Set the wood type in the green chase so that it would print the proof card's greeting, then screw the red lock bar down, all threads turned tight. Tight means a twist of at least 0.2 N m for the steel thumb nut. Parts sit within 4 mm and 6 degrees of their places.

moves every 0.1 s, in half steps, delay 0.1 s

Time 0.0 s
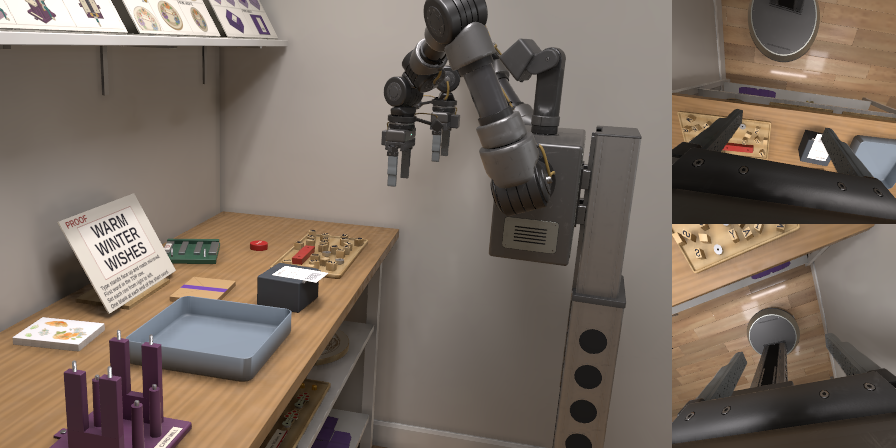C515 R575579740500600500533500594110e607509794 L541584676500600500467500406110e559486617

hold
R500496500 L500496500
R500484500e500484500 L500484500e500484500
R500468500e500468500 L500468500e500466500
R501452498e500454500 L500452500e501454498
R501444498e504450497 L501442498e504452495
R500446500e504450497 L500446500e504452497
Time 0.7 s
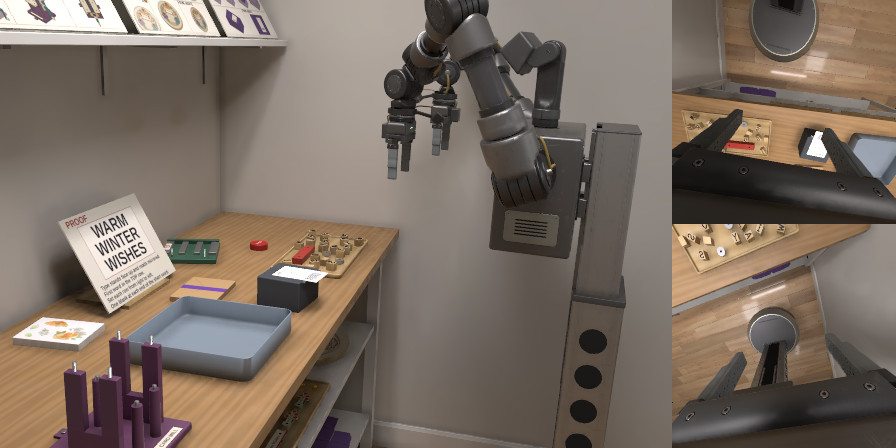C515 R575572739500600500533500594110e608501794 L541577676500600500467500406110e559478616

R500448500e503450499 L500450500e503452499
R500456500e499456502 L500458500e499454502
R500454500e500456500 L500454500e500454500
R500456500e500456500 L500456500e498456499
R500456500e500456500 L500454500e498456499
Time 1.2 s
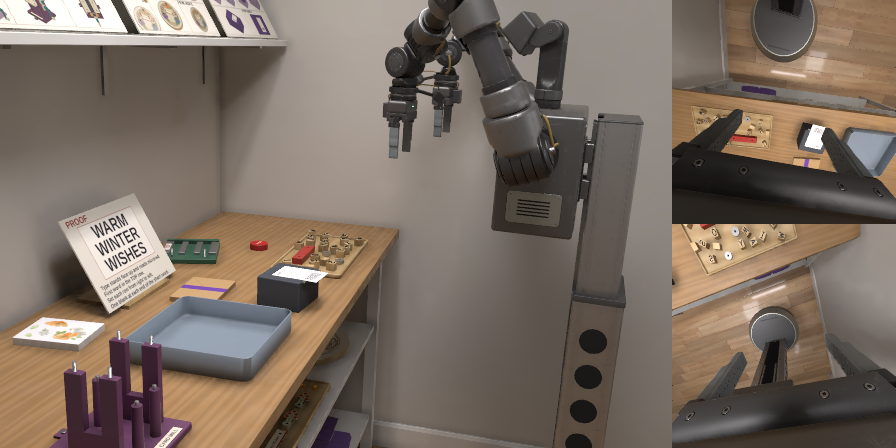C515 R575559740500600500533500594110e608489794 L540565676500600500467500406110e560467616

R500456500e500456500 L501456498e498456499
R500462500e496458503 L501462498e496456503
R500476500e494468504 L500478500e495466506
hold
hold
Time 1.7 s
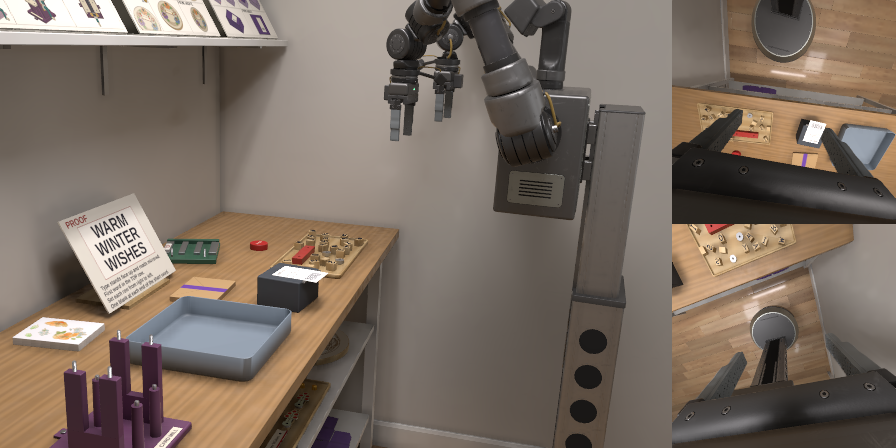C515 R575551739500600500533500594110e607481794 L541557676500600500467500406110e559458617

L500498500
hold
hold
hold
B500500505
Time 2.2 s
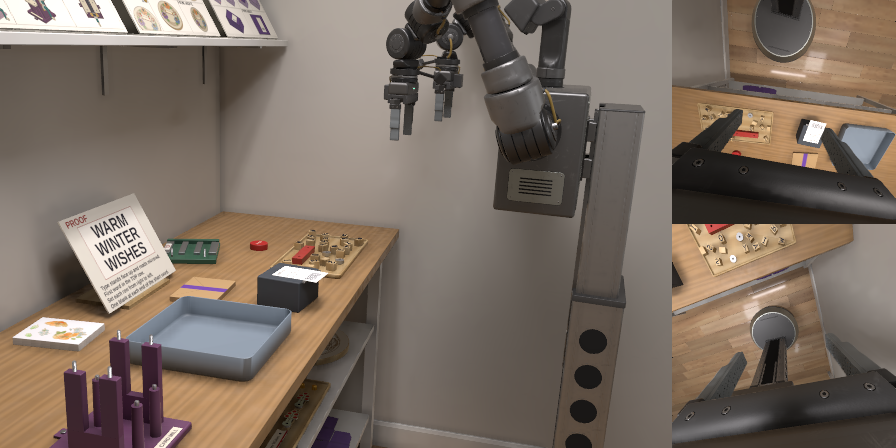C515 R575551740500600500533500594110e607481794 L541557676500600500467500406110e559458617

B500500512
B500500522
B500500532
L500500496 B500500541
B500500548
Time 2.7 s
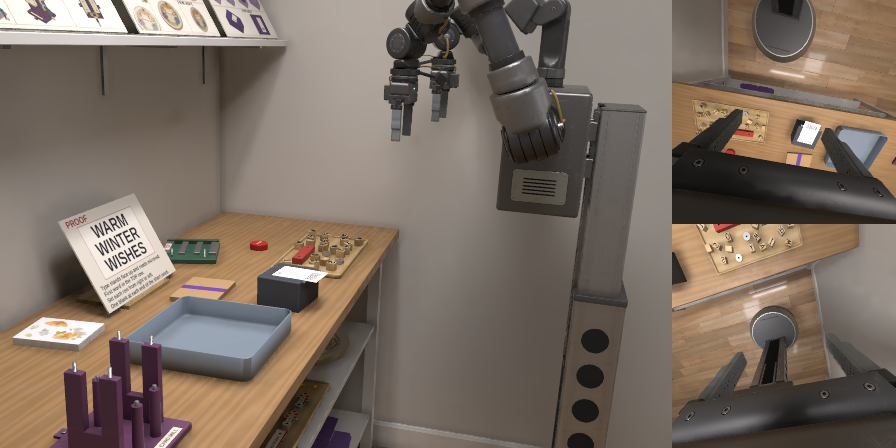C515 R570551735500600500527500596110e596481791 L540557669500600500474500404110e564458610

R499500497 B500500555
B500500563
R499500497 L501500498 B500500569
B500500574
B500500579
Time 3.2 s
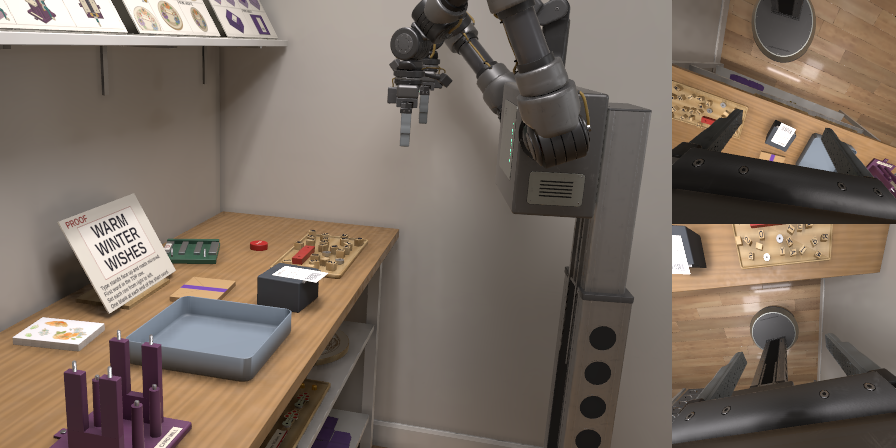C515 R556551718500600500505500600110e568481778 L542557648500600500495500400110e578458594

B500500582
B500500583
B500500585
B500500586
B500500584
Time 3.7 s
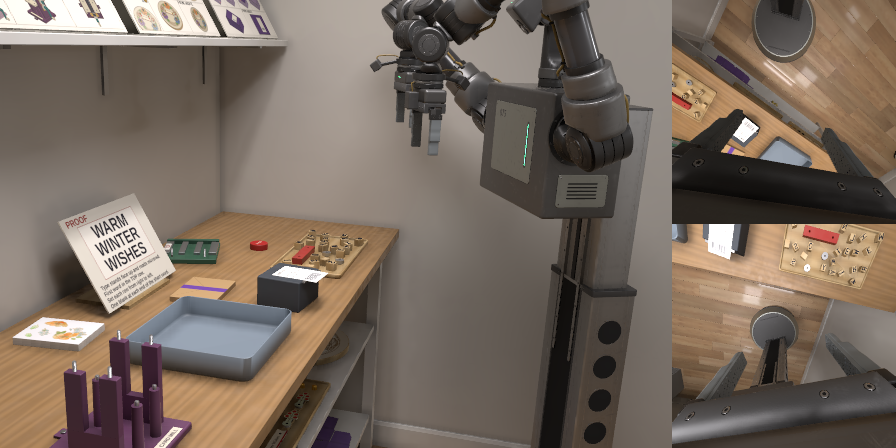C515 R544551692500600500475500597110e537481752 L551557620500600500525500403110e603458580

L501500498 B500500582
B500500580
B500500576
B500500571
B500500566
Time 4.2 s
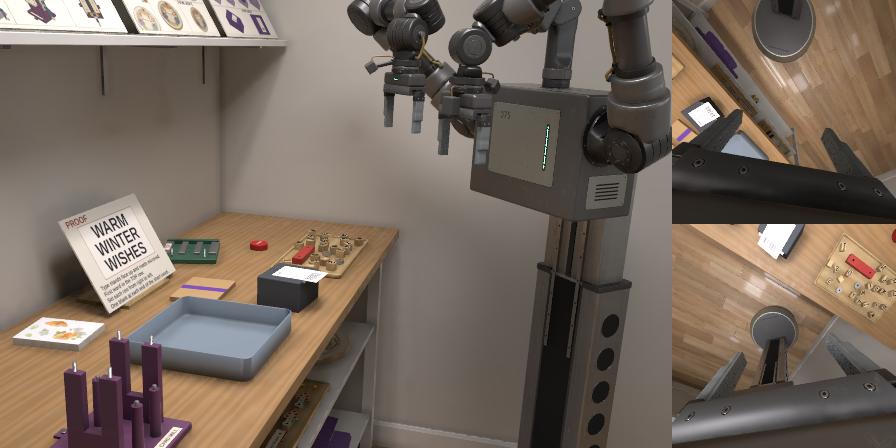C515 R540551664500600500448500586110e517481721 L568557597500600500552500414110e628458574

B500500559
L499498502 B500500551
B500500544
B500500535
B500500526
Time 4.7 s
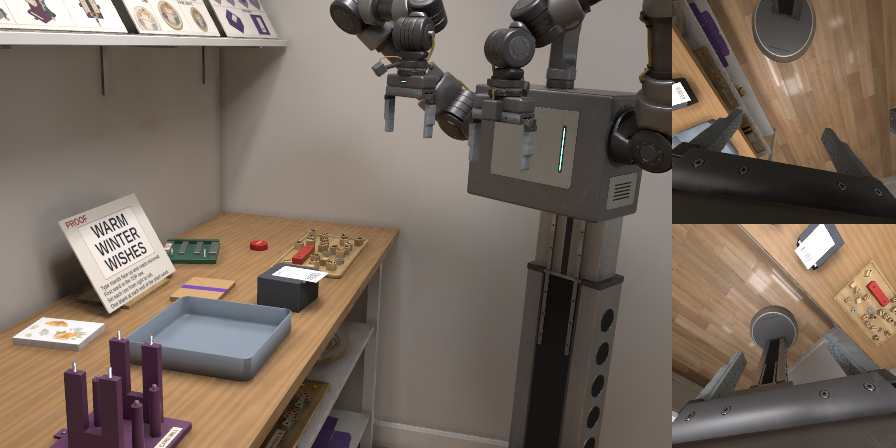C515 R542551645500600500433500574110e509481698 L583557585500600500567500426110e645458574

R498500504 L499500502 B500500516
hold
B505500501
B514500499
R498500499 L496500498 B525500499
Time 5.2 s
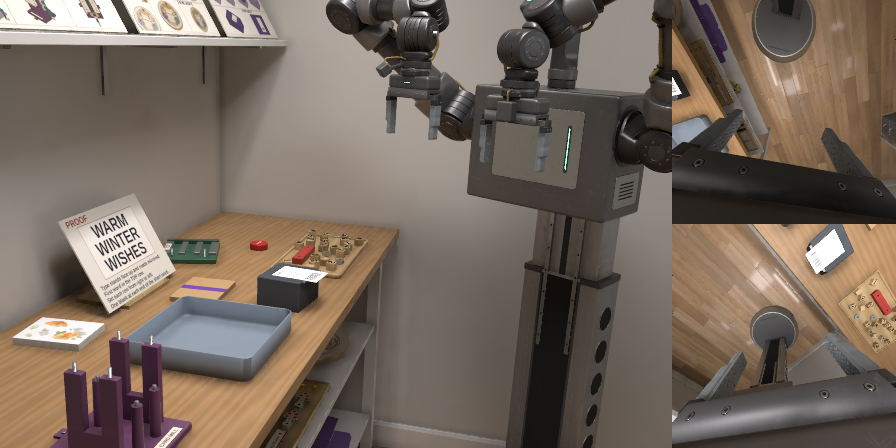C515 R543551641500600499430500571110e506481693 L585556583500600500570500429110e645458572

B535500499
B544500498
R495502493 B553500498
B560500498
B565500498
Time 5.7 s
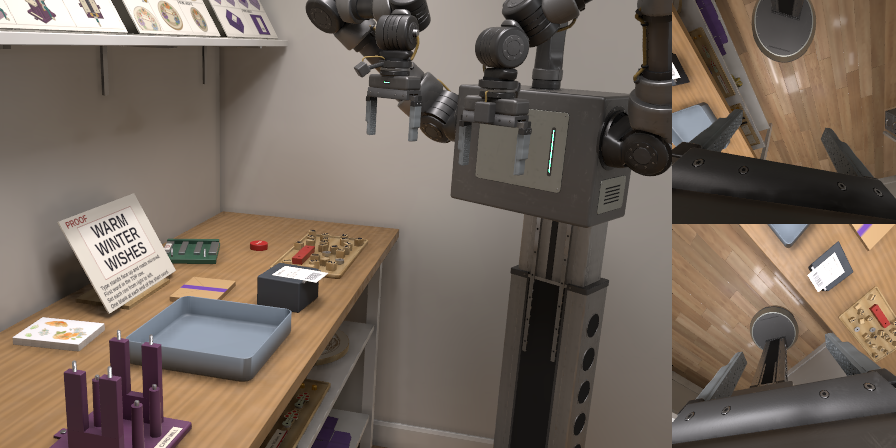C515 R527551626500600500430500571110e489481677 L569556568500600500570500429110e628458555

B567500498
B570500498
B570500498
B569500497
B565500497
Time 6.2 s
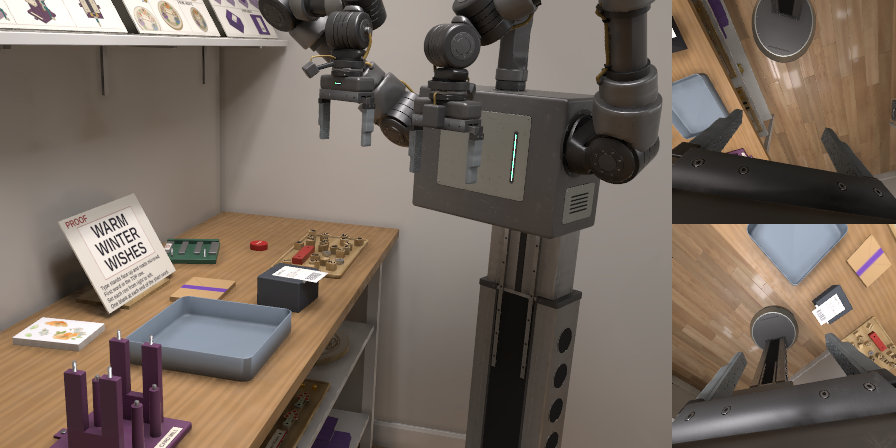C515 R501551601500600500431500572110e464481653 L542557543500600500570500428110e601458530

B560500498
B553500498
B544500498
B535500499
B525500500
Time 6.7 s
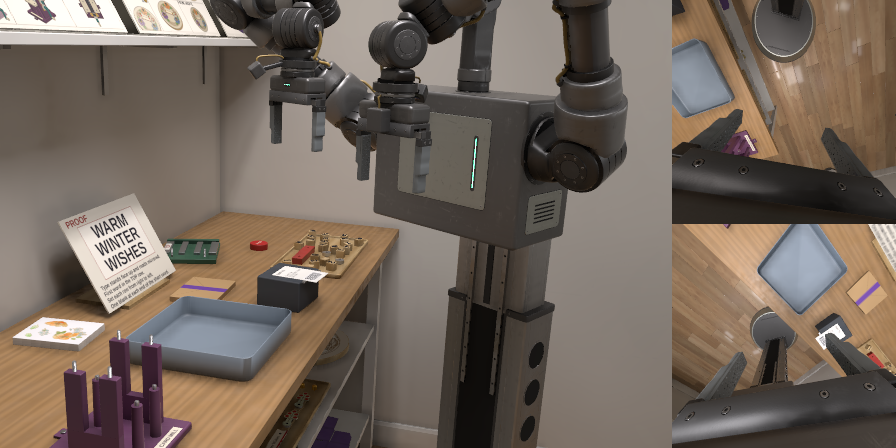C515 R480551582500600500431500572110e445481636 L521557523500600500569500428110e582458512

B514500500
B505500499
B500500497
B499500492
B500500487
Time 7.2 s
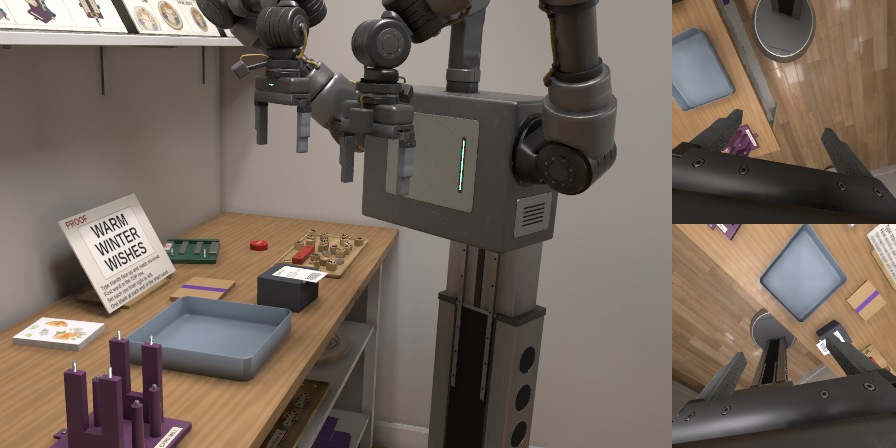C515 R477551580500600500432500573110e443481635 L517556521500600500568500427110e578458510

B500500482
B500500478
L497500501 B500500473
B500500468
B500500464
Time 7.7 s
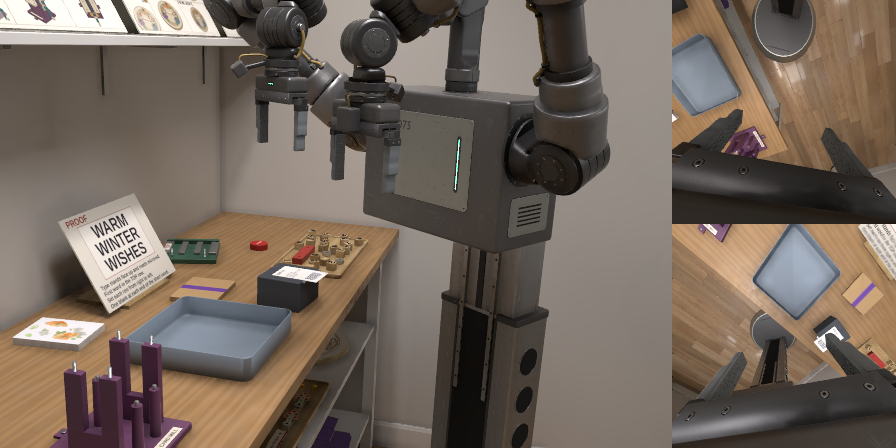C515 R475551587500600500437500578110e446481646 L511557525500600500563500422110e570458509

R501500503 L501500503 B500500460
R499500502 B500500455
B500500452
B500500447
B500500444
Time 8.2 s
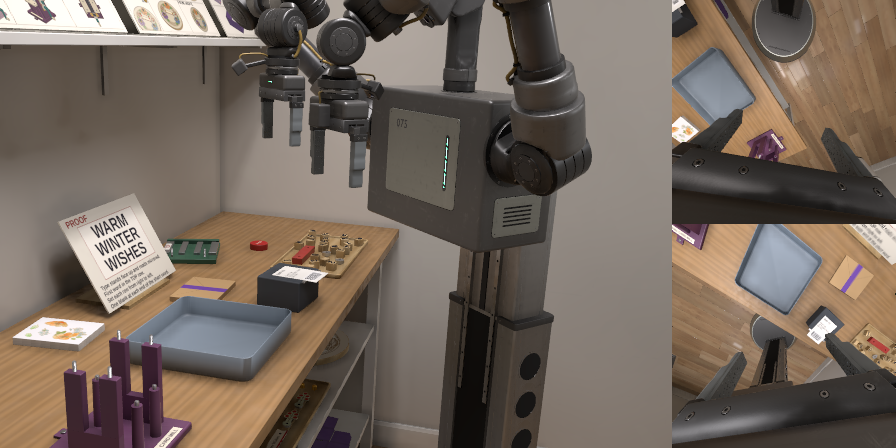C515 R474551603500600500451500587110e455481666 L500557535500600500549500413110e555458511

B500500439
B500500436
B500500433
B500500431
B500500428
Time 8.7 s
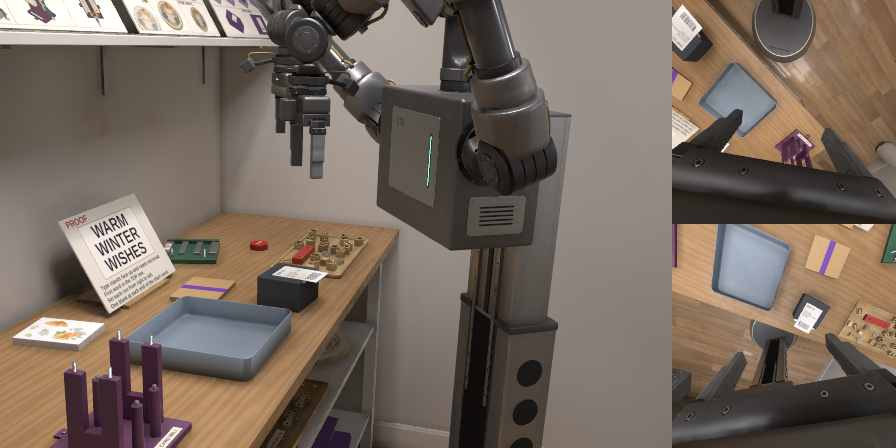C515 R477551625500600500472500596110e473481691 L486557554500600500528500404110e534458517

B500500425
R502500501 B500500421
L501500503 B500500420
B500500418
B500500415
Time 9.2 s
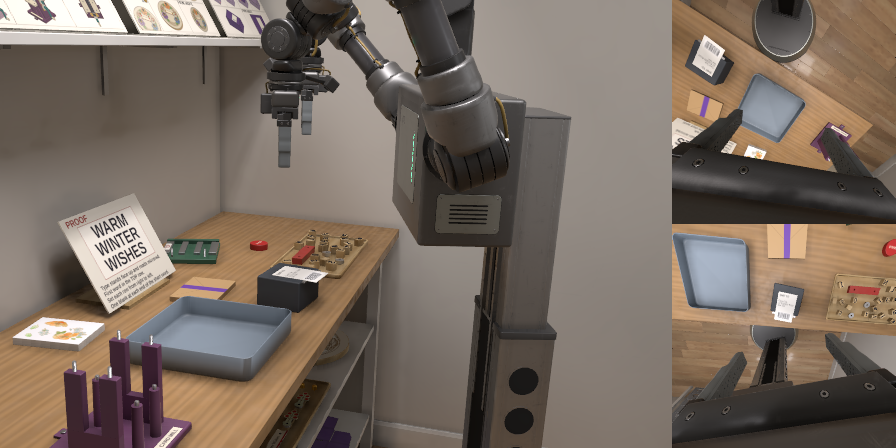C515 R487551650500600500500500600110e503481715 L476557579500600500501500400110e512458531

B500500414
B500500412
B500500411
B500500410
B500500411
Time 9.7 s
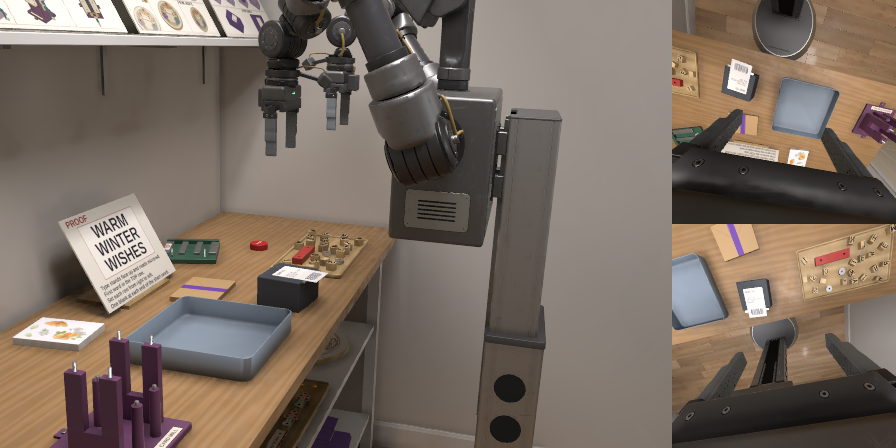C515 R507551674500600500531500595110e542481731 L474557610500600500469500405110e492458554

B500500410
B500500408
B500500409
B500500410
B500500410
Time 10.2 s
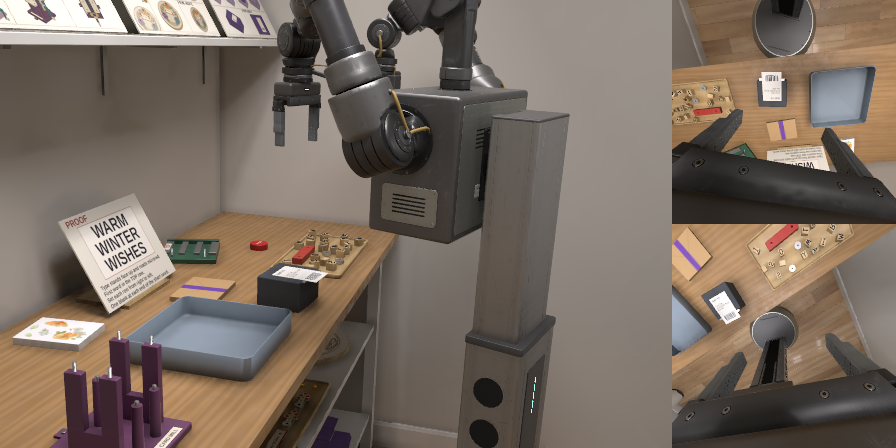C515 R534551691500600500560500580110e586481733 L482557641500600500440500420110e481458581

B500500410
B500500412
B500500414
B500500414
B500500417
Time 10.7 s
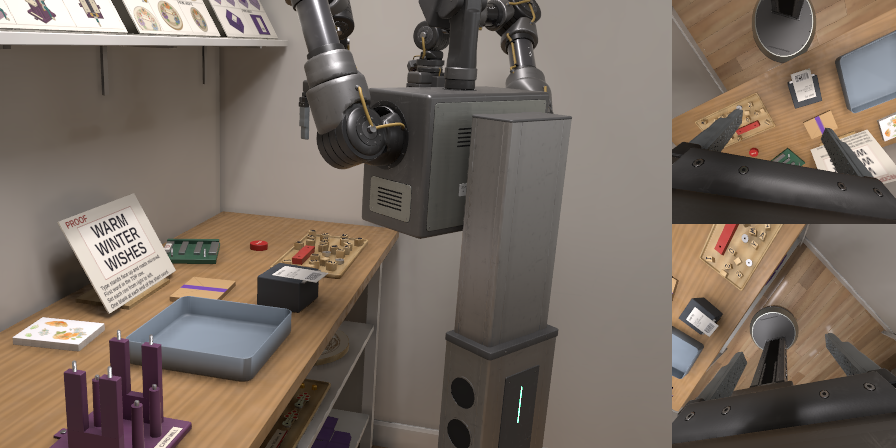C515 R564551698500600500582500557110e627481722 L499557667500600500418500443110e479458611

B500500420
B500500421
B500500422
B500500426
B500500429
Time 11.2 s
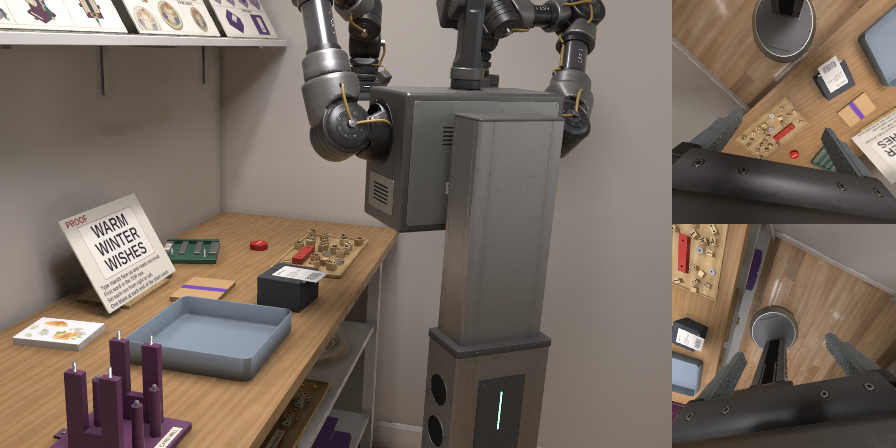C515 R592551696500600500595500531110e658481701 L521557685500600500405500469110e486458636

B500500432
B500500434
B500500438
B500500443
B500500446
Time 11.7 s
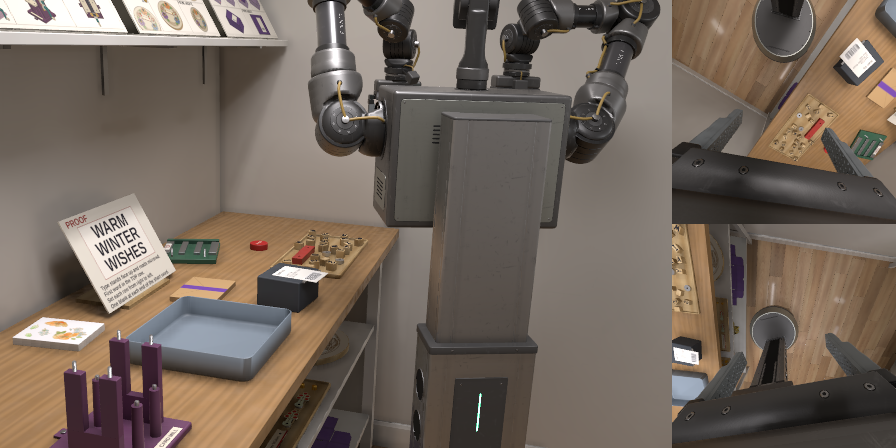C515 R614551688500600500600500507110e679481678 L542557694500600500400500493110e496458655

L497500501 B500500451
B500500454
B500500459
B500500462
B500500466
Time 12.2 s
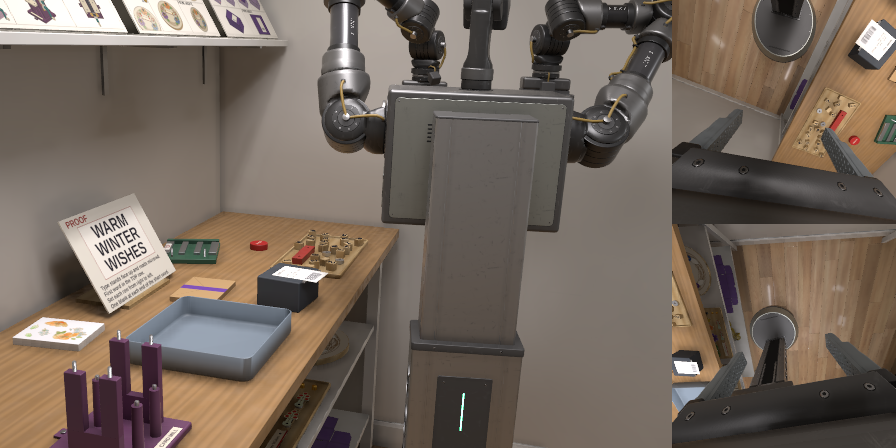C515 R628551680500600500600500490110e690481660 L558557698500600500400500509110e505458666

B500500472
R497500501 L498498499 B500500476
B500500481
B500500485
L498500499 B500500490
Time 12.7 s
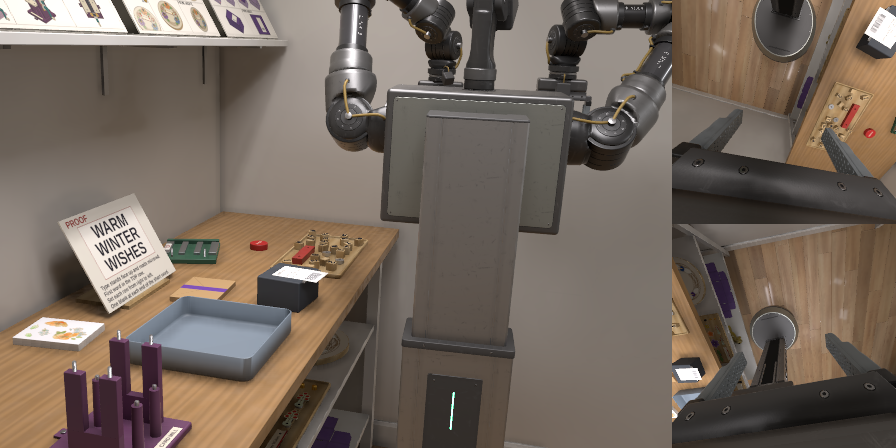C515 R634551674500600500598500481110e694481650 L567556698500600500402500519110e511458671

hold
hold
hold
L500502500
L500512500500494500500
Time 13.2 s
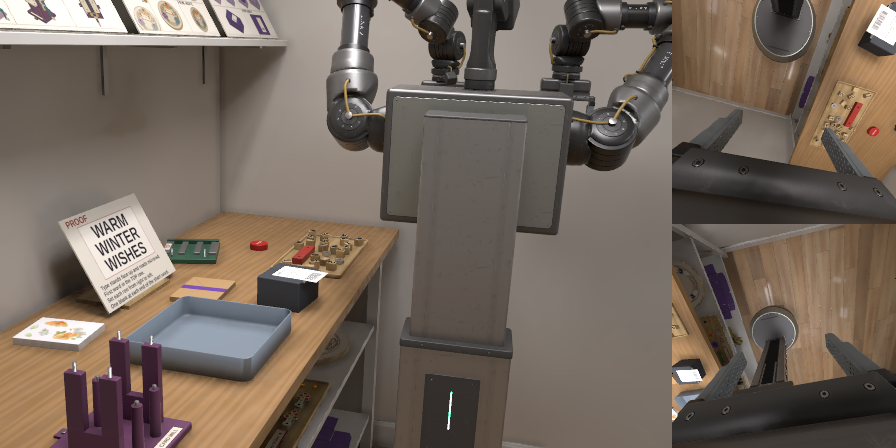C515 R635551673500600500598500480110e694481649 L568557698500600500402500520110e511458672

L500526500500484500500e498514530
L497548501500468500500e496532558
L496570503500454500500e498548581
L493592505500440500500
L490604506500428500460
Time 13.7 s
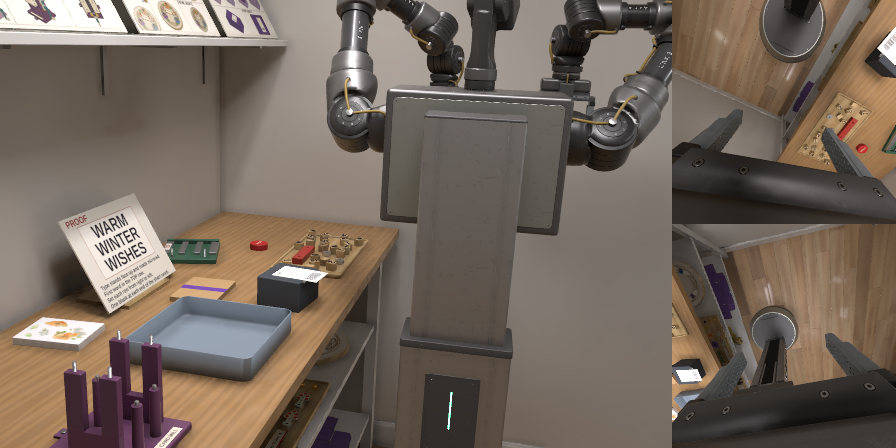C515 R635551673500600500598500480110e694481649 L567570699500600500400500490110e512466686

L485608508500420500460
L482602509500420500460e522556564
R501500498 L477598511501420498460e510566570
L472594515501420498460e498576572
L466588519500418500462e478588576
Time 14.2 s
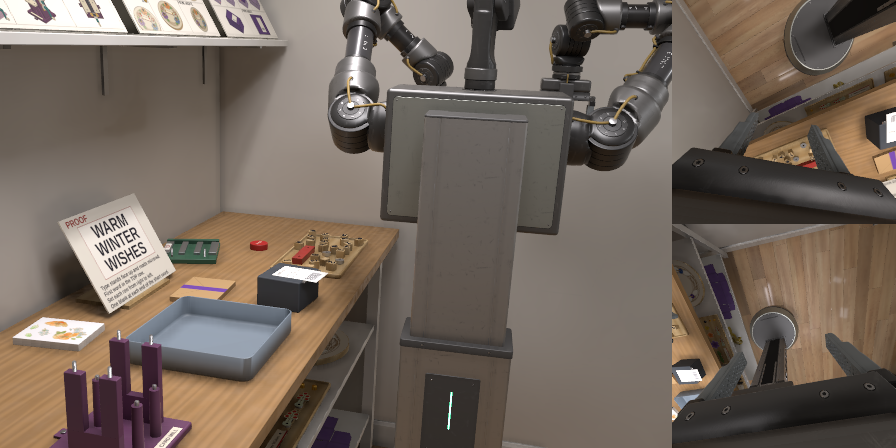C515 R636551673500600500598500480110e694481649 L562595701500600500428500430063e516482703

L460584523500418500500e468596569
L455578525500420500500e450600565
L449572526502420501500e448592552
L444566528502420501500e437590543
L437560529500420500500e426580528
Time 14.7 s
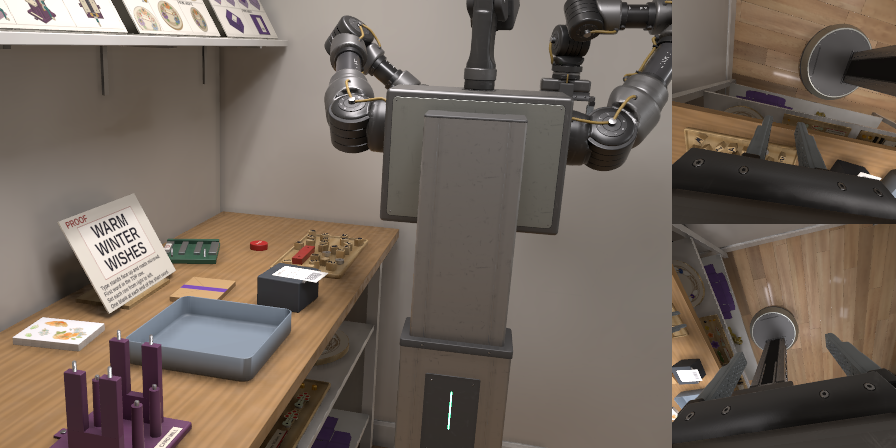C515 R635551674500600500598500480110e694481649 L551614708500600500489500401032e504505718

L431554531500418500500e413582520
L425546530500418500500e410568507
L422538531502420501500e405562498
L418530531502420501500e402554487
L414524529500420500500e402542477
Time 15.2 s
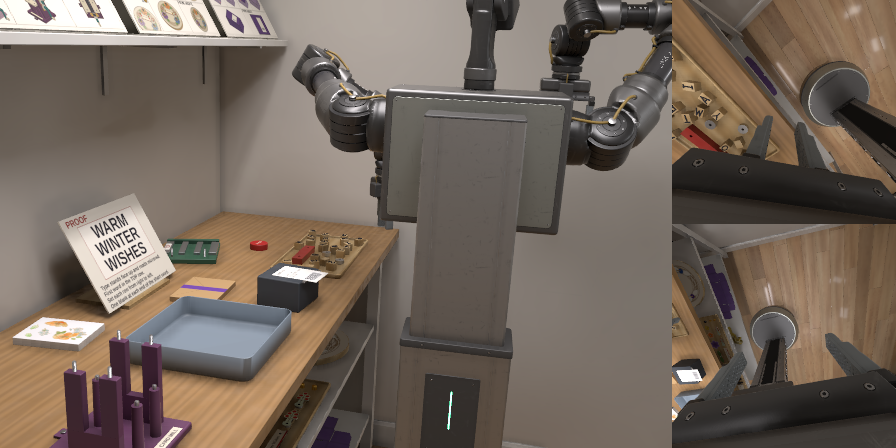C515 R635551674500600500598500480110e694481649 L533625715500600500555500417032e482522719

L413518528500420500500e398536468
L406512528502420501500e399536460
L405506527502420501500
L398502526500420500500
L397502523500422500500
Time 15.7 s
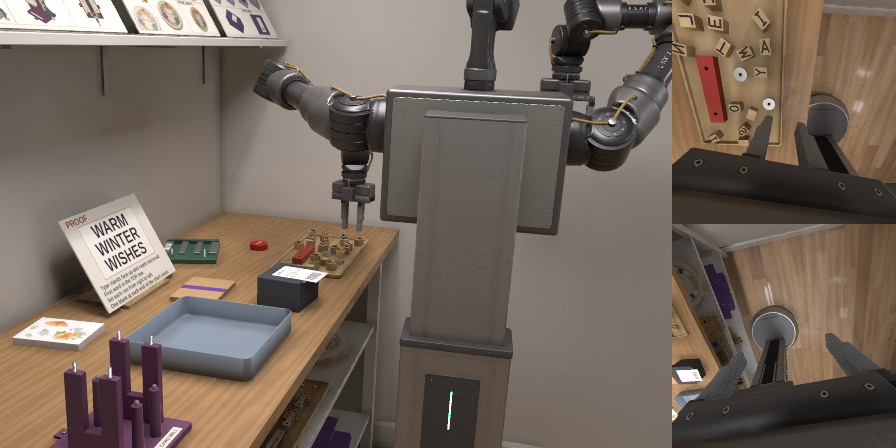C515 R635551674500600500598500480110e694481649 L510628722500600500596500471032e457530709

L395504520500422500500
L398506517499428502500
L412510512499440502500
L431516509500454500500e464510465
L461522503502474501500e482508482
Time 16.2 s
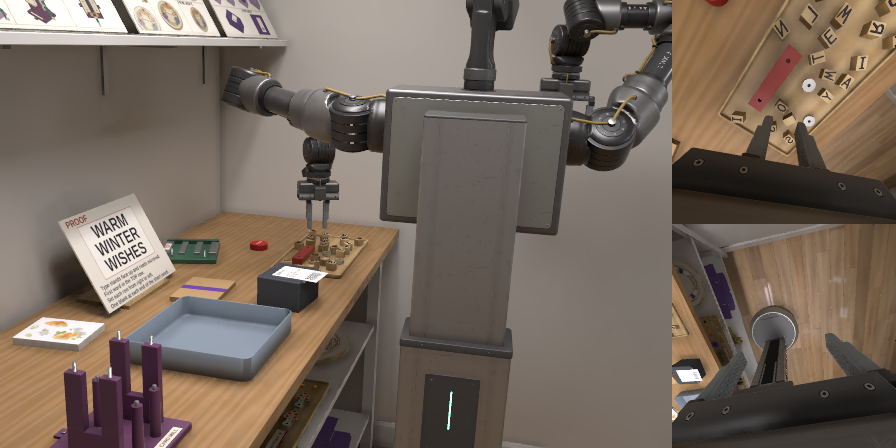C515 R635551673500600500598500480110e694481649 L487630726501600499597500526032e441534696

L486524502502490501500
L498518499
L502506501500500500500
hold
hold
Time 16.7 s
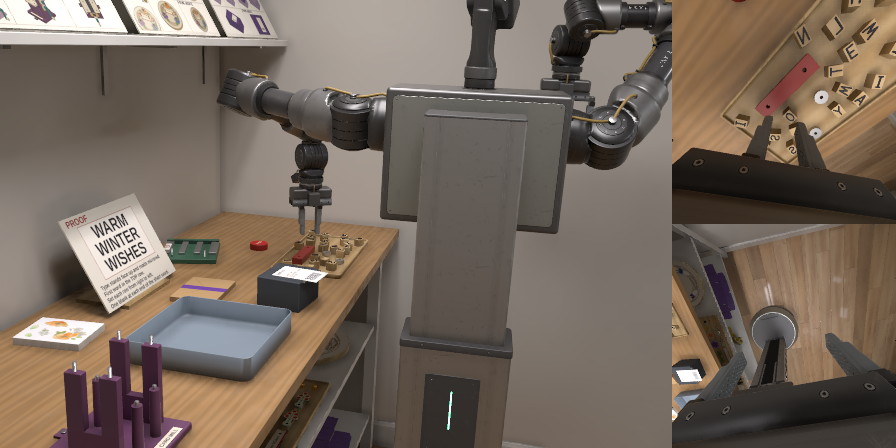C515 R635551674500600500598500480110e694481649 L485633726500600500595500531032e441535695

hold
L504506506500498500500
L513512515500494500500e514512516
L527516531500488500500e528522529
L543514548500480500500
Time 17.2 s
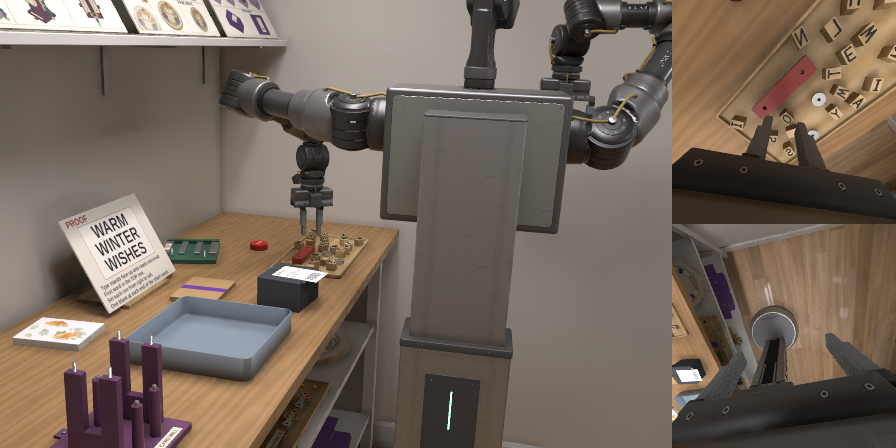C515 R635551673500600500598500480110e694481649 L487635729500600500594500534032e443537698

L561512570500470500500
L576508586500464500500
L582506591500460500500
L582506591500460500500
L570506579502466501500
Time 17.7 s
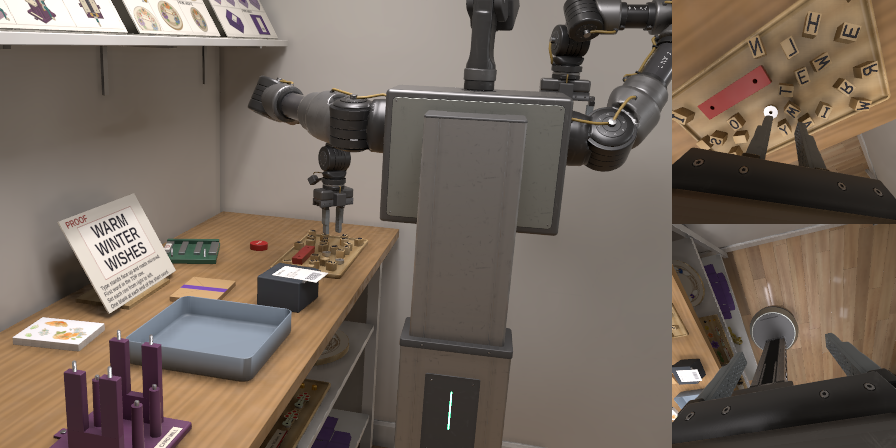C515 R635551674500600500598500480110e694481649 L505637749500600499580500560032e463540714

L558508564502474501500
L538512541502482501500
L522512524500490500500
L506510510
L503504504
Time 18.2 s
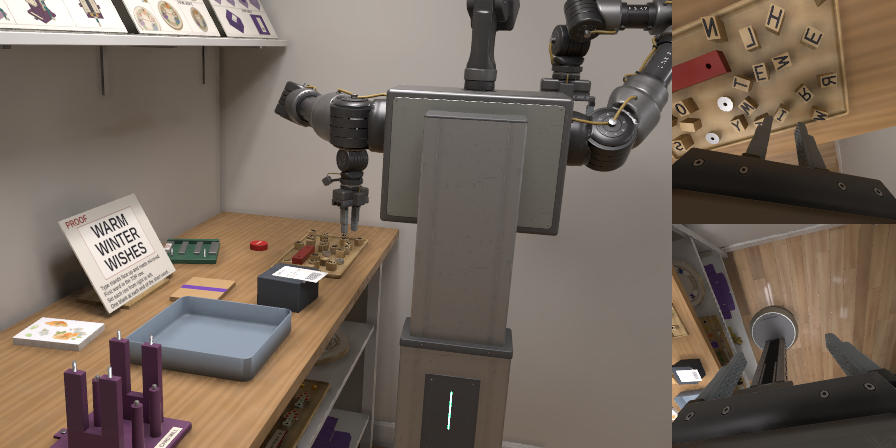C515 R635551673500600500598500480110e694481649 L514640758500600499570501571032e476543720

hold
hold
hold
L498498499502498501500 B504500497
B515500491
L499500502 B525500486
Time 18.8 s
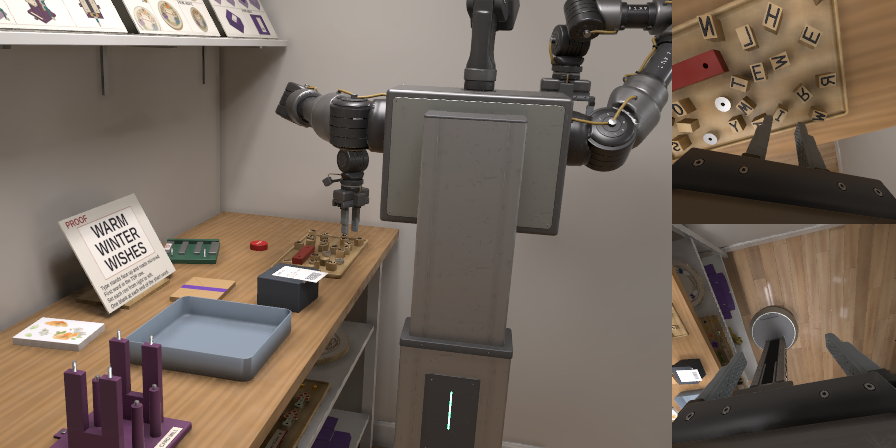C515 R636551674500600500598500480110e695482650 L514640759499600500570500571032e477543723

L503506508498500499500 B527500485
L503506508 B518500490
R500500500
hold
L494490484
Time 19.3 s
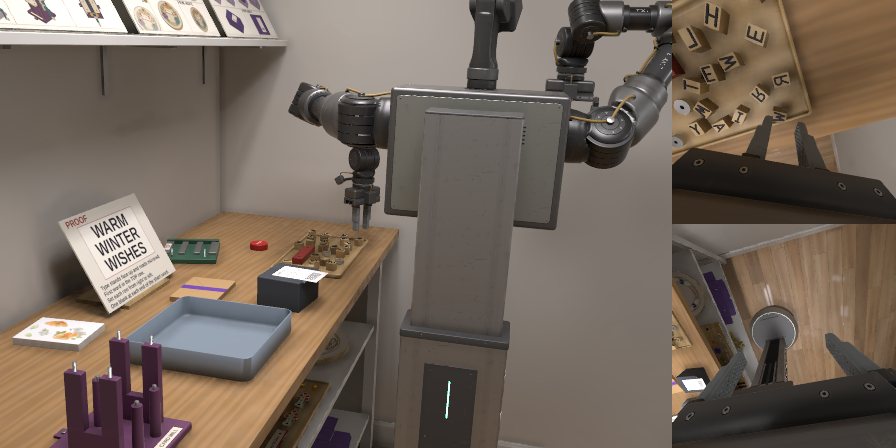C515 R641552683499600499597500476110e698481654 L523641772500600499572501569032e482543733

hold
hold
hold
hold
hold
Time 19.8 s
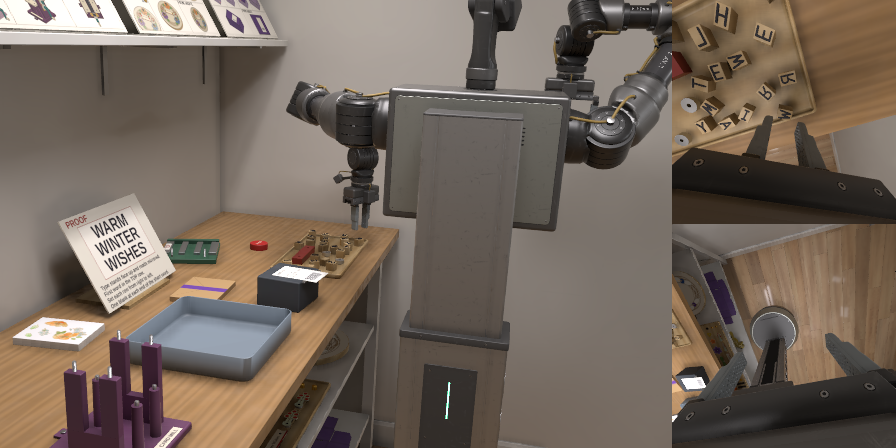C515 R640552682500600500597500476110e698482654 L522641771500600500572500569032e482543733

hold
hold
L500506500
L501514498500498500500
L500524496
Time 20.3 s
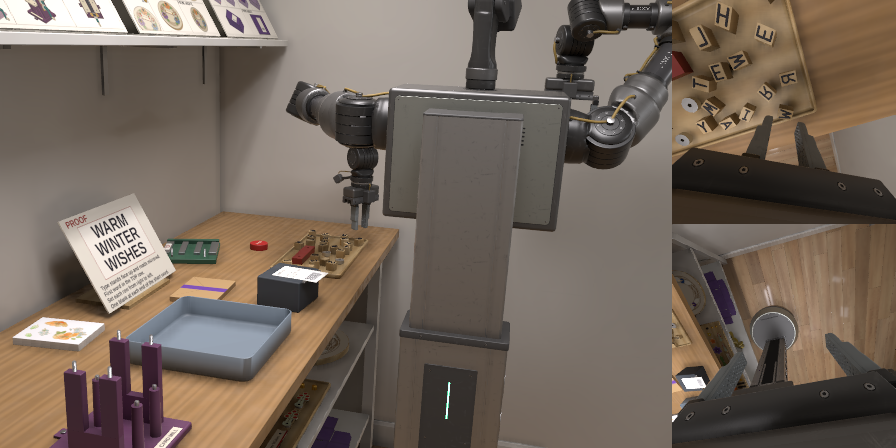C515 R640551681500600500597500476110e698481654 L522641770500600500572500569032e482544733

L500532496500498500500
L498538495500498500500
L498538499
L500530500
L502520501
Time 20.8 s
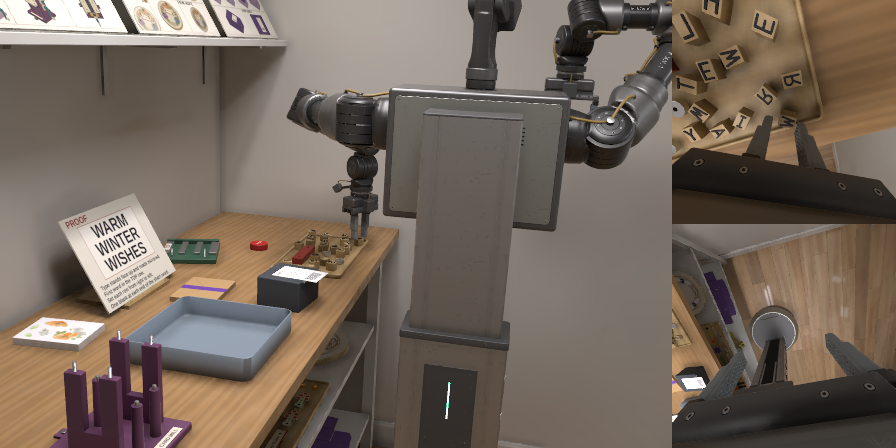C515 R640551681500600500597500476110e698481654 L521649769500600500571500570032e483549733

hold
hold
hold
L500500500500500500468
hold
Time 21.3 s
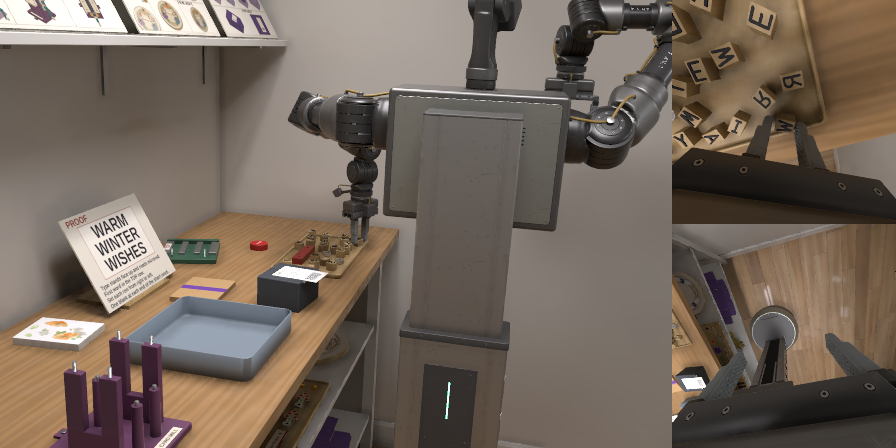C515 R640551681500600500597500476110e698481654 L522650769500600500571500570032e483550733

hold
hold
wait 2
L500490500
L500478500
L500468500
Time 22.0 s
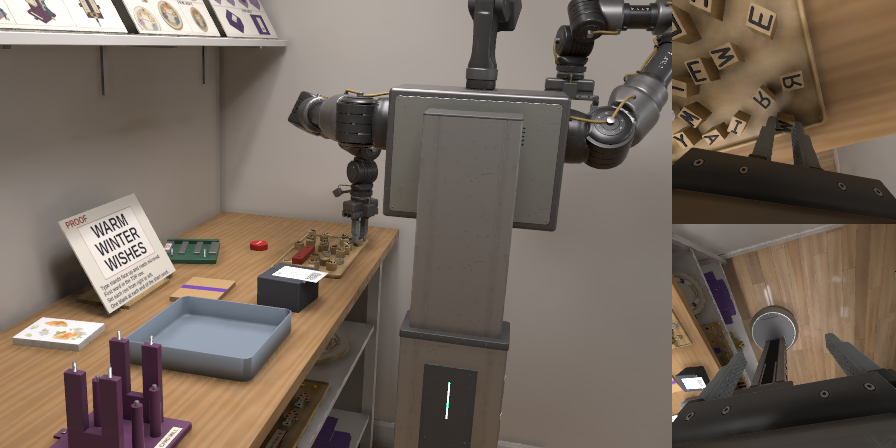C515 R640551681500600500597500476110e698481654 L522649769500600500571500570023e483549733

L496464498
L482460496500504500500
L461460492500508500500
L425466485500512500500
L394476479500516500500e417476460
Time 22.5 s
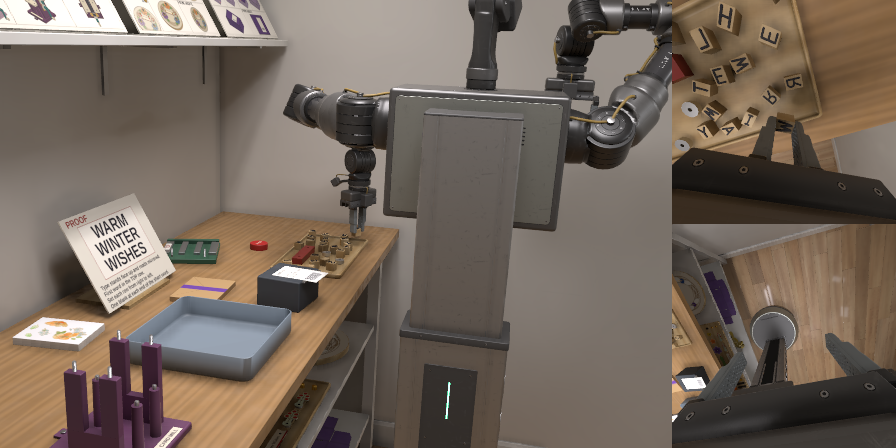C515 R640551681500600500597500476110e698482654 L517640769500600500574500568023e475543730

L369484476500520500500e403476448
L361492474500524500500
L356496472500526500500
L356500472499526502500
L358500473499526502500
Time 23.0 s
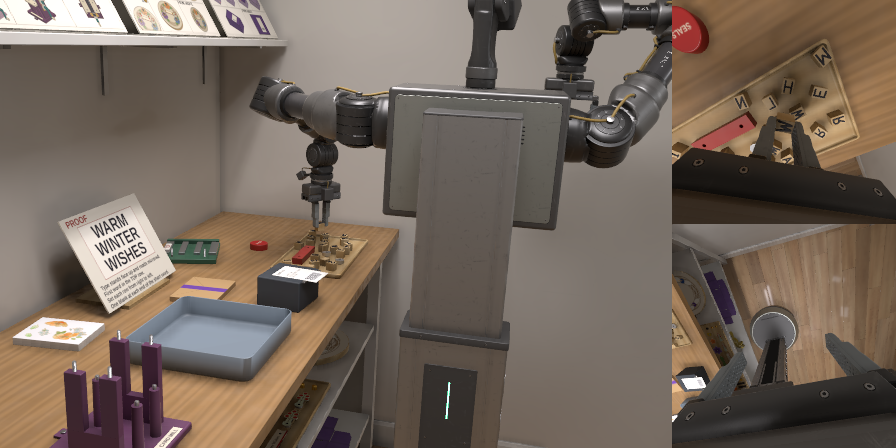C515 R640551681500600500597500476110e698481654 L485637762501600500585499553023e452540715

L356500472499528502500
L358500473500528500500
L356500472500528500500
L355500474502526501500
L358500473501526503500
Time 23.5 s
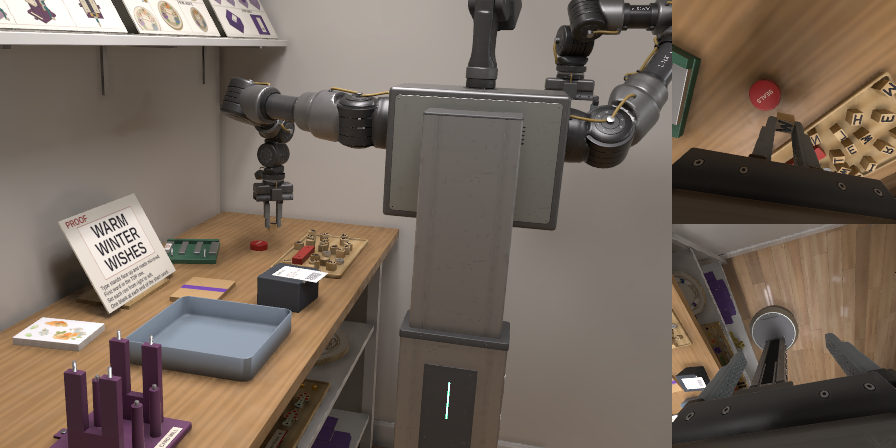C515 R640551681500600500597500476110e698481654 L449638756501600500595499532023e438541700

L358500473499526502500e475518465
L363502475499524502500e486518480
Re500500500 L377504478500520500500e492520489
L400504482502516501500
L431510486
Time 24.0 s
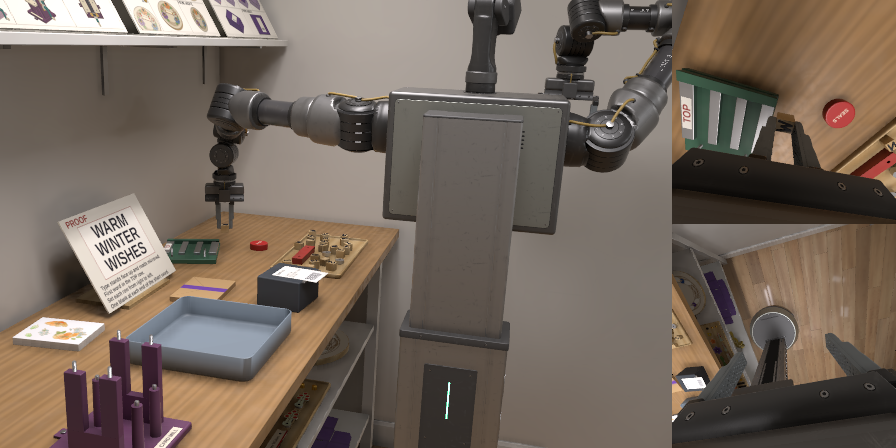C515 R640551681500600500597500476110e698481654 L416638749501600500599499513023e435545696

L463514493499506502500
L487508498
hold
L500500500
hold
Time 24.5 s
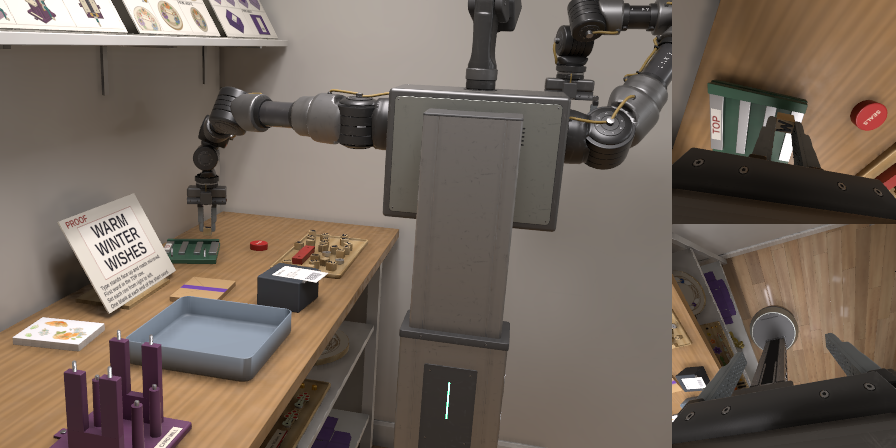C515 R640551681500600500597500476110e698482654 L409640748500600500600500509023e436547697

hold
hold
L500504496
L500506491502498501500
L500514491
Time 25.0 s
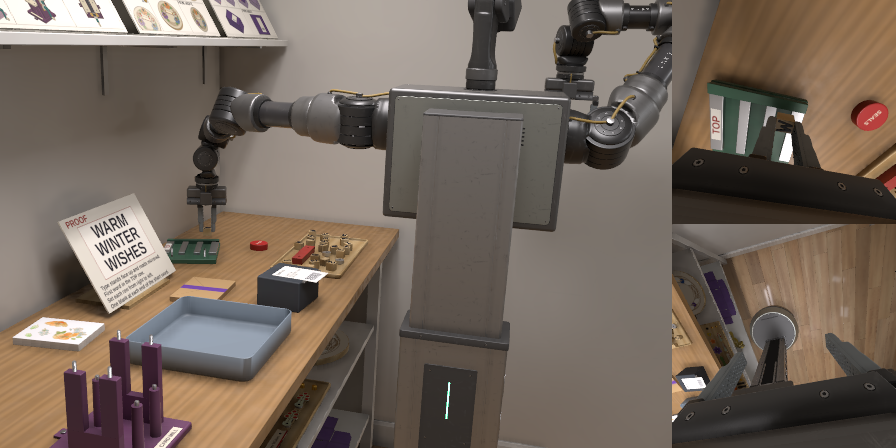C515 R640551681500600500597500476110e698482654 L409641747500600500600500509023e435547696

L500518496
L499520497
L500516500
hold
hold
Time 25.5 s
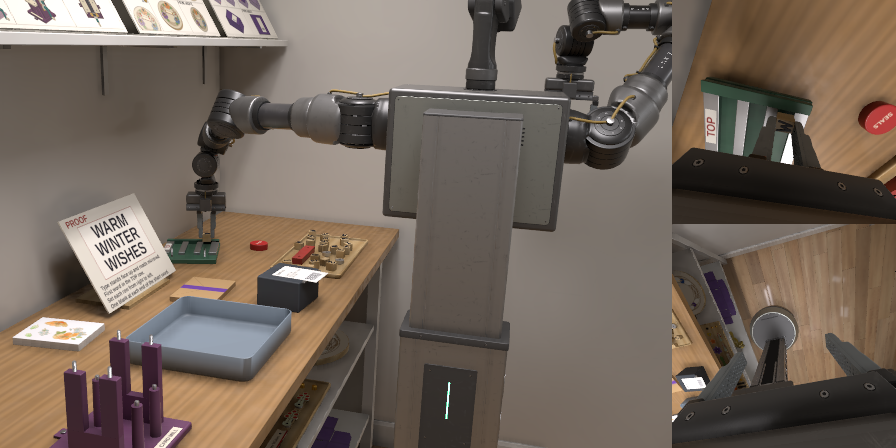C515 R640551681500600500597500476110e698482654 L409645747500600500600500510023e435549696

hold
hold
L500500500
hold
hold
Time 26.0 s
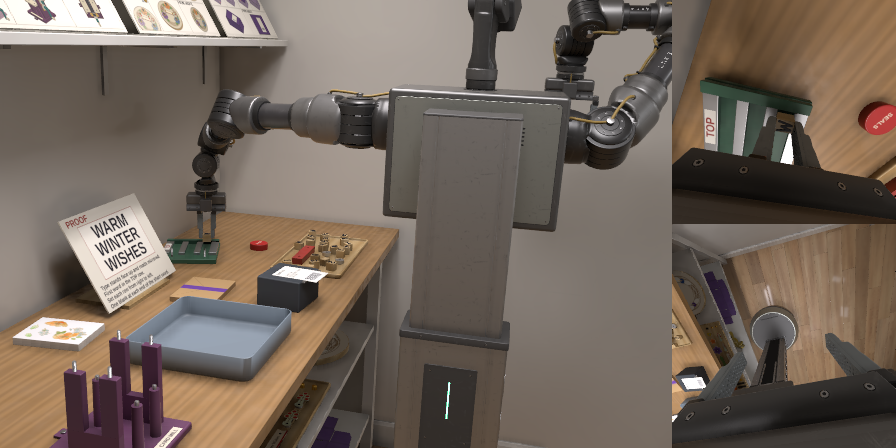C515 R640551681500600500597500476110e698482654 L409645747500600500600500510023e435549696

L500502500
L500504500
L499508502
L500510504
L499510506
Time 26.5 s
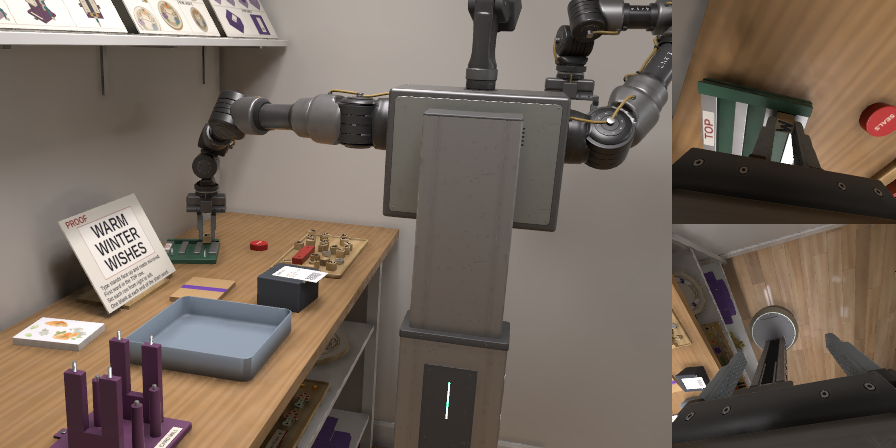C515 R640551681500600500597500476110e698482654 L409646747500600500600500510023e436550697

L499508506
L500506504
L500506504
hold
L500504504
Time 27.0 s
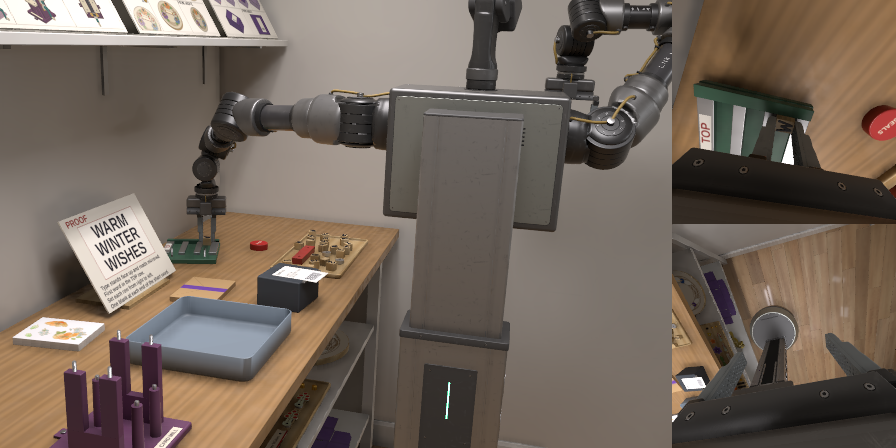C515 R640551680500600500597500476110e698482654 L409648747500600500600500510023e437551698

hold
hold
hold
L500500504500500500510
L500500504500500500509
hold
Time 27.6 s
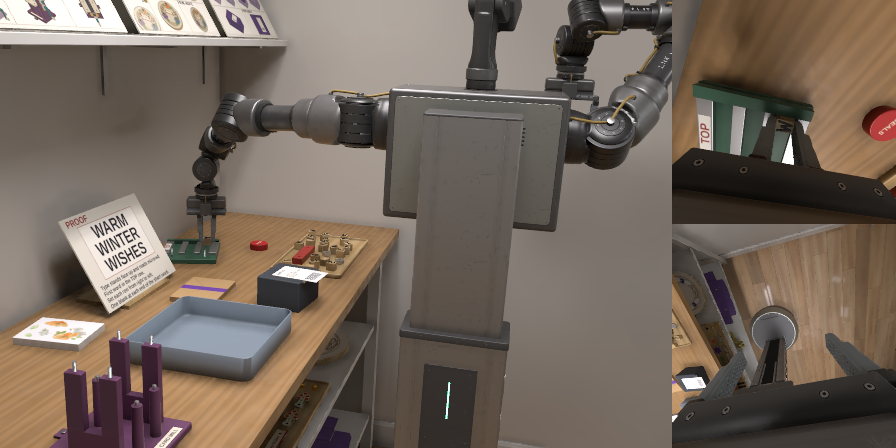C515 R640551680500600500597500476110e698482654 L409648748500600500600500510030e437551699

hold
hold
hold
hold
hold
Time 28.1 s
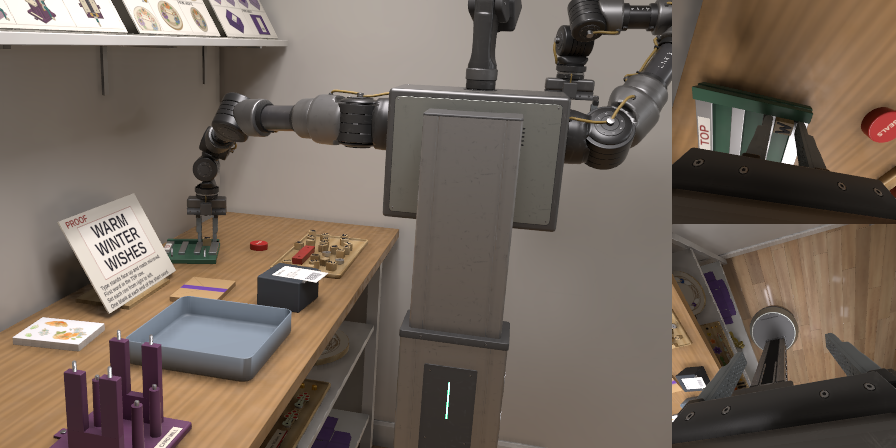C515 R640551681500600500597500476110e698482654 L409648748500600500600500510032e437551699

L500490500
L500478500
L501466498
L505464498500498500500
L524470501500490500500
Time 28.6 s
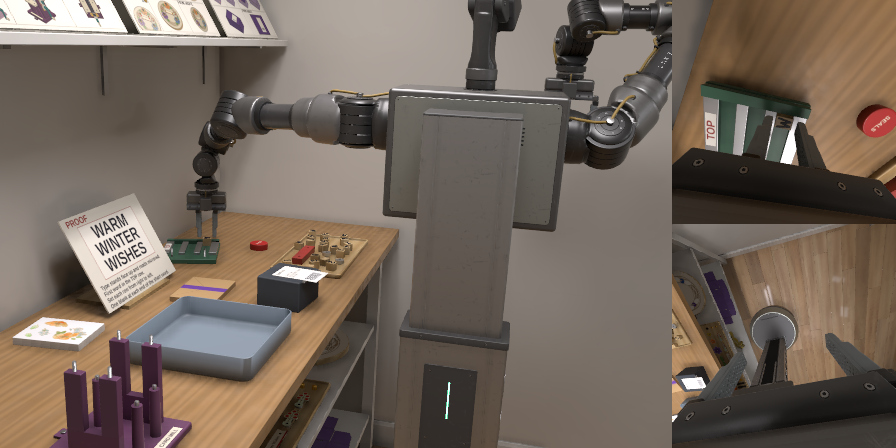C515 R640551681500600500597500476110e698482654 L409643748500600500599500510032e436548697

L549482504500478500500
L585490508500460500500
L611494510500446500500
L631496510500434500500
L637498511501428498500
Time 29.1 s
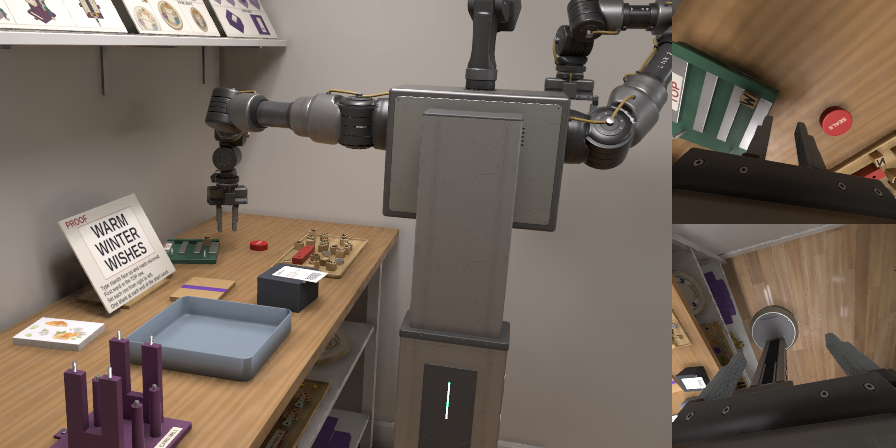C515 R640551681500600500597500476110e698482654 L430640750499600500590501544032e433546694

L637500511499422497500
L637500511499420497500
L637500511499420497500e531498546
L633500510498420499500
L631500510500420500500
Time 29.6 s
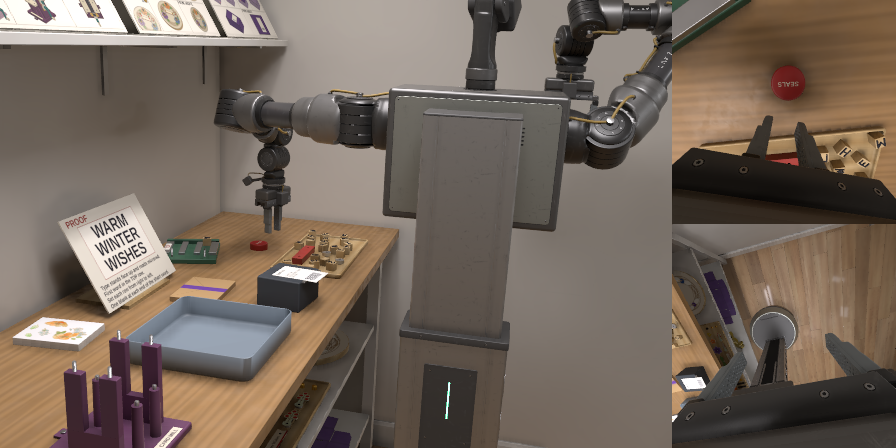C515 R640551681500600500597500476110e698481654 L463640753500600500544500590032e439547702

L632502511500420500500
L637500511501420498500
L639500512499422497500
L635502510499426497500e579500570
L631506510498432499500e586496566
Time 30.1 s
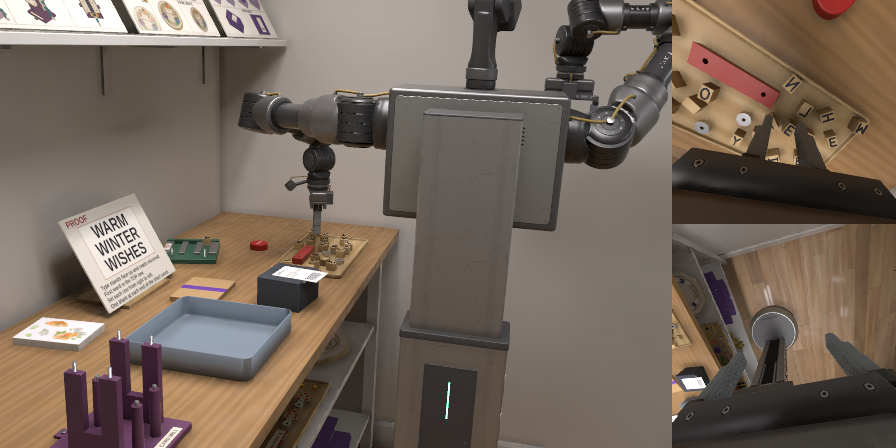C515 R640551681500600500597500476110e698482654 L496640755500600500480500598032e455549718

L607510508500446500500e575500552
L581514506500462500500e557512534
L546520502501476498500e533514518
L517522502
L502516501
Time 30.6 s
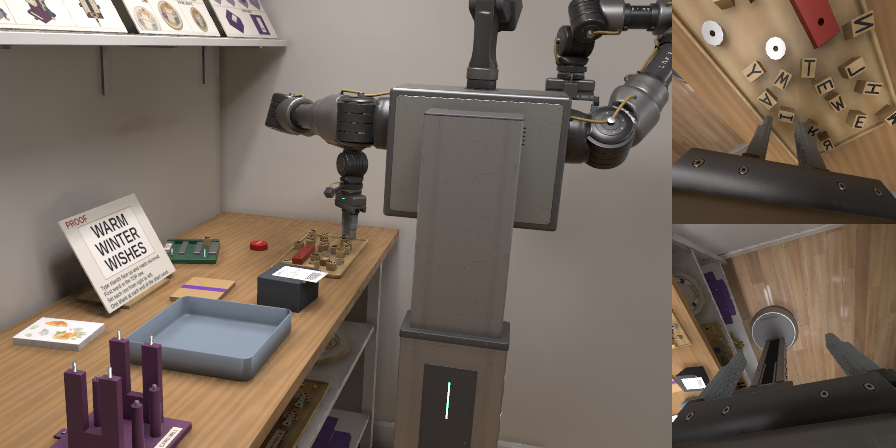C515 R640551681500600500597500476110e698481654 L513644757500600500451500587032e467551726

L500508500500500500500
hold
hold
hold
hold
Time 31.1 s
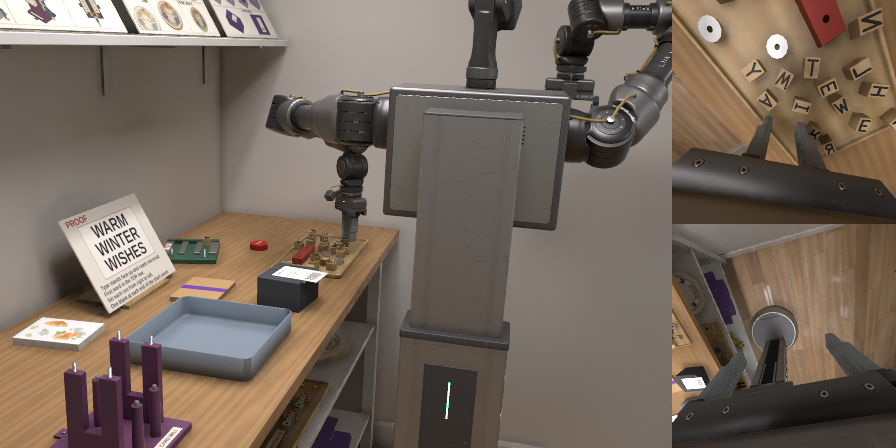C515 R640551681500600500597500476110e698481654 L514645757500600500451500587032e468552726

hold
L495492502
L488486503500502500500
L469486505500504500500
L454494507500506500500
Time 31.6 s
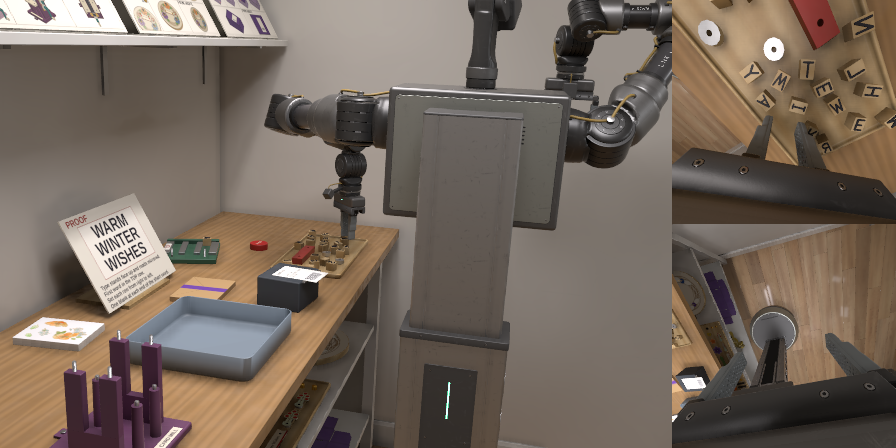C515 R640551681500600500597500476110e698481654 L511643757500600500452500588032e466551725

L462504506
L480512504
L497512501
hold
hold
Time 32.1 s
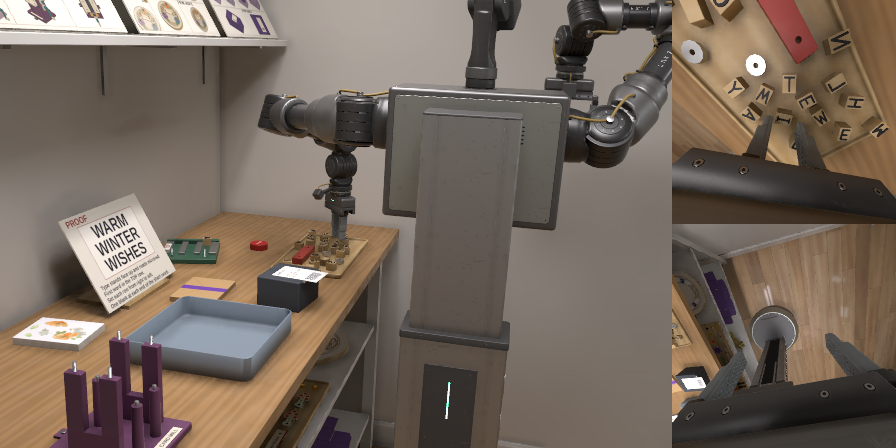C515 R640551681500600500597500476110e698481654 L506645758500600500454500589032e463551723

hold
L498500499
hold
hold
hold
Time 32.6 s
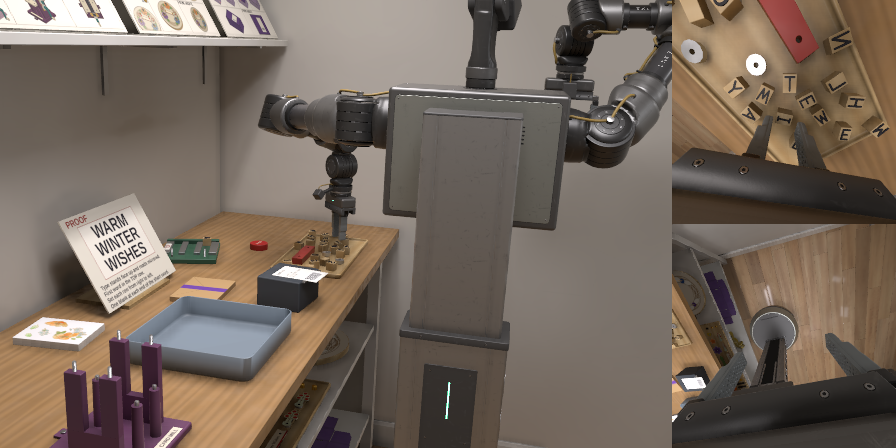C515 R640551681500600500597500476110e698481654 L506645758500600500454500589032e463551723

L500504500
L498512499
L498524499
L500532500
L500528500
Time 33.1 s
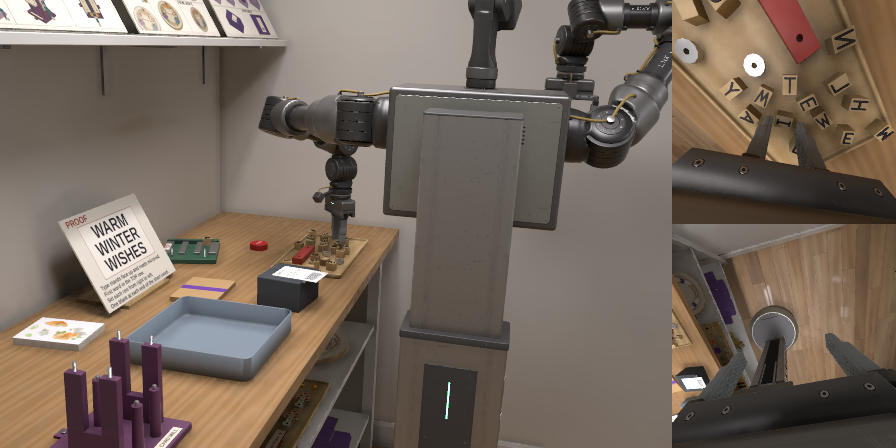C515 R640551681500600500597500476110e698481654 L506649758500600500454500589032e464553724

L500520500
hold
L501504498
hold
L500500500500500500468
hold
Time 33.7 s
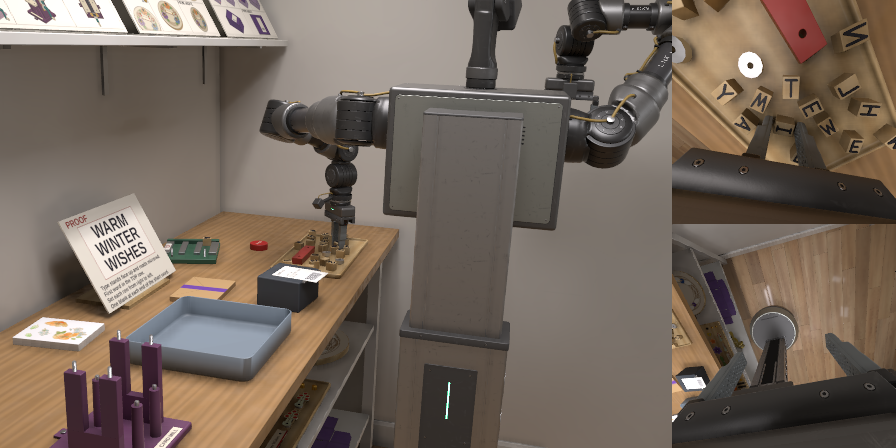C515 R640551681500600500597500476110e698481654 L506652758500600500454500589032e464555724

hold
hold
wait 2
L500488500
L500476500
L500466500
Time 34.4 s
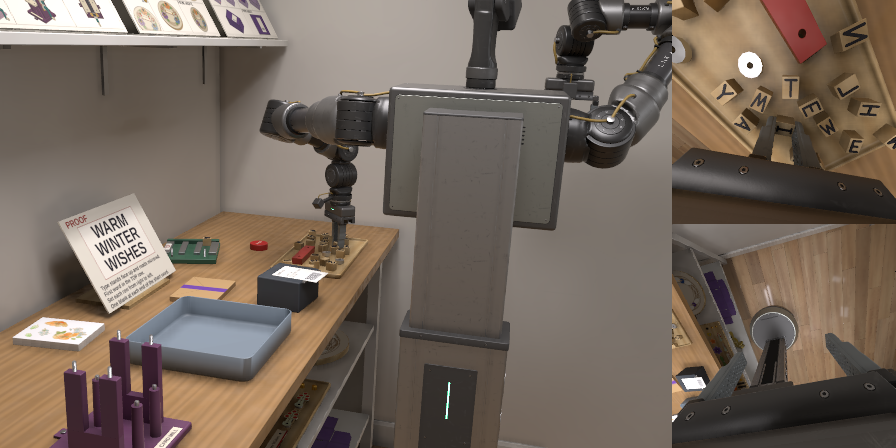C515 R640551681500600500597500476110e698481654 L506650758500600500454500589023e464554724

L497462496
L484460497500510500500
L463460493500524500500
L430466488500540500500e447470463
L399474484500554500500e432468447
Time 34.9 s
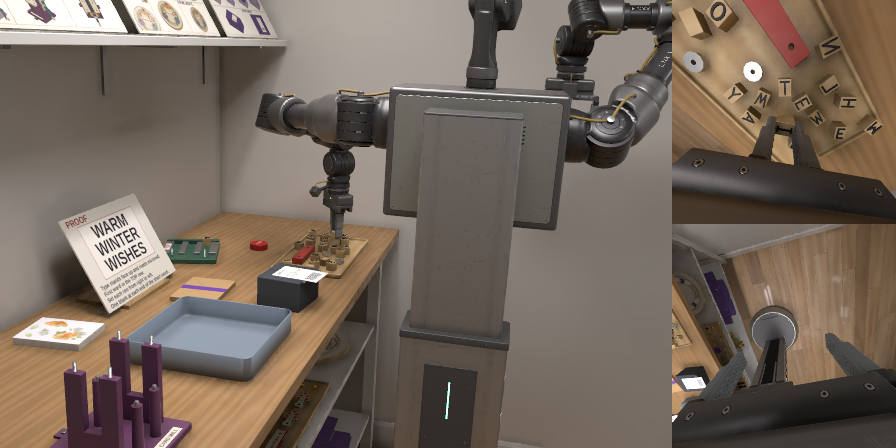C515 R640551681500600500597500476110e698481654 L501641757500600500464500593023e457548720

L376484480500566500500
L367490477500576500500
L367496477499580502500
L370500479499580502500
L374500481499580502500
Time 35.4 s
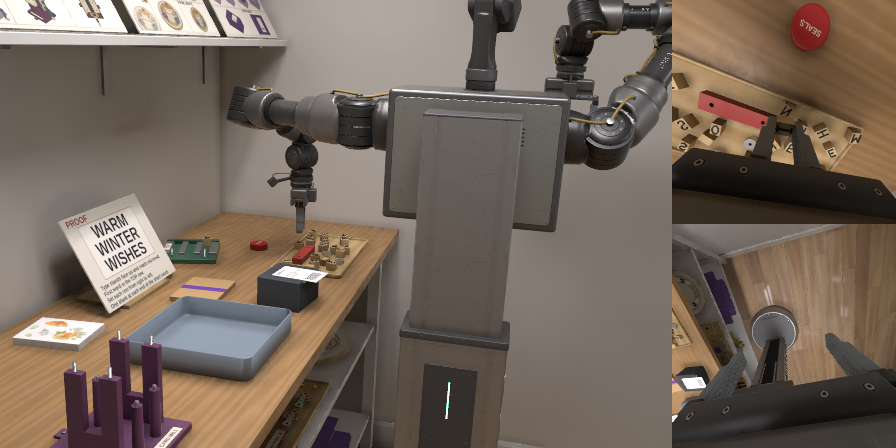C515 R640551681500600500597500476110e698482654 L471638752500600500522500598023e440545704

L374500481502580501500
L374500481502580501500
L371500477502580501500
L368500478499580502500e480494463
L367502477499578502500
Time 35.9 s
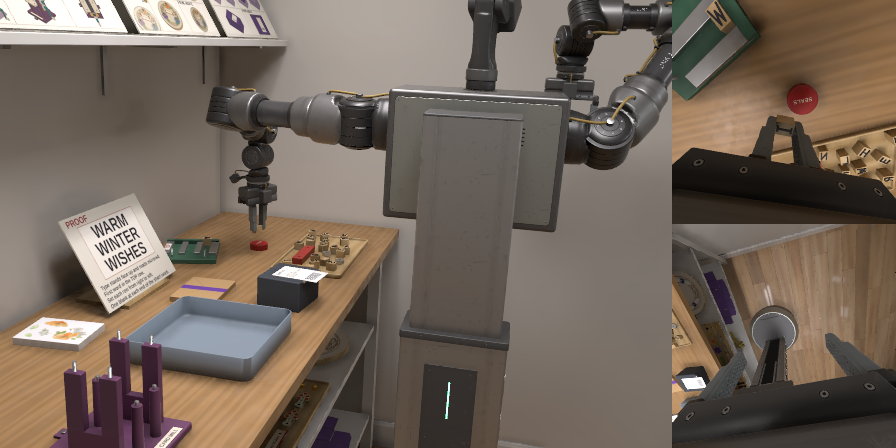C515 R640551681500600500597500476110e698482654 L440638747501600500578499563023e432545691

L371504481501574503500
L383510480502564501500
L408514484502550501500
L438518490501534503500
L469522496499518502500
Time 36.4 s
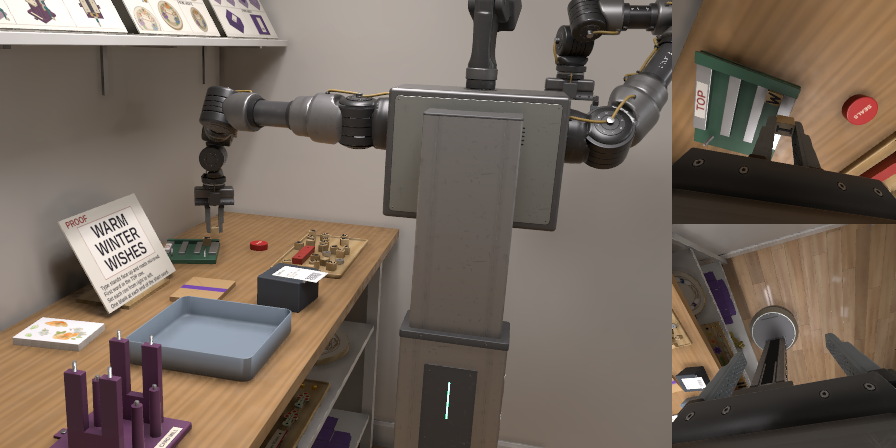C515 R640551681500600500597500476110e698482654 L412640742501600500599499515023e431546689

L489526499
L500524500
L502518501
L500510500
hold
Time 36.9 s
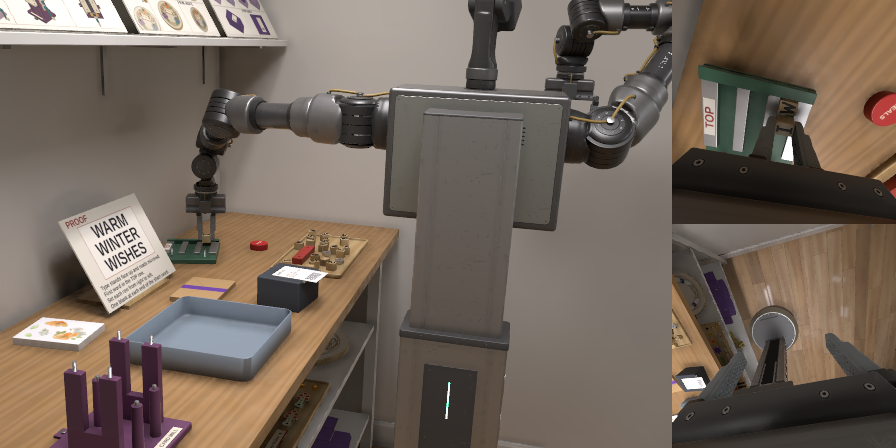C515 R640551681500600500597500476110e698481654 L409646742500600500600500510023e432548692

hold
hold
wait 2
L501500503
hold
L501502503
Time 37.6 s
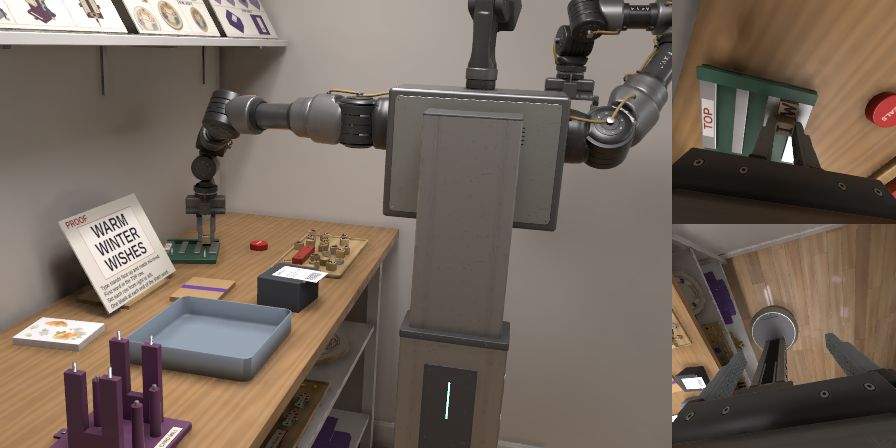C515 R640551681500600500597500476110e698481654 L409646742500600500599500510023e432548692

L501504503
L501506503
L501508503
L500510504
L499508506
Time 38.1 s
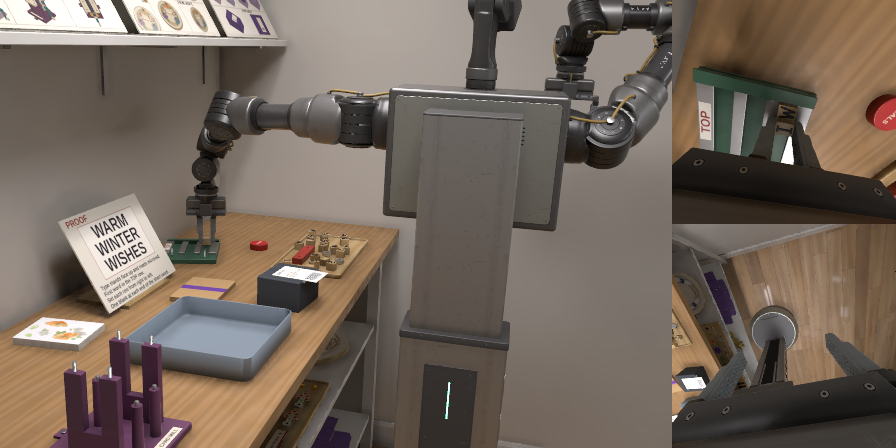C515 R640551681500600500597500476110e698481654 L409648743500600500599500510023e433549693

L500506504
L500506504502502501500
L500506504
hold
hold
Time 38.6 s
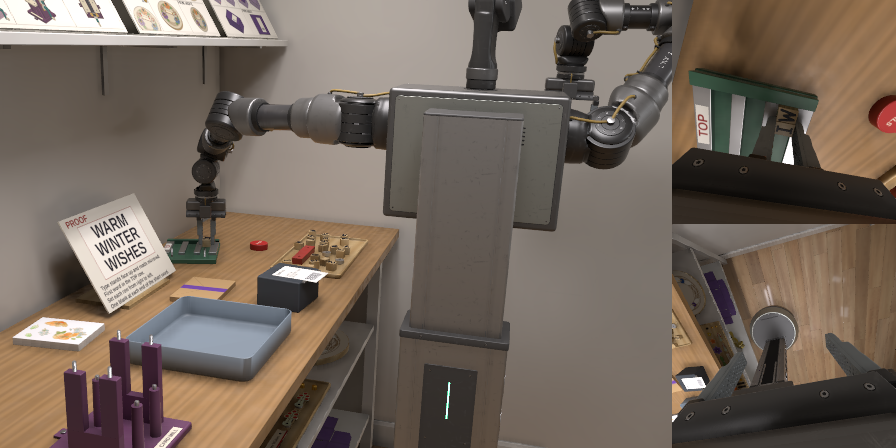C515 R640551680500600500597500476110e698482654 L409649743500600500600500509023e434550694

L500502504
hold
hold
hold
L500500504500500500510
L500500504500500500507
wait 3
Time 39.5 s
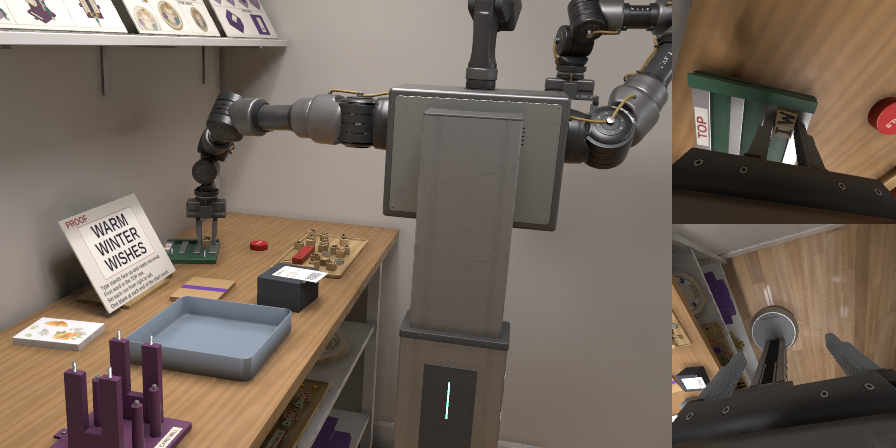C515 R640551681500600500597500476110e698482654 L409649744500600500600500509030e434550695

hold
hold
hold
L500488500
L501478498
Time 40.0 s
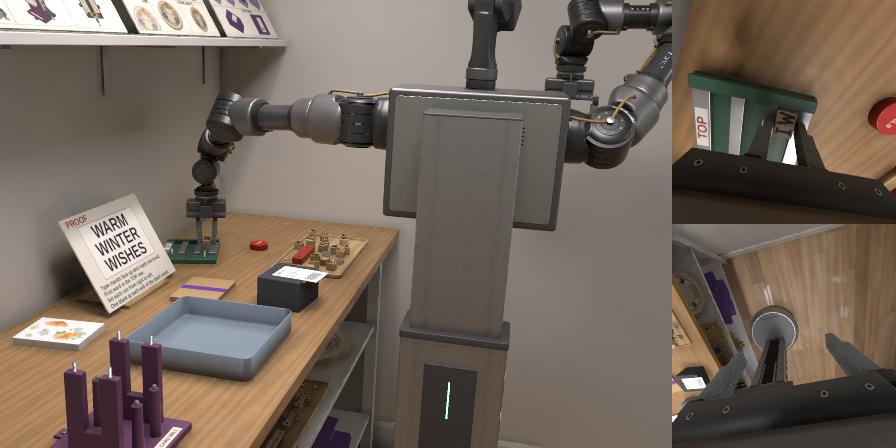C515 R640551681500600500597500476110e698482654 L409648744500600500600500509030e434550695

L501466498
L504464497
L521468497500496500500
L545474491500494500500
L577482484500490500500
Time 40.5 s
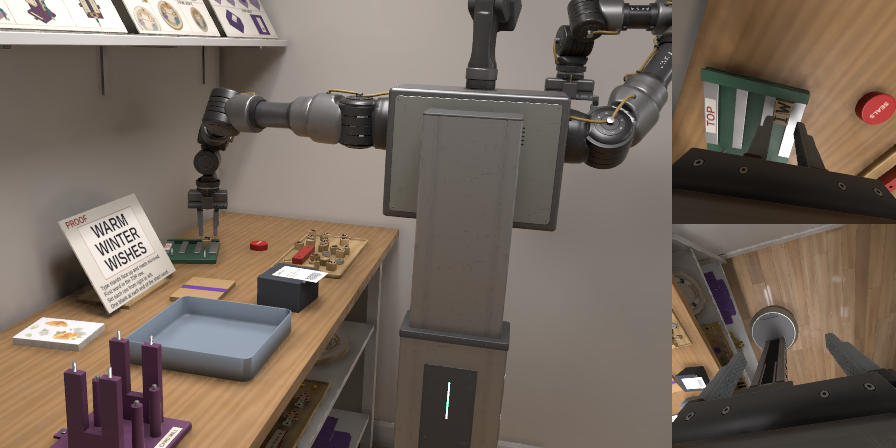C515 R640551681500600500597500476110e698481654 L413641743500600500599500511030e431546690

L603488477500486500500
L623494471500482500500
L635496470501480498500
L642498469499478497500
L642500469499478497500
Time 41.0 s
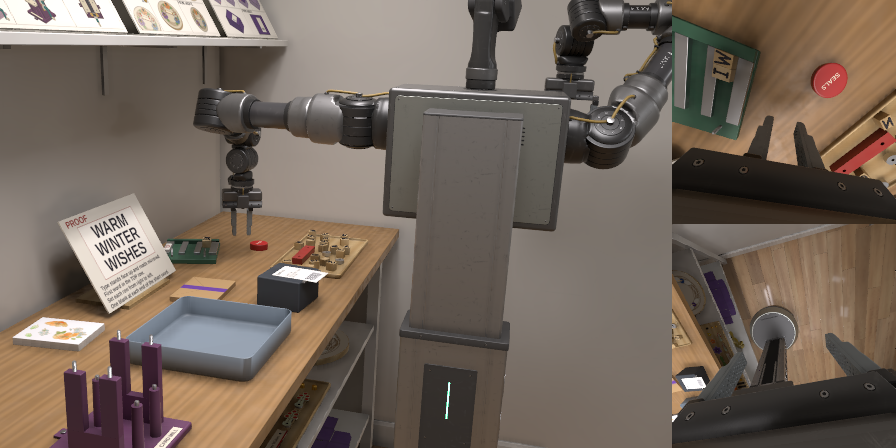C515 R640551680500600500597500476110e698481654 L442639737499600501597500526030e428546683

L640502468498478499500
L640502468498478499500
Re500500500 L642502469499478497500e533494561
L636502468499480497500
L621502472499484497500
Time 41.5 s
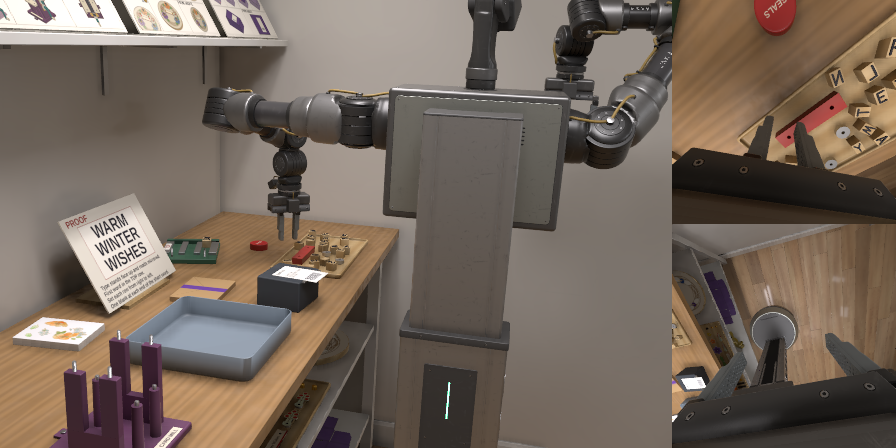C515 R640551681500600500597500476110e698481654 L476639729499600501590500543030e434545694

L601504476498488499500
L570506485498492499500
L543506490498494499500
L519504494
hold
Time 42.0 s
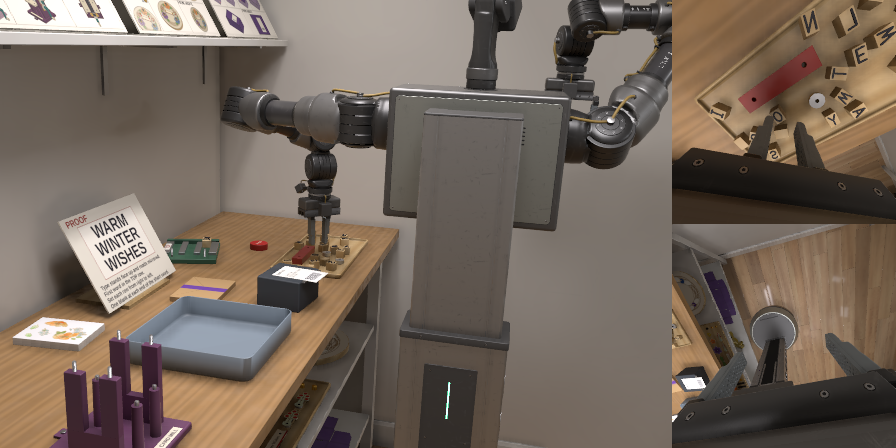C515 R640551681500600500597500476110e698481654 L492640726500600500587500549030e441546705

hold
L500500500
hold
B496500500
B484500500
B469500500
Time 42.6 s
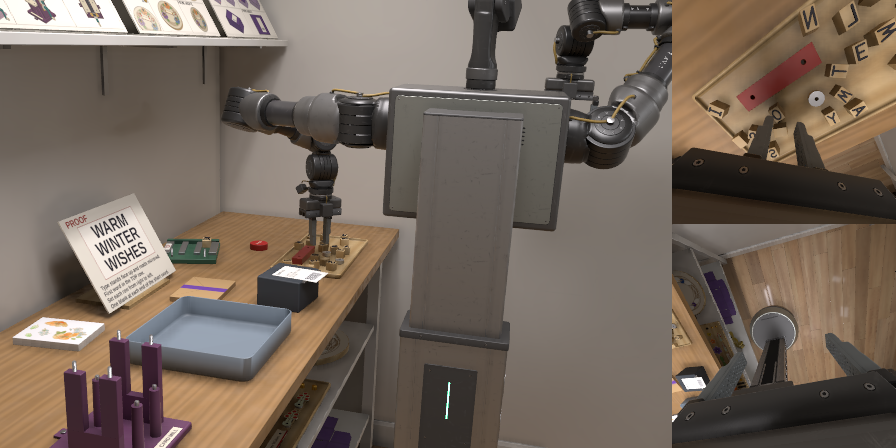C515 R640552680500600500597500476110e698481651 L492641725500600500587500549030e441546703

B462500502
B468500503
B483500503
hold
hold
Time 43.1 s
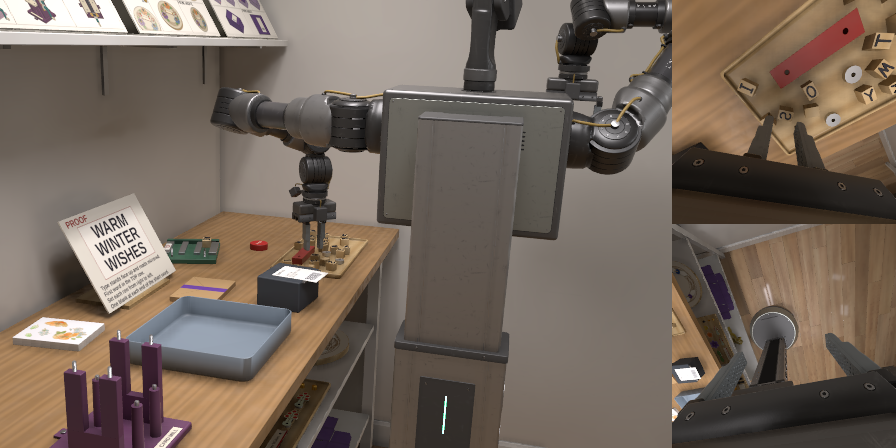C515 R636550663500600502597500477110e694481640 L488639709500600501587499549030e437546690

hold
hold
hold
hold
hold
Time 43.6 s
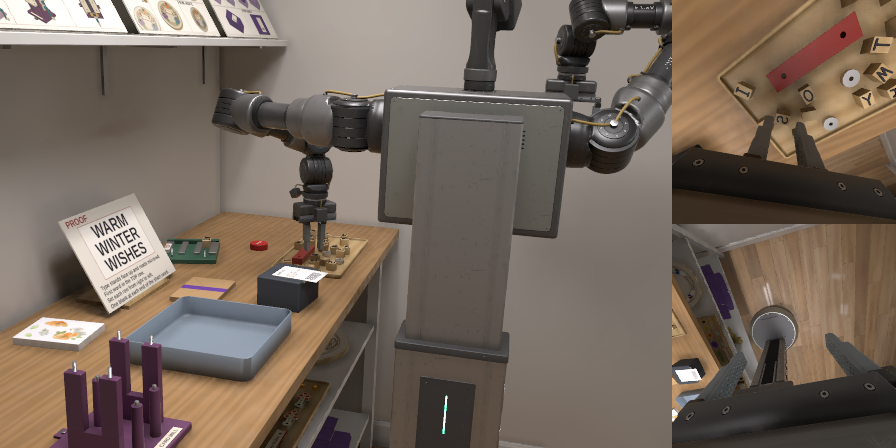C515 R636551665500600501597500476110e695481640 L488640711500600500587500549030e438546691

hold
hold
hold
L500504496
L501512498
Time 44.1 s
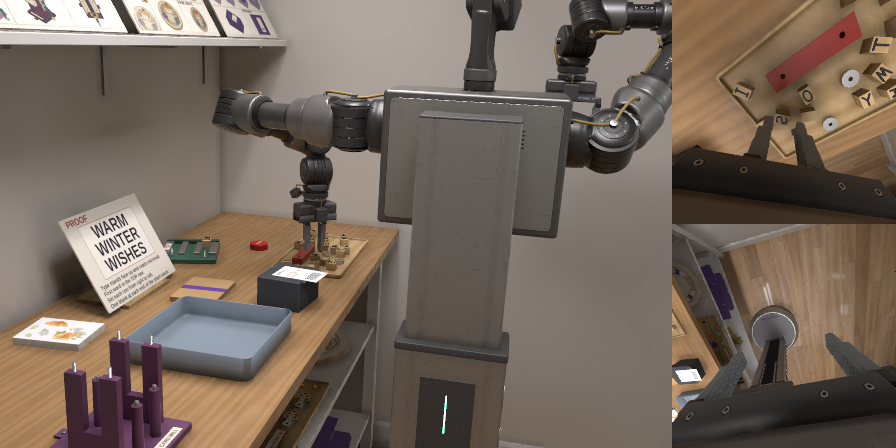C515 R637551666500600500597500476110e695481640 L489640712500600500587500549030e438546691

L501526503
L501534503
L500538500
L500536500
L501528498
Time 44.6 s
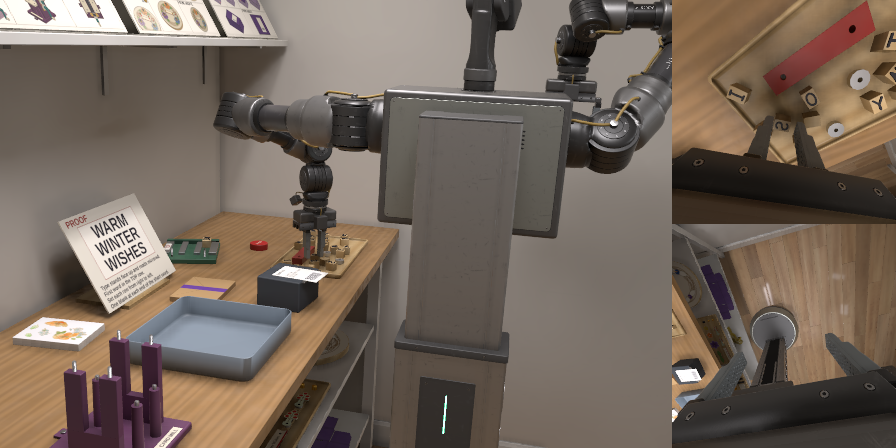C515 R637551667500600500597500476110e695481640 L489648712500600500587500549030e439550692

L501520498
L500510500
hold
hold
L500500500500500500470
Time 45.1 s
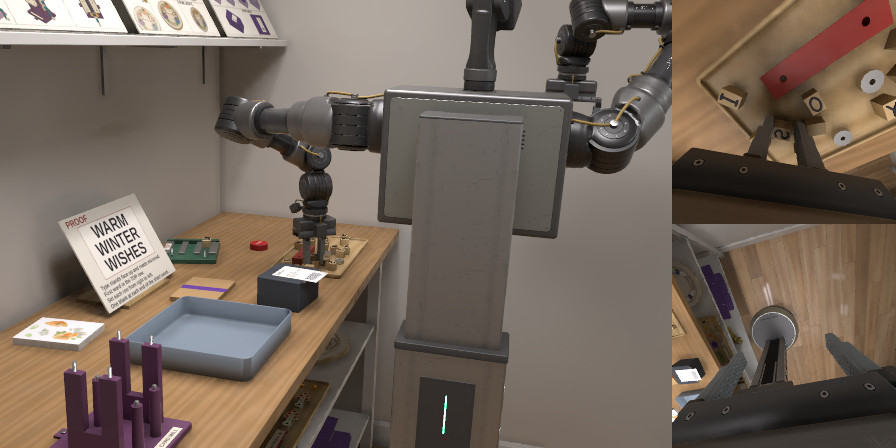C515 R637551666500600500597500476110e695481640 L489651712500600500587500549030e440552692

hold
hold
hold
hold
hold
L500488500
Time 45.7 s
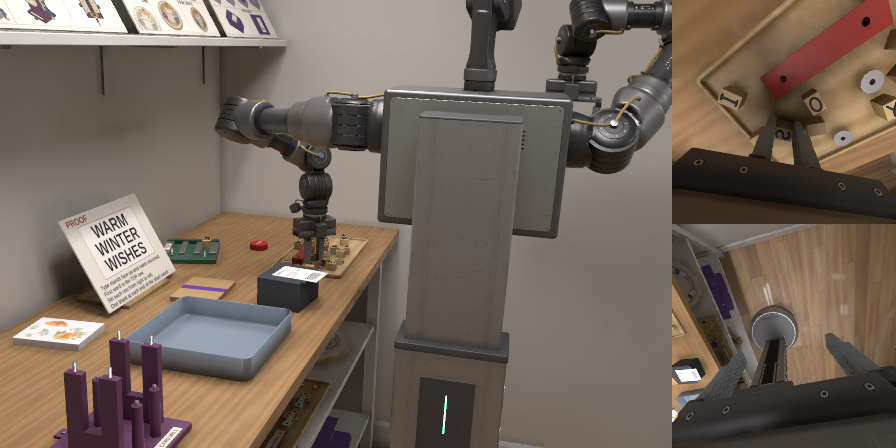C515 R637551666500600500597500476110e695481640 L489651712500600500587500549023e440552693

L500476500500498500500
L500466500500494500500
L500464500500490500500
L496464509500482500500
L486466524500470500500
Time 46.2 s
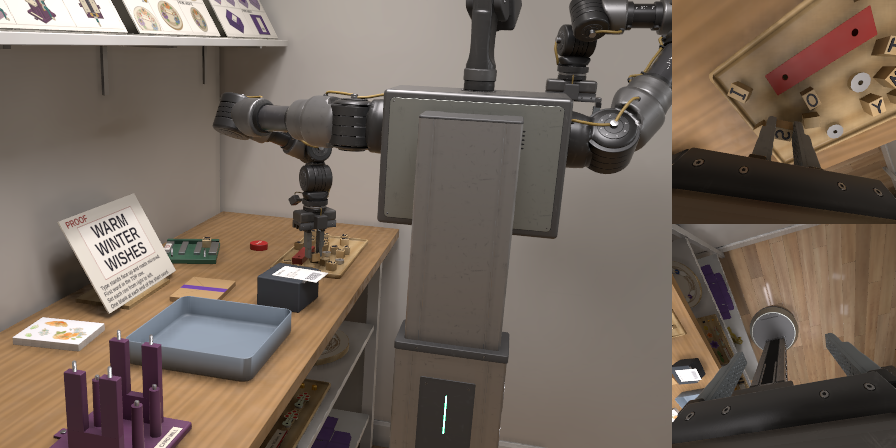C515 R637551666500600500597500476110e695481640 L488644712500600500584500555023e438549691

L474472543500452500500
L463478558500438500500
L451484568500428500500e496486498
L446488569500422500500
L442490569500420500500
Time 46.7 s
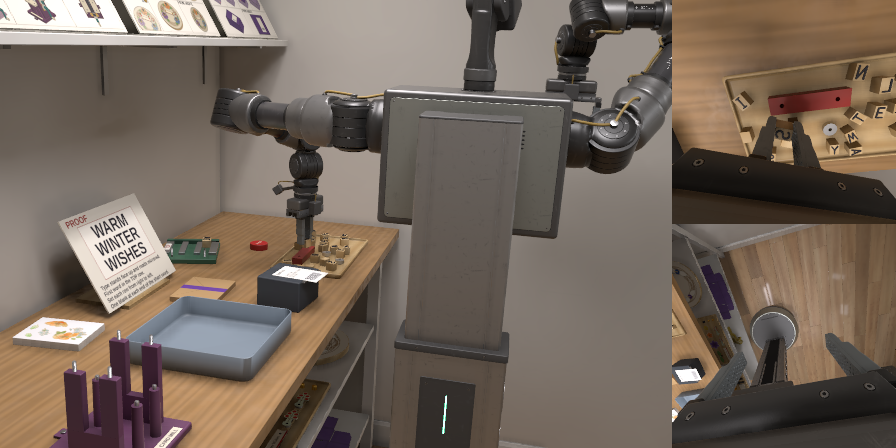C515 R637551666500600500597500476110e695481640 L479639726500600500545500589023e437545690

L436494567500420500500
L430496561502420501500
L423498553501418503500
L417500546499418502500
L411500541500418500500
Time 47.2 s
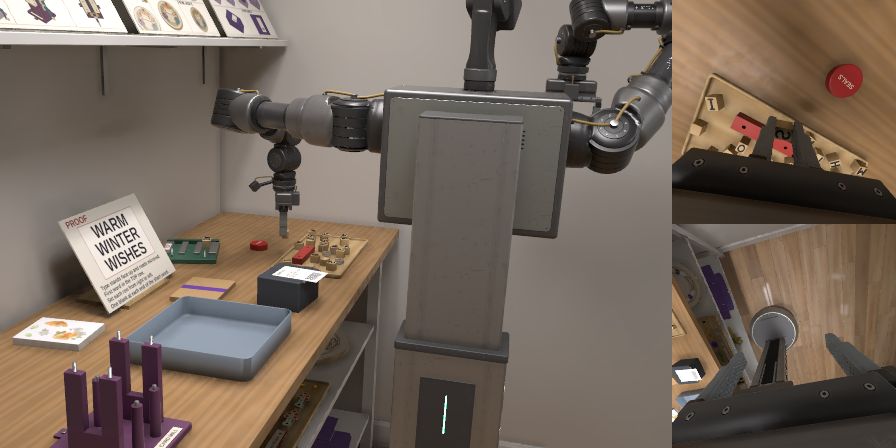C515 R637551666500600500597500476110e695481640 L461638740500600500477501597023e437546690

L405500529502420501500e494498495
L400500518502420501500
L396498507502420501500
L393500496500420500500
L392502485499420502500
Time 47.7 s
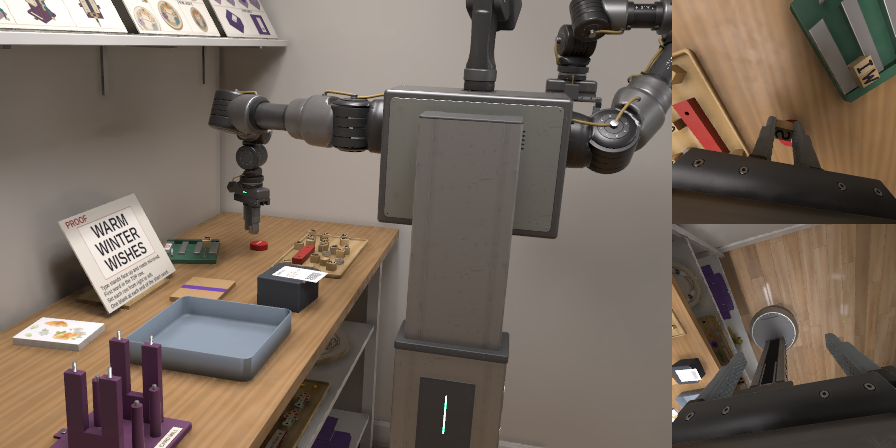C515 R637551666500600500597500476110e695482640 L437638744500600500420500561023e435547688

L392504476499420502500
L397504470499424502500
L408506466500432500500
L430510470502446501500
L451516478502460501500
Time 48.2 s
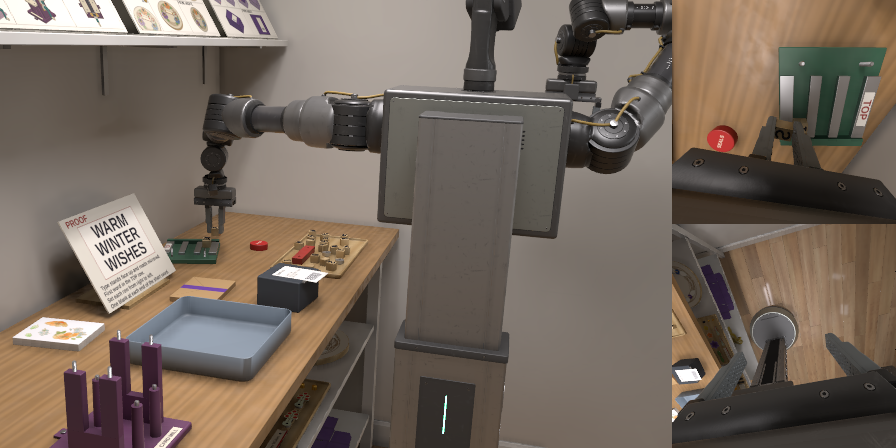C515 R637551666500600500597500476110e695482640 L413639737500600500400500504023e433550684

L475520488500474500500
L491524496500484500500
L500524500499492502500
L502520501
hold
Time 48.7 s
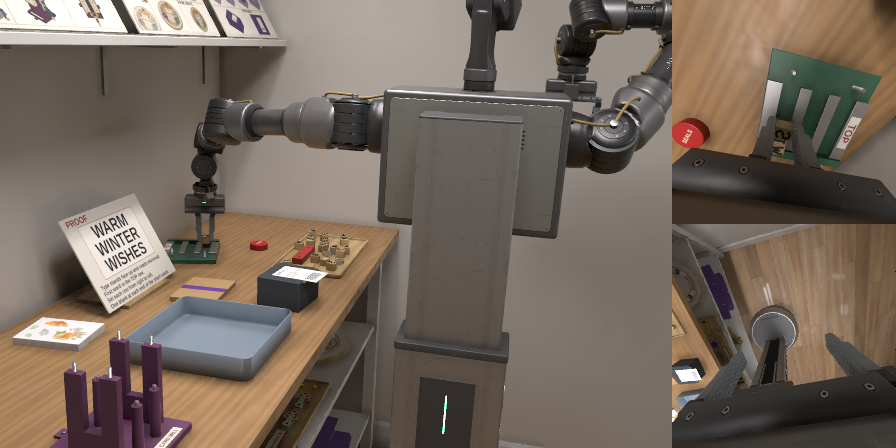C515 R637551666500600500597500476110e695482640 L410645736499600500400499490023e433553684

hold
hold
L500500500
hold
hold
hold
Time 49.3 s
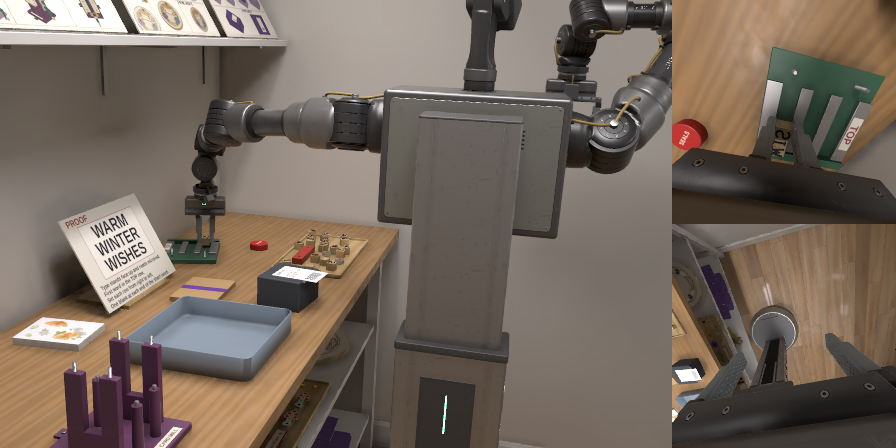C515 R637551666500600500597500476110e695482640 L410645736499600500400499490023e433553684

L500504500
L500506500
L499510502
L499510502
L500510504
L499508506
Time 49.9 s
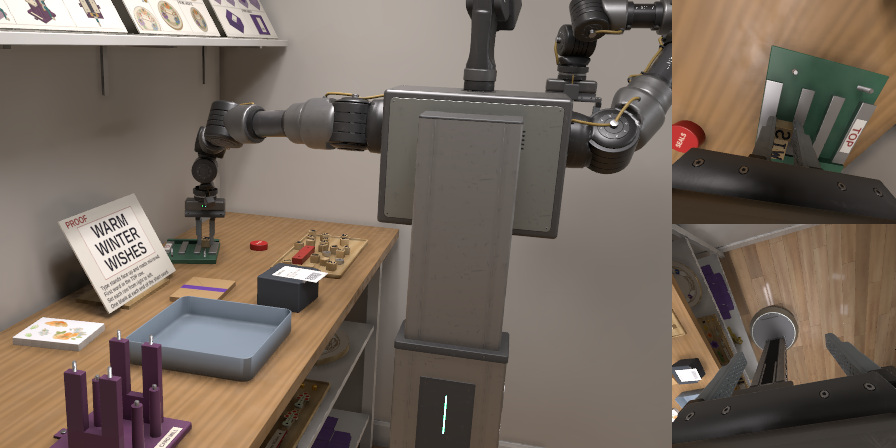C515 R637551666500600500597500476110e695482640 L410647736500600500400499490023e434554685

L500506504
L499506502
hold
hold
hold
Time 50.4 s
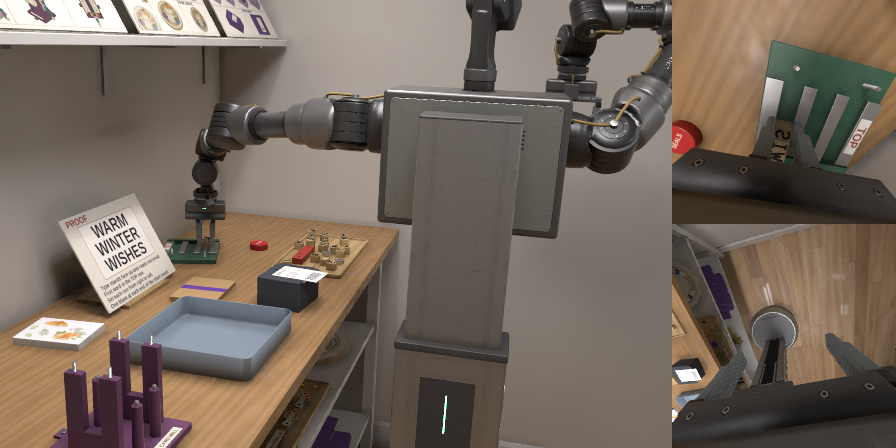C515 R637551666500600500597500476110e695482640 L410649737500600500400500491023e435555687

hold
L500500500
hold
hold
L500500500500500500510
L500500500500500500509
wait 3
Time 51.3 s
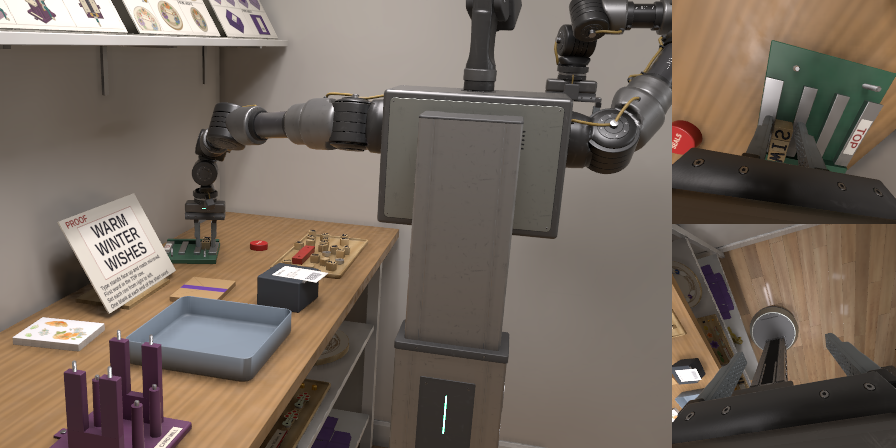C515 R637551666500600500597500476110e695482640 L410649737500600500400500490032e435555687

hold
L501490498
L501478498
L500466500
L504462502
L520466510500506500500
L543476521500514500500
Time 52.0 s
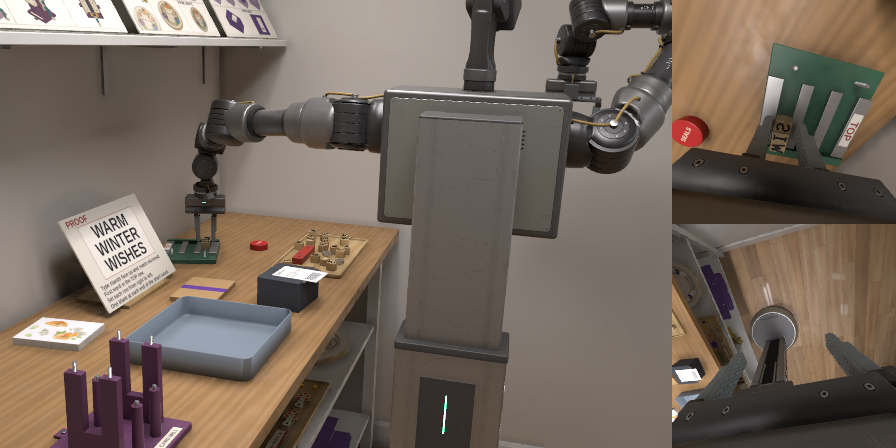C515 R637551666500600500597500476110e695482640 L410642737499600500400499491032e434552685

L575486537500528500500e511482519
L602490550500538500500
L621494557500546500500
L630498561500550500500
L634500563498556499500
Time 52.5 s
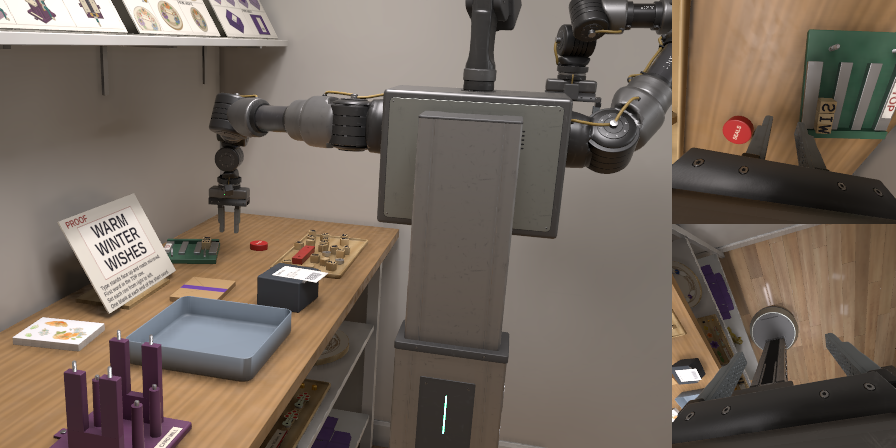C515 R637551666500600500597500476110e695481640 L432640748499600500402499519032e440549693

L633500565498558499500
L631500564500556500500
L632500562501556498500
L628502561501552498500
L621504557500548500500
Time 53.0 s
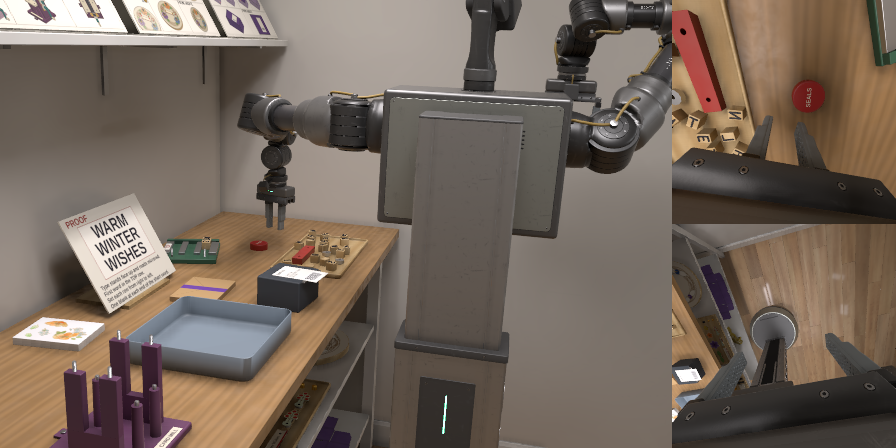C515 R637551666500600500597500476110e695481640 L464640764500600500422500562032e458550709

L601510547500538500500
L580514537500528500500e576504535
L543520521500514500500
L517522511502506501500
L502518501
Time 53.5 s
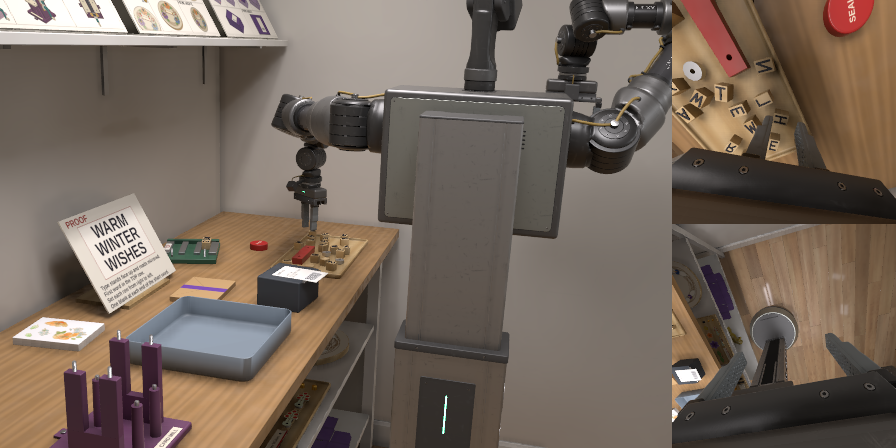C515 R637551667500600500597500476110e695481640 L484643773500600499439500579032e475552717

hold
hold
L500498500
hold
hold
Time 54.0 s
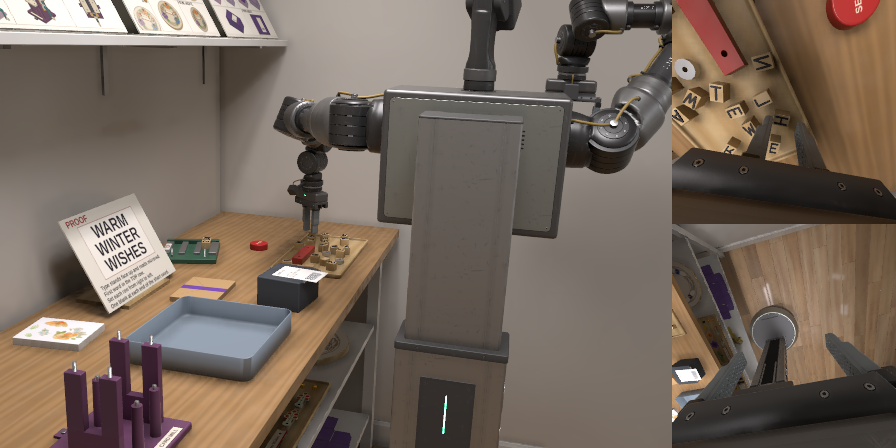C515 R637551666500600500597500476110e695481640 L484645773499600500440500580032e475552717

hold
L499502497500502500500
L503506495
L503508495
L503508495
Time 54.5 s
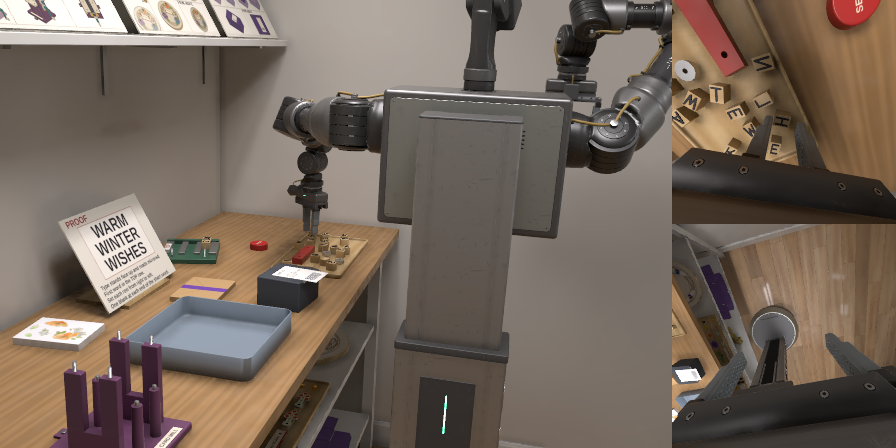C515 R637551666500600500597500476110e695481640 L484646772499600500440500580032e474553717

L501510498
L500512500
L500518500
L500522500
L500522500
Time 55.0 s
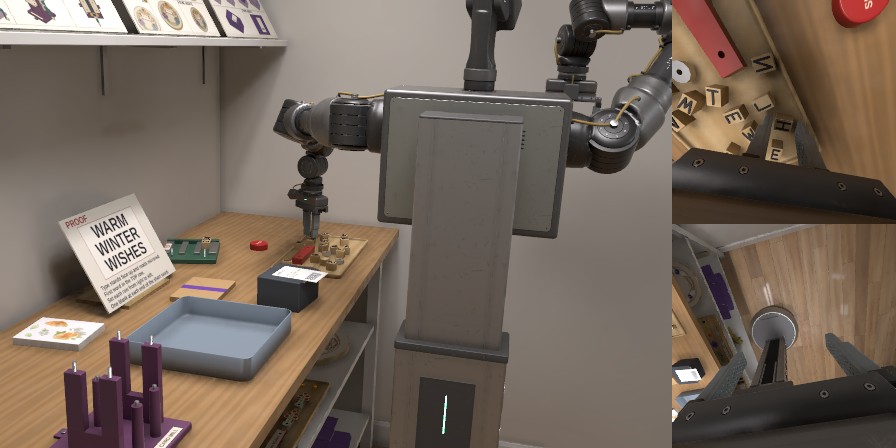C515 R637551666500600500597500476110e695481640 L484649772499600500440500580032e475555717

L500514500
hold
hold
L500500500
L500500500500500500468
hold
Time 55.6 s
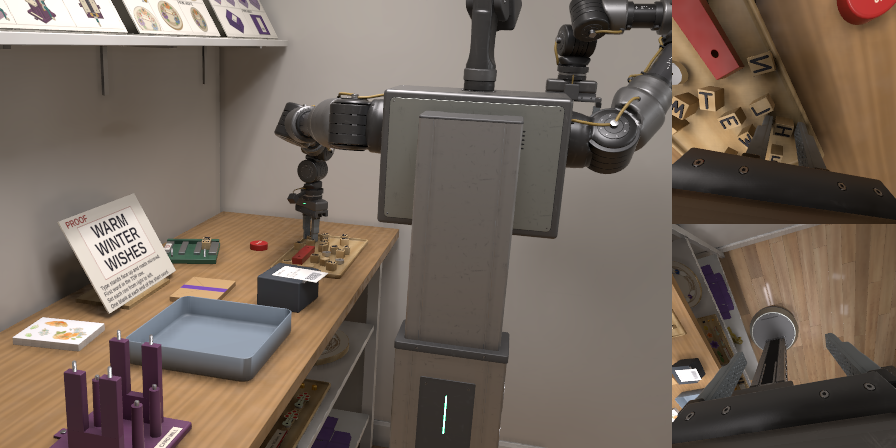C515 R637551666500600500597500476110e695481640 L484651772499600500440500580032e475556717

hold
hold
hold
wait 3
L500488500
L500478500
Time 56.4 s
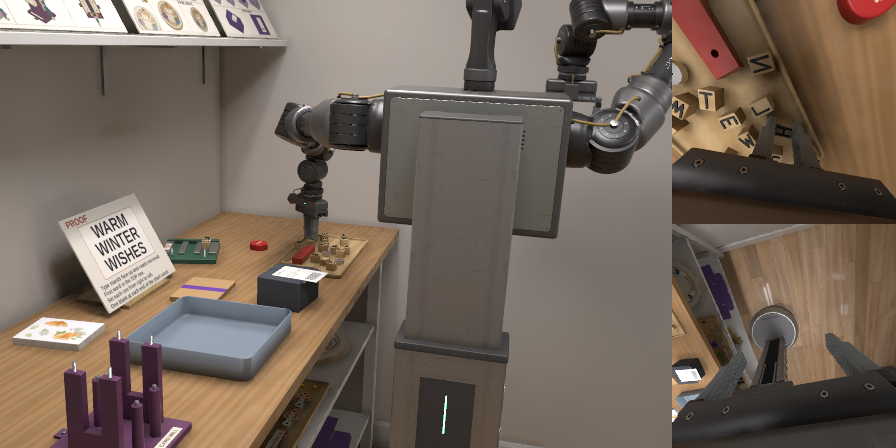C515 R637551666500600500597500476110e695482640 L484651772499600500440500580023e475556717

L500466500
L499462497
L487458491498494499500
L469460482498486499500
L442466469500478500500
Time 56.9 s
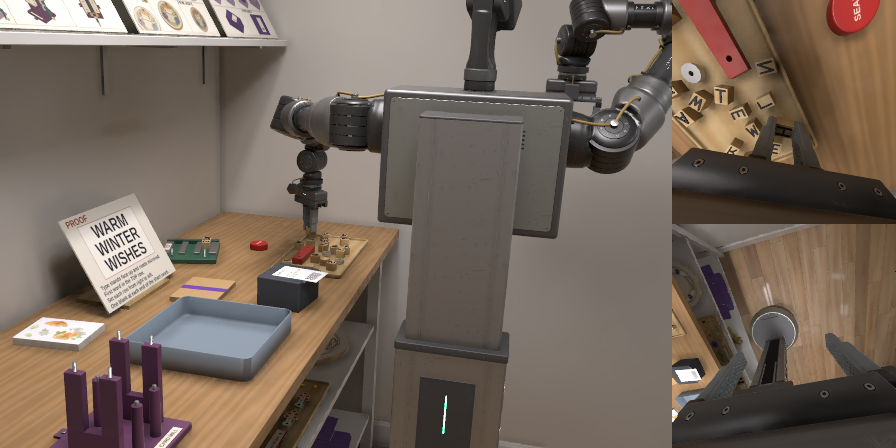C515 R637551666500600500597500476110e695481640 L482642771500600500437500578023e470551715

L415476456500470500500
L393484445501460498500
L383490438501454498500
L380496435500450500500e413492433
L379498434498448499500
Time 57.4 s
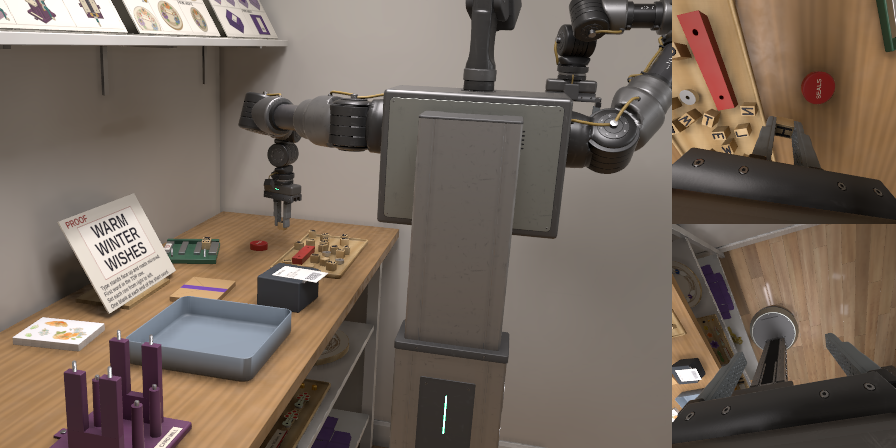C515 R636551666500600500597500476110e695481640 L457638758500600500415500553023e448548701

L382498436498448499500
L380500435500450500500
L380502437499450502500
L380502437499452502500
L387504440500456500500
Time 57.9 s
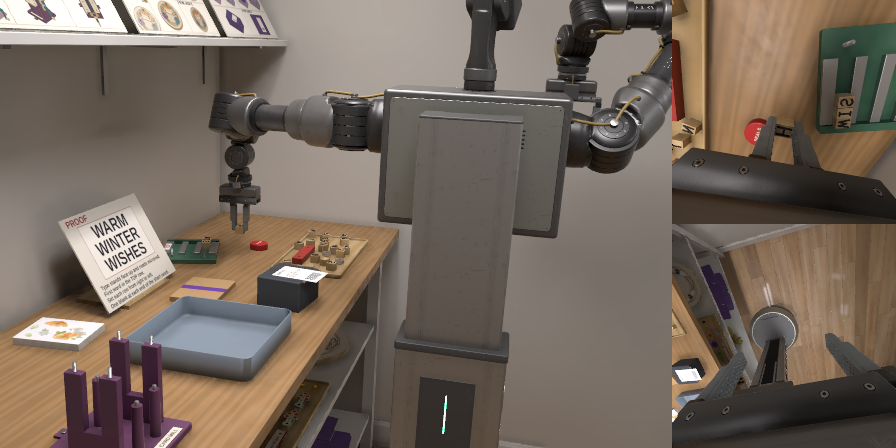C515 R637551666500600500597500476110e695481640 L427638742500600500401500512023e434548686

L401508447500464500500
L424512460500474500500
L449516473499482502500
L474522485499490502500
L491526496
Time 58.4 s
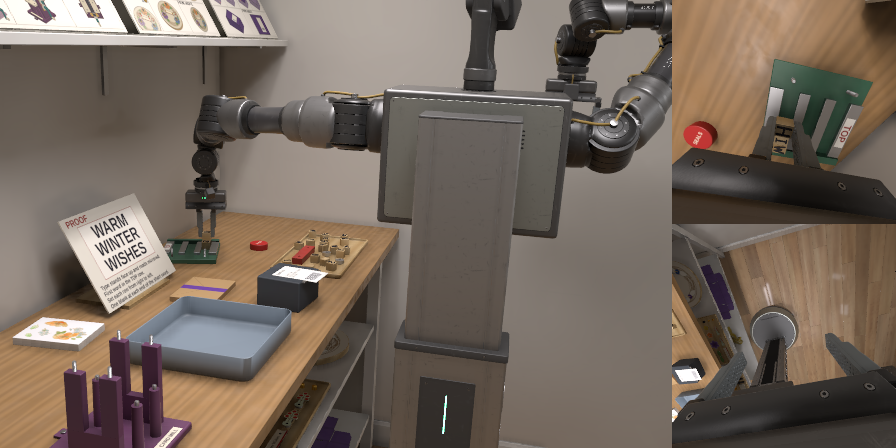C515 R637551666500600500597500476110e695481640 L410641733500600499400500491023e430550680

L500524500
L500518500
L500510500502500501500
hold
hold
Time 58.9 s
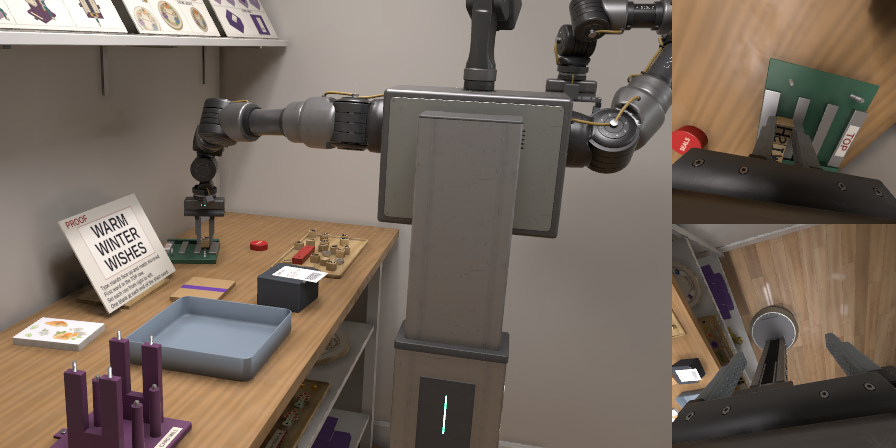C515 R637551666500600500597500476110e695481640 L410645733500600500400500490023e431552680

hold
hold
L501502498
L501506498
L500508500
L501508503
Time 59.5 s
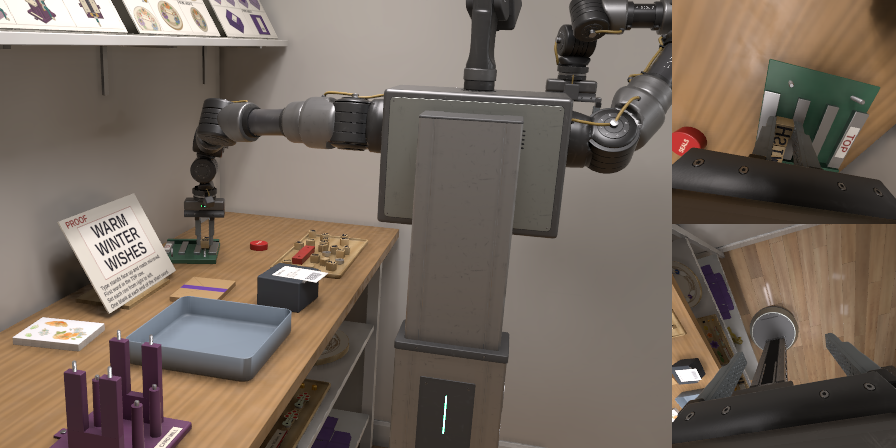C515 R637551666500600500597500476110e695481640 L410646733500600500400500490023e431552680

L500508504
L500508504
L500508504
hold
L500504500
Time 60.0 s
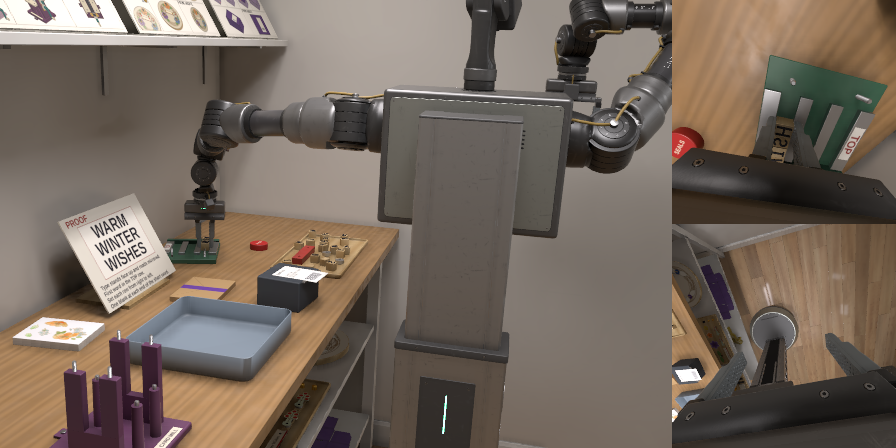C515 R637551666500600500597500476110e695481640 L410648734500600500400500490023e432553682

L500502500
hold
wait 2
L500500500500500500510
L500500500500500500509
hold
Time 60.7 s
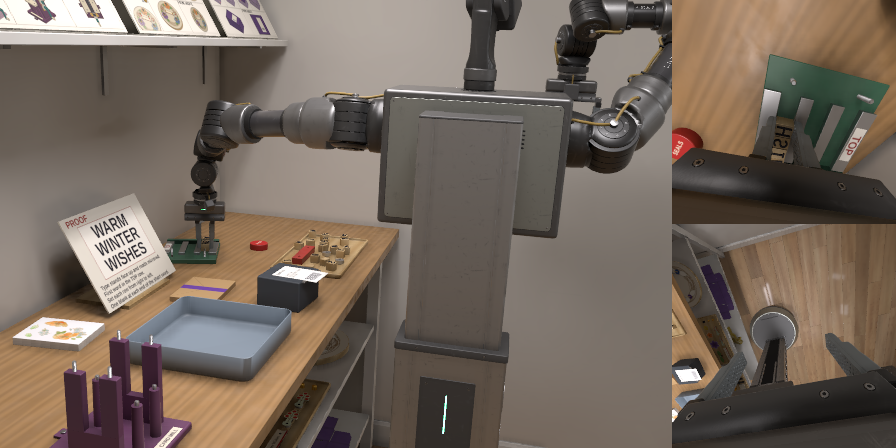C515 R637551666500600500597500476110e695481640 L410649734500600500400500490024e432554682

hold
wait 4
L501488498
L501476498
L500466500
L504464502
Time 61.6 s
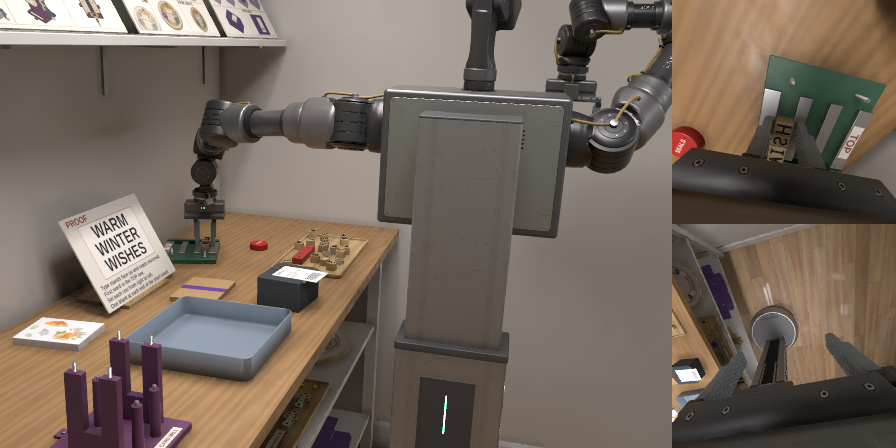C515 R637551666500600500597500476110e695481640 L410646734500600500400500490032e431552681

L520468505500502500500
L543478512500506500500
L574486523500510500500e502484510
L598490532500514500500
L620494537498516499500
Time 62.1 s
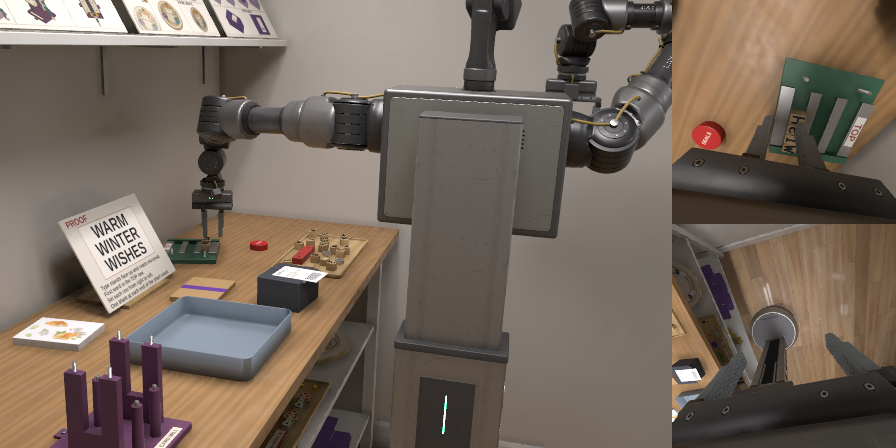C515 R636551666500600500597500476110e695481640 L420640737500600500400500495032e431548681

L628498538498518499500
L632498540500520500500
L632500540501522498500
L630500539501522498500
L632500540500522500500
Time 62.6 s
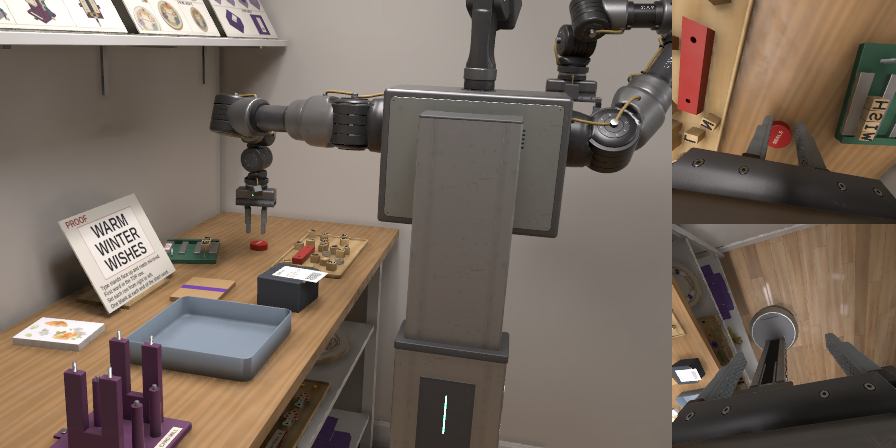C515 R637551666500600500597500476110e695481640 L451640746500600500401500512032e440549693

L632500540498522499500e569488565
L630502539498520499500e577484571
L626502539500520500500
L615506534500516500500
L595508529501514498500
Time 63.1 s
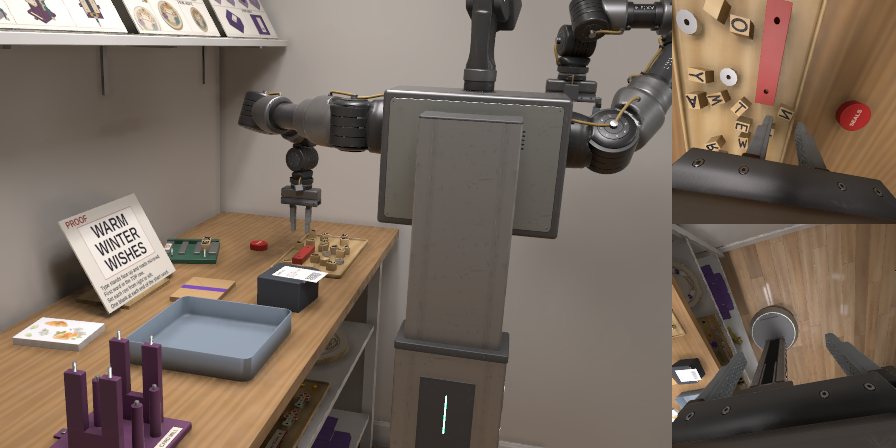C515 R637551666500600500597500476110e694482639 L483640756499600500404499529032e458548708

L573514520501510498500
L539520510
L517522506500502500500
L502516501
hold
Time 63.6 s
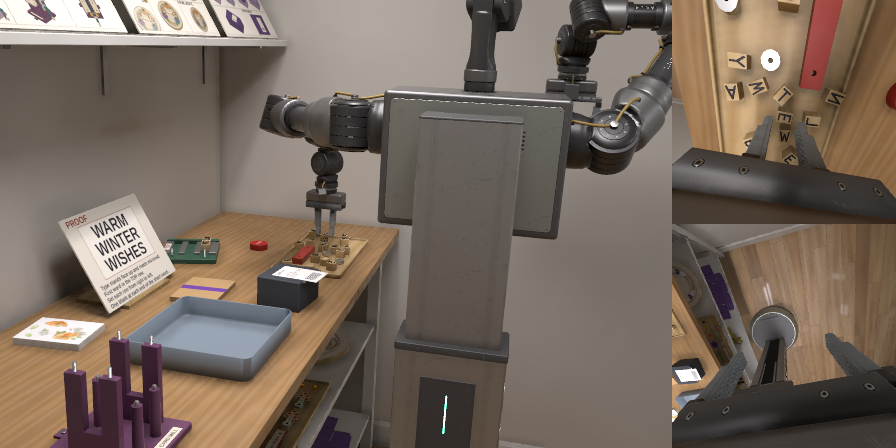C515 R637551666500600500597500476110e694482639 L495644760500600500406500534032e466551713

L498500499
hold
hold
L498506499
L498514499500498500500
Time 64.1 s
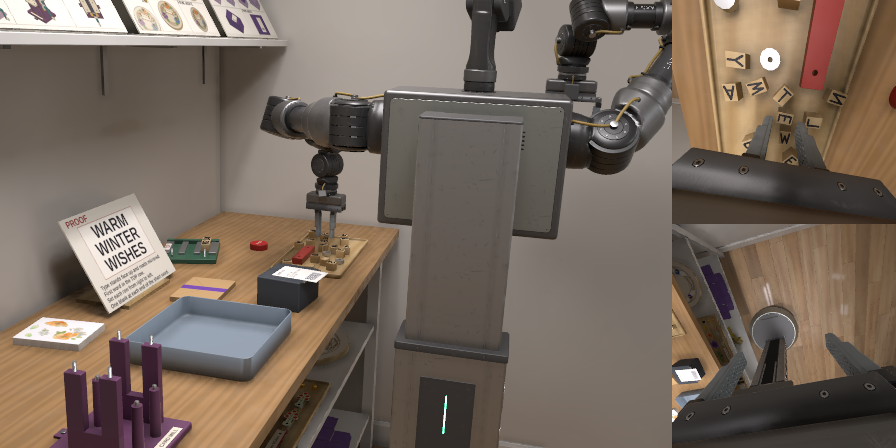C515 R637551666500600500597500476110e694482639 L495645760500600500406500534032e466552713

L496524498
L498530499
L500528500
L501520498
L500510500
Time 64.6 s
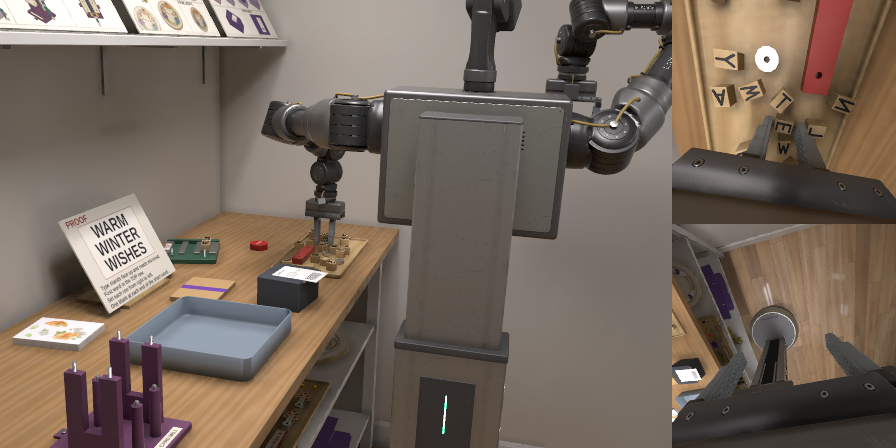C515 R637551666500600500597500476110e694482639 L495651760500600500406500534032e467555713

hold
hold
L501500498500500500468
hold
hold
hold
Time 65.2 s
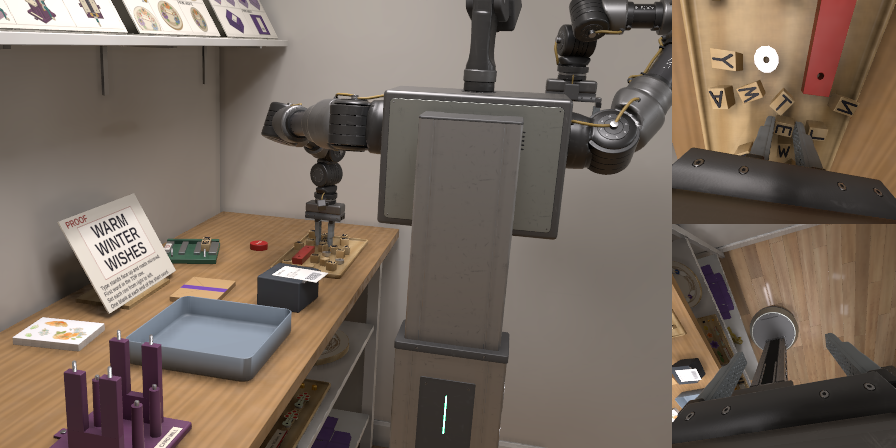C515 R637551666500600500597500476110e694482639 L495651760500600500406500534023e467556713

hold
hold
L500488500
L500476500
L502466501
L498462499500502500500
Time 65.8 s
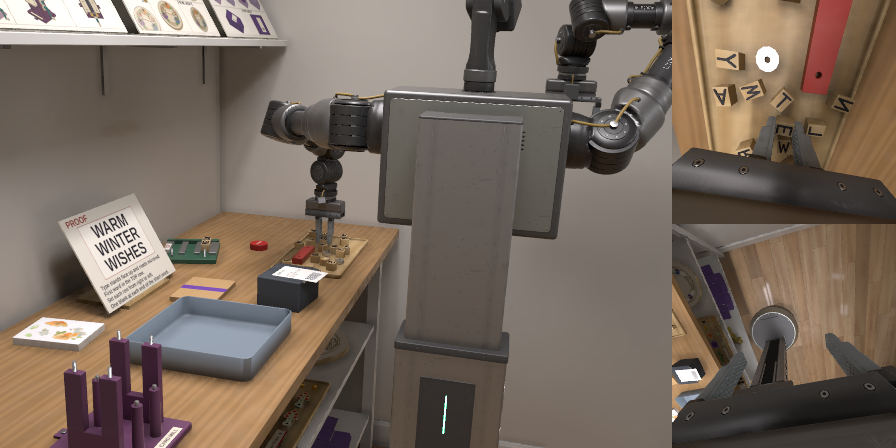C515 R637551666500600500597500476110e694482639 L495648760500600500406500534023e466554713

L488458492500516500500e483466494
L471460481500532500500
L447466467500552500500
L426476455500566500500
L415484452500576500500
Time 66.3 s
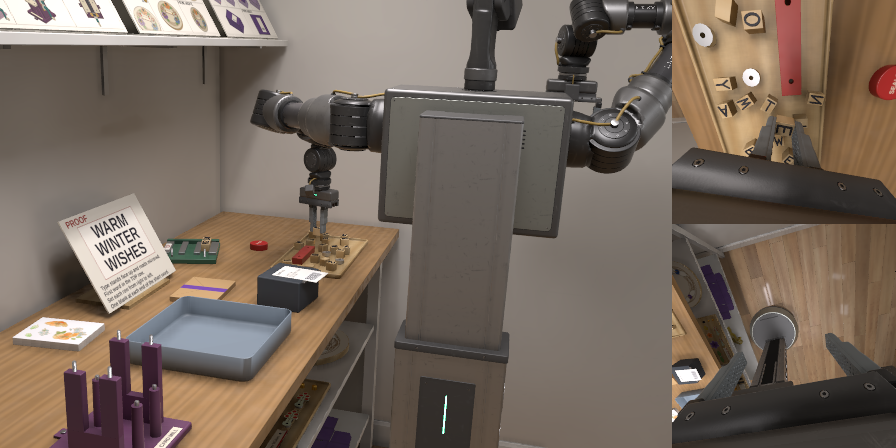C515 R637551666500600500597500476110e695481640 L486639754500600500421500561023e456546707

L414490453500580500500
L415494456499580502500
L417498460499582502500
L420500463499582502500
Re498500499 L417500464500582500500e455488451
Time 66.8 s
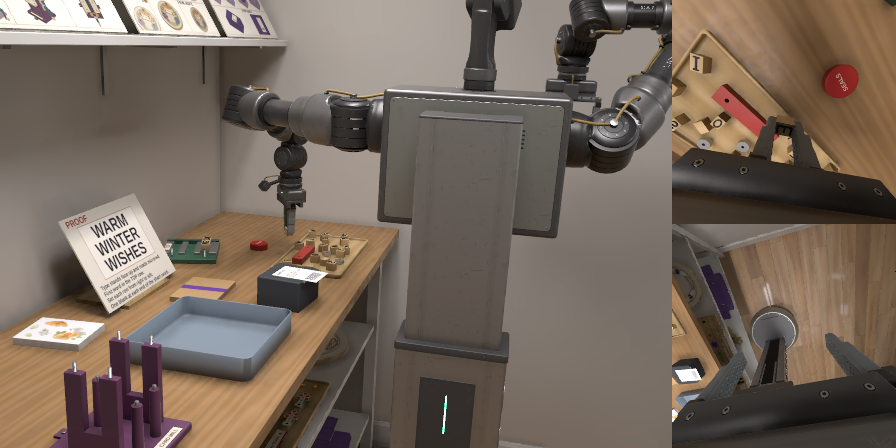C515 R637551666500600500597500476110e695481640 L465638744500600500478500598023e441544694

L418500467500582500500
L417498469500582500500
L417500470500582500500
L416500472500582500500
L413500473499582502500
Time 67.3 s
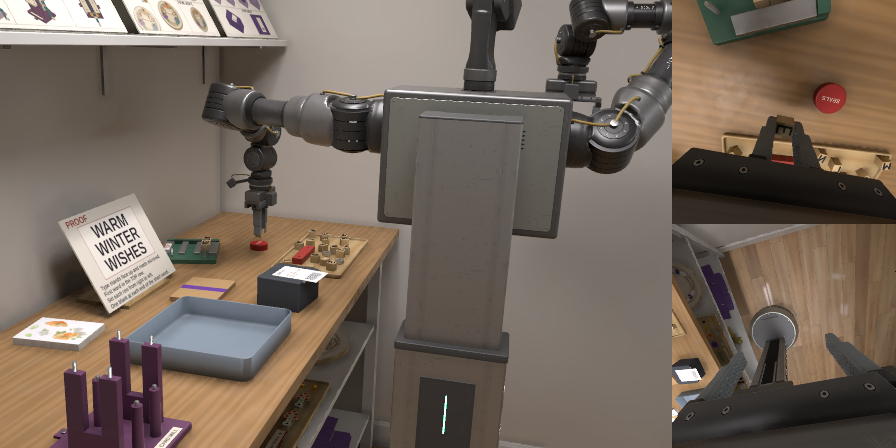C515 R637551666500600500597500476110e695481640 L445638736501600500545500589023e432543682

L410500474501584503500
L409500478502584501500
L404502478500582500500
L403506479500578500500
L409510482499572502500
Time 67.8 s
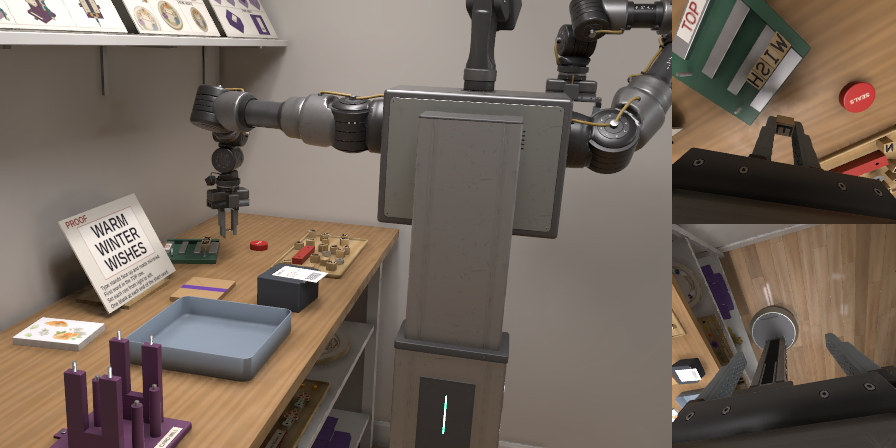C515 R637551666500600500597500476110e695481640 L422638730501600500592500540023e427544675

L427514486501558503500
L448518492501542503500
L471522495500524500500
L489524499
L500524500
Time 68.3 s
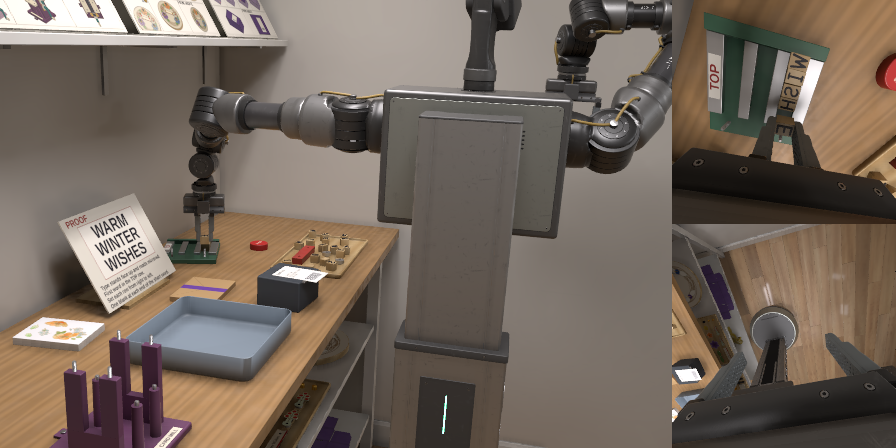C515 R637551666500600500597500476110e695481640 L411643728500600500600500510023e428546676

L503520499
hold
hold
L500500500
hold
hold
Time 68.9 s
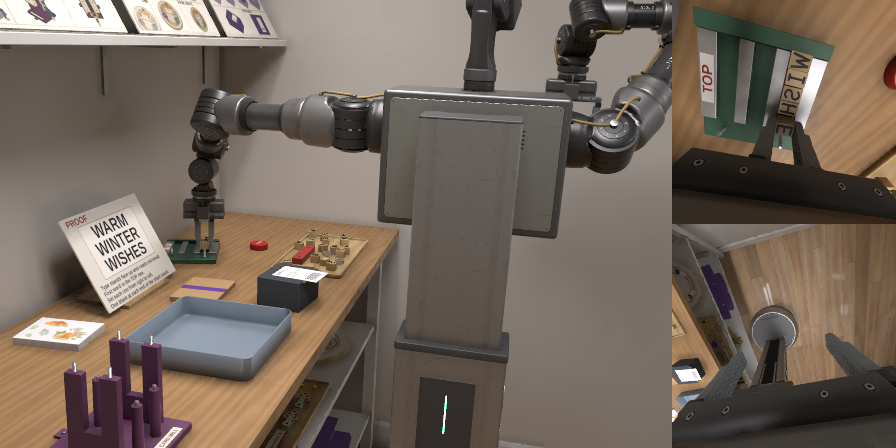C515 R637551666500600500597500476110e695481640 L411646728500600500600500510023e428547677

L499502502
L498506504
L500508504
L500510504
L500508504
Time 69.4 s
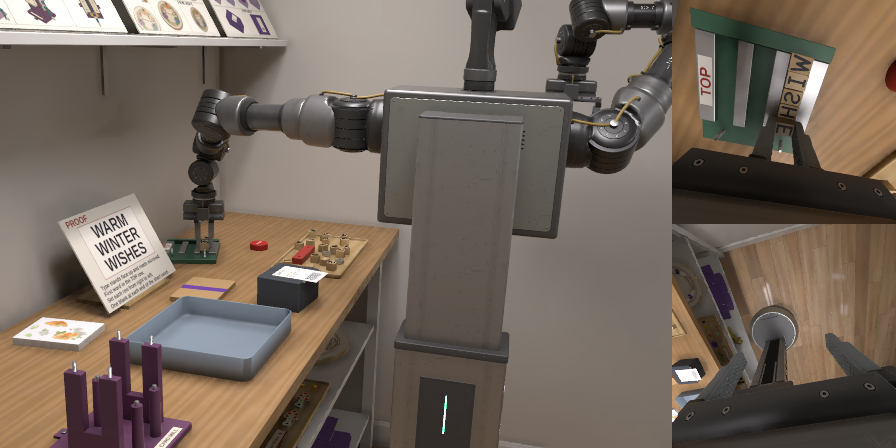C515 R637551666500600500597500476110e695481640 L411647729500600500600500510023e429547678

L500508504
L500506504
L499506502
hold
L500502500
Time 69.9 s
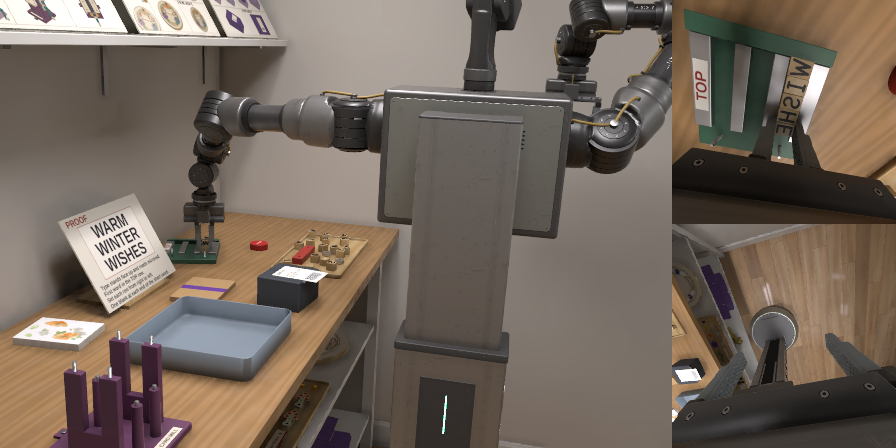C515 R637551666500600500597500476110e695481640 L411649730500600500600500510023e430548679

hold
hold
hold
L500502500500500500510
L500502500500500500509
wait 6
L500490500
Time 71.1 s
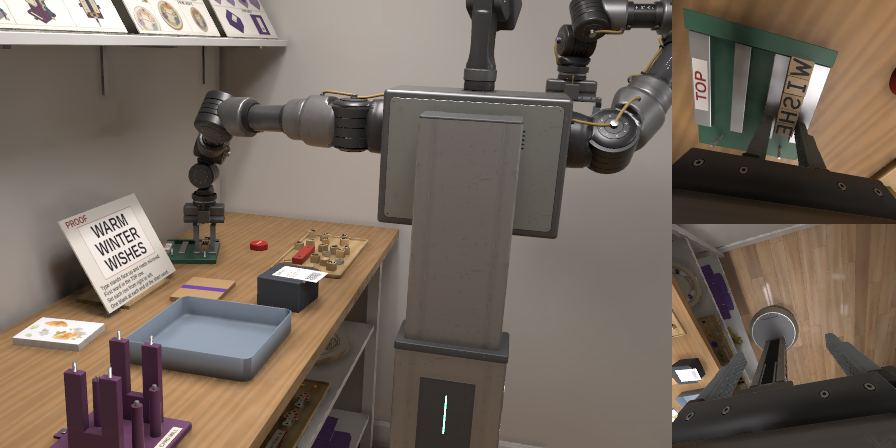C515 R637551666500600500597500476110e695481640 L410649730500600500600500510032e430548680

L500478500
L500466500
L504462500
L520466496500496500500
L541476493500490500500
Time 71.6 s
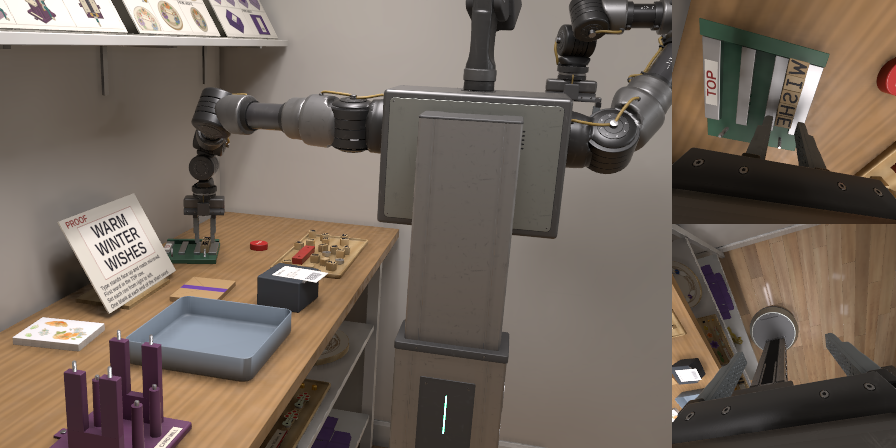C515 R637551666500600500597500476110e695481640 L412642730500600500599500511032e428546677

L571484490500482500500
L597490488500474500500
L619494485500468500500
L627496482500464500500
L633498483498460499500
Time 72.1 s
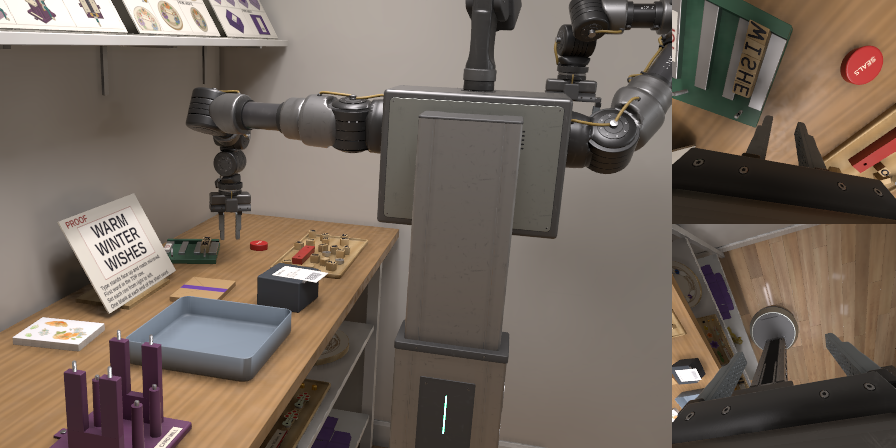C515 R637551666500600500597500476110e695481640 L435640727499600500595501532032e426545672

L633500483499458497500
L635500484499458497500
L636500482499458497500
Re500500500 L635500484499460497500e539496561
L632504480498460499500e546496569
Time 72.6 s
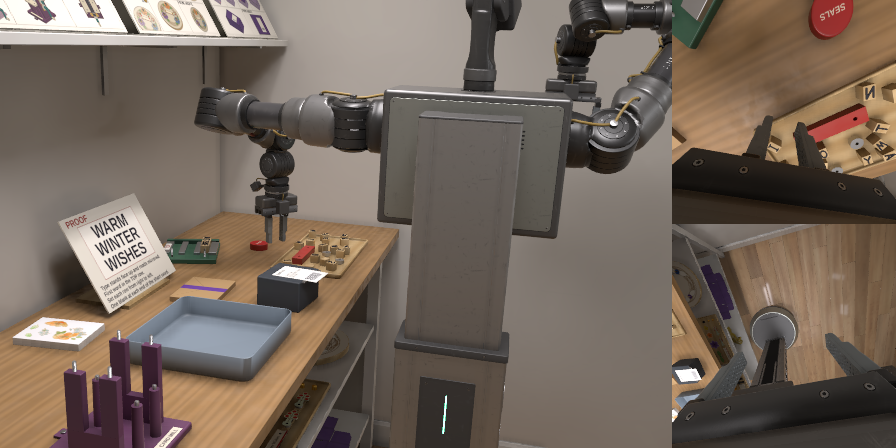C515 R637551666500600500597500476110e694481640 L468639722500600500578500563032e431545682

L629504483500464500500e555498574
L620508483500466500500e560504574
L597510488499474497500
L571516490499482497500
L538520494498490499500
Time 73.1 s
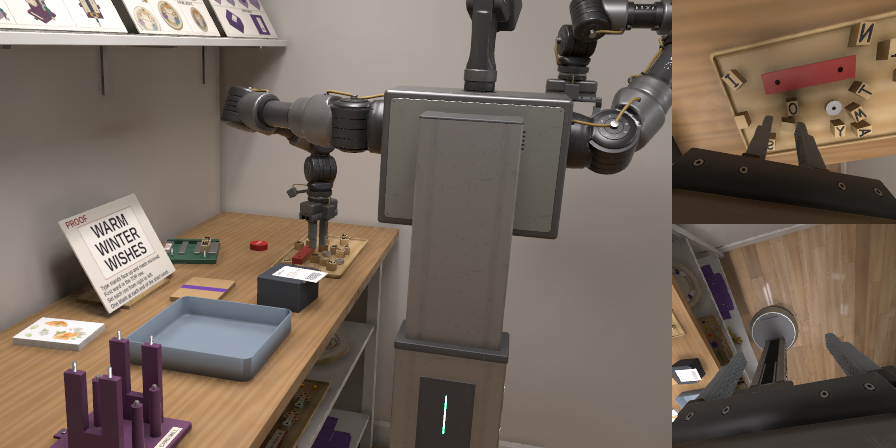C515 R637551666500600500597500476110e694482639 L494642719500600500560500580032e444546697

L514520498
L503514499
L500506500
hold
hold
hold
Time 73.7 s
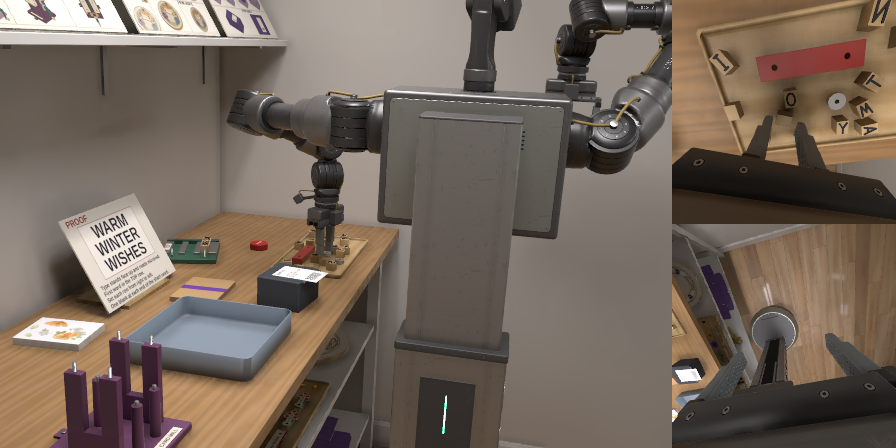C515 R637551666500600500597500476110e694482639 L496644719500600500558500581032e446547699

hold
L500506500500504500500
L500514500500506500500
L501524498500506500500
L500532500
L500528500
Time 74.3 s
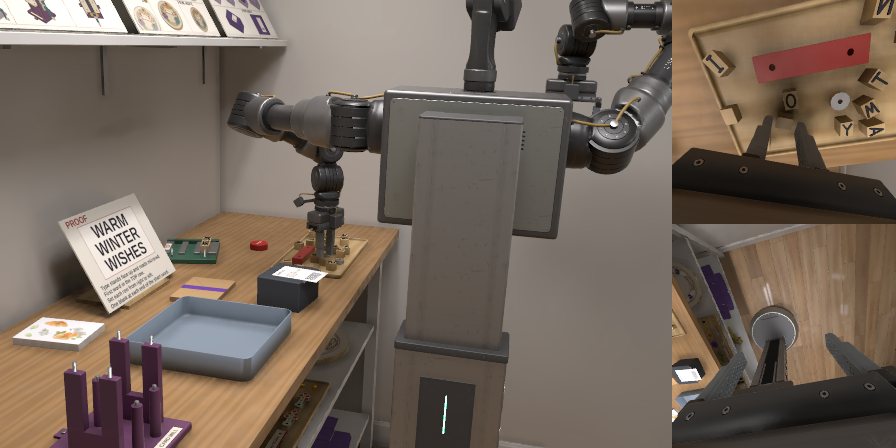C515 R637551666500600500597500476110e694482639 L496649719500600500561501579032e447550700

L500522500
hold
hold
hold
L500500500500500500468
hold
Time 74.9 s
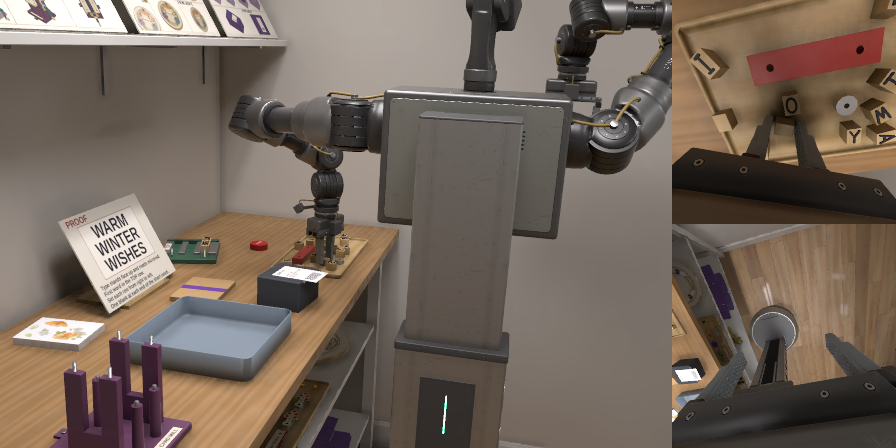C515 R637551666500600500597500476110e695482639 L496651719500600500561500579032e447551700

hold
hold
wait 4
L500488500
L500476500
L500466500
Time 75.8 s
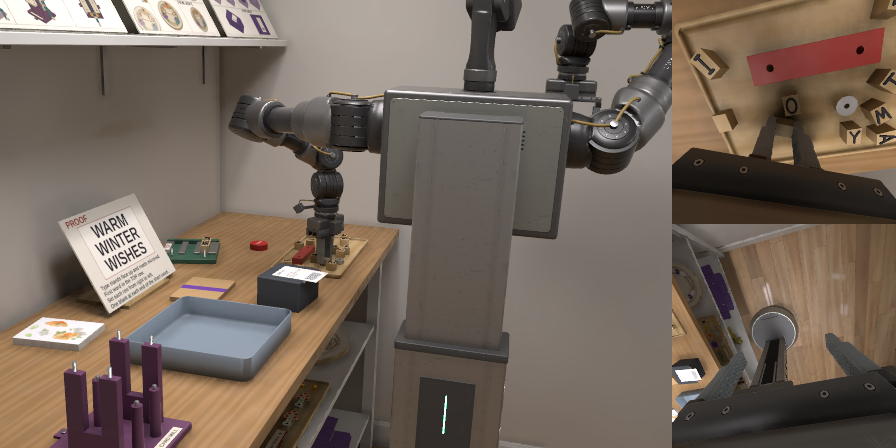C515 R637551666500600500597500476110e694482639 L496650719500600500561500579023e447550700

L496462498
L487460496500492500500
L469460490500480500500
L438466481500466500500e448478448
L409474473500454500500
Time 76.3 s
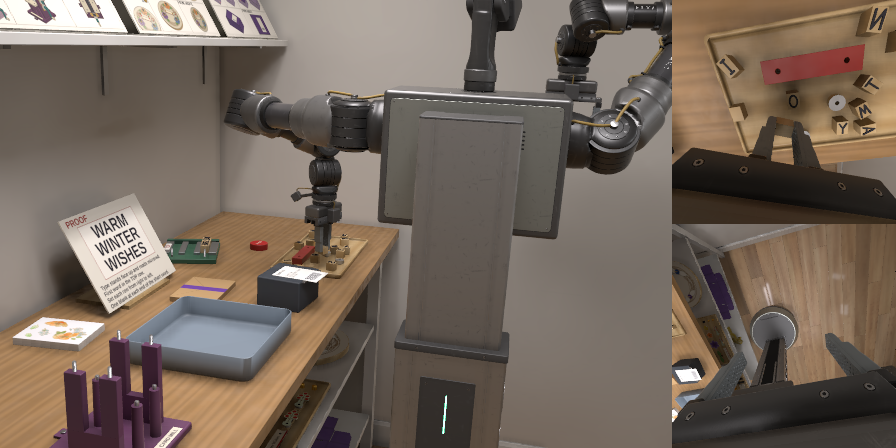C515 R637551667500600500597500476110e695482640 L492641718500600500554500584023e441546694

L386484464500442500500
L376490462500432500500
L372496462500428500500
L372498462500426500500
L370500461499426502500
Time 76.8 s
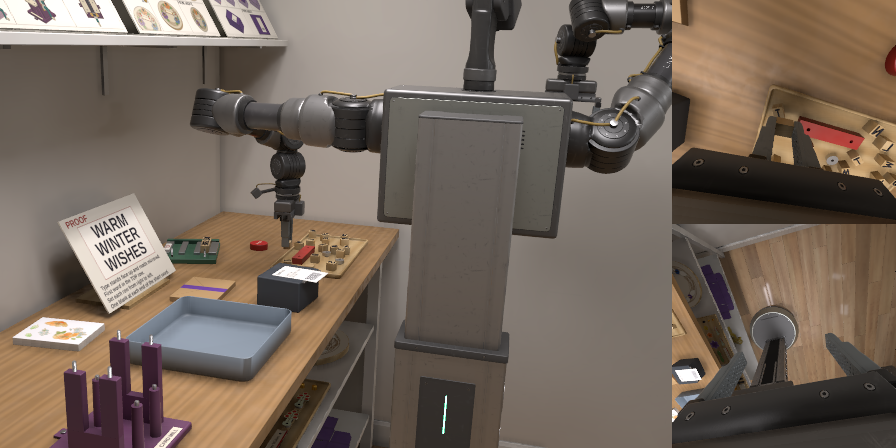C515 R636551666500600500597500476110e695481640 L464638709501600500504500600023e423546667

L372500462499426502500
L374500461500430500500
L378500463500436500500e482514413
L391500467499446502500e487508431
L413500473501458503500e492500454
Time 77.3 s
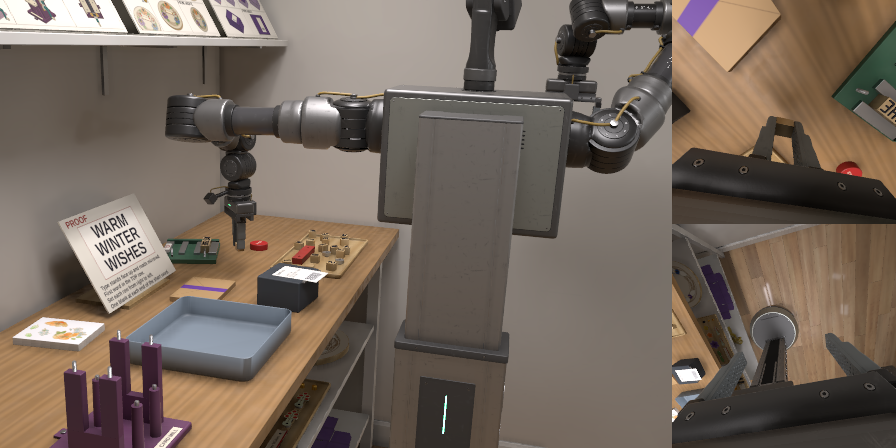C515 R637551666500600500597500476110e695482640 L433638700501600500447501585023e417549644

L440500482501472503500e495492473
L465498490500484500500e497496488
L484498497500494500500e499496493
hold
hold
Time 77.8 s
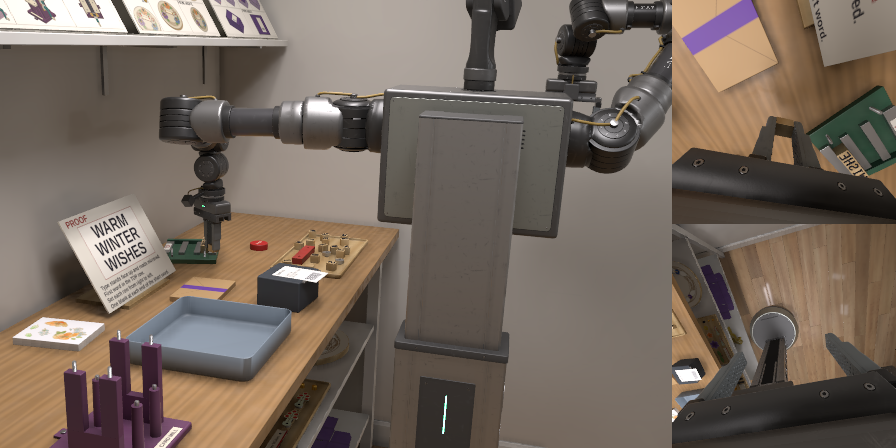C515 R637551666500600500597500476110e695482640 L422638696500600500433500574023e416547640

hold
hold
B503500500
B512500500
B524500500
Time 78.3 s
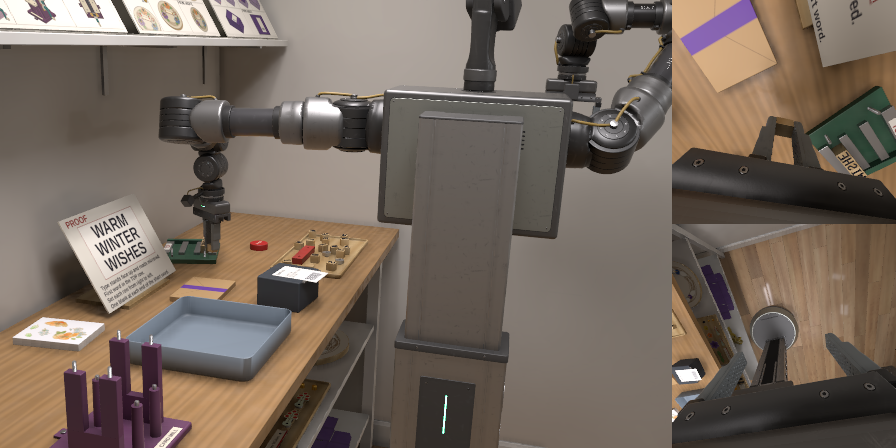C515 R637551667500600501597500476110e695482641 L422637697500600501433500574023e417547642

B537500500
B548500500
B557500500
B563500500
B565500501
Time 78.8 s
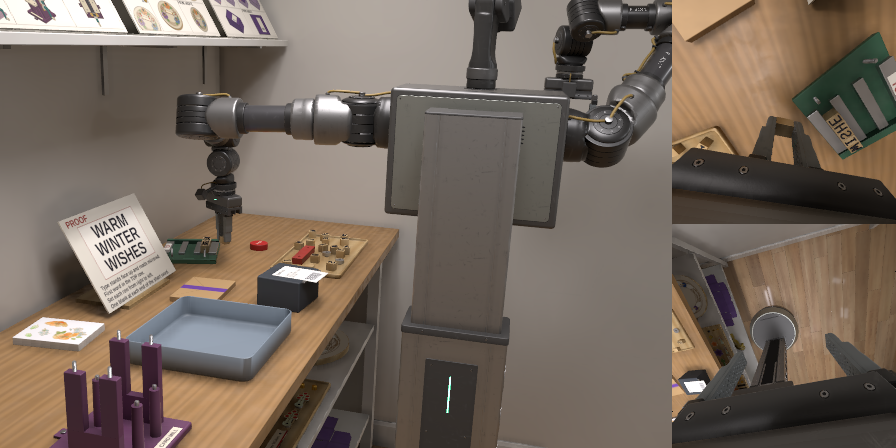C515 R643551693500600500597500476110e701482666 L428638723500600500433500574023e423547667

B565500501
B563500501
B557500500
B547500500
B537500500
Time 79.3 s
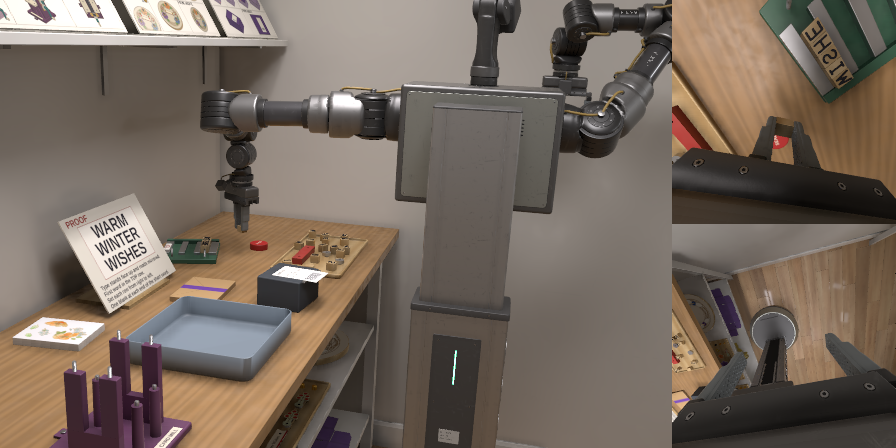C515 R650552724500600500597500477110e708482696 L435638753500600500433500574023e430547696

B525500500
hold
hold
hold
hold
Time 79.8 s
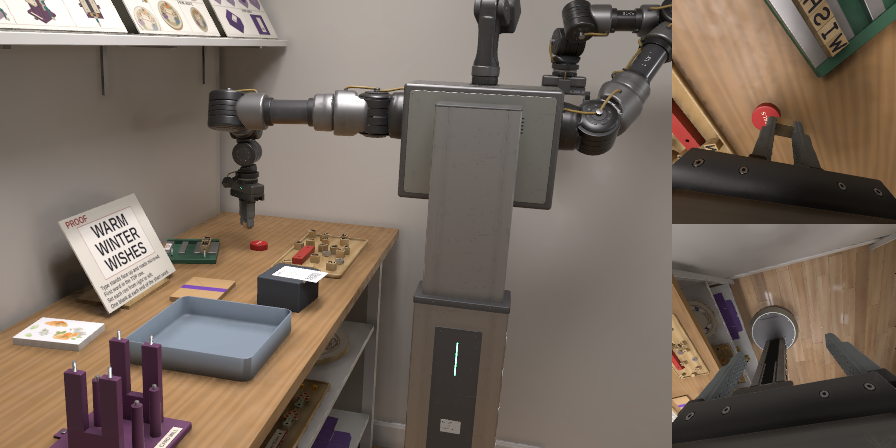C515 R652551729500600500597500477110e710482702 L437638758500600500433500574023e431547702

hold
hold
hold
hold
hold
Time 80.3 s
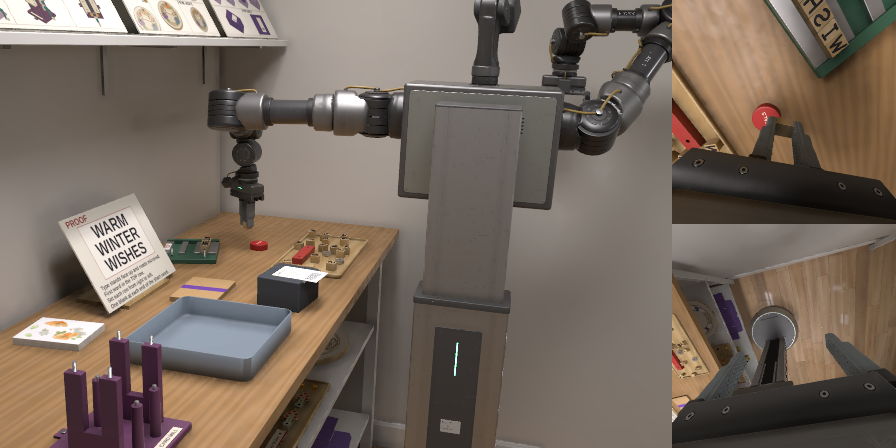C515 R652551729500600500597500477110e710482702 L437638758500600500433500574023e431547702

L489498495500494500500
L475498492500486500500
L445498484500470500500e497490483
L420500477500456500500e499486479
L392500465500442500500e498482481
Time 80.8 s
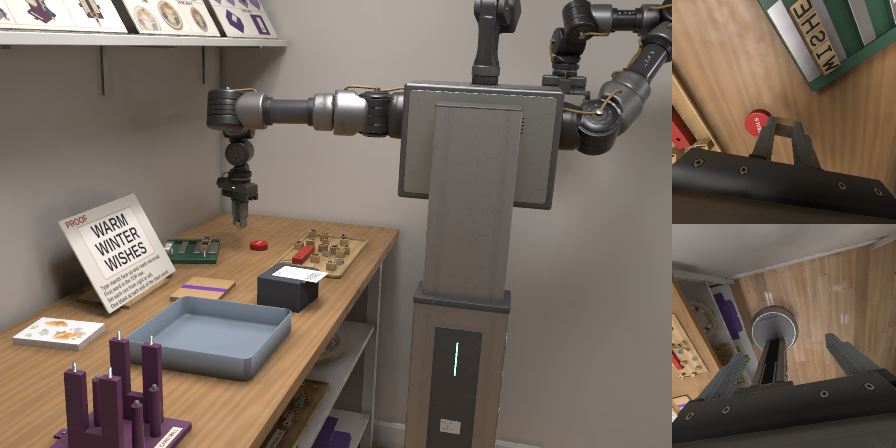C515 R652551729500600500597500477110e710481702 L427637756500600500421500561023e431546699

L374500461500434500500
L365500461500430500500
L365504461499430502500
L383508465499438502500
L407512472499448502500
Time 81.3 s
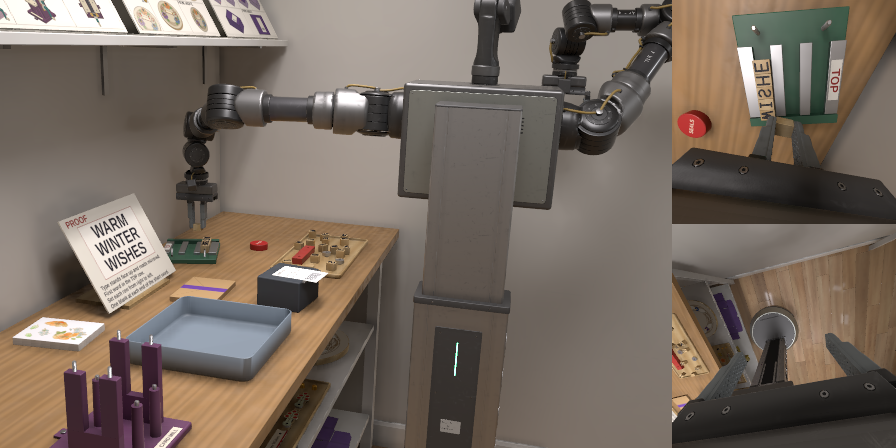C515 R652551729500600500597500477110e710481702 L397638746501600500400501509023e431545702

L440518482499462502500
L469518491499478502500
L490514497
hold
hold
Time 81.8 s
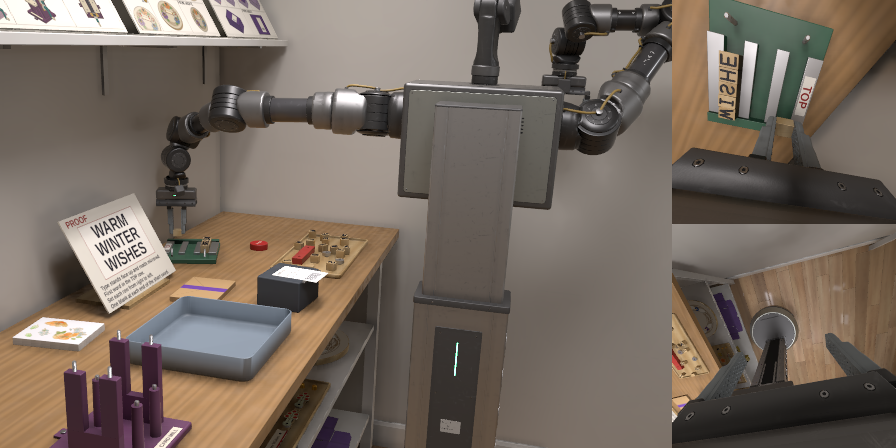C515 R652551729500600500597500477110e710481702 L388642744500600500400500491023e432546708

hold
hold
L501506503500498500500
L500514504
L500522504
L501522503
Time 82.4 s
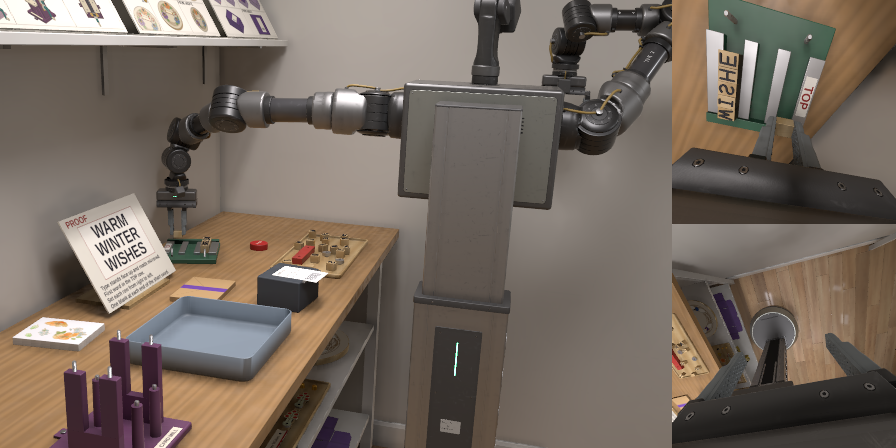C515 R652551729500600500597500477110e710481702 L388643744500600500401500490023e432547709

hold
L500504500
hold
hold
hold
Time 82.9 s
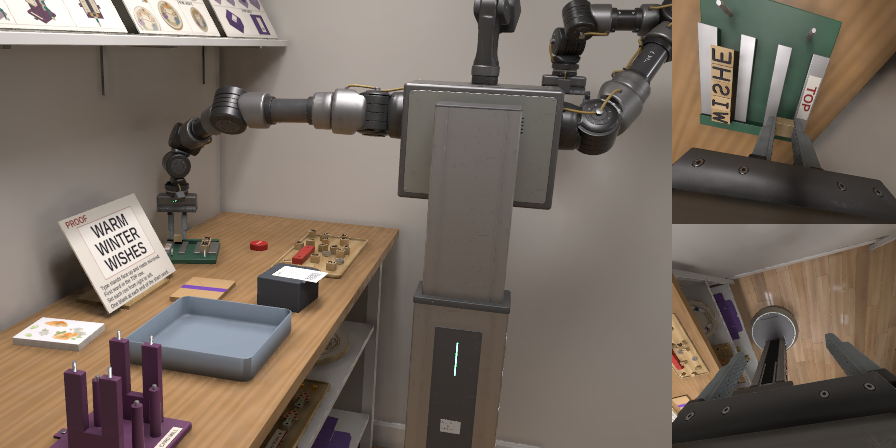C515 R652551729500600500597500477110e710481702 L388646744500600500401500490023e432547710

L500504500
L499508502500502500500
L498510504
L500508504
L500508504
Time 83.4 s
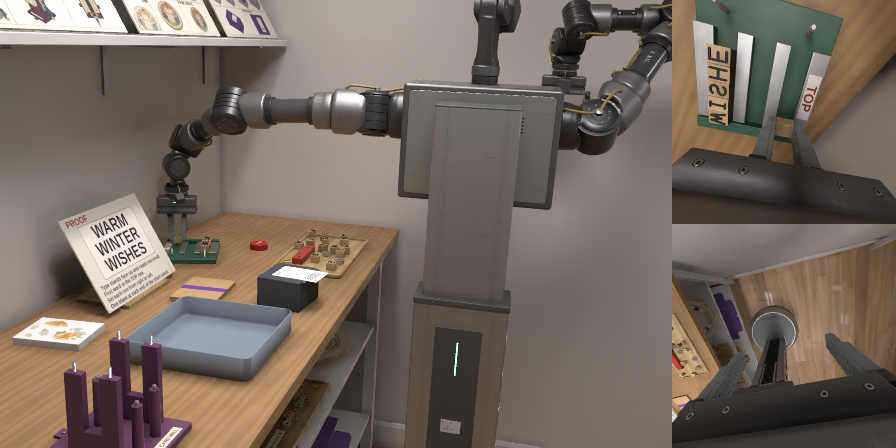C515 R652551729500600500597500477110e710481702 L388647745500600500400500491023e433548711

L500508504
L500506504
L499506502
hold
hold
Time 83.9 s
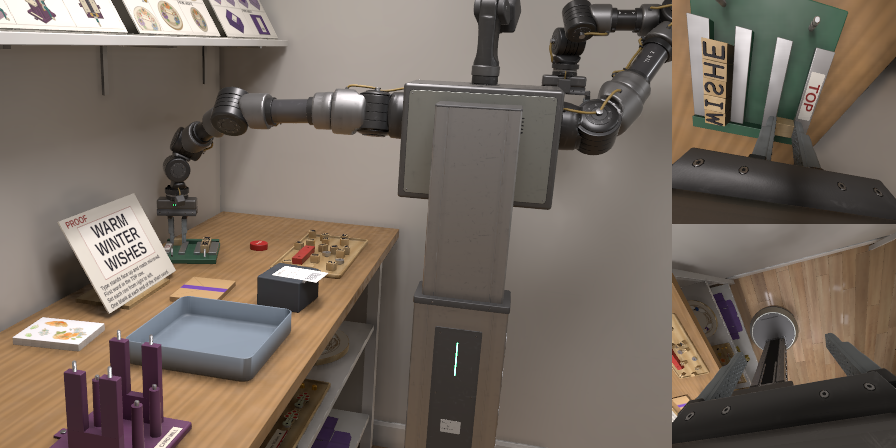C515 R652551729500600500597500477110e710481702 L388649745500600500400500491023e433549713

L500502500
hold
hold
L500502500500500500510
L502502501500500500509
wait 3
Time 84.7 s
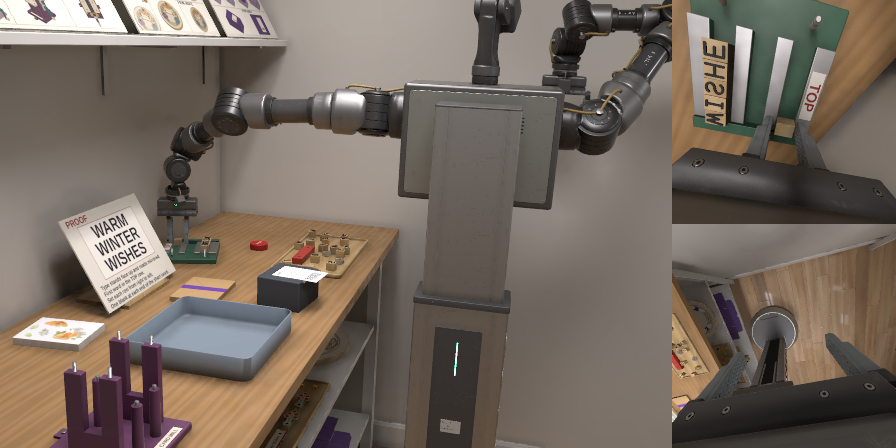C515 R652551729500600500597500477110e710481702 L388649746500600500400500491032e433548713

hold
L498490499
L498478499
L498468499
L504464500
L524468505500508500500
L548476510500520500500
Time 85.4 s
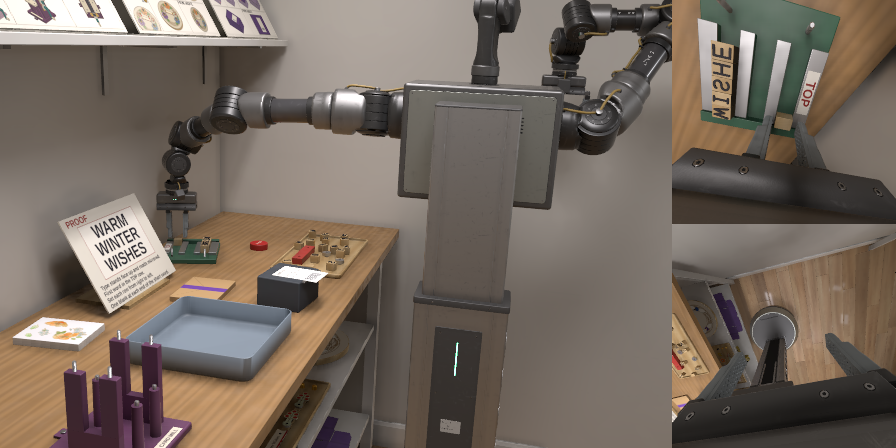C515 R652551729500600500597500477110e710481702 L388643746500600500400500491032e432547709

L582482515500536500500e492496443
L608488521500548500500
L630492526500560500500
L640496528500568500500
L644498528501572498500
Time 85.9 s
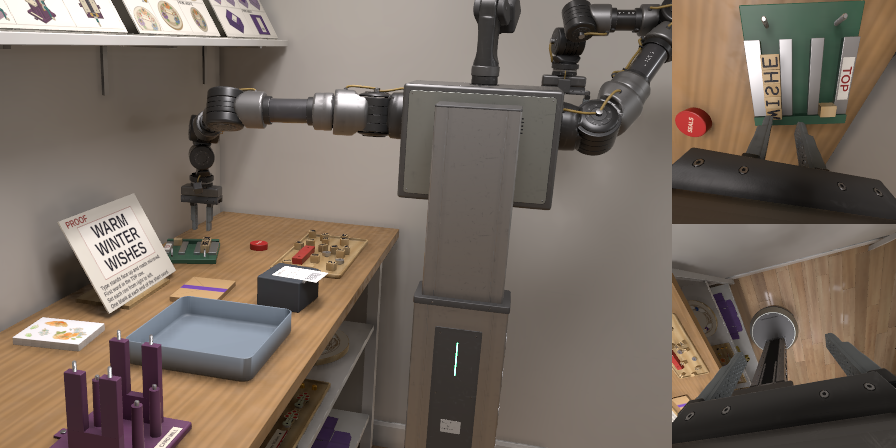C515 R651551729500600500597500477110e710481702 L412640751499600500404499528032e431545698

L648500530499576497500
L647502527499578497500
L647502527498578499500
L644500528498576499500
L646500529498578499500
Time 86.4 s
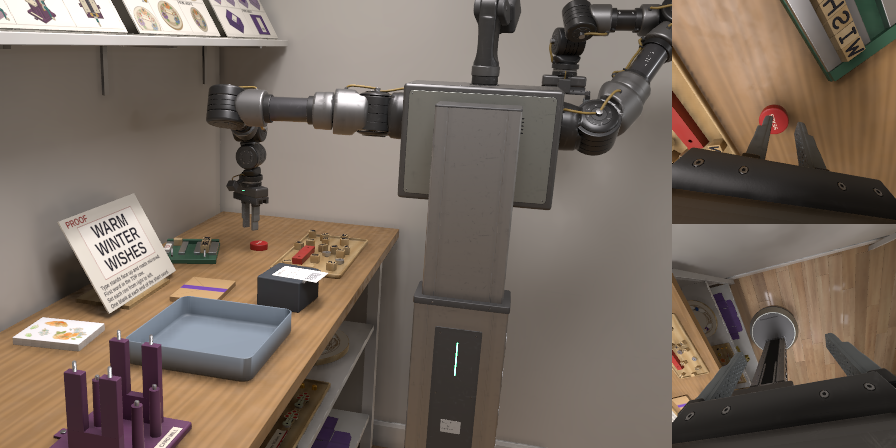C515 R652551729500600500597500477110e710481702 L447639758499600500440499580032e432545707

L646502529499576497500
L646502529501574498500
L641504527501568498500
L633506525500560500500e548514617
L612510521498548499500e549510604
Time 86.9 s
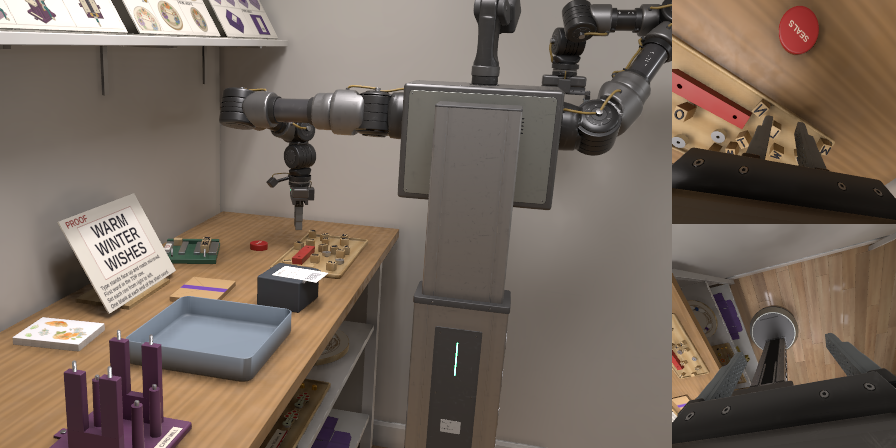C515 R652551729500600500597500477110e710481702 L481640764500600501497499600032e440549732

L585512517500536500500
L549520509498520499500
L523522502500510500500
L504516500
hold
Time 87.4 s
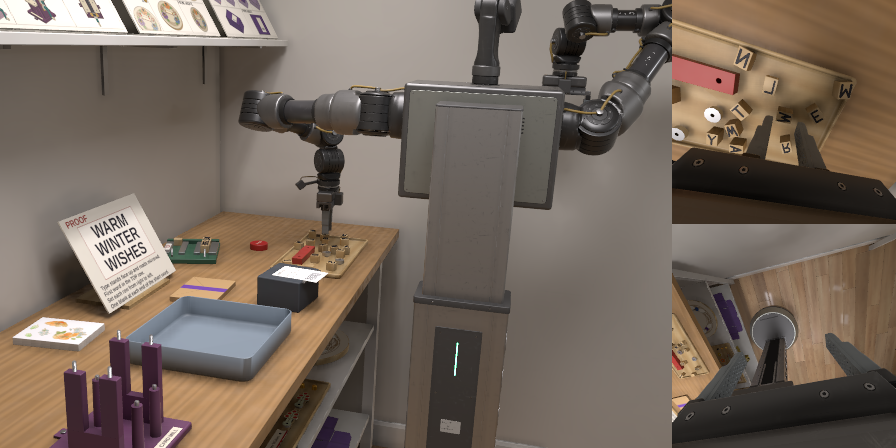C515 R652551729500600500597500477110e710481702 L497644768500600500520500598032e447551744

hold
L500500500
hold
hold
hold
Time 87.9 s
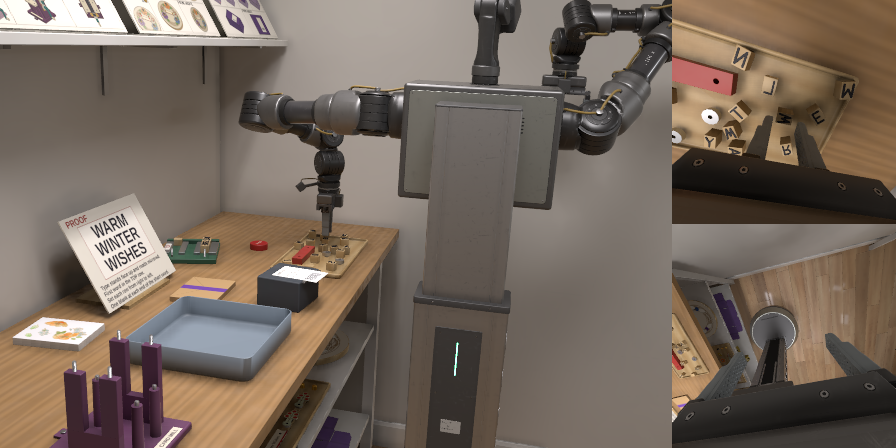C515 R652551729500600500597500477110e710481702 L497644768500600500519500598032e447552744

L498506499500502500500
L500514500500504500500
L500524500
L502530501
L500530500
L499522502501502498500
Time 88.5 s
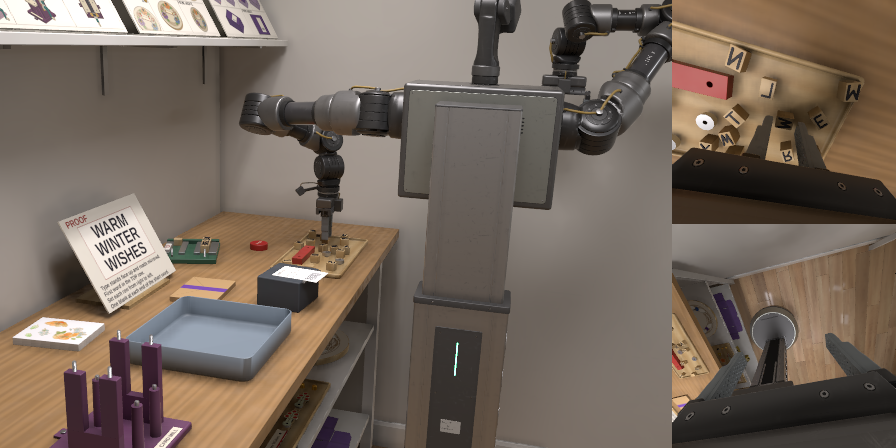C515 R652551729500600500597500477110e710481702 L497649768500600500521500598032e448554745

hold
L500502500
hold
L501500498500500500468
hold
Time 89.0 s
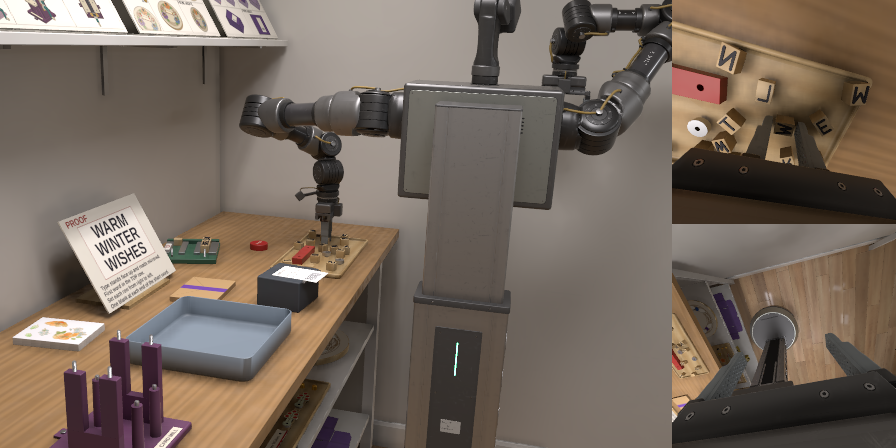C515 R652551729500600500597500477110e710481702 L496651768500600500522500598032e447554745

L500500500
hold
hold
hold
L500488500
L500476500
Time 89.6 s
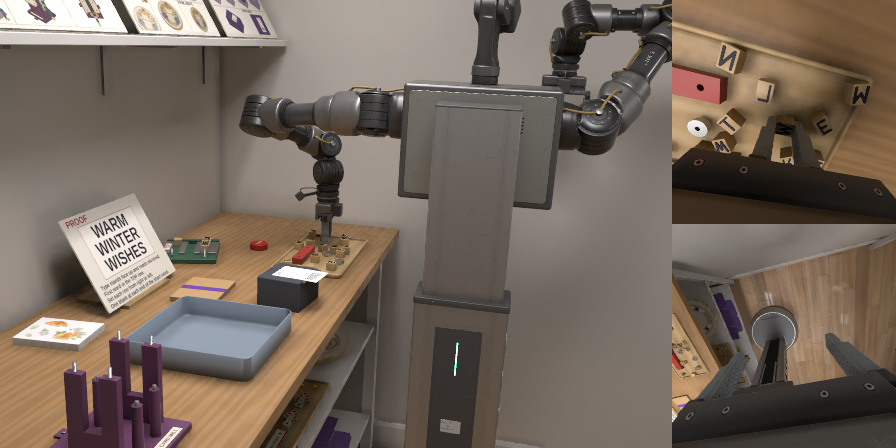C515 R652551729500600500597500477110e710481702 L496651768500600500522500598023e447554745

L500466500
L498462499
L485460495499506502500
L467460490499512502500
L435466484500520500500
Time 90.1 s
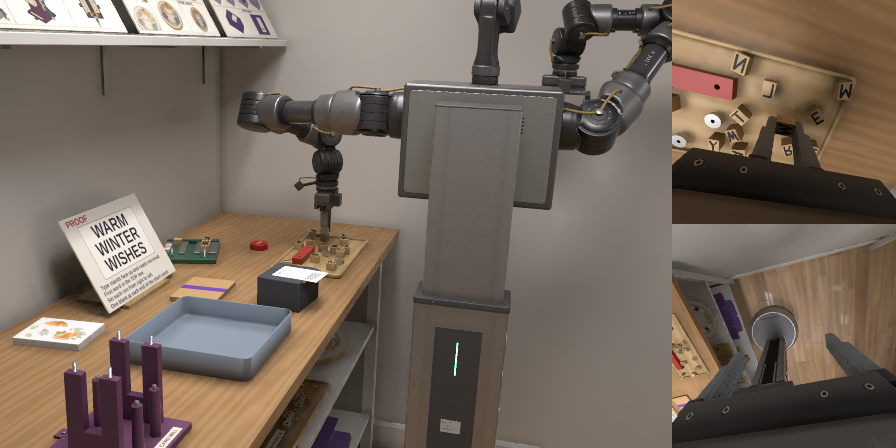C515 R652551729500600500597500477110e710481702 L494642767500600500526500597023e444550741

L407474477500528500500
L382484469500536500500
L372490466500540500500
L366496464500544500500
L367498466502546501500e475492396
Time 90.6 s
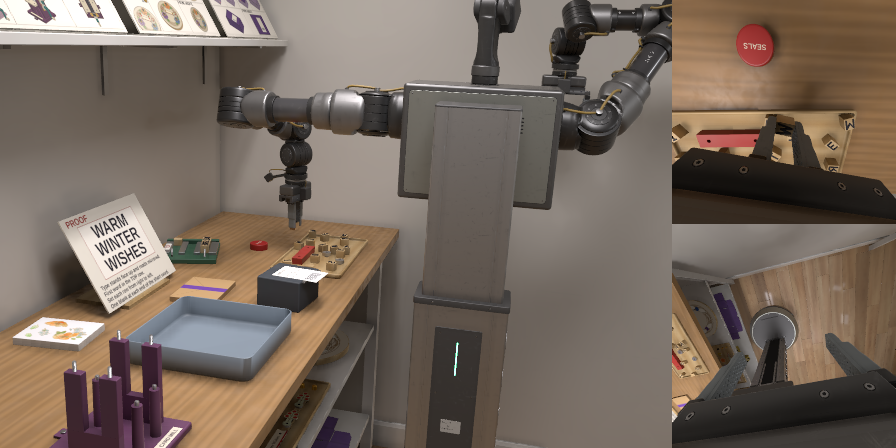C515 R651551729500600500597500477110e710481702 L466638760501600500553500585023e433546715

L366500465501548503500e483496407
L367500466501550503500e489496421
L367500466499550502500e492494438
L366500465500550500500e495494451
L366500465502548501500
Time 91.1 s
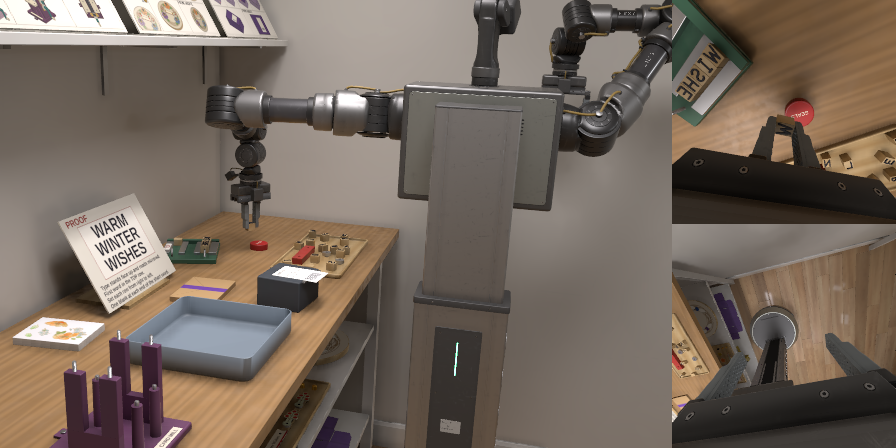C515 R652551729500600500597500477110e710482702 L434638751501600500582500557023e431545696

L366500468502548501500
L367502466501546503500
L369502467501544503500
L377506469501540503500
L391510473499534502500
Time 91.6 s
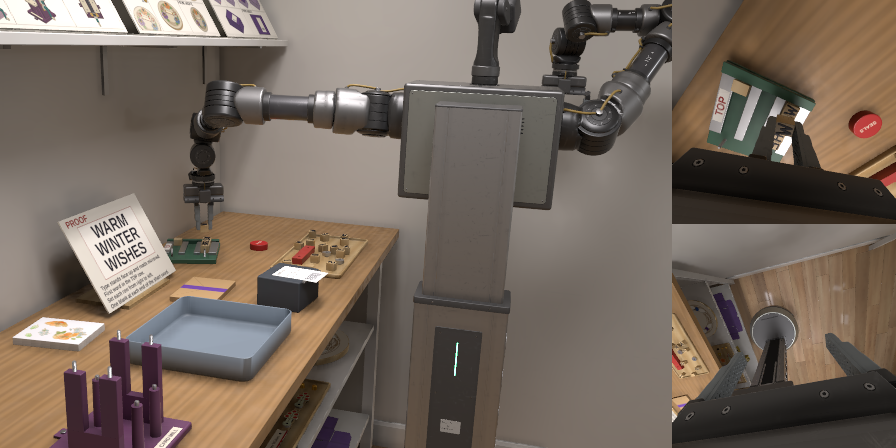C515 R652551729500600500597500477110e710482702 L401638743501600501597499523023e431542696

L416516481499526502500
L442520487499518502500
L471524495499510502500
L490526497
L500524500
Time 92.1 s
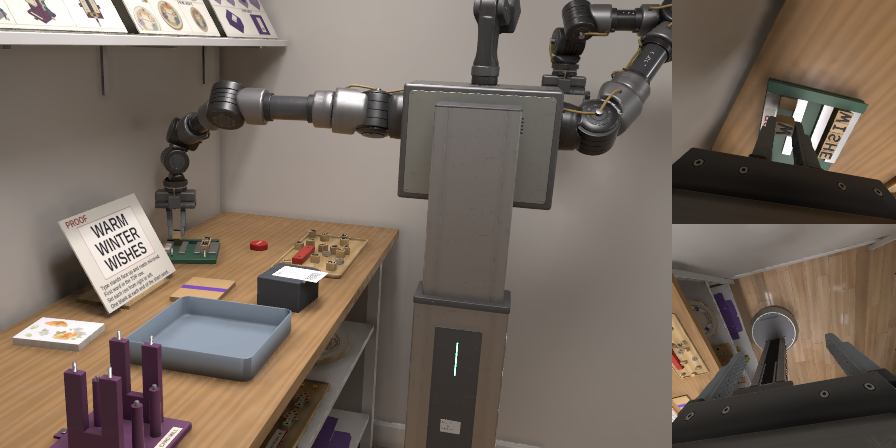C515 R652551729500600500597500477110e710482702 L388643740500600500600500509023e432544705

L502518501
L502510501
L502504501
hold
hold
hold
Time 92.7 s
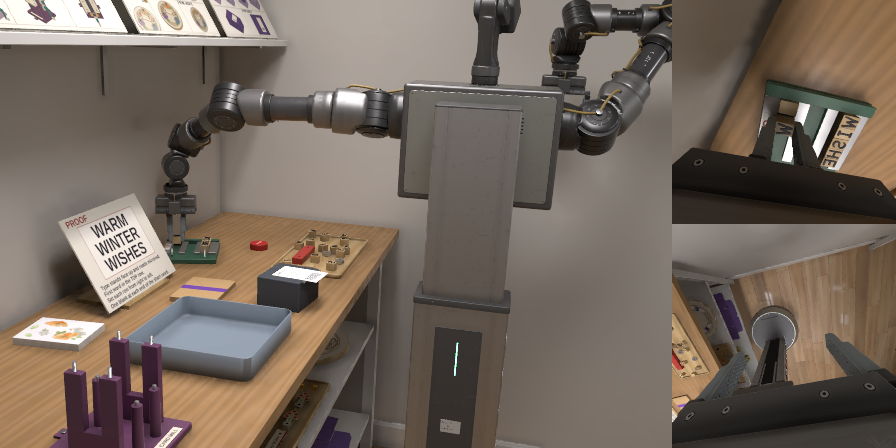C515 R652551729500600500597500477110e710482702 L388646740500600500600500509023e432545706

L502500501
L501502503
hold
L500504504
L501506503
L500508504
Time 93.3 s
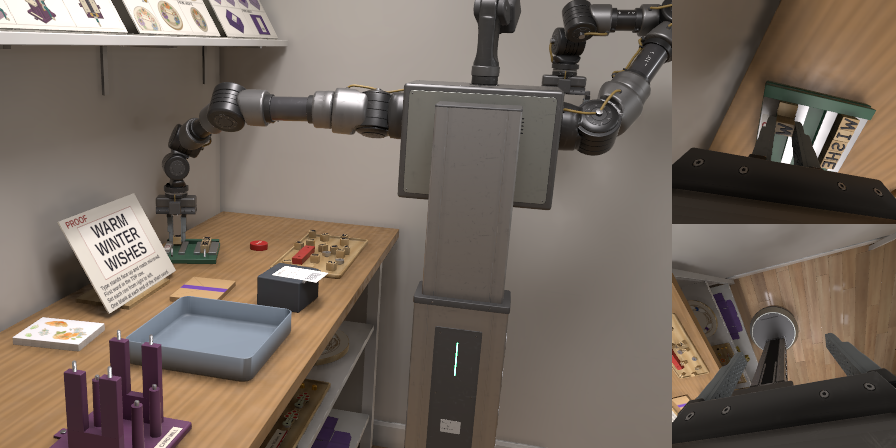C515 R652551729500600500597500477110e710482702 L389647741500600500600500509023e432545707

L498508504
L500508504
L500508504
hold
L500504504
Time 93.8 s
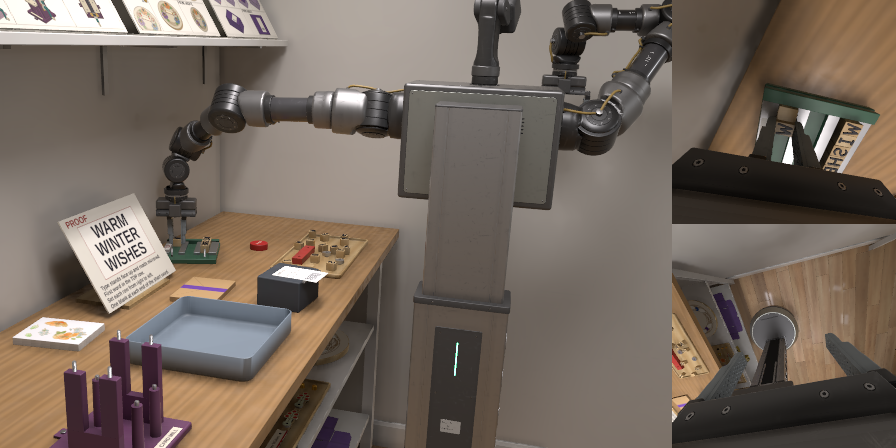C515 R652551729500600500597500477110e710482702 L388648741500600500600500510023e432546709

L501504503
hold
hold
hold
L501500503502500501510
L500500504502500501509
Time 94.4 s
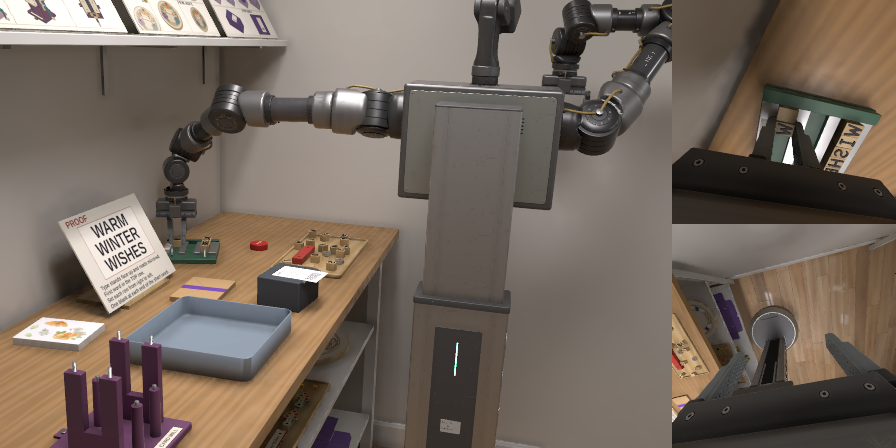C515 R652551729500600500597500477110e710482702 L388649741500600500600500510023e432546709

hold
hold
hold
L501500498
hold
hold
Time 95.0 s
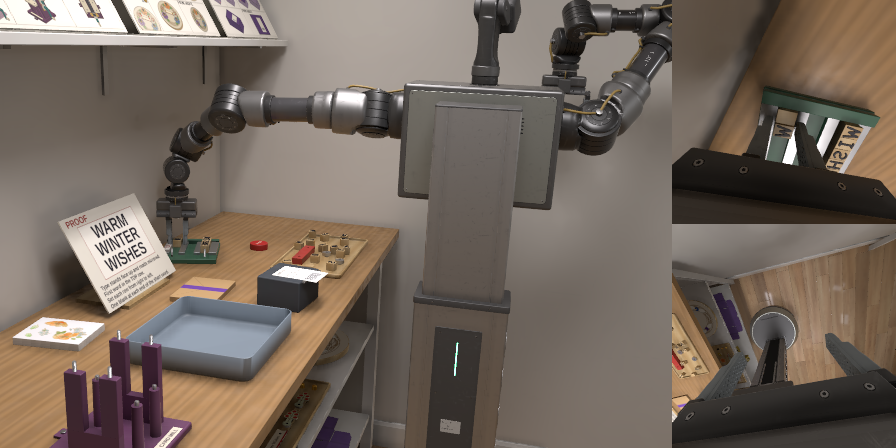C515 R652551729500600500597500477110e710482702 L389649742500600500600500510032e432546709

hold
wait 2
L500490500
L500478500
L500466500e499496484
L504462500e496496480
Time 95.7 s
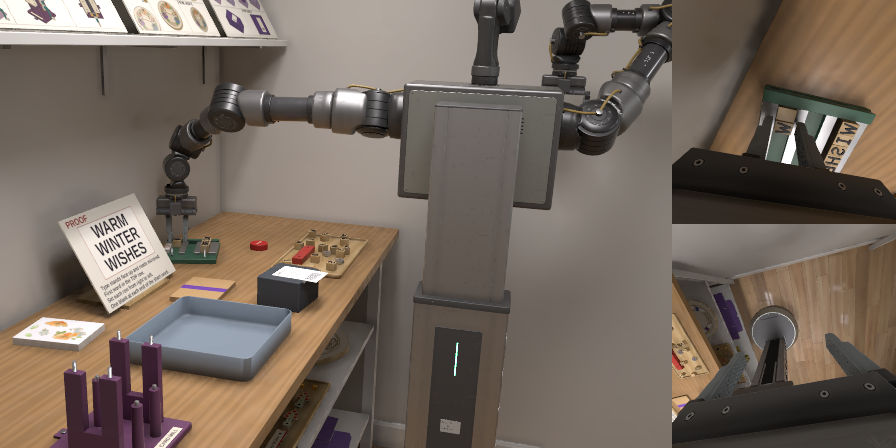C515 R652551729500600500597500477110e710481702 L388645742500600500600500510032e432545707

L520468505501506498500
L541476511498514499500
L571484519498524499500
L597488525500532500500
L619492529500542500500
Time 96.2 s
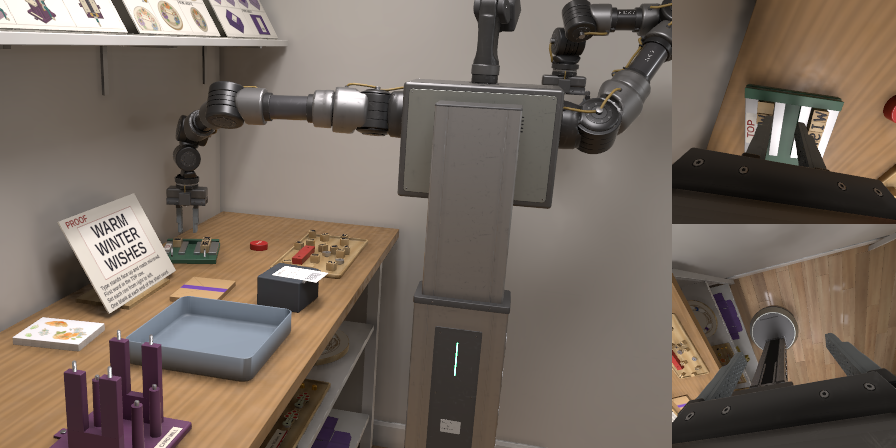C515 R651551729500600500597500477110e710481703 L401640745500600500600500495032e431543699

L628494534500546500500
L634498536501552498500
L632500536501554498500e501504512
L636500535499556497500e502512528
L636500535498556499500e502512541
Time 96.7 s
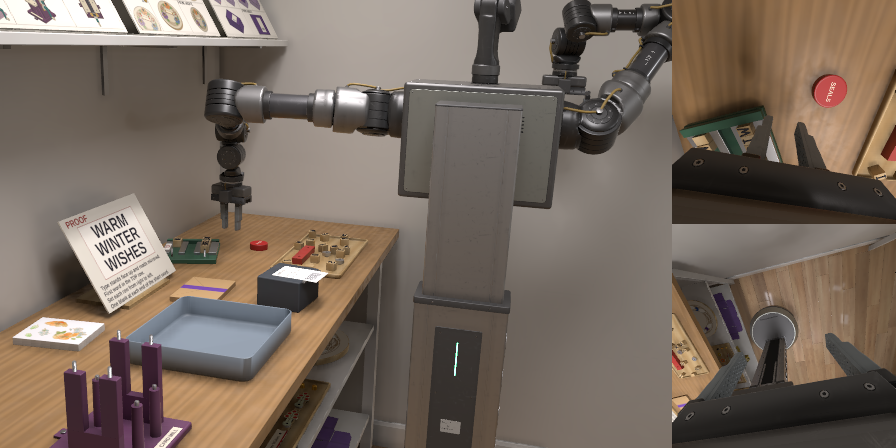C515 R652551729500600500597500477110e710481702 L433639754500600500588501453032e431542699

L634500536500556500500e507514559
L634502535500558500500
L634500536499558497500
L634500536499558497500
L634500536498558499500
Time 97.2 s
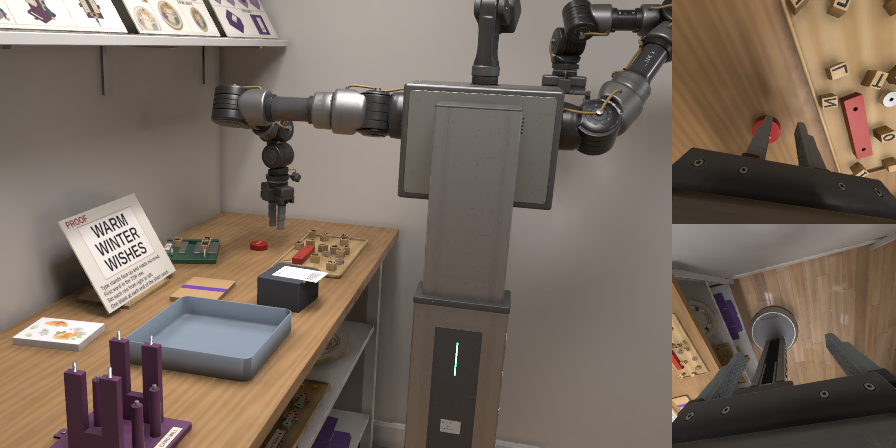C515 R652551729500600500597500477110e710481702 L465639762500600500556500417032e434546717

L634500536500556500500
L634500535500554500500
L633500534500552500500e564518620
L633500534500550500500e575504624
L628500534501546498500e588486621
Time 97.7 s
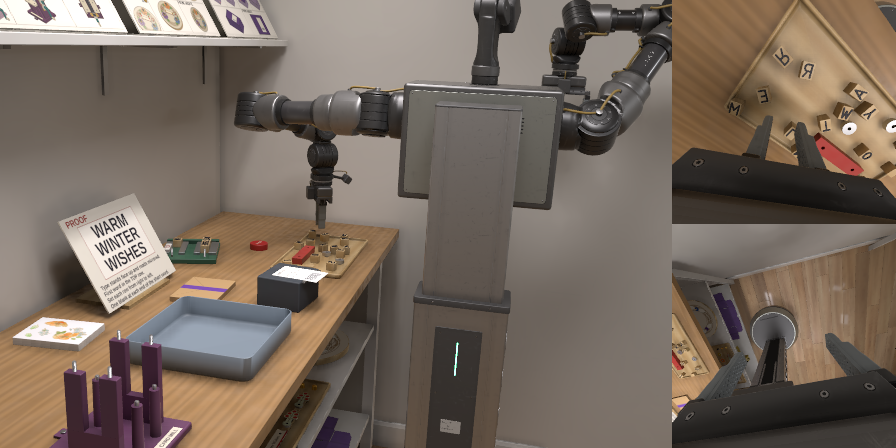C515 R652551729500600500597500477110e710481702 L498639771500600500514500401032e448551746

L613500529498538499500e586476607
L591502524500530500500e576484582
L561504516500520500500e552490552
L539504510501514498500e536496531
L518504504e515496514
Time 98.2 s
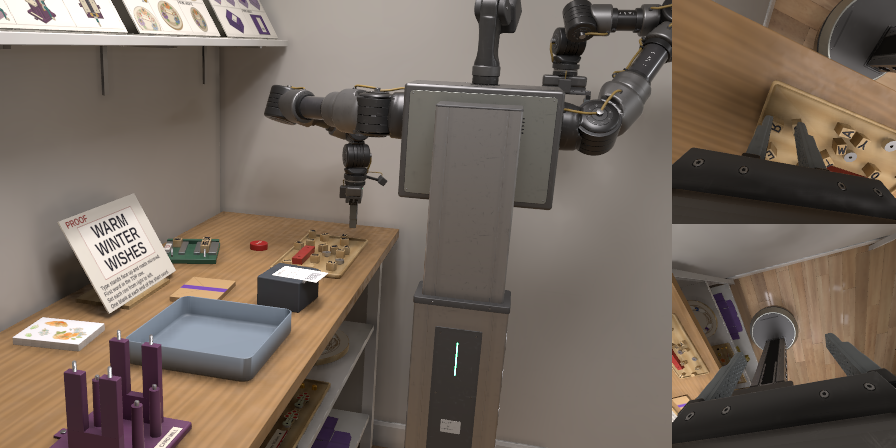C515 R652551729500600500597500477110e710481702 L518640777500600500490500401032e464547764

hold
hold
hold
hold
B496500500
B484500500
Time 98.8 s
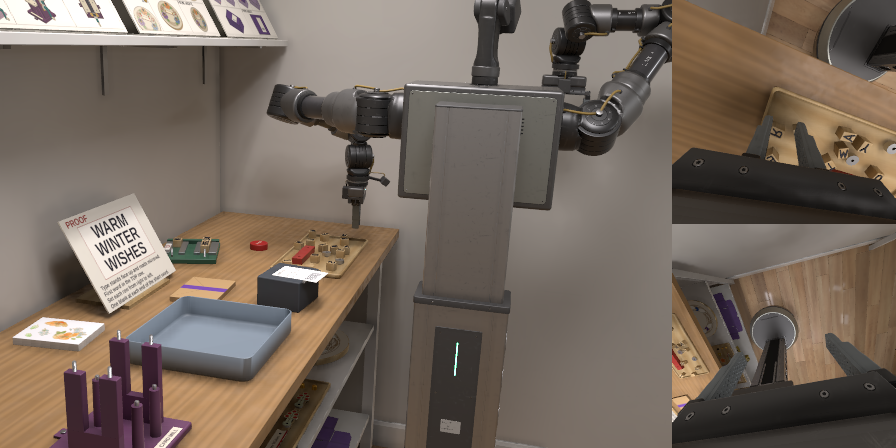C515 R652551729500600500597500477110e709482702 L519640777500600500489500401032e465547764

B468500500
B455500500
B448500499
B448500499
B455500499
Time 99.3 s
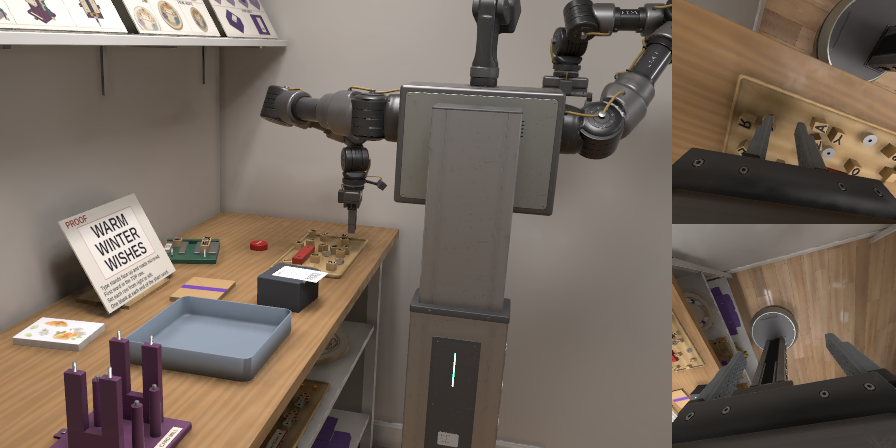C515 R647551709500600500597500476110e704482680 L514640757500600501489501401032e459547743

B469500500
B486500500
hold
hold
hold
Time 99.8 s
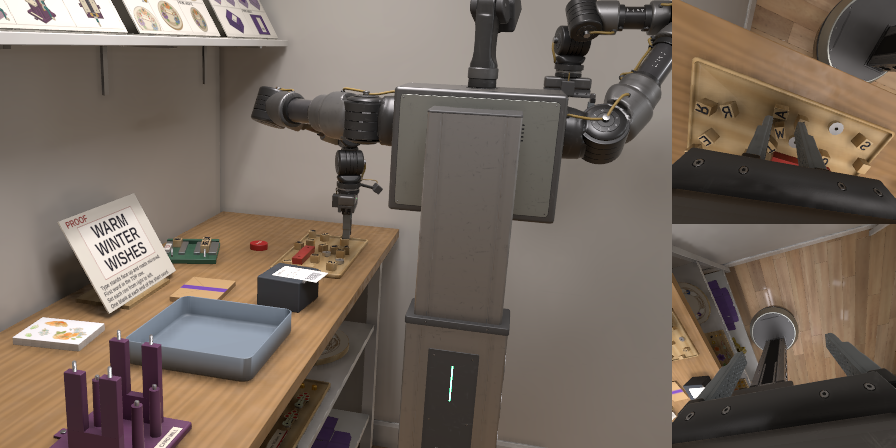C515 R644551699500600500597500476110e702482672 L512640747500600501489501401032e458547735

hold
hold
L500504500
L501514507
L501526507
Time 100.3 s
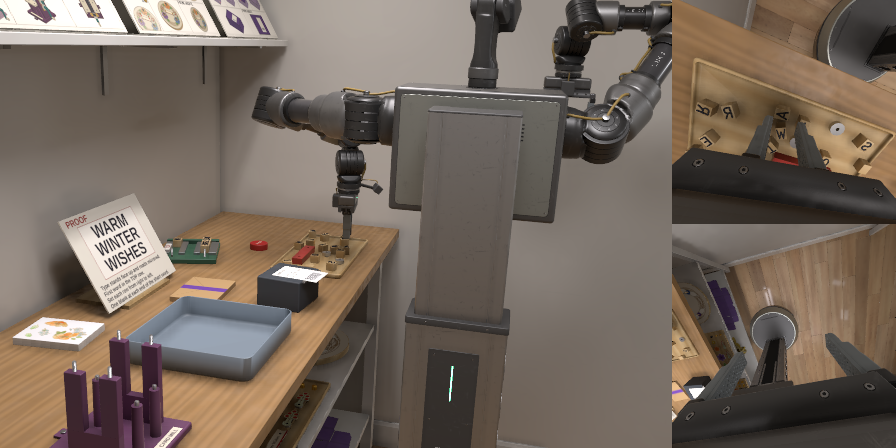C515 R644551699500600500597500476110e702482672 L512641747500600501489501401032e458548735

L500534504
L500538500
L498538499
L498530499
L500522500
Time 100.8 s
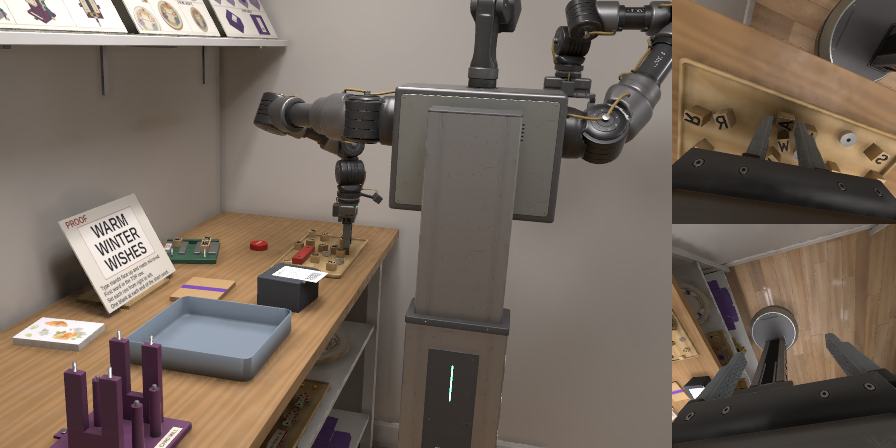C515 R645551699500600500597500476110e702482672 L512649748500600500489500401032e459553736

hold
hold
hold
L500500500500500500468
hold
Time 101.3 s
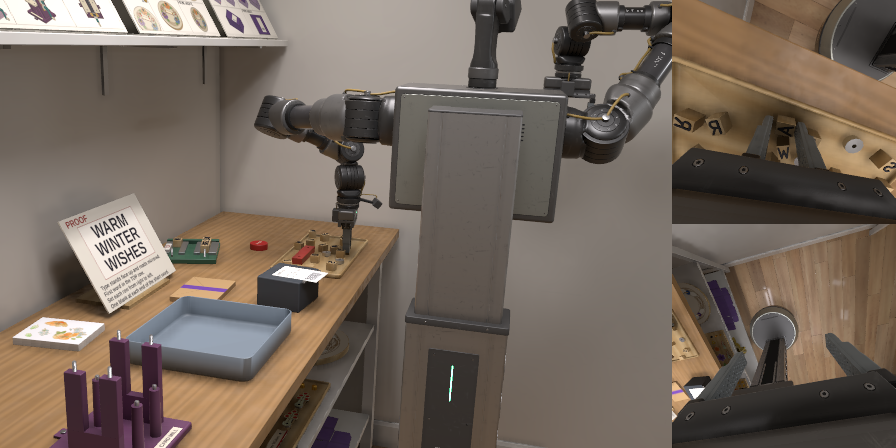C515 R645551699500600500597500476110e702482672 L512651748500600500489500401032e459554736

hold
L500500500
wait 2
L500488500
L500476500
L500466500
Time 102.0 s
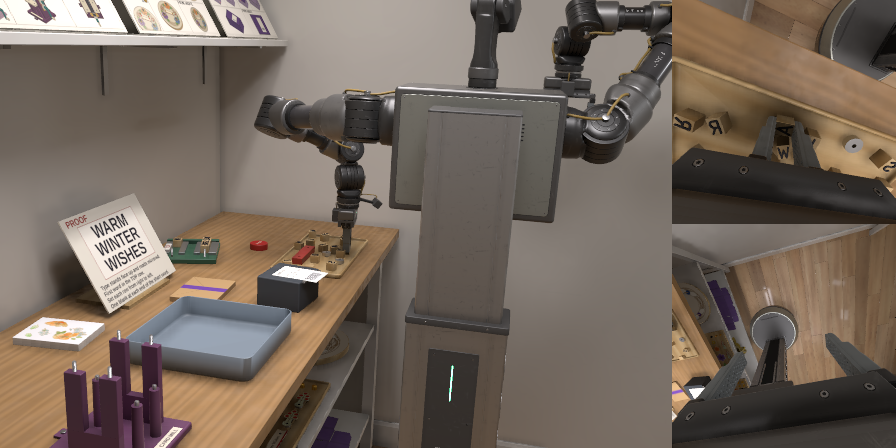C515 R645551699500600500597500476110e702482672 L512650748500600500489500401023e459553736

L496464498
L481460497500492500500
L460458496500482500500
L422466491500468500500
L391476487500458500500
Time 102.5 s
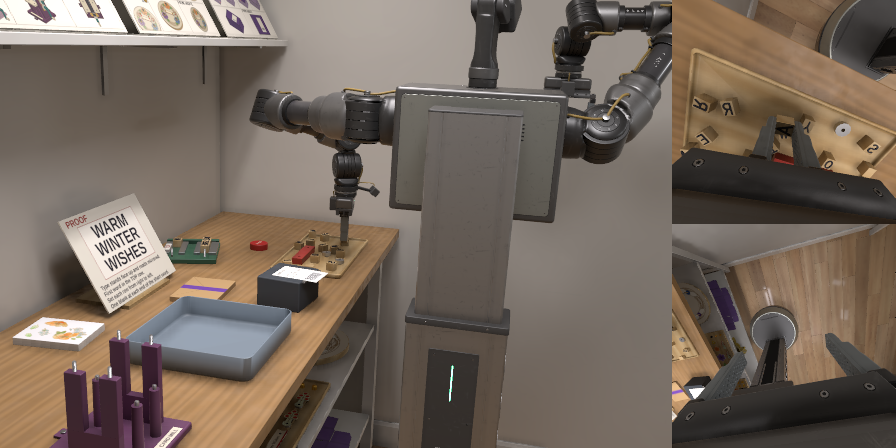C515 R645551699500600500597500476110e702482672 L507640748500600501496501400023e451548729

L366486483500450500500
L355492482500444500500
L350498483500438500500
L351500485500434500500
L352500483500434500500
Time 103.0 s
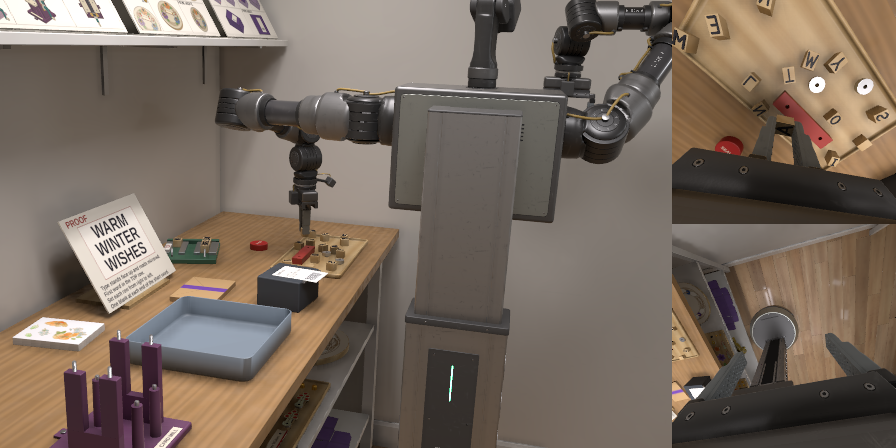C515 R644551699500600500597500476110e702482672 L473638744501600501542500409023e432547701

L352500483499434502500
L350500484499432502500
L351502485500432500500
Re500500500 L350500484500432500500e487506449
L352500483499434502500e493508468
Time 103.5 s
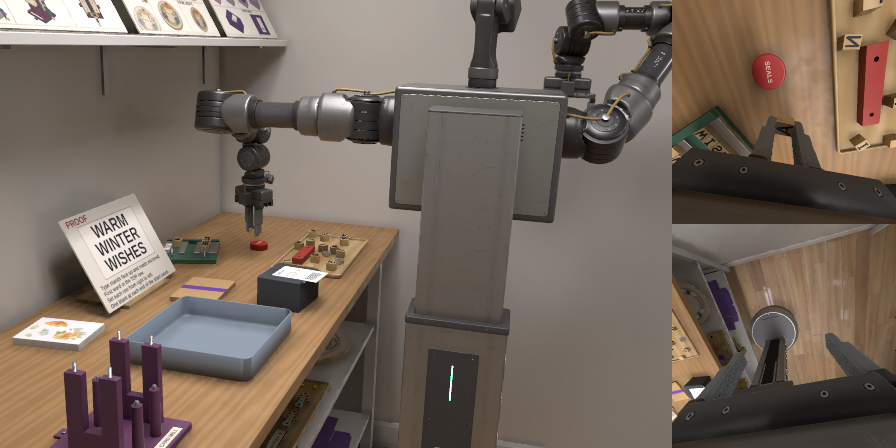C515 R644551699500600500597500476110e702482672 L437638740501600500584499446023e426547683

L351500485499436502500
L352504483499440502500
L360506485501446503500
L372508489501454503500
L400512491499464502500
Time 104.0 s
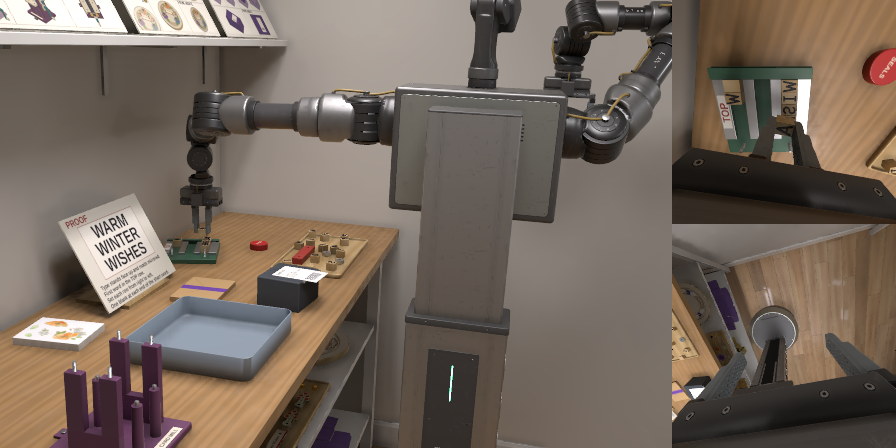C515 R644551699500600500597500476110e702482672 L401639735501600501600499495023e426548686

L431518495499476502500
L464524500499488502500
L488526503
L499524502
L503518499
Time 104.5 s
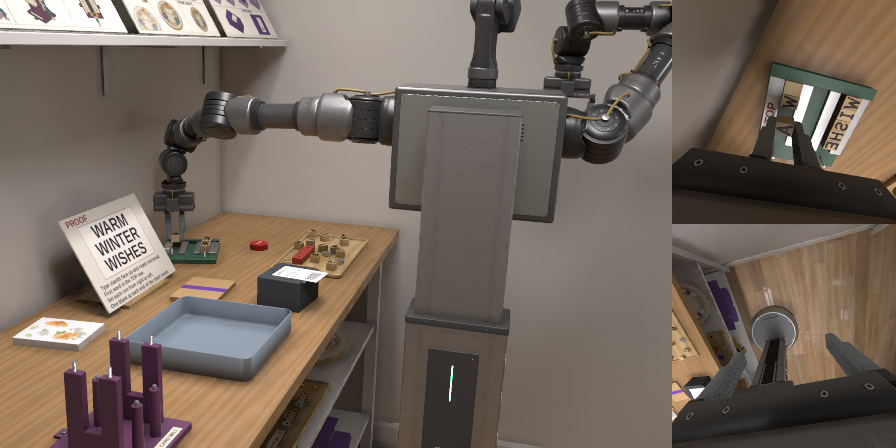C515 R645551699500600500597500476110e702482672 L389644734501600500599499510023e429550694

L503510499
hold
hold
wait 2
L500492500
L500484500
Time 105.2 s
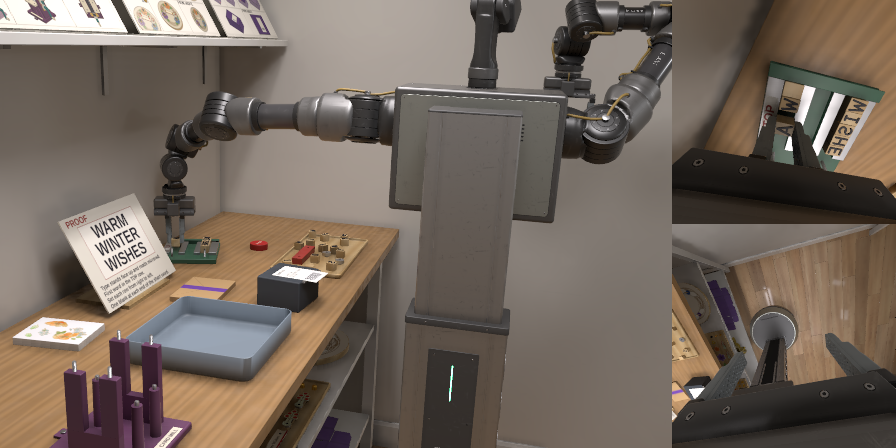C515 R645551699500600500597500476110e702482672 L389646734501600500600499510023e429550694

L500478500
L501476503
L500482509
L500492513
L500508513
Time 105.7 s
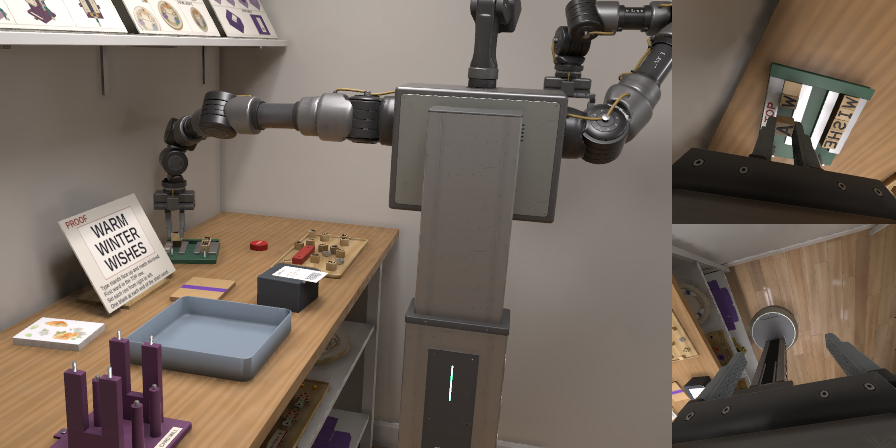C515 R645551699500600500597500476110e702482672 L389641735501600501599499510023e429549695

L500520504
L500524500
L501520498
hold
hold
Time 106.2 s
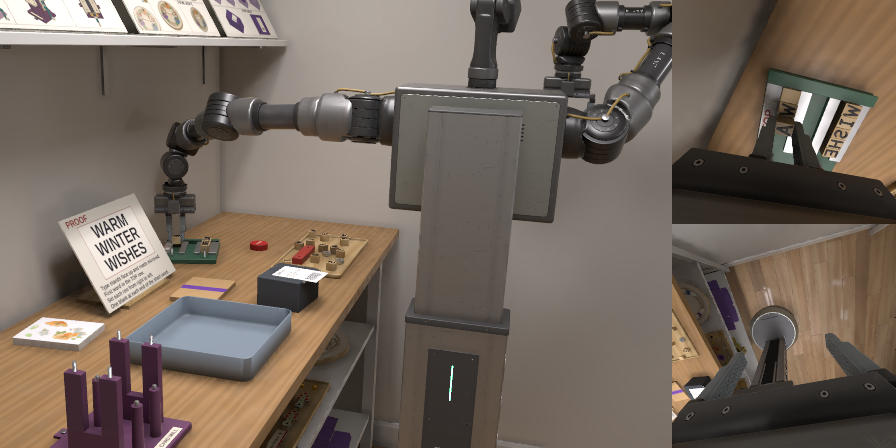C515 R644551699500600500597500476110e702482672 L389645736501600500600499510023e430551697

L500500500
hold
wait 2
L501502498
L503504499
L502506501
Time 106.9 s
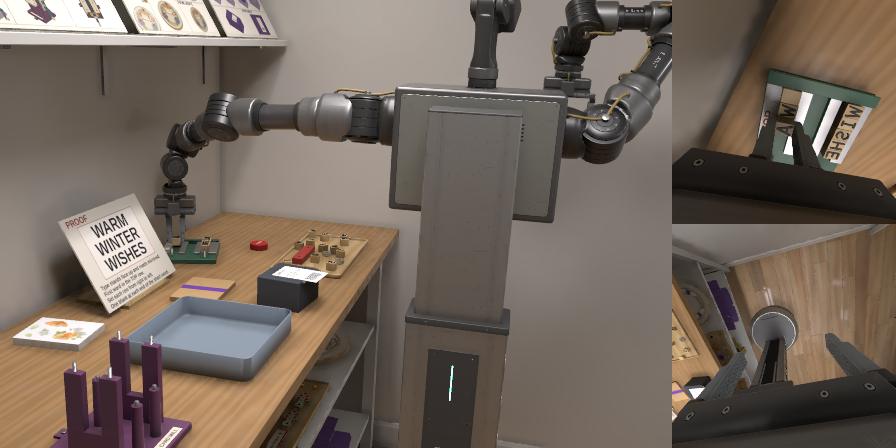C515 R644551699500600500597500476110e702482672 L389646736501600500600499510023e430551697

L500508504
L499510506
L499510506
L500508504
hold
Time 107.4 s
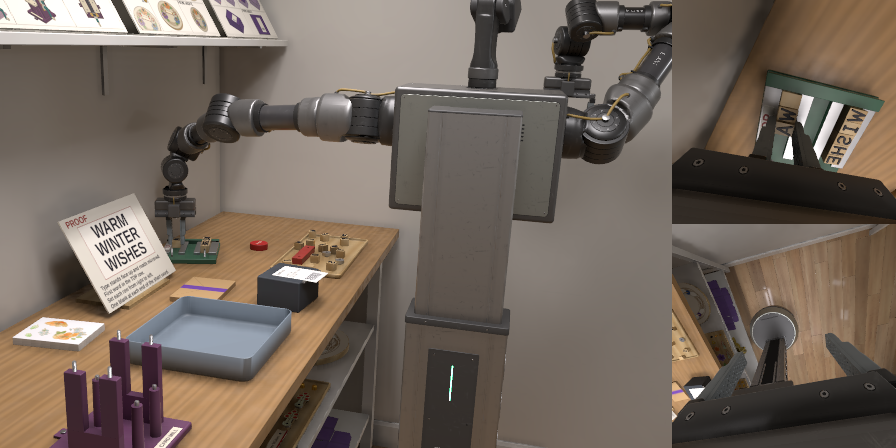C515 R645551699500600500597500476110e702482672 L389648737501600500599499510023e431552699

L501504503
hold
hold
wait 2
L501502503500500500510
L501502503500500500509
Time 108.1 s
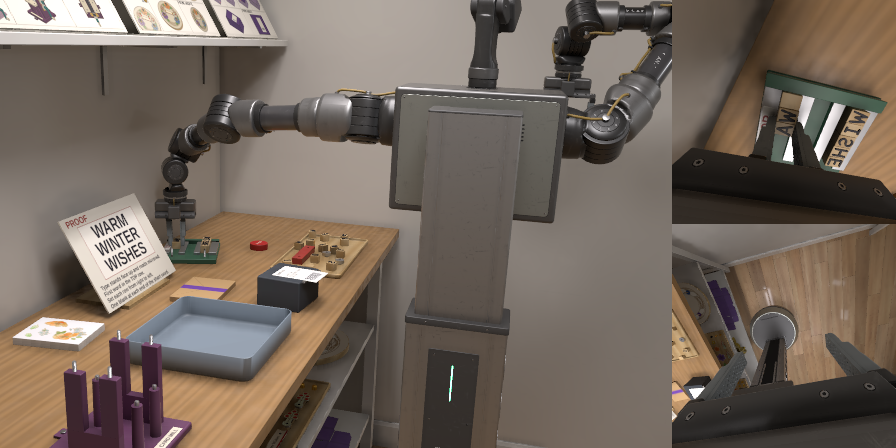C515 R645551699500600500597500476110e702482672 L389649737501600500599499510023e431552699

hold
hold
hold
hold
hold
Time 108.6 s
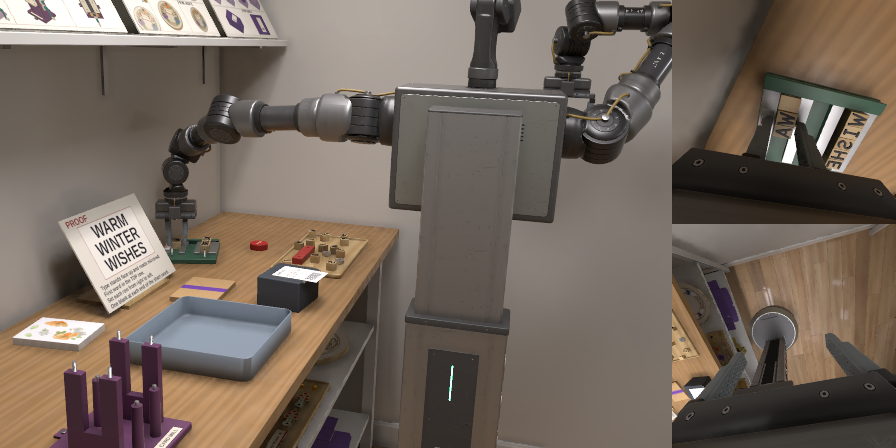C515 R645551699500600500597500476110e702482672 L389649738501600500600499510032e431552699

hold
hold
L499498497
L499498497
hold
hold
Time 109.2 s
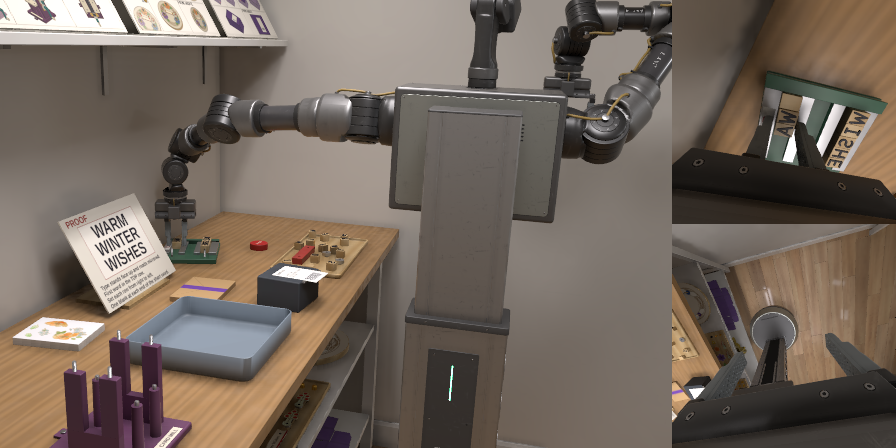C515 R644551699500600500597500476110e702482672 L389649737501600500599499510032e431552699

hold
L500488500
L500476500
L500466500
L506464501
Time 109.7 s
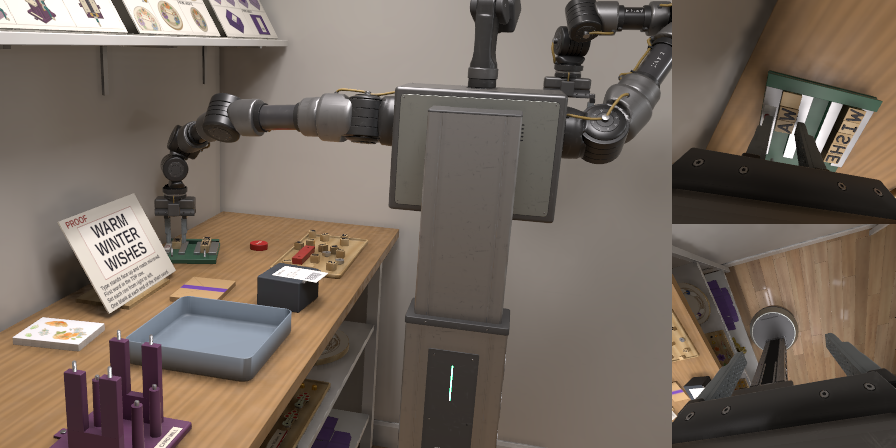C515 R644551699500600500597500476110e702482672 L389645737501600500600499510032e430551698

L524470505
L549478513
L581486522500498500500
L608490529500496500500
L630494535500496500500
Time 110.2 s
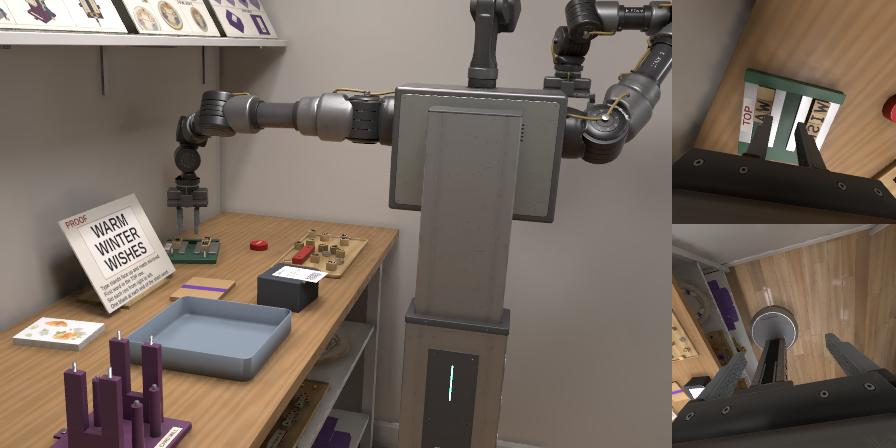C515 R644551699500600500597500476110e702482672 L403640741500600500599500511032e428548690

L640496537500496500500
L643498539500494500500
L644500537501494498500
L644500537499494497500
Re500500500 L643500536499494497500e525494563
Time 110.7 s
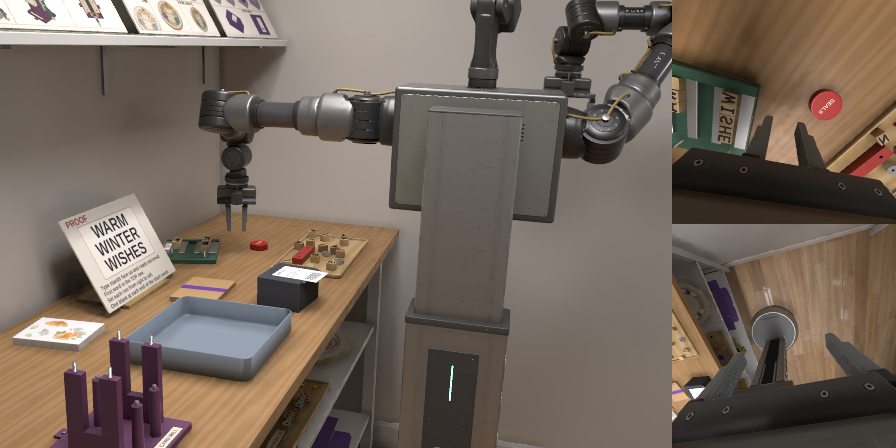C515 R645551699500600500597500476110e702482672 L437639750500600501599500516032e429547694

L645500540
L641498540500496500500
L644500537498494499500
L644498537
L644500537499494497500
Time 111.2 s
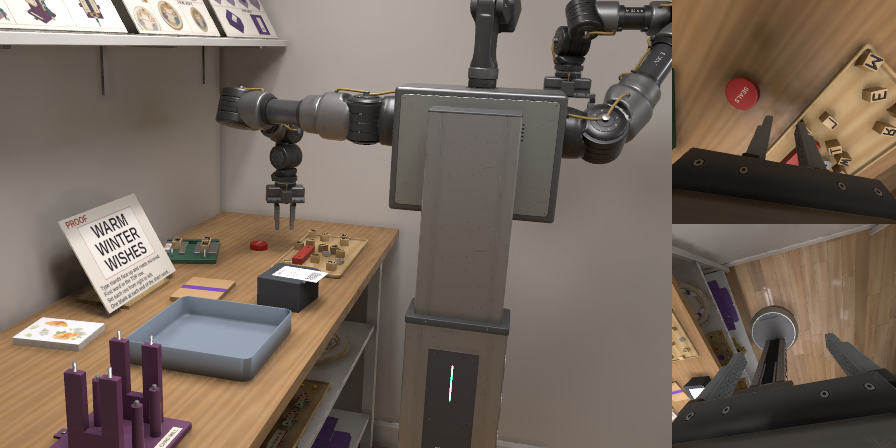C515 R645551699500600500597500476110e702482672 L472639760499600500598501520032e439546715

L643500536501494498500e573494596
L638502536
L630504535500496500500
L608510529
L583514521
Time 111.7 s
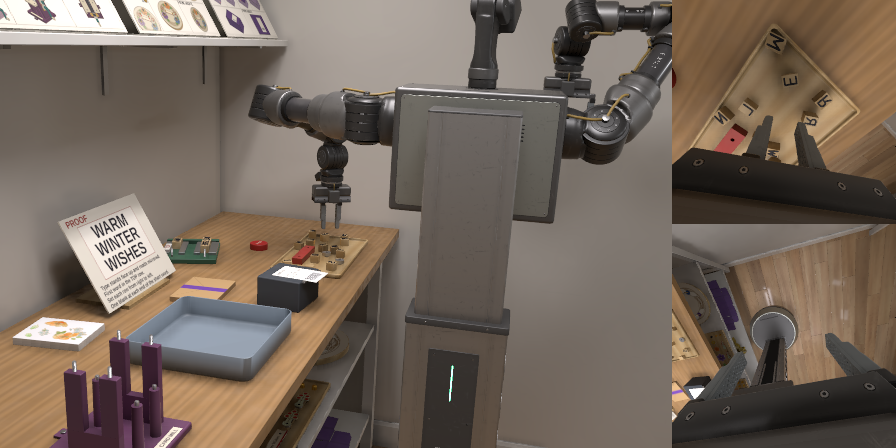C515 R645551699500600500597500476110e702482672 L504640768500600500597500524032e459546736

L548518512501498498500
L520522505
L502518501
hold
L500500500
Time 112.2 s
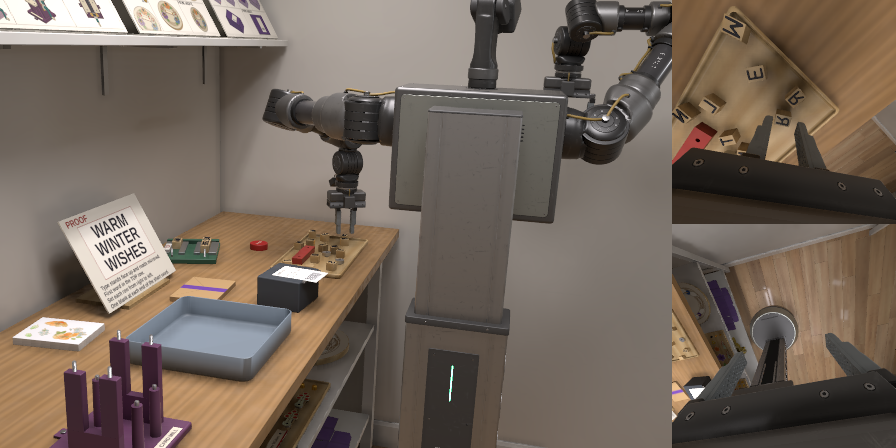C515 R644551699500600500597500476110e702482672 L510644770500600500597500525032e464549740

hold
hold
hold
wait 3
L502500501
hold
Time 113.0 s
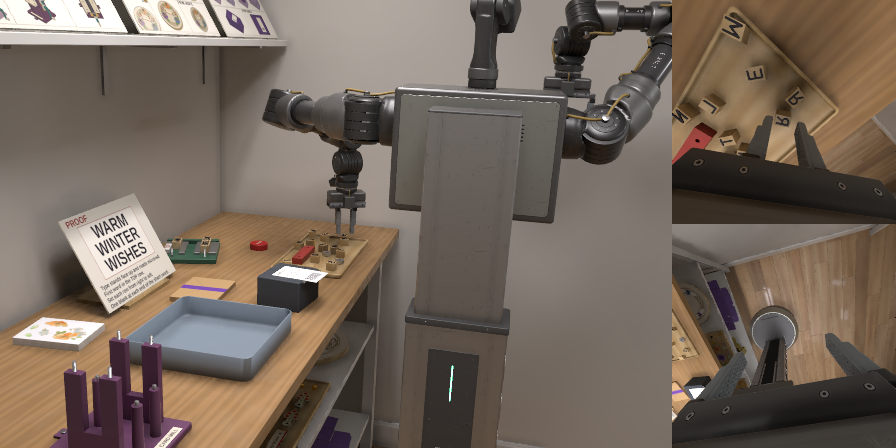C515 R645551699500600500597500476110e702482672 L511644770500600500597500525032e464549740

hold
hold
L498506499
L498514499
L498526499
L498532499
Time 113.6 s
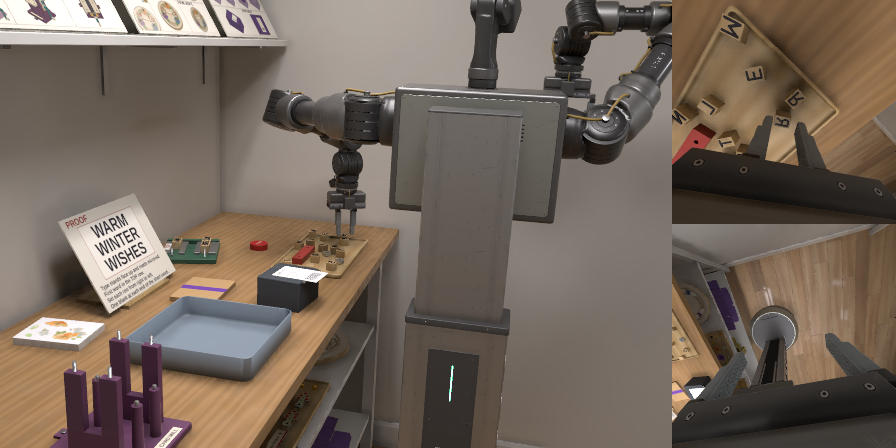C515 R645551699500600500597500476110e702482672 L510646770500600500597500525032e465550740

L500530500
L500522500
L500512500
L500504500
hold
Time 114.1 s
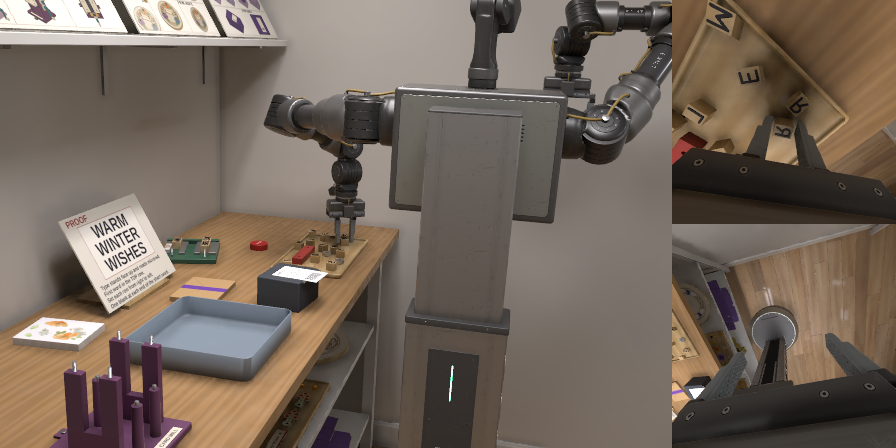C515 R645551699500600500597500476110e702482672 L510652770500600500597500524032e465553740

L500498500500500500468
hold
hold
L500500500
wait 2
L500490500
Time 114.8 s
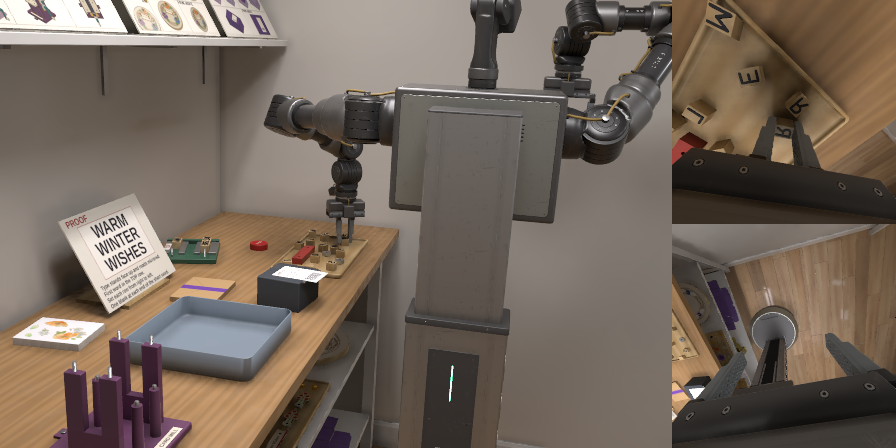C515 R645551699500600500597500476110e702482672 L510651770500600500597500524023e465553740

L500478500
L500466500
L498460499
L483458503500490500500
L465460507500474500500
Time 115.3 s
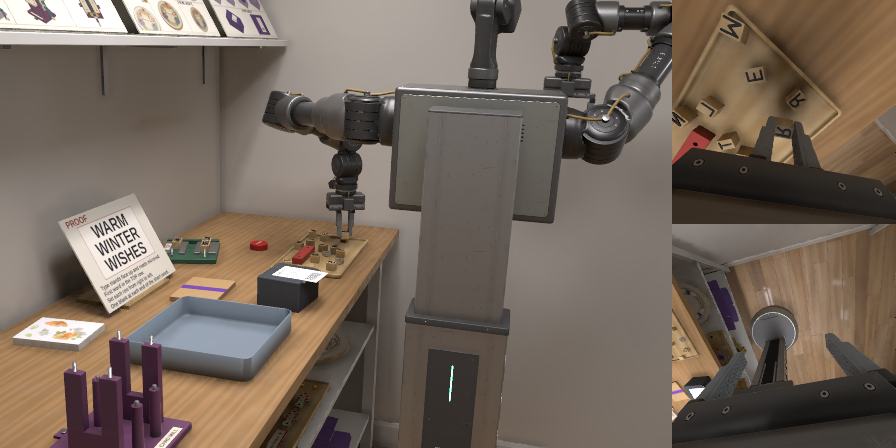C515 R645551699500600500597500476110e702482672 L509644770500600501597500526023e463549739

L433466514500454500500e461476474
L409474518498438499500
L389482517498426499500
L382490514500420500500
L379496510500418500500
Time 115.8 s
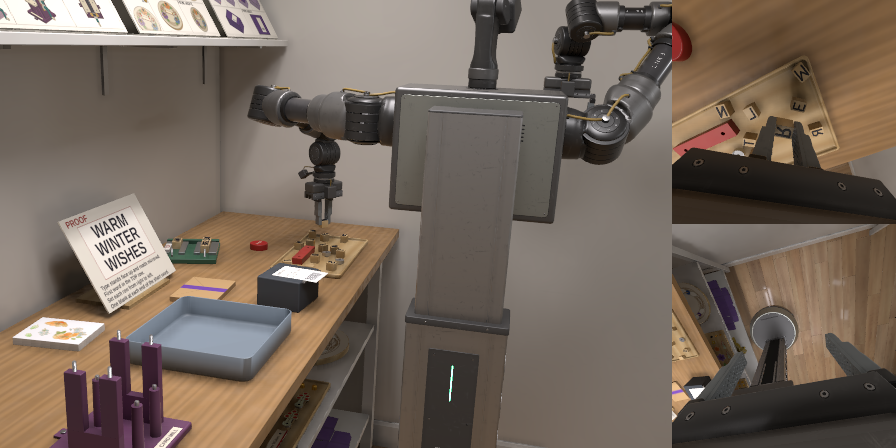C515 R644551699500600500597500476110e702482672 L488638774501600500571499571023e452546730

L377498505500416500500
L377498497499418502500
L374500489499418502500
L375500483500418500500
L372500475500418500500e465498449
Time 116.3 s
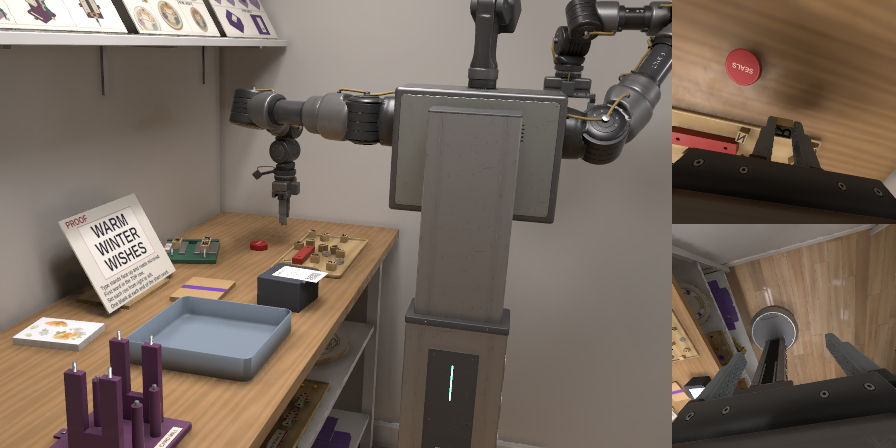C515 R645551699500600500597500476110e702482672 L457638773501600500507500600023e442548718

L374500467500418500500e467498448
L375500459499420502500e470498452
L376500448499418502500e469502449
L378500440500418500500
L381500433500418500500
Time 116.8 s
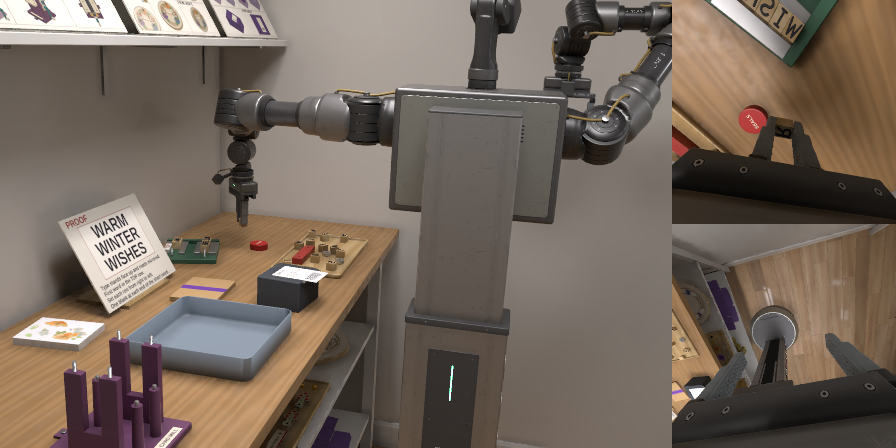C515 R645551699500600500597500476110e702482672 L426638762501600500441500581023e434547706

L383502425500418500500
L387500416499418502500
L392502411499420502500
L402504410500424500500
L414508416500430500500
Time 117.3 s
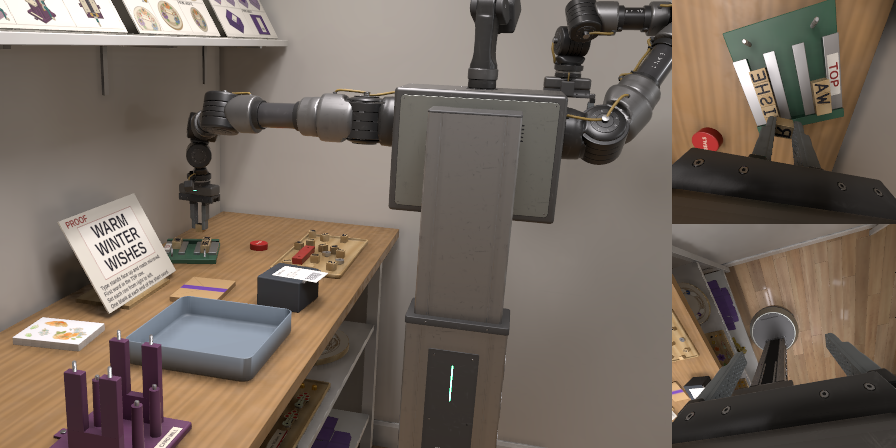C515 R644551699500600500597500476110e702482672 L399638742501600500403500525023e428548693

L436514431500444500500
L457518452500458500500
L478522476500474500500
L493524492499484502500
L500524500
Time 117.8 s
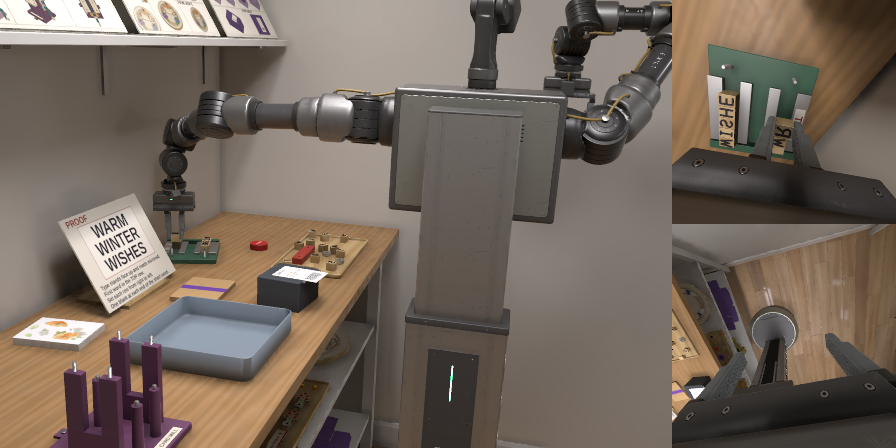C515 R644551699500600500597500476110e702482672 L389643731500600500400500492023e427549689

L503518499500498500500
L500510500
hold
L500500500
hold
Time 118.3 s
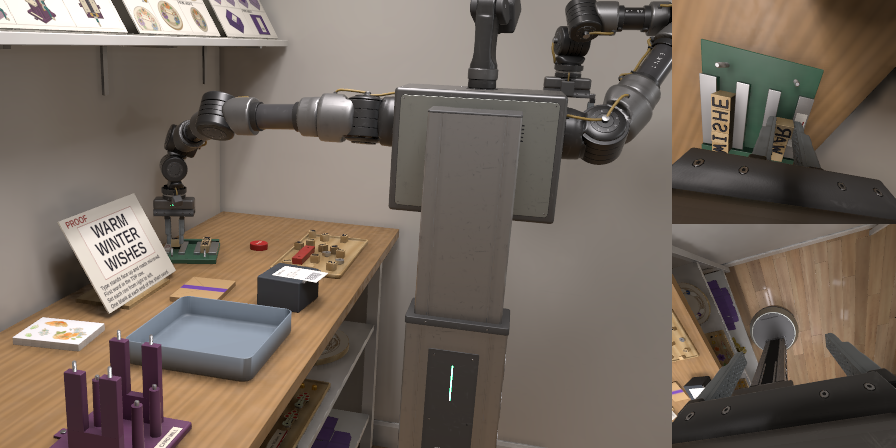C515 R644551699500600500597500476110e702482672 L389646731500600500400500491023e428549690

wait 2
L502502496
L503506495500498500500
L502508496
L500508500
L500508504
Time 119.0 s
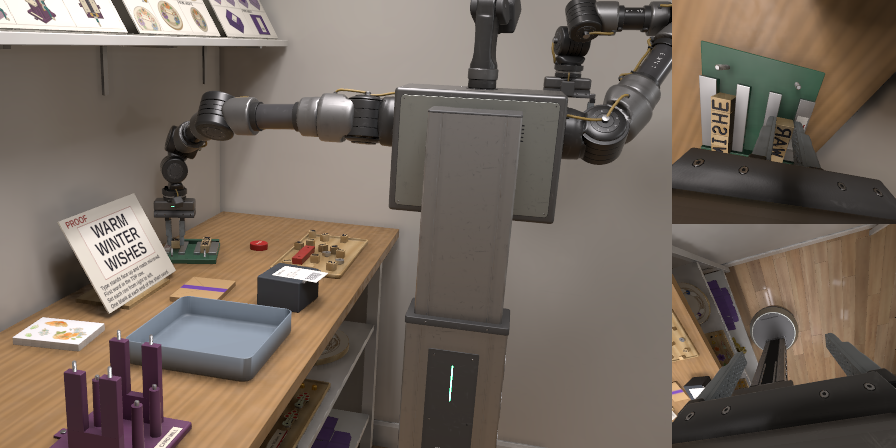C515 R644551699500600500597500476110e702482672 L390647731500600500401500490023e428549690

L499508506
L501508507
L500508504
L502504501
L501502498
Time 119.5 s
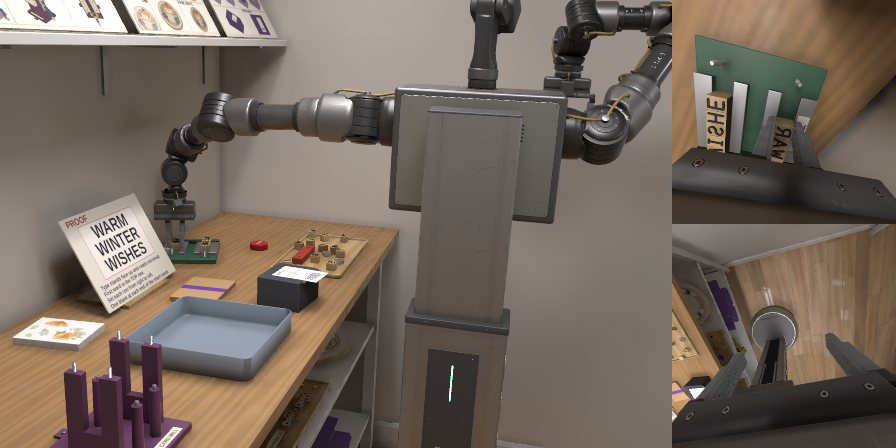C515 R644551699500600500597500476110e702482672 L389649732500600500401500490023e428550691

hold
hold
hold
L502500501500500500510
L502500501500500500509
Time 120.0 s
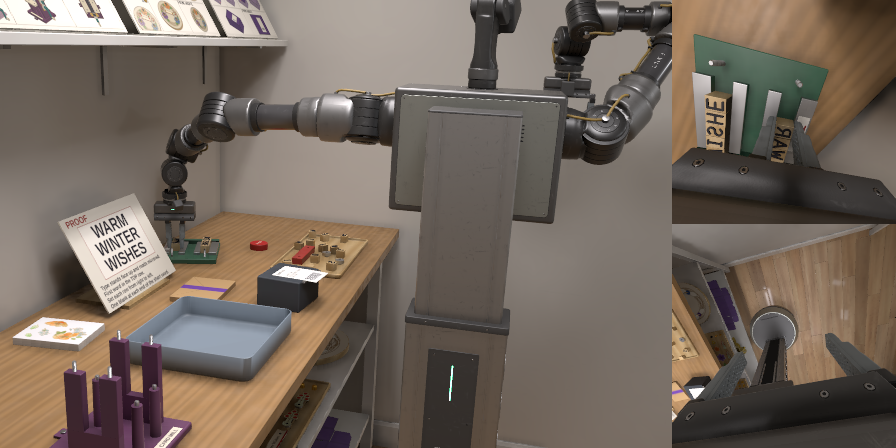C515 R645551699500600500597500476110e702482672 L390649732500600500401500490025e428550691

hold
hold
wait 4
L500488500
L500478500
L501466498
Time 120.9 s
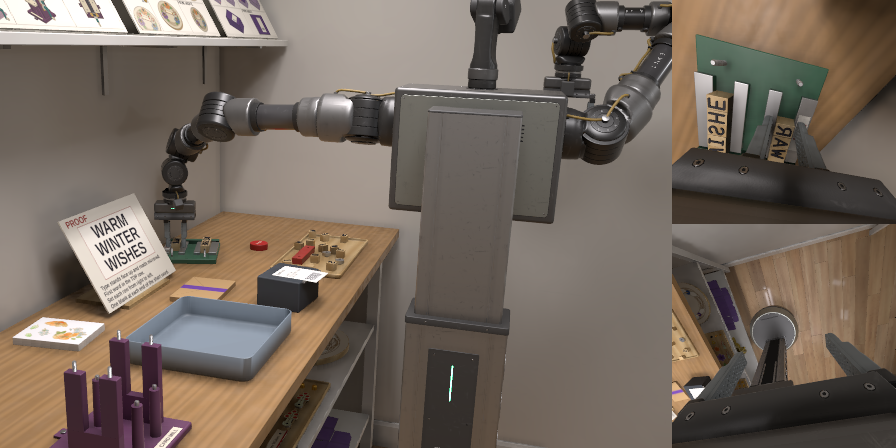C515 R644551699500600500597500476110e702482672 L390647732500600500401500490032e428550690

L504464500
L520468510
L541478525
L573486547
L596490558500502500500
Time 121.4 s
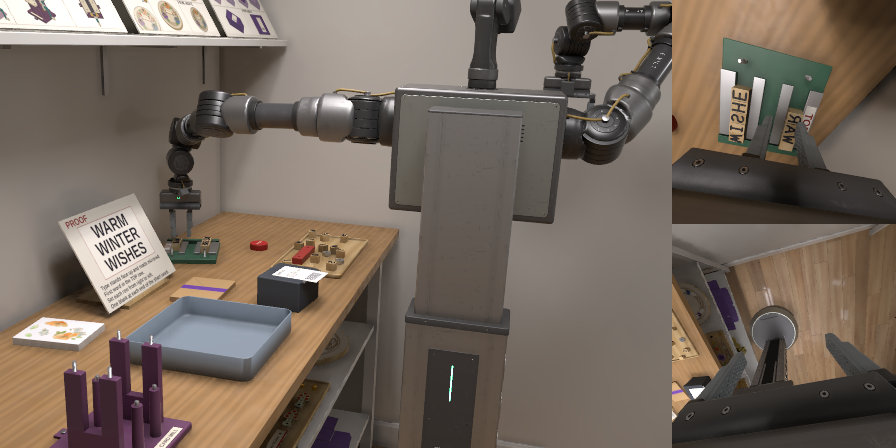C515 R644551699500600500597500476110e702482672 L397640736500600501401500490032e427548688

L615494570
L622496573
L627498578499502497500
L626498575e524500565
L625500577500502500500e528496574
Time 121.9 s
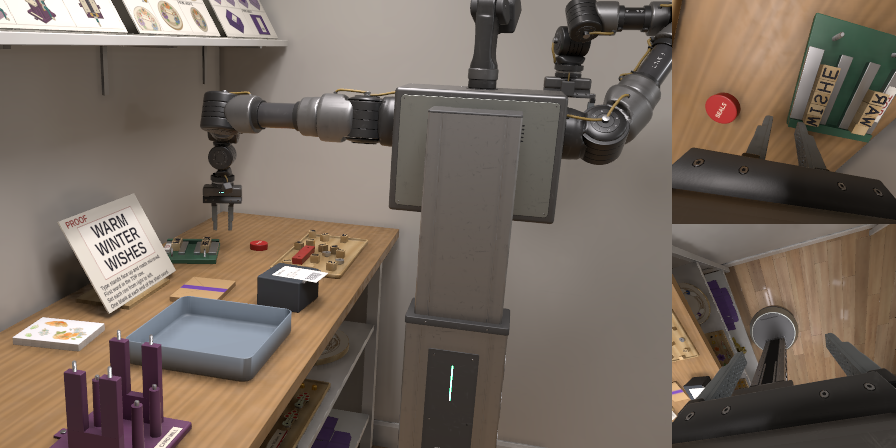C515 R645551699500600500597500476110e702482672 L426639754500600500400500492032e430548698

L626500575500502500500
L627498578
L626498575501502498500
L626500575
L624500574500502500500
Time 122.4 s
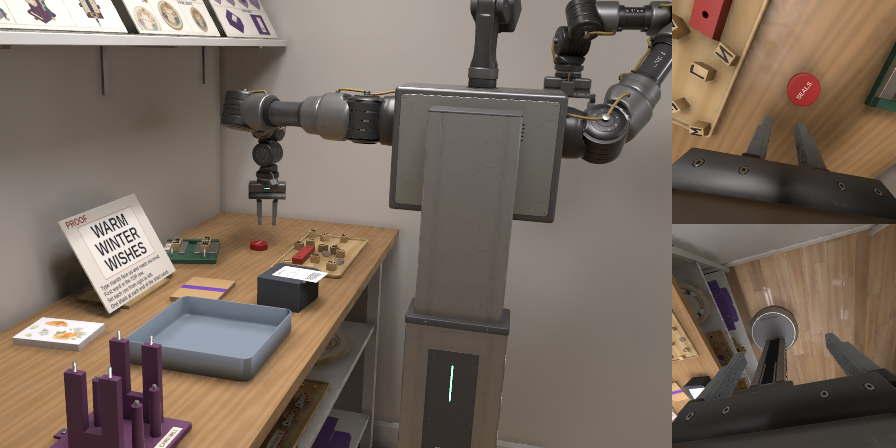C515 R645551699500600500597500476110e702482672 L457639773500600501400500493032e442548718

L620502572498502499500
L613504569e580500582
L597510556500502500500
L576512546
L543520526
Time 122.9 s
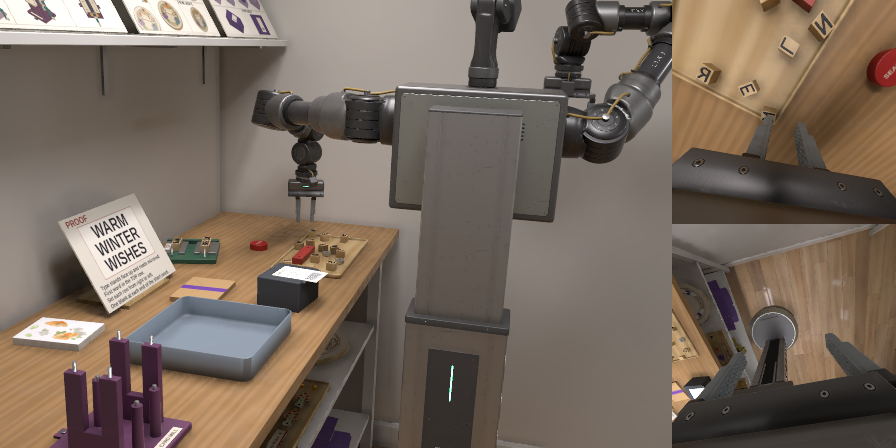C515 R645551699500600500597500476110e702481672 L483641788500600500400500494032e460550737

L517522511
L502518501
hold
hold
hold
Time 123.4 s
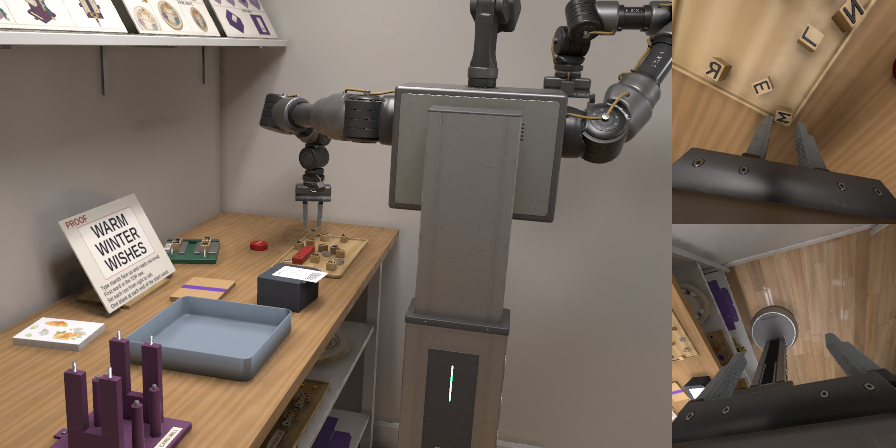C515 R644551699500600500597500476110e702481672 L485644790500600500400500494032e462552738

hold
hold
hold
L501506498500502500500
L502512496
L502524496500502500500
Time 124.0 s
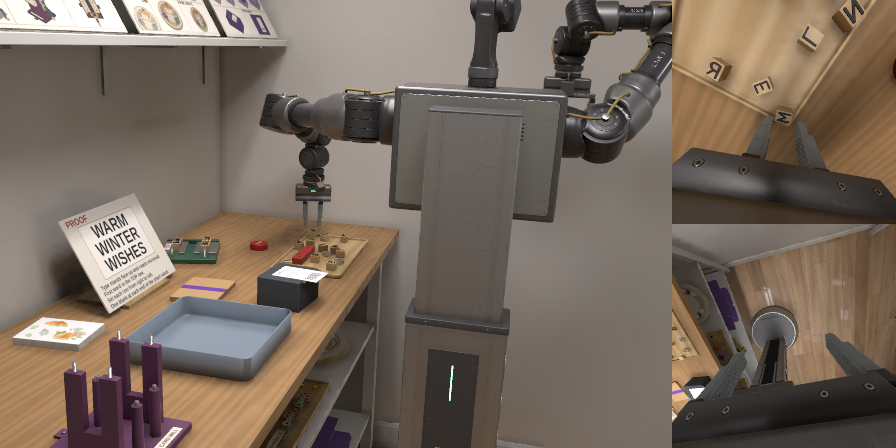C515 R644551699500600500597500476110e702482672 L485645789500600500400500495032e462552738

L501530498
L502530501
L502520501
L501510498
hold
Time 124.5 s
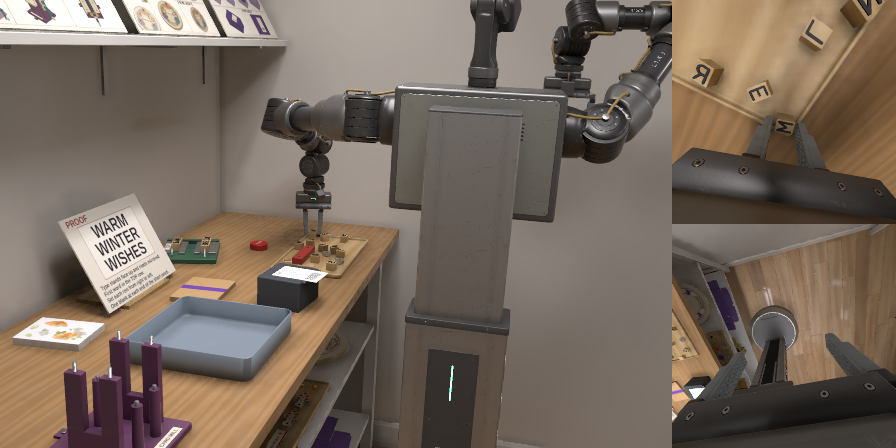C515 R644551699500600500597500476110e702482672 L485651789500600500400500496032e463555739

hold
L500500500500500500468
hold
hold
hold
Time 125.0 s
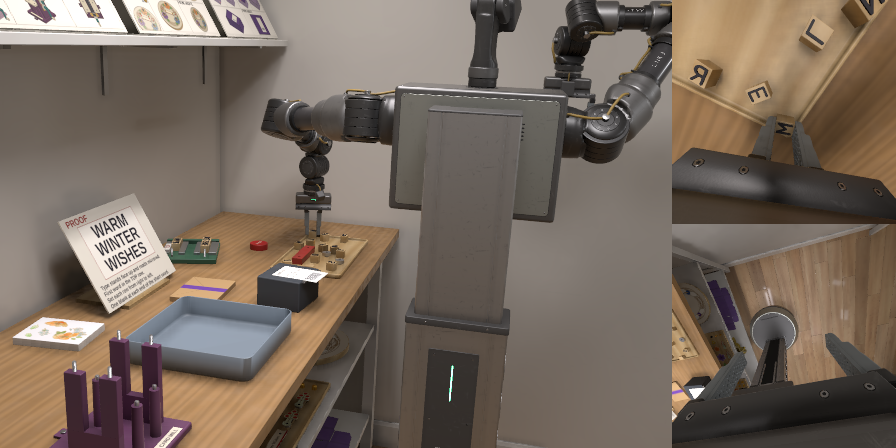C515 R645551699500600500597500476110e702482672 L485651789500600500400500496023e463555739

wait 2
L500488500
L500476500
L500466500
L499462497500502500500
L488458492500514500500
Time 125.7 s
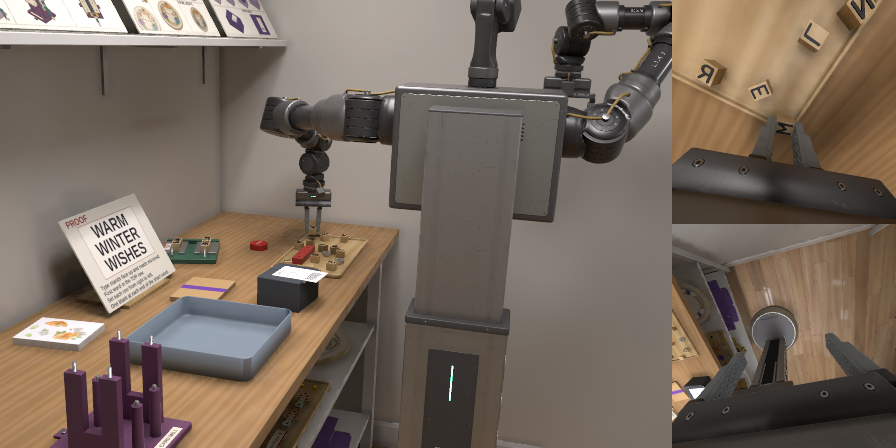C515 R645551699500600500597500476110e702482672 L485647789500600500400500496023e462553738

L471460481500530500500
L448468466500548500500
L428476451500560500500
L415484443500570500500
L411490441500576500500e437480433
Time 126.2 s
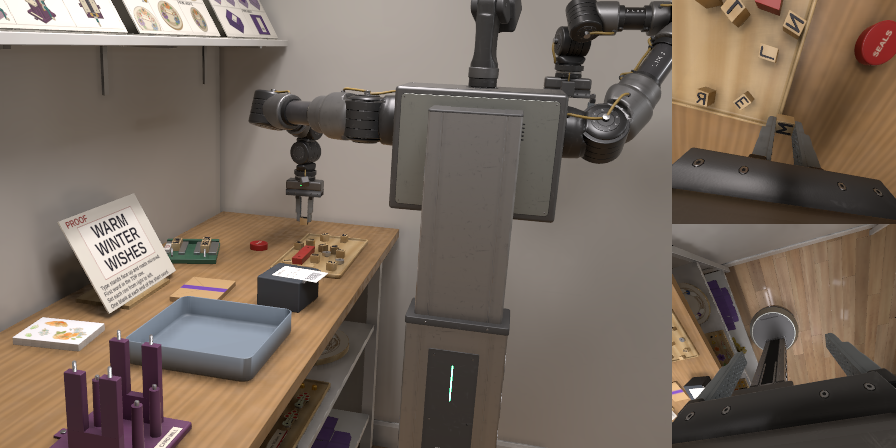C515 R645551699500600500597500476110e702482672 L474639782500600501405500530023e450548728

L415496443500578500500
L418498444499580502500
L421498448499578502500
L420500450499578502500
L421500448500578500500
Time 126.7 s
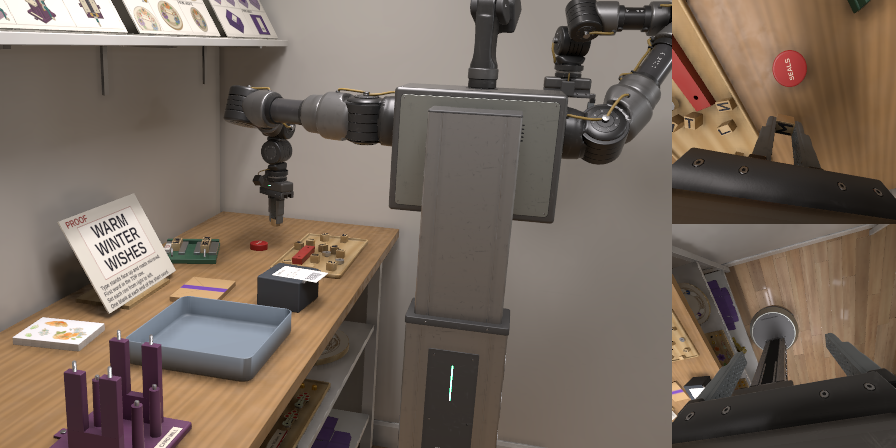C515 R645551699500600500597500476110e702482672 L454637768500600500443500582023e438546712

L421500448500578500500
L423500449502578501500
L424500450501578503500
L424500450501580503500
L424500450499580502500
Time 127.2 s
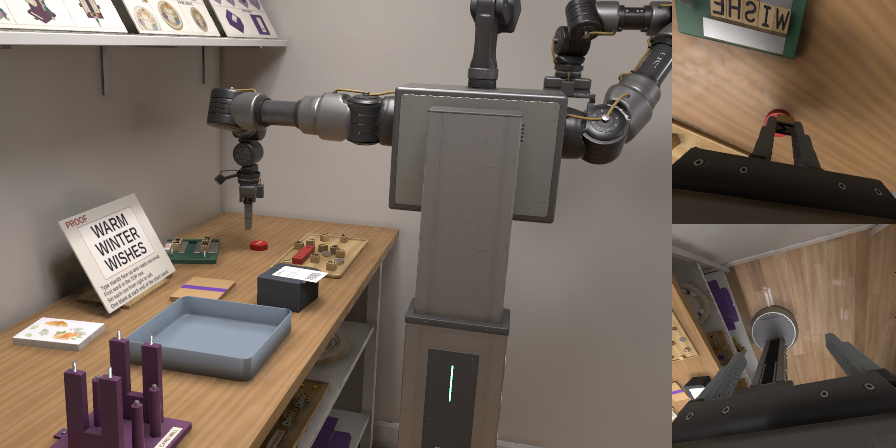C515 R644551699500600500597500476110e702482672 L434638756500600500506500600023e430547698

L421500448500578500500
L421500448500578500500
L419500447502578501500
L419500447501580503500
L416502443501578503500
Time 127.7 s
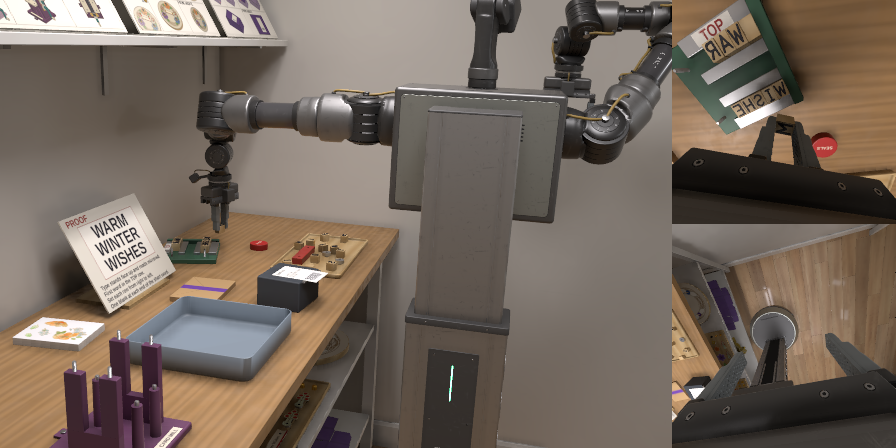C515 R644551699500600500597500476110e702482672 L415638743501600501567499575023e427548686

L415504443499578502500
L415506443499574502500
L420506450500566500500e498506490
L434512457500552500500
L452516470500538500500
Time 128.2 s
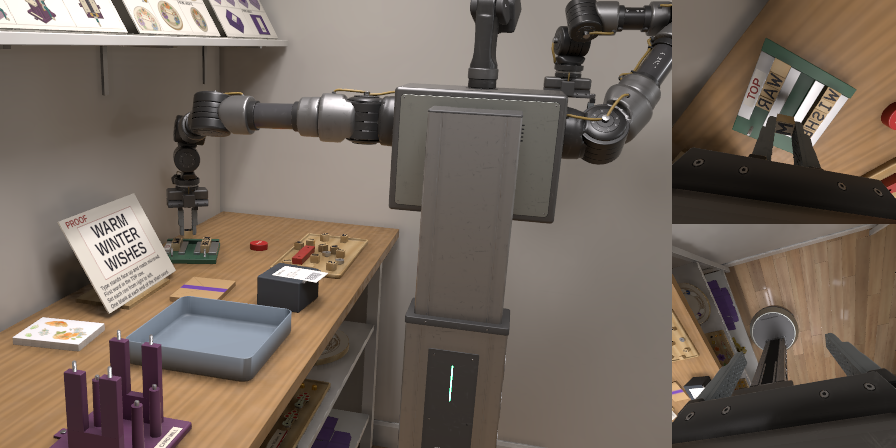C515 R644551699500600500597500476110e702482672 L395639729501600500597499523023e426548682

L475522483499522502500
L491524496
L500524500
L503518499
L501510498
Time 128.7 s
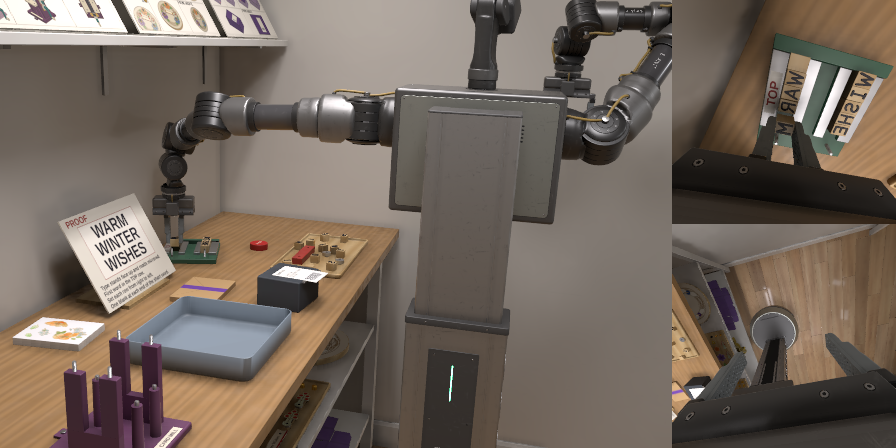C515 R645551699500600500597500476110e702482672 L390645726500600500599500510023e426549684

hold
L500500500
L500500500500502500500
hold
hold
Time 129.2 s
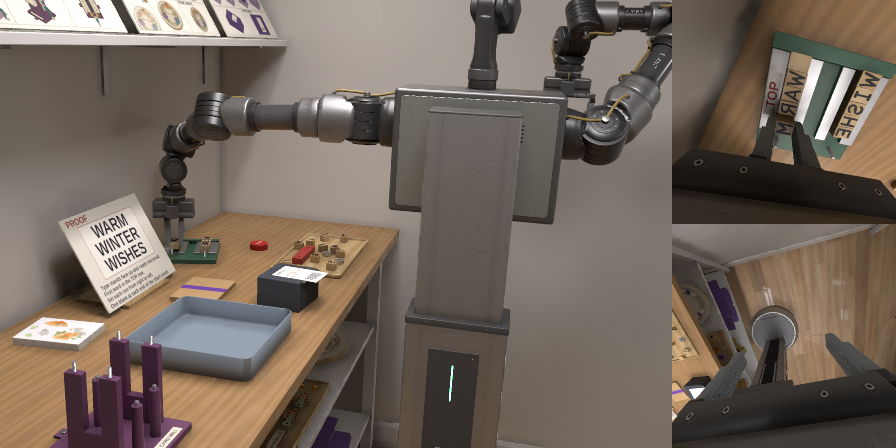C515 R645551699500600500597500476110e702482672 L390646726500600500600500509023e426549684

L500502500
L499504502
L500508504
L500508504
L499510506
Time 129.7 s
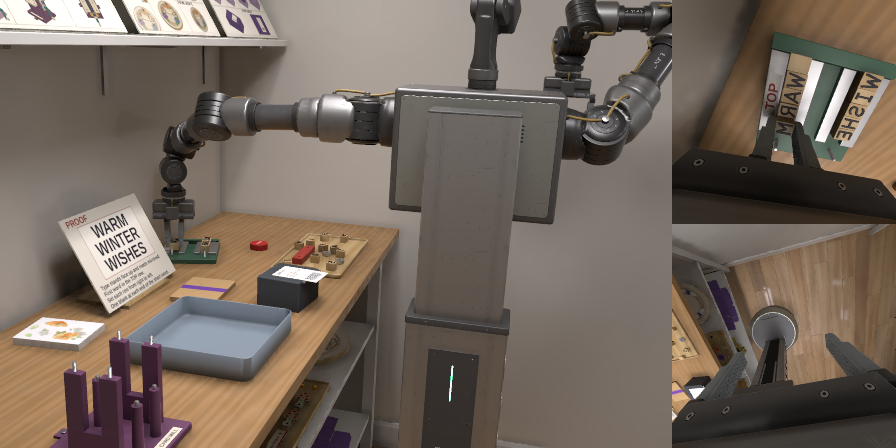C515 R644551699500600500597500476110e702482672 L390647727500600500600500509023e426549685

L499508506
L500506504
L500504500
L500504500
hold
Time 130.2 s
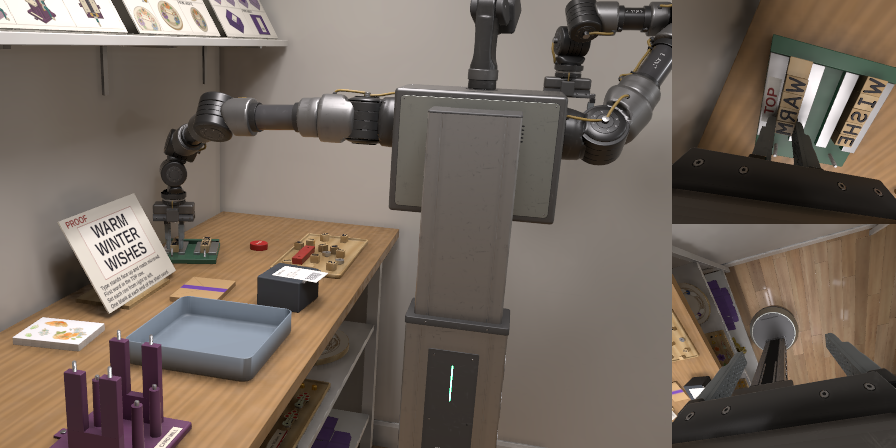C515 R645551699500600500597500476110e702482672 L390649728500600500600500509023e427550687

hold
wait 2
L502502501502500501510
L502502501502500501507
hold
hold
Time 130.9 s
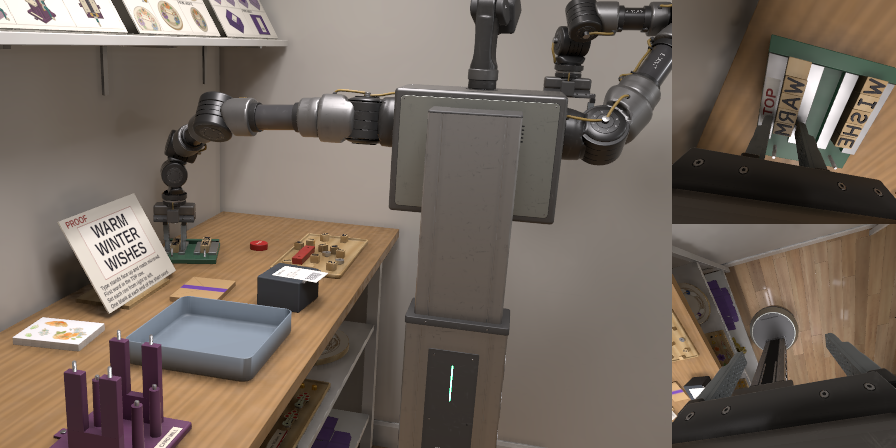C515 R644551699500600500597500476110e702482672 L390649728500600501600500509030e427550686

L498498499
hold
hold
hold
L500488500
L500478500
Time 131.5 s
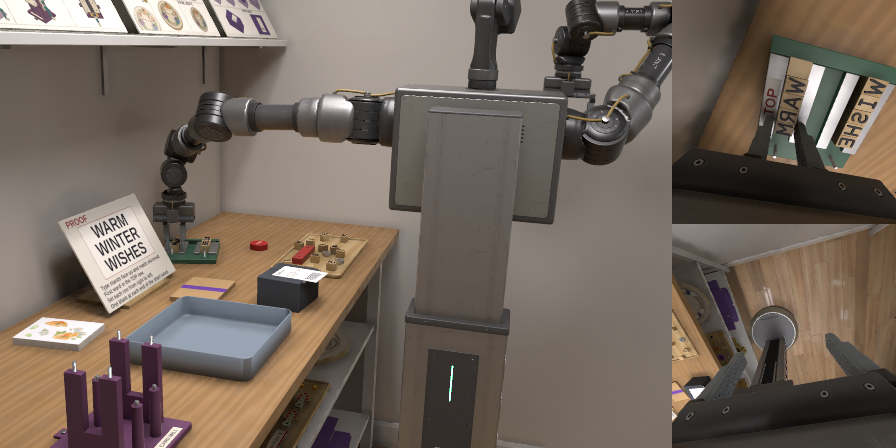C515 R644551699500600500597500476110e702482672 L390648728500600500600500509030e427550686

L501466498
L504464500
L522470504
L545478509
L576486513498498499500
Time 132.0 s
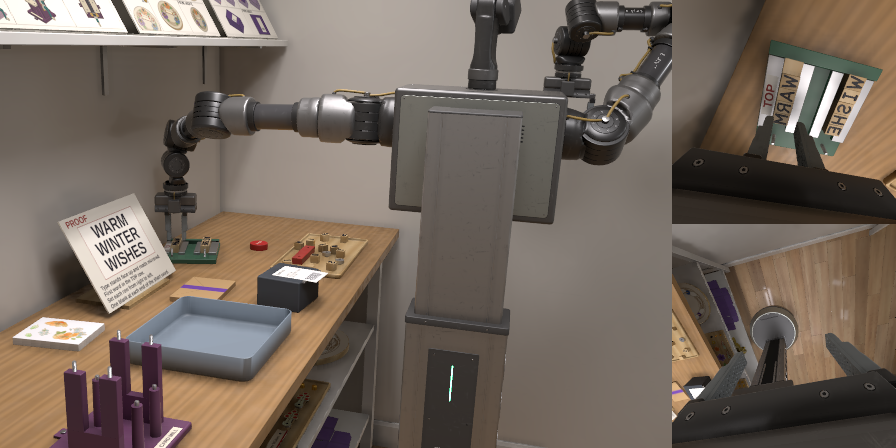C515 R644551699500600500597500476110e702482672 L394641729500600501600500509030e425548681

L599490517
L621494521501496498500
L630496521501496498500
L636498522501496498500
L638500523498496499500
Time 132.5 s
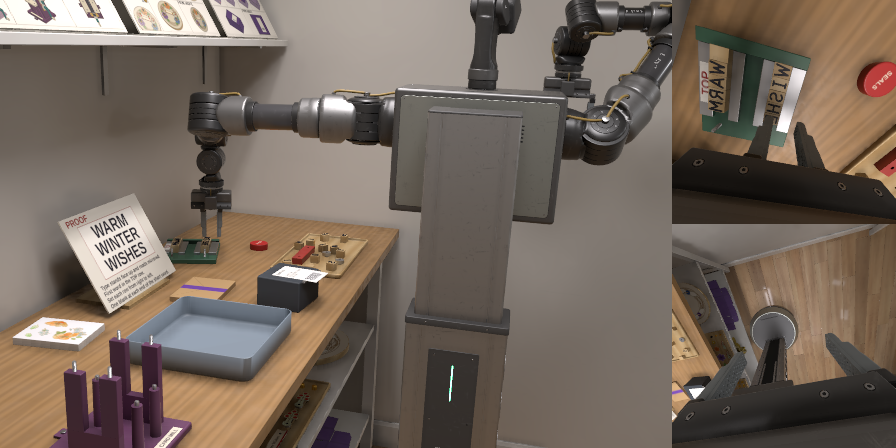C515 R645551699500600500597500476110e702482672 L422639733500600501599500512030e425547677

L635500524498496499500
L637500525499496497500
L637500525499496497500
L636500522499494497500
L638500523e528496587
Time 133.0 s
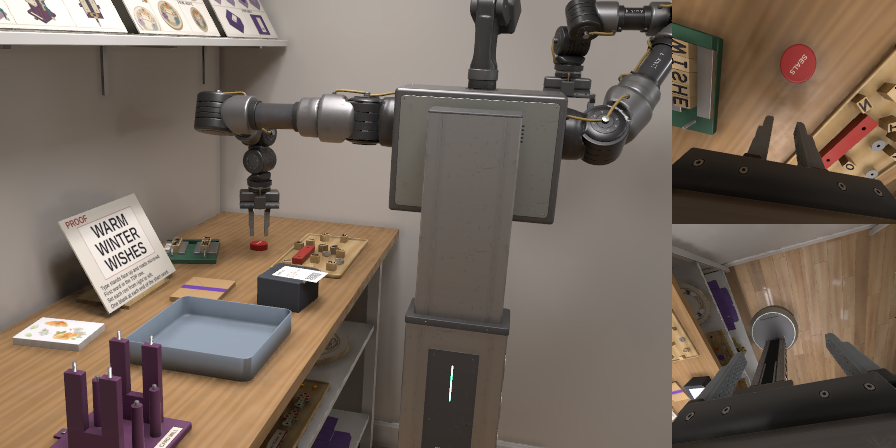C515 R645551699500600500597500476110e702482672 L455639739500600500599500516030e428548690

Re502496505 L638500523501496498500e538490599
L635500524500496500500
L632500522500496500500
L630502521498496499500
L620506519e572500602
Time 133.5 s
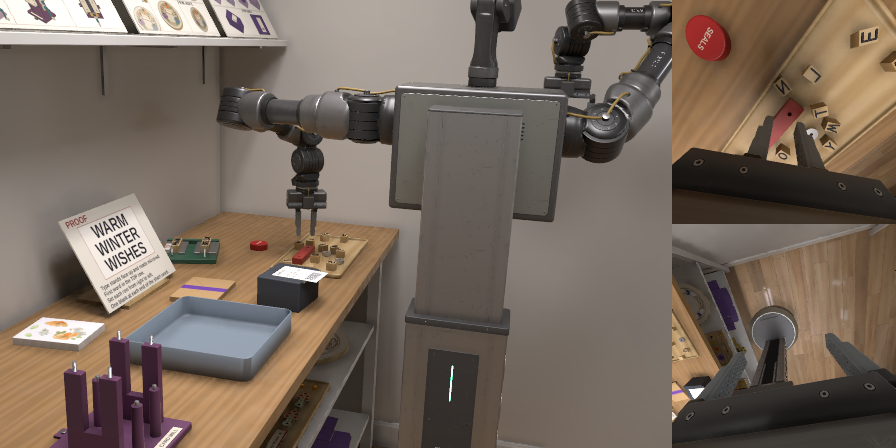C515 R645551699500600500597500476110e703481673 L488640745500600500598500519030e440547716

L599510517501496498500
L572514513
L541518507
L517522502
L503516499
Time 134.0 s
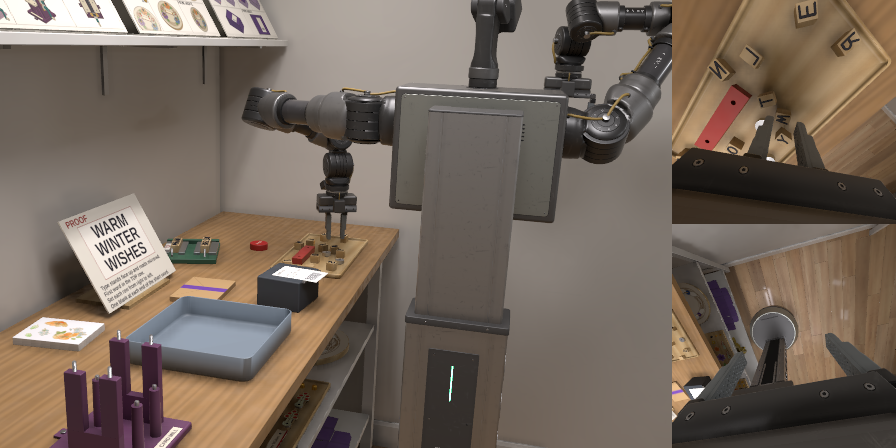C515 R645551699500600500597500476110e702482672 L503643748500600501598500521030e452549730

hold
hold
hold
hold
hold
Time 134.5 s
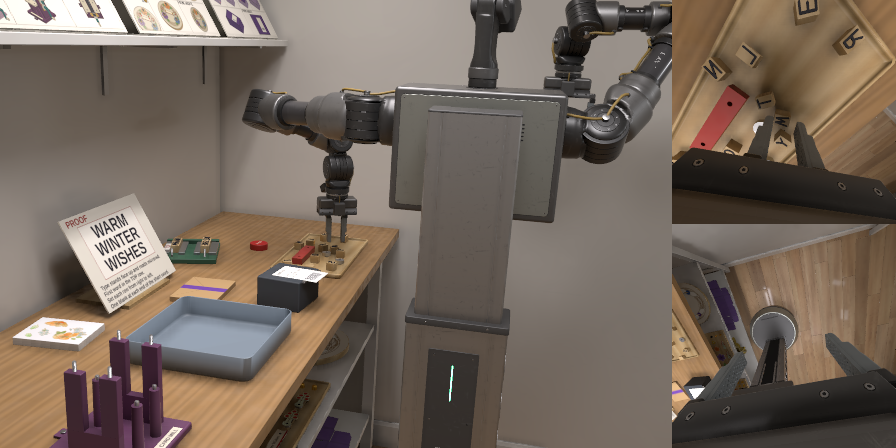C515 R645551699500600500597500476110e702482672 L504644748500600501598500521030e452549730

hold
L497506501
L496514500
L496524498
L498532499500502500500
L500530500
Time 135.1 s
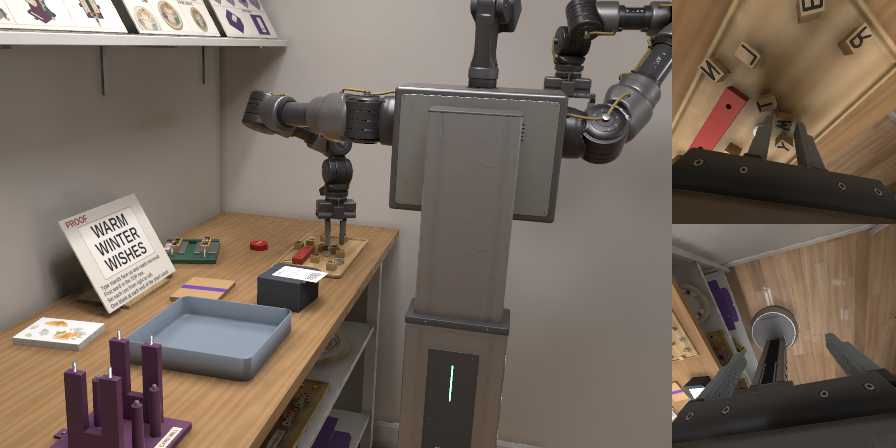C515 R645551699500600500597500476110e702482672 L503648748500600501598500521030e452551730

L500522500
hold
L500504500
hold
L500500500500500500470
hold
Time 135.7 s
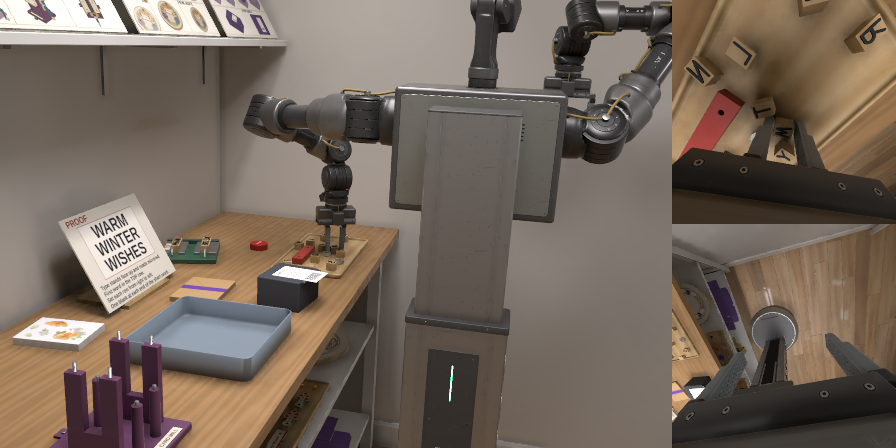C515 R645551699500600500597500476110e702482672 L503652748500600501598500520030e452553730

hold
hold
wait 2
L500488500
L500476500
L500466500500496500500
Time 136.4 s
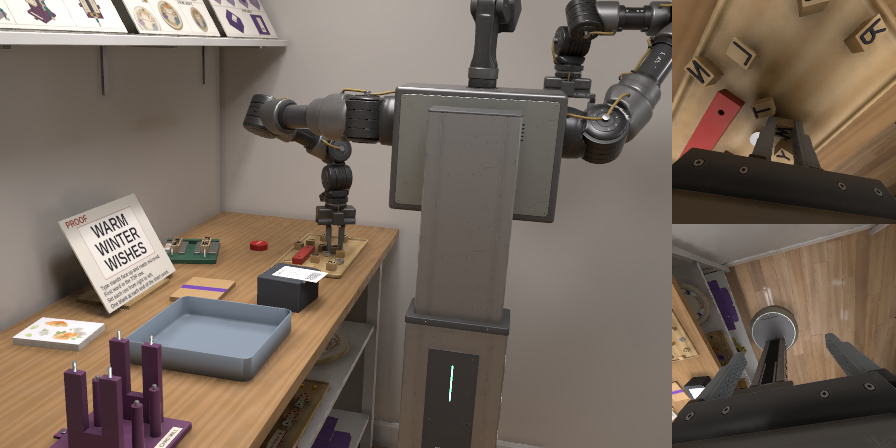C515 R645551699500600500597500476110e702482672 L503650748500600501598500520023e452552730

L498462499500490500500
L490462506500480500500
L476464517497470501500
L456470530498452499500e480476481
L439476539500436500500e475480474
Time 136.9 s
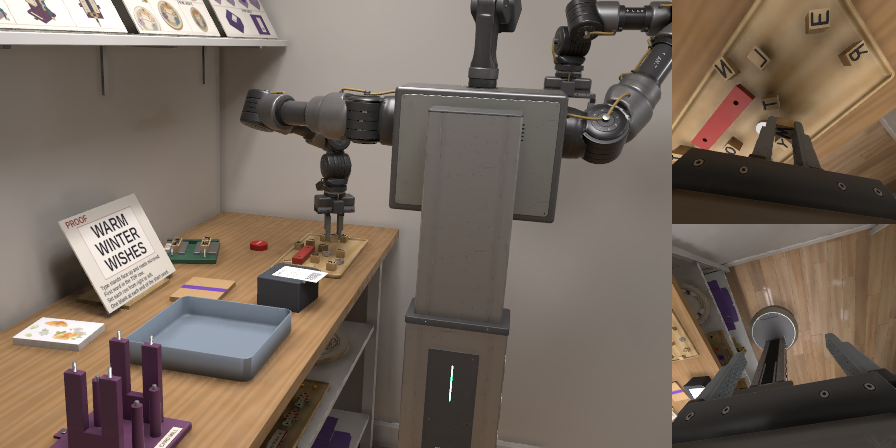C515 R645551699500600500597500476110e702482672 L500641750500600500594500535023e449547727

L425482544500426500500
L417486546500422500500
L410492543500418500500
L409496540500418500500
L405498534500418500500
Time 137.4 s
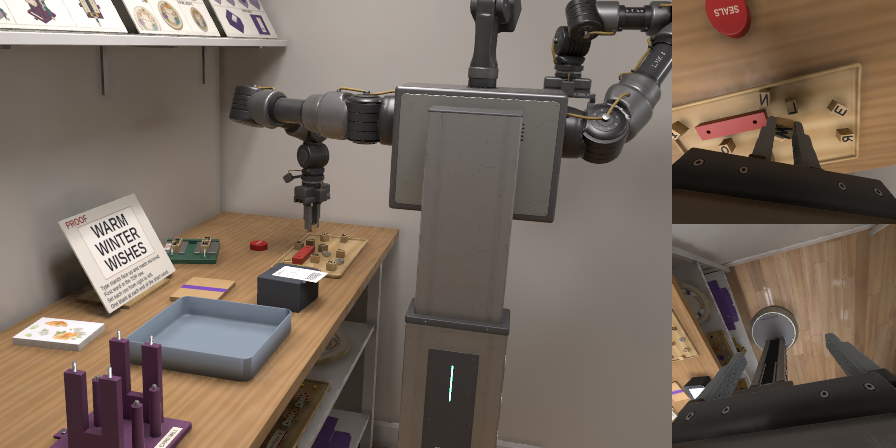C515 R645551699500600500597500476110e703482672 L481638760501600500553500585023e442546718

L401500529499418502500
L397500523501420503500
L396500516502420501500
L394498508500418500500
L389500499500418500500
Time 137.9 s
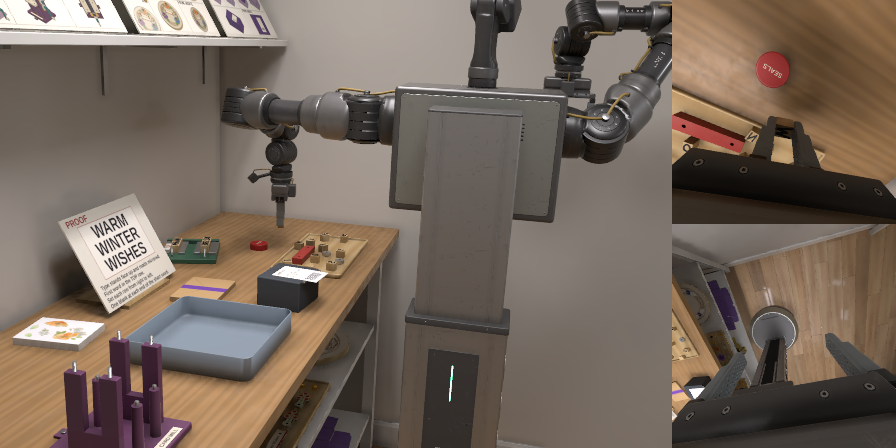C515 R645551699500600500597500476110e703482672 L456638766500600500487500599023e438547712

L385500490500418500500
L384500481500418500500
L384500472500418500500
L385500462499418502500
L385502453499418502500
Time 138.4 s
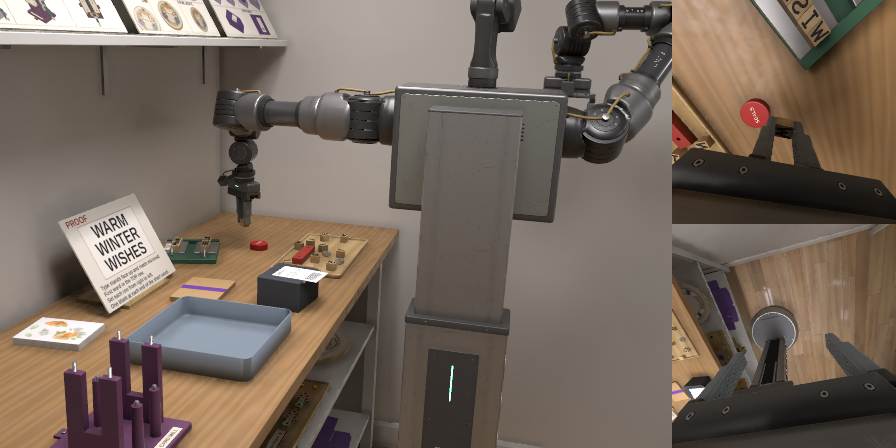C515 R645551699500600500597500476110e703482672 L428638762501600500425501567023e434548705

L390502446499420502500
L398506441500424500500
L408510442502432501500
L431514451500446500500
L452516466499460502500
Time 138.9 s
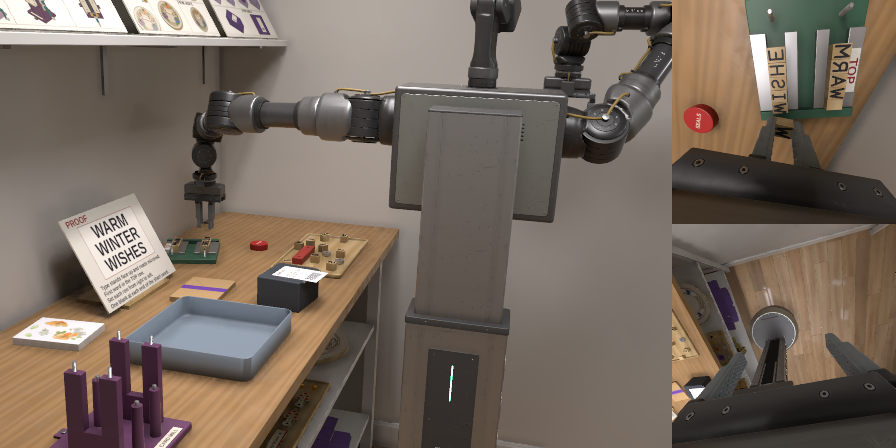C515 R644551699500600500597500476110e703482672 L403639749501600501400500509023e431549698

L477522482499474502500
L492526494500484500500
L500524500500492500500
L502518501
L502510501
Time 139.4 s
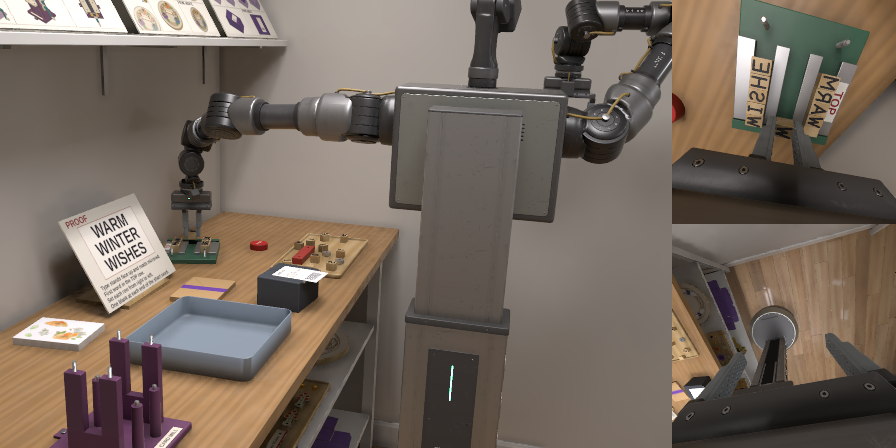C515 R645551699500600500597500476110e703482672 L399645745500600500400500491023e431551699

hold
hold
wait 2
L499502497
L499506497500498500500
L500508500
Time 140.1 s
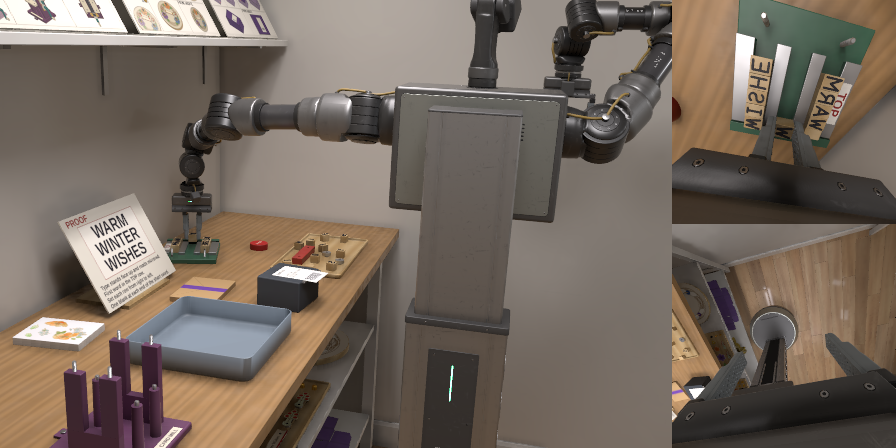C515 R645551699500600500597500476110e702482672 L399646745500600500400500491023e431551699

L501508503
L500508504
L498508504
L500508504
L501506503
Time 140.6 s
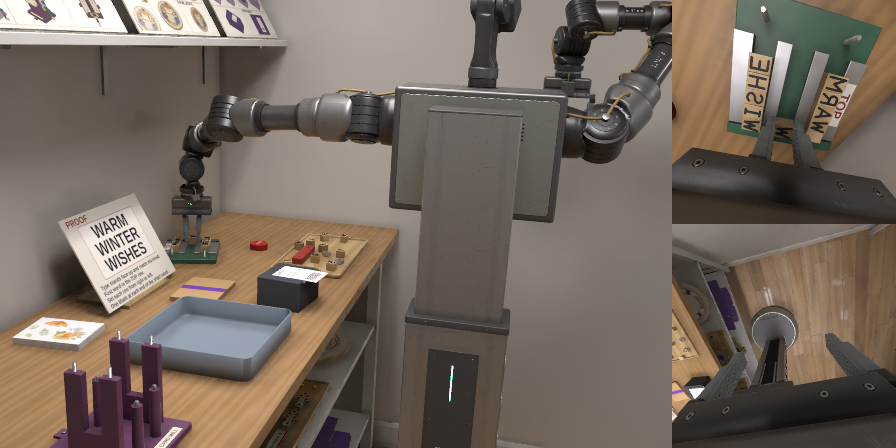C515 R645551699500600500597500476110e702482672 L398648746500600500400500490023e432552701

L500504500
L500502500
hold
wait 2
L500500500500500500510
L500500500500500500509
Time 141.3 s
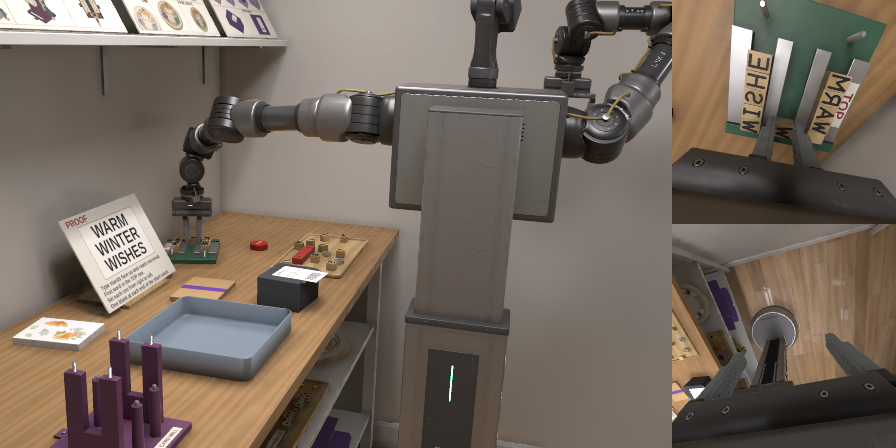C515 R645551699500600500597500476110e702482672 L399649746500600500400500490023e432553702

hold
hold
hold
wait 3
L501490498
L501478498
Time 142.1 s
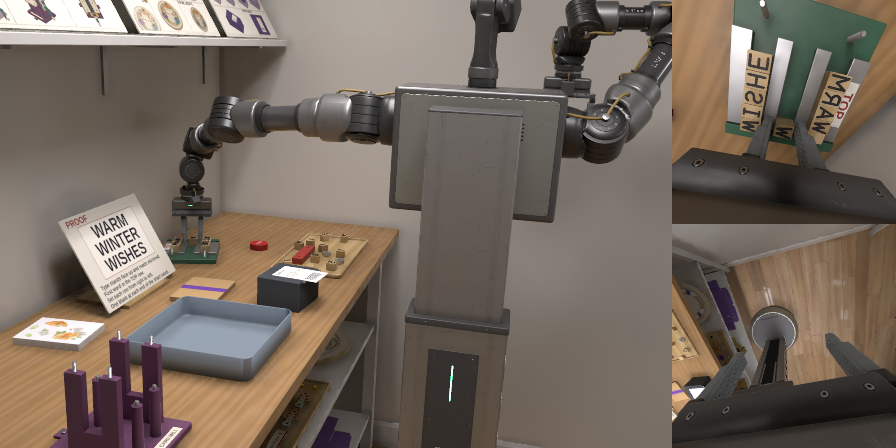C515 R644551699500600500597500476110e702482672 L399649746500600500400500490032e432552701

L500466500
L504462500
L523466502500502500500
L549476504500506500500
L584484510500512500500
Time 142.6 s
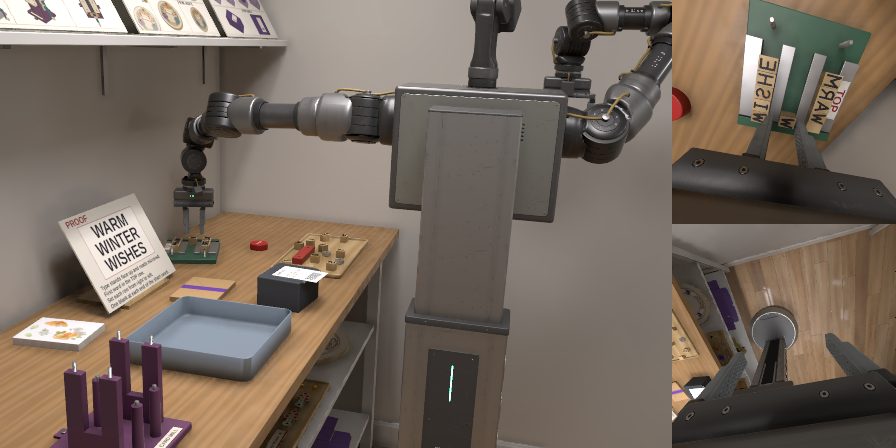C515 R644551699500600500597500476110e702482672 L403641747500600500400500492032e430549697

L610488512500516500500
L633492514501520498500
L646496516501522498500
L649498515498522499500
L650498517498524499500
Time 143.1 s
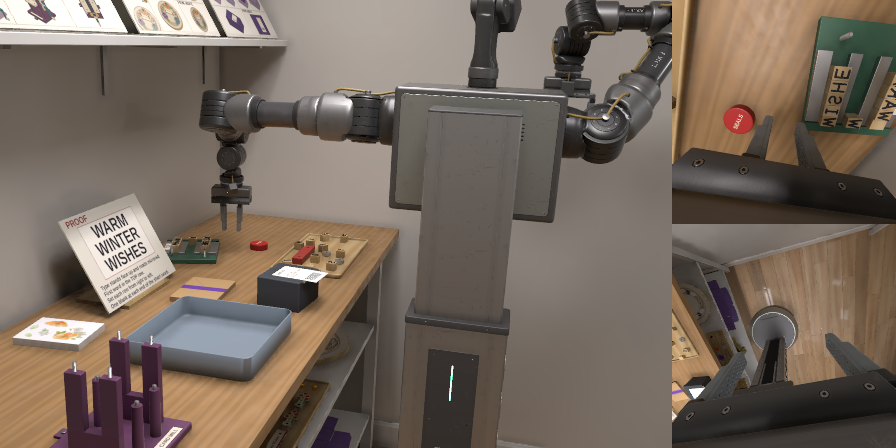C515 R645551699500600500597500476110e702482672 L434639750499600501400499508032e429548694

L649500515499524497500
L650502516499524497500
L649502515499524497500e534506572
L650500516500526500500e546506587
L648498517500524500500
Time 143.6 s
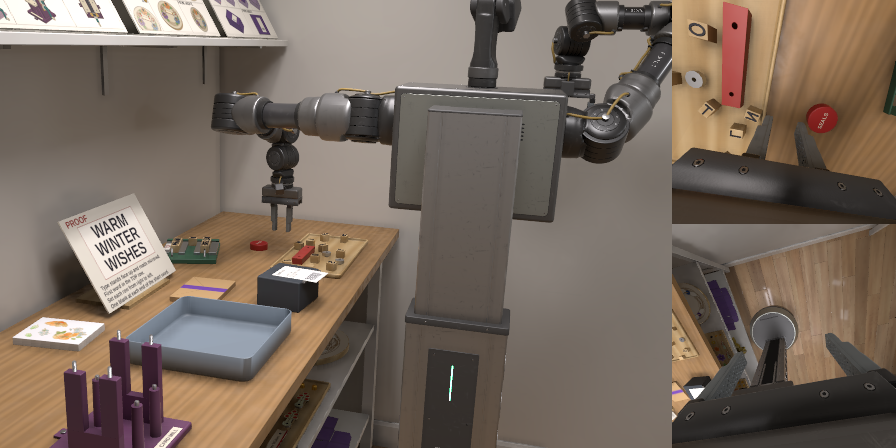C515 R644551699500600500597500476110e702481672 L470639754500600501404500529032e436549709

L650500516500524500500e566506597
L649500515499522497500e576486600
L644500515499522497500e590486602
L627500513498518499500e587482587
L607502510500514500500e584486574
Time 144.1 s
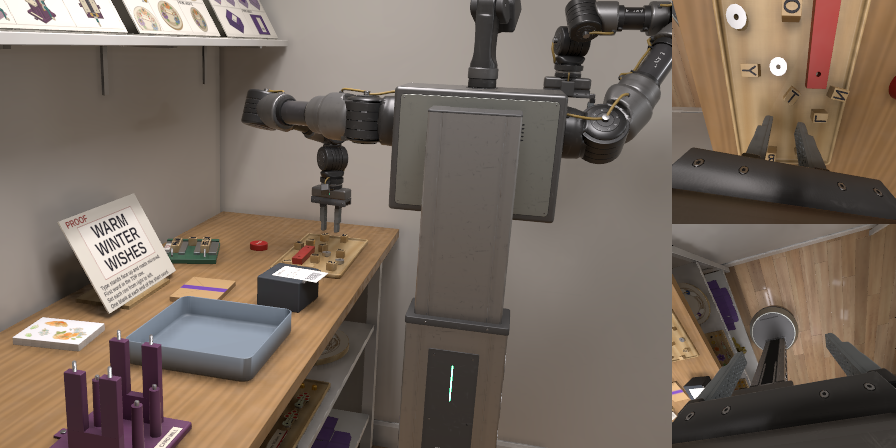C515 R645551699500600500597500476110e702482672 L505639758500600500411500546032e455548733

L574504507500510500500e562490550
L547504505
L521502502
L506500501501502498500
hold
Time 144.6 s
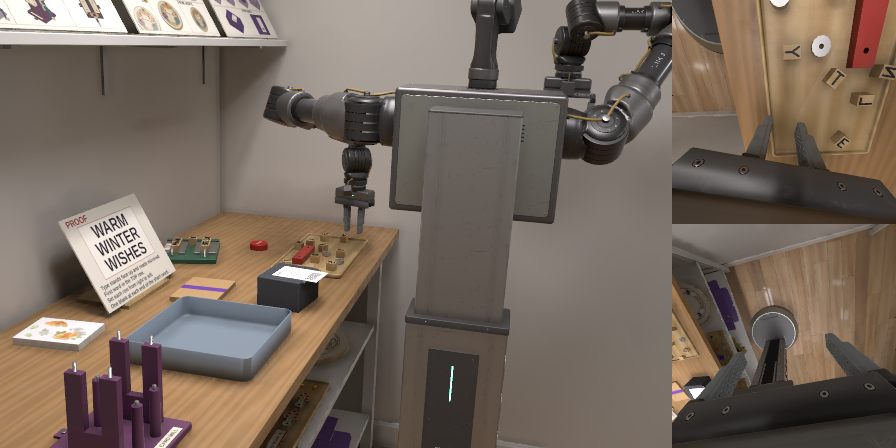C515 R645551699500600500597500476110e702482672 L517640759500600500413500550032e465547740

hold
hold
B497500500
B486500501
B472500502
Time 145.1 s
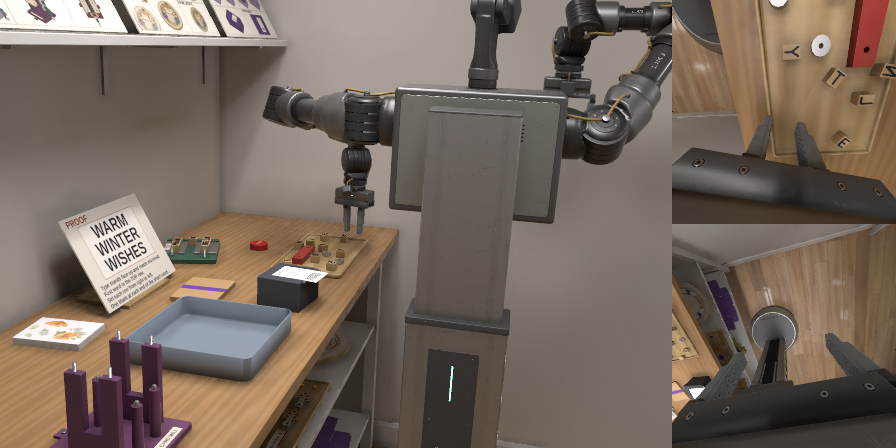C515 R644552698500600500597500476110e702482670 L516640758500600500414500551032e464547738

B458500504
B447500505
B440500505
B438500505
B440500505
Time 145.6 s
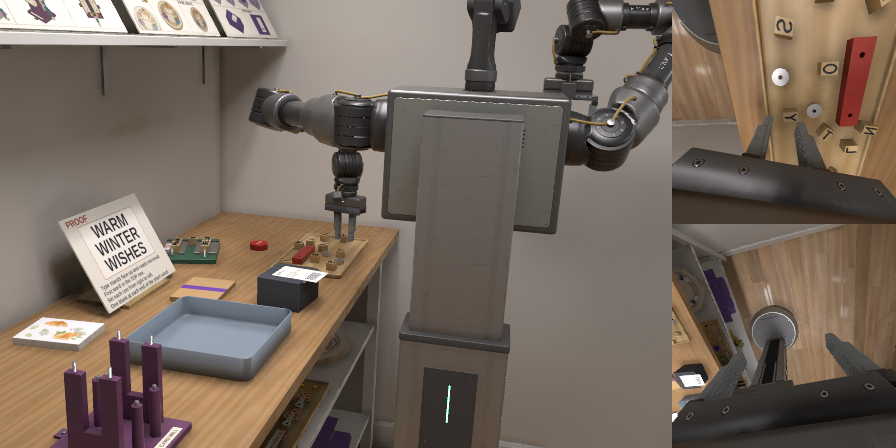C515 R637551671500600500597500478110e695482645 L508640730500600501413500549032e456547710

B447500505
B455500504
B468500503
B484500502
hold
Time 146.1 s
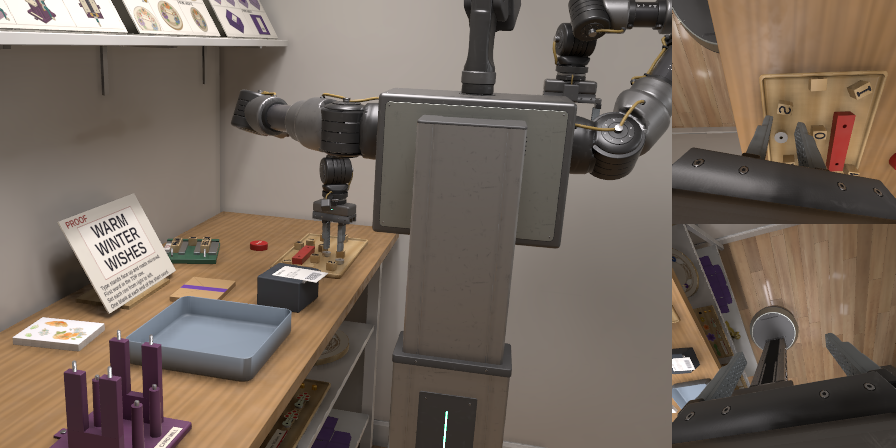C515 R631551651500600501598500479110e690482627 L501639708500600501412500548032e450547689

hold
hold
hold
hold
hold
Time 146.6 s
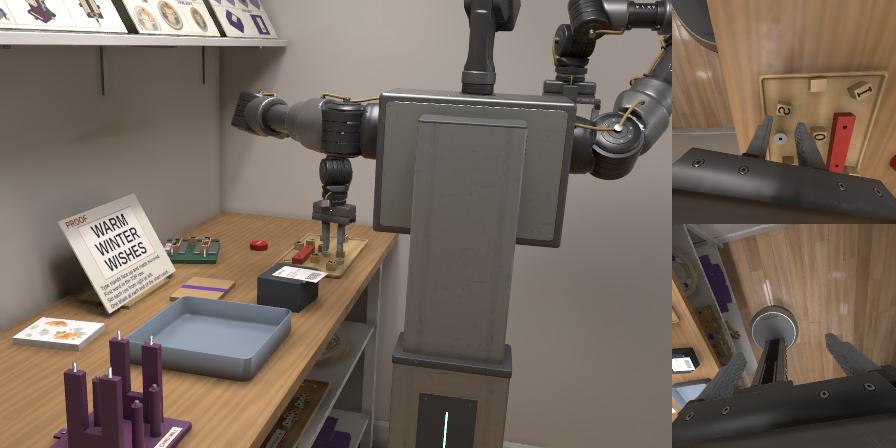C515 R631551653500600500598500479110e690482628 L502640710500600500412500548032e450547689

hold
hold
L498506499500498500500
L499512493500496500500
L498524490500496500500
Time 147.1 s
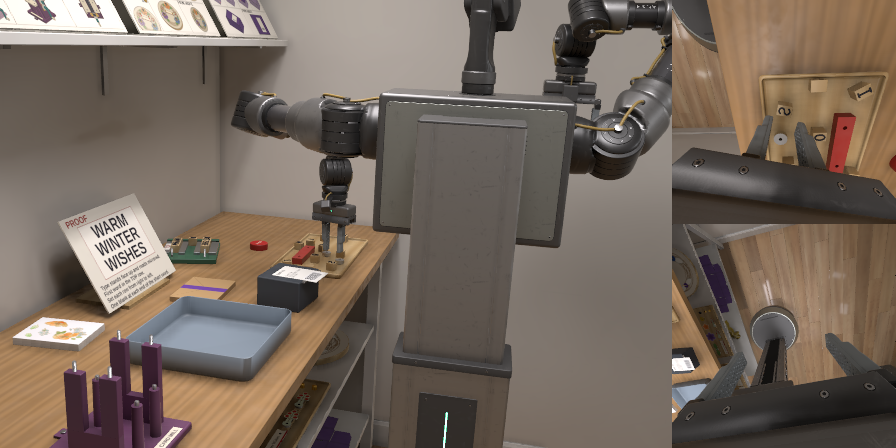C515 R632551653500600500598500479110e690482628 L502641709500600500412500547032e450548689

L498536495
L498542499500498500500
L500542500
L500534500
L500522500
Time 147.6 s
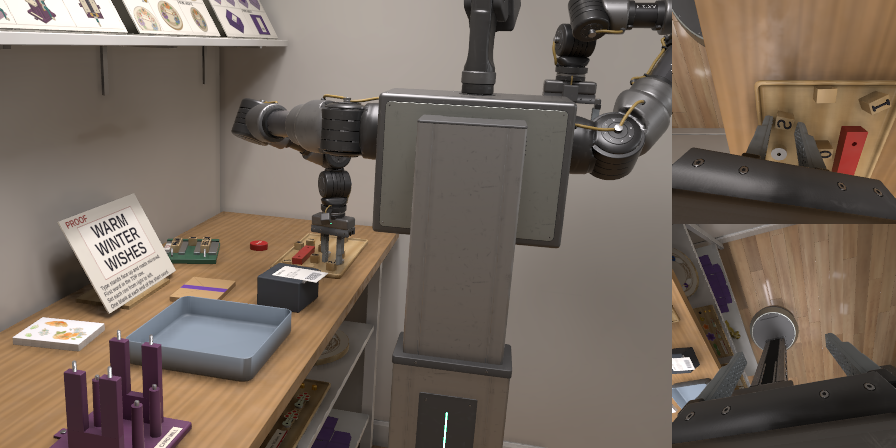C515 R632551653500600500598500479110e690482627 L501650709500600500411500546032e451553689

L500510500
hold
hold
L500500500500500500468
hold
hold
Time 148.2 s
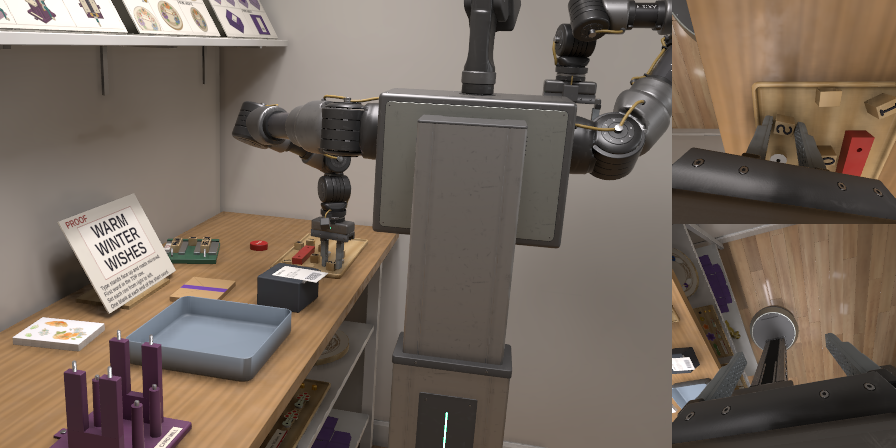C515 R632551653500600500598500479110e690482627 L501652709500600500411500546031e451554689

hold
hold
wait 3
L500488500
L500476500
L500466500
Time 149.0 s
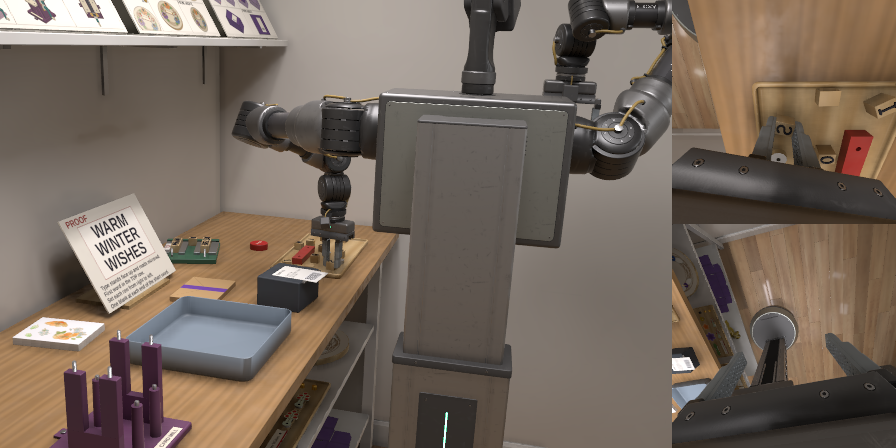C515 R632551653500600500598500479110e690482628 L501650709500600500411500546023e451553689

L498464499500502500500
L486460502500514500500
L467460504500530500500
L439466510500548500500e459468471
L418474513499562502500
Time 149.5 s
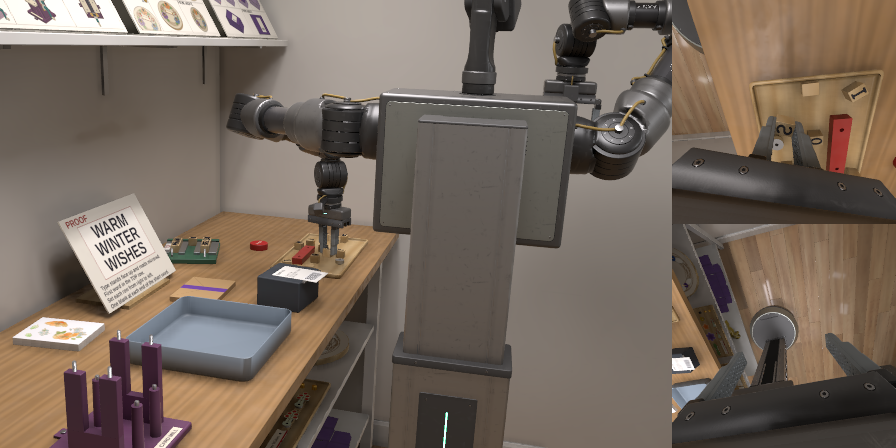C515 R632551653500600500598500479110e690482628 L496640710501600501421500561023e445547685

L405484516499572502500
L401490516502576501500
L403496517502578501500
L405498516502580501500
L410500516501580503500
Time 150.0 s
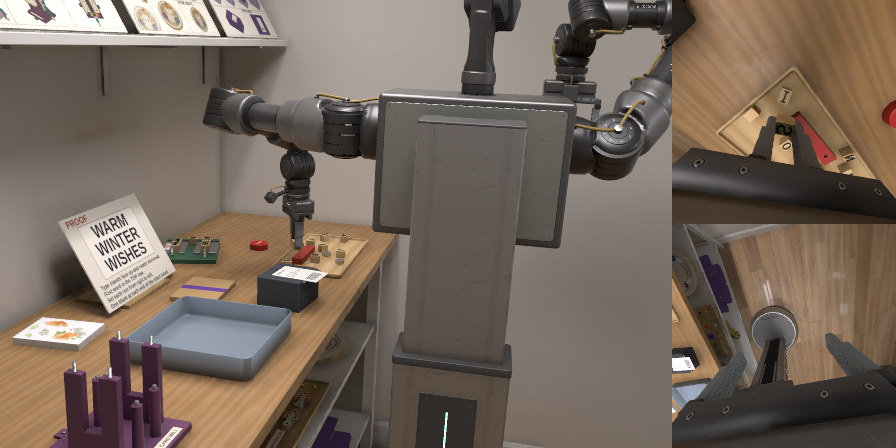C515 R631551653500600500598500479110e690482627 L472638714501600500472500596023e434545673

L410500516501580503500
L412500515501578503500e480492472
L412500517500580500500e480490477
L410500516502580501500
L410500516502580501500
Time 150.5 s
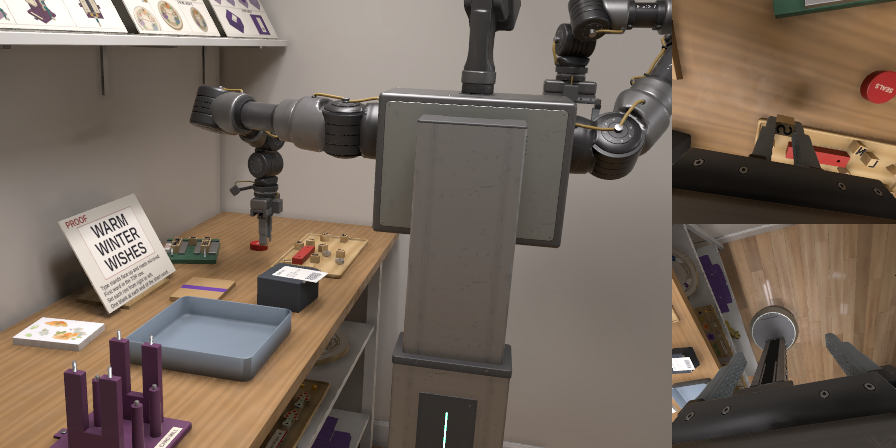C515 R632551653500600500598500479110e690482628 L450638717501600500538500592023e428543667

L411500514502578501500
L408500515501580503500
L403502517501580503500
L402502519501578503500
L404506518502574501500
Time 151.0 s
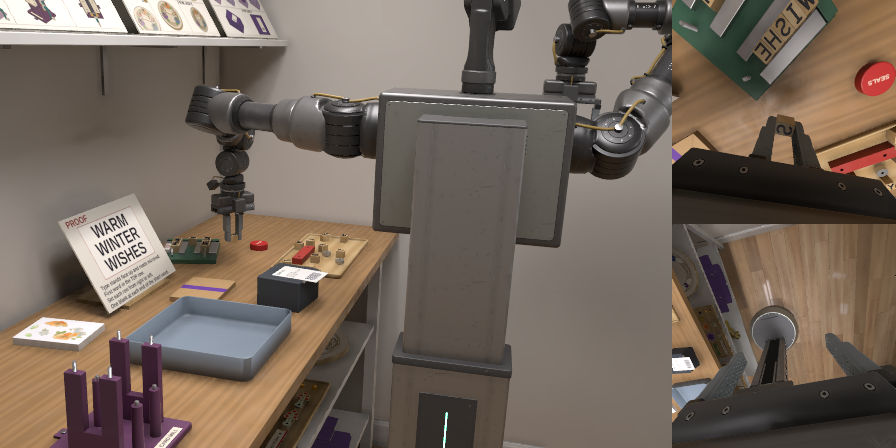C515 R632551653500600500598500479110e690482628 L427639721500600500587499549023e428544666

L410508516502568501500
L429514512501554503500e516520521
L449518508499538502500
L473526505499522502500
L488526501
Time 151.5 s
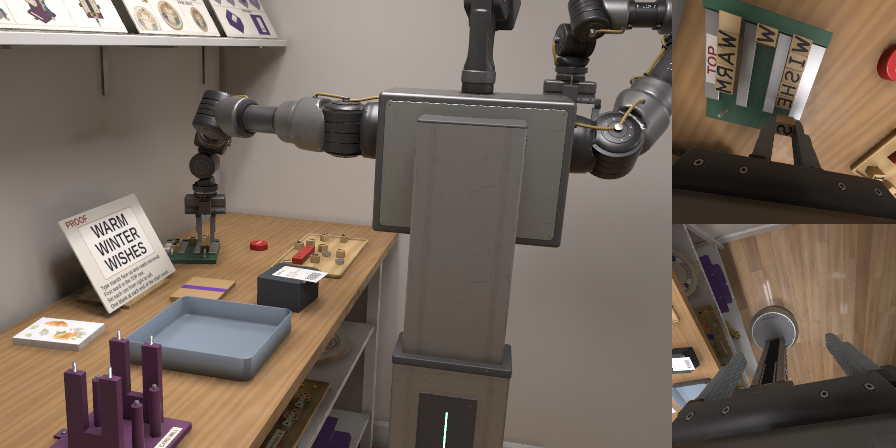C515 R631551653500600500598500479110e690482628 L411642724500600500599500510023e432548671

L500524500
L501518498
hold
L500504500
hold
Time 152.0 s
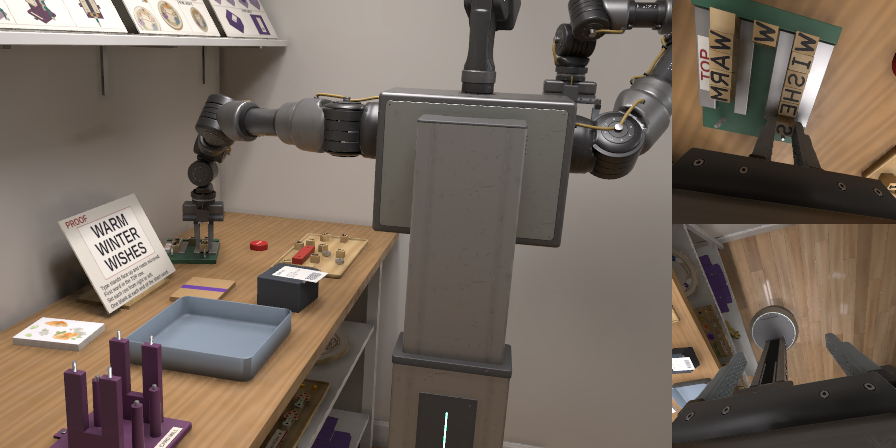C515 R631551653500600500598500479110e690482628 L411646724500600500600500510023e432550672

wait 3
L502500501
L501504503
L501508503
L500510504
L499508506
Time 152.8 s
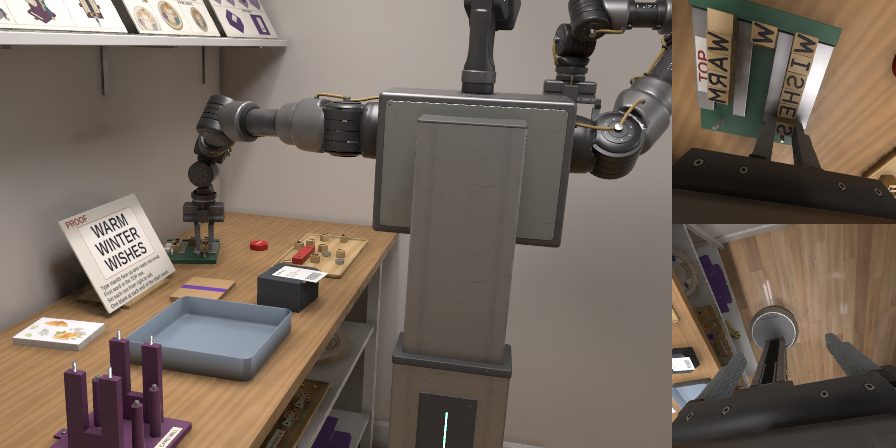C515 R632551653500600500598500479110e690482628 L411648724500600500600500510023e433551673

L499508506
L501506503
hold
L500502500
hold
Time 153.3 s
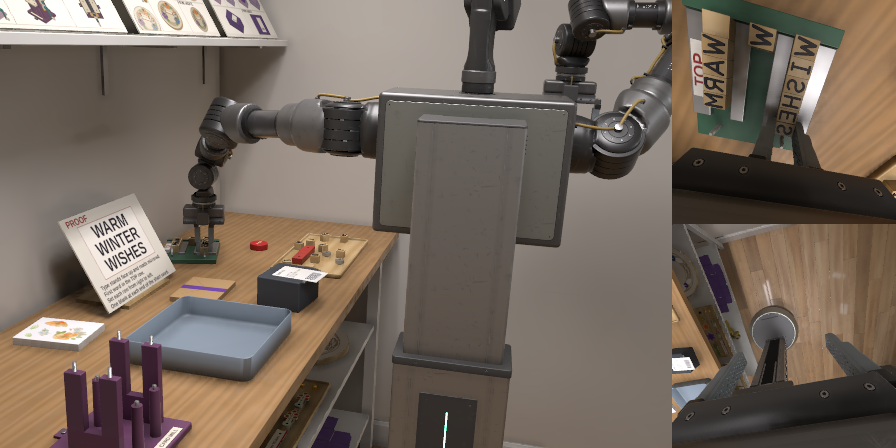C515 R632551653500600500598500479110e690482628 L411649725500600500600500510023e434552674

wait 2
L500502500501500498510
L500502500501500498509
hold
L498502499
hold
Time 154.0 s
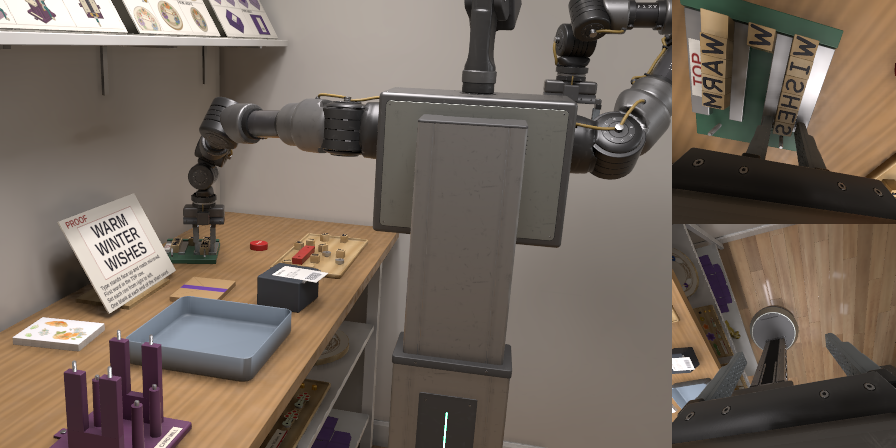C515 R632551653500600500598500479110e690482628 L411649725500600500600499510032e434552674

hold
L498490499
L498478499
L500468500
L504464500
L521468493500502500500
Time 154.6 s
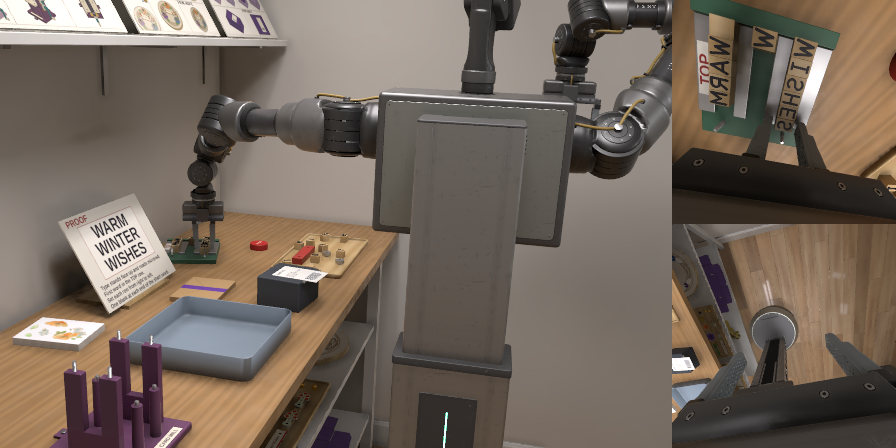C515 R631551653500600500598500479110e690482628 L411645725501600501600499510032e433549672

L545474486500506500500
L575484474499508502500
L600488469500512500500
L621494461500514500500
L632496458500516500500
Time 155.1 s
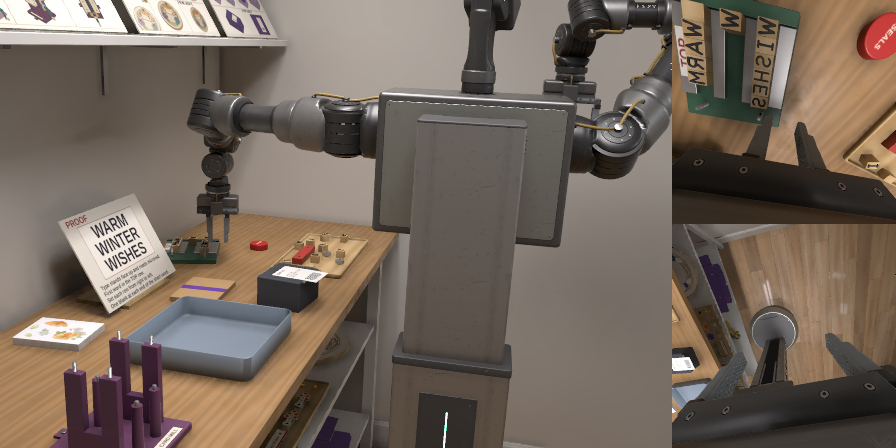C515 R631551653500600500598500479110e690482628 L427640720500600501600500503032e426545663

L636498458498516499500e500494496
L637500456499518497500e506492510
L637500456499518497500
L637502456498518499500
L632504458498516499500
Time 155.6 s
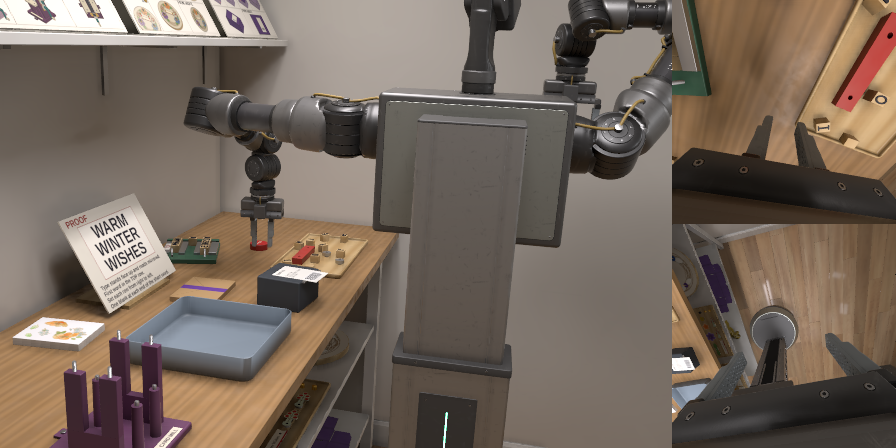C515 R632551653500600500598500479110e690482628 L460639710500600501599500489032e428544666

L627508460498514499500
L603512466498510499500e542502552
L579516474499508497500e536504544
L543520485e524506528
L520522492
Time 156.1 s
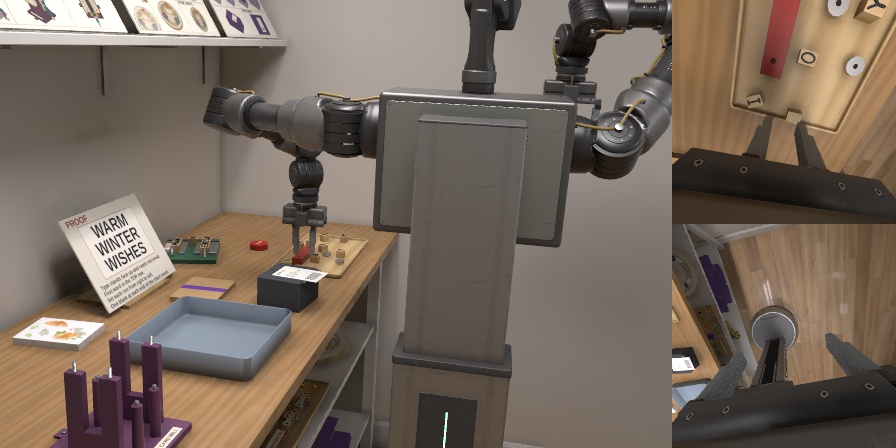C515 R632551653500600500598500479110e690482628 L485642702500600501598500479032e437545678

L504516497500502500500
hold
hold
hold
hold
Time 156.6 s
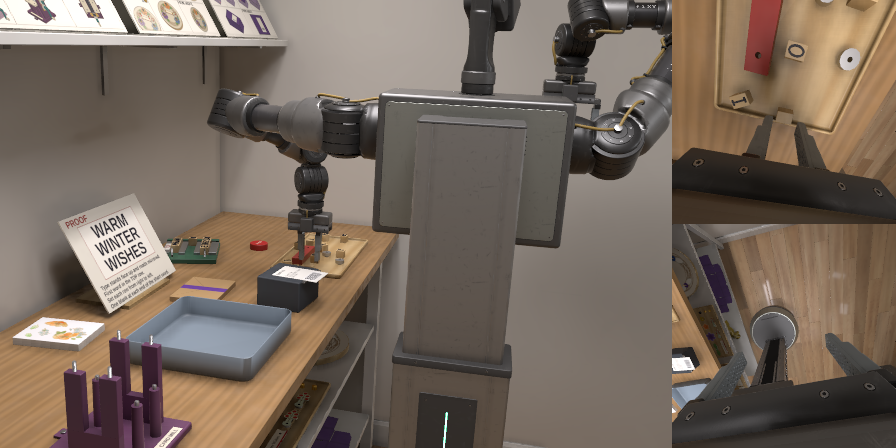C515 R631551653500600500598500479110e690482628 L486645701500600501598500478032e438546678

hold
hold
L499506502500498500500
L499512502
L500522500
L500530500
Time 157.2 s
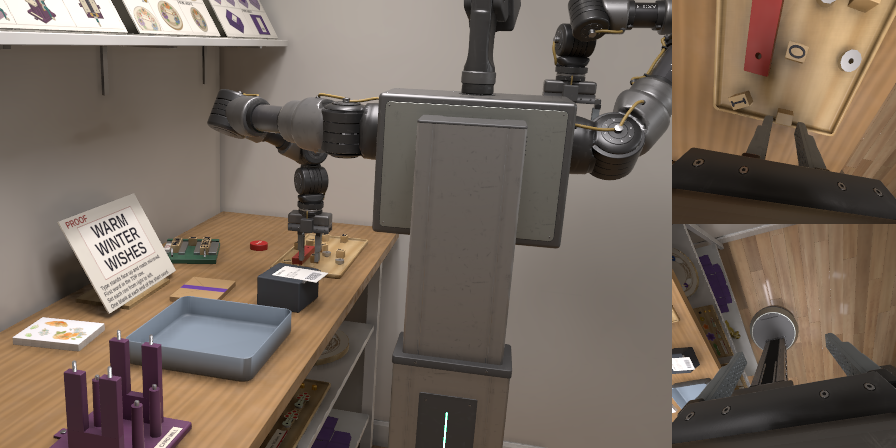C515 R632551653500600500598500479110e690482627 L486646702500600501598500479032e438547679

L500528500
L500520500
hold
hold
hold
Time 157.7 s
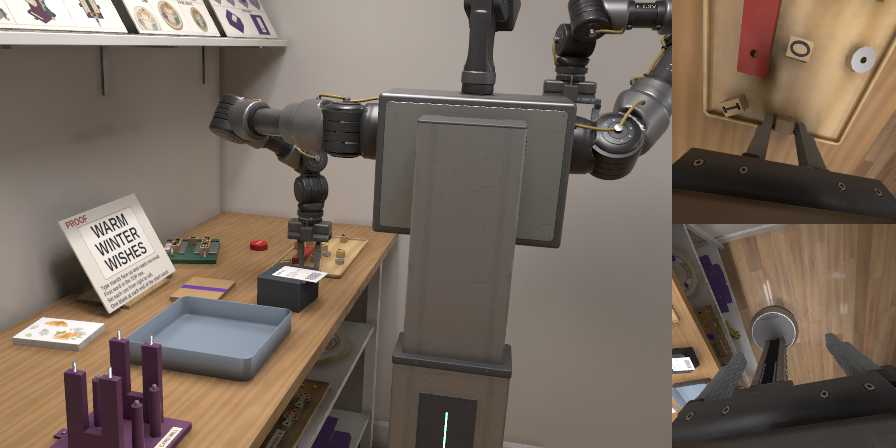C515 R632551653500600500598500479110e690482627 L486651702500600501598500479032e439550679

L502500501500500500468
hold
L500500500
hold
hold
hold
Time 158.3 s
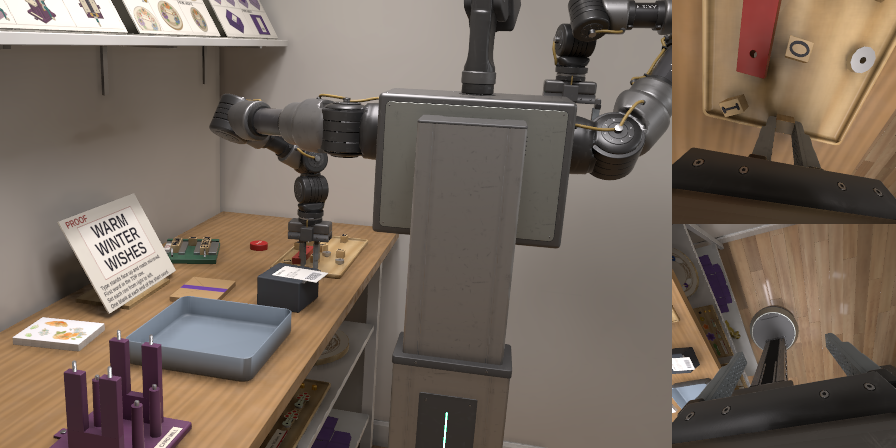C515 R632551653500600500598500479110e690482628 L486651702500600501598500479023e439550679

L500488500
L500476500
L500466500
L498464499
L487462496500498500500
L467462490498496499500
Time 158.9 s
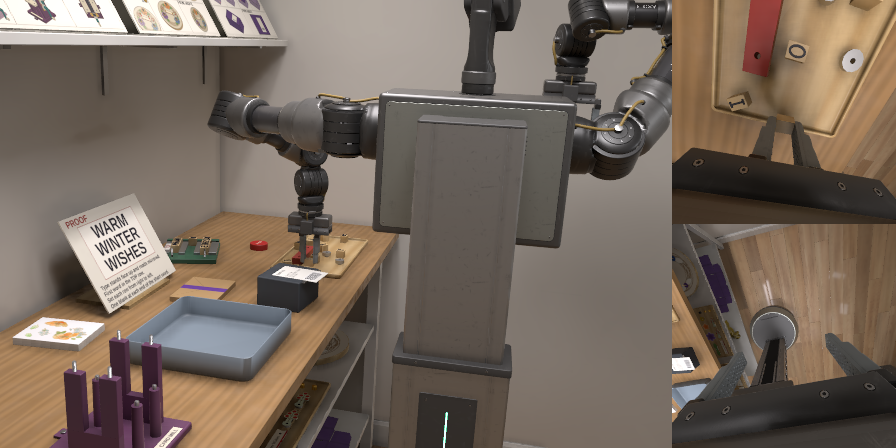C515 R632551653500600500598500479110e690482628 L486645702500600501598500479023e437546677

L437468483498492499500
L409476476500490500500
L386484469500488500500
L376492466500488500500
L370496465499486502500
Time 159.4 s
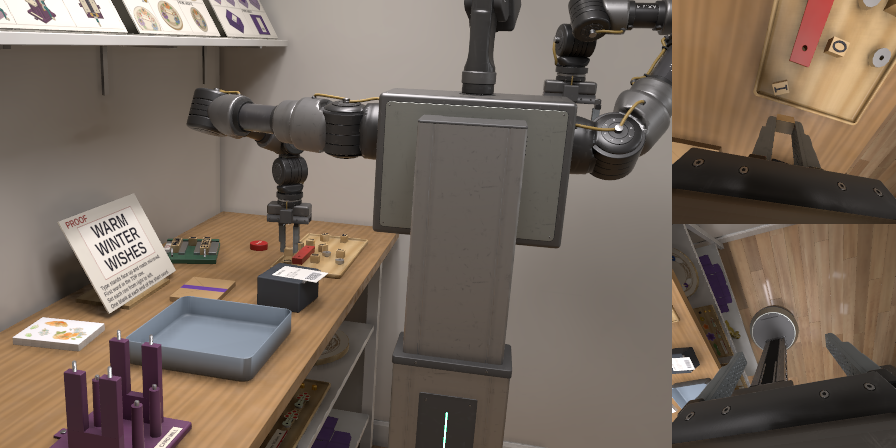C515 R631551653500600500598500479110e690482628 L467638696501600500599499486023e423545657

L370500465499484502500
L370500465501484503500
L370500465502484501500
L370500465500486500500
L376502466499488502500e488514429
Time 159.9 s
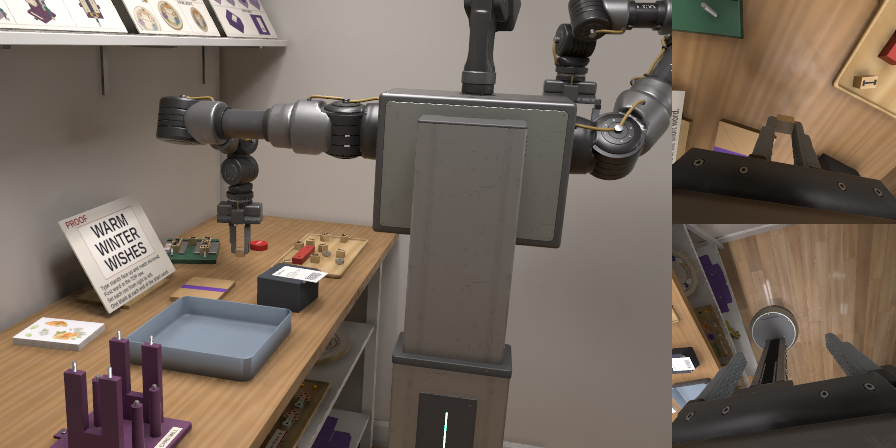C515 R632551653500600500598500479110e690482627 L435638688501600501600499499023e414548633

L394500471499490502500e492510449
L413500477501492503500e493502463
L441500484499494502500e498496481
L462500490
L484498497
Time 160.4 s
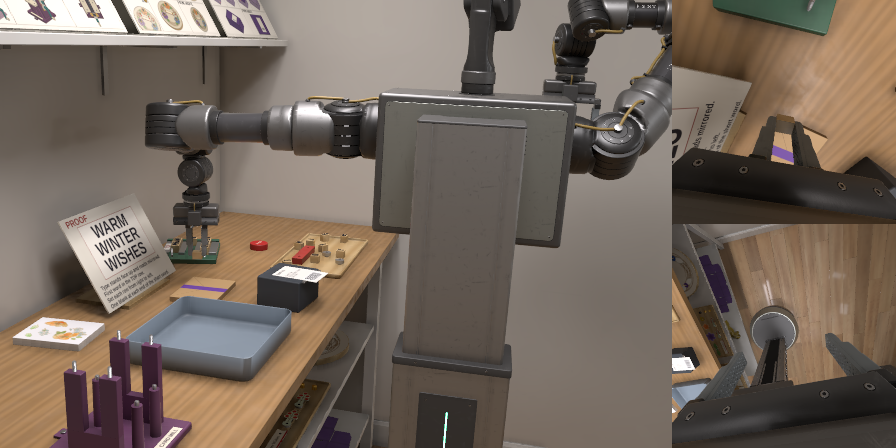C515 R631551653500600500598500479110e690482628 L413638682500600500600500507023e412549625

hold
L500500500
hold
hold
B504500499
B515500497
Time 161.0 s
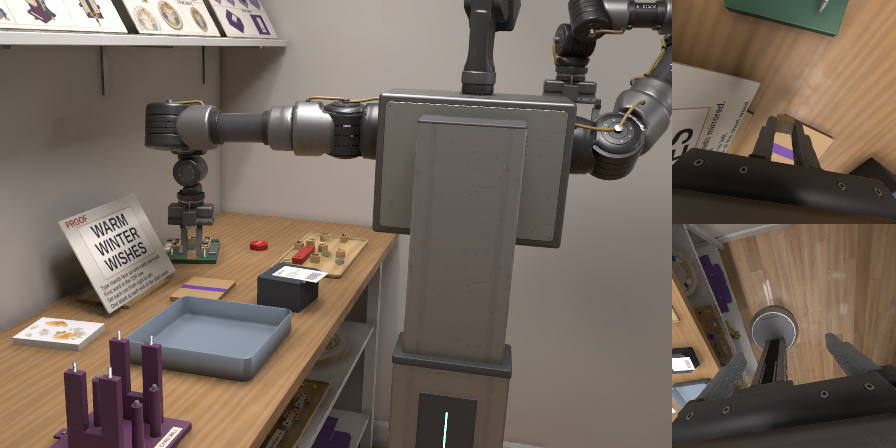C515 R632551653500600500598500479110e690482628 L412638682500600500600500507023e412549625

B531500495
L503502508500500500500 B545500492
B554499490
B556499489
B553499491
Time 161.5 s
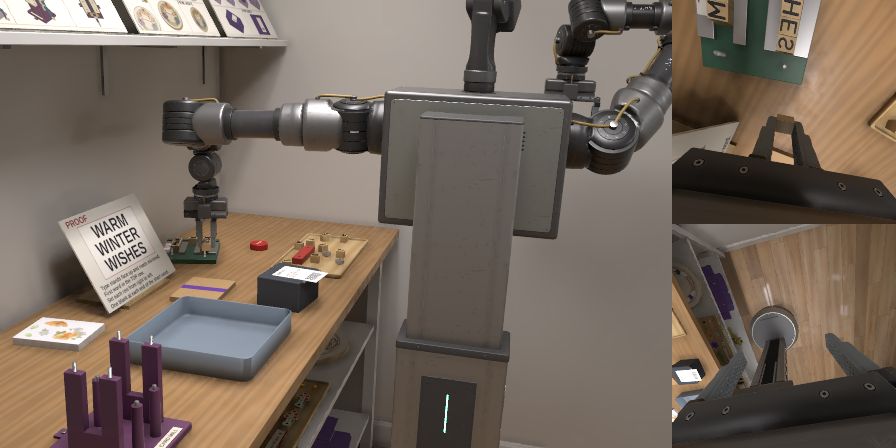C515 R639552674500600500597500476110e697482646 L420638710500600500600500504023e419549652

B542500494
B527500496
hold
hold
hold
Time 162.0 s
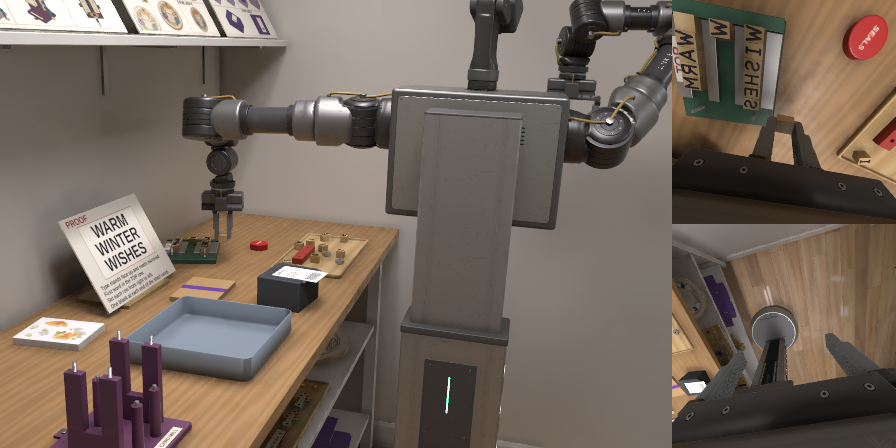C515 R643551685500600500597500475110e700482657 L424638723500600500600500502023e423549666

hold
hold
L500502504
L491500500
L478498496
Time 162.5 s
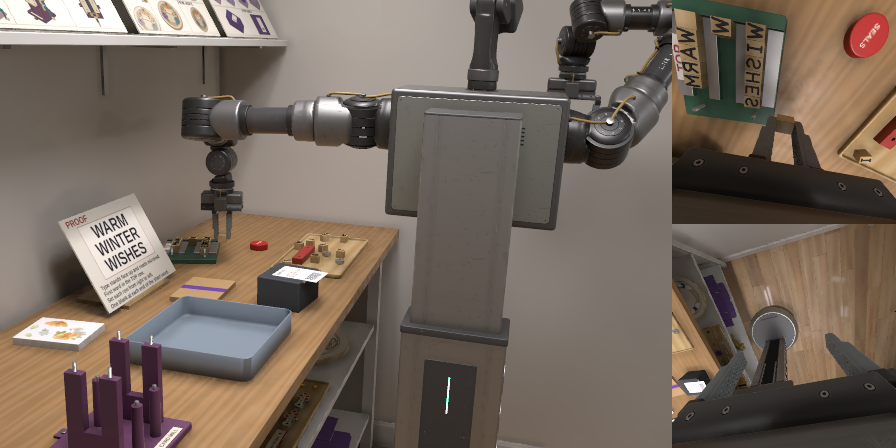C515 R643551685500600500597500475110e700482657 L424638723500600500600500502023e422549666

L458498495500498500500
L438500499500496500500
L415502501500494500500
L398502499500494500500
L394504497501494503500
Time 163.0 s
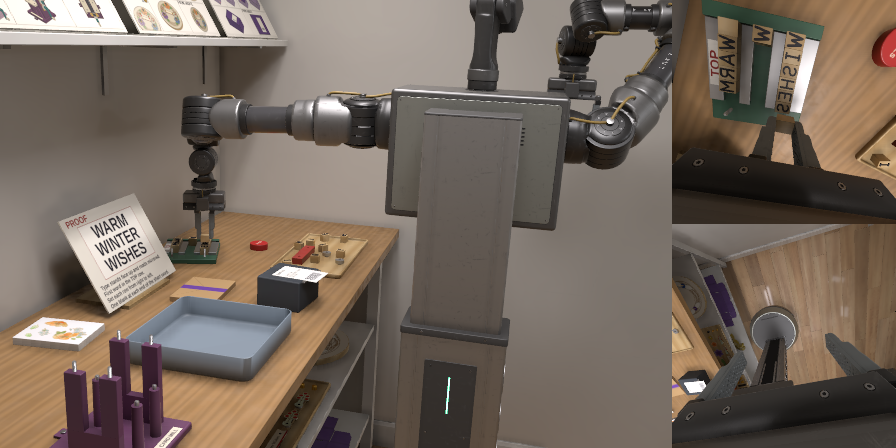C515 R643551685500600500597500475110e700482656 L407638722501600500600499506023e423548668

L403506497501494503500
L428512498
L450518498499496502500
L476524499
L491526500
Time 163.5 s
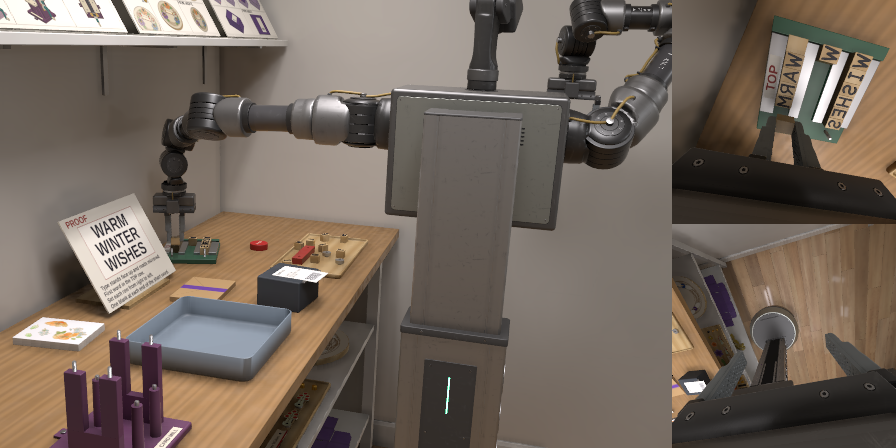C515 R643551684500600500597500475110e700482656 L391642722500600500600500509023e425549677

L498524499
L501518498
L502510501
hold
L500500500
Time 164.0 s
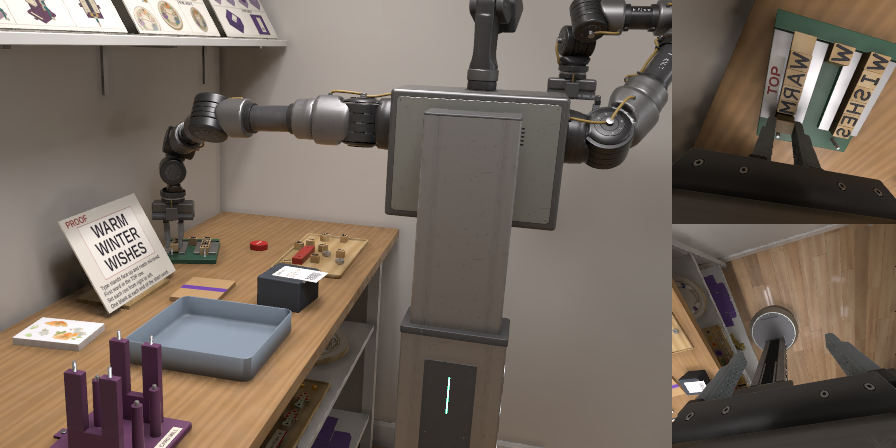C515 R643551684500600500597500475110e700482657 L391646722500600500600500509023e425549678

hold
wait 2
L498498499
L497498501
L497500501
L499502502
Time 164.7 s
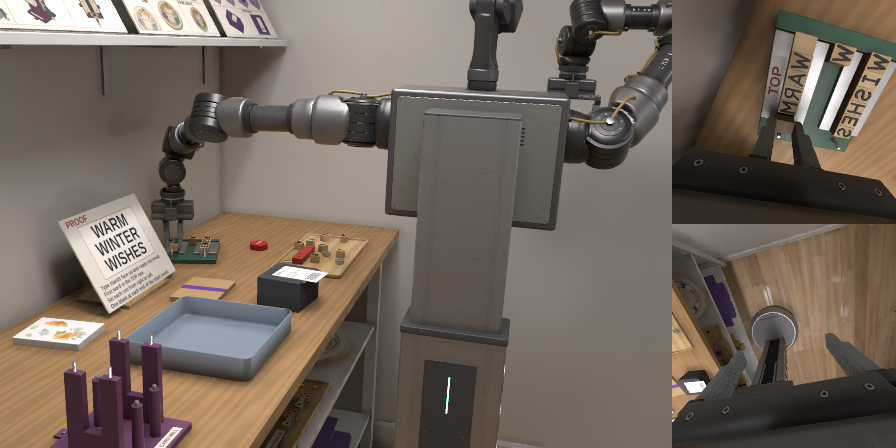C515 R643551684500600500597500475110e700482657 L390646722500600500600500509023e426549678

L499506502
L500508504
L500508504
L501508507
L500508504
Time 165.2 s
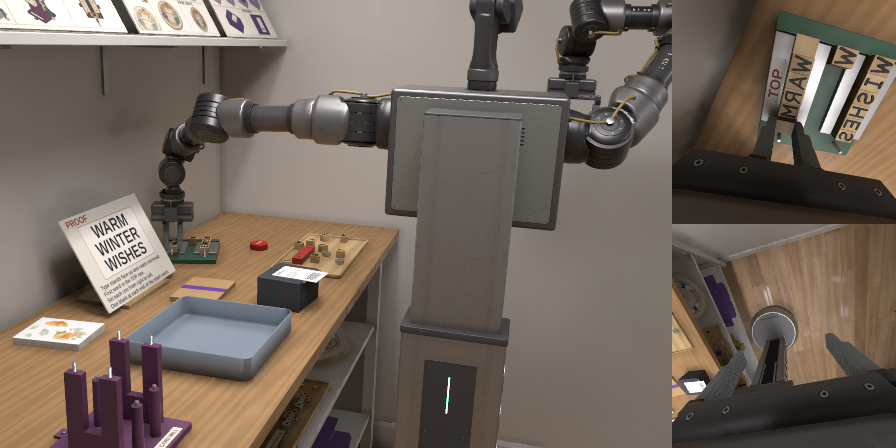C515 R643551684500600500597500475110e700482657 L390647723500600500600500510023e426550680

L499506502
L498504499
hold
hold
hold
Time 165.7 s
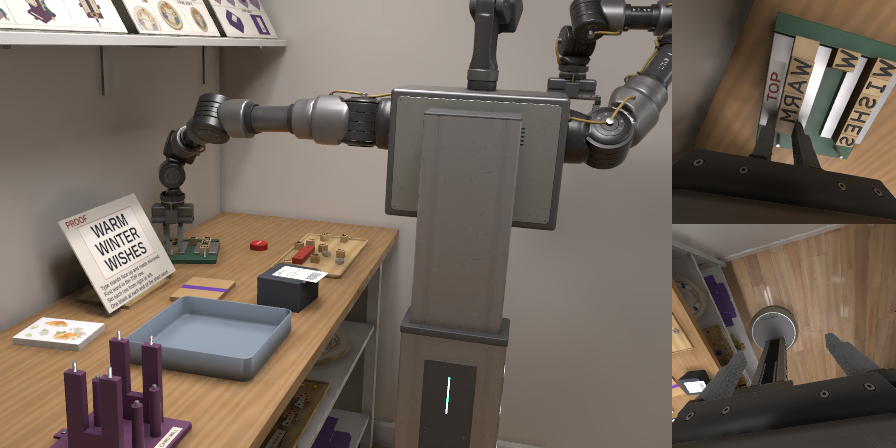C515 R643551684500600500597500475110e700482657 L390648723500600500600500509023e427550681

hold
L500500500500500500510
L500500500500500500509
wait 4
L500488500
L500476500
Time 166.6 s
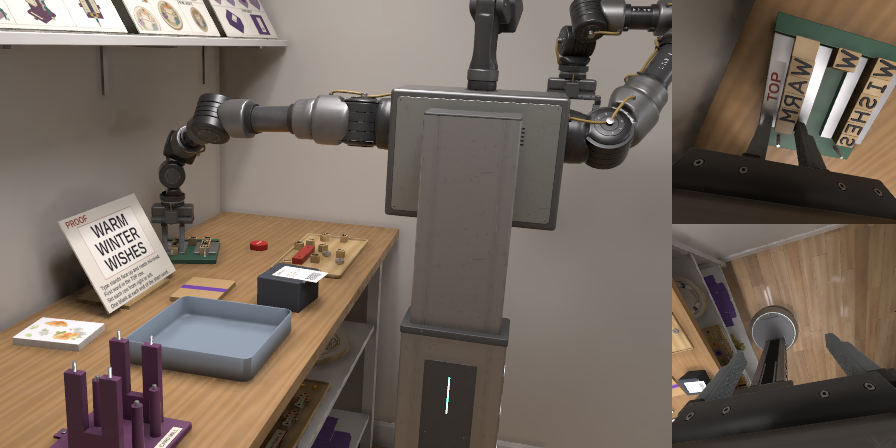C515 R643551684500600500597500475110e700482657 L390648723500600500600500509032e426550681

L501466498
L505466498
L525470494500498500500
L551480492500496500500
L584488483500494500500e486504429
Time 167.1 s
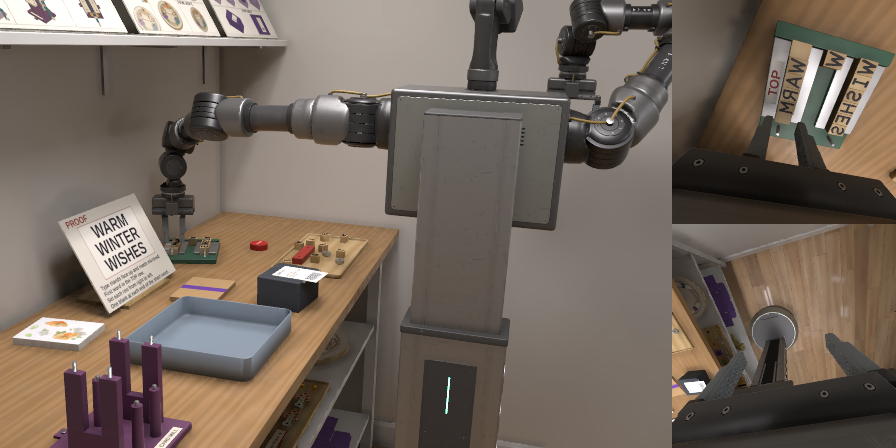C515 R643551684500600500597500475110e700482657 L393641722500600500599500510032e424548674

L610492480500494500500
L629496477501494498500
L640498473499492497500
L645500473499490497500
L646500474499490497500e498486495
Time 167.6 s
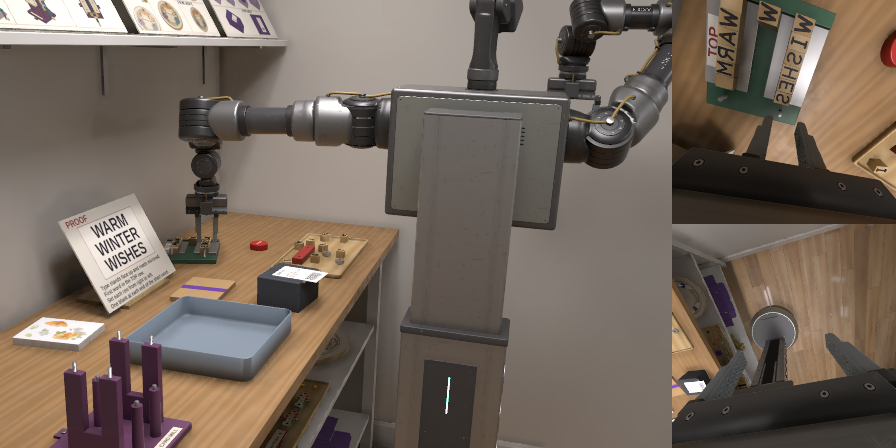C515 R643551684500600500597500475110e700482657 L421640717500600501599500516032e422550660

L647500472499490497500e499486511
L645502473499490497500e503490530
L642504474499490497500e508502548
L634506476499492497500
L613512478498494499500
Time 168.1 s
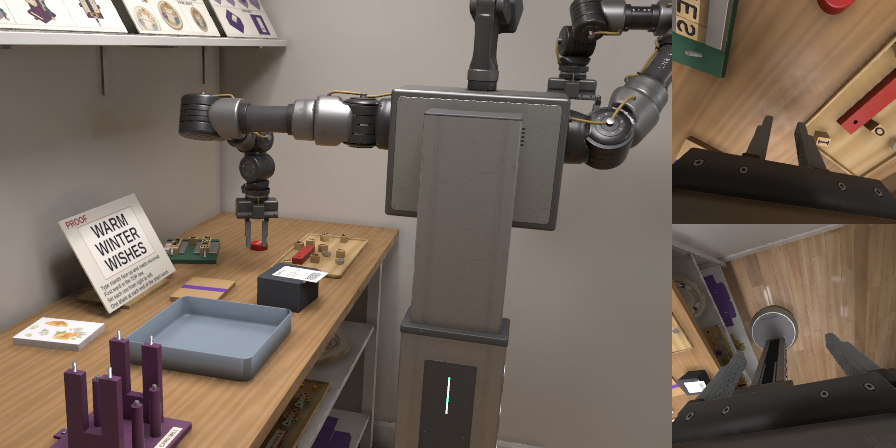C515 R643551684500600500597500475110e700482656 L456640711500600501597500524032e423548668

L587516482498494499500
L550520489
L523524494
hold
L501508498
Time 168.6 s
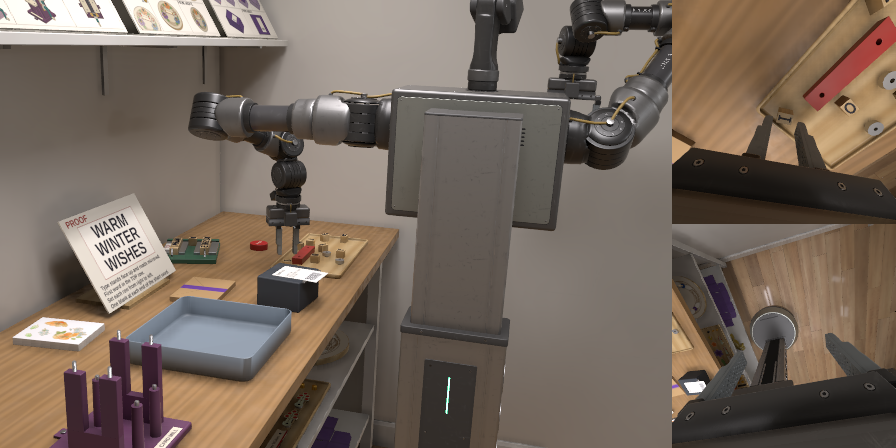C515 R643551684500600500597500475110e700482656 L471644708499600501596500527032e426549678

hold
hold
hold
hold
L502504501
L501512503500502500500
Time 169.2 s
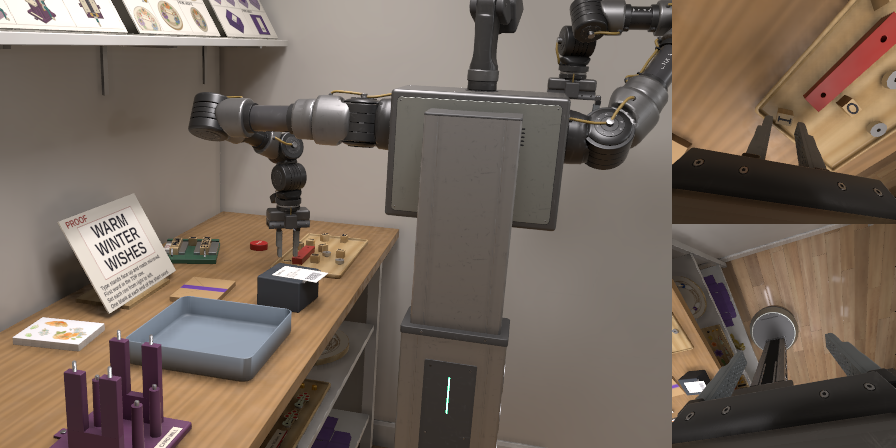C515 R643551684500600500597500475110e700482656 L471645708500600501596500527032e426549678

L502522501
L500528500
L502526501
L502518501
L500510500
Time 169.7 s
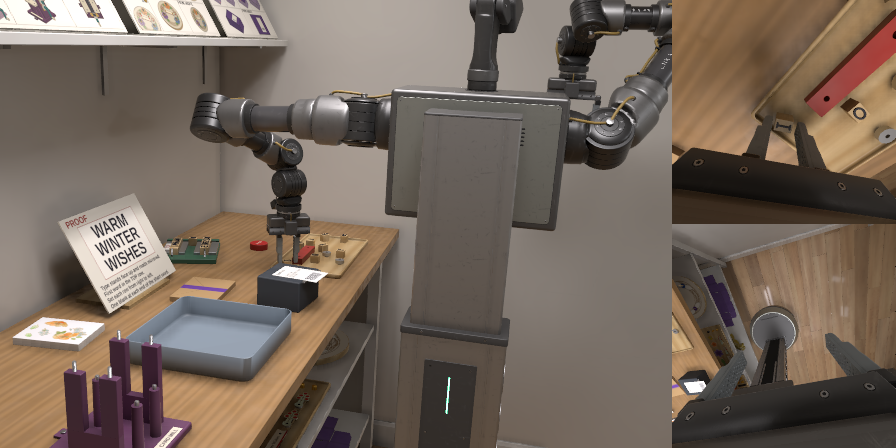C515 R643551684500600500597500475110e700482656 L471650709500600500596500526032e427550681

hold
hold
L500498500500500500468
hold
hold
hold
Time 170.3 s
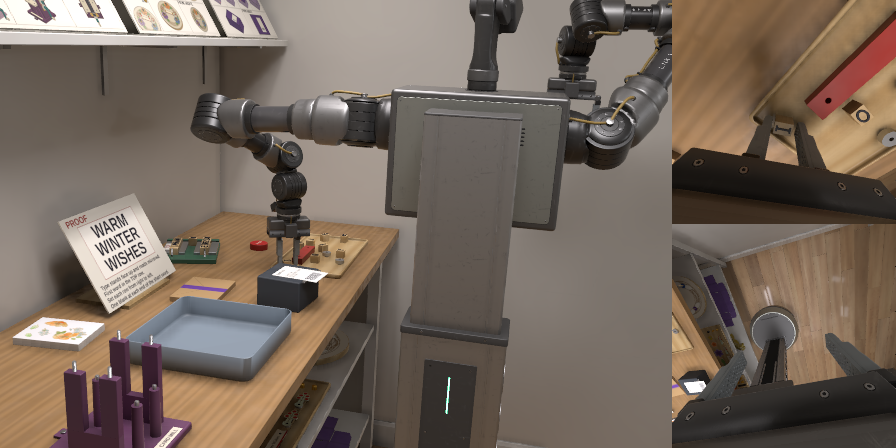C515 R643551684500600500597500475110e700482656 L471651709500600500596500526024e427550681

hold
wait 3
L501490498
L501478498
L500468500
L497464501
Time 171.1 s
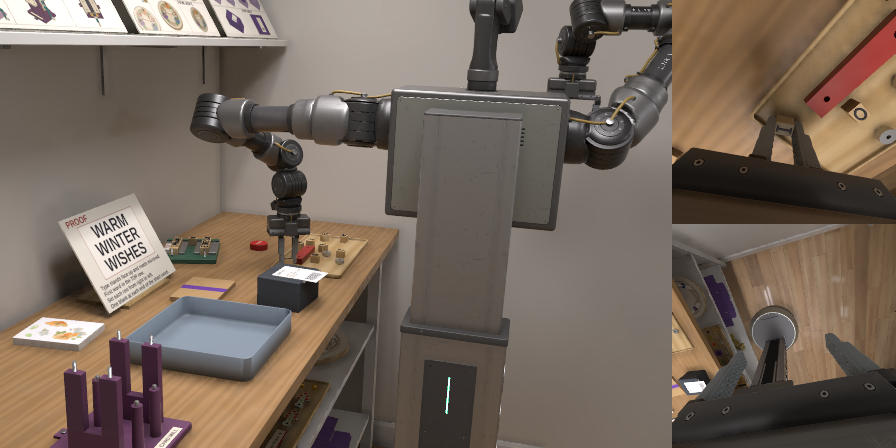C515 R643551684500600500597500475110e700482656 L471648709500600501596500526023e426549680

L483460507
L463460516500502500500
L429466532500506500500
L398476544500508500500
L375486555500508500500e493500463
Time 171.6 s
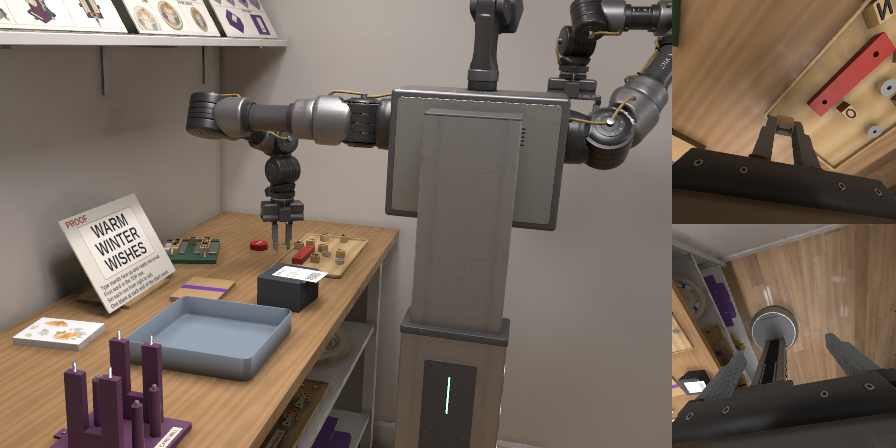C515 R643551684500600500597500475110e700482656 L462639713500600501597499524023e423547671

L366492559500508500500e497502483
L365496563501510503500e503502504
L365500563501510503500e506500523
L365502561501510503500
L365502561501510503500
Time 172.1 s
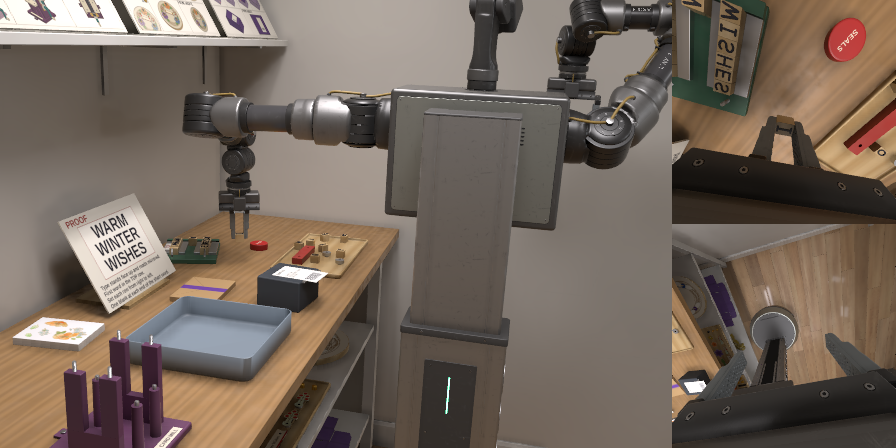C515 R643551684500600500597500475110e700482657 L430638727501600500599499517023e424547672

L371504559501508503500
L382506554501508503500
L408512542
L433516532501504503500
L464522518
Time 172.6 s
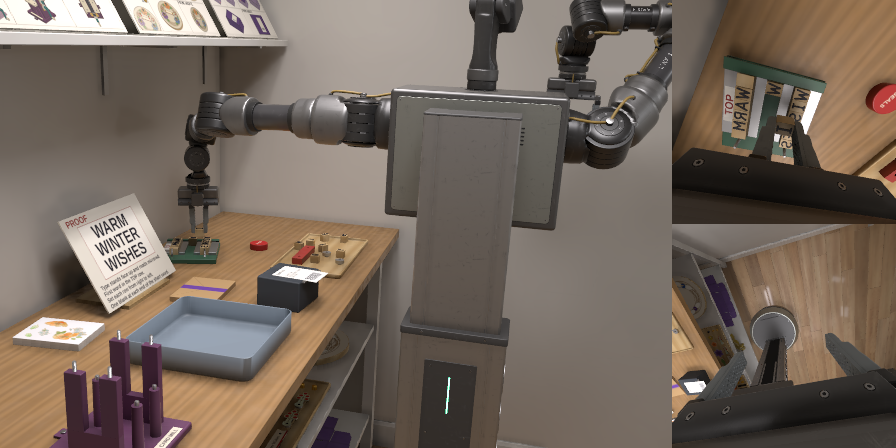C515 R643551685500600500597500475110e700482656 L402640739502600500599498511023e431550691

L486524506
L497524501
L500520500
hold
L500504500
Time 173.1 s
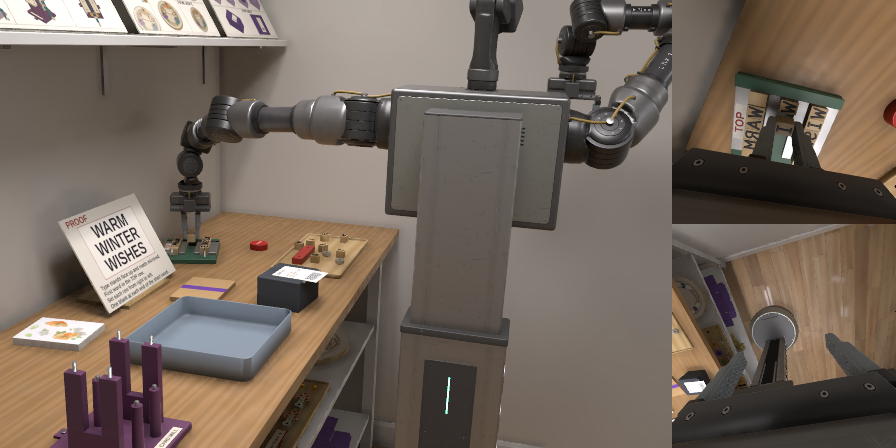C515 R643551684500600500597500475110e700482657 L399645741501600501599499510023e433552695

hold
hold
hold
L502502501500502500500
L503504504
L502504505
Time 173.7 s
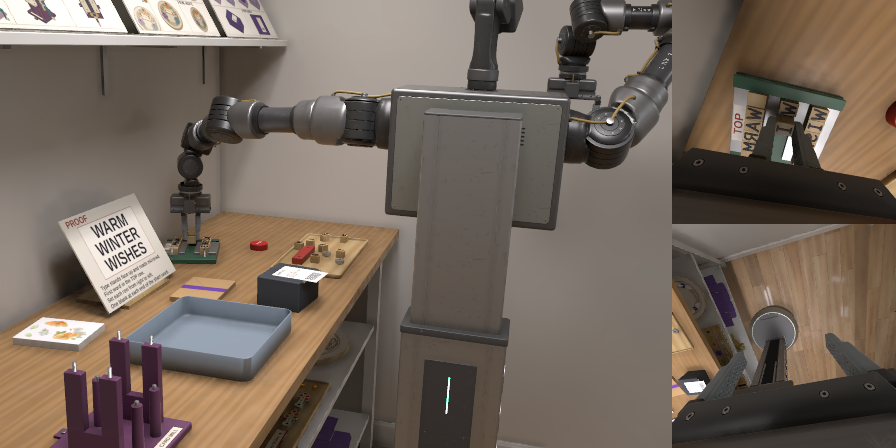C515 R643551684500600500597500475110e700482657 L399645741501600501600499509023e433552695

L502502505
L500504504
L500508504
L500510504
L500510504
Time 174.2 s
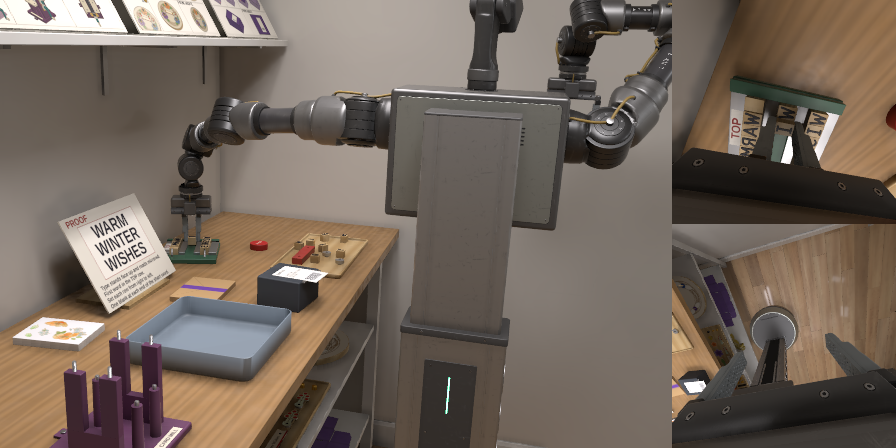C515 R643551684500600500597500475110e700482657 L399647742501600500600499509023e434554697

L500508504
L500506504
L500504504
L500504504
hold
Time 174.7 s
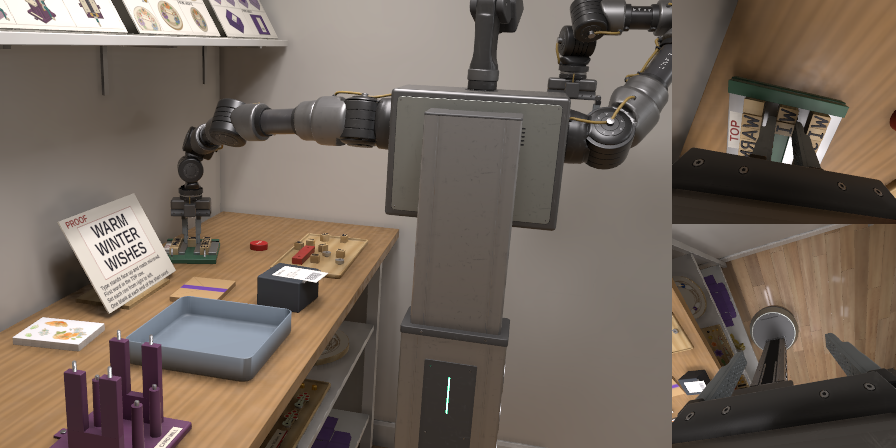C515 R643551684500600500597500475110e700482657 L399648742501600500600499509023e435554698

hold
hold
L500502504500500500510
L500502504500500500506
hold
hold
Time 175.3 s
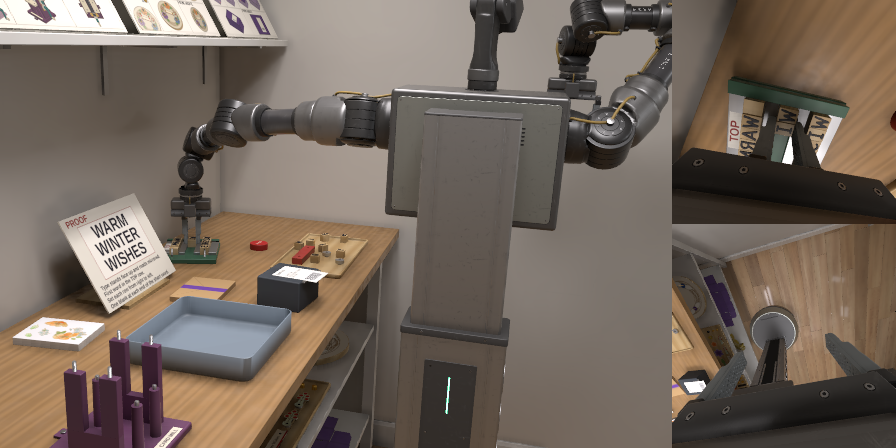C515 R643551684500600500597500475110e700482657 L399648743501600500600499509029e435555699

L500500500
hold
hold
hold
hold
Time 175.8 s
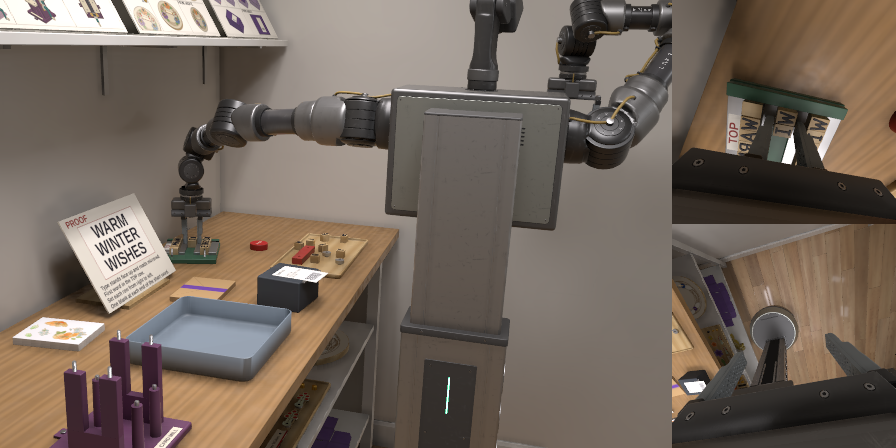C515 R643551684500600500597500475110e700482656 L399648743501600500600499509029e435555699

hold
L500488500
L501476498
L500466500
L504464500
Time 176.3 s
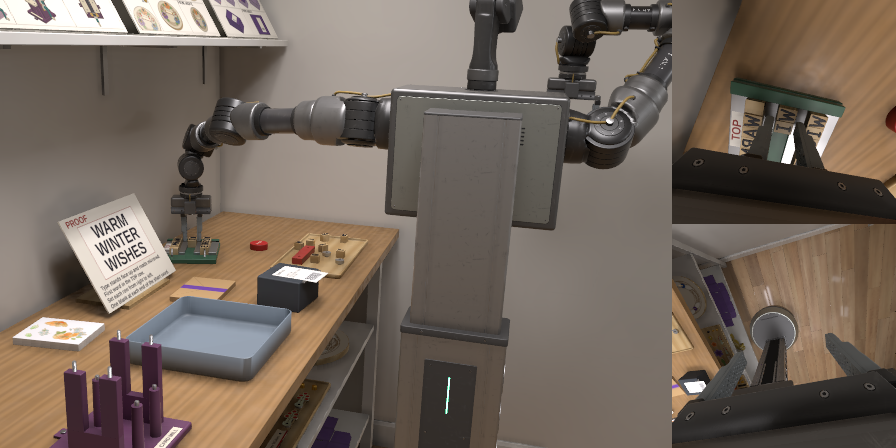C515 R643551684500600500597500475110e700482657 L399645743501600500600499509029e434553697

L522470504500504500500
L547480508500508500500
L581488511500514500500
L605490513500518500500
L625494517500524500500
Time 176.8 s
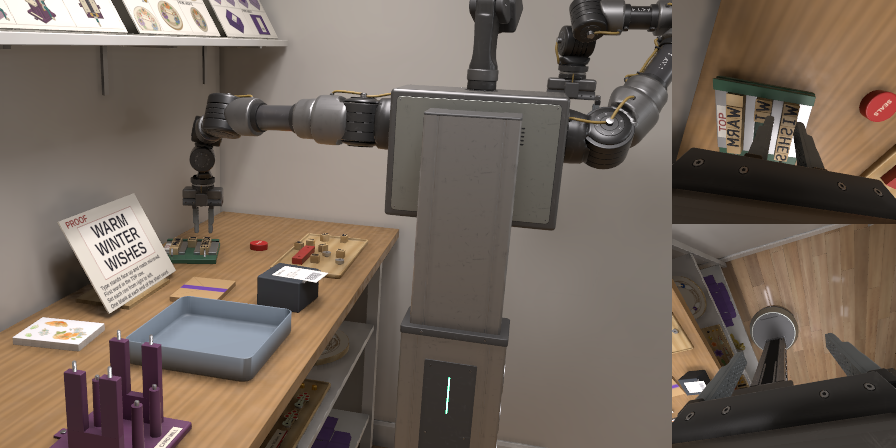C515 R643551684500600500597500475110e700482657 L413640745500600500600500501029e431549691

L635496519500528500500
L641498520500530500500e507494517
L640500519500530500500e513492529
L640500519499528497500
L636502518499528497500
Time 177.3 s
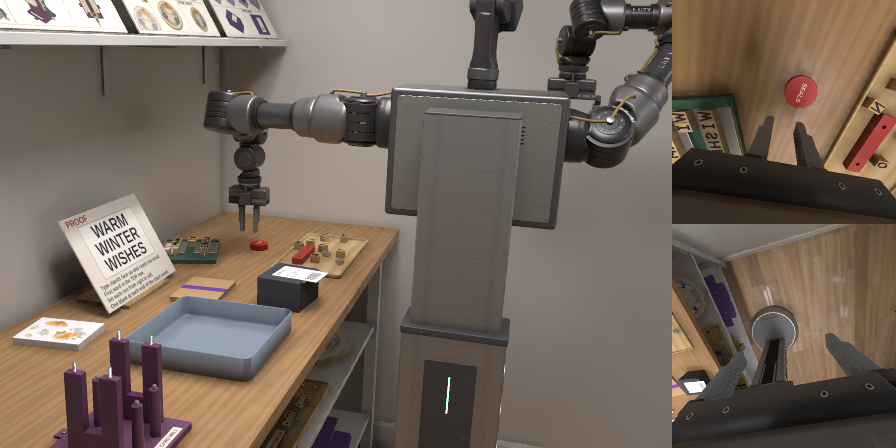C515 R643551684500600500597500475110e700482657 L446640750499600501597501477029e433548695

L635502519499528497500
L625506517500524500500
L602510514500518500500
L578514509500514500500
L544520506
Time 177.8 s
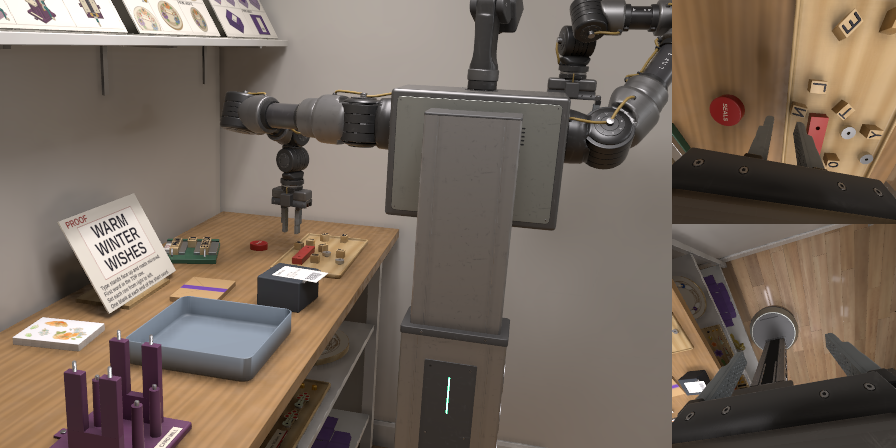C515 R643551685500600500597500475110e700482657 L474641754499600501591501459029e441549708

L520522501
L503516499
hold
hold
hold
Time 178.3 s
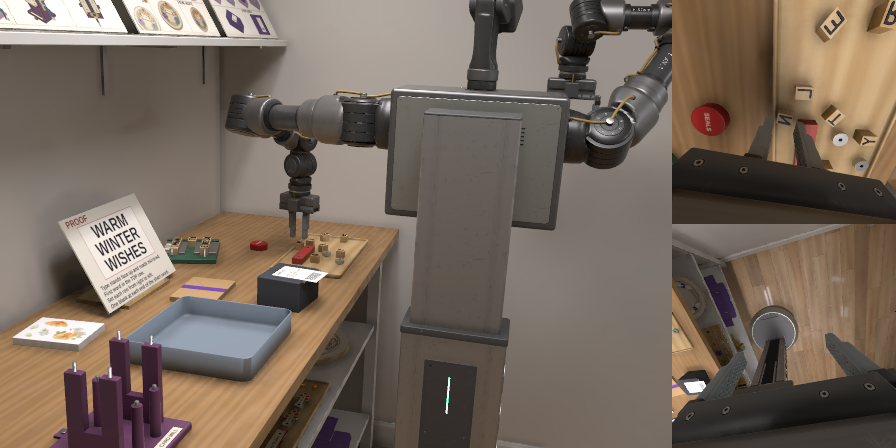C515 R643551684500600500597500475110e700482657 L476644754500600501591500459029e443551710

L500500500
hold
hold
L500504500500502500500
L500508500
L500514500
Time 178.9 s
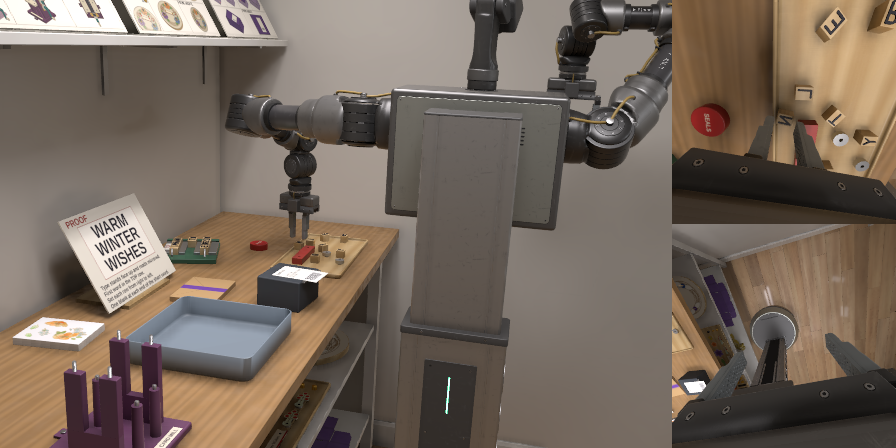C515 R643551684500600500597500475110e700482657 L476645754500600500591500458029e443551710

L500520500
L500524500e505504504
L498524499e505504504
L500518500e502502501
L501512498
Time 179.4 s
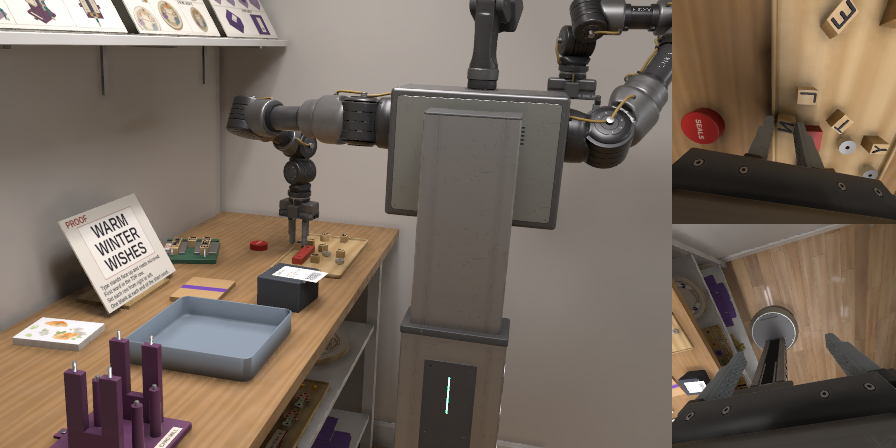C515 R643551684500600500597500475110e700482657 L476650754500600500591500458029e444552711

L502506501
hold
hold
L500498500500500500471
hold
hold
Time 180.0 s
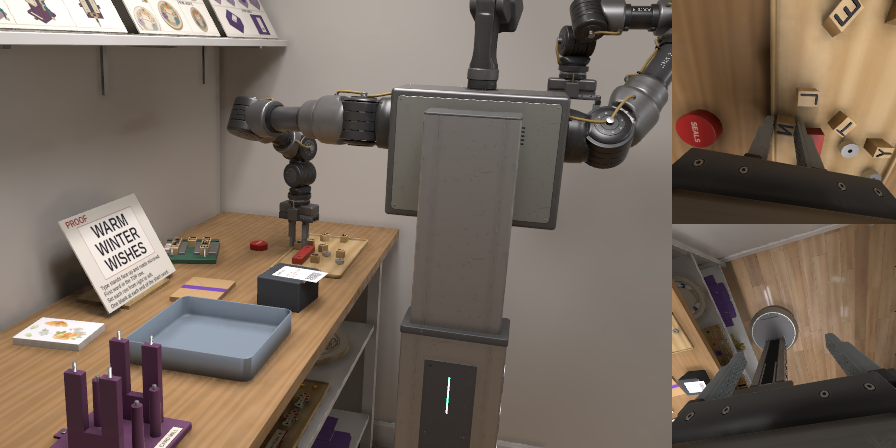C515 R643551684500600500597500475110e700482657 L476651754500600500591500458024e444552711

hold
hold
hold
L500490500
L500478500
L500466500
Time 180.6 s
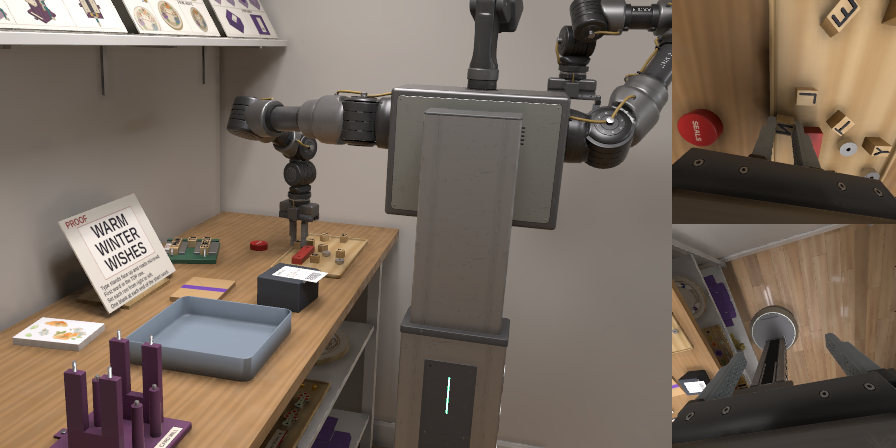C515 R643551684500600500597500475110e700482657 L476649754500600501591500458023e444552711

L496462498
L482458496500496500500
L461460490498492499500
L426466484498486499500
L394476475500480500500
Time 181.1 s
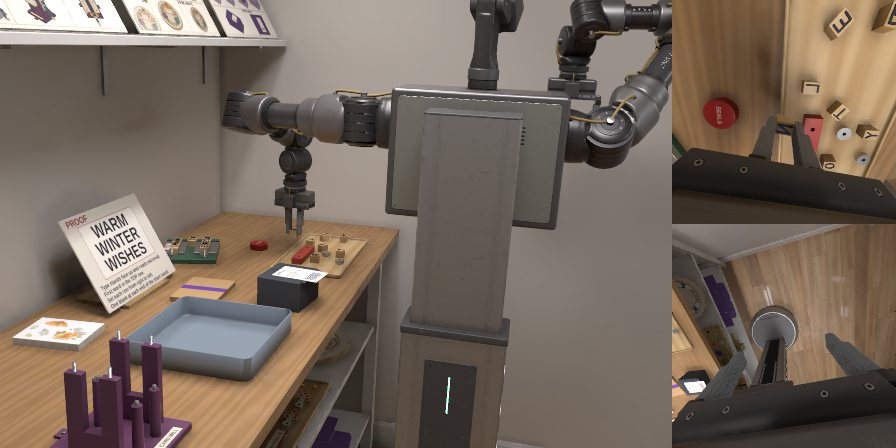C515 R643551684500600500597500475110e700482657 L469640752500600500593500462023e439548705

L370484470500474500500
L360492467500472500500
L356498467500470500500
L358500468500468500500
L355500469499468502500
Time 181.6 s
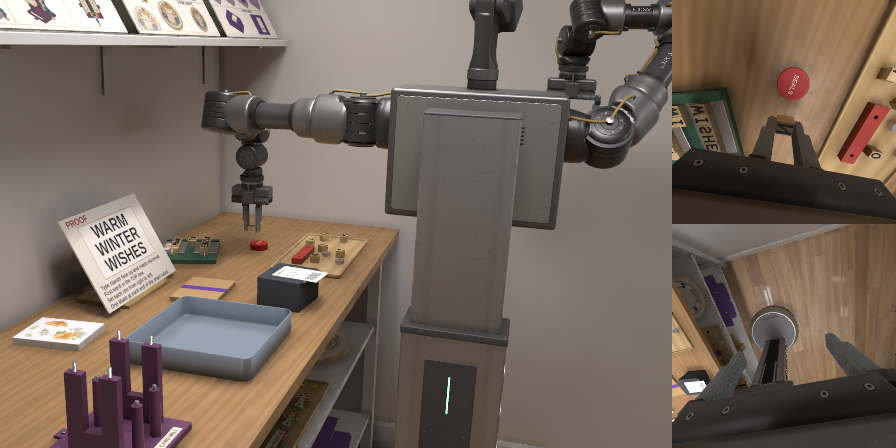C515 R643551684500600500597500475110e700482657 L435638745501600500599499486023e429547688

L359502469501470503500
L364504469501474503500
L377508473501478503500
L403512479499482502500
L433518487499488502500
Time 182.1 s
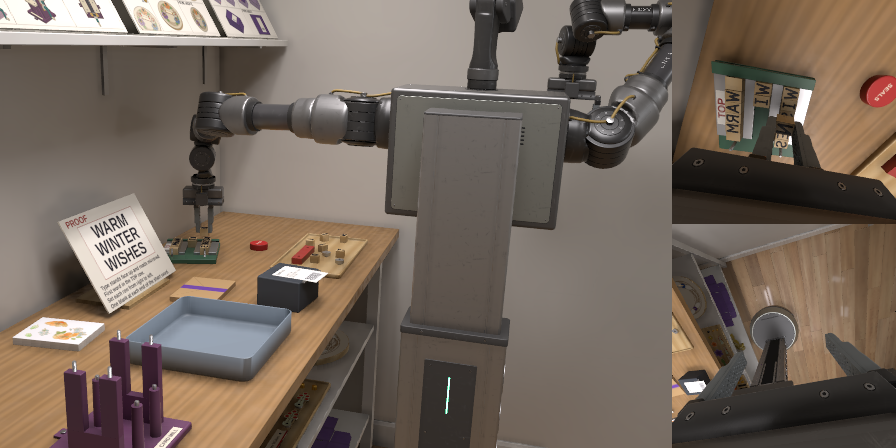C515 R643551684500600500597500475110e700482657 L404639738501600500600499507023e428548686

L465522494
L488526497
L500524500
L503518499
L500510500
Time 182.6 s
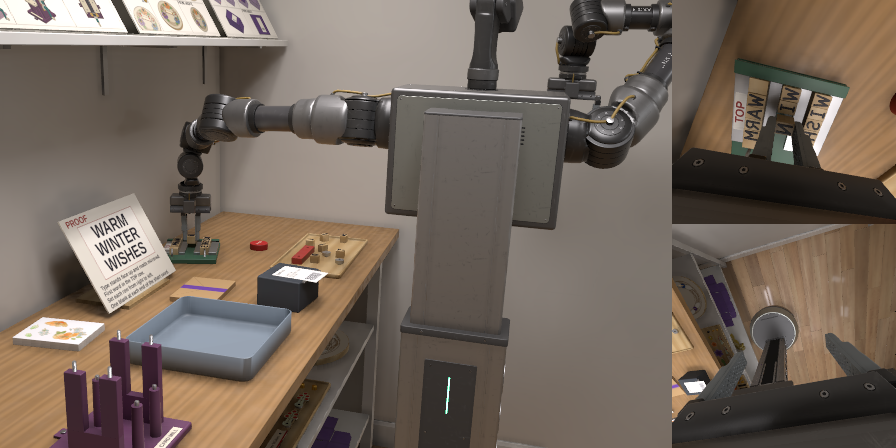C515 R643551684500600500597500475110e700482657 L400645737500600500600500509023e430551689

hold
hold
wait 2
L500500500500498500500
L501504503
L500506504
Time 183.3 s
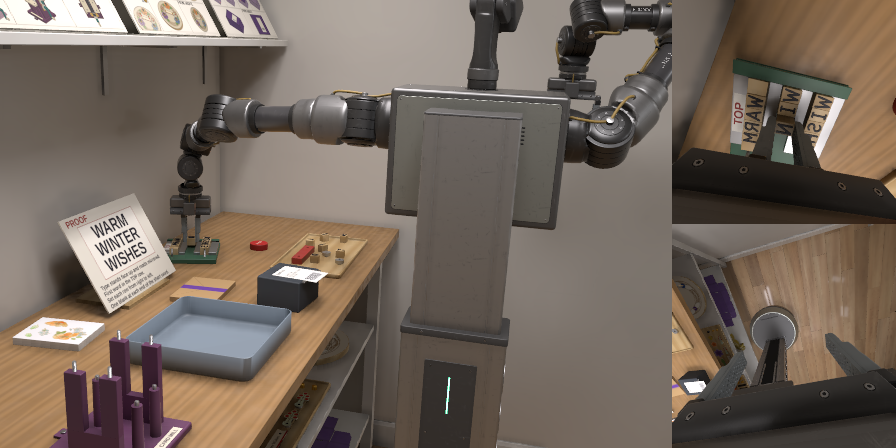C515 R643551684500600500597500475110e700482657 L399645737500600500600500510023e430551689

L500508504
L500508504
L500508504
L500508504
L500508504
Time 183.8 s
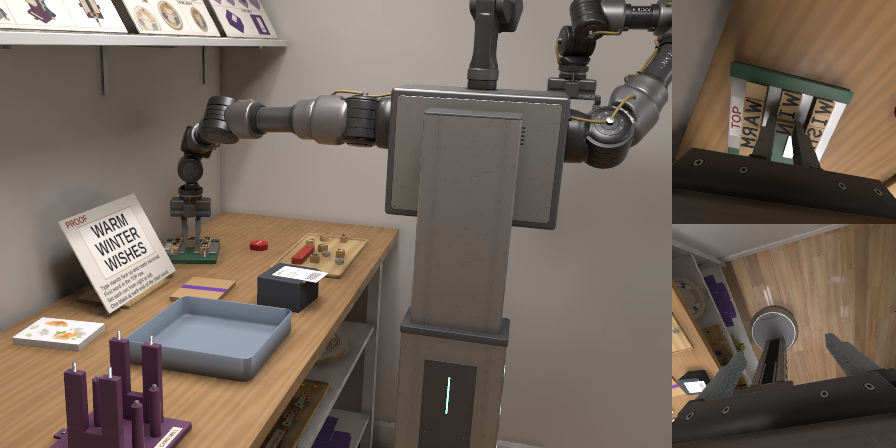C515 R643551684500600500597500475110e700482657 L399647738500600500600500510023e431552692

hold
hold
L499502502
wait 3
L501500503500500500510
L501500503500500500508
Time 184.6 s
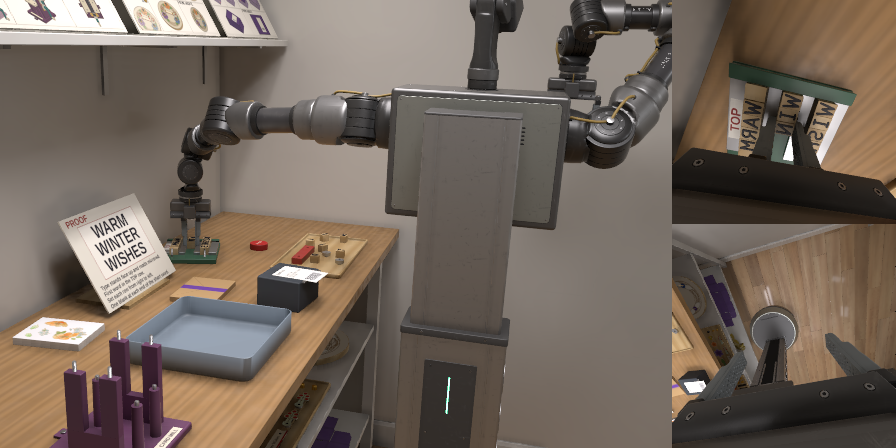C515 R643551684500600500597500475110e700482657 L399648738500600500600500510023e431553692

hold
hold
hold
hold
hold
hold
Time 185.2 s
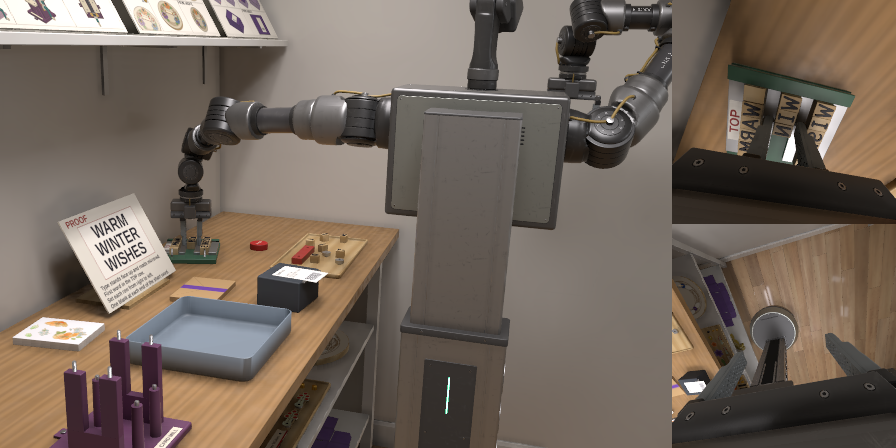C515 R643551684500600500597500475110e700482657 L399648738500600500600500510031e432553692

hold
L499500497
hold
hold
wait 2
L500488500
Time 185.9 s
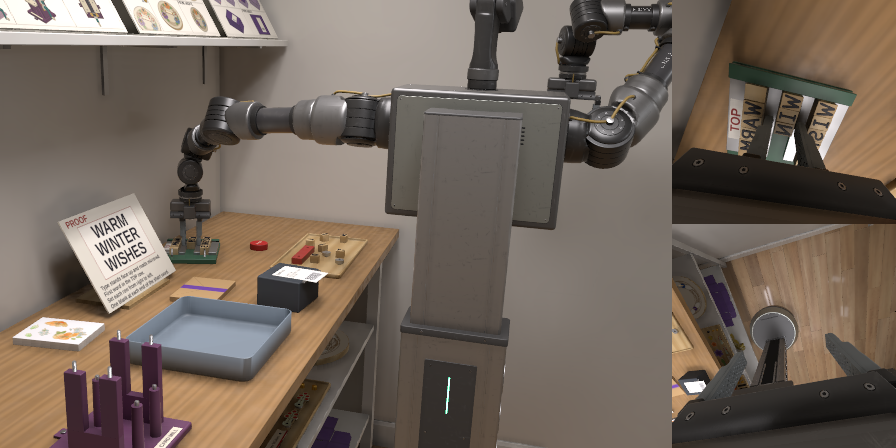C515 R643551684500600500597500475110e700482657 L399648738500600500600500510031e431553692

L500476500
L500466500
L504464500500498500500
L527470504501496498500
L553480506500492500500
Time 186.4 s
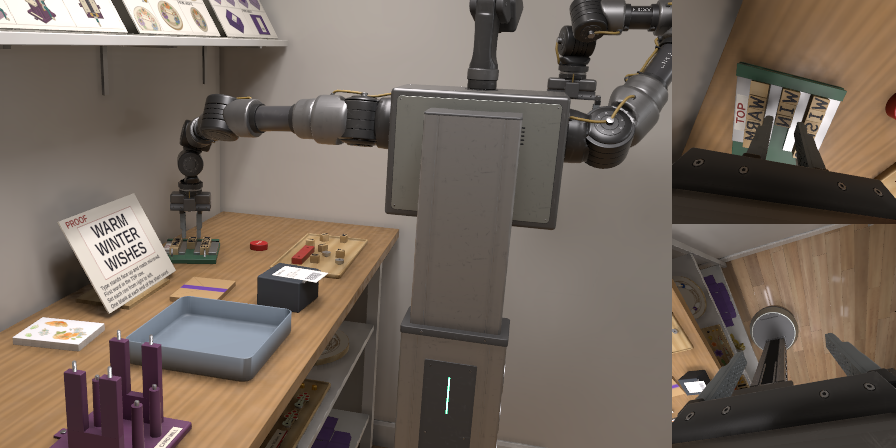C515 R643551684500600500597500475110e700482657 L401641738500600500599500511031e430550689

L586488511500486500500
L613490515500482500500
L633494516501478498500
L643496517500474500500
L645500518500472500500
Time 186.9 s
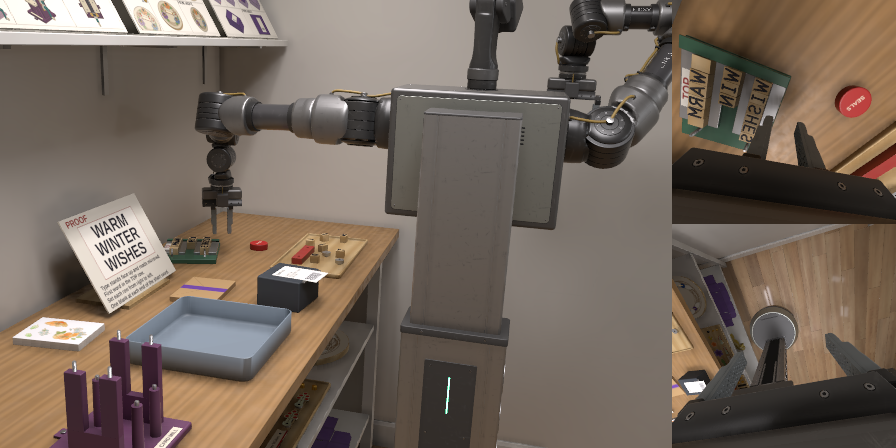C515 R643551684500600500597500475110e700482657 L428639741500600501596500527031e428548685

L647500518499472497500
L648500517499472497500
L648500517499470497500e530506561
L645500518498472499500e539502570
L643500517498472499500
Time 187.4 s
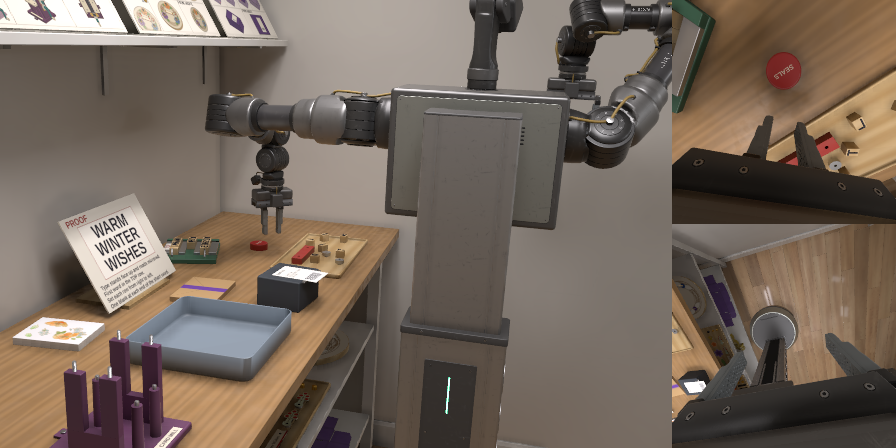C515 R643551684500600500597500475110e700482657 L463639746500600501587500549031e434549698

L642502518500474500500
L634506517501476498500
L612510512499482497500e558504568
L583514507499486497500e551498556
L548518506e532502534
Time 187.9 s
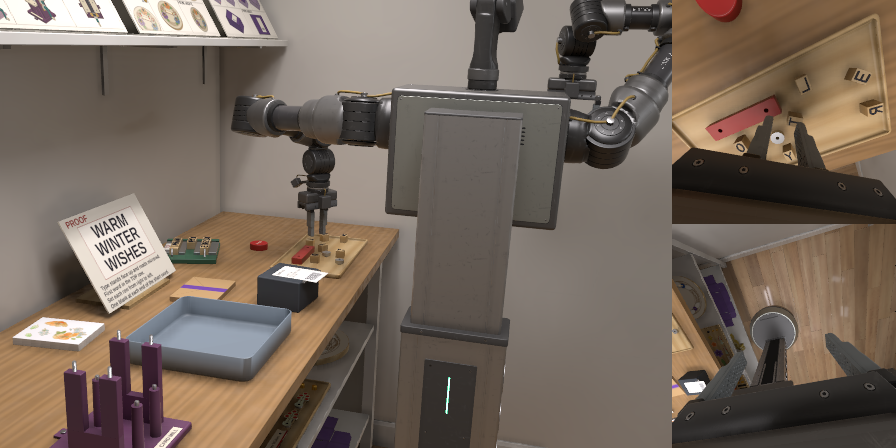C515 R643551685500600500597500475110e700482657 L493641750500600500577500564031e448551715

L521524502500496500500
hold
L500508500
hold
hold
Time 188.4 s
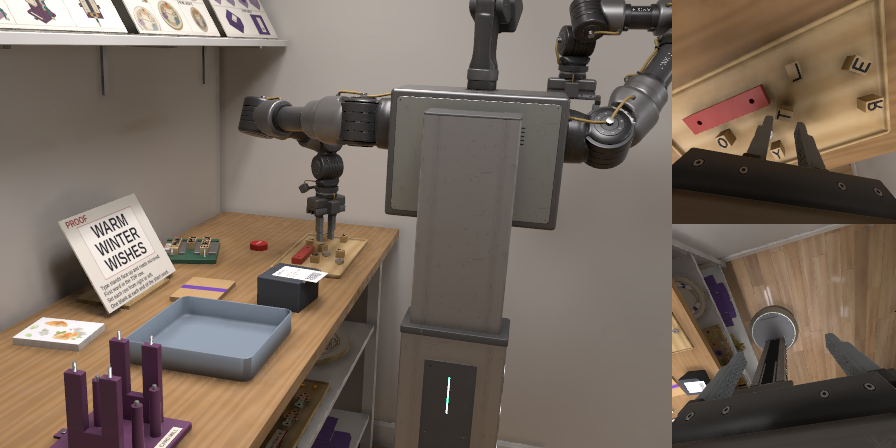C515 R643551684500600500597500475110e700482657 L496644750500600500576500565031e450552718

hold
hold
hold
L499500502
hold
hold
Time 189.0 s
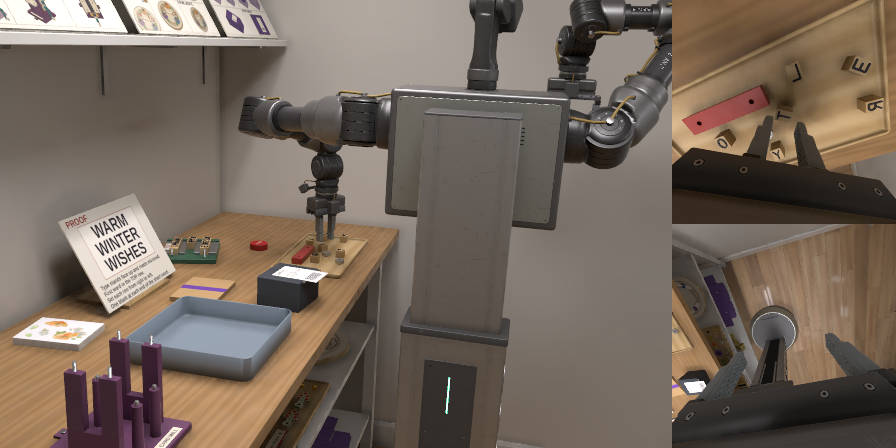C515 R643551684500600500597500475110e700482657 L496644750500600500576500565031e450552718

hold
L498504499
L497512501500502500500
L497524501
L499532502
L499530502
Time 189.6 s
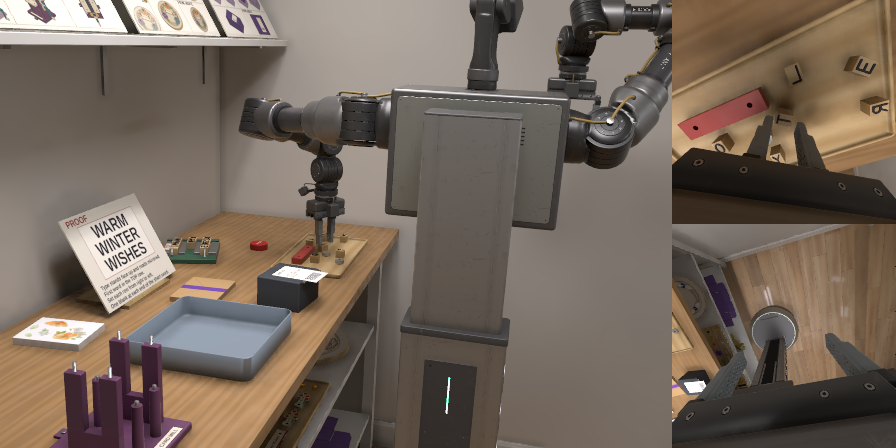C515 R643551684500600500597500475110e700482657 L495648751500600500577500564031e451554718

L498522499
hold
hold
hold
L500500500500500500469
hold
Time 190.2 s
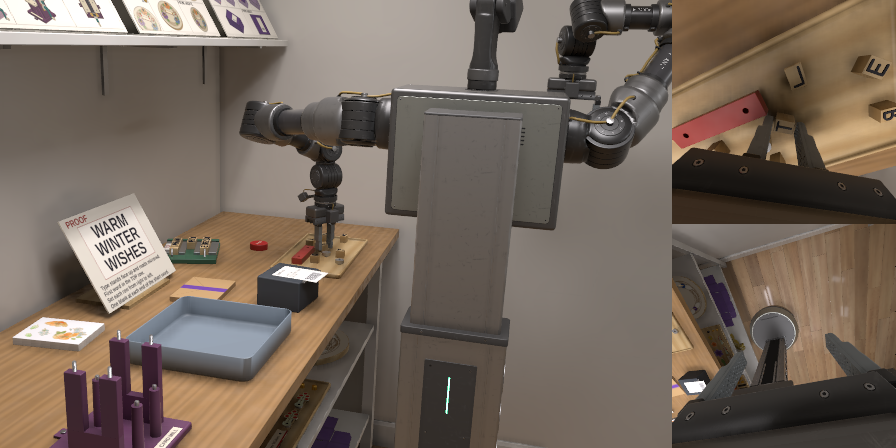C515 R643551684500600500597500475110e700482657 L495651750500600500577500564031e451556718

hold
hold
hold
hold
L500488500
L500476500
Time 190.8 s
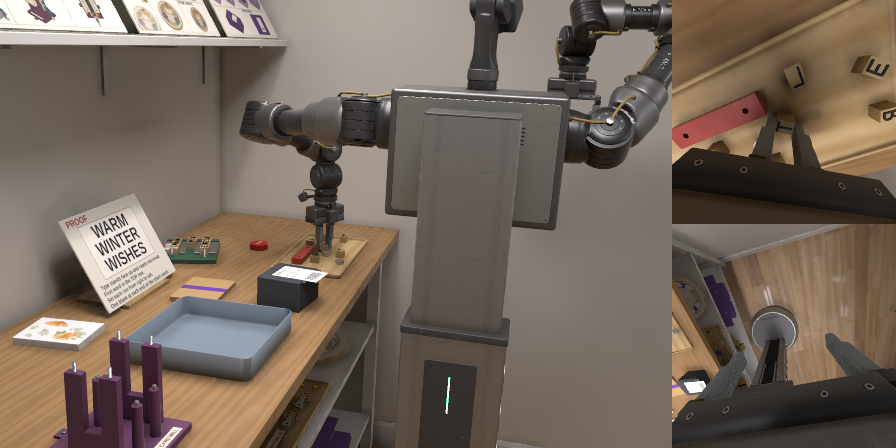C515 R643551684500600500597500475110e700482657 L495651750500600500577500564023e451556718

L500466500
L498462499
L487460496500504500500
L468460493500508500500
L435466486500512500500
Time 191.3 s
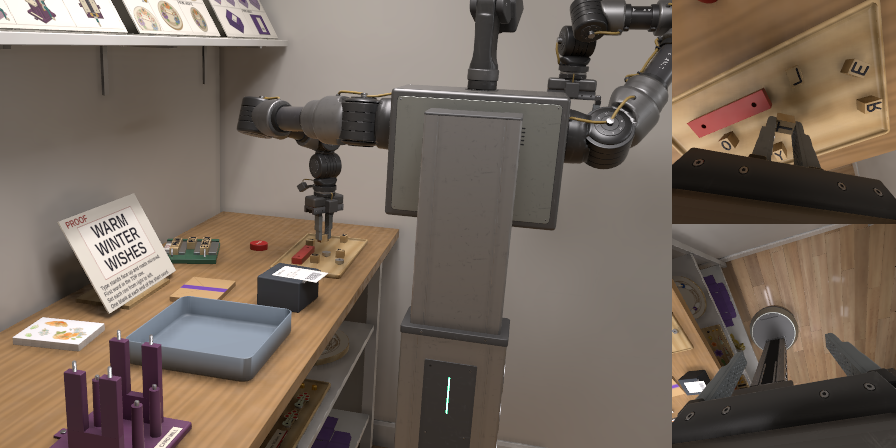C515 R643551684500600500597500475110e700482657 L492642750500600501578500562023e448551715

L407474481500516500500
L383484476500520500500
L370490474500522500500
L368496473500524500500
L366500474499524502500
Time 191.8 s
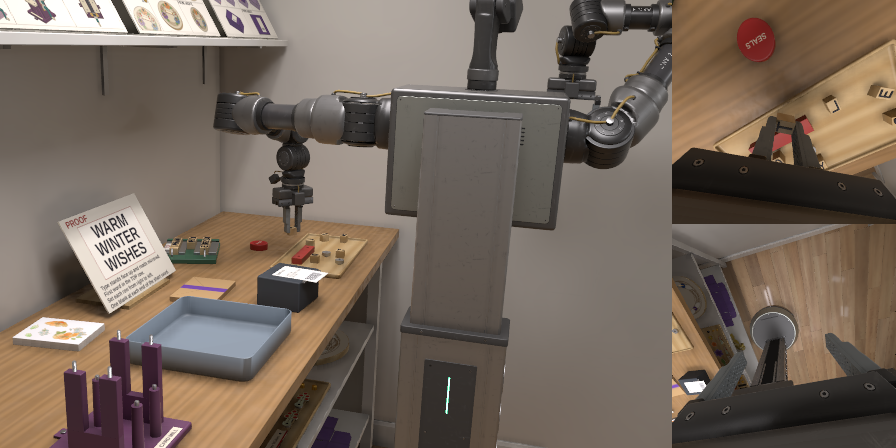C515 R643551684500600500597500475110e700482657 L465638744501600500587499549023e434549697

L366500474501526503500
L368500473502526501500
L366500473502526501500
L365500472499526502500
L366502473499526502500
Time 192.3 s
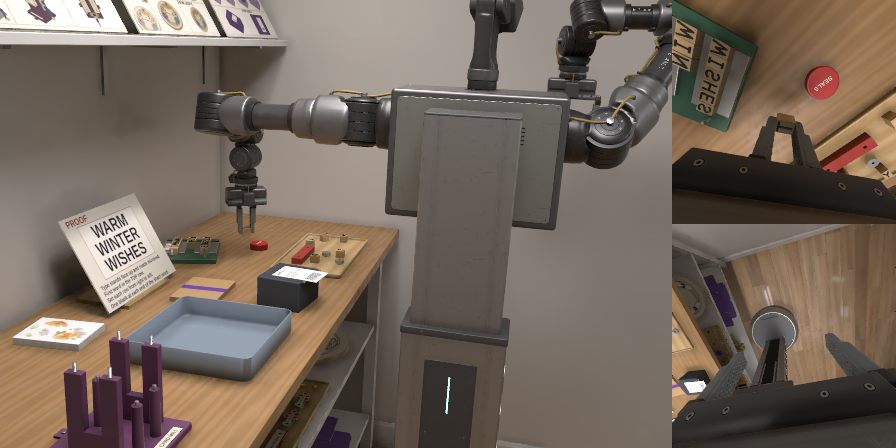C515 R643551684500600500597500475110e700482657 L432638738501600500596499528023e427547681

L370502474499524502500
L379504479502522501500
L392508480502518501500
L415512483501514503500
L441516489499510502500
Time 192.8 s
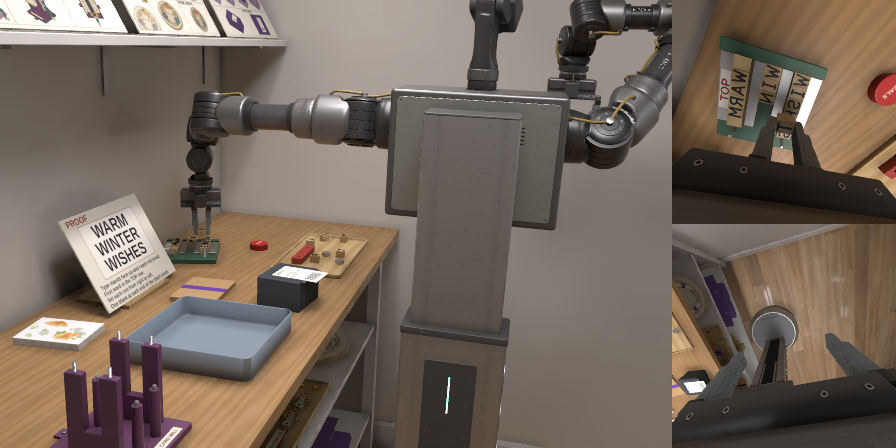C515 R643551684500600500597500475110e700482657 L404639732501600501599499512023e426548680

L471522495
L490526497
L500524500
L502518501
L502510501
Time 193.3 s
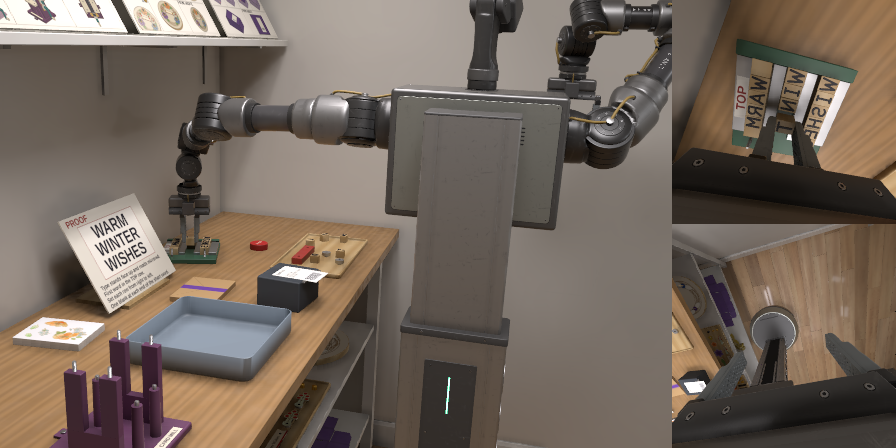C515 R643551684500600500597500475110e700482657 L400645731500600500600500510023e427549683

hold
hold
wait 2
L500502500
L499504502
L498508504
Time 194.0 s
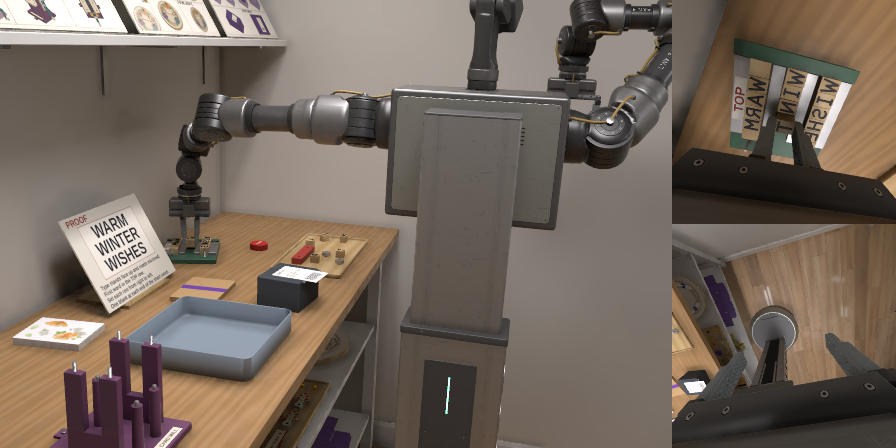C515 R643551684500600500597500475110e700482657 L400646732500600500600500510023e427550683

L500508504
L500510504
L499508506
L500506504
L499506502
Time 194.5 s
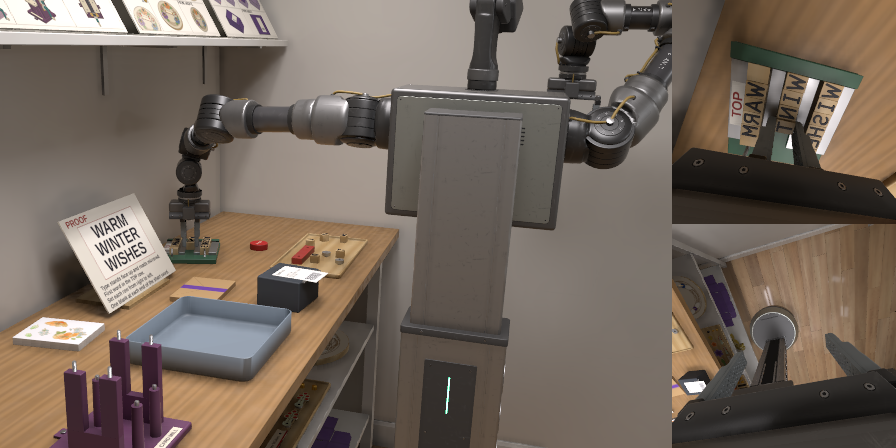C515 R643551684500600500597500475110e700482657 L400648733500600500600500510023e428551685

L500504500
L500504500
hold
hold
hold
L500500500500500500510
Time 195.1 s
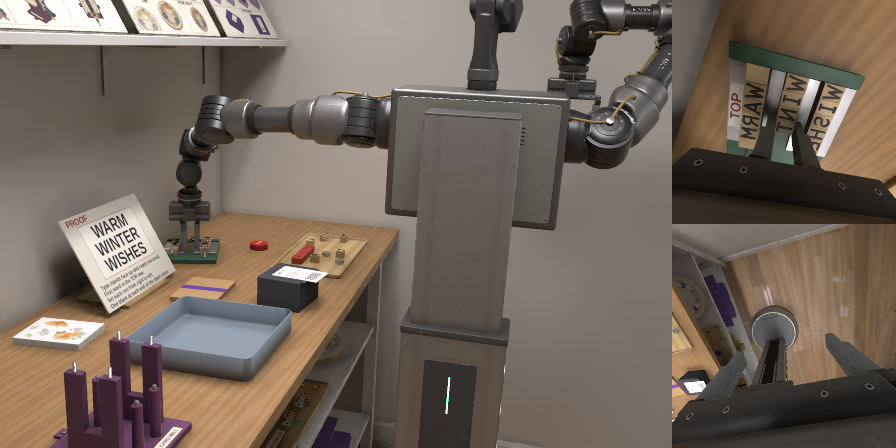C515 R643551684500600500597500475110e700482657 L400649733500600500600500510023e428551686

L500500500500500500509
hold
hold
L500498500
hold
hold
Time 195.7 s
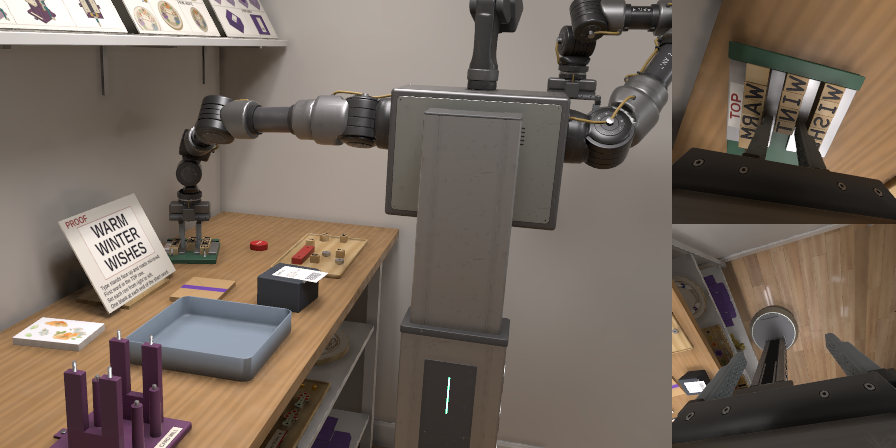C515 R643551684500600500597500475110e700482657 L400649733500600500600500510032e428551686

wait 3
L500488500
L501476498
L501466498
L504464502
L520470510500498500500
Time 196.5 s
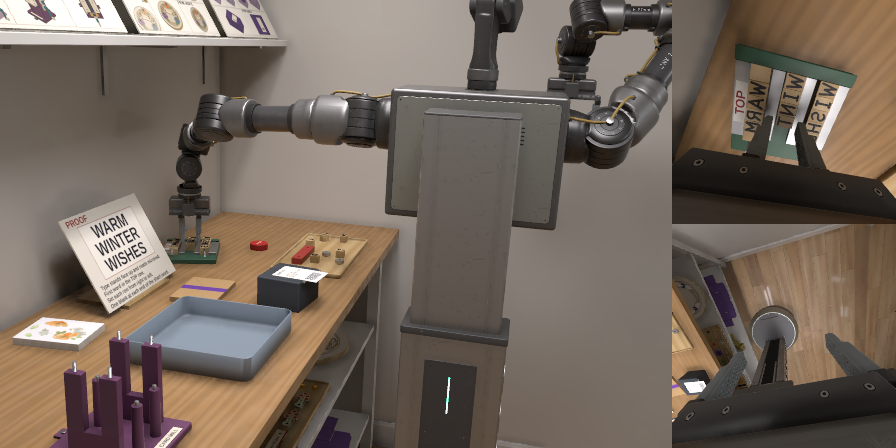C515 R643551684500600500597500475110e700482657 L400643733500600500600500510032e427549684

L543478521500494500500
L574488536500490500500
L596492549500486500500
L614494558500482500500
L623496562500480500500
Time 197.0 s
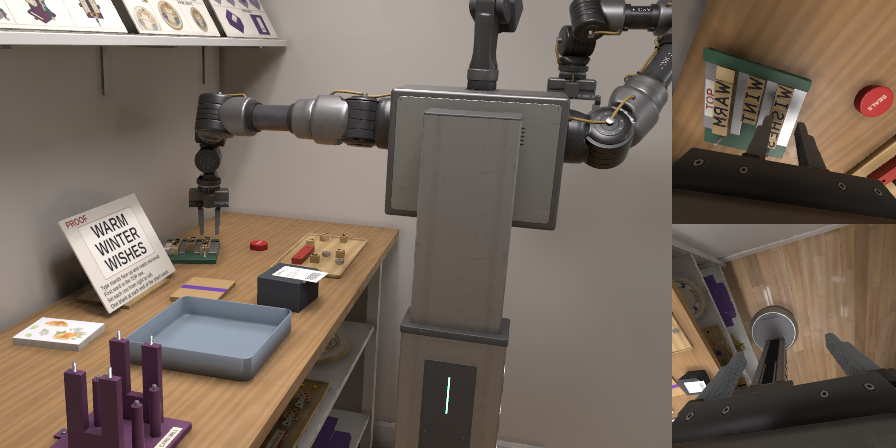C515 R643551684500600500597500475110e700482657 L418640742500600500598500519032e428549686

L627498564500478500500
L627500564499478497500
L625500563499478497500
L628500562501478498500e544506573
L628500562500478500500
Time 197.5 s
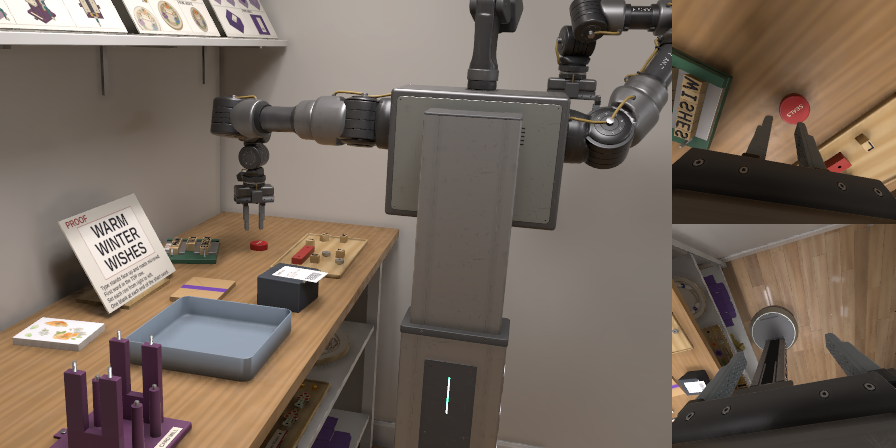C515 R643551684500600500597500475110e700482657 L449640758500600500593500537032e437551702

L626498562500478500500
L627500564498478499500e574490585
L623502562500478500500e580476586
L620500563500480500500e587480585
L613504555500482500500e586494571
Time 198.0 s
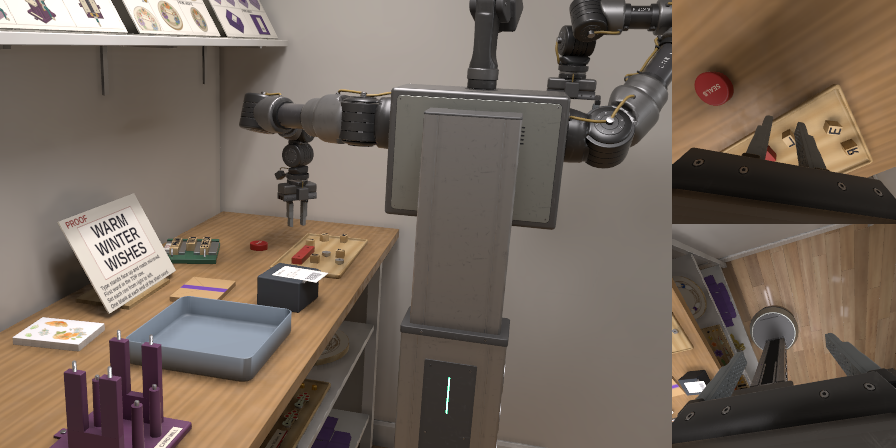C515 R643551684500600500597500475110e700482657 L479640773500600500585500553032e455549722

L595508547501486498500e576498559
L572514535500490500500e565500541
L538520518e539510521
L516522508e520512510
L502516501
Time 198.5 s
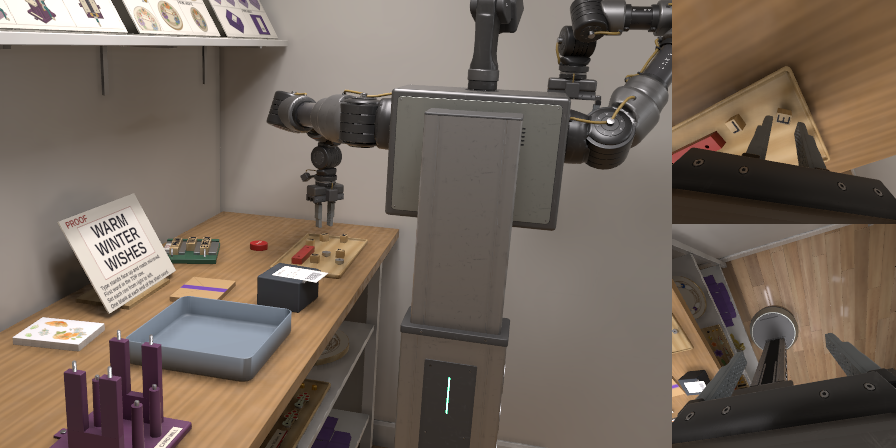C515 R643551684500600500597500475110e700482657 L494643781500600500580500560032e468550732

hold
L500500500
hold
hold
hold
hold
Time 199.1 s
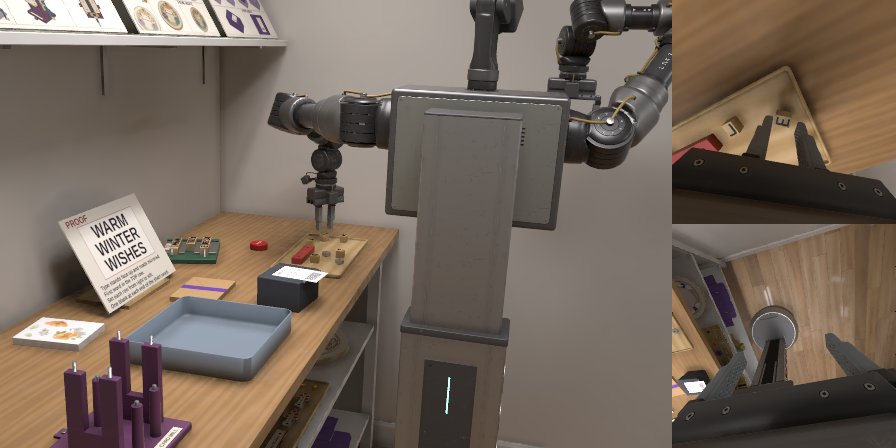C515 R643551684500600500597500475110e700482657 L494644781500600500580500559032e469551732

L498506499
L499514497500498500500
L499526497
L500532500
L500530500
L502520501
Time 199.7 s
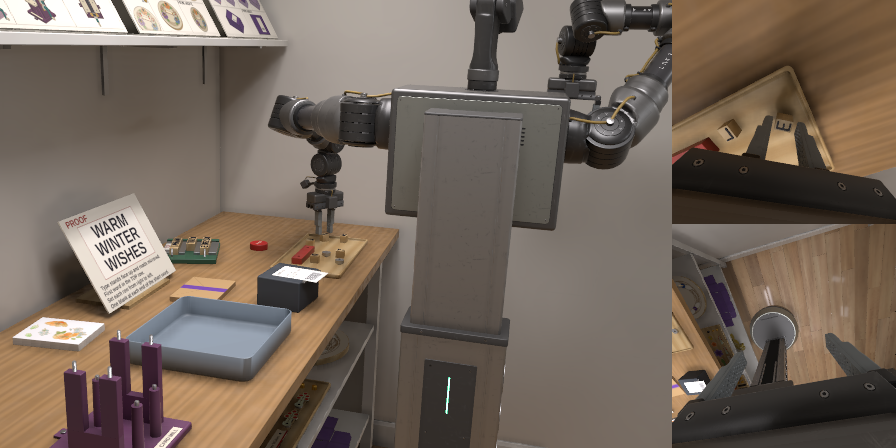C515 R643551684500600500597500475110e700482657 L494649781500600500580500560032e470554732

L500510500
hold
L498500499
L500500500501500498468
L500500500
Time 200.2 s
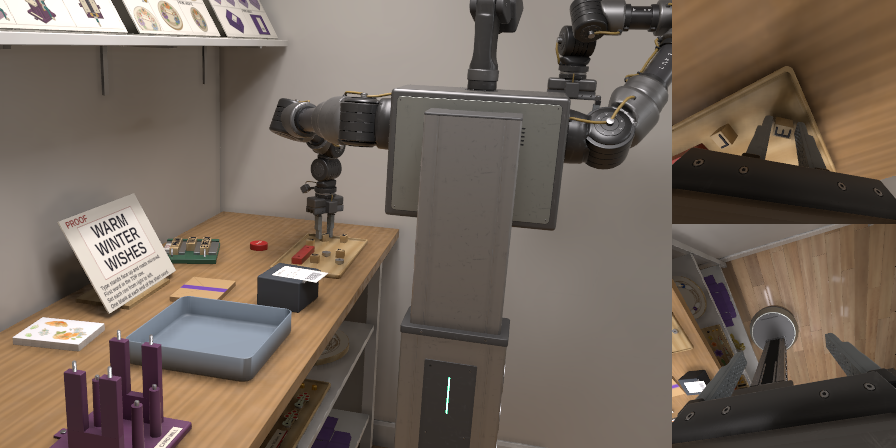C515 R643551684500600500597500475110e700482657 L494651781500600500580500560032e470555732

hold
hold
hold
hold
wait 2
L500488500
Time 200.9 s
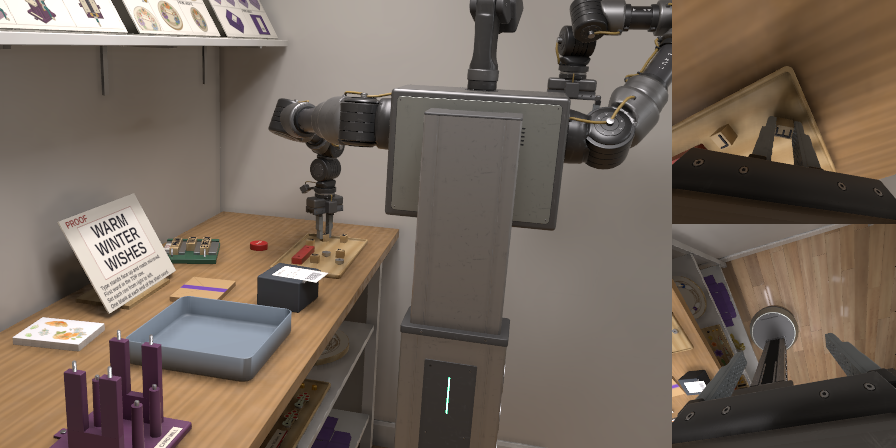C515 R643551684500600500597500475110e700482657 L494651781501600500580499560023e470555732

L501476498
L500466500
L497462496499498502500
L485458490499486502500
L469458481500472500500
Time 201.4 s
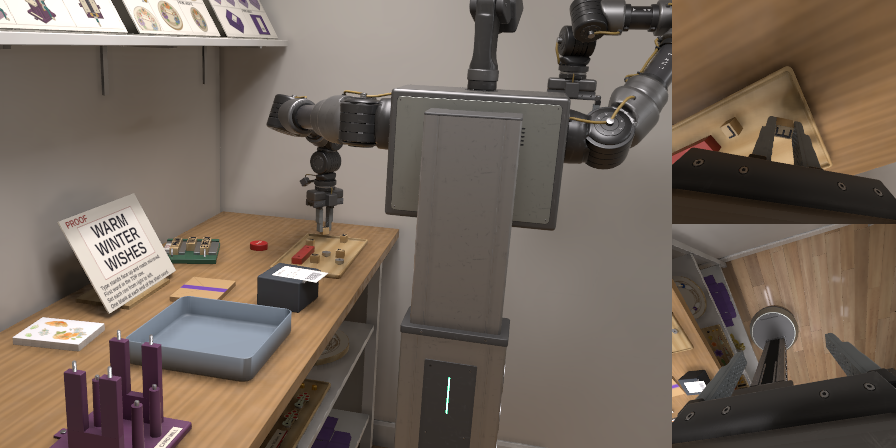C515 R643551684500600500597500475110e700482657 L494644780500600500578500562023e467551731

L439466466500454500500
L416474452500440500500e427478449
L400484445498428499500e423480438
L398490441499422497500e422488433
L399496442498420499500e430500430
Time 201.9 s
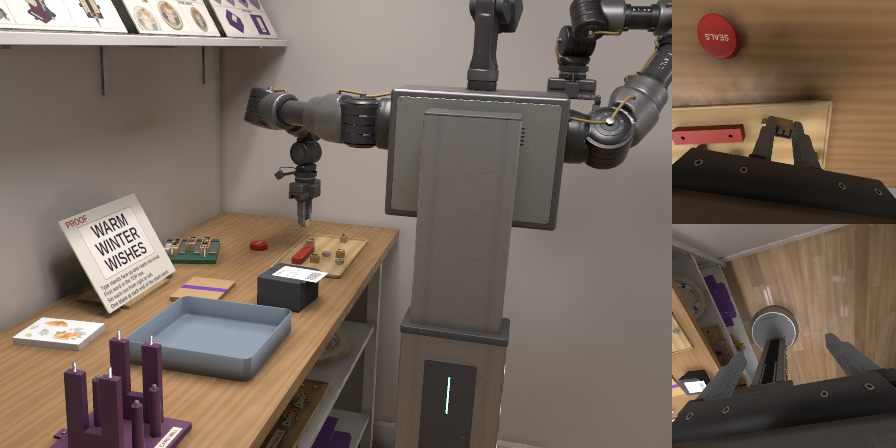C515 R643551684500600500597500475110e700482657 L474638769501600500537499593023e450547718

L403500444500422500500e435502428
L407502445500422500500
L406500447500420500500
L407500448498420499500
L407500448498420499500
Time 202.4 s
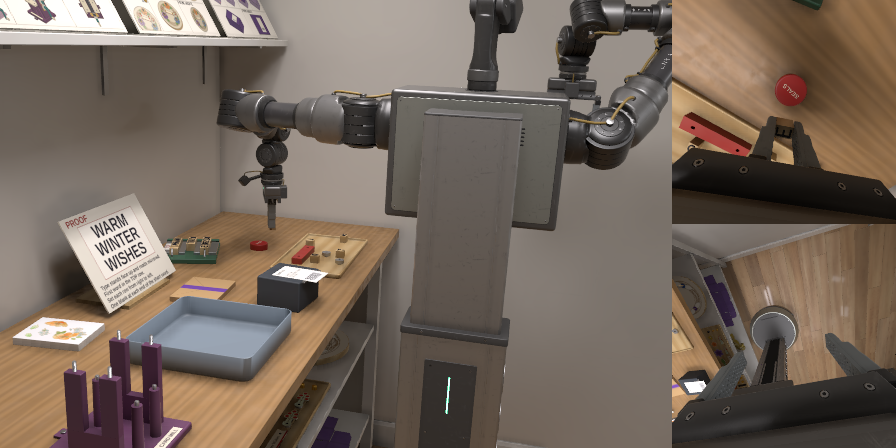C515 R643551684500600500597500475110e700482656 L450638756500600501470500595023e436547701

L407500448498422499500
L407500448500422500500
L404500446499420502500
L405500444499420502500
L401500443500420500500
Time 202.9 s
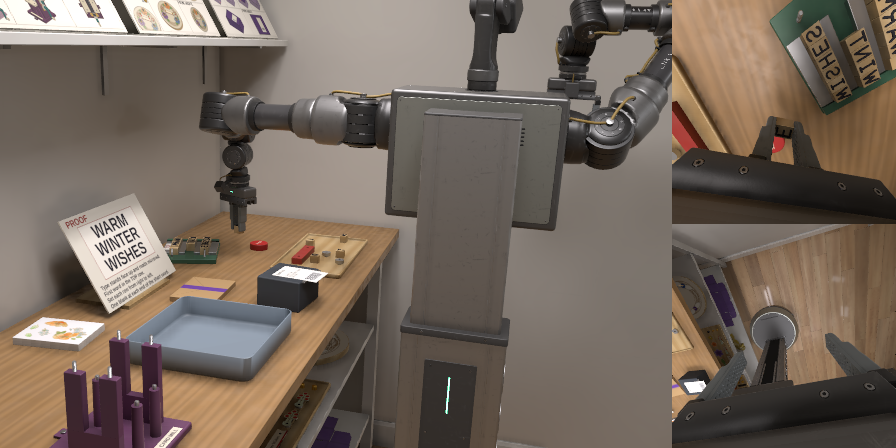C515 R643551684500600500597500475110e700482656 L427638743500600500417500556023e428548686

L398502441500422500500
L398506444500426500500
L404508446500432500500
L424514456500446500500
L444518468499462502500
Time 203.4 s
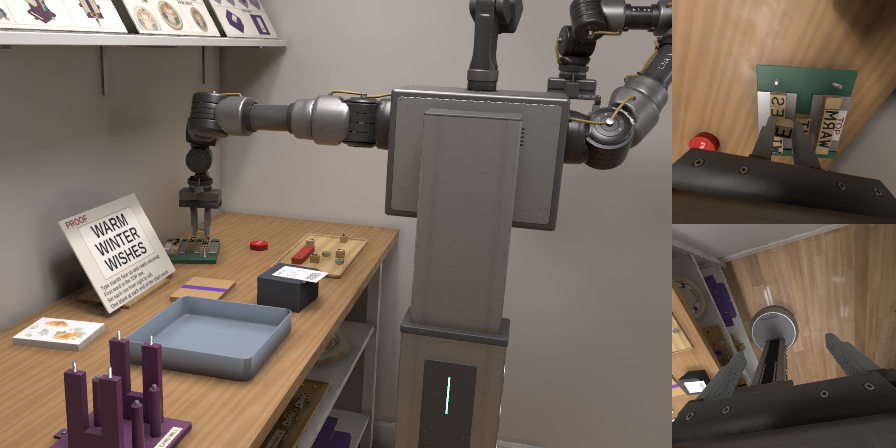C515 R643551684500600500597500475110e700482656 L404640729501600500400501499023e425548677

L472522484499482502500
L489524495
L500524500
L502518501
L500510500
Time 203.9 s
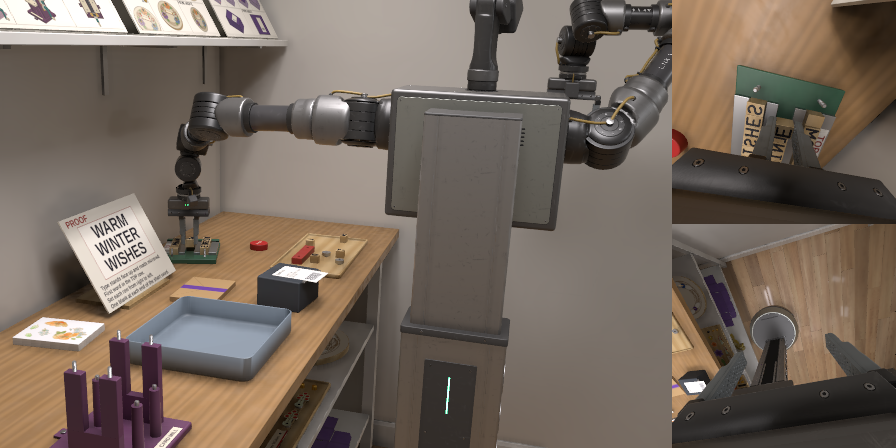C515 R643551684500600500597500475110e700482656 L400645728500600500400500491023e426549678

hold
L500500500
L502500501500498500500
hold
hold
hold
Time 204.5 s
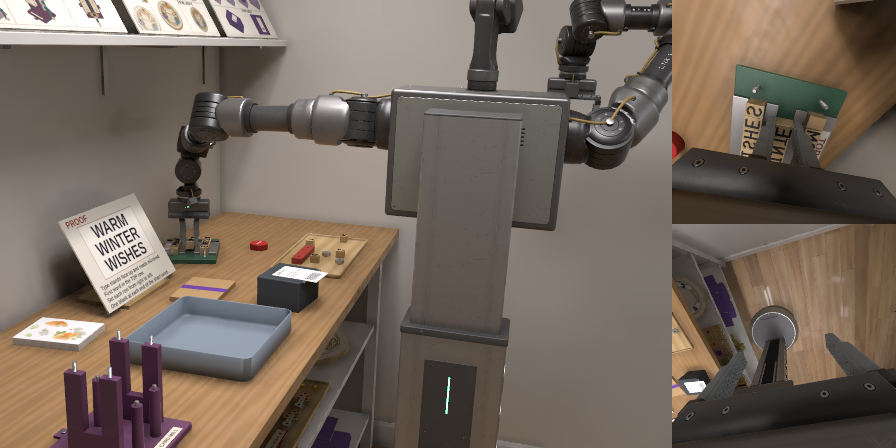C515 R643551684500600500597500475110e700482656 L400646727500600500401500490023e426549679

L501500498
L502502496
L501506498
L499508502
L500508504
L499508506
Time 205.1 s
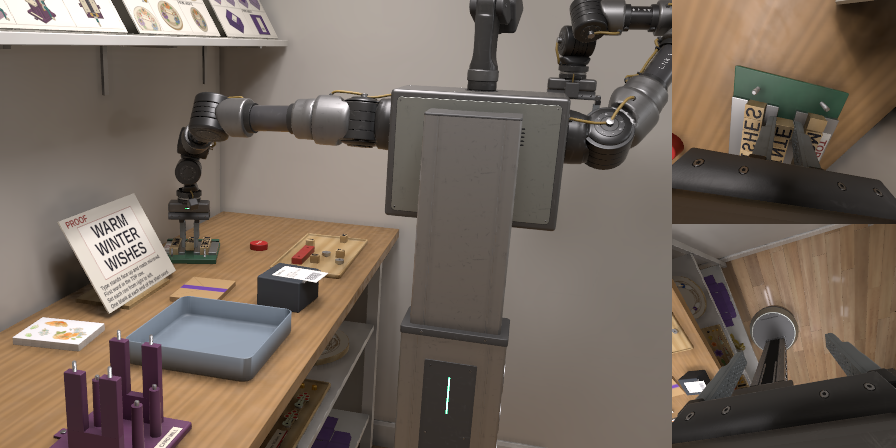C515 R643551684500600500597500475110e700482656 L400647727500600500401500490023e426549679

L500508504
L501506503
L500504500
L501502498
hold
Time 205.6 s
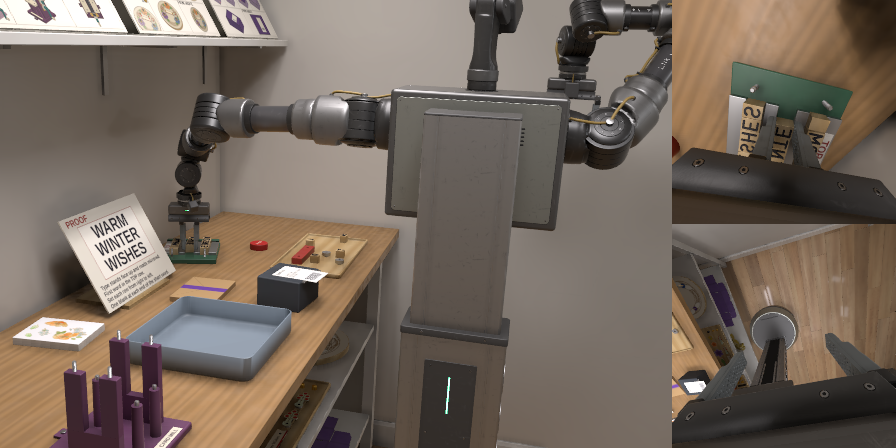C515 R643551684500600500597500475110e700482656 L400649728500600500400500490023e426550680

hold
hold
L502500501500500500510
L502500501500500500509
hold
hold
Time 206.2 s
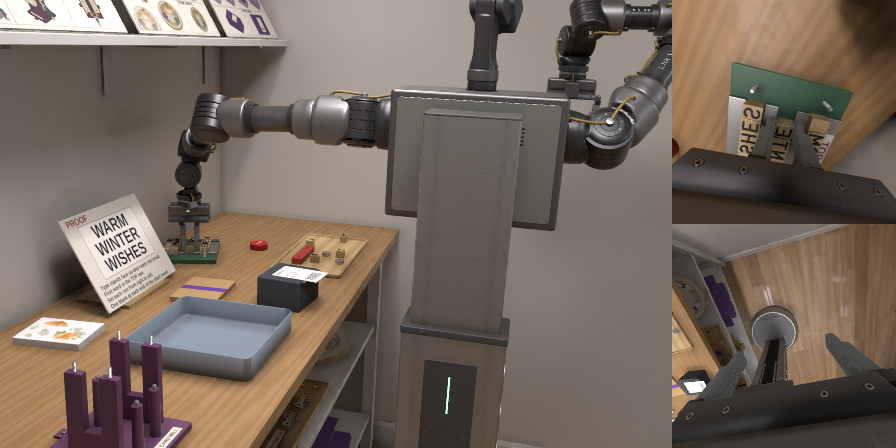C515 R643551684500600500597500475110e700482656 L400649728500600500400500490032e426550680

hold
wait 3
L500488500
L500476500
L498466499
L504464500
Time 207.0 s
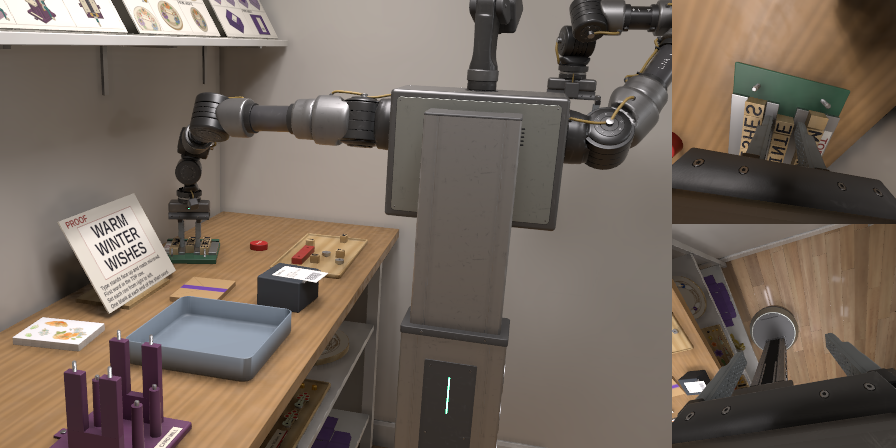C515 R643551684500600500597500475110e700482656 L400645728500600500400500490032e426549679

L521468508500508500500
L544478519500520500500
L574486536500534500500
L598492546500544500500
L618494555500556500500
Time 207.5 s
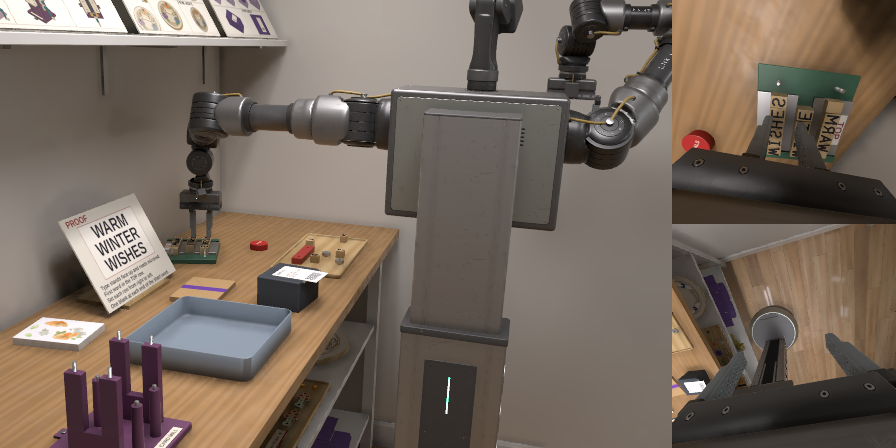C515 R643551684500600500597500475110e700482656 L413640734500600500400500510032e426548679

L628496558500564500500
L631498560500568500500
Re500498500 L630500557500570500500e529498568
L629500559500574500500
L628498561501574498500
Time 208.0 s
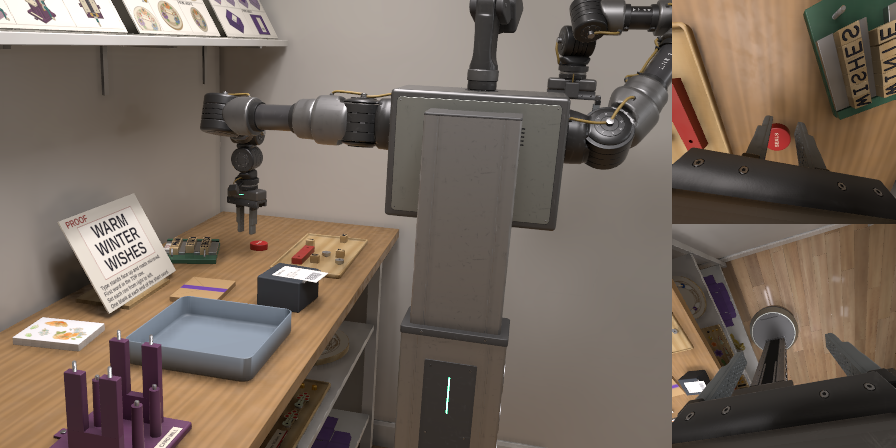C515 R643551684500600500597500475110e700482656 L444639749499600501422499563032e432548693

L630500557498576499500
L629498559500574500500
L631498560500574500500
L629500559500572500500
L631500560500572500500e587494587
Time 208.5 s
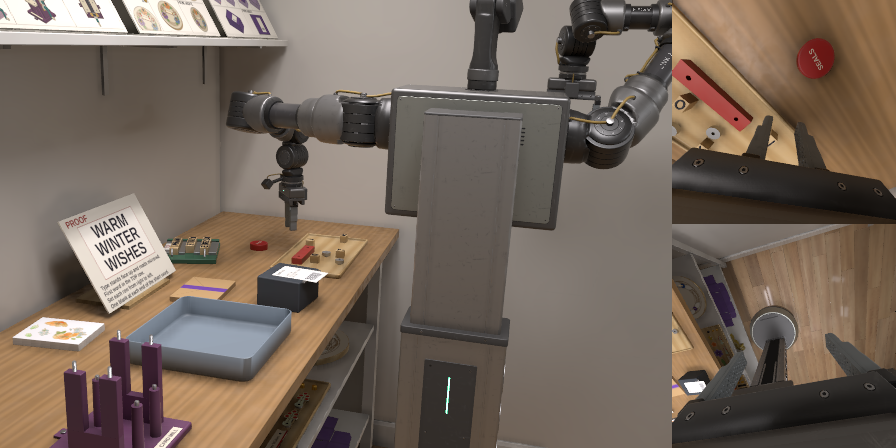C515 R643551684500600500597500475110e700482656 L476639763500600500475500597032e447549715

L628500558500568500500
L626500557501564498500
L617506553500556500500
L596510545502544501500
L575514534502534501500
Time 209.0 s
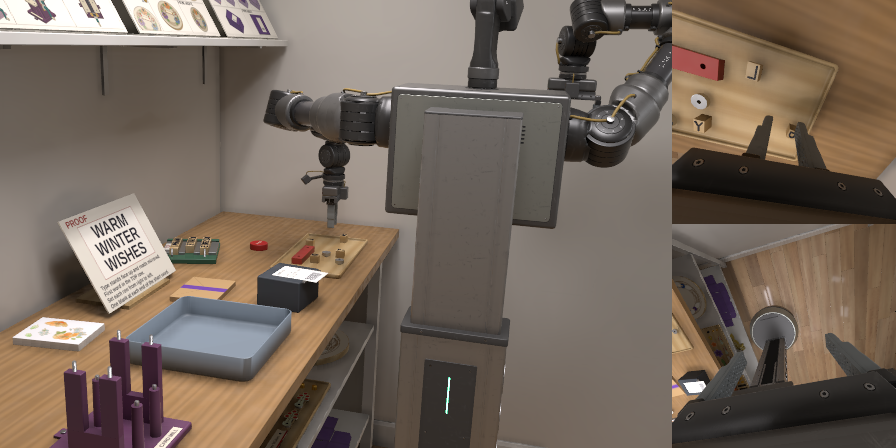C515 R643551684500600500597500475110e700481657 L505640777500600500525500597032e470549733

L542520518501520498500
L516520508
L502516501
hold
hold
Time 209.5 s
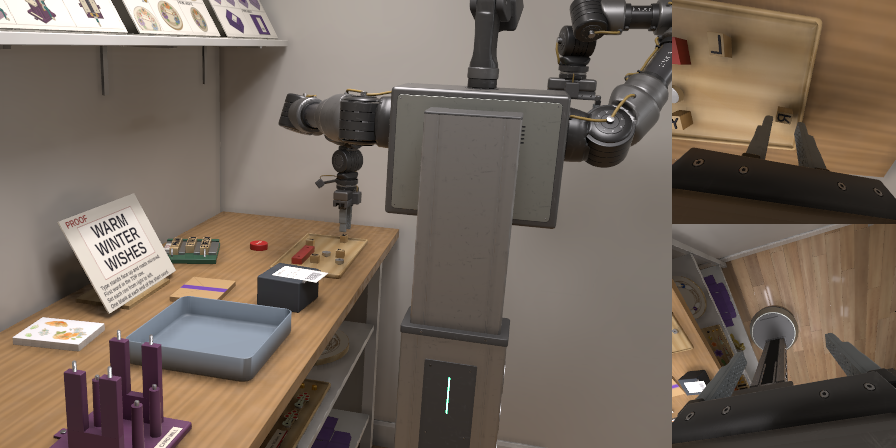C515 R643551684500600500597500475110e700481657 L511644779501600500534500594032e476551735

hold
hold
hold
hold
L498506499500502500500
L498512499
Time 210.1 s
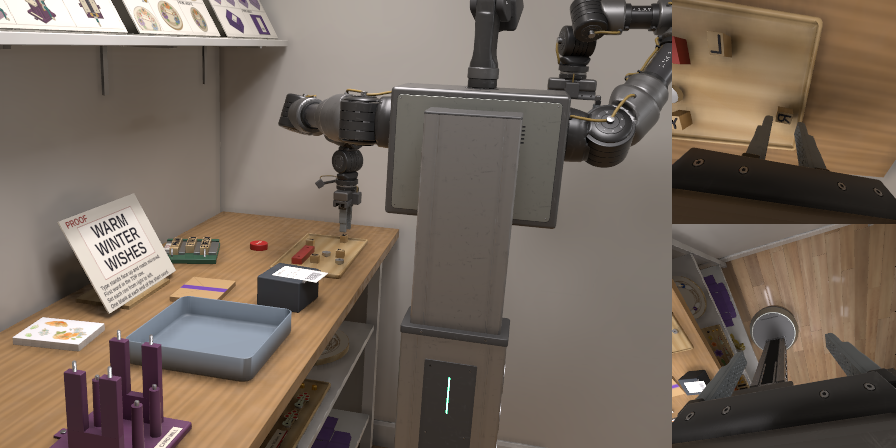C515 R643551684500600500597500475110e700481657 L511644779501600500534500594032e476551735

L498524499
L500530500
L500530500
L500522500
hold
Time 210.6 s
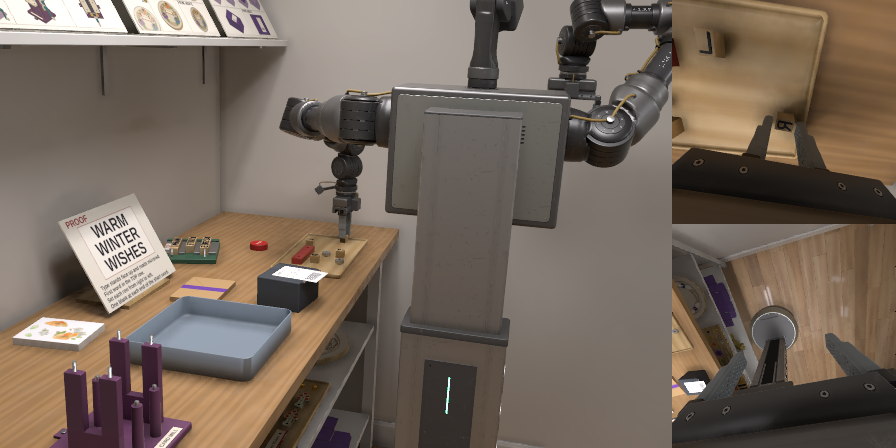C515 R643551684500600500597500475110e700481657 L510650779500600500535500594032e477555735

hold
L500500500
L500500500500500500468
hold
hold
hold
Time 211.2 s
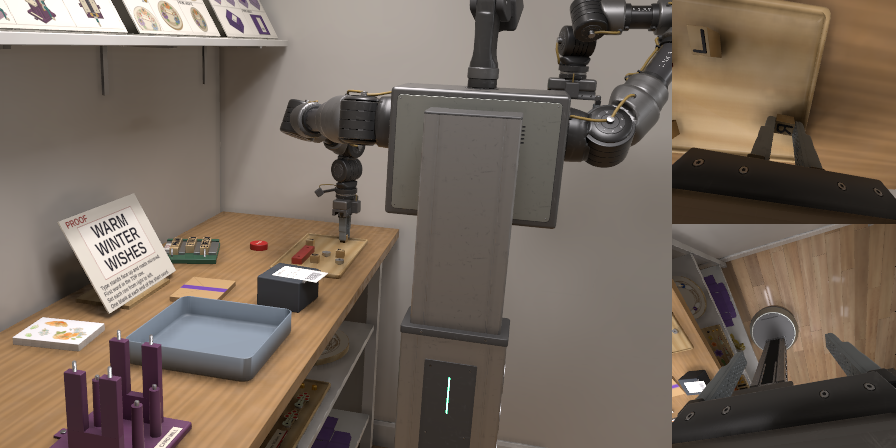C515 R643551684500600500597500475110e700481657 L510651779501600500535500594023e477555735

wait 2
L500488500
L500476500
L500466500
L497462496500502500500e491470500
L485458490500506500500e478466494
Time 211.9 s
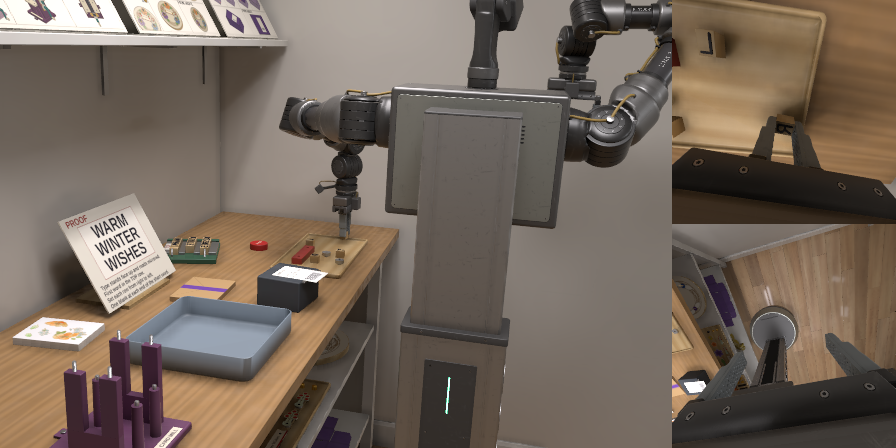C515 R643551684500600500597500475110e700482657 L510647779501600500535499594023e476552735

L463458480499512502500e461470483
L430464466499518502500e433478463
L402474450500526500500e408482446
L379486438500532500500e394484430
L369494431500536500500e396486418
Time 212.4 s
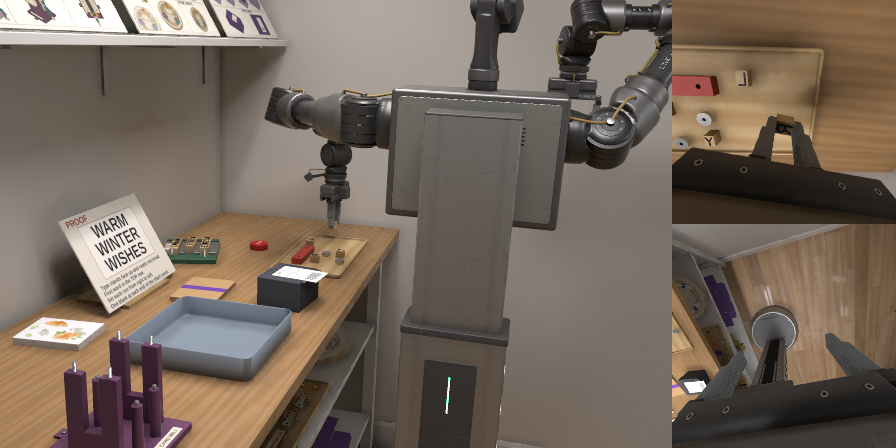C515 R643551685500600500597500475110e700482656 L496638771500600501548500587023e458546725

L369498431500538500500
L368498433500540500500
L367500430499542502500
L364500431499542502500
L368500433500542500500
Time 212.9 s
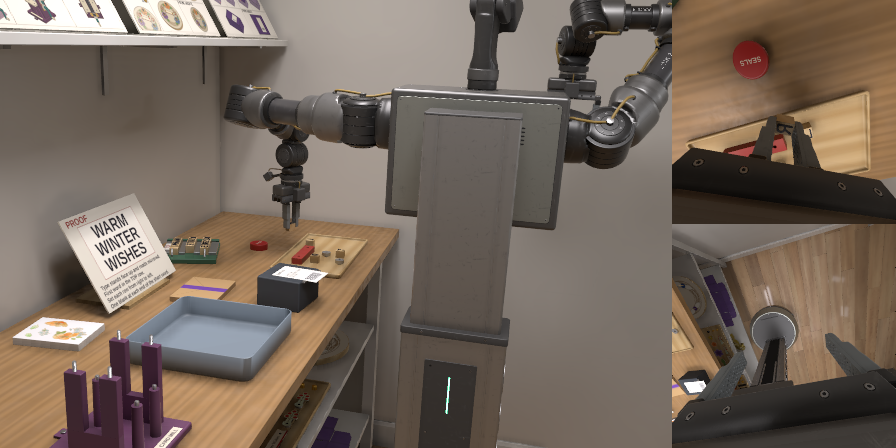C515 R643551684500600500597500475110e700482656 L463638755500600501575500567023e437545702

L368502433500542500500
L369500431500540500500
L367500430499540502500
L367500430499540502500
L368502433499540502500
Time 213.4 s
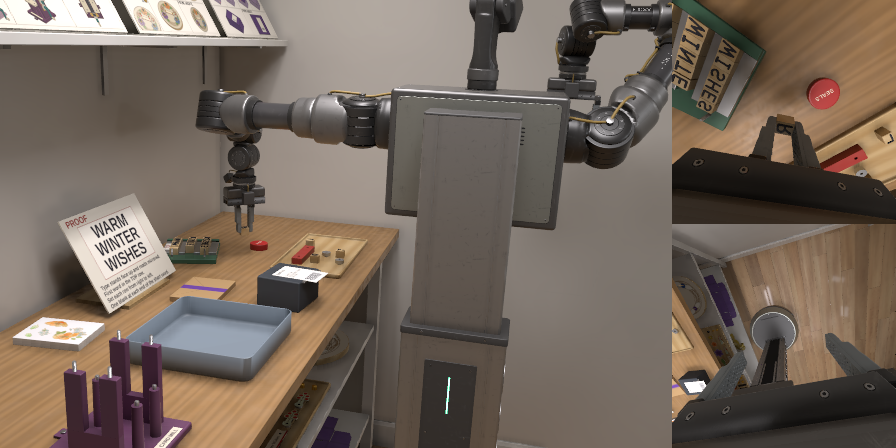C515 R643551684500600500597500475110e700482656 L431638738501600500593499537023e426547680

L375504437502534501500
L386508442502530501500
L411512454501524503500
L438516467499516502500
L469522485499508502500
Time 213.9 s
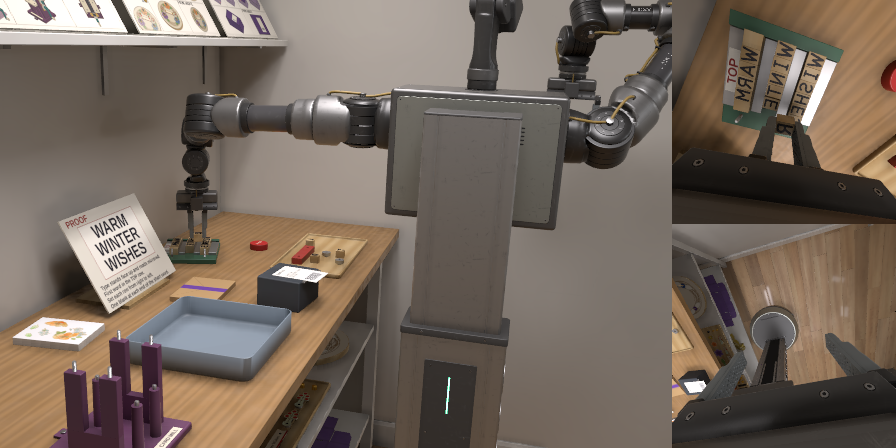C515 R643551684500600500597500475110e700482656 L404640724501600501599499513023e424548671

L487524494
L500524500
L502518501
L502510501
hold
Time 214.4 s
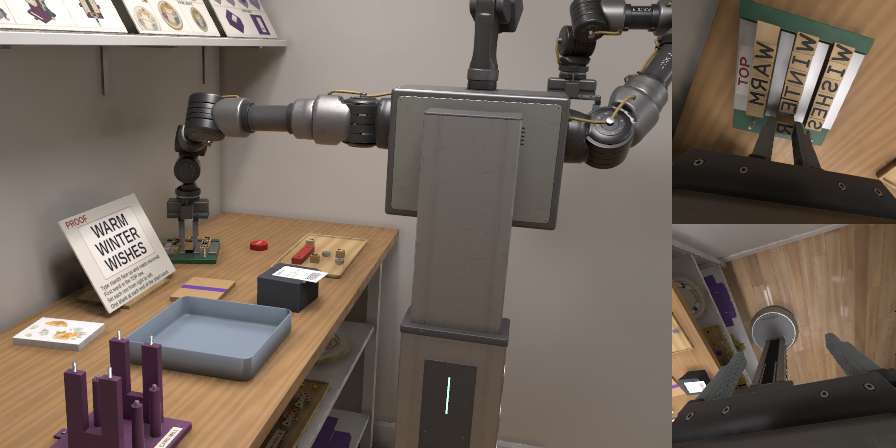C515 R643551684500600500597500475110e700482656 L401645723500600500599500511023e424548673

hold
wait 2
L500504500500502500500
L499506502
L500508504
L499508506
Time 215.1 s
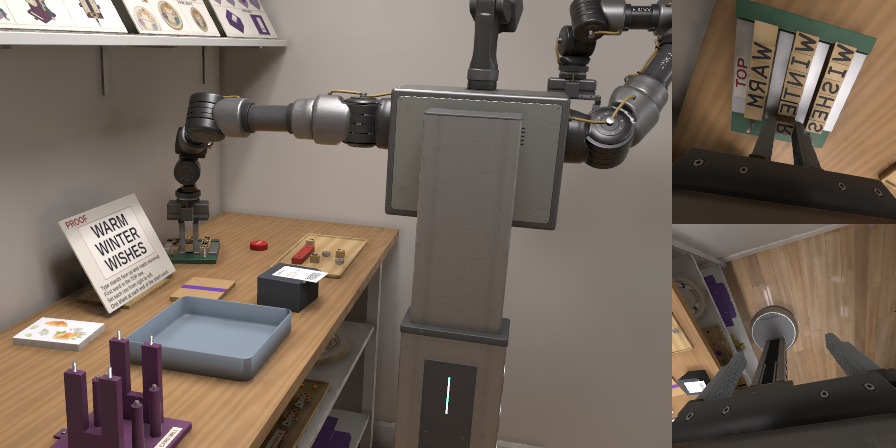C515 R643551684500600500597500475110e700482657 L401646723500600500600500510023e424548674

L499510506
L500508504
L500506504
L501506503
L500504500
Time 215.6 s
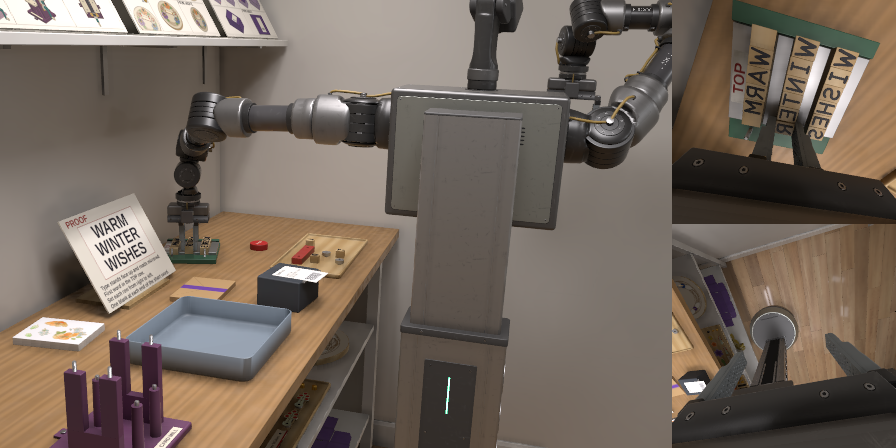C515 R643551684500600500597500475110e700482656 L401648724500600500600500510023e425549676

hold
L500500500
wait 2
L500500500500500500510
L500500500500500500509
hold
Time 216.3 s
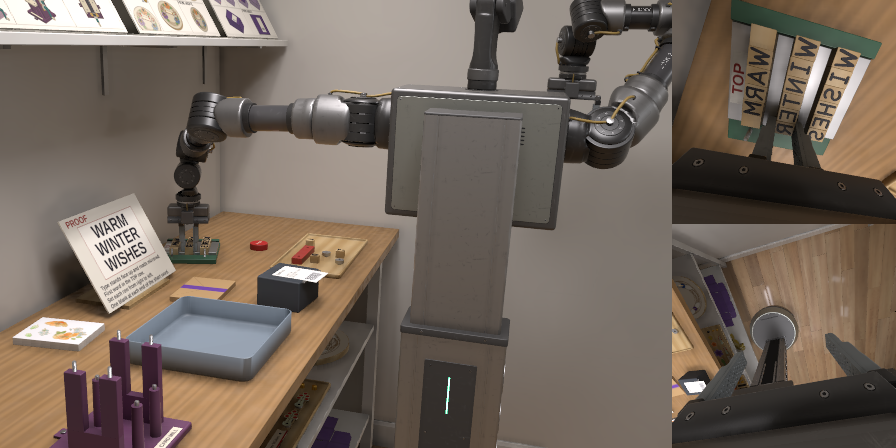C515 R643551684500600500597500475110e700482656 L401648724500600500600500510032e425549676

hold
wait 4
L501488498
L501476498
L501466498
L504464500
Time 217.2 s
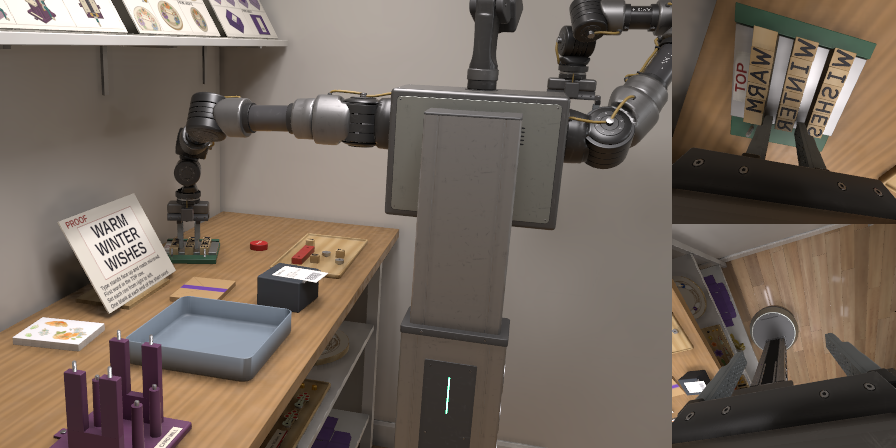C515 R643551684500600500597500475110e700482657 L401645724500600500600500510032e424548674

L522470500500504500500e496506480
L546480496500506500507
L579488494500510500500
L601492489500512500500
L623494489500514500500
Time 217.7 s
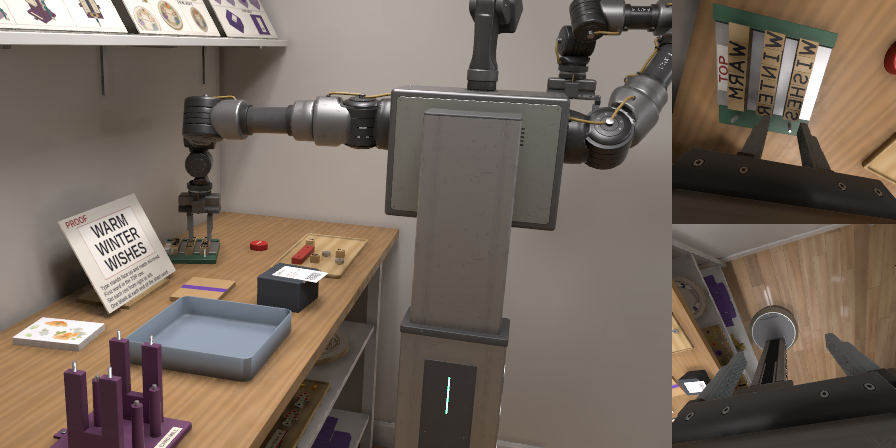C515 R643551684500600500597500475110e700482656 L414640723500600501600500504039e423549667

L633496487500516500500
L641498489499518497500
L642500487499520497500
L640500486499518497500
L638502487499518497500
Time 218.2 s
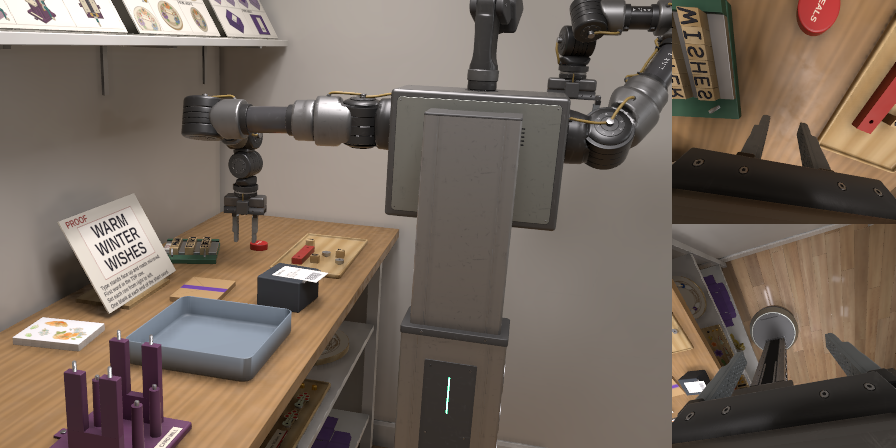C515 R643551684500600500597500475110e700482656 L447639720499600501599501489039e423548669

L635504488499516497500
L626508488498516499500
L603512490498512499500
L575516492498508499500
L542520496499504497500
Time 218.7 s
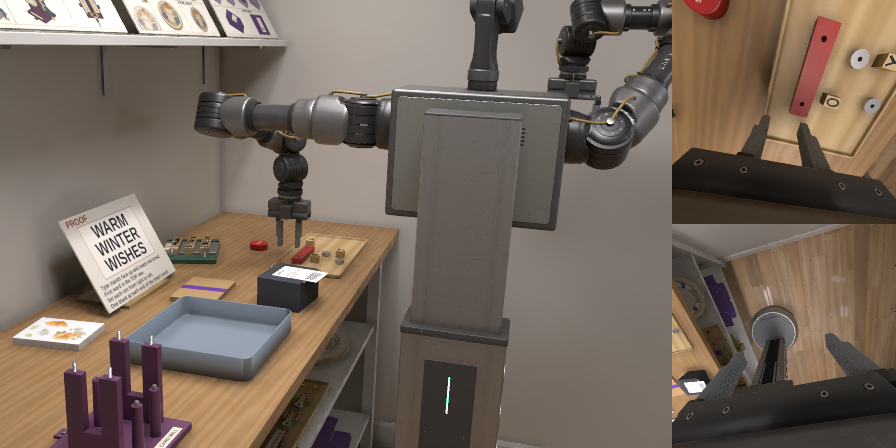C515 R643551685500600500597500475110e700482656 L474642718499600500597501478039e429549687

L519522498
Le502496510
L501506498
hold
hold
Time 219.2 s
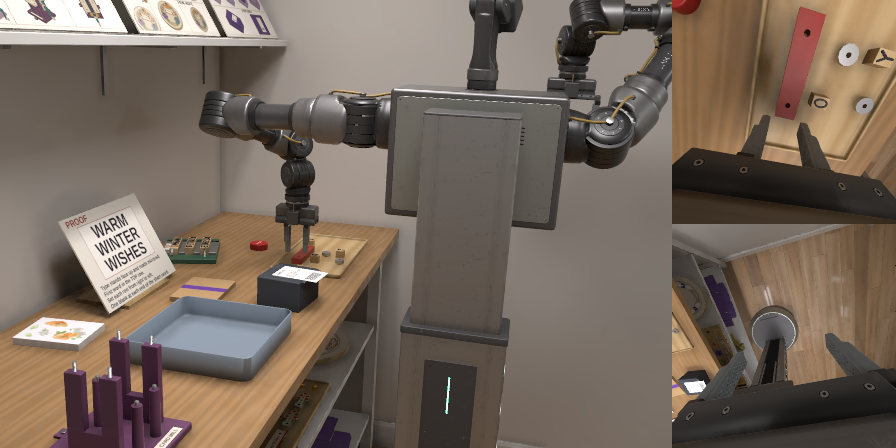C515 R643551684500600500597500475110e700482657 L477645717500600500597500477039e430548689

hold
hold
L499506502500502500500
L501512503
L501524503
L502532501
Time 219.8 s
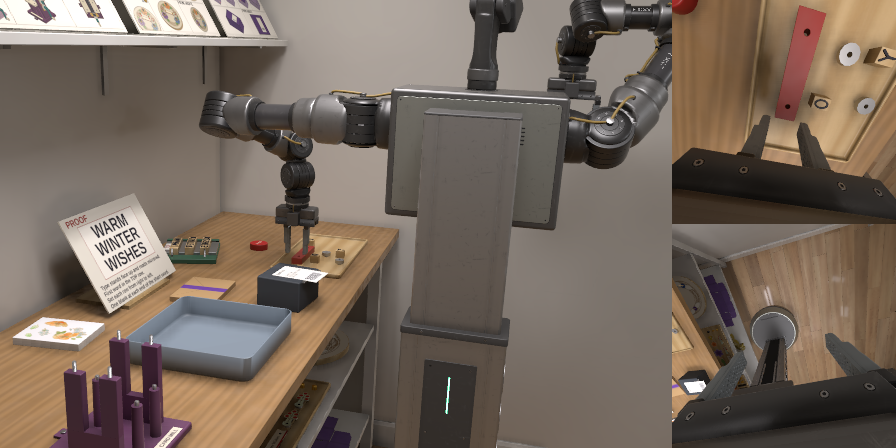C515 R643551684500600500597500475110e700482656 L477646718500600500597500476039e430549691

L502530501500502500500
L500520500
hold
L501504498
L501500498
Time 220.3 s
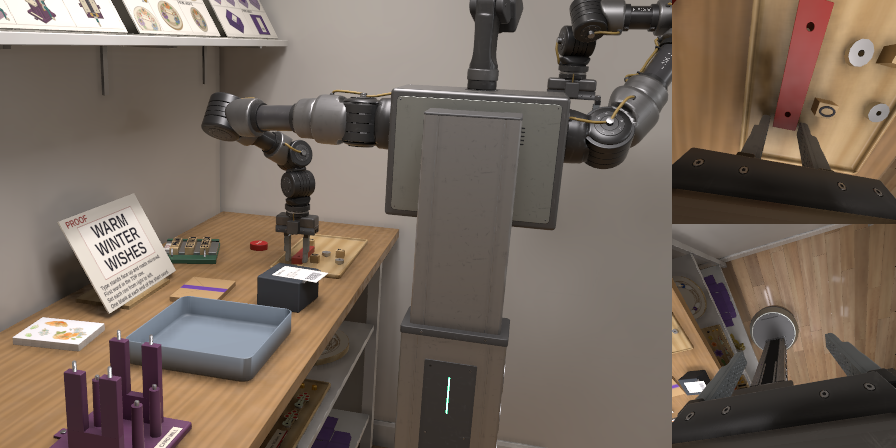C515 R643551684500600500597500475110e700482656 L477651718500600500597500475039e431550692

L500500500500500500461
hold
L500500500
hold
hold
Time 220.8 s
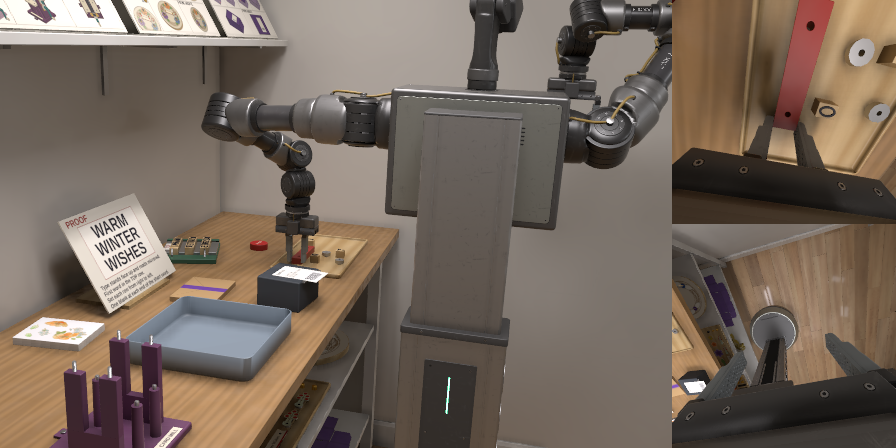C515 R643551684500600500597500475110e700482656 L477652718500600500597500475029e431550692

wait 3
L500488500
L500476500500498500500
L500466500502494501500
L499460502502488501500
L492460507500478500500
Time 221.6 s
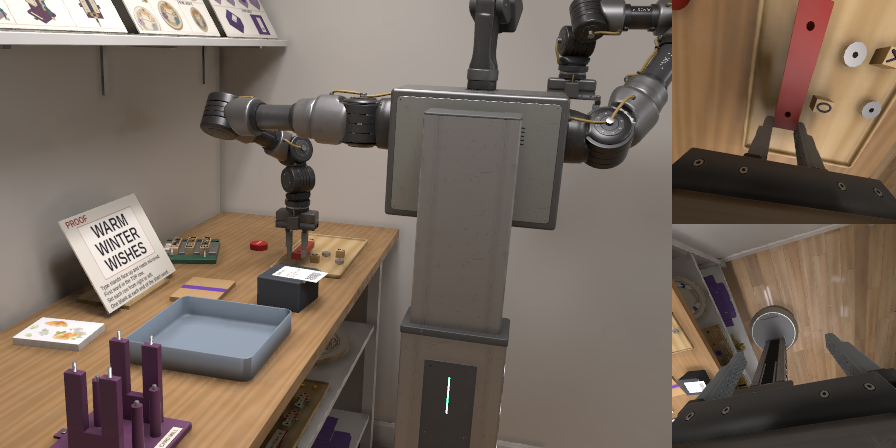C515 R643551684500600500597500475110e700482656 L477646718500600500598500479029e430549690

L481462515500468500500
L462470528500452500500
L447476536502440501500
L432482538500430500500
L422486537500424500500
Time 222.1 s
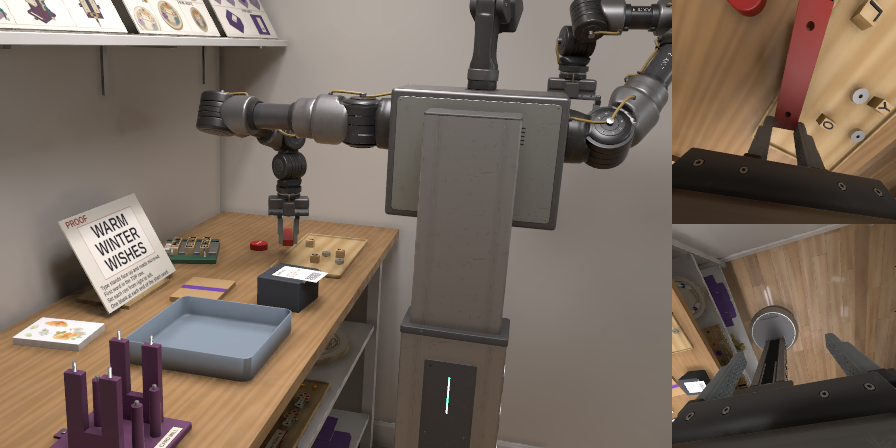C515 R643551684500600500597500475110e700482656 L467639724500600500598500521029e428547685

L415490532502420501500
L412494526502422501500
L408496515502422501500
L404498504502422501500
L402498490502422501500
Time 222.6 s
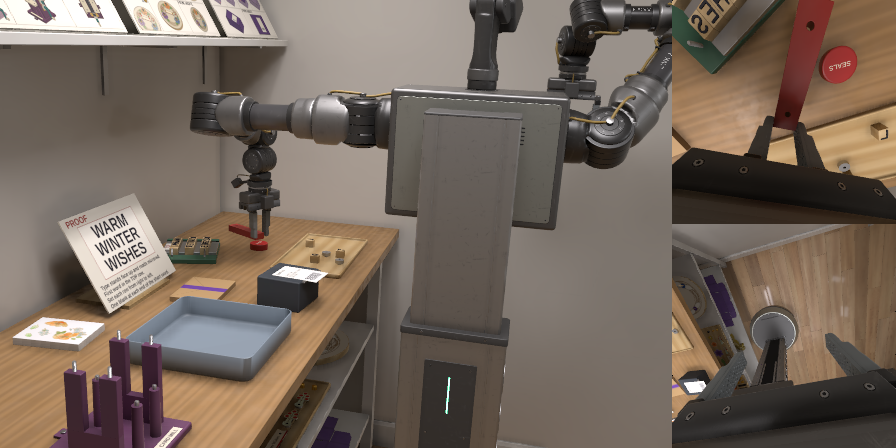C515 R643551685500600500597500475110e700482656 L445638730501600500563500578029e425547677

L402500481502422501500e490506457
L405500471499422502500e492510454
L411502463499426502500
L424504460499438502500
L442506465501452503500
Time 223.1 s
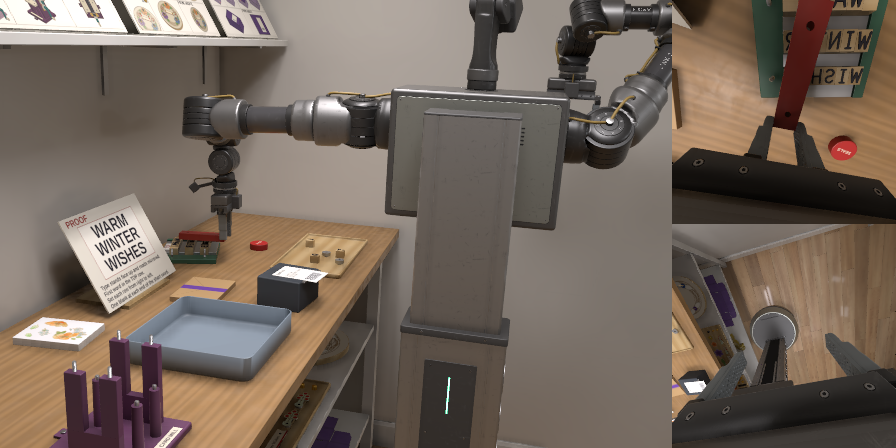C515 R643551684500600500597500475110e700482656 L422639723501600500505500600029e423549666

L465512476501470503500
L486516488499486502500
L496512498500496500500
hold
hold
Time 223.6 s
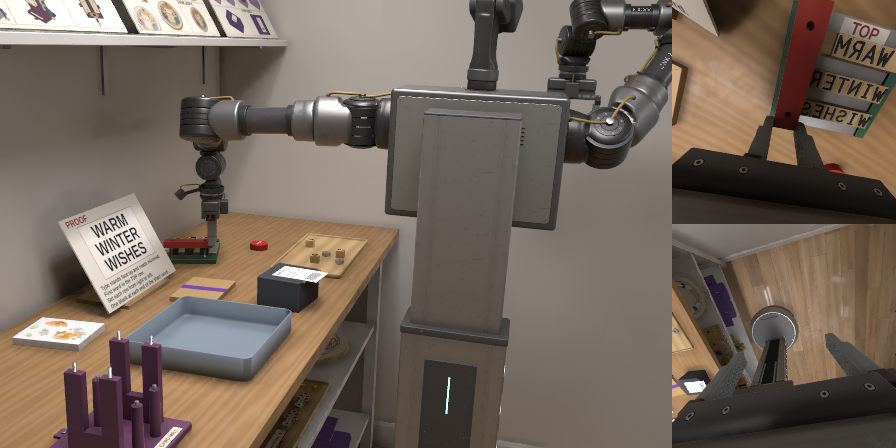C515 R643551685500600500597500475110e700482656 L418641720501600500490500600029e422549664

L501498498
hold
hold
L500498500499500502500
hold
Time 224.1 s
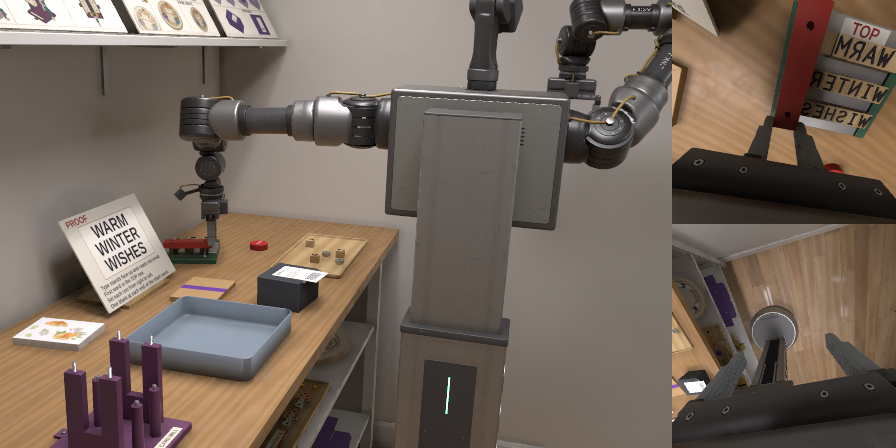C515 R643551684500600500597500475110e700482656 L418641720501600500490500600029e422549664

hold
L500500500
L498502499501502503500
L498504499
L500504500500502500500
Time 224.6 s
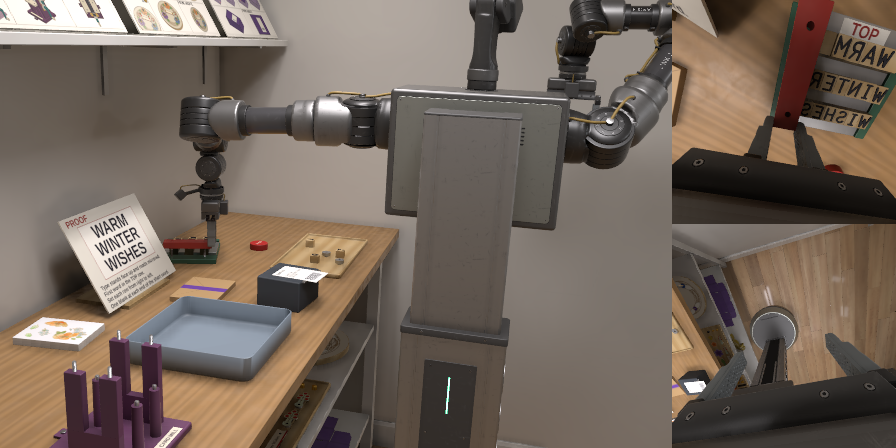C515 R643551684500600500597500475110e700482656 L417642720500600500491500600029e422549664

L500504500
L500506500
hold
L500504500
hold
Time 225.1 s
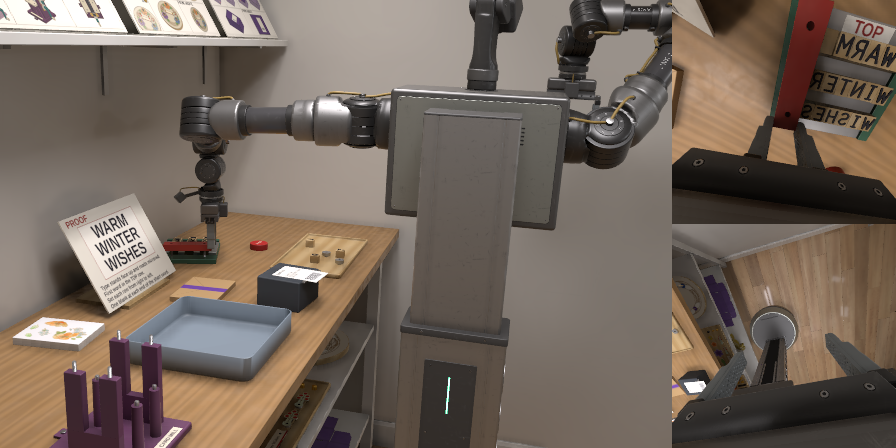C515 R643551684500600500597500475110e700482656 L417644720501600500492500600029e422549665

hold
hold
L500502500
L498508499
L499516497
L499522497
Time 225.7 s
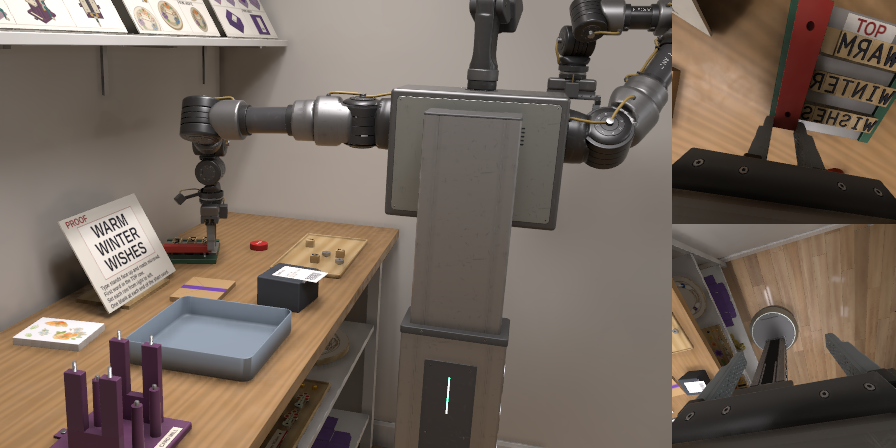C515 R643551684500600500597500475110e700482656 L417646720501600500492500600029e422549665

L498522499
L500516500
hold
hold
hold
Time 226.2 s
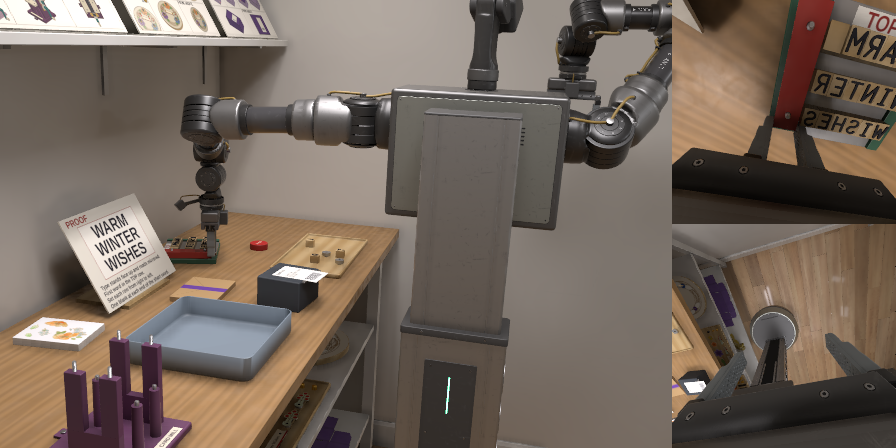C515 R643551684500600500597500475110e700482656 L417649720500600500492500600029e423549667

L500500500500500500510
L500500500500500500506
hold
hold
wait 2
L500488500
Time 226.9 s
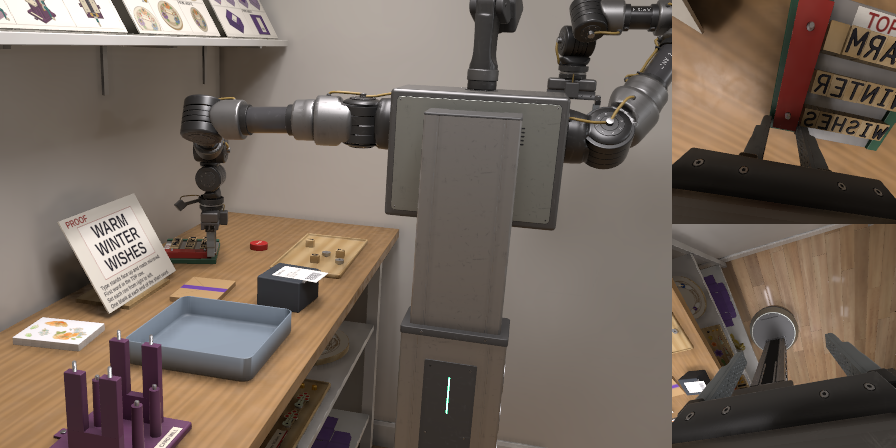C515 R643551684500600500597500475110e700482656 L417649720500600500492500600035e423549667

L500476500
L500466500
L504464500500498500500
L522468504500496500500
L548476512500490500500
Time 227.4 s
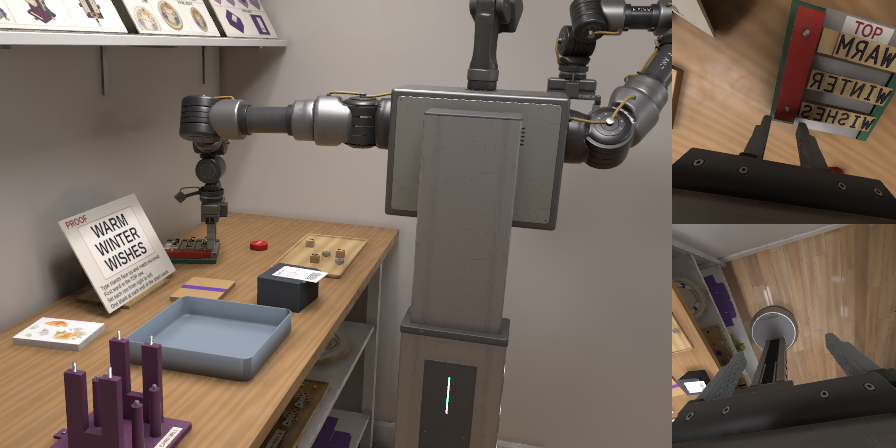C515 R643551684500600500597500475110e700482656 L419642720500600500490500600035e422549664

L582486520500484500500e504506520
L607490528500478500500
L629494532498474499500
L639496535499470497500
L643498535499466497500
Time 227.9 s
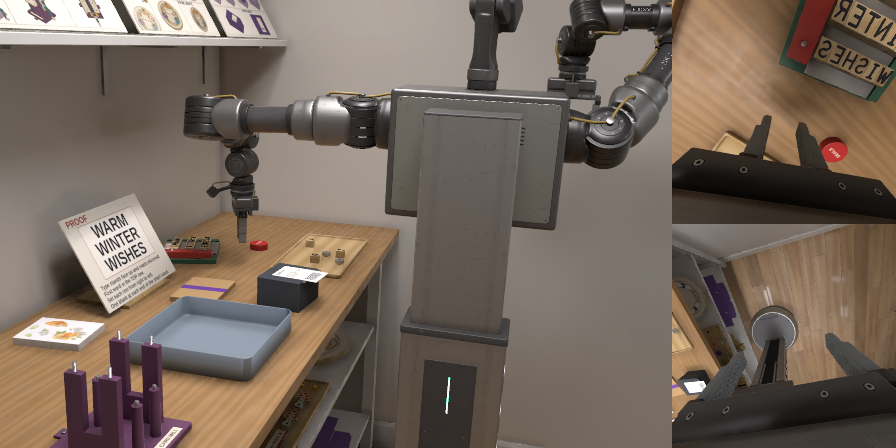C515 R643551684500600500597500475110e700482656 L445639727500600500472500596035e424548674

L643500535501466498500
L643500535500466500500
L644502533498466499500e556488618
L640502533499468497500e566486619
L631504533499472497500
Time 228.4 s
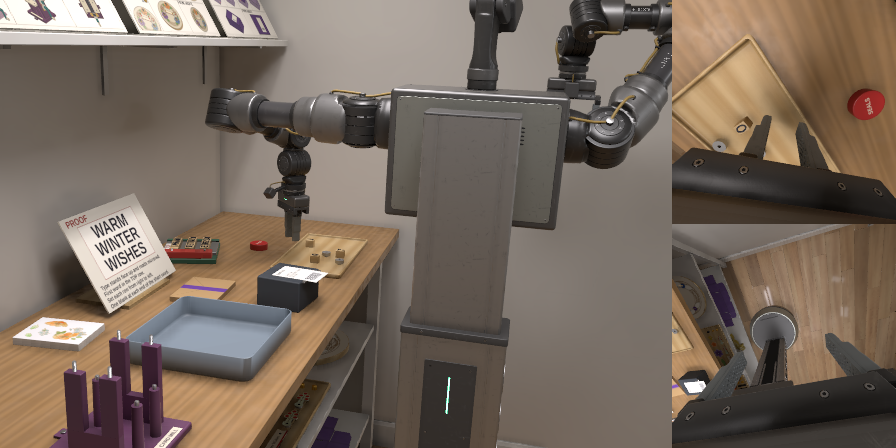C515 R643551684500600500597500475110e700482657 L479640735500600500446499584035e436546701

L611508528499476497500
L584514519500482500500
L548520510500490500500
L522522504
L504516502
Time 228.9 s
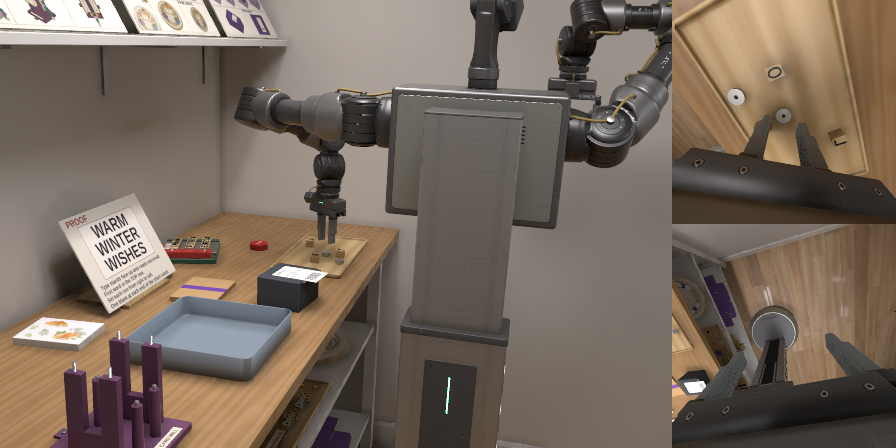C515 R643551684500600500597500475110e700481657 L497643739499600500436500577035e449547716

L498506499501500498500
hold
hold
L502500501
hold
hold
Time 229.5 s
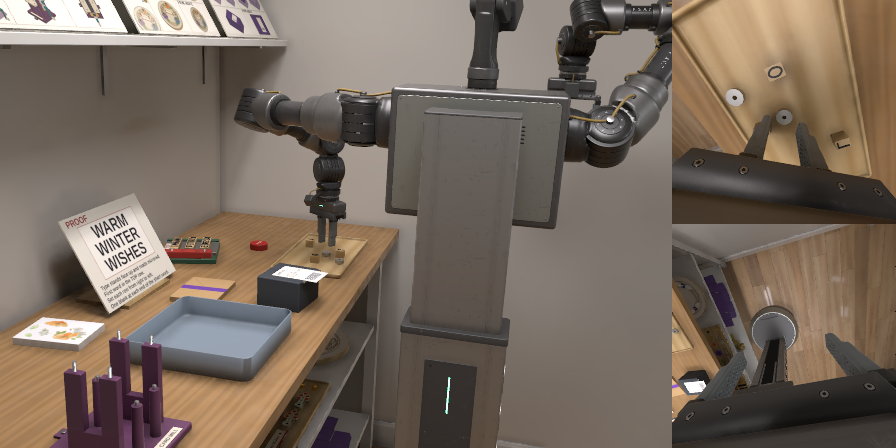C515 R643551684500600500597500475110e700481657 L497644739500600500436500577035e448548716

hold
L498506499
L498516499
L500528500500498500500
L500536500
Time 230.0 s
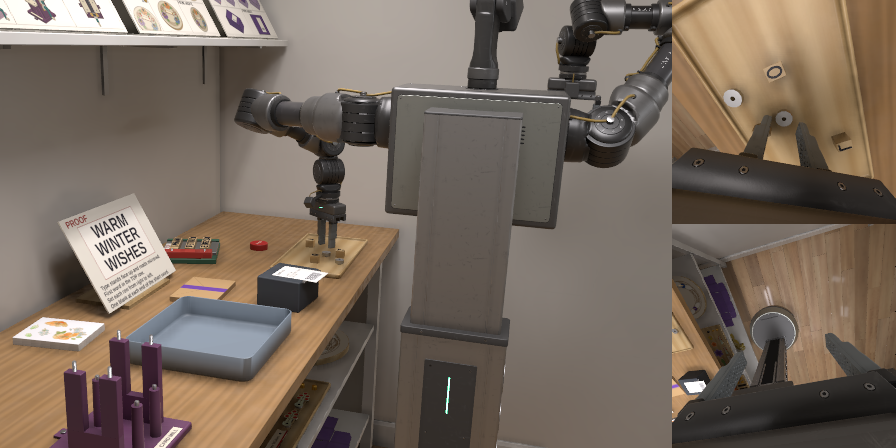C515 R643551684500600500597500475110e700481657 L497647739500600500435500576035e449549716

L500534500
L499524502
L502512501
hold
hold
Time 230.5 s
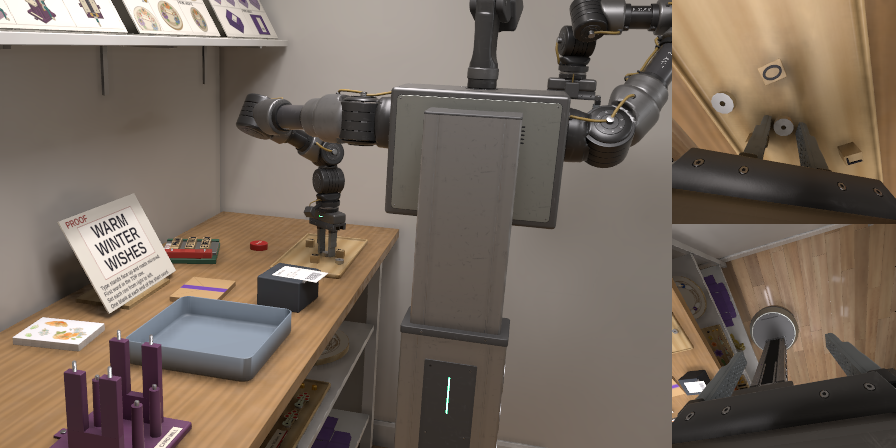C515 R643551684500600500597500475110e700481657 L497652740500600500435500576035e450552717

L500500500500500500465
hold
hold
hold
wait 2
L500488500
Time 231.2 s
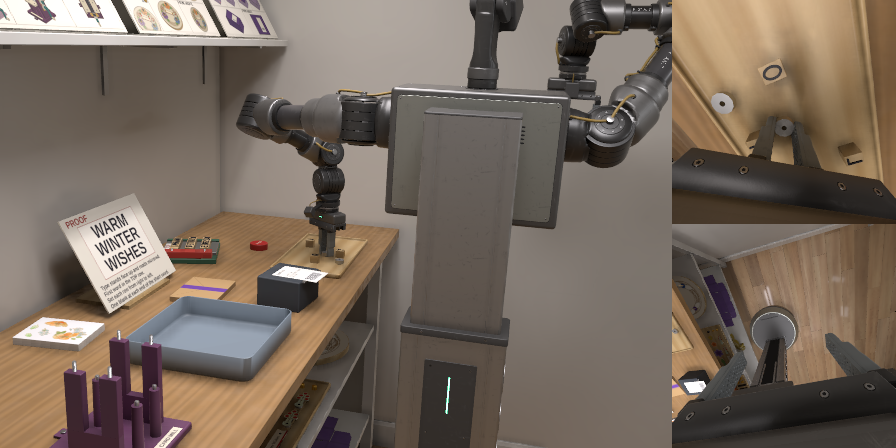C515 R643551684500600500597500475110e700481657 L497653740500600500435500576023e450552717

L498476499e498484499
L500466500500498500500e496478498
L498462499500494500500
L486456502500482500500
L466456506500470500500
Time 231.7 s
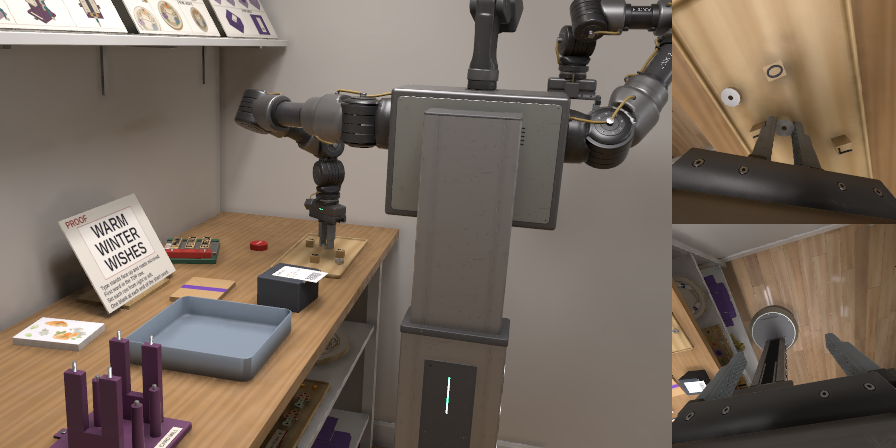C515 R643551684500600500597500475110e700482656 L496645740500600501431500573023e448547715

L439462510500452500500
L415470514498436499500
L395480513498426499500
L386488511500420500500
L380494504499418502500
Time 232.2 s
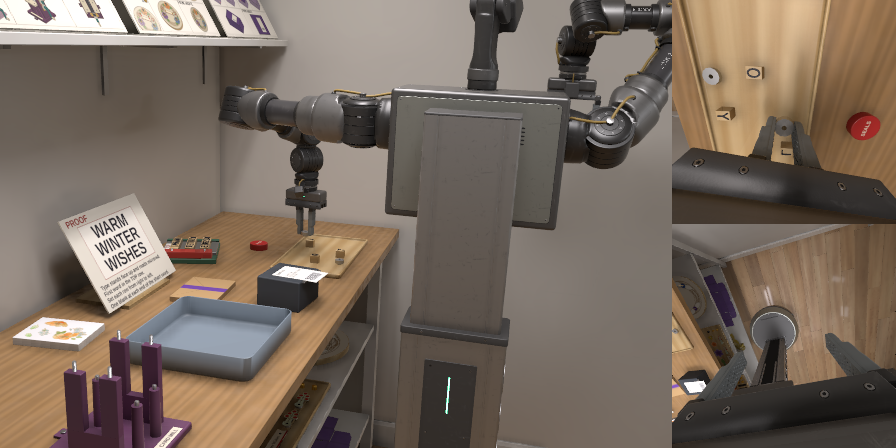C515 R643551684500600500597500475110e700482656 L476638743501600500404501528023e437546702

L379496497499418502500
L379500488500418500500
L380500481502418501500
L378500472502418501500
L378498463499418502500
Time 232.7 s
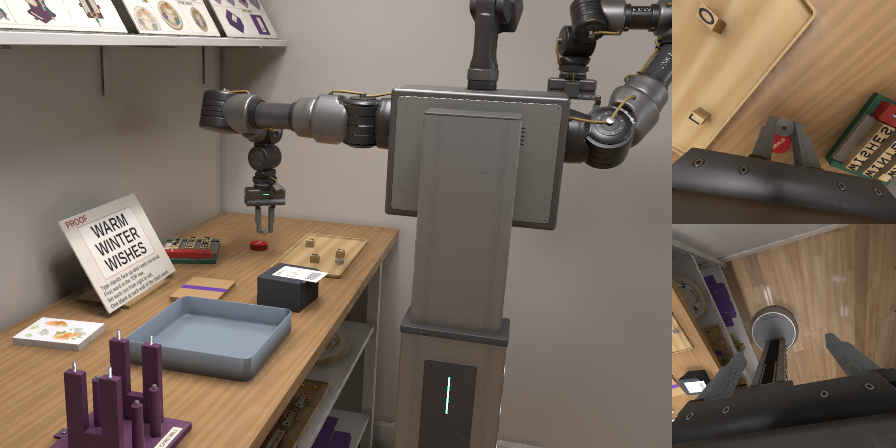C515 R643551684500600500597500475110e700482656 L446638739501600500409501459023e428547685

L380498455500420500500
L381498446500418500500
L386496437500420500500e482510431
L396494436499426502500e486514438
L413492442499440502500e488508447
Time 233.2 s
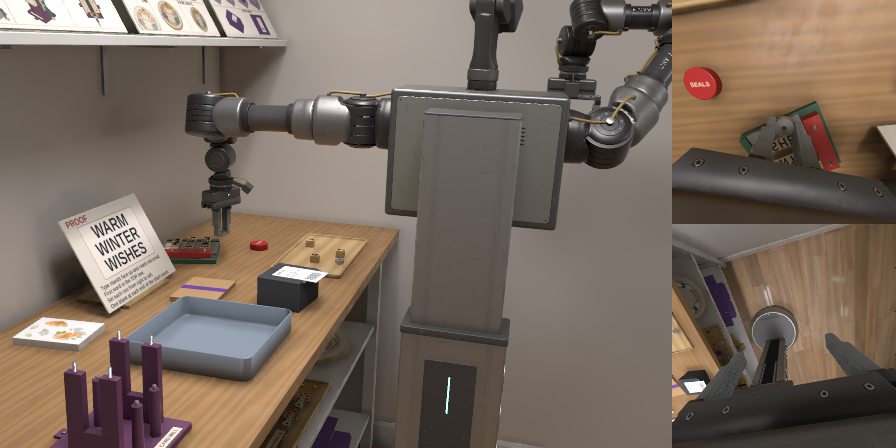C515 R643551684500600500597500475110e700482656 L418637726501600500455501411023e423549669

L438494454499456502500e493498463
L467506473500474500500
L488516492500488500500
L498516499
hold
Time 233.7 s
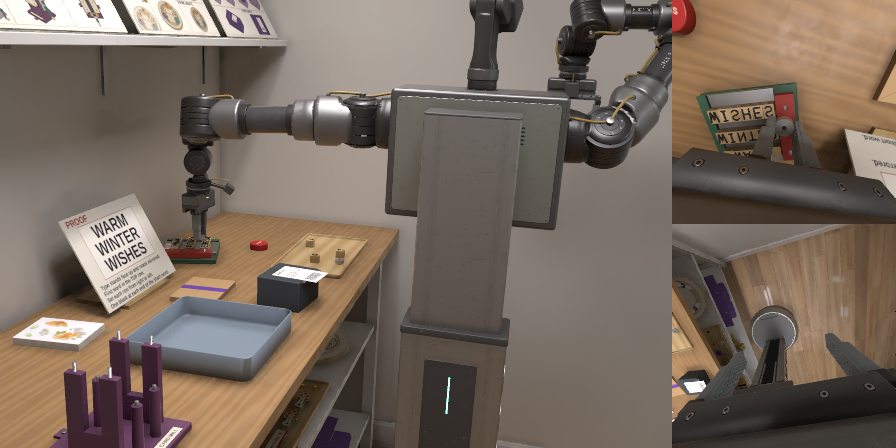C515 R643551684500600500597500475110e700482657 L409639720500600500476500403023e422549665

hold
hold
hold
hold
hold
hold
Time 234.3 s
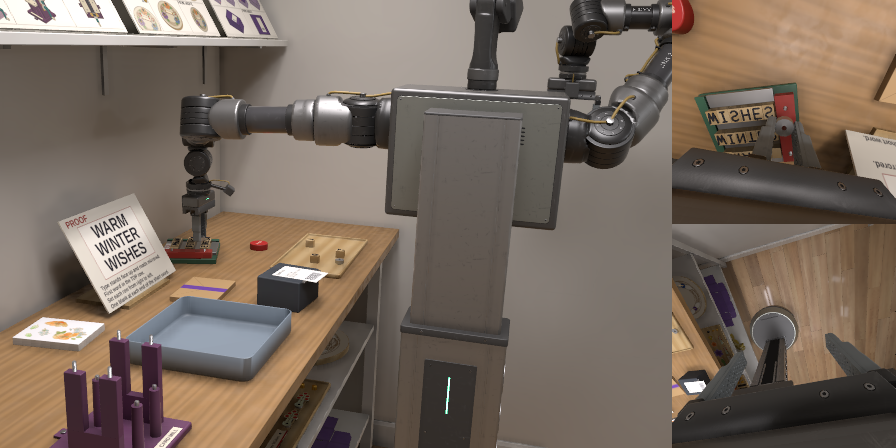C515 R643551684500600500597500475110e700482657 L409639720500600500475500403023e422549665

L507504499
L512508497
L515512496
L515514496
L512514499
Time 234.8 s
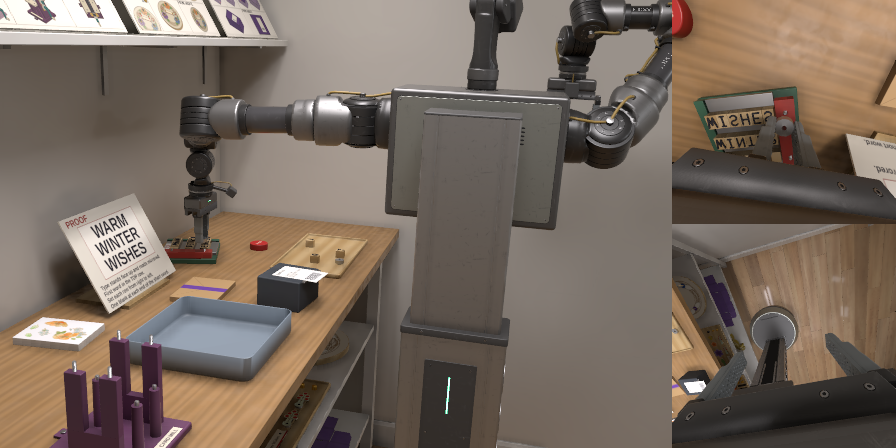C515 R643551684500600500597500475110e700482657 L411640719500600500475500403023e422549664

L507514499
L503512499
L501510498
L500508500
L500506500
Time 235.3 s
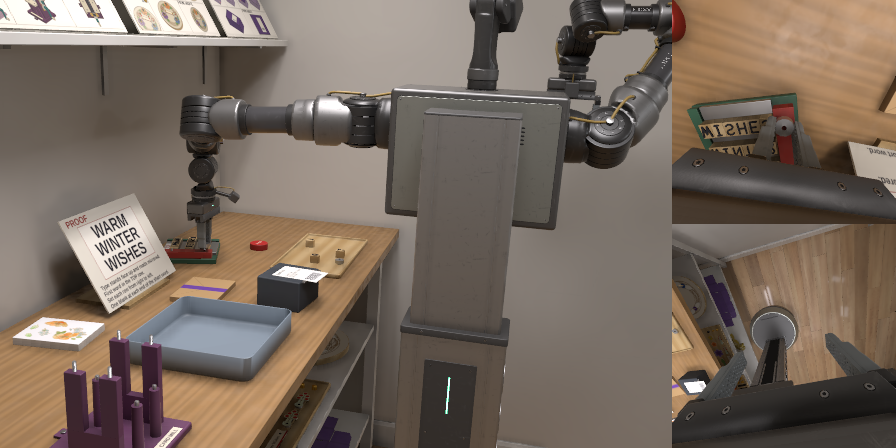C515 R643551684500600500597500475110e700482657 L412644719500600500475500403023e422549665

L502506501
hold
L502502501
hold
hold
L502502501500528500500
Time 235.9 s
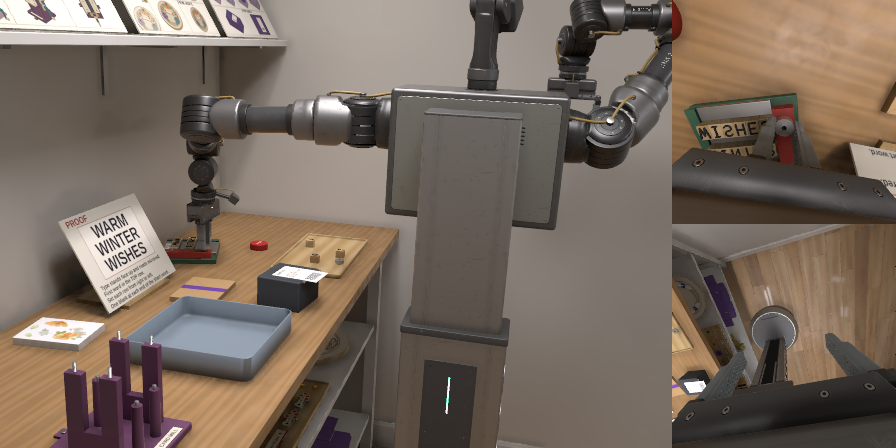C515 R643551684500600500597500475110e700482657 L412644719500600500475500403023e422549665

L502502501500562500500
L502502501500594500500
L502502501502614501500
L502502501502626501500
L502502501500630500500e501500503
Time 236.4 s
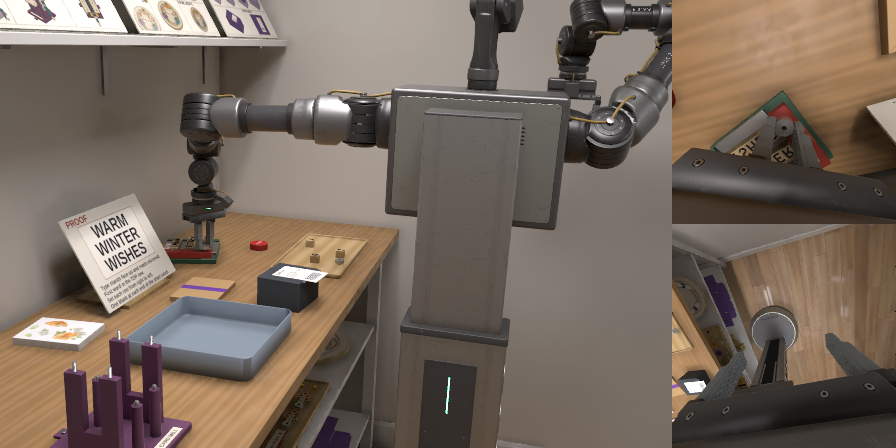C515 R643551684500600500597500475110e700482657 L412645719500600500415500447023e422547666

L502502501500630500500
L500502500500630500500
L500502500500630500500
L500502500502628501500
L500502500502630501500
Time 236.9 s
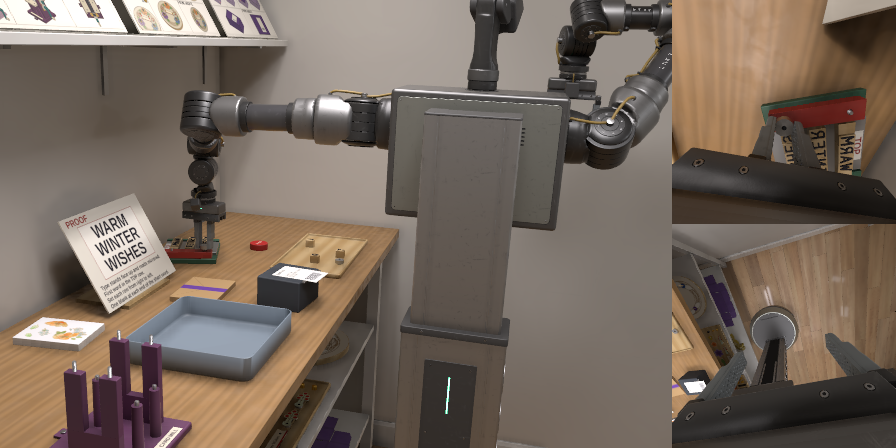C515 R643551684500600500597500475110e700482656 L413645719500600500414500550023e423546666

L500502500502628501500e500502500
L500502500501630503500
L500502500501628503500
L499502502501630503500
L499502502502628501500
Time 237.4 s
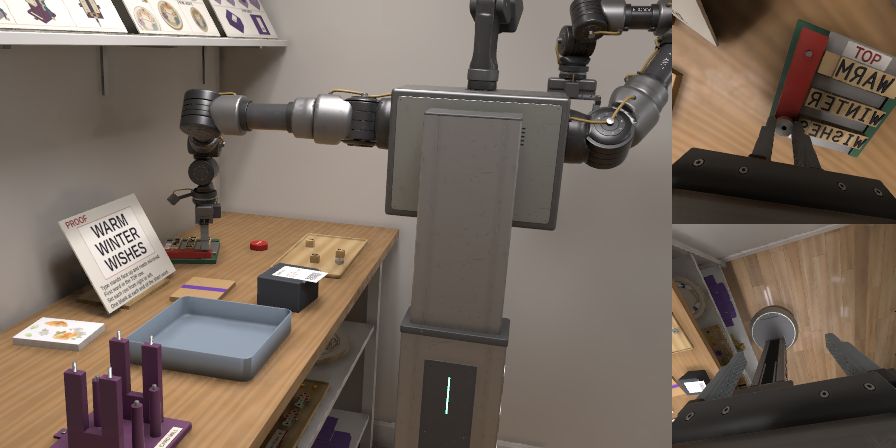C515 R643551684500600500597500475110e700482656 L413645719500600500505500600023e423546667

L499500502502628501500
L499500502502628501500e500500500
L499500502502628501500
L499500502502628501500
L499500502502630501500
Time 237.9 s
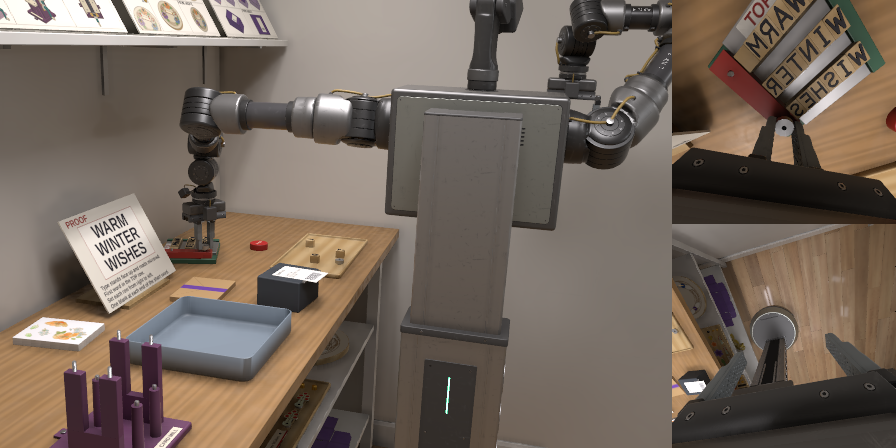C515 R643551684500600500597500475110e700482656 L413645719500600500590500543023e423545667

L499500502502630501500
L501500503502628501500
L501500503502624501500e498500499
L501500503502610501500
L501500503502588501500
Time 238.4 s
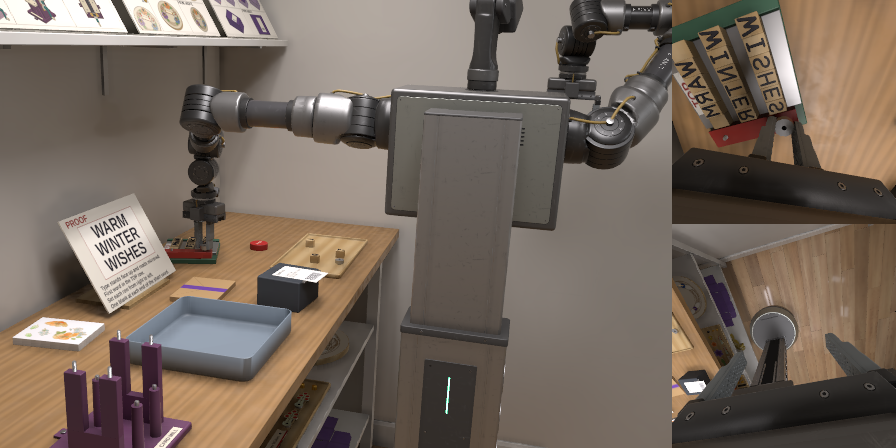C515 R643551684500600500597500475110e700482656 L412645719500600500583500444023e423544668

L501500503502550501500
hold
hold
hold
L501500503500500500510
L501500503500500500509
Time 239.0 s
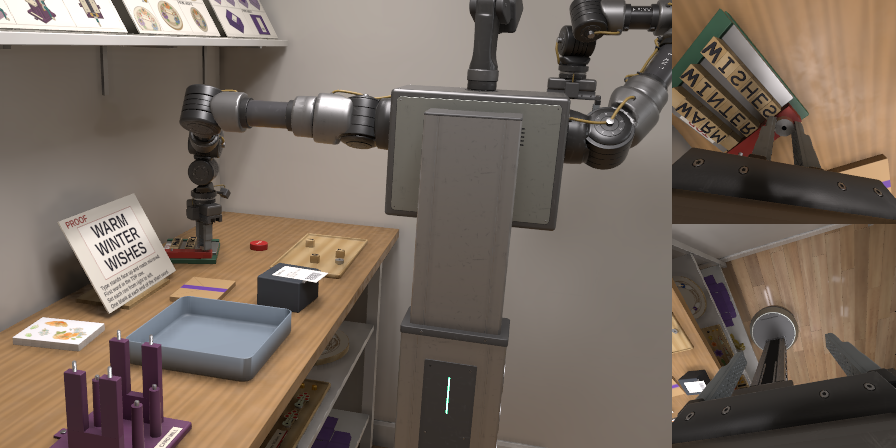C515 R643551684500600500597500475110e700482656 L412645719500600500568500427023e423544668

hold
hold
L499500497502484501500
L499500497500456500500
L501500498501424498500
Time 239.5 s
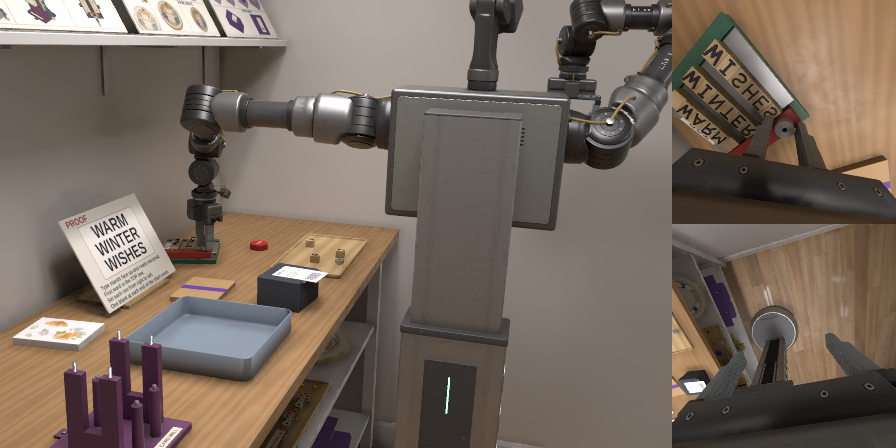C515 R643551684500600500597500475110e700482656 L412645719500600500572500431032e423544668

L502500501501396498500
Re502500501 L500500500500382500500e498508495
L500498500500376500500
L500498500500374500500
L499500497498374499500
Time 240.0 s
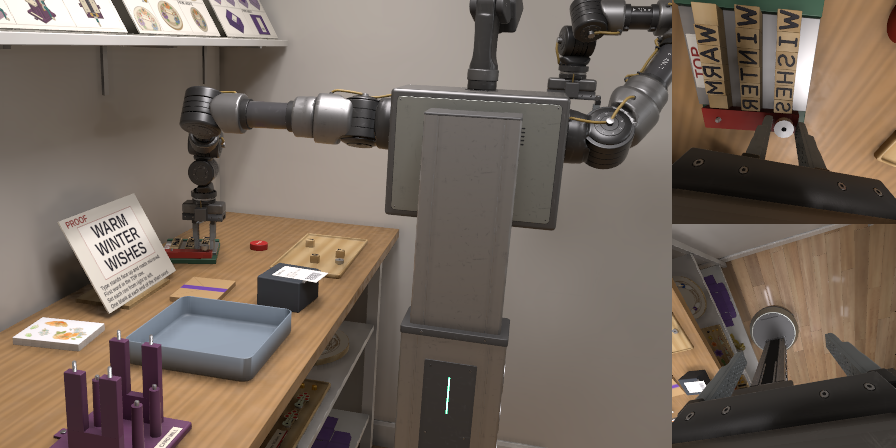C515 R643551684500600500597500475110e700482657 L412645719500600501599500516032e423545667

L500500500500374500500
L502500501500372500500
L500500500500372500500e501508498
L500500500501374498500
L500500500501374498500
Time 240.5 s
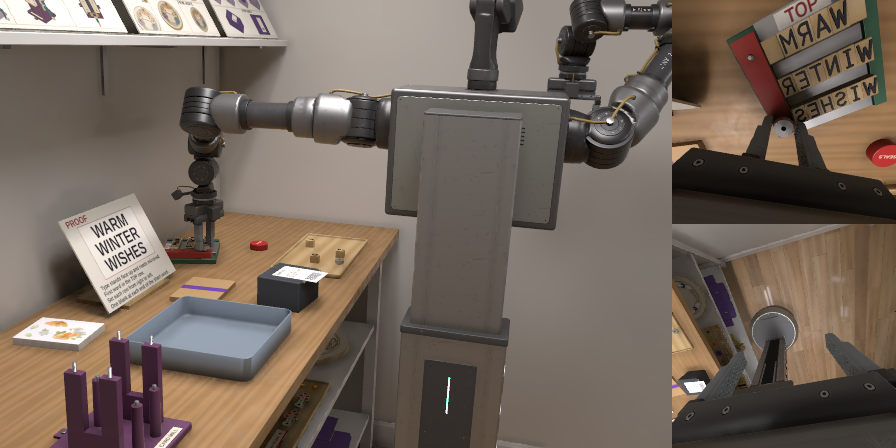C515 R643551684500600500597500475110e700482656 L412645719500600500534500594032e423546667

L501500498498372499500
L500500500498374499500
L500498500500376500500
Re500498500 L500498500500374500500e498508495
L501500498500372500500
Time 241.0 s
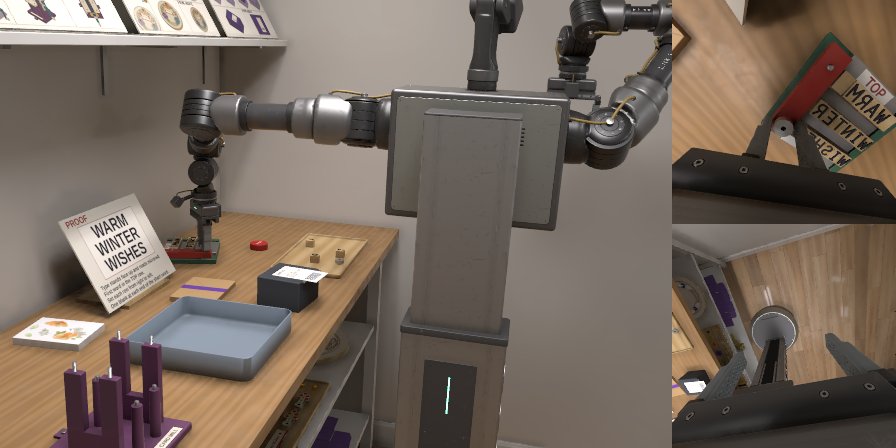C515 R643551685500600500597500475110e700482656 L412645719500600500434500575032e423546666

L502500501501372498500
L501500498499372497500
L500500500501374498500
L500500500500374500500e501508498
L500500500500374500500
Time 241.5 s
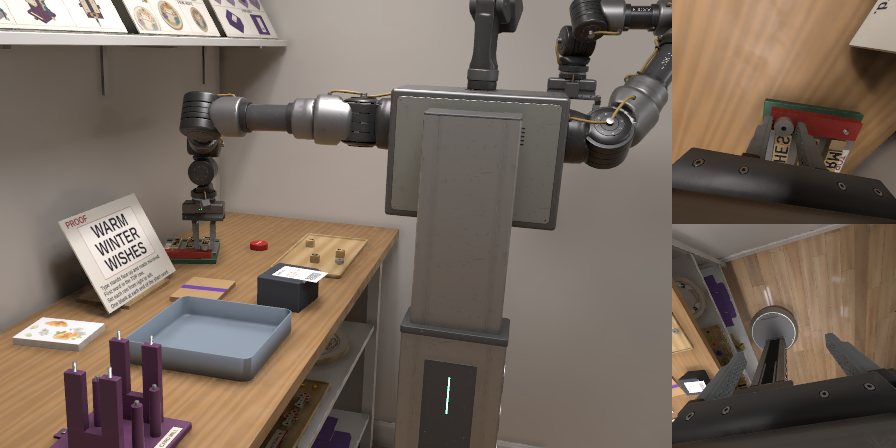C515 R643551684500600500597500475110e700482656 L412645719500600501403500477032e422547666

L500498500501374498500
L500500500499382497500
L500500500498402499500
L502500501500432500500
L500500500500466500500
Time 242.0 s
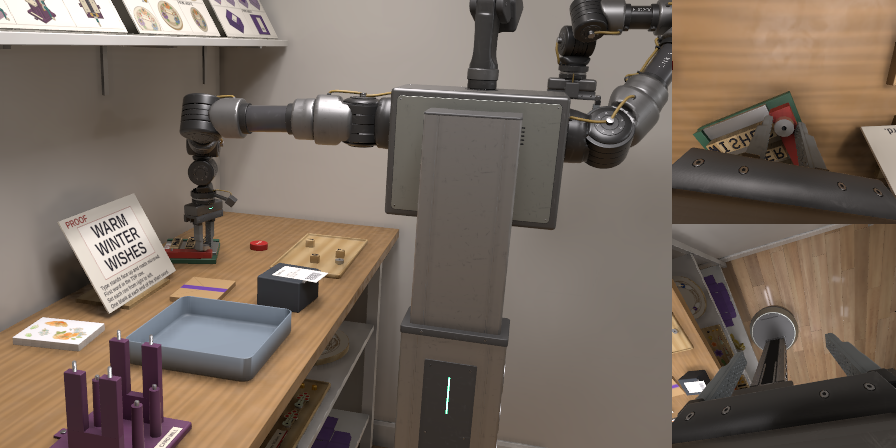C515 R643551684500600500597500475110e700482657 L412645719500600500462500407032e423548666

L501500498500490500468
hold
hold
hold
hold
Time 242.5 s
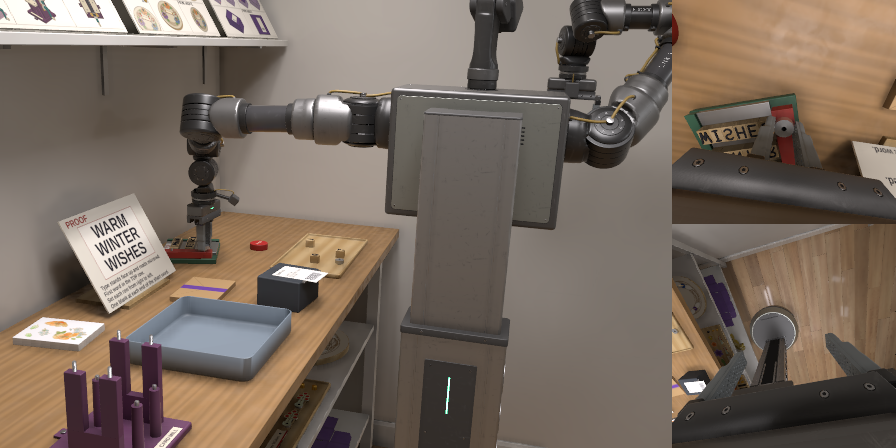C515 R643551684500600500597500475110e700482657 L412645719500600500471500404025e422548666

hold
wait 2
L500498500500528500500e501504498
L500498500500560500500
L500498500500594500500
L500498500502614501500
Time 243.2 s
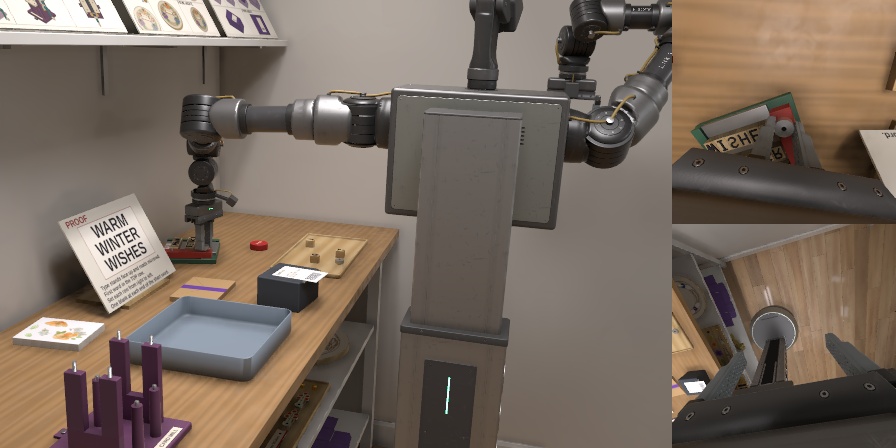C515 R643551684500600500597500475110e700482657 L412645719500600500439500420025e422548666

L500498500502622501500
L500498500502626501500e497500501
L500498500500628500500
L500498500499628502500
L500498500501626503500
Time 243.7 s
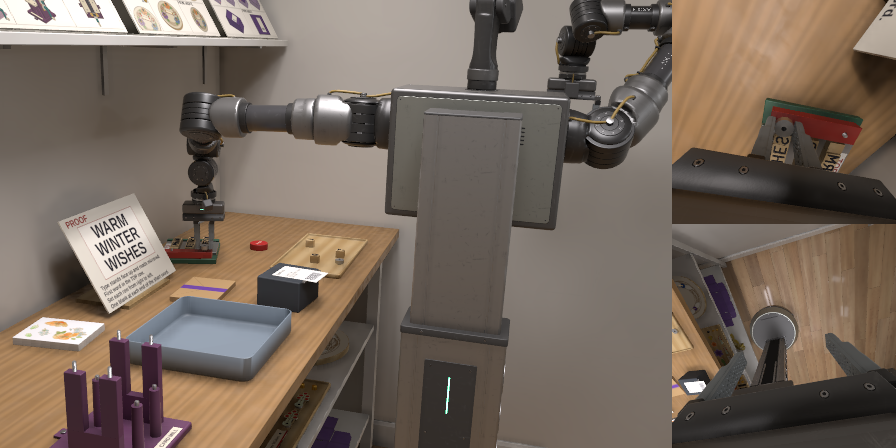C515 R643551684500600500597500475110e700482656 L412645719500600500401500513025e423547666

L500498500502626501500
L500498500502628501500e501498498
L500498500501626503500
L500498500501626503500
L500498500502626501500
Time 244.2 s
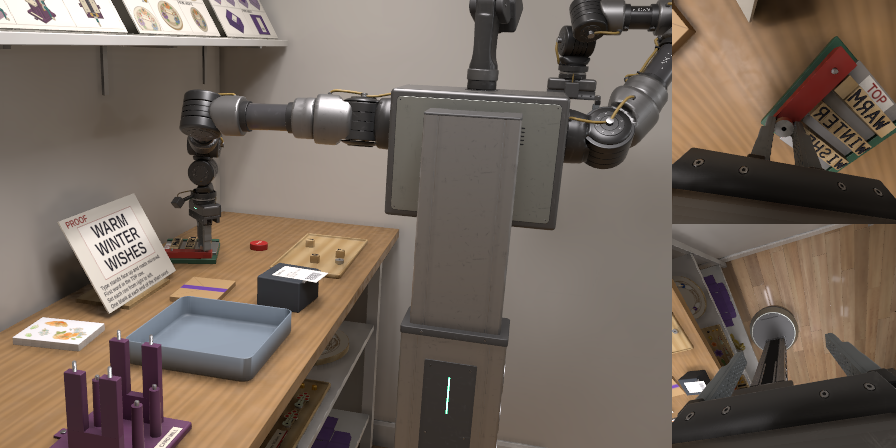C515 R643551684500600500597500475110e700482656 L412645719500600500464500593025e423546667

L500498500502628501500
L500498500502628501500e498500499
L500498500502626501500
L500498500502626501500
L500498500502626501500
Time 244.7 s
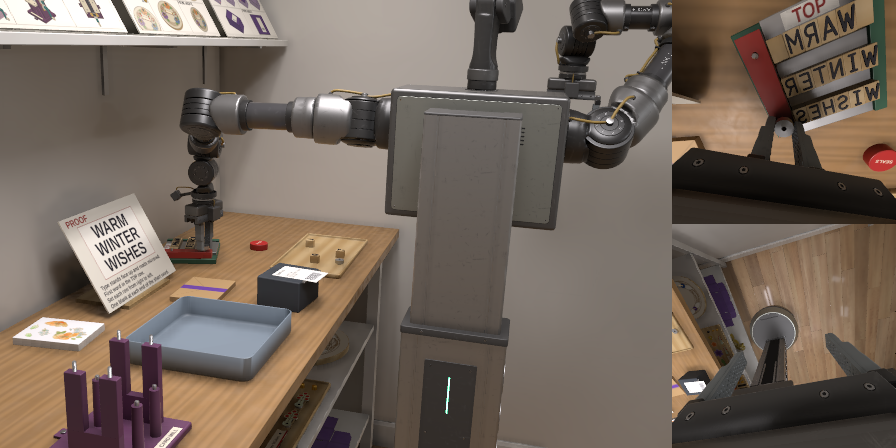C515 R643551684500600500597500475110e700482656 L412645719500600500565500576025e423545667

L500498500502626501500
L500498500500628500500e502500501
L500498500500628500500
L500498500502628501500
L500498500502624501500
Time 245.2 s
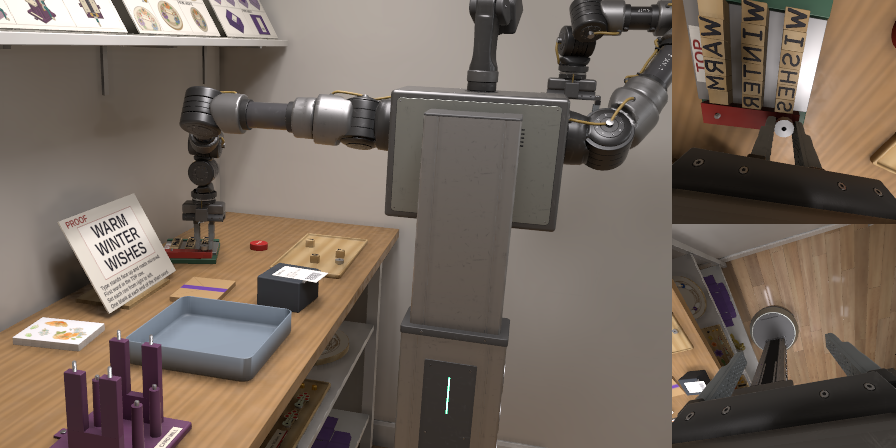C515 R643551684500600500597500475110e700482656 L412645719500600500598500478025e423544667

L500498500500606500500
L500498500500584500500
L500498500500550500500
hold
L500498500502504501500
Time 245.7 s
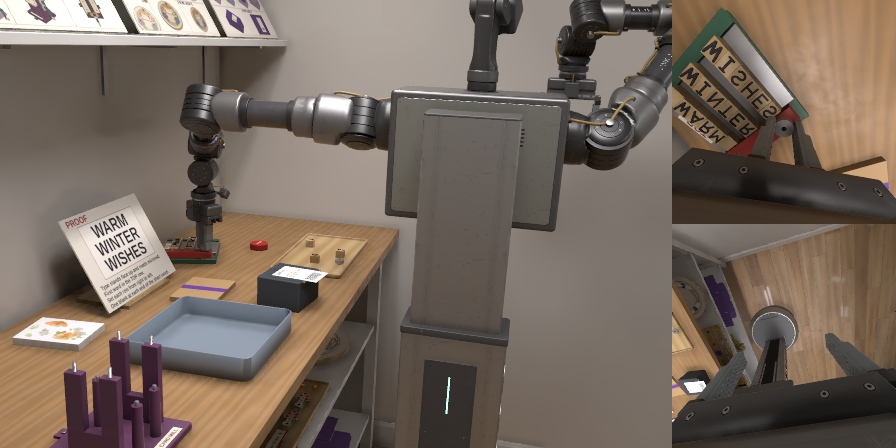C515 R643551684500600500597500475110e700482656 L412645719501600500568499427025e423543668

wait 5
L500496500
hold
hold
L500496500500500500510
L500496500500500500508
hold
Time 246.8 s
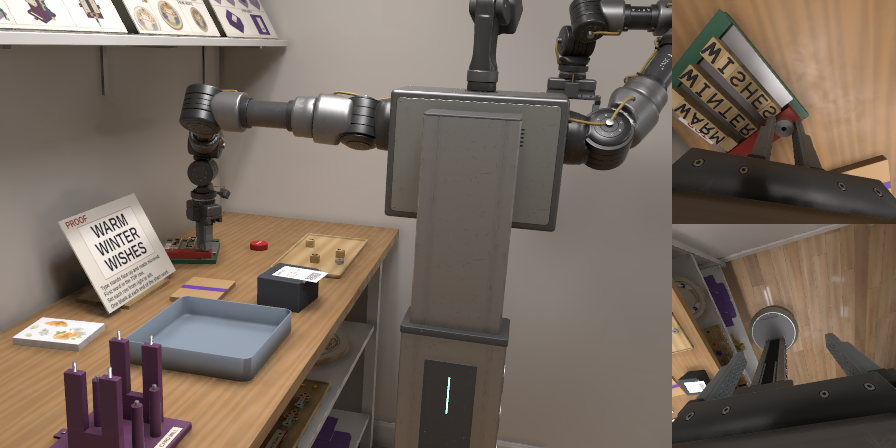C515 R643551684500600500597500475110e700482656 L412645719501600500568500427031e423543668

hold
L502500501500486500500
L502500501500458500500
L500500500500424500500e497508496
L500500500500396500500
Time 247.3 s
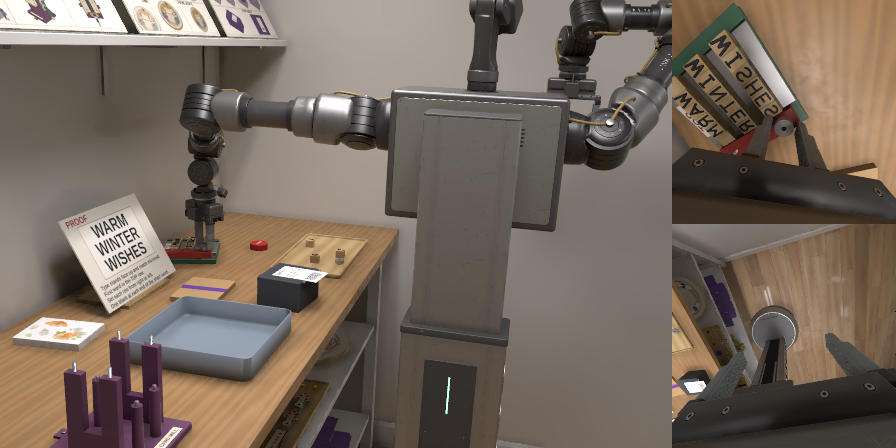C515 R643551684500600500597500475110e700482656 L412645719500600500585500447032e423544667

L500498500500382500500
L501500498498376499500
L500500500498374499500
L500500500500372500500
Re500498500 L500500500500372500500e500508496
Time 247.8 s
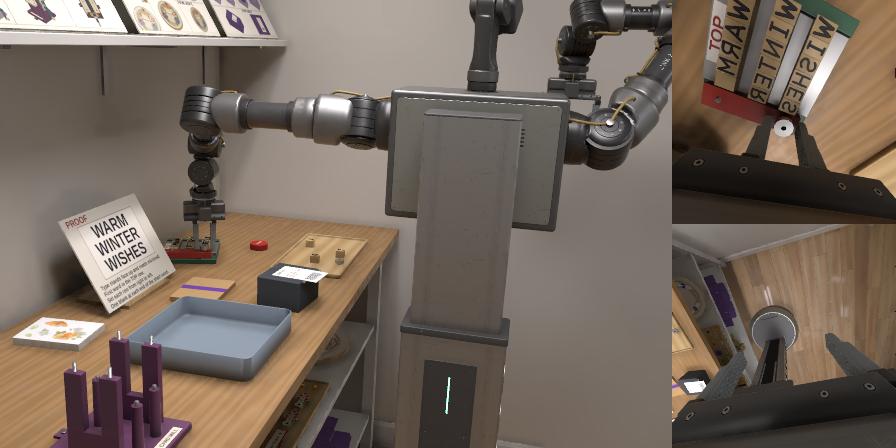C515 R643551684500600500597500475110e700482656 L412645719500600500589500546032e423544667

L500500500500372500500
L502498501500374500500
L501500498500376500500
L500498500500374500500
L500500500501374498500
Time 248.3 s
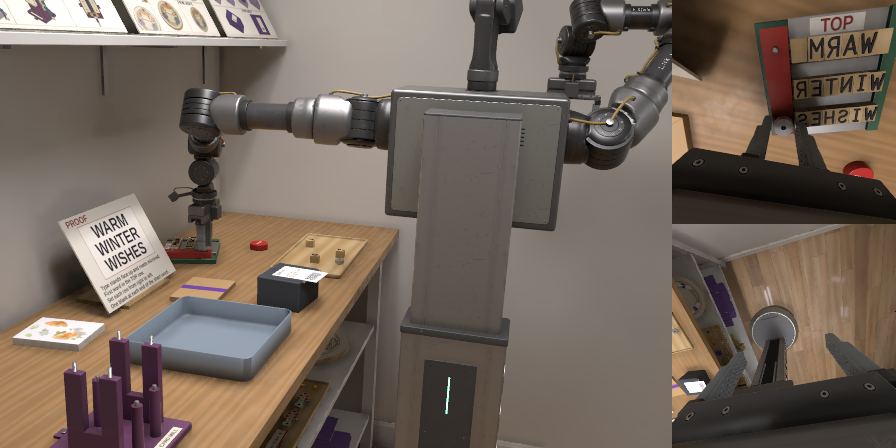C515 R643551684500600500597500475110e700482656 L412645719500600500502500600032e423545666

Re500498500 L500500500499374497500e499508497
L500500500499372497500
L499498502500374500500
L501500498500374500500
L501500498500374500500
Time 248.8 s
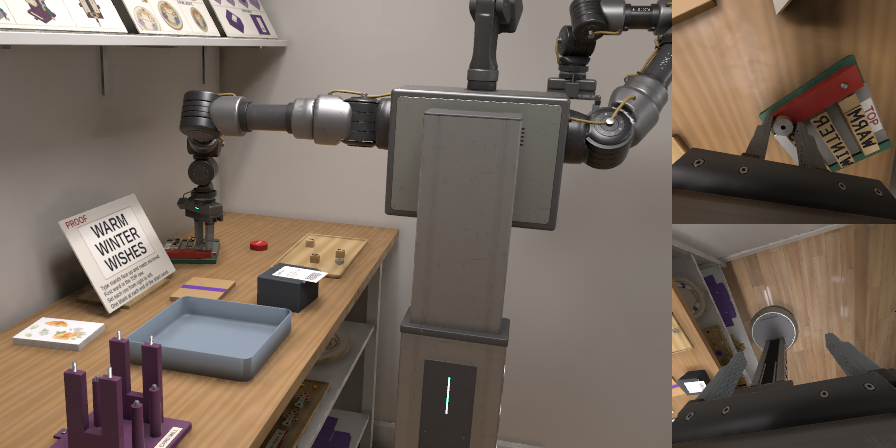C515 R643551684500600500597500475110e700482656 L412645719500600501413500550032e422547666

L500500500499374497500e502508501
L500500500499374497500
L502500501500374500500
L501500498500374500500
L500498500500374500500
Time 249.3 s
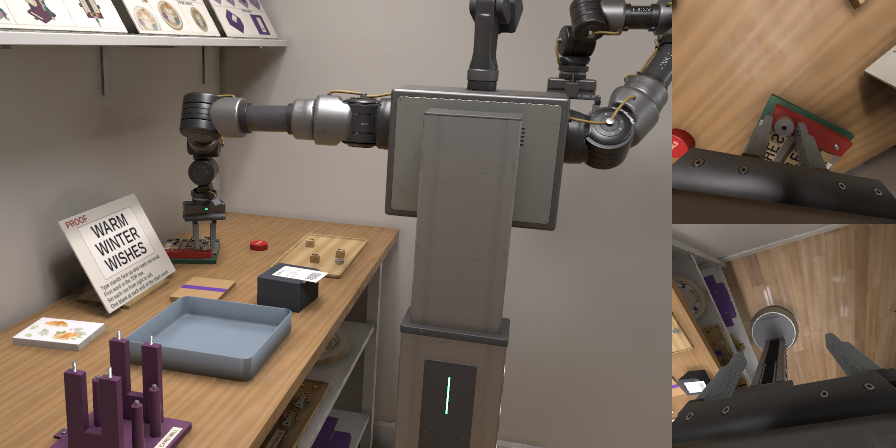C515 R643551684500600500597500475110e700482656 L413645719500600500415500448032e422548666

L500498500501382498500e498508499
L500500500501400498500
L500500500500432500500
L500500500498466499500
L502500501500490500468
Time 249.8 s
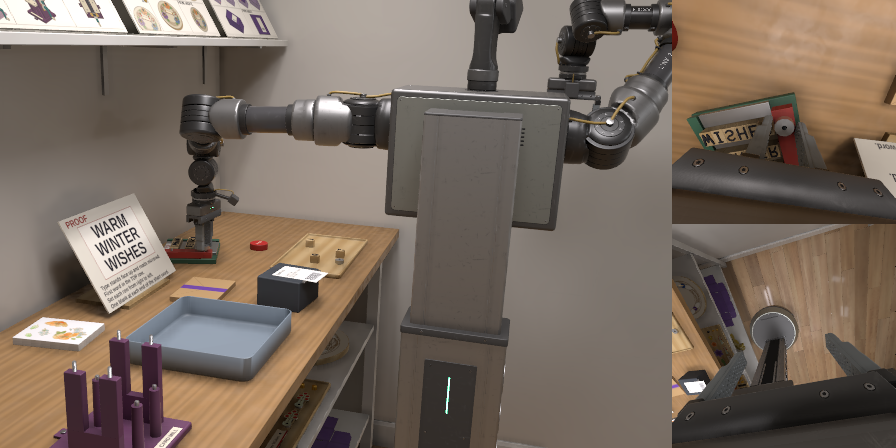C515 R643551684500600500597500475110e700482656 L412645719500600500470500404032e422549666

L500500500500500500500
hold
hold
hold
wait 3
L502498501500528500500
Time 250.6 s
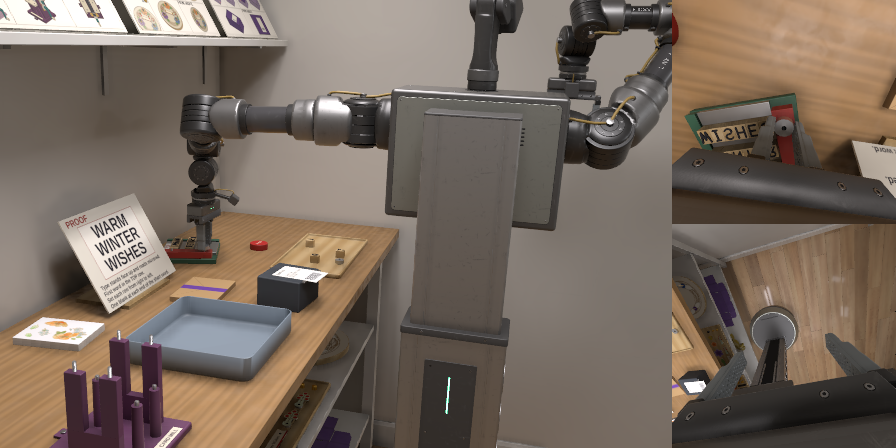C515 R643551684500600500597500475110e700482656 L412645719500600500471500404025e422549666

L502498501500560500500
L502498501500594500500
L502498501500612500500
L500498500500624500500e501500503
L500498500502626501500
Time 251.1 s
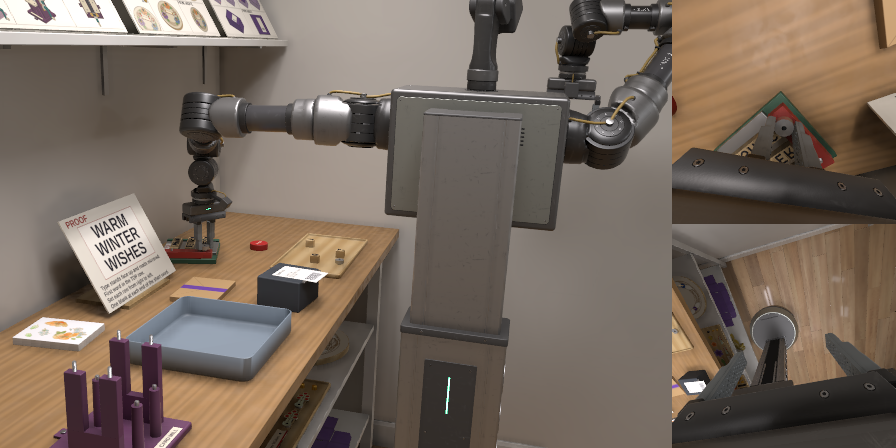C515 R643551684500600500597500475110e700482656 L412645719500600500413500452025e423548666

L500498500502626501500
L500498500502626501500
L500498500499626502500
Re500498500 L502498501499626502500e500500500
L499498502501628503500
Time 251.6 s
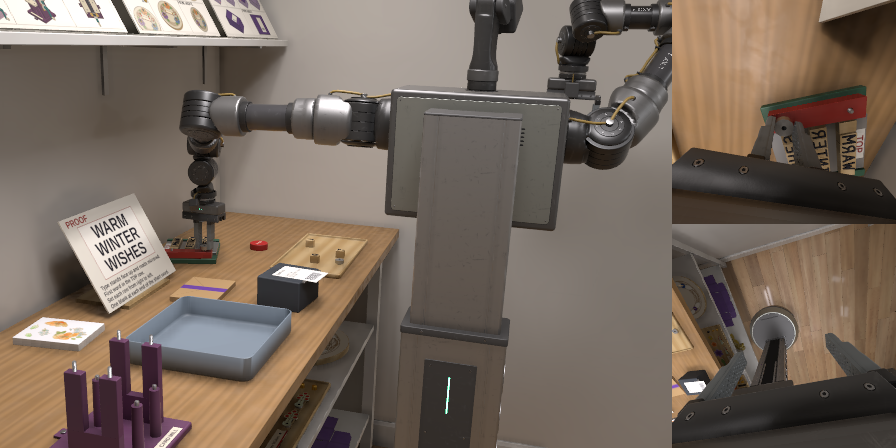C515 R643551684500600500597500475110e700482656 L412645719500600500415500553025e423547666

L499498502502628501500
L500498500502626501500
L499498502502626501500
L499498502502628501500
L499498502502628501500
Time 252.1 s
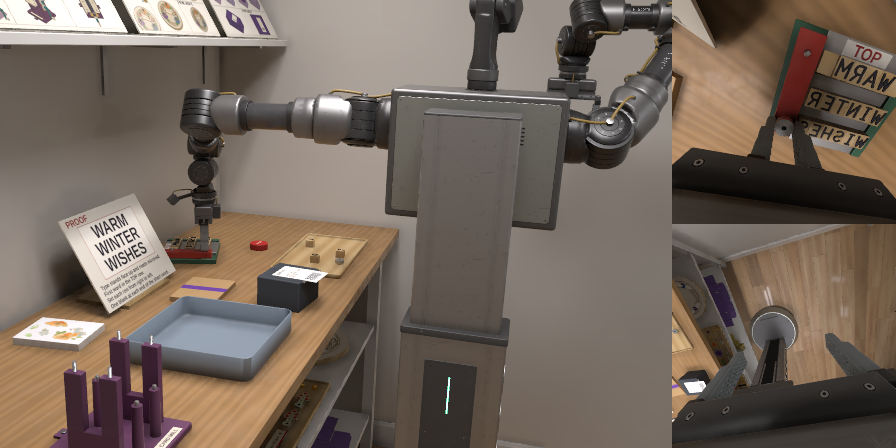C515 R643551684500600500597500475110e700481656 L412645719501600499506500600025e423545667

Re499500502 L499498502502628501500e500500496
L499498502502626501500
L499498502502628501500
L499498502502628501500
L499496502503626499500
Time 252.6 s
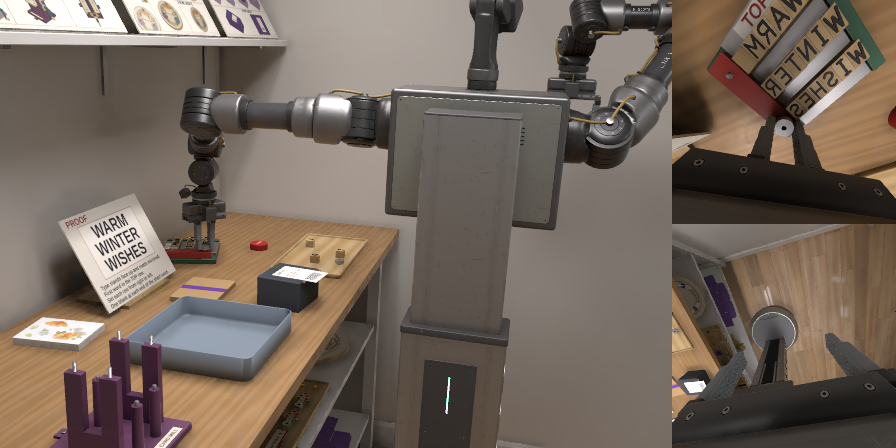C515 R643551684500600500597500475110e700482656 L412645719500600499591500542025e423545668

L499496502503626499500
L501496503503626499500e499500497
L501496503502624501500
L501496503502606501500
L501496503502586501500
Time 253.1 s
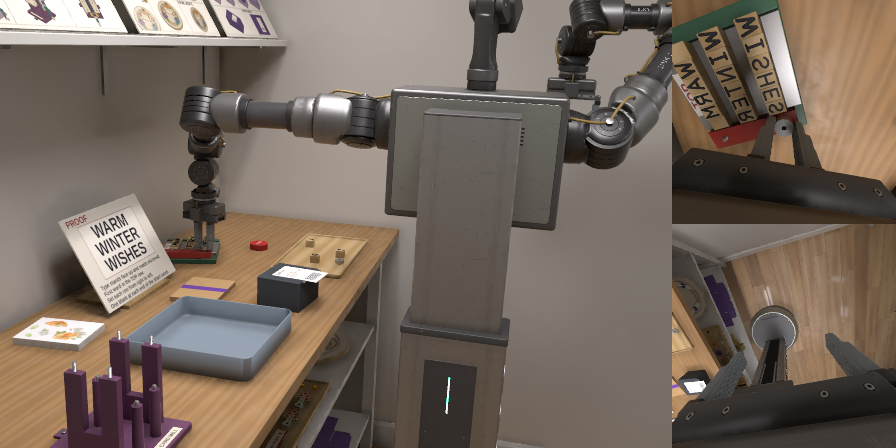C515 R642551684500600500597500475110e700482656 L412645719500600500583500444025e423544668

L501496503502552501500
hold
hold
hold
L501496503502500501510
L501496503502500501507
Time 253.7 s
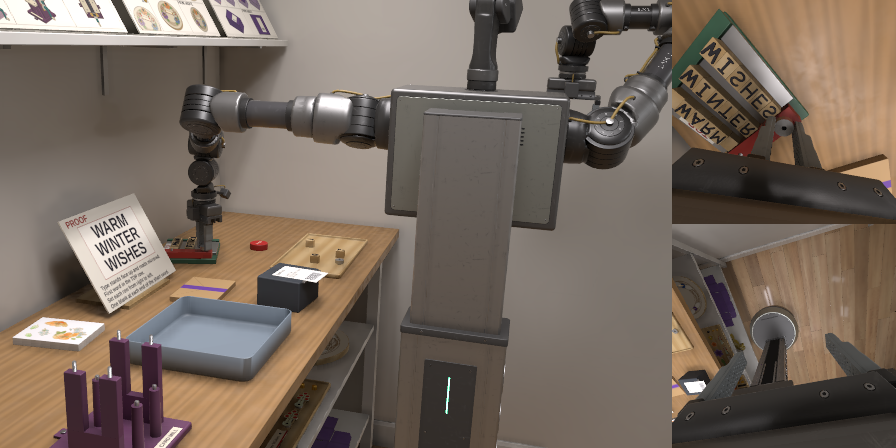C515 R643551684500600500597500475110e700482656 L412645719500600500568500426025e423544668

hold
L501500498500498500500
L499500497501484498500
L499500497501456498500
L500500500500424500500
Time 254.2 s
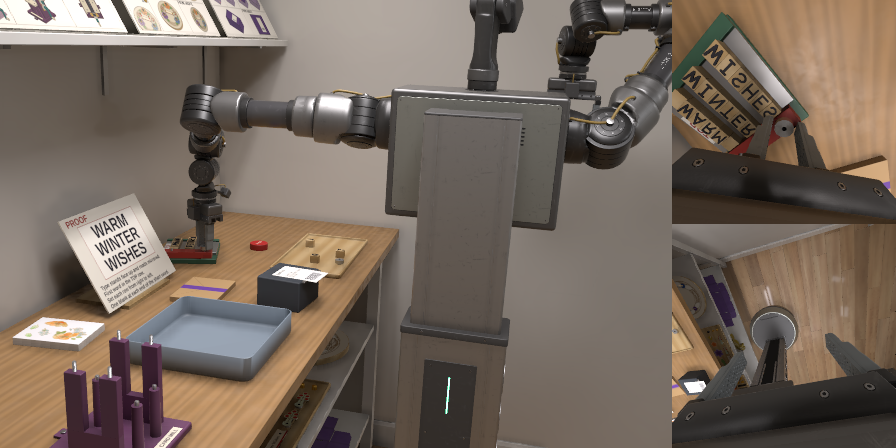C515 R643551684500600500597500475110e700482656 L412645719500600501572500431032e423544667

L502500501498396499500
Re499500502 L502500501498380499500e501508498
L500500500500376500500
L498500499500374500500
L499500497500374500500
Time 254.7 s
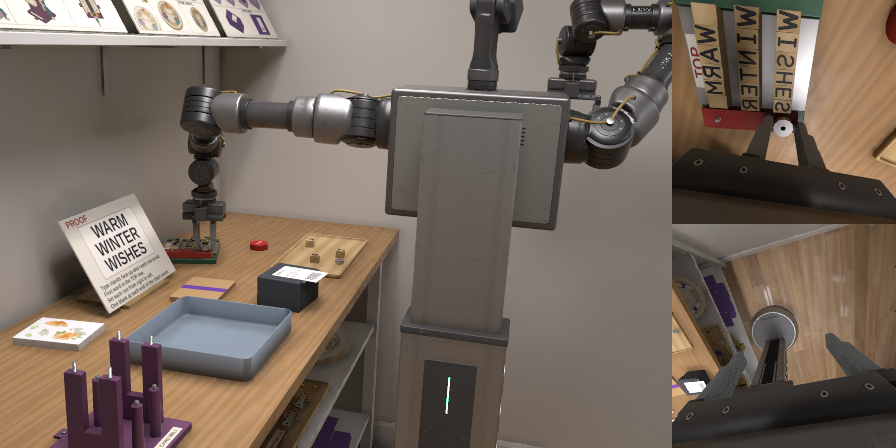C515 R643551684500600500597500475110e700482656 L413645720500600500599500515032e423545667

L501498498500374500500
L502498501500372500500
L500500500501372498500e499508497
L500500500501374498500
L500500500500374500500
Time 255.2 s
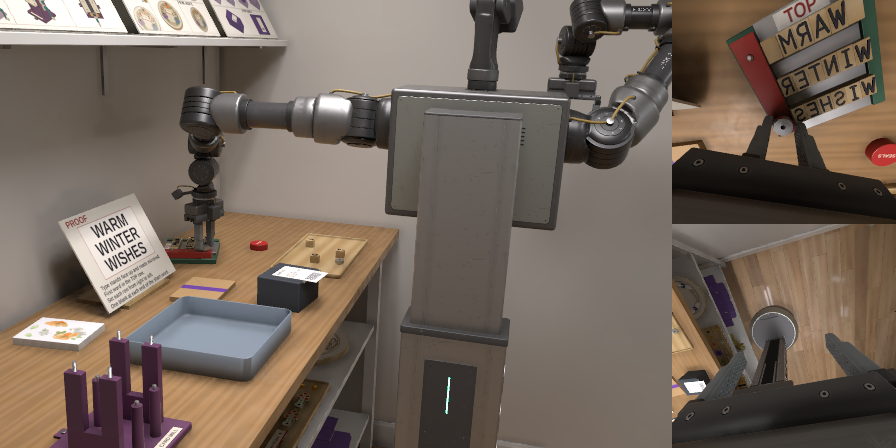C515 R643551684500600500597500475110e700482656 L413645719500600501533499594032e422546666

L501500498498374499500
L500500500498374499500
L500500500499372497500e500508500
L500500500500374500500
L500498500500374500500
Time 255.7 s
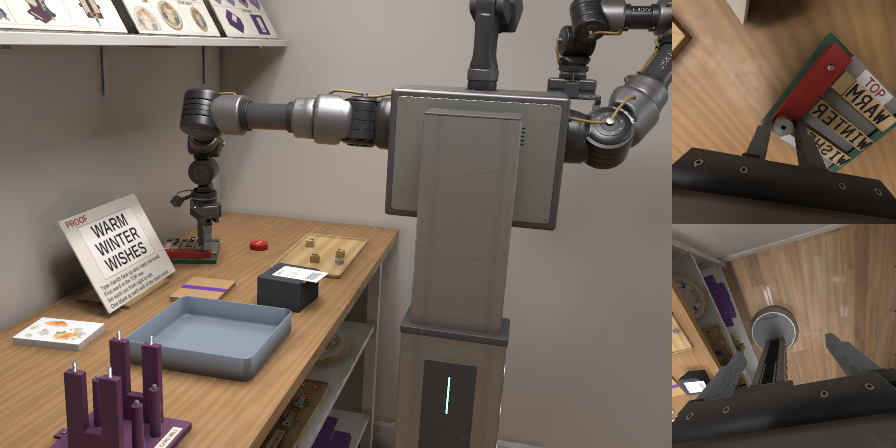C515 R643551684500600500597500475110e700482656 L412645719500600500433500574032e423547666

L501498498500374500500
L500500500501372498500
L500500500501372498500e502508496
L500500500499374497500
L502500501498374499500
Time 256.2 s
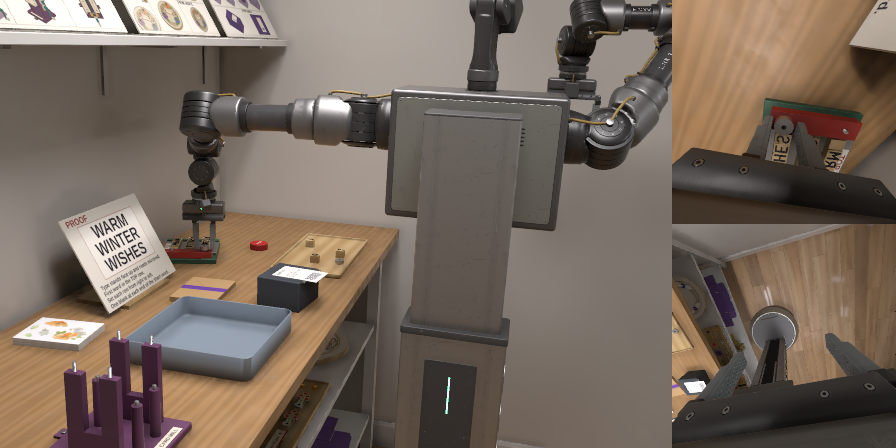C515 R643551684500600500597500475110e700482656 L412645719500600501403500477032e422548666

L500500500498372499500
L502500501500384500500
L501498498500404500500e501508494
L501500498500434500500
L500498500500466500500
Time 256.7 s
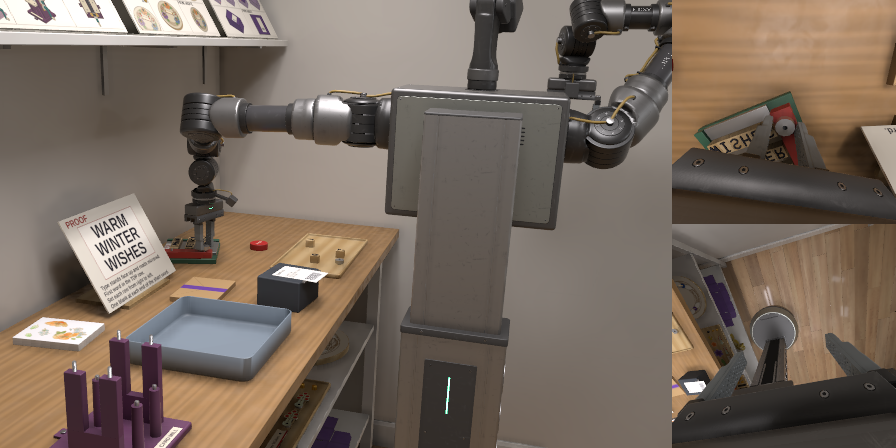C515 R643551684500600500597500475110e700482656 L413645719500600500462500408032e422549666

L500500500500490500468
hold
hold
hold
hold
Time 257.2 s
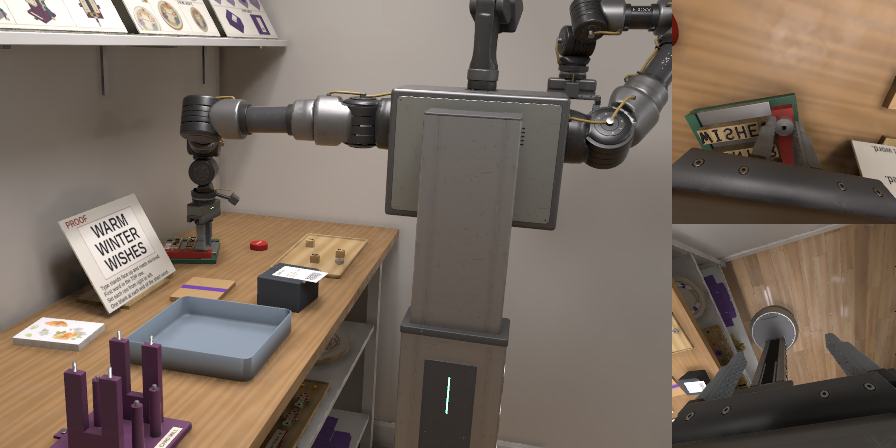C515 R643551684500600500597500475110e700482656 L412645719500600500470500405023e422549666

hold
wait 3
L502500501502528501500
L502500501502560501500
L502500501500594500500
L502500501500614500500
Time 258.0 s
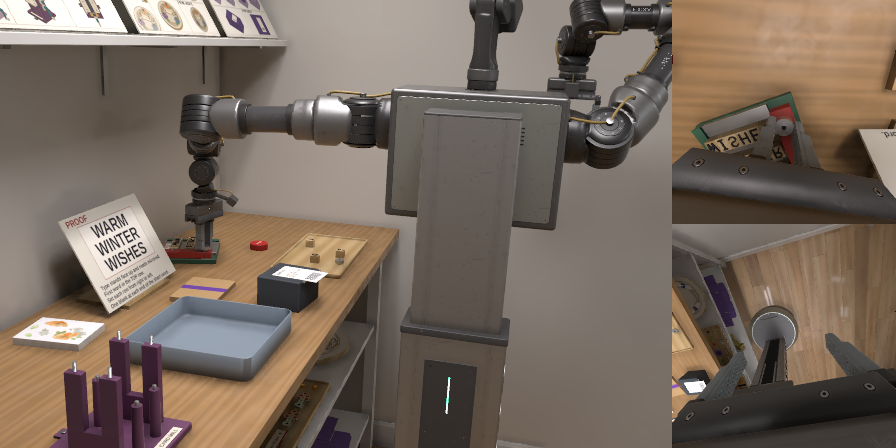C515 R643551684500600500597500475110e700482656 L412645719500600500440500420023e422548666

L502500501500624500500
L502500501500626500500e502502501
L500500500500628500500
L500500500500628500500
L500498500500626500500
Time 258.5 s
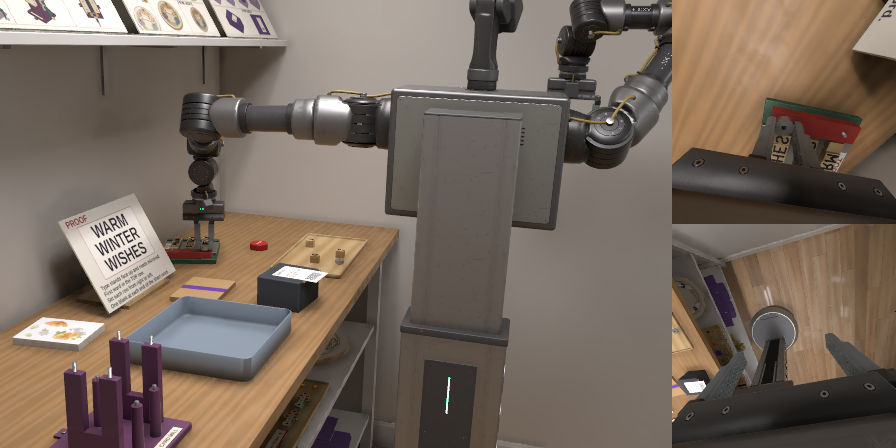C515 R643551684500600500597500475110e700482656 L412645719500600500401500513023e422547666

L501498503502628501500
L501498503502628501500
L501498503502626501500
L501498503502626501500e502500501
L499498502502626501500
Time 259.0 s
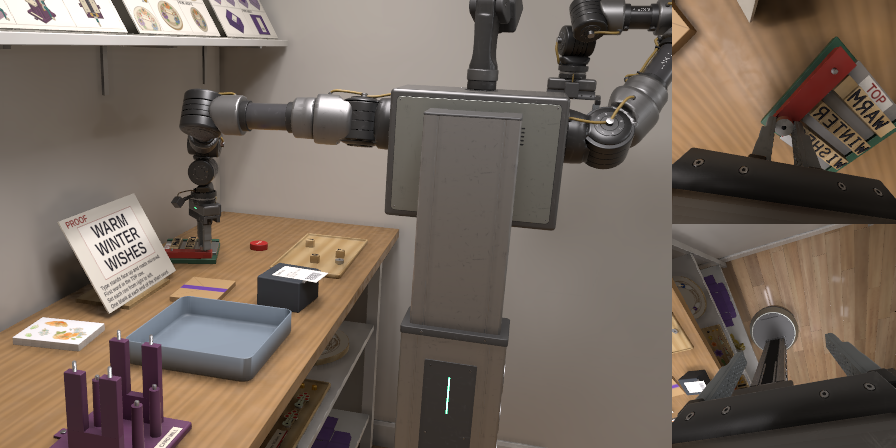C515 R643551684500600500597500475110e700482656 L412645719501600500464500593023e423546667

L499498502502628501500
L499498502502626501500
L499498502502626501500
L499498502502626501500e501500498
L501498503502626501500
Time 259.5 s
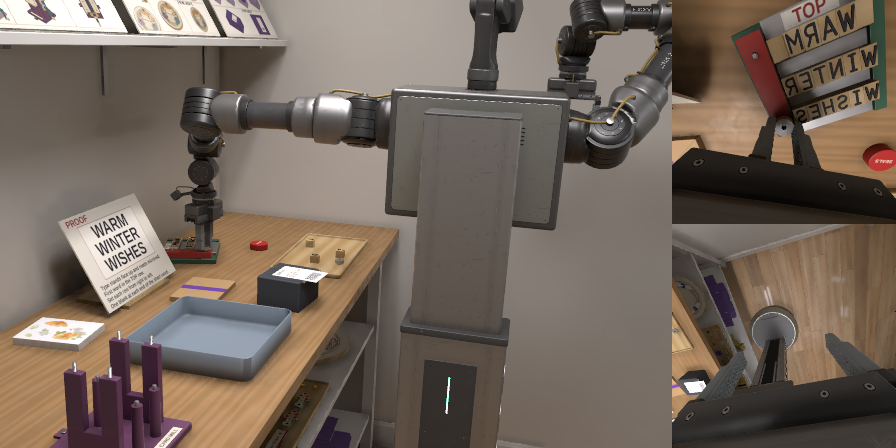C515 R643551684500600500597500475110e700482656 L412645719500600499565500576023e423545668

L501498503502626501500
L501498503503626499500
L501498503503628499500
L501498503503628499500
Re500498500 L501498503503624499500e498500495
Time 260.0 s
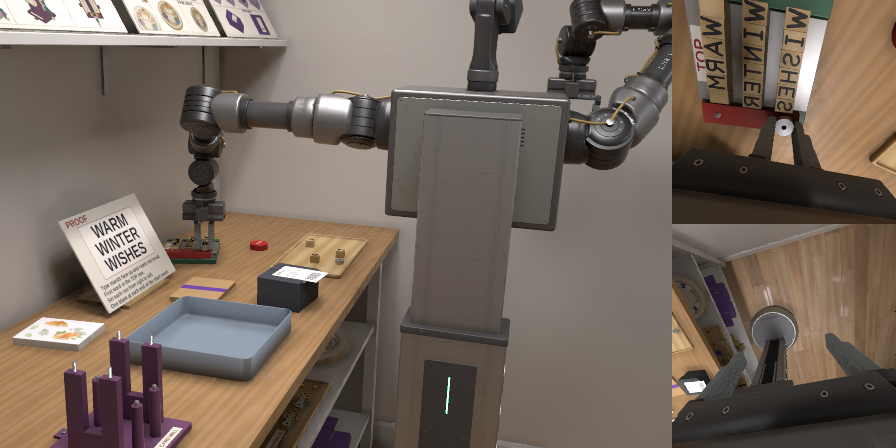C515 R643551684500600500597500475110e700482656 L412645719500600499598500479023e423544668

L501498503503608499500
L501498503502586501500
L501498503502550501500
L501498503500522500500
hold
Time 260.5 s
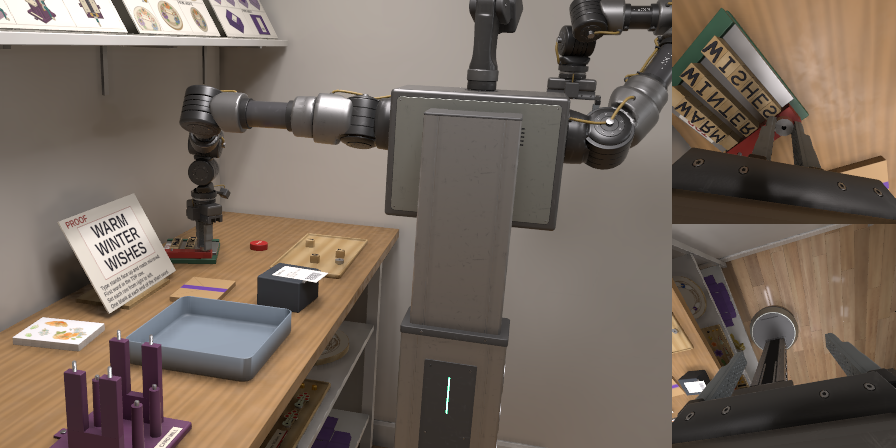C515 R643551684500600500597500475110e700482656 L412645719500600500568500427023e423544668

hold
hold
L501498503502498501510
L501498503502498501509
hold
hold
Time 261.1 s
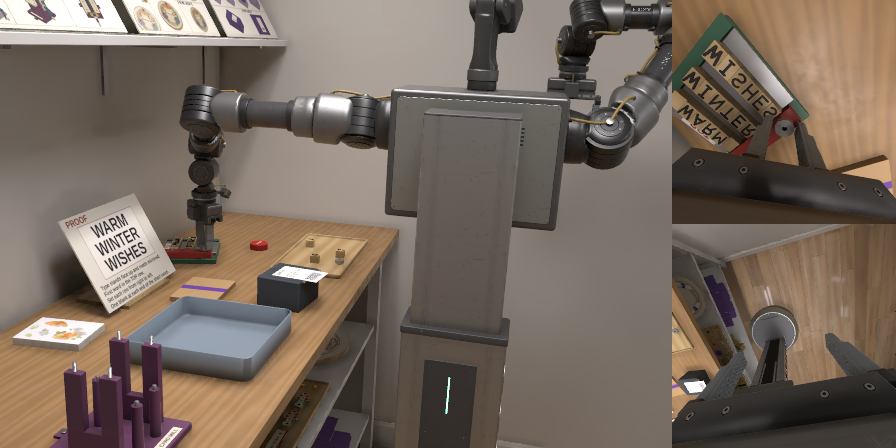C515 R643551684500600500597500475110e700482656 L413645720500600500568500426032e423544668

L499500497500484500500
L499500497501456498500
L499500497501424498500
L501498498498396499500
L500498500498382499500
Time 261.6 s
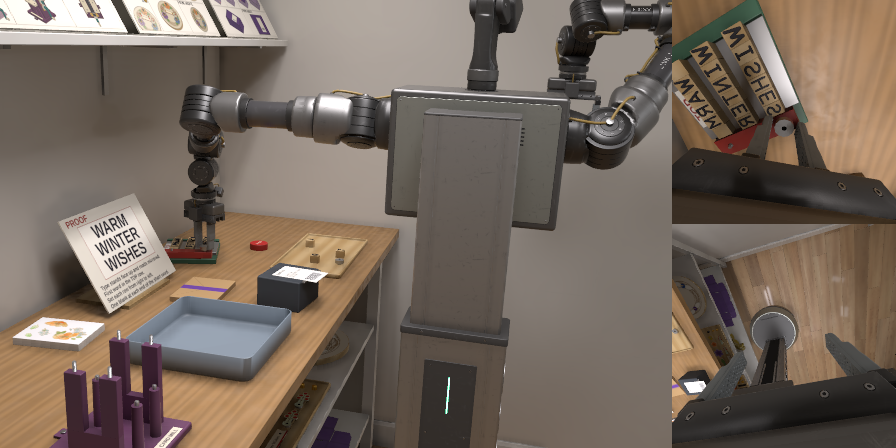C515 R643551684500600500597500475110e700482656 L412645719500600500593500463032e423544667

L502500501500374500500
Re502500501 L500500500500372500500e498508495
L501500498500372500500
L500498500501374498500
L498500499500374500500
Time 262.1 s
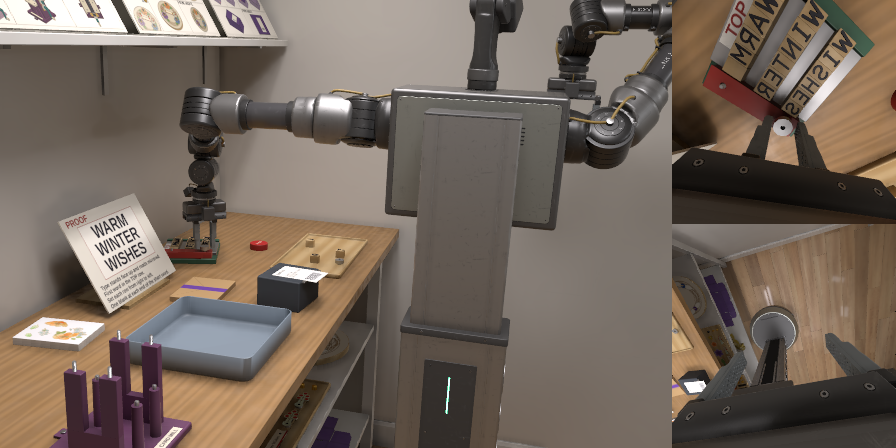C515 R643551684500600500597500475110e700482656 L413645719500600500577500563032e423545667

L500500500500372500500
L502500501498372499500
L500500500499372497500e500508500
L500500500500374500500
L498500499500374500500
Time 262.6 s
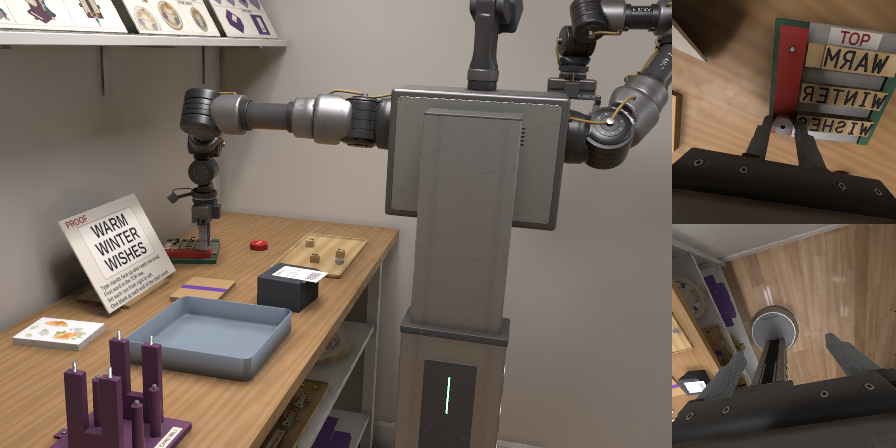C515 R643551684500600500597500475110e700482656 L412645719500600500480500598032e423546666

L500498500500376500500
L500498500501374498500
Re500498500 L502500501500372500500e499508497
L502500501498374499500
L502500501499374497500
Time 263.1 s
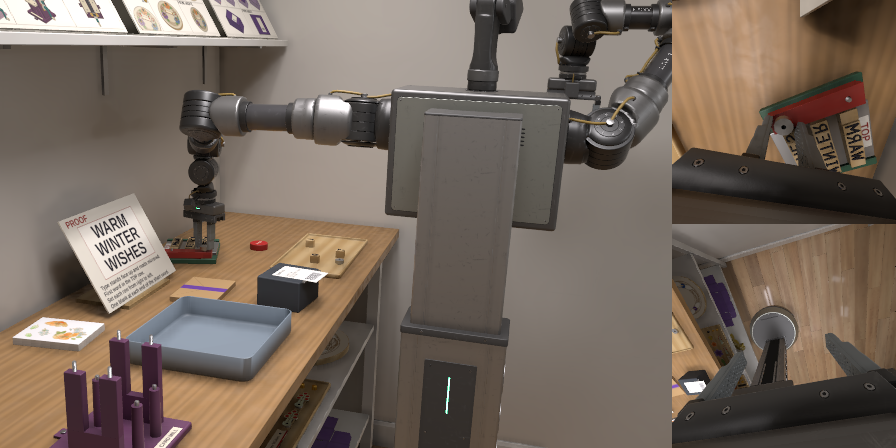C515 R643551684500600500597500475110e700482656 L413645720500600500405500530032e423547666

L499500497501374498500
L501500498500372500500
L500498500500372500500e501508498
L500500500500374500500
L500500500501384498500
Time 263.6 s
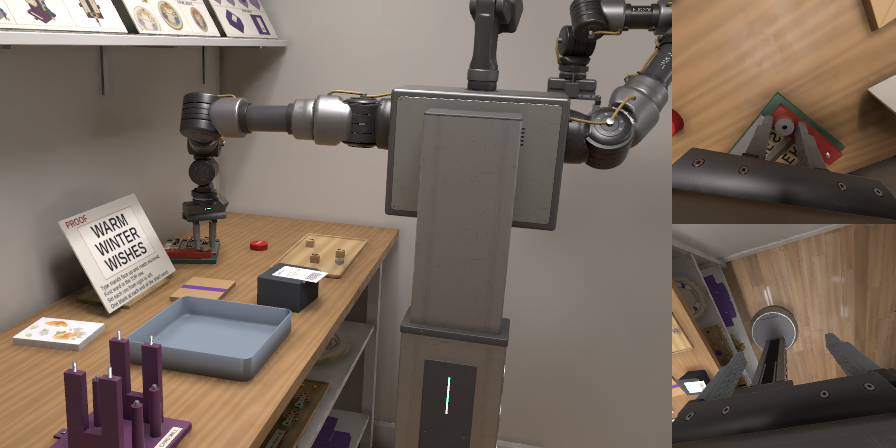C515 R643551684500600500597500475110e700481656 L412645720500600500428500431032e422548666

L501500498499402497500
L500498500500434500500
L500500500500466500500
L502500501500490500468
hold
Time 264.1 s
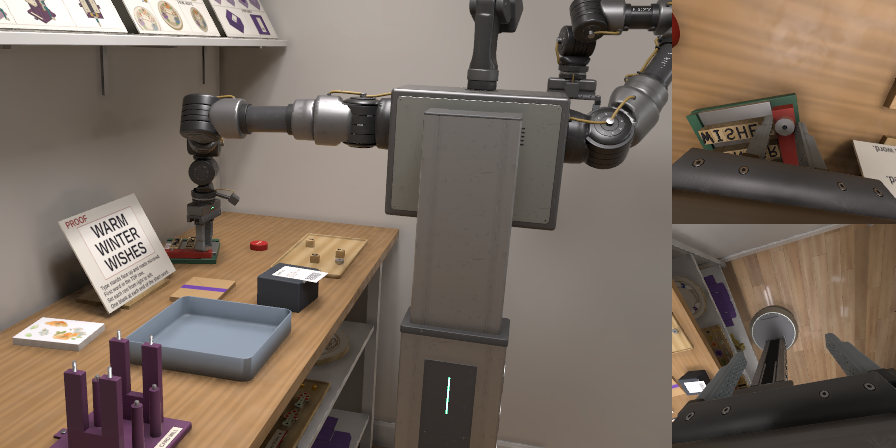C515 R643551684500600500597500475110e700481656 L412645719500600500471500404032e422548666

hold
L500500500500500500500
hold
hold
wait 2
L499500502502528501500
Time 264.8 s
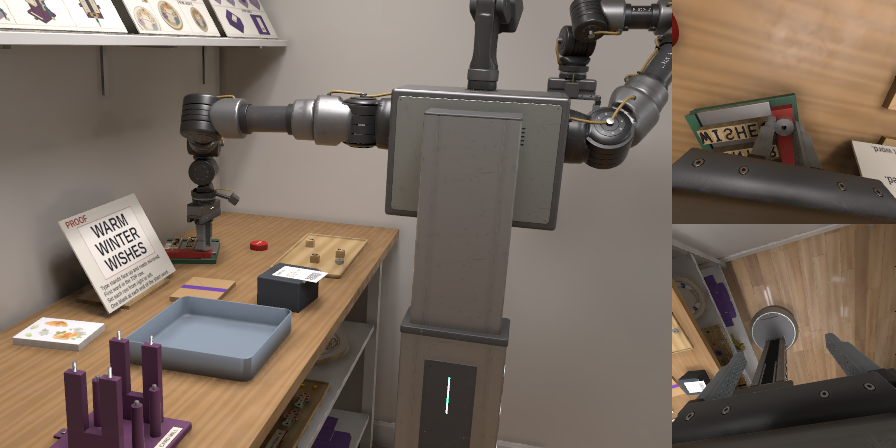C515 R643551684500600500597500475110e700481656 L412645719500600500471500404025e422548666

L499500502502558501500
L499500502502590501500e498502499
L501500503500606500500
L501500503500618500500
L501500503500622500500
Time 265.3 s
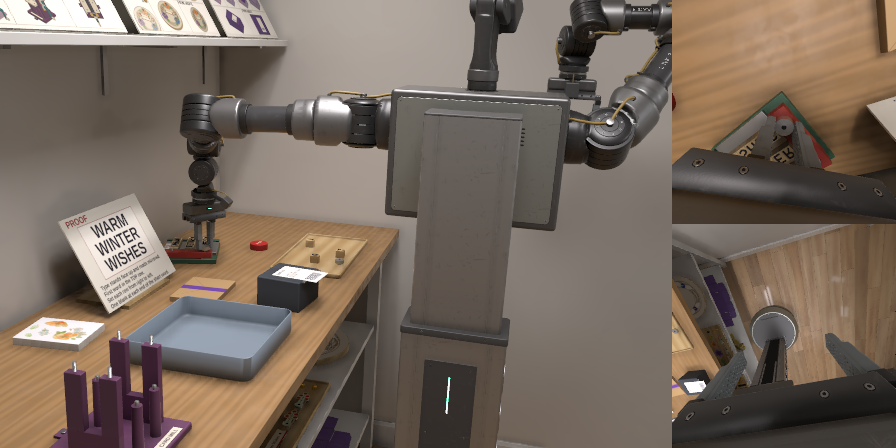C515 R643551684500600500597500475110e700482656 L412645719500600500415500448025e422548666

L501498503502620501500
L501498503502620501500
L501498503502620501500e500502500
L501498503502620501500
L501498503502620501500
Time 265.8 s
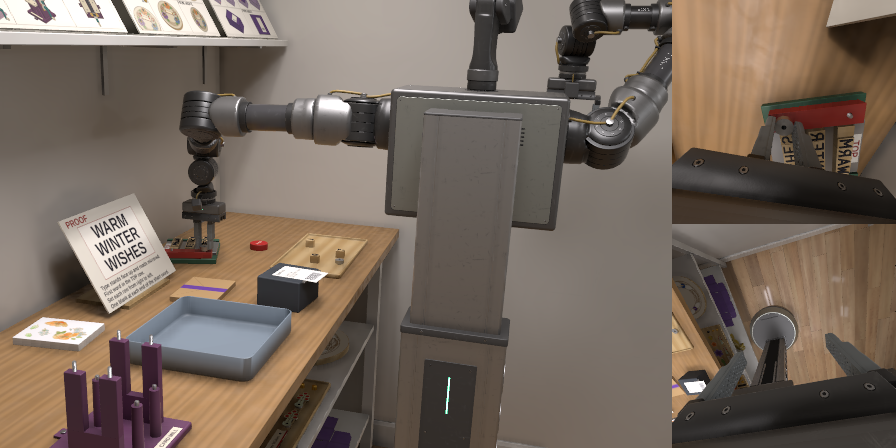C515 R643551684500600500597500475110e700481656 L412645719500600500411500545025e423547666

L501498503502622501500
L501498503502622501500
L501498503502620501500
L501498503502620501500
L501498503502620501500e500502500
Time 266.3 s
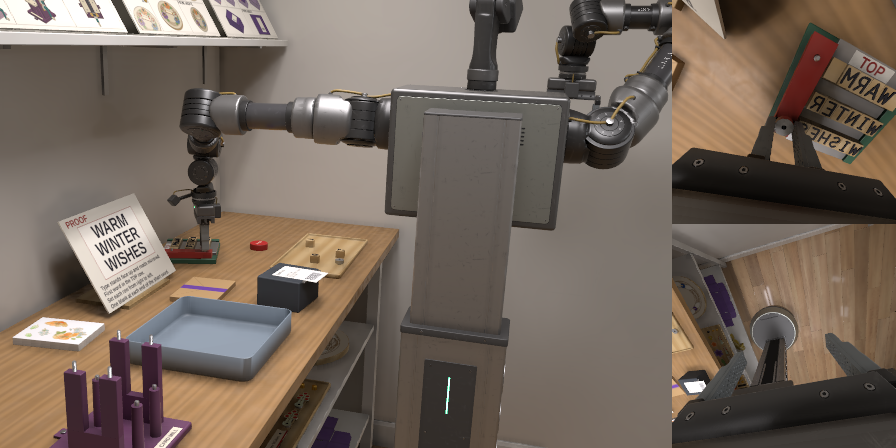C515 R643551684500600500597500475110e700481656 L412645719501600499491501600025e423545667

L501498503502620501500
L501498503502620501500
L501498503502620501500
L501498503502620501500
L501498503502620501500
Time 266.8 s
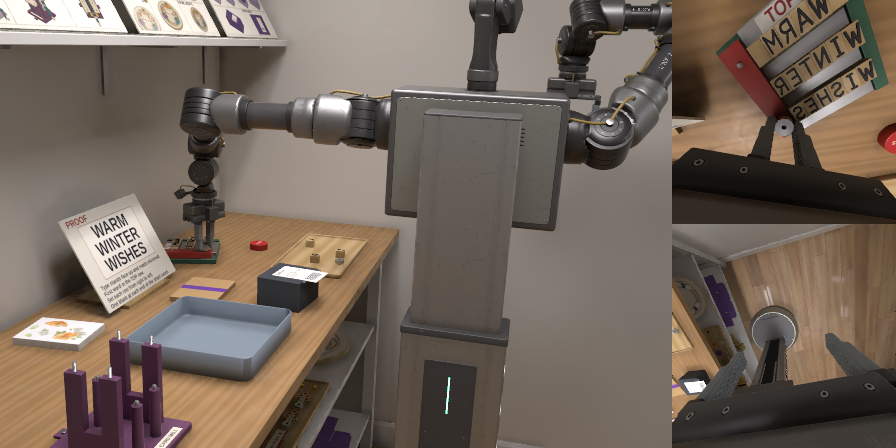C515 R643551684500600500597500475110e700482656 L412645719500600499580500560025e423545668

L502498501503618499500
L502498501503604499500e499502497
L502498501502582501500
L501498503500548500500
hold
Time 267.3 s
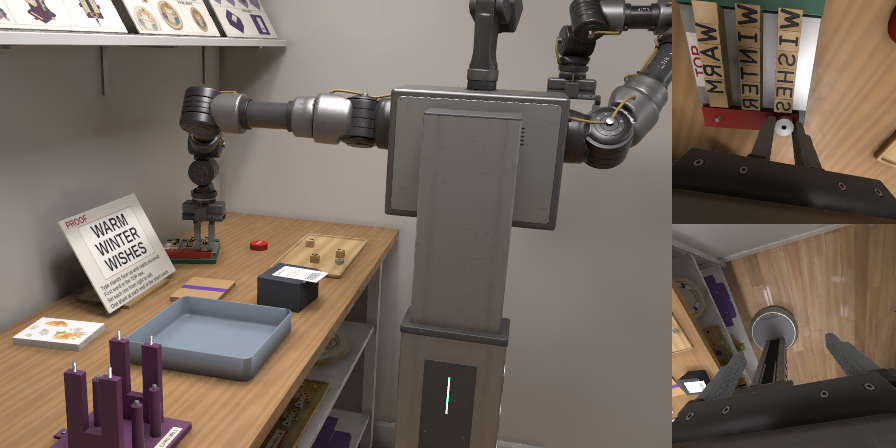C515 R643551684500600500597500475110e700481656 L412645719500600500599500488025e423545667

hold
hold
L502498501502502501510
L500498500502502501509
hold
L500498500500500500500
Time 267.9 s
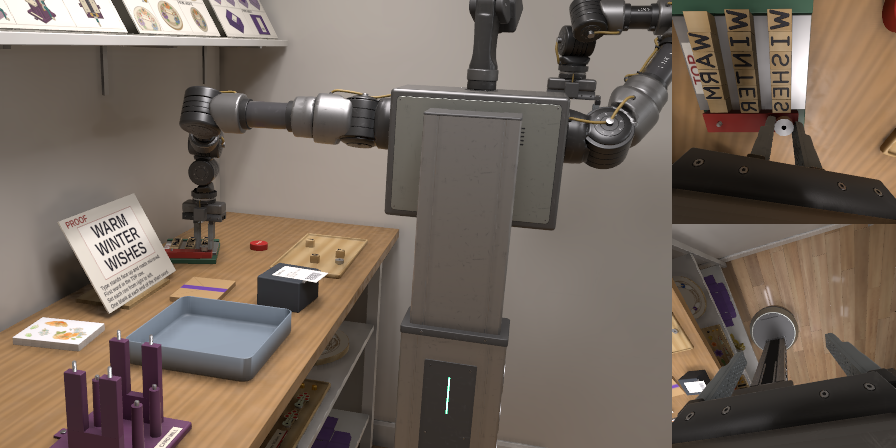C515 R643551684500600500597500475110e700481656 L412645719500600500599500485034e423544667

hold
hold
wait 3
L501500498
hold
hold
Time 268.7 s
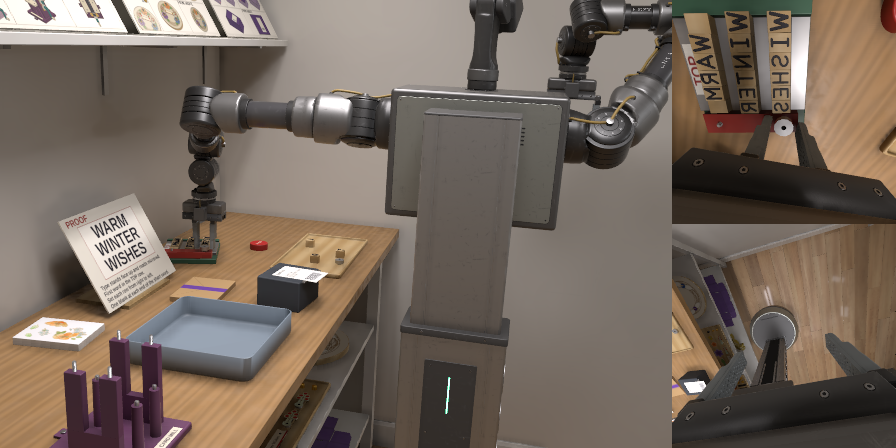C515 R643551684500600500597500475110e700481656 L413645719500600500599500486034e423544667

hold
L500490500
L500476500
L500466500500502500500
L504466497
L525480499500488500500
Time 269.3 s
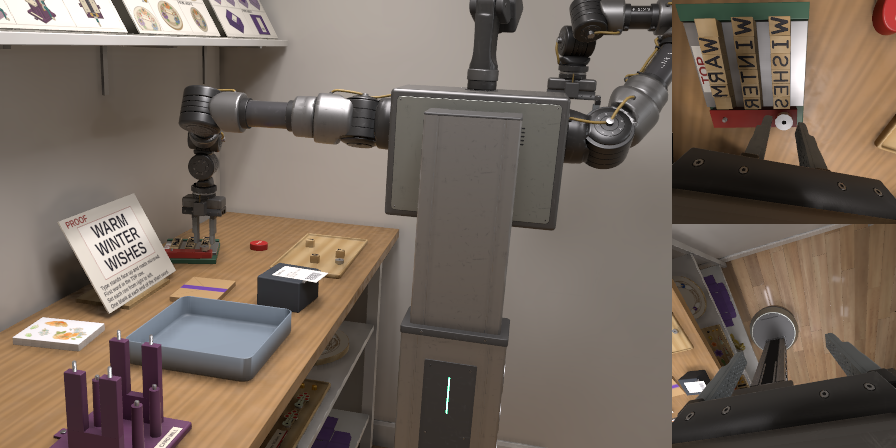C515 R643551684500600500597500475110e700481656 L413639719500600500599500485034e422543665

L550496502500470500500
L587504505501448498500
L614504504499434497500
L632502504498424499500
L636502504498420499500
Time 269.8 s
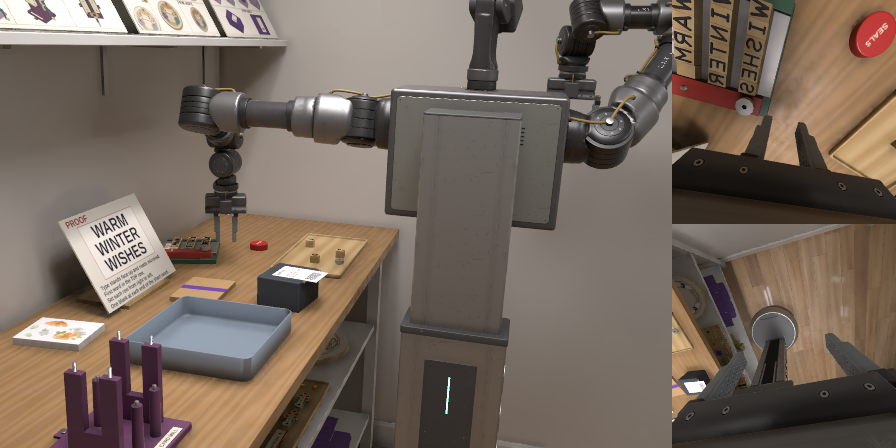C515 R643551684500600500597500475110e700481656 L434639720500600500596500527034e423544666

L642502505500416500500
L641502502501416498500
L643500503499418497500
L643500503499418497500
L644500506498418499500e544524611
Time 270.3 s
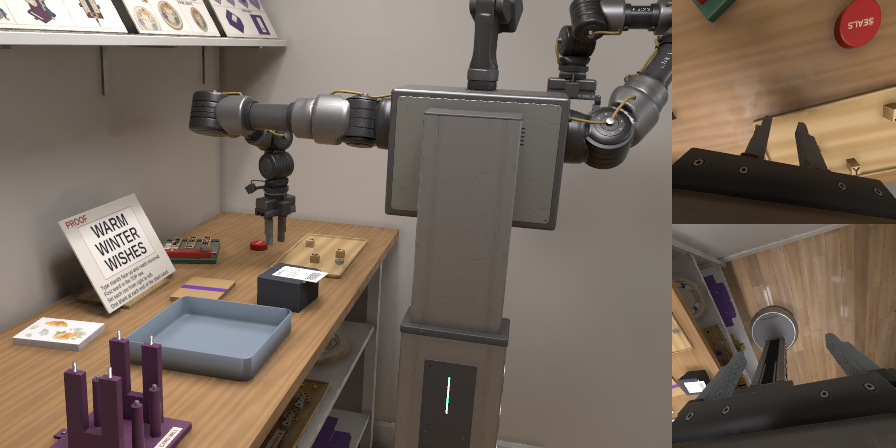C515 R643551684500600500597500475110e700481656 L468639721500600501556500583034e427548683

L643502503498416499500e557524619
L638502505498418499500e573520625
L630506503498422499500e584510624
L610508503498434499500e582490609
L581514502500450500500e574484585
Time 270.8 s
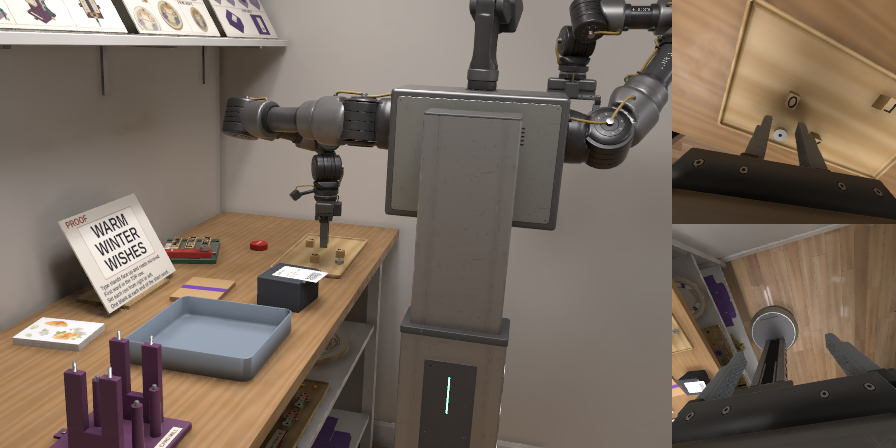C515 R643551685500600500597500475110e700481656 L501641722500600500495500600034e445552712

L547520500500470500500e547494550
L521522499
L503516499
hold
L500500500
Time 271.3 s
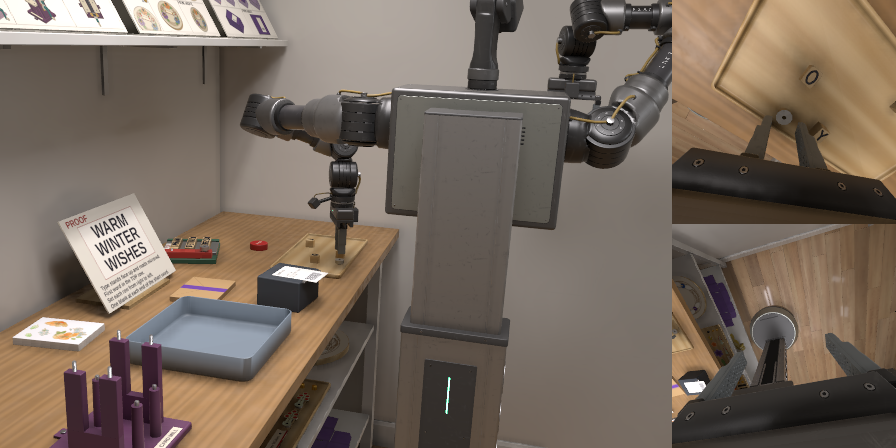C515 R643551684500600500597500475110e700481656 L507644722500600500482500598034e452552719

hold
hold
hold
hold
L500508500
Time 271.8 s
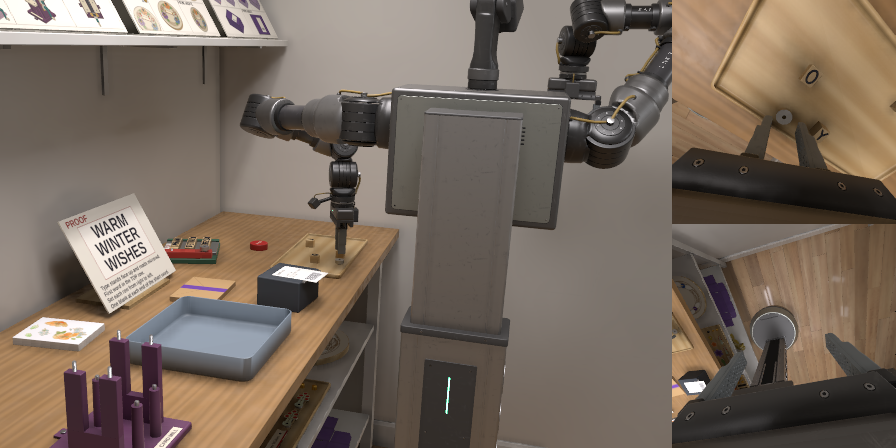C515 R643551684500600500597500475110e700481656 L507644722500600500482500598034e452552719

L500516500500502500500
L500528500
L499536502
L499534502
L500524500
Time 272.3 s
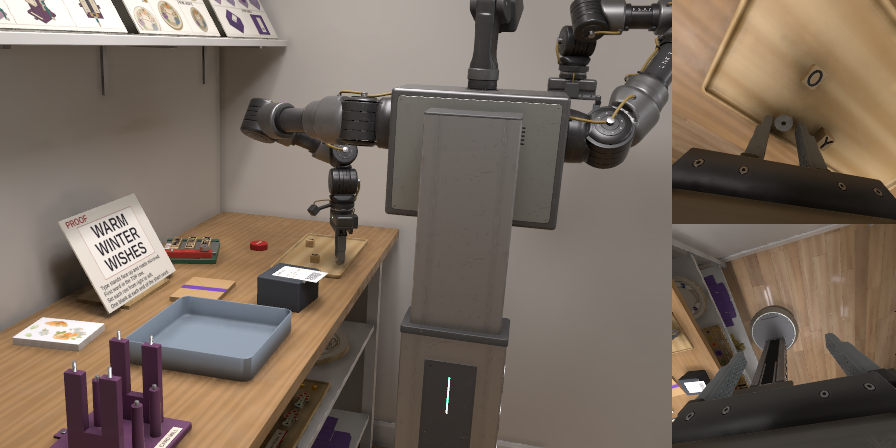C515 R643551684500600500597500475110e700481656 L507651723500600500483500599034e452556719

L500512500
hold
hold
L500498500501500498466
hold
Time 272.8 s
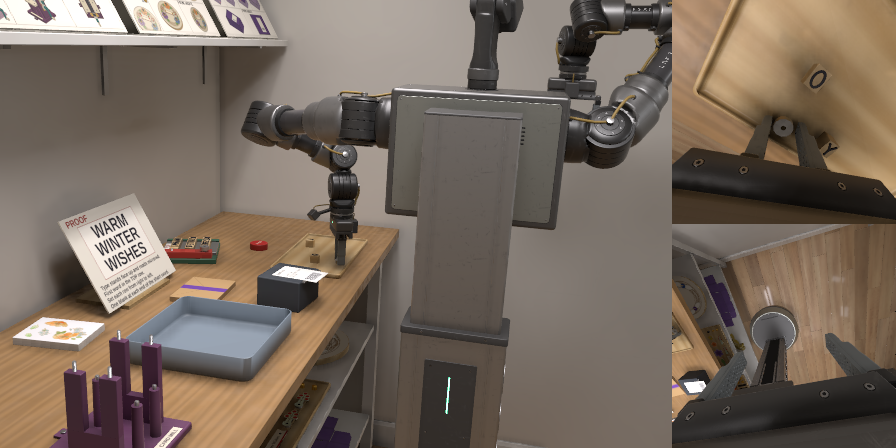C515 R643551684500600500597500475110e700481656 L507653723500600500483500599034e452557719

hold
L501500498
hold
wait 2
L500490500
L500478500500498500500
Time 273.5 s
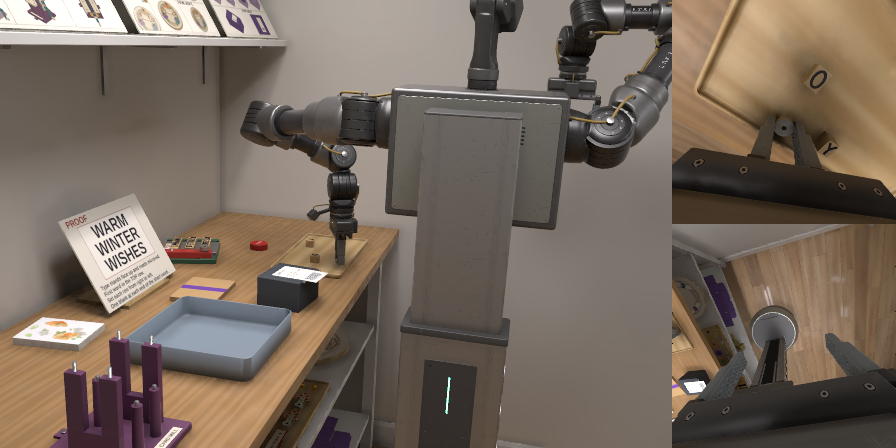C515 R643551684500600500597500475110e700481656 L507652722501600500483500599025e452556719

L500466500500492500500
L497462501499484502500
L490460506499476502500
L479460512500468500500
L457466524500454500500
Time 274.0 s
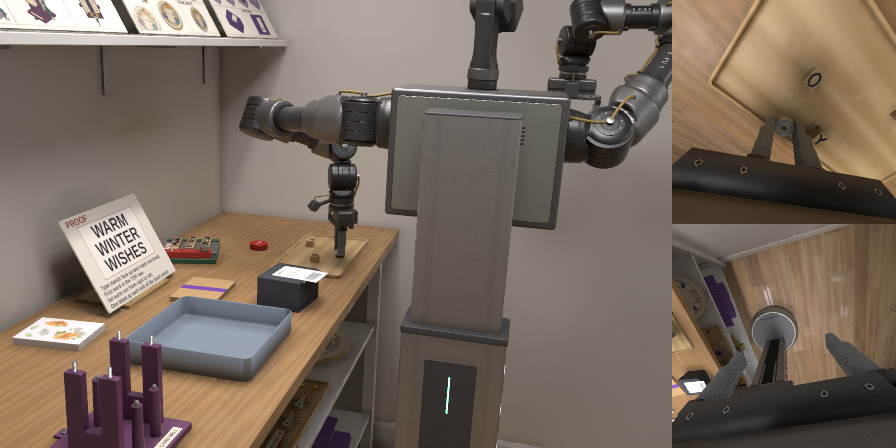C515 R643551684500600500597500475110e700481656 L506644723500600500471500596025e449551717

L438472532500440500500
L424480536500430500500
L416486539500424500500e452484443
L410490538500422500500e457486443
L405494536500422500500
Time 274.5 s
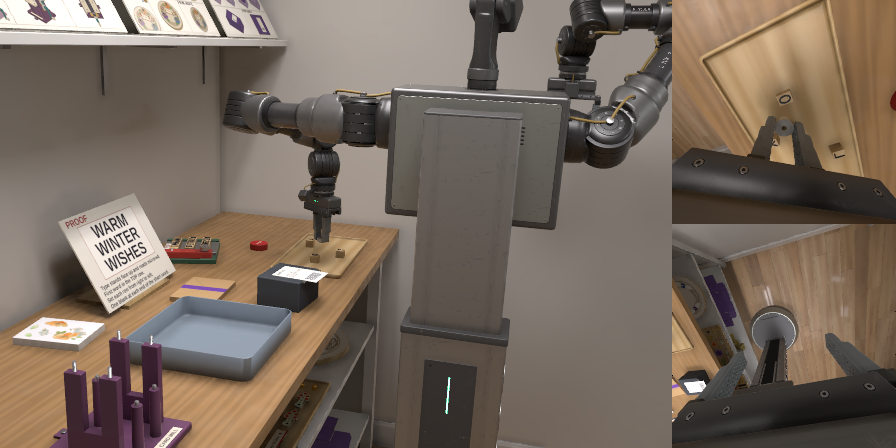C515 R643551684500600500597500475110e700481656 L489638731500600500425500566025e438547704

L400496531500422500500
L399498529500424500500
L396500522500424500500
L393500519502424501500
L389500513501422503500
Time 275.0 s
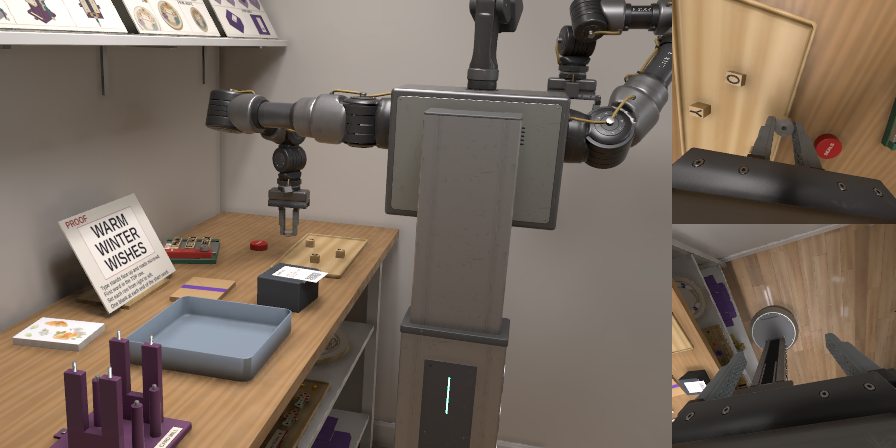C515 R643551684500600500597500475110e700481656 L464638738501600500400501506025e431547691

L390500506499424502500
L387500498500422500500
L386498491500424500500
L384498481500424500500
L381498475499422502500
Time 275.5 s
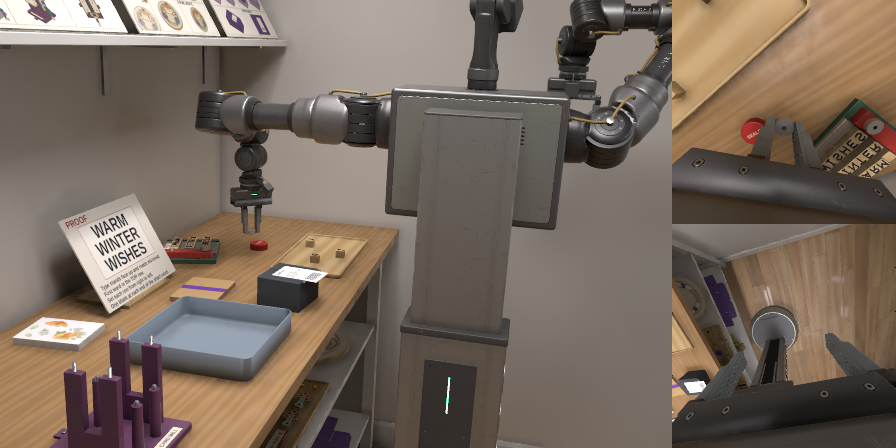C515 R643551684500600500597500475110e700481656 L437638738501600500417501444025e427547682

L380498468501422503500
L383498461502424501500
L383498452500424500500
L384496446500424500500
L391496440499428502500e494508479
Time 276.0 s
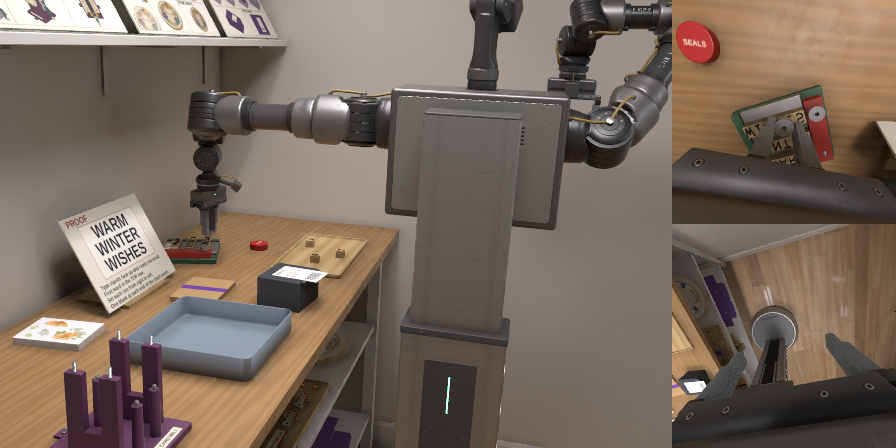C515 R643551684500600500597500475110e700481656 L408637729501600500469501405025e424547674

L402496441499434502500
L423494449500446500500
L445494462500460500500
L469506478499476502500
L488516492499488502500
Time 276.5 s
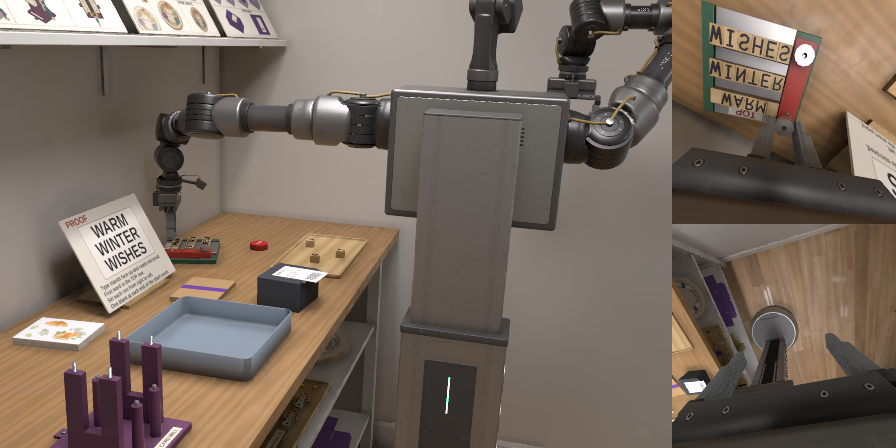C515 R643551684500600500597500475110e700482656 L388636717501600501516500401025e424548672

L500516500
hold
hold
hold
hold
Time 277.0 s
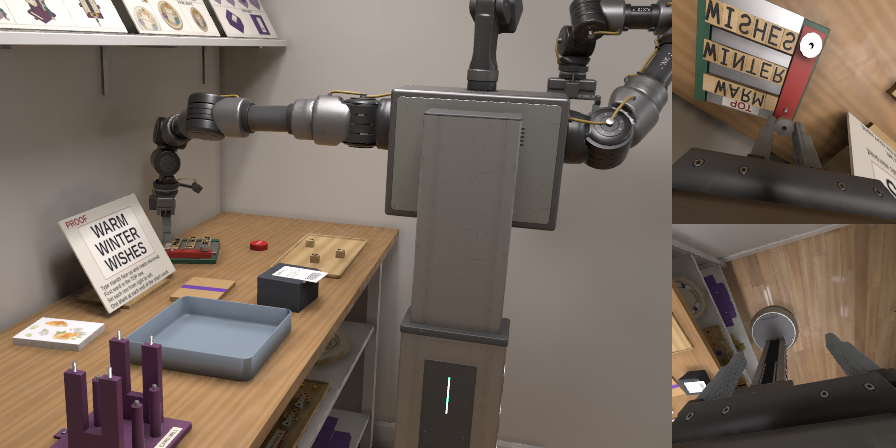C515 R643551684500600500597500475110e700482656 L387639716500600500519500402025e424548672

hold
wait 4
L501498503
hold
hold
hold
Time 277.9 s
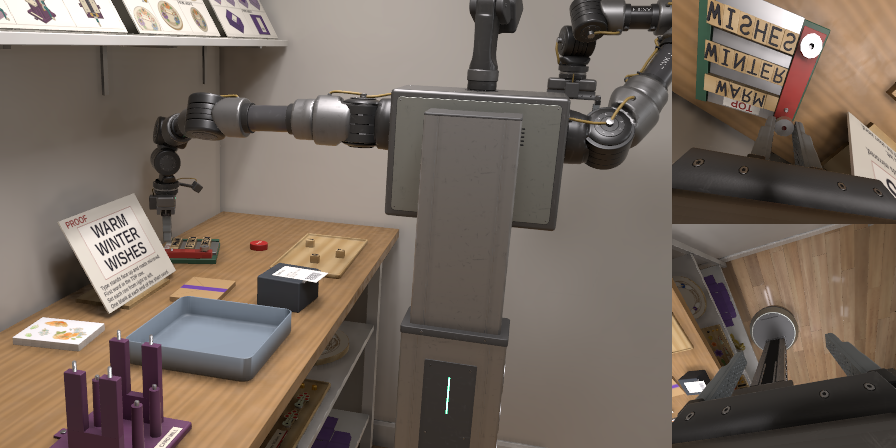C515 R643551684500600500597500475110e700482656 L387639717500600500519500402025e424548673

hold
L504504500
L511508501
L513512502
L513512502
L511514501
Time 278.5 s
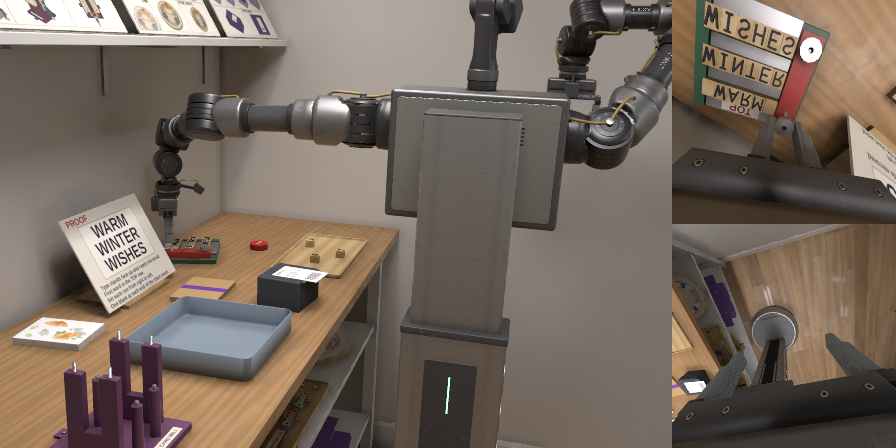C515 R643551684500600500597500475110e700482656 L389641717500600500519500402025e424548672

L507514499
L502512501
L500508500
L500508500
L500506500
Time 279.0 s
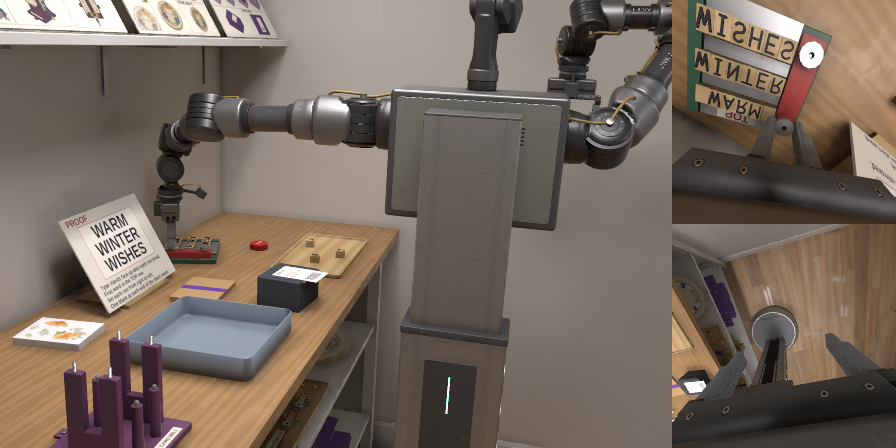C515 R643551684500600500597500475110e700482656 L390643717500600500519500402025e424549673

L500506500
hold
hold
hold
hold
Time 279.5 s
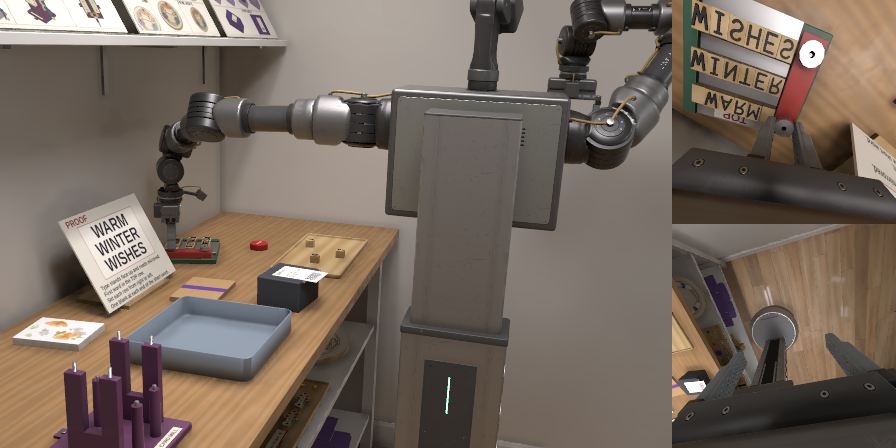C515 R643551684500600500597500475110e700482656 L390644717500600500519500402025e424549673

L502502501500526500500
L502502501500556500500
L502502501500586500500
L502502501500602500500
L502502501500612500500
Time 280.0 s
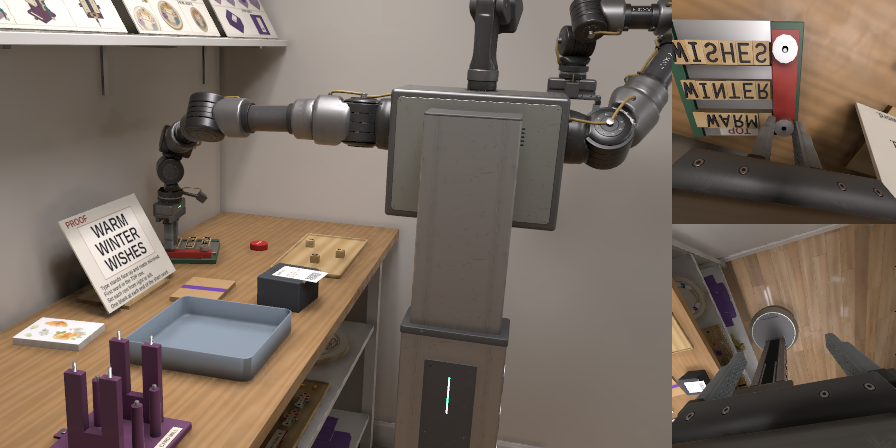C515 R643551684500600500597500475110e700482656 L390644717500600500470500405025e424548673

L501502503502614501500e501504498
L501502503502616501500
L501502503502616501500
L501502503500616500500
L501502503500614500500
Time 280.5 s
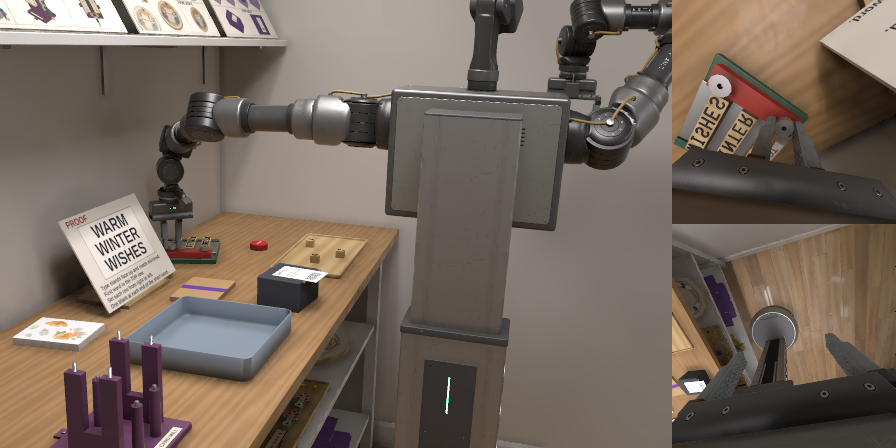C515 R643551684500600500597500475110e700482656 L390644717500600500404500471025e424548673

L501502503500598500500
L501502503502578501500
L501502503502546501500
L501502503500520500500
hold
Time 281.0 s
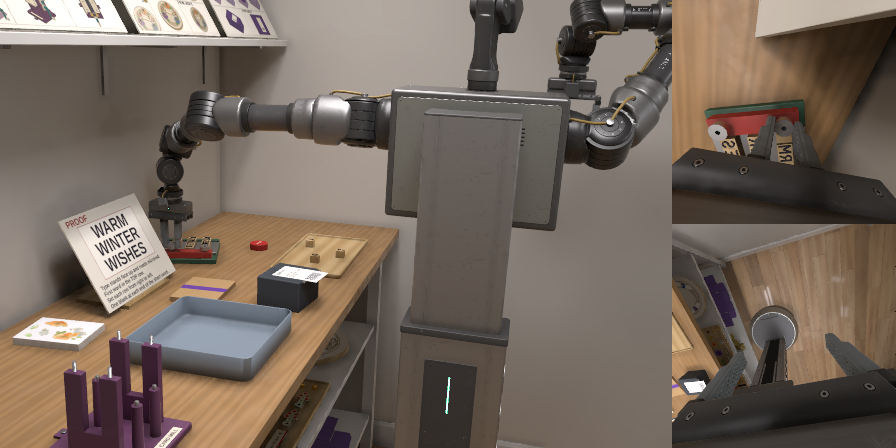C515 R643551684500600500597500475110e700482656 L390644717500600500403500525025e424548673

hold
L501498503
L501494503
hold
hold
hold
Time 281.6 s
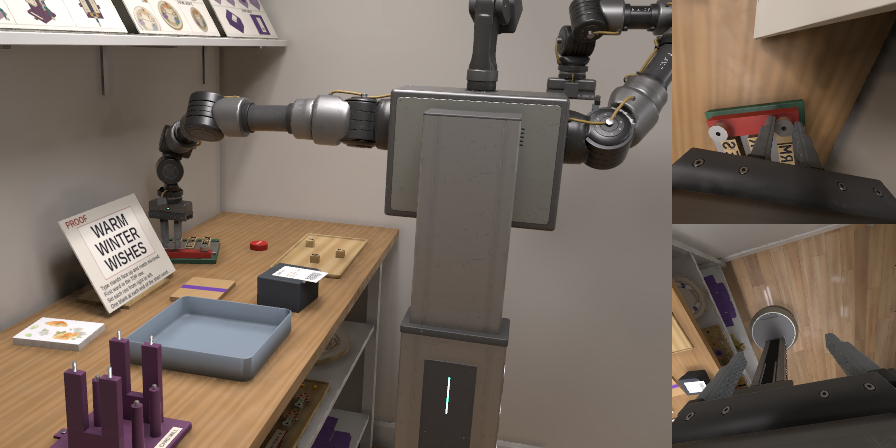C515 R642551684500600500597500475110e700482656 L390644717500600500403500525025e424548673

L501498503
L501500503
L501502503
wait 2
L501502503502500501510
L501502503502500501507
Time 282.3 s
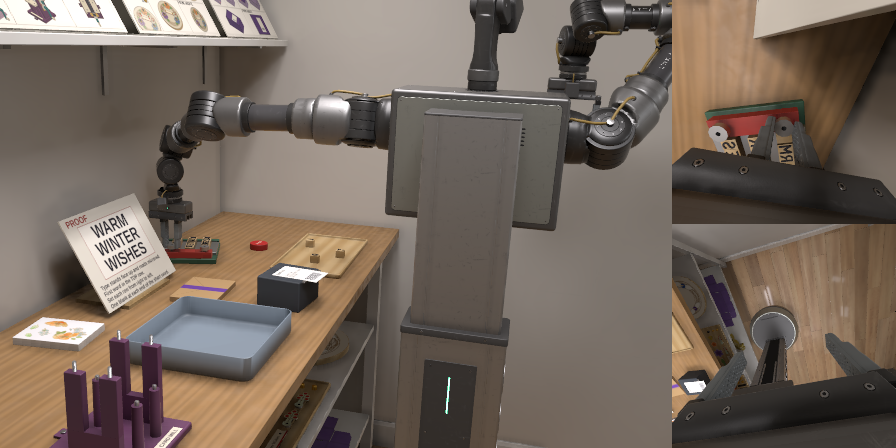C515 R643551684500600500597500475110e700482656 L390644717500600500403500525025e424548673

hold
hold
L501500498500496500500
L501498498500476500500
L499498497500450500500
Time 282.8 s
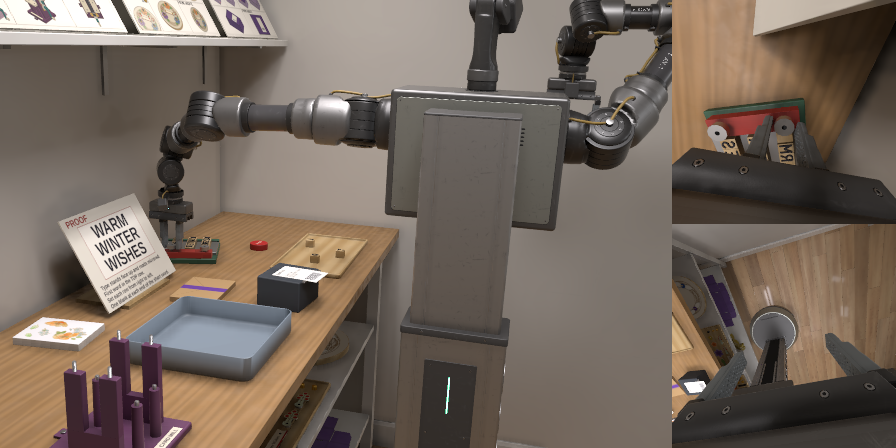C515 R643551684500600500597500475110e700482656 L390645717500600500403500523032e424548673

L498500499500420500500
L500500500501400498500
L502500501501392498500
L501500498501392498500
L501500498498390499500e501508503
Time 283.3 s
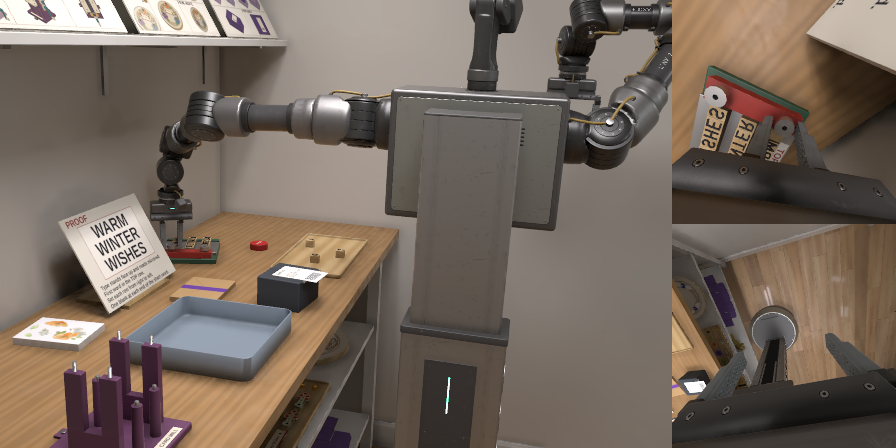C515 R643551684500600500597500475110e700482656 L390645717500600501412500452032e424548673

L500500500498392499500
L501500503500408500500
L498500499500426500500
L500498500500456500500
L501498498500482500468
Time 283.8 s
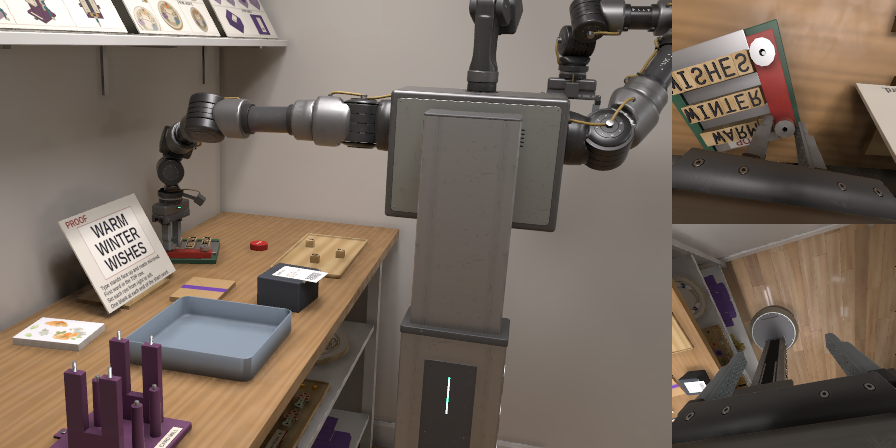C515 R643551684500600500597500475110e700482656 L390645717500600500471500404032e424549673

hold
hold
hold
hold
hold
L500500500500524500500
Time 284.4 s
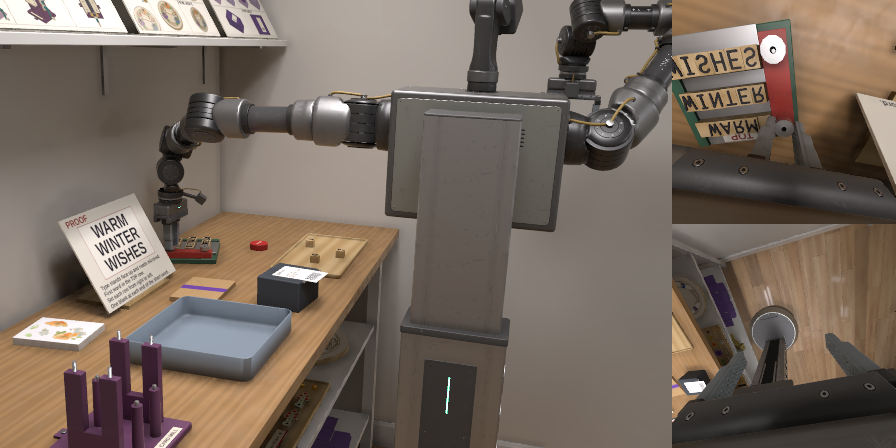C515 R643551684500600500597500475110e700482656 L390645717500600500474500403025e424549673

L500500500500552500500
L500500500500582500500
L500500500500598500500
L500500500500608500500
L500500500500610500500
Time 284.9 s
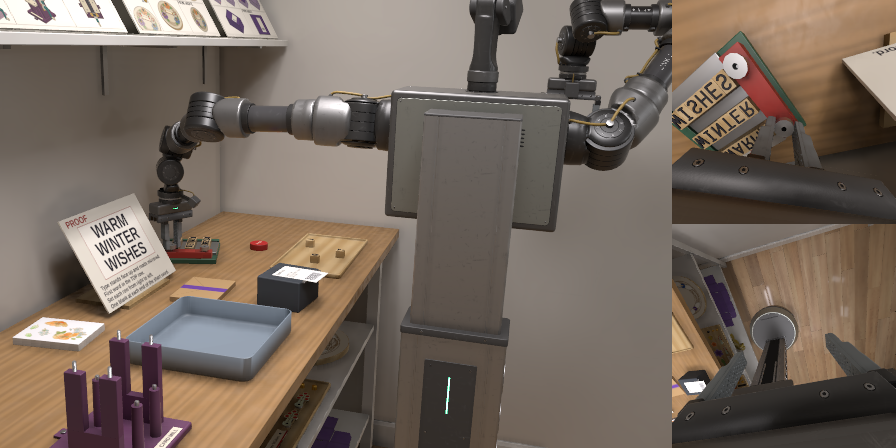C515 R643551684500600500597500475110e700482656 L390645717500600500420500439025e424548673

L499500502502612501500
L499500502502608501500
L499500502502592501500
L500500500500574500500
L502500501500544500500
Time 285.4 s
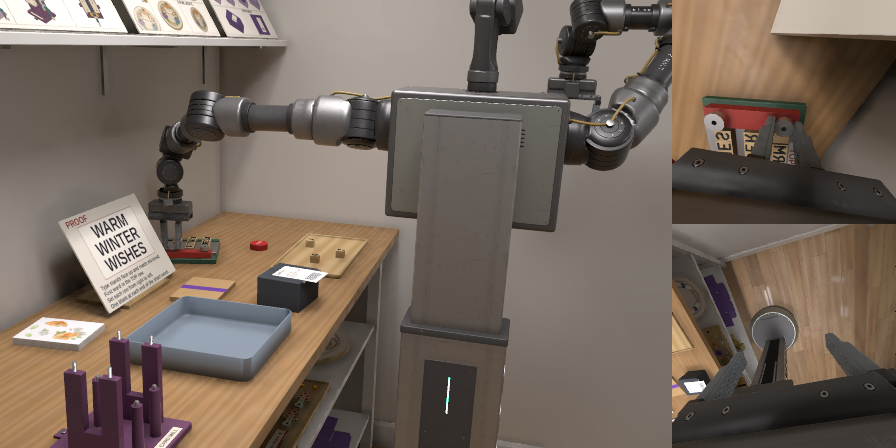C515 R643551684500600500597500475110e700482656 L390645717500600500402500517025e424548673

L502500501500518500500
hold
hold
L500500500500500500510
L500500500500500500507
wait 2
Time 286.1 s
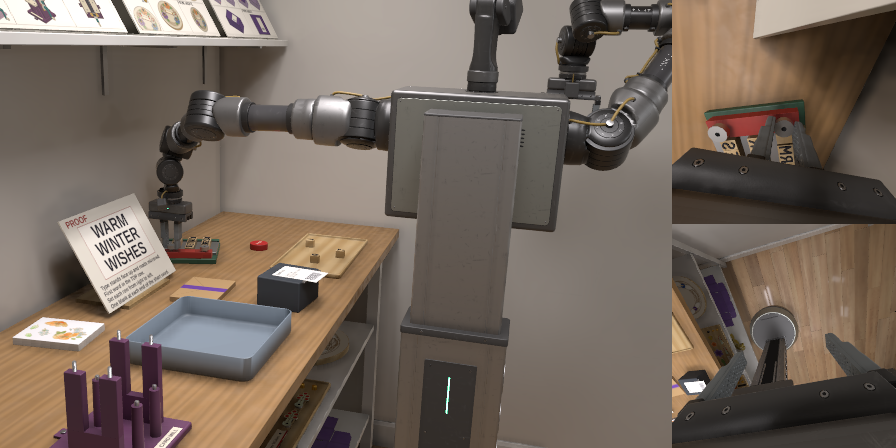C515 R643551684500600500597500475110e700482656 L390645717500600500403500525035e424548673

L500500500500496500500
L500498500500476500500
L500498500500450500500
L501500498500420500500
L501500498500402500500
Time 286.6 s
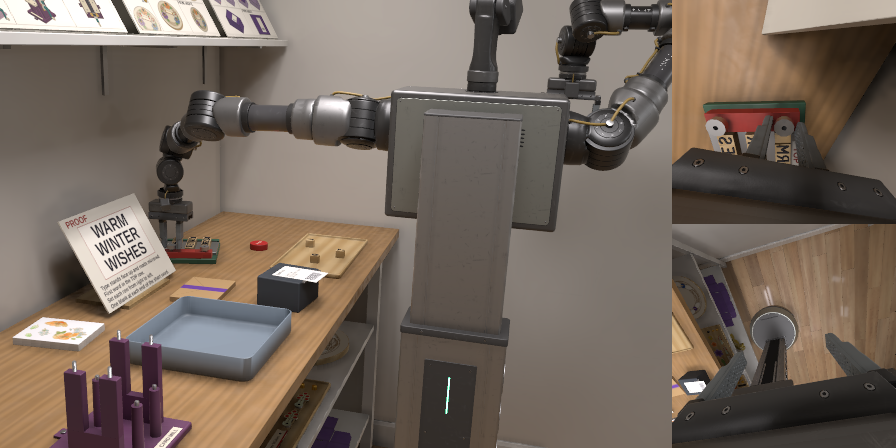C515 R643551684500600500597500475110e700482656 L390645717500600500400500503032e424548673

L500500500500394500500
L498498499500390500500
L500500500500388500500
L500500500501392498500
L502500501501408498500e500508500
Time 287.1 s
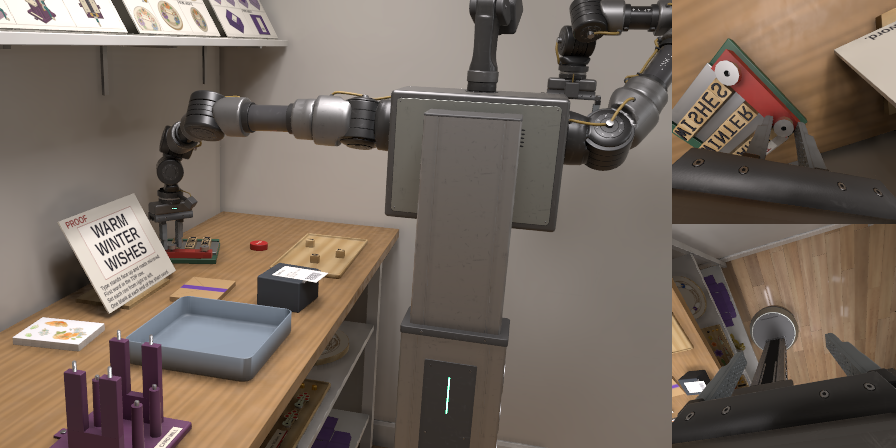C515 R643551684500600500597500475110e700482656 L390645717500600500436500423032e424548673

L500498500500426500500
L500498500500456500500
L499500497500482500468
hold
hold
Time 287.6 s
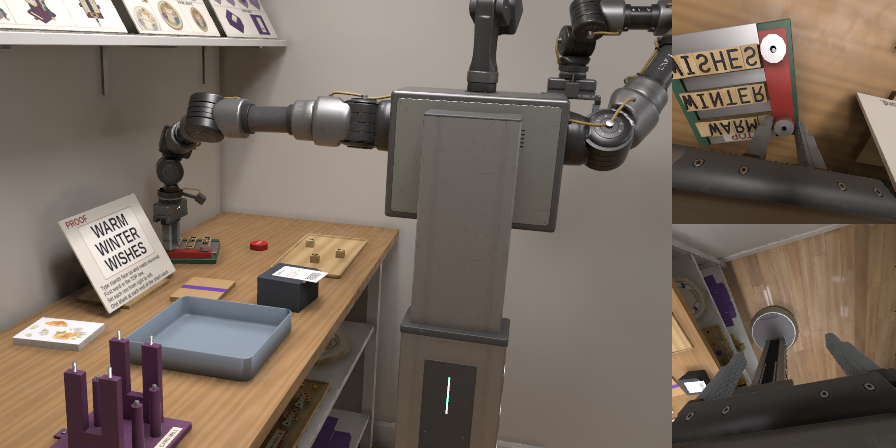C515 R643551684500600500597500475110e700482656 L390645717500600500475500403031e424549673

hold
hold
hold
L500500500500526500500
L500500500500554500500
L500500500500582500500
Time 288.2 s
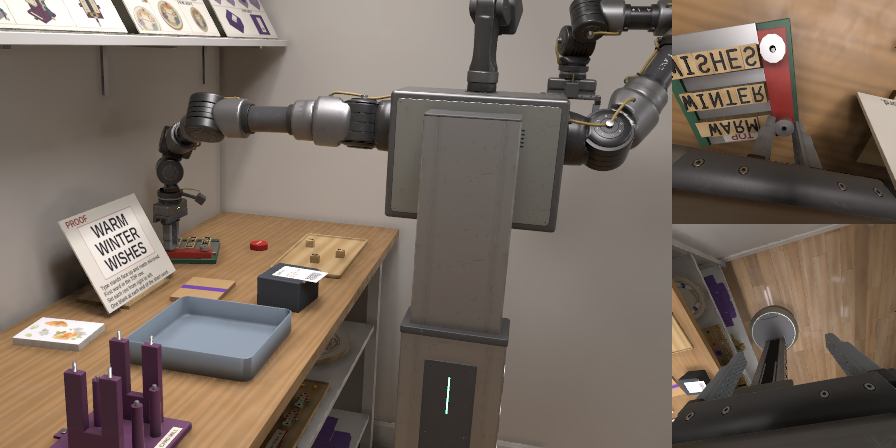C515 R643551684500600500597500475110e700482656 L390645717500600500465500406025e424549673

L501500498500598500500
L501500498500606500500
L501500498499610502500
L501498498501610503500
L501498498502610501500
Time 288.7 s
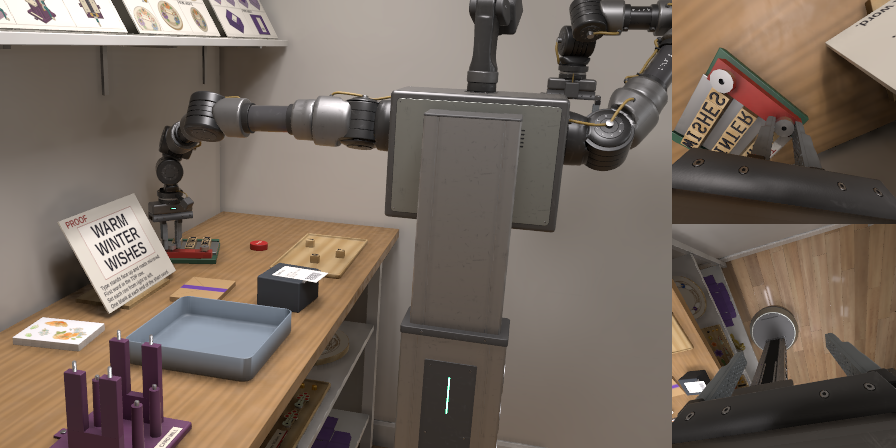C515 R643551684500600500597500475110e700482656 L390645717500600500407500464025e424548673

L501498498500594500500
L501498498499574502500
L501498498499544502500
hold
hold
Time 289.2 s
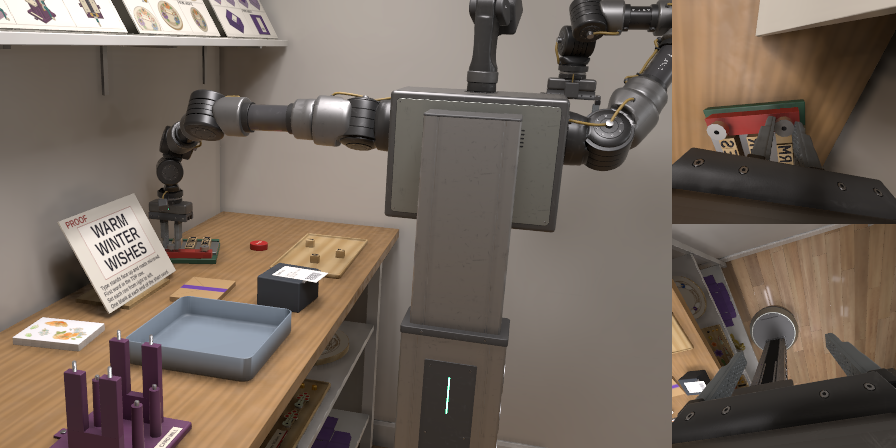C515 R643551685500600500597500475110e700482656 L390645717500600500403500525025e424547673

hold
L498498499500500500510
L498498499500500500507
hold
hold
L502500501500486500500
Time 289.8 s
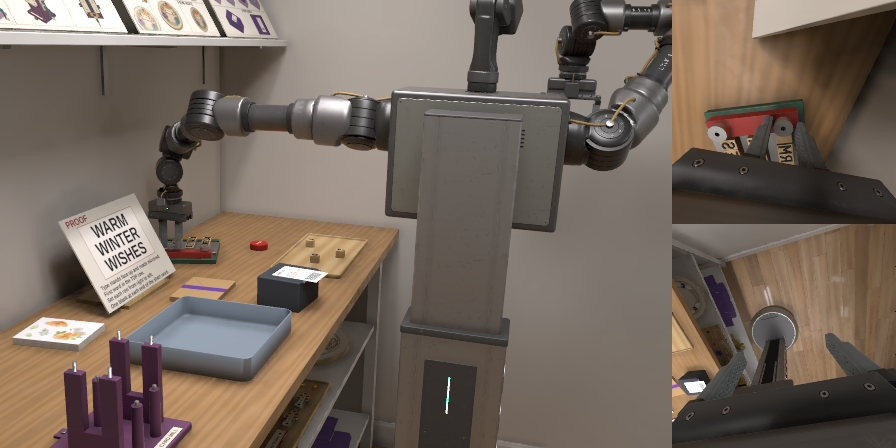C515 R643551684500600500597500475110e700482656 L390645717500600500403500526032e424547673

L502500501500462500500
L501500498500434500500
L501500498500410500500
L500500500500396500500
L500500500500392500500
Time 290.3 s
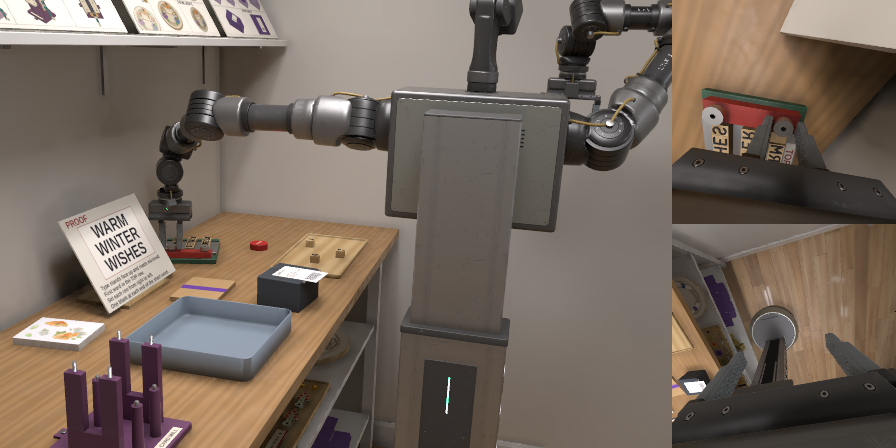C515 R643551684500600500597500475110e700482656 L390645717500600500403500477032e424547673

L500500500500392500500
L500500500501388498500
L500498500501398498500
L500498500501414498500
L500500500498442499500
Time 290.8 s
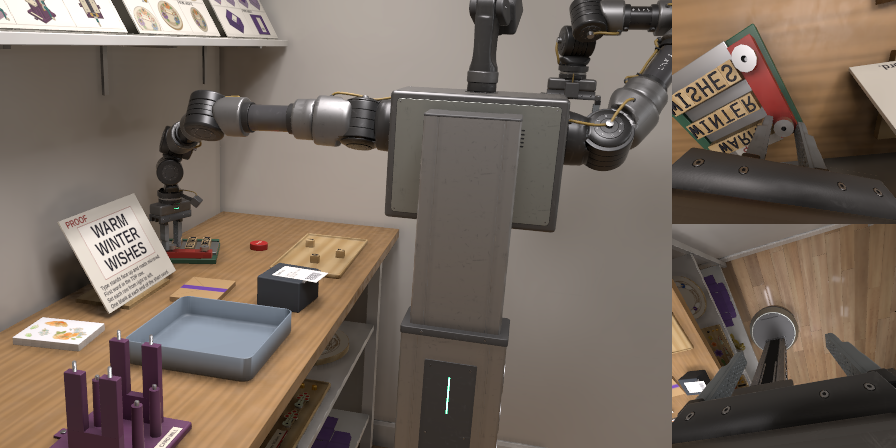C515 R643551684500600500597500475110e700482656 L390645717500600501456501410032e424548673

L500500500498470499500
L502500501500490500468
hold
hold
hold
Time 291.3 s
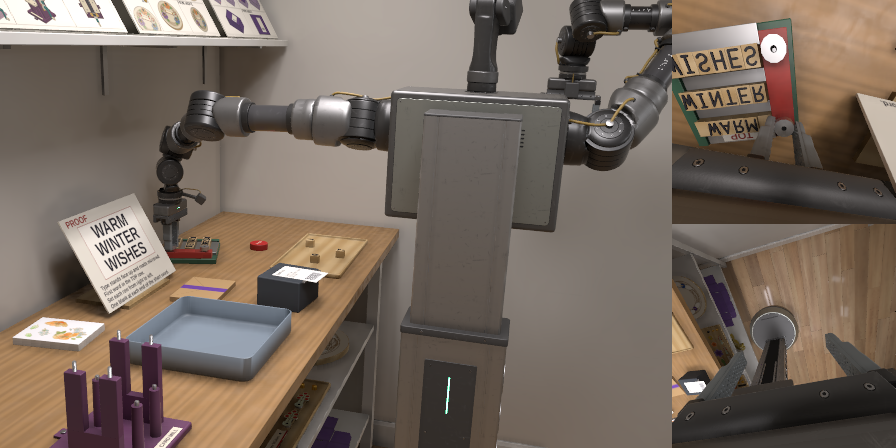C515 R643551684500600500597500475110e700482656 L390645717500600500475500403025e424548673

hold
hold
L501498498500526500500
L501498498500554500500
L501498498500582500500
L501498498500598500500
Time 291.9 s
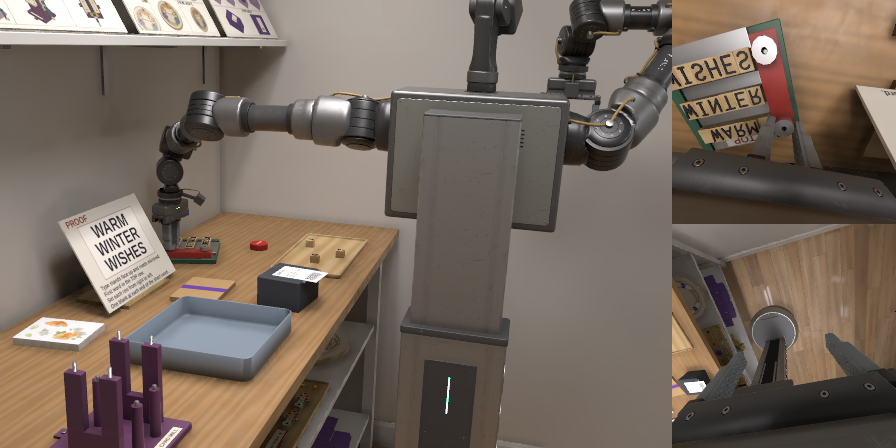C515 R643551684500600500597500475110e700482656 L390645717500600500454500411025e424547673

L501498498500608500500
L501498498502610501500
L501498498502610501500
L501498498500608500500
L501498498500594500500
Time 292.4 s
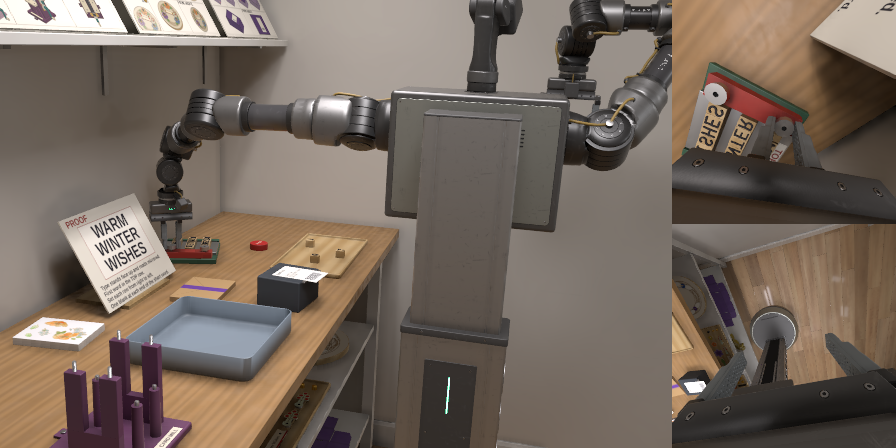C515 R643551685500600500597500475110e700482656 L390645717500600500402500482025e424547673

L501498498500574500500
L500498500500544500500
hold
hold
hold
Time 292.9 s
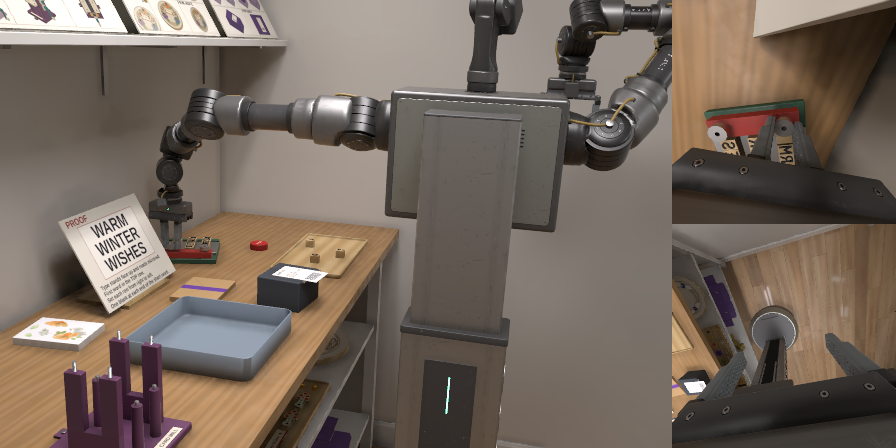C515 R643551684500600500597500475110e700482656 L390645717501600500403501525025e424547674

hold
L499498497500500500510
L499498497500500500507
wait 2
L502500501500496500500
L502500501500476500500
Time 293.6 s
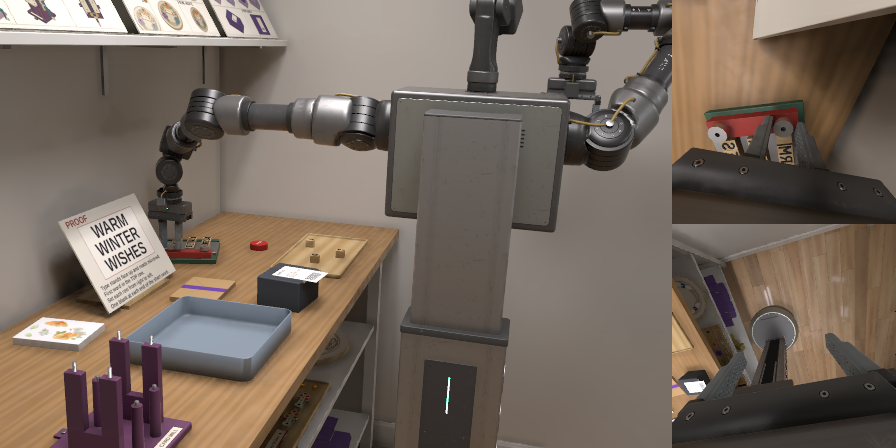C515 R643551684500600500597500475110e700482656 L390645717501600500403500525032e424547673

L500500500500450500500
L500500500500420500500
L500500500500402500500
L500500500500392500500
L500498500500390500500
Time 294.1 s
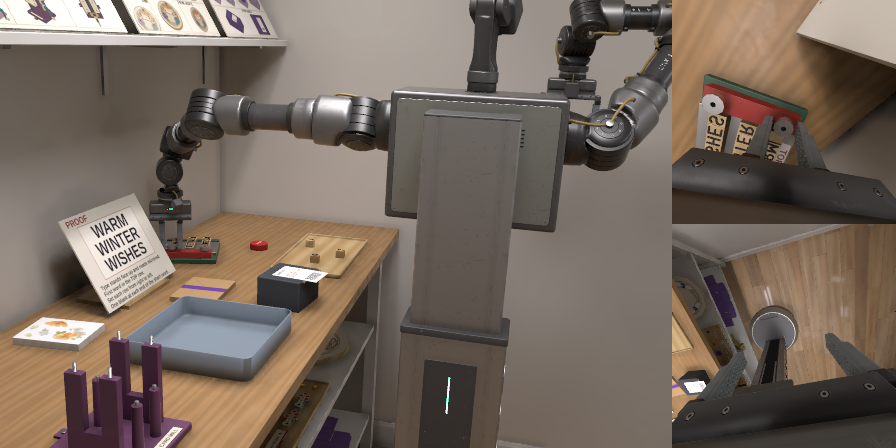C515 R643551684500600500597500475110e700482656 L390645717500600500408500461032e424547673

L500498500500388500500
L501500498500392500500
L501500498501406498500
L500500500501426498500
L500500500500456500500
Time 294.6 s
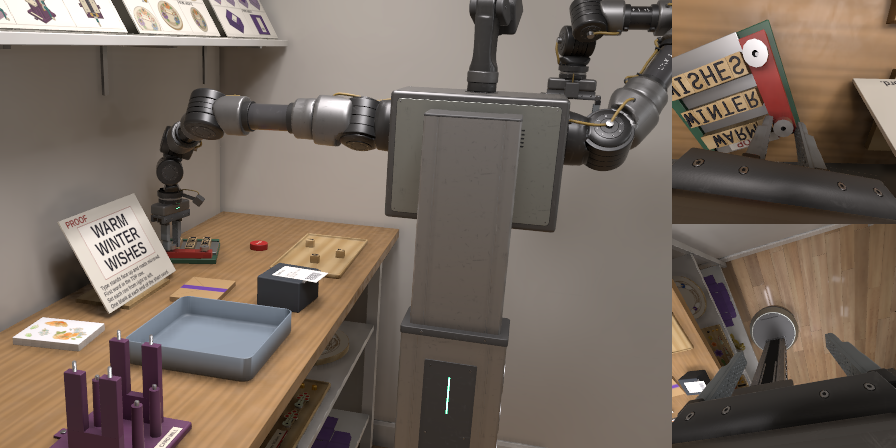C515 R643551684500600500597500475110e700482656 L390645717500600501467501406032e424547673

L502500501500482500468
hold
hold
hold
hold
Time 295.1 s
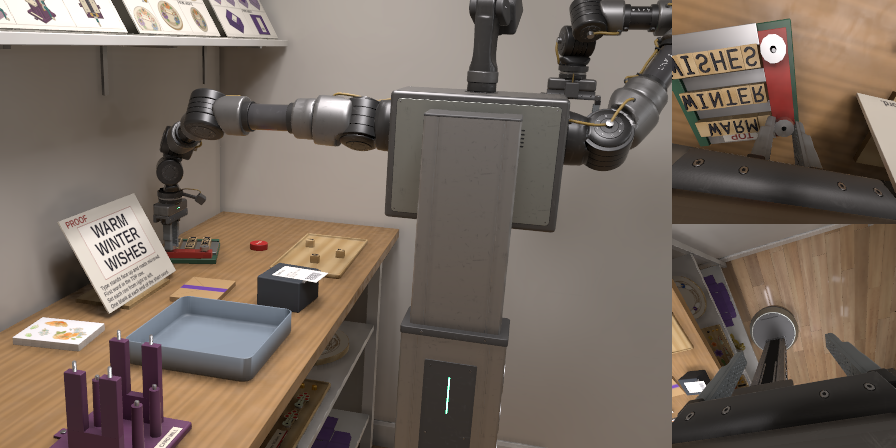C515 R643551684500600500597500475110e700482656 L390645717500600500475500403025e424547673

hold
L500500500500526500500
L500500500500552500500
L500500500500580500500
L500500500500598500500
L500498500499610502500
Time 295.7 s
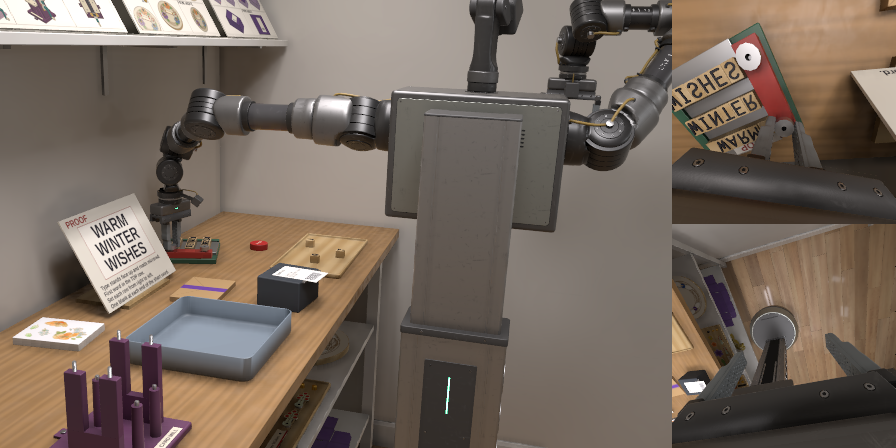C515 R643551684500600500597500475110e700482656 L390645717500600500433501426025e424547674

L500498500499610502500
L498498499500608500500
L498498499502608501500
L498498499501594503500
L498498499501576503500
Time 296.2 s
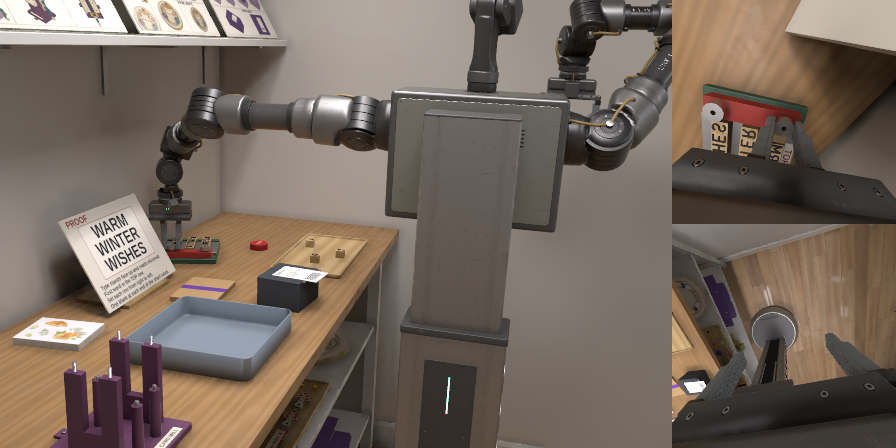C515 R643551684500600500597500475110e700482656 L390645717500600500400500506025e424546674

L498498499500544500500
hold
hold
hold
L498498499499500502510
L498498499499500502507
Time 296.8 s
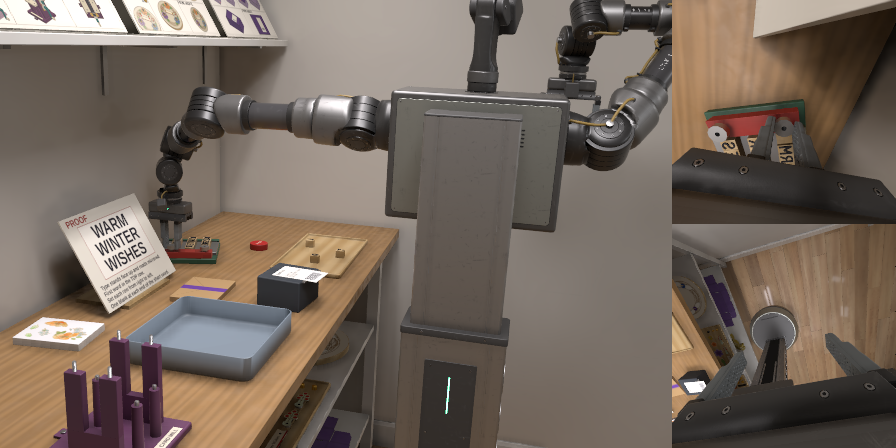C515 R643551684500600500597500475110e700482656 L390645717501600500403501526025e424546674

hold
hold
L503500499500496500500
L503500499500474500500
L500500500500448500500
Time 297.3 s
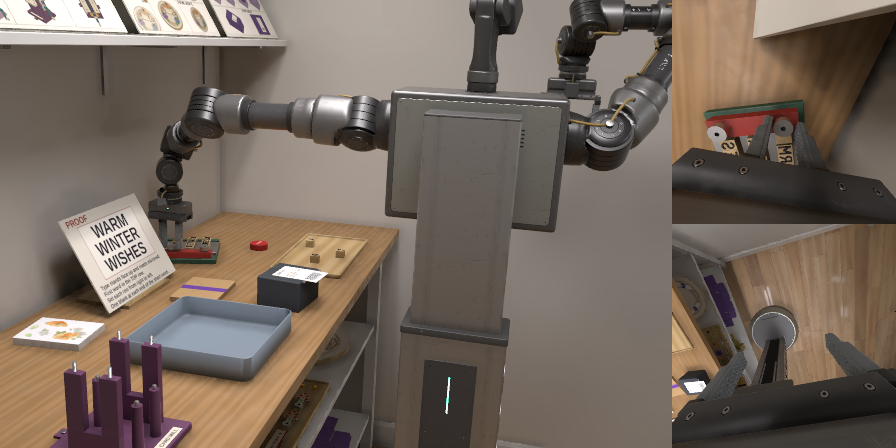C515 R643551684500600500597500475110e700482656 L390645717500600500402500520032e424546674

L500500500500420500500
L500500500500402500500
L500500500500392500500
L500498500500390500500
L500500500501390498500
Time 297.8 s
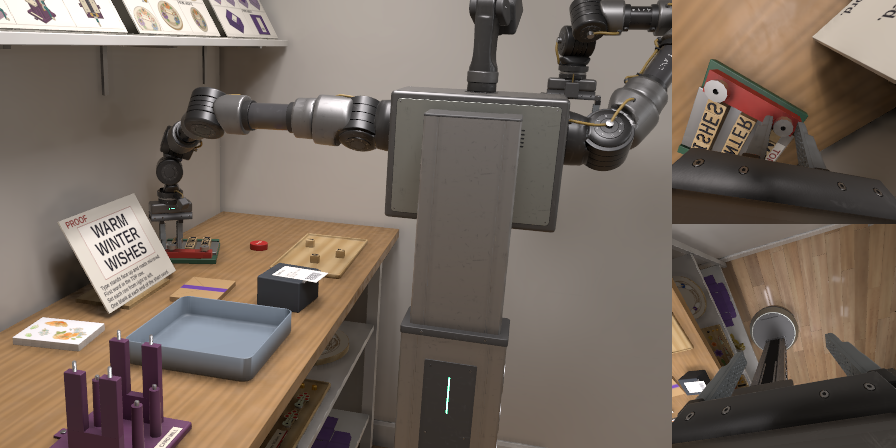C515 R643551684500600500597500475110e700482656 L390645717500600500417500444032e424546674

L501500498501392498500
L501500498500406500500
L500498500500426500500
L500498500500456500500
L500500500500482500468
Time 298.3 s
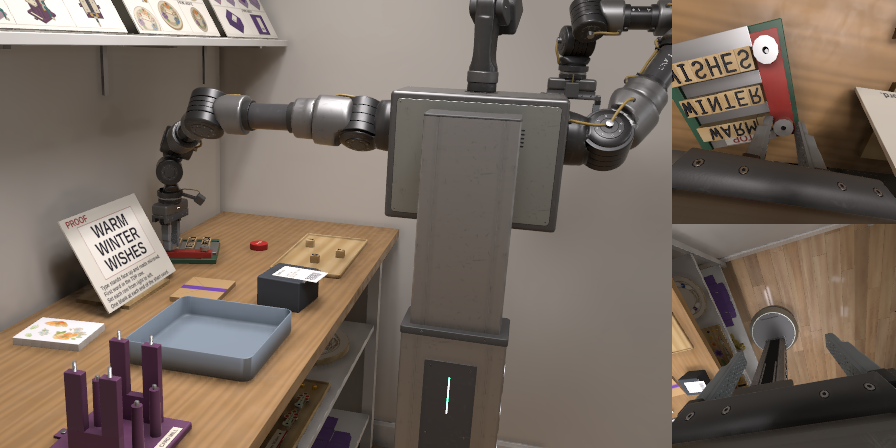C515 R643551684500600500597500475110e700482656 L390645717500600500473500404032e424546674

hold
hold
hold
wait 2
L501500498500526500500
L501500498500554500500
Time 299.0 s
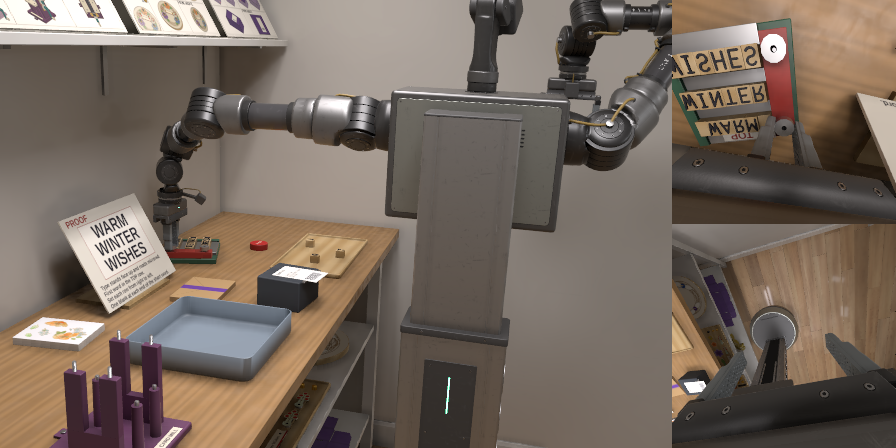C515 R643551684500600500597500475110e700482656 L390645717500600500474500403025e424546674

L501500498500582500500
L501500498500598500500
L501500498500608500500
L501500498500612500500
L501500498502612501500
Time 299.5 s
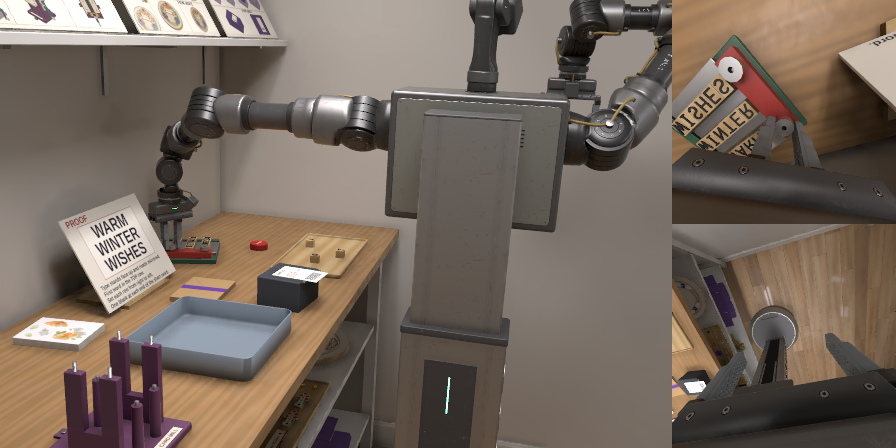C515 R643551685500600500597500475110e700482656 L390645717501600500415500447025e424546674

L499500497502610501500
L499500497499594502500
L499500497499574502500
L499500497499544502500
hold
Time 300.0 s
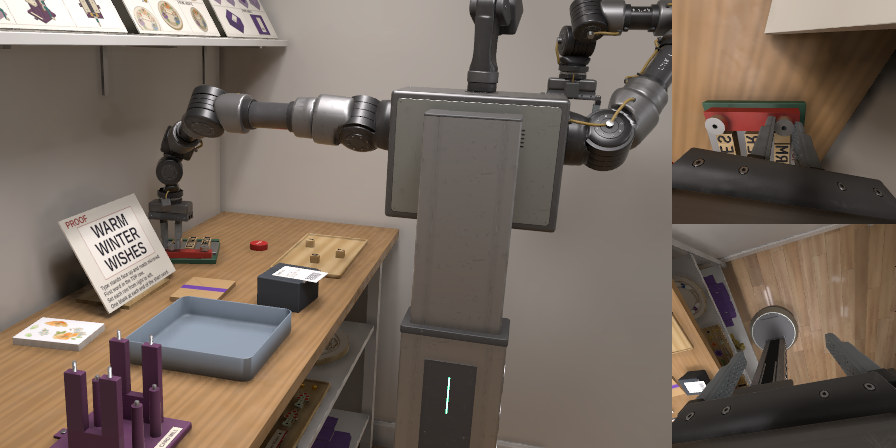C515 R643551685500600500597500475110e700482656 L390645717500600500402500522025e424545674

hold
hold
L499500497500500500510
L499500497500500500507
hold
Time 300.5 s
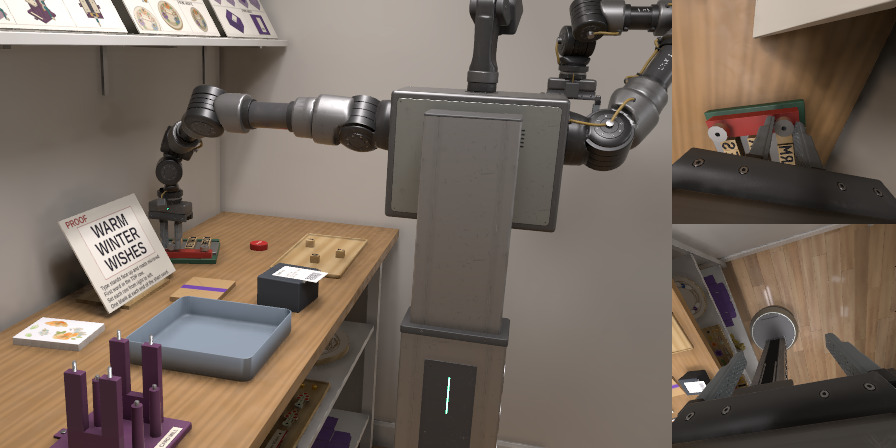C515 R643551684500600500597500475110e700482656 L390645717501600500403501526035e424545674

hold
L500498500499486502500
L499498502500462500500
L502500501500434500500
L502500501500410500500
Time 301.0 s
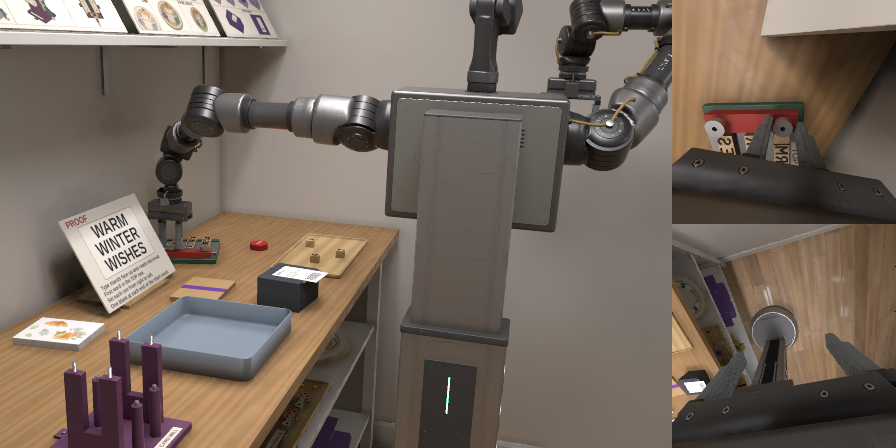C515 R643551684500600500597500475110e700482656 L390645717500600500400500503032e424545674

L500500500500396500500
L500498500500392500500
L501500498501390498500
L502500501501390498500
L500500500500400500500
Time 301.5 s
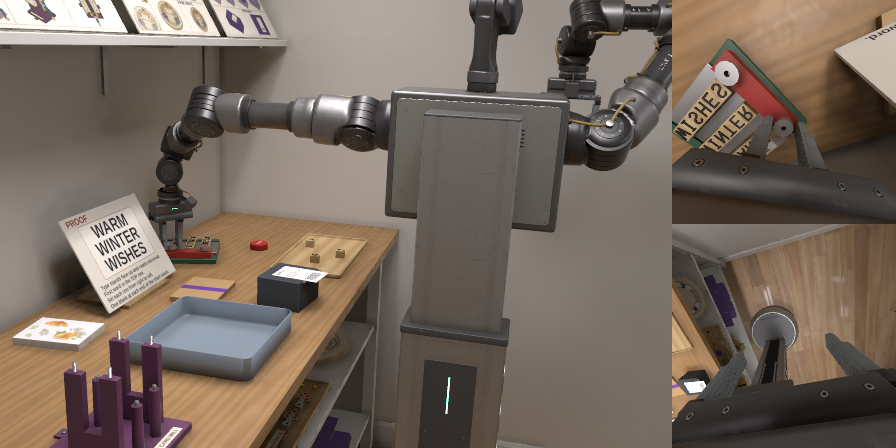C515 R643551684500600500597500475110e700482656 L390645717500600500436500423032e424545674

L500500500500416500500
L501500498500442500500
L501498498500470500500
L500498500500490500468
hold
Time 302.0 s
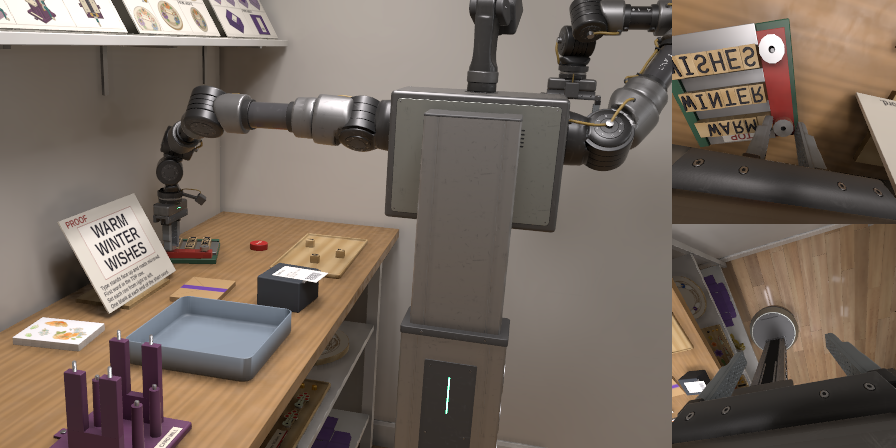C515 R643551684500600500597500475110e700482656 L390645717500600500475500403031e424545673

hold
hold
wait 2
L501500498500526500500
L501500498500554500500
L501500498500582500500
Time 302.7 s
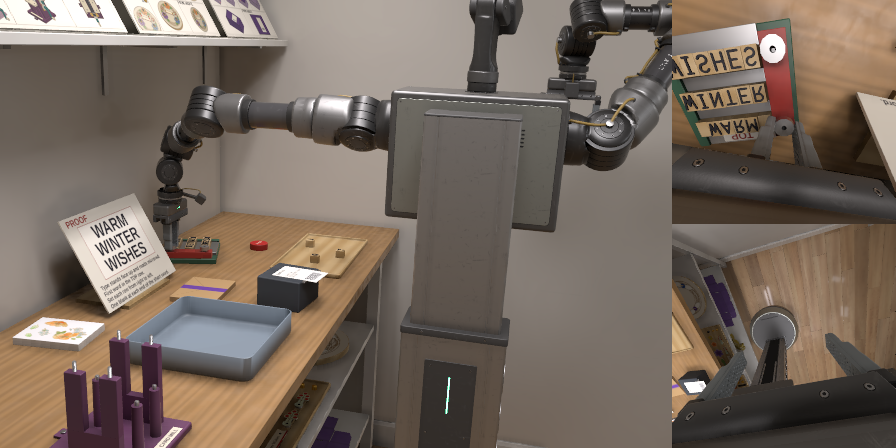C515 R643551684500600500597500475110e700482656 L390645717500600501465501406025e424545674

L501500498500598500500
L501500498500608500500
L501500498499612502500
L501500498499612502500
L499500497500608500500
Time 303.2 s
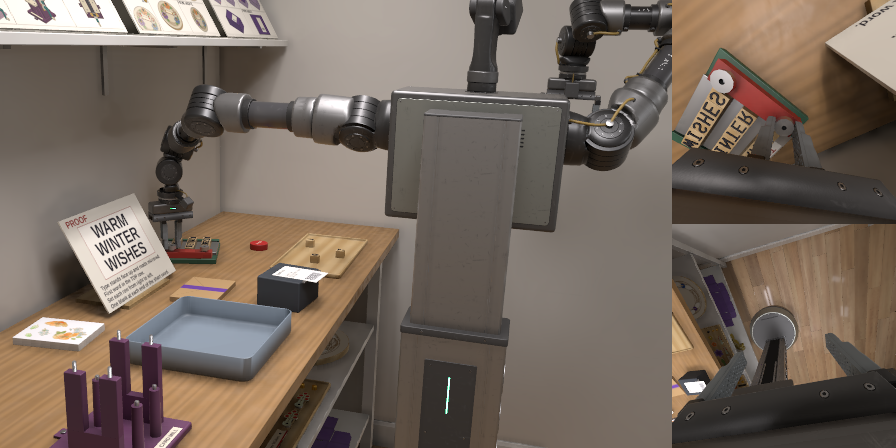C515 R643551685500600500597500475110e700482656 L390645717500600500407500464025e424545674

L499500497500594500500
L499500497499574502500
L499500497499544502500
hold
L499500497500504500500
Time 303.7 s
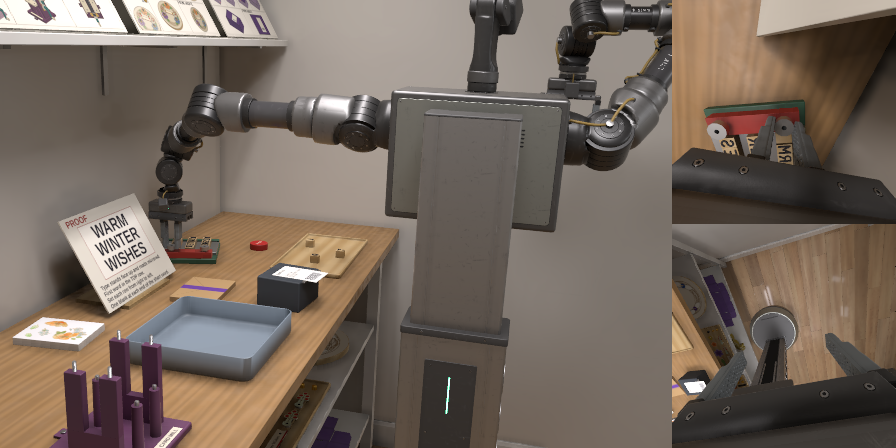C515 R643551685500600500597500475110e700482656 L390645717501600500403501525025e424544674

hold
hold
hold
L499500497499500502510
L499500497499500502507
hold
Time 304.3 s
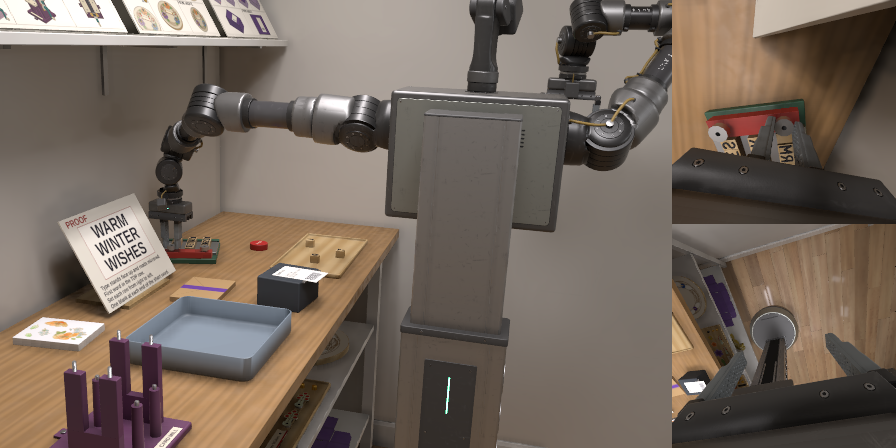C515 R643551684500600500597500475110e700482656 L390645717500600500403500526032e424544674

hold
L500500500500486500500
L499500502500462500500
L500500500500432500500
L500500500500410500500
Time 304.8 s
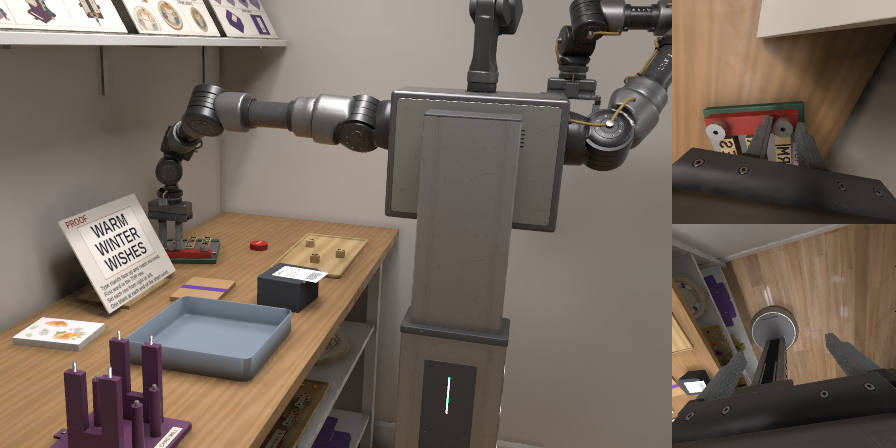C515 R643551684500600500597500475110e700482656 L390645717500600500401500510032e424545674

L500498500500396500500
L500498500501392498500
L502500501501390498500
L502500501500390500500
L500500500500400500500
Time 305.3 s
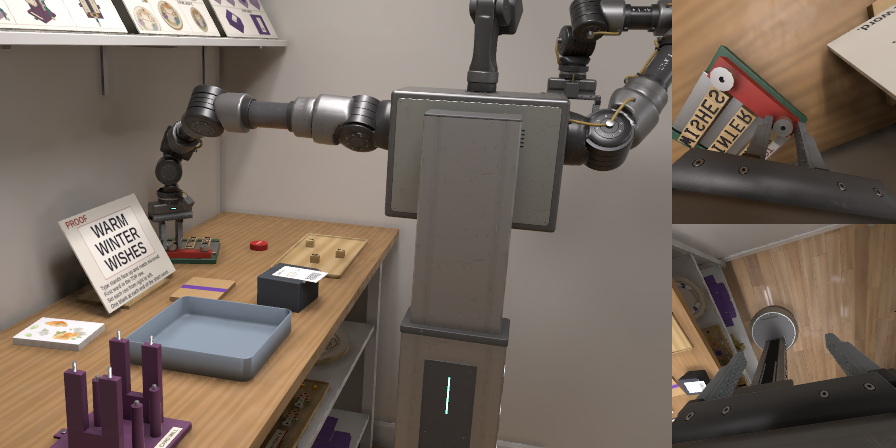C515 R643551684500600500597500475110e700482656 L390645717501600500429501429032e424545674

L500498500500414500500
L500498500500440500500
L501500498500470500500
L501500498500492500468
hold
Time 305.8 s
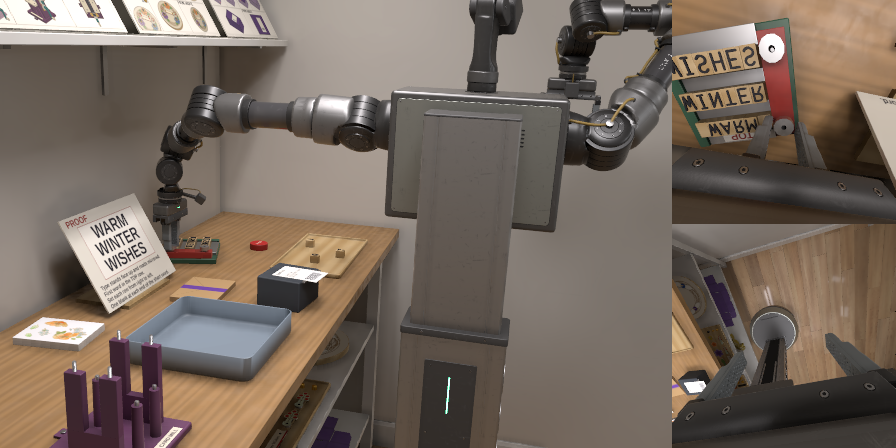C515 R643551684500600500597500475110e700482656 L390645717500600500475500403032e424545674

hold
hold
hold
hold
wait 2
L500500500500524500500
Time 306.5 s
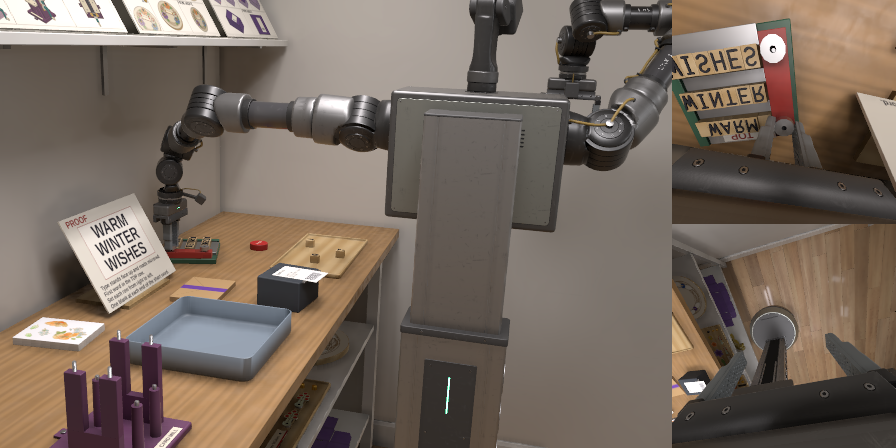C515 R643551684500600500597500475110e700482656 L390645717500600500474500403025e424545674

L501500498500552500500
L501500498500582500500
L501500498500598500500
L501500498500608500500
L499500497500608500500
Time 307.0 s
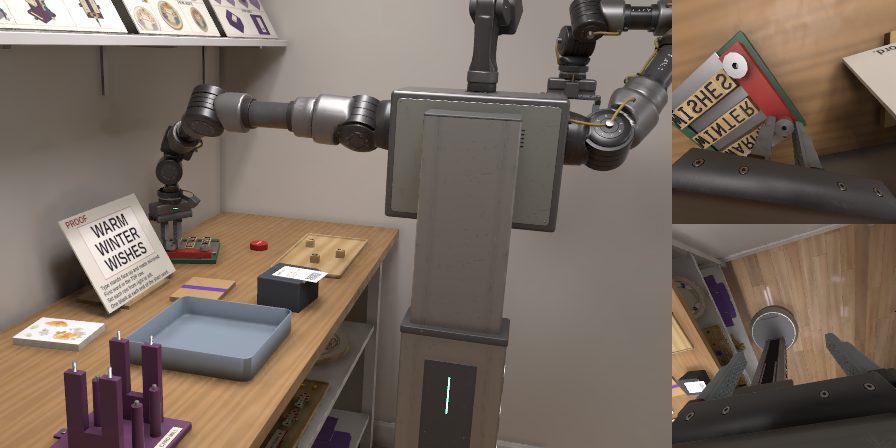C515 R643551685500600500597500475110e700482656 L390645717500600500420500440025e424545674

L499500497502610501500
L499500497502608501500
L499500497500596500500
L499500497499574502500
L499500497499542502500
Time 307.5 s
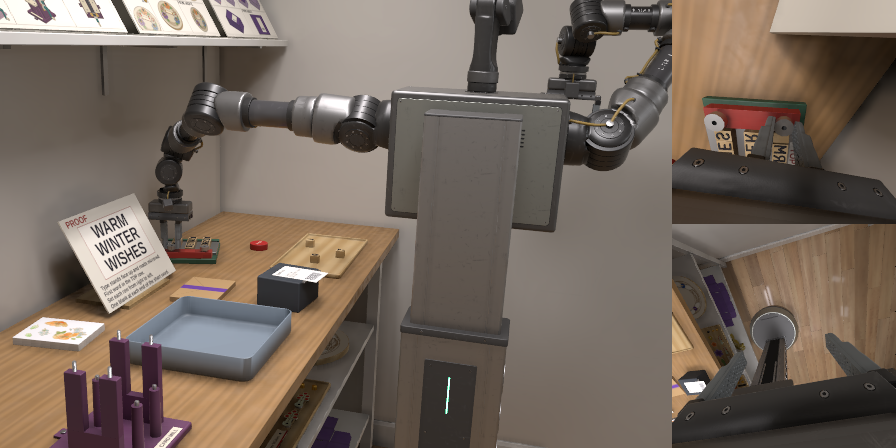C515 R643551684500600500597500475110e700482656 L390645717501600501402501518025e424544675

hold
hold
L499500497499500502500
hold
hold
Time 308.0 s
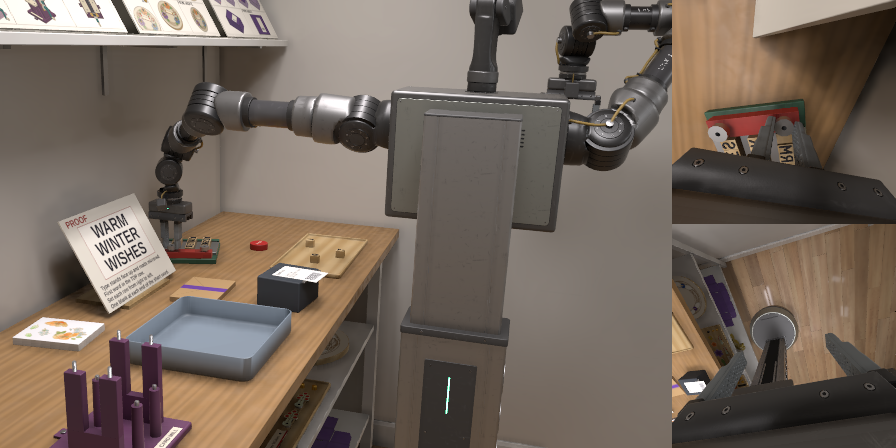C515 R643551685500600500597500475110e700482656 L390645717501600500403500526025e424544675

L499500497499498502510
L499500497499498502507
hold
hold
L499498502500486500500
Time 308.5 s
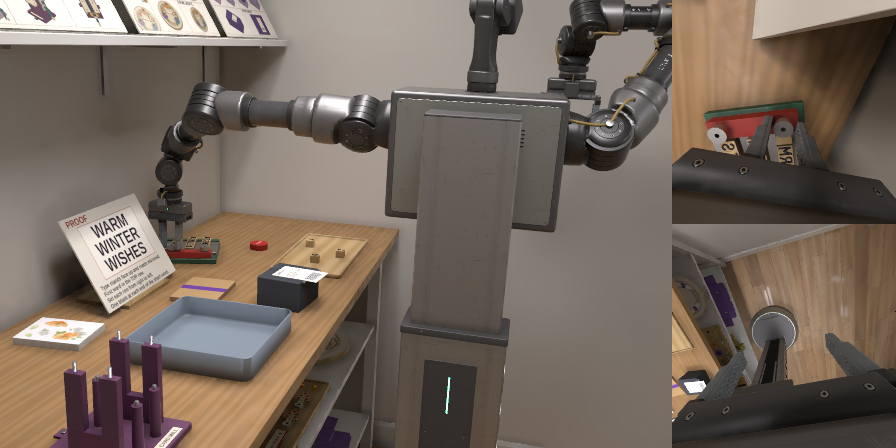C515 R643551684500600500597500475110e700482656 L390645717500600500403500525032e424544674

L499498502500462500500
L502500501500434500500
L502500501500412500500
L500500500501398498500
L498500499501390498500
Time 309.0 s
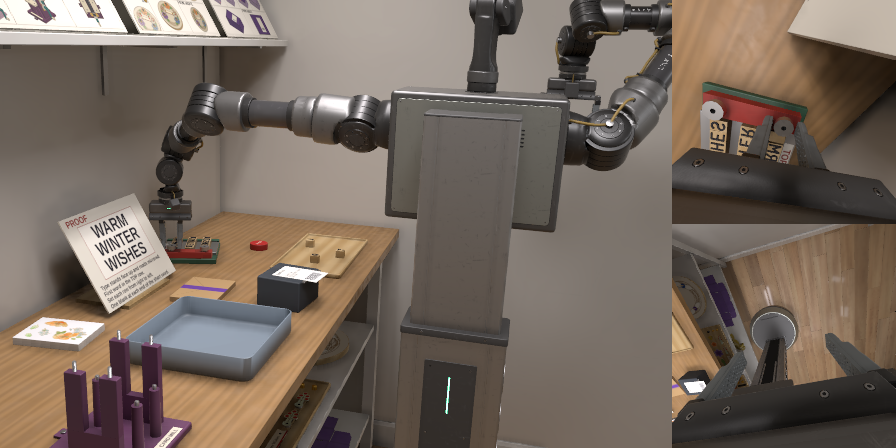C515 R643551684500600500597500475110e700482656 L390645717500600500405500469032e424544674

L500500500500390500500
L501500498500388500500
L503500499500398500500
L500498500500414500500
L500498500500440500500
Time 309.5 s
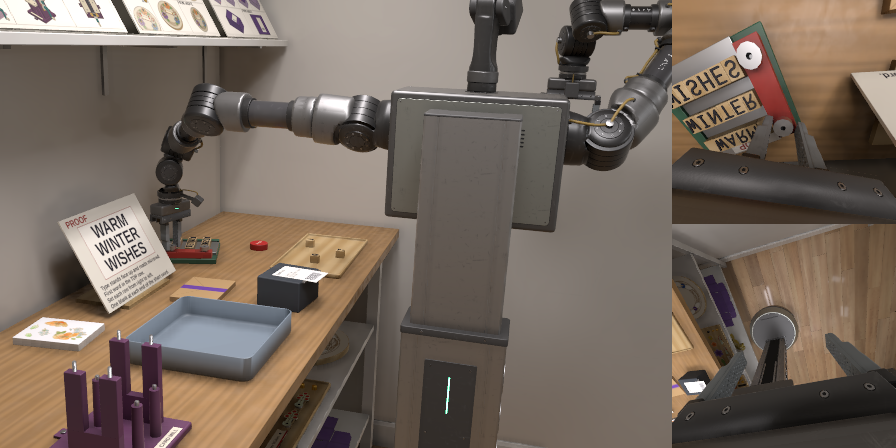C515 R643551684500600500597500475110e700482656 L390645717500600500462500407032e424544674

L500500500500470500500
L500500500500492500468
L500500500
hold
hold
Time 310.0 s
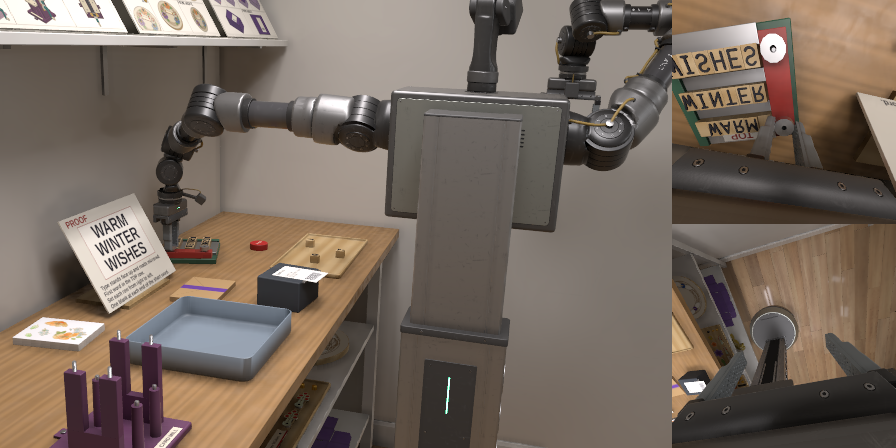C515 R643551684500600500597500475110e700482656 L390645717500600500474500403025e424545674

hold
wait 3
L501500498500524500500
L501500498500552500500
L501500498500582500500
L501500498500600500500
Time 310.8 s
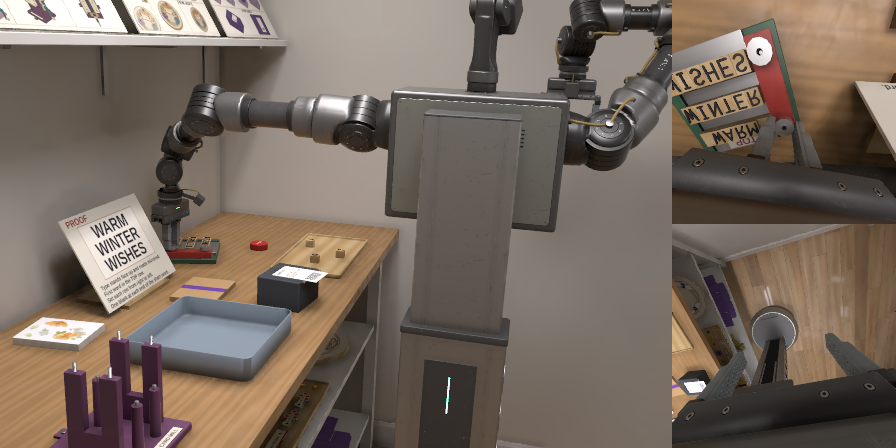C515 R643551685500600500597500475110e700482656 L390645717500600500447500415025e424544674

L501500498500608500500
L501500498500610500500
L501498498500612500500
L499498497500610500500
L499498497500596500500
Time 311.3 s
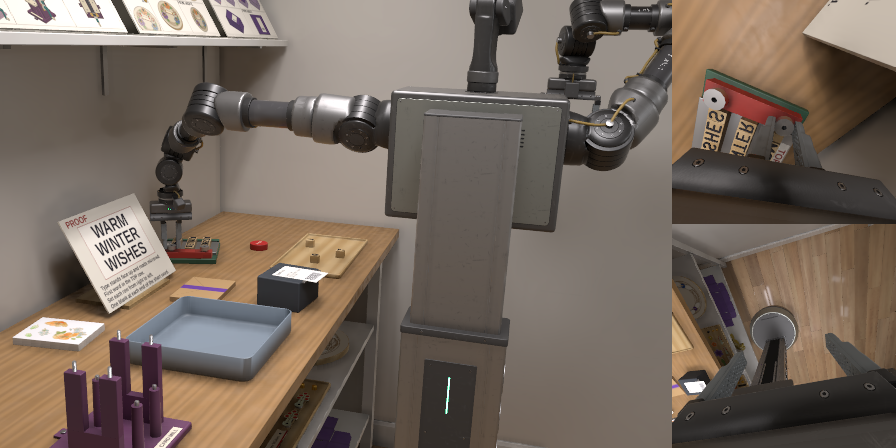C515 R643551685500600500597500475110e700482656 L390645717500600500400500491025e425544675

L499498497500574500500
L499498497500544500500
hold
hold
hold
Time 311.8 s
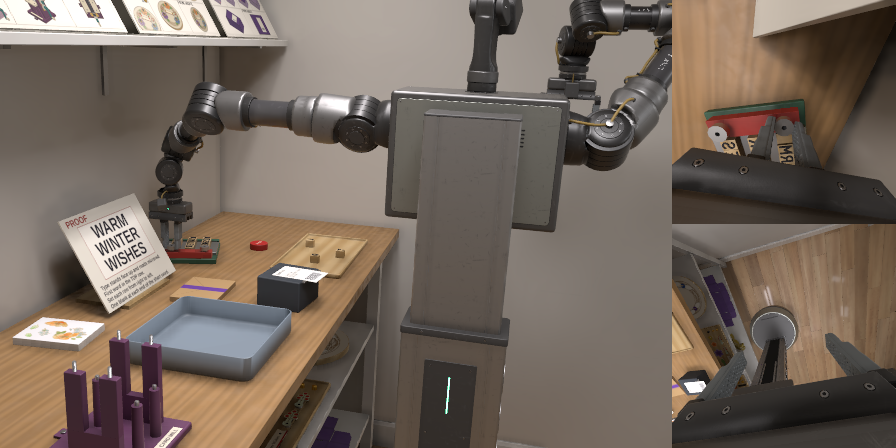C515 R643551685500600500597500475110e700482656 L390645717500600500403500526025e425543675

L499498497500500500510
L499498497500500500507
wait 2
L500500500500486500500
L500500500500462500500
L502500501500432500500
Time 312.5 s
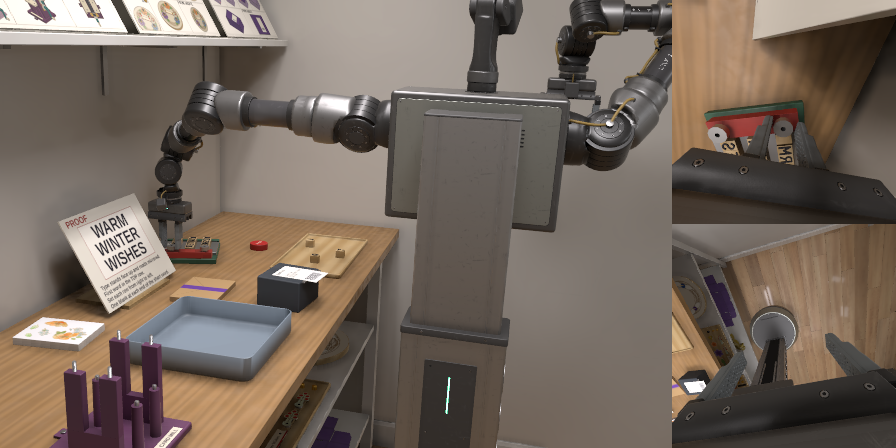C515 R643551684500600500597500475110e700482656 L390645717500600500402500520032e425543675

L500500500500410500500
L500500500500396500500
L500500500500390500500
L502500501500388500500
L502500501500388500500
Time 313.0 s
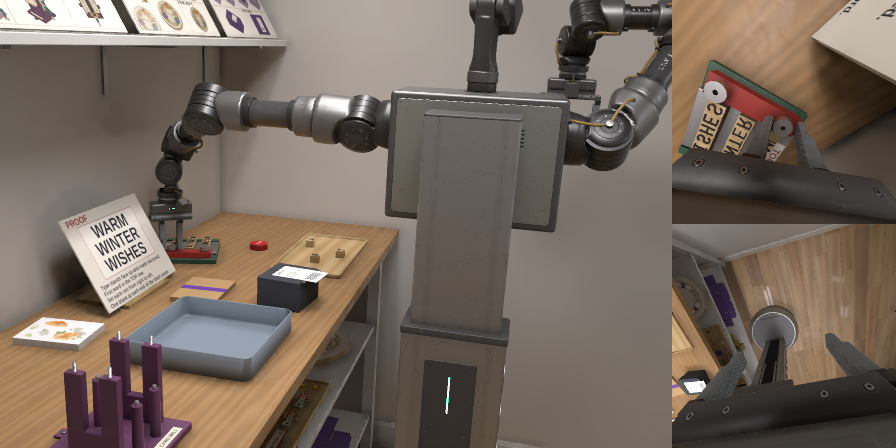C515 R643551684500600500597500475110e700482656 L390645717500600500417500444032e424544675

L500500500501400498500
L498500499501414498500
L500498500500442500500
L501498498500472500500
L500498500500492500468
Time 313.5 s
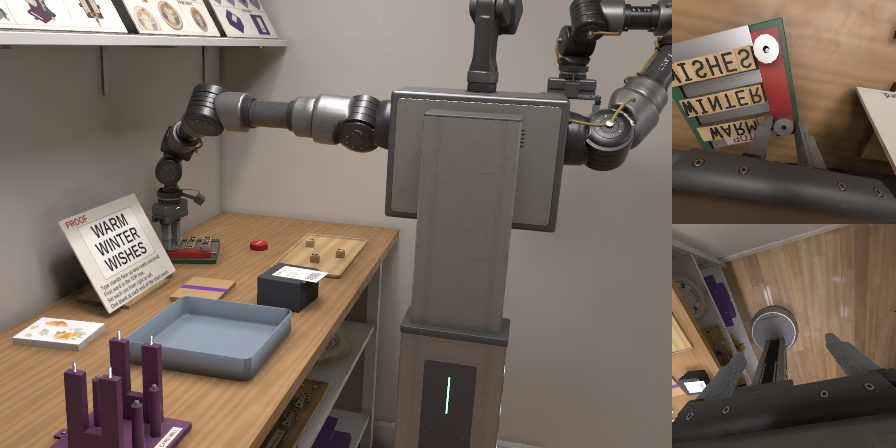C515 R643551684500600500597500475110e700482656 L390645717500600500473500404032e424544674

L500500500
L502500501500500500500
hold
hold
hold
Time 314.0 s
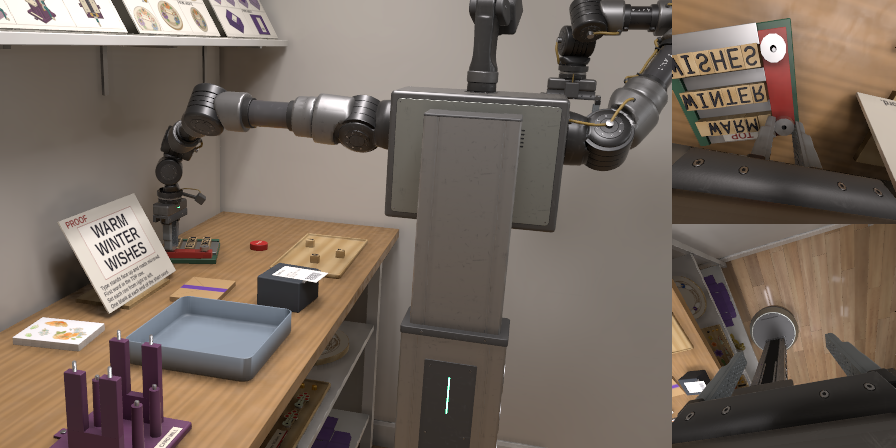C515 R643551684500600500597500475110e700482656 L390645717500600500475500403025e424544674

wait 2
L501500498500526500500
L501500498500552500500
L501500498500582500500
L501500498500598500500
L501500498500608500500
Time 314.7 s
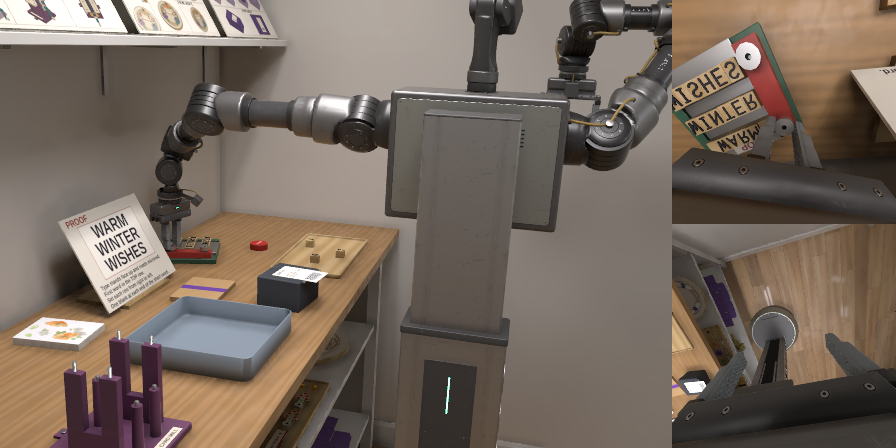C515 R643551685500600500597500475110e700482656 L390645717500600500433500426025e424544675

L501500498499612502500
L501500498501612503500
L501500498502610501500
L499500497500594500500
L499500497499574502500
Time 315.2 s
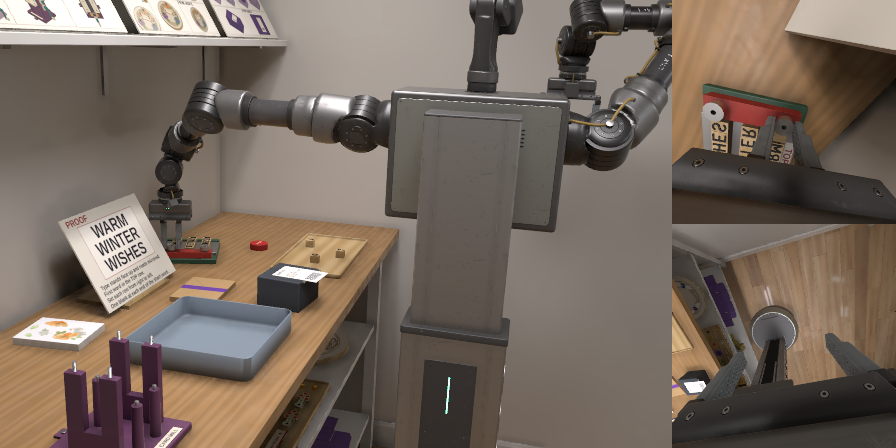C515 R643551684500600500597500475110e700482656 L390645717501600501400500506025e425543675

L499500497499544502500
hold
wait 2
L499500497499500502510
L499500497499500502507
hold
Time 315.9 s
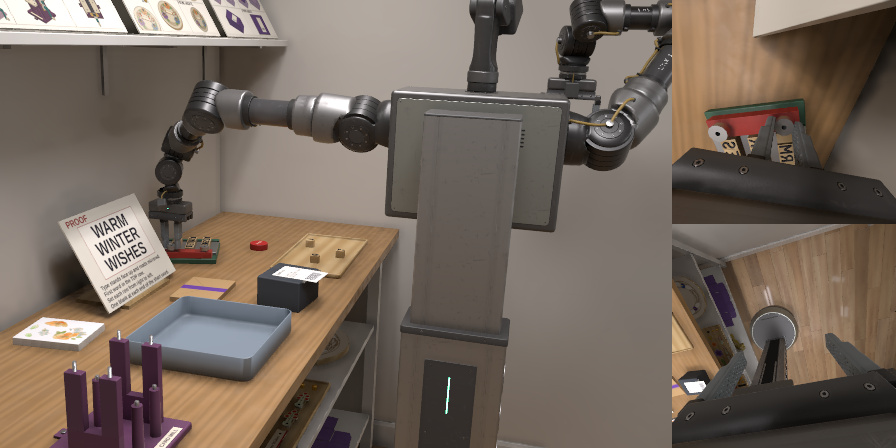C515 R643551684500600500597500475110e700482656 L390645717501600501403500526025e425543675

hold
L500498500500486500500
L500498500500462500500
L500500500500434500500
L500500500500410500500
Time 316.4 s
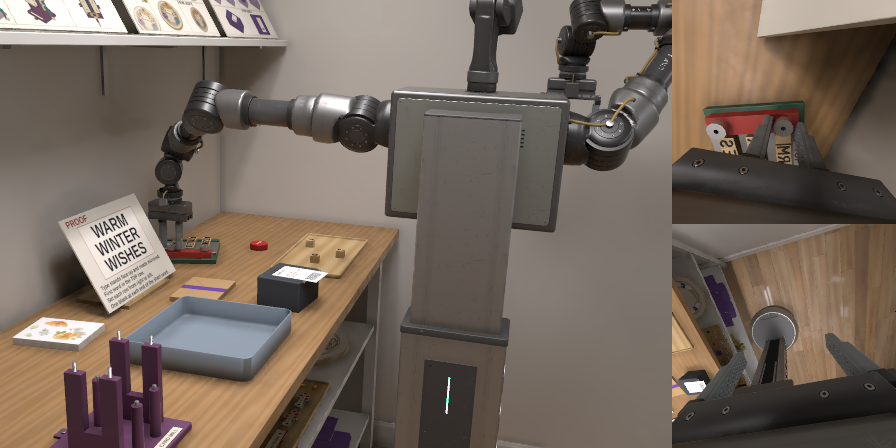C515 R643551684500600500597500475110e700482656 L390645717500600500401500510032e425543675

L500500500500396500500
L500500500500390500500
L500500500501390498500
L500500500501390498500
L500500500501400498500
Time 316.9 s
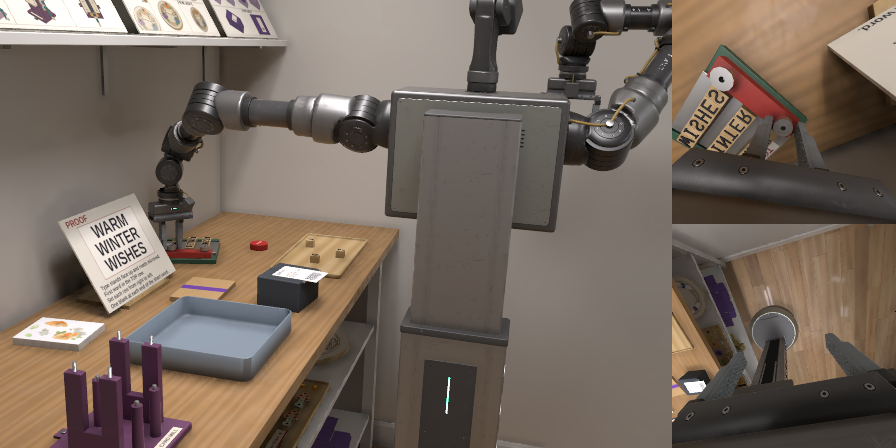C515 R643551684500600500597500475110e700482656 L390645717500600501429500430032e424543674

L502500501500414500500
L500498500500440500500
L501498498498470499500
L501500498500492500468
L502500501500500500500
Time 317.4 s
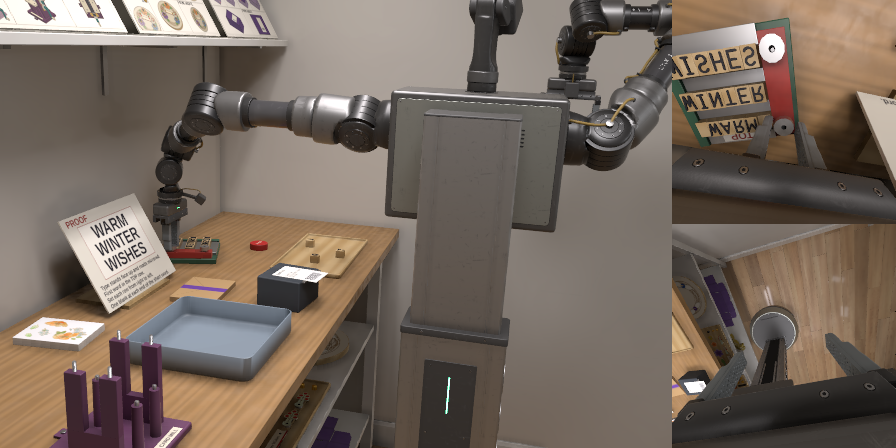C515 R643551684500600500597500475110e700482656 L390645717500600500475500403032e424544674

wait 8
L499498497
hold
hold
L499498497500524500500
L499498497500552500500
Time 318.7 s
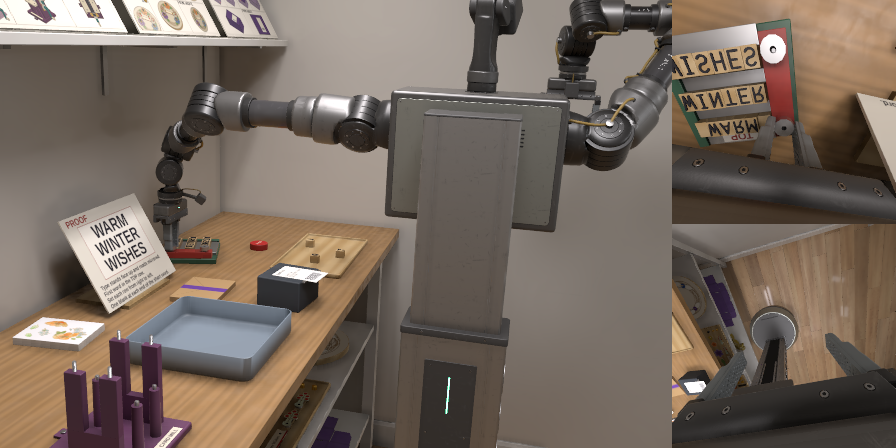C515 R643551685500600500597500475110e700482656 L390645717500600500474500404025e424544674

L499498497500582500500
L499498497500600500500
L499498497500610500500
L499498497502612501500
L499498497502610501500
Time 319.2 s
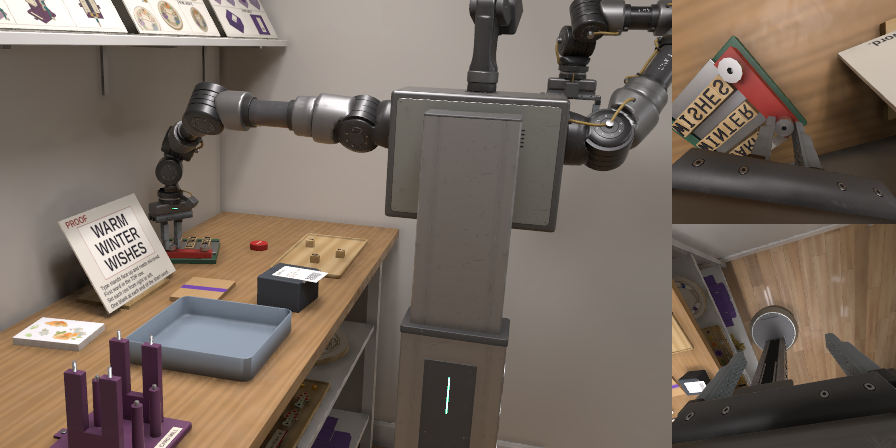C515 R643551685500600500597500475110e700482656 L390645717500600500415500447025e425543675

L499498497500608500500
L499498497499596502500
L499498497499576502500
L499498497499546502500
hold
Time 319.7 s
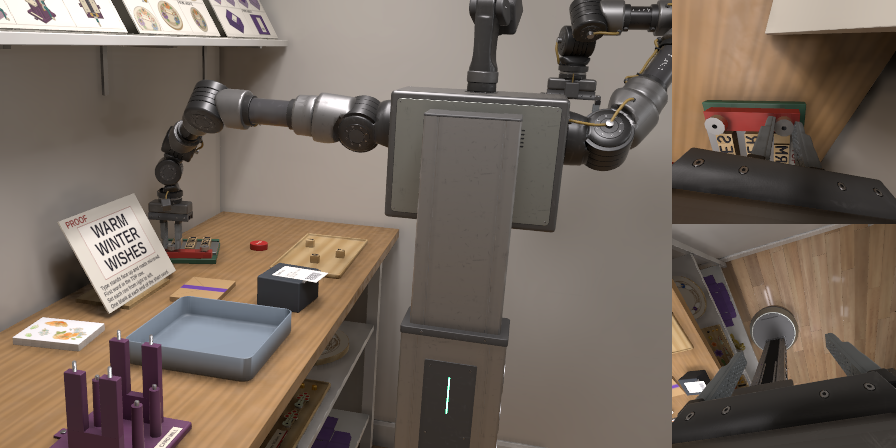C515 R643551685500600500597500475110e700482656 L390645717501600500402501521025e425542675

hold
hold
L499498497499500502510
L499498497499500502507
hold
hold
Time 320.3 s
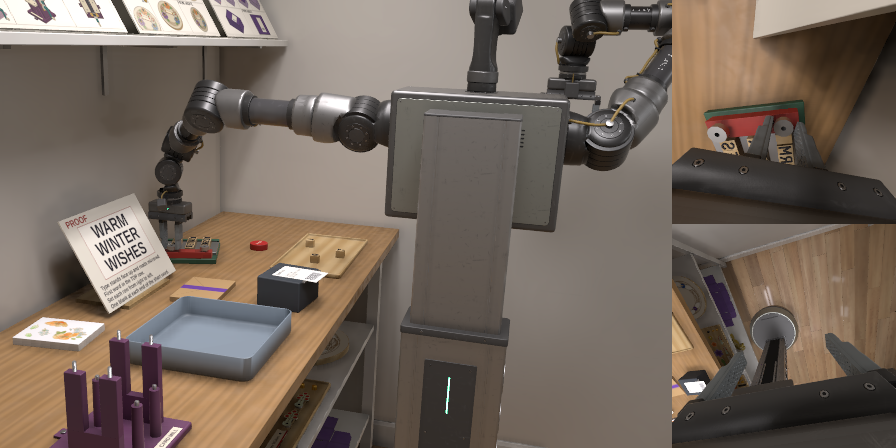C515 R643551684500600500597500475110e700482656 L390645717500600500403500525032e425542675

L500498500500488500500
L500498500500464500500
L500500500500434500500
L502500501500410500500
L501500498500396500500
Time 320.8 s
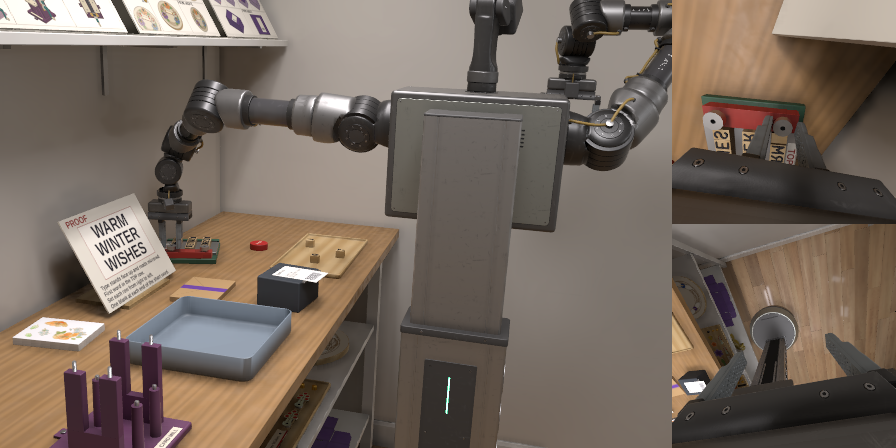C515 R643551684500600500597500475110e700482656 L390645717500600500401500487032e425542675

L501500498500392500500
L500500500501390498500
L500500500501390498500
L500500500500398500500
L500500500500414500500
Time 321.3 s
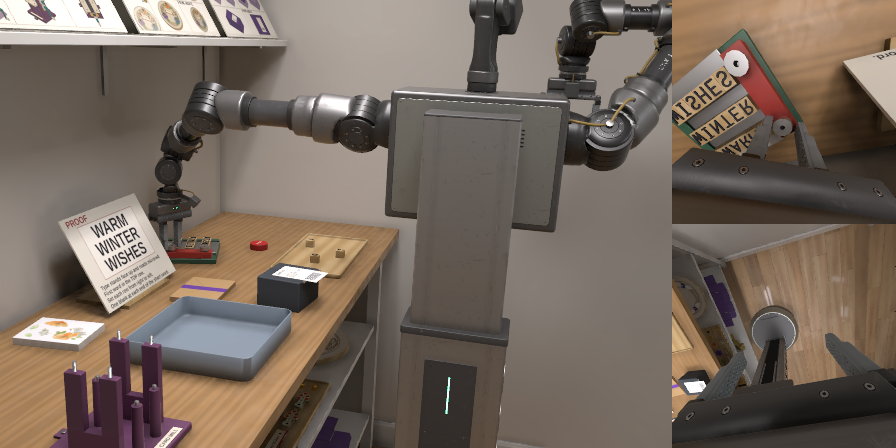C515 R643551684500600500597500475110e700482656 L390645717500600500450500414032e424543674

L502500501500440500500
L500498500500470500500
L500498500500492500468
hold
hold
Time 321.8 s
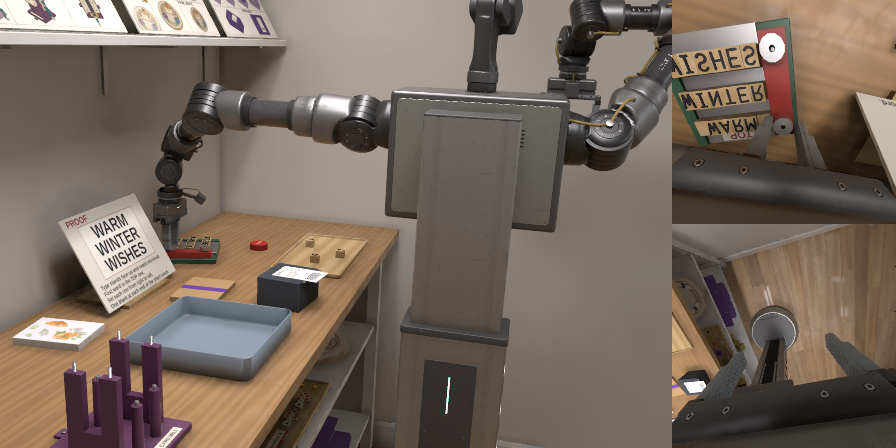C515 R643551684500600500597500475110e700482656 L390645717500600501475500403026e424543674

hold
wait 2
L502500496500524500500
L502500496500552500500
L502500496500582500500
L502500496500600500500
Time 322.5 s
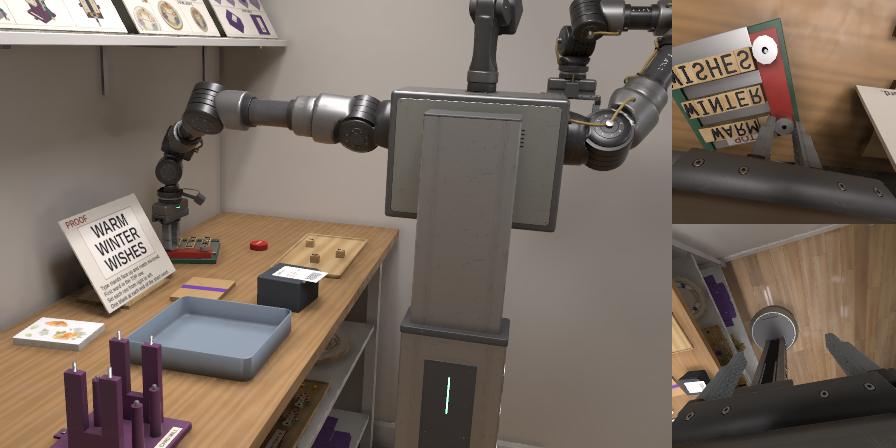C515 R643551685500600500597500475110e700482656 L390645717500600501454501411025e424543674

L500500496500608500500
L500500496499612502500
L500500496499612502500e500502500
L500500496499610502500
L500500496499596502500
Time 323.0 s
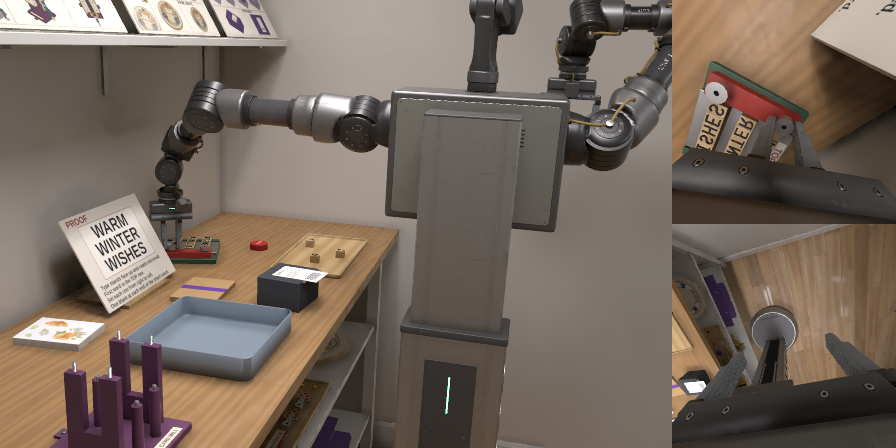C515 R643551685500600500597500475110e700482656 L390645717501600501402501481025e424543675

L500500496499576502500
L498500495499544502500
L498500495499520502500
hold
hold
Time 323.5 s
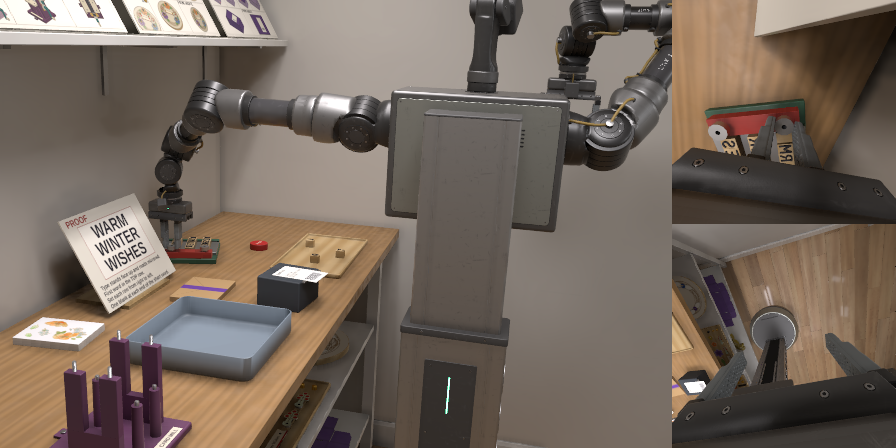C515 R643551685500600500597500475110e700482656 L390645717501600501403501525025e425542675

L498500495499500502510
L498500495499500502507
hold
hold
L500498500500496500500
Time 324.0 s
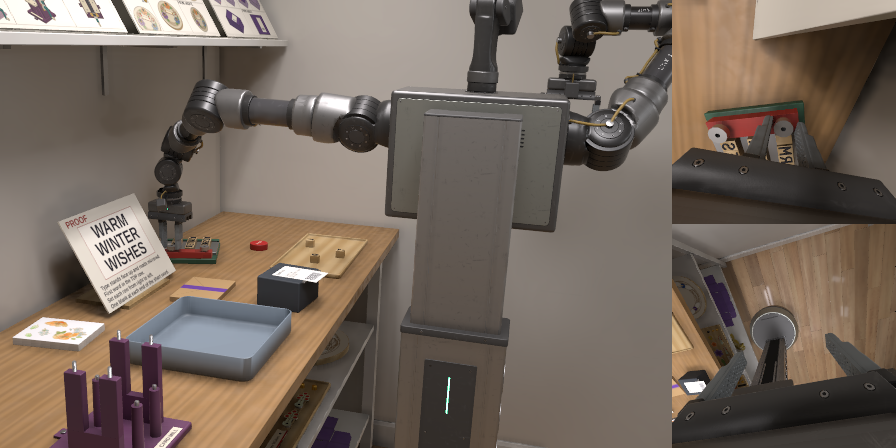C515 R643551684500600500597500475110e700482656 L390645716500600501403500525032e424542675

L501498503500476500500
L501500503500450500500
L500500500500420500500
L499500497498402499500
L500500500498392499500
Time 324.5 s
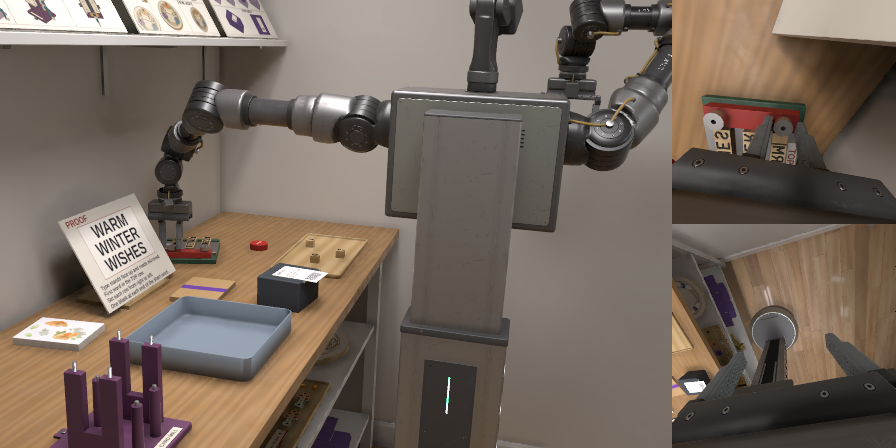C515 R643551684500600500597500475110e700482656 L390645717500600501401500487032e424543675

L502500501500390500500
L500500500500388500500
L500498500500392500500
L501500498501406498500
L501500498500426500500
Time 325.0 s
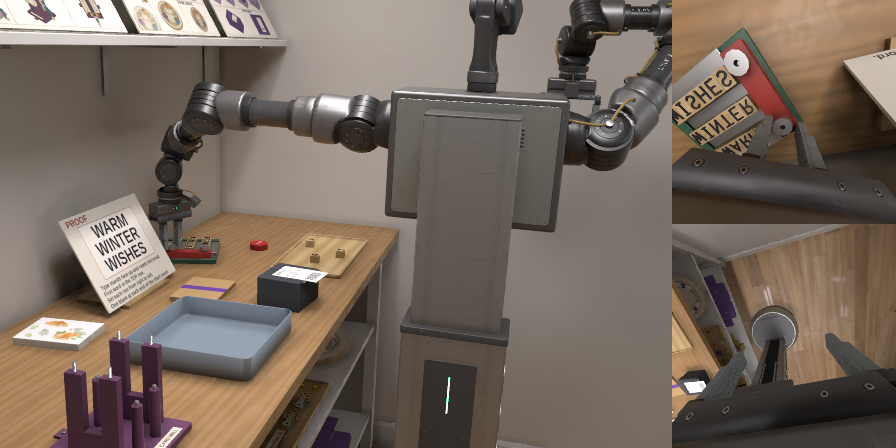C515 R643551684500600500597500475110e700482656 L390645717500600500450500413032e424544674

L500500500500456500500
L502500501500482500468
hold
hold
hold
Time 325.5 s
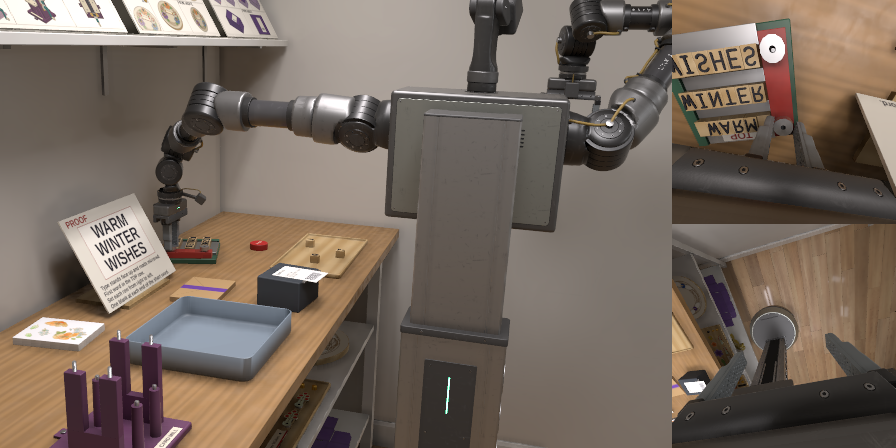C515 R643551685500600500597500475110e700482656 L390645717500600500475500403025e424544674

hold
hold
L499498497500526500500
L499498497500554500500
L499498497500582500500
L499498497500598500500
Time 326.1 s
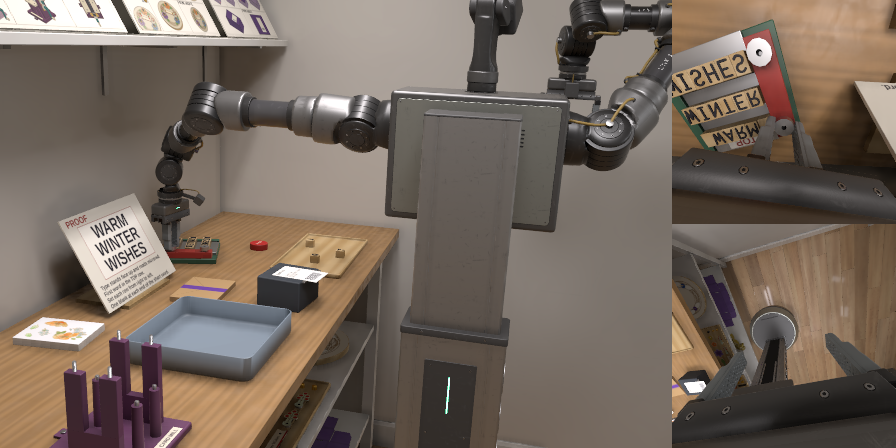C515 R643551685500600500597500475110e700482656 L390645717500600500447501415025e424543674

L499498497499608502500
L499498497499612502500
L499498497499612502500
L499498497499610502500
L499498497499596502500
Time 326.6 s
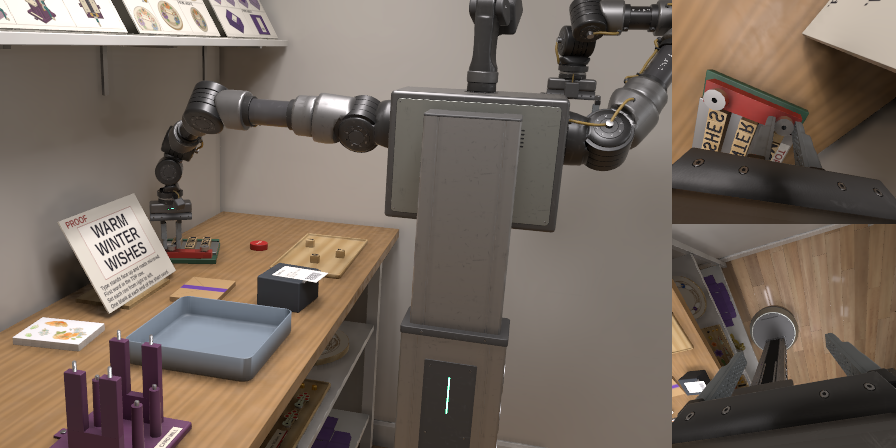C515 R643551685500600500597500475110e700482656 L390645717501600500400501491025e425543675

L499498497501574503500
L499498497501544503500
hold
hold
hold
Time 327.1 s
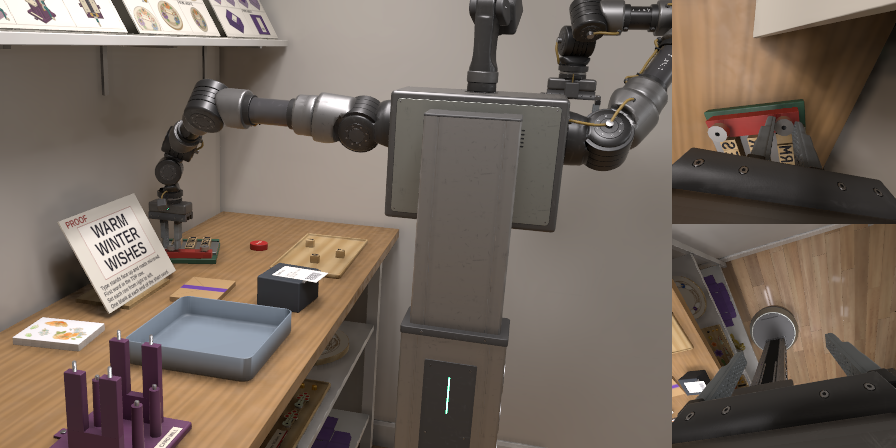C515 R643551685500600500597500475110e700482656 L390645717500600501403500525025e425542675

L499498497500500500510
L499498497499500502507
hold
hold
L500500500500486500500
L500500500500464500500
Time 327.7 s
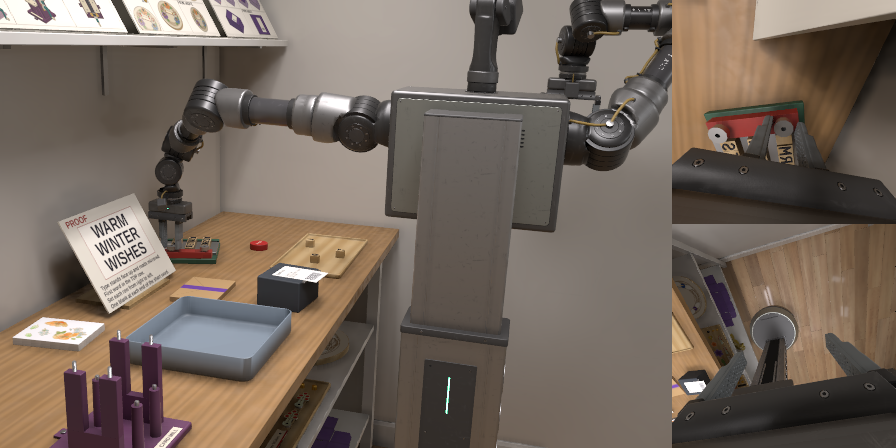C515 R643551684500600500597500475110e700482656 L390645716500600500403500525032e425542675

L500500500501434498500
L500498500501410498500
L500500500500396500500
L500500500500390500500
L501500498498390499500
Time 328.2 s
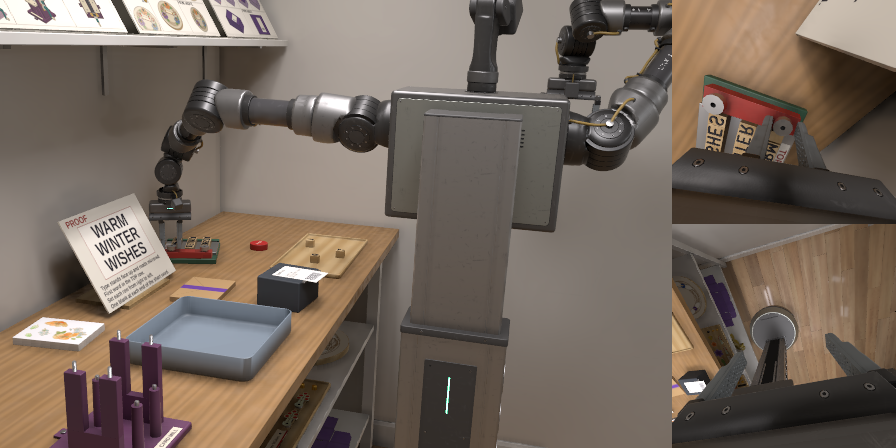C515 R643551684500600500597500475110e700482656 L390645717500600500408500461032e424543675

L501498498499388497500
L500500500500398500500
L500500500500414500500
L500500500500442500500
L502500501500470500500
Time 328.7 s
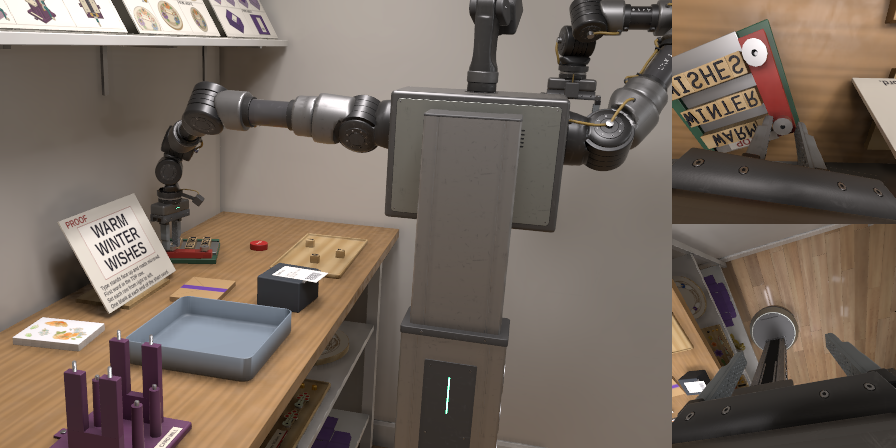C515 R643551684500600500597500475110e700482656 L390645717500600500467500405032e424543674

L500500500500492500468
hold
hold
L499498497500500500500
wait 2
L499498497500526500500
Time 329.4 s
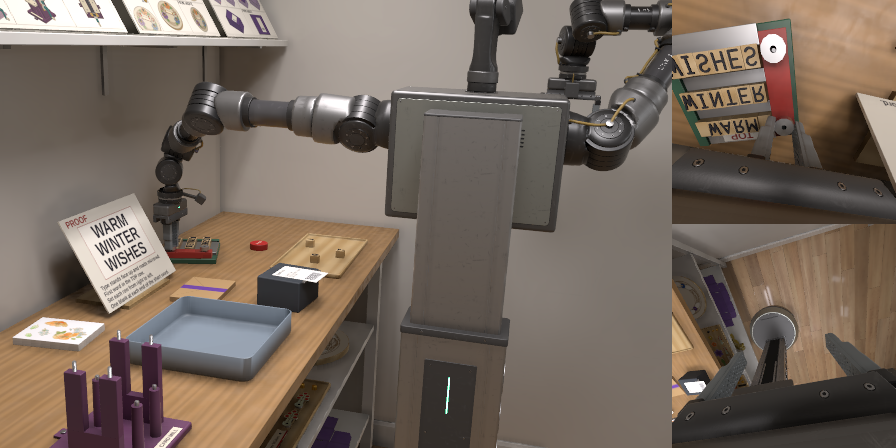C515 R643551685500600500597500475110e700482656 L390645717500600500475500403025e424543675

L499498497500552500500
L499498497500582500500
L499498497500598500500
L499498497500610500500
L499498497502612501500
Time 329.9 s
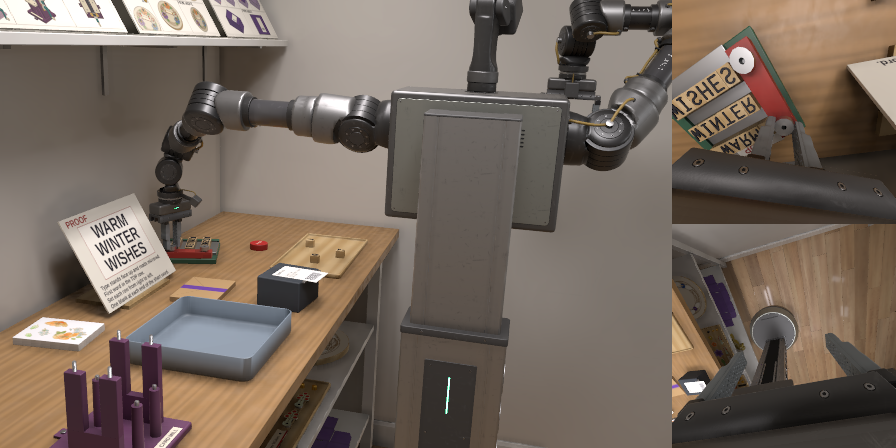C515 R643551685500600500597500475110e700482656 L390645717501600500427500432025e425543675

L500498496502614501500e498498495
L500498496501608503500
L500498496499594502500
L500498496499576502500
L500498496499546502500
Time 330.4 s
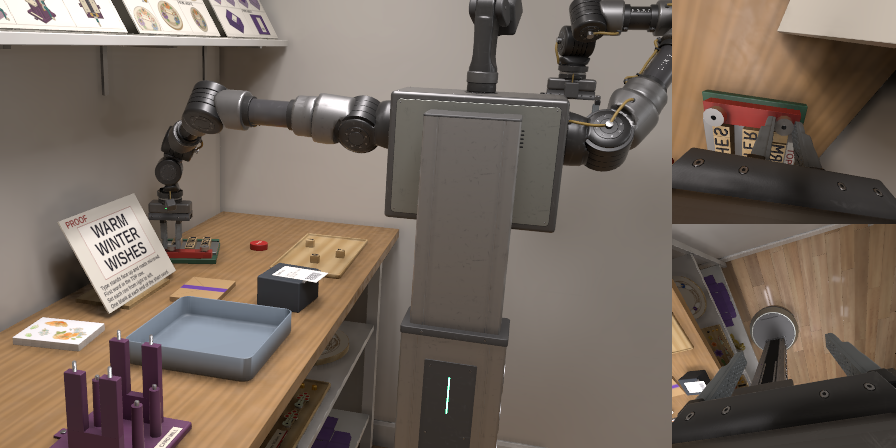C515 R643551685500600500597500475110e700482655 L390645717501600501401501512025e424543675

hold
hold
hold
L498498495499500502510
L499498497499500502507
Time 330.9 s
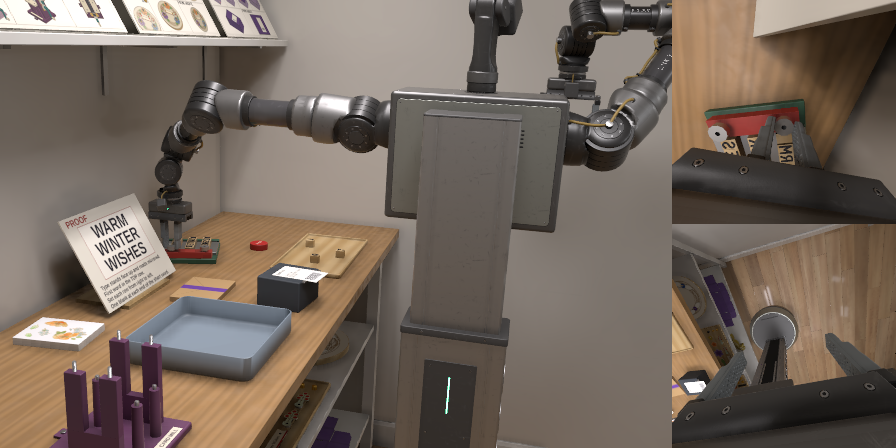C515 R643551685500600500597500475110e700482655 L390645717501600501403501525029e424543675

L499498497
hold
L500500500500488500500
L499500502500464500500
L500500500500434500500
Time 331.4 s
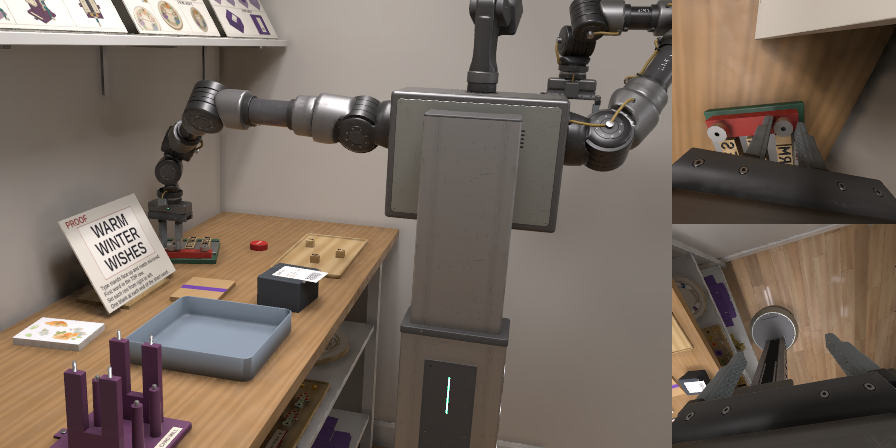C515 R643551684500600500597500475110e700482655 L390645717500600501401500516032e424543674

L501500498500410500500
L501498498500396500500
L500498500498392499500
L499500502501390498500
L500502500501390498500
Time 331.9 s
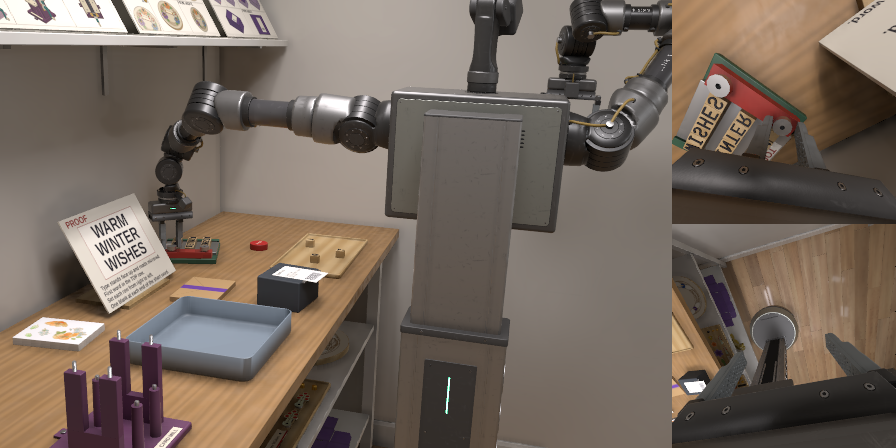C515 R643551684500600500597500475110e700482655 L390645717500600500423500436032e424544674

L501500498500398500500
L503498499500416500500
L502500501500440500500
hold
L500500500500490500468
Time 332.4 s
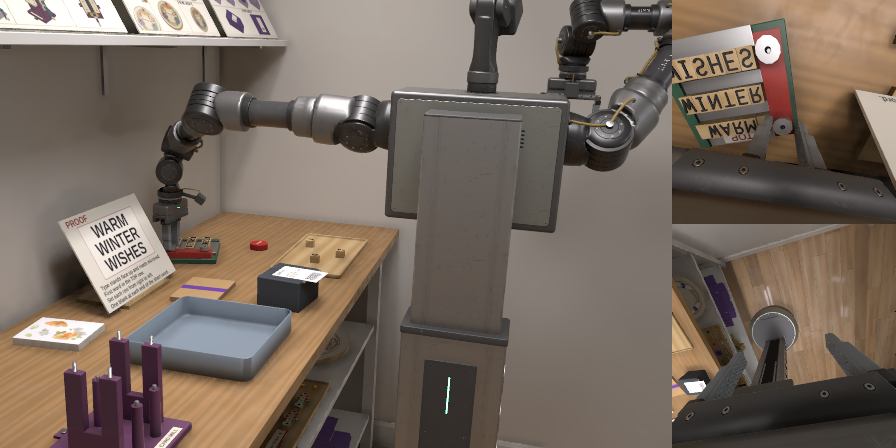C515 R643551684500600500597500475110e700482655 L390645717500600500474500403032e424544674

hold
hold
hold
hold
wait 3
L499500497500526500500
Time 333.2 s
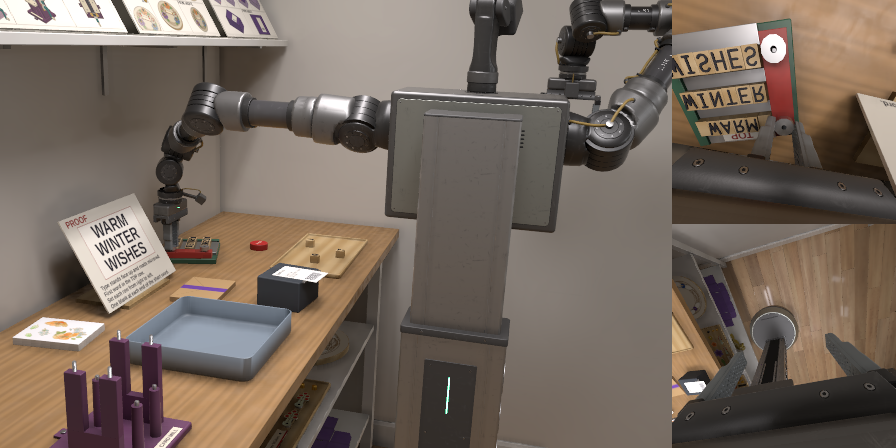C515 R643551685500600500597500475110e700482655 L390645717500600501475501403025e424544674

L499500497500554500500
L499500497500582500500
L499500497500598500500
L499500497499608502500
L499498497499612502500
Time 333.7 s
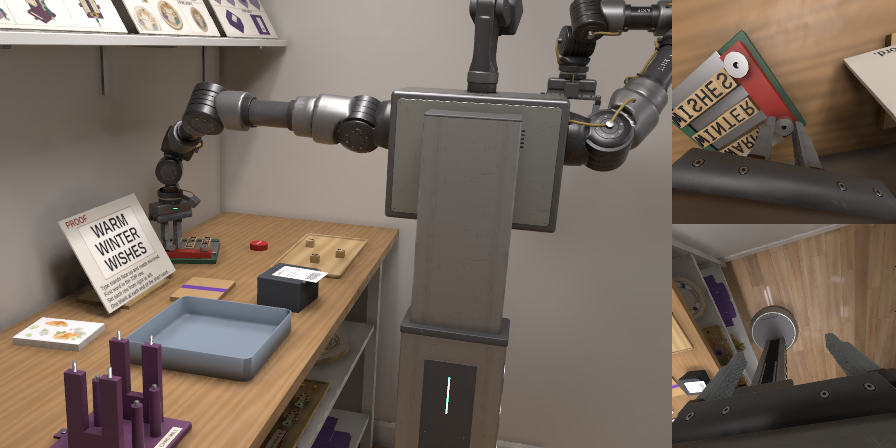C515 R643551685500600500597500475110e700482655 L390645717500600501421501439025e424543674

L499498497499612502500
L499498497499610502500
L500498496499596502500
L498498495499574502500
L497498496499544502500
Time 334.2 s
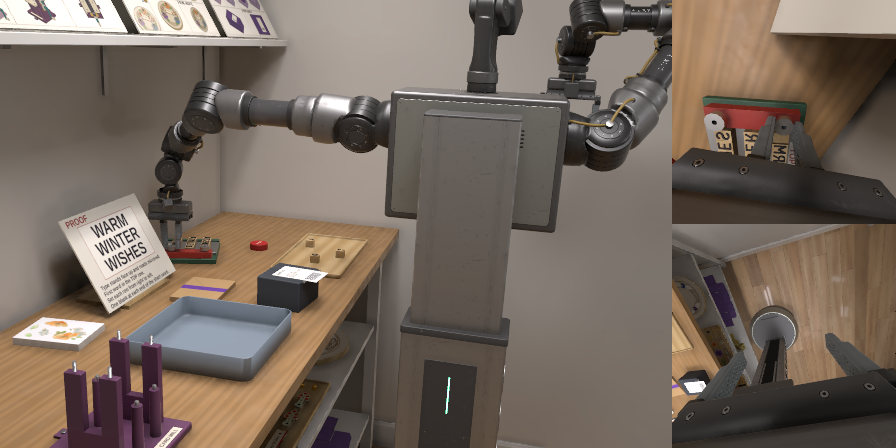C515 R643551685500600500597500475110e700482655 L390645717501600500401501517025e425542675

hold
hold
hold
L499498497499502502510
L499498497499502502507
hold
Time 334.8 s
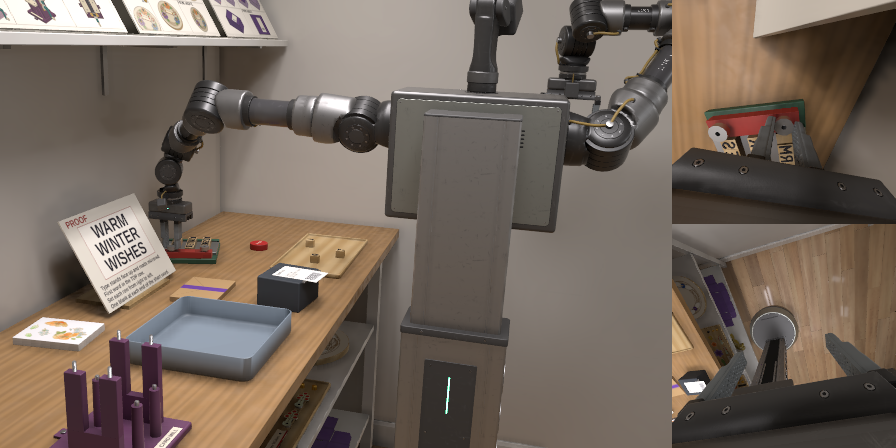C515 R643551685500600500597500475110e700482655 L390645717501600500403501526029e425543675

L499498497
L501500498500486500500
L500500500500462500500
L500500500500434500500
L500500500500410500500
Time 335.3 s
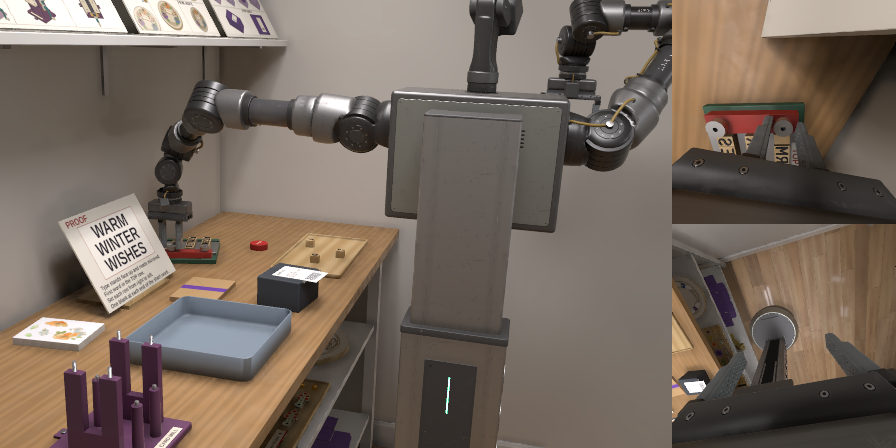C515 R643551684500600500597500475110e700482655 L390645716500600500400500503032e425543675

L500500500500396500500
L500500500500390500500
L500500500500390500500
L500500500501390498500
L500498500501398498500
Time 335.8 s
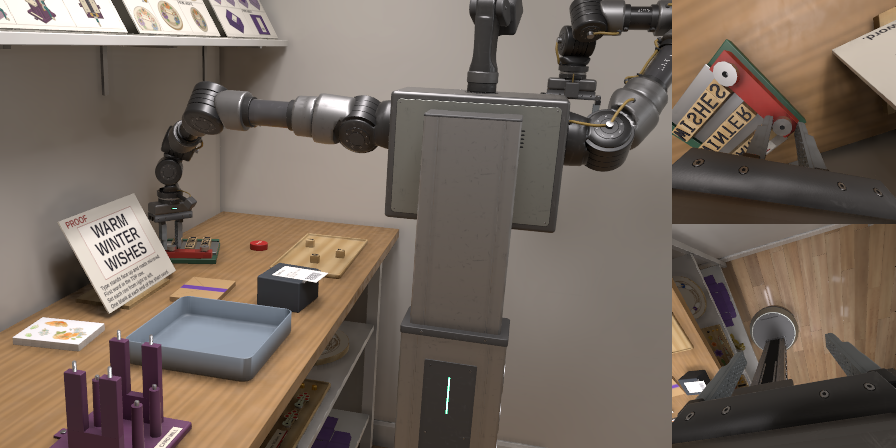C515 R643551684500600500597500475110e700482655 L390645717500600500436500423032e424543674

L501498498500414500500
L500500500500442500500
L502500501500470500500
L502500501500490500468
hold
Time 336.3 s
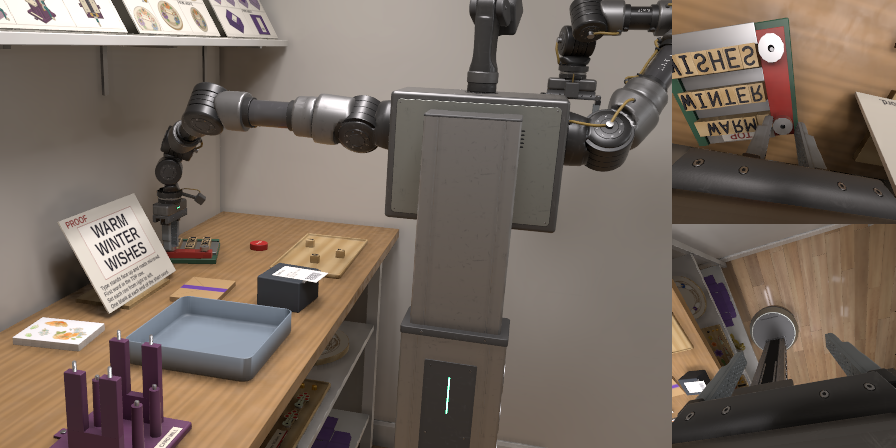C515 R643551684500600500597500475110e700482655 L390645717500600500475500403032e424544674

hold
hold
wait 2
L499500497500526500500
L499500497500554500500
L499500497500580500500
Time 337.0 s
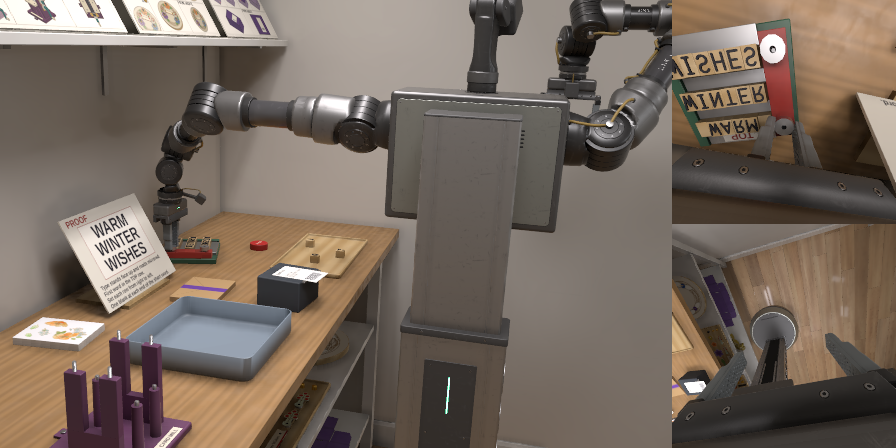C515 R643551684500600500597500475110e700482655 L390645717500600501466501406025e424543674

L499500497500598500500
L499498497500606500500
L499498497499608502500
L499498497499610502500
L500498496499610502500
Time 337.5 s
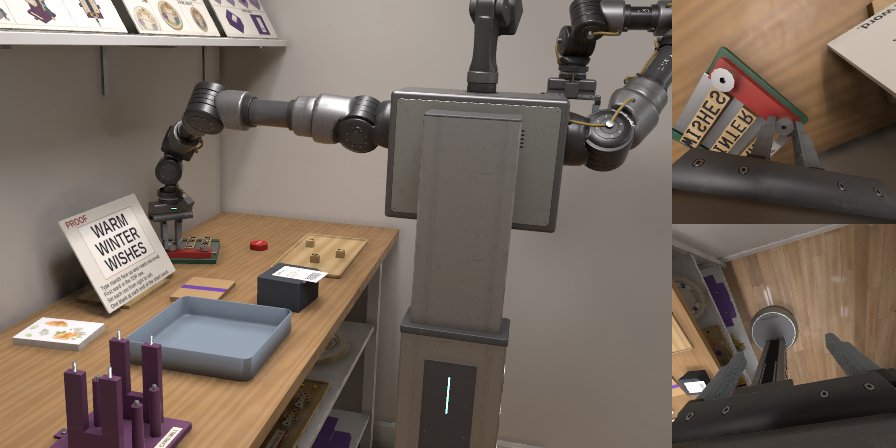C515 R643551685500600500597500475110e700482655 L390645717501600500408501461025e425543675

L500498496499594502500
L498498495499574502500
L497498496500544500500
L498498499500520500500
hold
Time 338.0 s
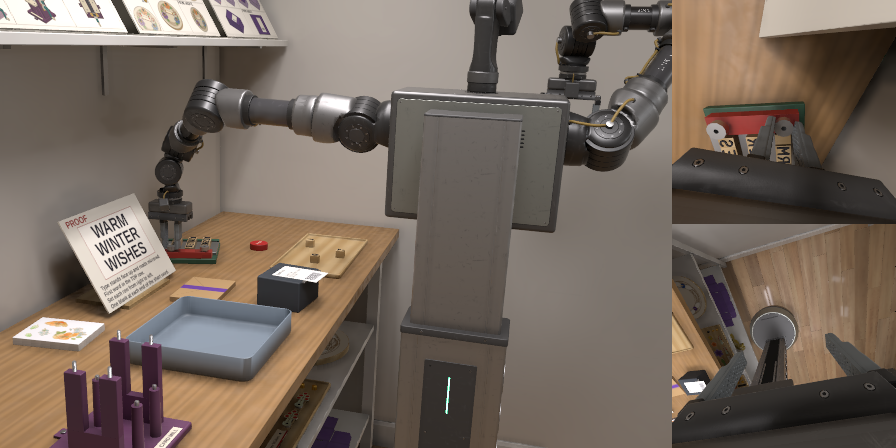C515 R643551684500600500597500475110e700482655 L390645716501600500402501522025e425542675

hold
hold
L500498500502500501510
L500498500502500501508
hold
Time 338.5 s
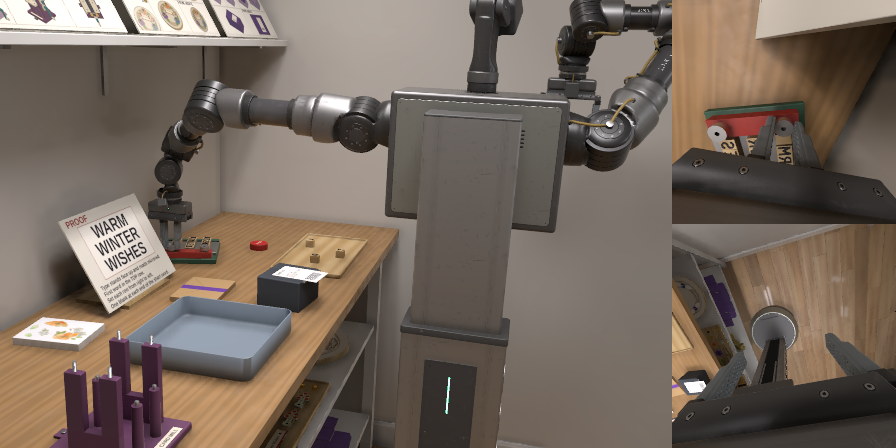C515 R643551684500600500597500475110e700482655 L390645716501600501403500523025e425542675

hold
L500500500
hold
L500500500500486500500
L501500498500460500500
L501500498498428499500
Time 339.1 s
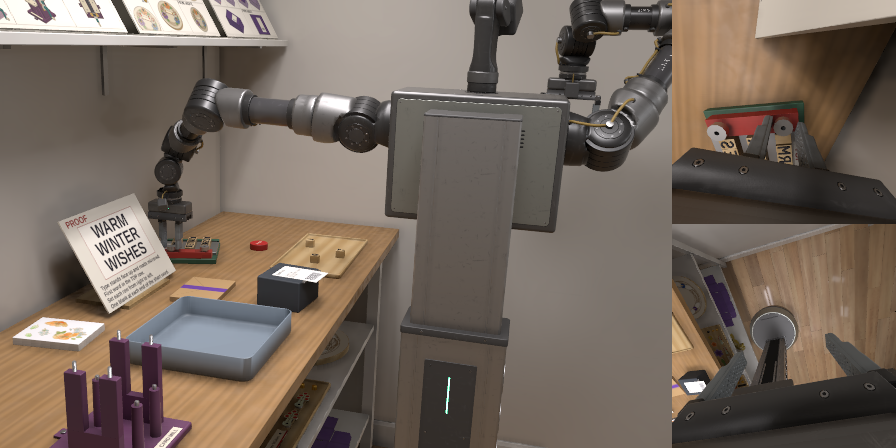C515 R643551684500600500597500475110e700482655 L390645717500600501401500517032e425542675

L500500500498404499500
L500500500500388500500
L500500500500382500500
L501498498500382500500
L501500498500382500500
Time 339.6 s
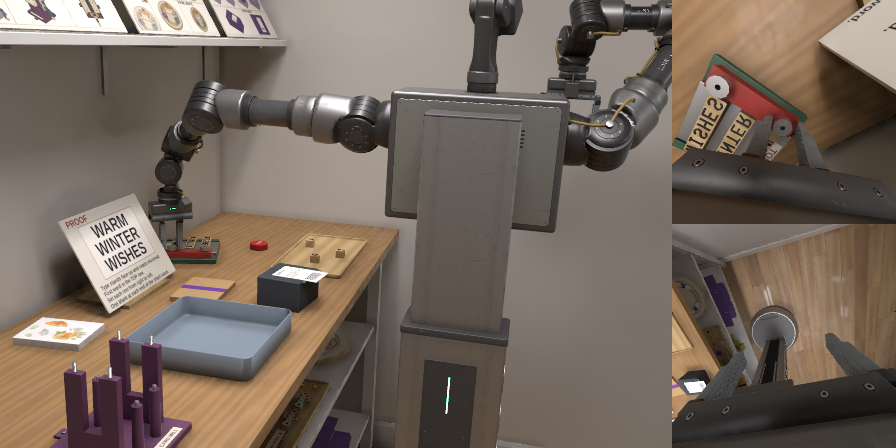C515 R643551684500600500597500475110e700482655 L390645716500600500423500436032e424543675

L500500500501382498500
L500500500501380498500
L500500500500404500500e499512497
L500500500500442500500
L502500501500474500500
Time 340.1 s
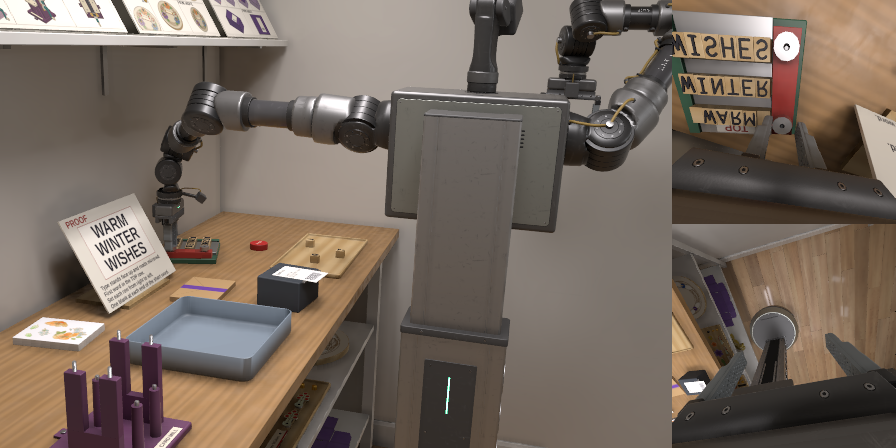C515 R643551684500600500597500475110e700482656 L390645716500600500504500400032e424544674

L499500497500486500500
L500498500500488500500
L500498500500488500500
L500500500500488500500
L500500500500488500500
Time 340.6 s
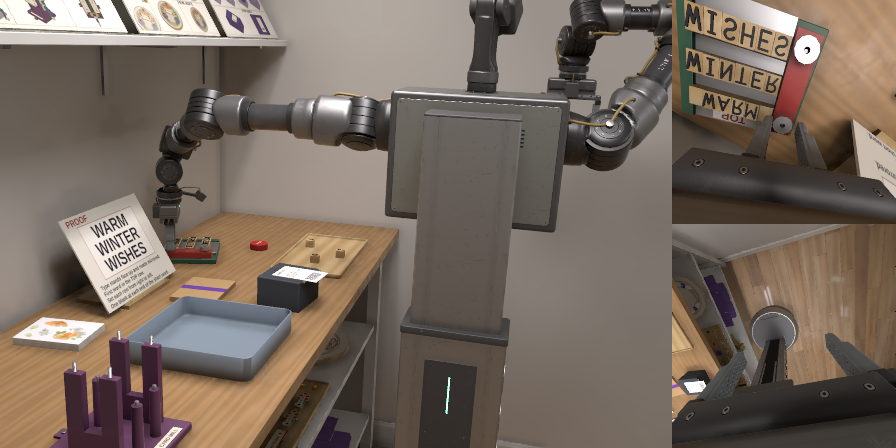C515 R643551684500600500597500475110e700482656 L390645716500600500517500401032e424548672

L502500501500488500500e500524496
L500498500500488500500e501528494
L499498502500488500500e502528496
L501500503500490500500
L504500502500492500500e502514496
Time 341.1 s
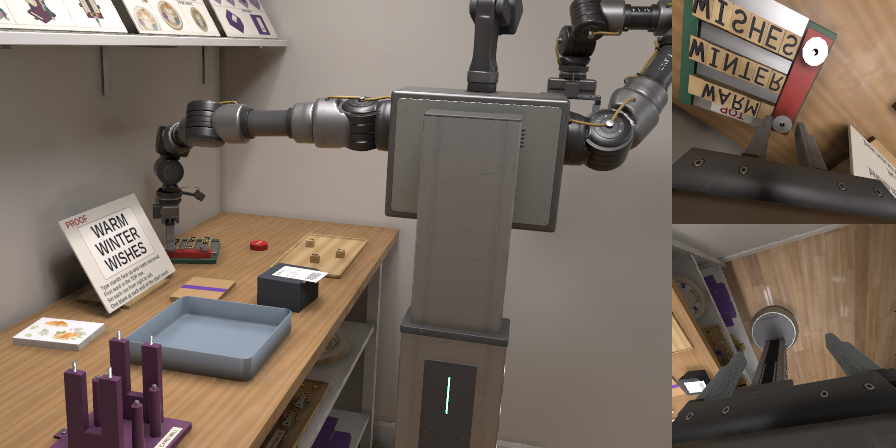C515 R643551684500600500597500475110e700482656 L389645716500600500527500404032e424554671

L502500501500496500468e501510498
Le500504500
L500500500
hold
hold
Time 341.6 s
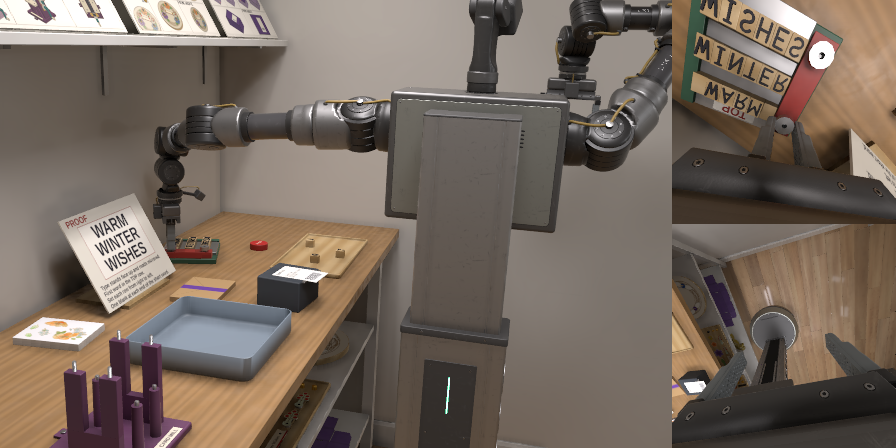C515 R643551685500600500597500475110e700482655 L390645717500600500529500404023e424555671

hold
hold
hold
L502500496501518498500
L502500496501534498500
L502500496500530500500e496490503
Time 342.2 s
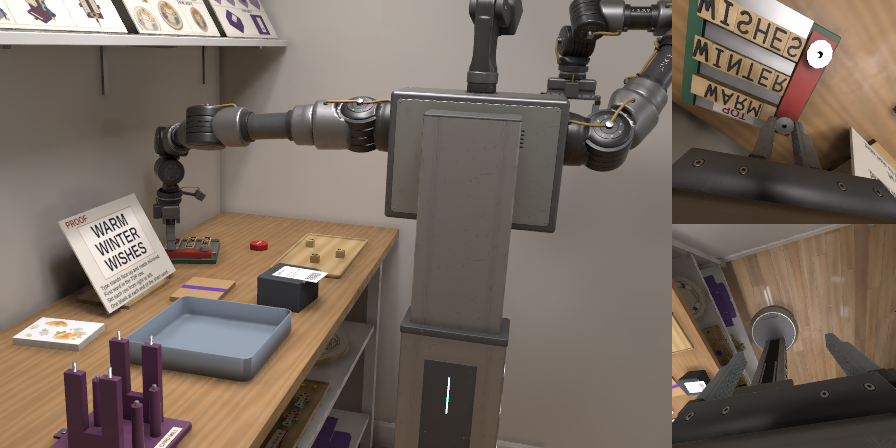C515 R643551685500600500597500475110e700482655 L389645717500600501520501402023e424554671

hold
L502500496500506500500
hold
hold
L503500495498502499510
hold
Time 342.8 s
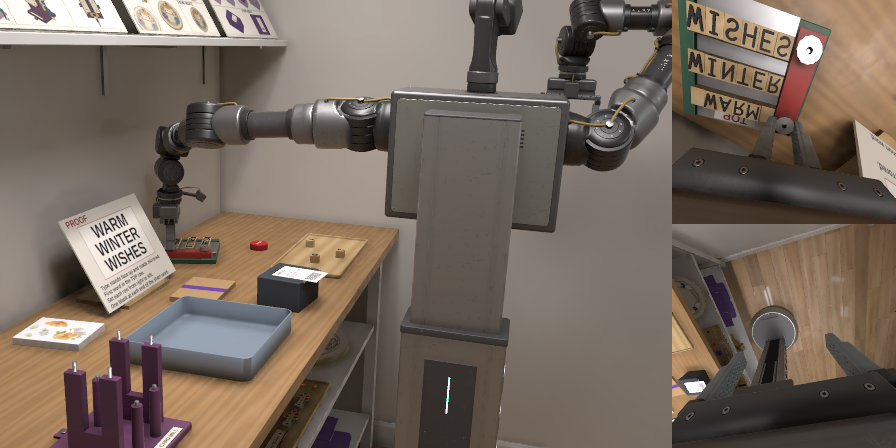C515 R643551685500600500597500475110e700482655 L389645717500600501515501401023e424553671

L502498496500502500500
L502498501
hold
hold
hold
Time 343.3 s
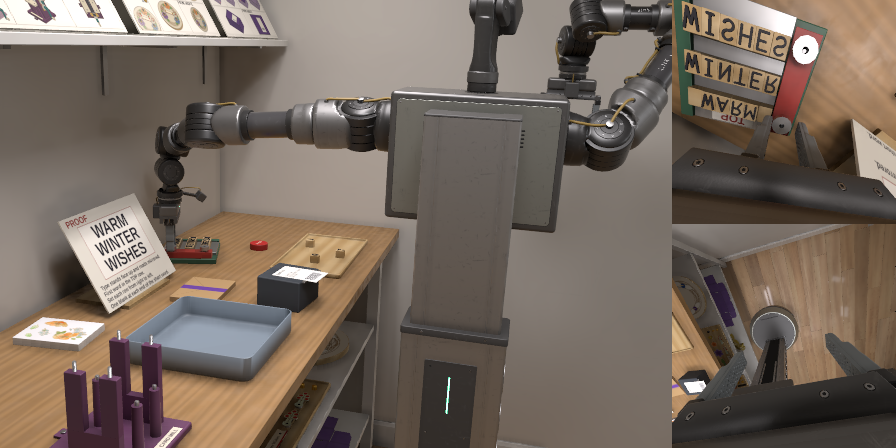C515 R643551684500600500597500475110e700482656 L390645716500600500514500401033e424553671

hold
hold
L500488500
L500474500
L500462500e498490490
L504460497500502500500e494486490
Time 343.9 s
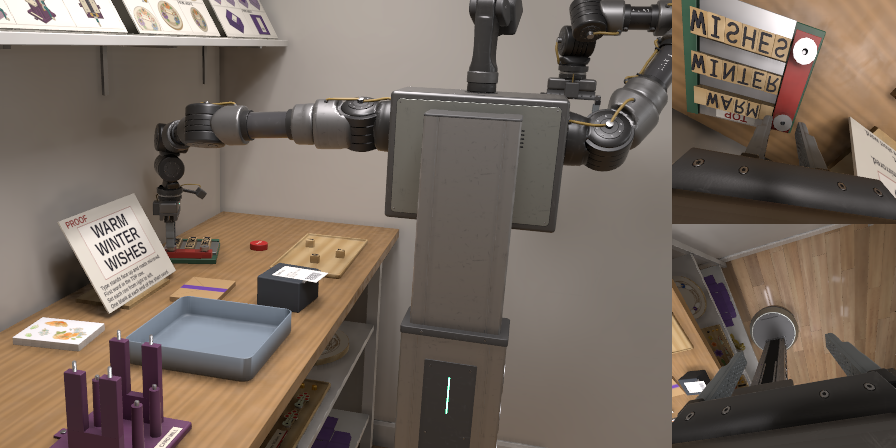C515 R643551684500600500597500475110e700482656 L390641716500600501514500401033e423553669

L515464487500510500500e491490473
L532474471500520500500e490498444
L551480447500538500500e486494415
L561486421500552500500e487480394
Re500500500 L555482396500564500500e496458380
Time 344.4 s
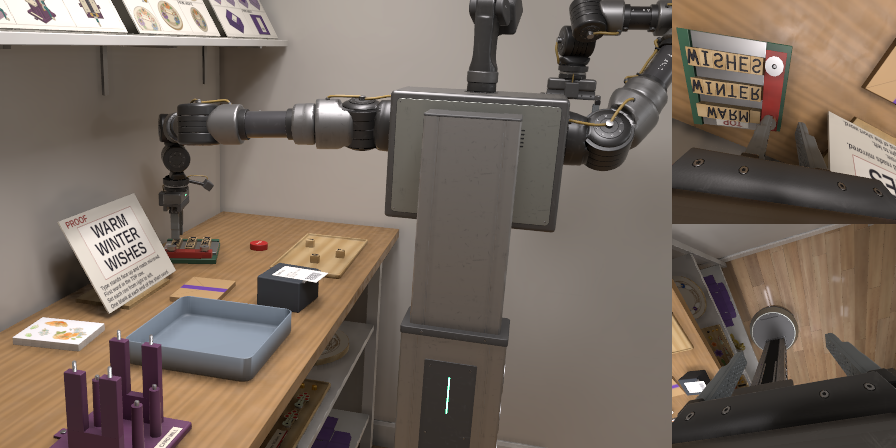C515 R643551685500600500597500475110e700482656 L398635707500600500491500400033e421550654

Re499498502 L543472385500570500500e504432382
L525458399500564500500e511420405
L511450423499550497500e515418434
L501454458499532497500e512436466
L500466482498520499500e508458488
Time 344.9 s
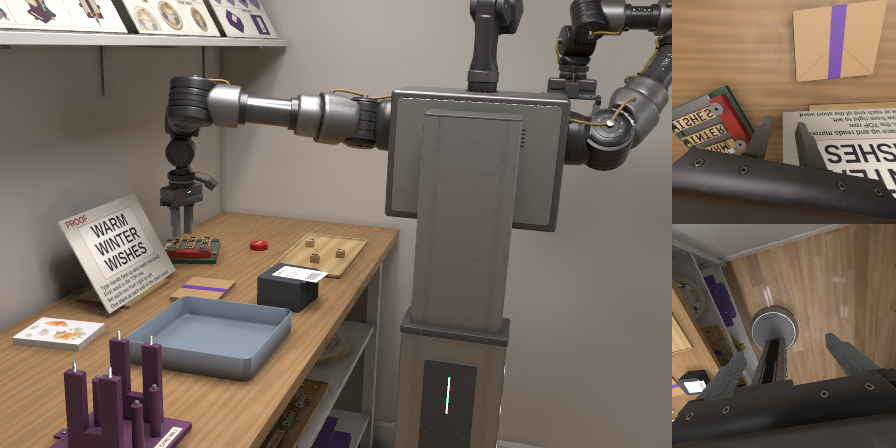C515 R643551684500600500597500475110e700482656 L404625686500600500447500415033e423533633

L499482497e504480497
L501494498e502490496
hold
hold
hold
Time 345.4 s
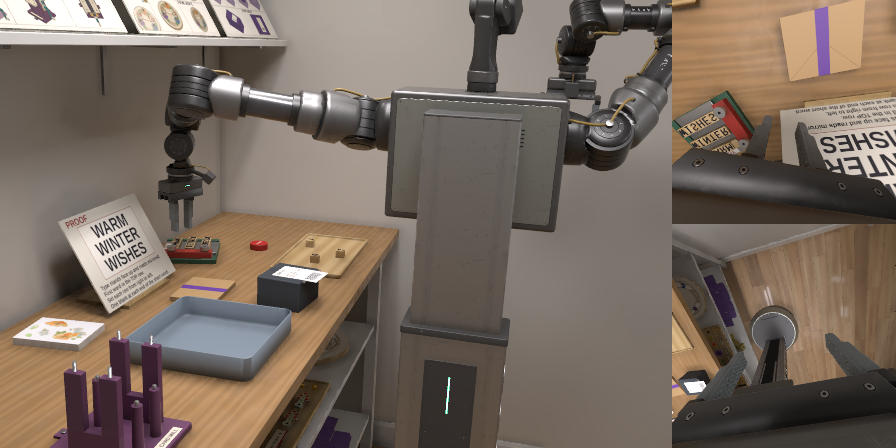C515 R643551684500600500597500475110e700482656 L404622685500600500444500417033e424530632

hold
L499500502
L499502502
hold
hold
hold
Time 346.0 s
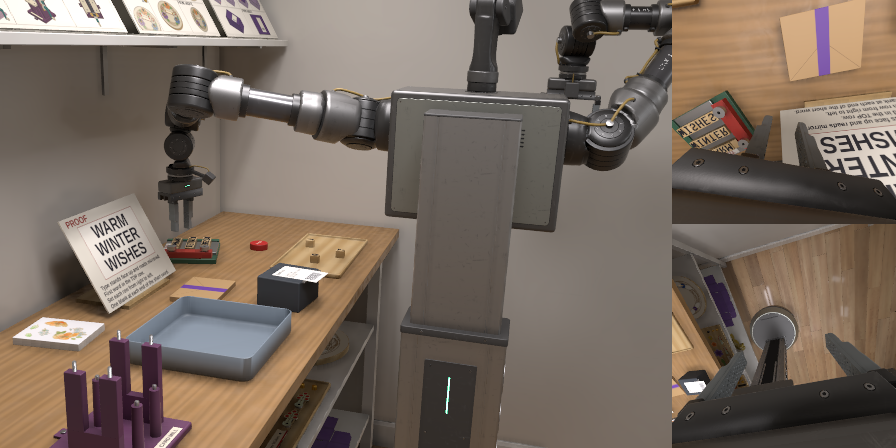C515 R643551684500600500597500475110e700482656 L404623686500600500444500417033e424531633

hold
hold
hold
hold
hold
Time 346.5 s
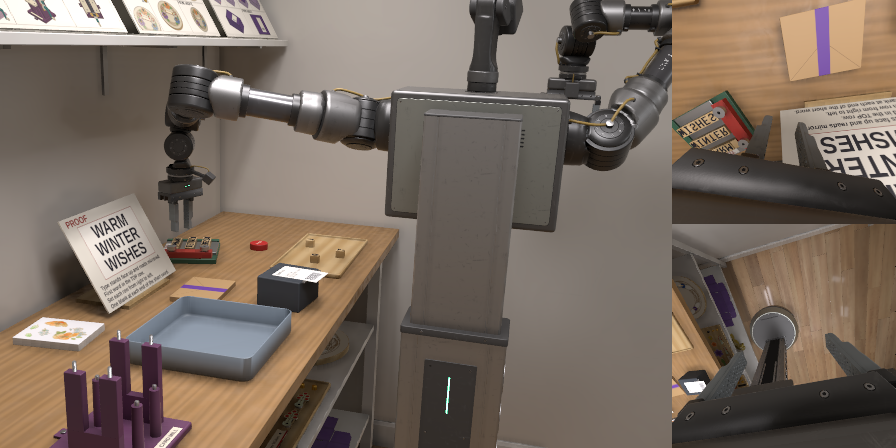C515 R643551684500600500597500475110e700482656 L404623686500600500444500417033e424531633

hold
hold
hold
hold
hold
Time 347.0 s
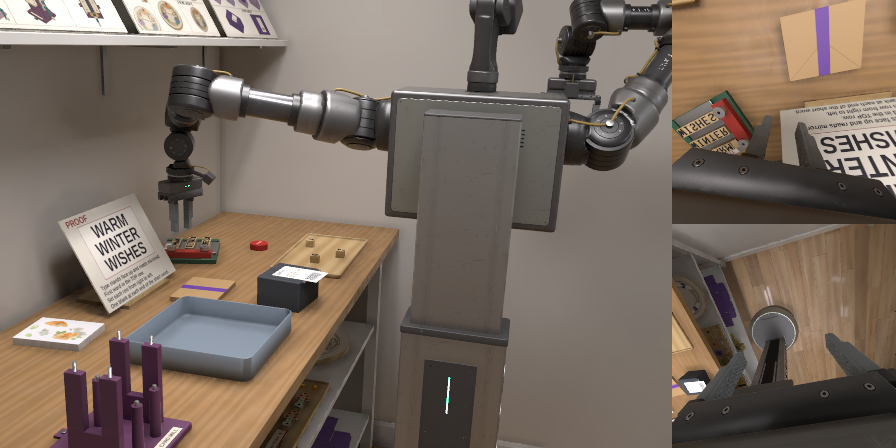C515 R643551684500600500597500475110e700482656 L404623686500600500444500417033e424531633

done
